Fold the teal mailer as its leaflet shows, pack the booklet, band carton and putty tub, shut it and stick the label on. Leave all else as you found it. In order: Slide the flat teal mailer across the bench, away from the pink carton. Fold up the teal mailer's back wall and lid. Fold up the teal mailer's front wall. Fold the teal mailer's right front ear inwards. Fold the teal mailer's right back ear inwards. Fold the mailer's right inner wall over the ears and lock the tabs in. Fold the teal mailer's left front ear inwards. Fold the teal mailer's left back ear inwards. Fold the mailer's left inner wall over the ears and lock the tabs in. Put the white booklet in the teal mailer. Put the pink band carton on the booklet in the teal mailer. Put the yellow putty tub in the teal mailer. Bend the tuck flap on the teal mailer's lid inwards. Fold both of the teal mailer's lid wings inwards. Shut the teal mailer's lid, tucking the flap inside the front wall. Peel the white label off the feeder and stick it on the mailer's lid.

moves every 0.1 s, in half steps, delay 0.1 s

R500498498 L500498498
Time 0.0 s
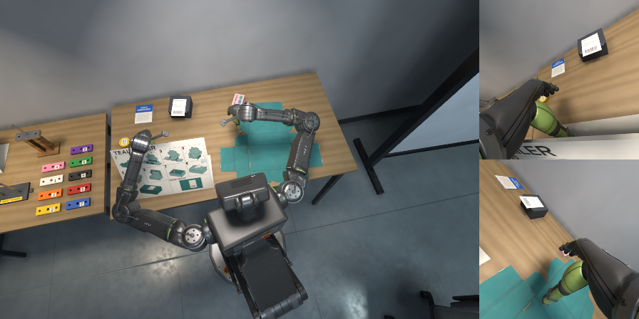C565 R493766424500600499456501590096t515488623i521606624m504606625r487607622l472604602e575745409 L392774399500600499544499410096t515512623i521394624m504394625r487393622l472396602e380765316

R502494499 L500494498
R502486499e500488500 L500484498e500488500
R502472499e500474500 L502472499e500474500
R500460498e500464500 L502460499e500464500
R500452498e498460500 L502454499e501460502
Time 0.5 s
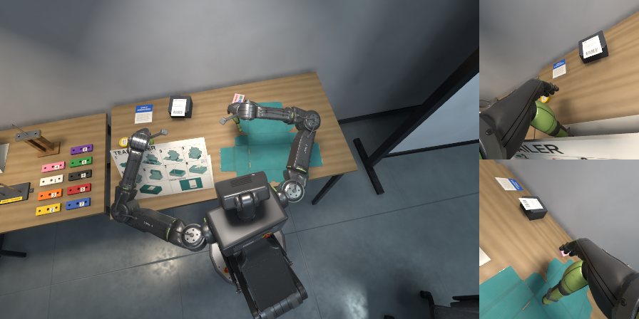C565 R493760424500600499457501590096t515488623i521606624m504606625r487607622l472604602e575740409 L392769399500600499544499410096t515512623i521394624m504394625r487393622l472396602e380760316

R500454498e498460500 L502454499e501460504
R502458499e500462500 L500458498e501462502
R502460499e500464502 L500458498e500462500
R500460498e500462502 L502458499e500460500
R500456498e500456500 L502454499e500456500
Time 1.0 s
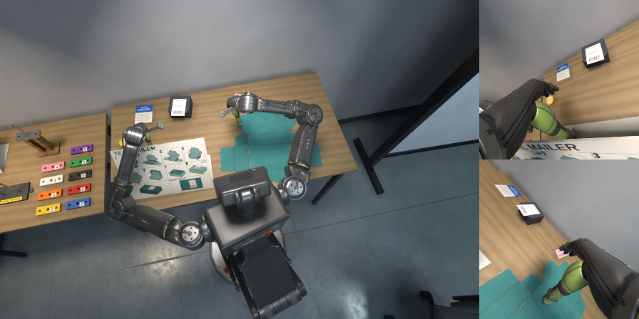C565 R493748424500600499457501590096t515488623i521606624m504606625r487607622l472604602e574729409 L392757399500600499544499410096t515512623i521394624m504394625r487393622l472396602e380749317

R500456498e500458500 L500456498e500458500
R502456499e500460500 L500456498e500460500
R502458499e500462500 L501458496e500462500
R502462499e500464500 L503462497e500464500
R500464498e500464500 L502462499e500464500
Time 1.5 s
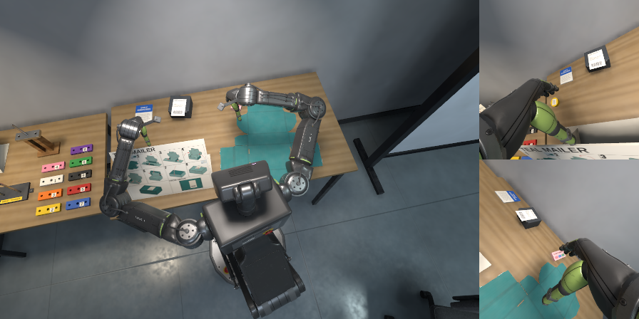C565 R493738424500600499457501590096t515488623i521606624m504606625r487607622l472604602e574720409 L392747398500600499544499410096t515512623i521394624m504394625r487393622l472396602e380740317

R500464498e500464500 L500462498e501464502
R500462498e500464502 L500462498e500464502
R503460497e500462502 L502460499e500462500
R503464497e502462500 L502462499e499460498
R502474499e502470500 L502474499e499470498
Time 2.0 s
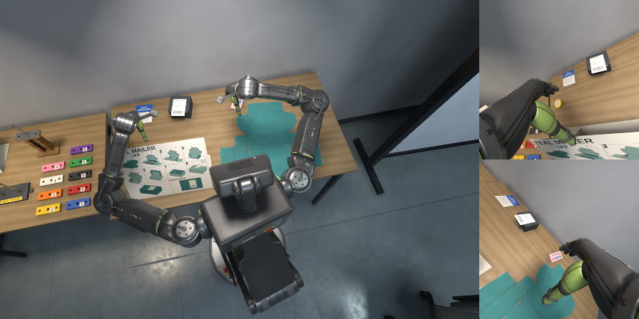C565 R493727424500600499456501590096t515488623i521606624m504606625r487607622l472604602e575707409 L392735399500600499544499410096t515512623i521394624m504394625r487393622l472396602e380727316

R500486498e500486502 L500488498
hold
hold
hold
R502496499
hold
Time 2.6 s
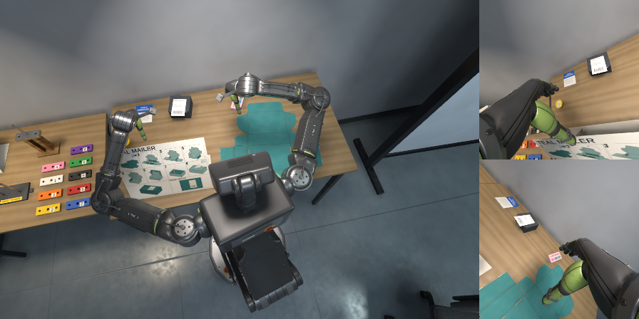C565 R493726424500600499456501590096t515488623i521606624m504606625r487607622l472604602e575705409 L392734399500600499544499410096t515512623i521394624m504394625r487393622l472396602e380725316

L502496499 E488499
E462498
E430497
E407496
E402495
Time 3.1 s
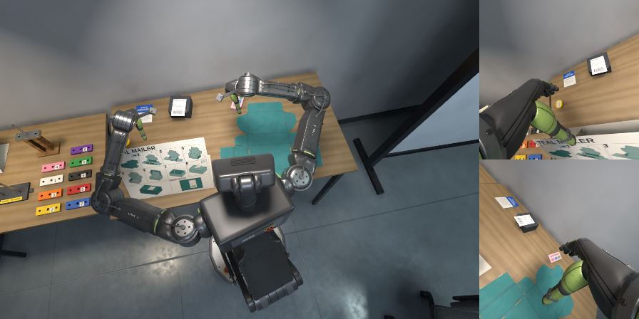C565 R493726424500600499457501590096t515488623i521606624m504606625r487607622l472604602e575705409 L392734399500600499544499410096t515512623i521394624m504394625r487393622l472396602e380725316

E418496
E449497
hold
hold
hold
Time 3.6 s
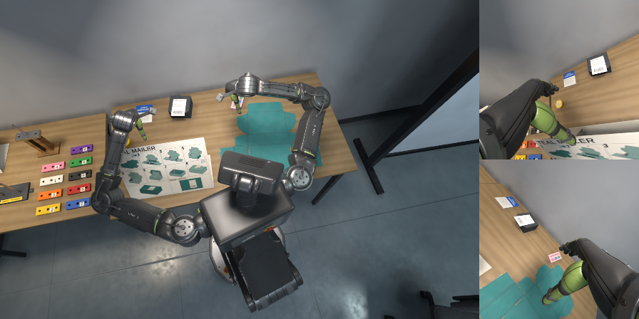C565 R493726424500600499457501590096t515488623i521606624m504606625r487607622l472604602e575705409 L392734399500600499544499410096t515512623i521394624m504394625r487393622l472396602e380725316

hold
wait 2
B500499500
B498495498
B494488495
B489479492
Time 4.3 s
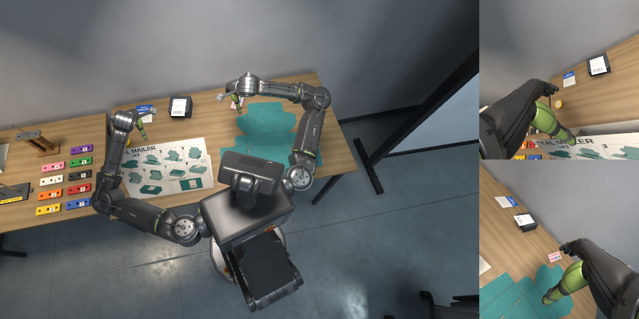C565 R494726424501600499457501590096t515488623i521606624m504606625r487607622l472604602e576705409 L393735399501600499544499410096t515512623i521394624m504394625r487393622l472396602e381725316

B485470489
B482463486
B479457483
B476451481
B473446480
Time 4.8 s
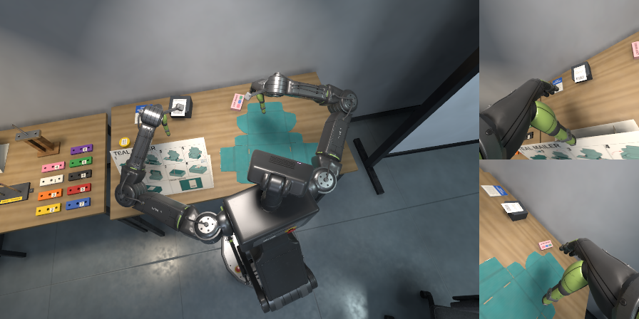C565 R527726424500600499462501593096t515488623i521606624m504606625r487607622l472604602e608705404 L425734405500600499538499408096t515512623i521394624m504394625r487393622l472396602e407725324

B471443479
B470441477
B470440476
B470439477
B471441478
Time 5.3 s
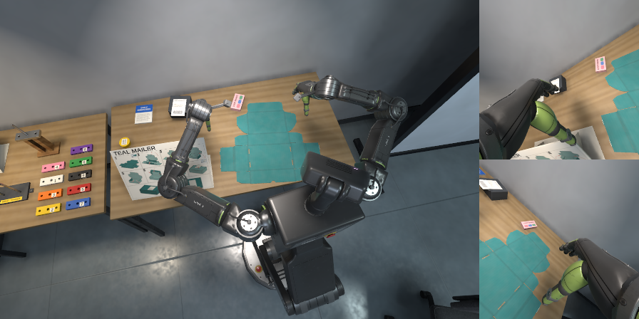C565 R575726421500600499471501596096t515488623i521606624m504606625r487607622l472604602e653705393 L471734411500600499530499405096t515512623i521394624m504394625r487393622l472396602e446725331

B472444478
B473447479
B476451481
B479457484
B482463486
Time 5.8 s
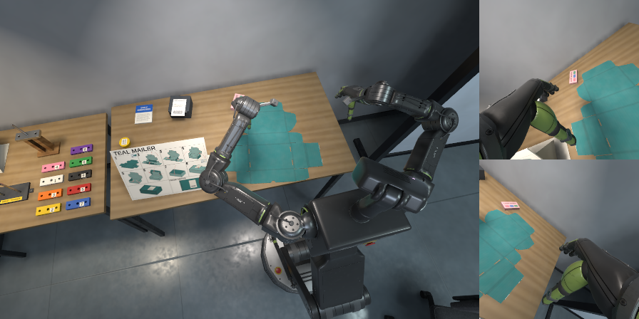C565 R616726414500600499478501598096t515488623i521606624m504606625r487607622l472604602e691705381 L512734412500600499523499403096t515512623i521394624m504394625r487393622l472396602e481725334

B485470488
B489478491
B493486495
B497494498
hold
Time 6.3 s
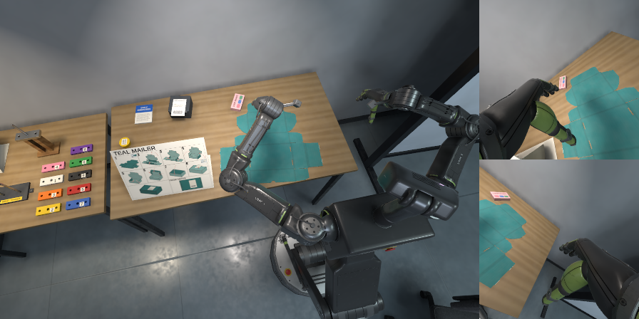C565 R631726411500600499481501598096t515488623i521606624m504606625r487607622l472604602e705705376 L527734412500600499520499402096t515512623i521394624m504394625r487393622l472396602e494725335

hold
E506500
E528500
E561500
E593500
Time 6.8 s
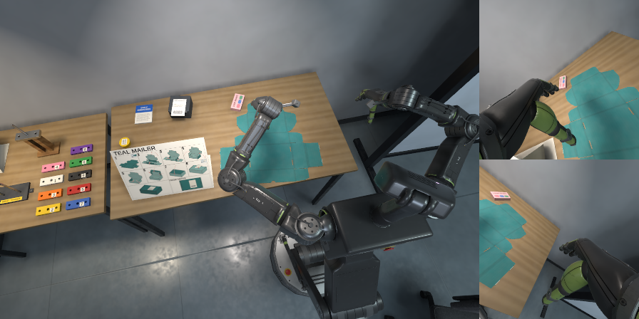C565 R630726411500600499481501598096t515488623i521606624m504606625r487607622l472604602e705705376 L526734412500600499520499402096t515512623i521394624m504394625r487393622l472396602e493725335

E614500
E618500
E604500
E573500
hold
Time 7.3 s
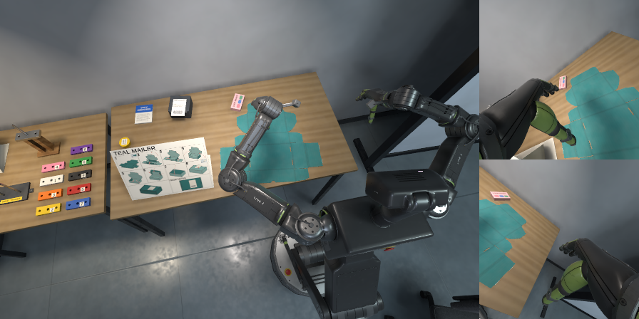C565 R630726411500600499481501598096t515488623i521606624m504606625r487607622l472604602e705705376 L526734412500600499520499402096t515512623i521394624m504394625r487393622l472396602e493725335

hold
hold
hold
hold
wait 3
L502502498500502500500
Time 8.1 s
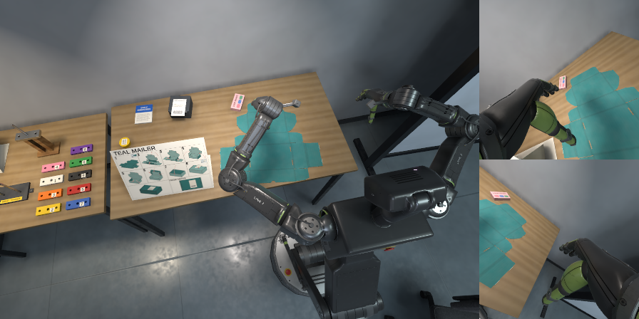C565 R630726411500600499481501598096t515488623i521606624m504606625r487607622l472604602e705705376 L526734412500600499520499402096t515512623i521394624m504394625r487393622l472396602e493725335

L502508498500504498500
Re500500500 L503516496498508498500e500520500
L503524496498510498500e500526500
L505532497497512495500e500534498
L505536495497514493500e501540496
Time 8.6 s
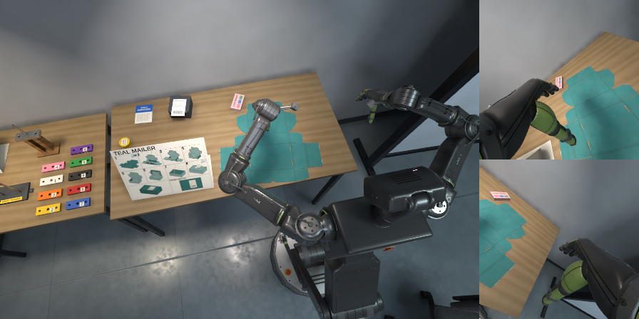C565 R630726411500600499481501598096t515488623i521606624m504606625r487607622l472604602e705705375 L527740412503600497512497401096t515512623i521394624m504394625r487393622l472396602e493731334

L505540495500516492500e498544489
L502550492500518492500e499554485
L500552490500518492500e500558482
L496554487500518492500e500558478
L493558484502518492500e500558471
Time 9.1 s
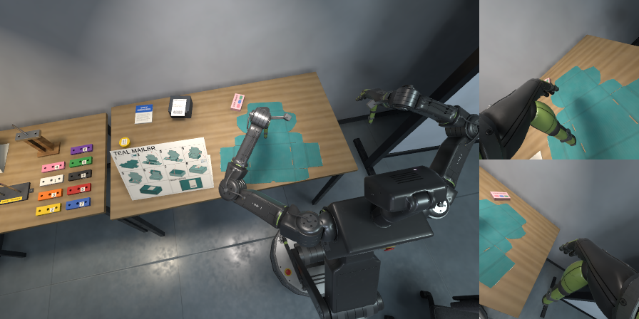C565 R630726411500600499481501598096t515488623i521606624m504606625r487607622l472604602e706705375 L527754410510599496495496400096t515512623i521394624m504394625r487393622l472396602e493745330

L489560482504518493500e501560465
L486560477504516493500e501558462
L483562474504514493500e503558456
L479562471505514495500e503556452
L474560468507512497500e505552446
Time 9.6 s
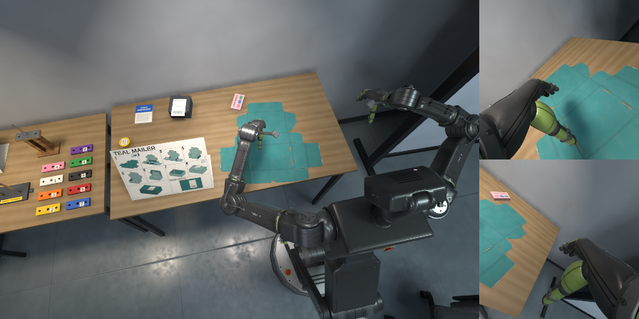C565 R630726411500600499481501598096t515488623i521606624m504606625r487607622l472604602e706705375 L524770405516599497481500402096t515512623i521394624m504394625r487393622l472396602e493758321

L470558464507510497500e505546444
L469556461508508500500e506540440
L467554461508506502500e506536440
L463548458507506504500e505528442
L464546456505504505500e505522442
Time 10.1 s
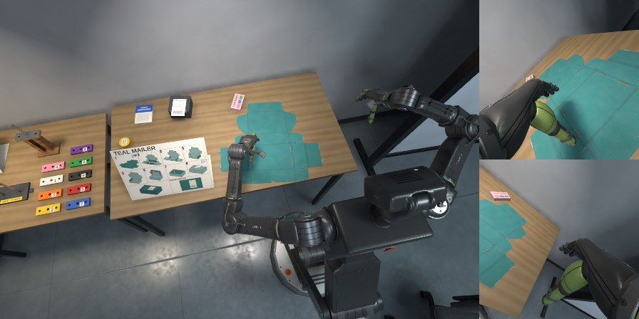C565 R630726411500600499481501598096t515488623i521606624m504606625r487607622l472604602e705705375 L513788394516599504472508404096t515512623i521394624m504394625r487393622l472396602e494772301

L464540456505504507500e505516444
L465534459505504507500e506514448
L467530461504502509500e505510452
L470526464504502509500
L474520466502502509500
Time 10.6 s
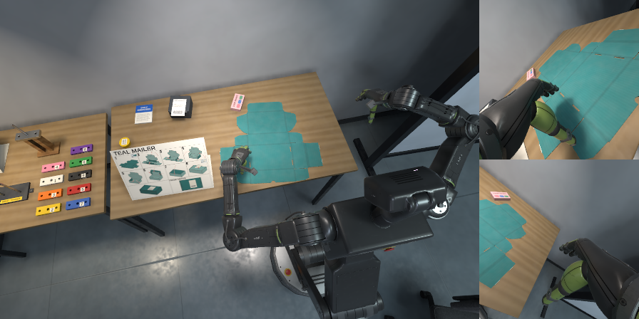C565 R630726411500600499481501598096t515488623i521606624m504606625r487607622l472604602e705705375 L503797383509599508469511406096t515512623i521394624m504394625r487393622l472396602e496775286

L478516469502502509500
L480512476503500507500
L485508481501500504500
L492504486
L497500493500500502500
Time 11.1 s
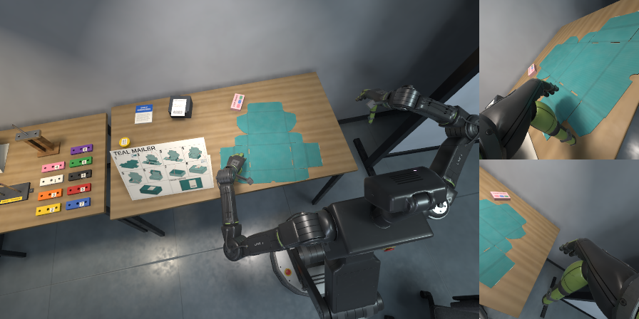C565 R630726411500600499481501598096t515488623i521606624m504606625r487607622l472604602e705705376 L498801377504599510467511406096t515512623i521394624m504394625r487393622l472396602e496775279

hold
L500498498
hold
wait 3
L505496497
hold
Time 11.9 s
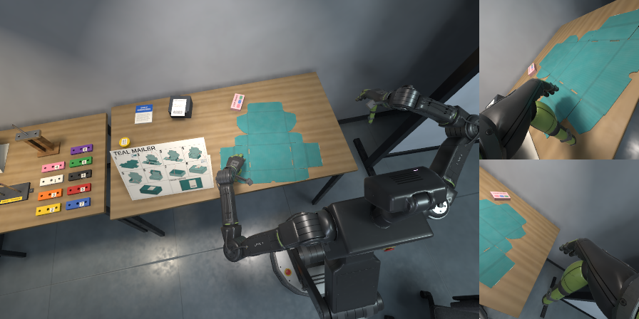C565 R630726411500600499481501598096t515488623i521606624m504606625r487607622l472604602e705705376 L498801376504599510467510406096t515512623i521394624m504394625r487393622l472396602e496775279

L505496497
hold
hold
hold
Lt514491502i501494498m500497500
Lt545465498i502482491m500486497r499494498l499499499
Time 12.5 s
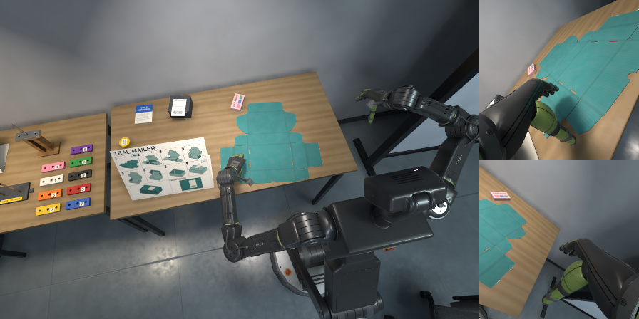C565 R630726411500600499481501598096t515488623i521606624m504606625r487607622l472604602e705705376 L498801376504599509468510406096t518511624i521393624m504393625r487393622l472396602e496775278

Lt560434481i504473484m500477494r498484493l497496498
Lt542413461i505469477m500465485r496469483l493489492
Lt503417453i503480483m500471483r496475485l489481483
Lt480445467m500478484r497480484l492487488
Lt479473484i501497496m500489490r498490490l495493492
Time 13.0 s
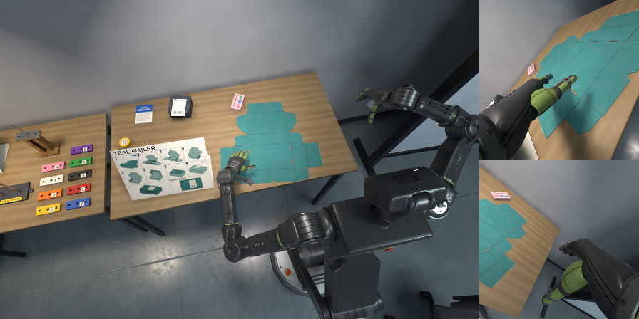C565 R630726411500600499481501598096t515488623i521606624m504606625r487607622l472604602e705705376 L498801376504599509468510406035t568406579i526360601m504352607r483361604l463381591e496775279

Li501497496l498497496
Lt494497499
Rt515509502i501506498m500502500
Rt545536498i502518491m500514497r499507498l499501499
Rt559566481i504527484m500523494r498516493l497504498 Ll499497496
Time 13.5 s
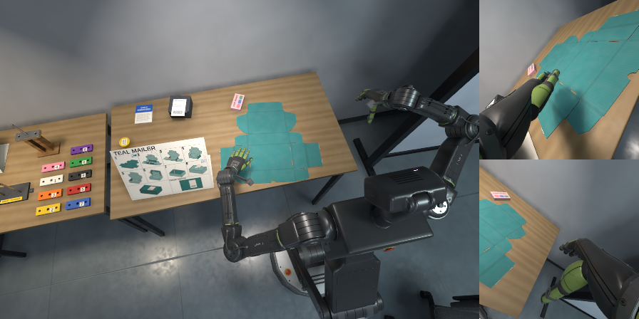C565 R630726411500600499481501598096t532498625i522611622m504610625r487608621l472604602e705705376 L498801376504599510468510406030t555397575i527357597m504347602r482355598l461381590e496775279

Rt542587461i505531477m500535485r496531482l493511492
Rt503583453i503520483m500530483r496525485l489519483 Ll499497496
Rt480555467i502510490r497520484l492513488
Rm501511490r499509491l495507492
Rt489508496i501503496r499506493l498503496
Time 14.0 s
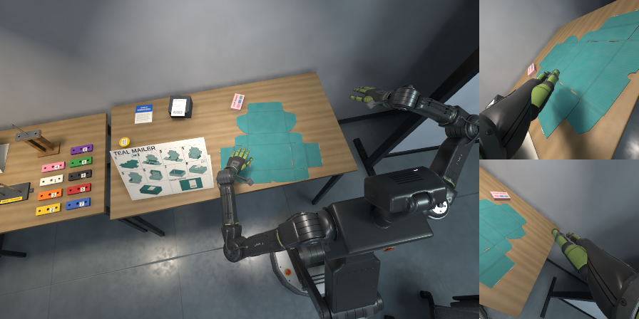C565 R630726411500600499481501598030t561601576i527641600m504650606r483642600l462619590e705705376 L498801376504599509468510406030t555397575i527357597m504347602r482355598l461380589e496775279

R501502496t495503499r500503497 L500502498
R489536486502490500500 L500532500502500502500
R475574473504482503500i500501499 L502564500
R470594468504478503500l499503496 L502552498
R468596467502476502500
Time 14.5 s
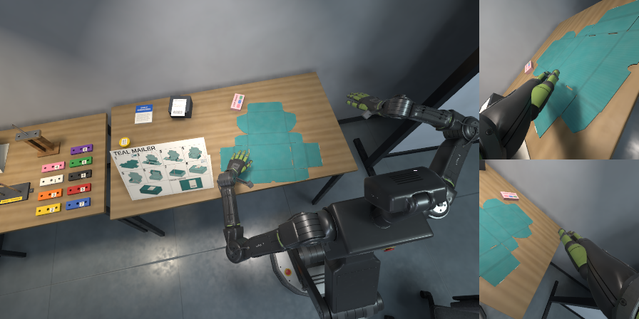C565 R625739406499600501470499595030t556604575i527644597m505653602r483645597l461619590e707712376 L498811376503599510467510406030t555397575i527357597m504347602r482355598l461380589e499778277

R468596467502476502500l499503496 L502500498
R467594469504476503500e503548505
R467594471504476503500e495546505
R467594471504476503500e495548507
R467596471504476503500
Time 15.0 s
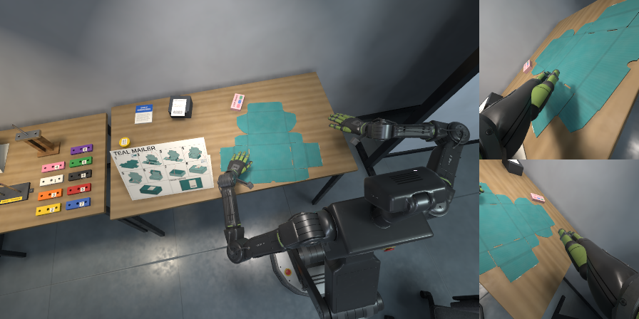C565 R615766398497600503449496586030t556604575i527644597m505653602r483645597l461620589e707726378 L498811376503599510467510406030t555397575i527357597m504347602r482355598l461380589e499779277

R467596473504476503500
R464594475504478503500
R464594475504478501500
R464596475504476501500e479554502
R464594477504476503500e480554498
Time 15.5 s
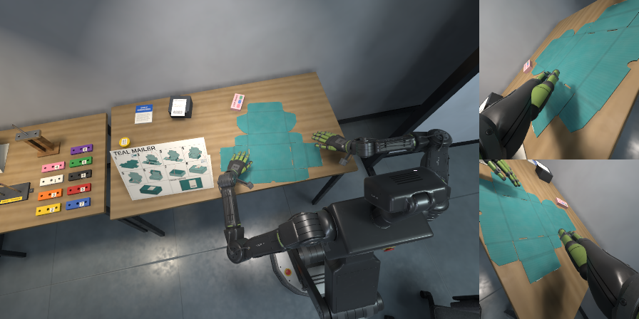C565 R605793391495600505431493572030t556604575i527644597m505653602r483645597l461620589e701742379 L498811376503599510467510406030t555397575i527357597m504347602r482355598l461380588e499779277

R463592479504478503500e476554497
R465590479504478503500e474552495
R478558486504486503500e485536495
R495518495502496502500
hold
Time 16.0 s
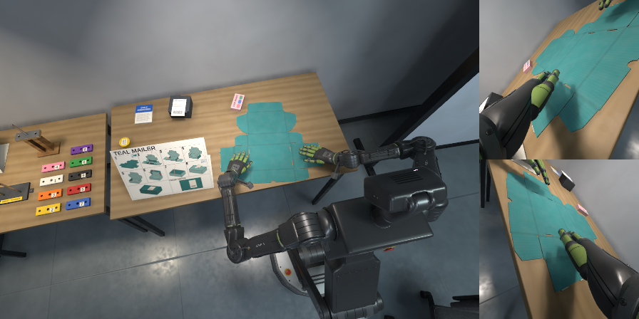C565 R597811387492599506421490560030t556604575i527644597m505653602r483645597l461620589e696753379 L498811376503599510467510406030t555397575i527357597m504347602r482355598l461379588e499779277

hold
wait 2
R502496498
R504496499
R506496499
hold
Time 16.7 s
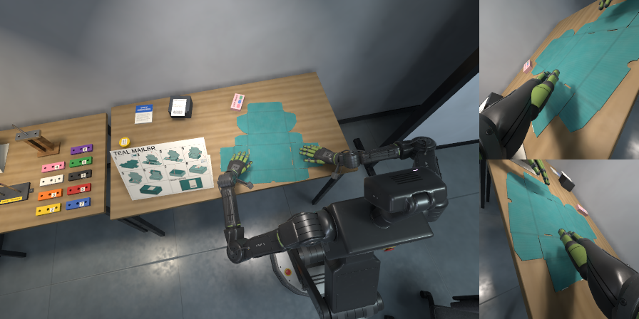C565 R598811387492599506421489560030t556604575i527644597m505653602r483645597l461620589e697752378 L498811376503599510467510406030t555397575i527357597m504347602r482355598l460379588e499778277

hold
Ll500498497
R500512498 L502512498
R500550498 L500548500
R502576498 L500572500
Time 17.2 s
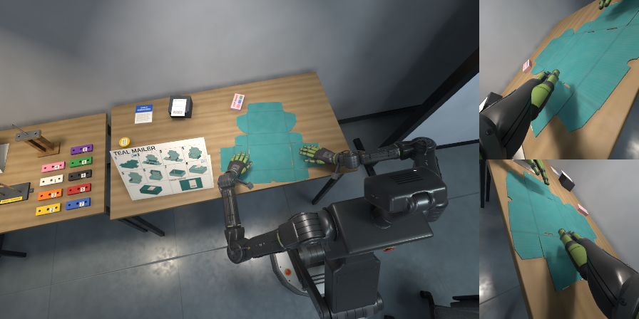C565 R598815387492599506421490560030t556604575i527644597m505653602r483645597l461620589e696755377 L498816376503599510467510406030t555397575i527357597m504347602r482355598l461379588e501780277

R502568498 L502566498
R502544498e495520493 L502544498
R502520498 L502520498m501501501
Rm500497503 Lr501500500
Ri500499501m500496504r500499501 L502510498
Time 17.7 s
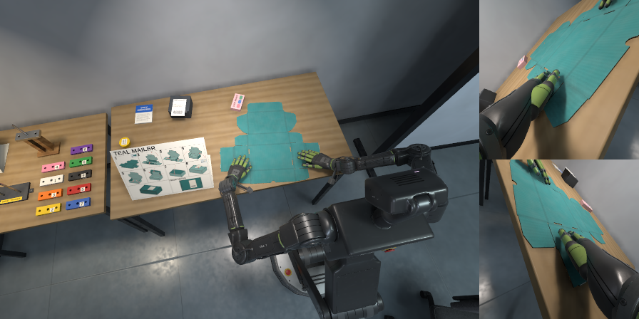C565 R598825387490599508421487560032t556604575i527645595m504657598r482646596l461620589e696761375 L498825377503599513468513406033t555397575i527355595m504343598r482354596l461379588e504783277

Rm500495505 L502510498494502501500i500502502m501505506
Rm500497504r500498502
Ri500498502 Li499502503m501506507r500502502
R508506500m500496505 L509508496m501506507
R519506498497498495500i500498503m500495506 L520508492i500503504m501507508r500502502
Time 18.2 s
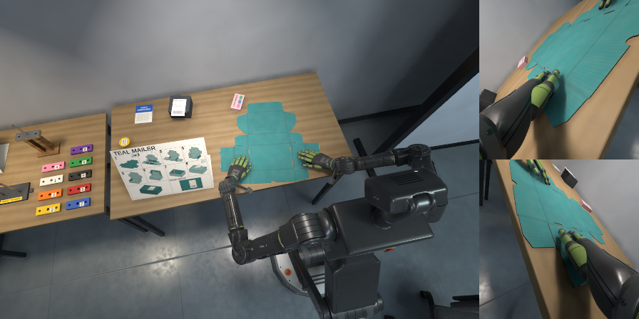C565 R598825387490599508421487560032t556604575i527644595m504656598r482646596l461620589e696761375 L498825377504599514467514406032t555397575i526355596m504344598r482354596l461379588e504784276

R532506494i500498503m500494507r500498503 L533508486492500500500i500502503r501502503
R542506492494498497500i500497503 L545508480492498500500i501502502m503507509r501503503
R549506491494498497500m500494508r500497503 L552508476i502502502m503508509
R554508492497498495500m500493508r499499501 L554508474493500503500i502503503m504509510e521510478
R557508491497498495500i499497503m499492509r499498501 L558510473491498502500m504508508r501502502
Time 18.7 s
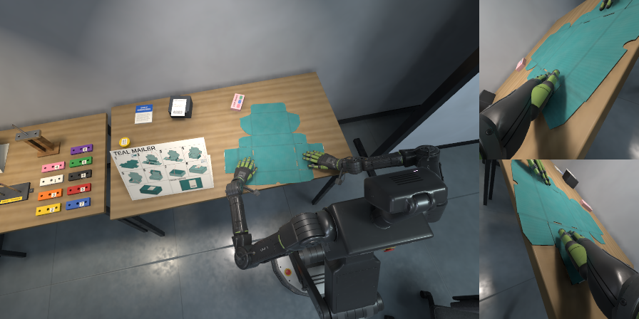C565 R606825386489599508419487558032t556604575i527644596m505656599r483645597l461620589e703759372 L507825373503599514470515406031t555397575i525357598m502345600r482356598l461379588e507785272

R561508492495496495500m499491510r499498502 L563510472492498500500m505509509r501501502
R563508490495496495500i499497504 L565512470492498500500r501501501
R567508491495498495500i499497504m498491510r500497503 L569512471489498502500i503501500r501501502
R569510489495498495500m498490511r500498503 L571510469489498502500i503501499m504509509r501501501
R569510489495498495500i499498503 L572512467i503500499r501500501
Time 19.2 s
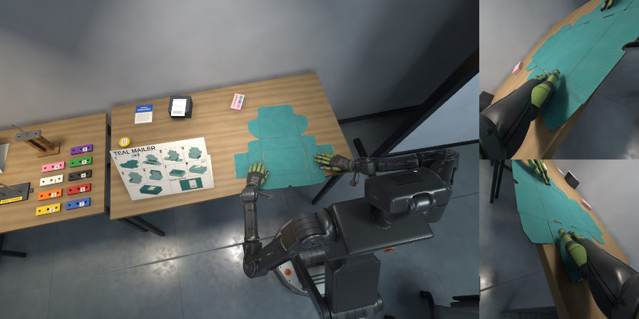C565 R623825384489599508417486553031t556604575i527643597m505655600r482644598l461620588e720752362 L524825366502599515475515404030t555397575i526358599m504346601r483356599l461379588e518789262

R569510489495498495500e540464471 L572512467490498500500i502500499m504509510
R569510491495496495500i500498502r501499501 L569512469490498500500i502500498r500501500
R569510491i500499501 L569512471490498500500i502499497r500503503
R565510490493498495500i500499501m499490510 L567510470489498502500i502498495r499500499e552516484
R561510492493498495500 L563512472489498502500i502497494m504509509e554514486
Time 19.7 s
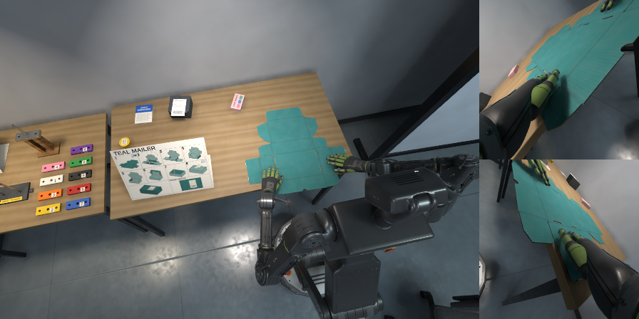C565 R640825381488599507414486549031t556604575i527644597m504655600r482644598l460620588e731743352 L542825359502599515480515403030t555397575i528357598m504346602r483357600l461379588e531793255

R558510493495498493500i500499501m499490511r500499501 L558512475i501496493r500499497e547510487
R554510492m499489512 L556512476490500500500i499500500r500499497e543508488
R550510494495500495500m499488512 L549512477490498500500i498501503r500499497
R544510494495498495500i500498501m499490511r500499501 L543510480r501499497l500501500
R540510496i500498501m499490511 L538510481492500500500i499501502m504510510r501499496
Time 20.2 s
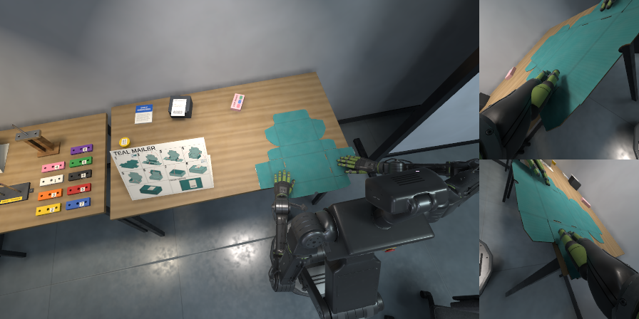C565 R653825379488599507412486546030t556604575i527643597m504655601r483644598l460621588e737736344 L556825353501599515483515403031t555397575i527356596m505346601r482356599l461379588e544794250

R531510498495500493500i500498501m499489511l500502497 L529510485492500500500
R516510499m498487512 L516510491r501501499l499496495
Ri500499501 Lr500499499
Lr500501503
Ri500500501m499487512 Lm503511511
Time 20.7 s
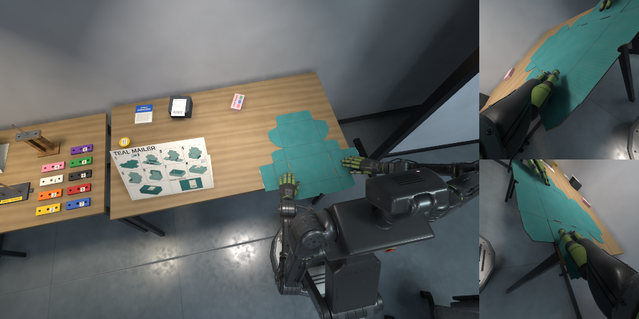C565 R656825379488599507412486545030t556604575i527642597m504654600r482644598l461620588e738734342 L560826352501599515483515402031t555397575i527356596m505346601r483355597l461379588e548794248

Rm499487513r499500500 Lr499500501
Re498508502 L500510498
Ri500498502m499486513e501514494 Lm503511511
Ri500499501
Rm499486514e501512494 Lm503512511
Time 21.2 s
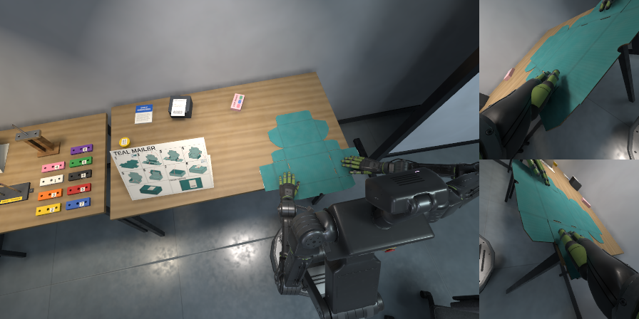C565 R656825379487599507412486545030t556604575i526643597m504654601r482644598l461620588e738735341 L560826352501599515483515403031t555397575i527356596m504346601r482355597l461379588e548794248

Ri500499502m499486514r501500500e502516490
hold
Ri500499501e502516490 Lm503512512
Ri500499500
R505512497e500518490 Lm504513513
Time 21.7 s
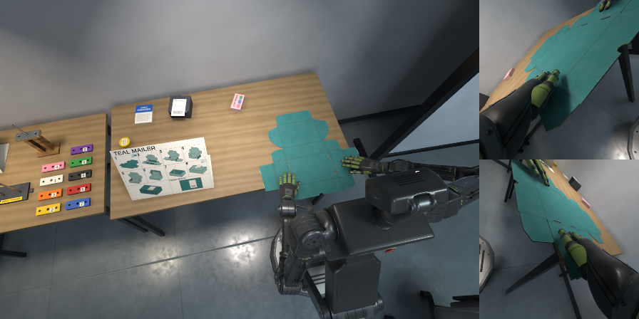C565 R656825379487599507412485545030t556604575i526643597m504654601r483645598l461620588e739739338 L560826352501599515483515403031t555397575i527356596m504346601r482355597l461379588e548794248

Re500518490
Ri500499502m499485514e500518490
Ri501498503e500518492
R504510499493502493500i501499502e500520488
Ri501500500e498522487
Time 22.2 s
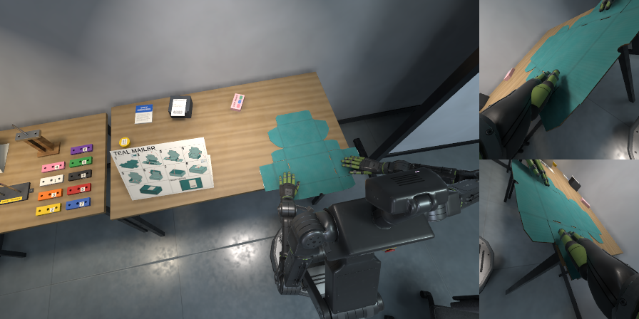C565 R656825379487599508412485546029t556604575i527642598m504654602r483645598l461621588e740742334 L560826352501599515483515403031t555397575i527356596m504346601r482355598l461379588e548794248

Re498522487
Re499524485
Ri500501499m499485514e497528483 Ll500501500
Re498528481
Re496532479
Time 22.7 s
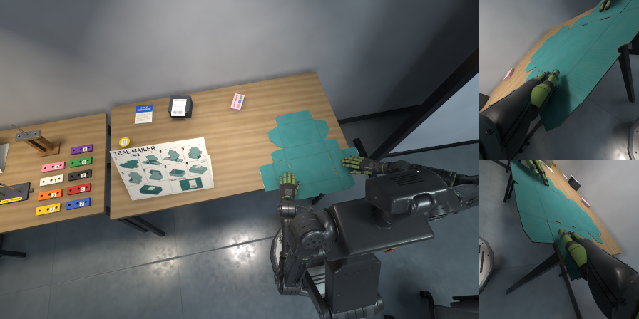C565 R656825379487599508412485546030t556604575i527644597m505654602r483645598l461621588e740747329 L560825352501599515483515403031t555397575i527356596m504346601r482355598l461381590e548794248

R504512499e495538475 Ll499496495
Re492544470
Re488548465
Re483556462 Lm503513513
Re478562457
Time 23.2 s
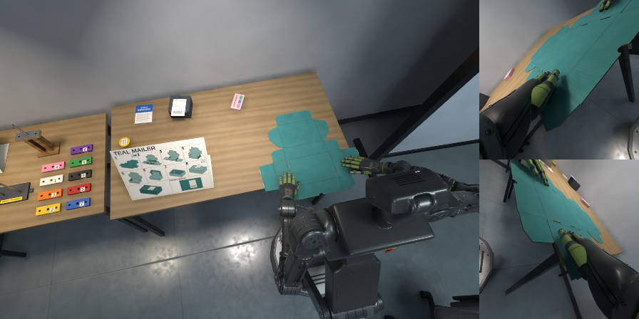C565 R656825379487599508412485546030t556604575i527644597m505654601r483645598l461621588e738757321 L560825352501599515483515403031t555397575i527356596m504346601r482355598l461379588e548794248

R505510497493500493500m498485515e472568454
Re474556464
hold
hold
Rm499483515
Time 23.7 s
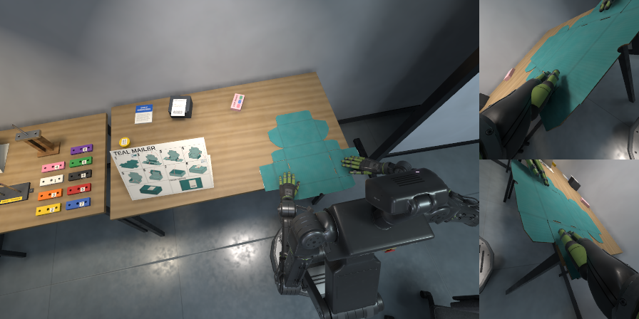C565 R656825379487599508412485546030t556604575i527644597m504654602r483645598l461621588e734767313 L560825352501599515483515403031t555397575i527356596m504346602r482355598l461379588e548794248

hold
R502510498
R498492500m499485514 Lm504514513
R491470504491498492500 L500510498
R470472517489492492500 L499490496490504500500
R446486528487484493500m500493506 L495468493492508500500
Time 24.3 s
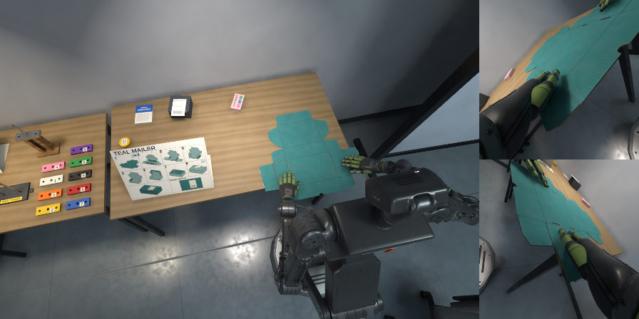C565 R655821379489599505411488545025t556604575i527644597m503644612r483645598l461621588e733768318 L560825352501599515483515403030t555397575i527356596m504348603r482355598l461379588e547794249

R434494536487480493500m500497502 L476468489498528498500m503510509
R430494537489480494500m501499500 L452480485505552495500m500503503e346442496
R432494534489482494500m501500499 L438492484509558494500m497493494e332412494
R441496533489482494500m501504497 L438498486511554494500m497491492e351400501
R446494536491482494500m501505496 L458502475513546494500m497492492e395406496
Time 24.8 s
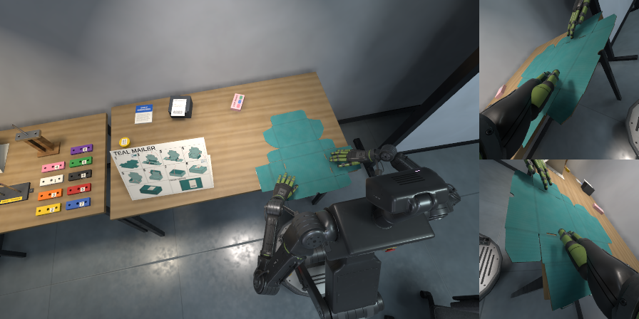C565 R638819388493600494405496530024t556604575i527644597m504642612r483645598l461621588e717780338 L550819348510598517449520416026t555397575i527356596m506355611r482355598l461379588e513777248

R445492542491482494500m501502499 L507506444515532495500m499493493e463428462
R442490548491482496500m500501499 L549512414515524495500e513446431
R441488550491482496500m500502498 L566514401516520493500e535450425
R441488552491482496500m500507493 L566520403516518493500l500501500e542454431
R441490552491482496500m500507493 L560536412518518491500e559476440
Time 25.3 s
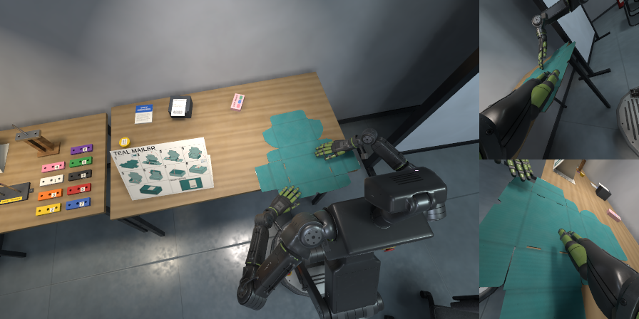C565 R622817400500599484401502513027t556604575i527644597m504647608r483645598l461621588e696781359 L558822329522594527430534437031t555397575i527356596m505346602r482355598l461379588e514761233

R450500547493486496500 L557552428521516488500e579506452
R472520529496492499500 L558566454519512485500l499496495e587538472
R489538512498496500500 L558572485516506489500e576560499
R499544504 L551566520510500492500e553570523
R502544498 L541552549505496495500
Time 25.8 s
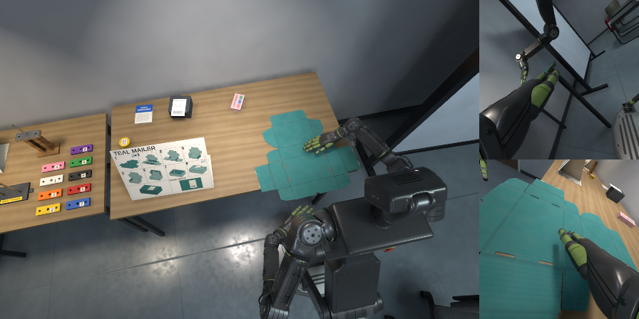C565 R613821409502598479400503503031t556604575i527644597m506656599r484647595l461621588e684780366 L574838317535585540429552452031t555397575i527356596m505346602r482355598l461380589e534771228

R503538496m497497504r497497503 L530524565503494496500
Rm496495506r496497504l499501498 L520490563501494496500
Rm495494508r496494508l499501498 L510454545502496492500
Rm495493508r495493509 L503428527503500486500
Rm494494508l498501498 L502418519503502484500
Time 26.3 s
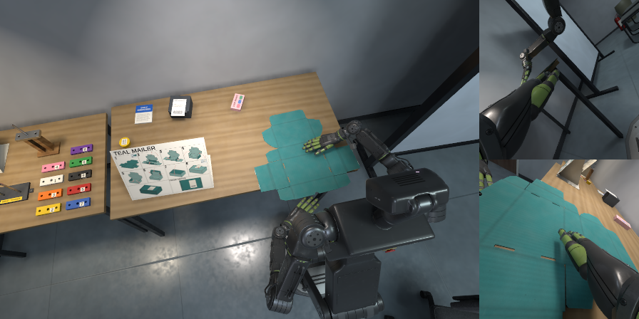C565 R613823409497598481400497503033t556604575i527644596m507659595r485650591l461623586e685782364 L581837330538582543435557450031t555397575i527356596m505346602r483355598l461379588e534779234

Rm494491510r495493508 L502416519503502486500
Rm494492509r495492509l499501497 L499416524500502488500
Rm495491510r495492510l499501497 L496418530500502488500
Rm495489513r495491510l499501496 L493420537500504490500
Rm495488513r495490511 L492424543502506492500r499498497e445502542
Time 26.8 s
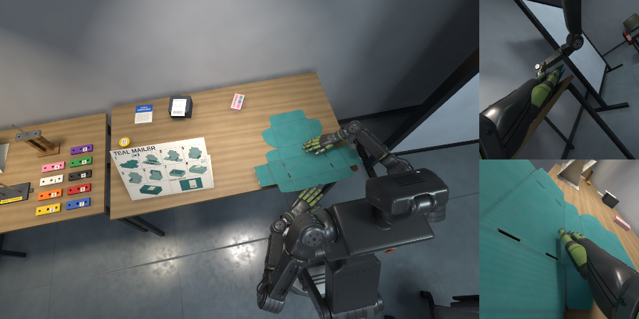C565 R613823409496598481400497503032t556604575i527644597m505658596r483649592l460622586e685782364 L582814336548576543441565452031t555397575i527356596m505346602r483357600l461379588e524777238

Rm494488514r495488512l500501496 L489434545501506494500
Rm494489512r495489512l501500500 L489440547501506496500r500498497
Rm494489512r495489512l501501500 L488446551500506498500r500499499l499497495
R507526497m495487513r495489512l500501501 L489458545r500500501l499496495
Rm495487513r495488512l500500502 L493478525500502500500l499496494
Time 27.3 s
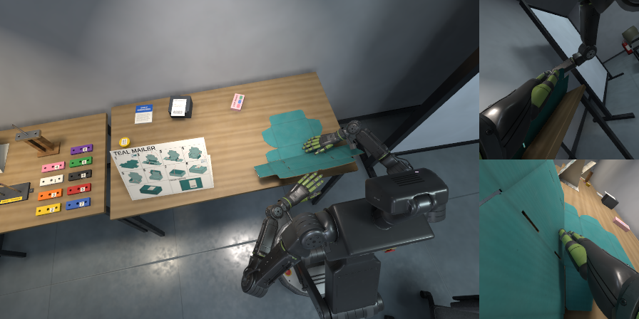C565 R612823409495598481400496503030t554605574i527644597m505656599r483647595l460624583e685781364 L579797349553574540440567456031t555397575i527356596m505346602r482354596l461380589e511779253

Rm494487513 Lr500501501l499496494
Rm494487513 Lr500500499l499496493
Rt503498501r495488511l500500499 Lr500500499l498496493
Rt504498501 Ll498497493
Rm495487513 L503510494500498498500r500500501l498497493
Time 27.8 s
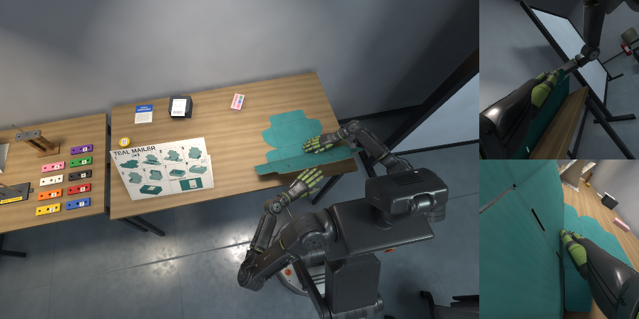C565 R612822409495598481400495503029t553605574i527644597m504654601r482645597l460623585e684781364 L578795350553575540440567456031t555397575i527356596m505346602r482355597l461378587e510779253

Rm495487513l500501499 L510538469500496498500l498497493
Rt504498501 L514564448502494500500
Rt501499500m495486513 L515578446502492502500r500500499
Rt499501499r496488511l499502498 L512586451499492506500r500499498l499499499
L508588457496494509500l499500501
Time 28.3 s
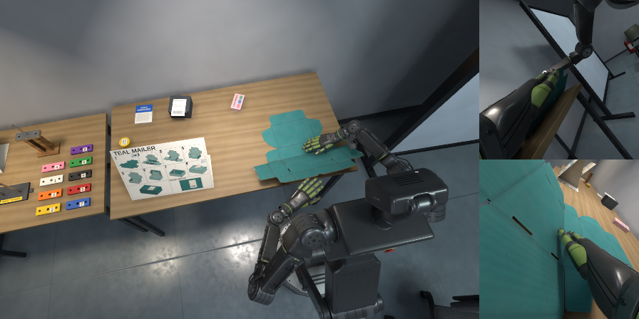C565 R612822409495598482400495503031t557603575i527644597m504654601r481645597l460623585e684781364 L581810338551574544442567454031t555397575i527356596m505346602r482355598l459375580e525777237

R511518498m496486514 L504586460495496513500r500499498
R510484500r497488512 L499582463492498519500r500498497l500501503
R518456510495502483500m496486513 L494570458490500518500l501502504
R543450529501504494500m498488510r499493507 L485546440496508511500r500497497
R568454548507506504500m500496503r502503498 L477510430497516506500l501502503
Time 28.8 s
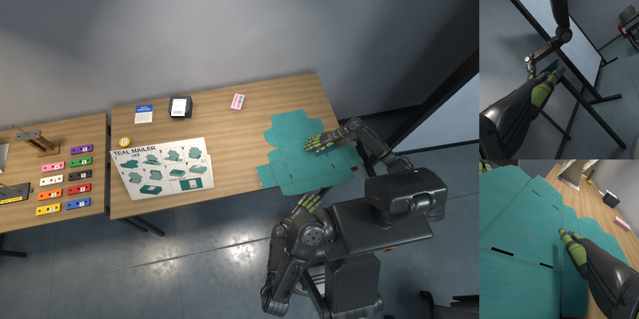C565 R615816411500598480400500503024t556604574i527644597m500641614r479634608l460623585e687778367 L581832326540582541435557450031t555397575i527356596m505346602r483357600l459376583e533773230

R586470562510506510500m504508493r503510491 L467452451496524501500r500497497
R592484569511506514500m504511491r503510490 L458410477492530500500r500498497e397436515
R596496572513508515500m503510491 L456392495490532500500e388434531
R597510566515508515500m502507493 L468400518492526498500e403454546
R601534558515510515500m501504495 L487428555492512500500r500499498
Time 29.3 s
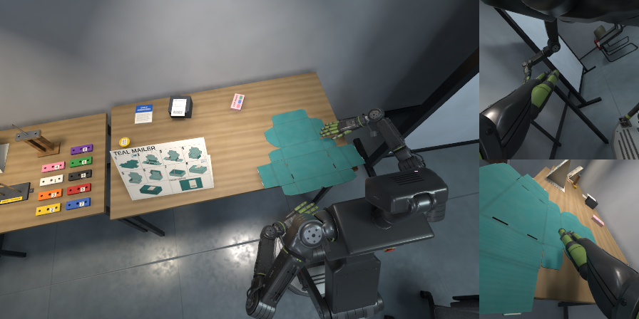C565 R638811429487599492401487509028t556604574i527644597m504650606r482644598l460623585e697773366 L571814317547585526423553465031t555397575i527356596m505346602r483356599l460377585e510757234

R600552550513510517500 L503456586493500503500r500499498
R591564544513510517500 L514478603497492504500
R564566535512508513500 L522492604499488504500
R519564518506504509500 L528498597499482504500
R489552506503502507500 L538498587497476504500e524578564
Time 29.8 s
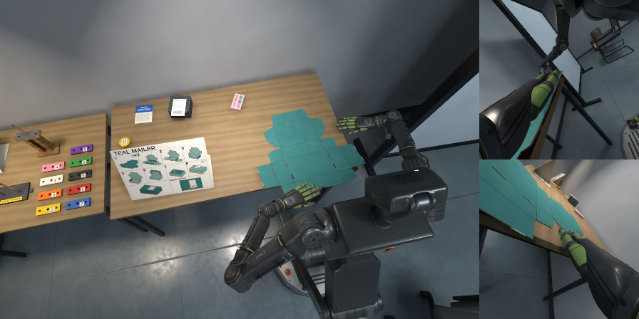C565 R660826441472596504405471515029t556604574i527644597m504653602r482644598l460623585e695773368 L573806341543587523423548459031t555397575i527356596m505346602r483358601l460377585e497769260

R486526499 L552498567498470502500e574602529
Rr501500500 L563498553500464502500e615612506
L570504546499460504500e652610495
Rm500498503 L575514545497454506500
Ri500499501 L562532528495456507500
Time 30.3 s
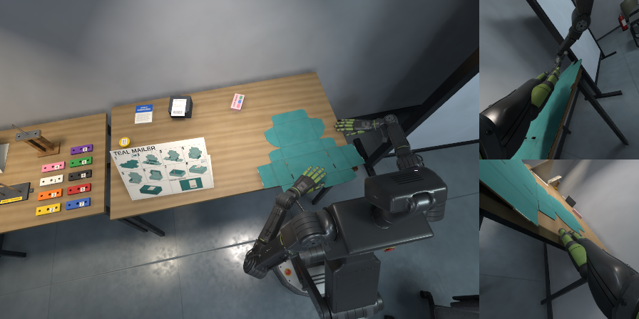C565 R658831441468595506406468515031t556604574i527645596m504655600r482645597l460623585e692773368 L588808359530590532438544435031t555397575i527356596m505346602r483358601l460377585e532797263

Rm500497504 L539554497490464508500e628514452
Rm500497503 L520564481486476509500e571496459
Ri499498502m500496504 L510556482484486511500e529498485
Rm500497504r500498502 L503548486484494511500e501504506
Ri500498502m500496505 L498544491486498509500e491506515
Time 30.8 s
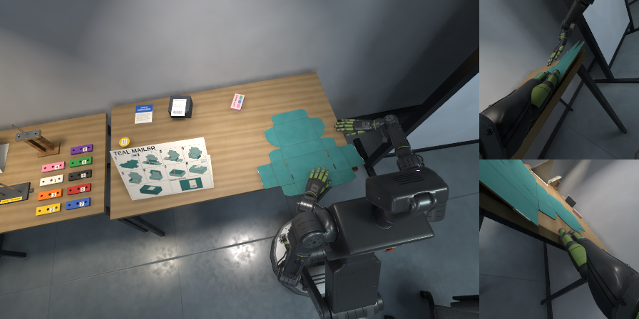C565 R658831441468595506406468515030t556604574i527644596m504655600r483645597l460623585e692773368 L596823357514595526454530416031t555397575i527356596m505346602r483358601l460377585e550799257

Ri500498502 L496540497491500506500r500498497e494502509
L498538500495500503500r499497496e498498502
Ri500498502 L498534498e496498499
Ri500498503m501497503 Lr499500499e498502502
Ri500498503 Li500503504m499505505
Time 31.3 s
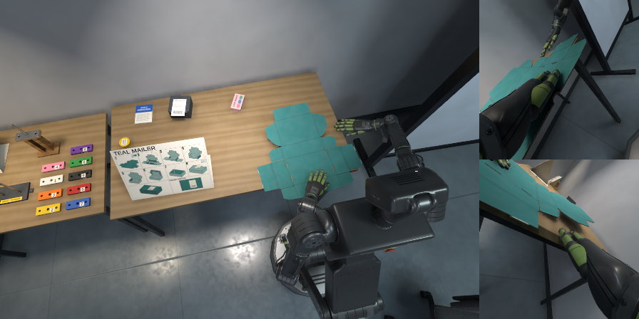C565 R658831441468595506407468515029t556604574i526643597m503654601r482644598l460624585e692773368 L596830357511596525454527415034t555397575i527354593m505342597r483353595l460377585e548798257

Ri500498502
Ri500498502m501496504 Li500504505m500506507
R487506506m501496504 Li500505506m500507508r499502501
R462506515499498496500r500500501 Li500506506r499502501
R444508517499496496500i500499501m501496504 L496518497i500506507m500508509r499503501
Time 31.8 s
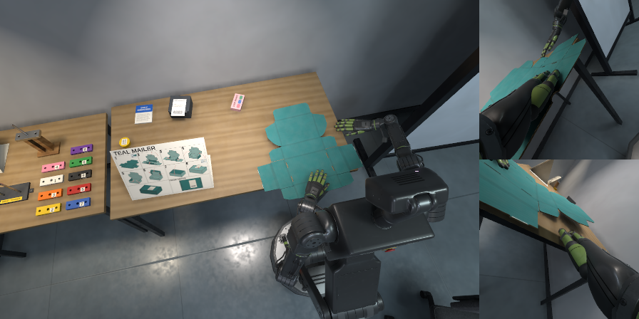C565 R656831442468594506407467515029t556604574i527643597m505653602r482644598l460624585e689772370 L596830357512596525454528416033t555397575i526354594m504343597r482353595l460377585e548798257

R437508512499494496500m500496504r500501500 Lm500508509r499502501
R432510503498494498500m500496505r500498502 Lm500508510r499501499
R429510496500492498500r500500499 Li501507508m500509510r500504503
R431512490502490498500 Li501508509m500510511r500503503
R433516489506490501500 Lm500509510r500503504
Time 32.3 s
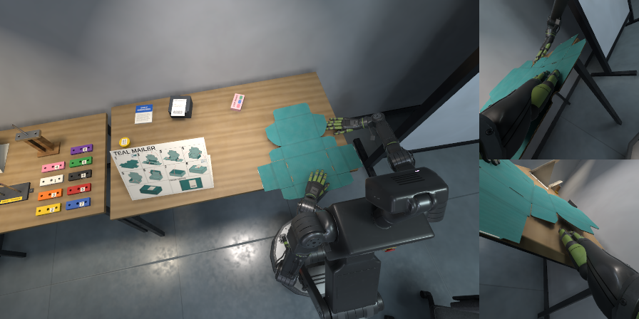C565 R638831444465594506407465509029t556604574i527643597m504653602r482644599l460624585e679772374 L596830357512596525454528416033t555397575i527354594m504343597r482354594l460377585e548798257

R435516489511488504500r500501497 Li501509509r500503504
R438514492519484508500i501499502r500502497 Li500509509
R448502496529480510500r500502496 Li500509510m500509510r500503504
R462488499540476512500t500499501m501498503r500500499 Li500508509m500509511
R475476501548476514500t500499502i500499500r500499500 Li500509509r500504505
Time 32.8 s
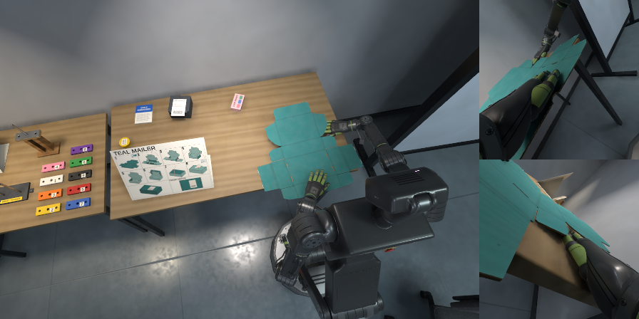C565 R622832443454587517411455488026t555605573i527643598m505650606r483643600l460624585e672774373 L596830357512596525454528416032t555397575i527355595m504344598r482354595l460377585e548798257

R485464503550476516500t501498502i500501499m500501499 Li500510510m500511512
R493454503555478513500t502499501m500501498r500504495 Lm500512513
R498446500562482508500e538536465 Li500510510r500504505
R502440490567484503500i500501499m500503495e548540454 Li500510510r500502503
R503438484569486503500t499500500i500501498m500504494
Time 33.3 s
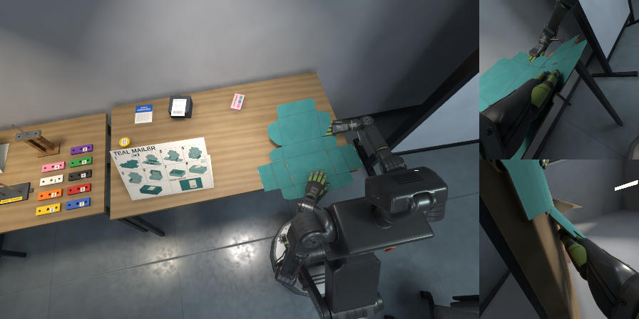C565 R619820444439564547422464449028t556603575i527644597m505648608r483641602l460624585e679782366 L596830357513596526454529416031t555397575i527356596m505345600r482355597l460377585e548798257

R503438476567486501500t500500499i500500499m500505493r499504495 Li500510510r500504504
R505440466562486494500t499500500m500505492r499504494 Lr500503504
R503442456554486484500i502501498m500505492r499504495 Li499510510m499511511r500503504
R498446447544490474500m500505492r500499500 Li499509510r500503504
R495458440526500460500i502503496m499504491r500499500 Lm499511511
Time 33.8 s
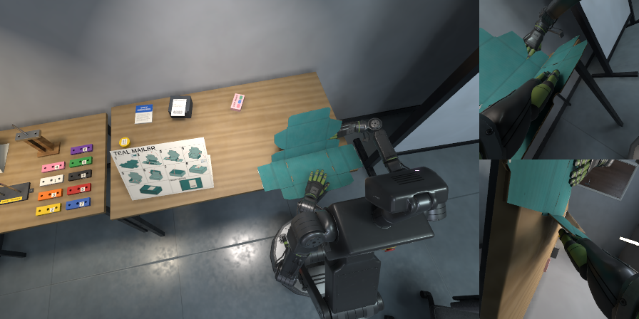C565 R620802437435536567430505429027t555604575i526641601m505650606r482643600l460624585e690788354 L596830357513596526455529416031t555397575i527357597m505346601r482355598l460377585e548798257

R498474436504514448500t499501500i502503495m499505491 Li499509509m499512512r500503503
R497486451493518454500t499501499i501504495m499501496r500505494 Li499509509m499513512
R490496469492510466500i500503496m500505492 Li499509509
R483504480490502476500m500501499 Li498508508
R481506484490498478500t496505495i500503497m501499503
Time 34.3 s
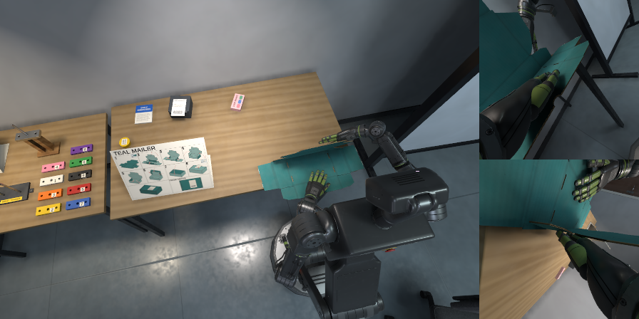C565 R620797426457552574433537435035t558599579i527642599m504656596r483642601l460624585e698783355 L596829357513595527454530417030t555397575i528358598m505347602r483356598l460377585e547798256

R482508478488500469500t497505494m501500502r500499500 Li498507507
R486508469484508456500t496506493i500501498m500499503 Lm497513512r499502502
R490506469485510462500t495507492i501503496m500498503r499503496 Li498507507
R495506483489506482500t495506493i503504495 Lr499501502
R500502498t497504495i502503496 Li498506506m497513512r499501501
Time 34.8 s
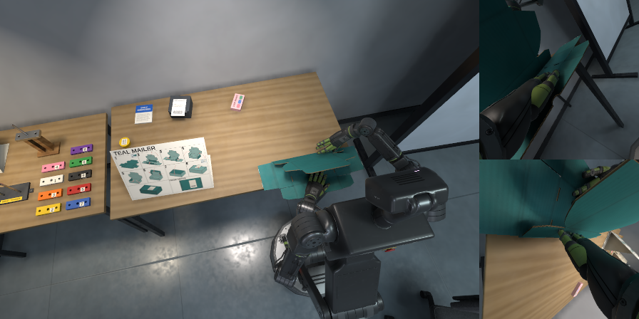C565 R618798421477568570444549433027t555605573i525640601m504655600r483640603l460624585e692779363 L596829357514595527454530417029t555397575i527358598m505347602r483356598l460377585e547798256

Rt501500500i503504495 Li498506506
Rt502498503i504505494 Li498506506r500501501
R505504497497508495500i504507493r500503496 Lm497513512
R511508488492518490500t501498503i505507492 Li498505505
R514510482489524486500t501499501 Lm496513512r500500499
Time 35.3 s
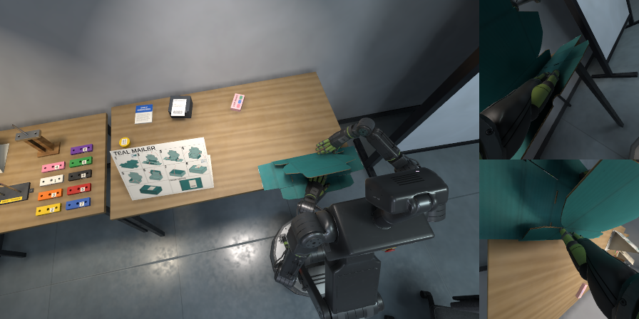C565 R619799420482570570442550436028t555605574i524641600m504654601r482642602l460624585e692779363 L596829357513595527454530417029t555397575i527358598m505347602r482356599l460377585e547798256

R514512478487524483500i506505493 Li498505504
R512514478487524483500t501499500i507507491 Lr500500499
R511518478485526481500t501500499i509508490 Li498504504r500500498
R511522476485528481500t500501498i511508490 Li497506506r500500498
R509524473487526483500i513507490e480512498 Lm496512513r500500498
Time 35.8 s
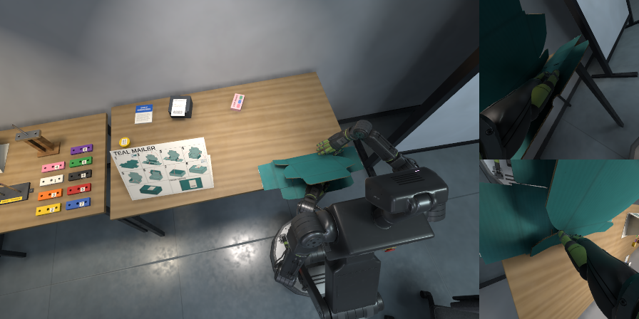C565 R624801416509577564432552448031t555601579i517641599m504654601r483642602l460624585e689779365 L596829357513595527454530417029t555397575i527358598m505347602r482356599l460377585e547798256

R506526471489522486500i515506491 Li498505506r500499496
R504530470490516488500t500504494i517505492 Lm496511512r500498495
R499532473492508488500t500505493i519505492 Li498504505r500497494
R495534475494502489500t501505491i521505492 Li499503504r500499498
R492534476t502505490i522503493 Li499503503m497511511r500500502
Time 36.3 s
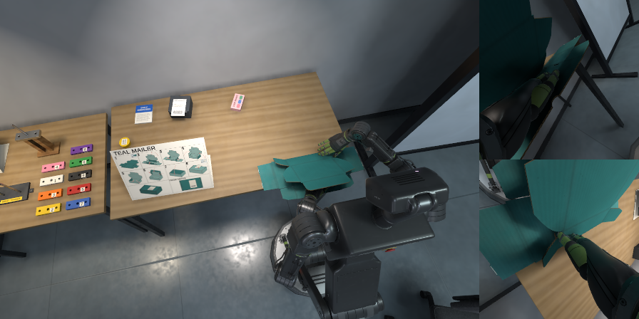C565 R628803414522580555424550458034t554601581i515645594m503654600r483642602l460624585e688781363 L597829357513595527454530417030t555397575i526358598m503347603r482354594l460377585e547798256

Rt502505491i524502494 Lm498512512r500501502
Rt502504491i525502494 Li500503503m499511511r500502503
Rt500505491i526502493 Li500503503m499510510
Rt501504492i527501493
Rt500504492i529501493 Lm499510509
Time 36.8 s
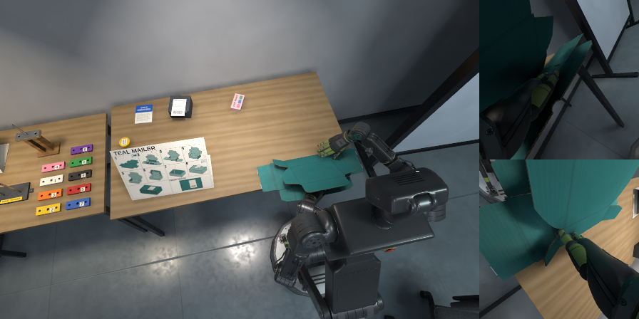C565 R628805413522581553423549458033t556604575i516649589m503654601r483642602l460624585e688782363 L596829357513595528454531417029t555397575i526358598m503347603r482355597l460377585e547798256

Rt501504492i530499495 Li500502502
Rt501503493i531497498 Lm500510508
Rt500503493i533494503 Li500502502m500509507
Rt501502494i532494503m500500501 Lm500508507
Rt500502495i532493506l500501499 Li500502503m500509508
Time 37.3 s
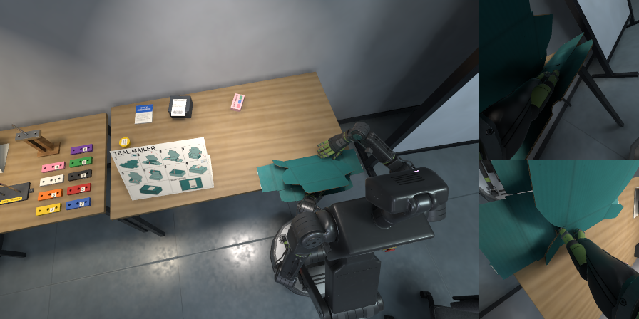C565 R627805412523582553424549457032t556605572i517651582m504653601r483642602l460624585e688782363 L596830357513595527454530416031t555397575i526356596m504346600r482355597l460377585e547798256

Rt500502496i530490512 Lm499510508r501501502
Rt500502496i528492511m500500499
Rt500502496i530491510m500501498 Li500503504m499511511
Rt500502496i532489512m500501499 Li501503503m500510511
Ri532488512m501500500
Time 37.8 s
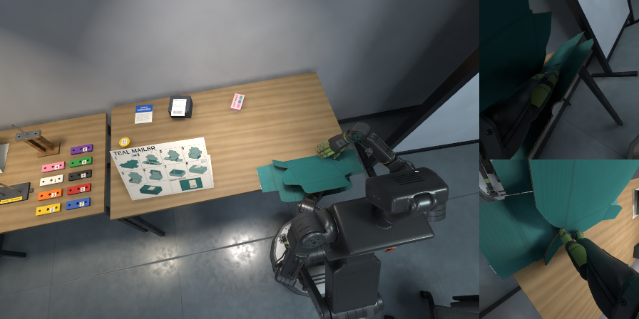C565 R627805412522582553424548457033t556605573i517650586m504654601r483642602l460624584e688782362 L596830357513596526454529416032t555397575i527355595m504346599r482354596l460377585e547798256

Rt500502496i532487513m500499501 Li500504504
Rt500502496i532487513m500501499 Lm499511512r500503503
Ri532486514m501500500 Li500505505
Ri532488511m501500500 Li500504503m499511512r500503503
Ri531485514m501501499 Li500504504m499512513
Ri531484515m501501499 Li500503502m499511512
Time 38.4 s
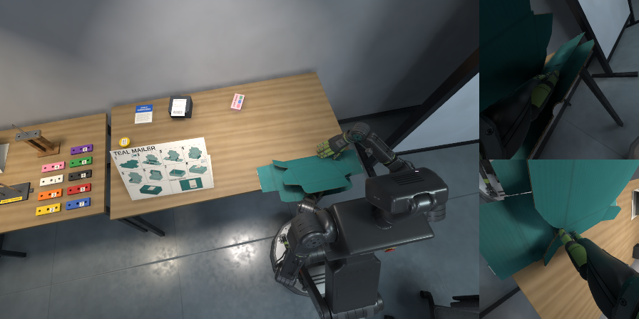C565 R627805412521582553423548457033t556604574i517649589m503653602r483642601l460624584e688782362 L596830357513596527454530416030t555397575i527357597m504347601r483355597l460377585e547798256

Ri531483515m501499500 Li500503501
Ri530482516m501498502 Li500502500m499510511
R500522490t499503495i530481517m501500500 Li500501499
Rt499503494i530482516m501501499 Li500503501r499502503
Ri530482516 Lm499510511
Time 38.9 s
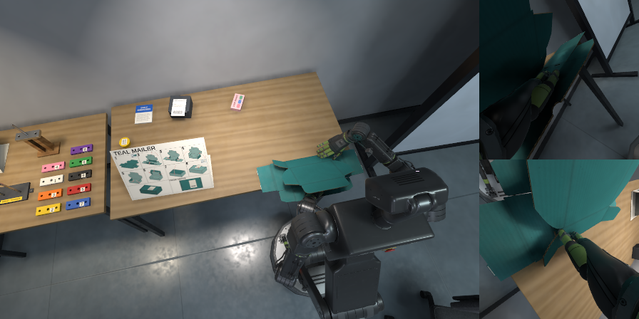C565 R626805412521582553423547456032t556603575i517647591m503653602r483642601l460624584e688782362 L596830357513596526454529416031t555397575i527356595m504345600r483355596l460377585e548798256

Ri530481516 Li500503502
Ri530480517 Lr499502503
Rt501503493 Li500502503m499511512
Ri529479517 Li500502504r499502502
R502518492503496482500i529479516 Lr500504504
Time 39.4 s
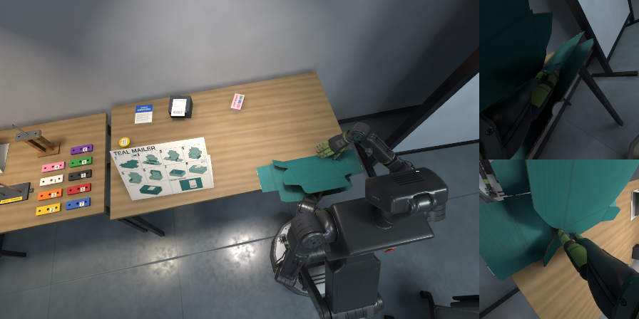C565 R626805412521582553423547456032t557602575i516645594m503653602r483642601l460624584e688782362 L596830357512596526454529416032t555397575i527356594m504344599r482354596l460377585e548798256

R501510496t500504493i529481514 Li500503504m499512512
R498502500505488487500 Li500503504
R495498503508478491500t499504493i527487507 Li500503504r499504505
R495496507509470498500t496505494i524492503 Li499504505m499514513
R495494513510466500500t496500502i519499498 Lm498514513r499504505
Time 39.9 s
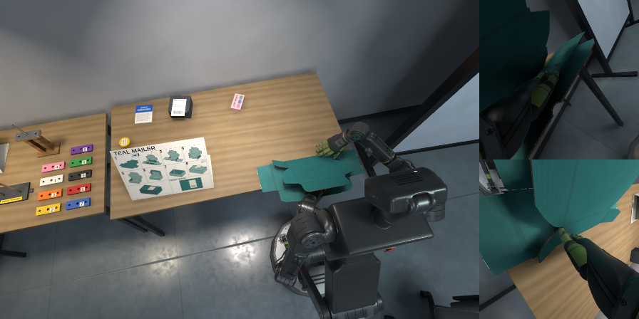C565 R624802413516579559428550452019t558606568i530626612m504653602r483642601l460624584e688781364 L596830357513596526454529416031t555397575i527356596m505345600r483354597l460377585e547798256

R495494517511464504500t498498506i519503494 Lm498515513
R494494519514466511500i511508493 Li499504505m498514513r499505504
R494492519513470517500i506510491 Li499504505m498515513r499505505
R495492517513470519500i502510492 Li499504505r499504503
R495494517512476523500i499510491 Li499503504m499515514
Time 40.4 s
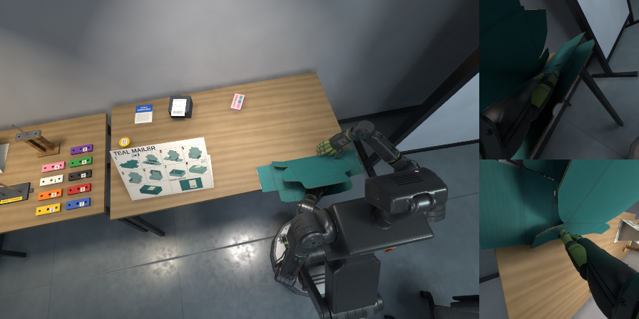C565 R621799418487572569437548439022t555604574i544629607m504653602r483642601l460624584e694780362 L596830357513596527454530416030t555397575i527357597m504347601r482356598l460377585e547798257

R499496518511484525500i496506496 Lm499514513
R501498516509490526500i495506495
R503498517509492526500i495506495 Li500503503m499514514r500502503
R502498519508494524500t501499501i492507494 Li500502503
R500500520506496522500i491505497 Lr500503504
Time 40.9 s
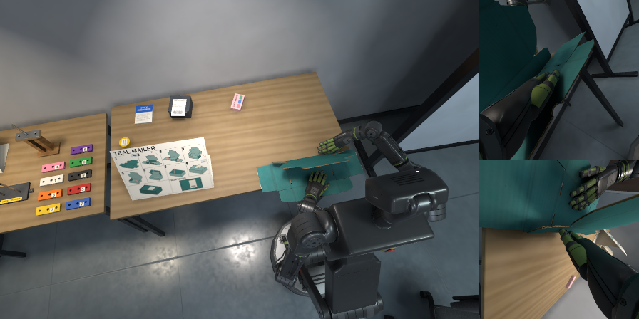C565 R620797422463558572435539435027t555605574i538640599m504653602r483642601l460624584e699782355 L596830357513596527454529416030t555397575i526356597m504346601r482355597l460377585e547798257

R496500520504496519500i492502499
R495500517503496517500i494500500 Li500502503m499514514
R495500517501496515500i496500500 Li500503503
R495500517502496513500 Lm499514514
R494498519503496515500t500500499i499500500 Li501502502r500503503
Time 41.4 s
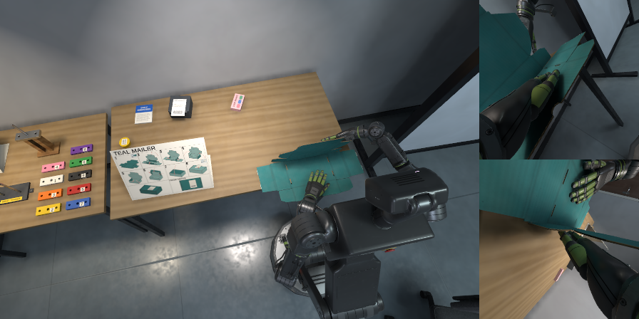C565 R619797426451549572431529433030t556604575i527644597m504653602r483642601l460624584e698784353 L596829357513595527454530416030t555397575i526357597m504346602r482356598l460377585e547798256

R494500519503496515500
R496502520501498515500
R496504522499498514500
R498506522498498512500 Li500501501r500502502
R499506524498500512500
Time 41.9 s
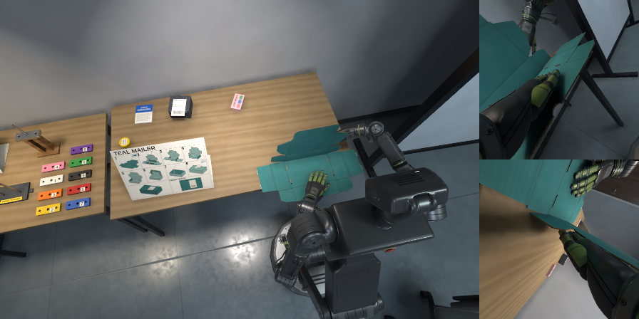C565 R618797431443541571430521432030t556604574i527643597m504653602r483642601l460624584e695786354 L596829357513595527454530416030t555397575i527357598m504347602r482356598l460377585e547798256

R501508525498502512500r500499500 Li500501500
R501510525496500511500 Li501501500m499514513
R500508518496500507500r500503496 Li501500499
R498504510 Li501500498
Li501499497
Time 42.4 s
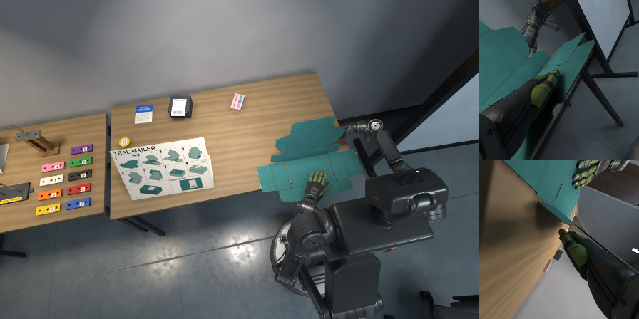C565 R618799436439537570428512432030t556604574i527643597m504653602r483640603l460624584e692787355 L596829357513595527454530416030t555397575i527357598m505347602r482356598l460377585e547798256

R500500502500500500500 Li501498496
Li501497495r500502502
Li501497494m499515514
Li501497493r500502503
R498502502 Li500497493
R497504504 Li500498497
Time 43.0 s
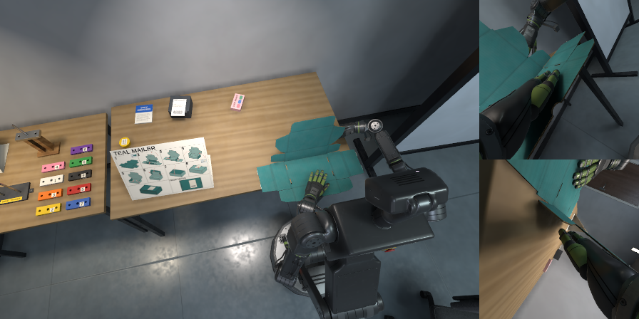C565 R618799436439537570428512432030t556604574i527643597m504653602r483642602l460624584e692787355 L596830357513596527454529416032t555397575i528353592m505345600r483354597l460377585e548798256

R497504506 Li499502503m499516515
Li499502504m499517516r500502502
Li499504506r500503503
Lr500502503
R504502503498502500500 Li500502503r500503503
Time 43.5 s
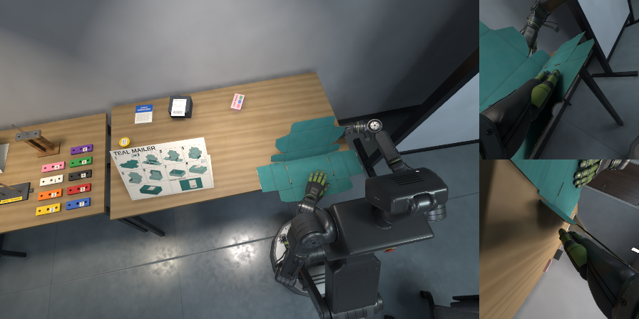C565 R618799437439537570428512432030t556604574i527643597m504653602r483642602l460624584e691787355 L596830357512596527454529416032t555397575i527355595m505346601r483354597l460377585e548798256

R540504506482510497500 L498516498489500504500i500501501m498518516
R581508512467520493500 L498510498493500503500i501500500r499502502
R602510512459524492500 L500504500495500503500i500501500m498517516r500502503
R602508508455524491500 L500498500497500504500i500501501m499517515
R602508502455524491500 L500486502r500500499
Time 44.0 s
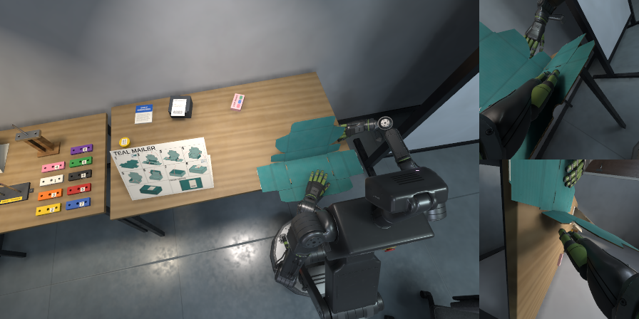C565 R636802438452557566419500442030t556604574i527643597m504653602r483642602l460624584e699783355 L597829357513595529454532417029t555397575i527356596m503350606r482356599l460377585e547798256

R601512495454526493500 L499476504m500513511r500497496
R598520480450528496500 L493464503494506501500m500511509r500498497
R591528461447526502500 L488454500496512499500
R580532426450526504500 L478452500498518498500m501494495
R566530393452524505500 L471456500500522498500m501487489
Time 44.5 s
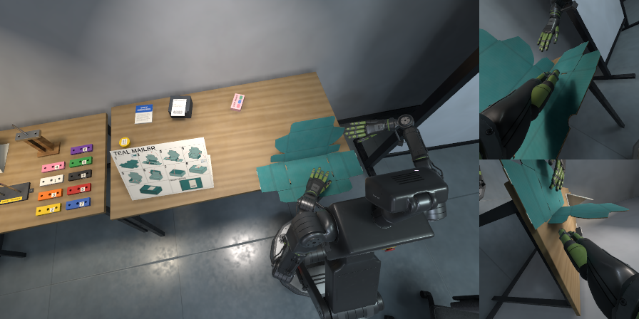C565 R666810428468586539407478472030t556604574i527643597m504653602r483642602l460624584e714777348 L594819358515595526447530420022t555397575i527357597m503363617r483358601l460377585e541799262

R556528372454522505500 L467458502500524498500m501487489
R550524371456522504500 L462458505500524498500m500490491
R528514418471514502500 L460460508498524500500m500494493e423478550
R510506471 L457460514498522500500
L469474512498514498500
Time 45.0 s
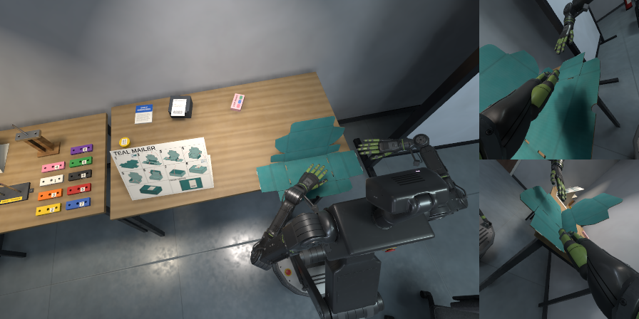C565 R676815402469594516405470494030t556603574i527643597m504653602r483642602l460624584e726774328 L586808359520595522432530433030t555397575i527357597m504348603r483358601l460377585e523796273

R497500504 Lm500499499
hold
hold
hold
hold
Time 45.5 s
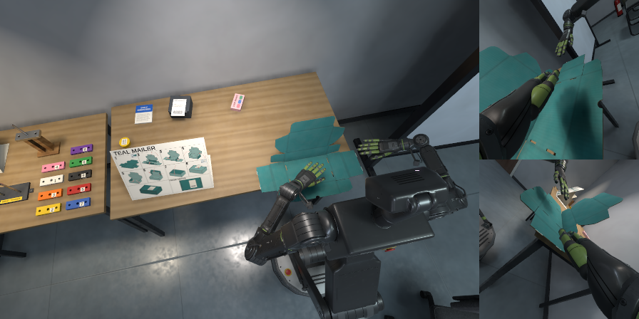C565 R676815403469594516405470494030t556603574i527643597m504653602r483642602l460624584e726774328 L583806360522595521430531436030t555397575i527357597m504346602r483358601l460377585e517793277

R498498500 L496502499
R496496497 L496502501
hold
L498500500
hold
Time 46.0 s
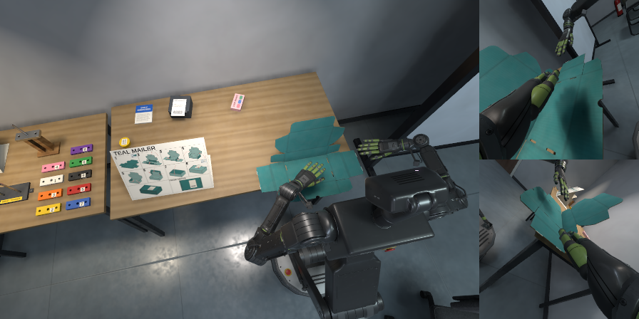C565 R676815402469594516405470494030t556603574i527643597m504653602r483642602l460624584e726774328 L583806361522595521430531436030t555397575i527357597m504347602r483358601l460377585e516793277

hold
Lt502500500i500501501r500497497
Lt516514508i498507508m500505505r500498498
Lt523541526i497517516m500518515r501505505l502502503
Lt507570542i495526521m500529518r503521516l504504506
Lt467589543i496526517m500532516r504524517l508511512
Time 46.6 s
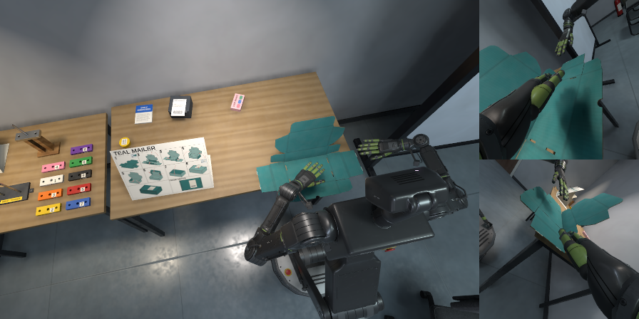C565 R676815402469594516405470494030t556603574i527643597m504653602r483642601l460624584e726774328 L583807361522595521430531435041t575419589i525368608m504358612r483359603l461378586e516793276

Lt445578527m500528510r503524514l510516514
Lt454549508i499513506m500519505r502515507
Lt472524498r501513505l504507505
Lt486510497
Ll501501501
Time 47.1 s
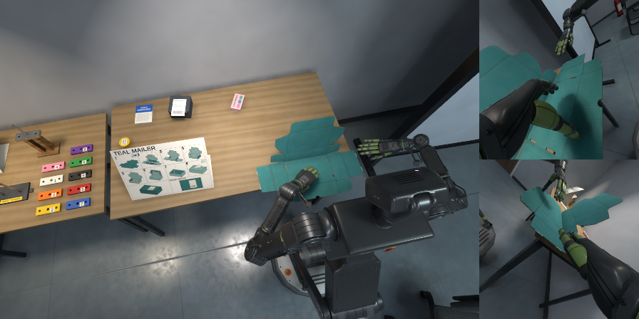C565 R676815402469594516405470494030t556603574i527643597m504653602r483642601l460624584e726774328 L583807361522595521430531435096t521509624i521393624m504393625r487391621l471395602e516793276

hold
R488506465500502502500 L495496513501512506500
R474516415499506506500 L487492536500530518500
R463522379496510507500 L480490551499540526500
R457524367497512507500 L479486555499544528500
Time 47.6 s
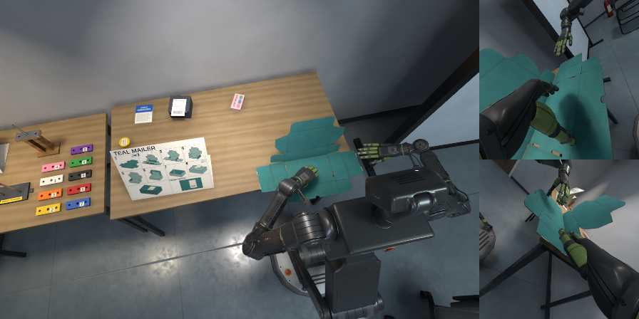C565 R673817390467593516406467497030t556603574i527643597m504653602r483642601l460624584e729775312 L581806366516597518419524447096t515512623i521394624m504393625r487393622l472395602e511790292

R456526363496512509500 L479486555501546529500
R457526363496510509500 L479486555501546529500
R458526363496510509500 L485500546500536522500
R455526365496510509500 L491534523500518512500
R441532372498510510500 L497556506e511516486
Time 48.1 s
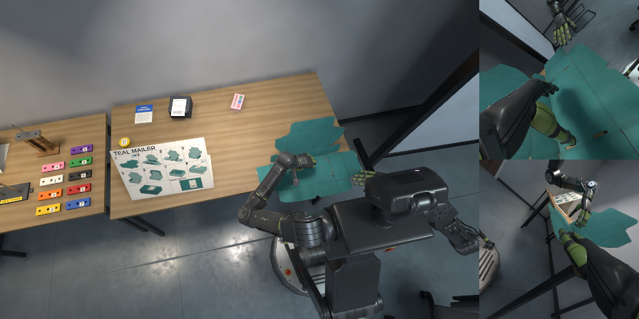C565 R660824353461590518409459509030t556603574i527643597m504653602r483642601l460624584e719772273 L576805379499599514402502482096t515512623i521394624m504393625r487393622l472395602e510784316

R421542393500508510500 L498554500e511520476
R401552413502506511500 L498546500
R392556436506504511500 L500538502
R394546461506502509500 L498532502
R410524492 L496532501t501498501
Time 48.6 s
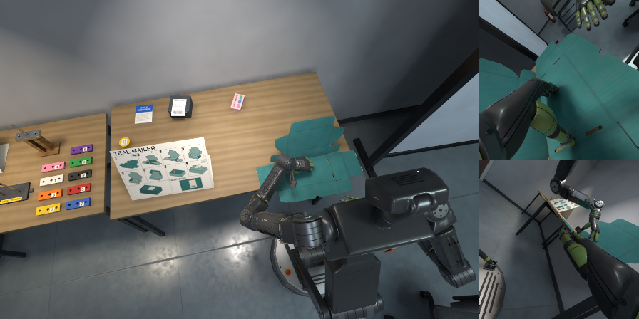C565 R639835329455586523414451514030t556603574i527643597m504653602r483642601l460624584e702772256 L576815379499599516402502483096t515514622i521394624m505395625r487393622l472395602e512787312

R422508513500498502500 Lt501497501
R429500521 Lt502496501m500498501
R444500517498498500500e488528520 Lt502496502
R474498509 Lt502495502m499497502
R495498505 Lt502494502i500499500
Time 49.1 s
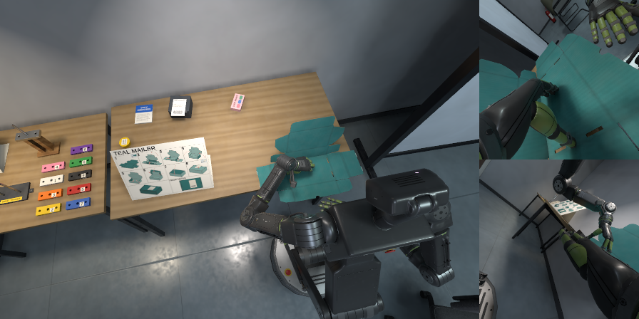C565 R617839330453585524415449512030t556603574i527643597m504653602r483642601l460624584e692782260 L576815379499599516402502482096t514515622i521394624m505395624r487393622l472395602e512787312

hold
Lt502494502
Lm498496501
Lt502493502
R501500504
R503500507 Lt502492502
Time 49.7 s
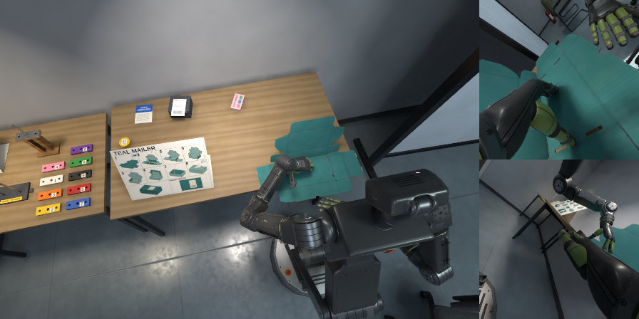C565 R617839330453585523415449512030t556603574i527643597m504653602r483642601l460624584e692782260 L576815379500599516402503483096t515514622i521394624m504395625r487393622l472395602e512787312

Lm498496501
Rr500499500
R500500502 Lt503491503m498495501
Rr499503496 Lt503492502
Lt502493502
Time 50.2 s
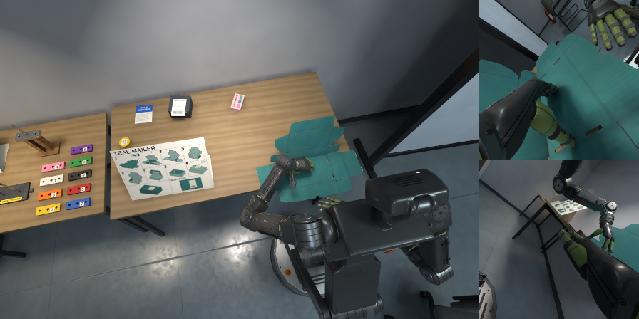C565 R617839330453585523415449512030t556603574i527643597m504653602r483639604l460624584e692782260 L576815379500599517402503483096t515514622i521394624m504394626r487393622l472395602e512787312

Lt502494501
Lt502494501
Lm499500500
Lm500502500
Lm500504501
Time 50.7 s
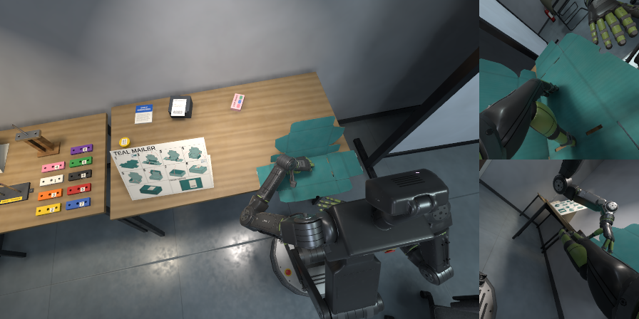C565 R617839330453585523415449512030t556603574i527643597m504653602r482642602l460624584e692782260 L576815379498599516402501482096t515514622i521394624m502388625r487393622l472395602e512787312

Lm501505501
Lm501506502
R496498507 Lm502507502
R487494516 Lm502508502
R482484521496498501500 Lm502509502
R486470518491494502500l500499500 Li499500500m502510502
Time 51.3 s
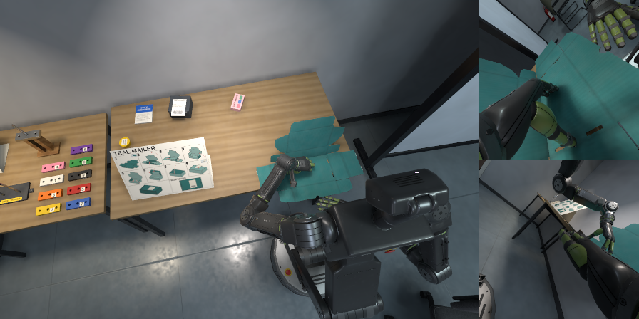C565 R615837332452585522415449513030t556603574i527643597m504653602r482642602l460624585e692784262 L576815380498599516402501482096t515514622i521394624m503389624r487393622l472395602e512787312

R496460511487492502500
R500456512486492499500l499501498 Lm502511502
R501454515487492495500l499501498 Lm503512502
R502452521487492493500l498501499e506516530 Lm503513503
R503454525485490493500l498501499e503522537 Lt501493502m503514503
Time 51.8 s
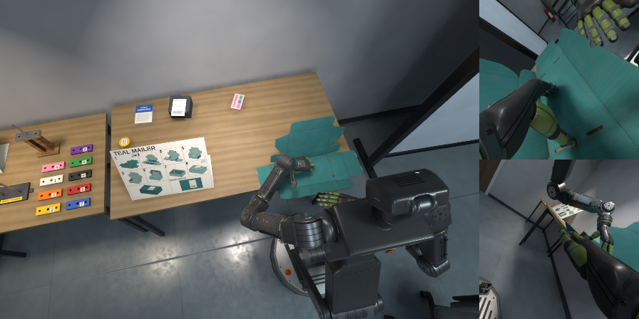C565 R615826335453588508413452512030t556603574i527643597m504653602r482642602l461621587e695787268 L576815380498599516402501482096t515515622i521394624m503390624r487393622l472395602e512787312

R502458529485490493500l498501499e503528549
R502462531485492493500l498502497 Lm503515503
R503466535485494491500l497503496
R504470540488496489500 Lm503515502
R506474542490500488500l496503496 Lt500492502m503516502
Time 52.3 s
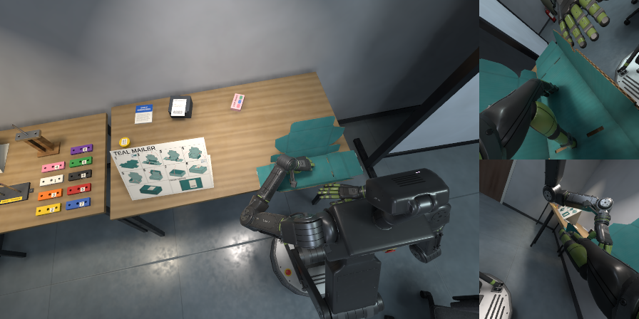C565 R617817341461592493408461511030t556603574i527643597m504653602r482642602l462621587e695795284 L576815380499599516402502482096t516516621i521394624m504391625r487393622l472395602e512787312

R508478542491502486500l496503496
R508480542491502482500r500503496l495503496 Lm503517502
R508484542492502478500l495503496
R508490540490500476500 Li501501500
R508496540492500476500l495502497e484512570 Lm502516503
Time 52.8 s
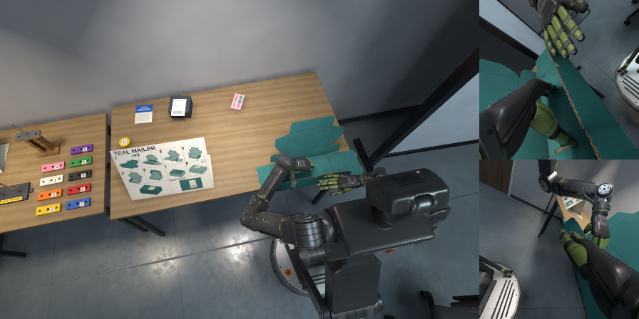C565 R619813351478597485403480512030t556603574i527643597m504653602r483642602l462624584e694800304 L576815380499599517402502482096t515516622i521394624m505393624r487393622l472395602e512787312

R506500532494502478500l494501498 Lt499492501
R506504524495502483500 Lm501516503
R504508519496500487500 L494532497i500502501
R503512515498502491500 Lt499492502m501517503
R502516513497502495500
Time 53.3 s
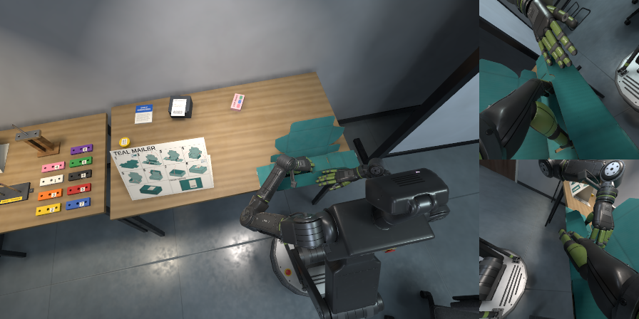C565 R621814356492598483401494512030t556603574i527643597m504653602r483642602l459627580e691801314 L576815380499599517402502482096t515516621i521394624m504393625r487393622l472395602e512787312

R502518513l497498502 Li500501500
R502520513496502497500
R500522512 Lt499491502
R500524512r499503496l496496505
R500528512r498503496
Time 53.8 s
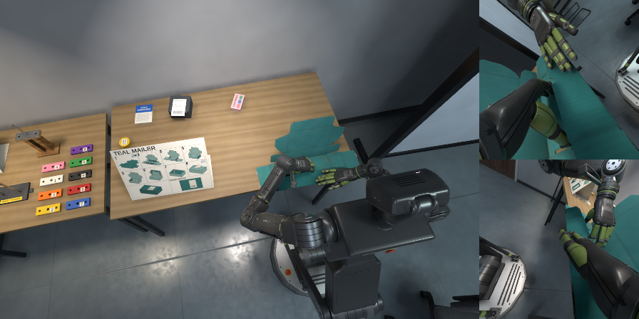C565 R621817357490598484401492511030t556603574i527643597m504653602r485643600l461629577e692801314 L576815380500599517402503482096t515516621i521395624m504394625r487393622l472395602e512787312

R498530512r496503495l495494507 Li501502500
R498530512r495502496l494492509 Li501503501m502516503
Rr495502496l494490511 Li501504501
Rr494501496l494489513 Li500505502
Rl493487515 Li500507502
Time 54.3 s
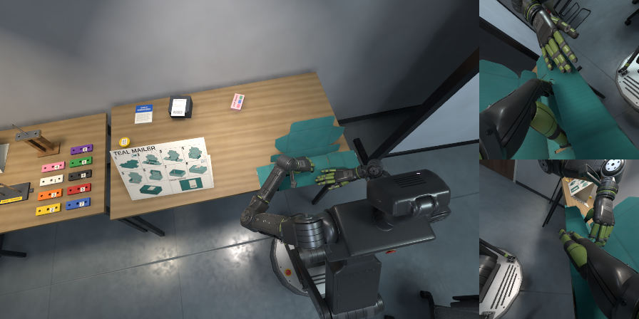C565 R621819358487598487401489511030t556603574i527643597m504653602r487644599l461629577e692801312 L576815380500599517402503482096t514516621i521396624m504394625r487393622l472395602e512787312

Rr493500496l493486516 Li500508502
Rr492501496l493485516 Li500508502
Rr493500499l492484515 Li500509502
Rr494500501l492483516 Li499510502
Rl492483515
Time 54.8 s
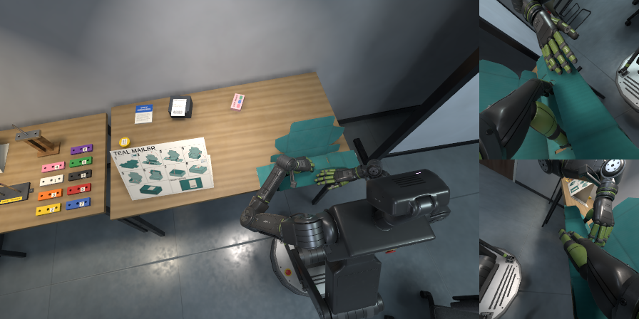C565 R620818358487598488401489510030t556603574i527643597m504653602r480646594l461627580e692801312 L576815380500599517402503482096t514517621i521398625m504394626r487393622l472395602e512787312

Rr498499502l492482516 Li499511503
Rr498499502
Rr499499502l493482516 Li500510502
Rr500499502l493481516 Lm502514501
Rr500498502l493482515 Lt500491502m502514501
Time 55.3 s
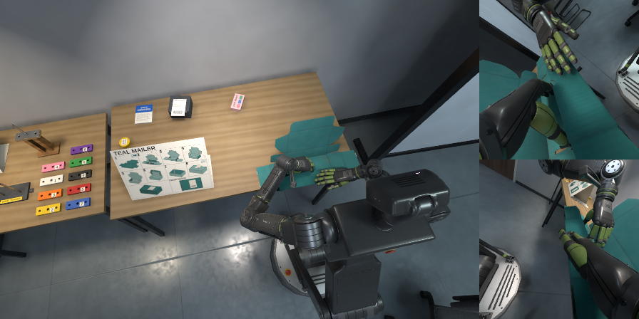C565 R620818358487598488401488510030t556603574i527643597m504653602r480646596l460625582e692801312 L576815380501599517402504482096t514517621i520399625m504395626r487393622l472395602e512787312

Rr500500501l493482515 Li500510502m502513501
Rr501500501 Li501510502
Rl493481516 Lm502511501
Rr501498502
Rr501498503 Lm502510501
Rr501498503l493480517 Lm501509501
Rl493479517 Li501510502
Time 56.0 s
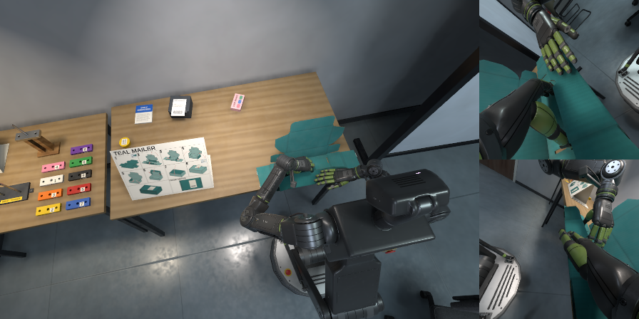C565 R620818358487598488401488510030t556603574i527643597m504653602r482646597l460625582e692801312 L576815380500599517402503482096t514516621i521399625m505397625r487393622l472395602e512787312

Rr501499501l493478517 Lm501508501
Lm501507501
hold
Rl493478517 Lm501506502
Rr500500499 Lm501505502
Rl493477517 Lm500505502
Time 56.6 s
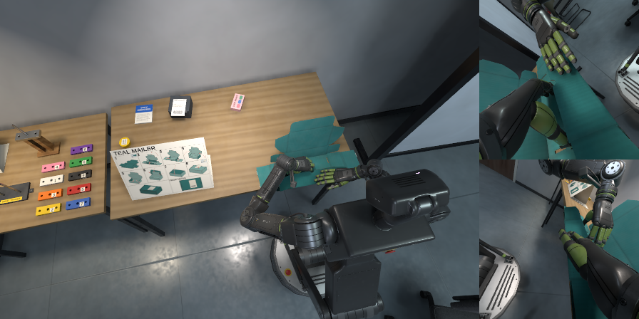C565 R620818359487598489401488510030t556603574i527643597m504653602r483644598l459624584e692801313 L576815380500599517402503482096t514516621i521399625m505397626r487393622l472395602e512787312

Lt501492502m500504501
R509526506
R509520504 Lm500503501
R510516502l494477517 Lt501492502
R510518502l495477516 Lm500502501
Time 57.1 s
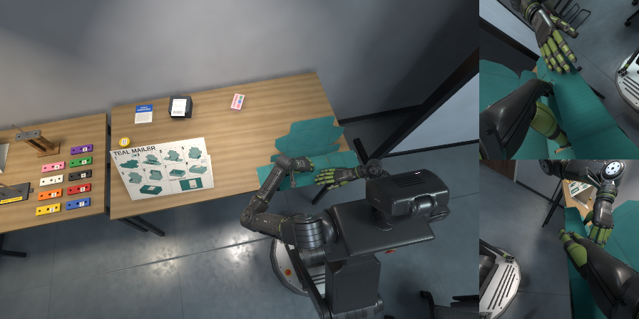C565 R620817358488599488401489509030t556603574i527643597m504653602r483644597l458622586e692801313 L576815380500599516402503482096t514516621i520399625m505396625r487393622l472395602e512787312

Li502510502
R509522504 Lm500501501
Rl496480514
Lm499500502
R511524504486506487500l496481513
Rl497481513
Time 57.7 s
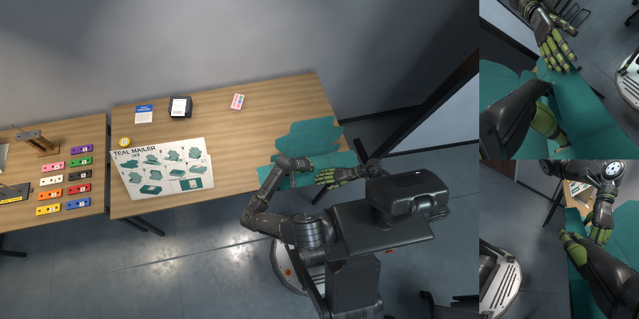C565 R620816358488599487401490509030t556603574i527643597m504653602r483644597l457621587e692801314 L576815380500599516402503482096t515515621i521399625m505396626r487393622l472395602e512787312

Rl497482513 Lm499499501
R510518502
R511510498486506489500l498482513 Lm499499500
R509502496487506491500 Lt501493502m499498500
R507498493489506494500l498484510 Lm498498500
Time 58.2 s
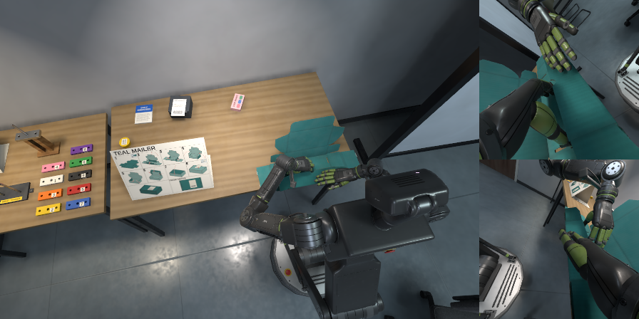C565 R620815357490598486401491510030t556603574i527643597m504653602r483644597l459614593e692801314 L576815379500599516402503482096t515515621i521399625m505395626r487393622l472395602e512787312

R506494491490506500500l497488507e494502487
R503494486493504505500l498492505 Li501509502m499498499
R496498479499504514500l497497502 Lm501499499
R492502470501504525500l499499500 Lm501500499
R490508466503502527500l500505497
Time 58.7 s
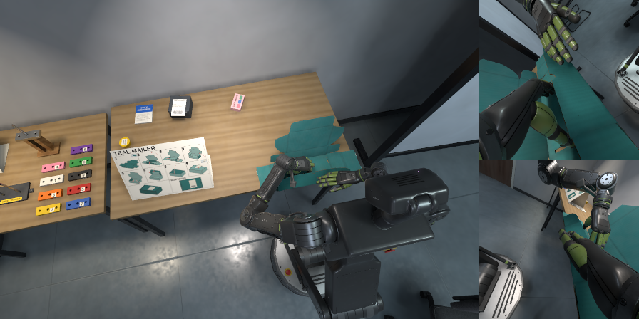C565 R619813351477596486403479513030t556603574i527643597m504653602r483644597l457604600e694800303 L576815380500599516402503482096t515515622i521400625m504393625r487393622l472395602e512787312

R493514464505500525500l501506497
R519512467505498515500l504512493
R553508470502496500500l504510493e545464448 Li500509502
R583502480500494488500l503508493e561460471
R604496492498490479500l500507494e573456494
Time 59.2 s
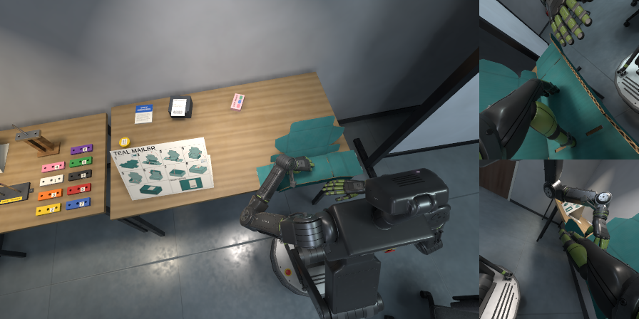C565 R629815342470595489405471509030t556603574i527643597m504653602r483644597l461617591e704792287 L576815379500599516402503482096t515514622i521399625m504394625r487393622l472395602e512787312

R614488512495490473500l499506494e576456527
R620482534493490464500e577458556
R621474546492490460500l500502497e573456575
R616470551494490460500l500502497e566450578 Li501509502
R577478535496492471500l500502498e543464553
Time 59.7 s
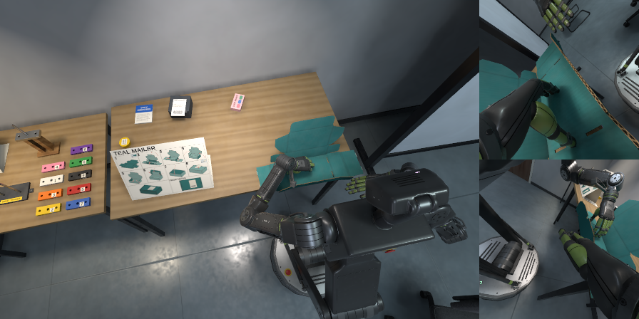C565 R662809349502599483400502500030t556603574i527643597m504653602r483644597l461622587e724780301 L576815379500599516402503483096t515515622i521400626m504394625r487393622l472395602e512787312

R531490516 Lt501493501
hold
Rl499502498 Li500510502
hold
hold
hold
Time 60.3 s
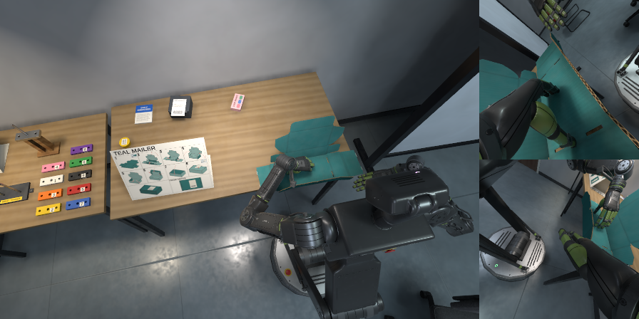C565 R666808351508598483400508498030t556603574i527643597m504653602r483644597l460623585e726778304 L576815379500599516402503483096t515515621i521399626m504394625r487393622l472395602e512787312

R497502506
hold
hold
R500500502
hold
hold
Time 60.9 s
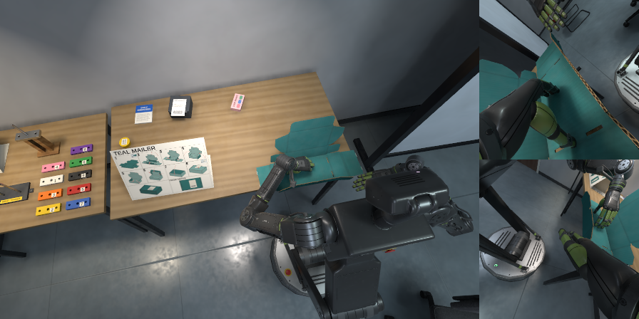C565 R666808351508598483400508498030t556603574i527643597m504653602r483644597l460623585e726778304 L576815379500599516402503483096t515515621i521399626m504394625r487393622l472395602e512787312

hold
hold
hold
Li501510502
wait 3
R474512495499498496500 L498532500
R451522488500496492500 L498530500
R444522497500494488500 L498528500
R449512512501494486500
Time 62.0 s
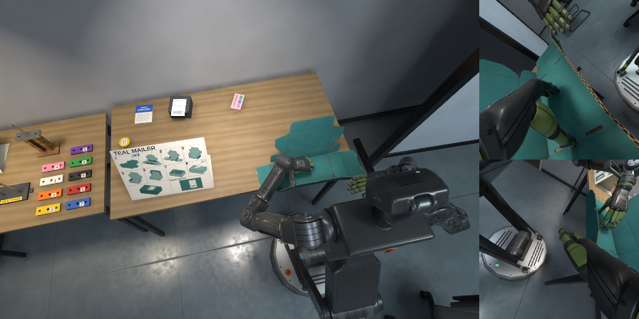C565 R658812349514597483401514496030t556603574i527643597m504653602r483644597l460623585e723781310 L576815380500599516402503482096t515515621i521399626m504394625r487393622l472395602e512787312

R466490546500494482500e463526595 L498526500
R485468579500492478500e467504626
R492462594506490481500l500500499e487470630
R491466596511488486500e498450614 Li500510502
R474474591516482493500e486452603
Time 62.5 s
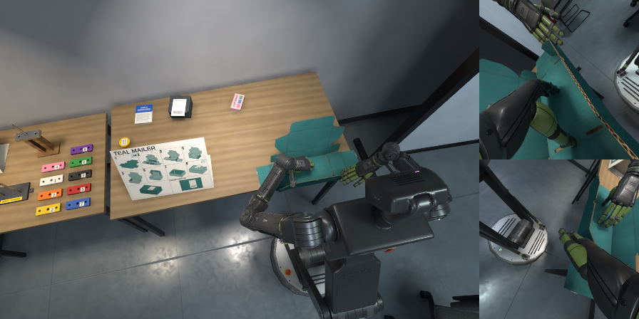C565 R654806368533594489406532488030t556603574i527643597m504653602r484644598l461622587e717778341 L576815380500599516402503482096t515515621i521399626m504394625r487393622l472395602e512787312

R453482585519478496500l499502497e465466593
R432496566520478494500r498501499e447480581
R419508541518480489500r499501500e431494570
R410504511516486479500m498503497e416490575
R417492486512494472500m500501499e412476576
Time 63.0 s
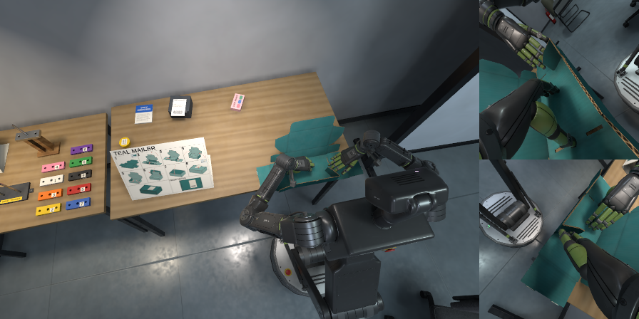C565 R636805383544589511414545477030t556603574i526642598m504654602r482645597l460621587e701773364 L576815380500599515402503483096t515515621i521399625m504394625r487393622l472395602e512787312

R450490486508498481500t498501500i500502498e441478550
Rr500500499e480490517
R500502500500500500500t500501500
Ri501500500r500500499
hold
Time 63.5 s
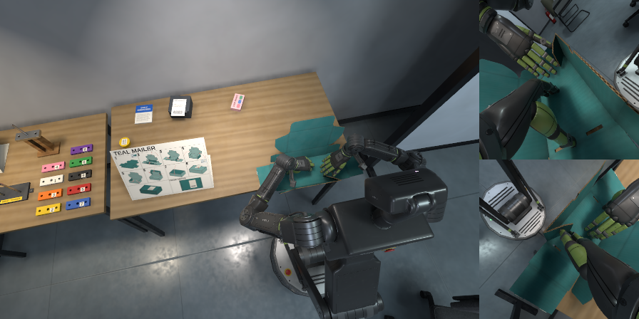C565 R629803381551584515418553478030t555604574i526644596m505654601r482645597l460622587e693770371 L576815380500599515402503483096t515514621i521399625m504394625r487393622l472395602e512787312

Rr500500501
Rt501499500
hold
Ri500499500
Rt501500500r500501499
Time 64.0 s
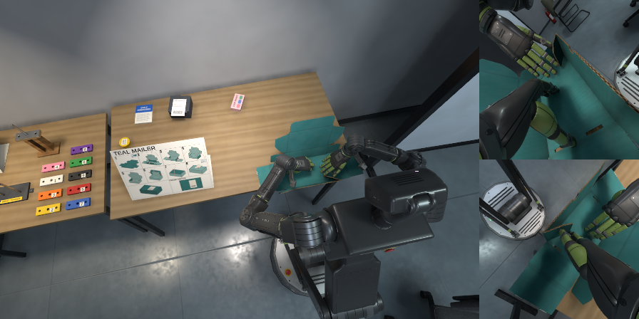C565 R629803381551585515418553478030t555604574i527644597m505654601r482645598l460622587e693770371 L576815380500599515402503483096t515514621i521399625m504394625r487393622l472395602e512787312

Rt502499500
Rt502500500i500501500r500501498
Rt501500500
Rt499500500
Rr500501498
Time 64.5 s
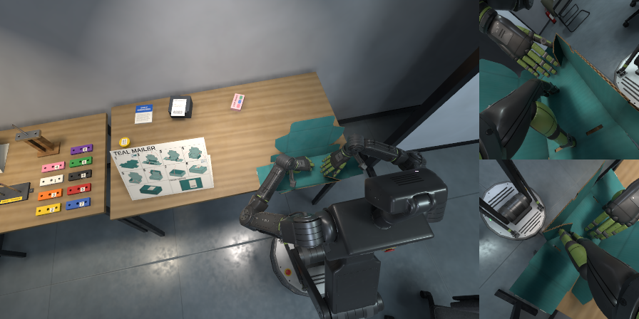C565 R629803381551585515418553478030t556604574i526644597m505654601r482644599l460622587e693770371 L576815380500599515402503483096t515514621i521399625m504394625r487393622l472395602e512787312

Rt499500500i500501499
Ri501501499
Ri501500499r500502497
Ri501500499
hold
Ri501500500
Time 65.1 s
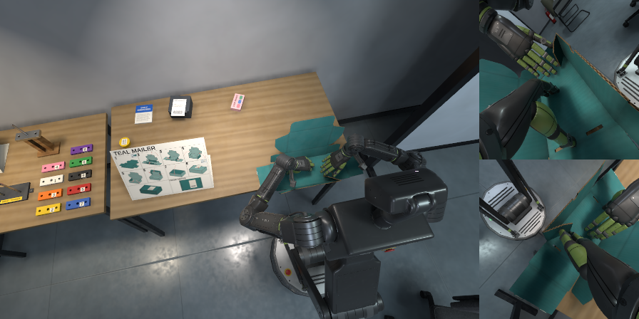C565 R629803381551585515418553478030t555604574i527644596m505654601r483642601l460622587e693770371 L576815380500599515402503483096t515514621i521399625m504394625r487393622l472395602e512787312

R504500503498500502500i501499500
R519498508496500507500e532484494
R534494513495500513500i501499500e559470489
R540494512495500515500i501502499e565474480
R543494510495502515500i501503498
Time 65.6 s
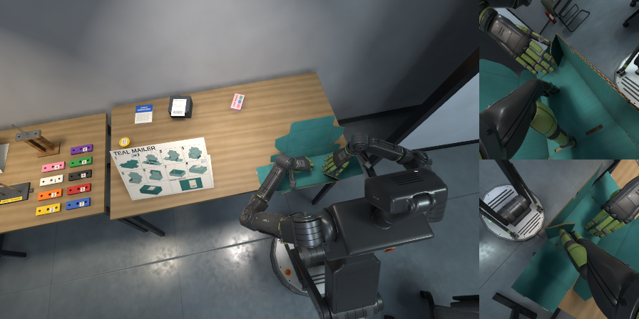C565 R634803383545588512415547476029t555604574i527642597m505654601r483642601l460622587e703765368 L576815380500599515402503483096t515514621i521399625m504394625r487393622l472395602e512787312

R542496504494504511500i500501499
R541498498493508507500i500499501l500501498
R544500494493510505500i499499501l500502497 Lt500493501
R547500501493508503500l500502498
R555496531498500498500
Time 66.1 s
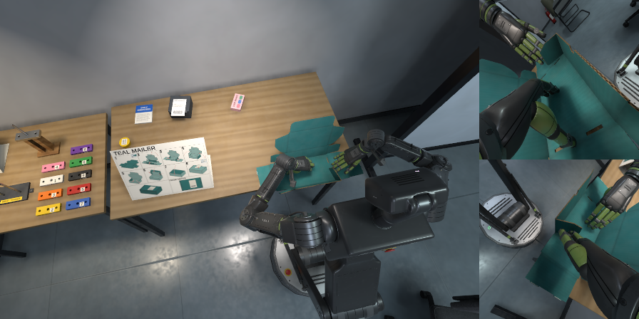C565 R646802382538592505410538479030t555604574i527644596m505654602r483642601l461622587e716761360 L576815380500599515402503483096t515514621i521399625m504394625r487393622l472395602e512787312

R561492563503492494500l499502497 Li500511502
R564490580507488493500l499502497 Lt500493502
R561492585510486492500
R545494601509480487500l500501498 Li500510502
R526496615507474485500l500501498
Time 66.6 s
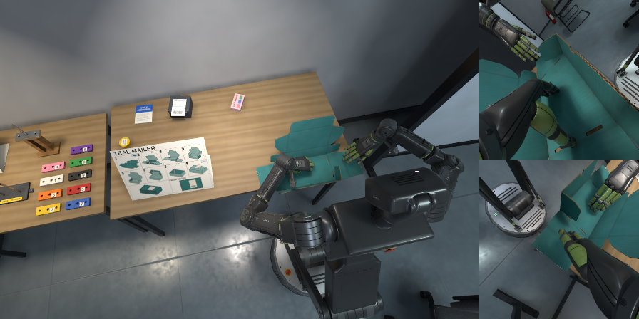C565 R663800401543590513415545473030t555604574i526644596m505654601r483642601l460623585e718756362 L576815379500599516402503483096t515515621i521400625m504394625r487393622l472395602e512787312

R502500615506472491500
R481504608507474497500
R465508593508476502500
R457508575506480503500
R448512537501488504500
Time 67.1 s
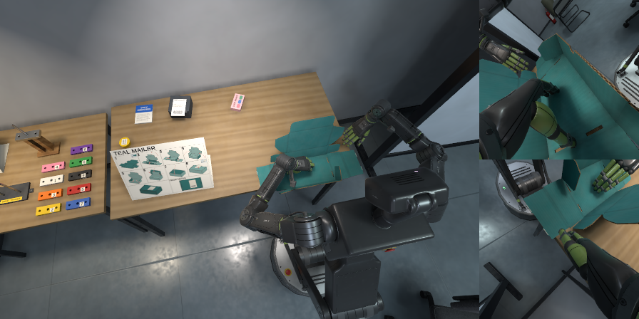C565 R660801429541587528425549457030t555604574i526644596m505654601r483642601l460622587e701755375 L576815380500599515402503483096t515515621i521399625m504394625r487393622l472395602e512787312

R439514500499496504500
R439514480499502506500
R450512466497508506500
R485504432491524506500
R518496400488540508500
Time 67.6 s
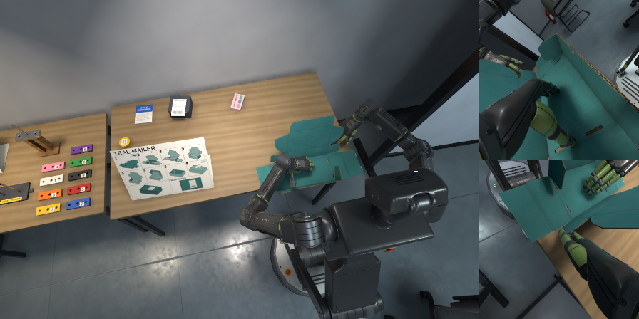C565 R646805426537589525422545457030t555604574i526643597m505654601r483642601l460622587e698759375 L576815380500599515402503483096t515515621i521399625m504394625r487393622l472395602e512787312

R517492383491552506500i501500500e578514446
R499492380491556504500
R481496390488556508500
R469500408484554511500i503501499
R459506429478554510500i501501499m501500499
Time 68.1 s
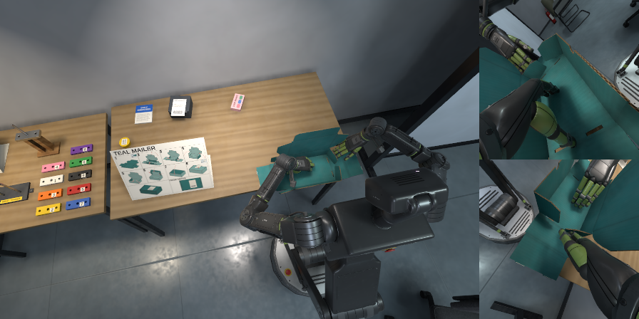C565 R647803397538592501408538493029t555604574i526643597m504653602r483642601l460622586e712763363 L576815379500599515402503483096t515515621i521399625m504394625r487393622l472395602e512787312

R456510444475554505500m501501499
R452508456473552503500i499500500l500501498
R450506464473552503500t501500500l499502497
R450500474473552503500m501501498l499502498
R449494482471552502500
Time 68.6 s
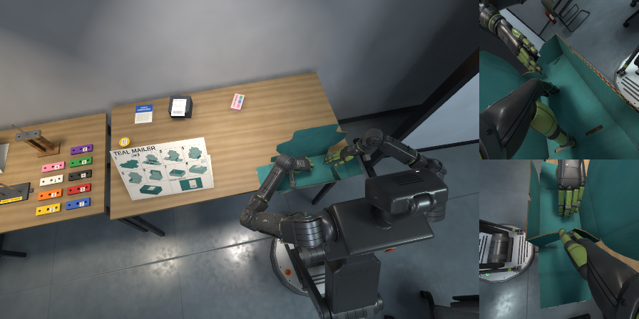C565 R633804378522589460414537536030t556604574i527644597m504653603r483642601l460622587e709771360 L576815379500599515402503482096t515515622i521399625m504394625r487393622l472395602e512787312

R447490490471552500500t499500500 Lt501493501
R448488496473548501500m501501499l500501498
R467492500482530500500l500500499
Rl500499501
Rm500501500
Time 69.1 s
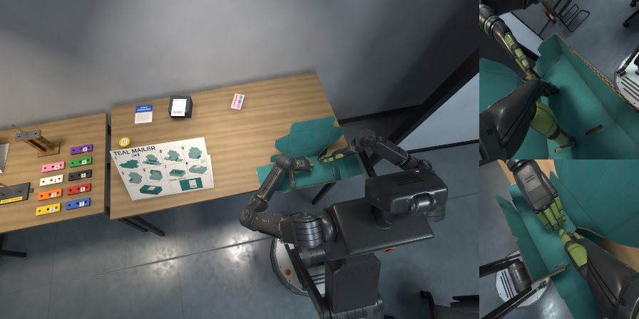C565 R621802375502578437432547556030t555604574i527644597m505653602r483642601l460624584e702775361 L576815379500599515402502482096t515514621i521399625m504394625r487393622l472395602e512787312

hold
hold
Rm499501499 Li501510502
hold
R502500502
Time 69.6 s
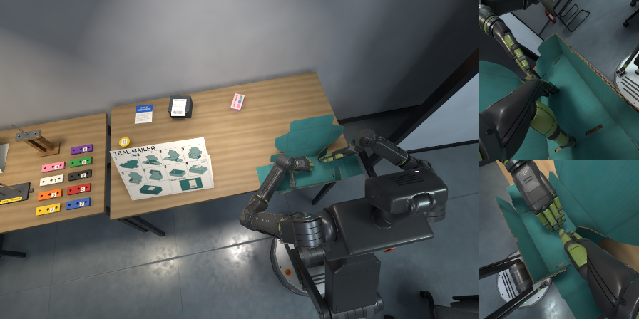C565 R621802375502578438432546556030t555604574i527644597m505654602r483642601l460623585e703775361 L576815380500599515402503482096t515514621i521399625m504394625r487393622l472395602e512787312

Rm499501498
hold
Rm499500499
Rm499502497
hold
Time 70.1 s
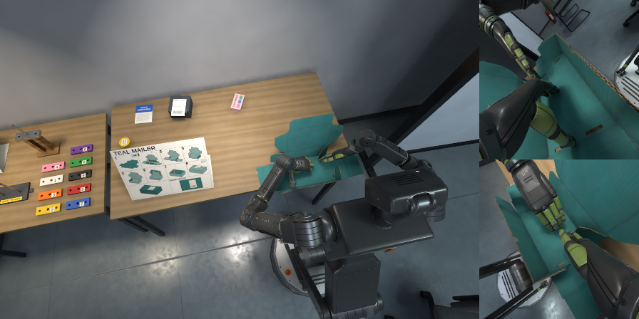C565 R621802375502578438432546556029t555604574i527644597m504651605r483642601l460623585e703775361 L576815380500599515402503482096t515514621i521399625m504394625r487393622l472395602e512787312

hold
Rm500503494
R493500503498506500500m500503494
R470494508488524498500m500504493
R453490511478536498500m500505492 Li500510502
R466492510484526499500m500506490
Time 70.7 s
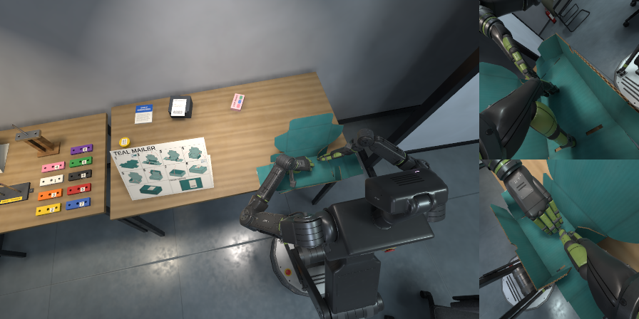C565 R615800376492573432442552562029t555604574i527644597m504652604r483642601l460623585e698776363 L576815380500599515402503482096t515514621i521399625m504394625r487393622l472395602e512787312

Rm501506490
Rm501506489
Rm501506489
Rm500505489
Rm500503492
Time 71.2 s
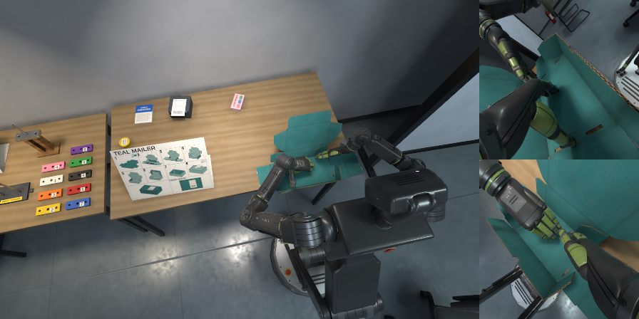C565 R614800376490571430444554563033t555604574i527644597m505659592r483643601l460623585e697776363 L576815380500599515402502482096t515514621i521398625m504394625r487393622l472395602e512787312

Rm500501497
Rm500499500
Rm500499503
Rm500498504
Rm500498504
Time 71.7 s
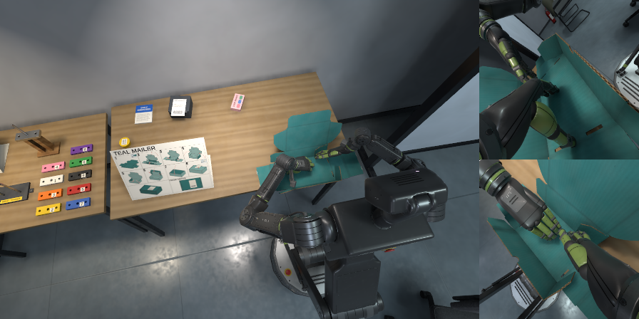C565 R614800376490571431444554563032t555604574i527644597m505659592r483643601l460623585e697776363 L576815380500599515402502482096t515514621i521398625m504394625r487393622l472395602e512787312

Rm500498504
Rm500498504
Rm499498504
Rm499499503
Rm499499503
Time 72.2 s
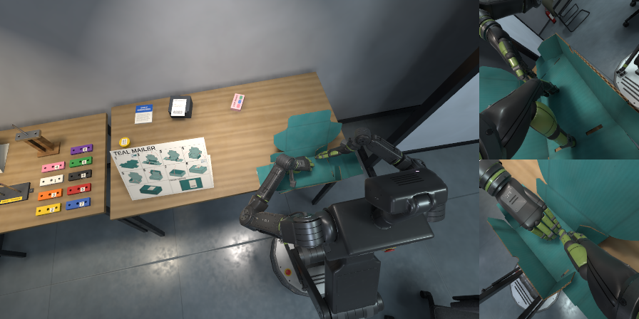C565 R614800376490571431444554563031t555604574i527644597m504655598r483643601l460623585e697776363 L576815380500599515402502482096t515514621i521398625m504394625r487393622l472395602e512787312

Rm500499502
Rm500499502
Rm500498503
hold
hold
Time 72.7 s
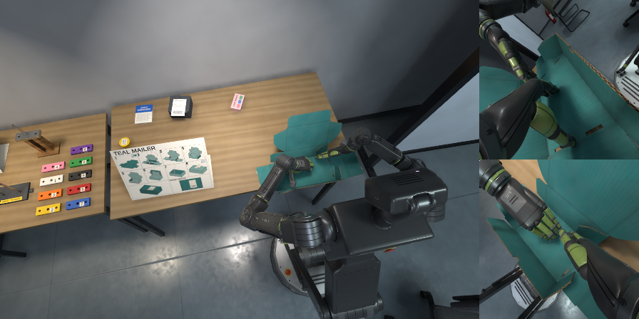C565 R614800376490571431444554563030t555604574i527644597m504653603r483643600l460623585e697776363 L576815380500599515402502482096t515514621i521398625m504394625r487393622l472395602e512787312

R506498501502496500500
R525496499512480500500
R545496497520464502500
R553498500524456503500m501501499
R554502505524452501500
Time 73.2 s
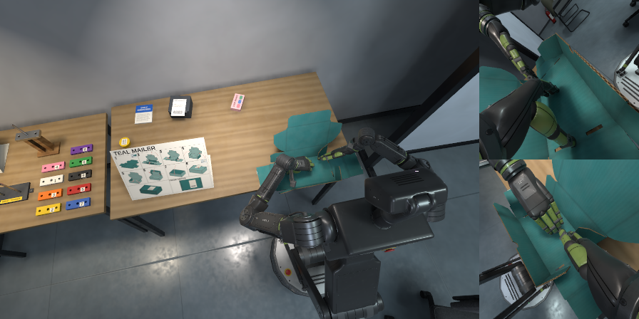C565 R622800376504580440429545555029t555604574i527644597m504653603r483643600l460623585e703773362 L576815380500599515402502483096t515514621i521398625m504394625r487393622l472395602e512787312

R551506510525452499500m500501499
R550508516527452497500m500501499
R548508524527450497500m500501498
R547508532525450499500m500500499
R545506541523450498500
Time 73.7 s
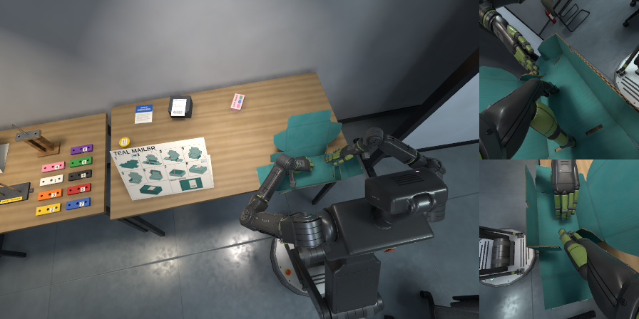C565 R637802381527591469410535526029t555604574i527644597m505652604r483643600l460623585e711768361 L576815380500599515402502482096t515514621i521398625m504394625r487393622l472395602e512787312

R546506544523452498500m500499500
R550508534520460502500m500499500
R555510521517468507500m500499500
R560512504512478513500m500505494
R558512495507486516500m500506493
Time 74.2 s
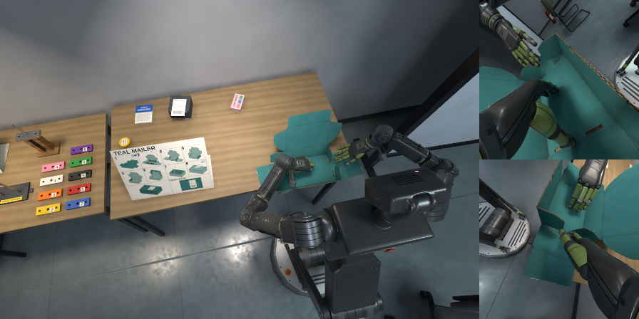C565 R652805389528596496404528500027t555604574i527644597m505648609r483643600l460623585e722761354 L576815380500599515402502483096t515514621i521398625m504394625r487393622l472395602e512787312

R534508494
hold
Rm500499500 Lt501493502
hold
hold
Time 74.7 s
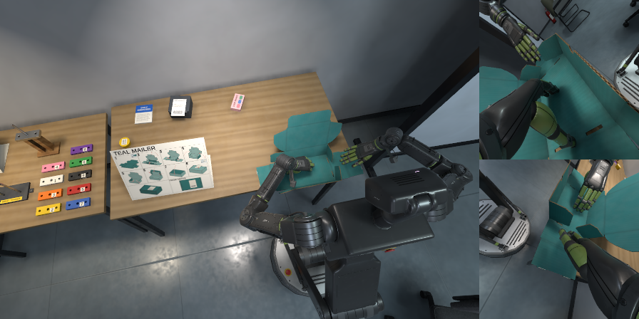C565 R656806388525597498403525498027t555604574i527644597m505648609r483643600l460623585e726759349 L576815380500599515402503483096t515515621i521399625m504394625r487393622l472395602e512787312

Rm500506493
hold
Rm500506493
R498500502
Rm500499500
Lt501493501
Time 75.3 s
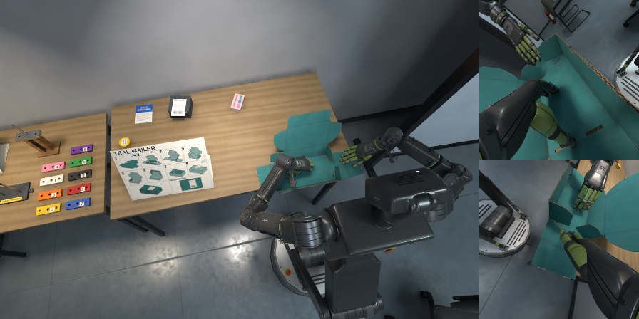C565 R656806388525597498403525498029t555604574i527644597m505651605r483643600l460623585e726759349 L576815380500599516402503483096t515515621i521399625m504394625r487393622l472395602e512787312

Rm500499500
Rm500505494 Li501510502
hold
hold
hold
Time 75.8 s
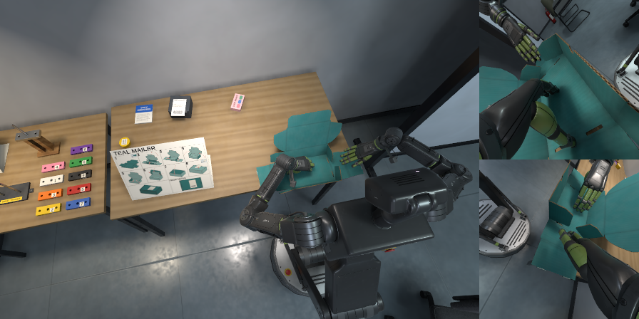C565 R656806388525597498403525498028t555604574i527644597m505650607r483643600l460623585e726759349 L576815380500599516402503482096t515514621i521399625m504394625r487393622l472395602e512787312

Rm500504495
hold
hold
Rm500499500
Rm500503496r500502497
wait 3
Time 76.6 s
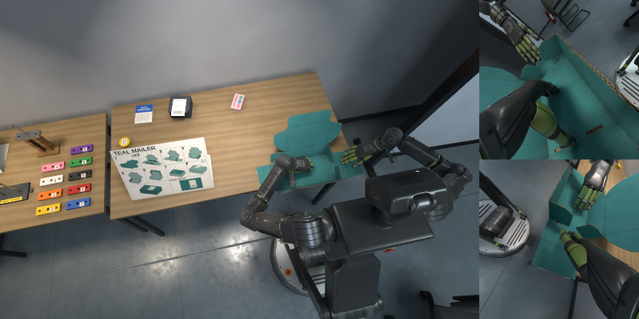C565 R656806388525597498403525498028t555604574i527644597m505650606r483643601l460623585e726759349 L576815380500599516402503482096t515514621i521399625m504394625r487393622l472395602e512787312

hold
Rm500499500r500503497
Rm500503496
Rr500503496 Lt501493502
Rr499502497
Rr500501499
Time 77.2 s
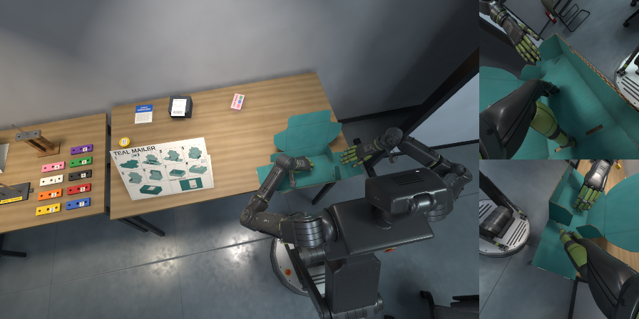C565 R656806388525597498403525498028t555604574i527644597m505650607r483645597l460623585e726759349 L576815380500599516402503482096t515515621i521399625m504394625r487393622l472395602e512787312

Rr500499500
hold
Rr500499501
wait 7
Li500509502
hold
Lt500493501
hold
hold
Li500510502
Re497510495
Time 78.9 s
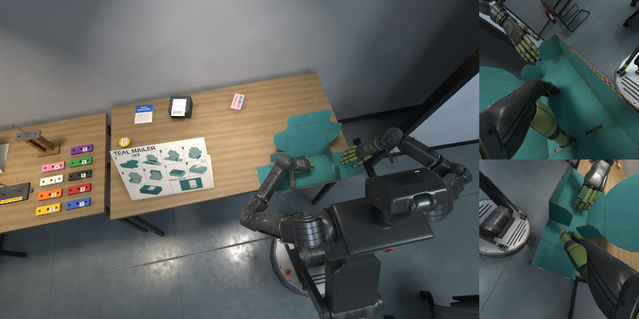C565 R656806388525597498403525498028t555604574i527644597m505650606r482645598l460623585e726759349 L576815380500599515402503482096t515514621i521399625m504394625r487393622l472395602e512787312

Re487530491
R500502502500498500500e480546486
Re474554485
Re468556486 Lt501494501
R498500502e462556486 Li501510502
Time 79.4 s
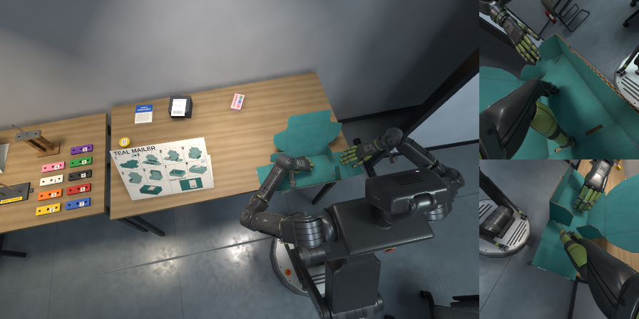C565 R656806388524597498403524497028t555604574i527644597m505650606r482645598l460623585e722768347 L576815379500599515402503483096t515514621i521399625m504394625r487393622l472395602e512787312

Re458556486
Re452554486
Re447554488
Re443550489
R501504496499502504500e456544477 Lt501493502
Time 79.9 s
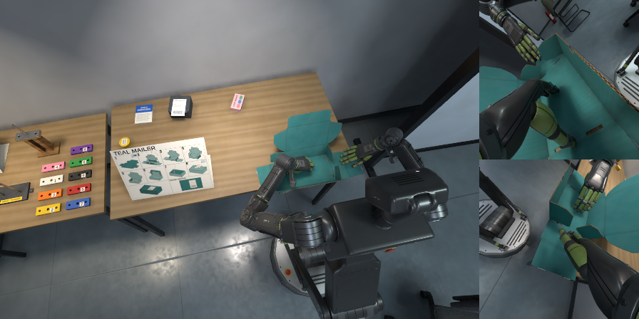C565 R656806388524597498403524497028t555604574i527644597m505650606r482645598l460623585e707786342 L576815380500599516402503482096t515515621i521399625m504394625r487393622l472395602e512787312

R516522469505512517500e515522425
R532538441508520530500
R537544428511524539500e524520327
R535550425510526543500e486520312
R531554423510528543500e460508309
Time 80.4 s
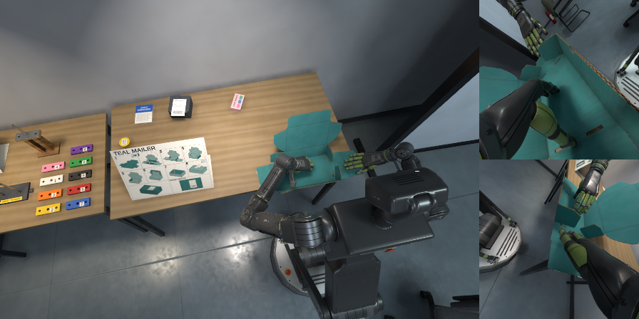C565 R661814375499600503401499514028t555604574i527644597m505650606r482645598l460623585e709792305 L576815380500599516402503483096t515515621i521399625m504394625r487393622l472395602e512787312

R527554424510530543500e441492323
R523556425510530543500e424482347
R519556426512530543500e433468373
R507566444512530535500e461464409
R494586468508530524500e479474449
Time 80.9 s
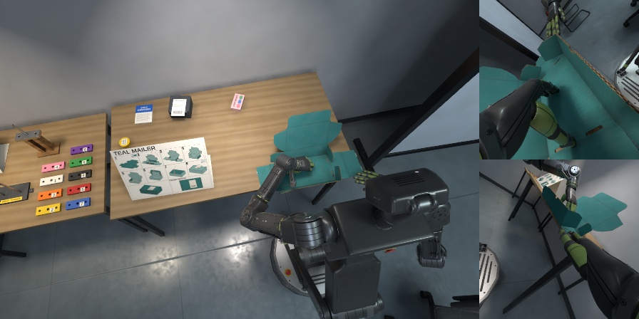C565 R667829354462590520418457538028t555604574i527644597m505650606r482645598l460623585e693786266 L576815380500599516402503482096t515514621i521399625m504394625r487393622l472395602e512787312

R485574501504522513500e500490488
R481536533501512504500e519502516
R481498545503506505500e514508521
R483472535507504507500
R484460531508500510500
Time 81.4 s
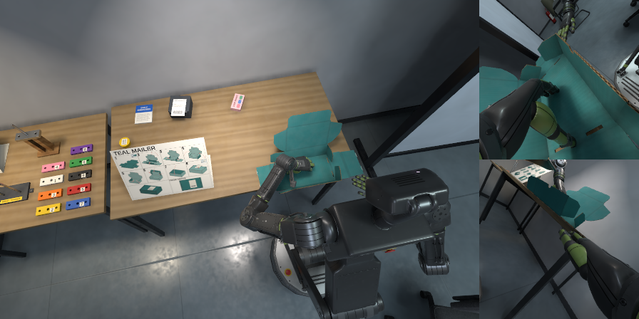C565 R662839358456584530430446548028t555604574i527644597m505650606r482645598l460623585e694787267 L576815380500599516402503482096t515515621i521399625m504394625r487393622l472395602e512787312

R486458540506494511500
R493450547502482502500 Lt501494501
R501434547496468491500m500504495
R500426543493458484500m499505493
R492426539493454484500m499506492
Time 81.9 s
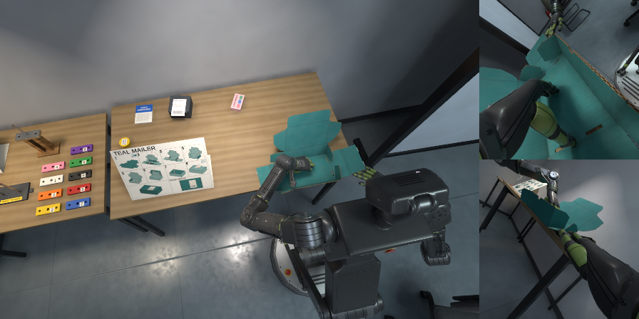C565 R660824368450584523423445534027t555604574i529643597m505649608r482645598l460623585e709787283 L576815380499599516402502482096t515514621i519399625m504394625r487393622l472395602e512787312

R483430535494454487500i497501500m499506491
R471438531498456491500i496501500m500507490 Li503510502
R462444529498460498500m501507489
R456450528498464500500i494500499 Li504510502
R464464519498474500500i499501498m501503493 Lt500494501i504510503
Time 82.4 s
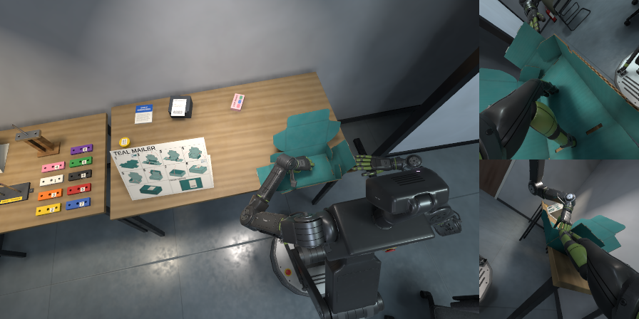C565 R654808376453588500412453500030t555604574i526644597m504653602r482645598l460623585e720784313 L576815380499599516402502481096t516514621i519398625m504394625r487393622l472395602e512787312

Ri501502498m501504493
Ri502501498m501502497
R498500500i501501498m501501499 Li504511502
Rm501500502
Ri501500500
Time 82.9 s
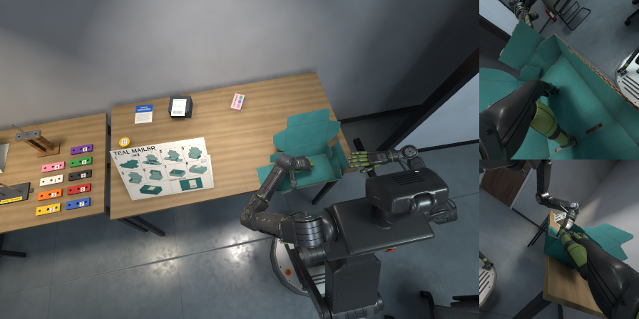C565 R650805377453588496412453493031t555604574i526644597m504656596r482645598l460623585e719784317 L576815380499599516402502481096t516514621i520398625m504394625r487393622l472395602e512787312

Ri500500501m500499502 Li504512503
R498498502m500498502 Lt499494501i504513503
Rm500498503 Li504512503
Ri500501499 Li505511502
Ri500501498m500499502
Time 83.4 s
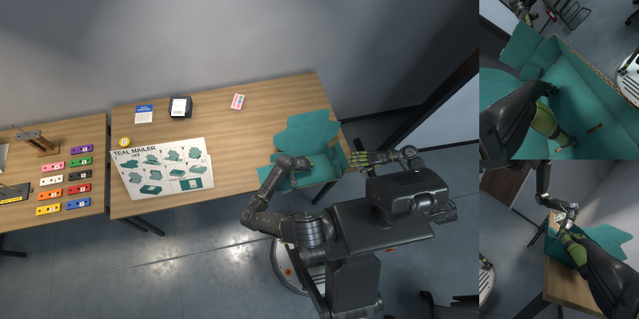C565 R650805377453588496412453493031t555604574i527644597m505655599r482645598l460623585e719784317 L576815380499599516402502481096t516514621i520398625m504394625r487393622l472395602e512787312

Rm500500501
Rm500499502
Ri500501498 Lt498494501
Rt502499501i500499500
Rt518484510i499492508m500494506r500499501
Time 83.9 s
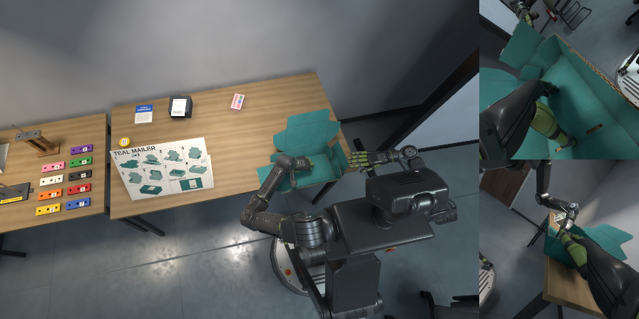C565 R650805377453588496412453493029t555604574i526642599m505654601r482645598l460623585e719784317 L576815380499599516402502481096t516514621i521398625m504394625r487393622l472395602e512787312

Rt522456528i497482516m500483514r501491509l502498503
Rt504426544i496473519m499464521r503482515l505492509
Rt462410542i496475515m499462517r504472519l509486514
Rt441423524i498483509m500476509r504476513l510485513
Rt451454507m500486503r503479509
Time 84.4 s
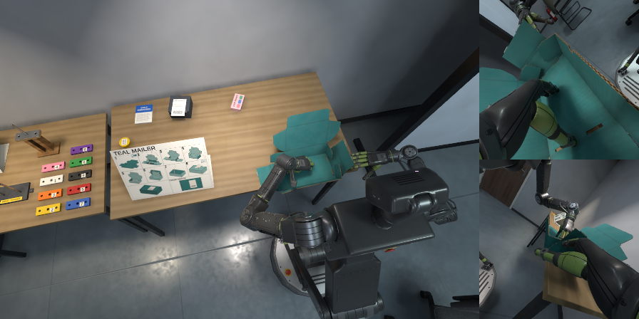C565 R650805377453588496412453493077t554521623i522611622m504615624r486622616l467613596e719784317 L576815380499599516402502481096t516514621i521398625m504394625r487393622l472395602e512787312

Rt475478497r501487505l504494504
Rt491492497m500494500r500494502 Lt497494501
Rl501499501
hold
Rr500501500
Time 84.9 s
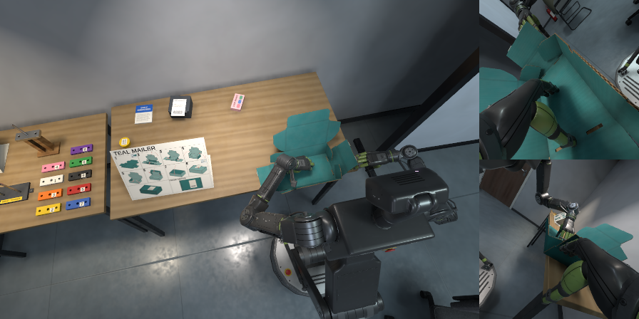C565 R650805377453588496412453493096t516488623i521604625m504604625r487606622l472604602e719784317 L576815380499599516402502481096t516514621i521398625m504394625r487393622l472395602e512787312

hold
Rm500501500
hold
Rm500502500
hold
R495498503t500509502i500496501m500495500r500495500l500497502 Lt497494501
R484490517501496506500t500519502i500488501m500488500r500488500l500491505
R473482533503492515500m500488500r500488500 Lt496494501
R468480539503490517500t499513500i500493499m500488500r500489500l500491504
R464480536503490517500t499512500i500493499m500488500r500488500l501490503
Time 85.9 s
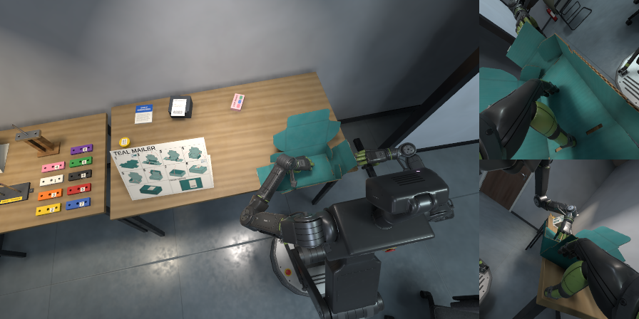C565 R646802382447585496416447489073t516505625i521592626m504593625r487595622l472596607e715787324 L576815380499599516402502481096t515514621i521399625m504394625r487393622l472395602e512787312

R465480532503494517500t500512500i500490500m500488500r500488500l501491502 L497528495
R466484528501496516500t500507500i500489500m500488500r500488500l500486501
R467488522501498515500t500504500i500489500m500495500r500490500l500494500
R468490518501500515500t500502500i500496500m500496500r500495500l500495500
R467490512501502515500t500502500i500495500r500496500l500497500
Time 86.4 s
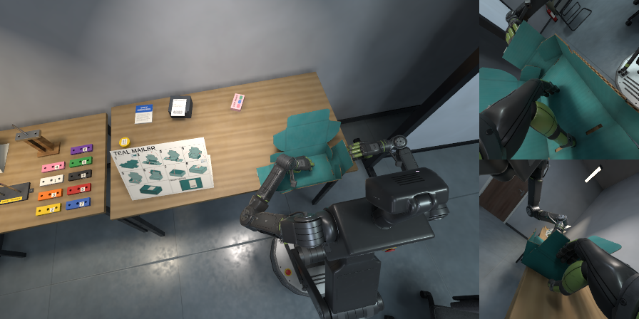C565 R637797389435576494425435484046t515516625i521578626m504576625r488578622l472581609e707791332 L576815380499599516402503481096t515514621i522399625m504394625r487393622l472395602e512787312

R466492508501504515500t500505499i500497499m500498499l500497500
R467496504501504515500t501513498i500492499m500497499
R467498504501506515500t500501500i500499500m500501500
R467498502502506513500t500497501m500503501
R467500502502504509500 Li503510502
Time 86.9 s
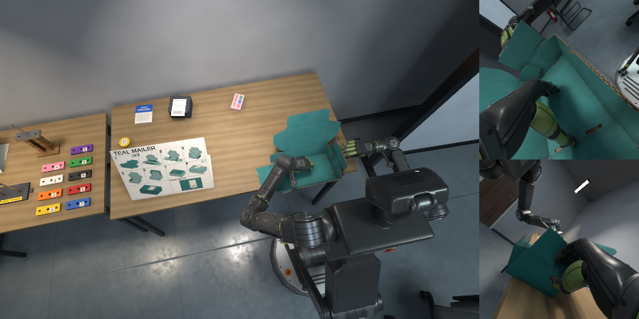C565 R628795390425566498435425486034t515524624i521572625m504573625r488575622l473578609e700795330 L576815380499599516402503481096t515514621i522399625m504394625r487393622l472395602e512787312

R465502501501502506500i500503500
R463506501501502504500i500504500
R463508501
R467508502500502500500i500505501m500499500 Lt496493501i502510502
R477506502500502498500
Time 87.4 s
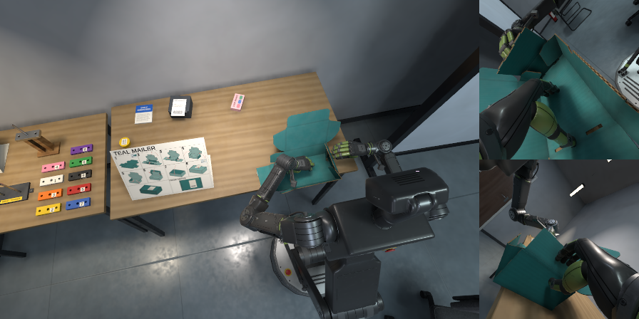C565 R619796390422562500438423486040t515519625i521572625m504576625r488575622l473578609e694798329 L576815380500599516402503481096t515514621i522399625m504394625r487393622l472395602e512787312

R485506501502502492500i499506501
R491506502503500484500
R495504503505500476500
R503502505504500480500
R509500506502500488500
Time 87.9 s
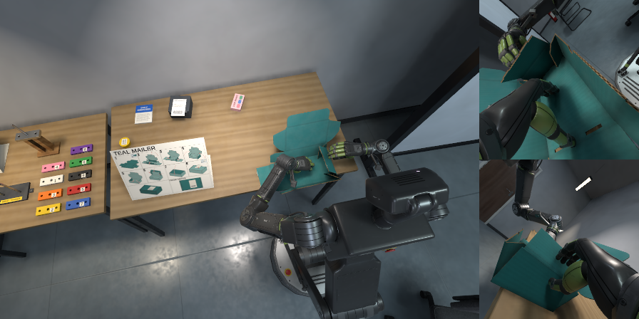C565 R617797390430571503430431484042t515519625i521578626m504575625r488575622l473578609e696796332 L576815380499599516402502481096t514514621i521399625m504394625r487393622l472395602e512787312

R513500507 Lt497494501
R513502507501502494500i501498500
R506504503500502488500i501497500
R498504502501500484500i501496500
R492508500504500478500i501496500 Lt498494501
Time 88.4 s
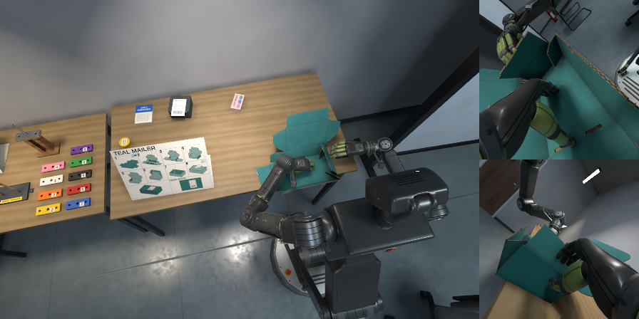C565 R620797391435576504424437484043t515519625i521579626m504575625r488575622l473578609e699794334 L576815380499599516402503481096t514514621i521399625m504394625r487393622l472395602e512787312

R488510500505500474500i500495500
R492510500504500480500
Ri500495500
Ri500494500
Ri500493499
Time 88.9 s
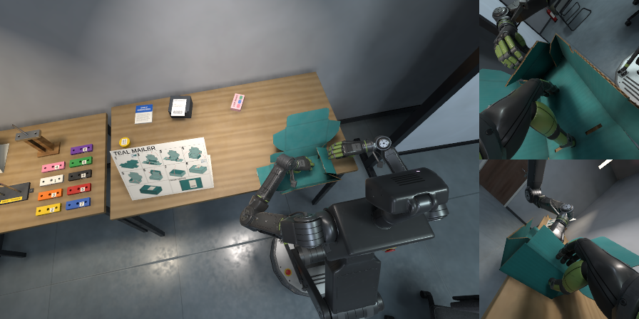C565 R619798390446584506417448482043t515519625i521578626m504575625r488575622l473578609e701792336 L576815380499599516402502481096t515514621i521399625m504394625r487393622l472395602e512787312

hold
Ri501494499
Ri501495499
hold
hold
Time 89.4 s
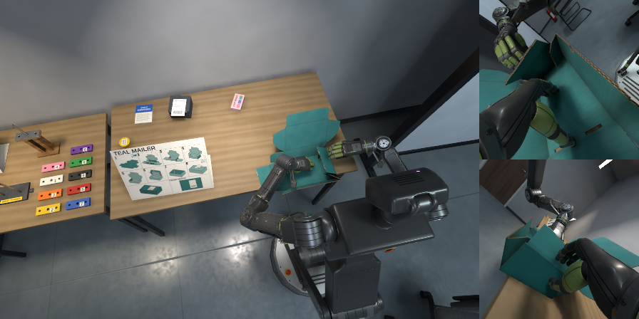C565 R619798391446584507417448482040t515519625i521574625m504575625r488575622l473578609e701792336 L576815380499599516402502481096t515514621i521399625m504394625r487393622l472395602e512787312

hold
R498506502i500498501 Lt499494501
Ri500499501
Ri500500501
hold
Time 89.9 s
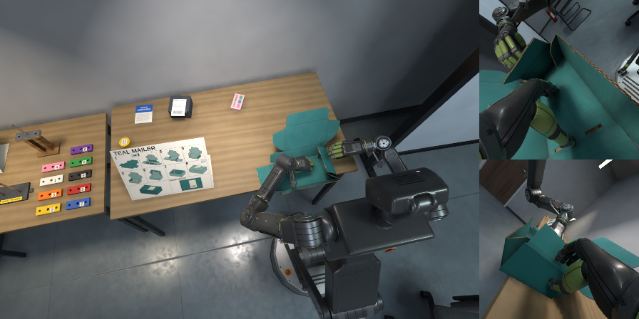C565 R619798391446584506417448482040t515519625i521572625m504575625r488575622l473578609e701792336 L576815380499599516402502481096t515514621i521399625m504394625r487393622l472395602e512787312

Ri500501500
Ri500502500
hold
hold
Ri500502501
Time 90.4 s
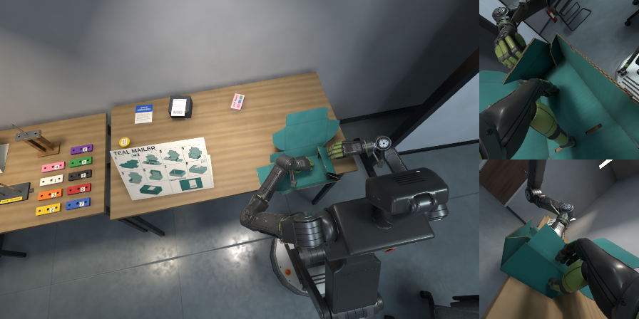C565 R619798391446584506417448482040t515519625i521573625m504575625r488575622l473578609e701792336 L576815380499599516402502481096t515514621i521399625m504394625r487393622l472395602e512787312

Ri500503501
hold
Ri500503500
Ri500503500
hold
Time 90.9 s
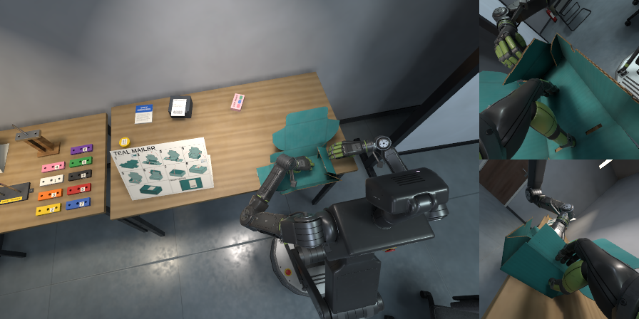C565 R619798391446584506416448482040t515519625i521574625m504575625r488575622l473578609e701792336 L576815380499599516402502481096t515514621i521399625m504394625r487393622l472395602e512787312

Ri500503501
Ri500504501
hold
Ri500504500
R498504502
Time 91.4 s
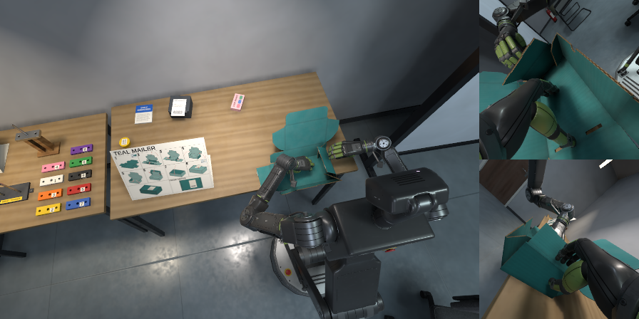C565 R619798391446584506416448482041t515519625i521574626m504575625r488575622l473578609e701792336 L576815380499599516402502481096t515514621i521399625m504394625r487393622l472395602e512787312

R506504503
R513504505
R515504505
R515504505
R511504504i500499500
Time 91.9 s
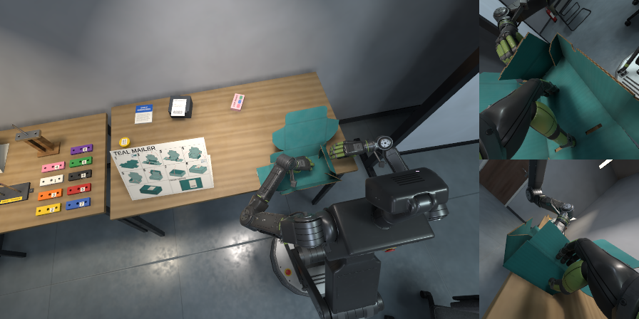C565 R622799391446584506416448482043t515519625i521578625m504575625r488575622l473578609e702792336 L576815380499599516402502481096t515514621i521398625m504394625r487393622l472395602e512787312

hold
Ri500498500
hold
hold
Lt499494501
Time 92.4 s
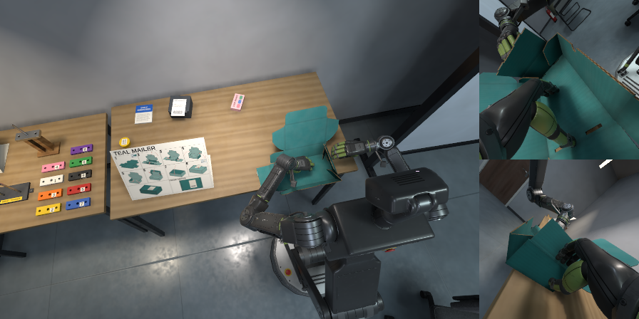C565 R623799391447584506416448482041t515519625i521575625m504575625r488575622l473578609e703792335 L576815380499599516402502481096t515514621i521398625m504394625r487393622l472395602e512787312

hold
hold
hold
hold
hold
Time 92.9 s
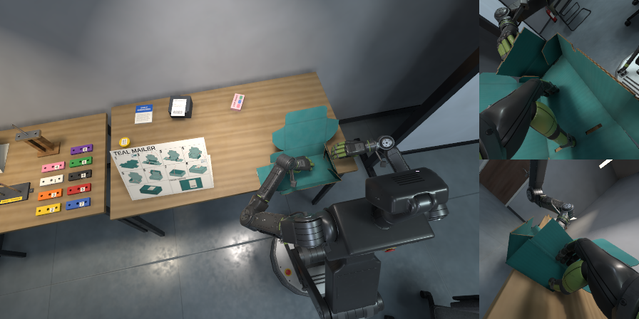C565 R623799391447584506416448482041t515519625i521574625m504575625r488575622l473578609e703792335 L576815380499599516402502481096t515514621i521398625m504394625r487393622l472395602e512787312

hold
hold
Ri501502501
hold
hold
hold
Ri500503500
hold
hold
Ri500503500
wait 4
Ri501504500
hold
hold
R515496505
R531492508i500504500
R539492510500502500500
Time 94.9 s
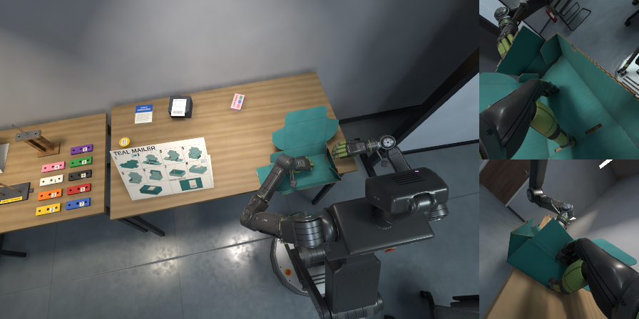C565 R626798392447584507416448482042t515519625i522577625m504575625r488575622l473578609e705791335 L576815380499599516402502481096t515514621i521398625m504394625r487393622l472395602e512787312

R541494508i499501500
R546494507498502500500
R552494504498504502500i500498501
R558494497495504503500i500497500
R560496487495506505500
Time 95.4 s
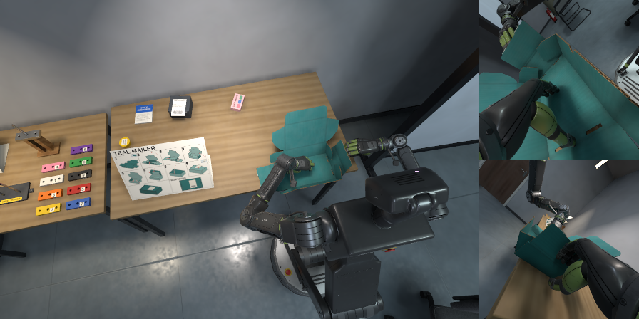C565 R640796392446584507417447485042t515519625i521577626m504575625r488575622l473578609e712788331 L576815380499599516402502481096t515514621i521398625m504394625r487393622l472395602e512787312

R552504455492516511500
R536512421491526517500
R522516400492534521500 L497528495498502502500
R511520392492536521500
R499524390492540521500
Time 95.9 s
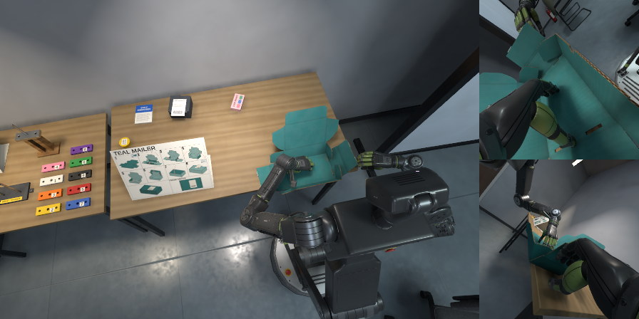C565 R649799371436575517426434510041t515519625i521575625m504575625r488575622l473578609e712788293 L576815380499599516402502481096t515514621i521399625m504394625r487393622l472395602e512787312

R482528393494544521500
R452534401498546518500e392448322
R426538418503546515500e404426355
R417538437504544511500e413426393
R415534453504538509500e419442427 Lt500494501
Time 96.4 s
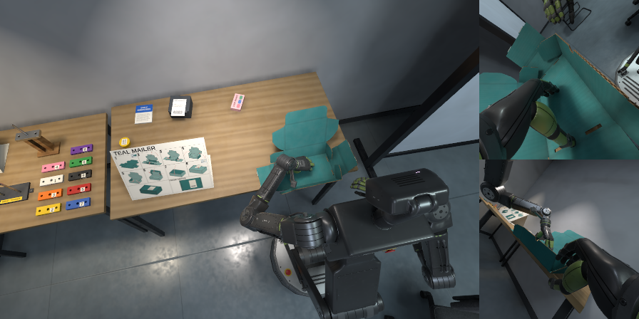C565 R636807347438564546448423537041t515519625i521575625m504575625r488575622l473578609e685774250 L576815380499599516402502481096t514514621i521398625m504394625r487393622l472395602e512787312

R417530476503526505500e444472465
R421526497502516502500e471498492
R425522508500512500500e480514506 Lt501494501
R431518511498510500500e482518509
R456504516e503518515
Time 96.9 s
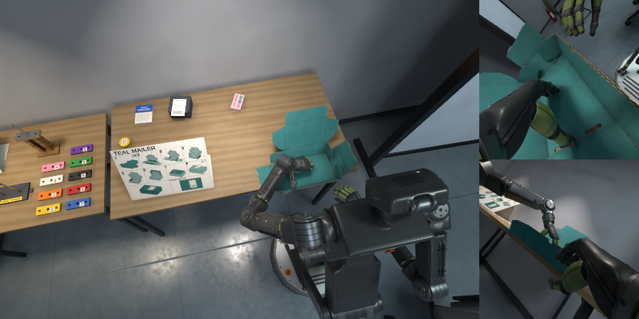C565 R615814345446562557458421545041t515519625i521575625m504575625r488575622l473578609e675773246 L576815380499599516402502481096t515513621i521398625m504394625r487393622l472395602e512787312

R483488523500502500500e523518519
R497482528e525516517
R497482526
R497484524
R496490522
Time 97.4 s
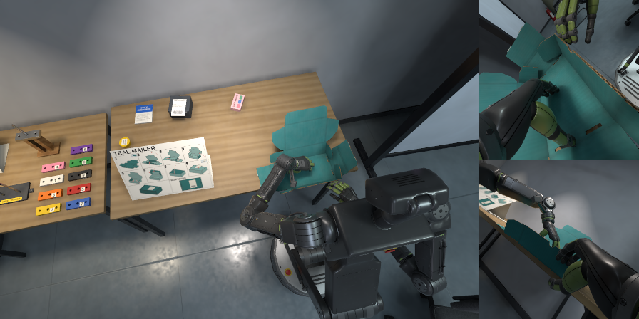C565 R612810351447562558458421545041t515519625i521575625m504575625r488575622l473578609e681778252 L576815380499599516402502481096t515513621i521398625m504394625r487393622l472395602e512787312

R496492522 Li502511503
R498492520
R499496514
R499498506
hold
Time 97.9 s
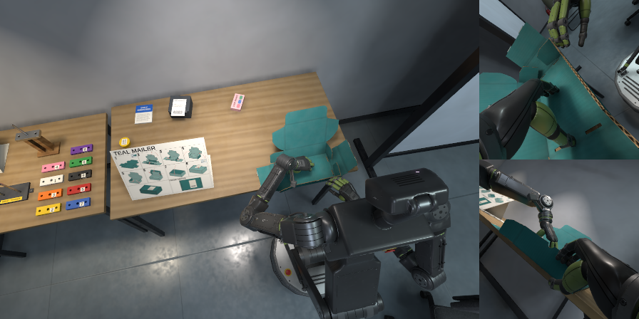C565 R611809354447562558458421545041t515519625i521575625m504575625r488575622l473577609e683781255 L576815380499599516402502481096t515513621i521398625m504394625r487393622l472395602e512787312

hold
R501504496
R504506491
R509504485500498500500 Lt501495501
R515502485498494498500
R538498485497484495500
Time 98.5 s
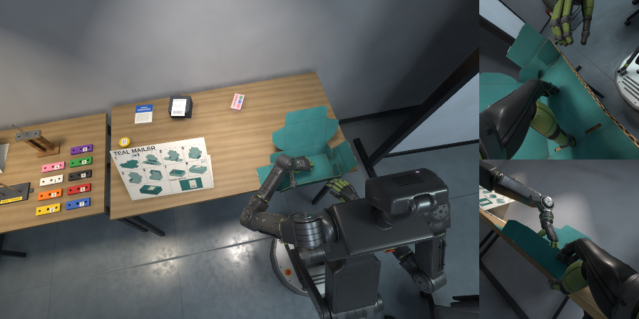C565 R613810351446562557458421545041t515519625i521575625m504575625r488575622l473578609e683778252 L576815380499599516402502481096t515513621i521398625m504394625r487393622l472395602e512787312

R562492486495474495500
R576486488493470493500e632466544
R578484495494466491500e629460558
R581484514494458491500e626460584
R587482533494452489500e617460609
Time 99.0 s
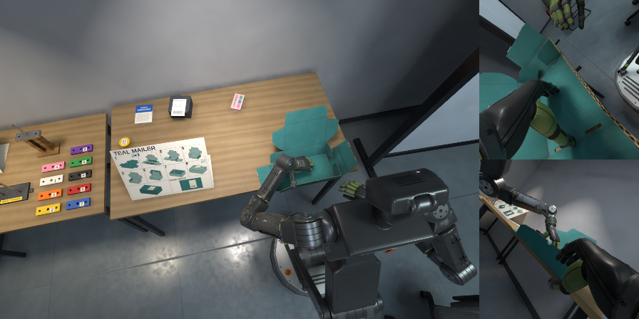C565 R630807347437568538441427534041t515519625i521575625m504575625r488575622l473578609e717769267 L576815380499599516402502481096t515513621i521399625m504394625r487393622l472395602e512787312

R589480544496450489500e600460615 Lt502495501i503510502
R582482540496452489500
R548488526498472491500
R514494511499490496500 Li502511502
R498500502
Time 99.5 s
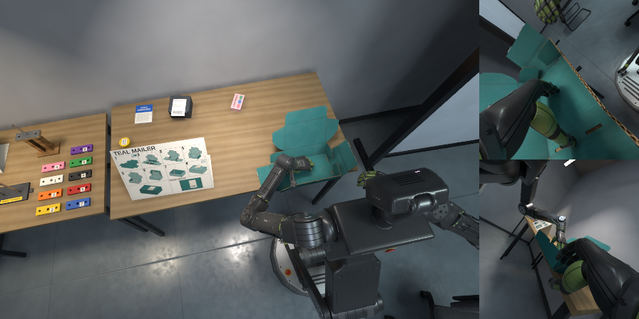C565 R649803354434574510426433512041t515519625i521575625m504575625r488575622l473578609e734761289 L576815380500599516402503482096t516514621i521399625m504394625r487393622l472395602e512787312

Lt501494502i502511503
Li502512503
Li502510502
hold
Li502508501
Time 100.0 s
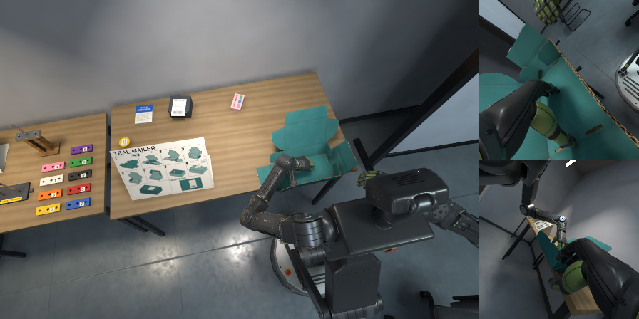C565 R649803354434575510426433511041t515519625i521575625m504575625r488575622l473578609e734762289 L576815380500599516402503482096t515515621i521400626m504394625r487393622l472395602e512787312

hold
Li502510502
Lt501494501i502512503
hold
Li502511502
Li503509502
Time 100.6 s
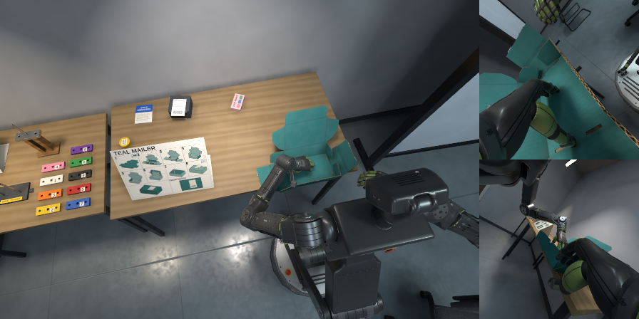C565 R649803354434575510426433512041t515519625i521575625m504575625r488575622l473578609e734762289 L576815380500599516402503482096t515514621i521399626m504394625r487393622l472395602e512787312

hold
hold
hold
hold
Li502510502
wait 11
Re488514487
Re471534472 Lt502494501
R497498504e458548465
Re449554468
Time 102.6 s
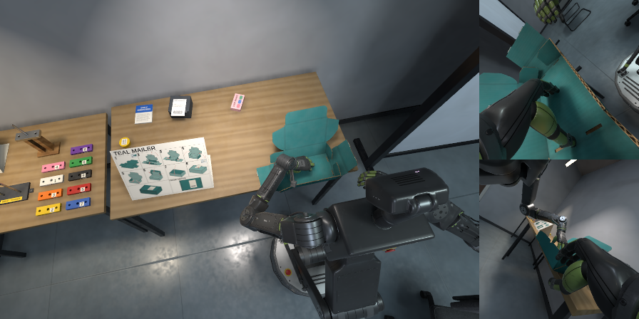C565 R649803354434575511426433512041t515519625i521575625m504575625r488575622l473578609e728768284 L576815380500599516402503482096t515514621i521399625m504394625r487393622l472395602e512787312

R498500502500500502500e445554471
R498500502e442552474
Re437552479
R497498504e434552485
R498492508500498498500t500494500i500505500m500506500r500506500l500505500e440546496
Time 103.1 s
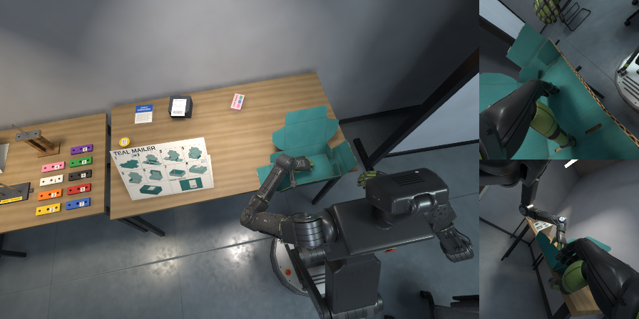C565 R649803354434574511427433512041t515519625i521575625m504575625r488575622l473578609e715780279 L576815380499599516402502482096t515514621i521399625m504394625r487393622l472395602e512787312

R505458527502494492500t500482500i500517500m500518500r500515500l500512500e489526537
R512424551503488486500t500474500i500528500m500526501r500524501l499525494
R512408563505486485500t500476498i500524499m500524500r500526500
R505408570505488487500t500485497m500516499l500511495
R491416576502492488500i500504499m500507499l500505497
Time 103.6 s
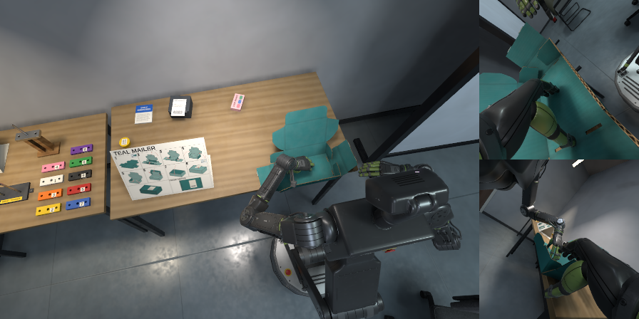C565 R652786365440580508420440503096t515492624i521604625m504602626r487603623l472600604e719784301 L576815380499599516402502482096t515514621i521399625m504394625r487393622l472395602e512787312

R478426579502496490500t500497499r500502499
R467434585502498492500
R460440590499500494500
R458448592495504495500
R458456592489508494500
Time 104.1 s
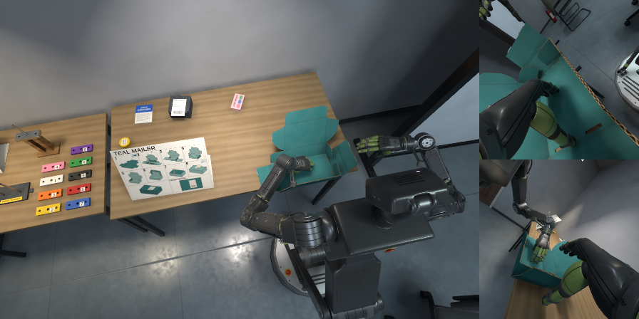C565 R645768387448585506415448500096t515488623i521606624m504606625r487607621l473601604e724774336 L576815380499599516402502482096t515514621i521399625m504394625r487393622l472395602e512787312

R460470588474514497500
R466488581460522498500
R473502566453526501500
R477508553451528503500
R479512547451530503500
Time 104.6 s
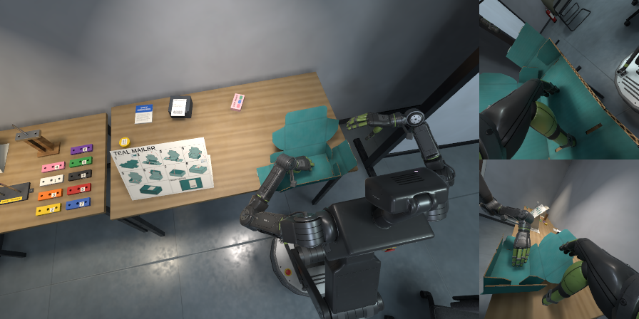C565 R637763407449585486416455532096t515488623i521606624m504606625r487607621l473602604e716768355 L576815380499599516402502482096t515514621i521399625m504394625r487393622l472395602e512787312

R477510544449530502500
R478506540449528500500
R476502538449528500500
R476500538451528501500
R474498540451528501500
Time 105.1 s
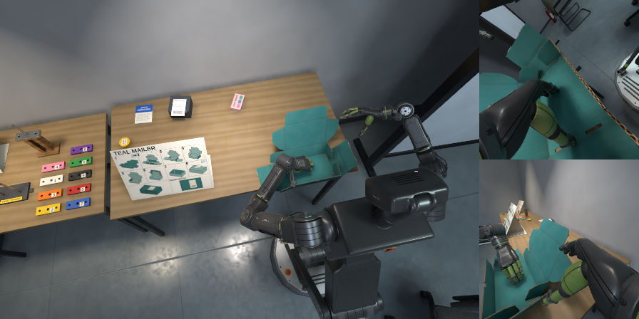C565 R631765418441572462431480570096t515488623i521606624m504606625r487607621l473602604e710766363 L576815380499599516402502482096t515514621i521399625m504394625r487393622l472395602e512787312

R472494539449530500500
R470490539449530502500
R468486541451528503500
R460486539453526501500
R443488521464520499500
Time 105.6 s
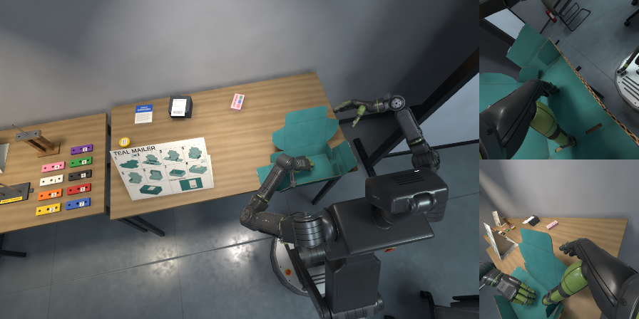C565 R622761428428549450453518586096t515488623i521606624m504606625r487607621l472602603e701762371 L576815380499599516402502482096t515514621i521399625m504394625r487393622l472395602e512787312

R426490504478514500500
R420494490
R427494479498502500500
R458488465502500500500
R491480453508500502500
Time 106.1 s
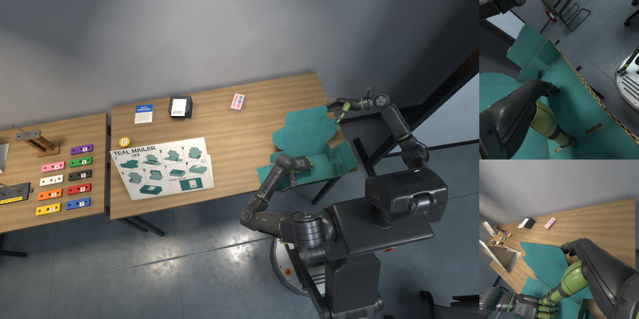C565 R603759426424542450460531586096t515488623i521606624m504606625r487607621l472602603e693763375 L576815380499599516402502482096t516514621i521399625m504394625r487393622l472395602e512787312

R510480449512500502500
R512482447513500505500
R513482445513500505500e544504472 Li501510502
R512484447514500503500
R510490451514500503500
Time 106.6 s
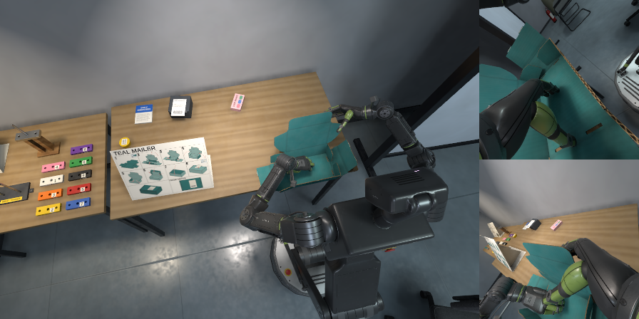C565 R606754412423546456460519590096t515488623i521606624m504606625r487607621l472603603e704765368 L576815380499599516402502482096t516514621i521399625m504394625r487393622l472395602e512787312

R509494453514498503500 Li501511502
R509494453514498503500
R508496457511500504500 Li501510502
R507498463509500504500
R506500469508498502500
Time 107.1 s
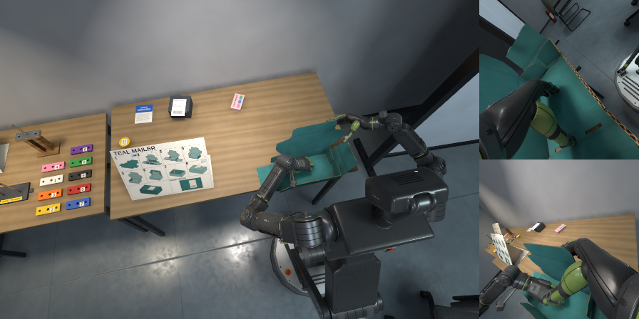C565 R608752399421549462460506591096t515487623i521606624m504606625r487607621l472603603e712766360 L576815380499599516402502482096t515514621i521399625m504394625r487393622l472395602e512787312

R505502473508498502500
R505502473508500502500
R505502473508500502500
R505502474508500502500
R503502486
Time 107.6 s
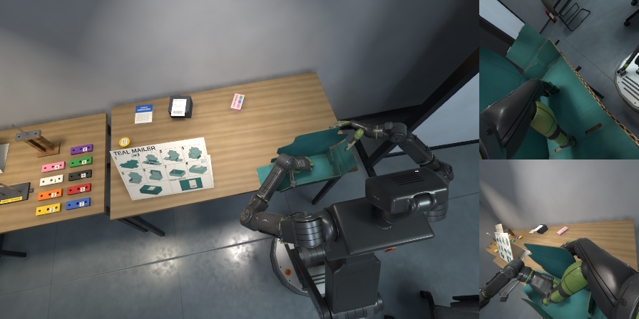C565 R610752391421550465459499591096t515487623i521606624m504606625r487607621l472603603e717767355 L576815380499599516402502482096t515514621i521399625m504394625r487393622l472395602e512787312

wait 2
Li502510502
hold
R497500504
R495500513496500499500
R493498525492500498500
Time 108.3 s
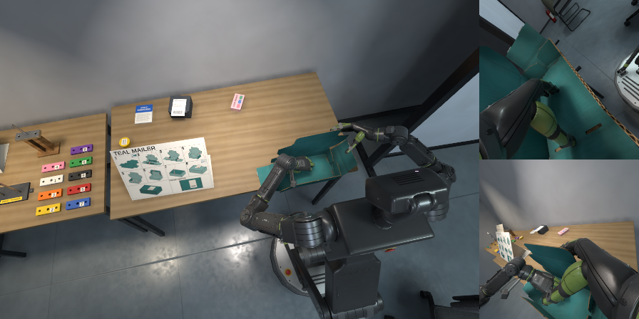C565 R610753390421550466459498591096t515487623i521606624m504606625r487607621l472603603e717767355 L576815380499599516402502482096t515514621i521398625m504394625r487393622l472395602e512787312

R492498531492500498500
R492498531492500498500
R492498529492500498500
R495498527492500498500
R495500527493500496500
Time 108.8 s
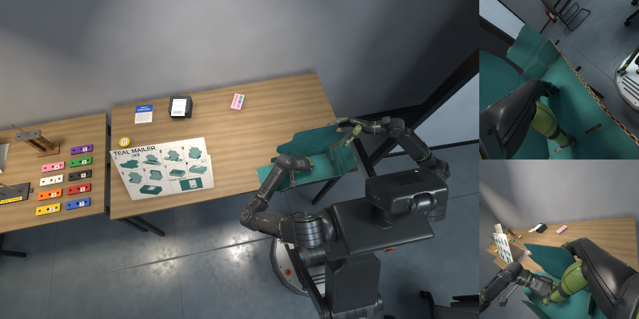C565 R609752398421549462459505591096t515487623i521606624m504606625r487607621l472603603e712766360 L576815380499599516402502482096t515514621i521398625m504394625r487393622l472395602e512787312

R493502527493500496500
R493502527494500499500
R493502527494500499500 Lt502495501
R493502525494500499500
R493502525492500498500
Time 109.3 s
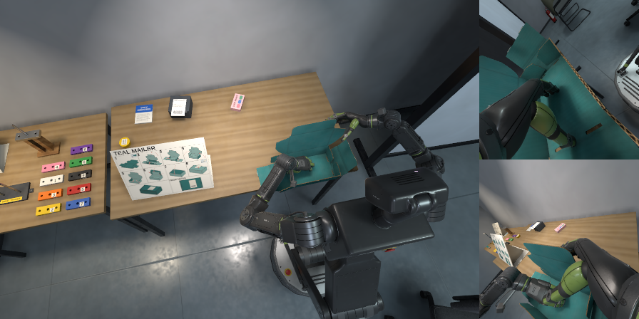C565 R607753405422547458459512590096t515487623i521606624m504606625r487607621l472603603e708766365 L576815380499599516402502482096t515514621i521398625m504394625r487393622l472395602e512787312

R495502527492502498500
R497502528494502499500
R504504531494500499500
R516506534494500499500
R536506534496500499500
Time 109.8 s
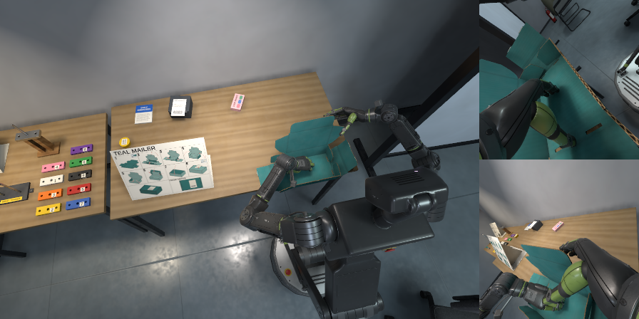C565 R607753412423546456459518590096t515487623i521606624m504606625r487607621l472603603e705765367 L576815380499599516402502482096t515514621i521398625m504394625r487393622l472395602e512787312

R555504533
R573502531
R587502525
R594506518506496499500
R585508513512492500500
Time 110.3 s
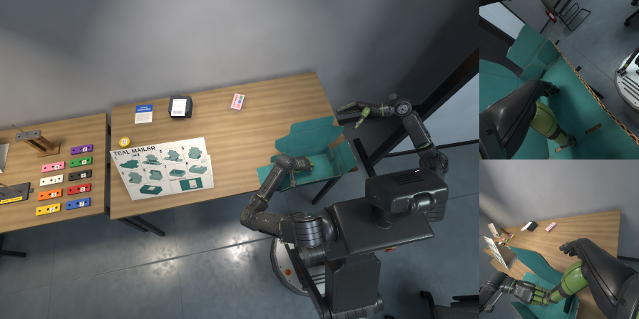C565 R629755419423546455458517589096t515487623i521606624m504606625r487607621l472603603e713762363 L576815380499599516402502482096t515514621i521399625m504394625r487393622l472395602e512787312

R551506508
R516502503 Lt502494501
hold
hold
hold
hold
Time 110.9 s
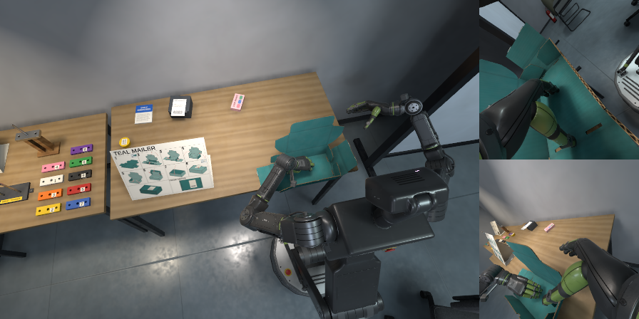C565 R636756420424548455456514589096t515487623i521606624m504606625r487607621l472603603e716762360 L576815380499599516402502482096t515514621i521399625m504394625r487393622l472395602e512787312

hold
R513512488522486500500
R529526477542474502500
R536530474548470505500
R533528476550468506500 Lt502494502
R531528479550468504500
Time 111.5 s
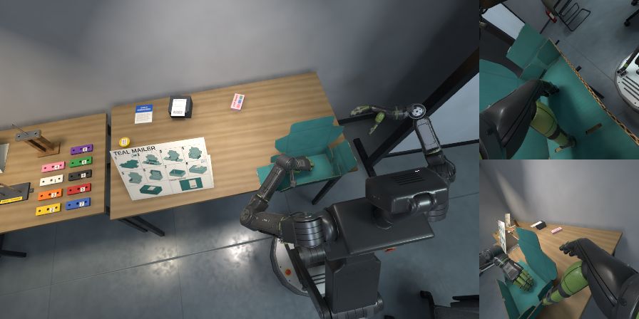C565 R643762415432561459438483577096t515487623i521606624m504606625r487607621l472603603e718767354 L576815380500599516402502482096t515514621i521399625m504394625r487393622l472395602e512787312

R530528481548470503500
R530526483548468503500
R527526485550468504500
R527524489550468504500
R527522489548470503500
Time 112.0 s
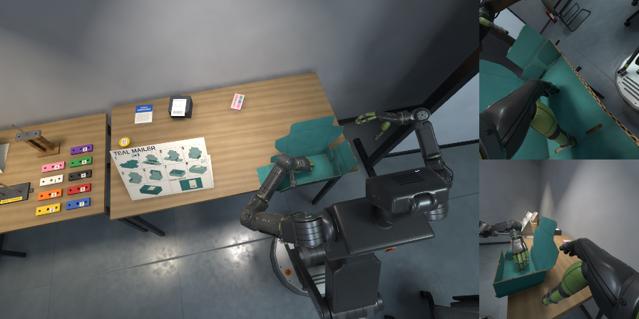C565 R652770410440575472422452539096t515487623i521606624m504606625r487607621l472603603e716772350 L576815380500599516402503482096t515514622i521399625m504394625r487393622l472395602e512787312

R524520490548470503500
R522520492548468503500
R518524489551470502500
R511532486548472503500
R495550475534480503500
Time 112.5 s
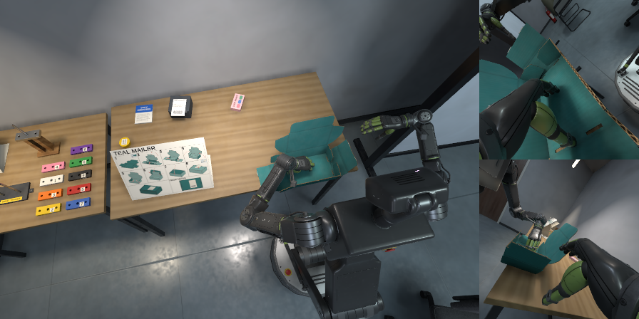C565 R659777408442581492419442490096t515487623i521606624m504606625r487607621l472603603e715775349 L576815380500599516402503482096t515514622i521399625m504394625r487393622l472395602e512787312

R480566466518490502500e502530458
R471574462508498502500 Lt503494501
R468570463502502502500
R480542480
R493512495
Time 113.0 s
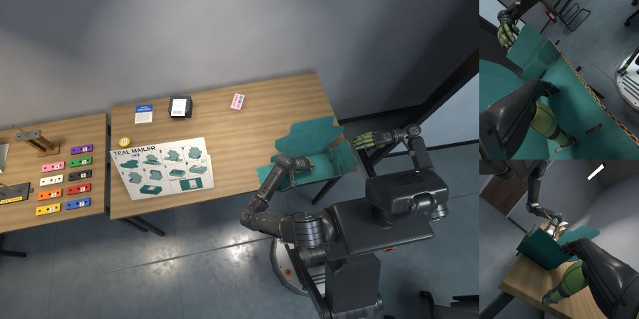C565 R653793399441580498421441482096t515487623i521606624m504606625r487607621l472603603e714783338 L576815380499599516402502482096t515514622i521399625m504394625r487393622l472395602e512787312

R498500502
hold
hold
R498500502
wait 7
R469500494499502506500t500517502i500484502m500488500r500488500l500490505
R438500486498502510500
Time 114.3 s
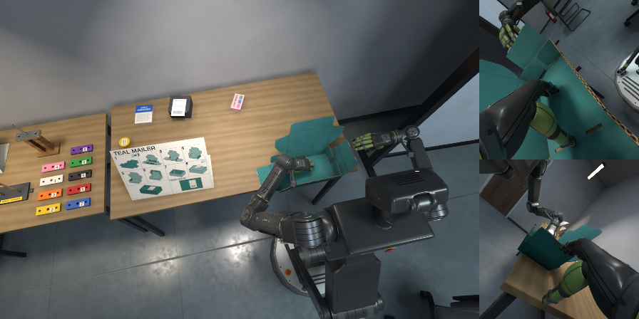C565 R650794398439579498422440483096t515490623i521603625m504604626r487604622l472601604e713784337 L576815380500599516402502482096t516514621i521399625m504394625r487393622l472395602e512787312

R432502485498500510500t500515501i500487500m500489500r500488500l500490505
R437500488498500510500t500511500i500491499m500488500r500488500l500489502
R441498488t500511500i500490500m500488500r500488500l500489501
R445498487501502504500t500512500i500488500m500488500r500488500l500488500
R449498488t500509500i500494500m500488500r500489500l500495500
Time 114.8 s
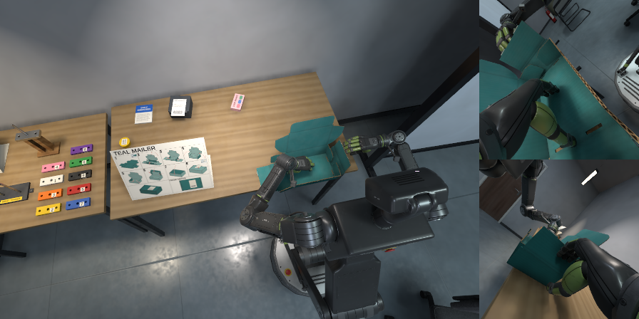C565 R633793394434575498426434484054t515513625i521581626m504583625r487584622l473582609e705790336 L576815380500599516402502482096t515514621i521399625m504394625r487393622l472395602e512787312

R453498491502500502500t500507499i500496499m500498499r500494500l500498500
R456496493502502502500t501520496i500489499m500495499r500495500l500498500
R461496492t503532491i499482497m500492498
R465500493503502496500m500490498
R468500496504502491500t499485503i500506501m500500501
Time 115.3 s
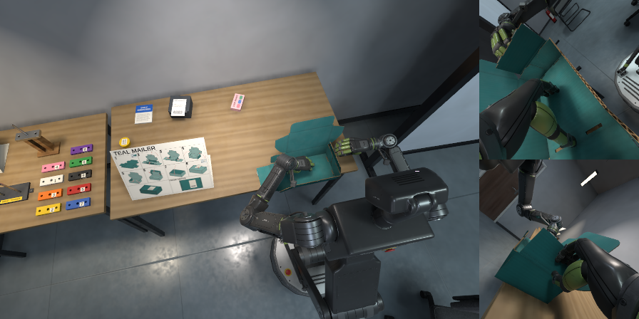C565 R622793391433575500426434484007t517544618i520562623m504571623r488576622l473578609e701793335 L576815380499599516402502482096t515514621i521399625m504394625r487393622l472395602e512787312

R472502497505502487500
R476504497505502485500i501514503m500507503
R480506498505502483500i501512502m500502501
R482508499506502481500i501510501
R485510501505500485500i501509501
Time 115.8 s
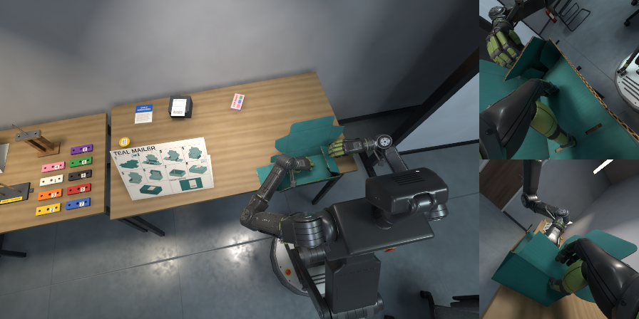C565 R617794390445584505417447482041t515519624i521575625m504576626r488576622l473578609e701792339 L576815380499599516402502482096t515514621i521399625m504394625r487393622l472395602e512787312

R489512502504500491500
R497512504501500494500
R501510504i500501500
R503510507
R505508507i499497500
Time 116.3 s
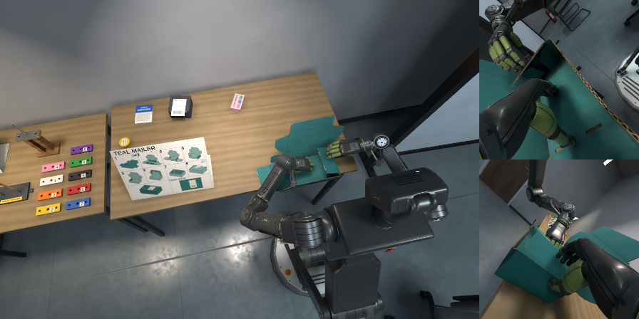C565 R616797391449586506415451481045t515518624i522582626m504575626r488576622l473578609e701791340 L576815380499599516402502482096t515514621i521399625m504394625r487393622l472395602e512787312

R509508508i499495500
R511510506500500502500i499493500
R511510506i500492499
R511508506500500502500i500492499
R507506505500502502500i500491499
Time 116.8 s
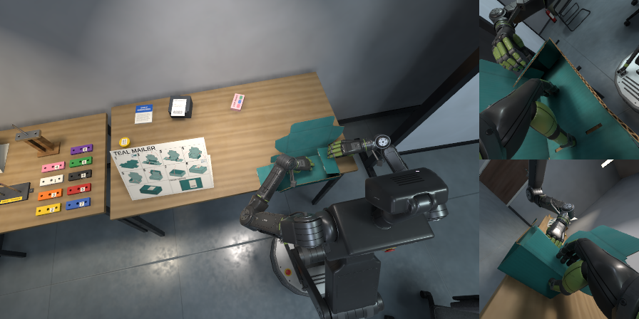C565 R619798392447585506416449481044t515518624i521579626m504575626r488576622l473578609e702791338 L576815380499599516402502482096t515514621i521399625m504394625r487393622l472395602e512787312

Ri500491499
Ri500491499
Ri500491499
hold
Ri500492499
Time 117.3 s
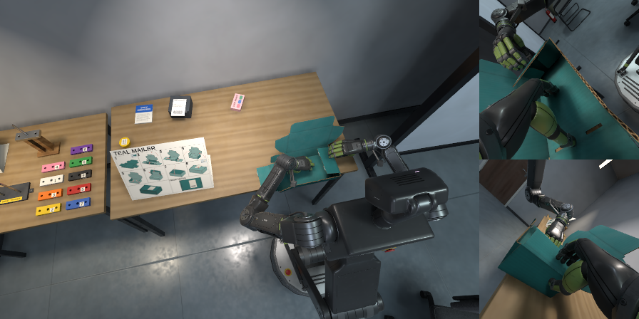C565 R619798392446584506417448482043t515518624i521576625m504575626r488576622l473578609e702791338 L576815380499599516402502482096t515514621i521399625m504394625r487393622l472395602e512787312

Ri500492499
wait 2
Ri500492499
hold
Ri501492499
hold
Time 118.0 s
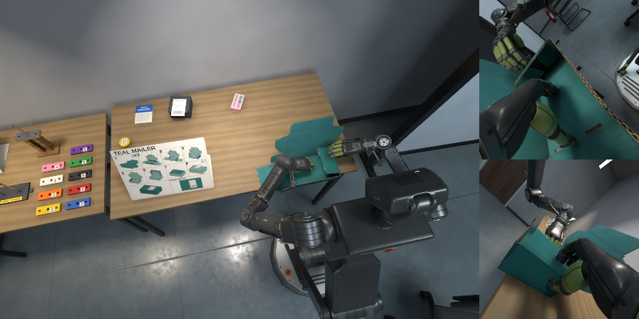C565 R619798392446584506417448482042t515518624i521575625m504575626r488576622l473578609e702791338 L576815380499599516402502482096t515514621i521399625m504394625r487393622l472395602e512787312

hold
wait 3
Ri500494500
hold
Ri499495500
hold
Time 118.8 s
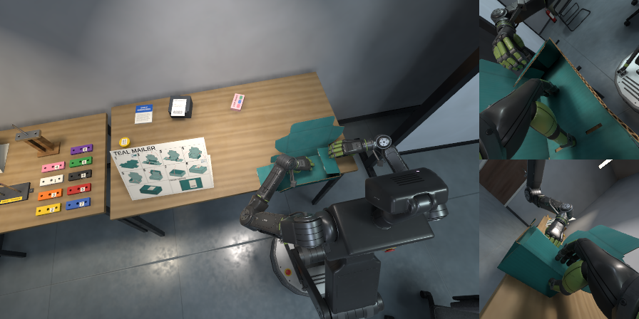C565 R619798392446584506417448482041t515518624i521574626m504575626r488576622l473578609e702791338 L576815380499599516402502482096t515514621i521399625m504394625r487393622l472395602e512787312

hold
hold
R499506504i500496499
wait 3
Ri500496499
L496522497
R499506504 L496514497500500502500
R499508504i500496499 L498504498
R500508502 L498494498500500500500t503495501
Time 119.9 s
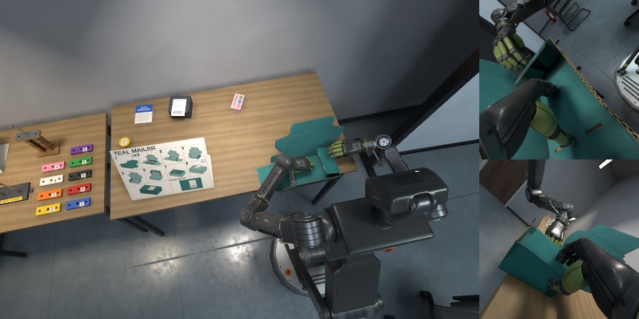C565 R619798392446584506417448482042t515518624i521575625m504575626r488576622l473578609e702791338 L576815380499599516402502482096t516513622i521399625m504394625r487393622l472395602e512787312

L500476498
R500506500i500496500 L498452500t500500501
R500506500500500498500 L501440494498486500500t498503501i499491499
L503450484492464498500t497503500i499487497
L507464477488450500500i499489497
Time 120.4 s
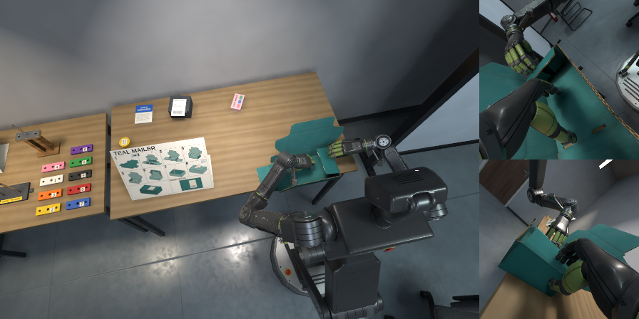C565 R619798392446584506417448482042t515518624i521575625m504575626r488576622l473578609e702792338 L576806379499599515403502478096t518510623i522406627m504394625r487393622l472395602e511785314

Ri500495500 L510470471486444499500i499495498
L516474469486444497500e527522495
L521478463486444499500
L524480472484444501500
L520482490484444499500
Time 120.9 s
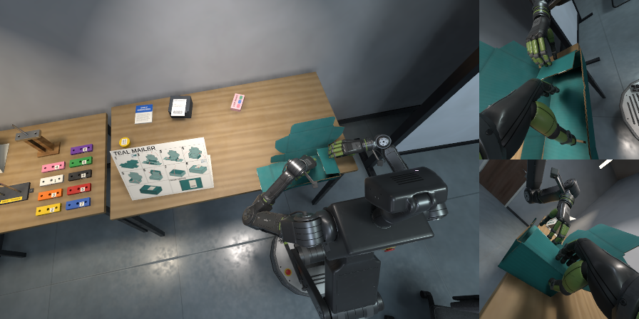C565 R619798392446584506417448482042t515518624i521575625m504575626r488576622l473578609e702791338 L580798370495600500430496429096t515512623i521398626m504394625r487393622l472395602e518790315

L516488499486444499500
Ri500495500 L508492500485444501500e527496538
L506512491487456502500e493484525
L503544482492474500500e480496486
L504562480496488499500e484510458
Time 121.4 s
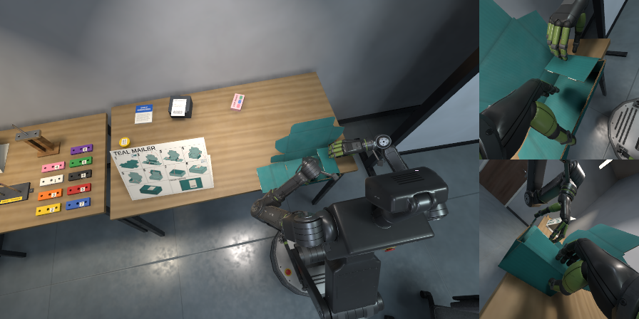C565 R619798392446584506417448482042t515518624i521576626m504575626r488576622l473578609e702791338 L583798368498599486470486406096t515512623i521398625m504394625r487393622l472395602e523790319

L505560487
L502542500
L499516514
L496498520
L496492522
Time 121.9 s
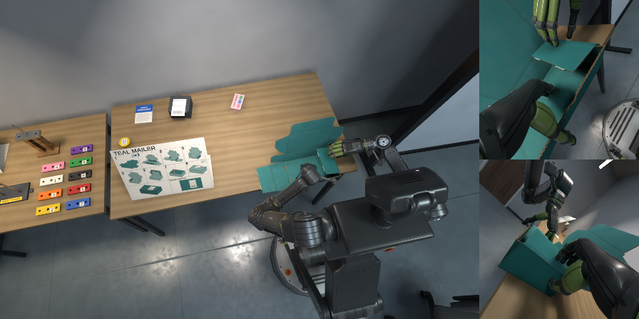C565 R619798392446584506417448482042t515518624i521575626m504575626r488576622l473578609e702791338 L584809367498599484473485405096t515512623i521398625m504394625r487393622l472395602e521792315

Ri500495499 L498494512
Ri500496499 L502500492
L502490480
Ri500497499 L498466481
L495440495
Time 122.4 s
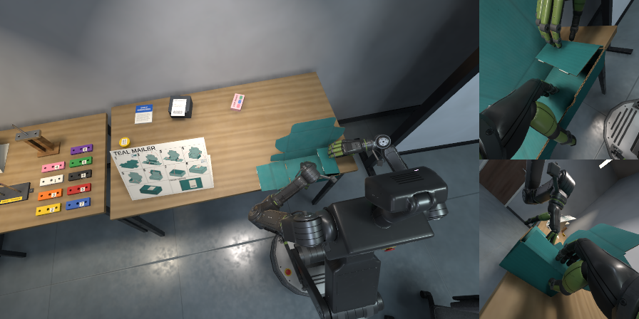C565 R619799392446584506417448482041t515518624i521574625m504575626r488576622l473578609e702791338 L584807367499599484473485405096t515512623i521398625m504394625r487393622l472395602e522791316

L496422511e502470564
Ri500498500 L488416528507510497500e466442571
L475414542518524491500e437430543
L459422541525534487500e426446494
L443438530530538483500e423464448
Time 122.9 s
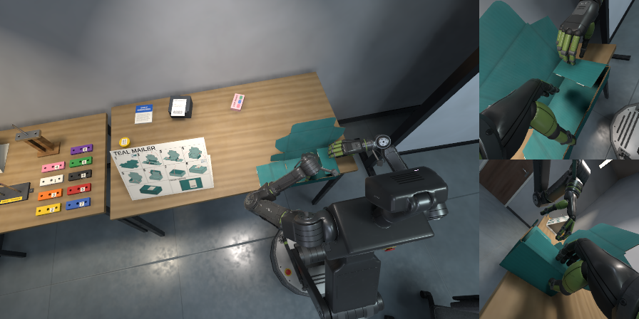C565 R619799392446584506417448482042t515518624i521575625m504575626r488576622l473578609e702791338 L580785374502600494461495408096t515512623i521398625m504394625r487393622l472395602e511778327

L430450513532542482500e417472412
Ri501498500 L426456492534542482500
L430460470532540480500e437476374
L443464450527536475500e459482368
L450470466514522470500
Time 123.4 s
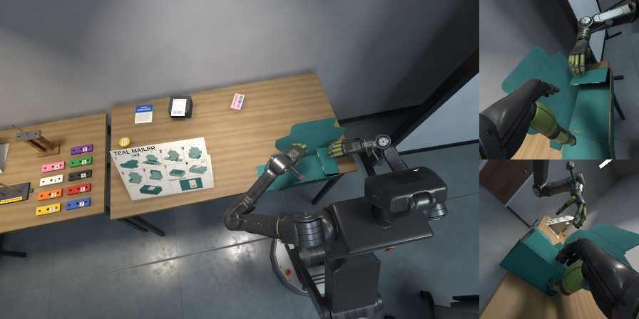C565 R619799392446584506416448482041t515518624i521574625m504575626r488576622l473578609e702791338 L562772374522596519431529433096t515512623i521398625m504394625r487393622l472395602e493771297

L449478508490502466500
Ri500499501 L454486538472486464500
Ri500500501 L465490544464478466500
L474490540459474470500
L477490536459472470500
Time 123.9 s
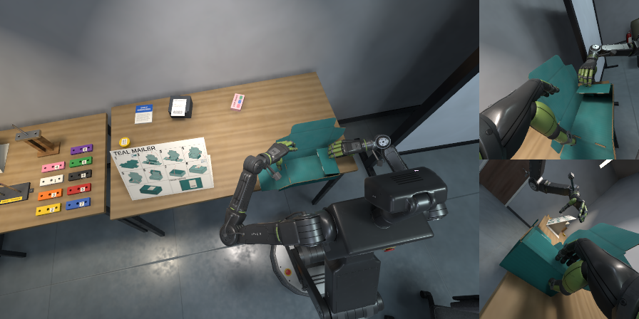C565 R619799392446584506416448482042t515518624i521574626m504575626r488576622l473578609e702791338 L552767377548587511445540427096t515512623i521398625m504394625r487393622l472395602e492770294

L479486537461472470500
L481484535461472472500
Ri500500499 L483480535461474472500
L485478536461474470500
L487474536461472470500
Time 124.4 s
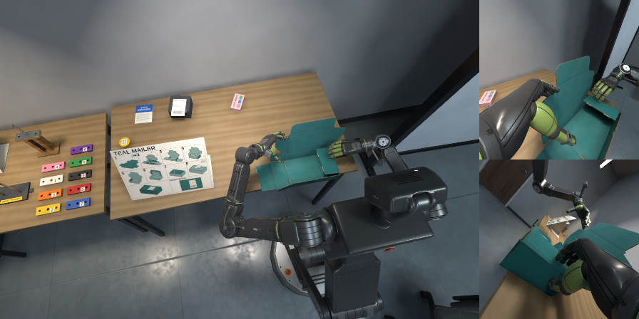C565 R619799392447584506416448482042t515518624i521575625m504575626r488576622l473578609e702791338 L547761388573568494479515403096t515512623i521398625m504394625r487393622l472395602e492768303

R500498498 L491470537461472472500
R500496498 L512472535468478475500
R500494498500500500500 L545480529479484484500
R500494498 L567486521487492491500
R500494498 L577492515
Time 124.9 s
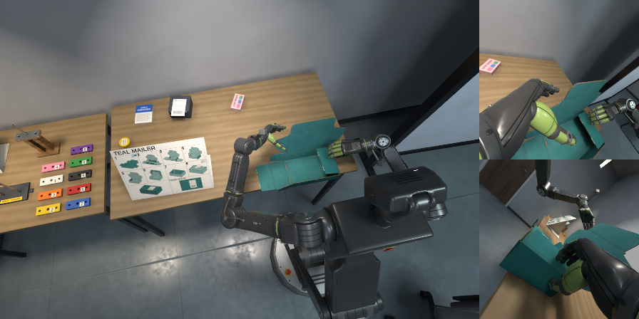C565 R619798392447584506416448482042t515518624i521574625m504575626r488576622l473578609e702791338 L552755398587548493499488401096t515512623i521398625m504394625r487393622l472395602e494767313

R498494498 L564494496502498498500
Ri500501501 L539492469506498501500
L517492454508500502500
L509494455510500502500
L508498461510500502500
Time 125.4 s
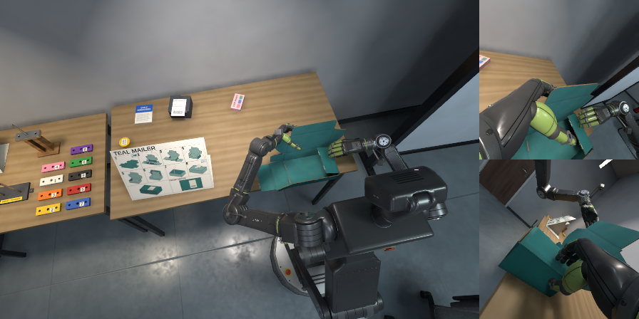C565 R619797392447584506416448482042t515518624i521575626m504575626r488576622l473578609e702791338 L564753393587548496500491400096t515512623i521397625m504394625r487393622l472395602e494768310

L507498465510502502500
L509498467508502502500
L509498467508500502500
L505500474506500501500
R500500498 L503498486
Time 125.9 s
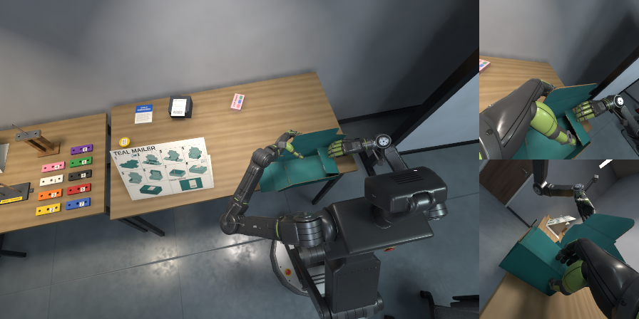C565 R619797392446584506416448482042t515518624i521576626m504575626r488576622l473578609e702791338 L566753384586550500501499400096t515512623i521397625m504394625r487393622l472395602e492768301

Ri501499499 L501498496502500500500i500496498
hold
Li500497499
Ri500498500
L502498498
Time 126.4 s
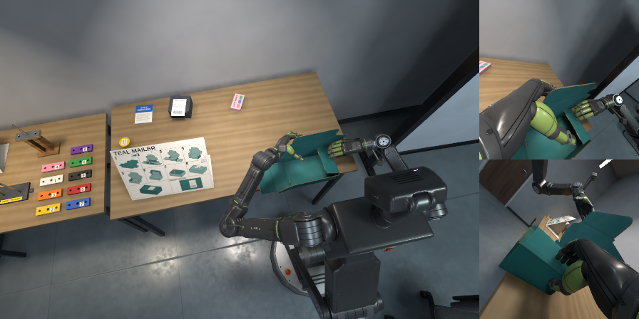C565 R619797392447584506416448482043t515518624i522576625m504575626r488576622l473578609e702791338 L566753383586551501500501400096t515512623i521396625m504394625r487393622l472395602e492768301

L503496496
Ri500497500 L503496496
hold
hold
Ri499497500
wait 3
Ri500497499 Li501499499
hold
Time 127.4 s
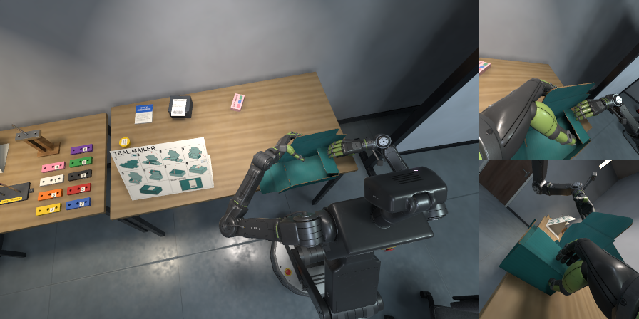C565 R619797392446584506416448482042t515518624i521575626m504575626r488576622l473578609e702791338 L566753383586550501500501400096t515512623i521395624m504394625r487393622l472395602e492768301

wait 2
Li500496498
Ri501498500 Li500495498
Li500494498
Ri501499501
Li500497499
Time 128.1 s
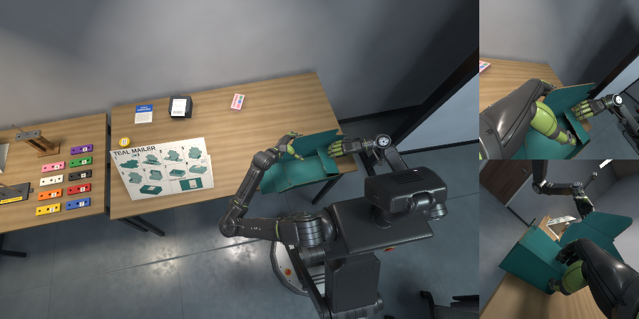C565 R619797392447584506416448482042t515518624i521574625m504575626r488576622l473578609e702791338 L566753383586550501500501400096t515512623i521395624m504394625r487393622l472395602e492768301

Li500501500
hold
hold
Ri500500499
hold
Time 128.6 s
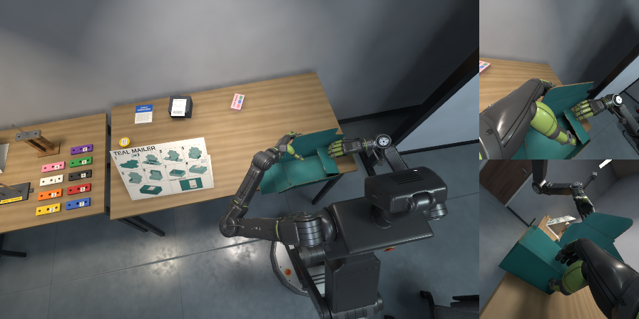C565 R619797392446584506416448482042t515518624i521574626m504575626r488576622l473578609e702791338 L566753383586550501500501400096t515512623i521394624m504394625r487393622l472395602e492768301

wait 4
Ri500500501
hold
R499502496t500505500i500496501m500495500r500495500l500495500
R493510493501498494500i500495500
R486516489502498490500i500497499m500498499
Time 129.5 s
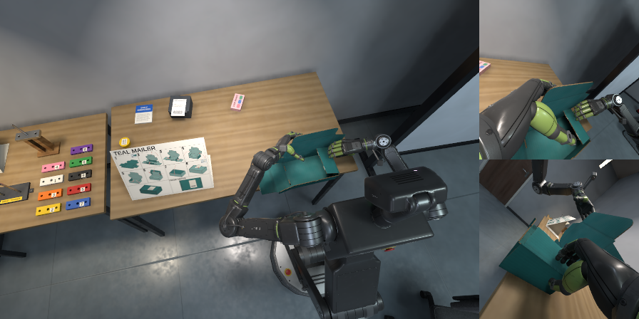C565 R619798392447585506416449482038t515520625i521574626m504573626r488573622l473575609e702791338 L566753383586551501500501400096t515512623i521394624m504394625r487393622l472395602e492768301

R484516489503498486500t501513497i500491498m500496498
R484516489503498482500t502520494i500488497m500494498
R485516493506500481500t501512497i500492499m500496499r500494500l500494500
R485518493508500479500t499492502i501502501m500502501r500499500l500499500
R485518493509500475500t499488503r500501500l500501500
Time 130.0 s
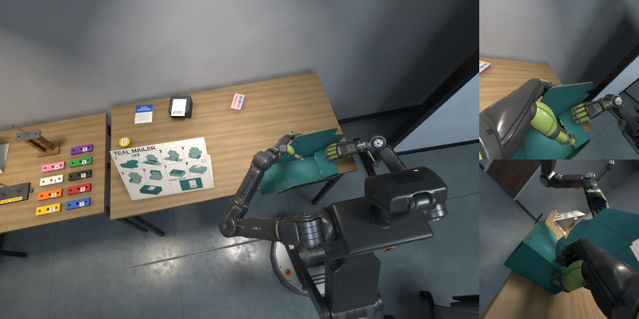C565 R615801390459591509410461479019t515533622i520567624m504567624r488568622l473570609e700790342 L566753383586551501500501400096t515512623i521394624m504394625r487393622l472395602e492768301

R487522493509502475500t500488503i501503501m500503502
R491520496511502478500t500494501
R494516497510500482500t501500500
R498516498507500485500i500498500
R501518496507502487500t500503499m500499499
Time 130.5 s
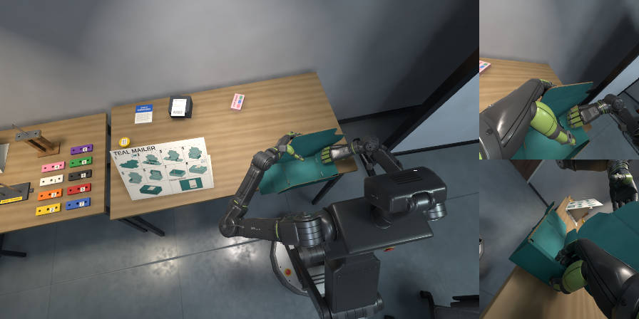C565 R612806389477596517404481477035t515521625i521572626m504571626r487571622l473573609e698789346 L566753383586550501500501400096t515512623i521394624m504394625r487393622l472395602e492768301

R501518496506502489500t500502500i500497500
R501518496506500489500
R500516498506500491500i500497500m500499500
R500514498505500493500
R503514496503500494500t500502500i500497500
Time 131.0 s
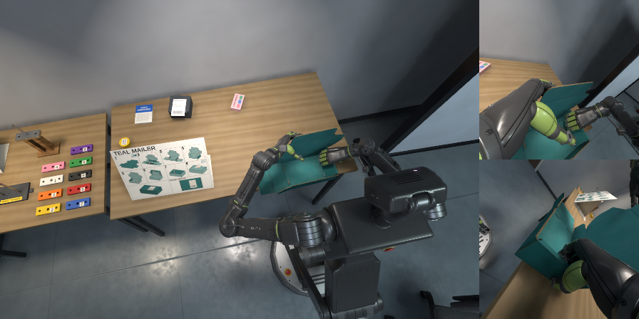C565 R612811389487597522403492477033t515523625i521571626m504570625r487571622l473573609e698790346 L566753383586550501500501400096t515512623i521394624m504394625r487393622l472395602e492768301

R502510498503500496500i500497499
R502506498
Rt500501499
hold
hold
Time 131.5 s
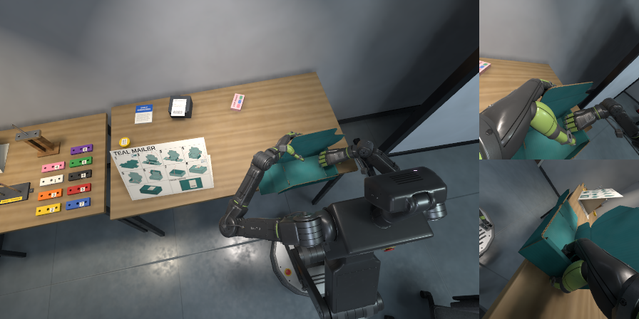C565 R613813389489596524403494477031t515524624i521569625m504570625r487571622l473573609e698790345 L566753383586550501500501400096t515512623i521394624m504394625r487393622l472395602e492768301

hold
Rt500501500
Ri500499500
Rt500499500i499500500m500495500r500495500l500495500
R504498499i500501500
Rm500495500r500495500l500495500
R506498499t501513498i500494499m500499499r500497500l500497500
R506498499t503527493i500487497m500496498
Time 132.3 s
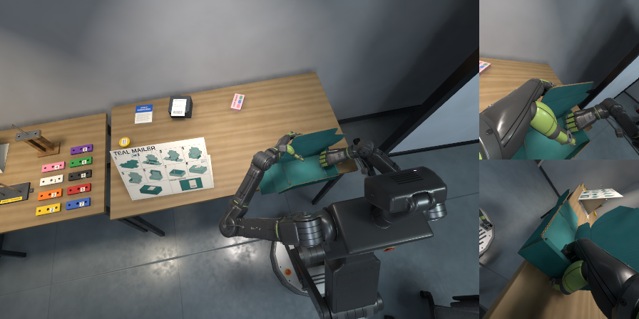C565 R613813389489596524403495477030t515523624i521569625m504567626r488565622l473567609e698790345 L566753383586550501500501400096t515512623i521394624m504394625r487393622l472395602e492768301

R506498501t504537486i499481494m500492496
R506498501t503530487m500491496r500494498
R506498499t503529488i499480494m500488496l500497500
R506498499t503526489r501493498
R506496499i500483495m501490497l500496500
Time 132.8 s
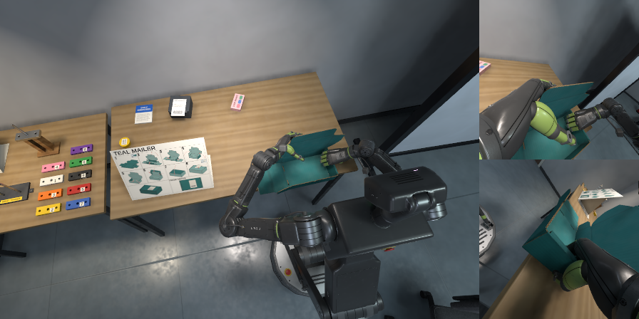C565 R615813389489596524403494477004t515540621i521559623m504560623r488560620l473564609e699789345 L566753383586550501500501400096t515512623i521394624m504394625r487393622l472395602e492768301

Rt503521491i500486495m501492498r501496499l500496500
R504498499i499485495m501491498r500496499l500496500
Rt502523490i499485494r500496499l500497500
Rt502524489i499484494m500490497l500497500
hold
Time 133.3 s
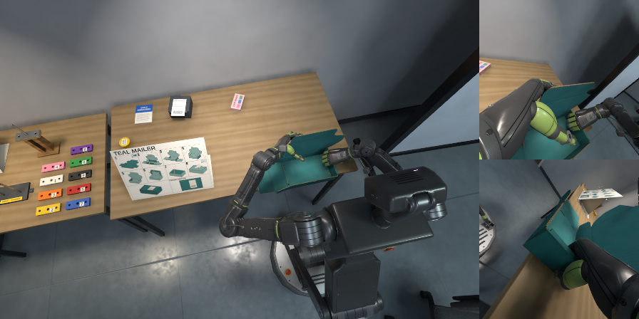C565 R615813389489596524403494477004t516539622i522558624m505558624r488559621l473559609e700789344 L566753383586550501500501400096t515512623i521394624m504394625r487393622l472395602e492768301

Rt503526488i498483493m500490496r500496499
hold
hold
hold
Rt503526487r501496499l501498499
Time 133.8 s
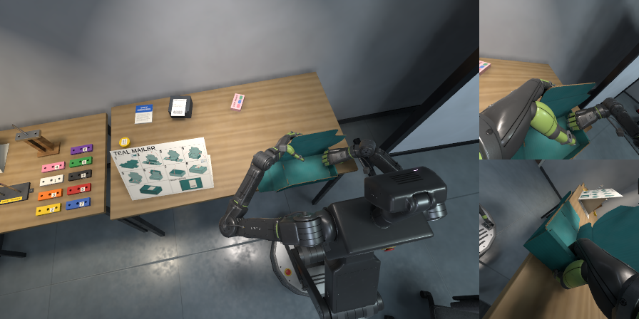C565 R615813389489596524403495477003t515539622i519557624m504557624r488558621l472558609e700789345 L566753383586550501500501400096t515512623i521394624m504394625r487393622l472395602e492768301

R503496496
hold
hold
R502498498r500496499l500501500
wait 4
Rt502526488r500495498
L500498500
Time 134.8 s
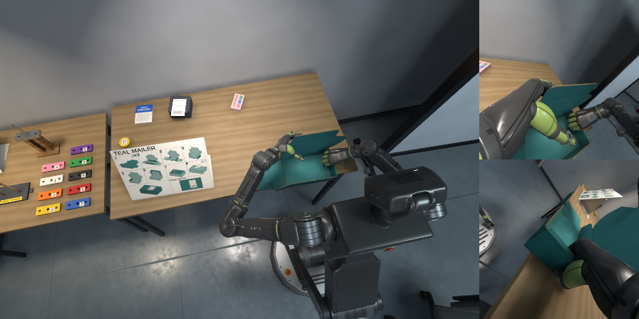C565 R616813389489596524403495477003t515539622i519557624m504557624r488557621l473558609e700789344 L566753383586550501500501400096t515512623i521394624m504394625r487393622l472395602e492768301

L486498511498504500500
L469498524498506500500
L448498526496506499500
L432498523496504499500
L415498516496502499500
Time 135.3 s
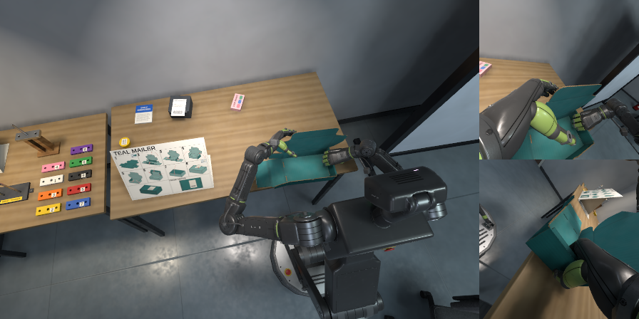C565 R616813389489596524403495477003t515539622i519558624m504557624r487556621l473558609e700789344 L555753389587550495496498400096t515512623i521394624m504394625r487393622l472395602e491767303

L405498508
L407502498504506503500
L418510492513512509500
Rt501525488i501482492 L448516484526518513500
L480518476539526518500
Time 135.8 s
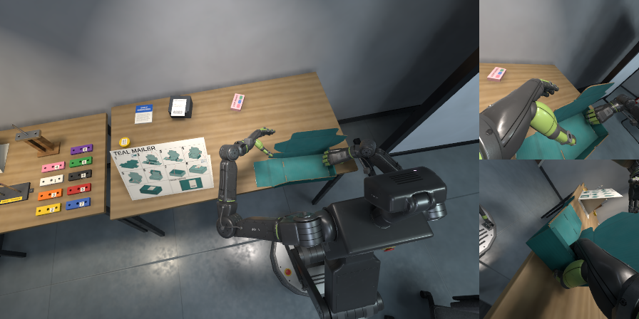C565 R616813389489596524403495477003t515539622i519558624m504557624r487556621l473558609e700789344 L532756388584554493487507401096t515512623i521394624m504394625r487393622l472395602e490765300

L497518473543528519500
R502498498500500500500 L499516473543528519500
L501512476543530519500
L503508476545530519500
L505504474545530519500
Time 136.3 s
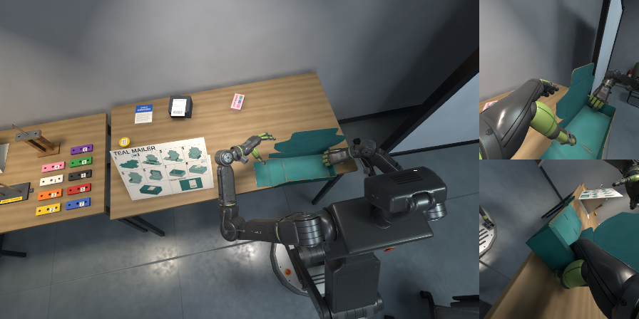C565 R616813389489597524403495477003t516539622i520558624m504557624r487556621l473558609e700789344 L530761381571570498457541419096t515512623i521394624m504394625r487393622l472395602e493772298

L508502471543530519500
L510500469545530519500
Rt499525488 L510498469545528519500
L517496467543528521500
L523498466540530522500
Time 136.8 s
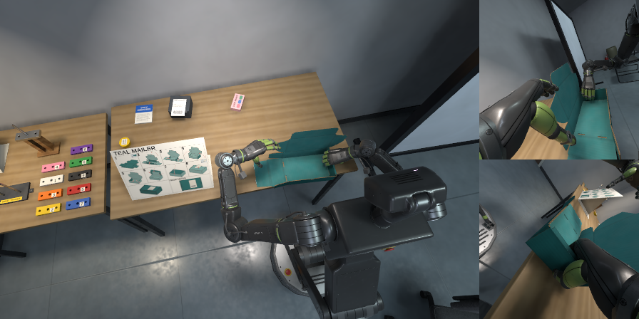C565 R616813389489597524403495477003t515539622i520558624m504557624r487556621l473558609e700789344 L532762374558580512430557456096t515512623i521394624m504394625r487393622l472395602e496775298

L544514474533528527500
L568534485524522533500
L582548496513512535500
L589554505503506535500
L591560512497502536500
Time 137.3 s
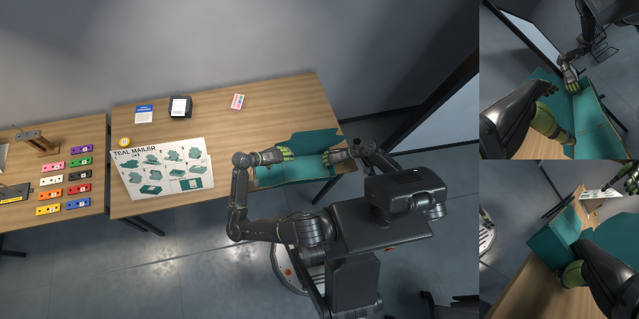C565 R616813389489597524403495477003t515539622i520558624m504557624r487556621l473558609e700789344 L549772371534592519409538480096t515512623i521394624m504394625r487393622l472395602e499778300

L589562515497502534500
L579568522498502532500
L570576526498502530500
L561582530497504526500
L551584532496504522500
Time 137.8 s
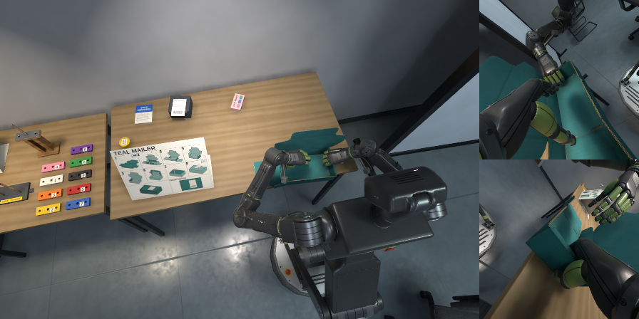C565 R616813389489597524403495477003t515539622i520558624m504557624r487556621l473558609e700789345 L569793378505599516402508483096t515512623i521394624m504394625r487393622l472395602e507782314

L532586523497502514500
Rt498524489 L511578508501500504500
L500566500e514522472
L498552498
L500542498
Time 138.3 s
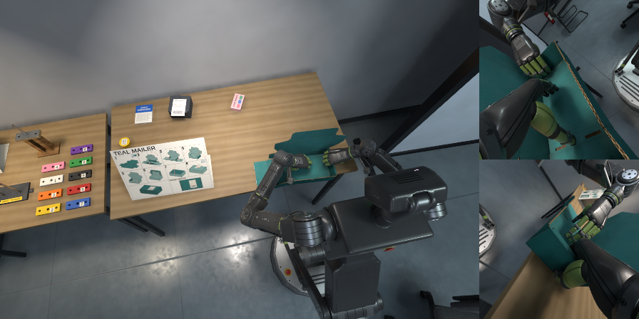C565 R616813389489597524403495477003t515539623i520558624m504557624r487556621l473558609e700789344 L572813381499599514401502484096t515512623i521394624m504394625r487393622l472395602e513787312

L500536500
L496532497i500501501
Rt499526488i500480492m500489495 L494530499498500502500m500499501
Lt501497501
Lt501496502m500498502
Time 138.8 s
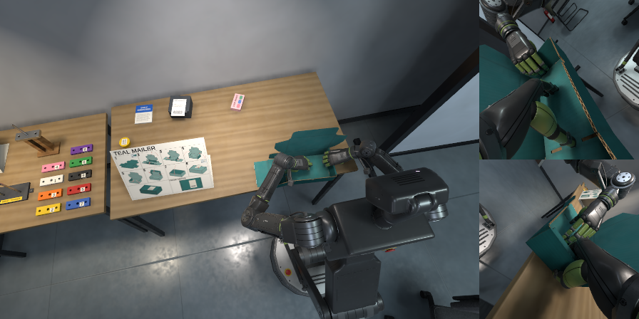C565 R616813389489596524403495477003t515538623i526557625m503556625r487555621l473558609e700789344 L573815381499599516401502484096t515514622i521395624m504395624r487393622l472395602e513788311

Rt498527487i494484493m501491495 L494530499i500500499
Li500500499
Lt501495501
R500494502506502499500t498524489m501492496r501497499 Li500500501
R496492501528510501500t497517493i499487494m501494497r501498500 Li500502501m500497501
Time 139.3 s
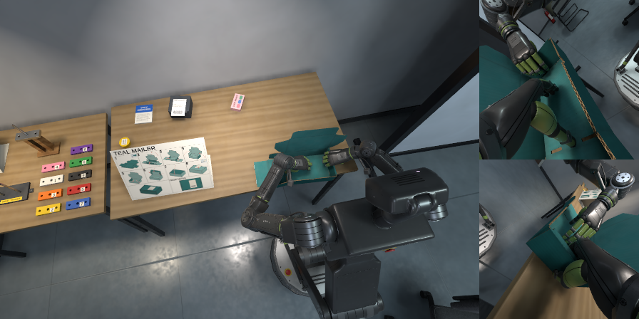C565 R616813388490596525403495478004t514539623i521558625m503556625r487555621l473558609e700789344 L573815381499599517401502483096t514514622i521394624m504395625r487393622l472395602e513788311

R492490498550516506500t497512496i499489496m501495498 Lt502494502i500501501
R491490496554516506500t498510497i499491497l500501500 Lt501494501i500499500
R491490494548514503500t499510496i499494498m501496498 Lt501493502i500499500m501497501
R493494497534508503500t500511496i500497499m501498499r500498499
R494498499520502502500t500510496i500499499r500499500l500501501 Lt502494501m502497501
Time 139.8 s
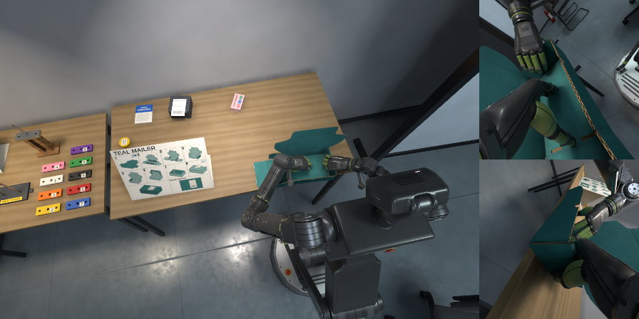C565 R615811389492577563401499489006t514534624i521554624m504555624r488555621l473559609e703794328 L573815381499599517401502483096t514514622i521394624m503394625r487393622l472395602e513788311

R494500501513500498500t500510497m500499500
R494500501513498498500m499500500
R495500503512498500500t499509497i500500501l500499500 Lm502497501
R495498503510500500500
R495498505511500498500t498509497m501500500
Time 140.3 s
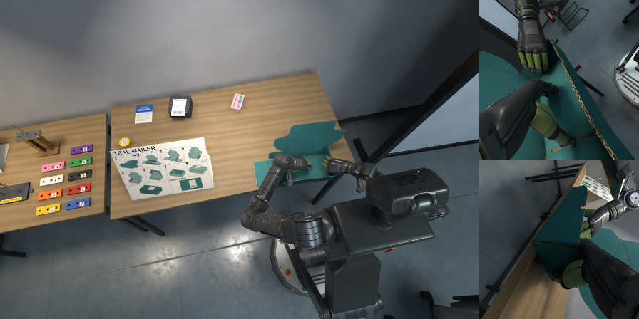C565 R615811389492568573401500489007t515533624i521556625m503556625r488555622l473559609e704794324 L573815381499599517401501483096t515513622i521394624m503393626r487393622l472395602e513788311

R495498507513500498500l500499500 Li500501500
R495500507510500500500 Lt502495501
R495504507508500500500 Lm502498500
R495512505505498497500l500499500e492506488
R495520503501498496500e492506490
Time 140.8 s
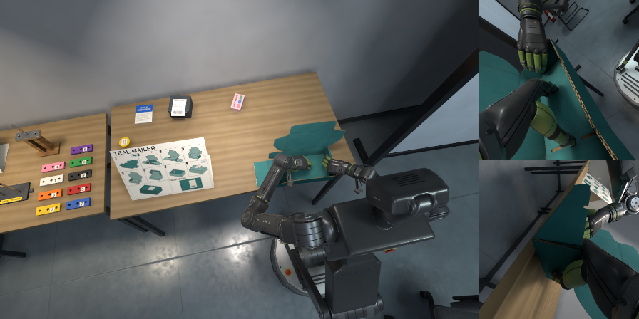C565 R614810390493561579401502489008t515533624i521555625m505556625r488555622l472558609e704795322 L573815381498599517401501483096t515513622i521394624m503393625r487393622l472395602e513788311

R495526505499500496500t501510497i500499499e495504493 Lm503498500
R495530505l500499500e495504493
R497536506501500494500 Li500501501
R497538506 Lt503495502m503499501
R497526504502500498500l500499500 Li500501500
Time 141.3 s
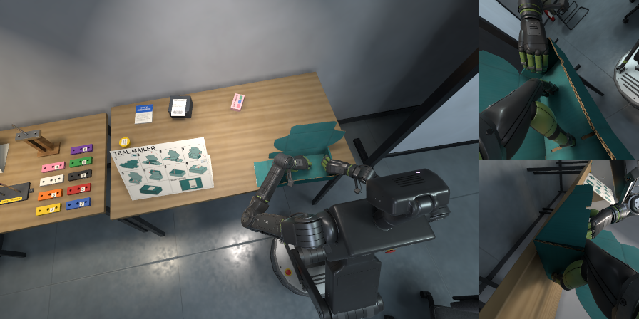C565 R614811390494563578401504490008t513531624i521554624m505555625r488555621l472557609e702796322 L573815381498599517402501483096t515513622i521394624m504393625r487393622l472395602e513788312

R499510504
R499498506504498503500 Lt503494501
R499490504505498505500l500499500 Li500501500
R498492502t500511498 Lt502494502i500502501
Ri500498500 Lt502494502i500504502m502498501
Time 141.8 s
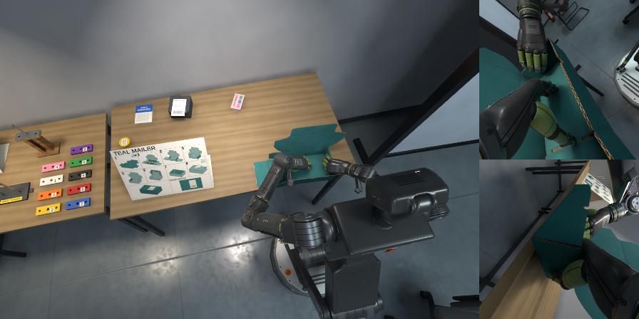C565 R614809391493562579401502490007t517533624i521555624m505556625r488555621l472556609e703796321 L573815381498599517401501483096t516514622i521395624m505393625r487393622l472395602e513788311

Rt497509498l500499500 Li500505502
Lt502493502i500503501
Lt502494501i500503500
Rt496510497
Lm502497501
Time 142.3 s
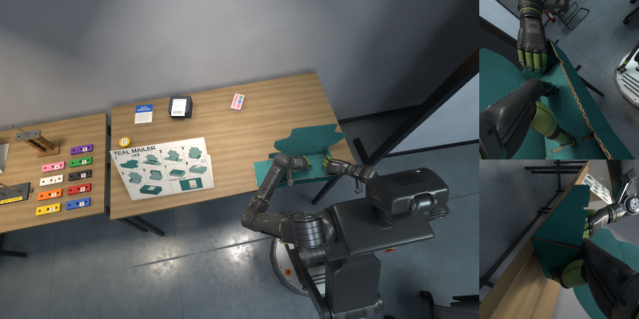C565 R614809390493561579401502489007t517533625i521555625m505556625r488555621l472555609e703795321 L573815381499599517402502483096t515514622i521397624m504394625r487393622l472395602e513788311

Li500504501
Li500505502
Li500506502
Rt496510497 Li500507502
Li500508502
Li500509502
Rt496509497
Lm501497500
Lt501494501i500509502
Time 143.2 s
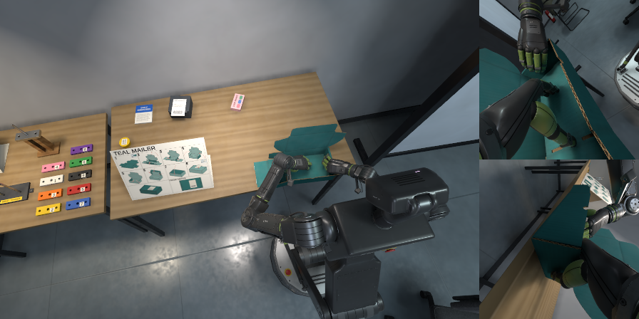C565 R614809390493561579401502489007t515533625i521555625m505556625r488555621l472555609e703795321 L573815381499599517401502483096t515514621i520399625m504394626r487393622l472395602e513788311

Li500510502
Li501510502
Li501511502m502497499
hold
Li501510502
Lm499501500
Li502510502m498502500
hold
Li503510502
hold
Lt502494502
hold
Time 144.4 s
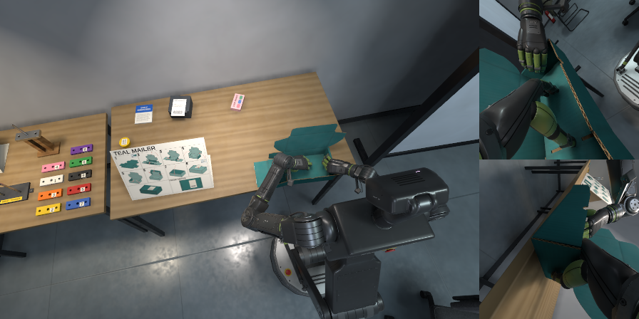C565 R614809390493561579401502489007t515533625i521555625m505556625r488555621l472555609e703795321 L573815381499599516401502483096t515514621i520399625m504393625r487393622l472395602e513788311

Ri499498499 Li503510503
Lt502493502
hold
Ri500498499 Li504509502
hold
Li504508501
hold
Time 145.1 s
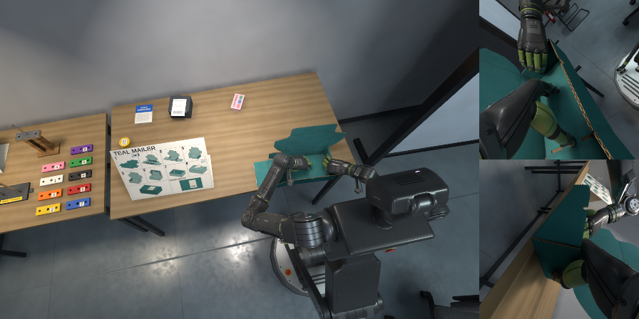C565 R614809390493561579401502489007t515533625i521555624m505556625r488555621l472555609e703795321 L573815381499599516401502483096t515514622i521399626m504393625r487393622l472395602e513788311

hold
Li503509502
Li503510502
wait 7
Rt497510497
hold
hold
L495506495t501494501
L495472495
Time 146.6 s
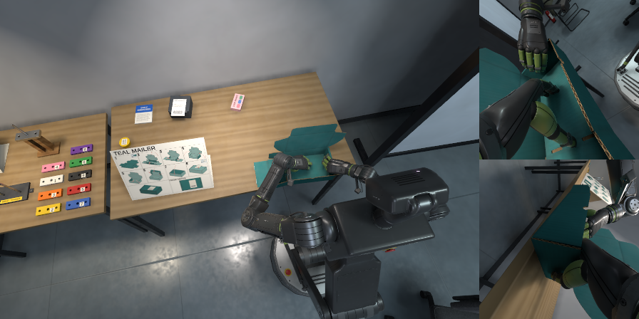C565 R614809390493561579401502489006t514534625i521555624m505556625r488555622l472555609e703796321 L573814381499599515401502483096t515512622i521400625m504393625r487393622l472395602e513788312

Rt497508497m500499499 L496436497i503508502
R500502498498500500500 L500416498t499501501i499494500
Rt498507498i500497499 L488418489498498500500t499502501i498488498
L470428478496496499500i497488497
R502500500498494500500 L437450457492492500500t500502500e457476469
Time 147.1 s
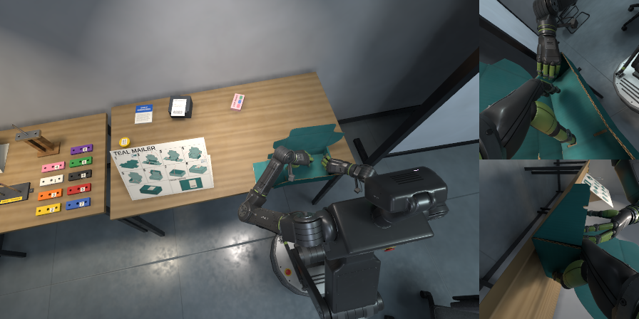C565 R614809391492561579401502489006t513535624i521556625m504556624r488556622l472555609e703796321 L569796379499599513402501482096t515511623i522397625m504393625r487393622l472395602e508782317

R500500502498486500500 L406474437488488500500e441474425
R500500502500488500500 L391488424486486499500e433464397
L389488419488486500500e435450385
Rt500508498m500499500 L394488416488486500500e444440381
L402488418488486500500e460440384
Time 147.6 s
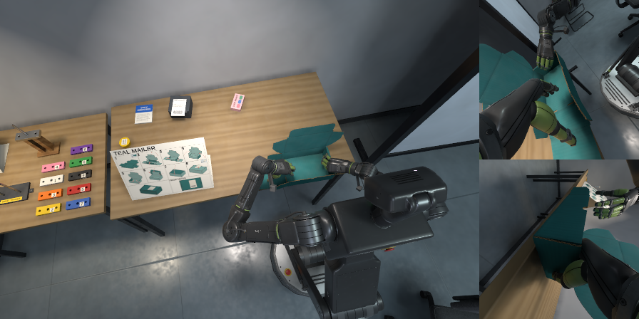C565 R613809391487562577402502482006t513535624i521556625m504556624r488555622l472555609e706793325 L541790358499600503405500469096t515512623i521394624m504393625r487393622l472395602e492770289

L408490421486486499500e480452392
L410492419486488499500e505478403
L417506416485494501500e522502417
L435538418482504499500
L458554433482510499500
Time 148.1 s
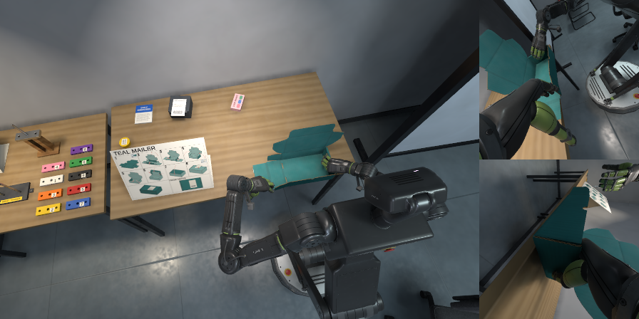C565 R614809391487562578402502482006t513535624i521556625m504556625r488556622l472555609e706793325 L518792335501599490407497464096t515512623i521394624m504393625r487393622l472395602e494766265

L483534464488506500500
L496510491
hold
hold
hold
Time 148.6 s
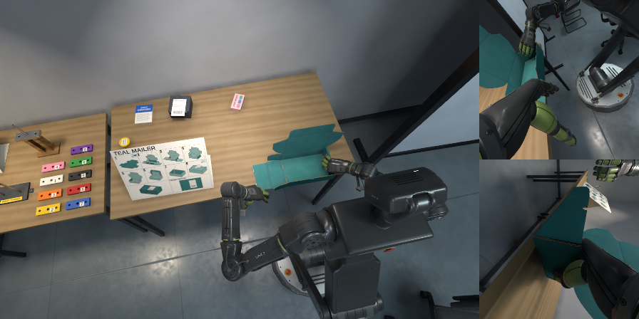C565 R613809391487562578402502482006t513535624i521556625m504556625r488556622l472555609e706793325 L516797330501599485406496466096t515512623i521394624m504393625r487393622l472395602e495767262

hold
R500502502 L504500503
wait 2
Rt501506498
Rt500503499i500499499r500499500
Rt500499500i500501500m500501500r500501500l500501500
Rt500497500i500503500m500503500r500503500l500503500
Rt500495500i500505500m500505500r500504500l500505500
Rt501486499i500514500m500513500r500511500l500518500
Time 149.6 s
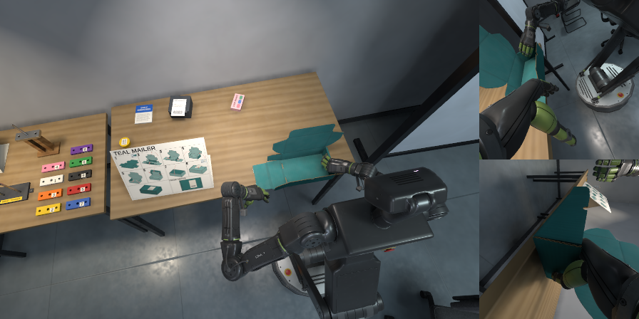C565 R613809391487562577402502482012t513532624i521559624m504559625r488558622l472557609e706793325 L516797330501599485406496466096t515512623i521394624m504393625r487393622l472395602e495767262

Rt501477500i500522501m500522501r500524500l500524501
Rt501474500i500527501m500527501r500530500l499528500 L502498502
Ri500521500l500518499
Rm500512500r500512499l502509498
Ri500504500l502505498
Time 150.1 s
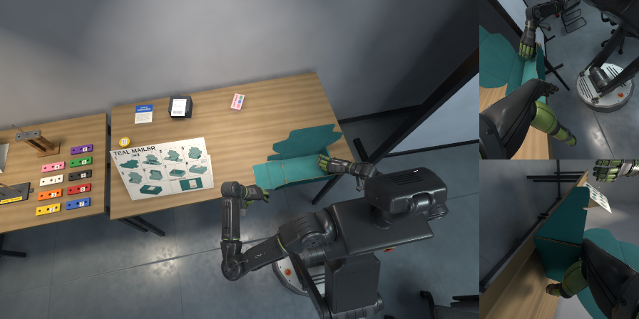C565 R613809391487562577402502482070t514504624i521589625m504588626r488590622l472588610e706793325 L516797331501599485406496466096t515512623i521394624m504393625r487393622l472395602e495767262

hold
hold
Rl499503499
hold
R502478500494498499500
R501448496484498499500
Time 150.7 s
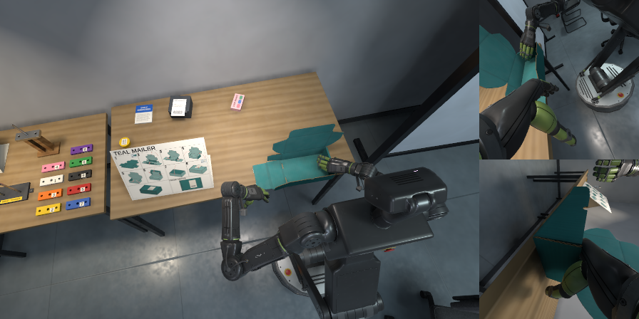C565 R613809391487563577402502482073t514502624i521590626m504590626r488591621l473591609e706792327 L516797331501599485406496466096t515512623i521394624m504393625r487393622l472395602e495767262

R499432494478498498500
R496434491474498497500
R483452484466500495500
R466476477456500493500
R454488477451500492500
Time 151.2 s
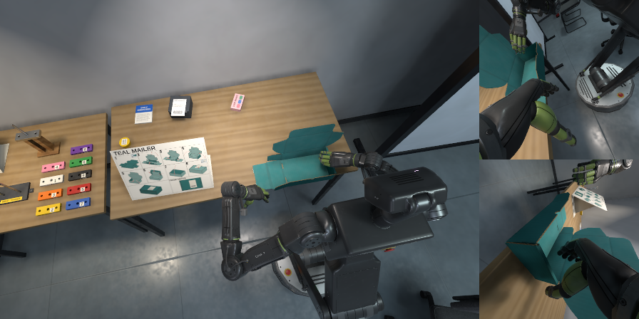C565 R611795388488578561402500480073t514502624i521590626m504590626r488591621l473591609e701790341 L516797331501599485406495466096t515512623i521394624m504393625r487393622l472395602e495767262

R451486482449500492500e412498562
R449482490451498492500e409490558
R449478498453498493500
R469482502468500496500
R489490502488500498500
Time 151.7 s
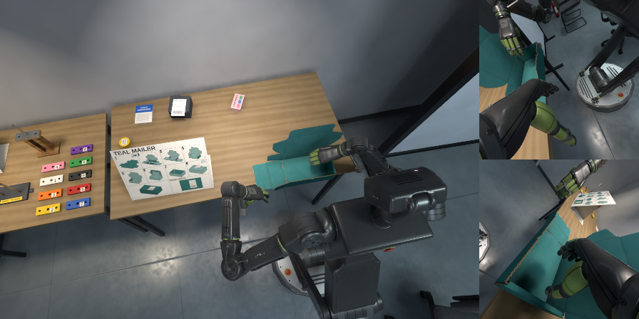C565 R596792382495599515402498480073t514503624i521590626m504590626r488591621l473591609e676787360 L516797331501599485406496466096t515512623i521394624m504393625r487393622l472395602e495767262

R502498500498500500500
hold
hold
hold
Lt502499501i500498499
Lt526486502i501494497m500495500r500498499
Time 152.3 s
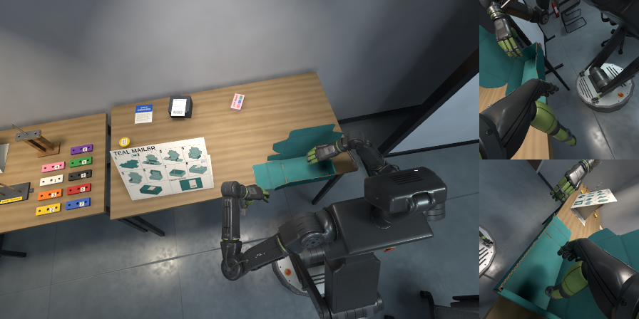C565 R596791382496599513402498480073t514503624i521590626m504590626r488591621l473591609e675787360 L516797331501599485406496466096t515512623i521394624m504393625r487393622l472395602e495767262

R502498498 Lt553454493i503477487m500480496r499489496l498497498
Lt557424474i505467478m500469489r498481492l495495496
Lt528409456i505467474m501463480r496468480l491487490
Lt489423457i504478480m501474482r497478485l490483484
Li502490490r498487489
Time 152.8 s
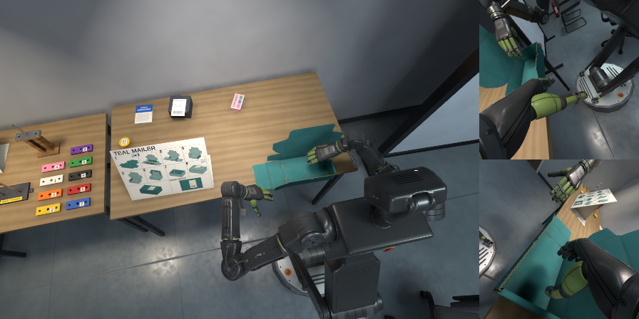C565 R596791382495599513402498480073t514503624i521590626m504590626r488591621l473591609e675787360 L516797331501599485406496466052t580427592i526364605m504356611r484366609l466388597e495767262

Lt486484491i501495494m500494494r498492492
Lt491495498i500497496r499494494
R500516500 L505508497t496498499
R496558501500502500500 L515530495498500502500i500498498
R495588503500504500500 L524548490495502503500
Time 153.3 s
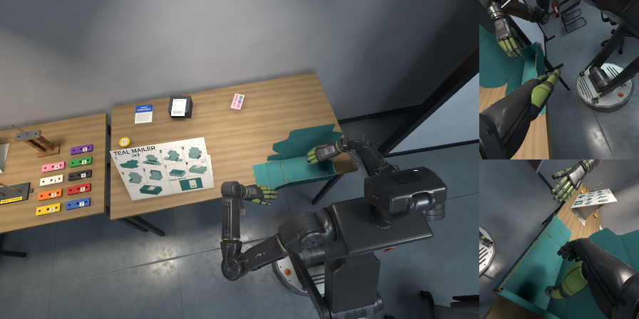C565 R596795383495599513402498480073t514503624i521590626m504590626r488591621l473591609e676789357 L517799330501599484406495466030t556396574i527358599m504346601r482355598l461380589e496768261

R497590504500504500500 L528554491495502503500i500498497
R498578502 L524546492497500504500i500498497
R500558502502502502500 L513522496i500500499
R502538500 L505504497i500501501
R504520501t501501500
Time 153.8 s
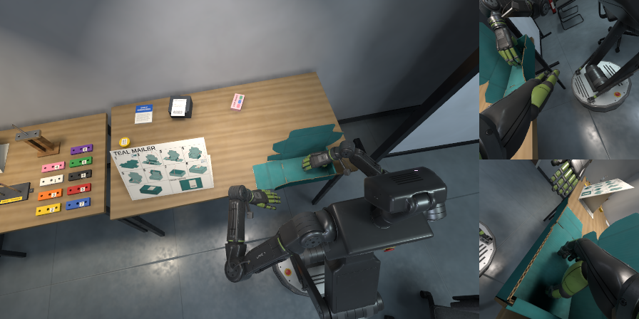C565 R594814383495599513401498483074t514501624i521590626m504590626r488591621l473591609e679793350 L522809328498598481406492467031t555396574i527356596m504346601r482355597l461380589e498770260

hold
Rt502503501
Ri501501500
Rt502503501
hold
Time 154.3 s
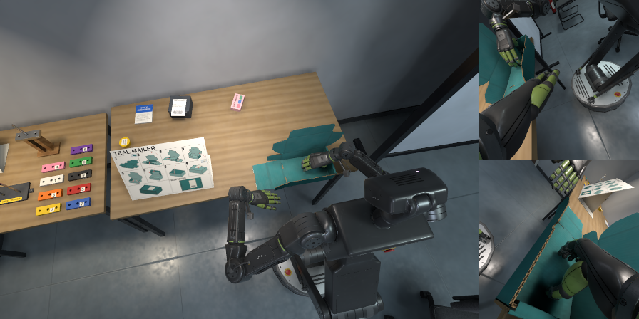C565 R594814383496599514401498483074t514501624i521591625m504590626r488591621l473591609e679793350 L522809328498598482406492467030t555396574i527357597m504346601r482355597l461380589e499770260

Rt502503501 L501498506
Rt503504501
hold
Rt502501500
Rt501505500i500497500m500499499
R504520501t501509500i500495500m500498499
R505520495498496502500t501511501i500494501m500497500e500508488
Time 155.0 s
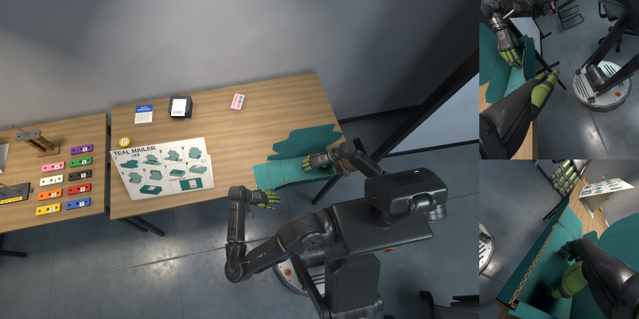C565 R594814383496599514401498483074t514501624i521591625m504589625r488591621l473591609e679794350 L521809328498598482406492467030t555396574i527357597m504346601r482355597l461380589e498770260

R506518489498490500500t501509500i500496500m500499500e503508486
R506518489t502507500i501497500e506504489
R504518493496496501500t502505500i502498500m500502500
Rt503504501
R505518497t503503501i502500501
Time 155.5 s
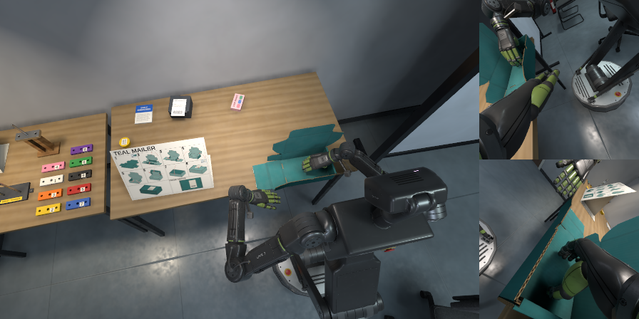C565 R595814382495599514402498479072t511502624i519589625m504590625r488591621l473591609e679794349 L521809329498598482406492467030t555396574i527357597m504346601r482355597l461380589e498770260

Rt503502501 L504500503
R505520497 L522508504499502504500
L546516507498504508500
R505522497i502501500 L554516515496504511500
R505524497 L548512526495506513500
L521496549493508515500
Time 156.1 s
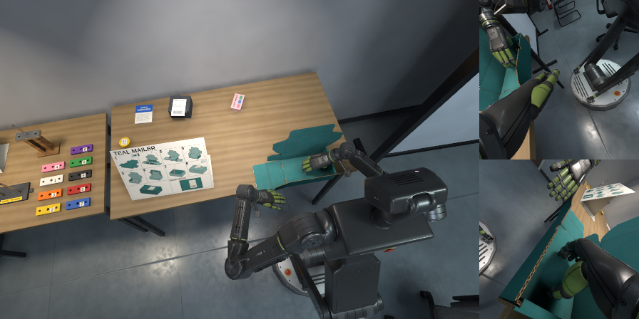C565 R595814381495599514402498479072t511502624i519589625m504590625r488591621l473591609e679794349 L530813331491597479406485470030t555396574i527357597m504346601r482355597l461380589e497772267

Rt504502501 L492478572492506519500e481510606
R504524499 L477470585496508520500e485504609
L478472590505510517500e485488599
Ri502502500 L492476594511516514500l498497496e494490593
L510482596516522511500r499499499e505494591
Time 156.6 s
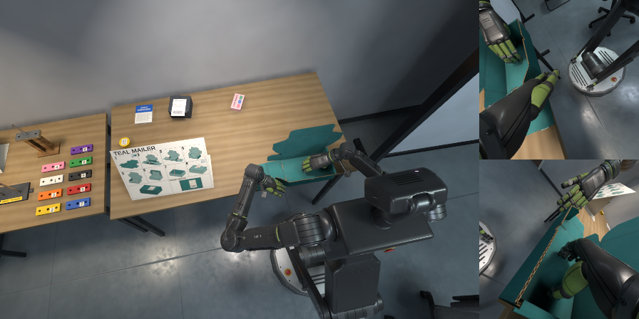C565 R594814381495599514402498479072t511502624i519588625m504590625r488591621l473591609e679794349 L527807351472594479408468479030t555396574i527357597m504346601r484356598l461380589e493771294

L536494587516524513500r498499498e520508585
Rm500501500 L558508570515522515500m499499499r499500500
L576504548510516522500e536512578
L586490527504508531500m499499498e531490592
L565486513501502525500e523484572
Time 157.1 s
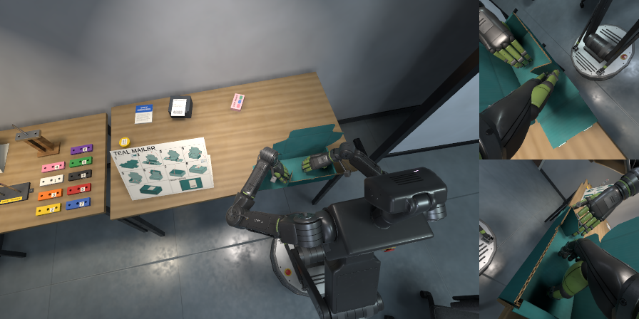C565 R594814381495599514402498479073t511501624i520588625m504590625r488591621l473591609e679794349 L539807370454588496412453492030t556397575i526358598m505346602r482355597l460379587e501772319

L528494501500500510500m499500500e509492528
Rt504504500 Lt500499499m500499500
Rt504503500 Lt500499499m501501501
Lt502500499m501500500
L502500500m501501500
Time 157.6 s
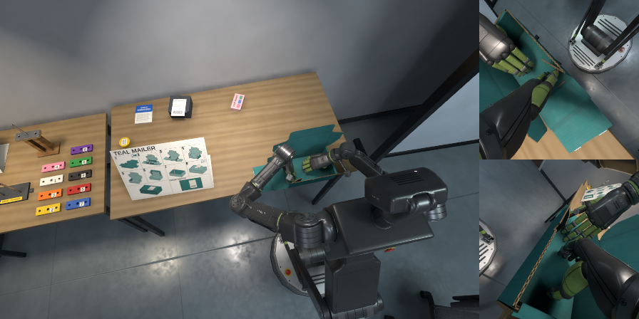C565 R595814381495599514402498479074t511501624i520589625m504591625r488591621l473591609e679794349 L545805371447584496416446492029t554395575i527357597m504346602r482355598l460379587e502771322

Lm501500500
hold
Lt503500499m501500501
hold
Ll500498497
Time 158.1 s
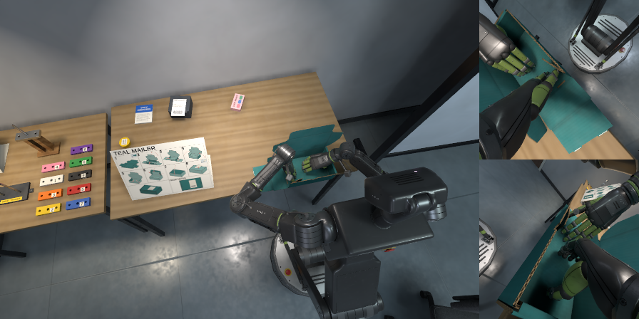C565 R595814381495599514402498479074t511501624i520590625m504591625r488591621l473591609e679794349 L545805371447585496416447492029t555396574i527357597m504346602r482355598l460378587e502771322

Lt502500499m501500500
Lt503501499m501499499
hold
Rt504502501 Lt501501500m502499498
Lt501501500m501500499
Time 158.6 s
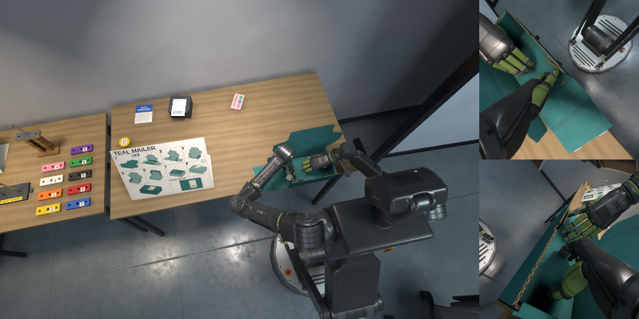C565 R595814381495599514402498479074t511501624i520590625m504591625r488591621l473591609e679794349 L545805371447585496416447492030t556396573i527357597m504346602r482355598l461379587e502771322

Lm501500500
Lt501500500m501499498
hold
Lm501499497
Lt503502500m501499497
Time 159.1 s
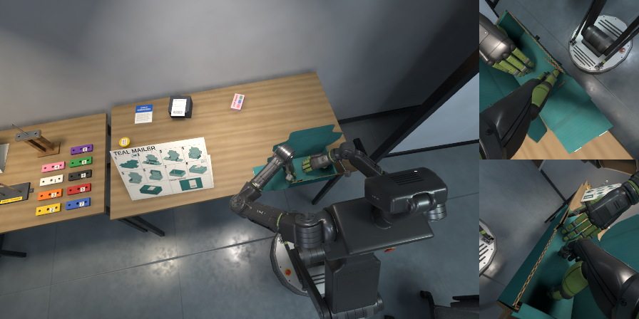C565 R594814381495599514402498479074t511501624i520589625m504591625r488591621l473591609e679794349 L545805371447585496416447492029t555396574i527357597m505347603r482355598l461379587e502771322

Lt502502500m501499496
L488500500499500496500t502502500m500498495e484488489
L470498498500500488500t505502500m500498494e463470472
L458494496501500484500t502501500m499499499e457468459
L458494494501500484500t501500500
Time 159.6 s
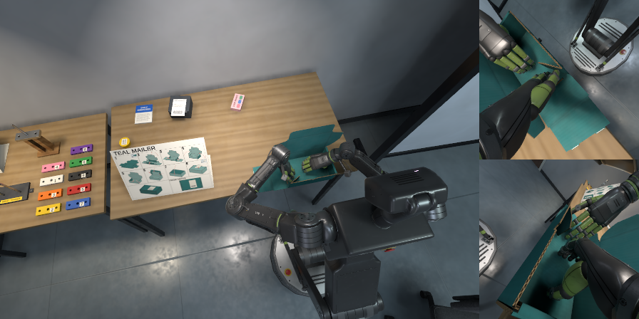C565 R594814381495599514402498479074t511501624i520589625m504591625r488591621l473591609e679794349 L540805370454589496412454492032t558398574i527357597m505345598r482355598l461379587e496767317

L463496489499498485500t498499500m500500502
L465498483496494491500t498498500m500502503
L463498481495490495500t497498500m500501502
L461498480495490495500t499499500
L447494500496498499500
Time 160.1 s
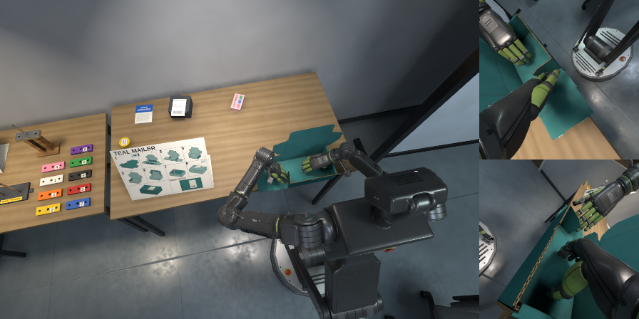C565 R594814381495599514402498479074t511501624i520589625m504591625r488591621l473591609e679794349 L529804365462592492409462487030t555396574i527357597m504346601r482355598l461378587e489762306

L428488527501506506500
L416484545504510509500t501501500
L415484551506512511500
L421488568506518513500t499500500
L434494589503526517500t499500500
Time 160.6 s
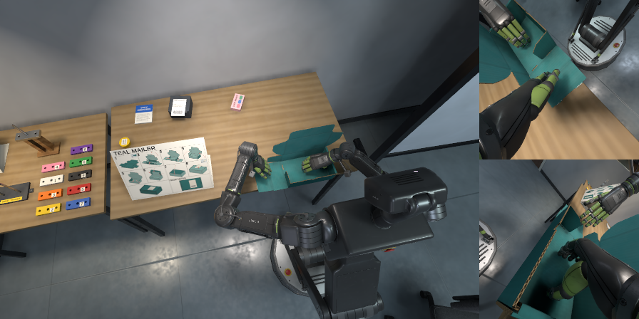C565 R594814381495599514402498479074t511501624i520589625m504591625r488591621l473591609e679794349 L507801377455589499411455496030t556397574i527357597m504346602r482355598l461378587e488757310

L453498603504530513500
L477502608505530507500
L500504596506524503500
L520506577506518501500
L541506549504512499500
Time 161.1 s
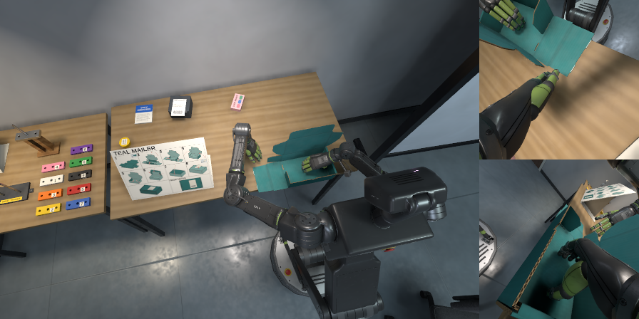C565 R594814381495599514402498479074t511501624i520589625m504591625r488591621l473591609e679794349 L502802403452587513414450515030t555396574i527357597m504346602r482355598l461378587e499757332

L557506521501506496500
L560508497499498494500
L556510476498488491500
L542508441496472491500
L527508401492458490500
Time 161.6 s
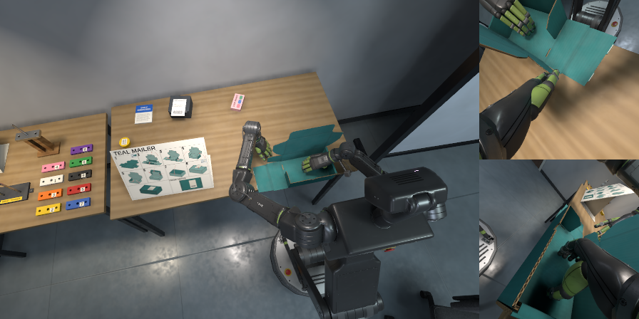C565 R594814381495599514402498479074t511501624i520589625m504591625r488591621l473591609e679794349 L516804399456590508411456508030t555396574i526357597m504346602r482355598l461378587e500761330

L528504387492448488500
L544502392492446488500
L556502411490446488500i502499499
L562504431489446486500e486506448
L563508449485448485500i502499499
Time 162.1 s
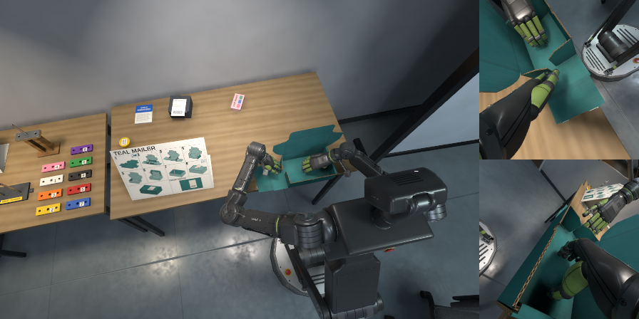C565 R594814381495599514402498479074t511501624i520589625m504591625r488591621l473591609e679794349 L528806372469593482413464465030t555396574i527357597m503347603r482355598l460378586e492765309

L560510465480448488500i501500500
L557506479476450489500i499500500
L556502484476450489500i499500500
L554498492476450489500t498499500m501499498
L553494500474452487500
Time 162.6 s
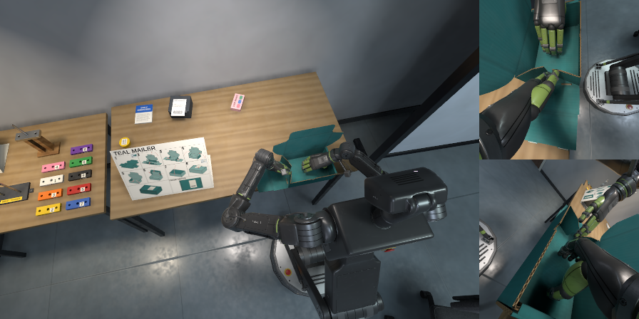C565 R594814381495599514402498479074t511501624i520589625m504591625r488591621l473591609e679794349 L545807364495588454434462435030t555396574i527356597m504347603r482355598l460378586e495770308

L551488508474450489500t501500500
L552486514475450491500m501499499
L538488514483466495500m501500500
L515494507493486496500
Lm501499499
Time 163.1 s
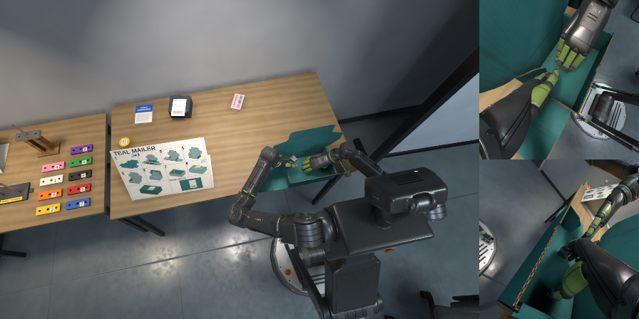C565 R594814381495599514402498479074t511501624i520589625m504591625r488591621l473591609e679794349 L556804365520578441456453423029t556396574i527356597m505348603r482355598l460377586e499774312

Lm500498498
hold
Lm500499499
Lm500499499
hold
L500500500m499498498
hold
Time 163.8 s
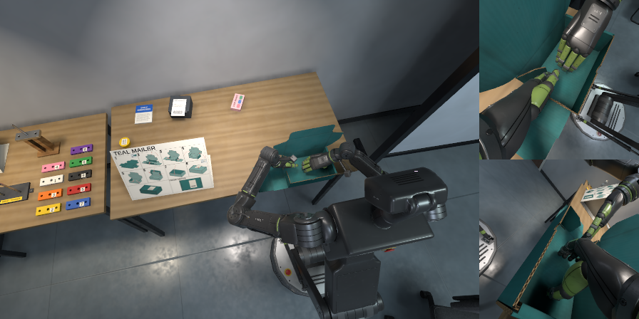C565 R594814381495599514402498479074t511501624i520589625m504591625r488591621l473591609e679794349 L556804365520578441456454423030t556396574i527356597m505347602r482355598l460377586e499774312

L502500502
hold
L507498505496494499500
L527490518486476497500m499500500
L540486526480464496500
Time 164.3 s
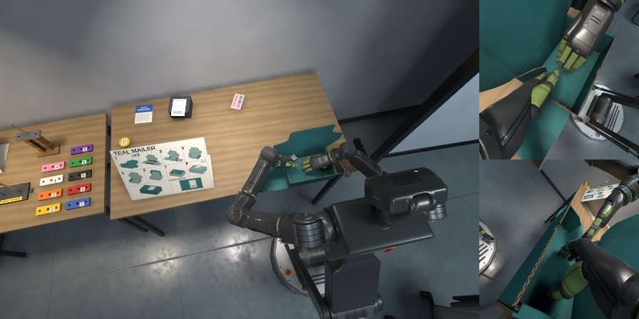C565 R594814381495599514402498479074t511501624i520589625m504591625r488591621l473591609e679794349 L558803367526575440462451422030t556396574i527356597m504346601r482355598l460377586e501775314

L527490520488476498500
L509498506
Lm501500499
hold
Lm501499499
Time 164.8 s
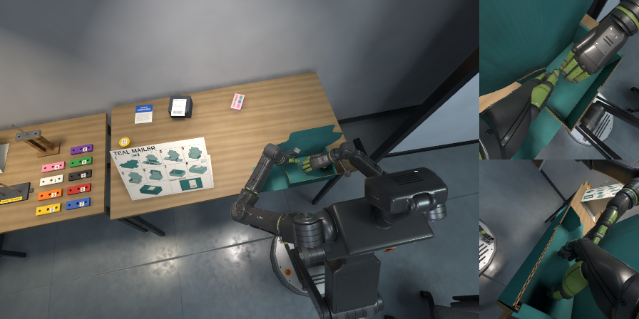C565 R594814381495599514402498479074t511501624i520589625m504591625r488591621l473591609e679794349 L562802369533572439470447421030t556396574i527356597m504347602r482355598l460377586e503776316

hold
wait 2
Ll499499498
hold
Lm501500500
Ll500498498
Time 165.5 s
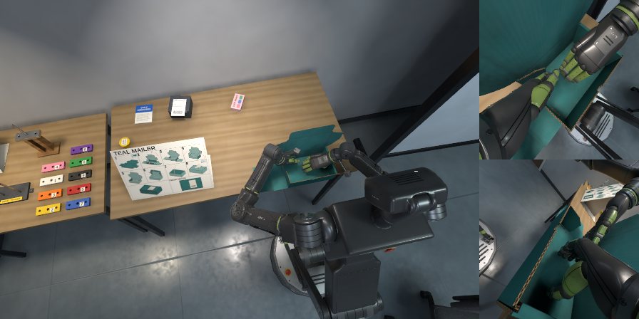C565 R594814381495599514402498479074t511501624i520589625m504591625r488591621l473591609e679794349 L562802369533572439470447421030t556396574i527356597m504347602r482355598l460378587e503776316

hold
hold
Ll500499498
Lm500499499
hold
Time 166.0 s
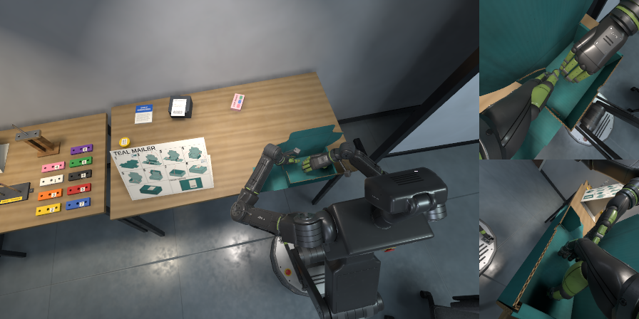C565 R594814381495599514402498479074t511501624i520589625m504591625r488591621l473591609e679794349 L562802369533572439470447421030t556396574i527356597m505347602r482355598l460377586e503776316

Ll500499499
hold
Lm500499498l499498498
Ll499498498
L494498499502506500500
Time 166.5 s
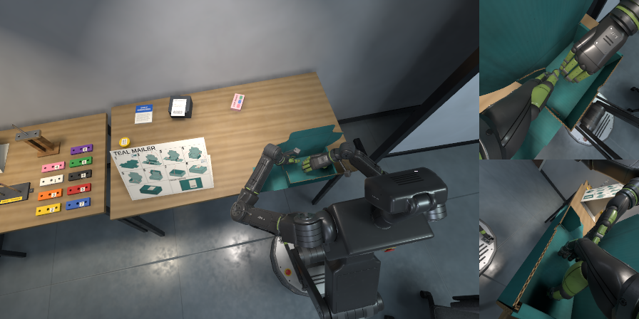C565 R594814381495599514402498479074t511501624i520589625m504591625r488591621l473591609e679794349 L562802369533572439470447421030t556396574i527356597m505347602r482355598l460376585e503776316

L478498488512522502500
L461498478519538506500m500499500l500501500
L453500479523544507500m499500500l501501501
L450502484525546509500
L451506490524548511500
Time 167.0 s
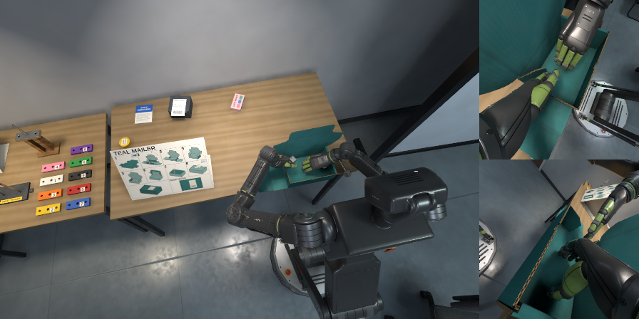C565 R594814381495599514402498479074t511501624i520589625m504591625r488591621l473591609e679794349 L551803364509583446446458427030t556396574i527356597m504347602r482355598l460377584e497772311

L453510499524548511500l500501501
L452510507522548511500m501500500
L449508512522550511500
L445506520522550511500
L445506522520546510500
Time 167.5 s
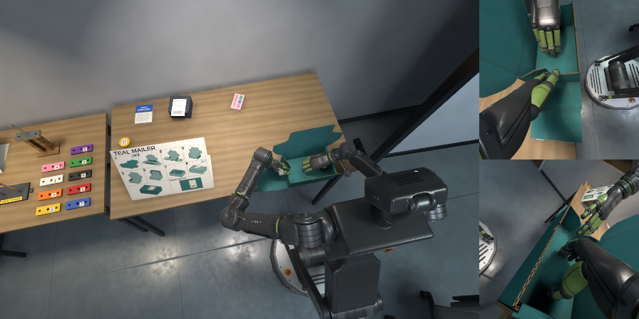C565 R594814381495599514402498479074t511501624i520589625m504591625r488591621l473591609e679794349 L535805367480593468420465450030t556396574i527356597m505347602r482355598l460378585e492767307

L444504516520540504500
L442502505518532500500
L441502488516522493500
L445508477514512482500
L458522473517502467500
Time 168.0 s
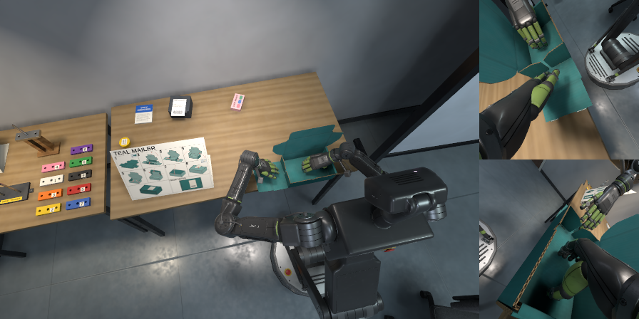C565 R594814381495599514402498479074t511501624i520589625m504591625r488591621l473591609e679794349 L519807367479597490408477468030t556396574i527356597m505347602r482355598l460378585e486760296

L469536471521492455500
L475540473522488451500
L481540470521488453500
L492536458519484463500
L498532449516480471500
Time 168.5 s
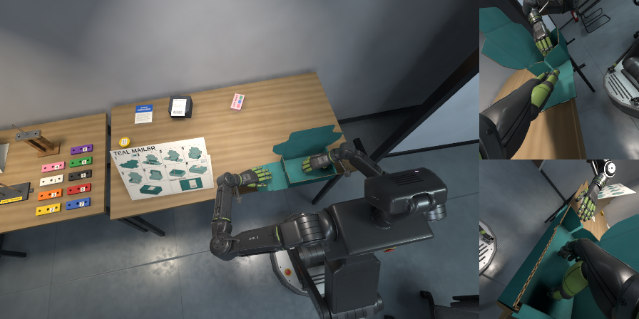C565 R594814381495599514402498479074t511501624i520589625m504591625r488591621l473591609e679794349 L514817358520597511412523458030t556396574i527356597m505347602r482355598l460378585e485755275

L503528442513480474500
L509526434512478478500e546536409
L512524429512476482500e567550397
L512522429509476483500
L507512456504486491500
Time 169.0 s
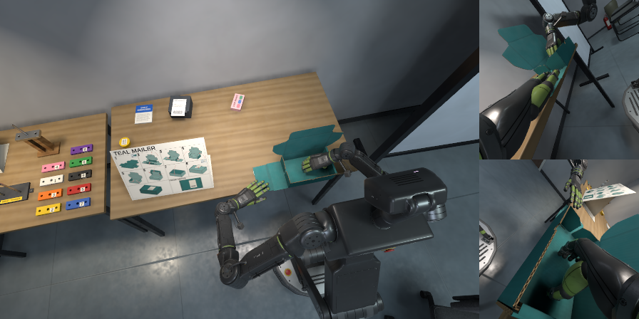C565 R594814381495599514402498479074t511501624i520589625m504591625r488591621l473591609e679794349 L517823340535589530430546445030t556396574i527356597m505347602r482355598l460378585e499762251

hold
L501500504498500500500
hold
hold
hold
L519522455502486498500
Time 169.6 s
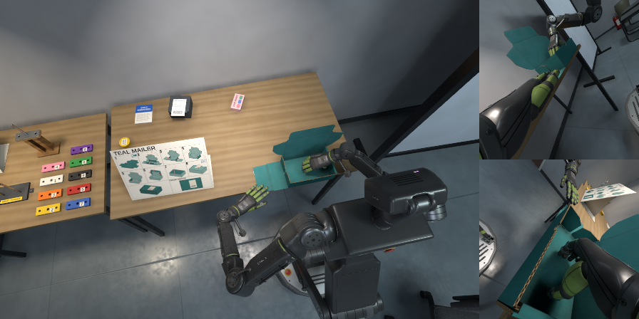C565 R594814381495599514402498479074t511501624i520589625m504591625r488591621l473591609e679794349 L517824339536588530432547444030t556396574i527356597m505347602r482355598l460378585e500763249

L535550413503470496500
L537574428505466497500e598530427
L527582475505470497500
L515558519503480496500
L505522546502490498500
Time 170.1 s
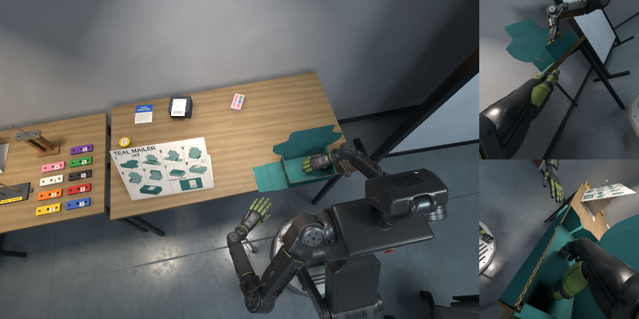C565 R595814381495599514402498479074t510501624i520589625m504591625r488591621l473591609e679794349 L524840326530586542450551431030t556396574i527356597m505347602r482355598l460378585e521772236

L503486545505496497500
L505462536510498492500
L502458541512502492500
L496460552509506494500e472506529
L488448553498520502500m499500500
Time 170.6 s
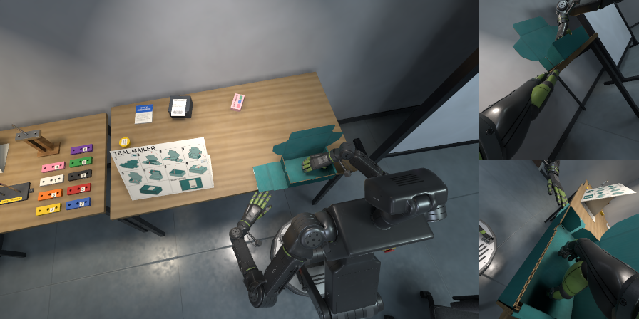C565 R595814381495599514402498479074t511501624i520589625m504591625r488591621l473591609e679794349 L524834338533581549454559434029t556396574i527356597m505348603r482355598l460378585e518776241

L483434548488534510500
L488428542487544512500m499499499
L499428538489548512500m500499499
L509432536492548509500m500499500e427452580
L521440539495544505500i500499498m500499499e445466581
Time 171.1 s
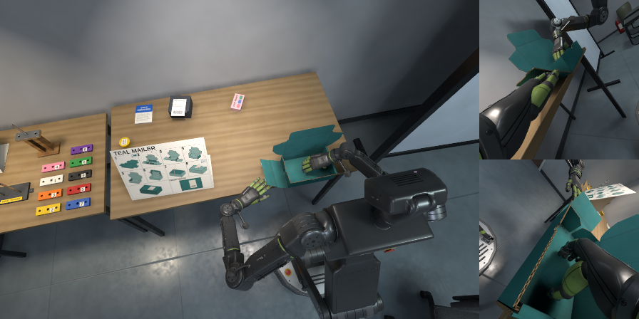C565 R594814381495599514402498479074t511501624i520589625m504591625r488591621l473591609e679794349 L522817349540587528427549452029t556396574i527357597m504348604r482355598l460378585e493762260

L529448540498540502500i500500499m501498497e464486579
L533454539500534500500m501501501e480502571
L522472525500520500500m501496495e492506543
Li500500501m500495493
L502498502m500494492
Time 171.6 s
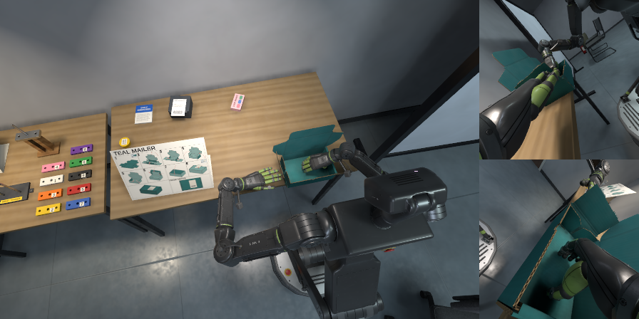C565 R594814381495599514402498479074t511501624i520589625m504591625r488591621l473591609e679794349 L528806356544589514415546474028t556396574i527357596m504350607r482355598l460378585e488761275

Lm500495492
Lm500495492
Lm500495492
Lm500496492
L503500505
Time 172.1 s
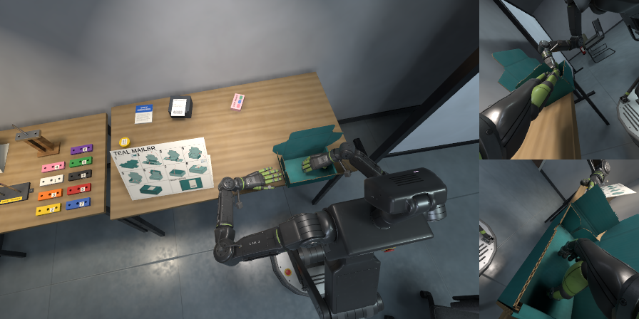C565 R594814381495599514402498479074t511501624i520589625m504591625r488591621l473591609e679794349 L528806356544588514416547474030t556396574i527357597m504346602r482355598l460378585e488761274

Lm500500496
hold
Lm500499497
Lm500499498
Lt503502501i500501502m500499501
Lt518519511i498509510m500507510r501502502
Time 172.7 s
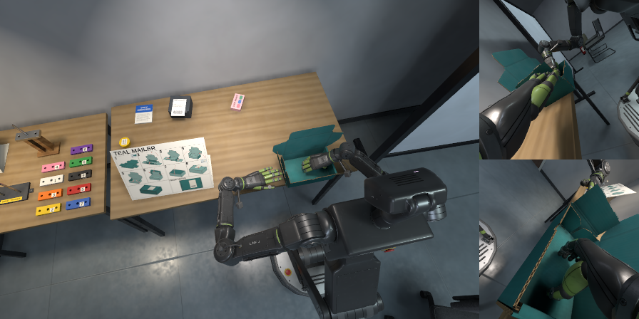C565 R594814381495599514402498479074t511501624i520589625m504591625r488591621l473591609e679794349 L528806357545588514416547474030t556396574i527357597m505346597r482355598l460378585e488761275

Lt521547530i496521519m499518517r502508508l502503504
Lt501575543i495530522m499536523r504522517l505506507
Lt458591540i496528517m500535518r504529519l508512512
Lt445573523i498519509m500521509r503521513l509513512
Lt453543506m500515504r502516507l506510509
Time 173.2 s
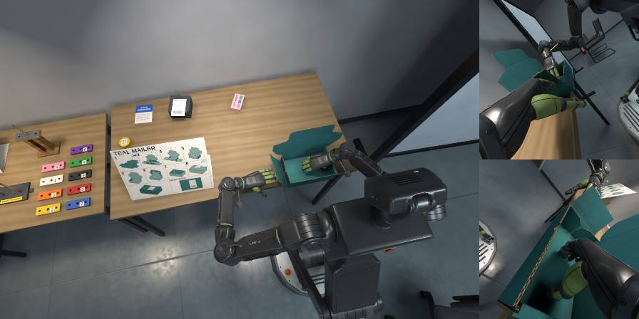C565 R594814381495599514402498479074t511501624i520589625m504591625r488591621l473591609e679794349 L528806357545588514416547474090t540493626i521391623m504385624r487383618l468388597e488761275

Lt476520497i500503501m500511502r501510504l503505504
Lm500511502l502504503
Lt496504499r500503501
Lm500503500
hold
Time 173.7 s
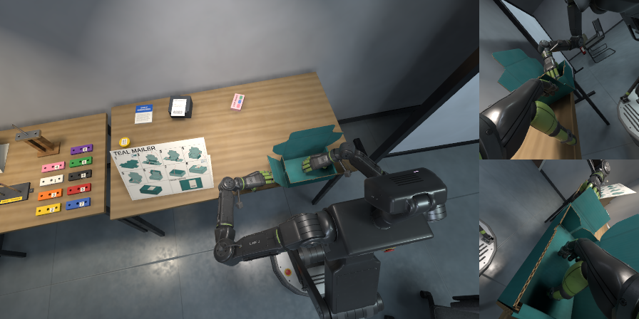C565 R594814381495599514402498479074t511501624i520589625m504591625r488591621l473591609e679794349 L528806357545588514416547474096t516513623i521394624m504398626r487393622l472395602e488761275

L502498502t499496501i500504501m500504499r500504500l500502501
L507490516503504494500t500486501i500517501m500511499r500512500l500509505
L514482531508506489500t500486501i500516501m500511499
L519478538509508487500t500488501i500513500m500512500r500511500
L521480537507506487500i500513500m500512500r500511500l500510503
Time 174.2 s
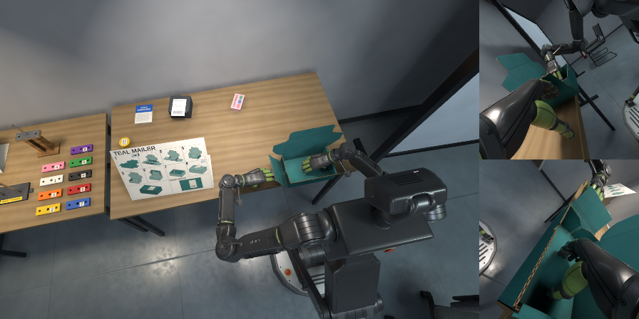C565 R594814381495599514402498479074t511501624i520589625m504591625r488591621l473591609e679794349 L531802362551585516418553479072t515498626i521411625m504411625r488405622l472404607e490766280

L524480535507504485500t500496498i500513500m500512500r500511500l500511503
L524482531509504485500t500492499i500513500m500512500r500511500l500512502
L525484529509502485500t500490500i500511500m500511500r500511500l500508499
L528486526507500485500t500489500i500505500m500505500r500512500
L528488522507496487500t500489500i500504500m500504500r500507500l500507499
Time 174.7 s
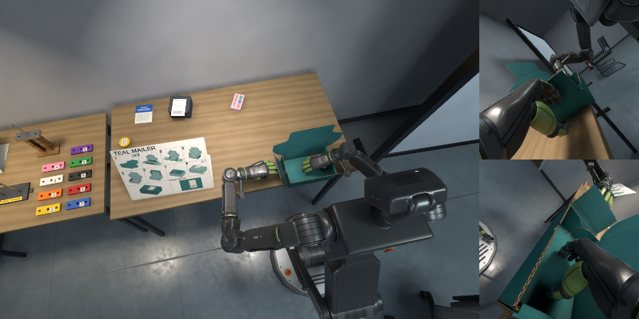C565 R594814381495599514402498479074t511501624i520589625m504591625r488591621l473591609e679794349 L538798370563575521426566486043t515487625i521429625m504429625r488423622l473421609e495774287

L529490520507494485500t500489500r500506500l500505500
L529490518507496483500t500496500i500505500m500502500l500506500e516520503
L529490516507496485500t501485497i500510498m500504499l500503500e518518502
L532494514507496487500t502476493i500513496m500506498e520522502
L532498514506496489500t499500500i500496500m500497501
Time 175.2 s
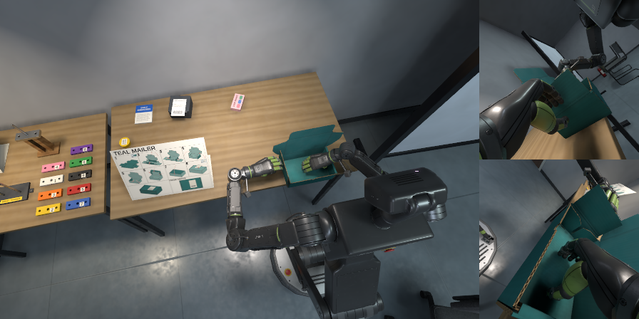C565 R594814381495599514402498479074t511501624i520589625m504591625r488591621l473591609e679794349 L546795374572564529437576488016t516467622i521439623m504435624r488429622l472428609e500780288

L534502515504496491500t499509502i500491502m499494502
L536504515504496493500m499492503
L534506515503498494500m500496501
L532508514501500496500i500494502m500500499
L526508511500498500500i500492502m500501499
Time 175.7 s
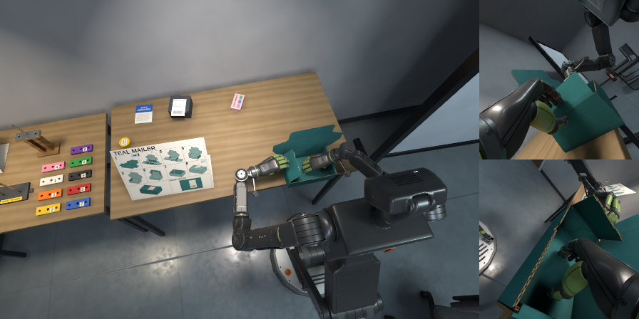C565 R594814381494599514402498479074t511500624i520589625m504591625r488591621l473591609e679794349 L554795378575557532443581489030t515476624i521434624m504429626r488429622l472428609e505785290

L517510507498498508500
L515512505494500529500i500495500
L519516506490500551500
L520518504488500559500t501501500i500499500r500502500l500501500e449444519
L518522503489500555500t501496500i500504500m500501500r500506500l500505500
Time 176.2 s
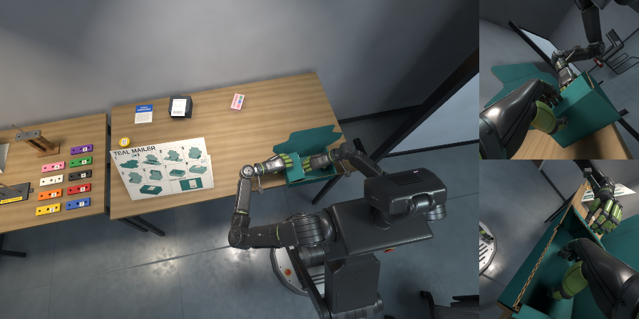C565 R594814381495599514402498479074t511501624i520589625m504591625r488591621l473591609e680794349 L557799379553580529420558485035t514478624i521427625m504430625r488430622l472428609e498778292

L514524503492498551500t501492499i500507499
L512526502494498550500i500505499
L508526502496498540500
L508528502498498530500
L506528501500498522500
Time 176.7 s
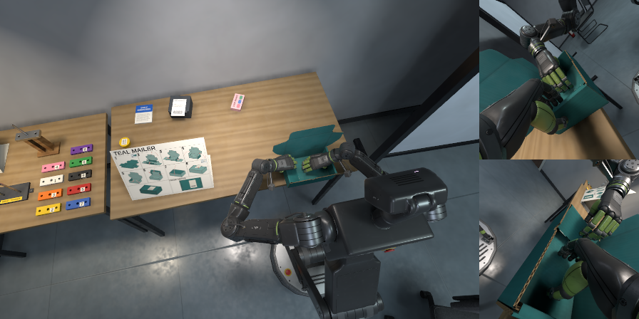C565 R594814381495599514402498479074t511501624i520589625m504591625r488591621l473591609e679794349 L558805379517595526404522481030t514476624i521431625m504431625r488435622l472433609e493771299

L504526501499500518500t502494499m500501500
L504524499499500514500t502492499i500503500
L504522499500500512500r500501499
L502522498500500510500t502494499l500501500
L502520500500500508500t502496499i500501500
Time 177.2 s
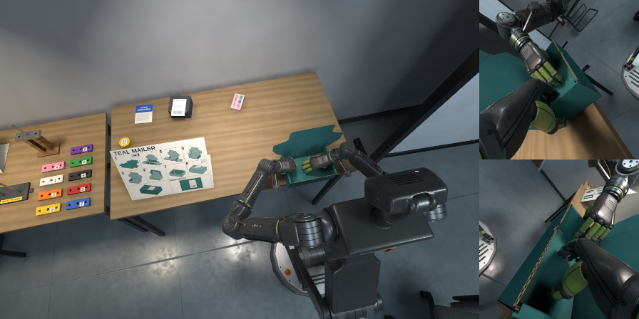C565 R594814381495599514402498479074t511501624i520589625m504591625r488591621l473591609e679794349 L558810379504596527402510481029t514475624i521432625m504431625r488436621l472433609e494772301

L502518500500500508500t501498500i501500500
L502518500498500508500t501499500i500499500m500499500r500499500
hold
L500506500500498502500t501499500
Lr500499500
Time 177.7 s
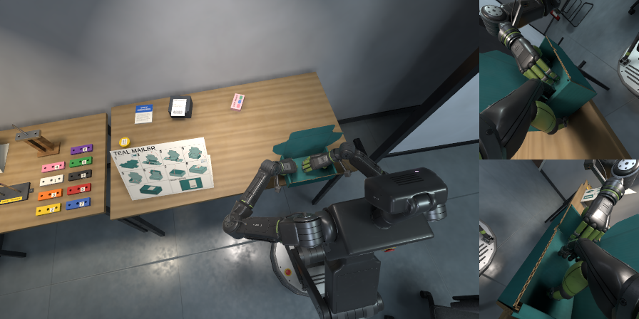C565 R594814381495599514402498479074t511501624i520589625m504591625r488591621l473591609e679794349 L558813378500596527402505481031t514476624i521430625m504431625r488434621l472433609e495773301

hold
Lt501497499
L498502502t501486497i500506499m500503499r500501500
L496502501t502477493i500512497m501506498r500502500
L496502501t502478493i500512497
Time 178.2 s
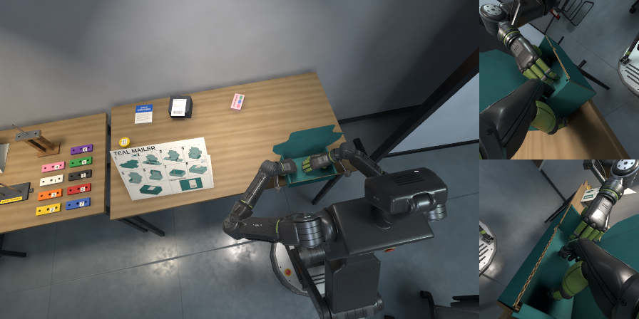C565 R594814381495599514402498479074t511501624i520589625m504591625r488591621l473591609e679794349 L558813378500596527402505480026t515473623i521431625m504432625r487434621l472433609e495773301

L496500499t502478493i500513497m500506498r500503499l500501500
L496500499i500513497r500504499
L496500499t502478493i500514496m500507498
L494500499t503477492i500516496m501508498l500501500
L494500501t503476492i499517496l500502500
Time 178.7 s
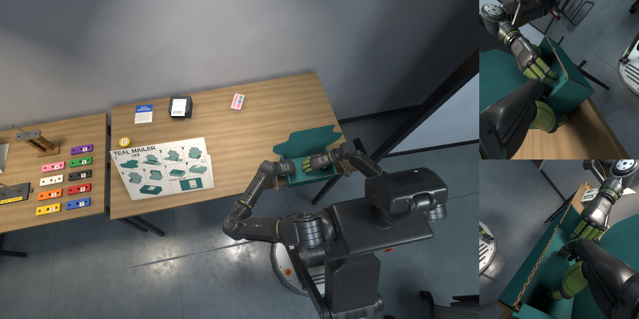C565 R595814381495599514402498479074t511501624i520589625m504591625r488591621l473591609e679794349 L557813378500596527402506480023t514470623i521432625m504432624r487434621l472434609e494772300

L492500498t503476491i499518495m500509497r501505499
L494500499t503475490i499518494m500509497r501505499l500502500
L496500499t503475490i500518495m500510498r501505499l500502500
hold
Lt503475489i499515495m500508498r500505499l500502500
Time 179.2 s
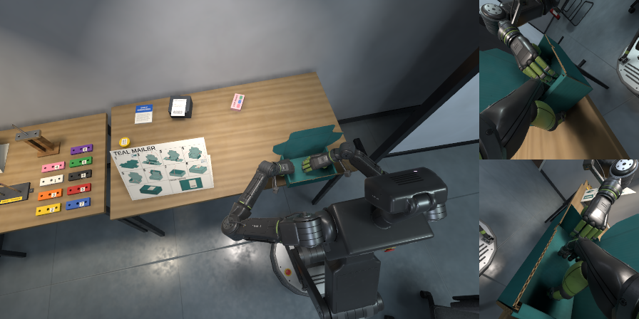C565 R594814381495599514402498479074t511501624i520589625m504591625r488591621l473591609e679794349 L555814378500596527402505480007t515462622i521441624m504440624r488439620l472438609e494771299

Lt504474488i499514495m500507498r500504499l500504500
Lt504473487i499514494m500507497r500502500
Li500515494m501508497l501503500
Lt504472486
Lr500503499l501503499
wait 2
L504496501525500507500t504475488i498513495m500507497l500501500
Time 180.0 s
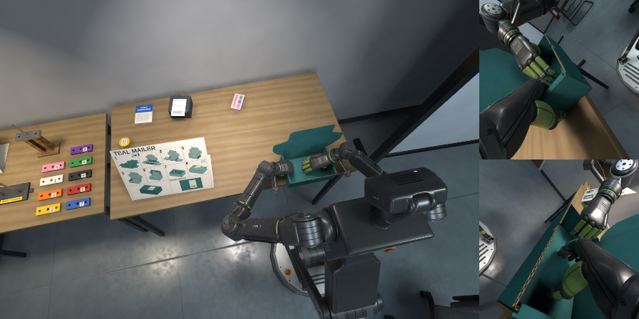C565 R594814381495599514402498479074t511501624i520589625m504591625r488591621l473591609e679794349 L555814378499596527402505480004t515461622i522443624m505442624r488441621l472441609e494771299

L504494503550498514500t503481492i499509497m500505498r500502500
L503492505556498515500t501485495i499507498m500503499r500501500
L503492507548498514500t500489496i500505499
L505492505533500509500t499491497i499504499m500502499
L504494503521500506500t497492497i499503499
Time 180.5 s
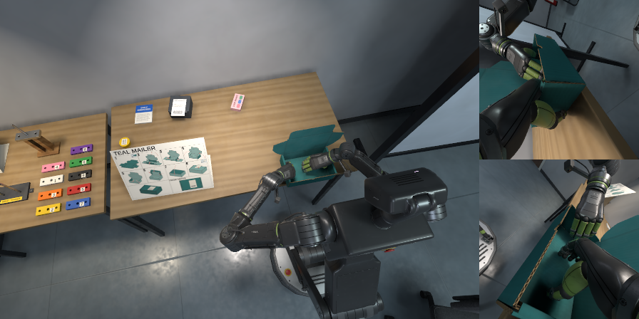C565 R594814381495599514402498479074t511501624i519589625m504591625r488591621l473591609e679794349 L555813379489578561402501481005t517462623i521443625m505442624r488441621l472441609e493771287

L504500503515500505500t496495499i500501500m499501500
L504502503513500505500t495497499m499500500
L504502503513500505500t497495498m500501500r500499500
L504504503513500505500t498492498i500503500m500502500
L501504504513500505500
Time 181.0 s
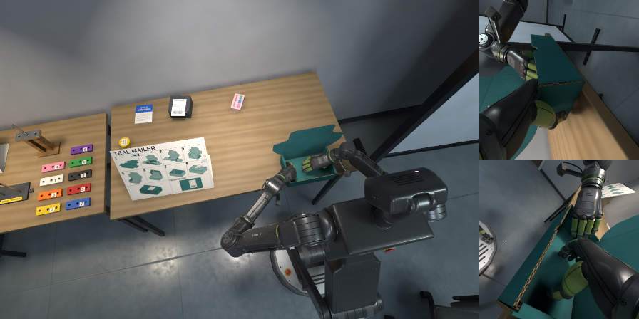C565 R594814381495599514402498479074t511501624i519589625m504591625r488591621l473591609e679794349 L555811380486569571402500481007t515464624i521443625m504442624r488442621l472442609e494773284

L501504504513500505500t499492498m500502499
L501506504513500505500
L501510504511502506500i499502499
L501518504509502506500t497493498
L501526504505500505500
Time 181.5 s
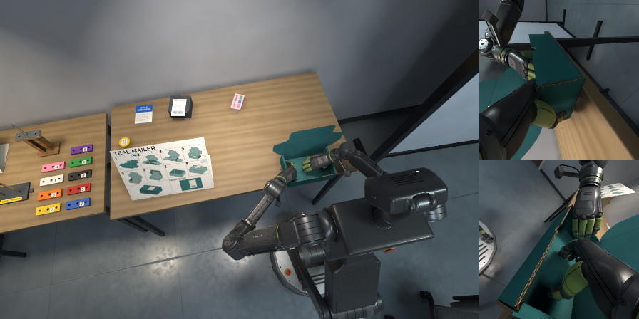C565 R594814381495599514402498479074t511501624i519589625m504591625r488591621l473591609e679794349 L555810381484563576402498481006t516464624i521443625m504443624r488441621l472442609e495774282

L502532502t500492497i500503498
L501536504505500505500i500502499
L499542504505500507500i500502499
L497544504m500500501
R499502504500500500500 L499500504500500500500
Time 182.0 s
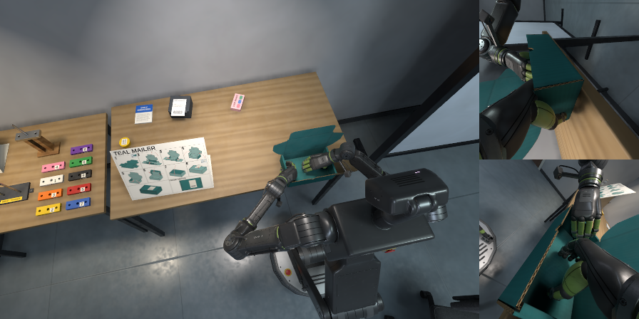C565 R595814381495599514402498479074t511501624i519589625m504591625r488591621l473591609e679794349 L556811381482564575402496480007t513467624i521445624m504444624r488441621l472442609e496776283

hold
Lt502491498
Lt500492498i500503499
hold
R502500498
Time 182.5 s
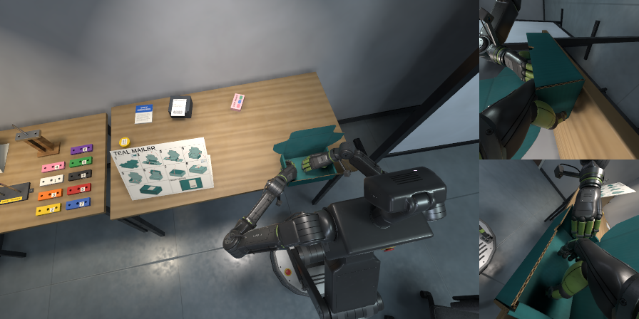C565 R594814382495599515402498479074t514501624i521590625m504591625r488591621l473591609e679794349 L555811382482564574402496480007t515465624i521444624m504443625r488441621l472442609e496775283

R502472500t501503500 Lt499492498
R502438500 L502504498
R502418498t500501500 Li500504499m500502499
R507418497498500500500t500499500
R538434493496504499500 Lt499493498
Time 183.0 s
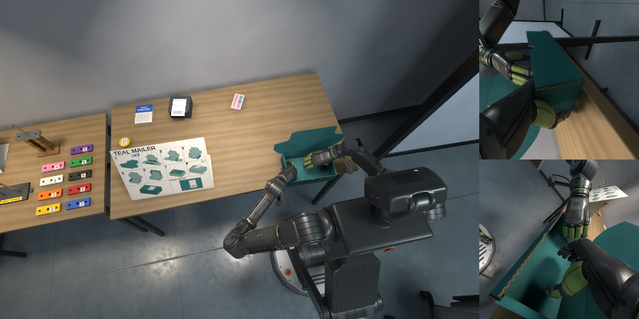C565 R595801382495599515402498479072t515504624i521590625m504591625r488591621l473591609e677790356 L556811382483564575402497480006t514464624i521444625m504443625r488441621l472442609e496775283

R576454484492510498500 L500504502
R609472476488514498500e575500472 L498502518502498500500
R626484472486516497500e590498455 L493502537502496500500
R630490470487518495500e603490445 L490502549502494502500
R629490474487518495500e606480439 L490500551500492502500t499496499i500503499m500502499r500499500
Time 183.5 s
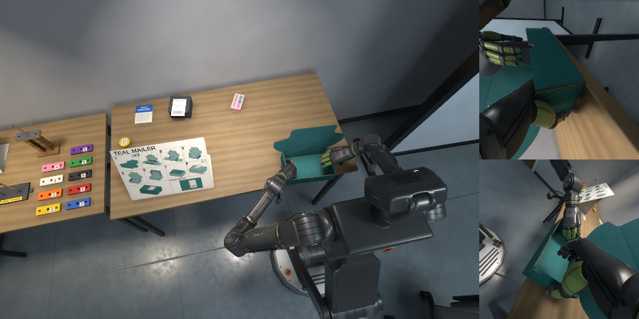C565 R620791376498600506400498491072t515503624i521590625m504591625r488591621l473591609e698788348 L554811387481564575402497478006t514464624i521444625m504443625r488441621l472442609e498778288

R628490482487516495500e600472436 L490500549500492500500
R632488491487516495500e595464431 L491500547502494500500
R638490482487516495500e590460416 L494500529
R637498466485514495500e575466399
R607526442482502497500e544484390
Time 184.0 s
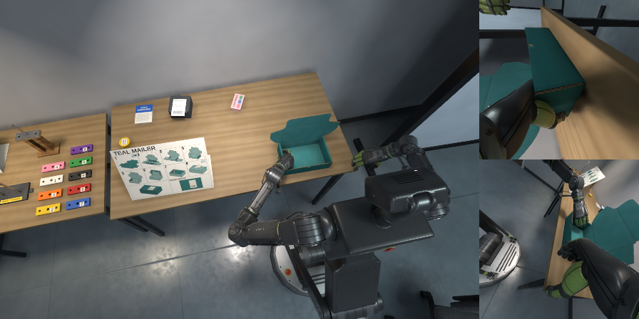C565 R656789370501600495400502506072t515503624i521590625m504591625r488591621l473591609e723779326 L552811398478564574404497474007t514465624i521444625m504443625r488440621l472442609e500780295

R572554426482492498500e534480390 Lt499494498
R537544448486492497500e526476430 L498500500t499495498r500499500
R512516480e512486478
hold
Lt499495499
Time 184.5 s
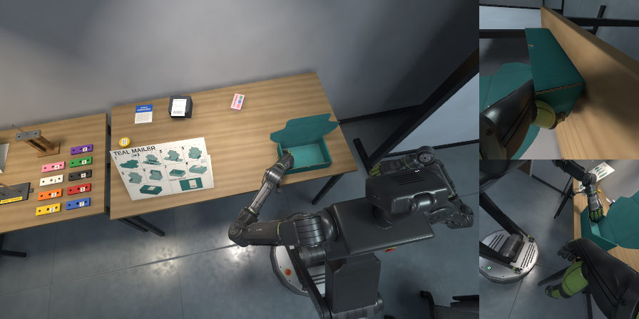C565 R670796358503599484400503503072t515503624i521590625m504591625r488591621l473591609e728776310 L552811398477564574404497473007t513465624i521444625m504443625r488439621l472442609e500780295

Lt499494499
Lt499495499r500499500
hold
R498498502
hold
R498500500
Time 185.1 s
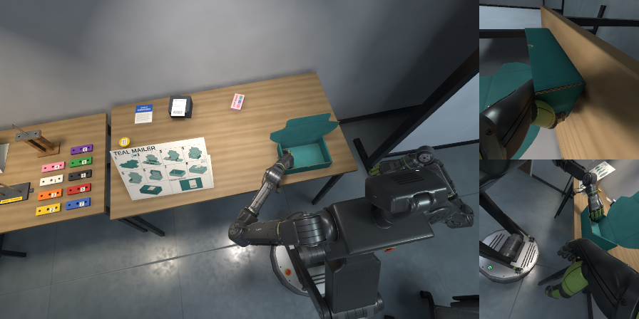C565 R669796358503599484400504503072t515503624i521590625m504591625r488591621l473591609e728776311 L552811398477564574404497473007t513465624i521444625m504443625r488438621l472442609e500780295

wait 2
Lt500497499i500502499m500501500
Lt500499500i500501500m500501500
Lt500502500i500498500m500498500r500498500l500498500
Lt500504500i500496500m500496500r500496500l500495500
Lt500509500i500490500m500491500r500490500l499489500
Lt501523499i500483500m500484500r500482501l499483501
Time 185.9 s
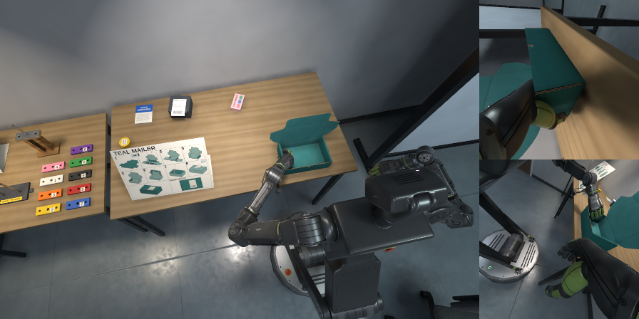C565 R669796358503599484400504503072t515503624i521590625m504591625r488591621l473591609e728776311 L552811398477564574404497473012t513468625i521441625m504440625r488435621l472439609e500780295

Lt501527499i500477501m500479501r500477501l500480501
Lt501518499i500480500r500486500l499482500
Lt501507500i500488500m500488500l501489499
Ll501494499
hold
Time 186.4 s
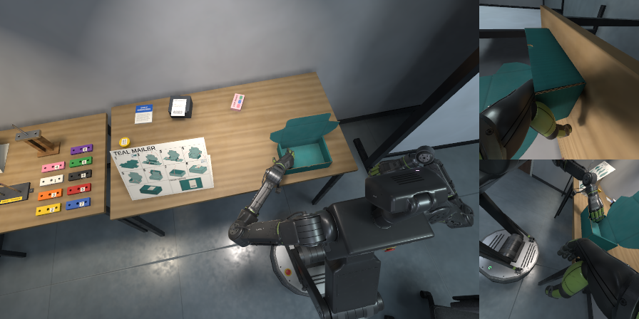C565 R669796358503599484400504503072t515503624i521590625m504591625r488591621l473591609e728776311 L552811398477564574404496473062t515493624i521415625m504417626r488414621l472414610e500780295

Lt500499500
hold
hold
L501486496496500497500
L500456490491500494500
L500430488487500491500
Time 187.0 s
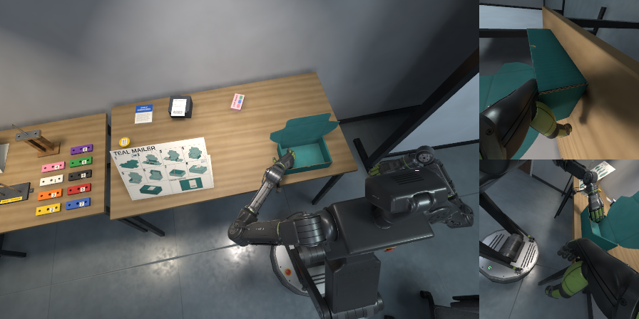C565 R669796358503599484400504503072t515503624i521590625m504591625r488591621l473591609e728776311 L552807397479567571404498473062t515492624i521415625m504415625r488414621l473412609e499778296

L501422484485500491500
L501438486487500493500
L501470494
L500492500
hold
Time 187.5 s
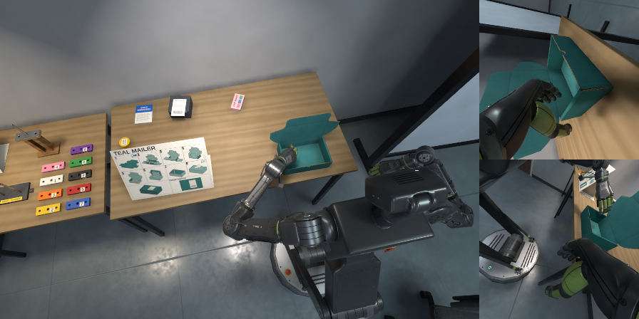C565 R669796358503599484400504503072t515503624i521590625m504591625r488591621l473591609e728776311 L553795394482573565404500473062t515492624i521415625m504415625r488414621l473412609e495773300

hold
hold
hold
L496498497
L494498497
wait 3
R500492500 L500494500
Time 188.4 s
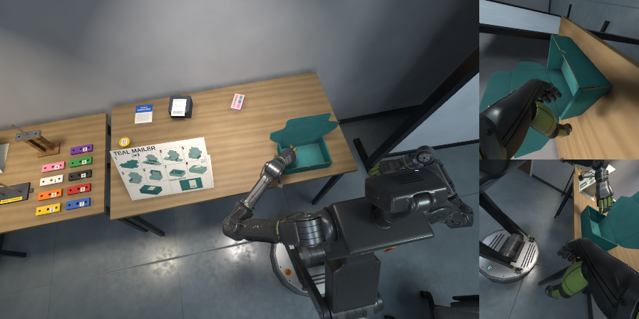C565 R669796358503599484400504503072t515503624i521590625m504591625r488591621l473591609e728776311 L552795394482573565404500473062t515492624i521415625m504415625r488414621l473412609e494772299

R500480500e500482500 L500480500e502486500
R500464500e500464500 L500462500e502468498
R498452500e500454500 L500452500e500456500
R498448500e502454502 L498450500e498454502
R500450500e502456502 L498450500e498454502
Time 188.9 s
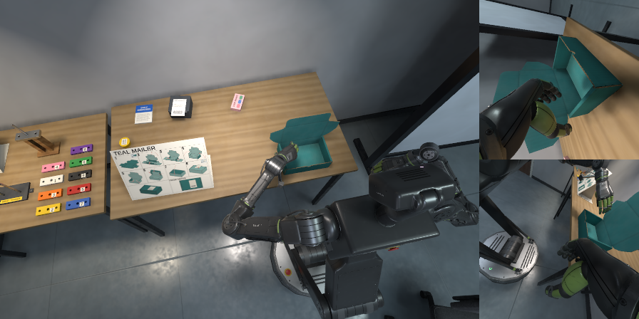C565 R669786358503599484400504503072t515503624i521590625m504591625r488591621l473591609e728767311 L552784394482573566404500473062t515492624i521415625m504415625r488414621l473412609e494764299

R500456500e500458500 L500458498e500458500
R500468498e497462495 L500468498e503462496
R500484498e497476493 L500484498e503476496
Le500492498
hold
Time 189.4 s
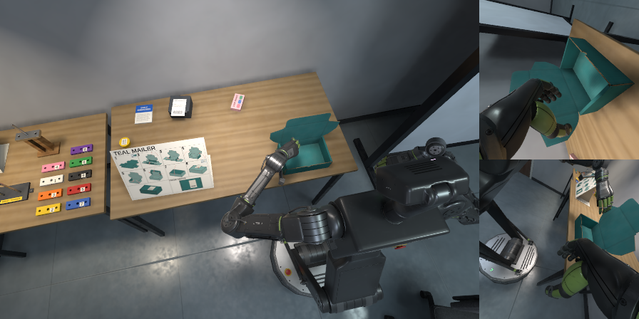C565 R669779358503599484400504503072t515503624i521590625m504591625r488591621l473591609e728759311 L552778394482573565404500473062t515492624i521415625m504415625r488414621l473412609e495756299

hold
hold
hold
Rt500497500i500505499m500502500
Rt500485498i500517495m500511498r500506499l500503499
Rt500472492i500526491m500525492r500515497l499510496
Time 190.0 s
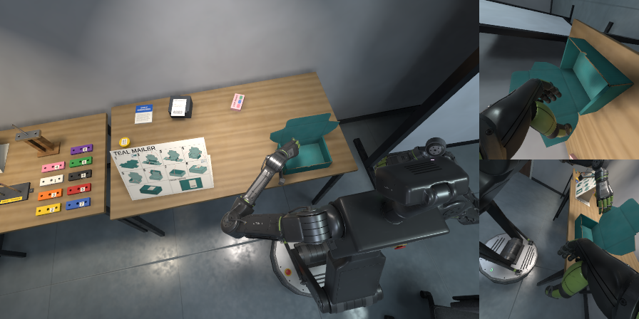C565 R669779358503599484400504503081t515499624i521596624m504594625r488592621l473592608e728759311 L552778394482573565404500473062t515492624i521415625m504415625r488414621l473412609e494756299

Rt499468486i500532485m500533486r500528491l498523486
Rt500475484i500521488r500529488l497529479
Rt499486488i500514490l498522482
Rt501495494m500508495r500511493
Rt501498498r500507494
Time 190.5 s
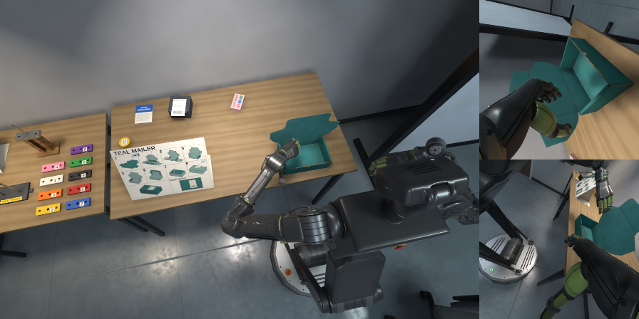C565 R669779358503599484400504503096t514464607i521629608m504627611r487626609l470620589e728759311 L552778394482573565404500473062t515492624i521415625m504415625r488414621l473412609e494756299

R500496502t501503502i500497503m500497503r500498502l501497503 L498498498
R513480529504512499500t500510509i500488510m500487510r500489509l501495505 L482492476491492494500
R528458567508530500500t500512509r500489509l501495505 L461486448478482486500
R536446585509538498500t500510508i500489508m500494504r500495504l500496504 L450482433473476482500
R538444587509538498500t500507504m500496503r500496502 L448482433471474482500
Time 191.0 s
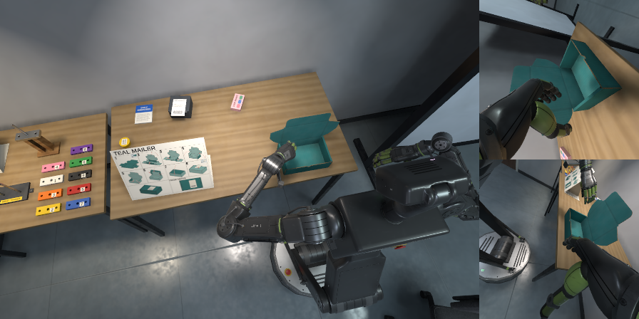C565 R674772371502599488402504521096t515475615i521618617m504618618r487618615l472615595e729756317 L545776384482582554407504462062t515492624i521415625m504415625r488414621l473412609e489748291

R538442589509538498500t500502502i500498501m500498501 L448484433471474482500
R536444587509538498500t500493495i500499501 L448484433473474482500e465398438
R530456567509530498500t500498499 L459486447478478486500
R519472540506520499500t500502501 L474492466485486491500
R513480529504514499500t500503501 L480494476489492494500
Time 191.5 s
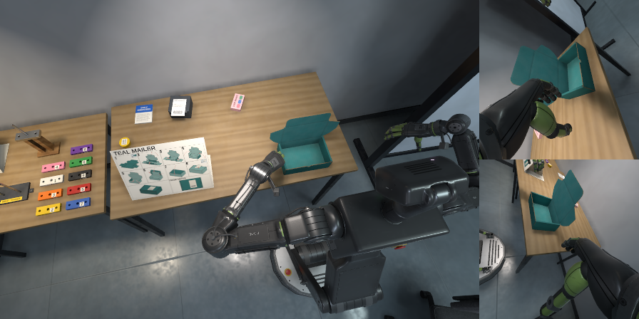C565 R683760391501600494413503549096t515476617i521615619m504616620r487616616l471613596e733748327 L534773368486594531418506443062t515492624i521415625m504415625r488414621l473412609e481723278

R513482529504512499500t500503501 L484494477491494494500e490354508
R513482529504514499500t501502501 L484494477491492494500e502342521
R514480531504514499500t502501501 L478492475489490494500e513374515
R521468549504522499500t501501500 L467490461483484491500e522400492
R529454571507532497500t499500500 L452486446478478488500e526424462
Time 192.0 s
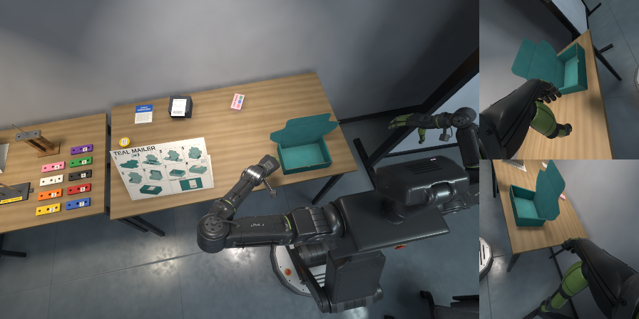C565 R687754401501600497422502562096t517479618i521615619m504616620r488616616l471613596e734742332 L528771360490598519424505435062t515492624i521415625m504415625r488414621l473412609e482688280

R535446582511536498500 L445484436474474485500e526454442
R534444584511538498500 L448486435473474482500e524474440
R536444587511540498500 L466490453480484486500e516486460
R534444584511538498500
R521462557506524499500
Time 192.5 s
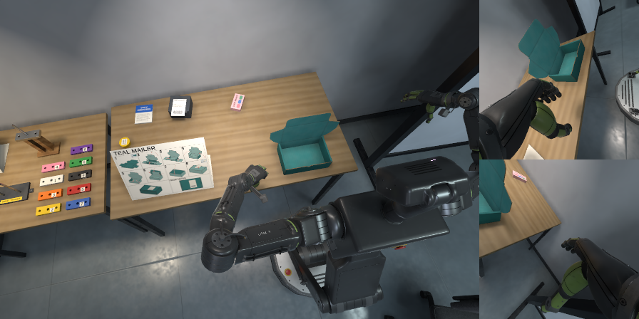C565 R697739425504600505449497586096t515478618i521615619m504616620r487616616l471613596e733731345 L518768347500600501437501422062t515492624i521415625m504415625r488414621l473412609e487680268

R508486524502510498500 L502500500498500500500
R501498504502502498500
R499498496 L501498496
hold
hold
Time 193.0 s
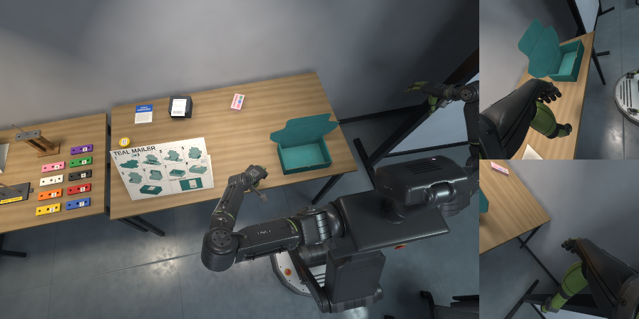C565 R698738428505600507453496588096t515478618i521615619m504616620r487616616l471613596e732731347 L518768347500600500437500422062t515492624i521415625m504415625r488414621l473412609e487680268

hold
Re502494498
Re514472489
Re525454476
Re523450478
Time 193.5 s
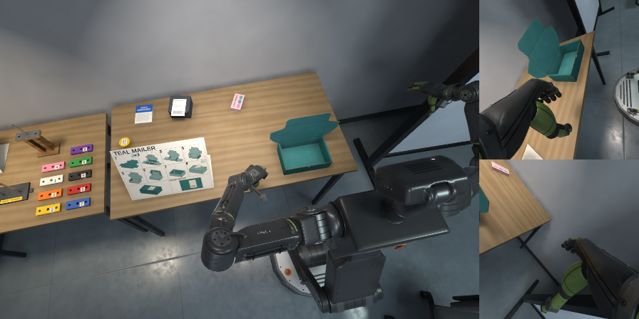C565 R698738429505600506453497588096t515478618i521615619m504616620r487616616l471613596e735726345 L518768347500600500437500422062t515492624i521415625m504415625r488414621l473412609e487680268

R500496498e518454481
Re513460484
Re511466486
Re508472489
Re505478493
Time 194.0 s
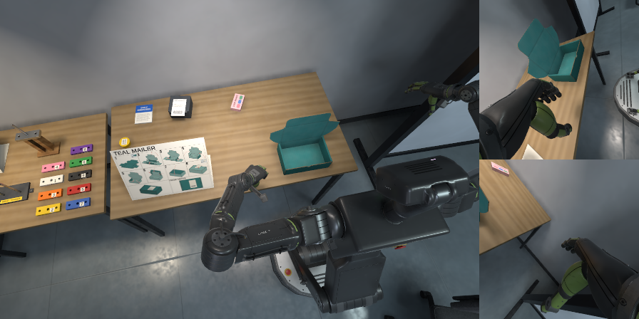C565 R698738429505600506453497588096t515478618i521615619m504616620r487616616l471613596e739715341 L518768347500600500437500422062t515492624i521415625m504415625r488414621l473412609e487680268

Re505478495
hold
R500498498e503484494 Le500502500
Re505482495
hold
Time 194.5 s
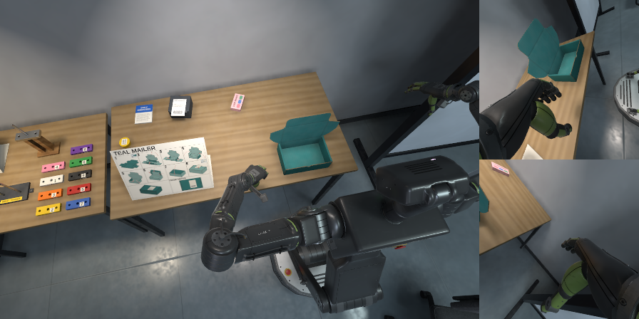C565 R698738429505600507453496588096t515478618i521615619m504616620r487616616l471613596e739710339 L518768347500600500437500422062t515492624i521415625m504415625r488414621l473412609e487680268

Re501486496 Le500500498
hold
Re501486496 Le500500498
hold
Re501488496 Le500498500
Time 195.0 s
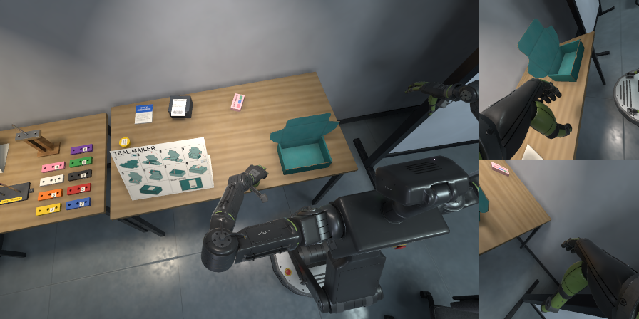C565 R698738429505600506453496588096t515478618i521615619m504616620r487616616l471613596e740708339 L518768347500600500437500422062t515492624i521415625m504415625r488414621l473412609e487680268

R500500498
Re501488496 Le500498500
hold
Re499490496
hold
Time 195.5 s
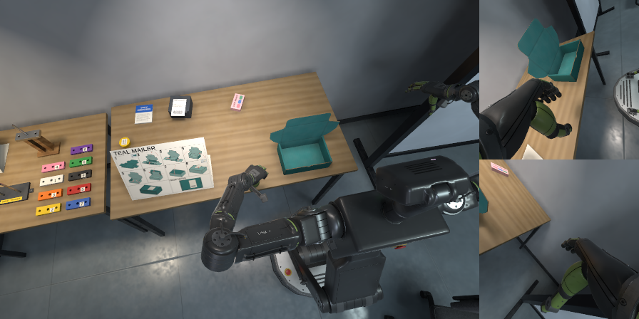C565 R698738429504600506453497588096t515478618i521615619m504616620r487616616l471613596e740704338 L518768347500600500437500422062t515492624i521415625m504415625r488414621l473412609e487680268

R500496498e501486496 Le500500498
Re498482498
hold
Re498486498
hold
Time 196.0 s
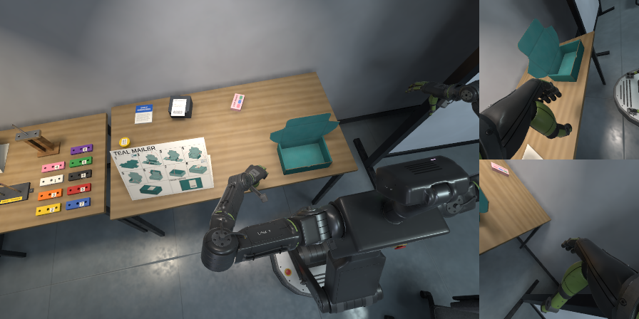C565 R698738428504600506452497588096t515478618i521615619m504616620r487616616l471613596e740701337 L518768347500600500437500422062t515492624i521415625m504415625r488414621l473412609e487680268

Re498488500
hold
hold
hold
hold
B502502502
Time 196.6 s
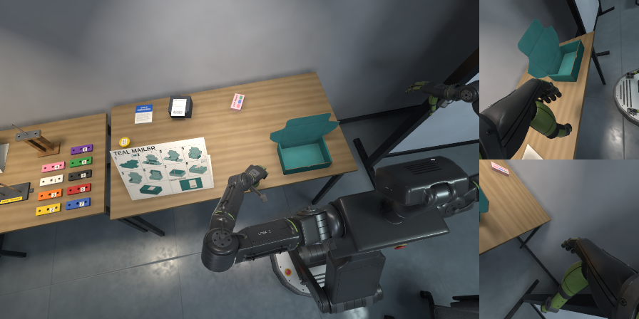C565 R698738428504600506452497588096t515478618i521615619m504616620r487616616l471613596e740699337 L518768347500600500437500422062t515492624i521415625m504415625r488414621l473412609e487680268

B506505507
B511509514
B516513520
R493498505 B521517525
B525522530
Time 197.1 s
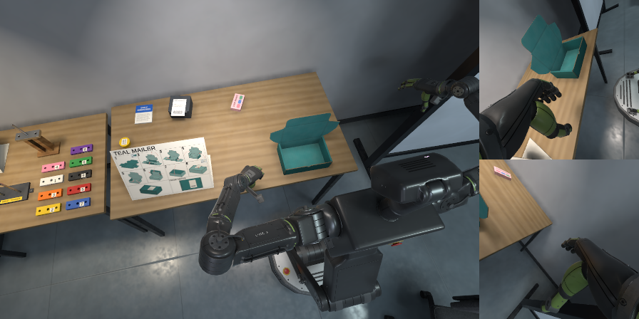C565 R686738436504600507448496586096t515478618i521615619m504616620r487616616l471613596e730699350 L511768346500600500441500419062t515492624i521415625m504415625r488414621l473412609e482680266

B529526535
B533529541
B536532545
B539535550
B542538553
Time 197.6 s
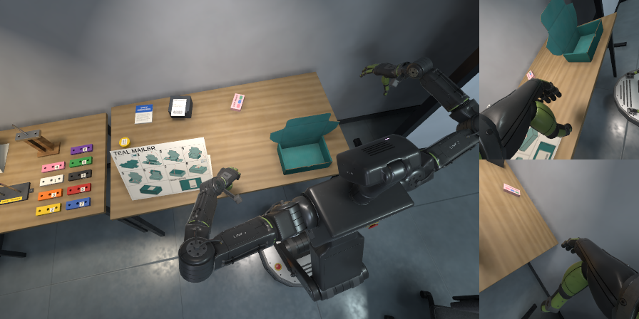C565 R643738460503600507436496577096t515478618i521615619m504616620r487616616l471613596e698699382 L484768344500600500454500411062t515492624i521415625m504415625r488414621l473412609e467680259

B546541557
B548543559
B549545562
B550546564
B551547565
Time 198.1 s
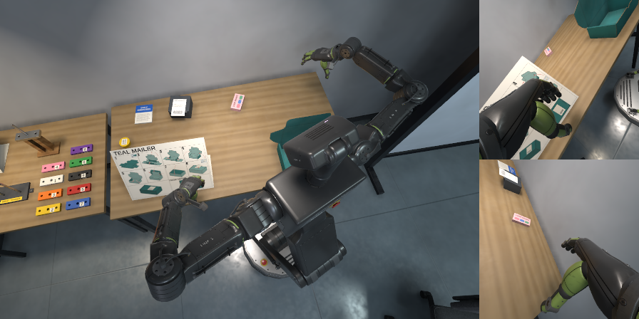C565 R574738482501600507420497560096t515478618i521615619m504616620r487616616l471613596e644699419 L445768333500600500475500403062t515492624i521415625m504415625r488414621l473412609e448680246

B552548566
B553549567
B553549567
B552548566
B550546564
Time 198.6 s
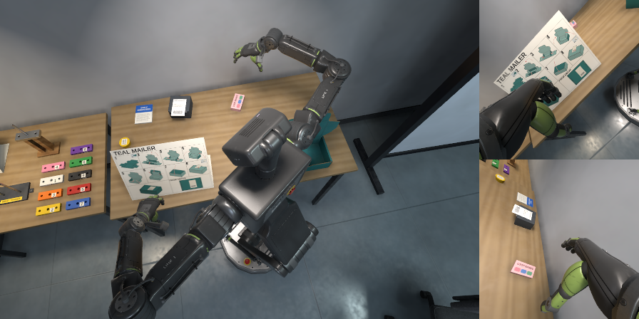C565 R493738486499600507407497538096t515478618i521615619m504616620r487616616l471613596e577699443 L406768309500600500501500400062t515492624i521415625m504415625r488414621l473412609e431680226

B550545562
B548543560
B546542558
B543540555
B540536550
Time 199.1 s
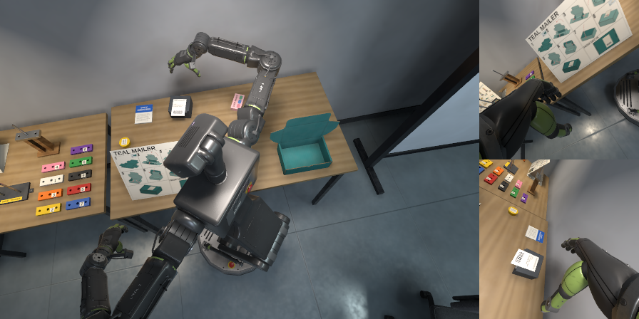C565 R420738473498600507401497515096t515478618i521615619m504616620r487616616l471613596e513699450 L377768280500600500524500403062t515492624i521415625m504415625r488414621l473412609e421680205

B537533546
B534529542
B530526537
B525522531
B521518526
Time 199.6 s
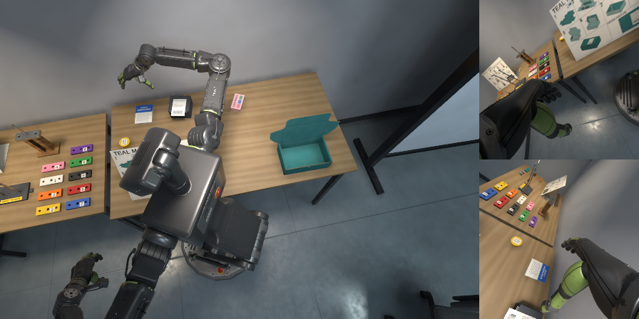C565 R376738454497600507400497500096t515478618i521615619m504616620r487616616l471613596e477699447 L362768257500600500538500408062t515492624i521415625m504415625r488414621l473412609e417680193

B517514521
B512510515
B507506509
hold
hold
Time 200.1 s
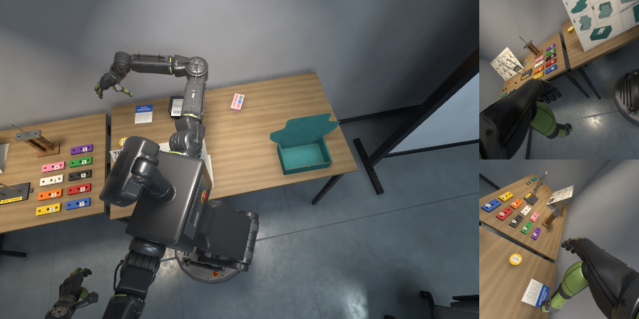C565 R355738443496600507400497493096t515478618i521615619m504616620r487616616l471613596e457699444 L356768246501600500545500411062t515492624i521415625m504415625r488414621l473412609e416680185

hold
hold
hold
hold
hold
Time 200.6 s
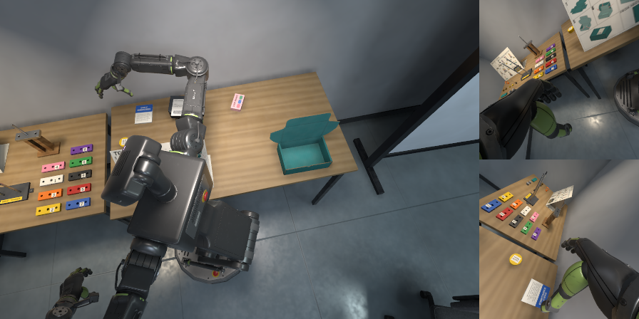C565 R356738444496600506400497493096t515478618i521615619m504616620r487616616l471613596e457699444 L357768246500600500545500411062t515492624i521415625m504415625r488414621l473412609e416680185

hold
hold
E497500
E479497
E449492
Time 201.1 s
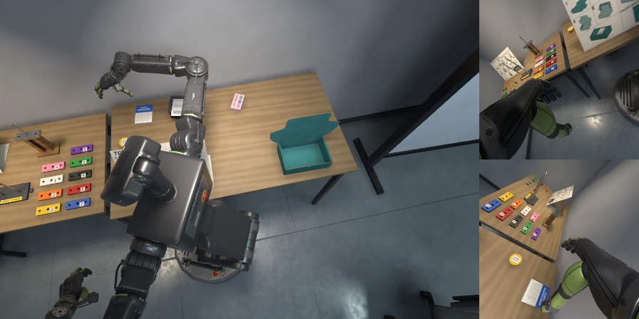C565 R356738444496600506400497493096t515478618i521615619m504616620r487616616l471613596e457699444 L357768246500600500545500411062t515492624i521415625m504415625r488414621l473412609e416680185

E417486
E397482
E394482
E412485
E444490
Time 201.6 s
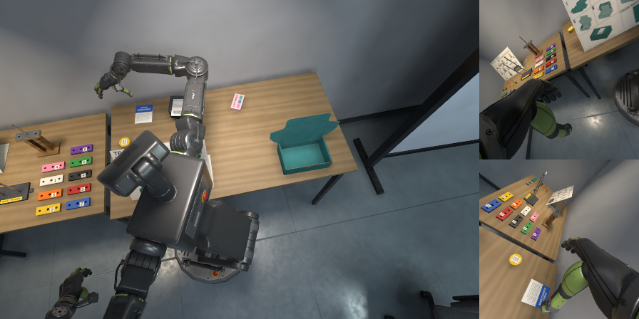C565 R356738444496600506400497493096t515478618i521615619m504616620r487616616l471613596e457699444 L357768246500600500545500411062t515492624i521415625m504415625r488414621l473412609e416680185

hold
hold
hold
hold
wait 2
R501540523500498500500
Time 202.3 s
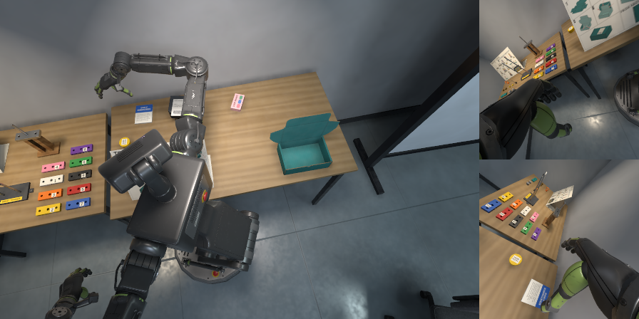C565 R356738444496600506400497493096t515478618i521615619m504616620r487616616l471613596e457699444 L357768246500600500545500411062t515492624i521415625m504415625r488414621l473412609e416680185

R501584544e500534506
R502602555500496500500m500500501e496536504
R503604559e492524503
R503598556500498500500e487514502
R501596552501496501500e479512503
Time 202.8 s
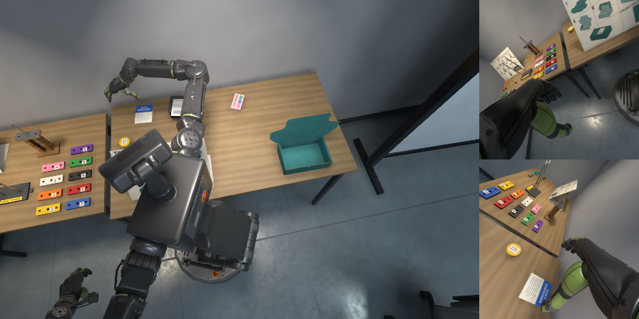C565 R356761456496600506401497490096t515478618i521615619m504616620r487616616l471613596e455706445 L357768246500600500545500411062t515492624i521415625m504415625r488414621l473412609e416680185

R503596551501496501500
R503594551
R501596547501496501500
R501594538
R501592523
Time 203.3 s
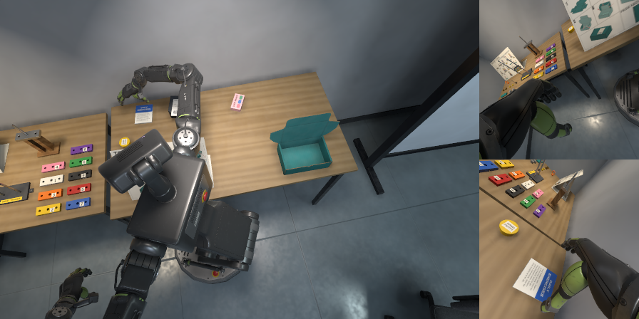C565 R357788470496600506401497487096t515478618i521615619m504616620r487616616l471613596e443712444 L357768246500600500545500411062t515492624i521415625m504415625r488414621l473412609e416680185

R502584507
R501550499
hold
hold
R503496497501500499500
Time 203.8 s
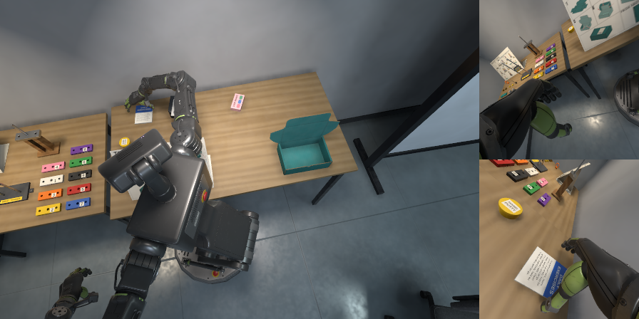C565 R357803472495600506401496486096t515478618i521615619m504616620r487616616l471613596e439718443 L357768246500600500545500411062t515492624i521415625m504415625r488414621l473412609e416680185

hold
hold
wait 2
R503496500
R503494500
hold
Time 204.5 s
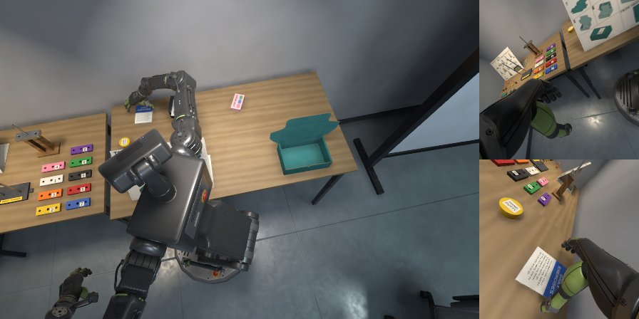C565 R357803472496600506401497486096t515478618i521615619m504616620r487616616l471613596e439717443 L357768246500600500545500411062t515492624i521415625m504415625r488414621l473412609e416680185

hold
hold
R501522499500502500500
R500544500500504500500e490536493
R500548500
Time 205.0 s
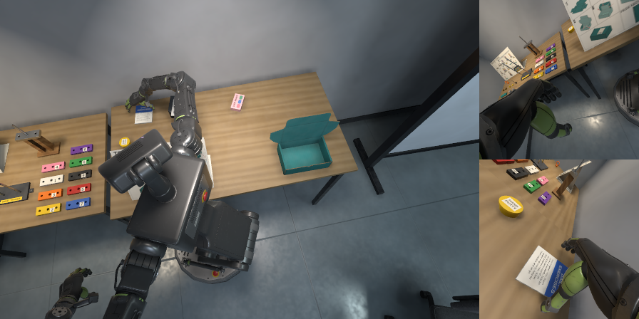C565 R357808472496600506401497488096t515478618i521615619m504616620r487616616l471613596e438721443 L357768246500600500545500411062t515492624i521415625m504415625r488414621l473412609e416680185

R501542501
R501536499
R503532497e497534492
R500518497
hold
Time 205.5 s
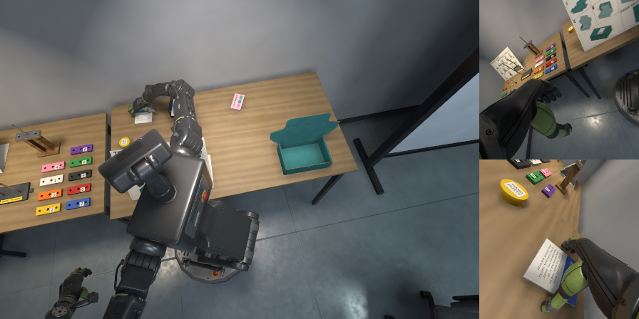C565 R357817472497600506401497488096t515478618i521615619m504616620r487616616l471613596e435729441 L357768246500600500545500411062t515492624i521415625m504415625r488414621l473412609e416680185

Rt500501500
hold
R503500500t500501500
R503504500
R501508499
R501508499
hold
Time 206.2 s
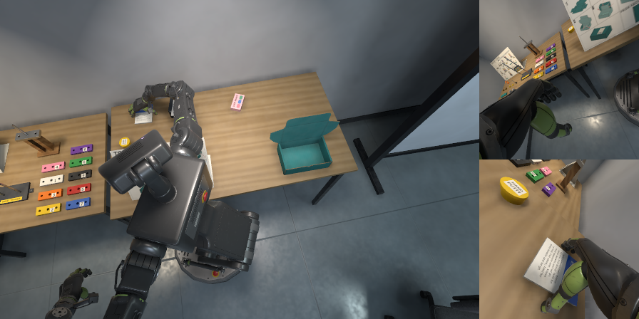C565 R357817472497600507401498488096t515478617i521615619m504616620r487616616l471613596e434730440 L357768246500600500545500411062t515492624i521415625m504415625r488414621l473412609e416680185

hold
Rt500506504i500493504m500493504r500496503l501494504
R501506499499500504500t500512506i500487506m500487505r500490506l501489507
Ri500487506m500486505r500489505
R504506498t500516506i500488503m500485503r500488503l500491506
Rt500515505i500500499m500487502r500489501
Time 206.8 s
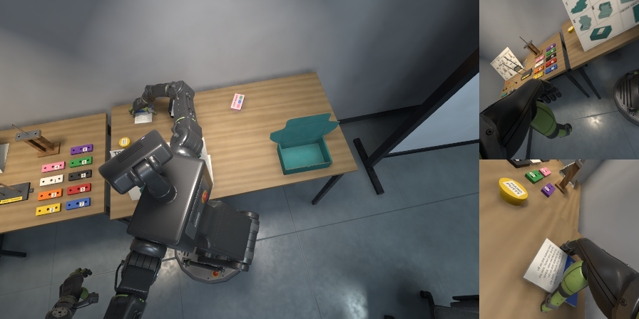C565 R357817472496600507401497489096t515481620i521605624m504609624r488606621l472603603e435729441 L357768246500600500545500411062t515492624i521415625m504415625r488414621l473412609e416680185

Rt500516504i500505498m500489501r500488500
Rm500487500r500490500l500497502
Rm500487500r500501500l500493503
Rt501509503i500498500m500499501r500505500l500502499
Rm500502501r500504500l500504498
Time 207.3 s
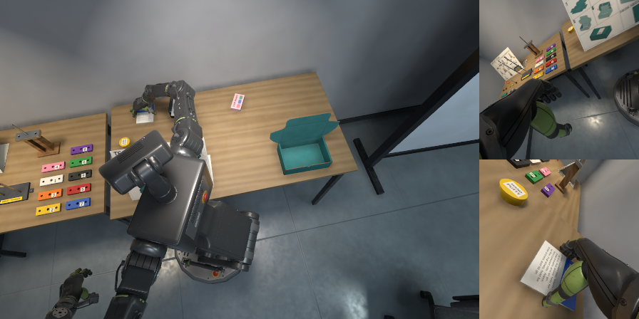C565 R357816472497600507401497489096t515486622i521608623m504597625r487597622l472594608e435729441 L357768246500600500545500411062t515492624i521415625m504415625r488414621l473412609e416680185

Rt500516504i500492503m500495500r500499500l500502499
Ri500493503m500494500r500498500e504516496
R501512499t500518505i500493503
R501510499t501519505m500493501r500498500
R500508497t501520505
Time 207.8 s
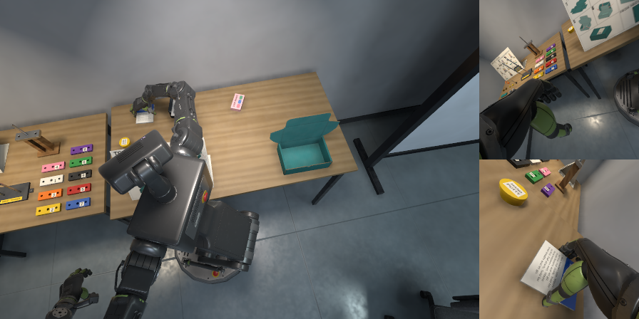C565 R357816472497600507401497489096t514486622i521600626m504598625r487598622l473593608e436730441 L357768246500600500545500411062t515492624i521415625m504415625r488414621l473412609e416680185

Rt500521505i500496501m500492501
R500508497t500522505i500495501m500491500r500497500
hold
Rt501524505i500495501m501490500
Rt501525505i500494501r500496501
Rt501526505i500494502
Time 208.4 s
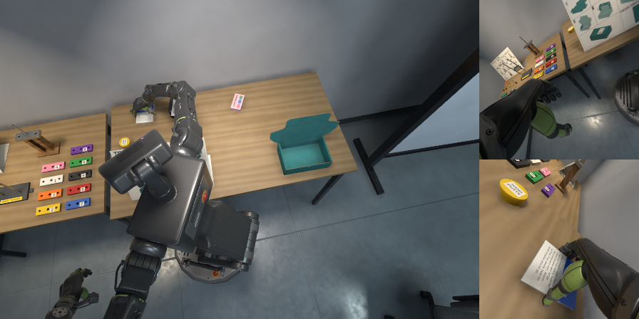C565 R357816472497600507401497489096t514487623i521600626m504598625r487597621l473593608e436730441 L357768246500600500545500411062t515492624i521415625m504415625r488414621l473412609e416680185

Rt500528505i500493502m500489500
hold
R499508499t500530505i500491502m500488500
hold
Rt501532505i500490502
R500506497t501534505m501488500
R500496497t501535505i499490502m501487500
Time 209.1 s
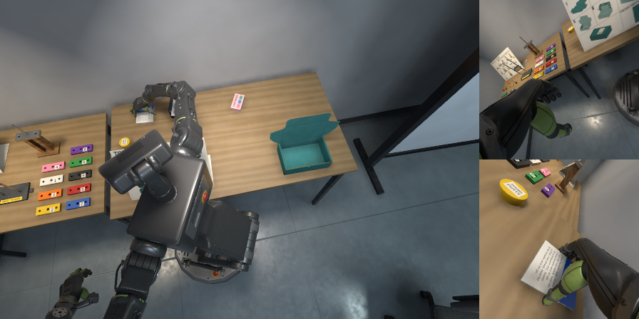C565 R357816472496600507401497489096t514487623i521599626m504598625r487596622l473594608e436730441 L357768246500600500545500411062t515492624i521415625m504415625r488414621l473412609e416680185

R499484499t500530505i500492502m501488500
R499464499t500526505i500493502m500488500
R503446497t499522504m500489500
R507428490500498500500t499520504m500487500r500499500
R507412480500492500500t499519504i500493502
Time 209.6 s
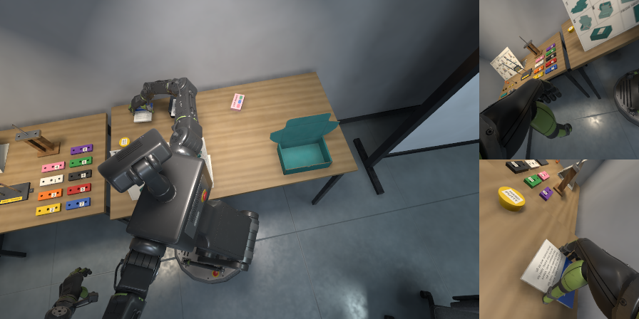C565 R357808472496600506401497488096t515489623i521601626m504600625r487594622l473594607e441723443 L357768247500600500545500411062t515492624i521415625m504415625r488414621l473412609e416680185

R511402464500486500500t498518504
R513402450500482500500i500494502m501488500
R515402444499478501500t499518504
R515400441499478501500t499518504i499495501m500489500
R515400441499478499500
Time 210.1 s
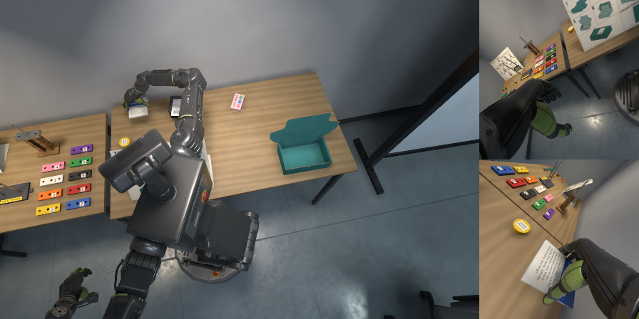C565 R360782460494600506404496473096t514488623i521600626m504599625r487594622l473594607e455713445 L357768246500600500545500411062t515492624i521415625m504415625r488414621l473412609e416680185

R515402441499478499500
R514404440500476500500t500517504i500496501
R515404435500474500500
R519414428499474499500
R520420418499472499500
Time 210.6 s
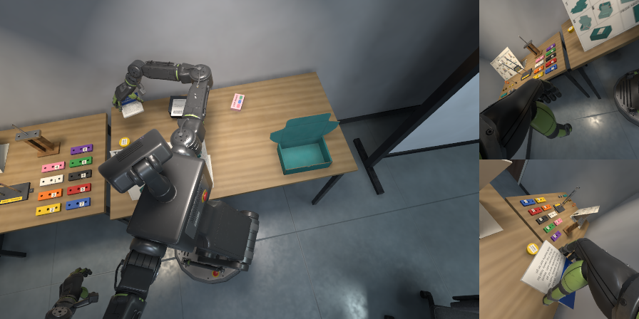C565 R364756444494600505412497452096t514488623i521600626m504599626r487593622l473594607e461709444 L357768246500600500545500411062t515492624i521415625m504415625r488414621l473412609e416680185

R521432411499470499500
R522442404497468500500
R523454400499468501500
R525462394500466500500
R525468394499466499500
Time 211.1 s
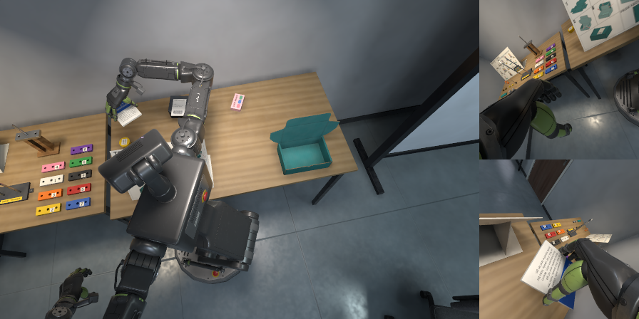C565 R370740418492600503430497429096t514488623i521600626m504599626r487593622l473594607e460708444 L357768246500600500545500411062t515492624i521415625m504415625r488414621l473412609e416680185

R525470394499466499500
R524470395500468500500e466488502 Le499500501
R525470391500466500500
R525470394499468499500
R524474401499470499500
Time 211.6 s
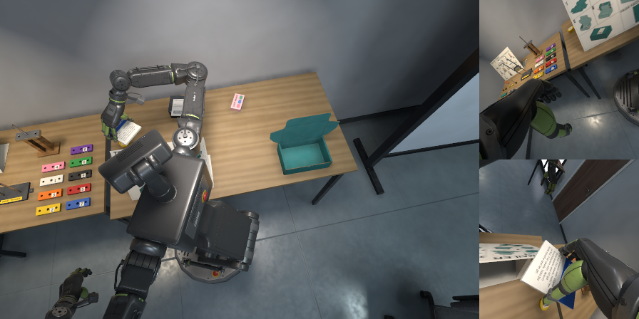C565 R377732388492600501456497410096t514488623i521600626m504598626r487593622l473594607e449706445 L357768246500600500545500411062t515492624i521415625m504415625r488414621l473412609e416680185

R515482441499480501500
hold
hold
R500498503499502499500
R501498501
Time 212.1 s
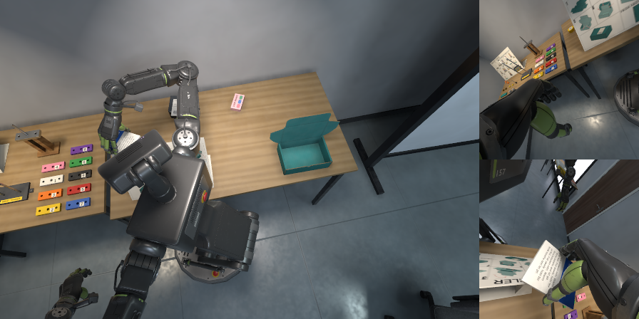C565 R379729378492600499467497406096t514488623i521600626m504598626r487593622l473594607e444705444 L357768246500600500545500411062t515492624i521415625m504415625r488414621l473412609e416680185

hold
hold
hold
R501500501
hold
hold
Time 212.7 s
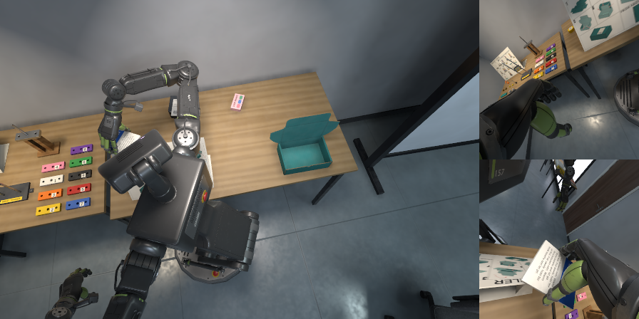C565 R379729378492600499467497406096t514488623i521600626m504599626r487593622l473594607e445705444 L357768246500600500545500411062t515492624i521415625m504415625r488414621l473412609e416680185

hold
Rt501517504m501490500 B499499498
B496497493
B493494485
B489491476
B485488468
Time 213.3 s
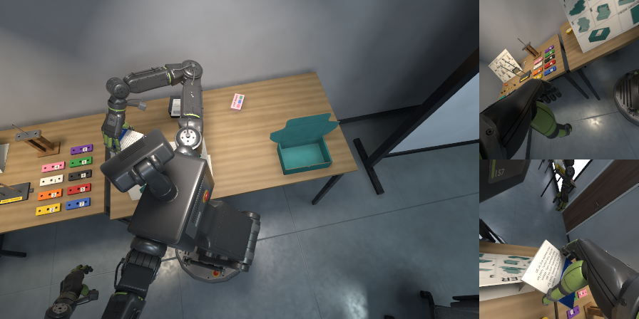C565 R385729382493600500463497407096t515488623i521600626m504599626r487593622l473594607e454705446 L357769252501600500541500409062t515492624i521415625m504415625r488414621l473412609e414680189

B481485461
B477483454
B474481448
R503498499 B472479442
B468477436
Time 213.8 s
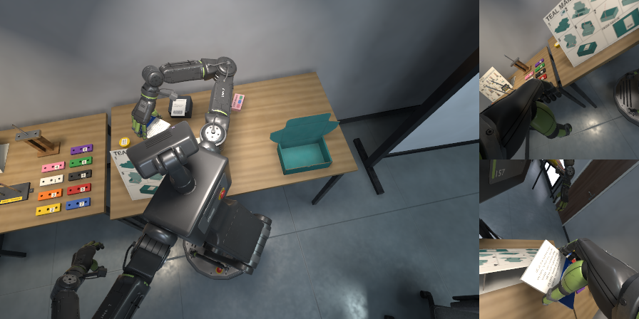C565 R415729399493600501446497416096t515488623i521600626m504599626r487593622l473594607e494705449 L363768275500600500524500403062t515492624i521415625m504415625r488414621l473412609e407680203

B466476431
B464474427
B462473423
Rt499516504m500490500 B461472422
B460472421
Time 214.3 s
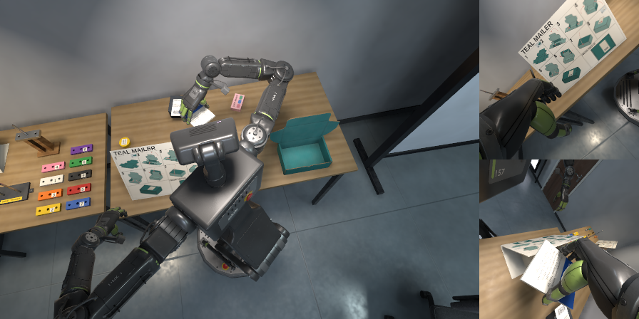C565 R465729412493600503425497434096t515488623i521600626m504599626r487593622l473594607e555705438 L381768309500600500495500400062t515492624i521415625m504415625r488414621l473412609e403680227

B460472419
B460472419
B460471419
B461472422
B462473423
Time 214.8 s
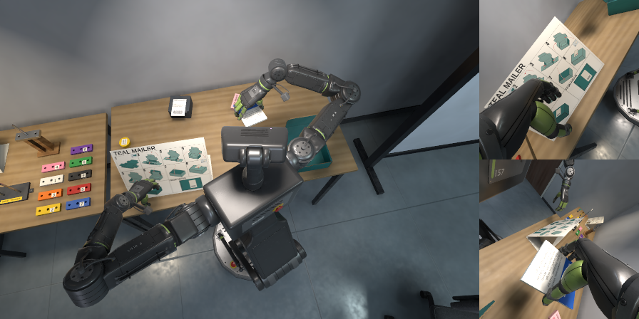C565 R522729410494600505408497461096t515488623i521600626m504599626r487593622l473594607e615705407 L410768338500600500465500407062t515492624i521415625m504415625r488414621l473412609e405680253

B464474428
B466475431
B469477436
B471479440
B473481446
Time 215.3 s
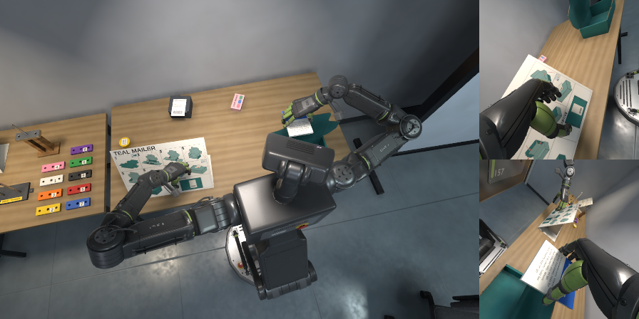C565 R567729395496600506401496486096t515488623i521600626m504599626r487593622l473594607e656705368 L440768354500600500442500419062t515492624i521415625m504415625r488414621l473412609e413680273

B477483454
B481485461
Rt498516504i500497501r501500500 B484488467
B488491475
B492494483
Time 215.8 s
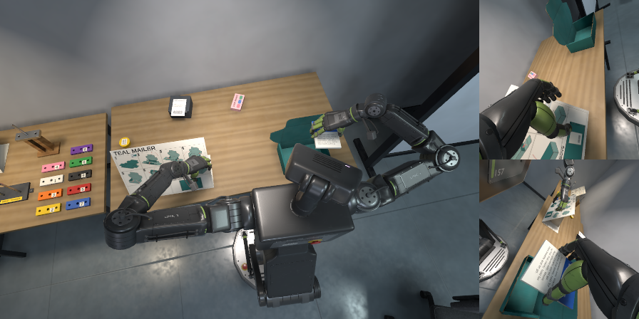C565 R590729381496600507400496500096t514488623i521600626m504599626r488593622l473594607e674705342 L458768359500600500431500428062t515492624i521415625m504415625r488414621l473412609e420680283

B496496491
hold
hold
hold
hold
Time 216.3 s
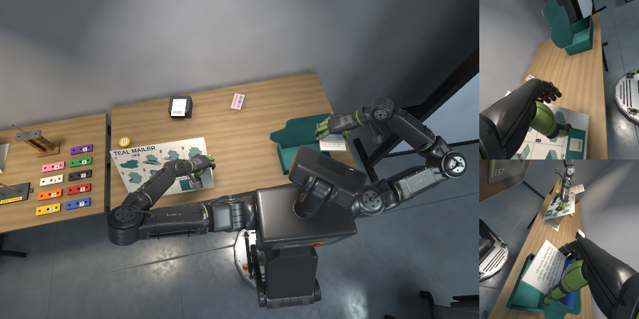C565 R592729380497600507400497502096t514488623i521600626m504599626r488593622l473594607e676705339 L460768360500600500429500429062t515492624i521415625m504415625r488414621l473412609e421680284

Rt500515504r499500500
hold
hold
hold
E502502
E514517
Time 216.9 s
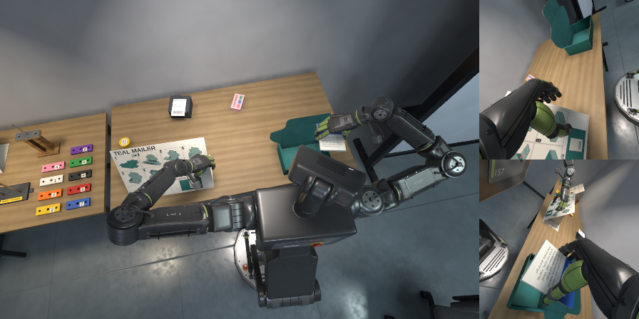C565 R592729380497600507400497502096t514488623i521600626m504599626r487593622l473594607e676705339 L460768360500600500429500429062t515492624i521415625m504415625r488414621l473412609e421680284

E532540
E546557
E544554
hold
hold
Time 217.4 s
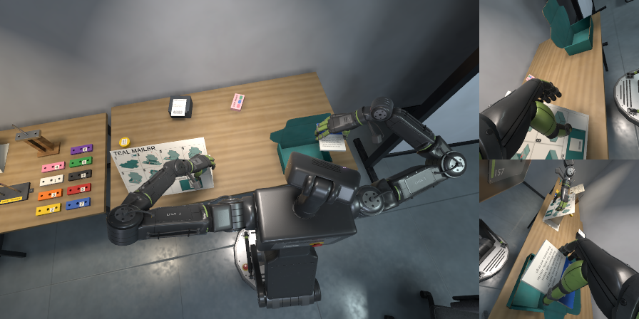C565 R592729380497600507400497502096t514488623i521600626m504599626r487593622l473594607e676705339 L460768360500600500429500429062t515492624i521415625m504415625r488414621l473412609e421680284

hold
hold
hold
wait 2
R485542511500494500500
R468584523500490500500
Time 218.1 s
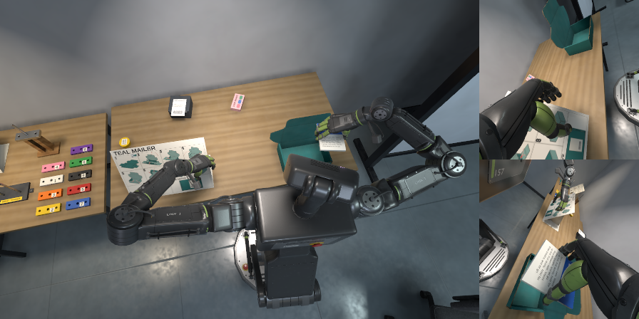C565 R591733381497600507400497500096t514488623i521600626m504599626r487593622l473594607e675706340 L460768360500600500429500429062t515492624i521415625m504415625r488414621l473412609e421680284

R461600528500488500500
R459600528502488499500t501516504r500499500
R461600528502488499500
R462596525502488499500e471528545
R466596524500490500500e471528541
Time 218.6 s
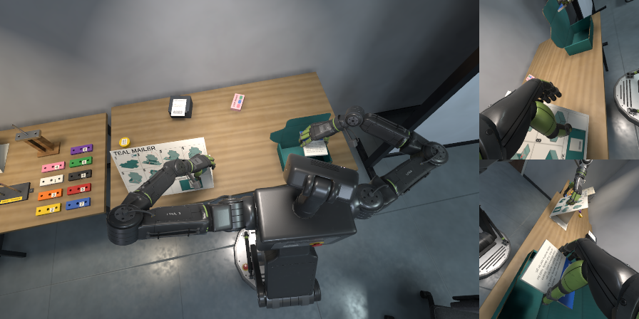C565 R579761389496600506401497488096t516488623i521601626m504599626r487593622l473594607e668714353 L460768360500600500429500429062t515492624i521415625m504415625r488414621l473412609e421680284

R474592523502492499500
R481588521503494501500t498515503m500490500
R489586518501496502500
R495584516
R499580515502500499500
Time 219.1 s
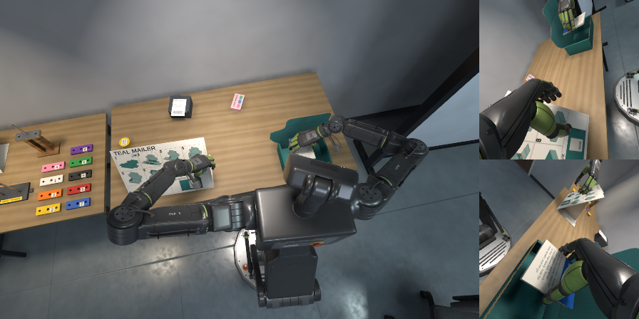C565 R574787395496600506401497483096t515488623i521601626m504599626r487593622l473594607e661724360 L460768360500600500429500429062t515492624i521415625m504415625r488414621l473412609e421680284

R501570510e487526506
R501562504e487522506
R500556500e489522504
R499554498
R502554499
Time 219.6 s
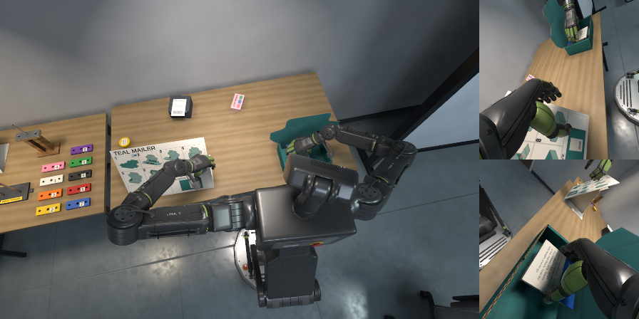C565 R574805396496600506401497484096t515488623i521601626m504599626r487593622l473594607e658732361 L460768360500600500429500429062t515492624i521415625m504415625r488414621l473412609e421680284

R502552499
R501540497
R501528497
R501514497
hold
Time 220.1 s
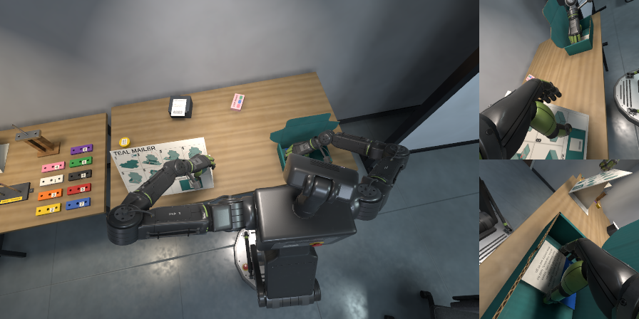C565 R574814396495600507401496484096t515488623i521600626m504599625r487593622l473594607e655737361 L460768360500600500429500429062t515492624i521415625m504415625r488414621l473412609e421680284

hold
hold
Le495518491
Le493532483
Le492536482
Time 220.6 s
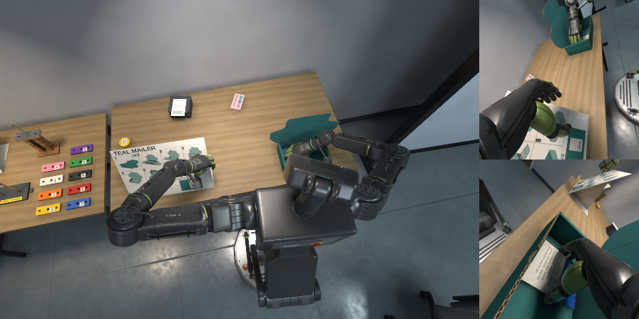C565 R574814396495600507401496484096t515488623i521600626m504599625r487593622l473594607e655737361 L460768360500600500430500429062t515492624i521415625m504415625r488414621l473412609e420683283

Le493536483
Le493536485
L502498499e494534487
Le495534485
Le496532489
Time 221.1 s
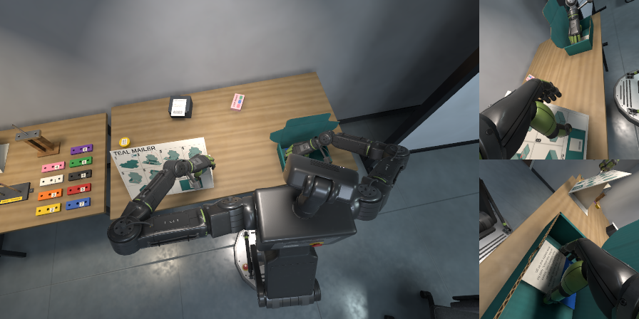C565 R574814396495600507401496484096t515488623i521600626m504599625r487593622l473594607e655737361 L460768360500600500430500429062t515492624i521415625m504415625r488414621l473412609e418693278

Le497532490
Le498528494
Le498528494
Le499528490
Le499526492
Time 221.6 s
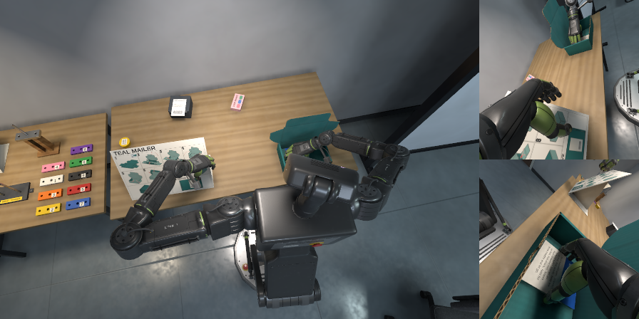C565 R574814396495600507401496484096t515489623i521600626m504599625r487593622l473594607e655737361 L460768360500600500430500429062t515492624i521415625m504415625r488414621l473412609e418700276

Le499528492
Le499524498
L504498499e499526496
Le499526496
Re499500503 Le501528496
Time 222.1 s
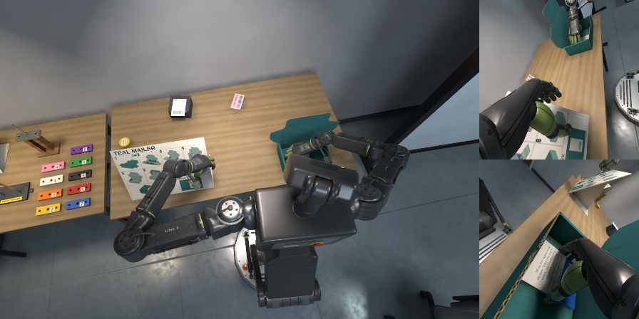C565 R574814396495600507401496484096t515488623i521600626m504599625r487593622l473594607e655737361 L460768360500600500430500429062t515492624i521415625m504415625r488414621l473412609e418708274

Le503526497
Le503526497
Le503530497
L500498500500502500500e503532497
Rt498515503m501490500 Le503534497
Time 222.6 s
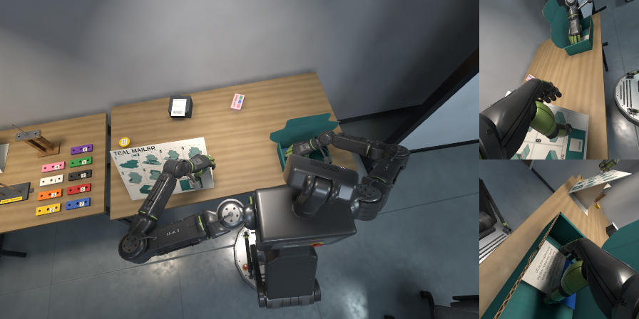C565 R574814396495600507401496484096t515489623i521600626m504599625r487593622l473594607e655737361 L460768360500600500430500429062t515492624i521415625m504415625r488414621l473412609e418716273

Le504530499
L502498499
hold
hold
hold
Rt499509502i500498500m501494500l500501500 Lt500509500i500491500m500491500r500491500l500494498
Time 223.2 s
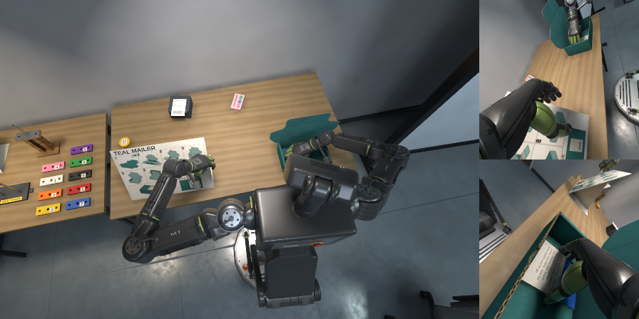C565 R574814396495600507401496484096t514489623i521600626m504599625r487593622l473594607e655737361 L460768360500600499429500429062t515492624i521415625m504415625r488414621l473412609e419720273

Rt500501500i500499500m500499500 Lt500513500i499488500m500487500r500488500l500490496
Rt500498499i500502499m500502500r500502500l500501499 Li500489500r500489500
Rt500497499i500505498m500504500r500504500l500503499 Ll499494498
Rt500495498i500511495m500510498r500513500l500509496 Li500498500l500498500
R504502499t501494497i500514493m500511497r500519498l500513493 Ll500499500
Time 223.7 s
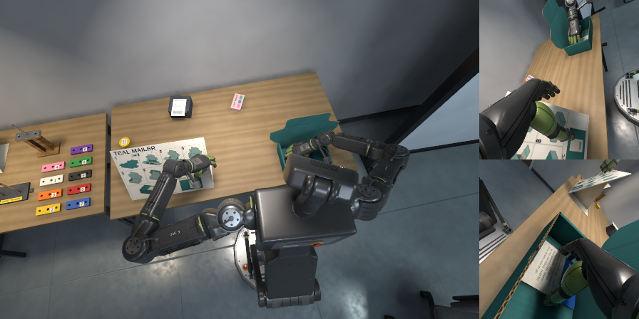C565 R574815396495600507401496484096t514485622i521602625m504604625r487598622l472599605e655737361 L460768360500600500429500429088t515505624i521402625m504402625r488402622l472401605e419720273

Rt501497498i500517491r501518496
Ri501508496m500503499r500509497
Rt500501500i501503498r500501499l499503498
hold
Ri500502499 L516494505500498500500
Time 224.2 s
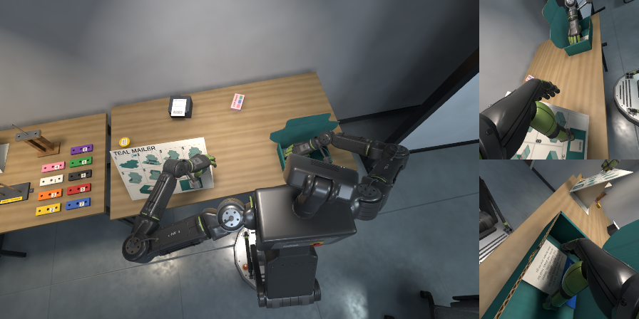C565 R574815396496600506401497484096t515482620i521610622m504611623r487612619l472609599e655737361 L460768360500600499429500429089t515505624i521402625m504402625r488402622l473402606e419720273

L550488526500492500500
L576484547500488500500
L581482562500484500500
R502488499 L575480570500480500500
R500460500 L574476573499470498500
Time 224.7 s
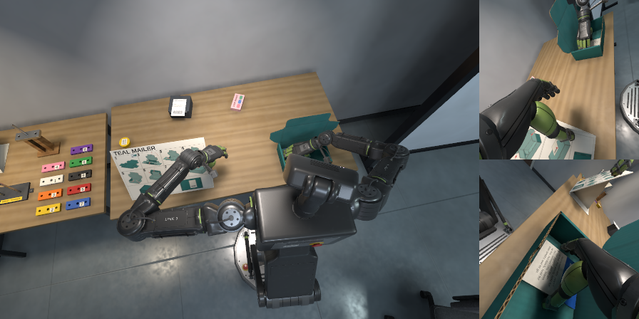C565 R574814396496600506401497484096t515482620i521610622m504611623r487612619l472609599e655736361 L477765374500600499439499421089t515505624i521402625m504402625r488401622l473402606e414709297

R499430498 L569472570501458497500e515442625
R501406496 L554466562501446497500e525442610
R511398494500502500500 L537462557503436497500
R534404493498506501500e535450478 L524464555503432497500
R560418489496512499500 L516466556501432496500
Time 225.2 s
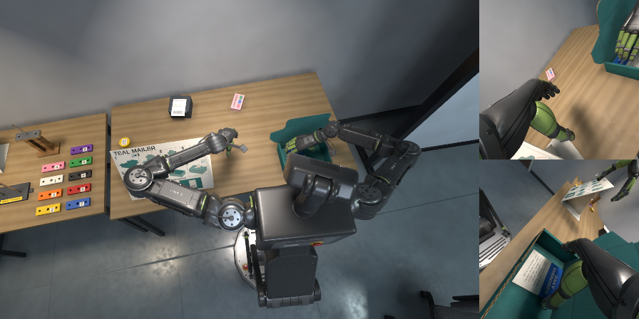C565 R577791396496600507401497486096t515482620i521611622m504611623r487612619l472609599e662725358 L490756392502600501486501401089t515505624i521402625m504402625r488401622l473402606e421695327

R580432489495514497500i500502499 L511464566501432496500
R591444487493516498500 L510466570501434497500e561460583
R596446486493518498500 L509466573502434499500e568460581
R594446486495516497500 L509464573502434499500e573466575
R594446486495516497500 L509464573501434497500e577472570
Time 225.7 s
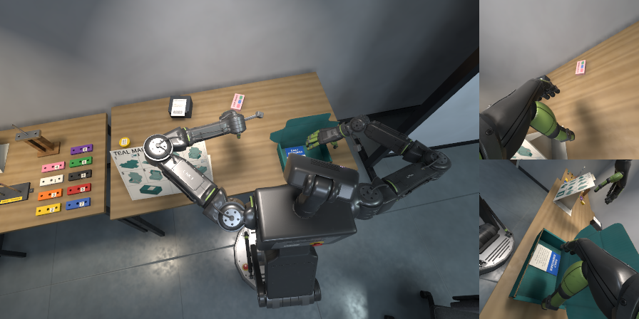C565 R602774393499600502400499501096t515482620i521610622m504611623r487612619l472609599e676715339 L493747412503600504548502412089t515505624i521402625m504402625r488401622l473402606e438685349

R578456487495514497500 L506472559501446497500
R540476493497508499500 L504484530502470499500
R508492498
Rt500501501
hold
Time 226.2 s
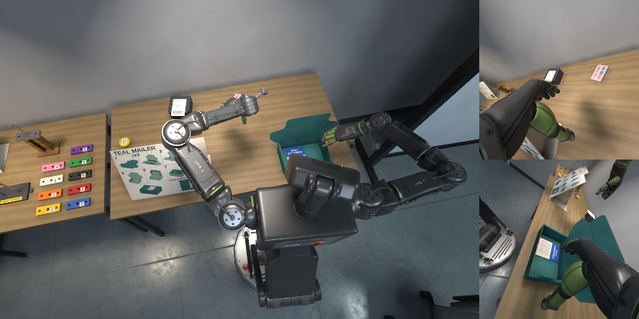C565 R613769391500600500400500508096t515482620i521610622m504611623r487612619l472609599e679712331 L495743420503600506569502428089t515505624i521402625m504402625r488401622l473402606e447682356

hold
hold
hold
L499498496
hold
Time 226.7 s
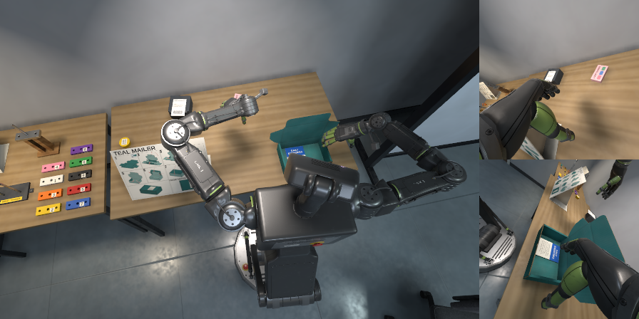C565 R613769391500600500400500508096t515483621i521610622m504611623r487612619l472609599e679712331 L495743420503600506569502427089t515505624i521402625m504402625r488401622l473402606e447682356

hold
hold
hold
B503498494
B510495481
L500498500 B518491465
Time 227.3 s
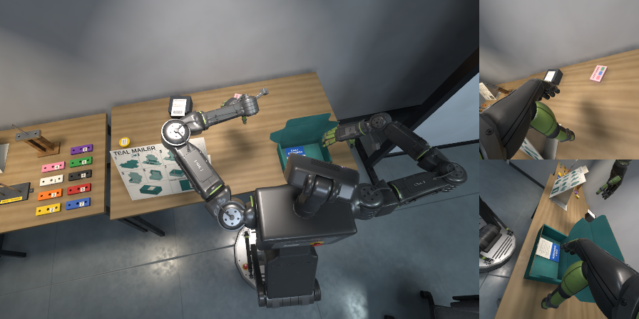C565 R615768391500600500401500510096t515483621i521610622m504611623r487612619l472609599e680713330 L498743422504600506567502426089t515505624i521402625m504402625r488401622l473402606e450682361

B525487452
B531483442
B534481435
B536480430
B535480431
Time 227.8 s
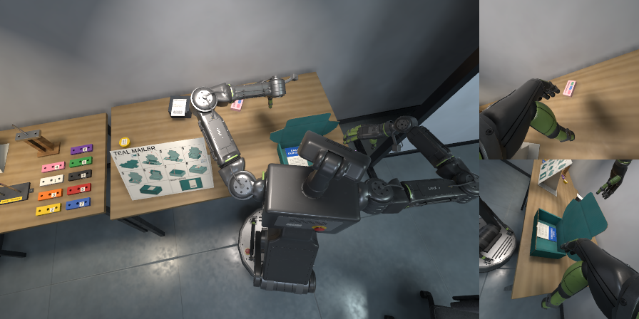C565 R645769392500600500405500532096t515483621i521610622m504611623r487612619l472609599e694713317 L538743449505600504549502413089t515505624i521402625m504402625r488401622l473402606e476682398

B533481435
B528484444
B522487456
R493494495 B516491469
B508496484
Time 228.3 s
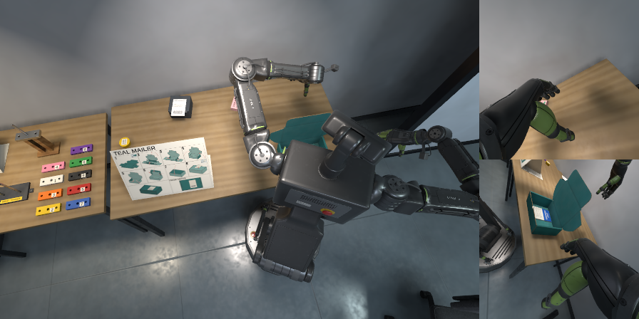C565 R670769385499600500414500550096t515483621i521610622m504611623r487612619l472609599e703712302 L576743462505600504531502405089t515505624i521402625m504402625r488401622l473402606e505682425

hold
hold
hold
hold
hold
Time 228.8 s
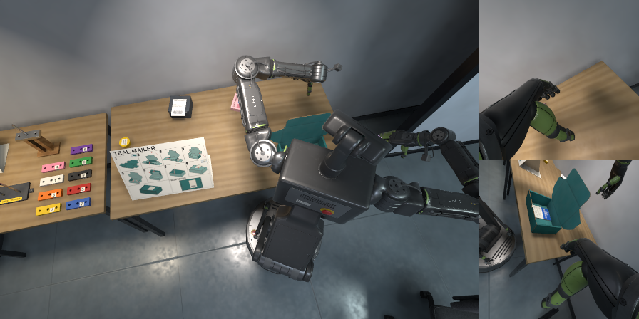C565 R670768385500600500414500551096t515483621i521610622m504611623r487612619l472609599e703712302 L576743462506600504530502405089t515505624i521402625m504402625r488401622l473402606e506682426

hold
hold
hold
hold
hold
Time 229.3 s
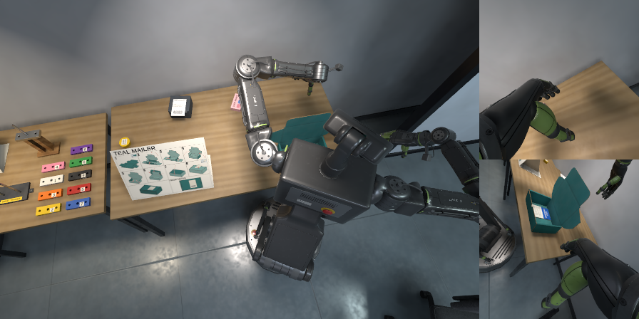C565 R670769385500600500414500551096t515483621i521610622m504611623r487612619l472609599e703712302 L577743462505600504530502405089t515505624i521402625m504402625r488401622l473402606e506682426

E510498
E535490
E568480
E596471
E608468
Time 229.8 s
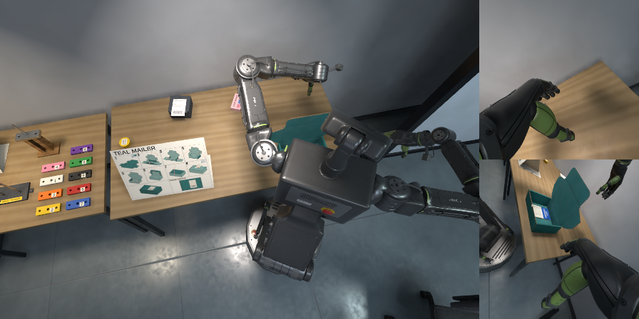C565 R670769385500600500414500551096t515483621i521610622m504611623r487612619l472609599e703712302 L577743463505600504530502405089t515505624i521402625m504402625r488401622l473402606e506682426

E600471
E573479
hold
hold
hold
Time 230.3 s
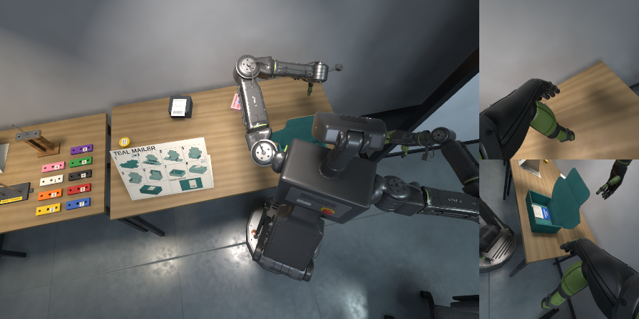C565 R670769385500600500414500551096t515483621i521610622m504611623r487612619l472609599e703712302 L577743462505600504530502405089t515505624i521402625m504402625r488401622l473402606e506682426

hold
hold
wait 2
L461524512500488500500
L423550524500476500500
L408560530502472498500
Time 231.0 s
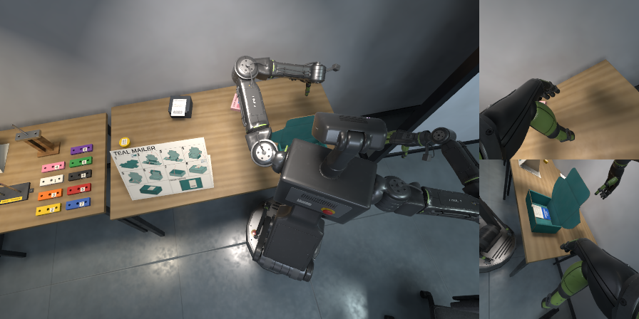C565 R671769385500600500414500551096t515483621i521610622m504611623r487612619l472609599e703712302 L569748465505600504538502408089t515505624i521402625m504402625r488401622l473402606e502686426

L408558530502472498500e457530494
L411558528502472500500e461528494
L413558529502472500500e463532494
L413558529500472500500e467532493
L413556529500472500500e466532491
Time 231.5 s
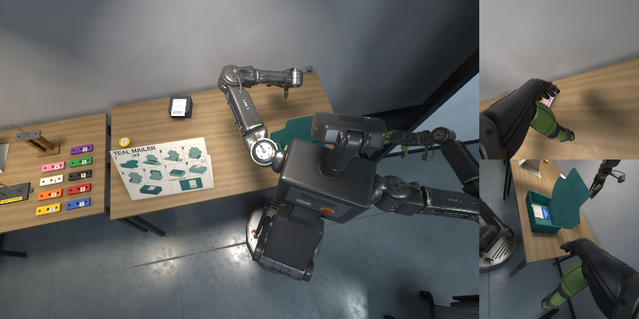C565 R670769385500600500414500551096t515483621i521610622m504611623r487612619l472609599e703712302 L545765474504600506561502421089t515505624i521402625m504402625r488401622l473402606e490694424

L411558530502470498500e472530492
L411558530502470498500
L411554530502470500500
L411554528502468500500
L410550530502466500500
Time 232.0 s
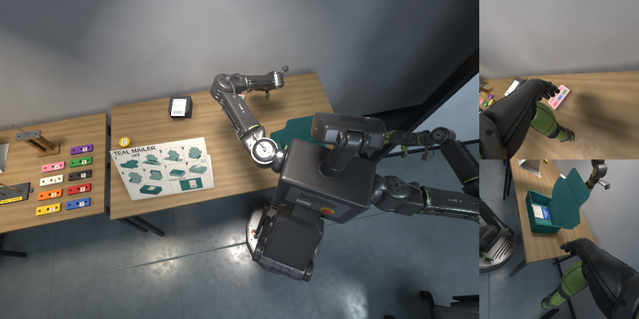C565 R670768385500600500414500551096t515483621i521610622m504611623r487612619l472609599e703712302 L521781483503600508582502442089t515505624i521402625m504402625r488401622l473402606e483703422

L408546532502466500500e496520499
L408546530502464500500
L413546529502464500500
L429554525502470500500
L448558518502480500500
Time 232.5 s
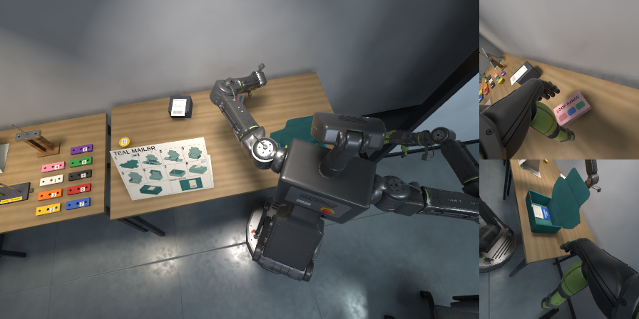C565 R670768385500600500414500551096t515483621i521610622m504611623r487612619l472609599e703713302 L497796491501599510596502471089t515505624i521402625m504402625r488401622l473402606e483711423

L473538508502490500500
L492508501
hold
hold
hold
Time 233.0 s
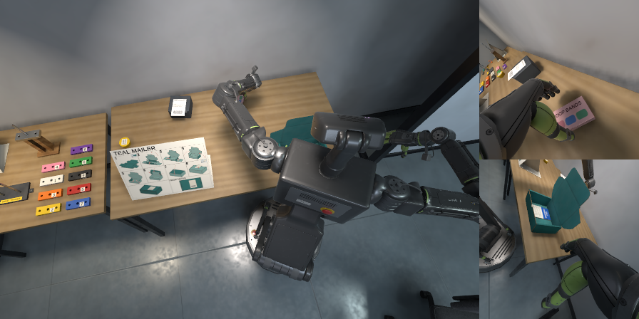C565 R670768385500600500414500551096t515483621i521610622m504611623r487612619l472609599e703712302 L493801492501599511597502476089t515505624i521402625m504402625r488401622l473402606e485714423

hold
L499518506500502500500
L500536510500504500500
L499538506e524522511
L500532502e522516509
L500530498
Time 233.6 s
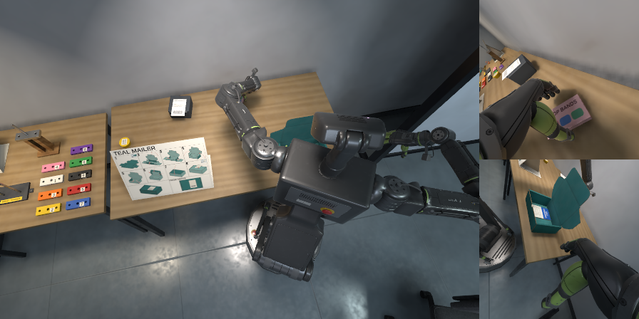C565 R670768385500600500414500551096t515483621i521610622m504611623r487612619l472609599e703712302 L493808494501599511597502474089t515505624i521402625m504402625r488401622l473402606e489719425

L499528496
L498516498
hold
hold
hold
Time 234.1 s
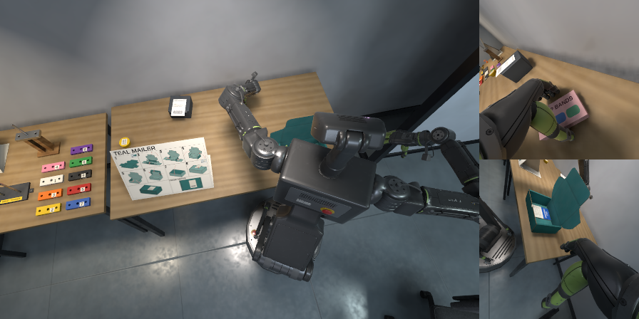C565 R670768385500600500414500551096t515483621i521610622m504611623r487612619l472609599e703712302 L493813494501599511597502474089t515505624i521402625m504402625r488401622l473402606e491721425

hold
Lt500493500i500507500m500506500r500506500l500505502
L500498498t500487500i500513500m500512500r500512500l500511503
Lt500487500i500512500m500512500r500512500l500512503
Lt500488500i500512500m500512500r500512500l499512501
Lt500488500i500512500m500512500r500512500
Lt500488500i500512500m500512500r500512500
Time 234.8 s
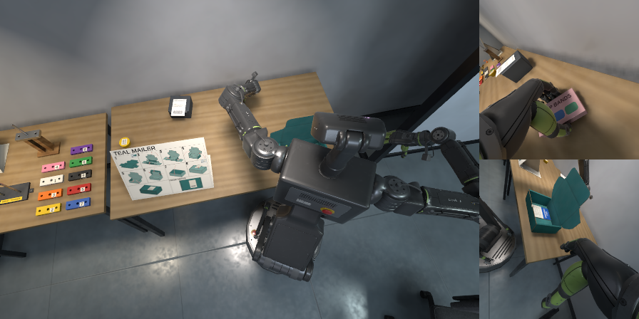C565 R670768385500600500414500551096t515483621i521610622m504611623r487612619l472609599e703712302 L493813494501599511597502474057t515490624i521418625m504418625r488419622l473421610e491721425

Lt499500500i500501500m500501500r500505500l500494499
Lt500494500i500501500r500501500l500498500
Lt500488499i500502499
Lt500485499i500504499m501502499l500499500
Lt500487499r500501500l500499500
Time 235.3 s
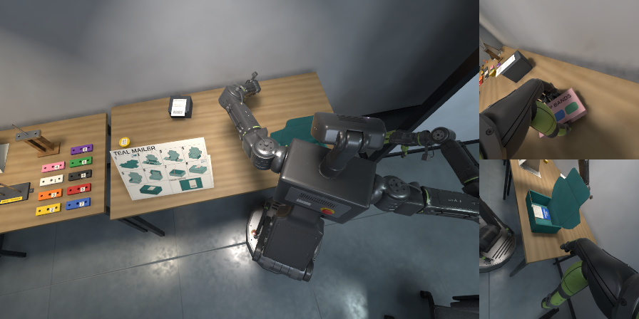C565 R670768385500600500414500551096t515483621i521610622m504611623r487612619l472609599e703712302 L493813494501599511597502474056t516489624i521418625m504419625r487420622l473417610e491721425

Lt499487499i500507500m500505499
Li500508500l500499500
hold
hold
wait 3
L500494498
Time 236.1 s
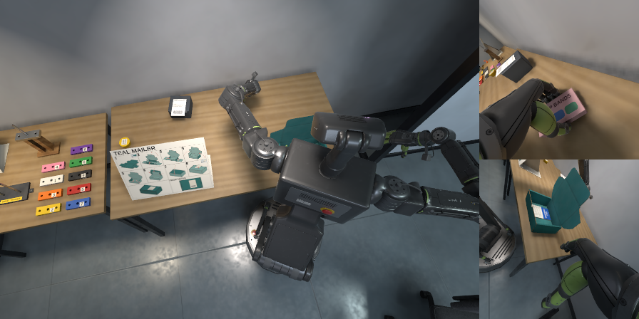C565 R670768385500600500414500551096t515483621i521610622m504611623r487612619l472609599e703712302 L493813494501599511597502474055t515489624i521419626m504420625r487420622l473416610e491721425

L500480498
L500464498
L499446496
L503430495500504500500
L524428486500514500500
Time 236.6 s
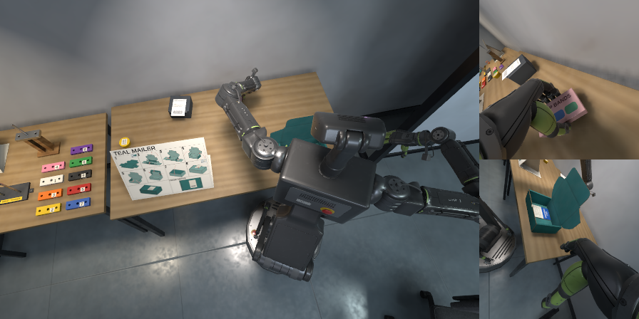C565 R670768385500600500414500551096t515483621i521610622m504611623r487612619l472609599e703712302 L493802494501599511596502473055t515489624i521419626m504420625r487420622l473416610e486715424

L547428475500526500500
L564430466500536500500
L571434463500542500500
L575436462500544500500
L575436460500544500500
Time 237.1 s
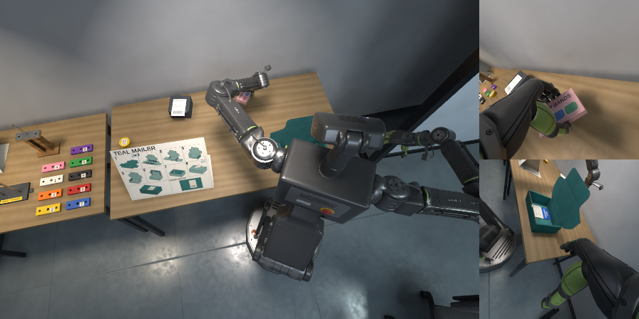C565 R670768385500600500414500551096t515483621i521610622m504611623r487612619l472609599e703712302 L511783486504599511582503442055t515489624i521419626m504420625r487420622l473416610e477706418

L575436460498544500500
L575438462498544500500
L577436462500544500500
L575436460500544498500e497474494
L575436460500544498500e504470497
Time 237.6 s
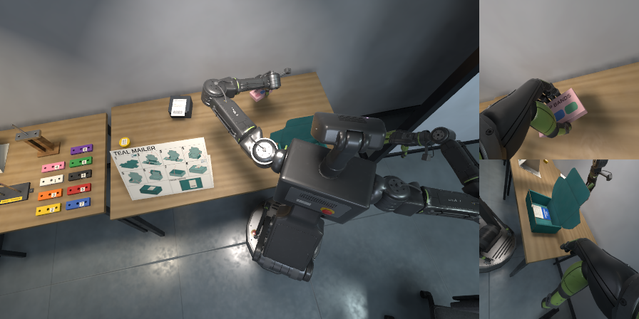C565 R670768385500600500414500551096t515483621i521610622m504611623r487612619l472609599e703712302 L532766475508599508550503414055t515489624i521419626m504420625r487420622l473416610e474700416

L575438460500544500500
L574440456500546500500
L574440452500548498500
L571444449500550498500
L572446444500554500500e510474500
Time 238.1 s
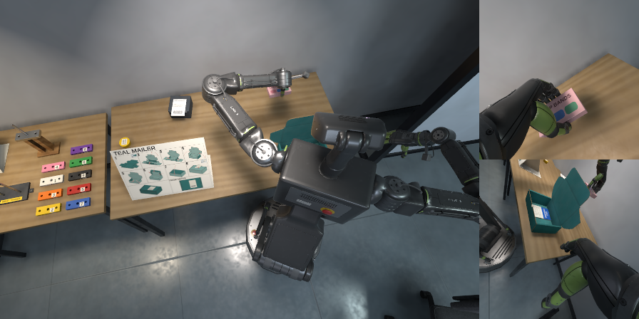C565 R670768385500600500414500551096t515483621i521610622m504611623r487612619l472609599e703713302 L553750463511599504507503400055t515489624i521419626m504420625r487420622l473416610e476694416

L570450439500556500500e512472500
L567454435498556500500
L566456431500558500500
L566456429500560498500
L564458429500560498500
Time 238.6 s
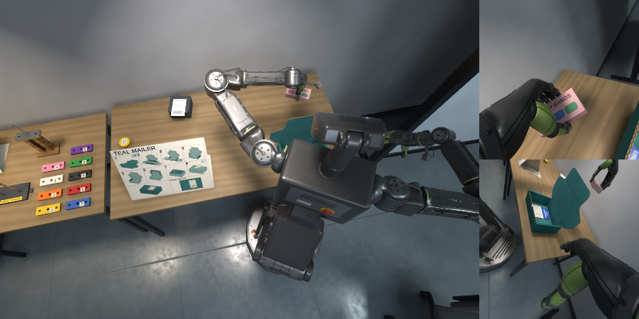C565 R670769385500600500414500551096t515483621i521610622m504611623r487612619l472609599e703712302 L573738445510599498453503412055t515489624i521419626m504420625r487420622l473416610e479688416

L564458429500560498500e528480510
L564460428500560500500e534478513
L561462434500556500500e539480514
L536476458498534498500e526488508
L510490484498512498500
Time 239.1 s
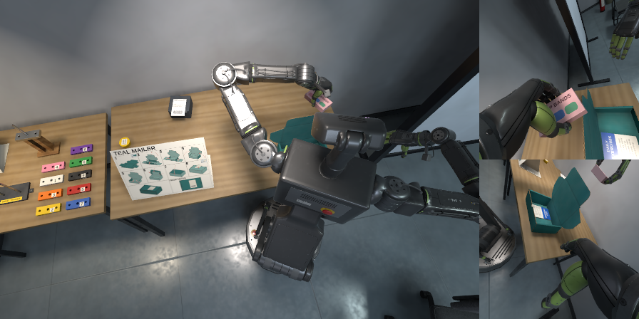C565 R671769385500600500414500551096t515483621i521610622m504611623r487612619l472609599e703713302 L589728427507599493417502445055t515489624i521419626m504420625r487420622l473416610e488682419

hold
hold
hold
hold
hold
L498500500
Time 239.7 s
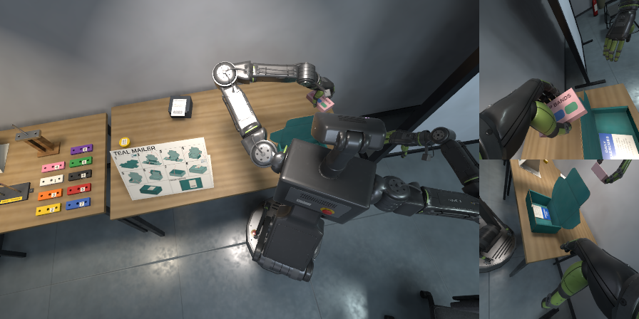C565 R670768385500600500414500551096t515483621i521610622m504611623r487612619l472609599e703713302 L589728427508599492416502445055t515489624i521419626m504420625r487420622l473416610e487683419

hold
hold
hold
B497501502
B488506506
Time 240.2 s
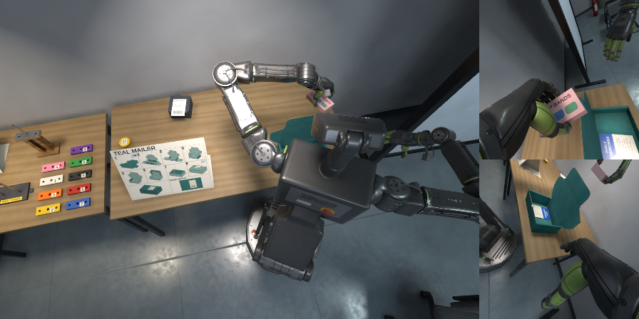C565 R670769385500600500414500551096t515483621i521610622m504611623r487612619l472609599e703713302 L589729428508599492416502445055t515489624i521419626m504420625r487420622l473416610e487683419

Lt501487499m500503500r501502499l500499500 B476512513
B464517519
B455521524
B449524527
B447525528
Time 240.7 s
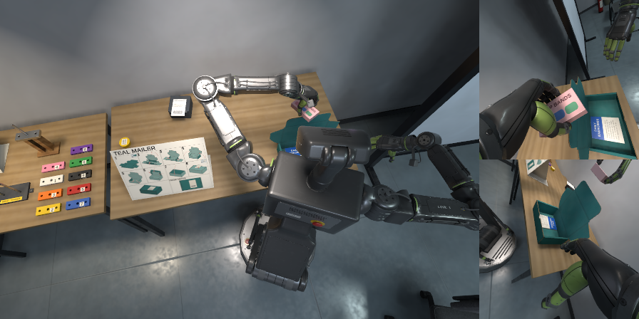C565 R648768376500600500410500544096t515483621i521610622m504611623r487612619l472609599e688712295 L563728412509599493421503439055t516489624i521419626m504419626r488420621l473415610e463683396

B448524527
B451522526
B457519523
B467515518
B479510511
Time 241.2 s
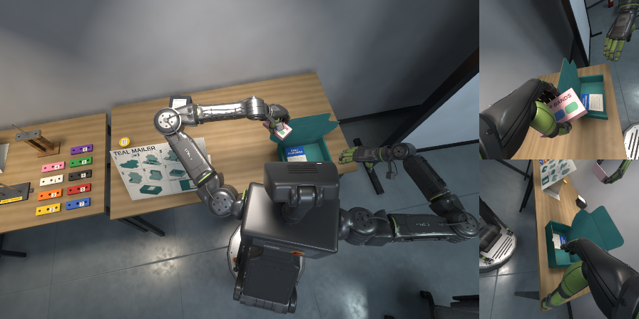C565 R624768363500600500406500535096t515483621i521610622m504611623r487612619l472609599e671713288 L536728391509599494427503432055t516489624i521419626m504419626r488420621l473415610e439683366

B491505505
hold
hold
hold
hold
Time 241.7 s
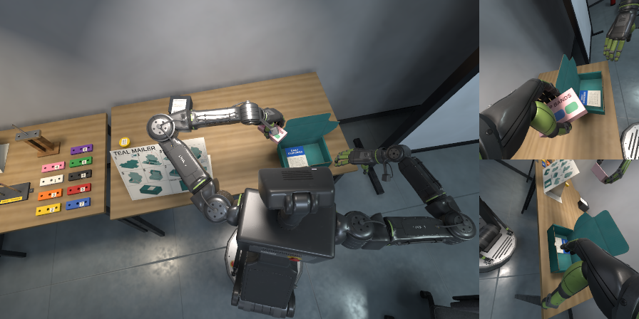C565 R623769363500600500406500535096t515483621i521610622m504611623r487612619l472609599e670713287 L535729391509599493427502431055t516489624i521419626m504419626r488420621l473415610e436683364

hold
hold
hold
hold
hold
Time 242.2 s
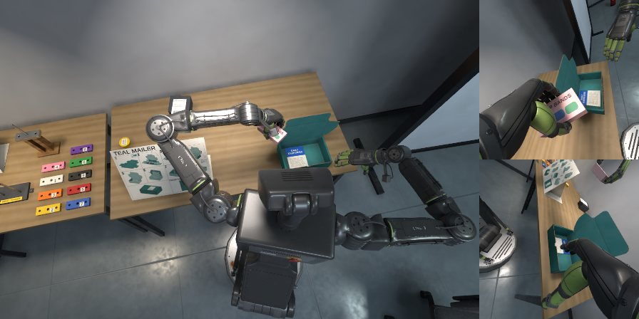C565 R622768362500600500406500535096t515483621i521610622m504611623r487612619l472609599e670713287 L534729390509599494427502431055t516489624i521419626m504419626r488420621l473415610e436683363

L528536491500514500500
L559572482500526500500
L571586480500530500500
L571586482502532500500t499487499r500501500l500499500e563536548
L566586484502530498500e565536542
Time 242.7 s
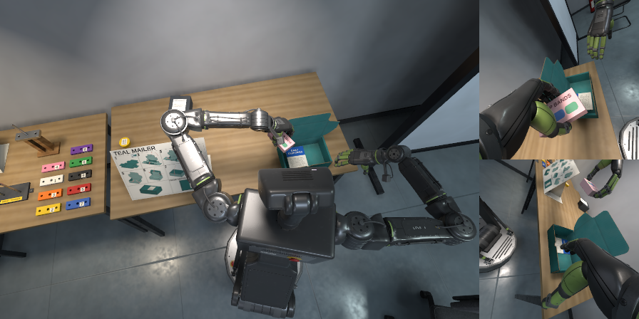C565 R623769362500600500406500535096t515483621i521610622m504611623r487612619l472609599e670713287 L549746386507599492414502449055t516489624i521419626m504419626r488420621l473414610e448690374

L562584488500526498500
L558584498500522498500
L554586509502516500500
L545586519502508500500
L541584527500504498500e554550515
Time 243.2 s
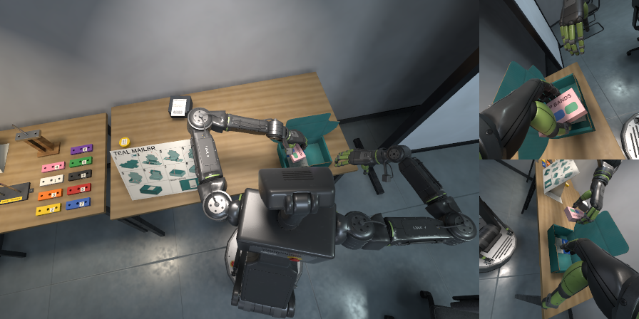C565 R623769362500600500406500535096t515483621i521610622m504611623r487612619l472609599e670713286 L565771387505599491406501465055t515489624i521419626m504419626r488420621l473413610e466703382

L537582535
L535580537
L525576527
L515572518
L506564510e526536499
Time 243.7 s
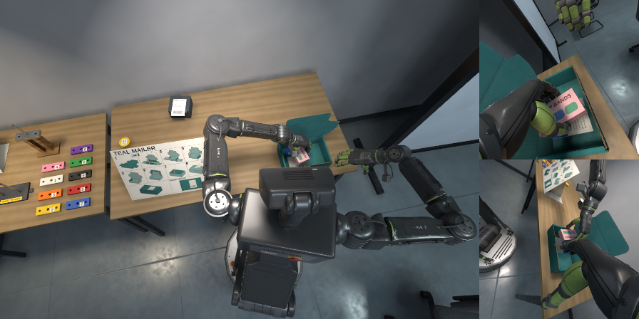C565 R623769362500600500406500535096t515483621i521610622m504611623r487612619l472609599e670712286 L574793395506599490406502466055t515489624i521419626m504419626r488420621l473413610e478718383

L500560502t501487499e518534497
L498558498502500500500
L498556500
L496546500
L498530500
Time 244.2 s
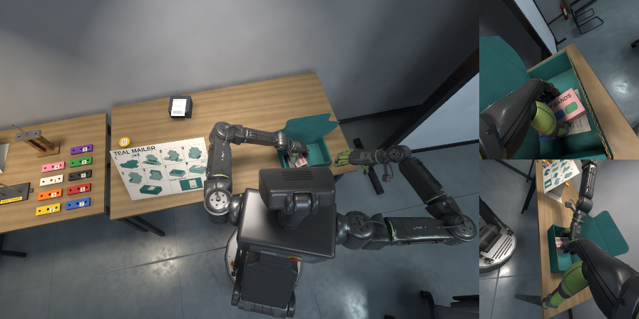C565 R622769362500600500406500535096t515483621i521610622m504611623r487612619l472609599e670713286 L574809395505599491406502466055t515489624i521419626m504419626r488420621l473413610e481727382

L498514498
hold
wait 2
Lt500494500i500503500m500502500r500501500
Lt500499500i500499500m500500501r500499500
L496504498t500502500i500498500m500498500r500498500l500498500
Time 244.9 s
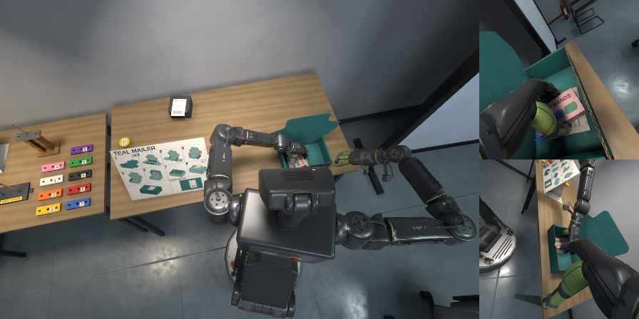C565 R622769362500600500406500535096t515483621i521610622m504611623r487612619l472609599e670713287 L574811396506599491406502466056t515490624i521419626m503419626r488420621l473413610e482729382

Lt500504500i500496500m500496500r500495500
Lt500509500i500490500m500488500r500489500l500493498
Lt500509500m500487500l500495498
Lt500509500i500495500m501487500
Lm501491499
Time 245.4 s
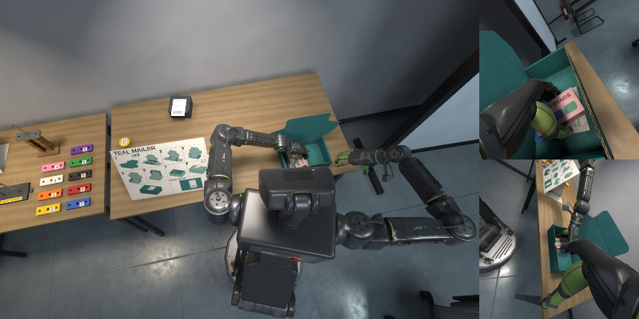C565 R622769362500600500406500535096t515483621i521610622m504611623r487612619l472609599e670713286 L574811396506599491406502466077t515500625i521409626m504408625r488409621l473407608e482729382

Lt500499500i500499500m500497500
Lt500491500i500503500m500504500
Lt500480500i499508500m500509500
Lt501472499i499513500m500511500
L496484498t501478499m500507500
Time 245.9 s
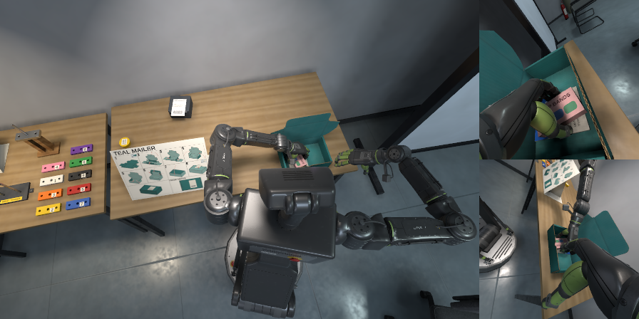C565 R622768362500600500406500535096t515483621i521610622m504611623r487612619l472609599e670713286 L574811396505599491406502466060t515488625i521416626m504412625r488408621l472406607e482729382

L498460498t500511500i500493500m500496501l500501500
L500428498t500517499i501493499m500494500e490452510
L498406496t500518498i501492499
L494398490t500506499i500497500l500499500
L489398478t500499500i500501500
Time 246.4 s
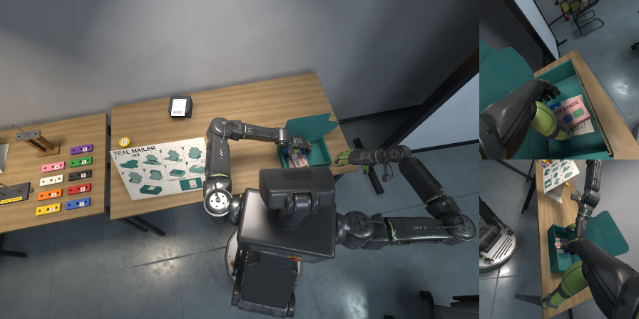C565 R623769362500600500406500535096t515483621i521610622m504611623r487612619l472609599e670713286 L574795395506599491406502466079t515501624i521407625m504408625r488408621l473407607e479720383

L481404463m500501500e470440501
L471410451e464440495
Re500502502 L457416459500496500500e452444491
L441422476498492500500t500499500e438452484
L430416498498492500500
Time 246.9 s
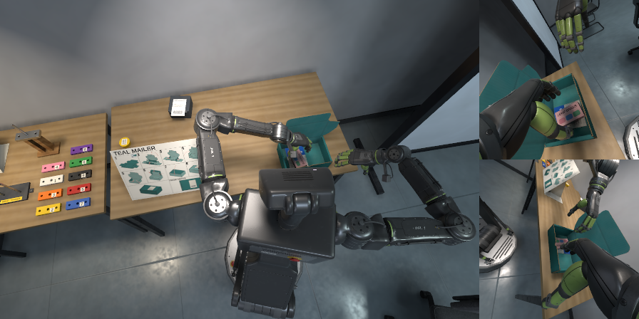C565 R623768362500600500406500535096t515483621i521610622m504611623r487612619l472609599e670713286 L565767386507599492407503463075t515498624i521409625m504409625r488408621l473406607e464701381

L424430512498490502500
L423430520500488500500
L421430520500488500500
L419432520500490500500
L417438522498490500500e431480454
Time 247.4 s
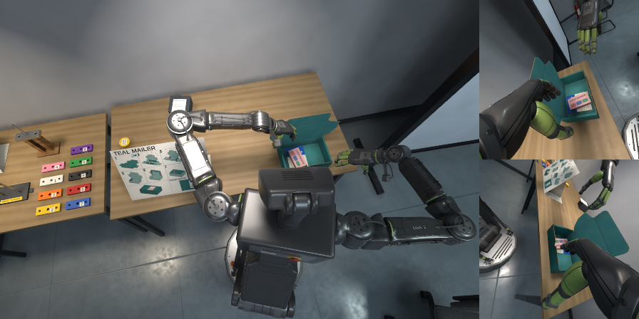C565 R622769362500600500406500535096t515483621i521610622m504611623r487612619l472609599e670713286 L546750390507599492411503454074t515498624i521409625m504409625r488408621l473406608e447694374

L413442528498488500500
L409450529500488502500
L405462531500488502500
L405472535500488500500
L403480537500486500500
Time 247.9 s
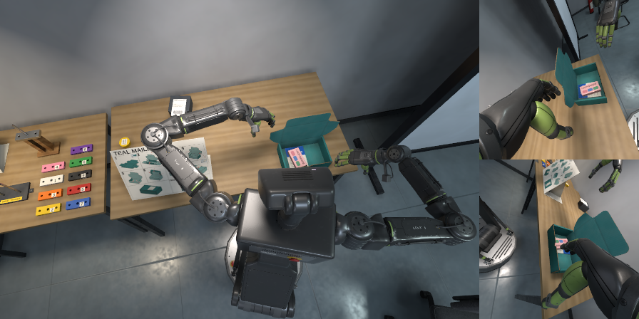C565 R622769362500600500406500535096t515483621i521610622m504611623r487612619l472609599e670713286 L518736399508599493418503444074t515498624i521409625m504409625r488408621l473406607e425694358

L401488537500486500500e457514453
L401492539500488500500
L403496539500488502500
L403500539500488502500
L403498539500488500500
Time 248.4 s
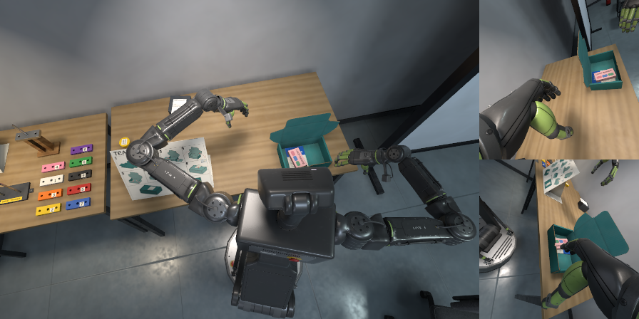C565 R622768362500600500406500535096t515483621i521610622m504611623r487612619l472609599e670713287 L491735410509599493425502434074t515498624i521409625m504409625r488408621l473406608e415699346

L425498530500490500500
L464498513
hold
L502498496502500502500
hold
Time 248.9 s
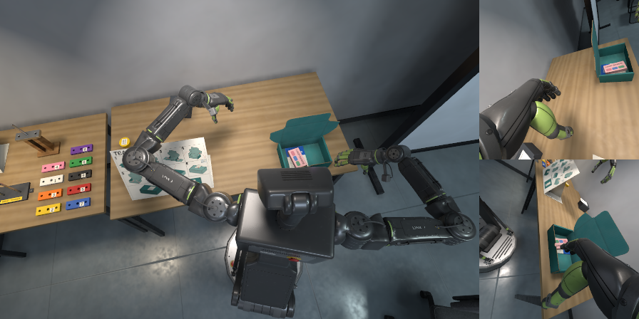C565 R622768362500600500406500535096t515483621i521610622m504611623r487612619l472609599e670713287 L481735414509599494428502431074t515498624i521409625m504409625r488408621l473406608e413701343

hold
B500502500
L500498498 B500508501
B501517503
B502526505
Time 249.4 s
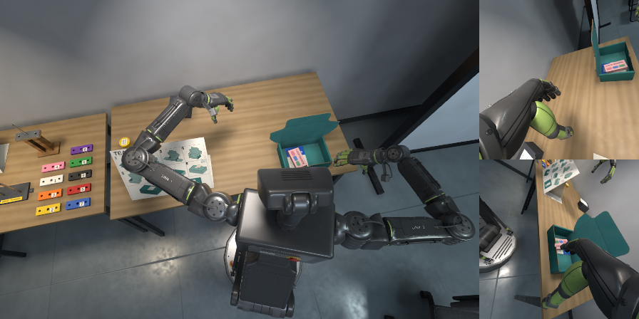C565 R620769363499600500406499534096t515483621i521610622m504611623r487612619l472609599e666713288 L479734415508600495428502430074t515498624i521409625m504409625r488408621l473406607e410701343

B503534506
B503541507
B503547508
B504552509
B504556509
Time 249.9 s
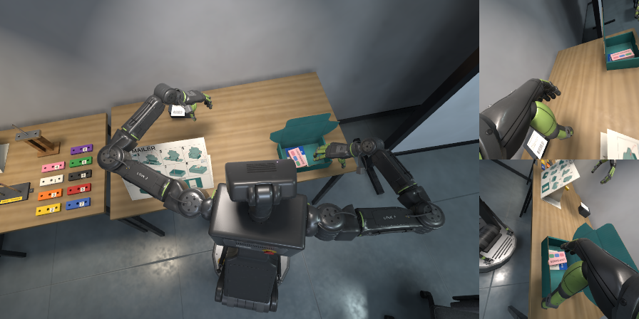C565 R593768372500600500405500532096t515483621i521610622m504611623r487612619l472609599e643713298 L451735419509599495430502428074t515498624i521409625m504409625r488408621l473406608e385701345

B504560510
B504561511
B504561511
B504561510
B504559510
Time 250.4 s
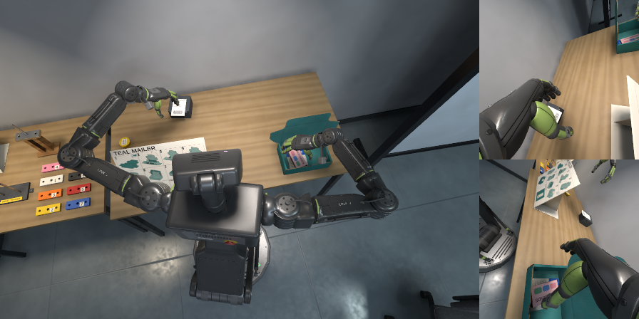C565 R557768382500600500404500528096t515483621i521610622m504611623r487612619l472609599e610713310 L412735424509599495433502426074t515498624i521409625m504409625r488408621l473406608e350701347

B504554509
B504549508
B503544508
B502538507
B502530505
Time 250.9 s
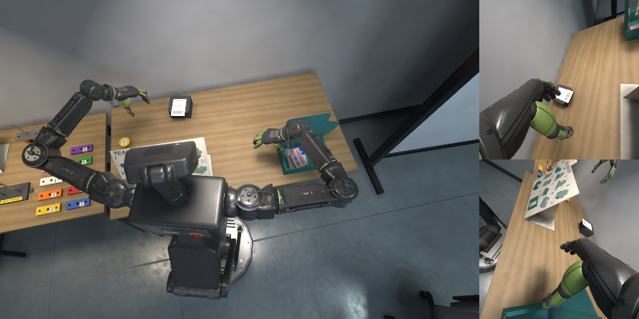C565 R528768389500600500403500525096t515483621i521610622m504611623r487612619l472609599e583713318 L382735426510599495436503424074t515498624i521409625m504409625r488408621l473406608e323701348

B502522503
B501513502
hold
hold
hold
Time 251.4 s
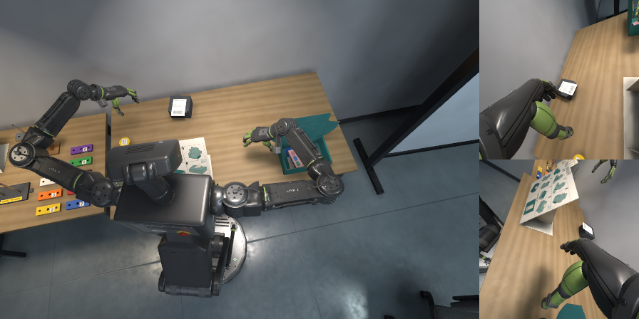C565 R521768390500600500403500524096t515483621i521610622m504611623r487612619l472609599e577713320 L375735427510599495436502423074t515498624i521409625m504409625r488408621l473406608e316701348

hold
hold
hold
hold
hold
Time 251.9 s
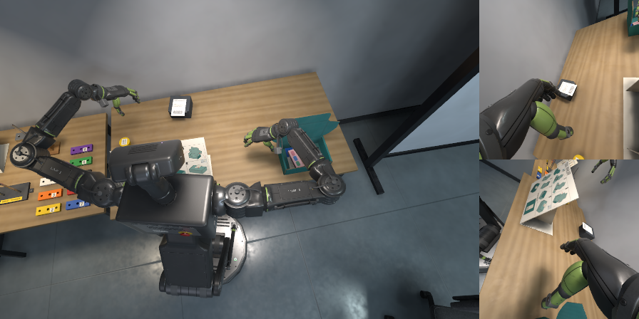C565 R521768390500600500403500524096t515483621i521610622m504611623r487612619l472609599e577713320 L375735427510599495436502423074t515498624i521409625m504409625r488408621l473406608e316701348

hold
L458514494t500506500i500493500m500493500r500493500l500495498
L414532492t500507500
L396540490
L398540490
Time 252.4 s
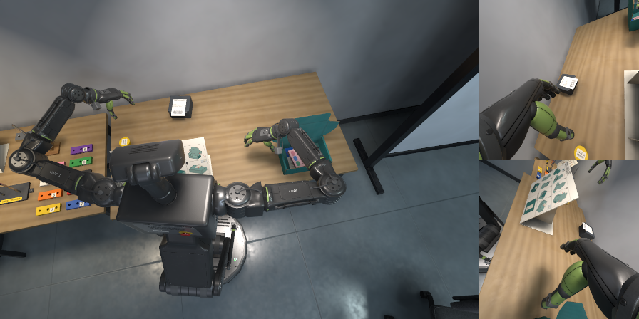C565 R521768390500600500403500524096t515483621i521610622m504611623r487612619l472609599e577713320 L361741425510599495436503423087t515504624i521402625m504402625r488402621l473402606e313705341

L406546493
L416554494
L430564494
L442574494
L463584493
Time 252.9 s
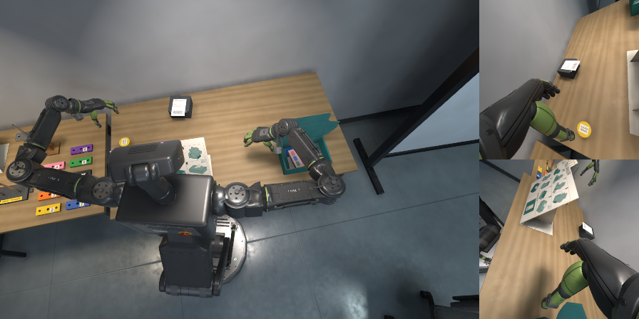C565 R521768390500600500403500524096t515483621i521610622m504611623r487612619l472609599e577713320 L339757424510599495436503423088t515505624i521402625m504402625r488401621l473402605e311709335

L478590495
L490590497
L496590497
L500592498e505510525
L500592498e508510529
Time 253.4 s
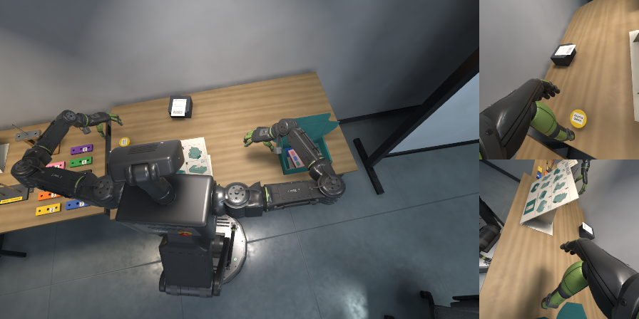C565 R521768390500600500403500524096t515483621i521610622m504611623r487612619l472609599e577713320 L336784424510599495436502423088t515505624i521402625m504402625r488401621l473402605e312712339

L500590498e511518534
L501586496e512522532
L500550498
L500514498
hold
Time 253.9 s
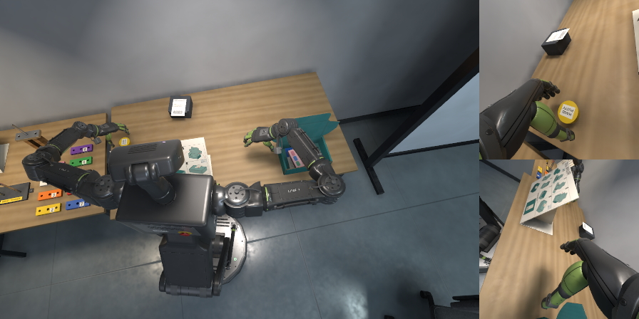C565 R521768390500600500403500524096t515483621i521610622m504611623r487612619l472609599e577713320 L336801424510599495436503423088t515505624i521402625m504402625r488401621l473402605e314716345

hold
hold
hold
L502496500
hold
L502496498
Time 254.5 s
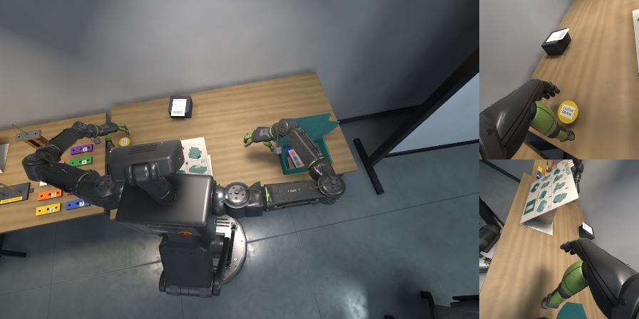C565 R521768390500600500403500524096t515483621i521610622m504611623r487612619l472609599e577713320 L336801424510599495436503423088t515505624i521402625m504402625r488401621l473402605e314716345

hold
hold
hold
L511504508
L520512517
L516520514
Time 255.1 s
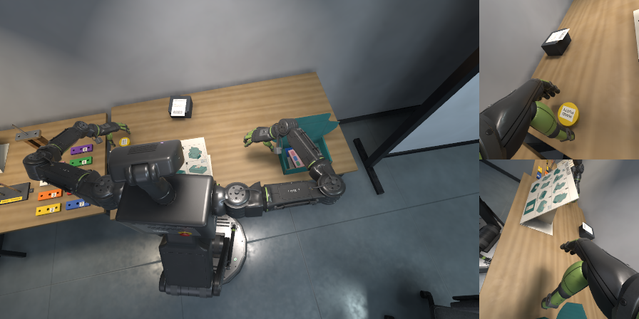C565 R521768390500600500403500524096t515483621i521610622m504611623r487612619l472609599e577713320 L338802426510599495436503423088t515505624i521402625m504402625r488401621l473402605e315716348

L505526505
L502528498
L500530498
L500530498500500502500
L500526498e505524505
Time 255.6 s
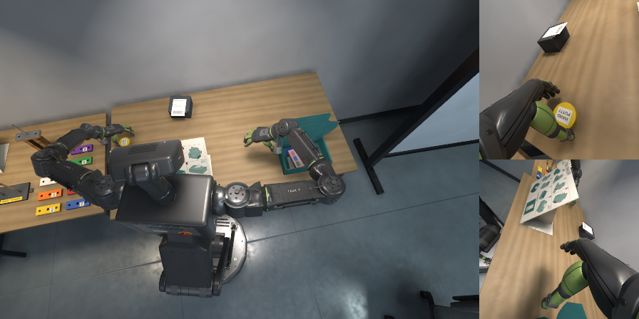C565 R521768390500600500403500524096t515483621i521610622m504611623r487612619l472609599e577713320 L339811427510599495436502423088t515505624i521402625m504402625r488401621l473402605e318721351

L500516498
hold
hold
hold
Lt500493500i500507500m500506500r500506500l500505502
Lt500487500i500513500m500512500r500513500l500510504
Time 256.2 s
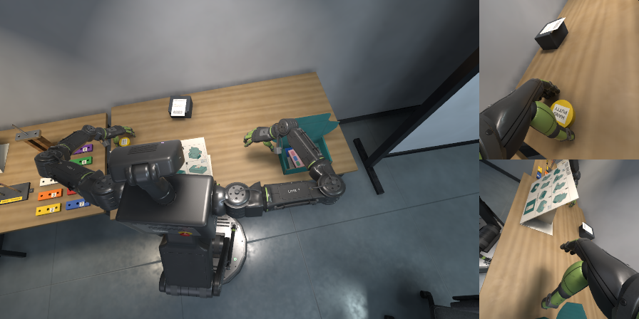C565 R521768390500600500403500524096t515483621i521610622m504611623r487612619l472609599e577713320 L339813426509599495436502423085t515504624i521404625m504403625r488402621l473403606e318723351

Lt500488500i500513500m500512500
Lt500488500i500513500m500512500r500512500l500511502
Lt500488500i500513500m500512500r500512500l500512500
Lt500489500i500512500m500512500r500512500l500510500
Lt500495500i500507500m500512500r500512500l500510499
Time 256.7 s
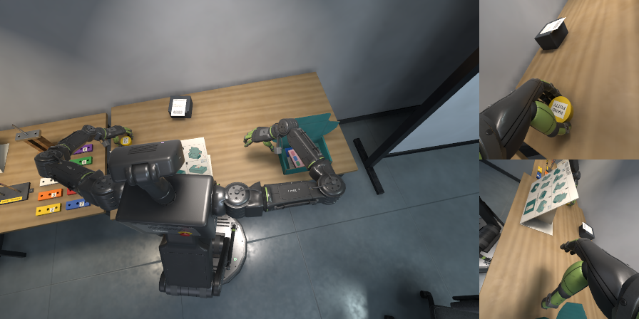C565 R521768390500600500403500524096t515483621i521610622m504611623r487612619l472609599e577713320 L339813426509599495436502423050t515487625i521423626m504422625r488423621l473421609e318723351

Lt500498500i500501500m500498500r500503500l500503500
Lt500492499i499502499
Lt501486498i499503499m500497499
Lt501488499i500505499m500502499
Lt501489499i500510499m500506499r500502500l500502500
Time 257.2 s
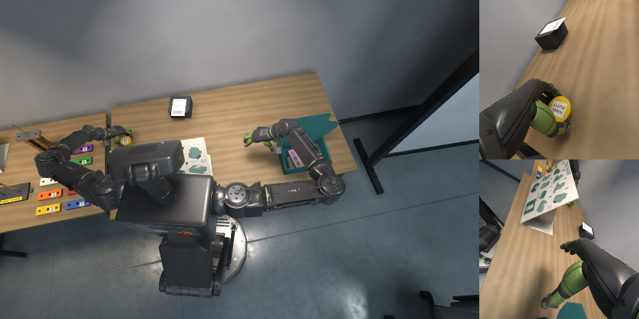C565 R521768390500600500403500524096t515483621i521610622m504611623r487612619l472609599e577713320 L339813426509599495436502423050t515485624i521421625m504420625r488426622l473424609e318723351

hold
hold
Lm500504500
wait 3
L500494498
L500480498
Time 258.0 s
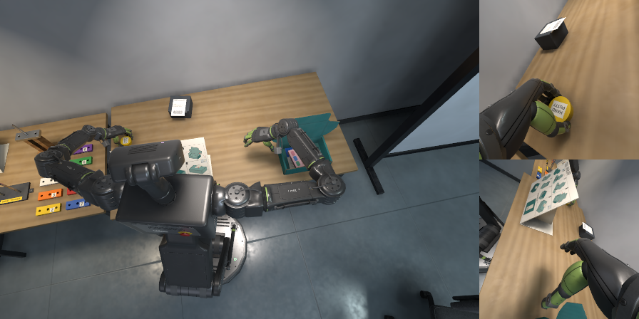C565 R521768390500600500403500524096t515483621i521610622m504611623r487612619l472609599e577713320 L339813426509599495436502423049t515486624i521423625m504422626r488428621l473426609e318723351

L500460498
L500436498
L500416498
L502406498
L502402498500500498500
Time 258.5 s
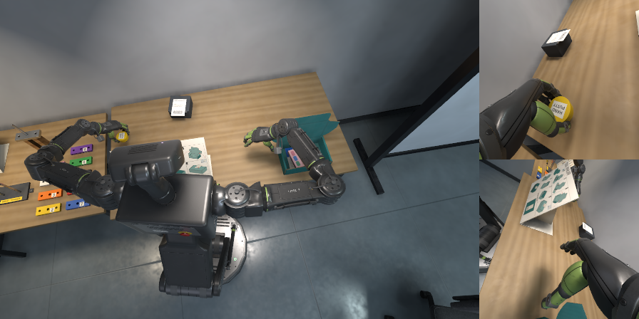C565 R521768390500600500403500524096t515483621i521610622m504611623r487612619l472609599e577713320 L339795426509599495436502423049t515486624i521423625m504422626r488428621l473426609e314716345

L504400499
L510402501
L526404504
L542410506
Re502500500 L561420509e503480510
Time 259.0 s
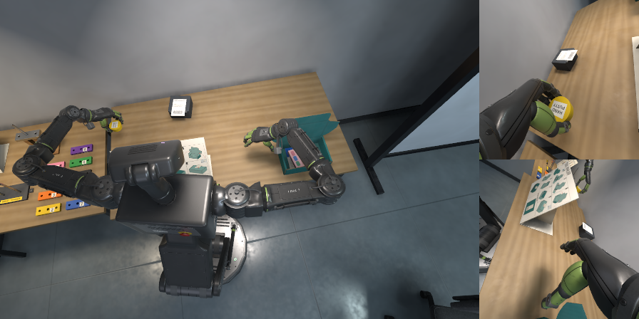C565 R521768390500600500403500524096t515483621i521610622m504611623r487612619l472609599e577713320 L344769427509599495436502423049t515486624i521423625m504422626r488428621l473426609e312711340

L577432511
L591444515
L599456516
L601460516
L601462514
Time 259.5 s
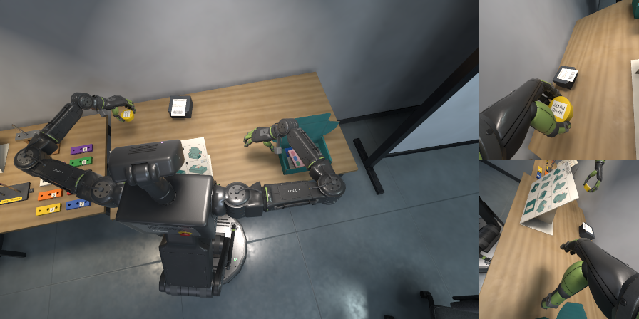C565 R521769390500600500403500524096t515483621i521610622m504611623r487612619l472609599e577713320 L368755432509599495436502423049t515486624i521423625m504422626r488428621l473426609e316707349

L601462514e527476552
L601462514e534468557
L601462514e540470560
L603462516
L601462516
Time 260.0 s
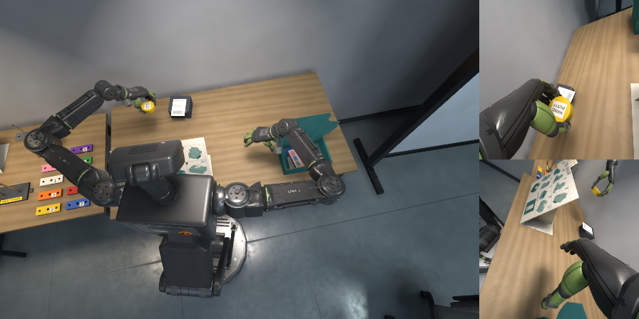C565 R521768390500600500403500524096t515483621i521610622m504611623r487612619l472609599e577713320 L397745437509599495436502423049t515486624i521423625m504422626r488428621l473426609e326699365

L593464515500498498500
L555476508
L516490500
L499498496502500500500
hold
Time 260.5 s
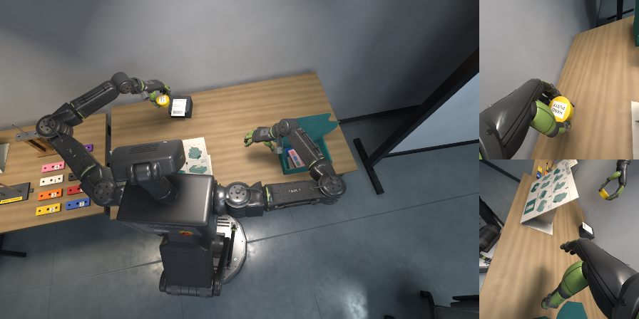C565 R522769390500600500403500524096t515483621i521610622m504611623r487612619l472609599e577713320 L410740439509599495437502422049t515486624i521423625m504422626r488428621l473426609e333696372

L496498497
hold
hold
L498498498
L496500497
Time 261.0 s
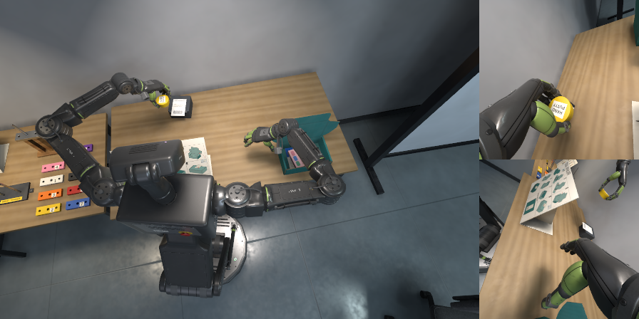C565 R522769390500600500403500524096t515483621i521610622m504611623r487612619l472609599e577713320 L410740439509599496437503422049t515486624i521423625m504422626r488428621l473426609e333696372

hold
hold
hold
B500499500
B499495501
B497489503
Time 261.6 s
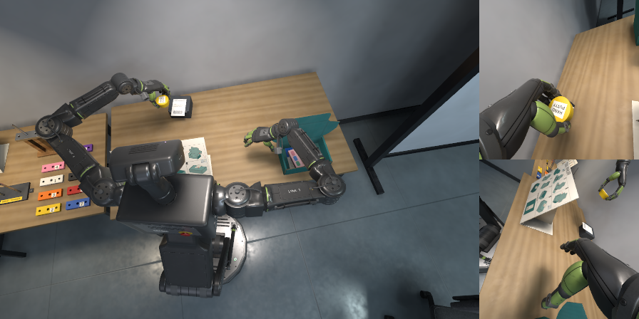C565 R522768390500600500403500524096t515483621i521610622m504611623r487612619l472609599e578713320 L410741439510599495437503422049t515486624i521423625m504422626r488428621l473426609e333696372

B495483504
B494477505
L507494495 B493471507
B492467508
B490462509
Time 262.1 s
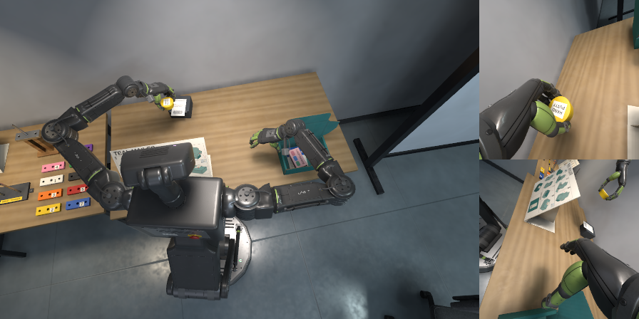C565 R531768388500600500402500522096t515483621i521610622m504611623r487612619l472609599e590713319 L419741434510599496438503421049t515486624i521423625m504422626r488428621l473426609e345696365

B489458510
B489453511
B488450512
B487446513
B486444513
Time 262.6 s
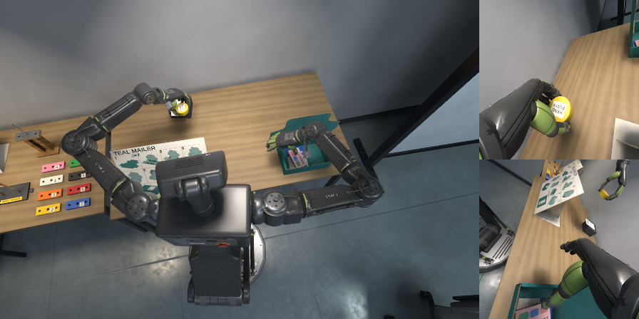C565 R553768384500600500402500518096t515483621i521610622m504611623r487612619l472609599e616713317 L438741426510599496442503419049t515486624i521423625m504422626r488428621l473426609e369696352

B485442514
B485439514
B485437515
B484436515
B484435515
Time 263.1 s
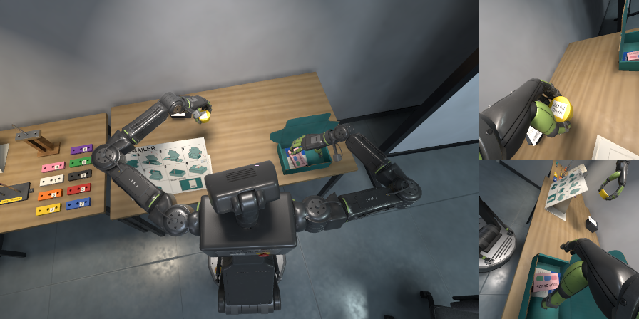C565 R581768380500600500401500512096t515483621i521610622m504611623r487612619l472609599e648713317 L464741415510599497446503416049t515486624i521423625m504422626r488428621l473426609e400696338

B485437515
B485437515
B485438515
B485440514
B485441514
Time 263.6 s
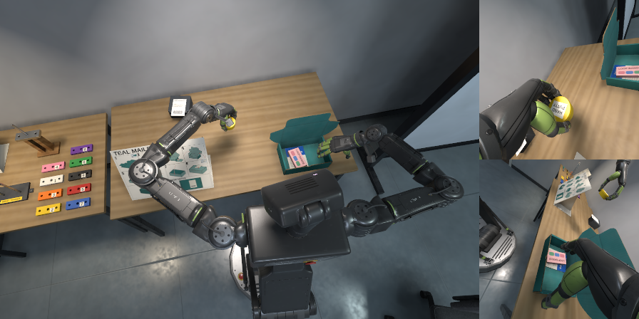C565 R611769377500600500400500507096t515483621i521610622m504611623r487612619l472609599e681713318 L493741406510599497451503413049t515486624i521423625m504422626r488428621l473426609e432696325

B486444513
B487447513
B488451512
B489456511
B490460509
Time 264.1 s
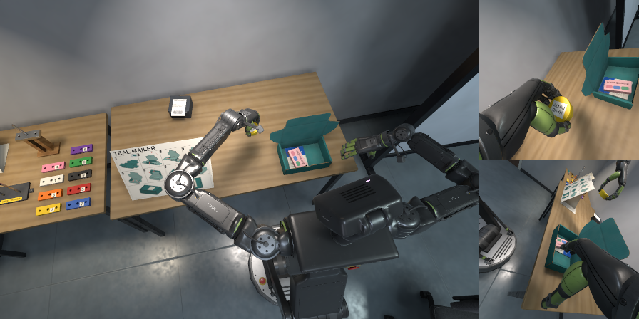C565 R637769376500600500400500502096t515483621i521610622m504611623r487612619l472609599e708713321 L517740399510599498456502410049t515486624i521423625m504422626r488428621l473426609e459696316

B491465508
B492469507
B494474506
B495480505
B496486504
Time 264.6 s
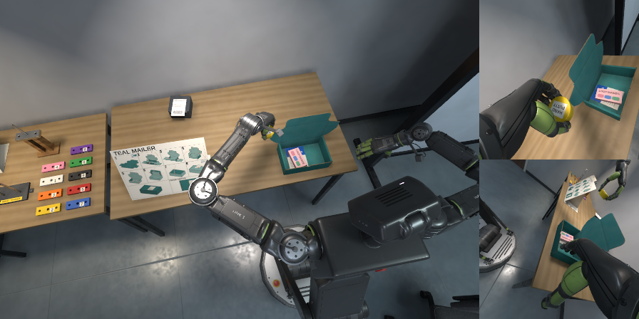C565 R652769376500600500400500499096t515483621i521610622m504611623r487612619l472609599e724713323 L532740396510599498458502409049t515486624i521423625m504422626r488428621l473426609e474696311

B498492502
hold
hold
hold
hold
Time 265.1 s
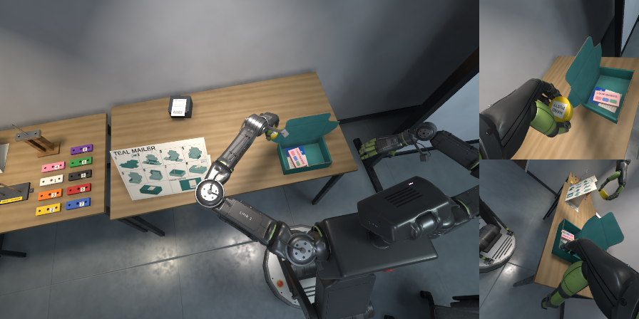C565 R654768376500600500400500498096t515483621i521610622m504611623r487612619l472609599e725713323 L533741395510599498459503409049t515486624i521423625m504422626r488428621l473426609e476696310

hold
L540528482
R499498497 L579562468
L595574464500502500500
L591568469
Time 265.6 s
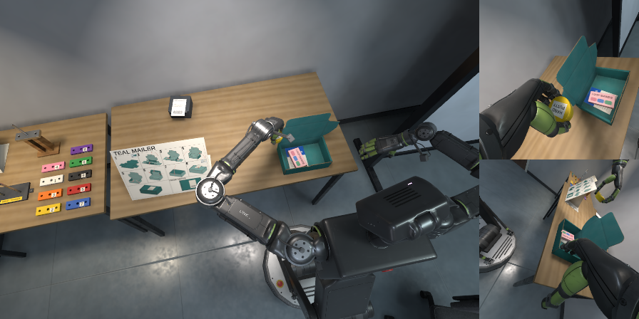C565 R654769376500600500400500499096t515483621i521610622m504611623r487612619l472609599e725713323 L545750391510599498459502409049t515486624i521423625m504422626r488428621l473426609e478698315

L591564480498502499500e538514555
L594562492e547514563
L593556506
L593550517
L593546522
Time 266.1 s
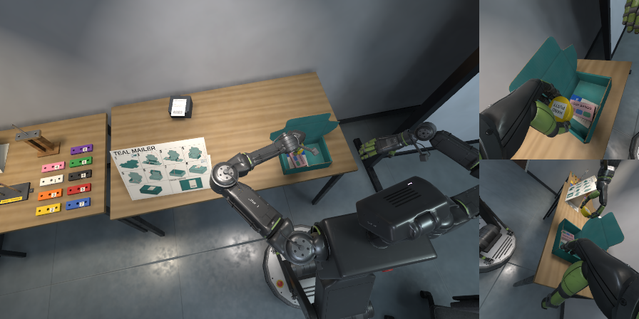C565 R654769376500600500400500498096t515483621i521610622m504611623r487612619l472609599e725713323 L571767390510599497458502409049t515486624i521423625m504422626r488428621l473426609e493704332

L589546525i499508499m501504498
L581548523e578532552
L572552519
L552556515
L533562509
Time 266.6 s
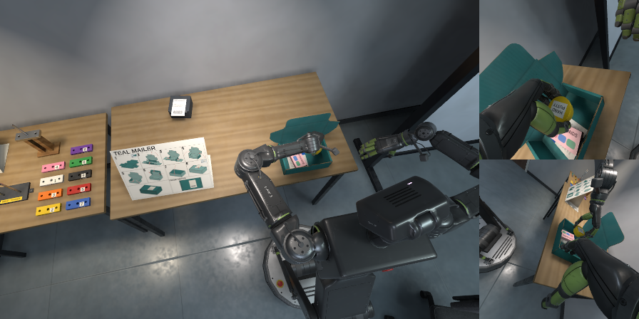C565 R654769376500600500400500498096t515483621i521610622m504611623r487612619l472609599e725713323 L594782396510599497458501409049t515486624i521423625m504422625r488428621l473426609e512715345

L515564506
L506564502
L500562500e516540498
L498562499e516536498
L497560501e515540495
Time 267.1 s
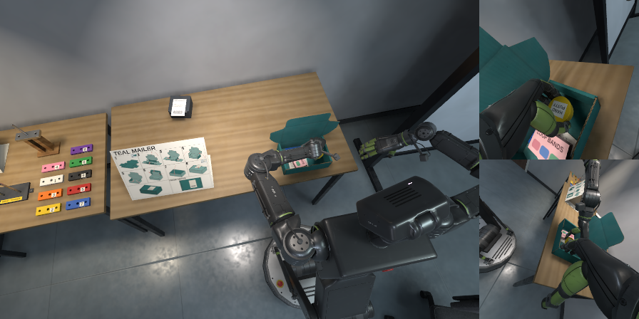C565 R654768376500600500400500498096t515483621i521610622m504611623r487612619l472609599e725713323 L597800398510599497458502409049t515486624i521423625m505422625r488428621l473426609e517727345

L498560499e517540496
L498542499e514528497
L499528497e510520498
L499512497
hold
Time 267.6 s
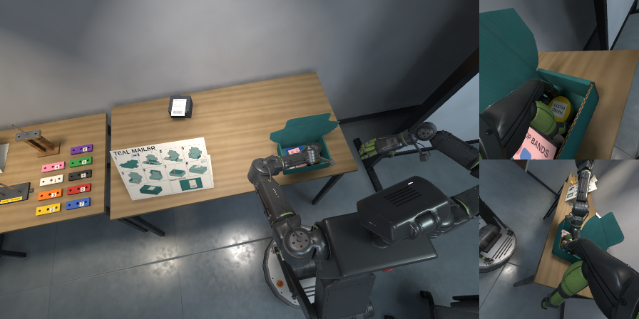C565 R654769376500600500400500498096t515483621i521610622m504611623r487612619l472609599e725713323 L597813399510599497458502409049t515486624i521423625m505422625r488428621l473426609e520734344

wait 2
Lt500494500i500504500m500502500
Lt500499500i500500501m500500501
Lt500502500i500498500m500498500r500498500l500498500
Lt500504500i500496500m500496500r500495500l500495500
Lt500510500i500489500m500489500r500483500l500487500
Li500489500m500489500r500485500l500486500
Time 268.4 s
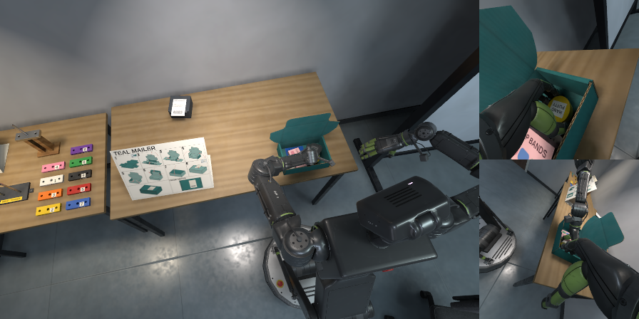C565 R654769376500600500400500498096t515483621i521610622m504611623r487612619l472609599e725713323 L597813398510599497458502409055t515489624i521419626m504419625r488425622l473423609e520734344

Lt500506500m500493500r500488500
Li500498499
Ll500497499
hold
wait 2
L499484497
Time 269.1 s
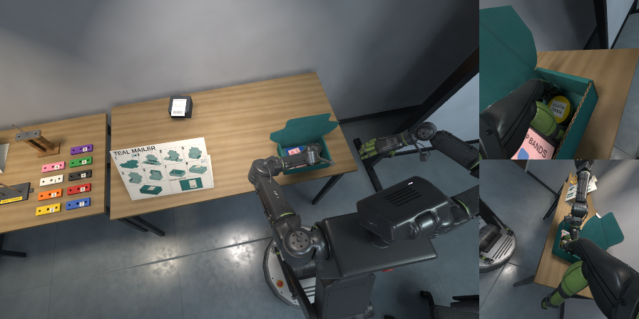C565 R654769376500600500400500498096t515483621i521610622m504611623r487612619l472609599e725713323 L597813398510599497458502409072t515497624i521410625m504410625r488410622l473408608e520734344

L499458497
L500428496
L499404493e480440507
L498390490e480426507
L496382488502496501500e478428501
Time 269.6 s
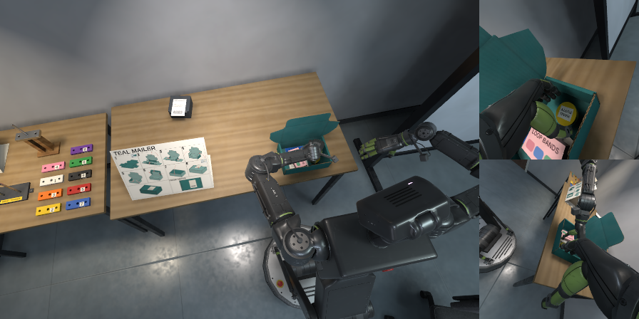C565 R654768376500600500400500498096t515483621i521610622m504611623r487612619l472609599e725713323 L597796398510599498458502409072t515497624i521410625m504410625r488410622l473408608e515721345

L489382485506488502500e479432498
Re498500504 L477380484512480503500e475432492
L468382482516472503500e479434489
L465380481518468503500
L463380480518466503500
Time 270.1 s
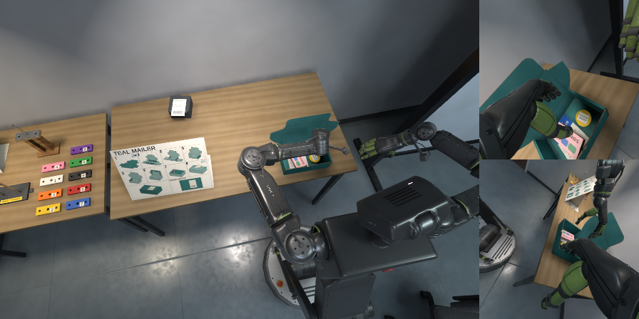C565 R654769377500600500400500498096t515483621i521610622m504611623r487612619l472609599e725713323 L593766395509599508472510405072t515497624i521410625m504410625r488410622l473408608e510706344

L463380485520464504500
L461396499517466505500e504438491
L460416522516468504500e508446492
L459444546514474504500
L461474562510480502500
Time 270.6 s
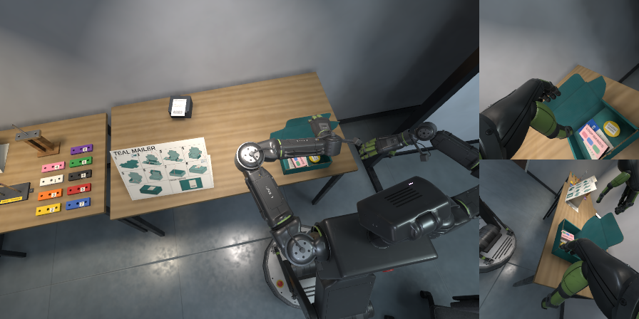C565 R654769376500600500400500498096t515483621i521610622m504611623r487612619l472609599e725713323 L582735396499596528505528404072t515497624i521410625m504410625r488410622l473408608e508689340

L462488571508484501500
L465496572508488501500
L473498554506490500500e508504506
L486498522
hold
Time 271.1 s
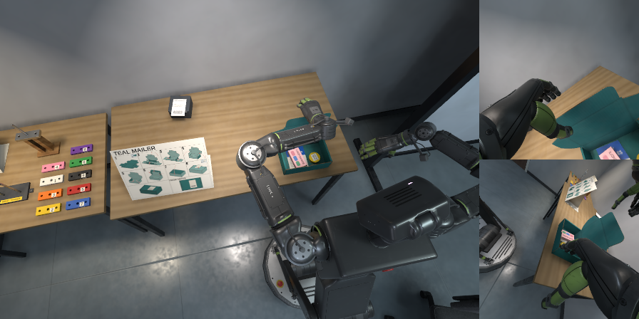C565 R654769377500600500400500498096t515483621i521610622m504611623r487612619l472609599e725713323 L573734414494594533516533407072t515497624i521410625m504410625r488410622l473408608e510690341

hold
hold
hold
hold
hold
hold
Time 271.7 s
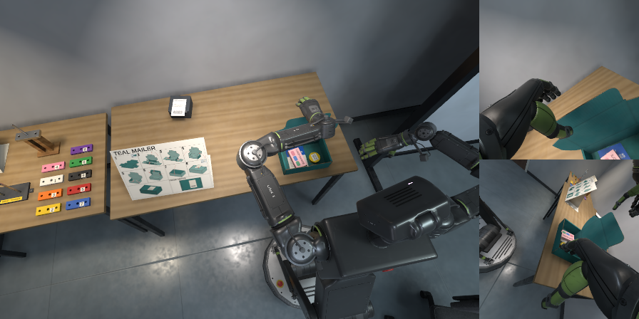C565 R654769376500600500400500498096t515483621i521610622m504611623r487612619l472609599e725713323 L573733414494594533516534407072t515497624i521410625m504410625r488410622l473408608e510690341

hold
Le497536507
L499498497e495574513
L498500499502500501500e497584512
L498498499e504584510
Re499496502 Le513588510
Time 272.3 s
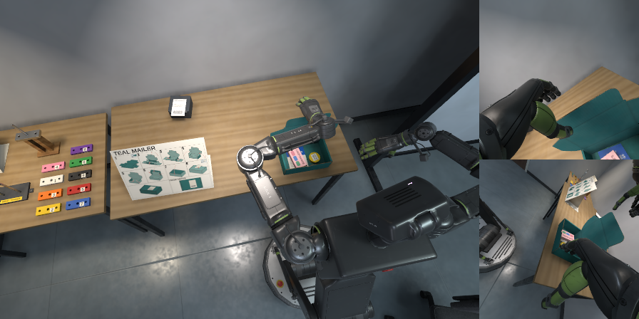C565 R654769376500600500400500498096t515483621i521610622m504611623r487612619l472609599e725713323 L573733414494594534516534407072t515497624i521410625m504410625r488410622l473408608e509707343

L499496497e521586507
Le524580504
L499496497e534580501
Le539576499
L499496497503500499500e543570496
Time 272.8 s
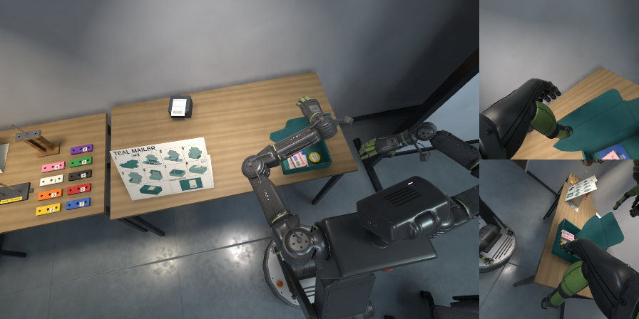C565 R654768376500600500400500498096t515483621i521610622m504611623r487612619l472609599e725712323 L573733414494594533516534407072t515497624i521410625m504410625r488410622l473408608e517729344

Le551570493
Le558566492
L499498497e565560490
Le556546491
hold
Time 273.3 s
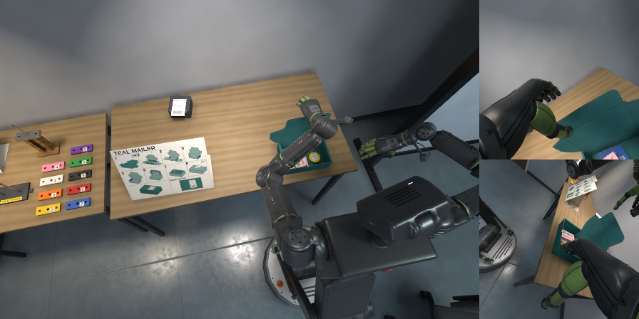C565 R654769376500600500400500498096t515483621i521610622m504611623r487612619l472609599e725713323 L573733414494594533516534407072t515497624i521410625m504410625r488410622l473408608e532746342

hold
hold
hold
Re498510499
hold
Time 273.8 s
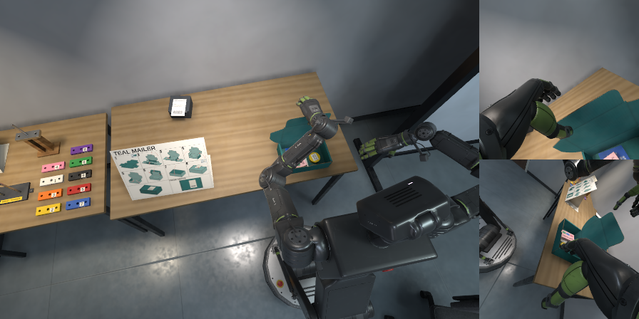C565 R654768377500600500400500498096t515483621i521610622m504611623r487612619l472609599e725713323 L573733414494594534516534408072t515497624i521410625m504410625r488410622l473408608e532747342

Re498518499 Le503500499
Re499522497
Re499522497
Re498522499
Re498520499
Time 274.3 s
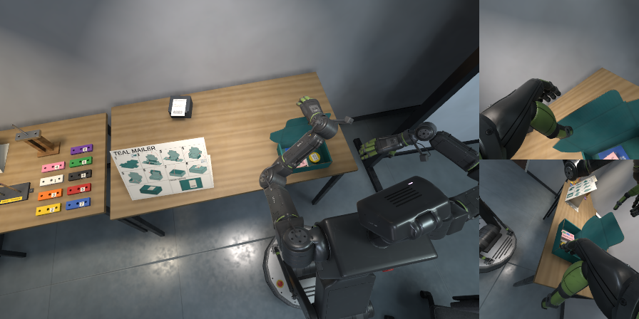C565 R654769376500600500400500499096t515483621i521610622m504611623r487612619l472609599e725718322 L573734414494594534516534407072t515497624i521410625m504410625r488410622l473408608e532747341

Re495526502
Re496528500
Re496528498
Re494534500
Re488544502
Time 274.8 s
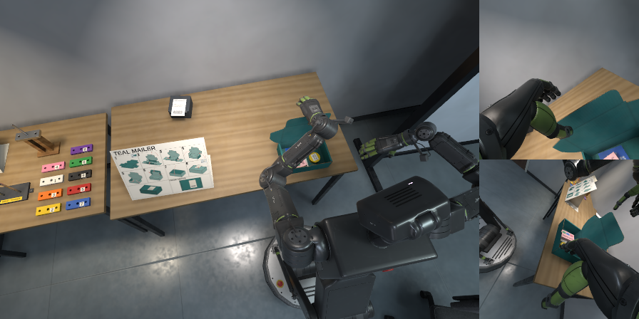C565 R654768377500600500400500499096t515483621i521610622m504611623r487612619l472609599e724726322 L573733414494594534516534407072t515497624i521410625m504410625r488410622l473408608e532747342

R497498497e487550501
Re482554501
Re477560503
Re470566505
R497498497500498500500e465568507
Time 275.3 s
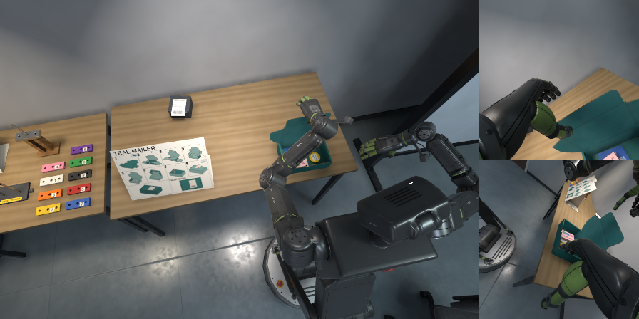C565 R654769376500600500400500499096t515483621i521610622m504611623r487612619l472609599e719741322 L573733414494594534516534407072t515497624i521410625m504410625r488410622l473408608e532747341

Re458568508
Re452566510
Re464546509
hold
hold
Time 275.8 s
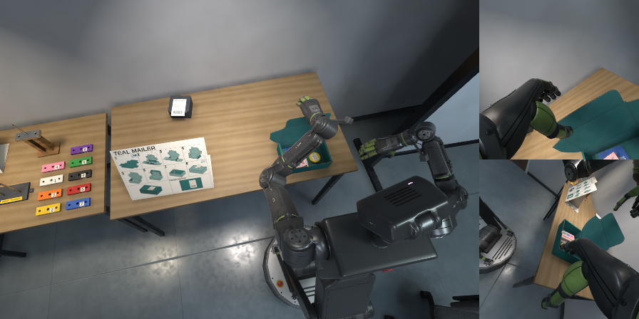C565 R654769376500600500400500498096t515483621i521610622m504611623r487612619l472609599e710754324 L573734414494594534516534407072t515497624i521410625m504410625r488410622l473408608e532747341

L499496497
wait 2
Ri500501499
Rt500502501i500499500m500499501r500499500
Rt500503502i500498501m500497502r500498501l500499501
Rt500504502i500498501m500496502r500496502l500497502
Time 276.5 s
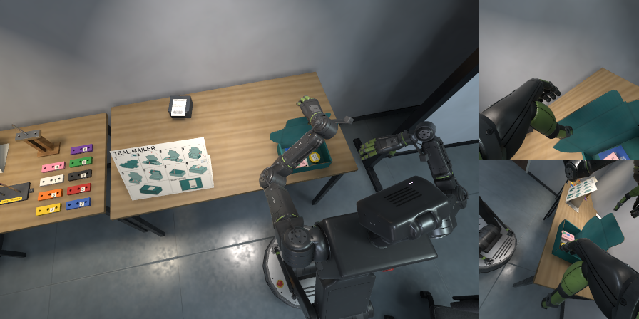C565 R654768376500600500400500498096t515484621i521606624m504610624r487611619l472609599e710755324 L573733414494594534516534407072t515497624i521410625m504410625r488410622l473408608e532747342

Rr500496502l500496503
Rm500498501
hold
hold
R493498521491520511500t500509502i500496501m500495500r500494500l500496502 L496510505t500496500i500506500m500505500r500504500l500505501e489498500
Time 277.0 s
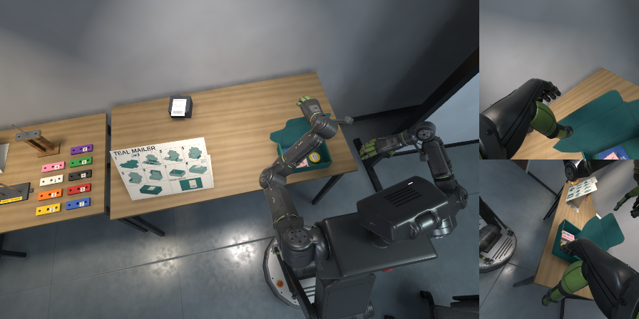C565 R654768376500600500400500498096t515487623i521606624m504607625r487607621l472605602e710755324 L573733414494594534516534407072t515497624i521410625m504410625r488410622l473408608e532747342

R488500545481540525500t500517501i500488501m500488500r500487500l501491505 L493522512t500495500r500505500l500507501e477494499
R484502554477548529500i500487501m500488500r500487500l501490505 L493526517i500506500m500505500l500507501e472490499
R485502552478548527500t500511500i500488500m500488500r500487500l500489504 L494524515t500496500i500506500m500505500r500505500l500505500e475490498
R485502550479548528500t500512500i500489500m500488500r500487500l500490503 L495522507t500496500i500506500m500505500r500505500l500505500e486500496
R486502548479548528500t500514500i500489500m500488500r500487500l500489501 L498518499t500496500i500505500m500505500r500505500e493508495
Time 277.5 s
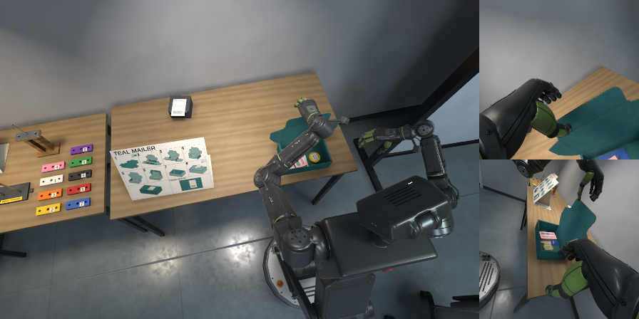C565 R650769390471595486412479542068t515507624i521589625m504590625r487589621l473589609e704761325 L571740418494594534516534408057t515491624i521420625m504418625r488417622l473418609e526746341

R486504548479548528500t500513500i500488500m500488500r500488500l500487500 L498518495t500496500i500505500m500505500r500505500l499504500
R484504548479548528500t500509500i500488500m500488500r500490500l500490500 L498518495t500496500i500505500m500505500r500505500l499504500
R484504548479546528500t500502500i500495500m500495500r500495500l500495500 L499518497t500496500m500505500r500505500l500505500
R484504548478546527500t500502500i500496500m500495500r500496500l500498500 L499518497t500496500i500504500m500505500r500505500l500505500
R485504546478548527500t500502500i500498500m500499500 L497518497t500495500i500504500m500505500r500505500l500505500
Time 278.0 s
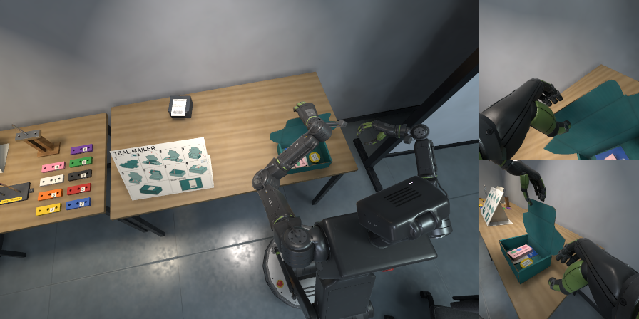C565 R645770403444582487442473577041t515519624i521575626m504576625r487575621l473576609e698766324 L572745417494594534516535408045t515485624i521426625m504425625r488424622l473424609e526748339

R483504545479548528500t501510498i500493499m500497499 L498518495t500495500i500504500m500505500r500505500l500505500
R481504544479546528500t500503500i500497500m500499500 L500510496t500495500i500504500m500505500r500505500l500505500
R481504544479548528500t500498500i500501500m500498500e458528496 Lt500495500i500504500m500505500r500505500l500505500
R481504544478548527500e454528496 Lt500495500i500504500m500505500r500505500l500505500
R482504542478546526500e451524499 Lt500495500i500504500m500505500r500505500l500505500
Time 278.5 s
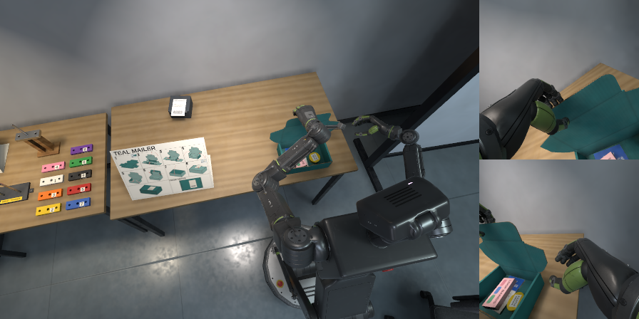C565 R640772418420560505495484599036t515522624i521573625m504573625r488574621l473576609e687775322 L572749417494594534516534408030t515478625i521433625m504433625r488433622l472432609e525750338

R481504544478548527500 Lt500495500i500504500m500505500r500505500l500505500
R481504540480544526500 Lt500495500i500504500m499505500r500505500l500505500
R486500522489526515500 Lt500495500i500504500m499505500r500505500l500505500
R493496506496510505500 Lt500495500i500504500m500505500r499505500l500505500
Lt500495500i500504500m500505500r499505500l500505500
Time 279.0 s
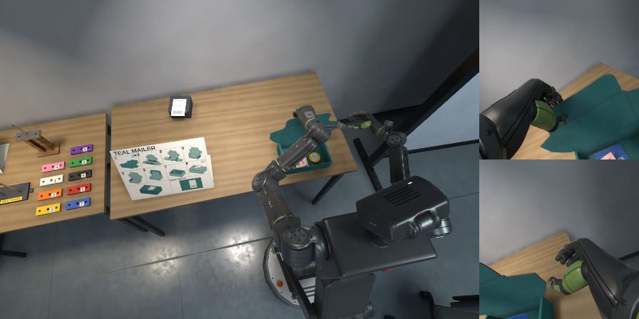C565 R636773427415547523527500596038t515520624i521573625m504573625r488573621l473576609e676779323 L571749417494594534516534408016t515470625i521439625m504441625r488440622l472440609e525750338

R500498496 Lt500495500i500504500m500505500r500505500l500505500
Lt500494500i500504500m500505500r500506500l500506500
Lt500494500i500504500m500505500r500506500
Lt500496500i500505500m500504500l500501500
L498498495502500501500t500500499i500505500
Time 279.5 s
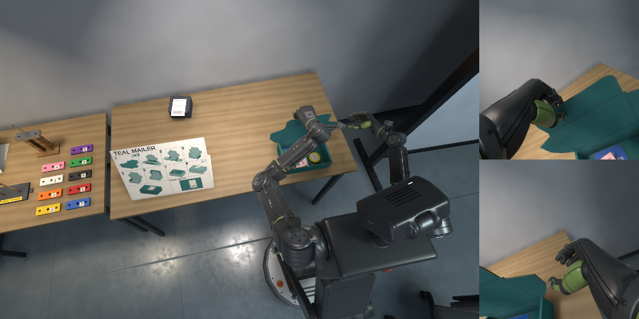C565 R636773427415547523527500596038t515520624i521573625m504573625r488573621l473576609e676779322 L572748417494594534516534408004t515465625i521445625m504448625r487448622l472445610e525750338

L499500482516500503500i500505500
L502502468533500505500t500487496i500503498m500503498r501503499l501502499
L503506462539500505500t502477492i499507496m501505497r501504498
L505508463539500505500t503471488i499509494m501506496r501504498
L504510469537500505500t503473489i499510495m501507496r501505498l501503499
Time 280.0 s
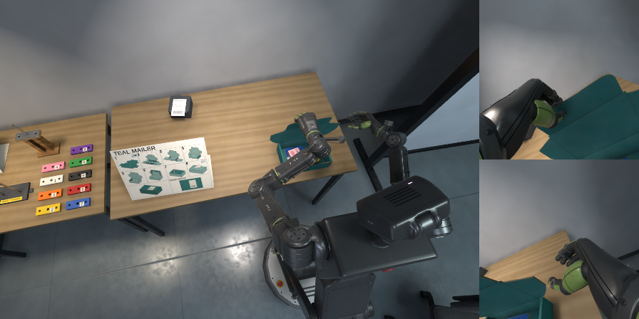C565 R636773427415547523527500596038t515520624i521573625m504573625r488573621l473576609e676779322 L572749411490581558514559420000t515463624i520448624m504449625r487449622l472444610e520759330

L505514474539500505500
L504520476539500505500t503475490
L502528479539498505500r501506497
L501534483537498505500
L501538487533498503500
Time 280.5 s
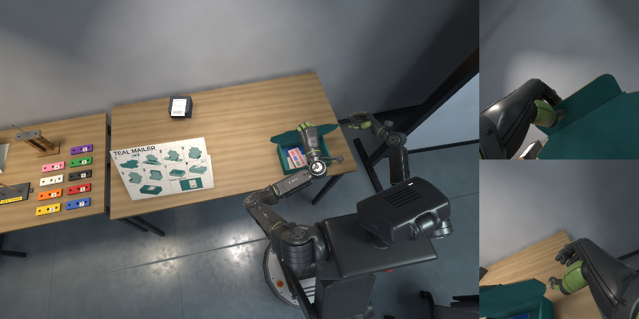C565 R636772427415547523527500596038t515520624i521573625m504573625r488573621l473576609e676779323 L573752405486553583508585447000t515461624i520447624m504448625r487448622l472443610e516768318

L500530496521500502500
hold
hold
L498510504499498497500
Lt503478490i500512495m500510495l500502500
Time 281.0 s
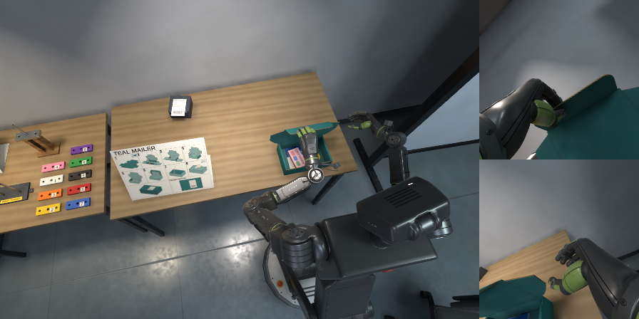C565 R636773427415547523527500596038t515520624i521573625m504573625r488573621l473576609e676779323 L574754405485544588507590456000t515460624i520447624m504448625r487448622l473446609e516770315

hold
hold
hold
hold
R496498498
hold
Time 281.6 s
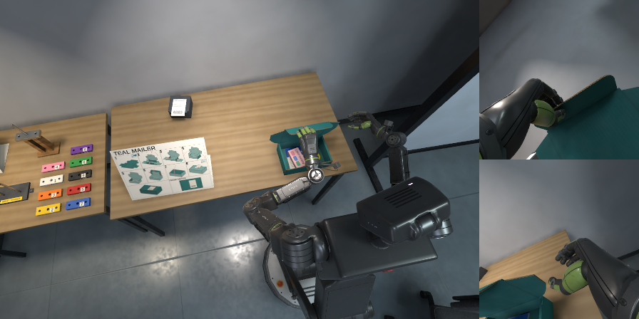C565 R636773427415547523527500596038t515520624i521573625m504573625r488573621l473576609e676779323 L574754405485544588507590456000t515461624i521448624m502449625r487448622l472447609e516770315

hold
hold
L497524501513498501500
L497542501527498503500
L497552501531500504500i499510495l500502499
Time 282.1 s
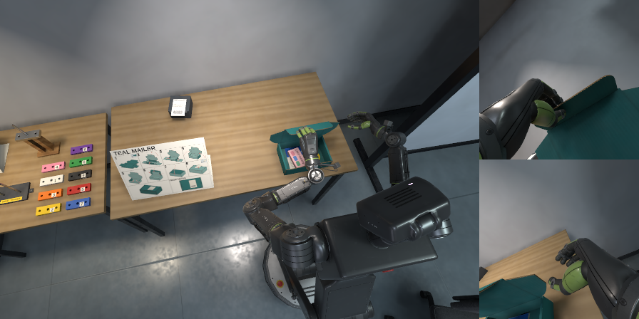C565 R636773427415547523527500596038t515520624i521573625m504573625r488573621l473576609e676779323 L574757405484537591506593463000t515461624i521448624m502449625r488449622l472447609e516772313

L498550504529500503500
L497550507529500503500t504476490i499509496r501504498l500501500
L496548509525500502500i498507497
L497536507513500501500m502509496
hold
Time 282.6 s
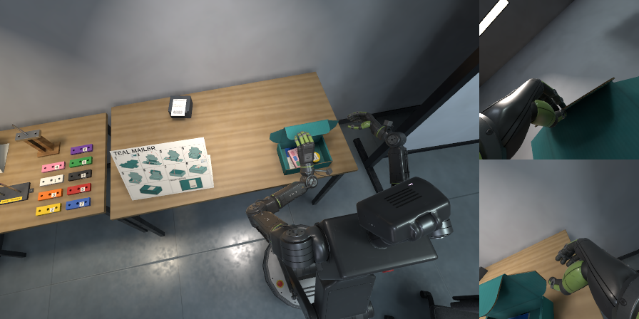C565 R636773427415547523527500596038t515520624i521573625m504573625r488573621l473576609e676779323 L573765406483509598501600491000t515462624i521448624m502446625r488448622l473449609e520773313

Li500510496l500501500
hold
hold
R500498500
Lt503477490m502513495l500501500
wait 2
L497526507505500498500
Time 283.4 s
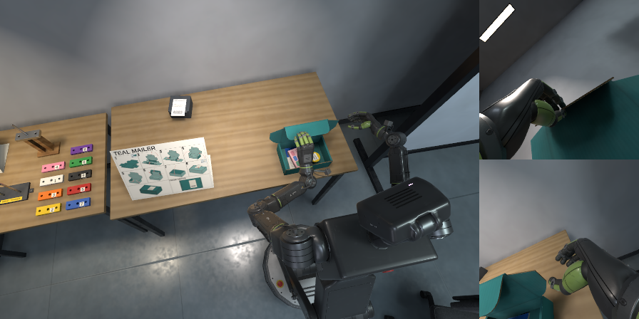C565 R636773427415547523527500596038t515520624i521573625m504573625r488573621l473576609e676779323 L573766406483507598500600493000t515461624i521447624m502445626r488448622l473450609e520773313

L495536511515500500500
L495532511
L497522507496500498500t503475489i498512495m503511495r500504498
hold
L499518502493502497500
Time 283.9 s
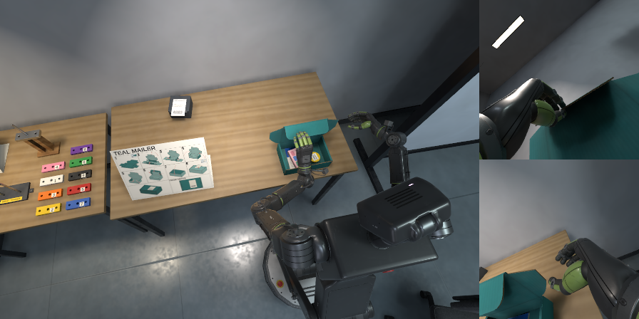C565 R636773427415547523527500596038t515520624i521573625m504573625r488573621l473576609e676779323 L573768407482496598498600504001t516460624i520446625m503444627r487446623l473451609e524773315

hold
hold
hold
L499502497481500494500t501488496i500507498m500507498r501503499e483500495
L499488493470500494500t500501500i500501500m500501500r500501500
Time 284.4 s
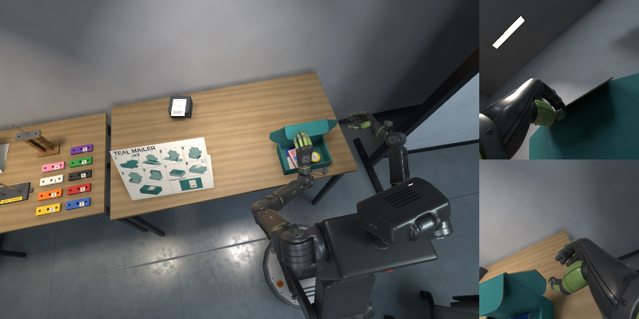C565 R636773427415547523527500596038t515520624i521573625m504573625r488573621l473576609e676779323 L573768407483500598500600500001t515460624i520445625m504443627r487445623l473451609e522773315

L500478489468500493500t500502500i500498500m500498500r500498500l500498500
L499472487470500494500t500504500i500496500m500495500r500496500l500495500
L499468487472500495500t500510499i500489499m501493498r500485501l499488500
L498466488472500495500t500517500i500480499m500487498r501482499l499478500
L498464495472500495500i501482499m500487499r501489499l500479500
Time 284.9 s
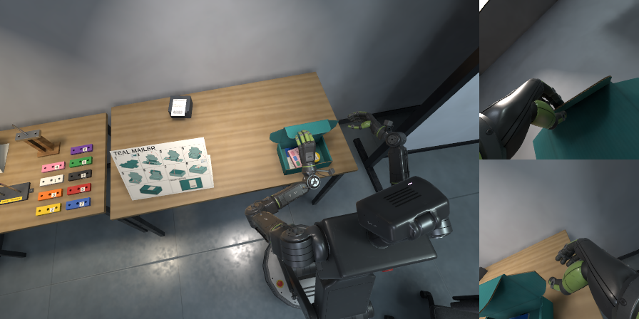C565 R636773427415547523527500596038t515520624i521573625m504573625r488573621l473576609e676780323 L574762404483528595505596473021t515470624i520434625m504435626r487432623l472438609e517773311

L498462499472500495500i501492500r500494498
L500460496476500494500i501501501m500497500r500498499l501494500
L501462487480500496500
L502466475486500498500
L503468462490500498500e500496504
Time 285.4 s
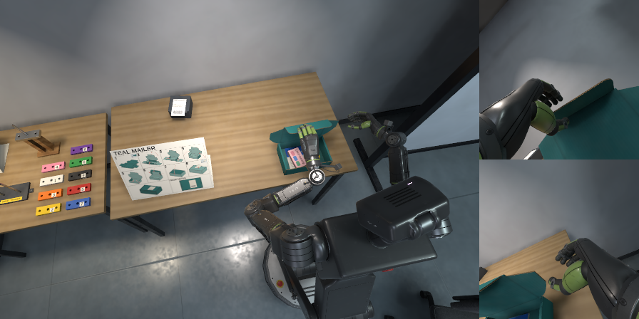C565 R636773427415547523527500596038t515520624i521573625m504573625r488573621l473576609e676780323 L574753401485548586508588452038t515479624i521427626m504427626r487426621l473424609e517772313

L505468457492500499500
L500470459492498494500
L476484468488494471500
L452498480486492446500
L441504486484490435500e491516466
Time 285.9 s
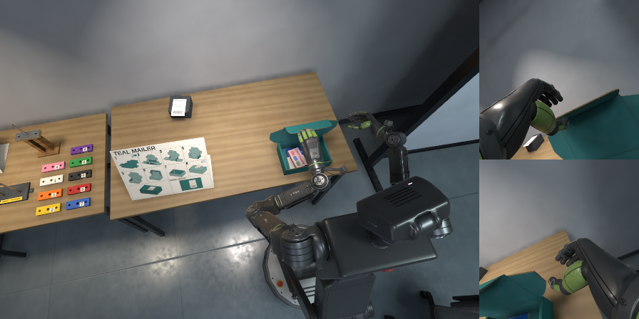C565 R636773427415547523527500596038t515520624i521573625m504573625r488573621l473576609e676779323 L571749392495560580528578444038t515479624i521427626m504427626r488426621l473424609e518775310

L438506487483490432500e490514468
L436506486483490432500e491516464
L439508485482490434500e494514463
L441508486482488434500e496512464
L438512487481490436500
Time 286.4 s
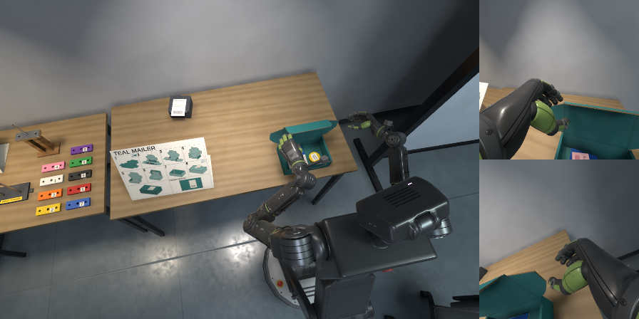C565 R636773427415547523527500596038t515520624i521573625m504573625r488573621l473576609e676779323 L555751388529564571572534440038t515479624i521427626m504427626r488426621l473424609e515779300

L433520494484498441500
L427528504489504450500
L426536517496514468500
L429542529505524483500
L431544534508528490500
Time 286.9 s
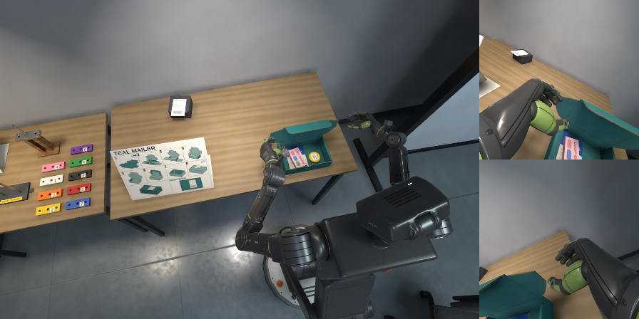C565 R636773427415547523527500596038t515520624i521573625m504573625r488573621l473576609e676779323 L537760391559553561572499431038t515480624i521427626m504427626r488426621l473424609e503777284

L435544536508526492500
L442538541507520494500
L455532546505516498500
L463528552502512501500
L471522549501506503500
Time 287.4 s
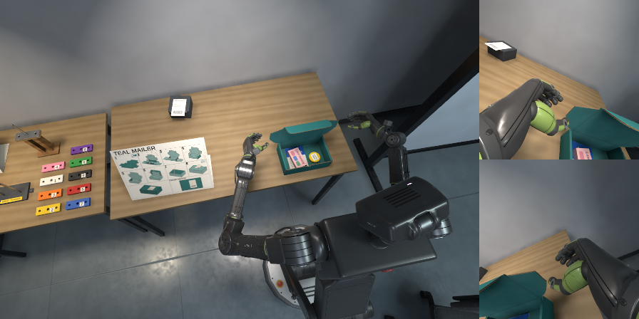C565 R636773427415547523527500596038t515520624i521573625m504573625r488573621l473576609e676779323 L523770403572546551558500419038t515480624i521427626m504427626r488426621l473424609e490767285

L484512528
L497502507500502500500
hold
hold
hold
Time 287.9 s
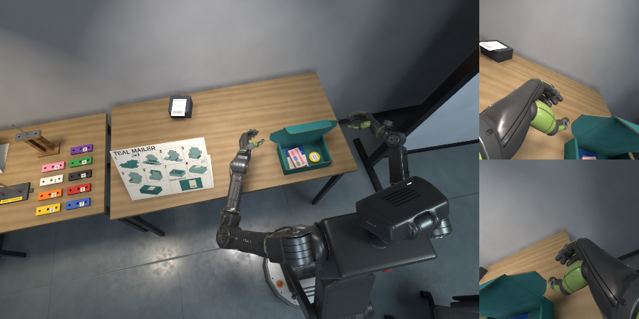C565 R636773427415547523527500596038t515520624i521573625m504573625r488573621l473576609e676779323 L521772407573547550557500418038t515479624i521427626m504427626r488426621l473424609e489765288

hold
L503498499
L505498498
L505498498
hold
hold
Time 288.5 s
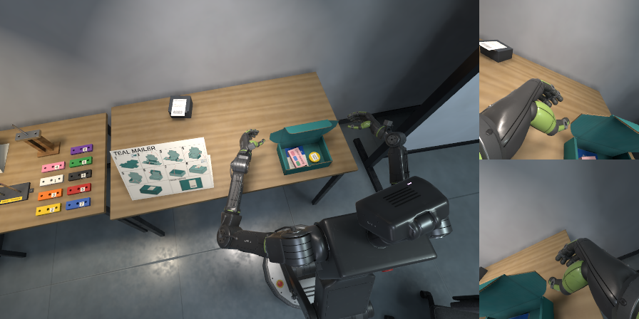C565 R636773427415547523527500596038t515520624i521573625m504573625r488573621l473576609e676779323 L522772407573547550557500418038t515479624i521427626m504427626r488426621l473424609e490765288

R478498495t500504500i500495500m500495500r500496500l500495500 L521498502498498499500t500495501i500506500m500505500r500505500l500504500
R456498492498498499500 L541500506
R445498492t500504500i500495500m500495500r500495500l500495500 L549500508497498501500t500495500i500506500m500506500l500504500
R445498492496498498500t500504500i500495500m500495500r500496500l500495500 L548500509497498501500t500494500i500507500m500506500r500505500l500504500
R448498494496498498500i500495500m500495500r500496500l500495500 L548500509498498499500t500494500i500506500m500506500l500505500
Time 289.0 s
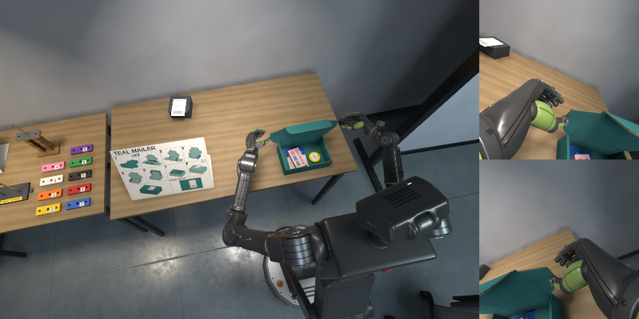C565 R625773426415548521525502597027t515525624i521567625m504567625r488568621l472570609e670781323 L531772409572548551558498419025t515474625i521434626m504433626r488431621l473429609e497770292

R451498492497498501500t500503500i500495500m500495500r500496500l500495500 L544498508498498499500t500495500i500507500m500506500r500504500
R470498494t500504500i500495500m500495500r500496500l500495500 L527498503t500495500i500507500m500506500r500505500l500505500
R491498496500498500500i500495500m500495500r500496500l500495500 Lt500494500i500507500m500506500l500505500
Rt500504500i500495500m500495500r500501500l500495500 Lt500494500i500507500m500506500r500505500l500505500
Rt500504500i500494500m500495500l500495500 L501498498t500494499i500507499m500506499r500505500l500505500
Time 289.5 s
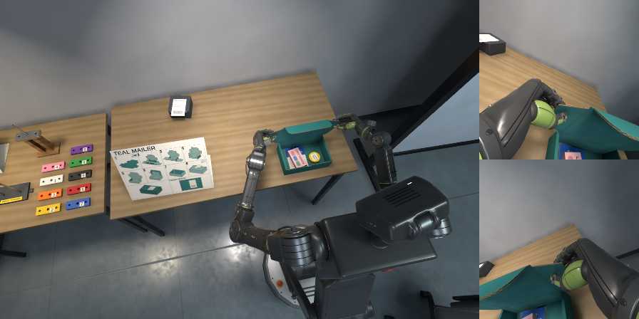C565 R618773425415548520524503597015t515530624i521560626m504559625r487564621l472562609e667781324 L537773410571548551559497419007t515465625i521445626m504443626r488439621l473436609e501773295

Rt500504500i500494500m500495500l500495500 Lt500494499m500506499r500505500l499505500e494496504
Rt499504500i500494500m500499500l500495500 Lt500498499m500501499r500508500l499508500
Rt499504500i500494499l500495500 Lt502485495i499507497m500503498r500501499l500511500
R500496496500504500500t500504500 L502498494498498499500t503472487i499514494m500506496r501503499
R500498480500518500500t500504500i500499500 L510498482498484499500t505463480i499518491m501509495r501505498
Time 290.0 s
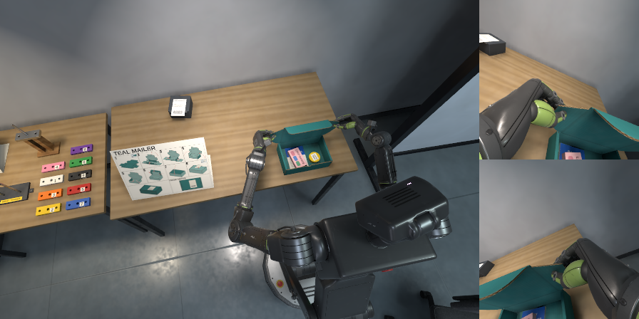C565 R618773425415548520524503597004t515535624i521552626m504557626r487566621l472555609e667781324 L537773410571548551559497419001t515463624i521450625m504445625r487443622l472447610e500772295

R498498464500530500500t500505500e483520452 L518498468500468500500t505466482r501505498
R494498456501534498500t501511496i500492497m500496498r500499500l501497500e487518449 L523496462502466501500m501510496
R490498457501530498500t503523490i499484493m500491496r500497499e476518453 L527496466500468500500i499519491r501506497
R484498461500526500500t505531483i498478489m500487494r500496499e471516460 L531496472500472500500m500510495
R475498466500522500500t506528485r500496499l500499500e471512466 L533496477500476500500t506469484
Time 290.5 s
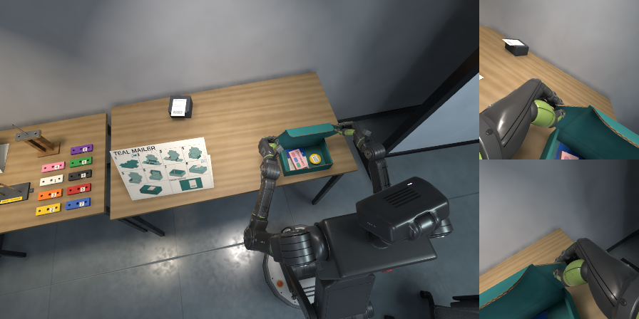C565 R618773416425550544551502586000t514542623i522552626m504557625r487564621l473551609e661787311 L541773402553549569580498440000t515459623i521449626m505446625r488443621l473450609e520784288

R467498469500520500500t506528485i497477488m501487493l500499500e469508472 L540496482501480498500i498521490r500504499e555516497
R462498471500520500500m502487494e464506476 L545496486501480498500e542508504
R457498473500520500500t506527486i497476488r500498500e456506481 L547496491500480500500i498523489m500505498e540506514
R455498477502520501500e454504485 L548496494500480500500t502468483i498522489e538504518
R465498485501512503500t506525486i497473486r500498500e468500493 L538496497
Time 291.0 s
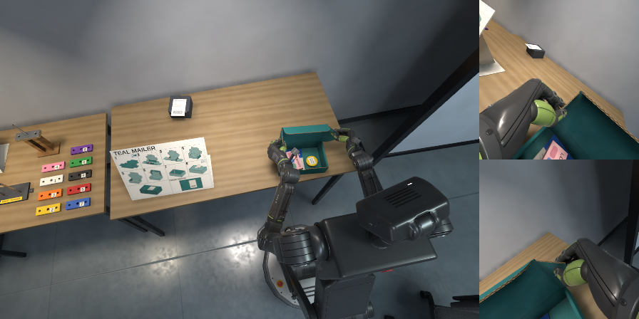C565 R612773410437550559569501572000t515544622i522555627m505556625r487560621l473547608e652789304 L549773399535550580592499461000t518460623i520444627m505447624r488447620l473450609e532787289

R474496494 L528496501501502498500t502468483m500508496r500501500
Rt504528485i497475488m499493496r500498500
R486498498
R486498496t502523490i498481492m500495498 Lt501476488i499519492m501506497
R488498493t501508498i500493498m501498500e509500504 L517498496t500491497i500507498m500502499e487498501
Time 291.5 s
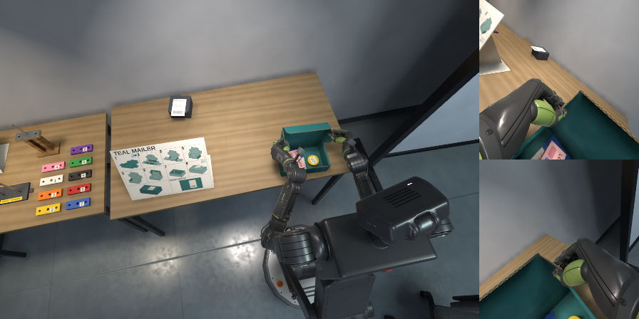C565 R610772410438549561571502570000t516541623i521555627m504553624r487558620l473550609e650789304 L550772400532550581593500463000t518459623i519444627m504446624r488448620l473450609e534787289

R488496488t501499500i501501500m501501500r500502500l500501500e519500506 L516498492500508496500t500501500i501499500m500499500r500498500l500499500e480496500
R483496489500492500500t501497500i501503500m501503500r500505500l500503500e520498509 L521498491500510496500t500503500i502497500m500498500r500496500l500496500e485498500
R480498490500490500500t500495499i500504499m501505499r500507500l500505500e521498511 L522498494499510497500t500505499i501497499m500496499r500494500l499495500
R480498490500490500500t499482500i500515498m500512500r500513501l499519501e527498513 L520498498500512500500t498517500i501486498m500488500r500486501l499479500
R482498490499488502500t499471501i500526497m499527500r500525501l500530501e529496514 L520498498500514500500t497532499i501476496m500474500r500473502l499474501
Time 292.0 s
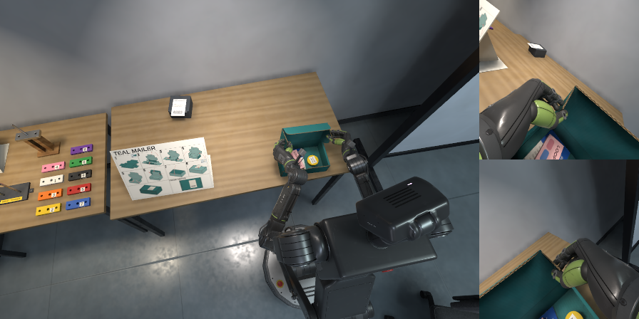C565 R607772407435549558568502574014t516534623i521565627m506560625r487566621l472557610e655788306 L554772398538549578590498457015t518467623i520434627m504440624r488441620l472443610e531786289

R483498493499486502500t499475501i499525496m499531499r500522501l500528500e525496513 L519498497501514498500t497527500i502477496m500479501r500476502l500473500
R485498494500486500500i499522495m498526498r500513500l501516499 L516498498501512498500t498515500i502479495m500485500l501485499
R485498494500488500500i499513496m498516497r500502500l501508499 L513498499500512500500t499502500m500491500r500493500l501491499
R487498495500488500500i500506498m499499500l500504499 L515498500500512500500i500500501m501494500l500495499
R487498495500488500500i500500501m500492502 L515498500500512500500i499508503m501496500
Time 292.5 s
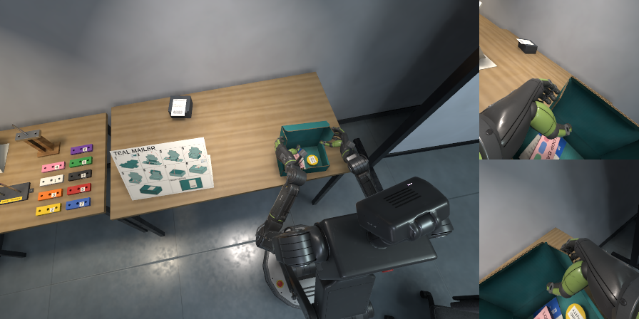C565 R603772405429549551559502580071t515509624i520596621m503595623r487587622l473586610e660788308 L558772398546549574585498448067t515492624i522406621m504414625r488416622l473415609e529786289

R487498495500488500500i500497502m501490502r500498500 L513498499500512500500i499509503l500499500
R487498495500488500500i500494503m501492502 L513498501500512500500i500510502m500502500
R484500496500488500500i501492503m501492501 L513498501501512498500i500509502m500503501
R487500495499490502500i501491502m501492500 L511498500501510498500i500508501m500503500
R490498494499492502500i501491502 L507498499500506500500i500505501
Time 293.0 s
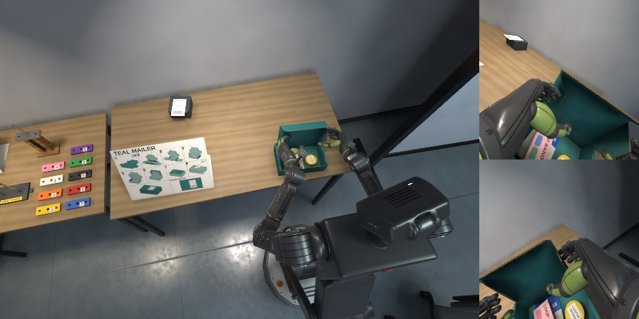C565 R600772404424549543550503586064t515509624i521591624m504585626r487585622l472587609e664787310 L563772398555549568579497439060t515491624i521417626m504414625r488415622l472413609e525785290

R492498492i500491501m500495499 L506498496500504500500
R492498492i500492501m500497500 L505498493
R493498491i500493500m500501500 L505498493i500498500
R495498491i500495500m500503500 L504498495i500497499
R497498492m500504500 L504498495i500496499
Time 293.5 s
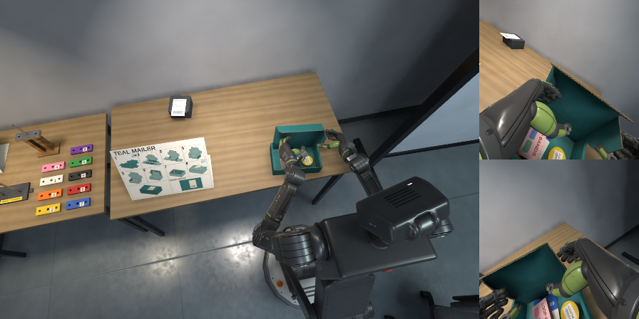C565 R598772403423549541549503587059t515509624i521583625m504582625r487585622l472587609e664787310 L564772397556549567578497438059t515491624i521418626m504415625r488415622l472413609e525785290

R500498494500498500500 L500498494m499501501
R518498494500494500500 L486498488500504500500
R537498494500490500500 L467498482500510500500
R546498498500484500500i500501500e584476507 L457498480500518500500e421476476
R552500505500478500500i500503500 L451500484500524500500e403462477
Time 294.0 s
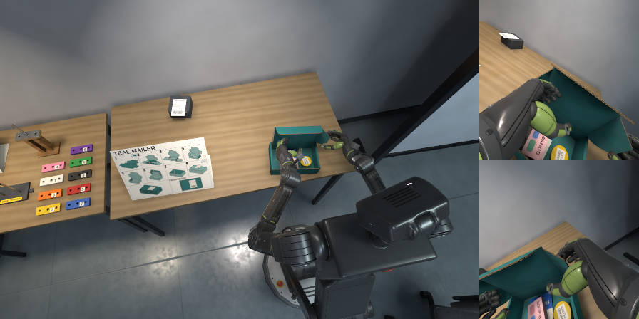C565 R603772402421549537543503590059t515509624i521581625m504584625r487585622l472587609e670786309 L560772395559549564575497433060t515491624i521415625m503416626r488415622l472413609e520784288

R559500514500468500500 L441500490500532500500m501500499e383442479
R564500523501462503500i500502500 L434502496501538498500e373422483
R553502529501468507500 L441504506504532495500
R539508531502476510500 L451510514506524492500m500499500
R533510531502480510500 L458512517506520490500
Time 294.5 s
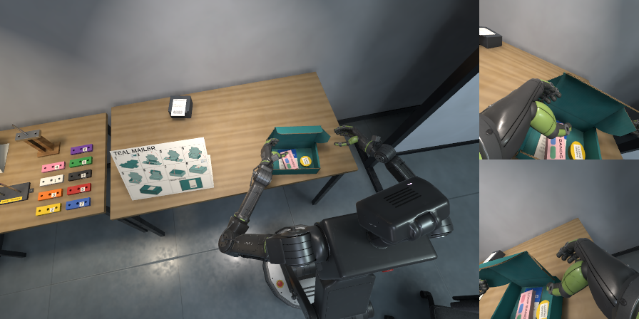C565 R618774407411545511513503599060t515509624i521584625m504585625r487585622l472587609e703766318 L544773394578545544550497413060t515491624i521415625m504416625r488415622l473413609e488765283

R533512531502482512500e529456529 L460512518506518490500
R527510529502486510500e507482520 L470512515506516492500
R517508522501490507500 L473510513503512493500
R512506518501490507500 L470510514e483468519
R511504515501490507500 L472508514502506496500m499499500e511516505
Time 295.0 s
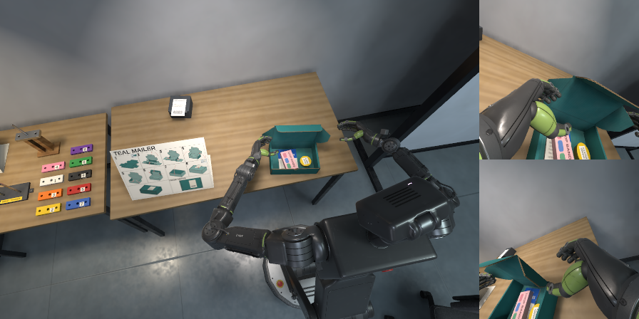C565 R624777415407538500500502600060t515509624i521584625m504585625r487585622l472587609e704761324 L536776399586538535538498408060t515491624i521415625m504416625r488415622l473413609e477749289

R511504515502490505500e468524508 L485508511504510495500
R511504515502490505500e465526511 L485502511506510496500
R511508515501490507500e465522516 L485506511504510495500
R510506517501490507500e466516518 L484506513504510495500
R508502512502494505500e475510513 L488502508504508495500m500498500
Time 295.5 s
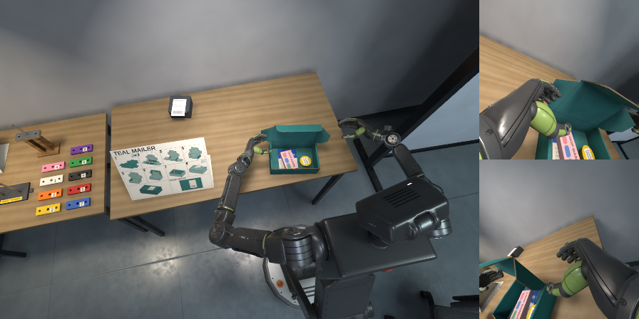C565 R627779419406532491491500600060t515509624i521584625m504585625r487585622l472587609e696767327 L531778402591532528529500404060t515491624i521415625m503416625r488415622l472413609e485759290

Re489504506 Lm501498501
L500498496500500500500
L502498496
hold
hold
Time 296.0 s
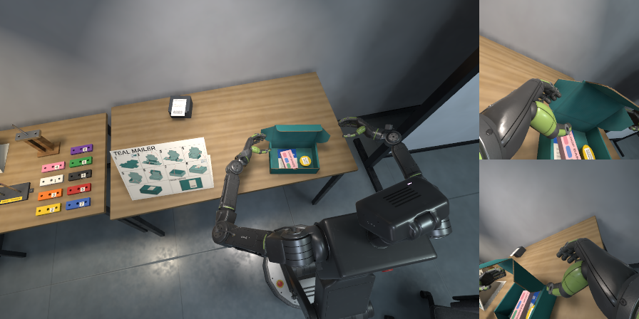C565 R628779420405531490490500599060t515509624i521584625m504585625r487585622l472587609e694767328 L530779402591531527528500404061t515491624i521415625m504414626r488415622l473413609e486760291

R491494475496514494500t500509500i500492500m500492500r500492500l500491500 L470494498498498504500t500491500i500509500m500508499r500508500l500508500
R480486448492528488500t500512500i500488500m500488500r500488500l500488500 L441490497497498507500t500488500i500512500m500512499r500512500l500512500
R478480439494528489500t500507500i500493500m500492500r500492500l500494500e563466457 L441486497497496507500i500511500m500512499
R477480447496524494500t500509499i500496499m500498499r500495500l500496500e528492464 L452488501497496507500t500492500i500503500m500502500r500504499l500503500
R476484453496522494500t499502500i500498500m500497500r500497500l500498500e485534457 L459488511494494508500t500499500i500502500m500503500r500502500l500502500
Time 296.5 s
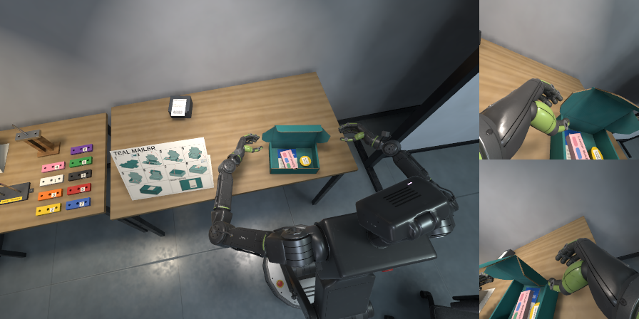C565 R624776410408538505507504600041t516518624i521575625m504575625r487575622l472577609e705762320 L520777402589536528530499405039t515480624i521427625m504426625r488426622l473424609e483757290

R475484451495526491500t499502500e447570441 L468482530488486512500t500494499i500504499r500501500l500501500
R474484443492532488500t500510498i500493499m500496499e424578438 L482472547485480515500t501483496i500512498m500507499
R472482447492534488500t500501500i500499500m500499500e413570448 L507472546488482512500t500498500i500501500m500501500
R468482456494534489500e407558468 L528478538490486509500t500505501i500497501
R468488484495524491500t500495501e419540496 L545488521494492504500
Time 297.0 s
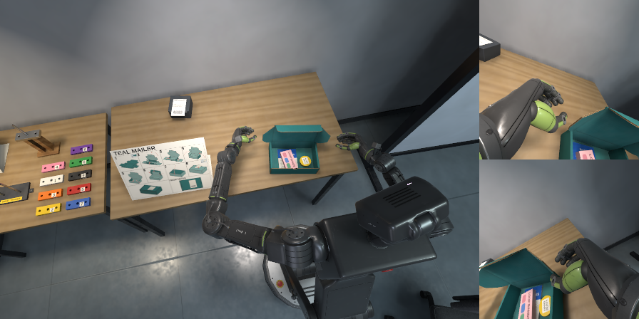C565 R616772397418548531539507592032t515524624i521571625m504572625r487572622l472575609e686781304 L516772413580549535544493410028t515473623i521431625m504429625r488427622l473425609e478745299

R467496512497512497500e437524521 L553494509499496502500
R467500527499506497500e452512532 L557500504
R468500530501504498500 L555496504
R470500531500504500500 L536496502
R473500528 L513498499t500502501
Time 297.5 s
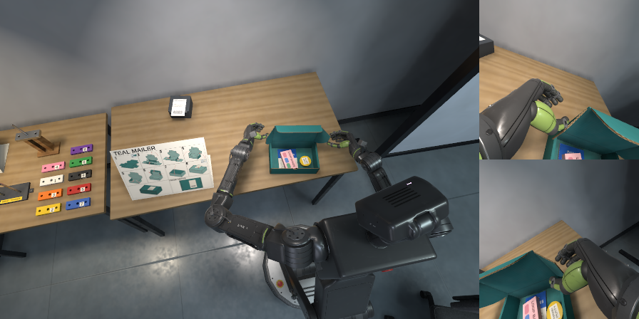C565 R607772404422550536546508588035t515522624i521572625m504572625r487572622l472575609e672785311 L529772416578550537546493411034t515477624i521429625m504428625r488427622l473425609e480746303

R482498516500502500500
hold
hold
Lt500501500
hold
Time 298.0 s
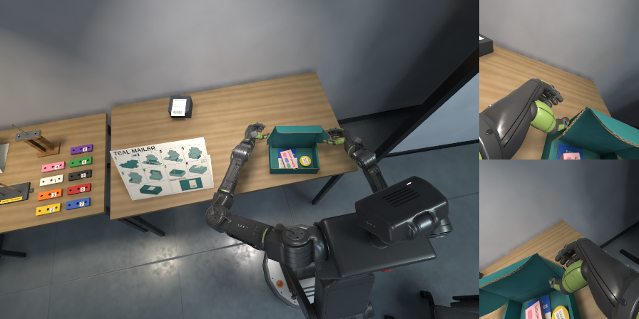C565 R605772406422550537547508588035t515522624i521572625m504572625r487572622l472575609e669785313 L529772415578550537546493411035t515478625i521429625m504428625r488427622l473425609e481746303

hold
R503500499
R504500500
hold
Lt500500499
hold
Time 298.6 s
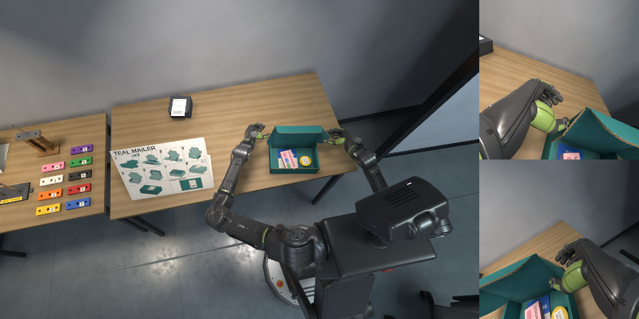C565 R605772406422550537547508588035t515522624i521572625m504572625r487572622l472575609e669785313 L529772415578550537546493411036t515479624i521429625m504428625r488427622l473425609e481746303

hold
hold
R517498481504494502500t500497500i500503500m500503500r500503500l500502500 L496504498504508491500t500503501i500496500m500497500r500497500l500497500e503506499
R533498464506490500500t500487500i500513500m500512500r500513500l501511500 L489508500510516482500t500512501i500487500m500488500r500488500l500488500e516528498
R543500455506488500500i500512500m500512500 L486508503513518479500t500512500l500488500e538558498
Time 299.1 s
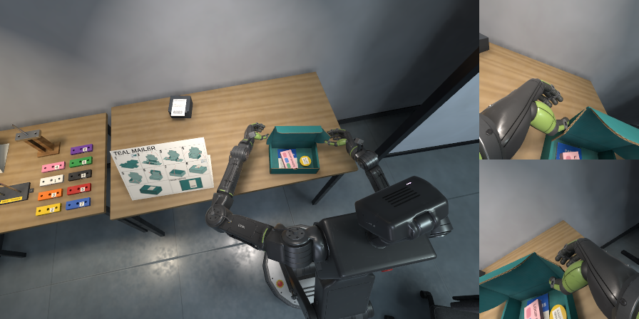C565 R608772402421549535544506590043t515518624i521576625m504576625r487576622l472578609e675784309 L528773416584543533540493409043t515482624i521424625m504424625r488424622l473421610e482748303

R545500454506484502500 L485508500515520476500t500509500
R539508484504476510500l500503500 L494510500513522479500
R533514529507464520500t500499500e612430534 L507508503510522487500
R529512551507468525500e604416561 L514506504505516493500
R520506545504482517500e566432556 L510502502503508499500t500501500
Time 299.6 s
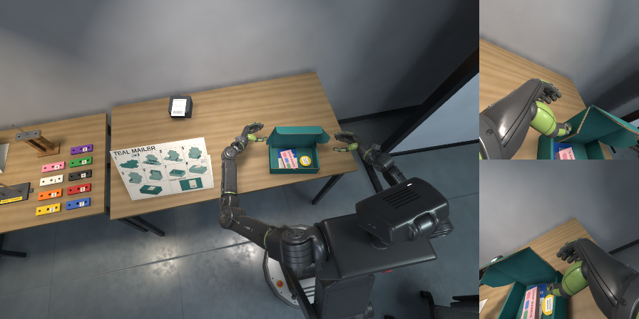C565 R617774402409537516519504598060t515509624i521584625m504584625r487585622l473587609e700770310 L528775416595526519521496402060t515490624i521416625m504416625r488416622l473413609e493759307

R505502528502488510500e533454544 L503498497
R497500518502488510500e523460542
R499502519501488507500e520458545 Lt501501500
R500504522501488507500e512464544
R501504524501490507500e505472541
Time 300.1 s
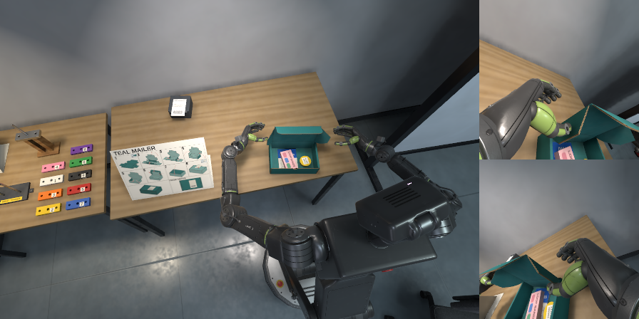C565 R617775409404529506507504600060t515509624i521584625m504584625r487585622l473587609e707759322 L528775415595526519520497402060t515491624i521416625m504416625r488416622l473413609e493759307

R489502526500492504500e488492534
R472498521501490503500e466516529 Lt500501500
R459498515501488503500e458524528
R457498515499488502500e460520529
R471496507500492500500e472512521
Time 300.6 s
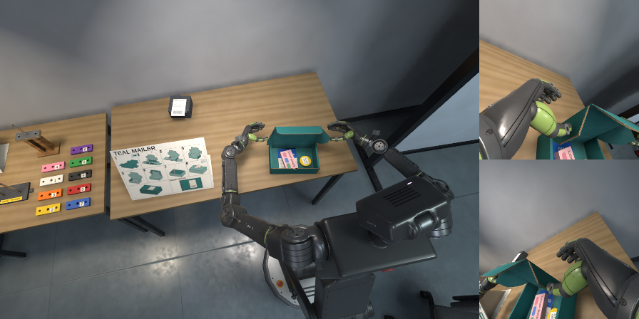C565 R610776414403526497498503600061t515509624i521584625m504584625r487585622l473587609e702760329 L528775416595527519520497402060t515491624i521416625m504416625r488416622l473413609e493759307

R488496502
hold
Rt501502500
hold
R501498498
hold
L499496497
hold
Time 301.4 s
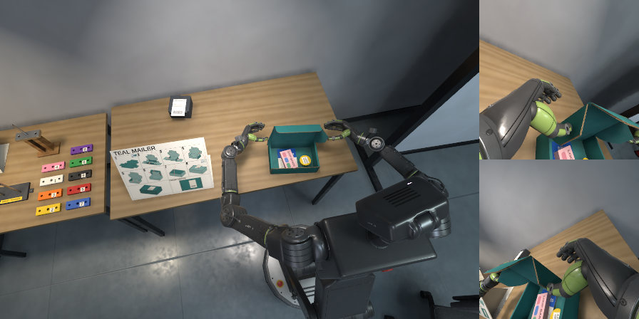C565 R608776415403526495496503600061t515509624i521584625m504584625r487585622l473587609e699761331 L528775415595527518520497402060t515491624i521416625m504416625r488416622l473413609e493759307

Rt501502501
hold
Lt499500500
Rt501502500 Lt499500500
Rt501499500i500499500m500499500r500499500l500499500 Lt500499500i500501500m500501500r500501500l500501500
R495498502t500498499i500495500m500495500r500495500l500495500 L502498496498500499500t500495500i500505500m500505500r500505500l500505500
R485498509498500499500 L503498493
R479498504t500499500i500495500m500495500r500495500l500496500 L512498488t500495500i500505500m500505500r500505500l500504500
R475496492i500495500m500495500r500495500l500496500 L520498484t500496500i500505500m500505500r500505500l500504500
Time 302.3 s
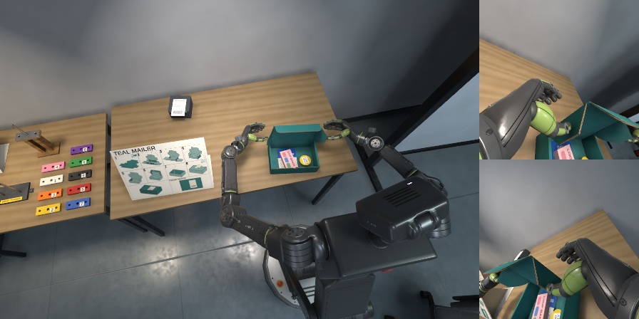C565 R606776416404526495495504600059t515506624i521580625m504580625r487581622l473582609e697761333 L528775415595526518520496402052t515486624i521420625m504420625r488420622l473418609e492760306

R475498483i500495500m500495500r500495500l500496500 L526496485t500496500i500505500m500505500r500505500l500504500
R478498486t500501500i500495500m500495500r500495500l500496500 L527496487t500496500i500505500m500505500r500505500l500504500
R476498490i500495500m500495500r500495500l500496500 L525498491t501496500i500505500m500505500r500505500l500504500
R475496492i500495500m500495500r500495500l500496500 L524498495t501496500i500505500m500505500r500506500l500504500
R478496495i500495500m500495500r500495500l500496500 L524498499t501496500i500505500m500505500r500505500l500504500
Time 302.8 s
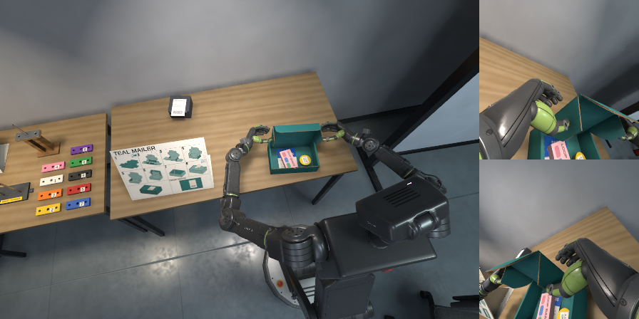C565 R599776413404526495496504600051t515506624i521572625m504573625r487573622l473576609e696760335 L535775412595527518520496402038t514480624i521428625m504428625r488427622l473423609e492761303

R481498499i500495500m500495500r500495500l500496500 L523498501t501496500i500505500m500505500r500506500l500504500
R482500501i500499500m500495500r500494500l500496500 L521496502500502500500t500496500i500505500m500505500r500506500l500504500
R482498501i500501500m500495500r500494500l500495500 L518496503t500496500i500505500m500505500r500506500l500504500
R483498499m500498500r500494500l500495500 L516498502500502500500t501496500i500505500m500505500r500501500l500505500
R483498499t501511500i500495499m500499499r500497500l500494500 L516498502500502500500t501502500i500505500m500505500l500505500
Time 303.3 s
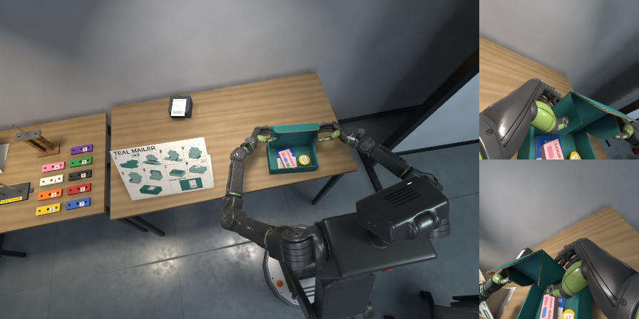C565 R595776414404526495496504600048t514505624i521569625m504567626r487565622l472570609e693761337 L540775413595527517519496402025t514475624i521435625m504435625r488435622l473430609e493761305

R483498499 L516498502500502500500i500505500m500505500l500505500
R485498500i500495499 L514498502i500505500m499500500l500505500
R485500500 L514498502500502500500i500506500l500505500
R487498501t502510500i500496499 L514498502t501491499i500504499m500502499r500502499l499508500
R488498502t502511500i500495499m500497499 L512498503500502500500t503476494i500510496m501507498r500504499
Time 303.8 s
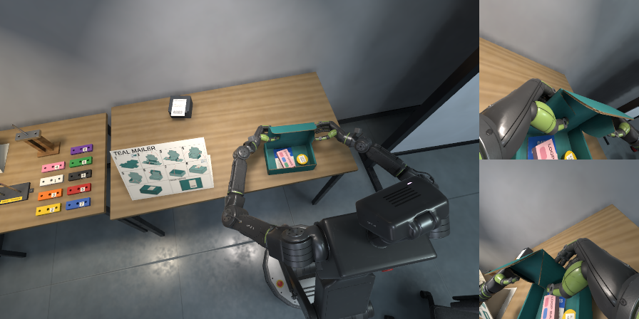C565 R591776415404526495496504600045t514508624i521569625m504567625r487563622l472565609e690762339 L544775414595527515517496402024t514478624i521441626m504438625r488434622l473438609e495762307

R488498502t502512500i500494499 L510498502t504465488i499515493m501511496r500505498
R488498502 L510498502500502500500t504470488i499516492m500509496l501504499
R489498500t501514499i500492498m500499500 L512496503t503475489i499519491m500509496r500503499l501504499
R487498499 L514498502501502498500i499520491
R485498500t501516499i500490498m500498500 L516498503t504475489m501509497
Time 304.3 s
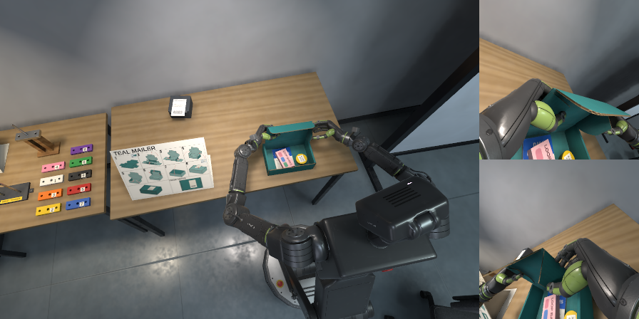C565 R589776416404526495496504600043t515509625i521570625m504565624r487563622l472565609e689763339 L545775415595527514516496401006t514464622i520444624m504443624r488440620l472443609e496761309

R485498500 L521498502500504500500r500501500
R484498497t501518498i500489498 L523496503i496518492m500508497
R481498494 L525494502
R478498491t502520497i500487497m500499499 L527494498t503472487i495515493r500501500
L526496496501504498500
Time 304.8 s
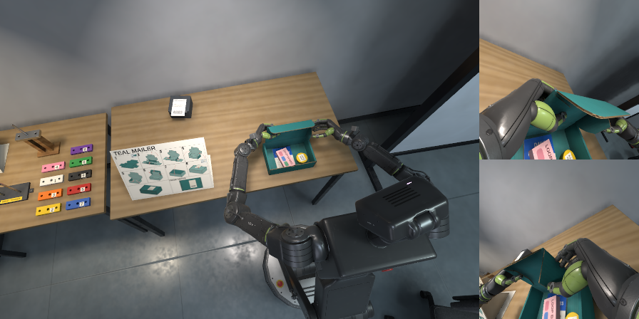C565 R589776418404526496498504600041t514511625i521571625m504563624r487563622l472565609e688763340 L545775416595527513515496401006t515466622i525446624m504445624r488441620l473445609e497761310

Rt502521497i500485497m500499499
Rt502522497i500484497m500499500
hold
Rt503524496i500482496m500499500
hold
Rt503525495i500481495m500499499
R485500489500490500500t502523496i500483496m500501500r500502500l500502500
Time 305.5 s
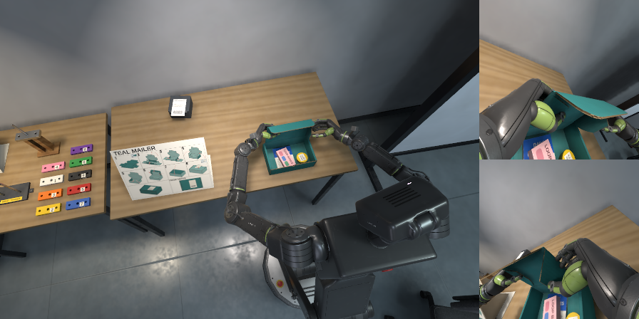C565 R589776418404526497498504600039t514513625i521573626m504561623r487563622l472565609e687763340 L545774416596527513515496401006t513465622i519445624m504444624r488442620l472445609e497761310

R492500494498482499500t501514498i500492498m500508501r500508500l500508500
R499500497498478499500t501505500i500501500m500515503r500513500l500512500
R503498499500474500500t501502500i500504500m500515502r500513500l500513500
R511498500499470502500t501502500i500504500
R520498504499464502500t501502500i500504500m500506501
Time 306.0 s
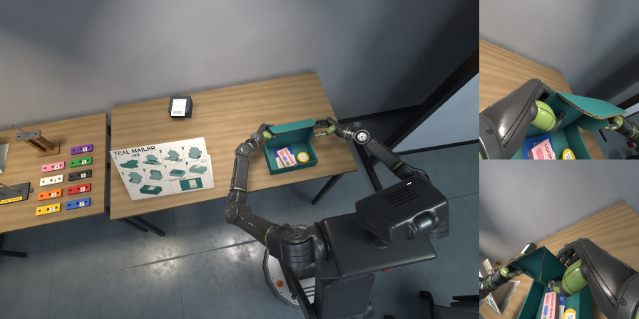C565 R592776418406526479480505598046t515515624i521576625m504575625r487577622l472579610e685762342 L547774416596526513514496401006t513465622i519445624m504444624r488442620l472445609e498761310

R527498509499466502500m500504501
R532496516500474500500
R535496521500484500500i499500500m499500500
R531496524502490501500i500499500m500499500
R515496526502490501500
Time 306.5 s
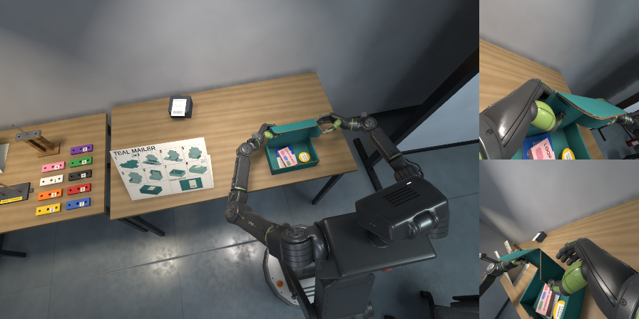C565 R600776423412525459459505591048t515516624i521579625m504578626r487578622l472580609e678759350 L548775416596526512514496401006t514465622i520445624m504444624r488442620l472445609e498762311

R494496526500488500500
R487498516500492500500
hold
R498498499500500500500t500506499
Rt500507499
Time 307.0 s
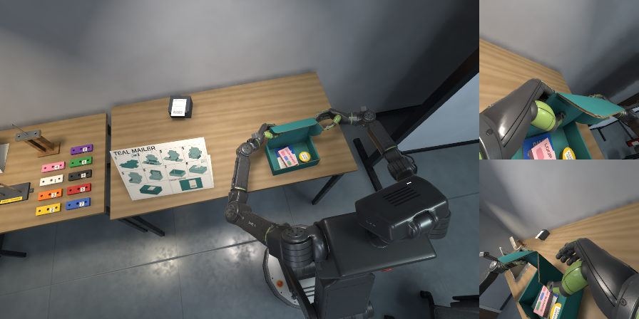C565 R599776426415525454453505588051t515512625i521578625m504578626r487578622l472580609e671755355 L548775416596526512514496401006t514465622i519445624m504444624r488442620l473446609e498762311

Rt500507499
Rt500502500i500504500m500505500r500505500l500505500
R504498506498502499500t501500500i500505500m500506500r500506500
R508498512496502498500l500505500
R499498513496504498500t501500500
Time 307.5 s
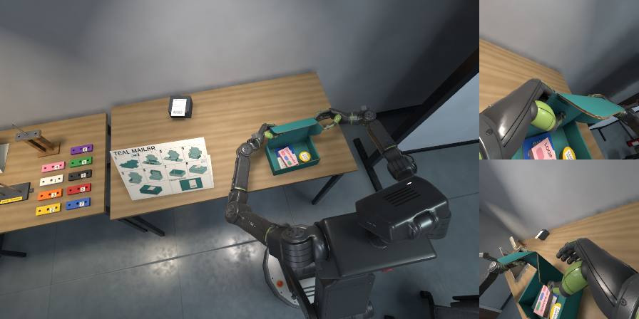C565 R600776428415524454454507588056t515512624i521583625m504583626r487583622l472585609e670754357 L548775416596526512514496401006t514465622i519445624m504444624r488442620l473446609e498762310

R486498507498510499500t501500500
R480498496501512498500t501502500
R478498484501510498500
R476498479500508500500t501506500
R476498479500508500500t501507500
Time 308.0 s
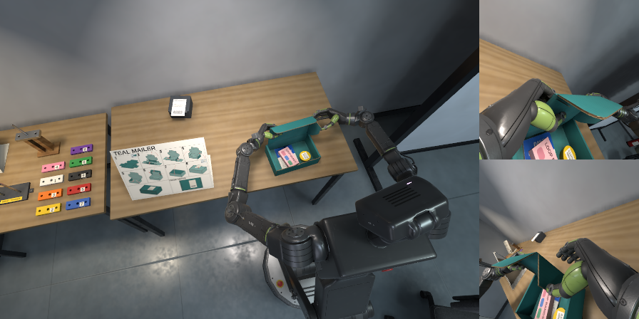C565 R595776427412525460461508592062t515507624i521583625m504584626r487584622l472586610e672757353 L548775416596526512514496401006t514465622i519445624m504445624r488442620l473446609e498762310

R475498483500508500500t501508500
R473498487500508500500 Lt503472487i500517492r500501500
R473498491500510500500t501508500
R474498494500510500500t500509500e502504494
R483498495e503500499 L503500497
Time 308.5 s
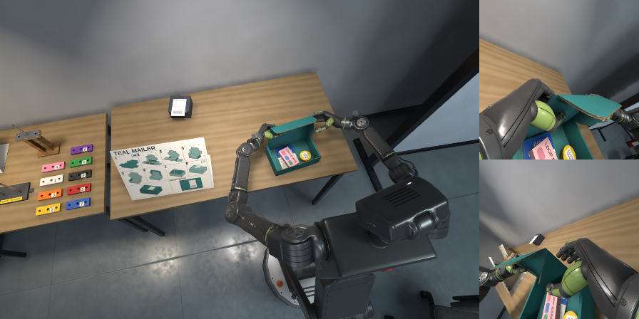C565 R588776424409525466467508594060t515509624i521583625m504584626r487584622l472586610e674760350 L548774416596526512514496401006t514465622i517445624m504445624r488443620l473446609e498762311

R493498497502504501500
Rt501507500
hold
hold
R494496498497500497500t500507500i500496500m500496500r500496500l500498500
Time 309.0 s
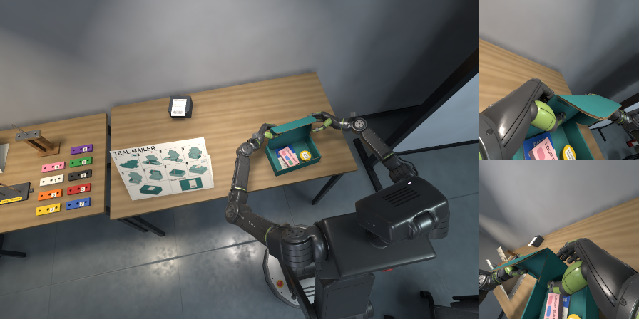C565 R587776424409525468469507595054t515514624i521583625m504584626r487584622l472586610e674760350 L548774416596526512514496401006t514466622i517445624m504445624r488443620l473446609e498762311

R489494500493498495500t500505500i500495500m500495500r500495500l500496500
R487494499494500498500i500495500m500495500r500495500
R486498496t501504500i500495500m500494500r500495500l500497500 Lt502472488i503518493r500501500
R490498494500502500500t501499500i500495500m500494500r500495500l500496500
R492498494500504500500i500495500m500494500r500495500
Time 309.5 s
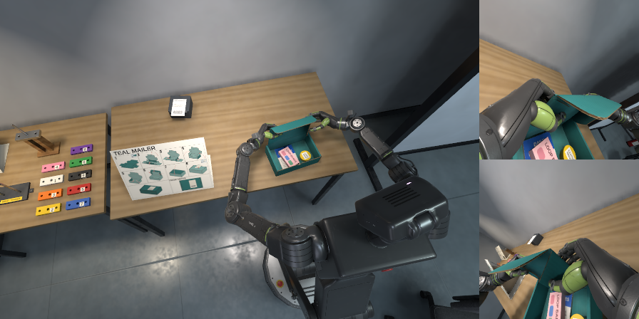C565 R584775424409526467469511594043t514518624i521576625m504576626r487576622l472581610e673759351 L548775416596526512514496401006t514466623i519445625m504445624r488444620l473446609e498762310

R492498494i500495500m500494500r500494500l500496500
R492498494500504500500i500495500m500494500r500494500l500496500
R492498494500504500500i500495500m500494500r500494500
R493498495500504500500i500495500m500494500r500494500l500496500
R493500497500504500500i500495500m500499499r500499500l501496500
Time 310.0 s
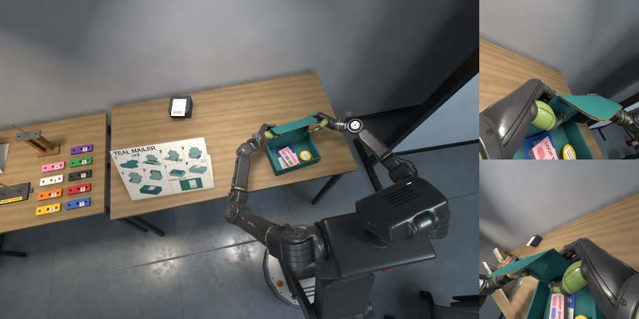C565 R582775423408526470473511595038t514515624i521568625m504567626r487568622l472575610e674760351 L548775416596526512514496401006t514466623i520445625m504445624r488444620l473446609e498762310

R493500497500504500500i500495500l501496500
R491498496500504500500i500495500l500495500
R493498497500504500500i500495500l500495500
R493500497500504500500i500497500l500495500
R494500498500504500500t501511499i500497499m500499500r500498499l500493500
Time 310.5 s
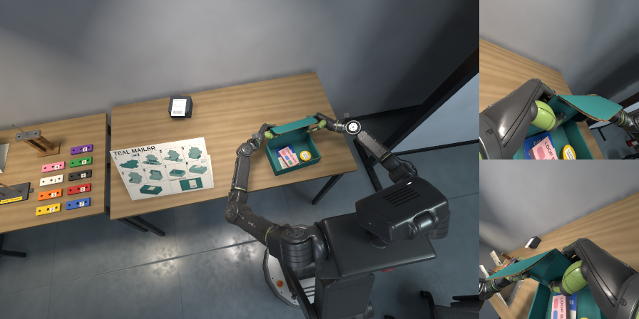C565 R580776423407526474476511596035t514515624i521562626m504567625r487568622l472568610e674760351 L548775416596526512514496401006t514466623i520445625m504445624r488444620l473446609e498762311

R494498498500504500500t501513499i500497499m500498500 Lt501471486i500517492m501507497r500501500
R494498498500504500500t501514498i500496498m500497499l500498499
R496498498t501511498i500494498m500496499l501497499
R498498499500502500500t500509498i499492498m500496499l501496499
Rt500507499l501498500
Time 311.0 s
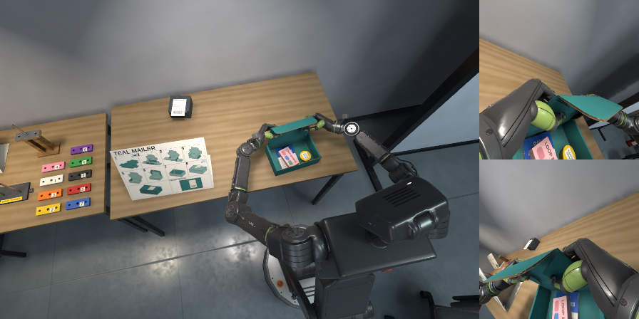C565 R579776424406526476479511597018t515527623i521558624m504563624r487567621l472564609e674760350 L548774416596526512514496401006t513466623i518445625m504445624r488445620l473446609e498762311

Rt500507499i499492498m500497500l501498500
Rt500508498i500492498m500497500r500499500l500498500
Rt500509498i500491498m500496500l499500500
Rt500510497i500490497m500496499l499500500
Rt501510498i499490497m500496500r500499500l500499500
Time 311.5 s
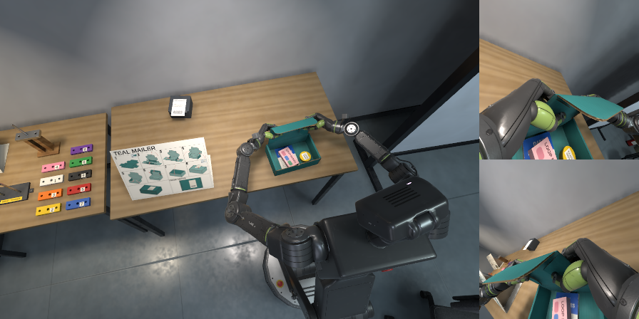C565 R579776424406526477479511597007t515533622i521553624m504558624r487566621l472562609e674760350 L548774416596526512513496401006t513466623i518445625m504445624r488445620l473446609e498762311

Rt501510497i499489496m500496499l500499500
Rt501511497i499488496r500499500
R500498496t501514496i500486495m500495499r500498500l500499500
R501500492506500502500t501515495i500486494 L500500496506500502500
R501500487511498505500t501517494i499485493m500495498 L502500490510500502500
R501500481519496506500t501520493i497484493m500495498r501498500l500499500 L503500482517498505500
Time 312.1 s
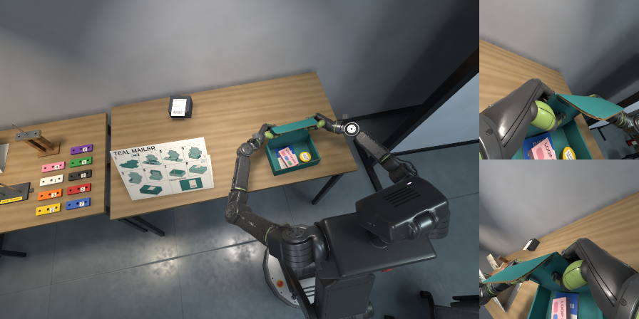C565 R579776423406526477479509597005t515534623i523552625m504554624r487564621l473560609e674762349 L548774415596527512513498401006t513466623i518445625m504445624r488444620l473446609e498763309

R503500473527496507500t501521493m500495498 L506502476523498507500
R505504467536496508500t501522492i497484493m500495498r500498500l500499500 L508506471529500508500e513528469
R506506466539494510500t501524491i494484493m501495498r500498499l500499500 L509508469534500508500
R506510466541494511500t500524490i495482491m501494497r500498499 L511512468534500508500
R505518467542496509500t502524490i499480490r500498500l500499500 L511514468534500508500
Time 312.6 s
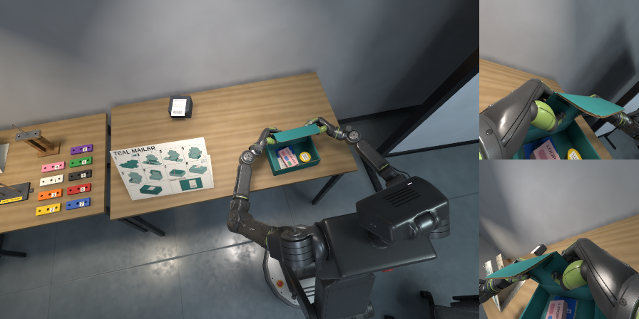C565 R581776417405525481475478594004t515534623i520553626m504554624r488561621l473559609e670773338 L550775409594528520513524404006t513465622i518445625m504445625r488444620l473446609e502771300

R504520469538496507500 L511516470535500510500
R504520469536496508500t501526489i497479490r500499500l500499500 L510518472535500510500
R504522469536492507500t501527488m500493497r500498499l500499500 L509520473535500510500
R503524471538488503500t501528487i496478489r500498499 L509522473537500511500
R502526475539488501500 L508524475535500510500
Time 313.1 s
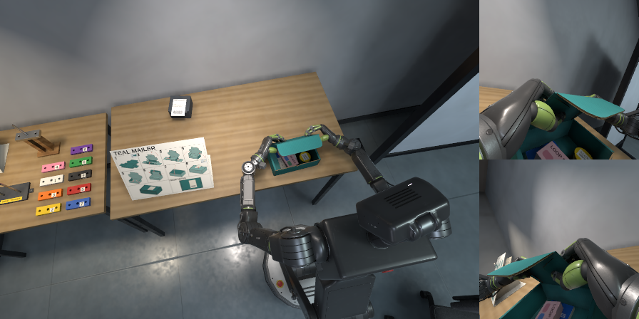C565 R583780409404524485474445579004t516534623i522552626m505553624r488558620l473558609e662779330 L552779401591528530510555417006t513465622i518445625m504445625r488444620l473446609e514780293

R503528477539488499500 L509526480535500510500
R502526479538488498500t501529487i497477488m500493496l500499500 L508524482531502513500
R501524481534490497500 L507520483529506514500
R503522484528492496500e497494512 L505516487524506515500
R501518487523494497500e500494511 L506512492519506512500
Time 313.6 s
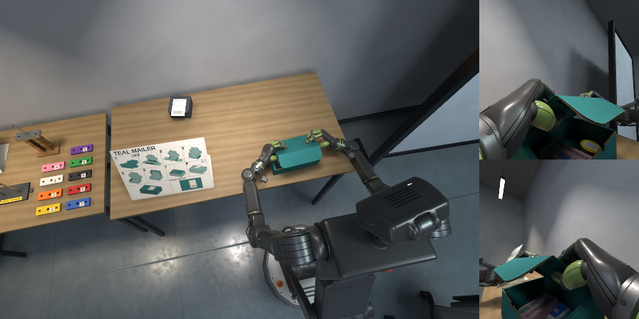C565 R584786404406529484467422554004t515534624i521552625m504552623r488558620l473557609e658779332 L554786396589529536500578437006t512466622i518445624m504444625r488444620l473446609e521783293

R502514490516496498500r500499500l500499500 L505508493513504510500
R500510494510498498500 L504504495508502508500
R500508496505498498500 L503500497505502504500
hold
hold
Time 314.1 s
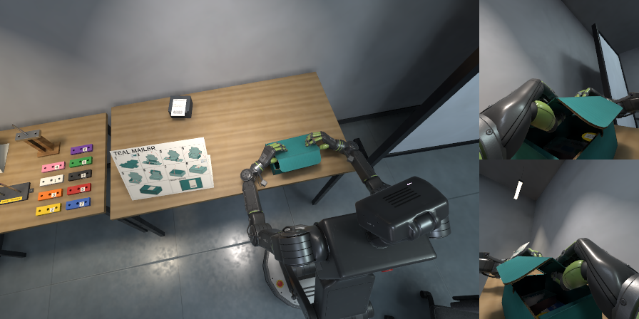C565 R585788402406531485466417544004t515533624i521551625m504552623r488557620l473556609e658778333 L554788394588531536494583445006t512466622i518446624m504445624r488444620l473446609e522783294

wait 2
Rt501530486l500499500
hold
R501502498
R499498502494502500500 L501490503493498497500e492496499
R498492506483504499500 L501484507484496491500e489498495
R496486509472506499500 L499480513478494484500
R496482514466508499500 L497476516473494482500
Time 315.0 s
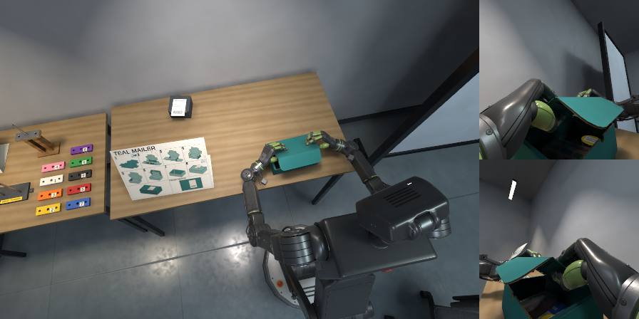C565 R584786404405528484468423555004t515533624i521551625m504552623r488557620l473555609e658779332 L554786396589529536501577436006t512466622i518446624m504445624r488444620l473446609e520783293

R494478519461510499500 L496472520466494483500t504471486m500507497
R493480521461512499500 L494472524464498487500
R493482521462512497500 L494476524465500490500
R491484520464512498500 L494480524467500491500
R492488518471510497500 L495484522471498492500
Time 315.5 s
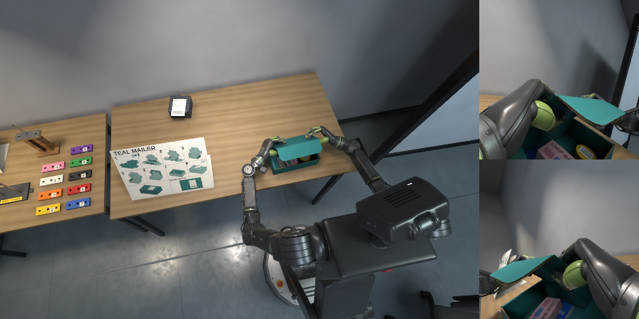C565 R583780410404523484474448581003t514534623i521551625m504553623r488557620l473555609e663779330 L552779402592528528510552415006t512466622i518446624m504444625r488443620l473445609e512779294

R494492515478506495500m501492496l500499500 L498488516476498494500
R496494509484504496500e516490513 L498492510484500496500
R496498505490502498500e513492510 L500496506493500497500
R497500501t502529487l501498499 L501498503496500498500
hold
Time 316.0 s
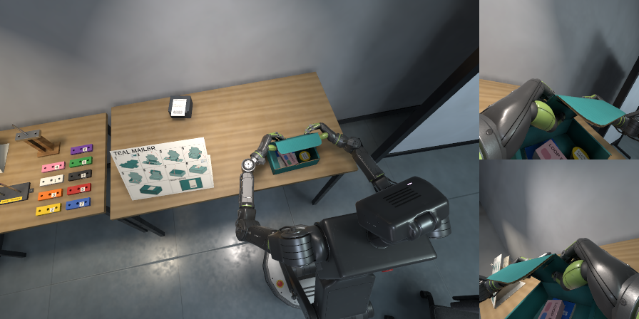C565 R582779413404523484476459588003t514534623i521551625m505553624r488557620l473555609e666777333 L551778405592529525512541410006t512466622i518446624m504444625r488443620l473445609e507776297

hold
R498500495507498499500t501522492i498483492m500494497 L502498501506502502500t504477491i502514494m500505498l499501500
R498500495513498499500t500508498i499494498m500498499l500499500 L502498501512504503500t501492498i501504499m500502500r500501500
R500500494t500499500i500501500m500501500r500501500l500501500 L498500499t500501500i499499500m500499500r500499500l500499500
R503502493t500497500i500503500m500504500r500504500l500505500 L496500494504498500500t499503500i499497500m500497500r500496500l500498500
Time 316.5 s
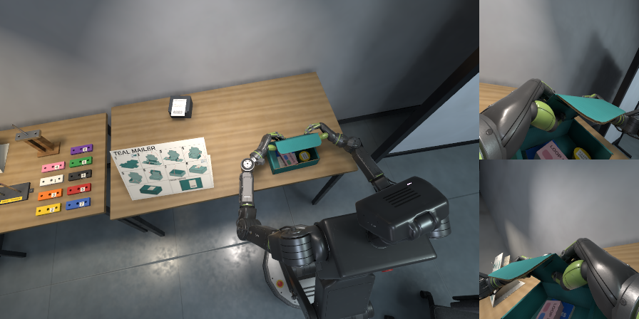C565 R582779412404524485475454585006t514533624i521553626m505554624r488557620l473554609e665777333 L551778405593528525510545411008t513467623i519445625m503444625r488444620l472445609e509777298

R508502492t500495499i500505499m500505500r500506500l500507500 L489500489503496499500t499504500i499495500m500494500r500494500l500494500
R513502495502502501500t500486500i500517500m500516501r500514501l499513501 L482500486502494496500t501512500i500485500m500486500r500487501l499486500
R519502497502504501500t500486500i499520498m500516500r500511502l500511501 L476500485502494496500t502513501i501485500m500487500l500484500e493502482
R523500497t501488500i499519498m500514501l500510500 L472502484502494496500t503511501i501488500r500491501
R527500498499502502500t501493500i500506499m499504500r500503501l500508499 L470502483502494496500t503507501i503496501l500494500
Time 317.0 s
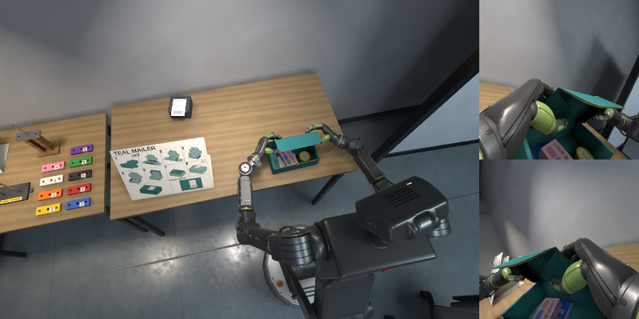C565 R586780411404524487476454585041t514517624i521574624m505572624r488571621l473569610e667778330 L546779402592526530516546413038t514482624i519428625m503429625r488430621l472428609e508778293

R527500498499502502500t501497500i500498501m499500501 L469502485502494496500t502502500
R528500501t500503500 L468500484501494498500t501495500i502502500m501500500
R532500502499502502500t500506501 L466500483501496498500t500489499m501501500r500504500l500503500
R533500503 L465500485501496498500t500484498i500505499m501503499r499500500l500499500
R534498506t500505500 L462500488t501480496i499507498m500505499r500499500
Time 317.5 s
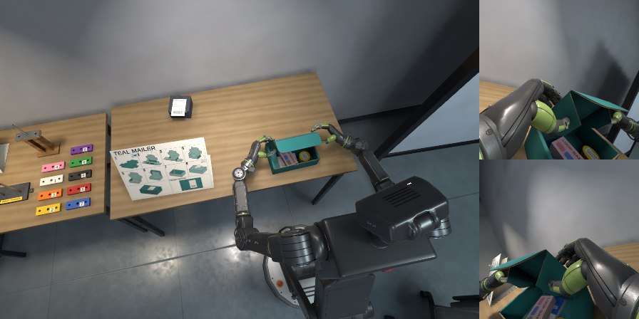C565 R594780412403523488478454586039t515518624i521572625m504572625r488572622l473574609e671778328 L536779398591523535521547414031t516475623i521429625m504429625r487430622l472428609e507778288

R536498508t500504500 L463498489t499503501i500499500m500500501l500498500
R536498508 L463496489t499509502i500497501m500498501
R540498508 L463498489
R538498507 L465498490
R523498503 L479498493
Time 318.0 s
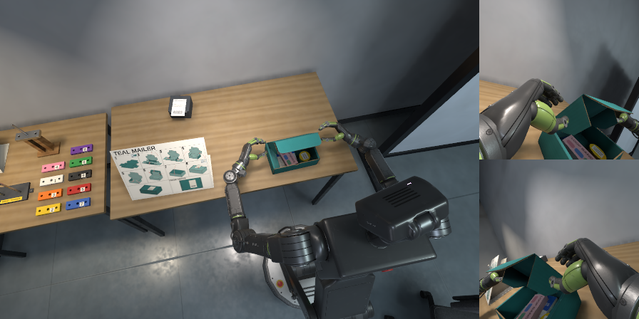C565 R604780415403523488478454586035t515522624i521572625m504572625r488572622l473574609e674777329 L526779396591523535521547414034t515477624i521429626m504429625r488428622l472426609e504777286

hold
hold
R501498498
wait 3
R499496497
hold
hold
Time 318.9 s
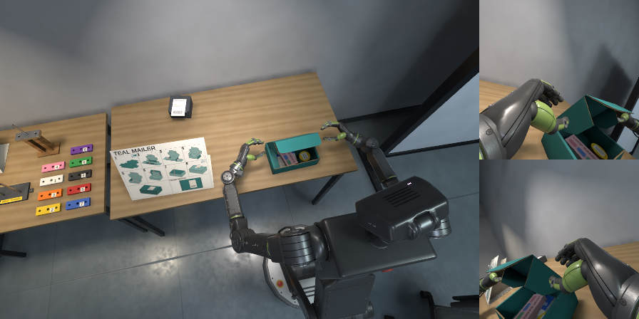C565 R605780415403523488478454586035t515522624i521572625m504572625r488572622l473574609e675777329 L525779395591523535521547414034t515478624i521429626m504429625r488428622l472426609e503777286

hold
Rt500488500i500512500m500512500r500512500l500512500 L503490471480496511500t500503500i500497500m500497500r500498500l500497500e449472457
R498498504497500497500t500476500i500524500m500522500r500523500l500519499 L508480445462494523500
R488490528480502485500t500468499i500532499m500531500r500527501l499525495 L511478433456494527500r500498500l500498500
R481484555464504472500t500476498m500524499r500521500l500517494e534442569 L514478436459494526500
R481484566461506469500t500487498r500511499l500511495 L515480443461496525500
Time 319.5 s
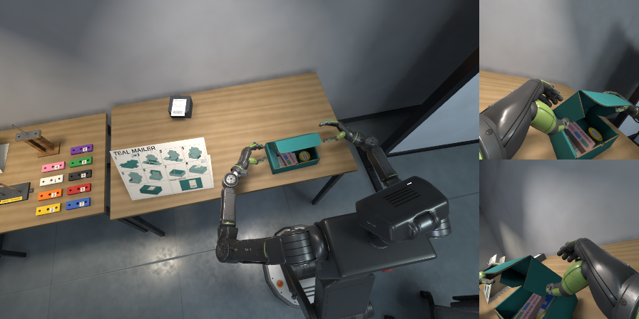C565 R603779419405529486476465590089t515496625i521600626m504598626r488597623l472597606e678770337 L526777384583547529519525405040t515480624i521426626m504426625r488426622l472423609e479755272

R485490561463506469500r500507499l500505497 L515484450465498522500
R484488558462504467500 L519484449466500525500
R481486555459504463500 L527486446465506531500
R468486541464504461500r500501500 L533492451471514538500
R449492518471502460500 L543496459479524539500
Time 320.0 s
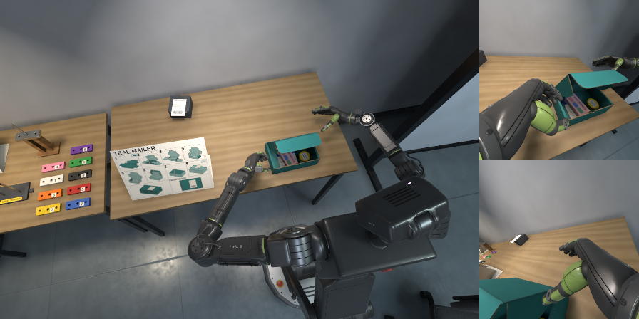C565 R597778435418550474475509596096t515488623i521605624m504606625r488606622l472604602e675749358 L531774370566574508515498401040t515480624i521426626m504426625r488425622l472423609e468733274

R441498497481498462500 L549500466487534536500
R439498485488496467500 L554502470494540534500
R444500479491494470500 L555504473497540533500
R447502476492494473500 L556504476497540533500
R454504476494494478500 L562504476498536532500
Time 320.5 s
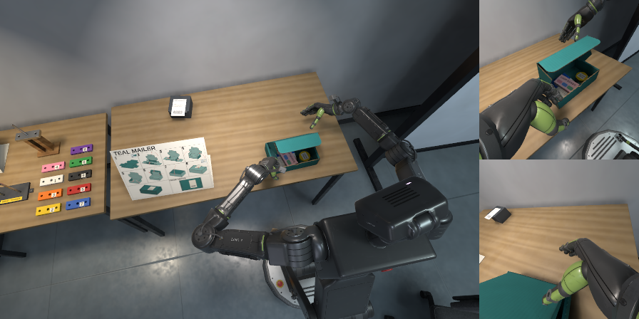C565 R582779433439569462478531592096t515488623i521605624m504606625r488607622l472604602e660738367 L543776360536592484484489402040t515480624i521426626m504426625r488425622l472423609e473740289

R459508479494494482500 L573508476502530531500
R464510476493494486500 L579512481511516526500
R469512476493496486500 L582514491518498519500
R480518474488496488500 L584514501524484510500
R493524471478498491500 L586516512528474505500
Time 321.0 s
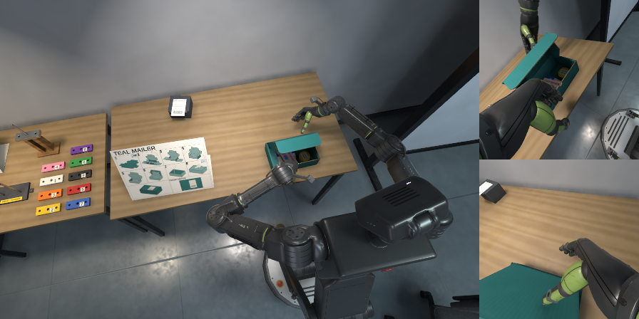C565 R572783427452575454480542589096t515488623i521605624m504606625r488607622l472604602e648734368 L563780357511599489473492404040t515480624i521426626m504426625r488425622l472423609e487753307

R504530469473500493500 L582518513530470502500
R506530470473500493500 L578518500530470500500e583560524
R507528473478500495500 L573520496530470500500
R506526476484500496500t499500500 L575520503530470500500
R507526479486500496500 L558514507524476499500
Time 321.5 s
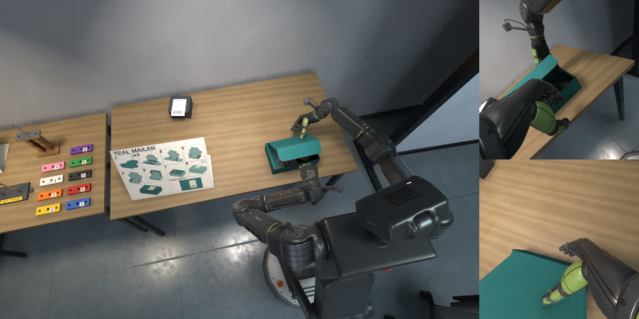C565 R573791419457565437483562577096t516488623i521605624m504606625r488607622l472604602e640735367 L584785360509598519501519402040t515480624i521426626m504426625r488425622l472423609e512770313

R506524481488500497500 L529504503
R504516486492500499500
R499506491
Rt498501500
hold
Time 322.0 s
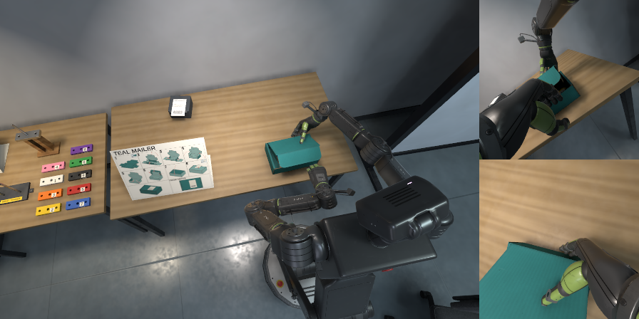C565 R573795416458560432483568571096t516487623i521605624m504606625r488607622l472604602e637736366 L590787361507596527509526404040t515480624i521426626m504426625r488425622l472423609e517772313

hold
Rt498502501
hold
hold
Rt498503500 L494510515
L488518530500504500500e475488503
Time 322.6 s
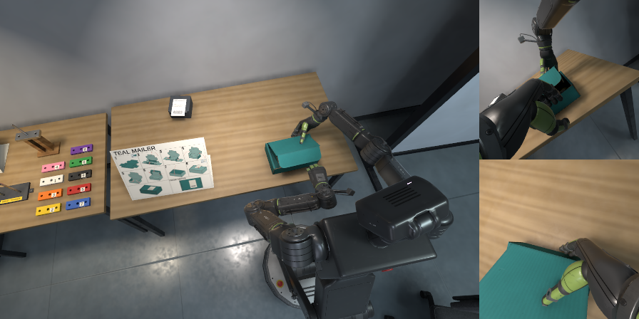C565 R573795416458560432483568571096t515487623i521605624m504606625r488607622l472604602e637736366 L590787362507596527508526404040t515480624i521426626m504426625r488425622l472423609e516772313

L489516532e478486506
Rt498502501 L492510529502500501500e489490506
L495510526508500501500
L495514526512500503500
L495516528514498504500
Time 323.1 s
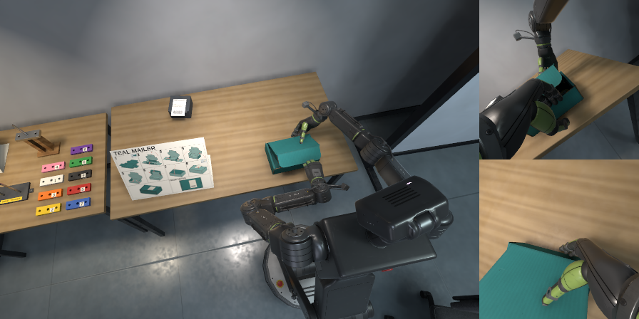C565 R573795416458560432484568571096t516487623i521605624m504606625r488607622l472604602e637735366 L587792370507595530507530405039t515480624i521426626m504428625r488427622l472423609e512770314

L492516529516498504500
Rt496502501 L492516529521498507500m499497500r500497500
L495514528526496511500m499496500
L495512526528494512500m499495501r500499500
Rt497502501 L495510526526494511500e509502504
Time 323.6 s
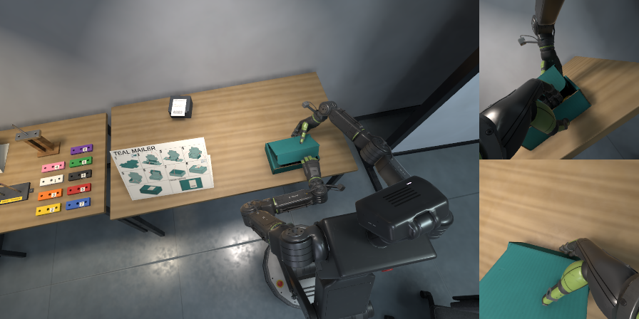C565 R573795416458560432484568571096t515488623i521605624m504606625r488607622l472604602e637735366 L585796379499588548507548412039t515480624i521426626m504428625r488425622l472423609e514771312

L497508527523496507500m500495501r500501500
L497504527519498506500
L497500518511498505500m500493501
Lm500490502
Rt496500500r499497501 Lm500489503r499497501
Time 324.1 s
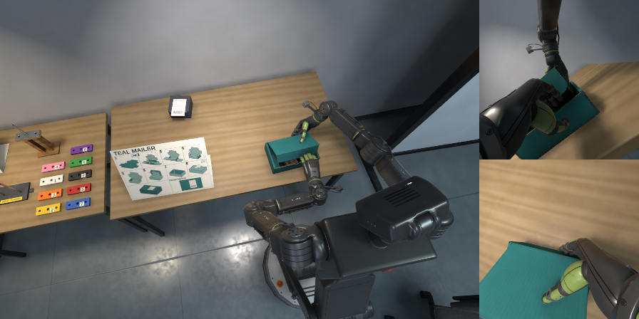C565 R574794416458560432483568571096t516489624i521605624m504606625r488610621l472605602e637735366 L584798384492579561505562422037t515480624i521426626m504432624r488428621l472423609e516772313

Rr499496501 Lm500487503
Rt495499500 Lm500486503r499496501
Rr498495501
Rt494499499r498494501 L496496509m499486502
R499504491503500499500t494498499 L495496511m499485502
R500506489504500500500r499493502 L495496513r500496500
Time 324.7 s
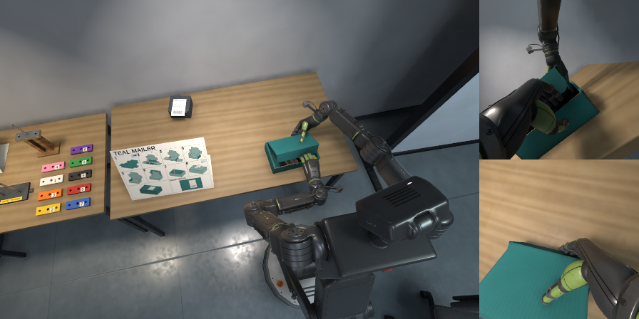C565 R573794417458561433483568572096t516489623i521605624m504607625r488610620l472605602e637735367 L584798385492579561505562422038t515480624i521426626m504430625r487427622l472423609e516772313

R501508487506500500500 L495494513m499484502
R501508487508500501500m501499501r499492503 Lm499483502
R500510485509500499500t492500499r499492503l499499501e535514499 Lm499482502
R501512483509500499500r499491503 Lm499481502r499495500
R501514483508500501500t490503500l500497501
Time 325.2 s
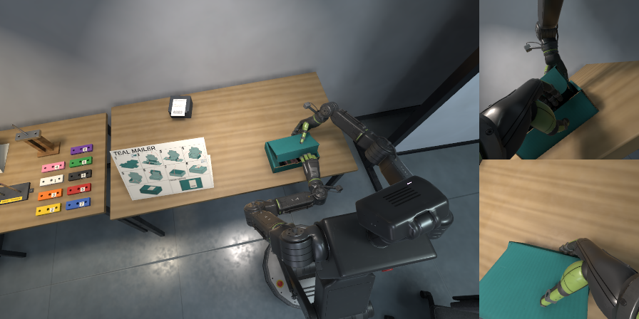C565 R574795417457564436483563575096t519485622i521605624m504606625r488609621l472605602e644737367 L584799385492579561505561421038t515480624i521426626m504430625r488427621l472423609e516772313

R499516482511500500500r499491502 Lm499479502r499494500
R500516480511498500500t488506501l500497501
R498518480511498500500t487507501l500499501 Lm499478502r500493501
R499518482509500499500t487507501r499491502 Lm499478502
Rt486507501r499490502l500496503 Lm499477502r500494501
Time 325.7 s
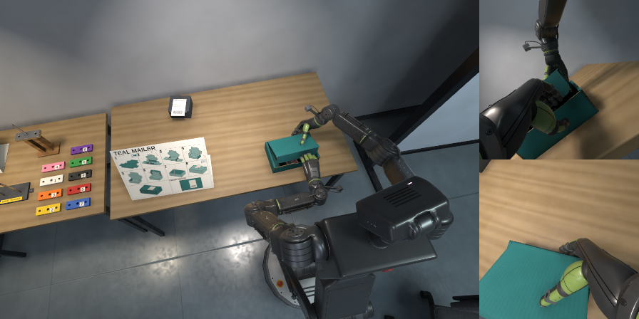C565 R574795416456567440482559579096t518484622i521605624m504606626r487608621l472604602e648739366 L584799385492579561505562421038t515480624i521426626m504429625r487426621l472423609e516772313

Rt486508501l501493503 Lr500494501
Rt485509501r499491503l500494503 Lm499477502
Rt484510501 Lm499476502
Rr499491503l500494503 L495490513
Rt484511501l501493504 L494488508m498476501
Rt483512501l501492504 L495488507m498476501
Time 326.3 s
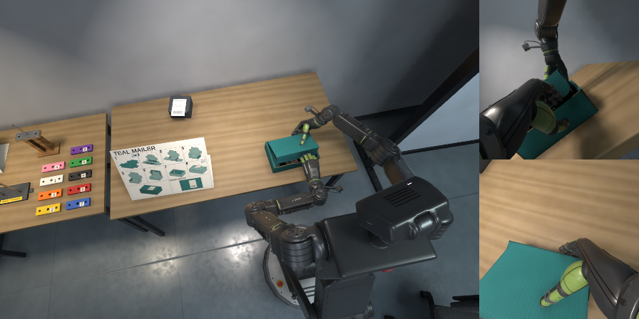C565 R574795416456568441482558579096t518484622i521605624m504606626r487607622l472603603e649739366 L584799384492579561505562421039t515480624i521426626m504427626r488424622l472423609e516772312

Rl501491504 L496492505
R501516483504500502500t483514502r499491502l501493503 L496492505
R501516483t483515502 L496492505r500498500
R501518481504498500500t484516502l501492503 L496492505r500499500
R501518483506498500500t484516502l501492504 Lm499482500r500501500
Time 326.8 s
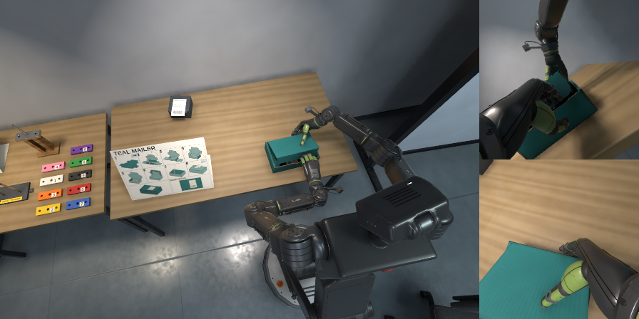C565 R574796416456569443482556581096t515485622i521605624m504606626r487607622l473602603e650740366 L585799383492579561505562422041t515481624i521426626m504423626r487421622l472423609e516773312

R501518483t485516502r500491502 L495492507r500504500
R501518483502500501500t485517502l501491504 L495492507m499483500
Rt486517502r500493501l500493503 Lm499483501
Lm499484501
Rt489516502l499493503
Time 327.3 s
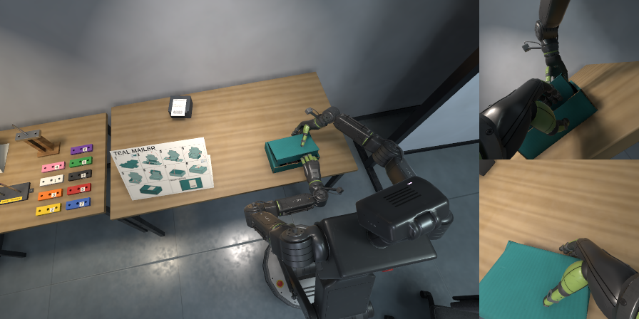C565 R574796415456570444481554582096t512487623i521605624m504606626r487606622l474601604e652741366 L585799383492578561505562422041t515481624i521426626m504424626r488425622l472423609e516773312

Lm499485501
R500516485502500501500t490515503r500494502 L495494507
R500518485t491516503l499492504 L497496503
R500518485503500499500 L497496501m499486501
Rt492515503l498492504 L498496499
R500518485502502501500r500495501l498494502 L497496497m499488501
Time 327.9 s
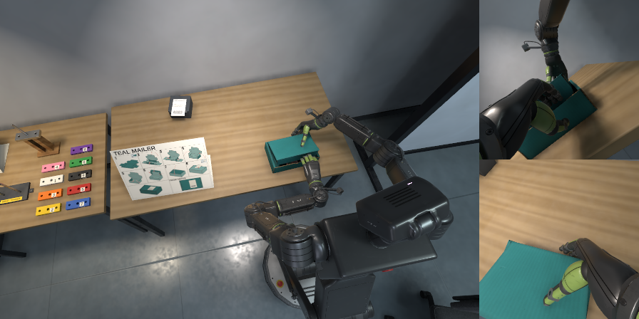C565 R574796415456571445481552583096t512488623i521605624m504606626r487605622l473601604e652741366 L585799382492578561505562422041t515481624i521426626m504423626r488425622l472423609e516773311

Rr500496501 L498496495m499489501
R500516485502502501500t493514503r500497501 L500490489m499491501
R500516485502502501500t495513503r500497501l497496502 L501480483498500499500m499493501
R501516487502502501500r500497501 L492464477488508497500m500495501e474484506
R500514489502500501500t498509502r499498501l498494503 L482452475477516497500m500499500e450468511
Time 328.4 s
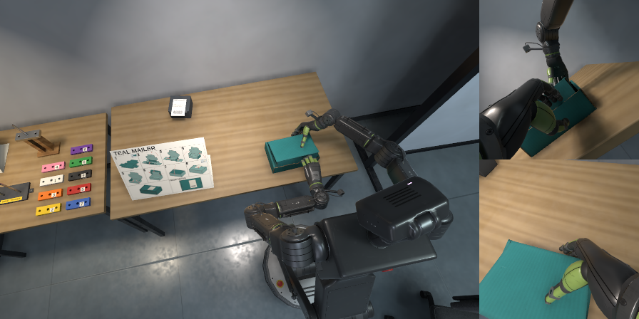C565 R574797414455572447481550584096t510494624i521605624m504606626r488605622l473600604e655743365 L585797379493579560505561421045t515481624i521426626m503416627r488425622l472423609e514772311

R499510491502500501500t499505501 L474440474471522497500m500502500e439456511
R500504494504502502500t501502500r499500500l499495502 L475438472469524496500m501508499e438450513
Rt502500500r500501499 L484460480481516499500m501509498
Rt503499500r500502499 L495484491494506500500
Rt503499500r500503499
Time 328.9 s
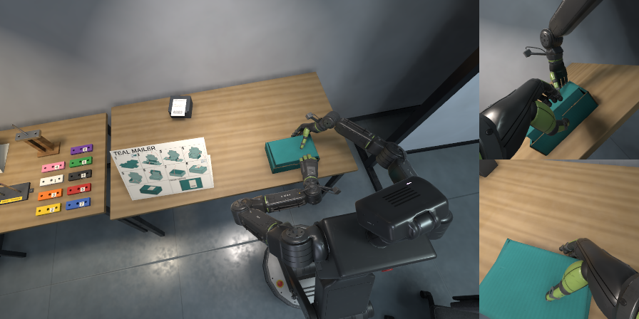C565 R574799414455573449481548586096t511494624i521605624m504606626r487604622l472596606e656743365 L580785373503590543492543410041t515481624i521426626m504424626r488425622l472423609e502763313

Rt503498500
Rt503498500l500497501 Lm500501500
Rt502497499
Rt501497499l500498500
Rt501497499l501499500
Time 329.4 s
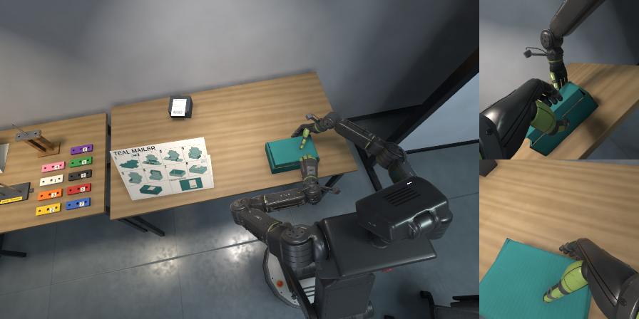C565 R574799414455573449481548586096t515491624i521605624m504606626r487606622l472594607e656744364 L580785373504590542492543410040t515481624i521426626m504426625r488425622l472423609e502763313

hold
Rt500498500
Rl501499500
hold
R499500497504500502500l501499500 L482502486497502501500
R500506496512500503500 L452508469495504502500
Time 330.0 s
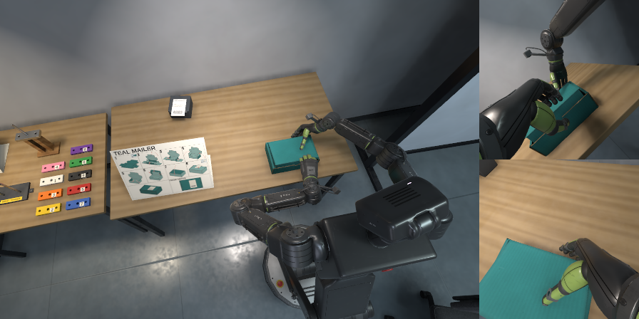C565 R574799414455573449481548586096t515487623i521605624m504606626r487606622l474594606e657744364 L580785373504591542492542410040t515481624i521426626m504426625r488425622l472423609e500763312

R502508494516500504500l500506498 L432512465493506501500
R502510494516500504500l498510497 L431512473493508501500e426456449
R500512494516500503500l498510496 L431512484493508501500e432448454
R502512494516500503500 L427512493493506501500e435442453
R502508494512500503500 L421512493491506501500
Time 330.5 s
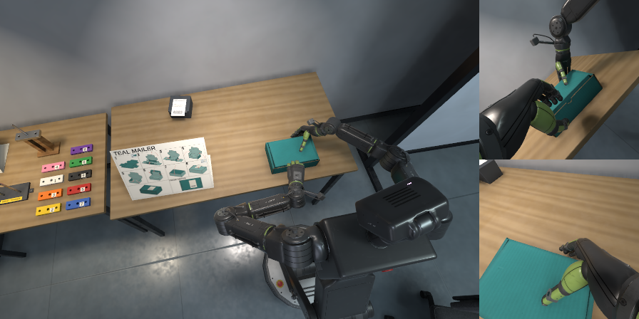C565 R574802413452578460479535592096t516487623i521605624m504606626r487606622l472603603e662747362 L561788366505593536485536408040t515481624i521426626m504426625r488425622l472423609e481751298

Rt498502501 L415510486491508501500
Rl500499501 L409510473493508501500
L408512461493506501500
Rl499500500 L411512449493506501500
Rl500501500 L414512440493506501500
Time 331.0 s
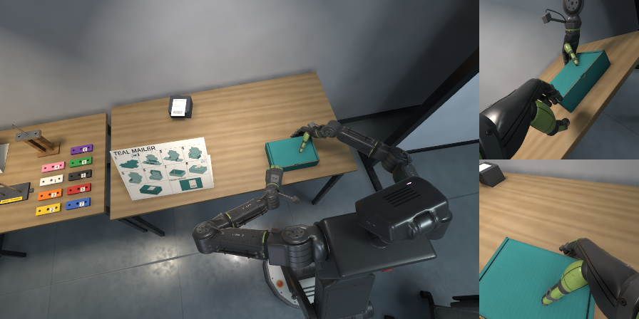C565 R574803413451579462479531593096t516488623i521605624m504606626r487606622l472604603e663748362 L537792359506596529479529407040t515481624i521426626m504426625r488425622l472423609e468731276

L425512432493508501500
L433512426493508501500
Rt498501500 L444512422493506501500
L457514421491506501500
Rt497501500 L457514432490508502500
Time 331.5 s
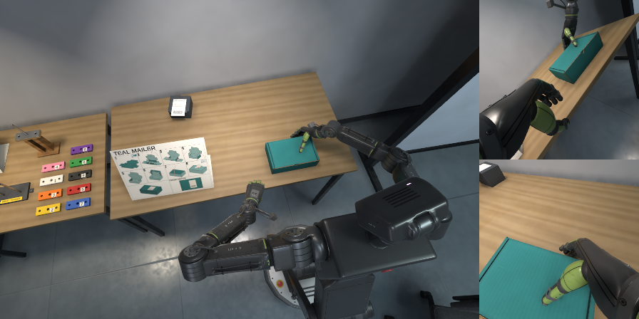C565 R574803413451579462479531593096t516488623i521605624m504606626r487606622l472605602e663748362 L518796339506597522472523407040t515481624i521426626m504426625r488425622l472423609e466710258

L445512444492508503500
L455508462495504502500
L482504481497502501500
Rt497502500 L498500495
Rt497502500
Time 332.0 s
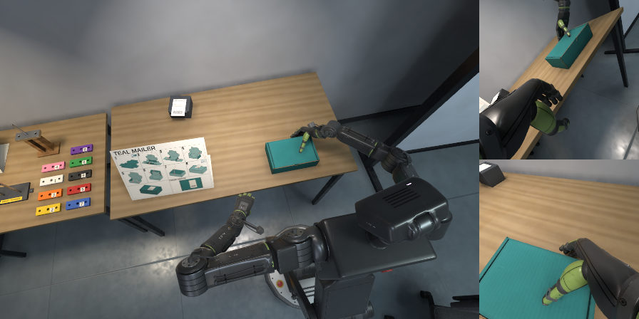C565 R574803413451579462479531593096t515488623i521605624m504606626r487606622l472605602e663748362 L508799329506598517467518407040t515481624i521426626m504426625r488425622l472423609e468703253

Rt496502500 L502498501500500500500
hold
Rt495502500
Rt497501500
hold
Rt498501500
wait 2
Rt498502500
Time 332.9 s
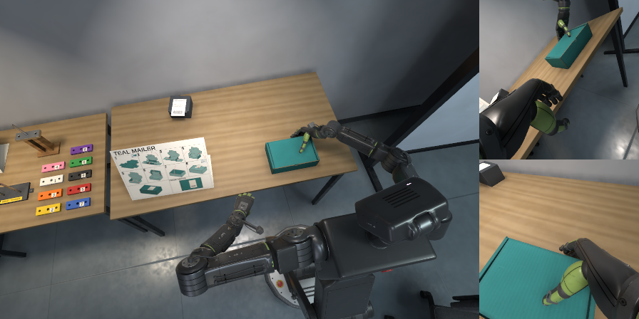C565 R574803413451579462479531593096t515488622i521605624m504606626r487606622l472605602e663748362 L508799329506598517467518407040t515481624i521426626m504426625r488425622l472423609e468703253

hold
hold
Rt498502500
Rt498503501
hold
Rt498505501
hold
Rt498506501
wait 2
Rt498503500
Rt498502500
hold
Rt498502500
hold
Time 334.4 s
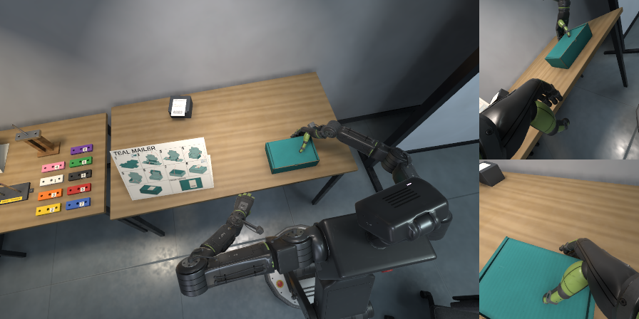C565 R574803413451579462479531593096t515490622i521605624m504606626r487606622l472605602e663748362 L508799329506598517467518407040t515481624i521426626m504426625r488425622l472423609e468703253

Rt498503500
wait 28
R500484506t499511504i500495501m500494500r500494500l500496503
R498464514t500520503i500488501m500488500r500488500l500491505
R499444517t501516501i500489500r500488500
R506432516t501507499i500492499m499489500r500488500l500490504
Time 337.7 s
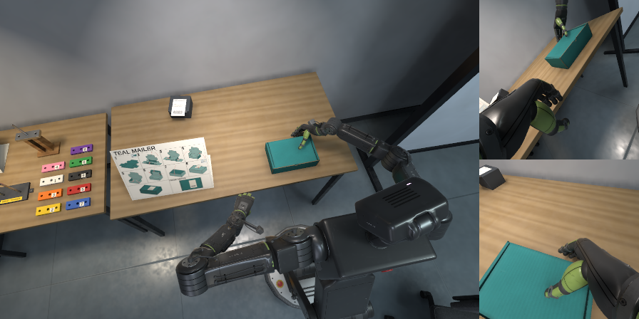C565 R574796416452579462479531593073t515507626i521593626m505596626r487596622l472597606e662745363 L508799329506598517467518407040t515481624i521426626m504426625r488425622l472423609e468703253

R517418516509498499500t500504499i500492499m499489500r500488500l500489503e520460515
R528414516519498495500t500510500i500488500m500488500r500488500l500491502
R544426514537496489500t500512500i500488500m500488500r500488500l500485501
R556440511554494486500t500510500i500488500m500488500r500488500l500487500
R563450509563492485500t500508500i500488500m500488500r500489500l500489500
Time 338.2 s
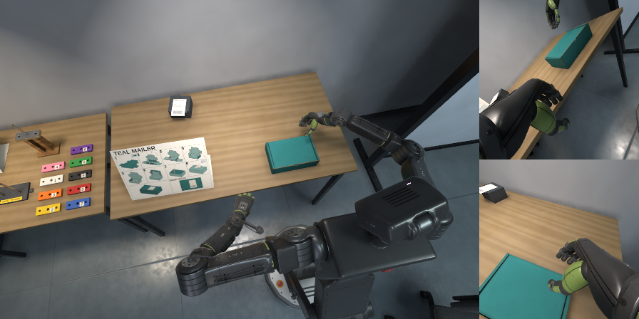C565 R581778421457588480478512597048t515517625i521580625m504581626r487580622l472580610e670737365 L508799329506598517467518407040t515481624i521426626m504426625r488425622l472423609e468703253

R562456508564492486500t501506499i500495500m500497499r500495500l500497500
R562458508564492486500t500501500i500496500m500496500r500496500l500498500
R561460510565492484500t501507498i500495499m500496499 L501498498
R563462511563492483500t501518495i500489497m500492498
R559464510560494486500t500504500i500498500m500499500e550512463
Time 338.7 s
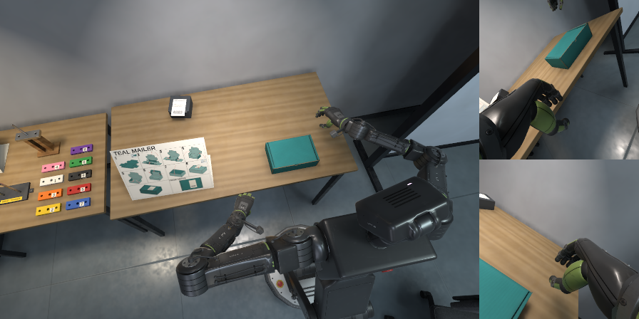C565 R600765427471588539467453582024t516529623i521567624m504569625r487570622l473573609e692737356 L508798329506598517467518407040t515481624i521426626m504426625r488425622l472423609e468703253

R536478507538496492500t499495502i500503501m500501501
R513494501t499489503
R502498501
hold
hold
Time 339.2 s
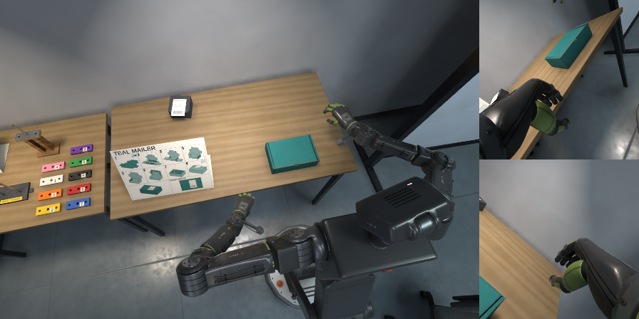C565 R605762428474581553464441572031t515524625i521570625m504570625r487570622l473573609e696738353 L508799329506598517467518407040t515481624i521426626m504426625r488425622l472423609e468703253

B504504505
B512510513
B520516521
B527523529
B534529537
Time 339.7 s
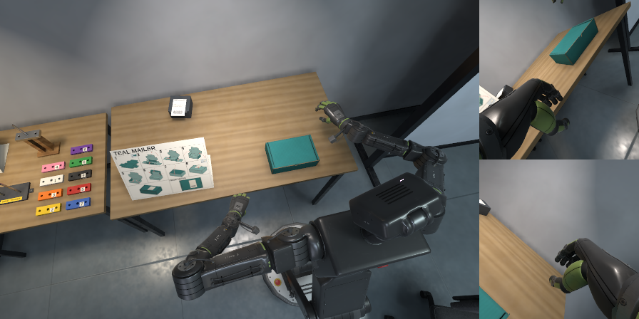C565 R588762434470581551460441570031t515524625i521570625m504570625r487570622l473573609e683738365 L497798329504598517473518405040t515481624i521426626m504426625r488425622l472423609e461703251

B540534543
B544538547
B547542552
B549543555
B549543555
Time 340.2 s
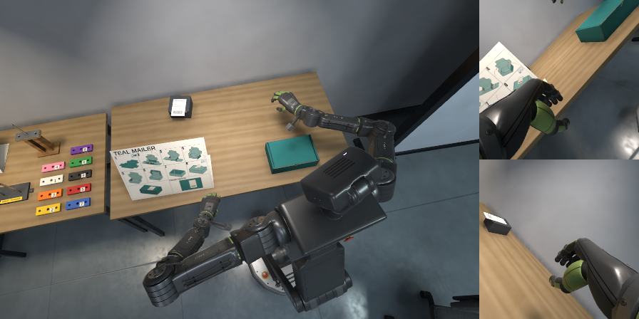C565 R531762448461581544447441561031t515524625i521570625m504570625r487570622l473573609e638738398 L461798328501598518491518402040t515481624i521426626m504426625r488425622l472423609e441703244

B549543554
B547542552
B543538548
B540535544
B534530537
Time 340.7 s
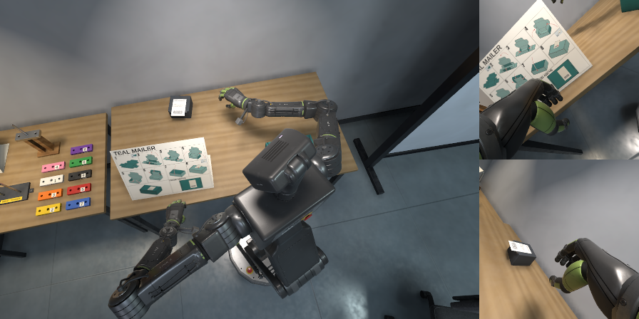C565 R470762451454581536436441550031t515524625i521570625m504570625r487570622l473573609e586738422 L425799320498598518510518402040t515481624i521426626m504426625r488425622l472423609e422703233

B528523530
B521517523
B513511514
B505504505
hold
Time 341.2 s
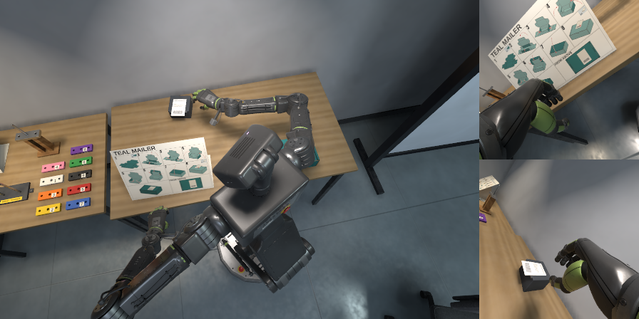C565 R447762449451581533433441545031t515524625i521570625m504570625r487570622l473573609e565738428 L412799314497598517518518403040t515481624i521426626m504426625r488425622l472423609e415703228

hold
hold
hold
hold
hold
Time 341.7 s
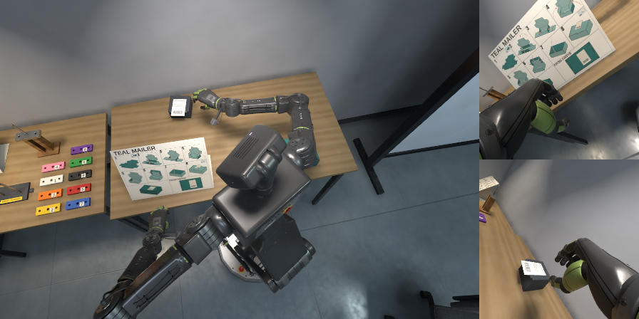C565 R448762449451581533433441545031t515524625i521570625m504570625r487570622l473573609e565738428 L413799314497598517518518403040t515481624i521426626m504426625r488425622l472423609e415703228

hold
hold
hold
R481524502504504505500
R458550505506506508500
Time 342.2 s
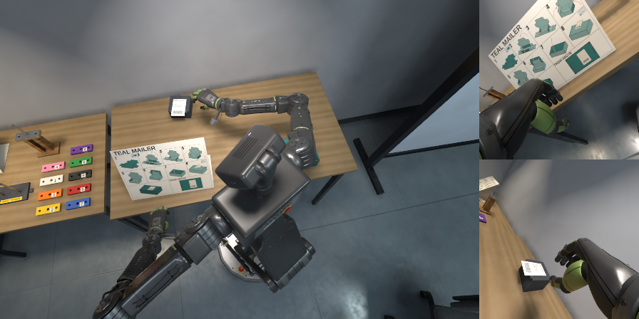C565 R446764449450580534434440545031t515524625i521570625m504570625r487570622l473573609e563740427 L413798314497598517518518403040t515481624i521426626m504426625r488425622l472423609e415703228

R448560505507508510500
R449558506507508510500
R451560505507508510500e445556464
R452556504507508510500e445550462
R452556504507508510500e440550455
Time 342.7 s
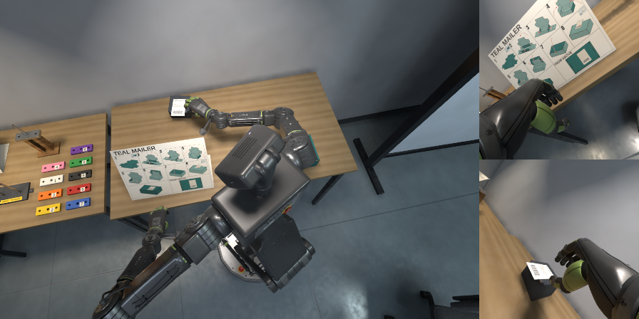C565 R431781451447573543443432546031t515524625i521570625m504570625r487570622l473573609e548756418 L413799314497598517518518403040t515481624i521426626m504426625r488425622l472423609e415703228

R457552503507508510500e443544453
R476532501
R494508499
hold
hold
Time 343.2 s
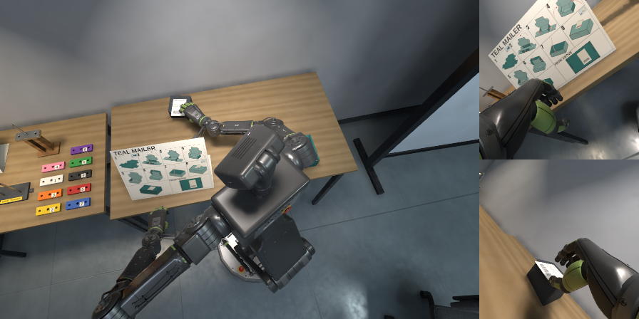C565 R425788451446570547447428545031t515524625i521570625m504570625r487570622l473573609e540762412 L412799314497598517518518403040t515481624i521426626m504426625r488425622l472423609e415703228

R503498500
hold
R498510501
R495530506
R491542512
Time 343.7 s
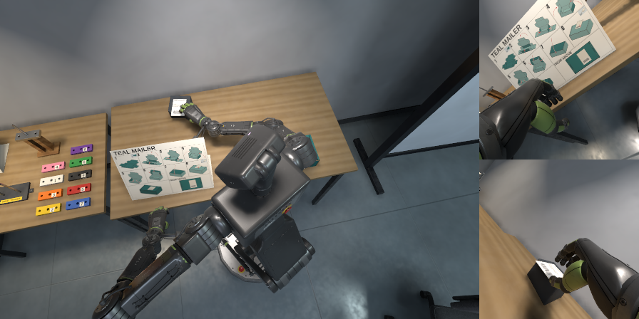C565 R424792452446570547447428545031t515524625i521570625m504570625r487570622l473573609e538763410 L413799314497598517518518403040t515481624i521426626m504426625r488425622l472423609e415703228

R488540514
R482526516
R477512520
R477502523
R477500523
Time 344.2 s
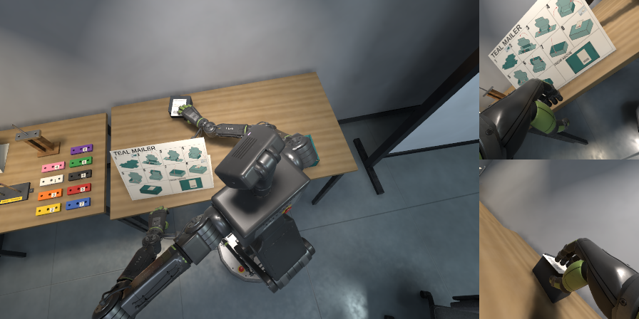C565 R418799457446570547447428545031t515524625i521570625m504570625r487570622l473573609e529763406 L413799314497598517518518403040t515481624i521426626m504426625r488425622l472423609e415703228

R483498518
hold
R500498500
hold
hold
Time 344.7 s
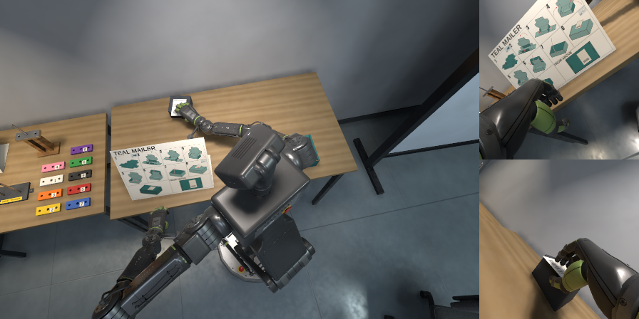C565 R416799459446570547447428545031t515524625i521570625m504570625r487570622l473573609e525762405 L413799314497598517518518403040t515481624i521426626m504426625r488425622l472423609e415703228

R501496502t500507500i500495500m500495500r500495500l500495500
R500496503
Ri500495500m500494500r500494500l500495500
R503498500t500505500i500495500m500494500r500494500l500495500
Rt500505500i500495500m500494500r500494500l500495500
Rt500505500i500495500m500494500r500494500l500495500
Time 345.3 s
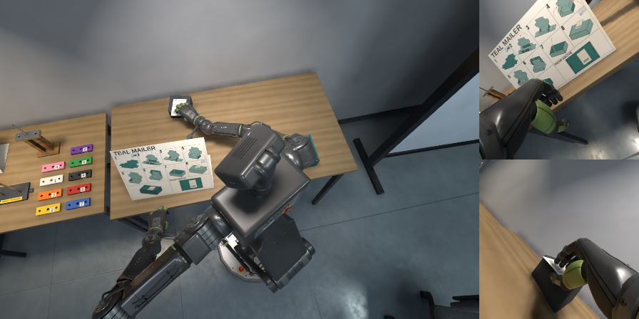C565 R415799460446570547447428545016t515532625i521563625m504562626r487562622l473566609e524762405 L413799314497598517518518403040t515481624i521426626m504426625r488425622l472423609e415703228

Rt500505500i500495500m500494500r500494500l500495500
Rt500505500i500495500m500494500r500494500l500495500
Rt500505500i500495500m500494500r500494500l500495500
Ri500494500m500499499r501499499l500495500
Rt500501499l500495500
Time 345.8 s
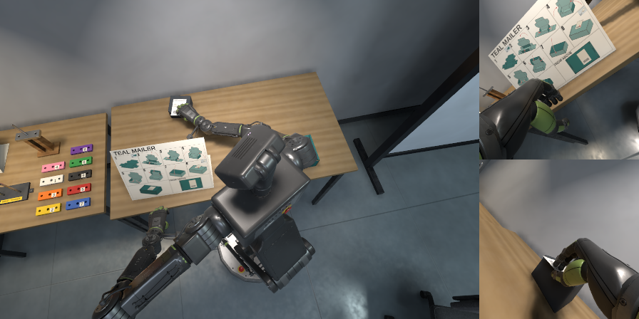C565 R415799460446570547447428545005t515536625i521556626m504556627r487555623l473558609e524762405 L413798314497598517518518403040t515481624i521426626m504426625r488425622l472423609e415703228

R503498500t501511496i500496498m500495497r501497499l500493500
R503486500r500498499l500495500
R503472500t501512497i500496498m500495499l500496500
R504462505i500493497r500498499e507486520
R503458510t501508498i499492498m501496499r500499500e507482522
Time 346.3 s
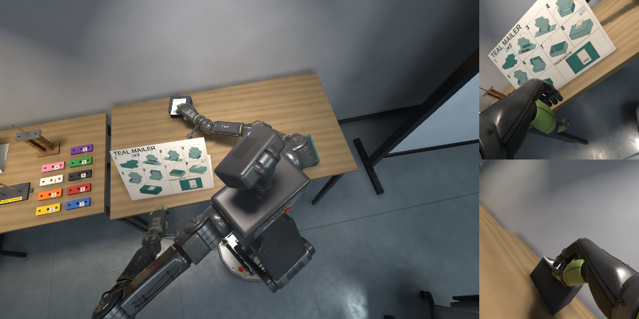C565 R415795460446570547447428545000t515542624i521555625m503553625r488554621l472551609e526760408 L413799314497598517518518403040t515481624i521426626m504426625r488425622l472423609e415703228

R502456516t501507497i499493497m501495498e504480522
R503456518t501508497e503480520
R503452520t501510496i500493497e504476522
R503448518t501511496r500499500e504474522
R502442516t501512496i499492497m500495498e504470522
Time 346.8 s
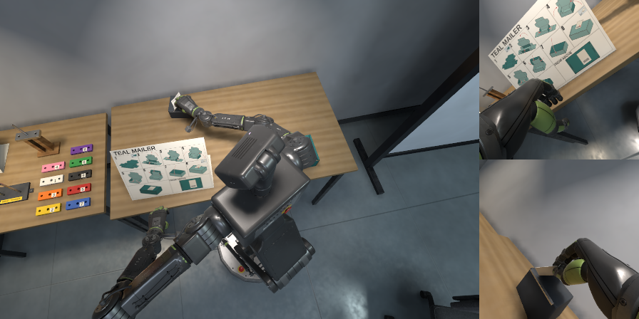C565 R415784465446570547447428545000t515543623i521553625m504552625r488553621l472550609e528754414 L413799314497598517518518403040t515481624i521426626m504426625r488425622l472423609e415703228

R503440518t501513495e504466525
R503434513t501514494i499491496m500494497r500499500e505464526
R505434509e507464525
R502456503t502516494i500489496r500499499e504476515
R504484502e501492504
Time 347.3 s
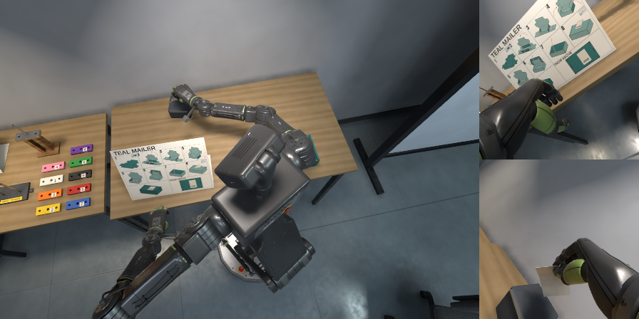C565 R416767469446570547447428545000t515543623i521553625m503551625r488552621l472550609e530746420 L413799314497598517518518403040t515481624i521426626m504426625r488425622l472423609e415703228

Rt502517492i499488495m501493496r500499500e499500498
Rt502519492i498487494l500499500
Rt502520491i498486494m501492496 B499500499
Rt502521491r500498499 B494496492
B484490480
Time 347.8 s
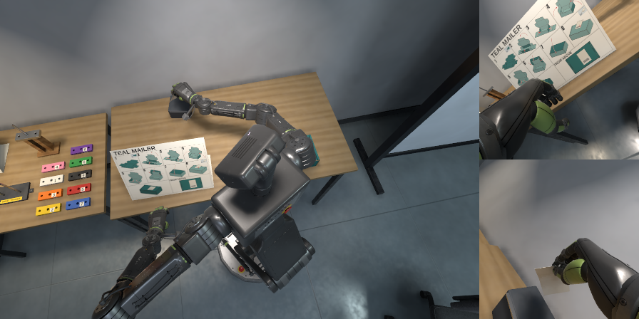C565 R416767469446570547447428546000t515544623i522552625m504551625r488551621l472549609e532746420 L413799315497598517517518403040t515481624i521426626m504426625r488425622l472423609e416703229

Rt502523489i497485493m501491495 B473484466
B462479453
Rt503524488i497483492m501490494 B454475443
B449473436
Rt504526487i499482491m502490494 B446471432
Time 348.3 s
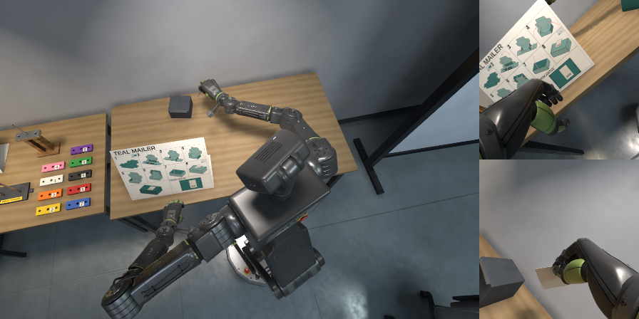C565 R457767475453570554454428553000t515544623i521553625m503551625r488549620l472549609e564746411 L432798323499598518503518402040t515481624i521426626m504426625r488425622l472423609e422702237

B446472432
Rt503527485i497481490m503490494r501499500 B448473435
B454475442
Rt504528485i500479489m503489494 B461478451
B471484463
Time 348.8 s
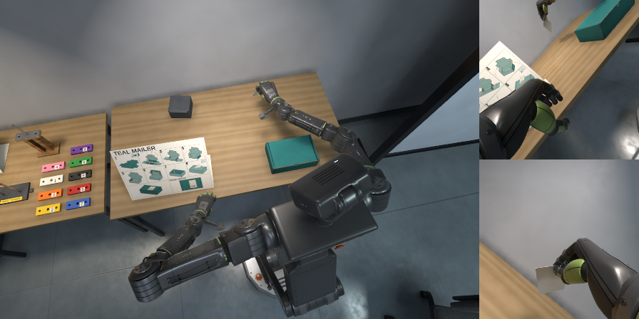C565 R535767470469570565470428563000t514545623i519553625m502550624r488548620l472549609e622746378 L470798331504598517477518404040t515481624i521426626m504426625r488425622l472423609e438703252

B482490477
B493496490
hold
hold
hold
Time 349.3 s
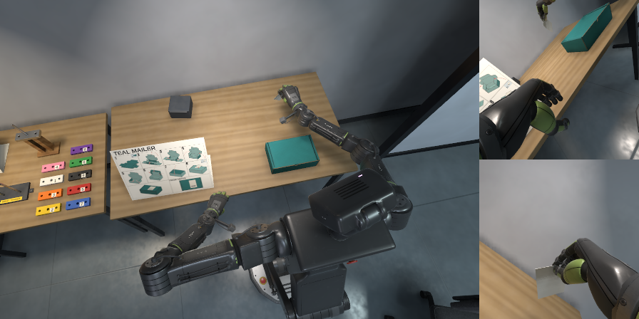C565 R551767467473570566473428564000t515545623i521552625m502550624r488548620l472549609e630746372 L478799331505598517471518406040t515481624i521426626m504426625r488425622l472423609e441703254

hold
hold
hold
hold
Rt503527486i498479489m503488493
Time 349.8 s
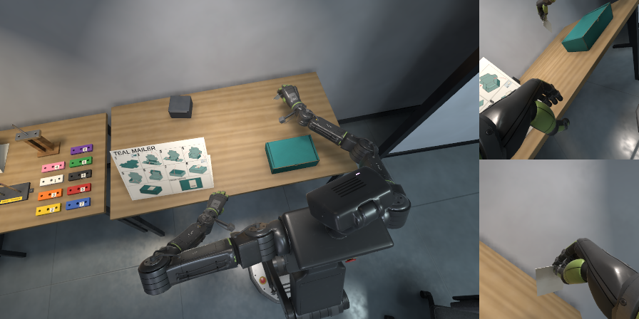C565 R551767467473570566474428565000t515545623i521552625m502550624r488548620l472549609e630746372 L478798331505598517471518406040t515481624i521426626m504426625r488425622l472423609e441703254

hold
R503498493 L506496501
R510496469502494501500 L522484515499506502500
R517496444503486504500 L539472529499512502500
R520496434503484504500 L550468535497514501500
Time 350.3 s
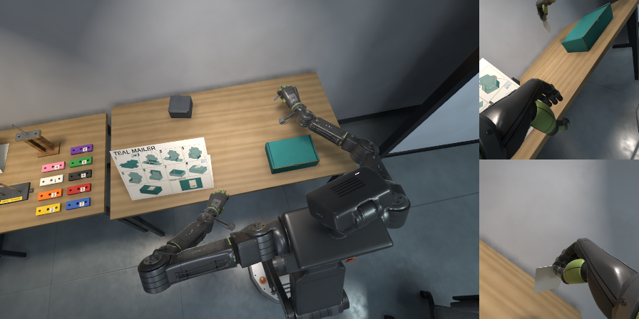C565 R551767464472569566472428564000t515546623i521553625m503550625r489548620l472549609e633747371 L479797333505598517470517406040t515481624i521426626m504426625r488425622l472423609e441702255

R518494433505486504500 L548468540497514501500
R516494437505486504500e552510478 L539468545499512502500
R514496438504484502500t503525487e551502480 L535468547499512502500
R515496434504484502500e551504475 L540468547499514502500
R520496415505480504500e561510465 L559460554498518504500
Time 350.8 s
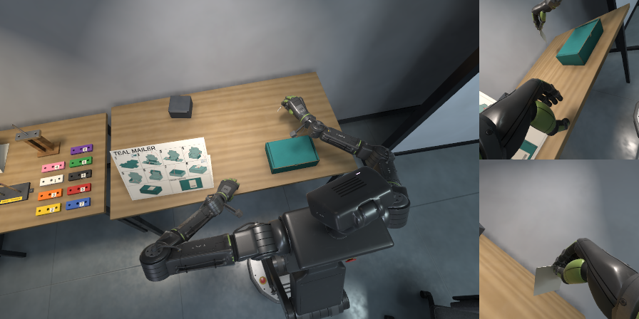C565 R555765445459566564465425556000t515546623i521553625m503550625r489548620l472549609e652750363 L492789346506599512457513411040t515481624i521426626m504426625r488425622l472423609e439715262

R525494399505476504500e570510454 L581452558496522503500e523656555
R527494391506474505500e571510447 L595454551494526504500e534640593
R527492391506474507500 L592462548490526506500
R527494391506474507500 L578474561488526507500
R526496393506474505500 L564482576488526507500
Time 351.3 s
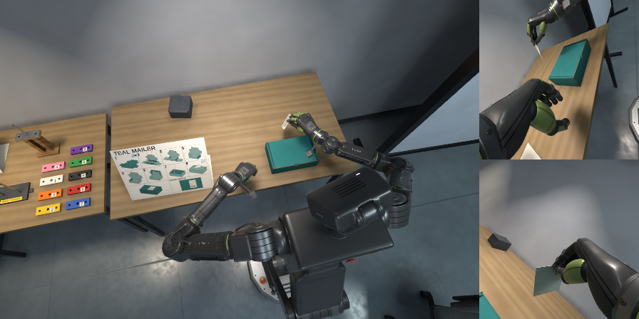C565 R561763416443560556458420543000t515546623i521553625m503550625r489548620l472549609e671753348 L514778360504600504438506422040t515481624i521426626m504426625r488425622l472423609e449749289

R522506402505476504500 L553488585487524509500
R518520420505480504500 L548494587484524510500
R509540453m502487491 L546500590484524510500
R501550483 L543504591484524510500
R499534497 L540506594483524512500
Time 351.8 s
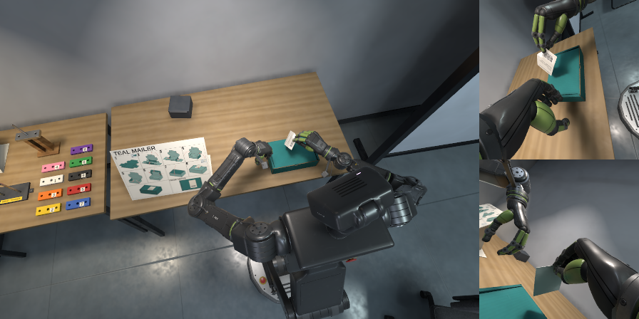C565 R565769396433556548455417533000t515546623i520553625m503550624r489548620l472549609e674764329 L528777384495599489421489439040t515481624i521426626m504426625r488425622l472423609e468750324

L536504583486522511500
L522500548493512506500
hold
L497500496
hold
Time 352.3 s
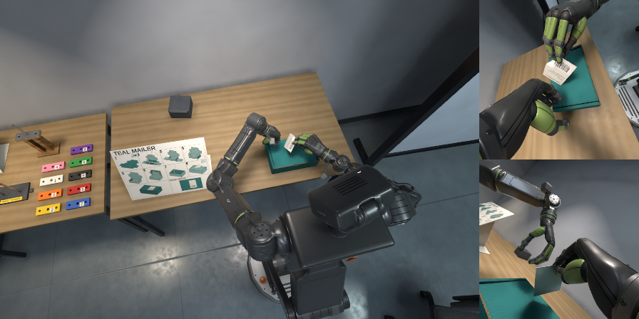C565 R566772397433556548455417533000t514546623i520553625m503550624r489548620l472549609e673766327 L534778398487597481415479452040t515481624i521426626m504426625r488425622l472423609e479745337

Rt503524488i499478488 L496500498500500500500
L498498499
L501498498
R500498500
hold
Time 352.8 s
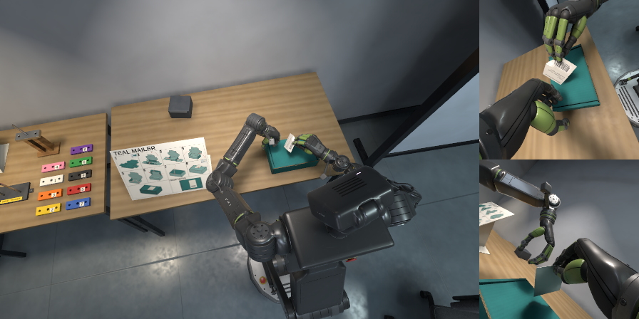C565 R565772397433556548455417533000t514545623i521553625m503550624r489548620l472549609e673766327 L534778398487597481415479452040t515481624i521426626m504426625r488425622l472423609e479745337

hold
R498498499
R502500514500498500500
R506502529
R510506531
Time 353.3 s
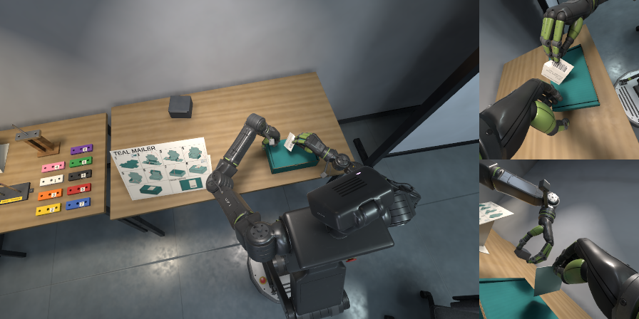C565 R566773400432556548454417532000t514545623i521553625m503550624r489548620l472549609e672767328 L534778398487597481415479452040t515481624i521426626m504426625r488425622l472423609e479745337

R511510523
R512514503
R514518484
R516524475500498500500e486528449
R516526470500496500500t503523488i499477488m502486491
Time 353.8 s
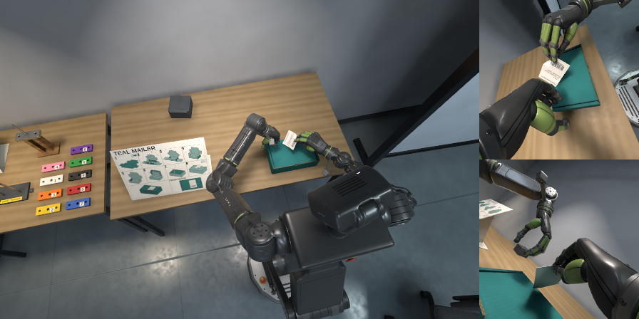C565 R570777401432556547454417532000t514545623i521552625m503550624r489548620l472549609e669772321 L534778398487597481415479452040t515481624i521426626m504426625r488425622l472423609e479745337

R515530472
R515532474499498497500
R513532477499496497500m501487492
R509530480499496497500
R506530483499498497500
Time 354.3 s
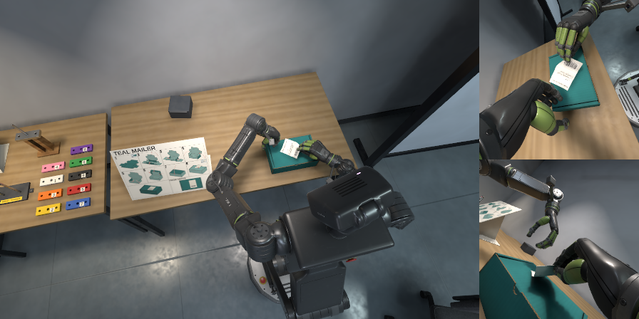C565 R574787394431558544452418531000t515545623i520552625m504549624r489548620l472549609e666776309 L534778398487597481415479452040t515481624i521426626m504426625r488425622l472423609e479745337

R504528486497498496500
R503528488497498496500
R503528488497498496500
R502516492
hold
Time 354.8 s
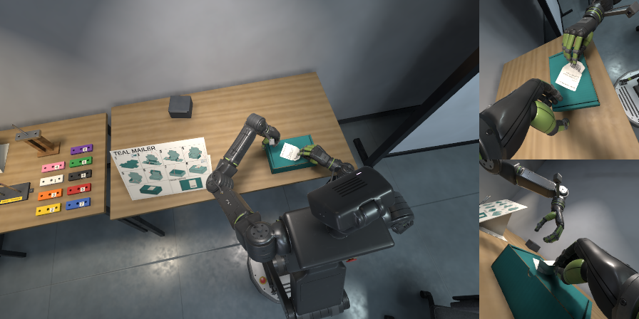C565 R576793392432559543450420532000t515545623i520553625m504550624r489548620l472549609e665777306 L534778398487597481415479452040t515481624i521426626m504426625r488425622l472423609e479745337

hold
hold
R492498494496512509500
R491486496492526521500
R491476496493532525500
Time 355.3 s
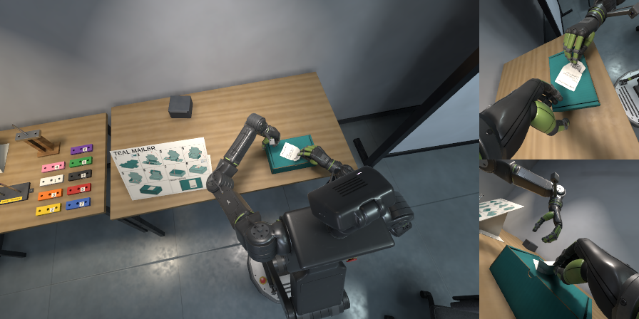C565 R575792391432556548459417539000t515545623i520552625m504549624r489548620l472549609e660780300 L534778398487597481415479452040t515481624i521426626m504426625r488425622l472423609e479745337

R495472497493530525500
R498482499495518515500
hold
hold
R501498498t502524489i499476487
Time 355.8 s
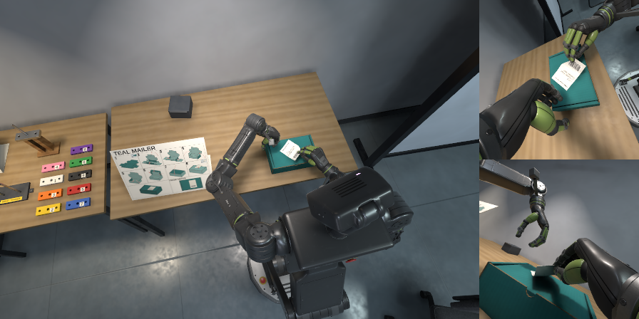C565 R575788392433550556475415546000t515545623i520552625m504549624r489548620l472549609e652783292 L533778398487597481415479452040t515481624i521426626m504426625r488425622l472423609e479745337

hold
hold
R498496495
hold
R500498496
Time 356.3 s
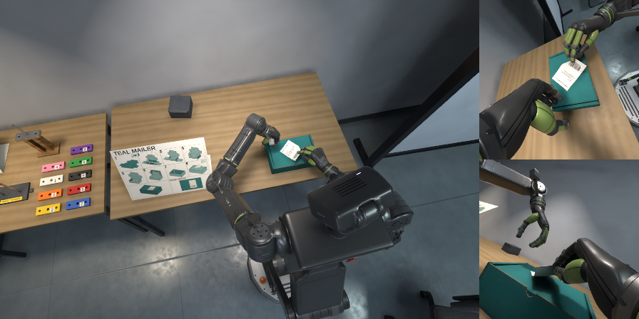C565 R574788391433550556475415546000t515545623i521552625m504548624r489548620l472549609e652783292 L534778398487597481415479452040t515481624i521426626m504426625r488425622l472423609e479745337

hold
hold
hold
hold
Re513496510
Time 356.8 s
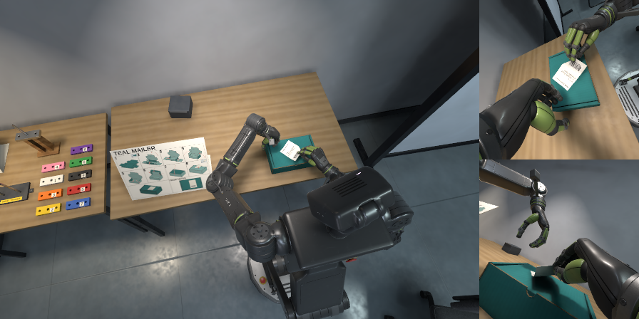C565 R575788391433550556475415546000t515545623i521552625m504548624r489548620l472549609e652783291 L534778398487597481415479452040t515481624i521426626m504426625r488425622l472423609e479745337

Re525492516
Re525492518
Re521492516
Re517492515
Re516494514
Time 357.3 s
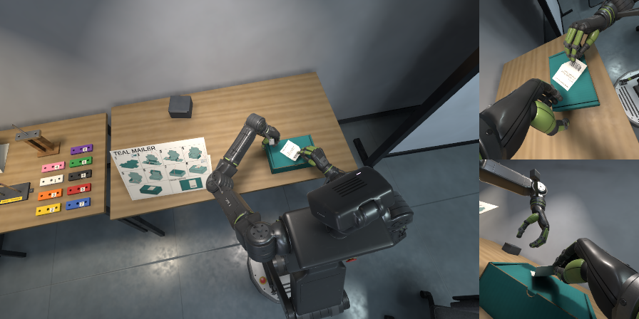C565 R575788391433550556475415546000t515545623i521552625m504548624r489548620l472549609e658781296 L534778398487597481415479452040t515481624i521426626m504426625r488425622l472423609e479745337

R501498498e516494514
Re514494513
Re514492513
Re514492513
Re514494513
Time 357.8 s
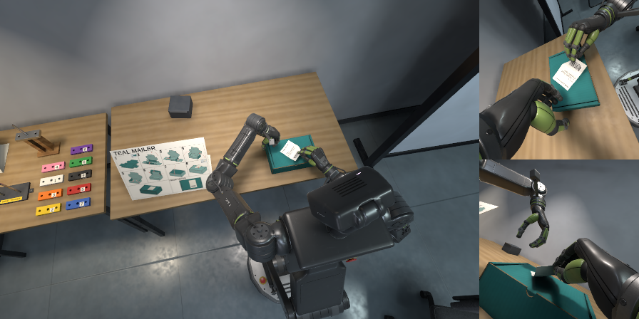C565 R575788391433550555475415546000t515545623i521552625m504548624r489548620l472549609e661779298 L534778398487597481415479452040t515481624i521426626m504426625r488425622l472423609e479745337

Re513494515
Rt502524488i498476486e513492515
Re513490515
Re514490518
Re517490521
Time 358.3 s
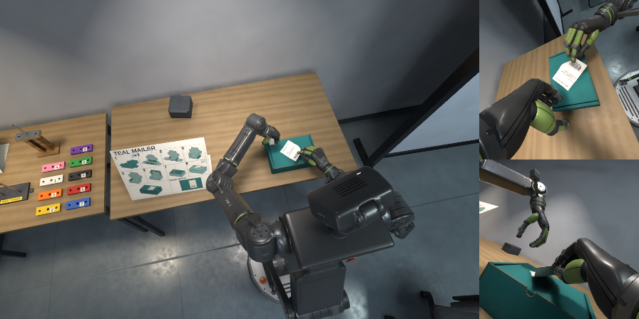C565 R575788391433549555475415546000t515545623i521552625m504548624r489548620l472549609e666777302 L534778398487597481415479452040t515481624i521426626m504426625r488425622l472423609e479745337

Re518488524
Re519484526
Re522480533
R500498500500502500500e524478538
R499492502497508505500e504498511
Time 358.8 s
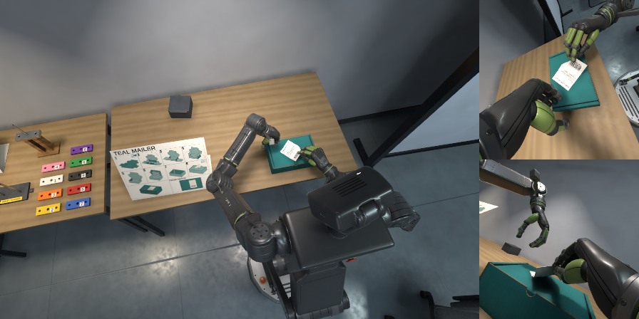C565 R574788391433549556476415546000t515545623i521552625m504548624r489548620l472549609e672772310 L534778398487597481415479452040t515481624i521426626m504426625r488425622l472423609e479745337

R498480504497516512500e470526470
R494474504497522516500e447540449
R493472506496524518500e434542443
R495474506496522518500e431538445
R497476507496524518500e424534449
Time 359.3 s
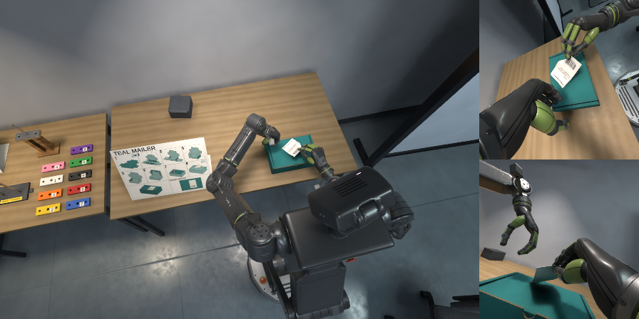C565 R574781394438542566498415552000t515545623i521552625m504548624r489548620l472549609e658781298 L533778398487597481415479452040t515481624i521426626m504426625r488425622l472423609e479745337

R498478510496524518500
R497480512496524518500e433522473
R494484513494522517500i498475486e438518482
R493486514494522517500e445514494
R495486515496524518500e455510506
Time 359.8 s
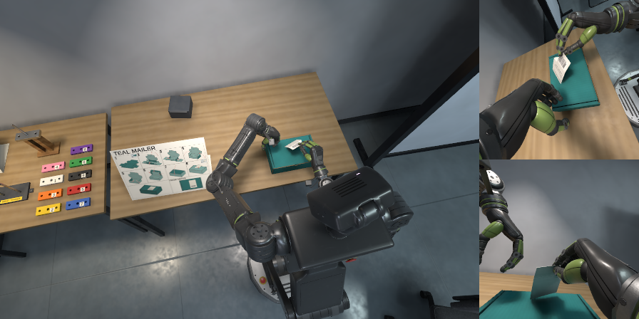C565 R573777398448536577524419554000t515545623i521552625m504548624r489548620l472549609e641787291 L533778398487597481415479452040t515481624i521426626m504426625r488425622l472423609e479745337

R493486514496524518500e463508513
R493488514496522518500e465508519
R495488515496522518500e466508521
R496490509497516512500e474504517
hold
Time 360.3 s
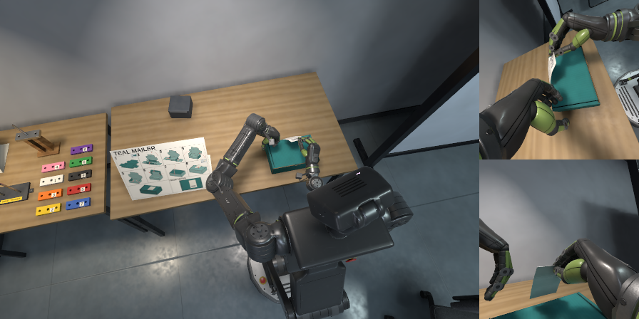C565 R572774403459532585546427550000t515545623i520552625m504548624r489548620l472549609e632788296 L533778398487597481415479452040t515481624i521426626m504426625r488425622l472423609e479745337

hold
hold
hold
R503498499
R502498501
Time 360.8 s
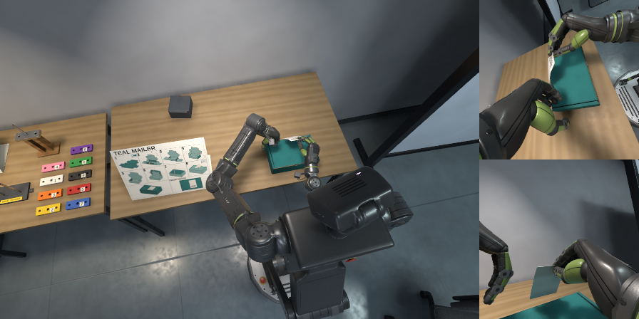C565 R572774403459532586547427550000t515545623i520552625m504548624r489548620l472549609e632788296 L533778398487597481415479452040t515481624i521426626m504426625r488425622l472423609e479745337

R502498501
hold
hold
R509512482502502501500e521498499 L513504501
R515528467504504502500e542496500 L523512507
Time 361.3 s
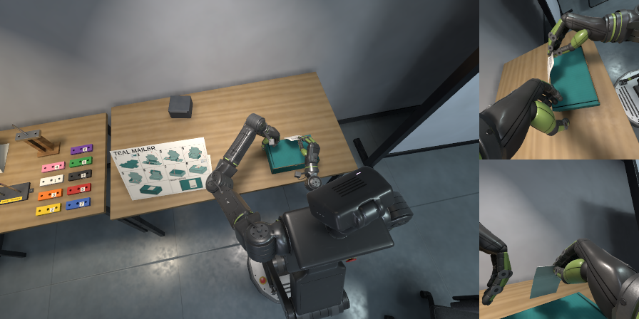C565 R573775402460532586547427549000t515545623i520552625m504548624r489548620l472549609e633788296 L534779398487597481415479452040t515481624i521426626m504426625r488425622l472423609e480745337

R516536466502504501500e545494503 L528516506
R511538472502502501500e530494501 L528516506
R507540477e518494495 L528516506
R504538478e511496494 L525516507
R504532482 L523516507
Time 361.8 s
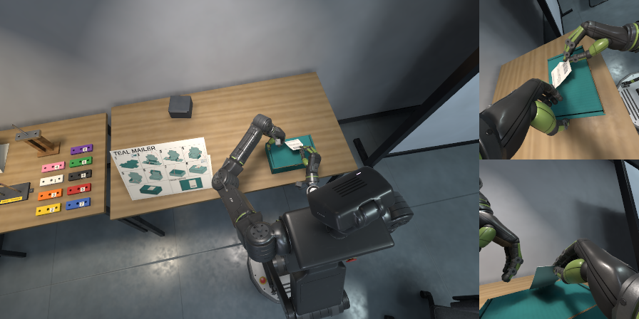C565 R576785394461530587549426547000t515545623i520552625m504548624r489548620l472549609e641787295 L542784400487597480415479452040t515481624i521426626m504426625r488425622l472423609e486747340

R503530484 L524516505
R502526486 L516508503
R501524487
R501514494
hold
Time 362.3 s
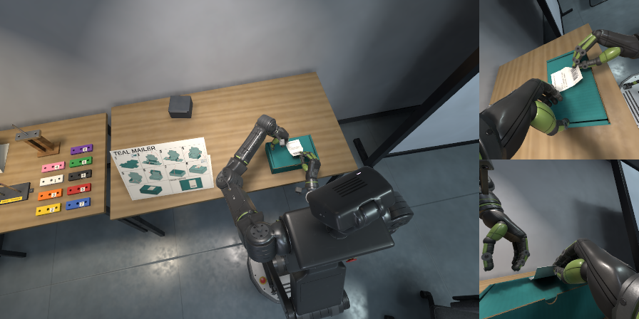C565 R576791391461529587549426546000t515545623i520552625m504549624r489548620l472549609e643786294 L545786401487597481415479452040t515481624i521426626m504426625r488425622l472423609e489747341

hold
R500508500
hold
hold
R498506499 L527502504
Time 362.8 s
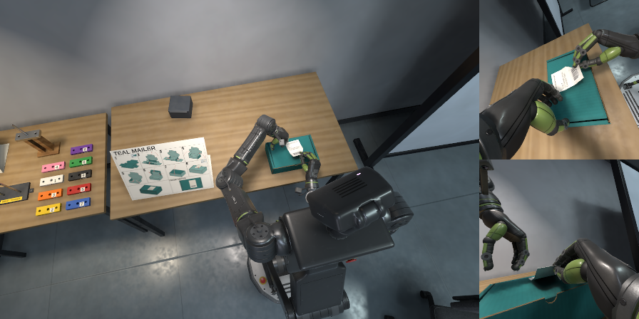C565 R576791391461529587549426546000t515545623i520552625m504549624r489548620l472549609e643786294 L545786401487597481415479452040t515481624i521426626m504426625r488425622l472423609e489747341

R498504499 L553506509
R501502498 L565508513
R501500498498500499500 L563510512
R500498500 L553512509
L541514506
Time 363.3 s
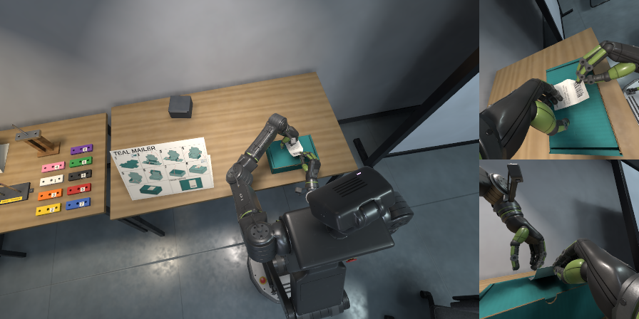C565 R577791391461530587548426547000t515545623i520552625m504549624r489548620l472549609e642786294 L560789405487597480415479452040t515481624i521426626m504426625r488425622l472423609e501747345

R499500497 L523518502
L509522500
L503522499
L501520498
L499512497
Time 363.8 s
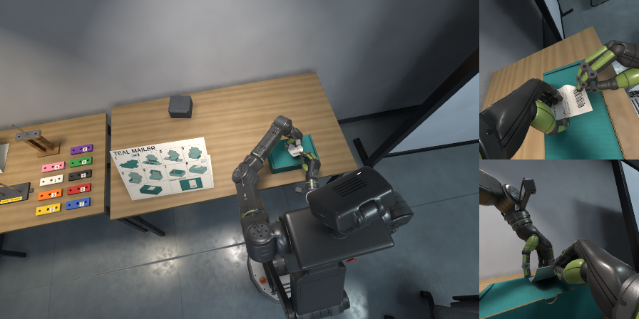C565 R576791391461530587548426547000t515545623i520552625m504549624r489548620l472549609e642786294 L564795406487597481415479452039t515481624i521427625m504428624r488426622l472423609e505748345

L497510496r500499500
Lm500497501
Lr500498500
Rt501518492i499480490m501491495 Lm499496502
R500498500t500506498i500493497m501497498 Li500498500
Rt500499500i500501500m500501500r500501500l500501500 Lm499495502r500498500
R500498500t500497500i500503500m500504500r500504500l500504500
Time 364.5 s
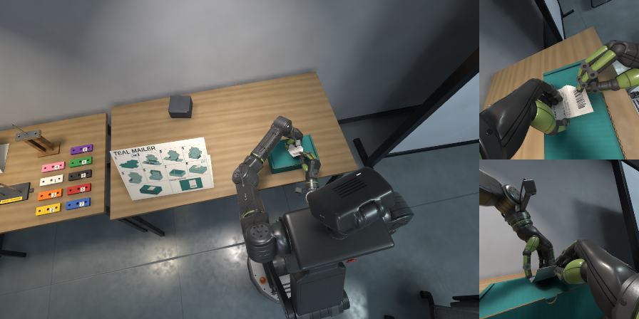C565 R576791391461530587548426547000t515545623i521553625m503549624r489548620l472549609e642786294 L564795406488598481415480451038t515481624i521427625m504428624r488426621l472423609e505748345

Rt500495500i500505500m500505500r500506500l499505500 Li501497501m499494503r500498501
Rt500480501i500516500m499517501r500516501l499520501 Lm499493503
Rt500473500i500519500m501521501r499520502l500522500 Lr499498501
Rt500471500i500514500 Lm500492502
Rt499476499i500505500r499510501l501509499
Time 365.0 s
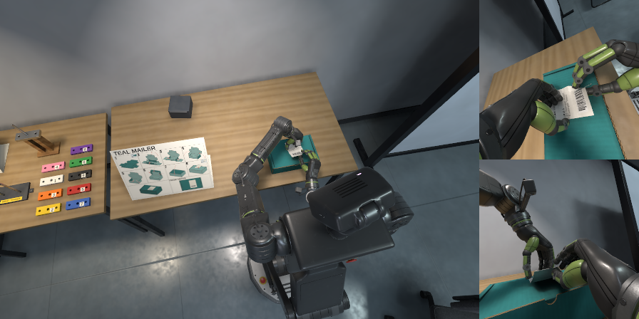C565 R577791391461530587548426547027t515527623i521570625m503568625r488566621l472570610e642786294 L564795406488598482415480452039t515481624i521426626m503428625r487425622l472423609e505748345

Rt501485499 Lm500491503
Lr500499500
Rt500494500r500501500 Lm500491503
R498500495t500496501 Lm500490503
R501494487t499498501
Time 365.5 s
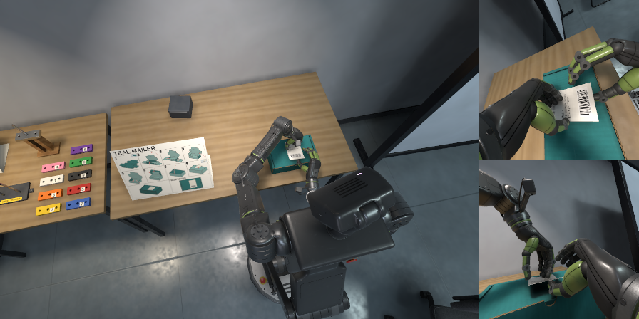C565 R577791391461530587548426547045t516513623i521572625m504573625r487573622l473575609e642786294 L564795406488598482415480451039t515481624i522426626m504428625r487425622l472423609e505748345

R510486478t499502501 Lm500489503
R517478468t499508501 Li499498500r500500501
R526474464501500498500t500509501 Lm500489503r500501500
R549472472503496493500t500507500 Lm500488503
R570472487505492485500t500504500 L497508496
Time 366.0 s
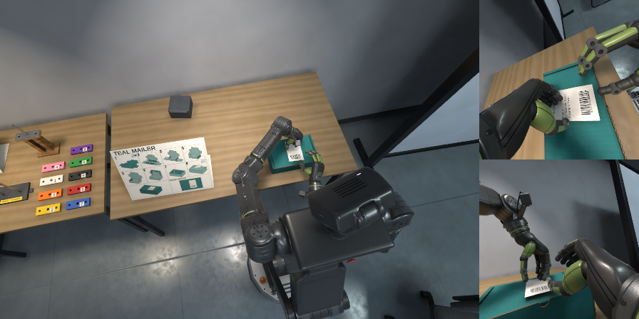C565 R581786384461531587547426547040t515518624i521572625m504573625r487573622l473575609e651783287 L564795406488598482415480451040t515481624i521425626m504427625r487424622l472423609e505748345

R588472501508488479500e608448509 L497490496i500500499
R597470510508488477500e619432520 L499474493m500488503
R600470512507486475500 L505472476i500501500
R599470511508486473500 L507480457i500501500m500506498
R596470507510488474500 L503492466m500510498
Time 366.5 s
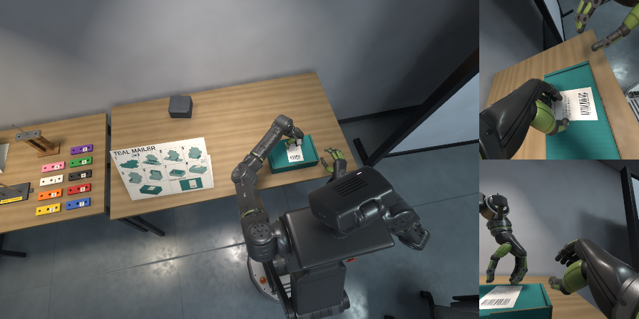C565 R607778386457534584524415547037t515521624i521572625m504573625r487573622l473575609e682762291 L565790402487597481415479452046t515481624i521425625m504415628r487425622l472423609e502749344

R589470509509488476500 Li500501500m500509498
R552480507507492486500 L497498496
R516492503503498495500
hold
hold
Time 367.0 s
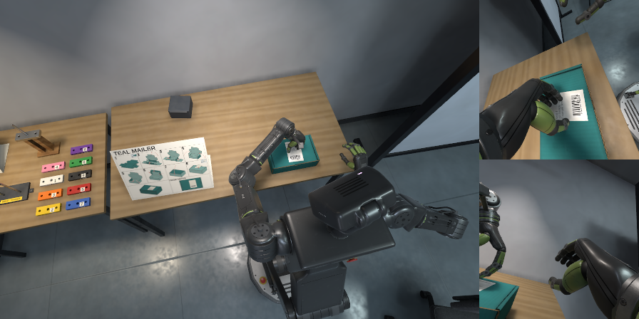C565 R621774388456536582508410543037t515521624i521572625m504573625r487573622l473575609e694746296 L565790400487597481415479452040t515481624i521426625m504425626r487425622l472423609e501749343

hold
hold
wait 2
R497498496
hold
hold
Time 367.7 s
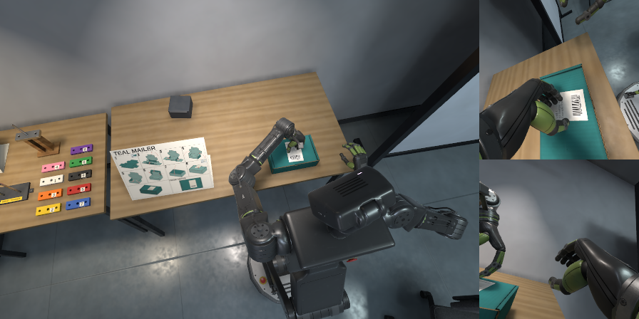C565 R621774387456536582508410543037t515521624i521572625m504573625r487573622l473575609e693747296 L565790399487597481415479452040t515481624i521426625m504425626r487425622l472423609e501749343

hold
L497510488
L495520478
L493526481
L496520489
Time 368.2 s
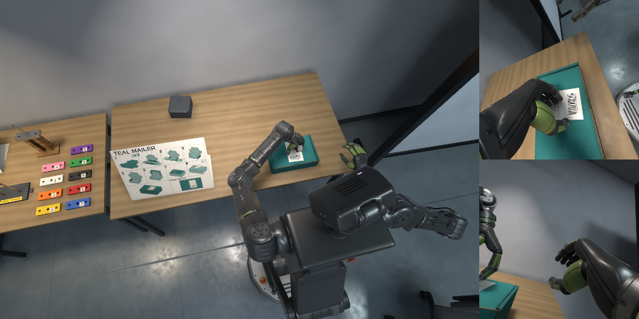C565 R621774387456536582508410543037t515521624i521572625m504573625r487573622l473575609e693747296 L565794397487597481415479452040t515481624i521426625m504425626r487425622l472423609e499752341

L496496494
L498474490
L502474472
L503488451
L502506454
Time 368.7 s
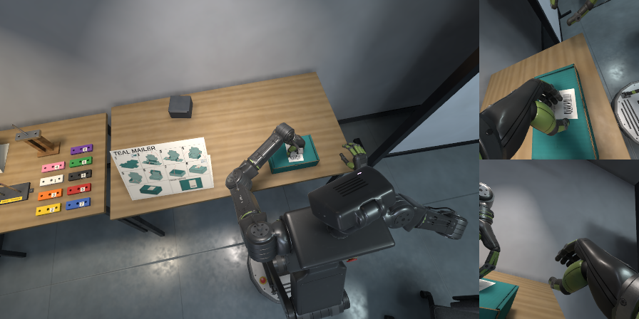C565 R621774387456536582508410543037t515521624i521572625m504573625r487573622l473575609e693747296 L565791391487597481415479452040t515481624i521426625m504426625r487425622l472423609e496754339

L500516471e489510490
L501520487
L499520497
L499512497
L497506496
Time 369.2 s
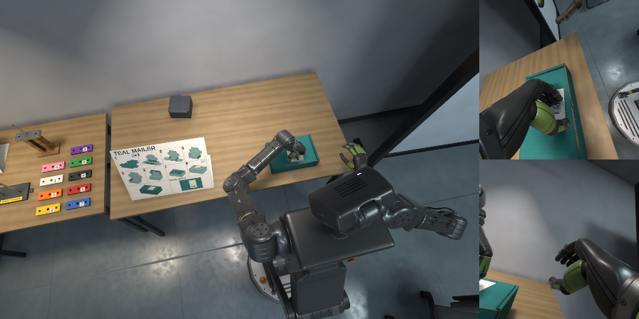C565 R621774387456536582508410543037t515521624i521572625m504573625r487573622l473575609e693747296 L566795388487597481415479451039t515481624i521426625m504427624r487425621l472423609e495756337

hold
hold
L497484496t500511500i500489500m500485501r500487500l500489500
L494462495498498499500m500483501r501485500
L482450491504494497500m500488500r500490500l500491500
L463452485509490495500m500498500r500498500
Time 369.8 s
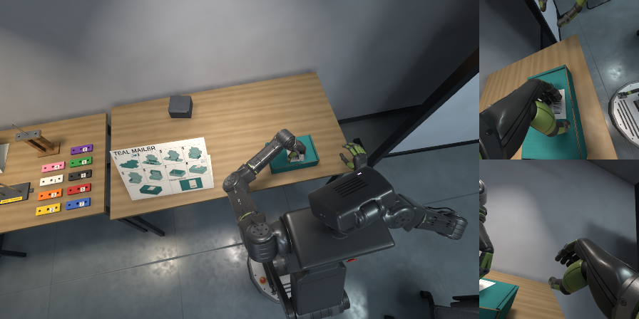C565 R621774387456536582508410543037t515521624i521572625m504573625r487573622l473575609e693747296 L565791387487597481415479451056t515488624i521418625m504416626r487416622l472414609e494755338

L443458475513486491500m500502500
L428466470514482489500
L421468470517478488500
L421466470517478488500
L421466470517480488500
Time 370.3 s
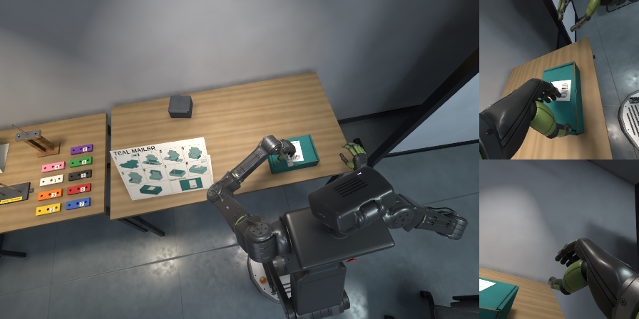C565 R621774387456536582508410543037t515521624i521572625m504573625r487573622l473575609e694747296 L548780381499600494424495435062t514492624i521415625m504414625r487413622l472412609e472756323

L422466474516480490500
L420464473516478490500
L423466475516480490500
L452480484510488493500
L485492495
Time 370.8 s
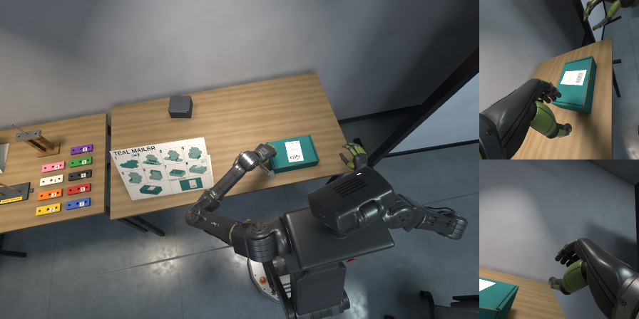C565 R621774387456536582508410543037t515521624i521572625m504573625r487573622l473575609e694747296 L527771375508599511438513422062t514492624i521415625m504414625r487413622l472412609e456754303

L500498500
hold
hold
hold
L496500498
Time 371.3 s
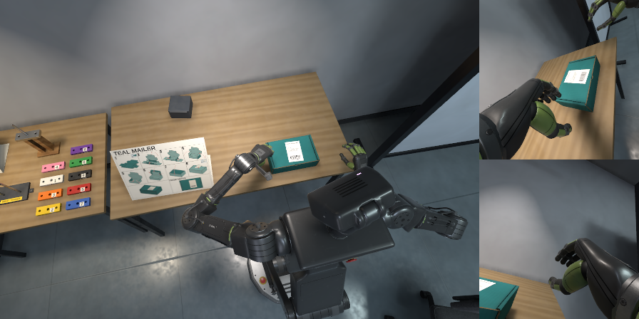C565 R621774387456536582508410543037t515521624i521572625m504573625r487573622l473575609e694747296 L527771375508599511439514422062t514492624i521415625m504414625r487413622l472412609e456754303

hold
L498500499
hold
hold
hold
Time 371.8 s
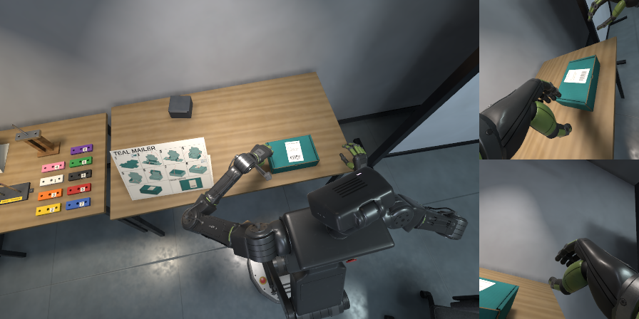C565 R621774387456536582508410543037t515521624i521572625m504573625r487573622l473575609e694747296 L526771375508599511439514422062t514492624i521415625m504414625r487413622l472412609e456754303

hold
hold
hold
hold
hold
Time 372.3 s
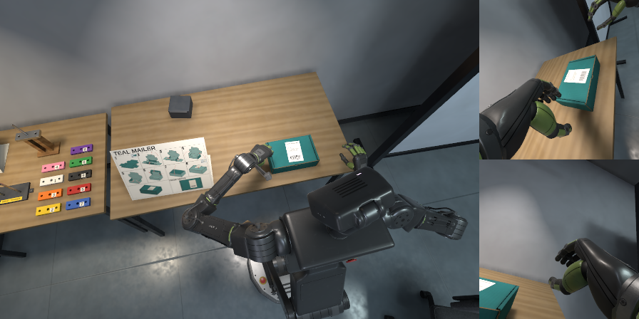C565 R621774387456536582508410543037t515521624i521572625m504573625r487573622l473575609e694747296 L526771375508599511439514422062t514492624i521415625m504414625r487413622l472412609e456754303

done
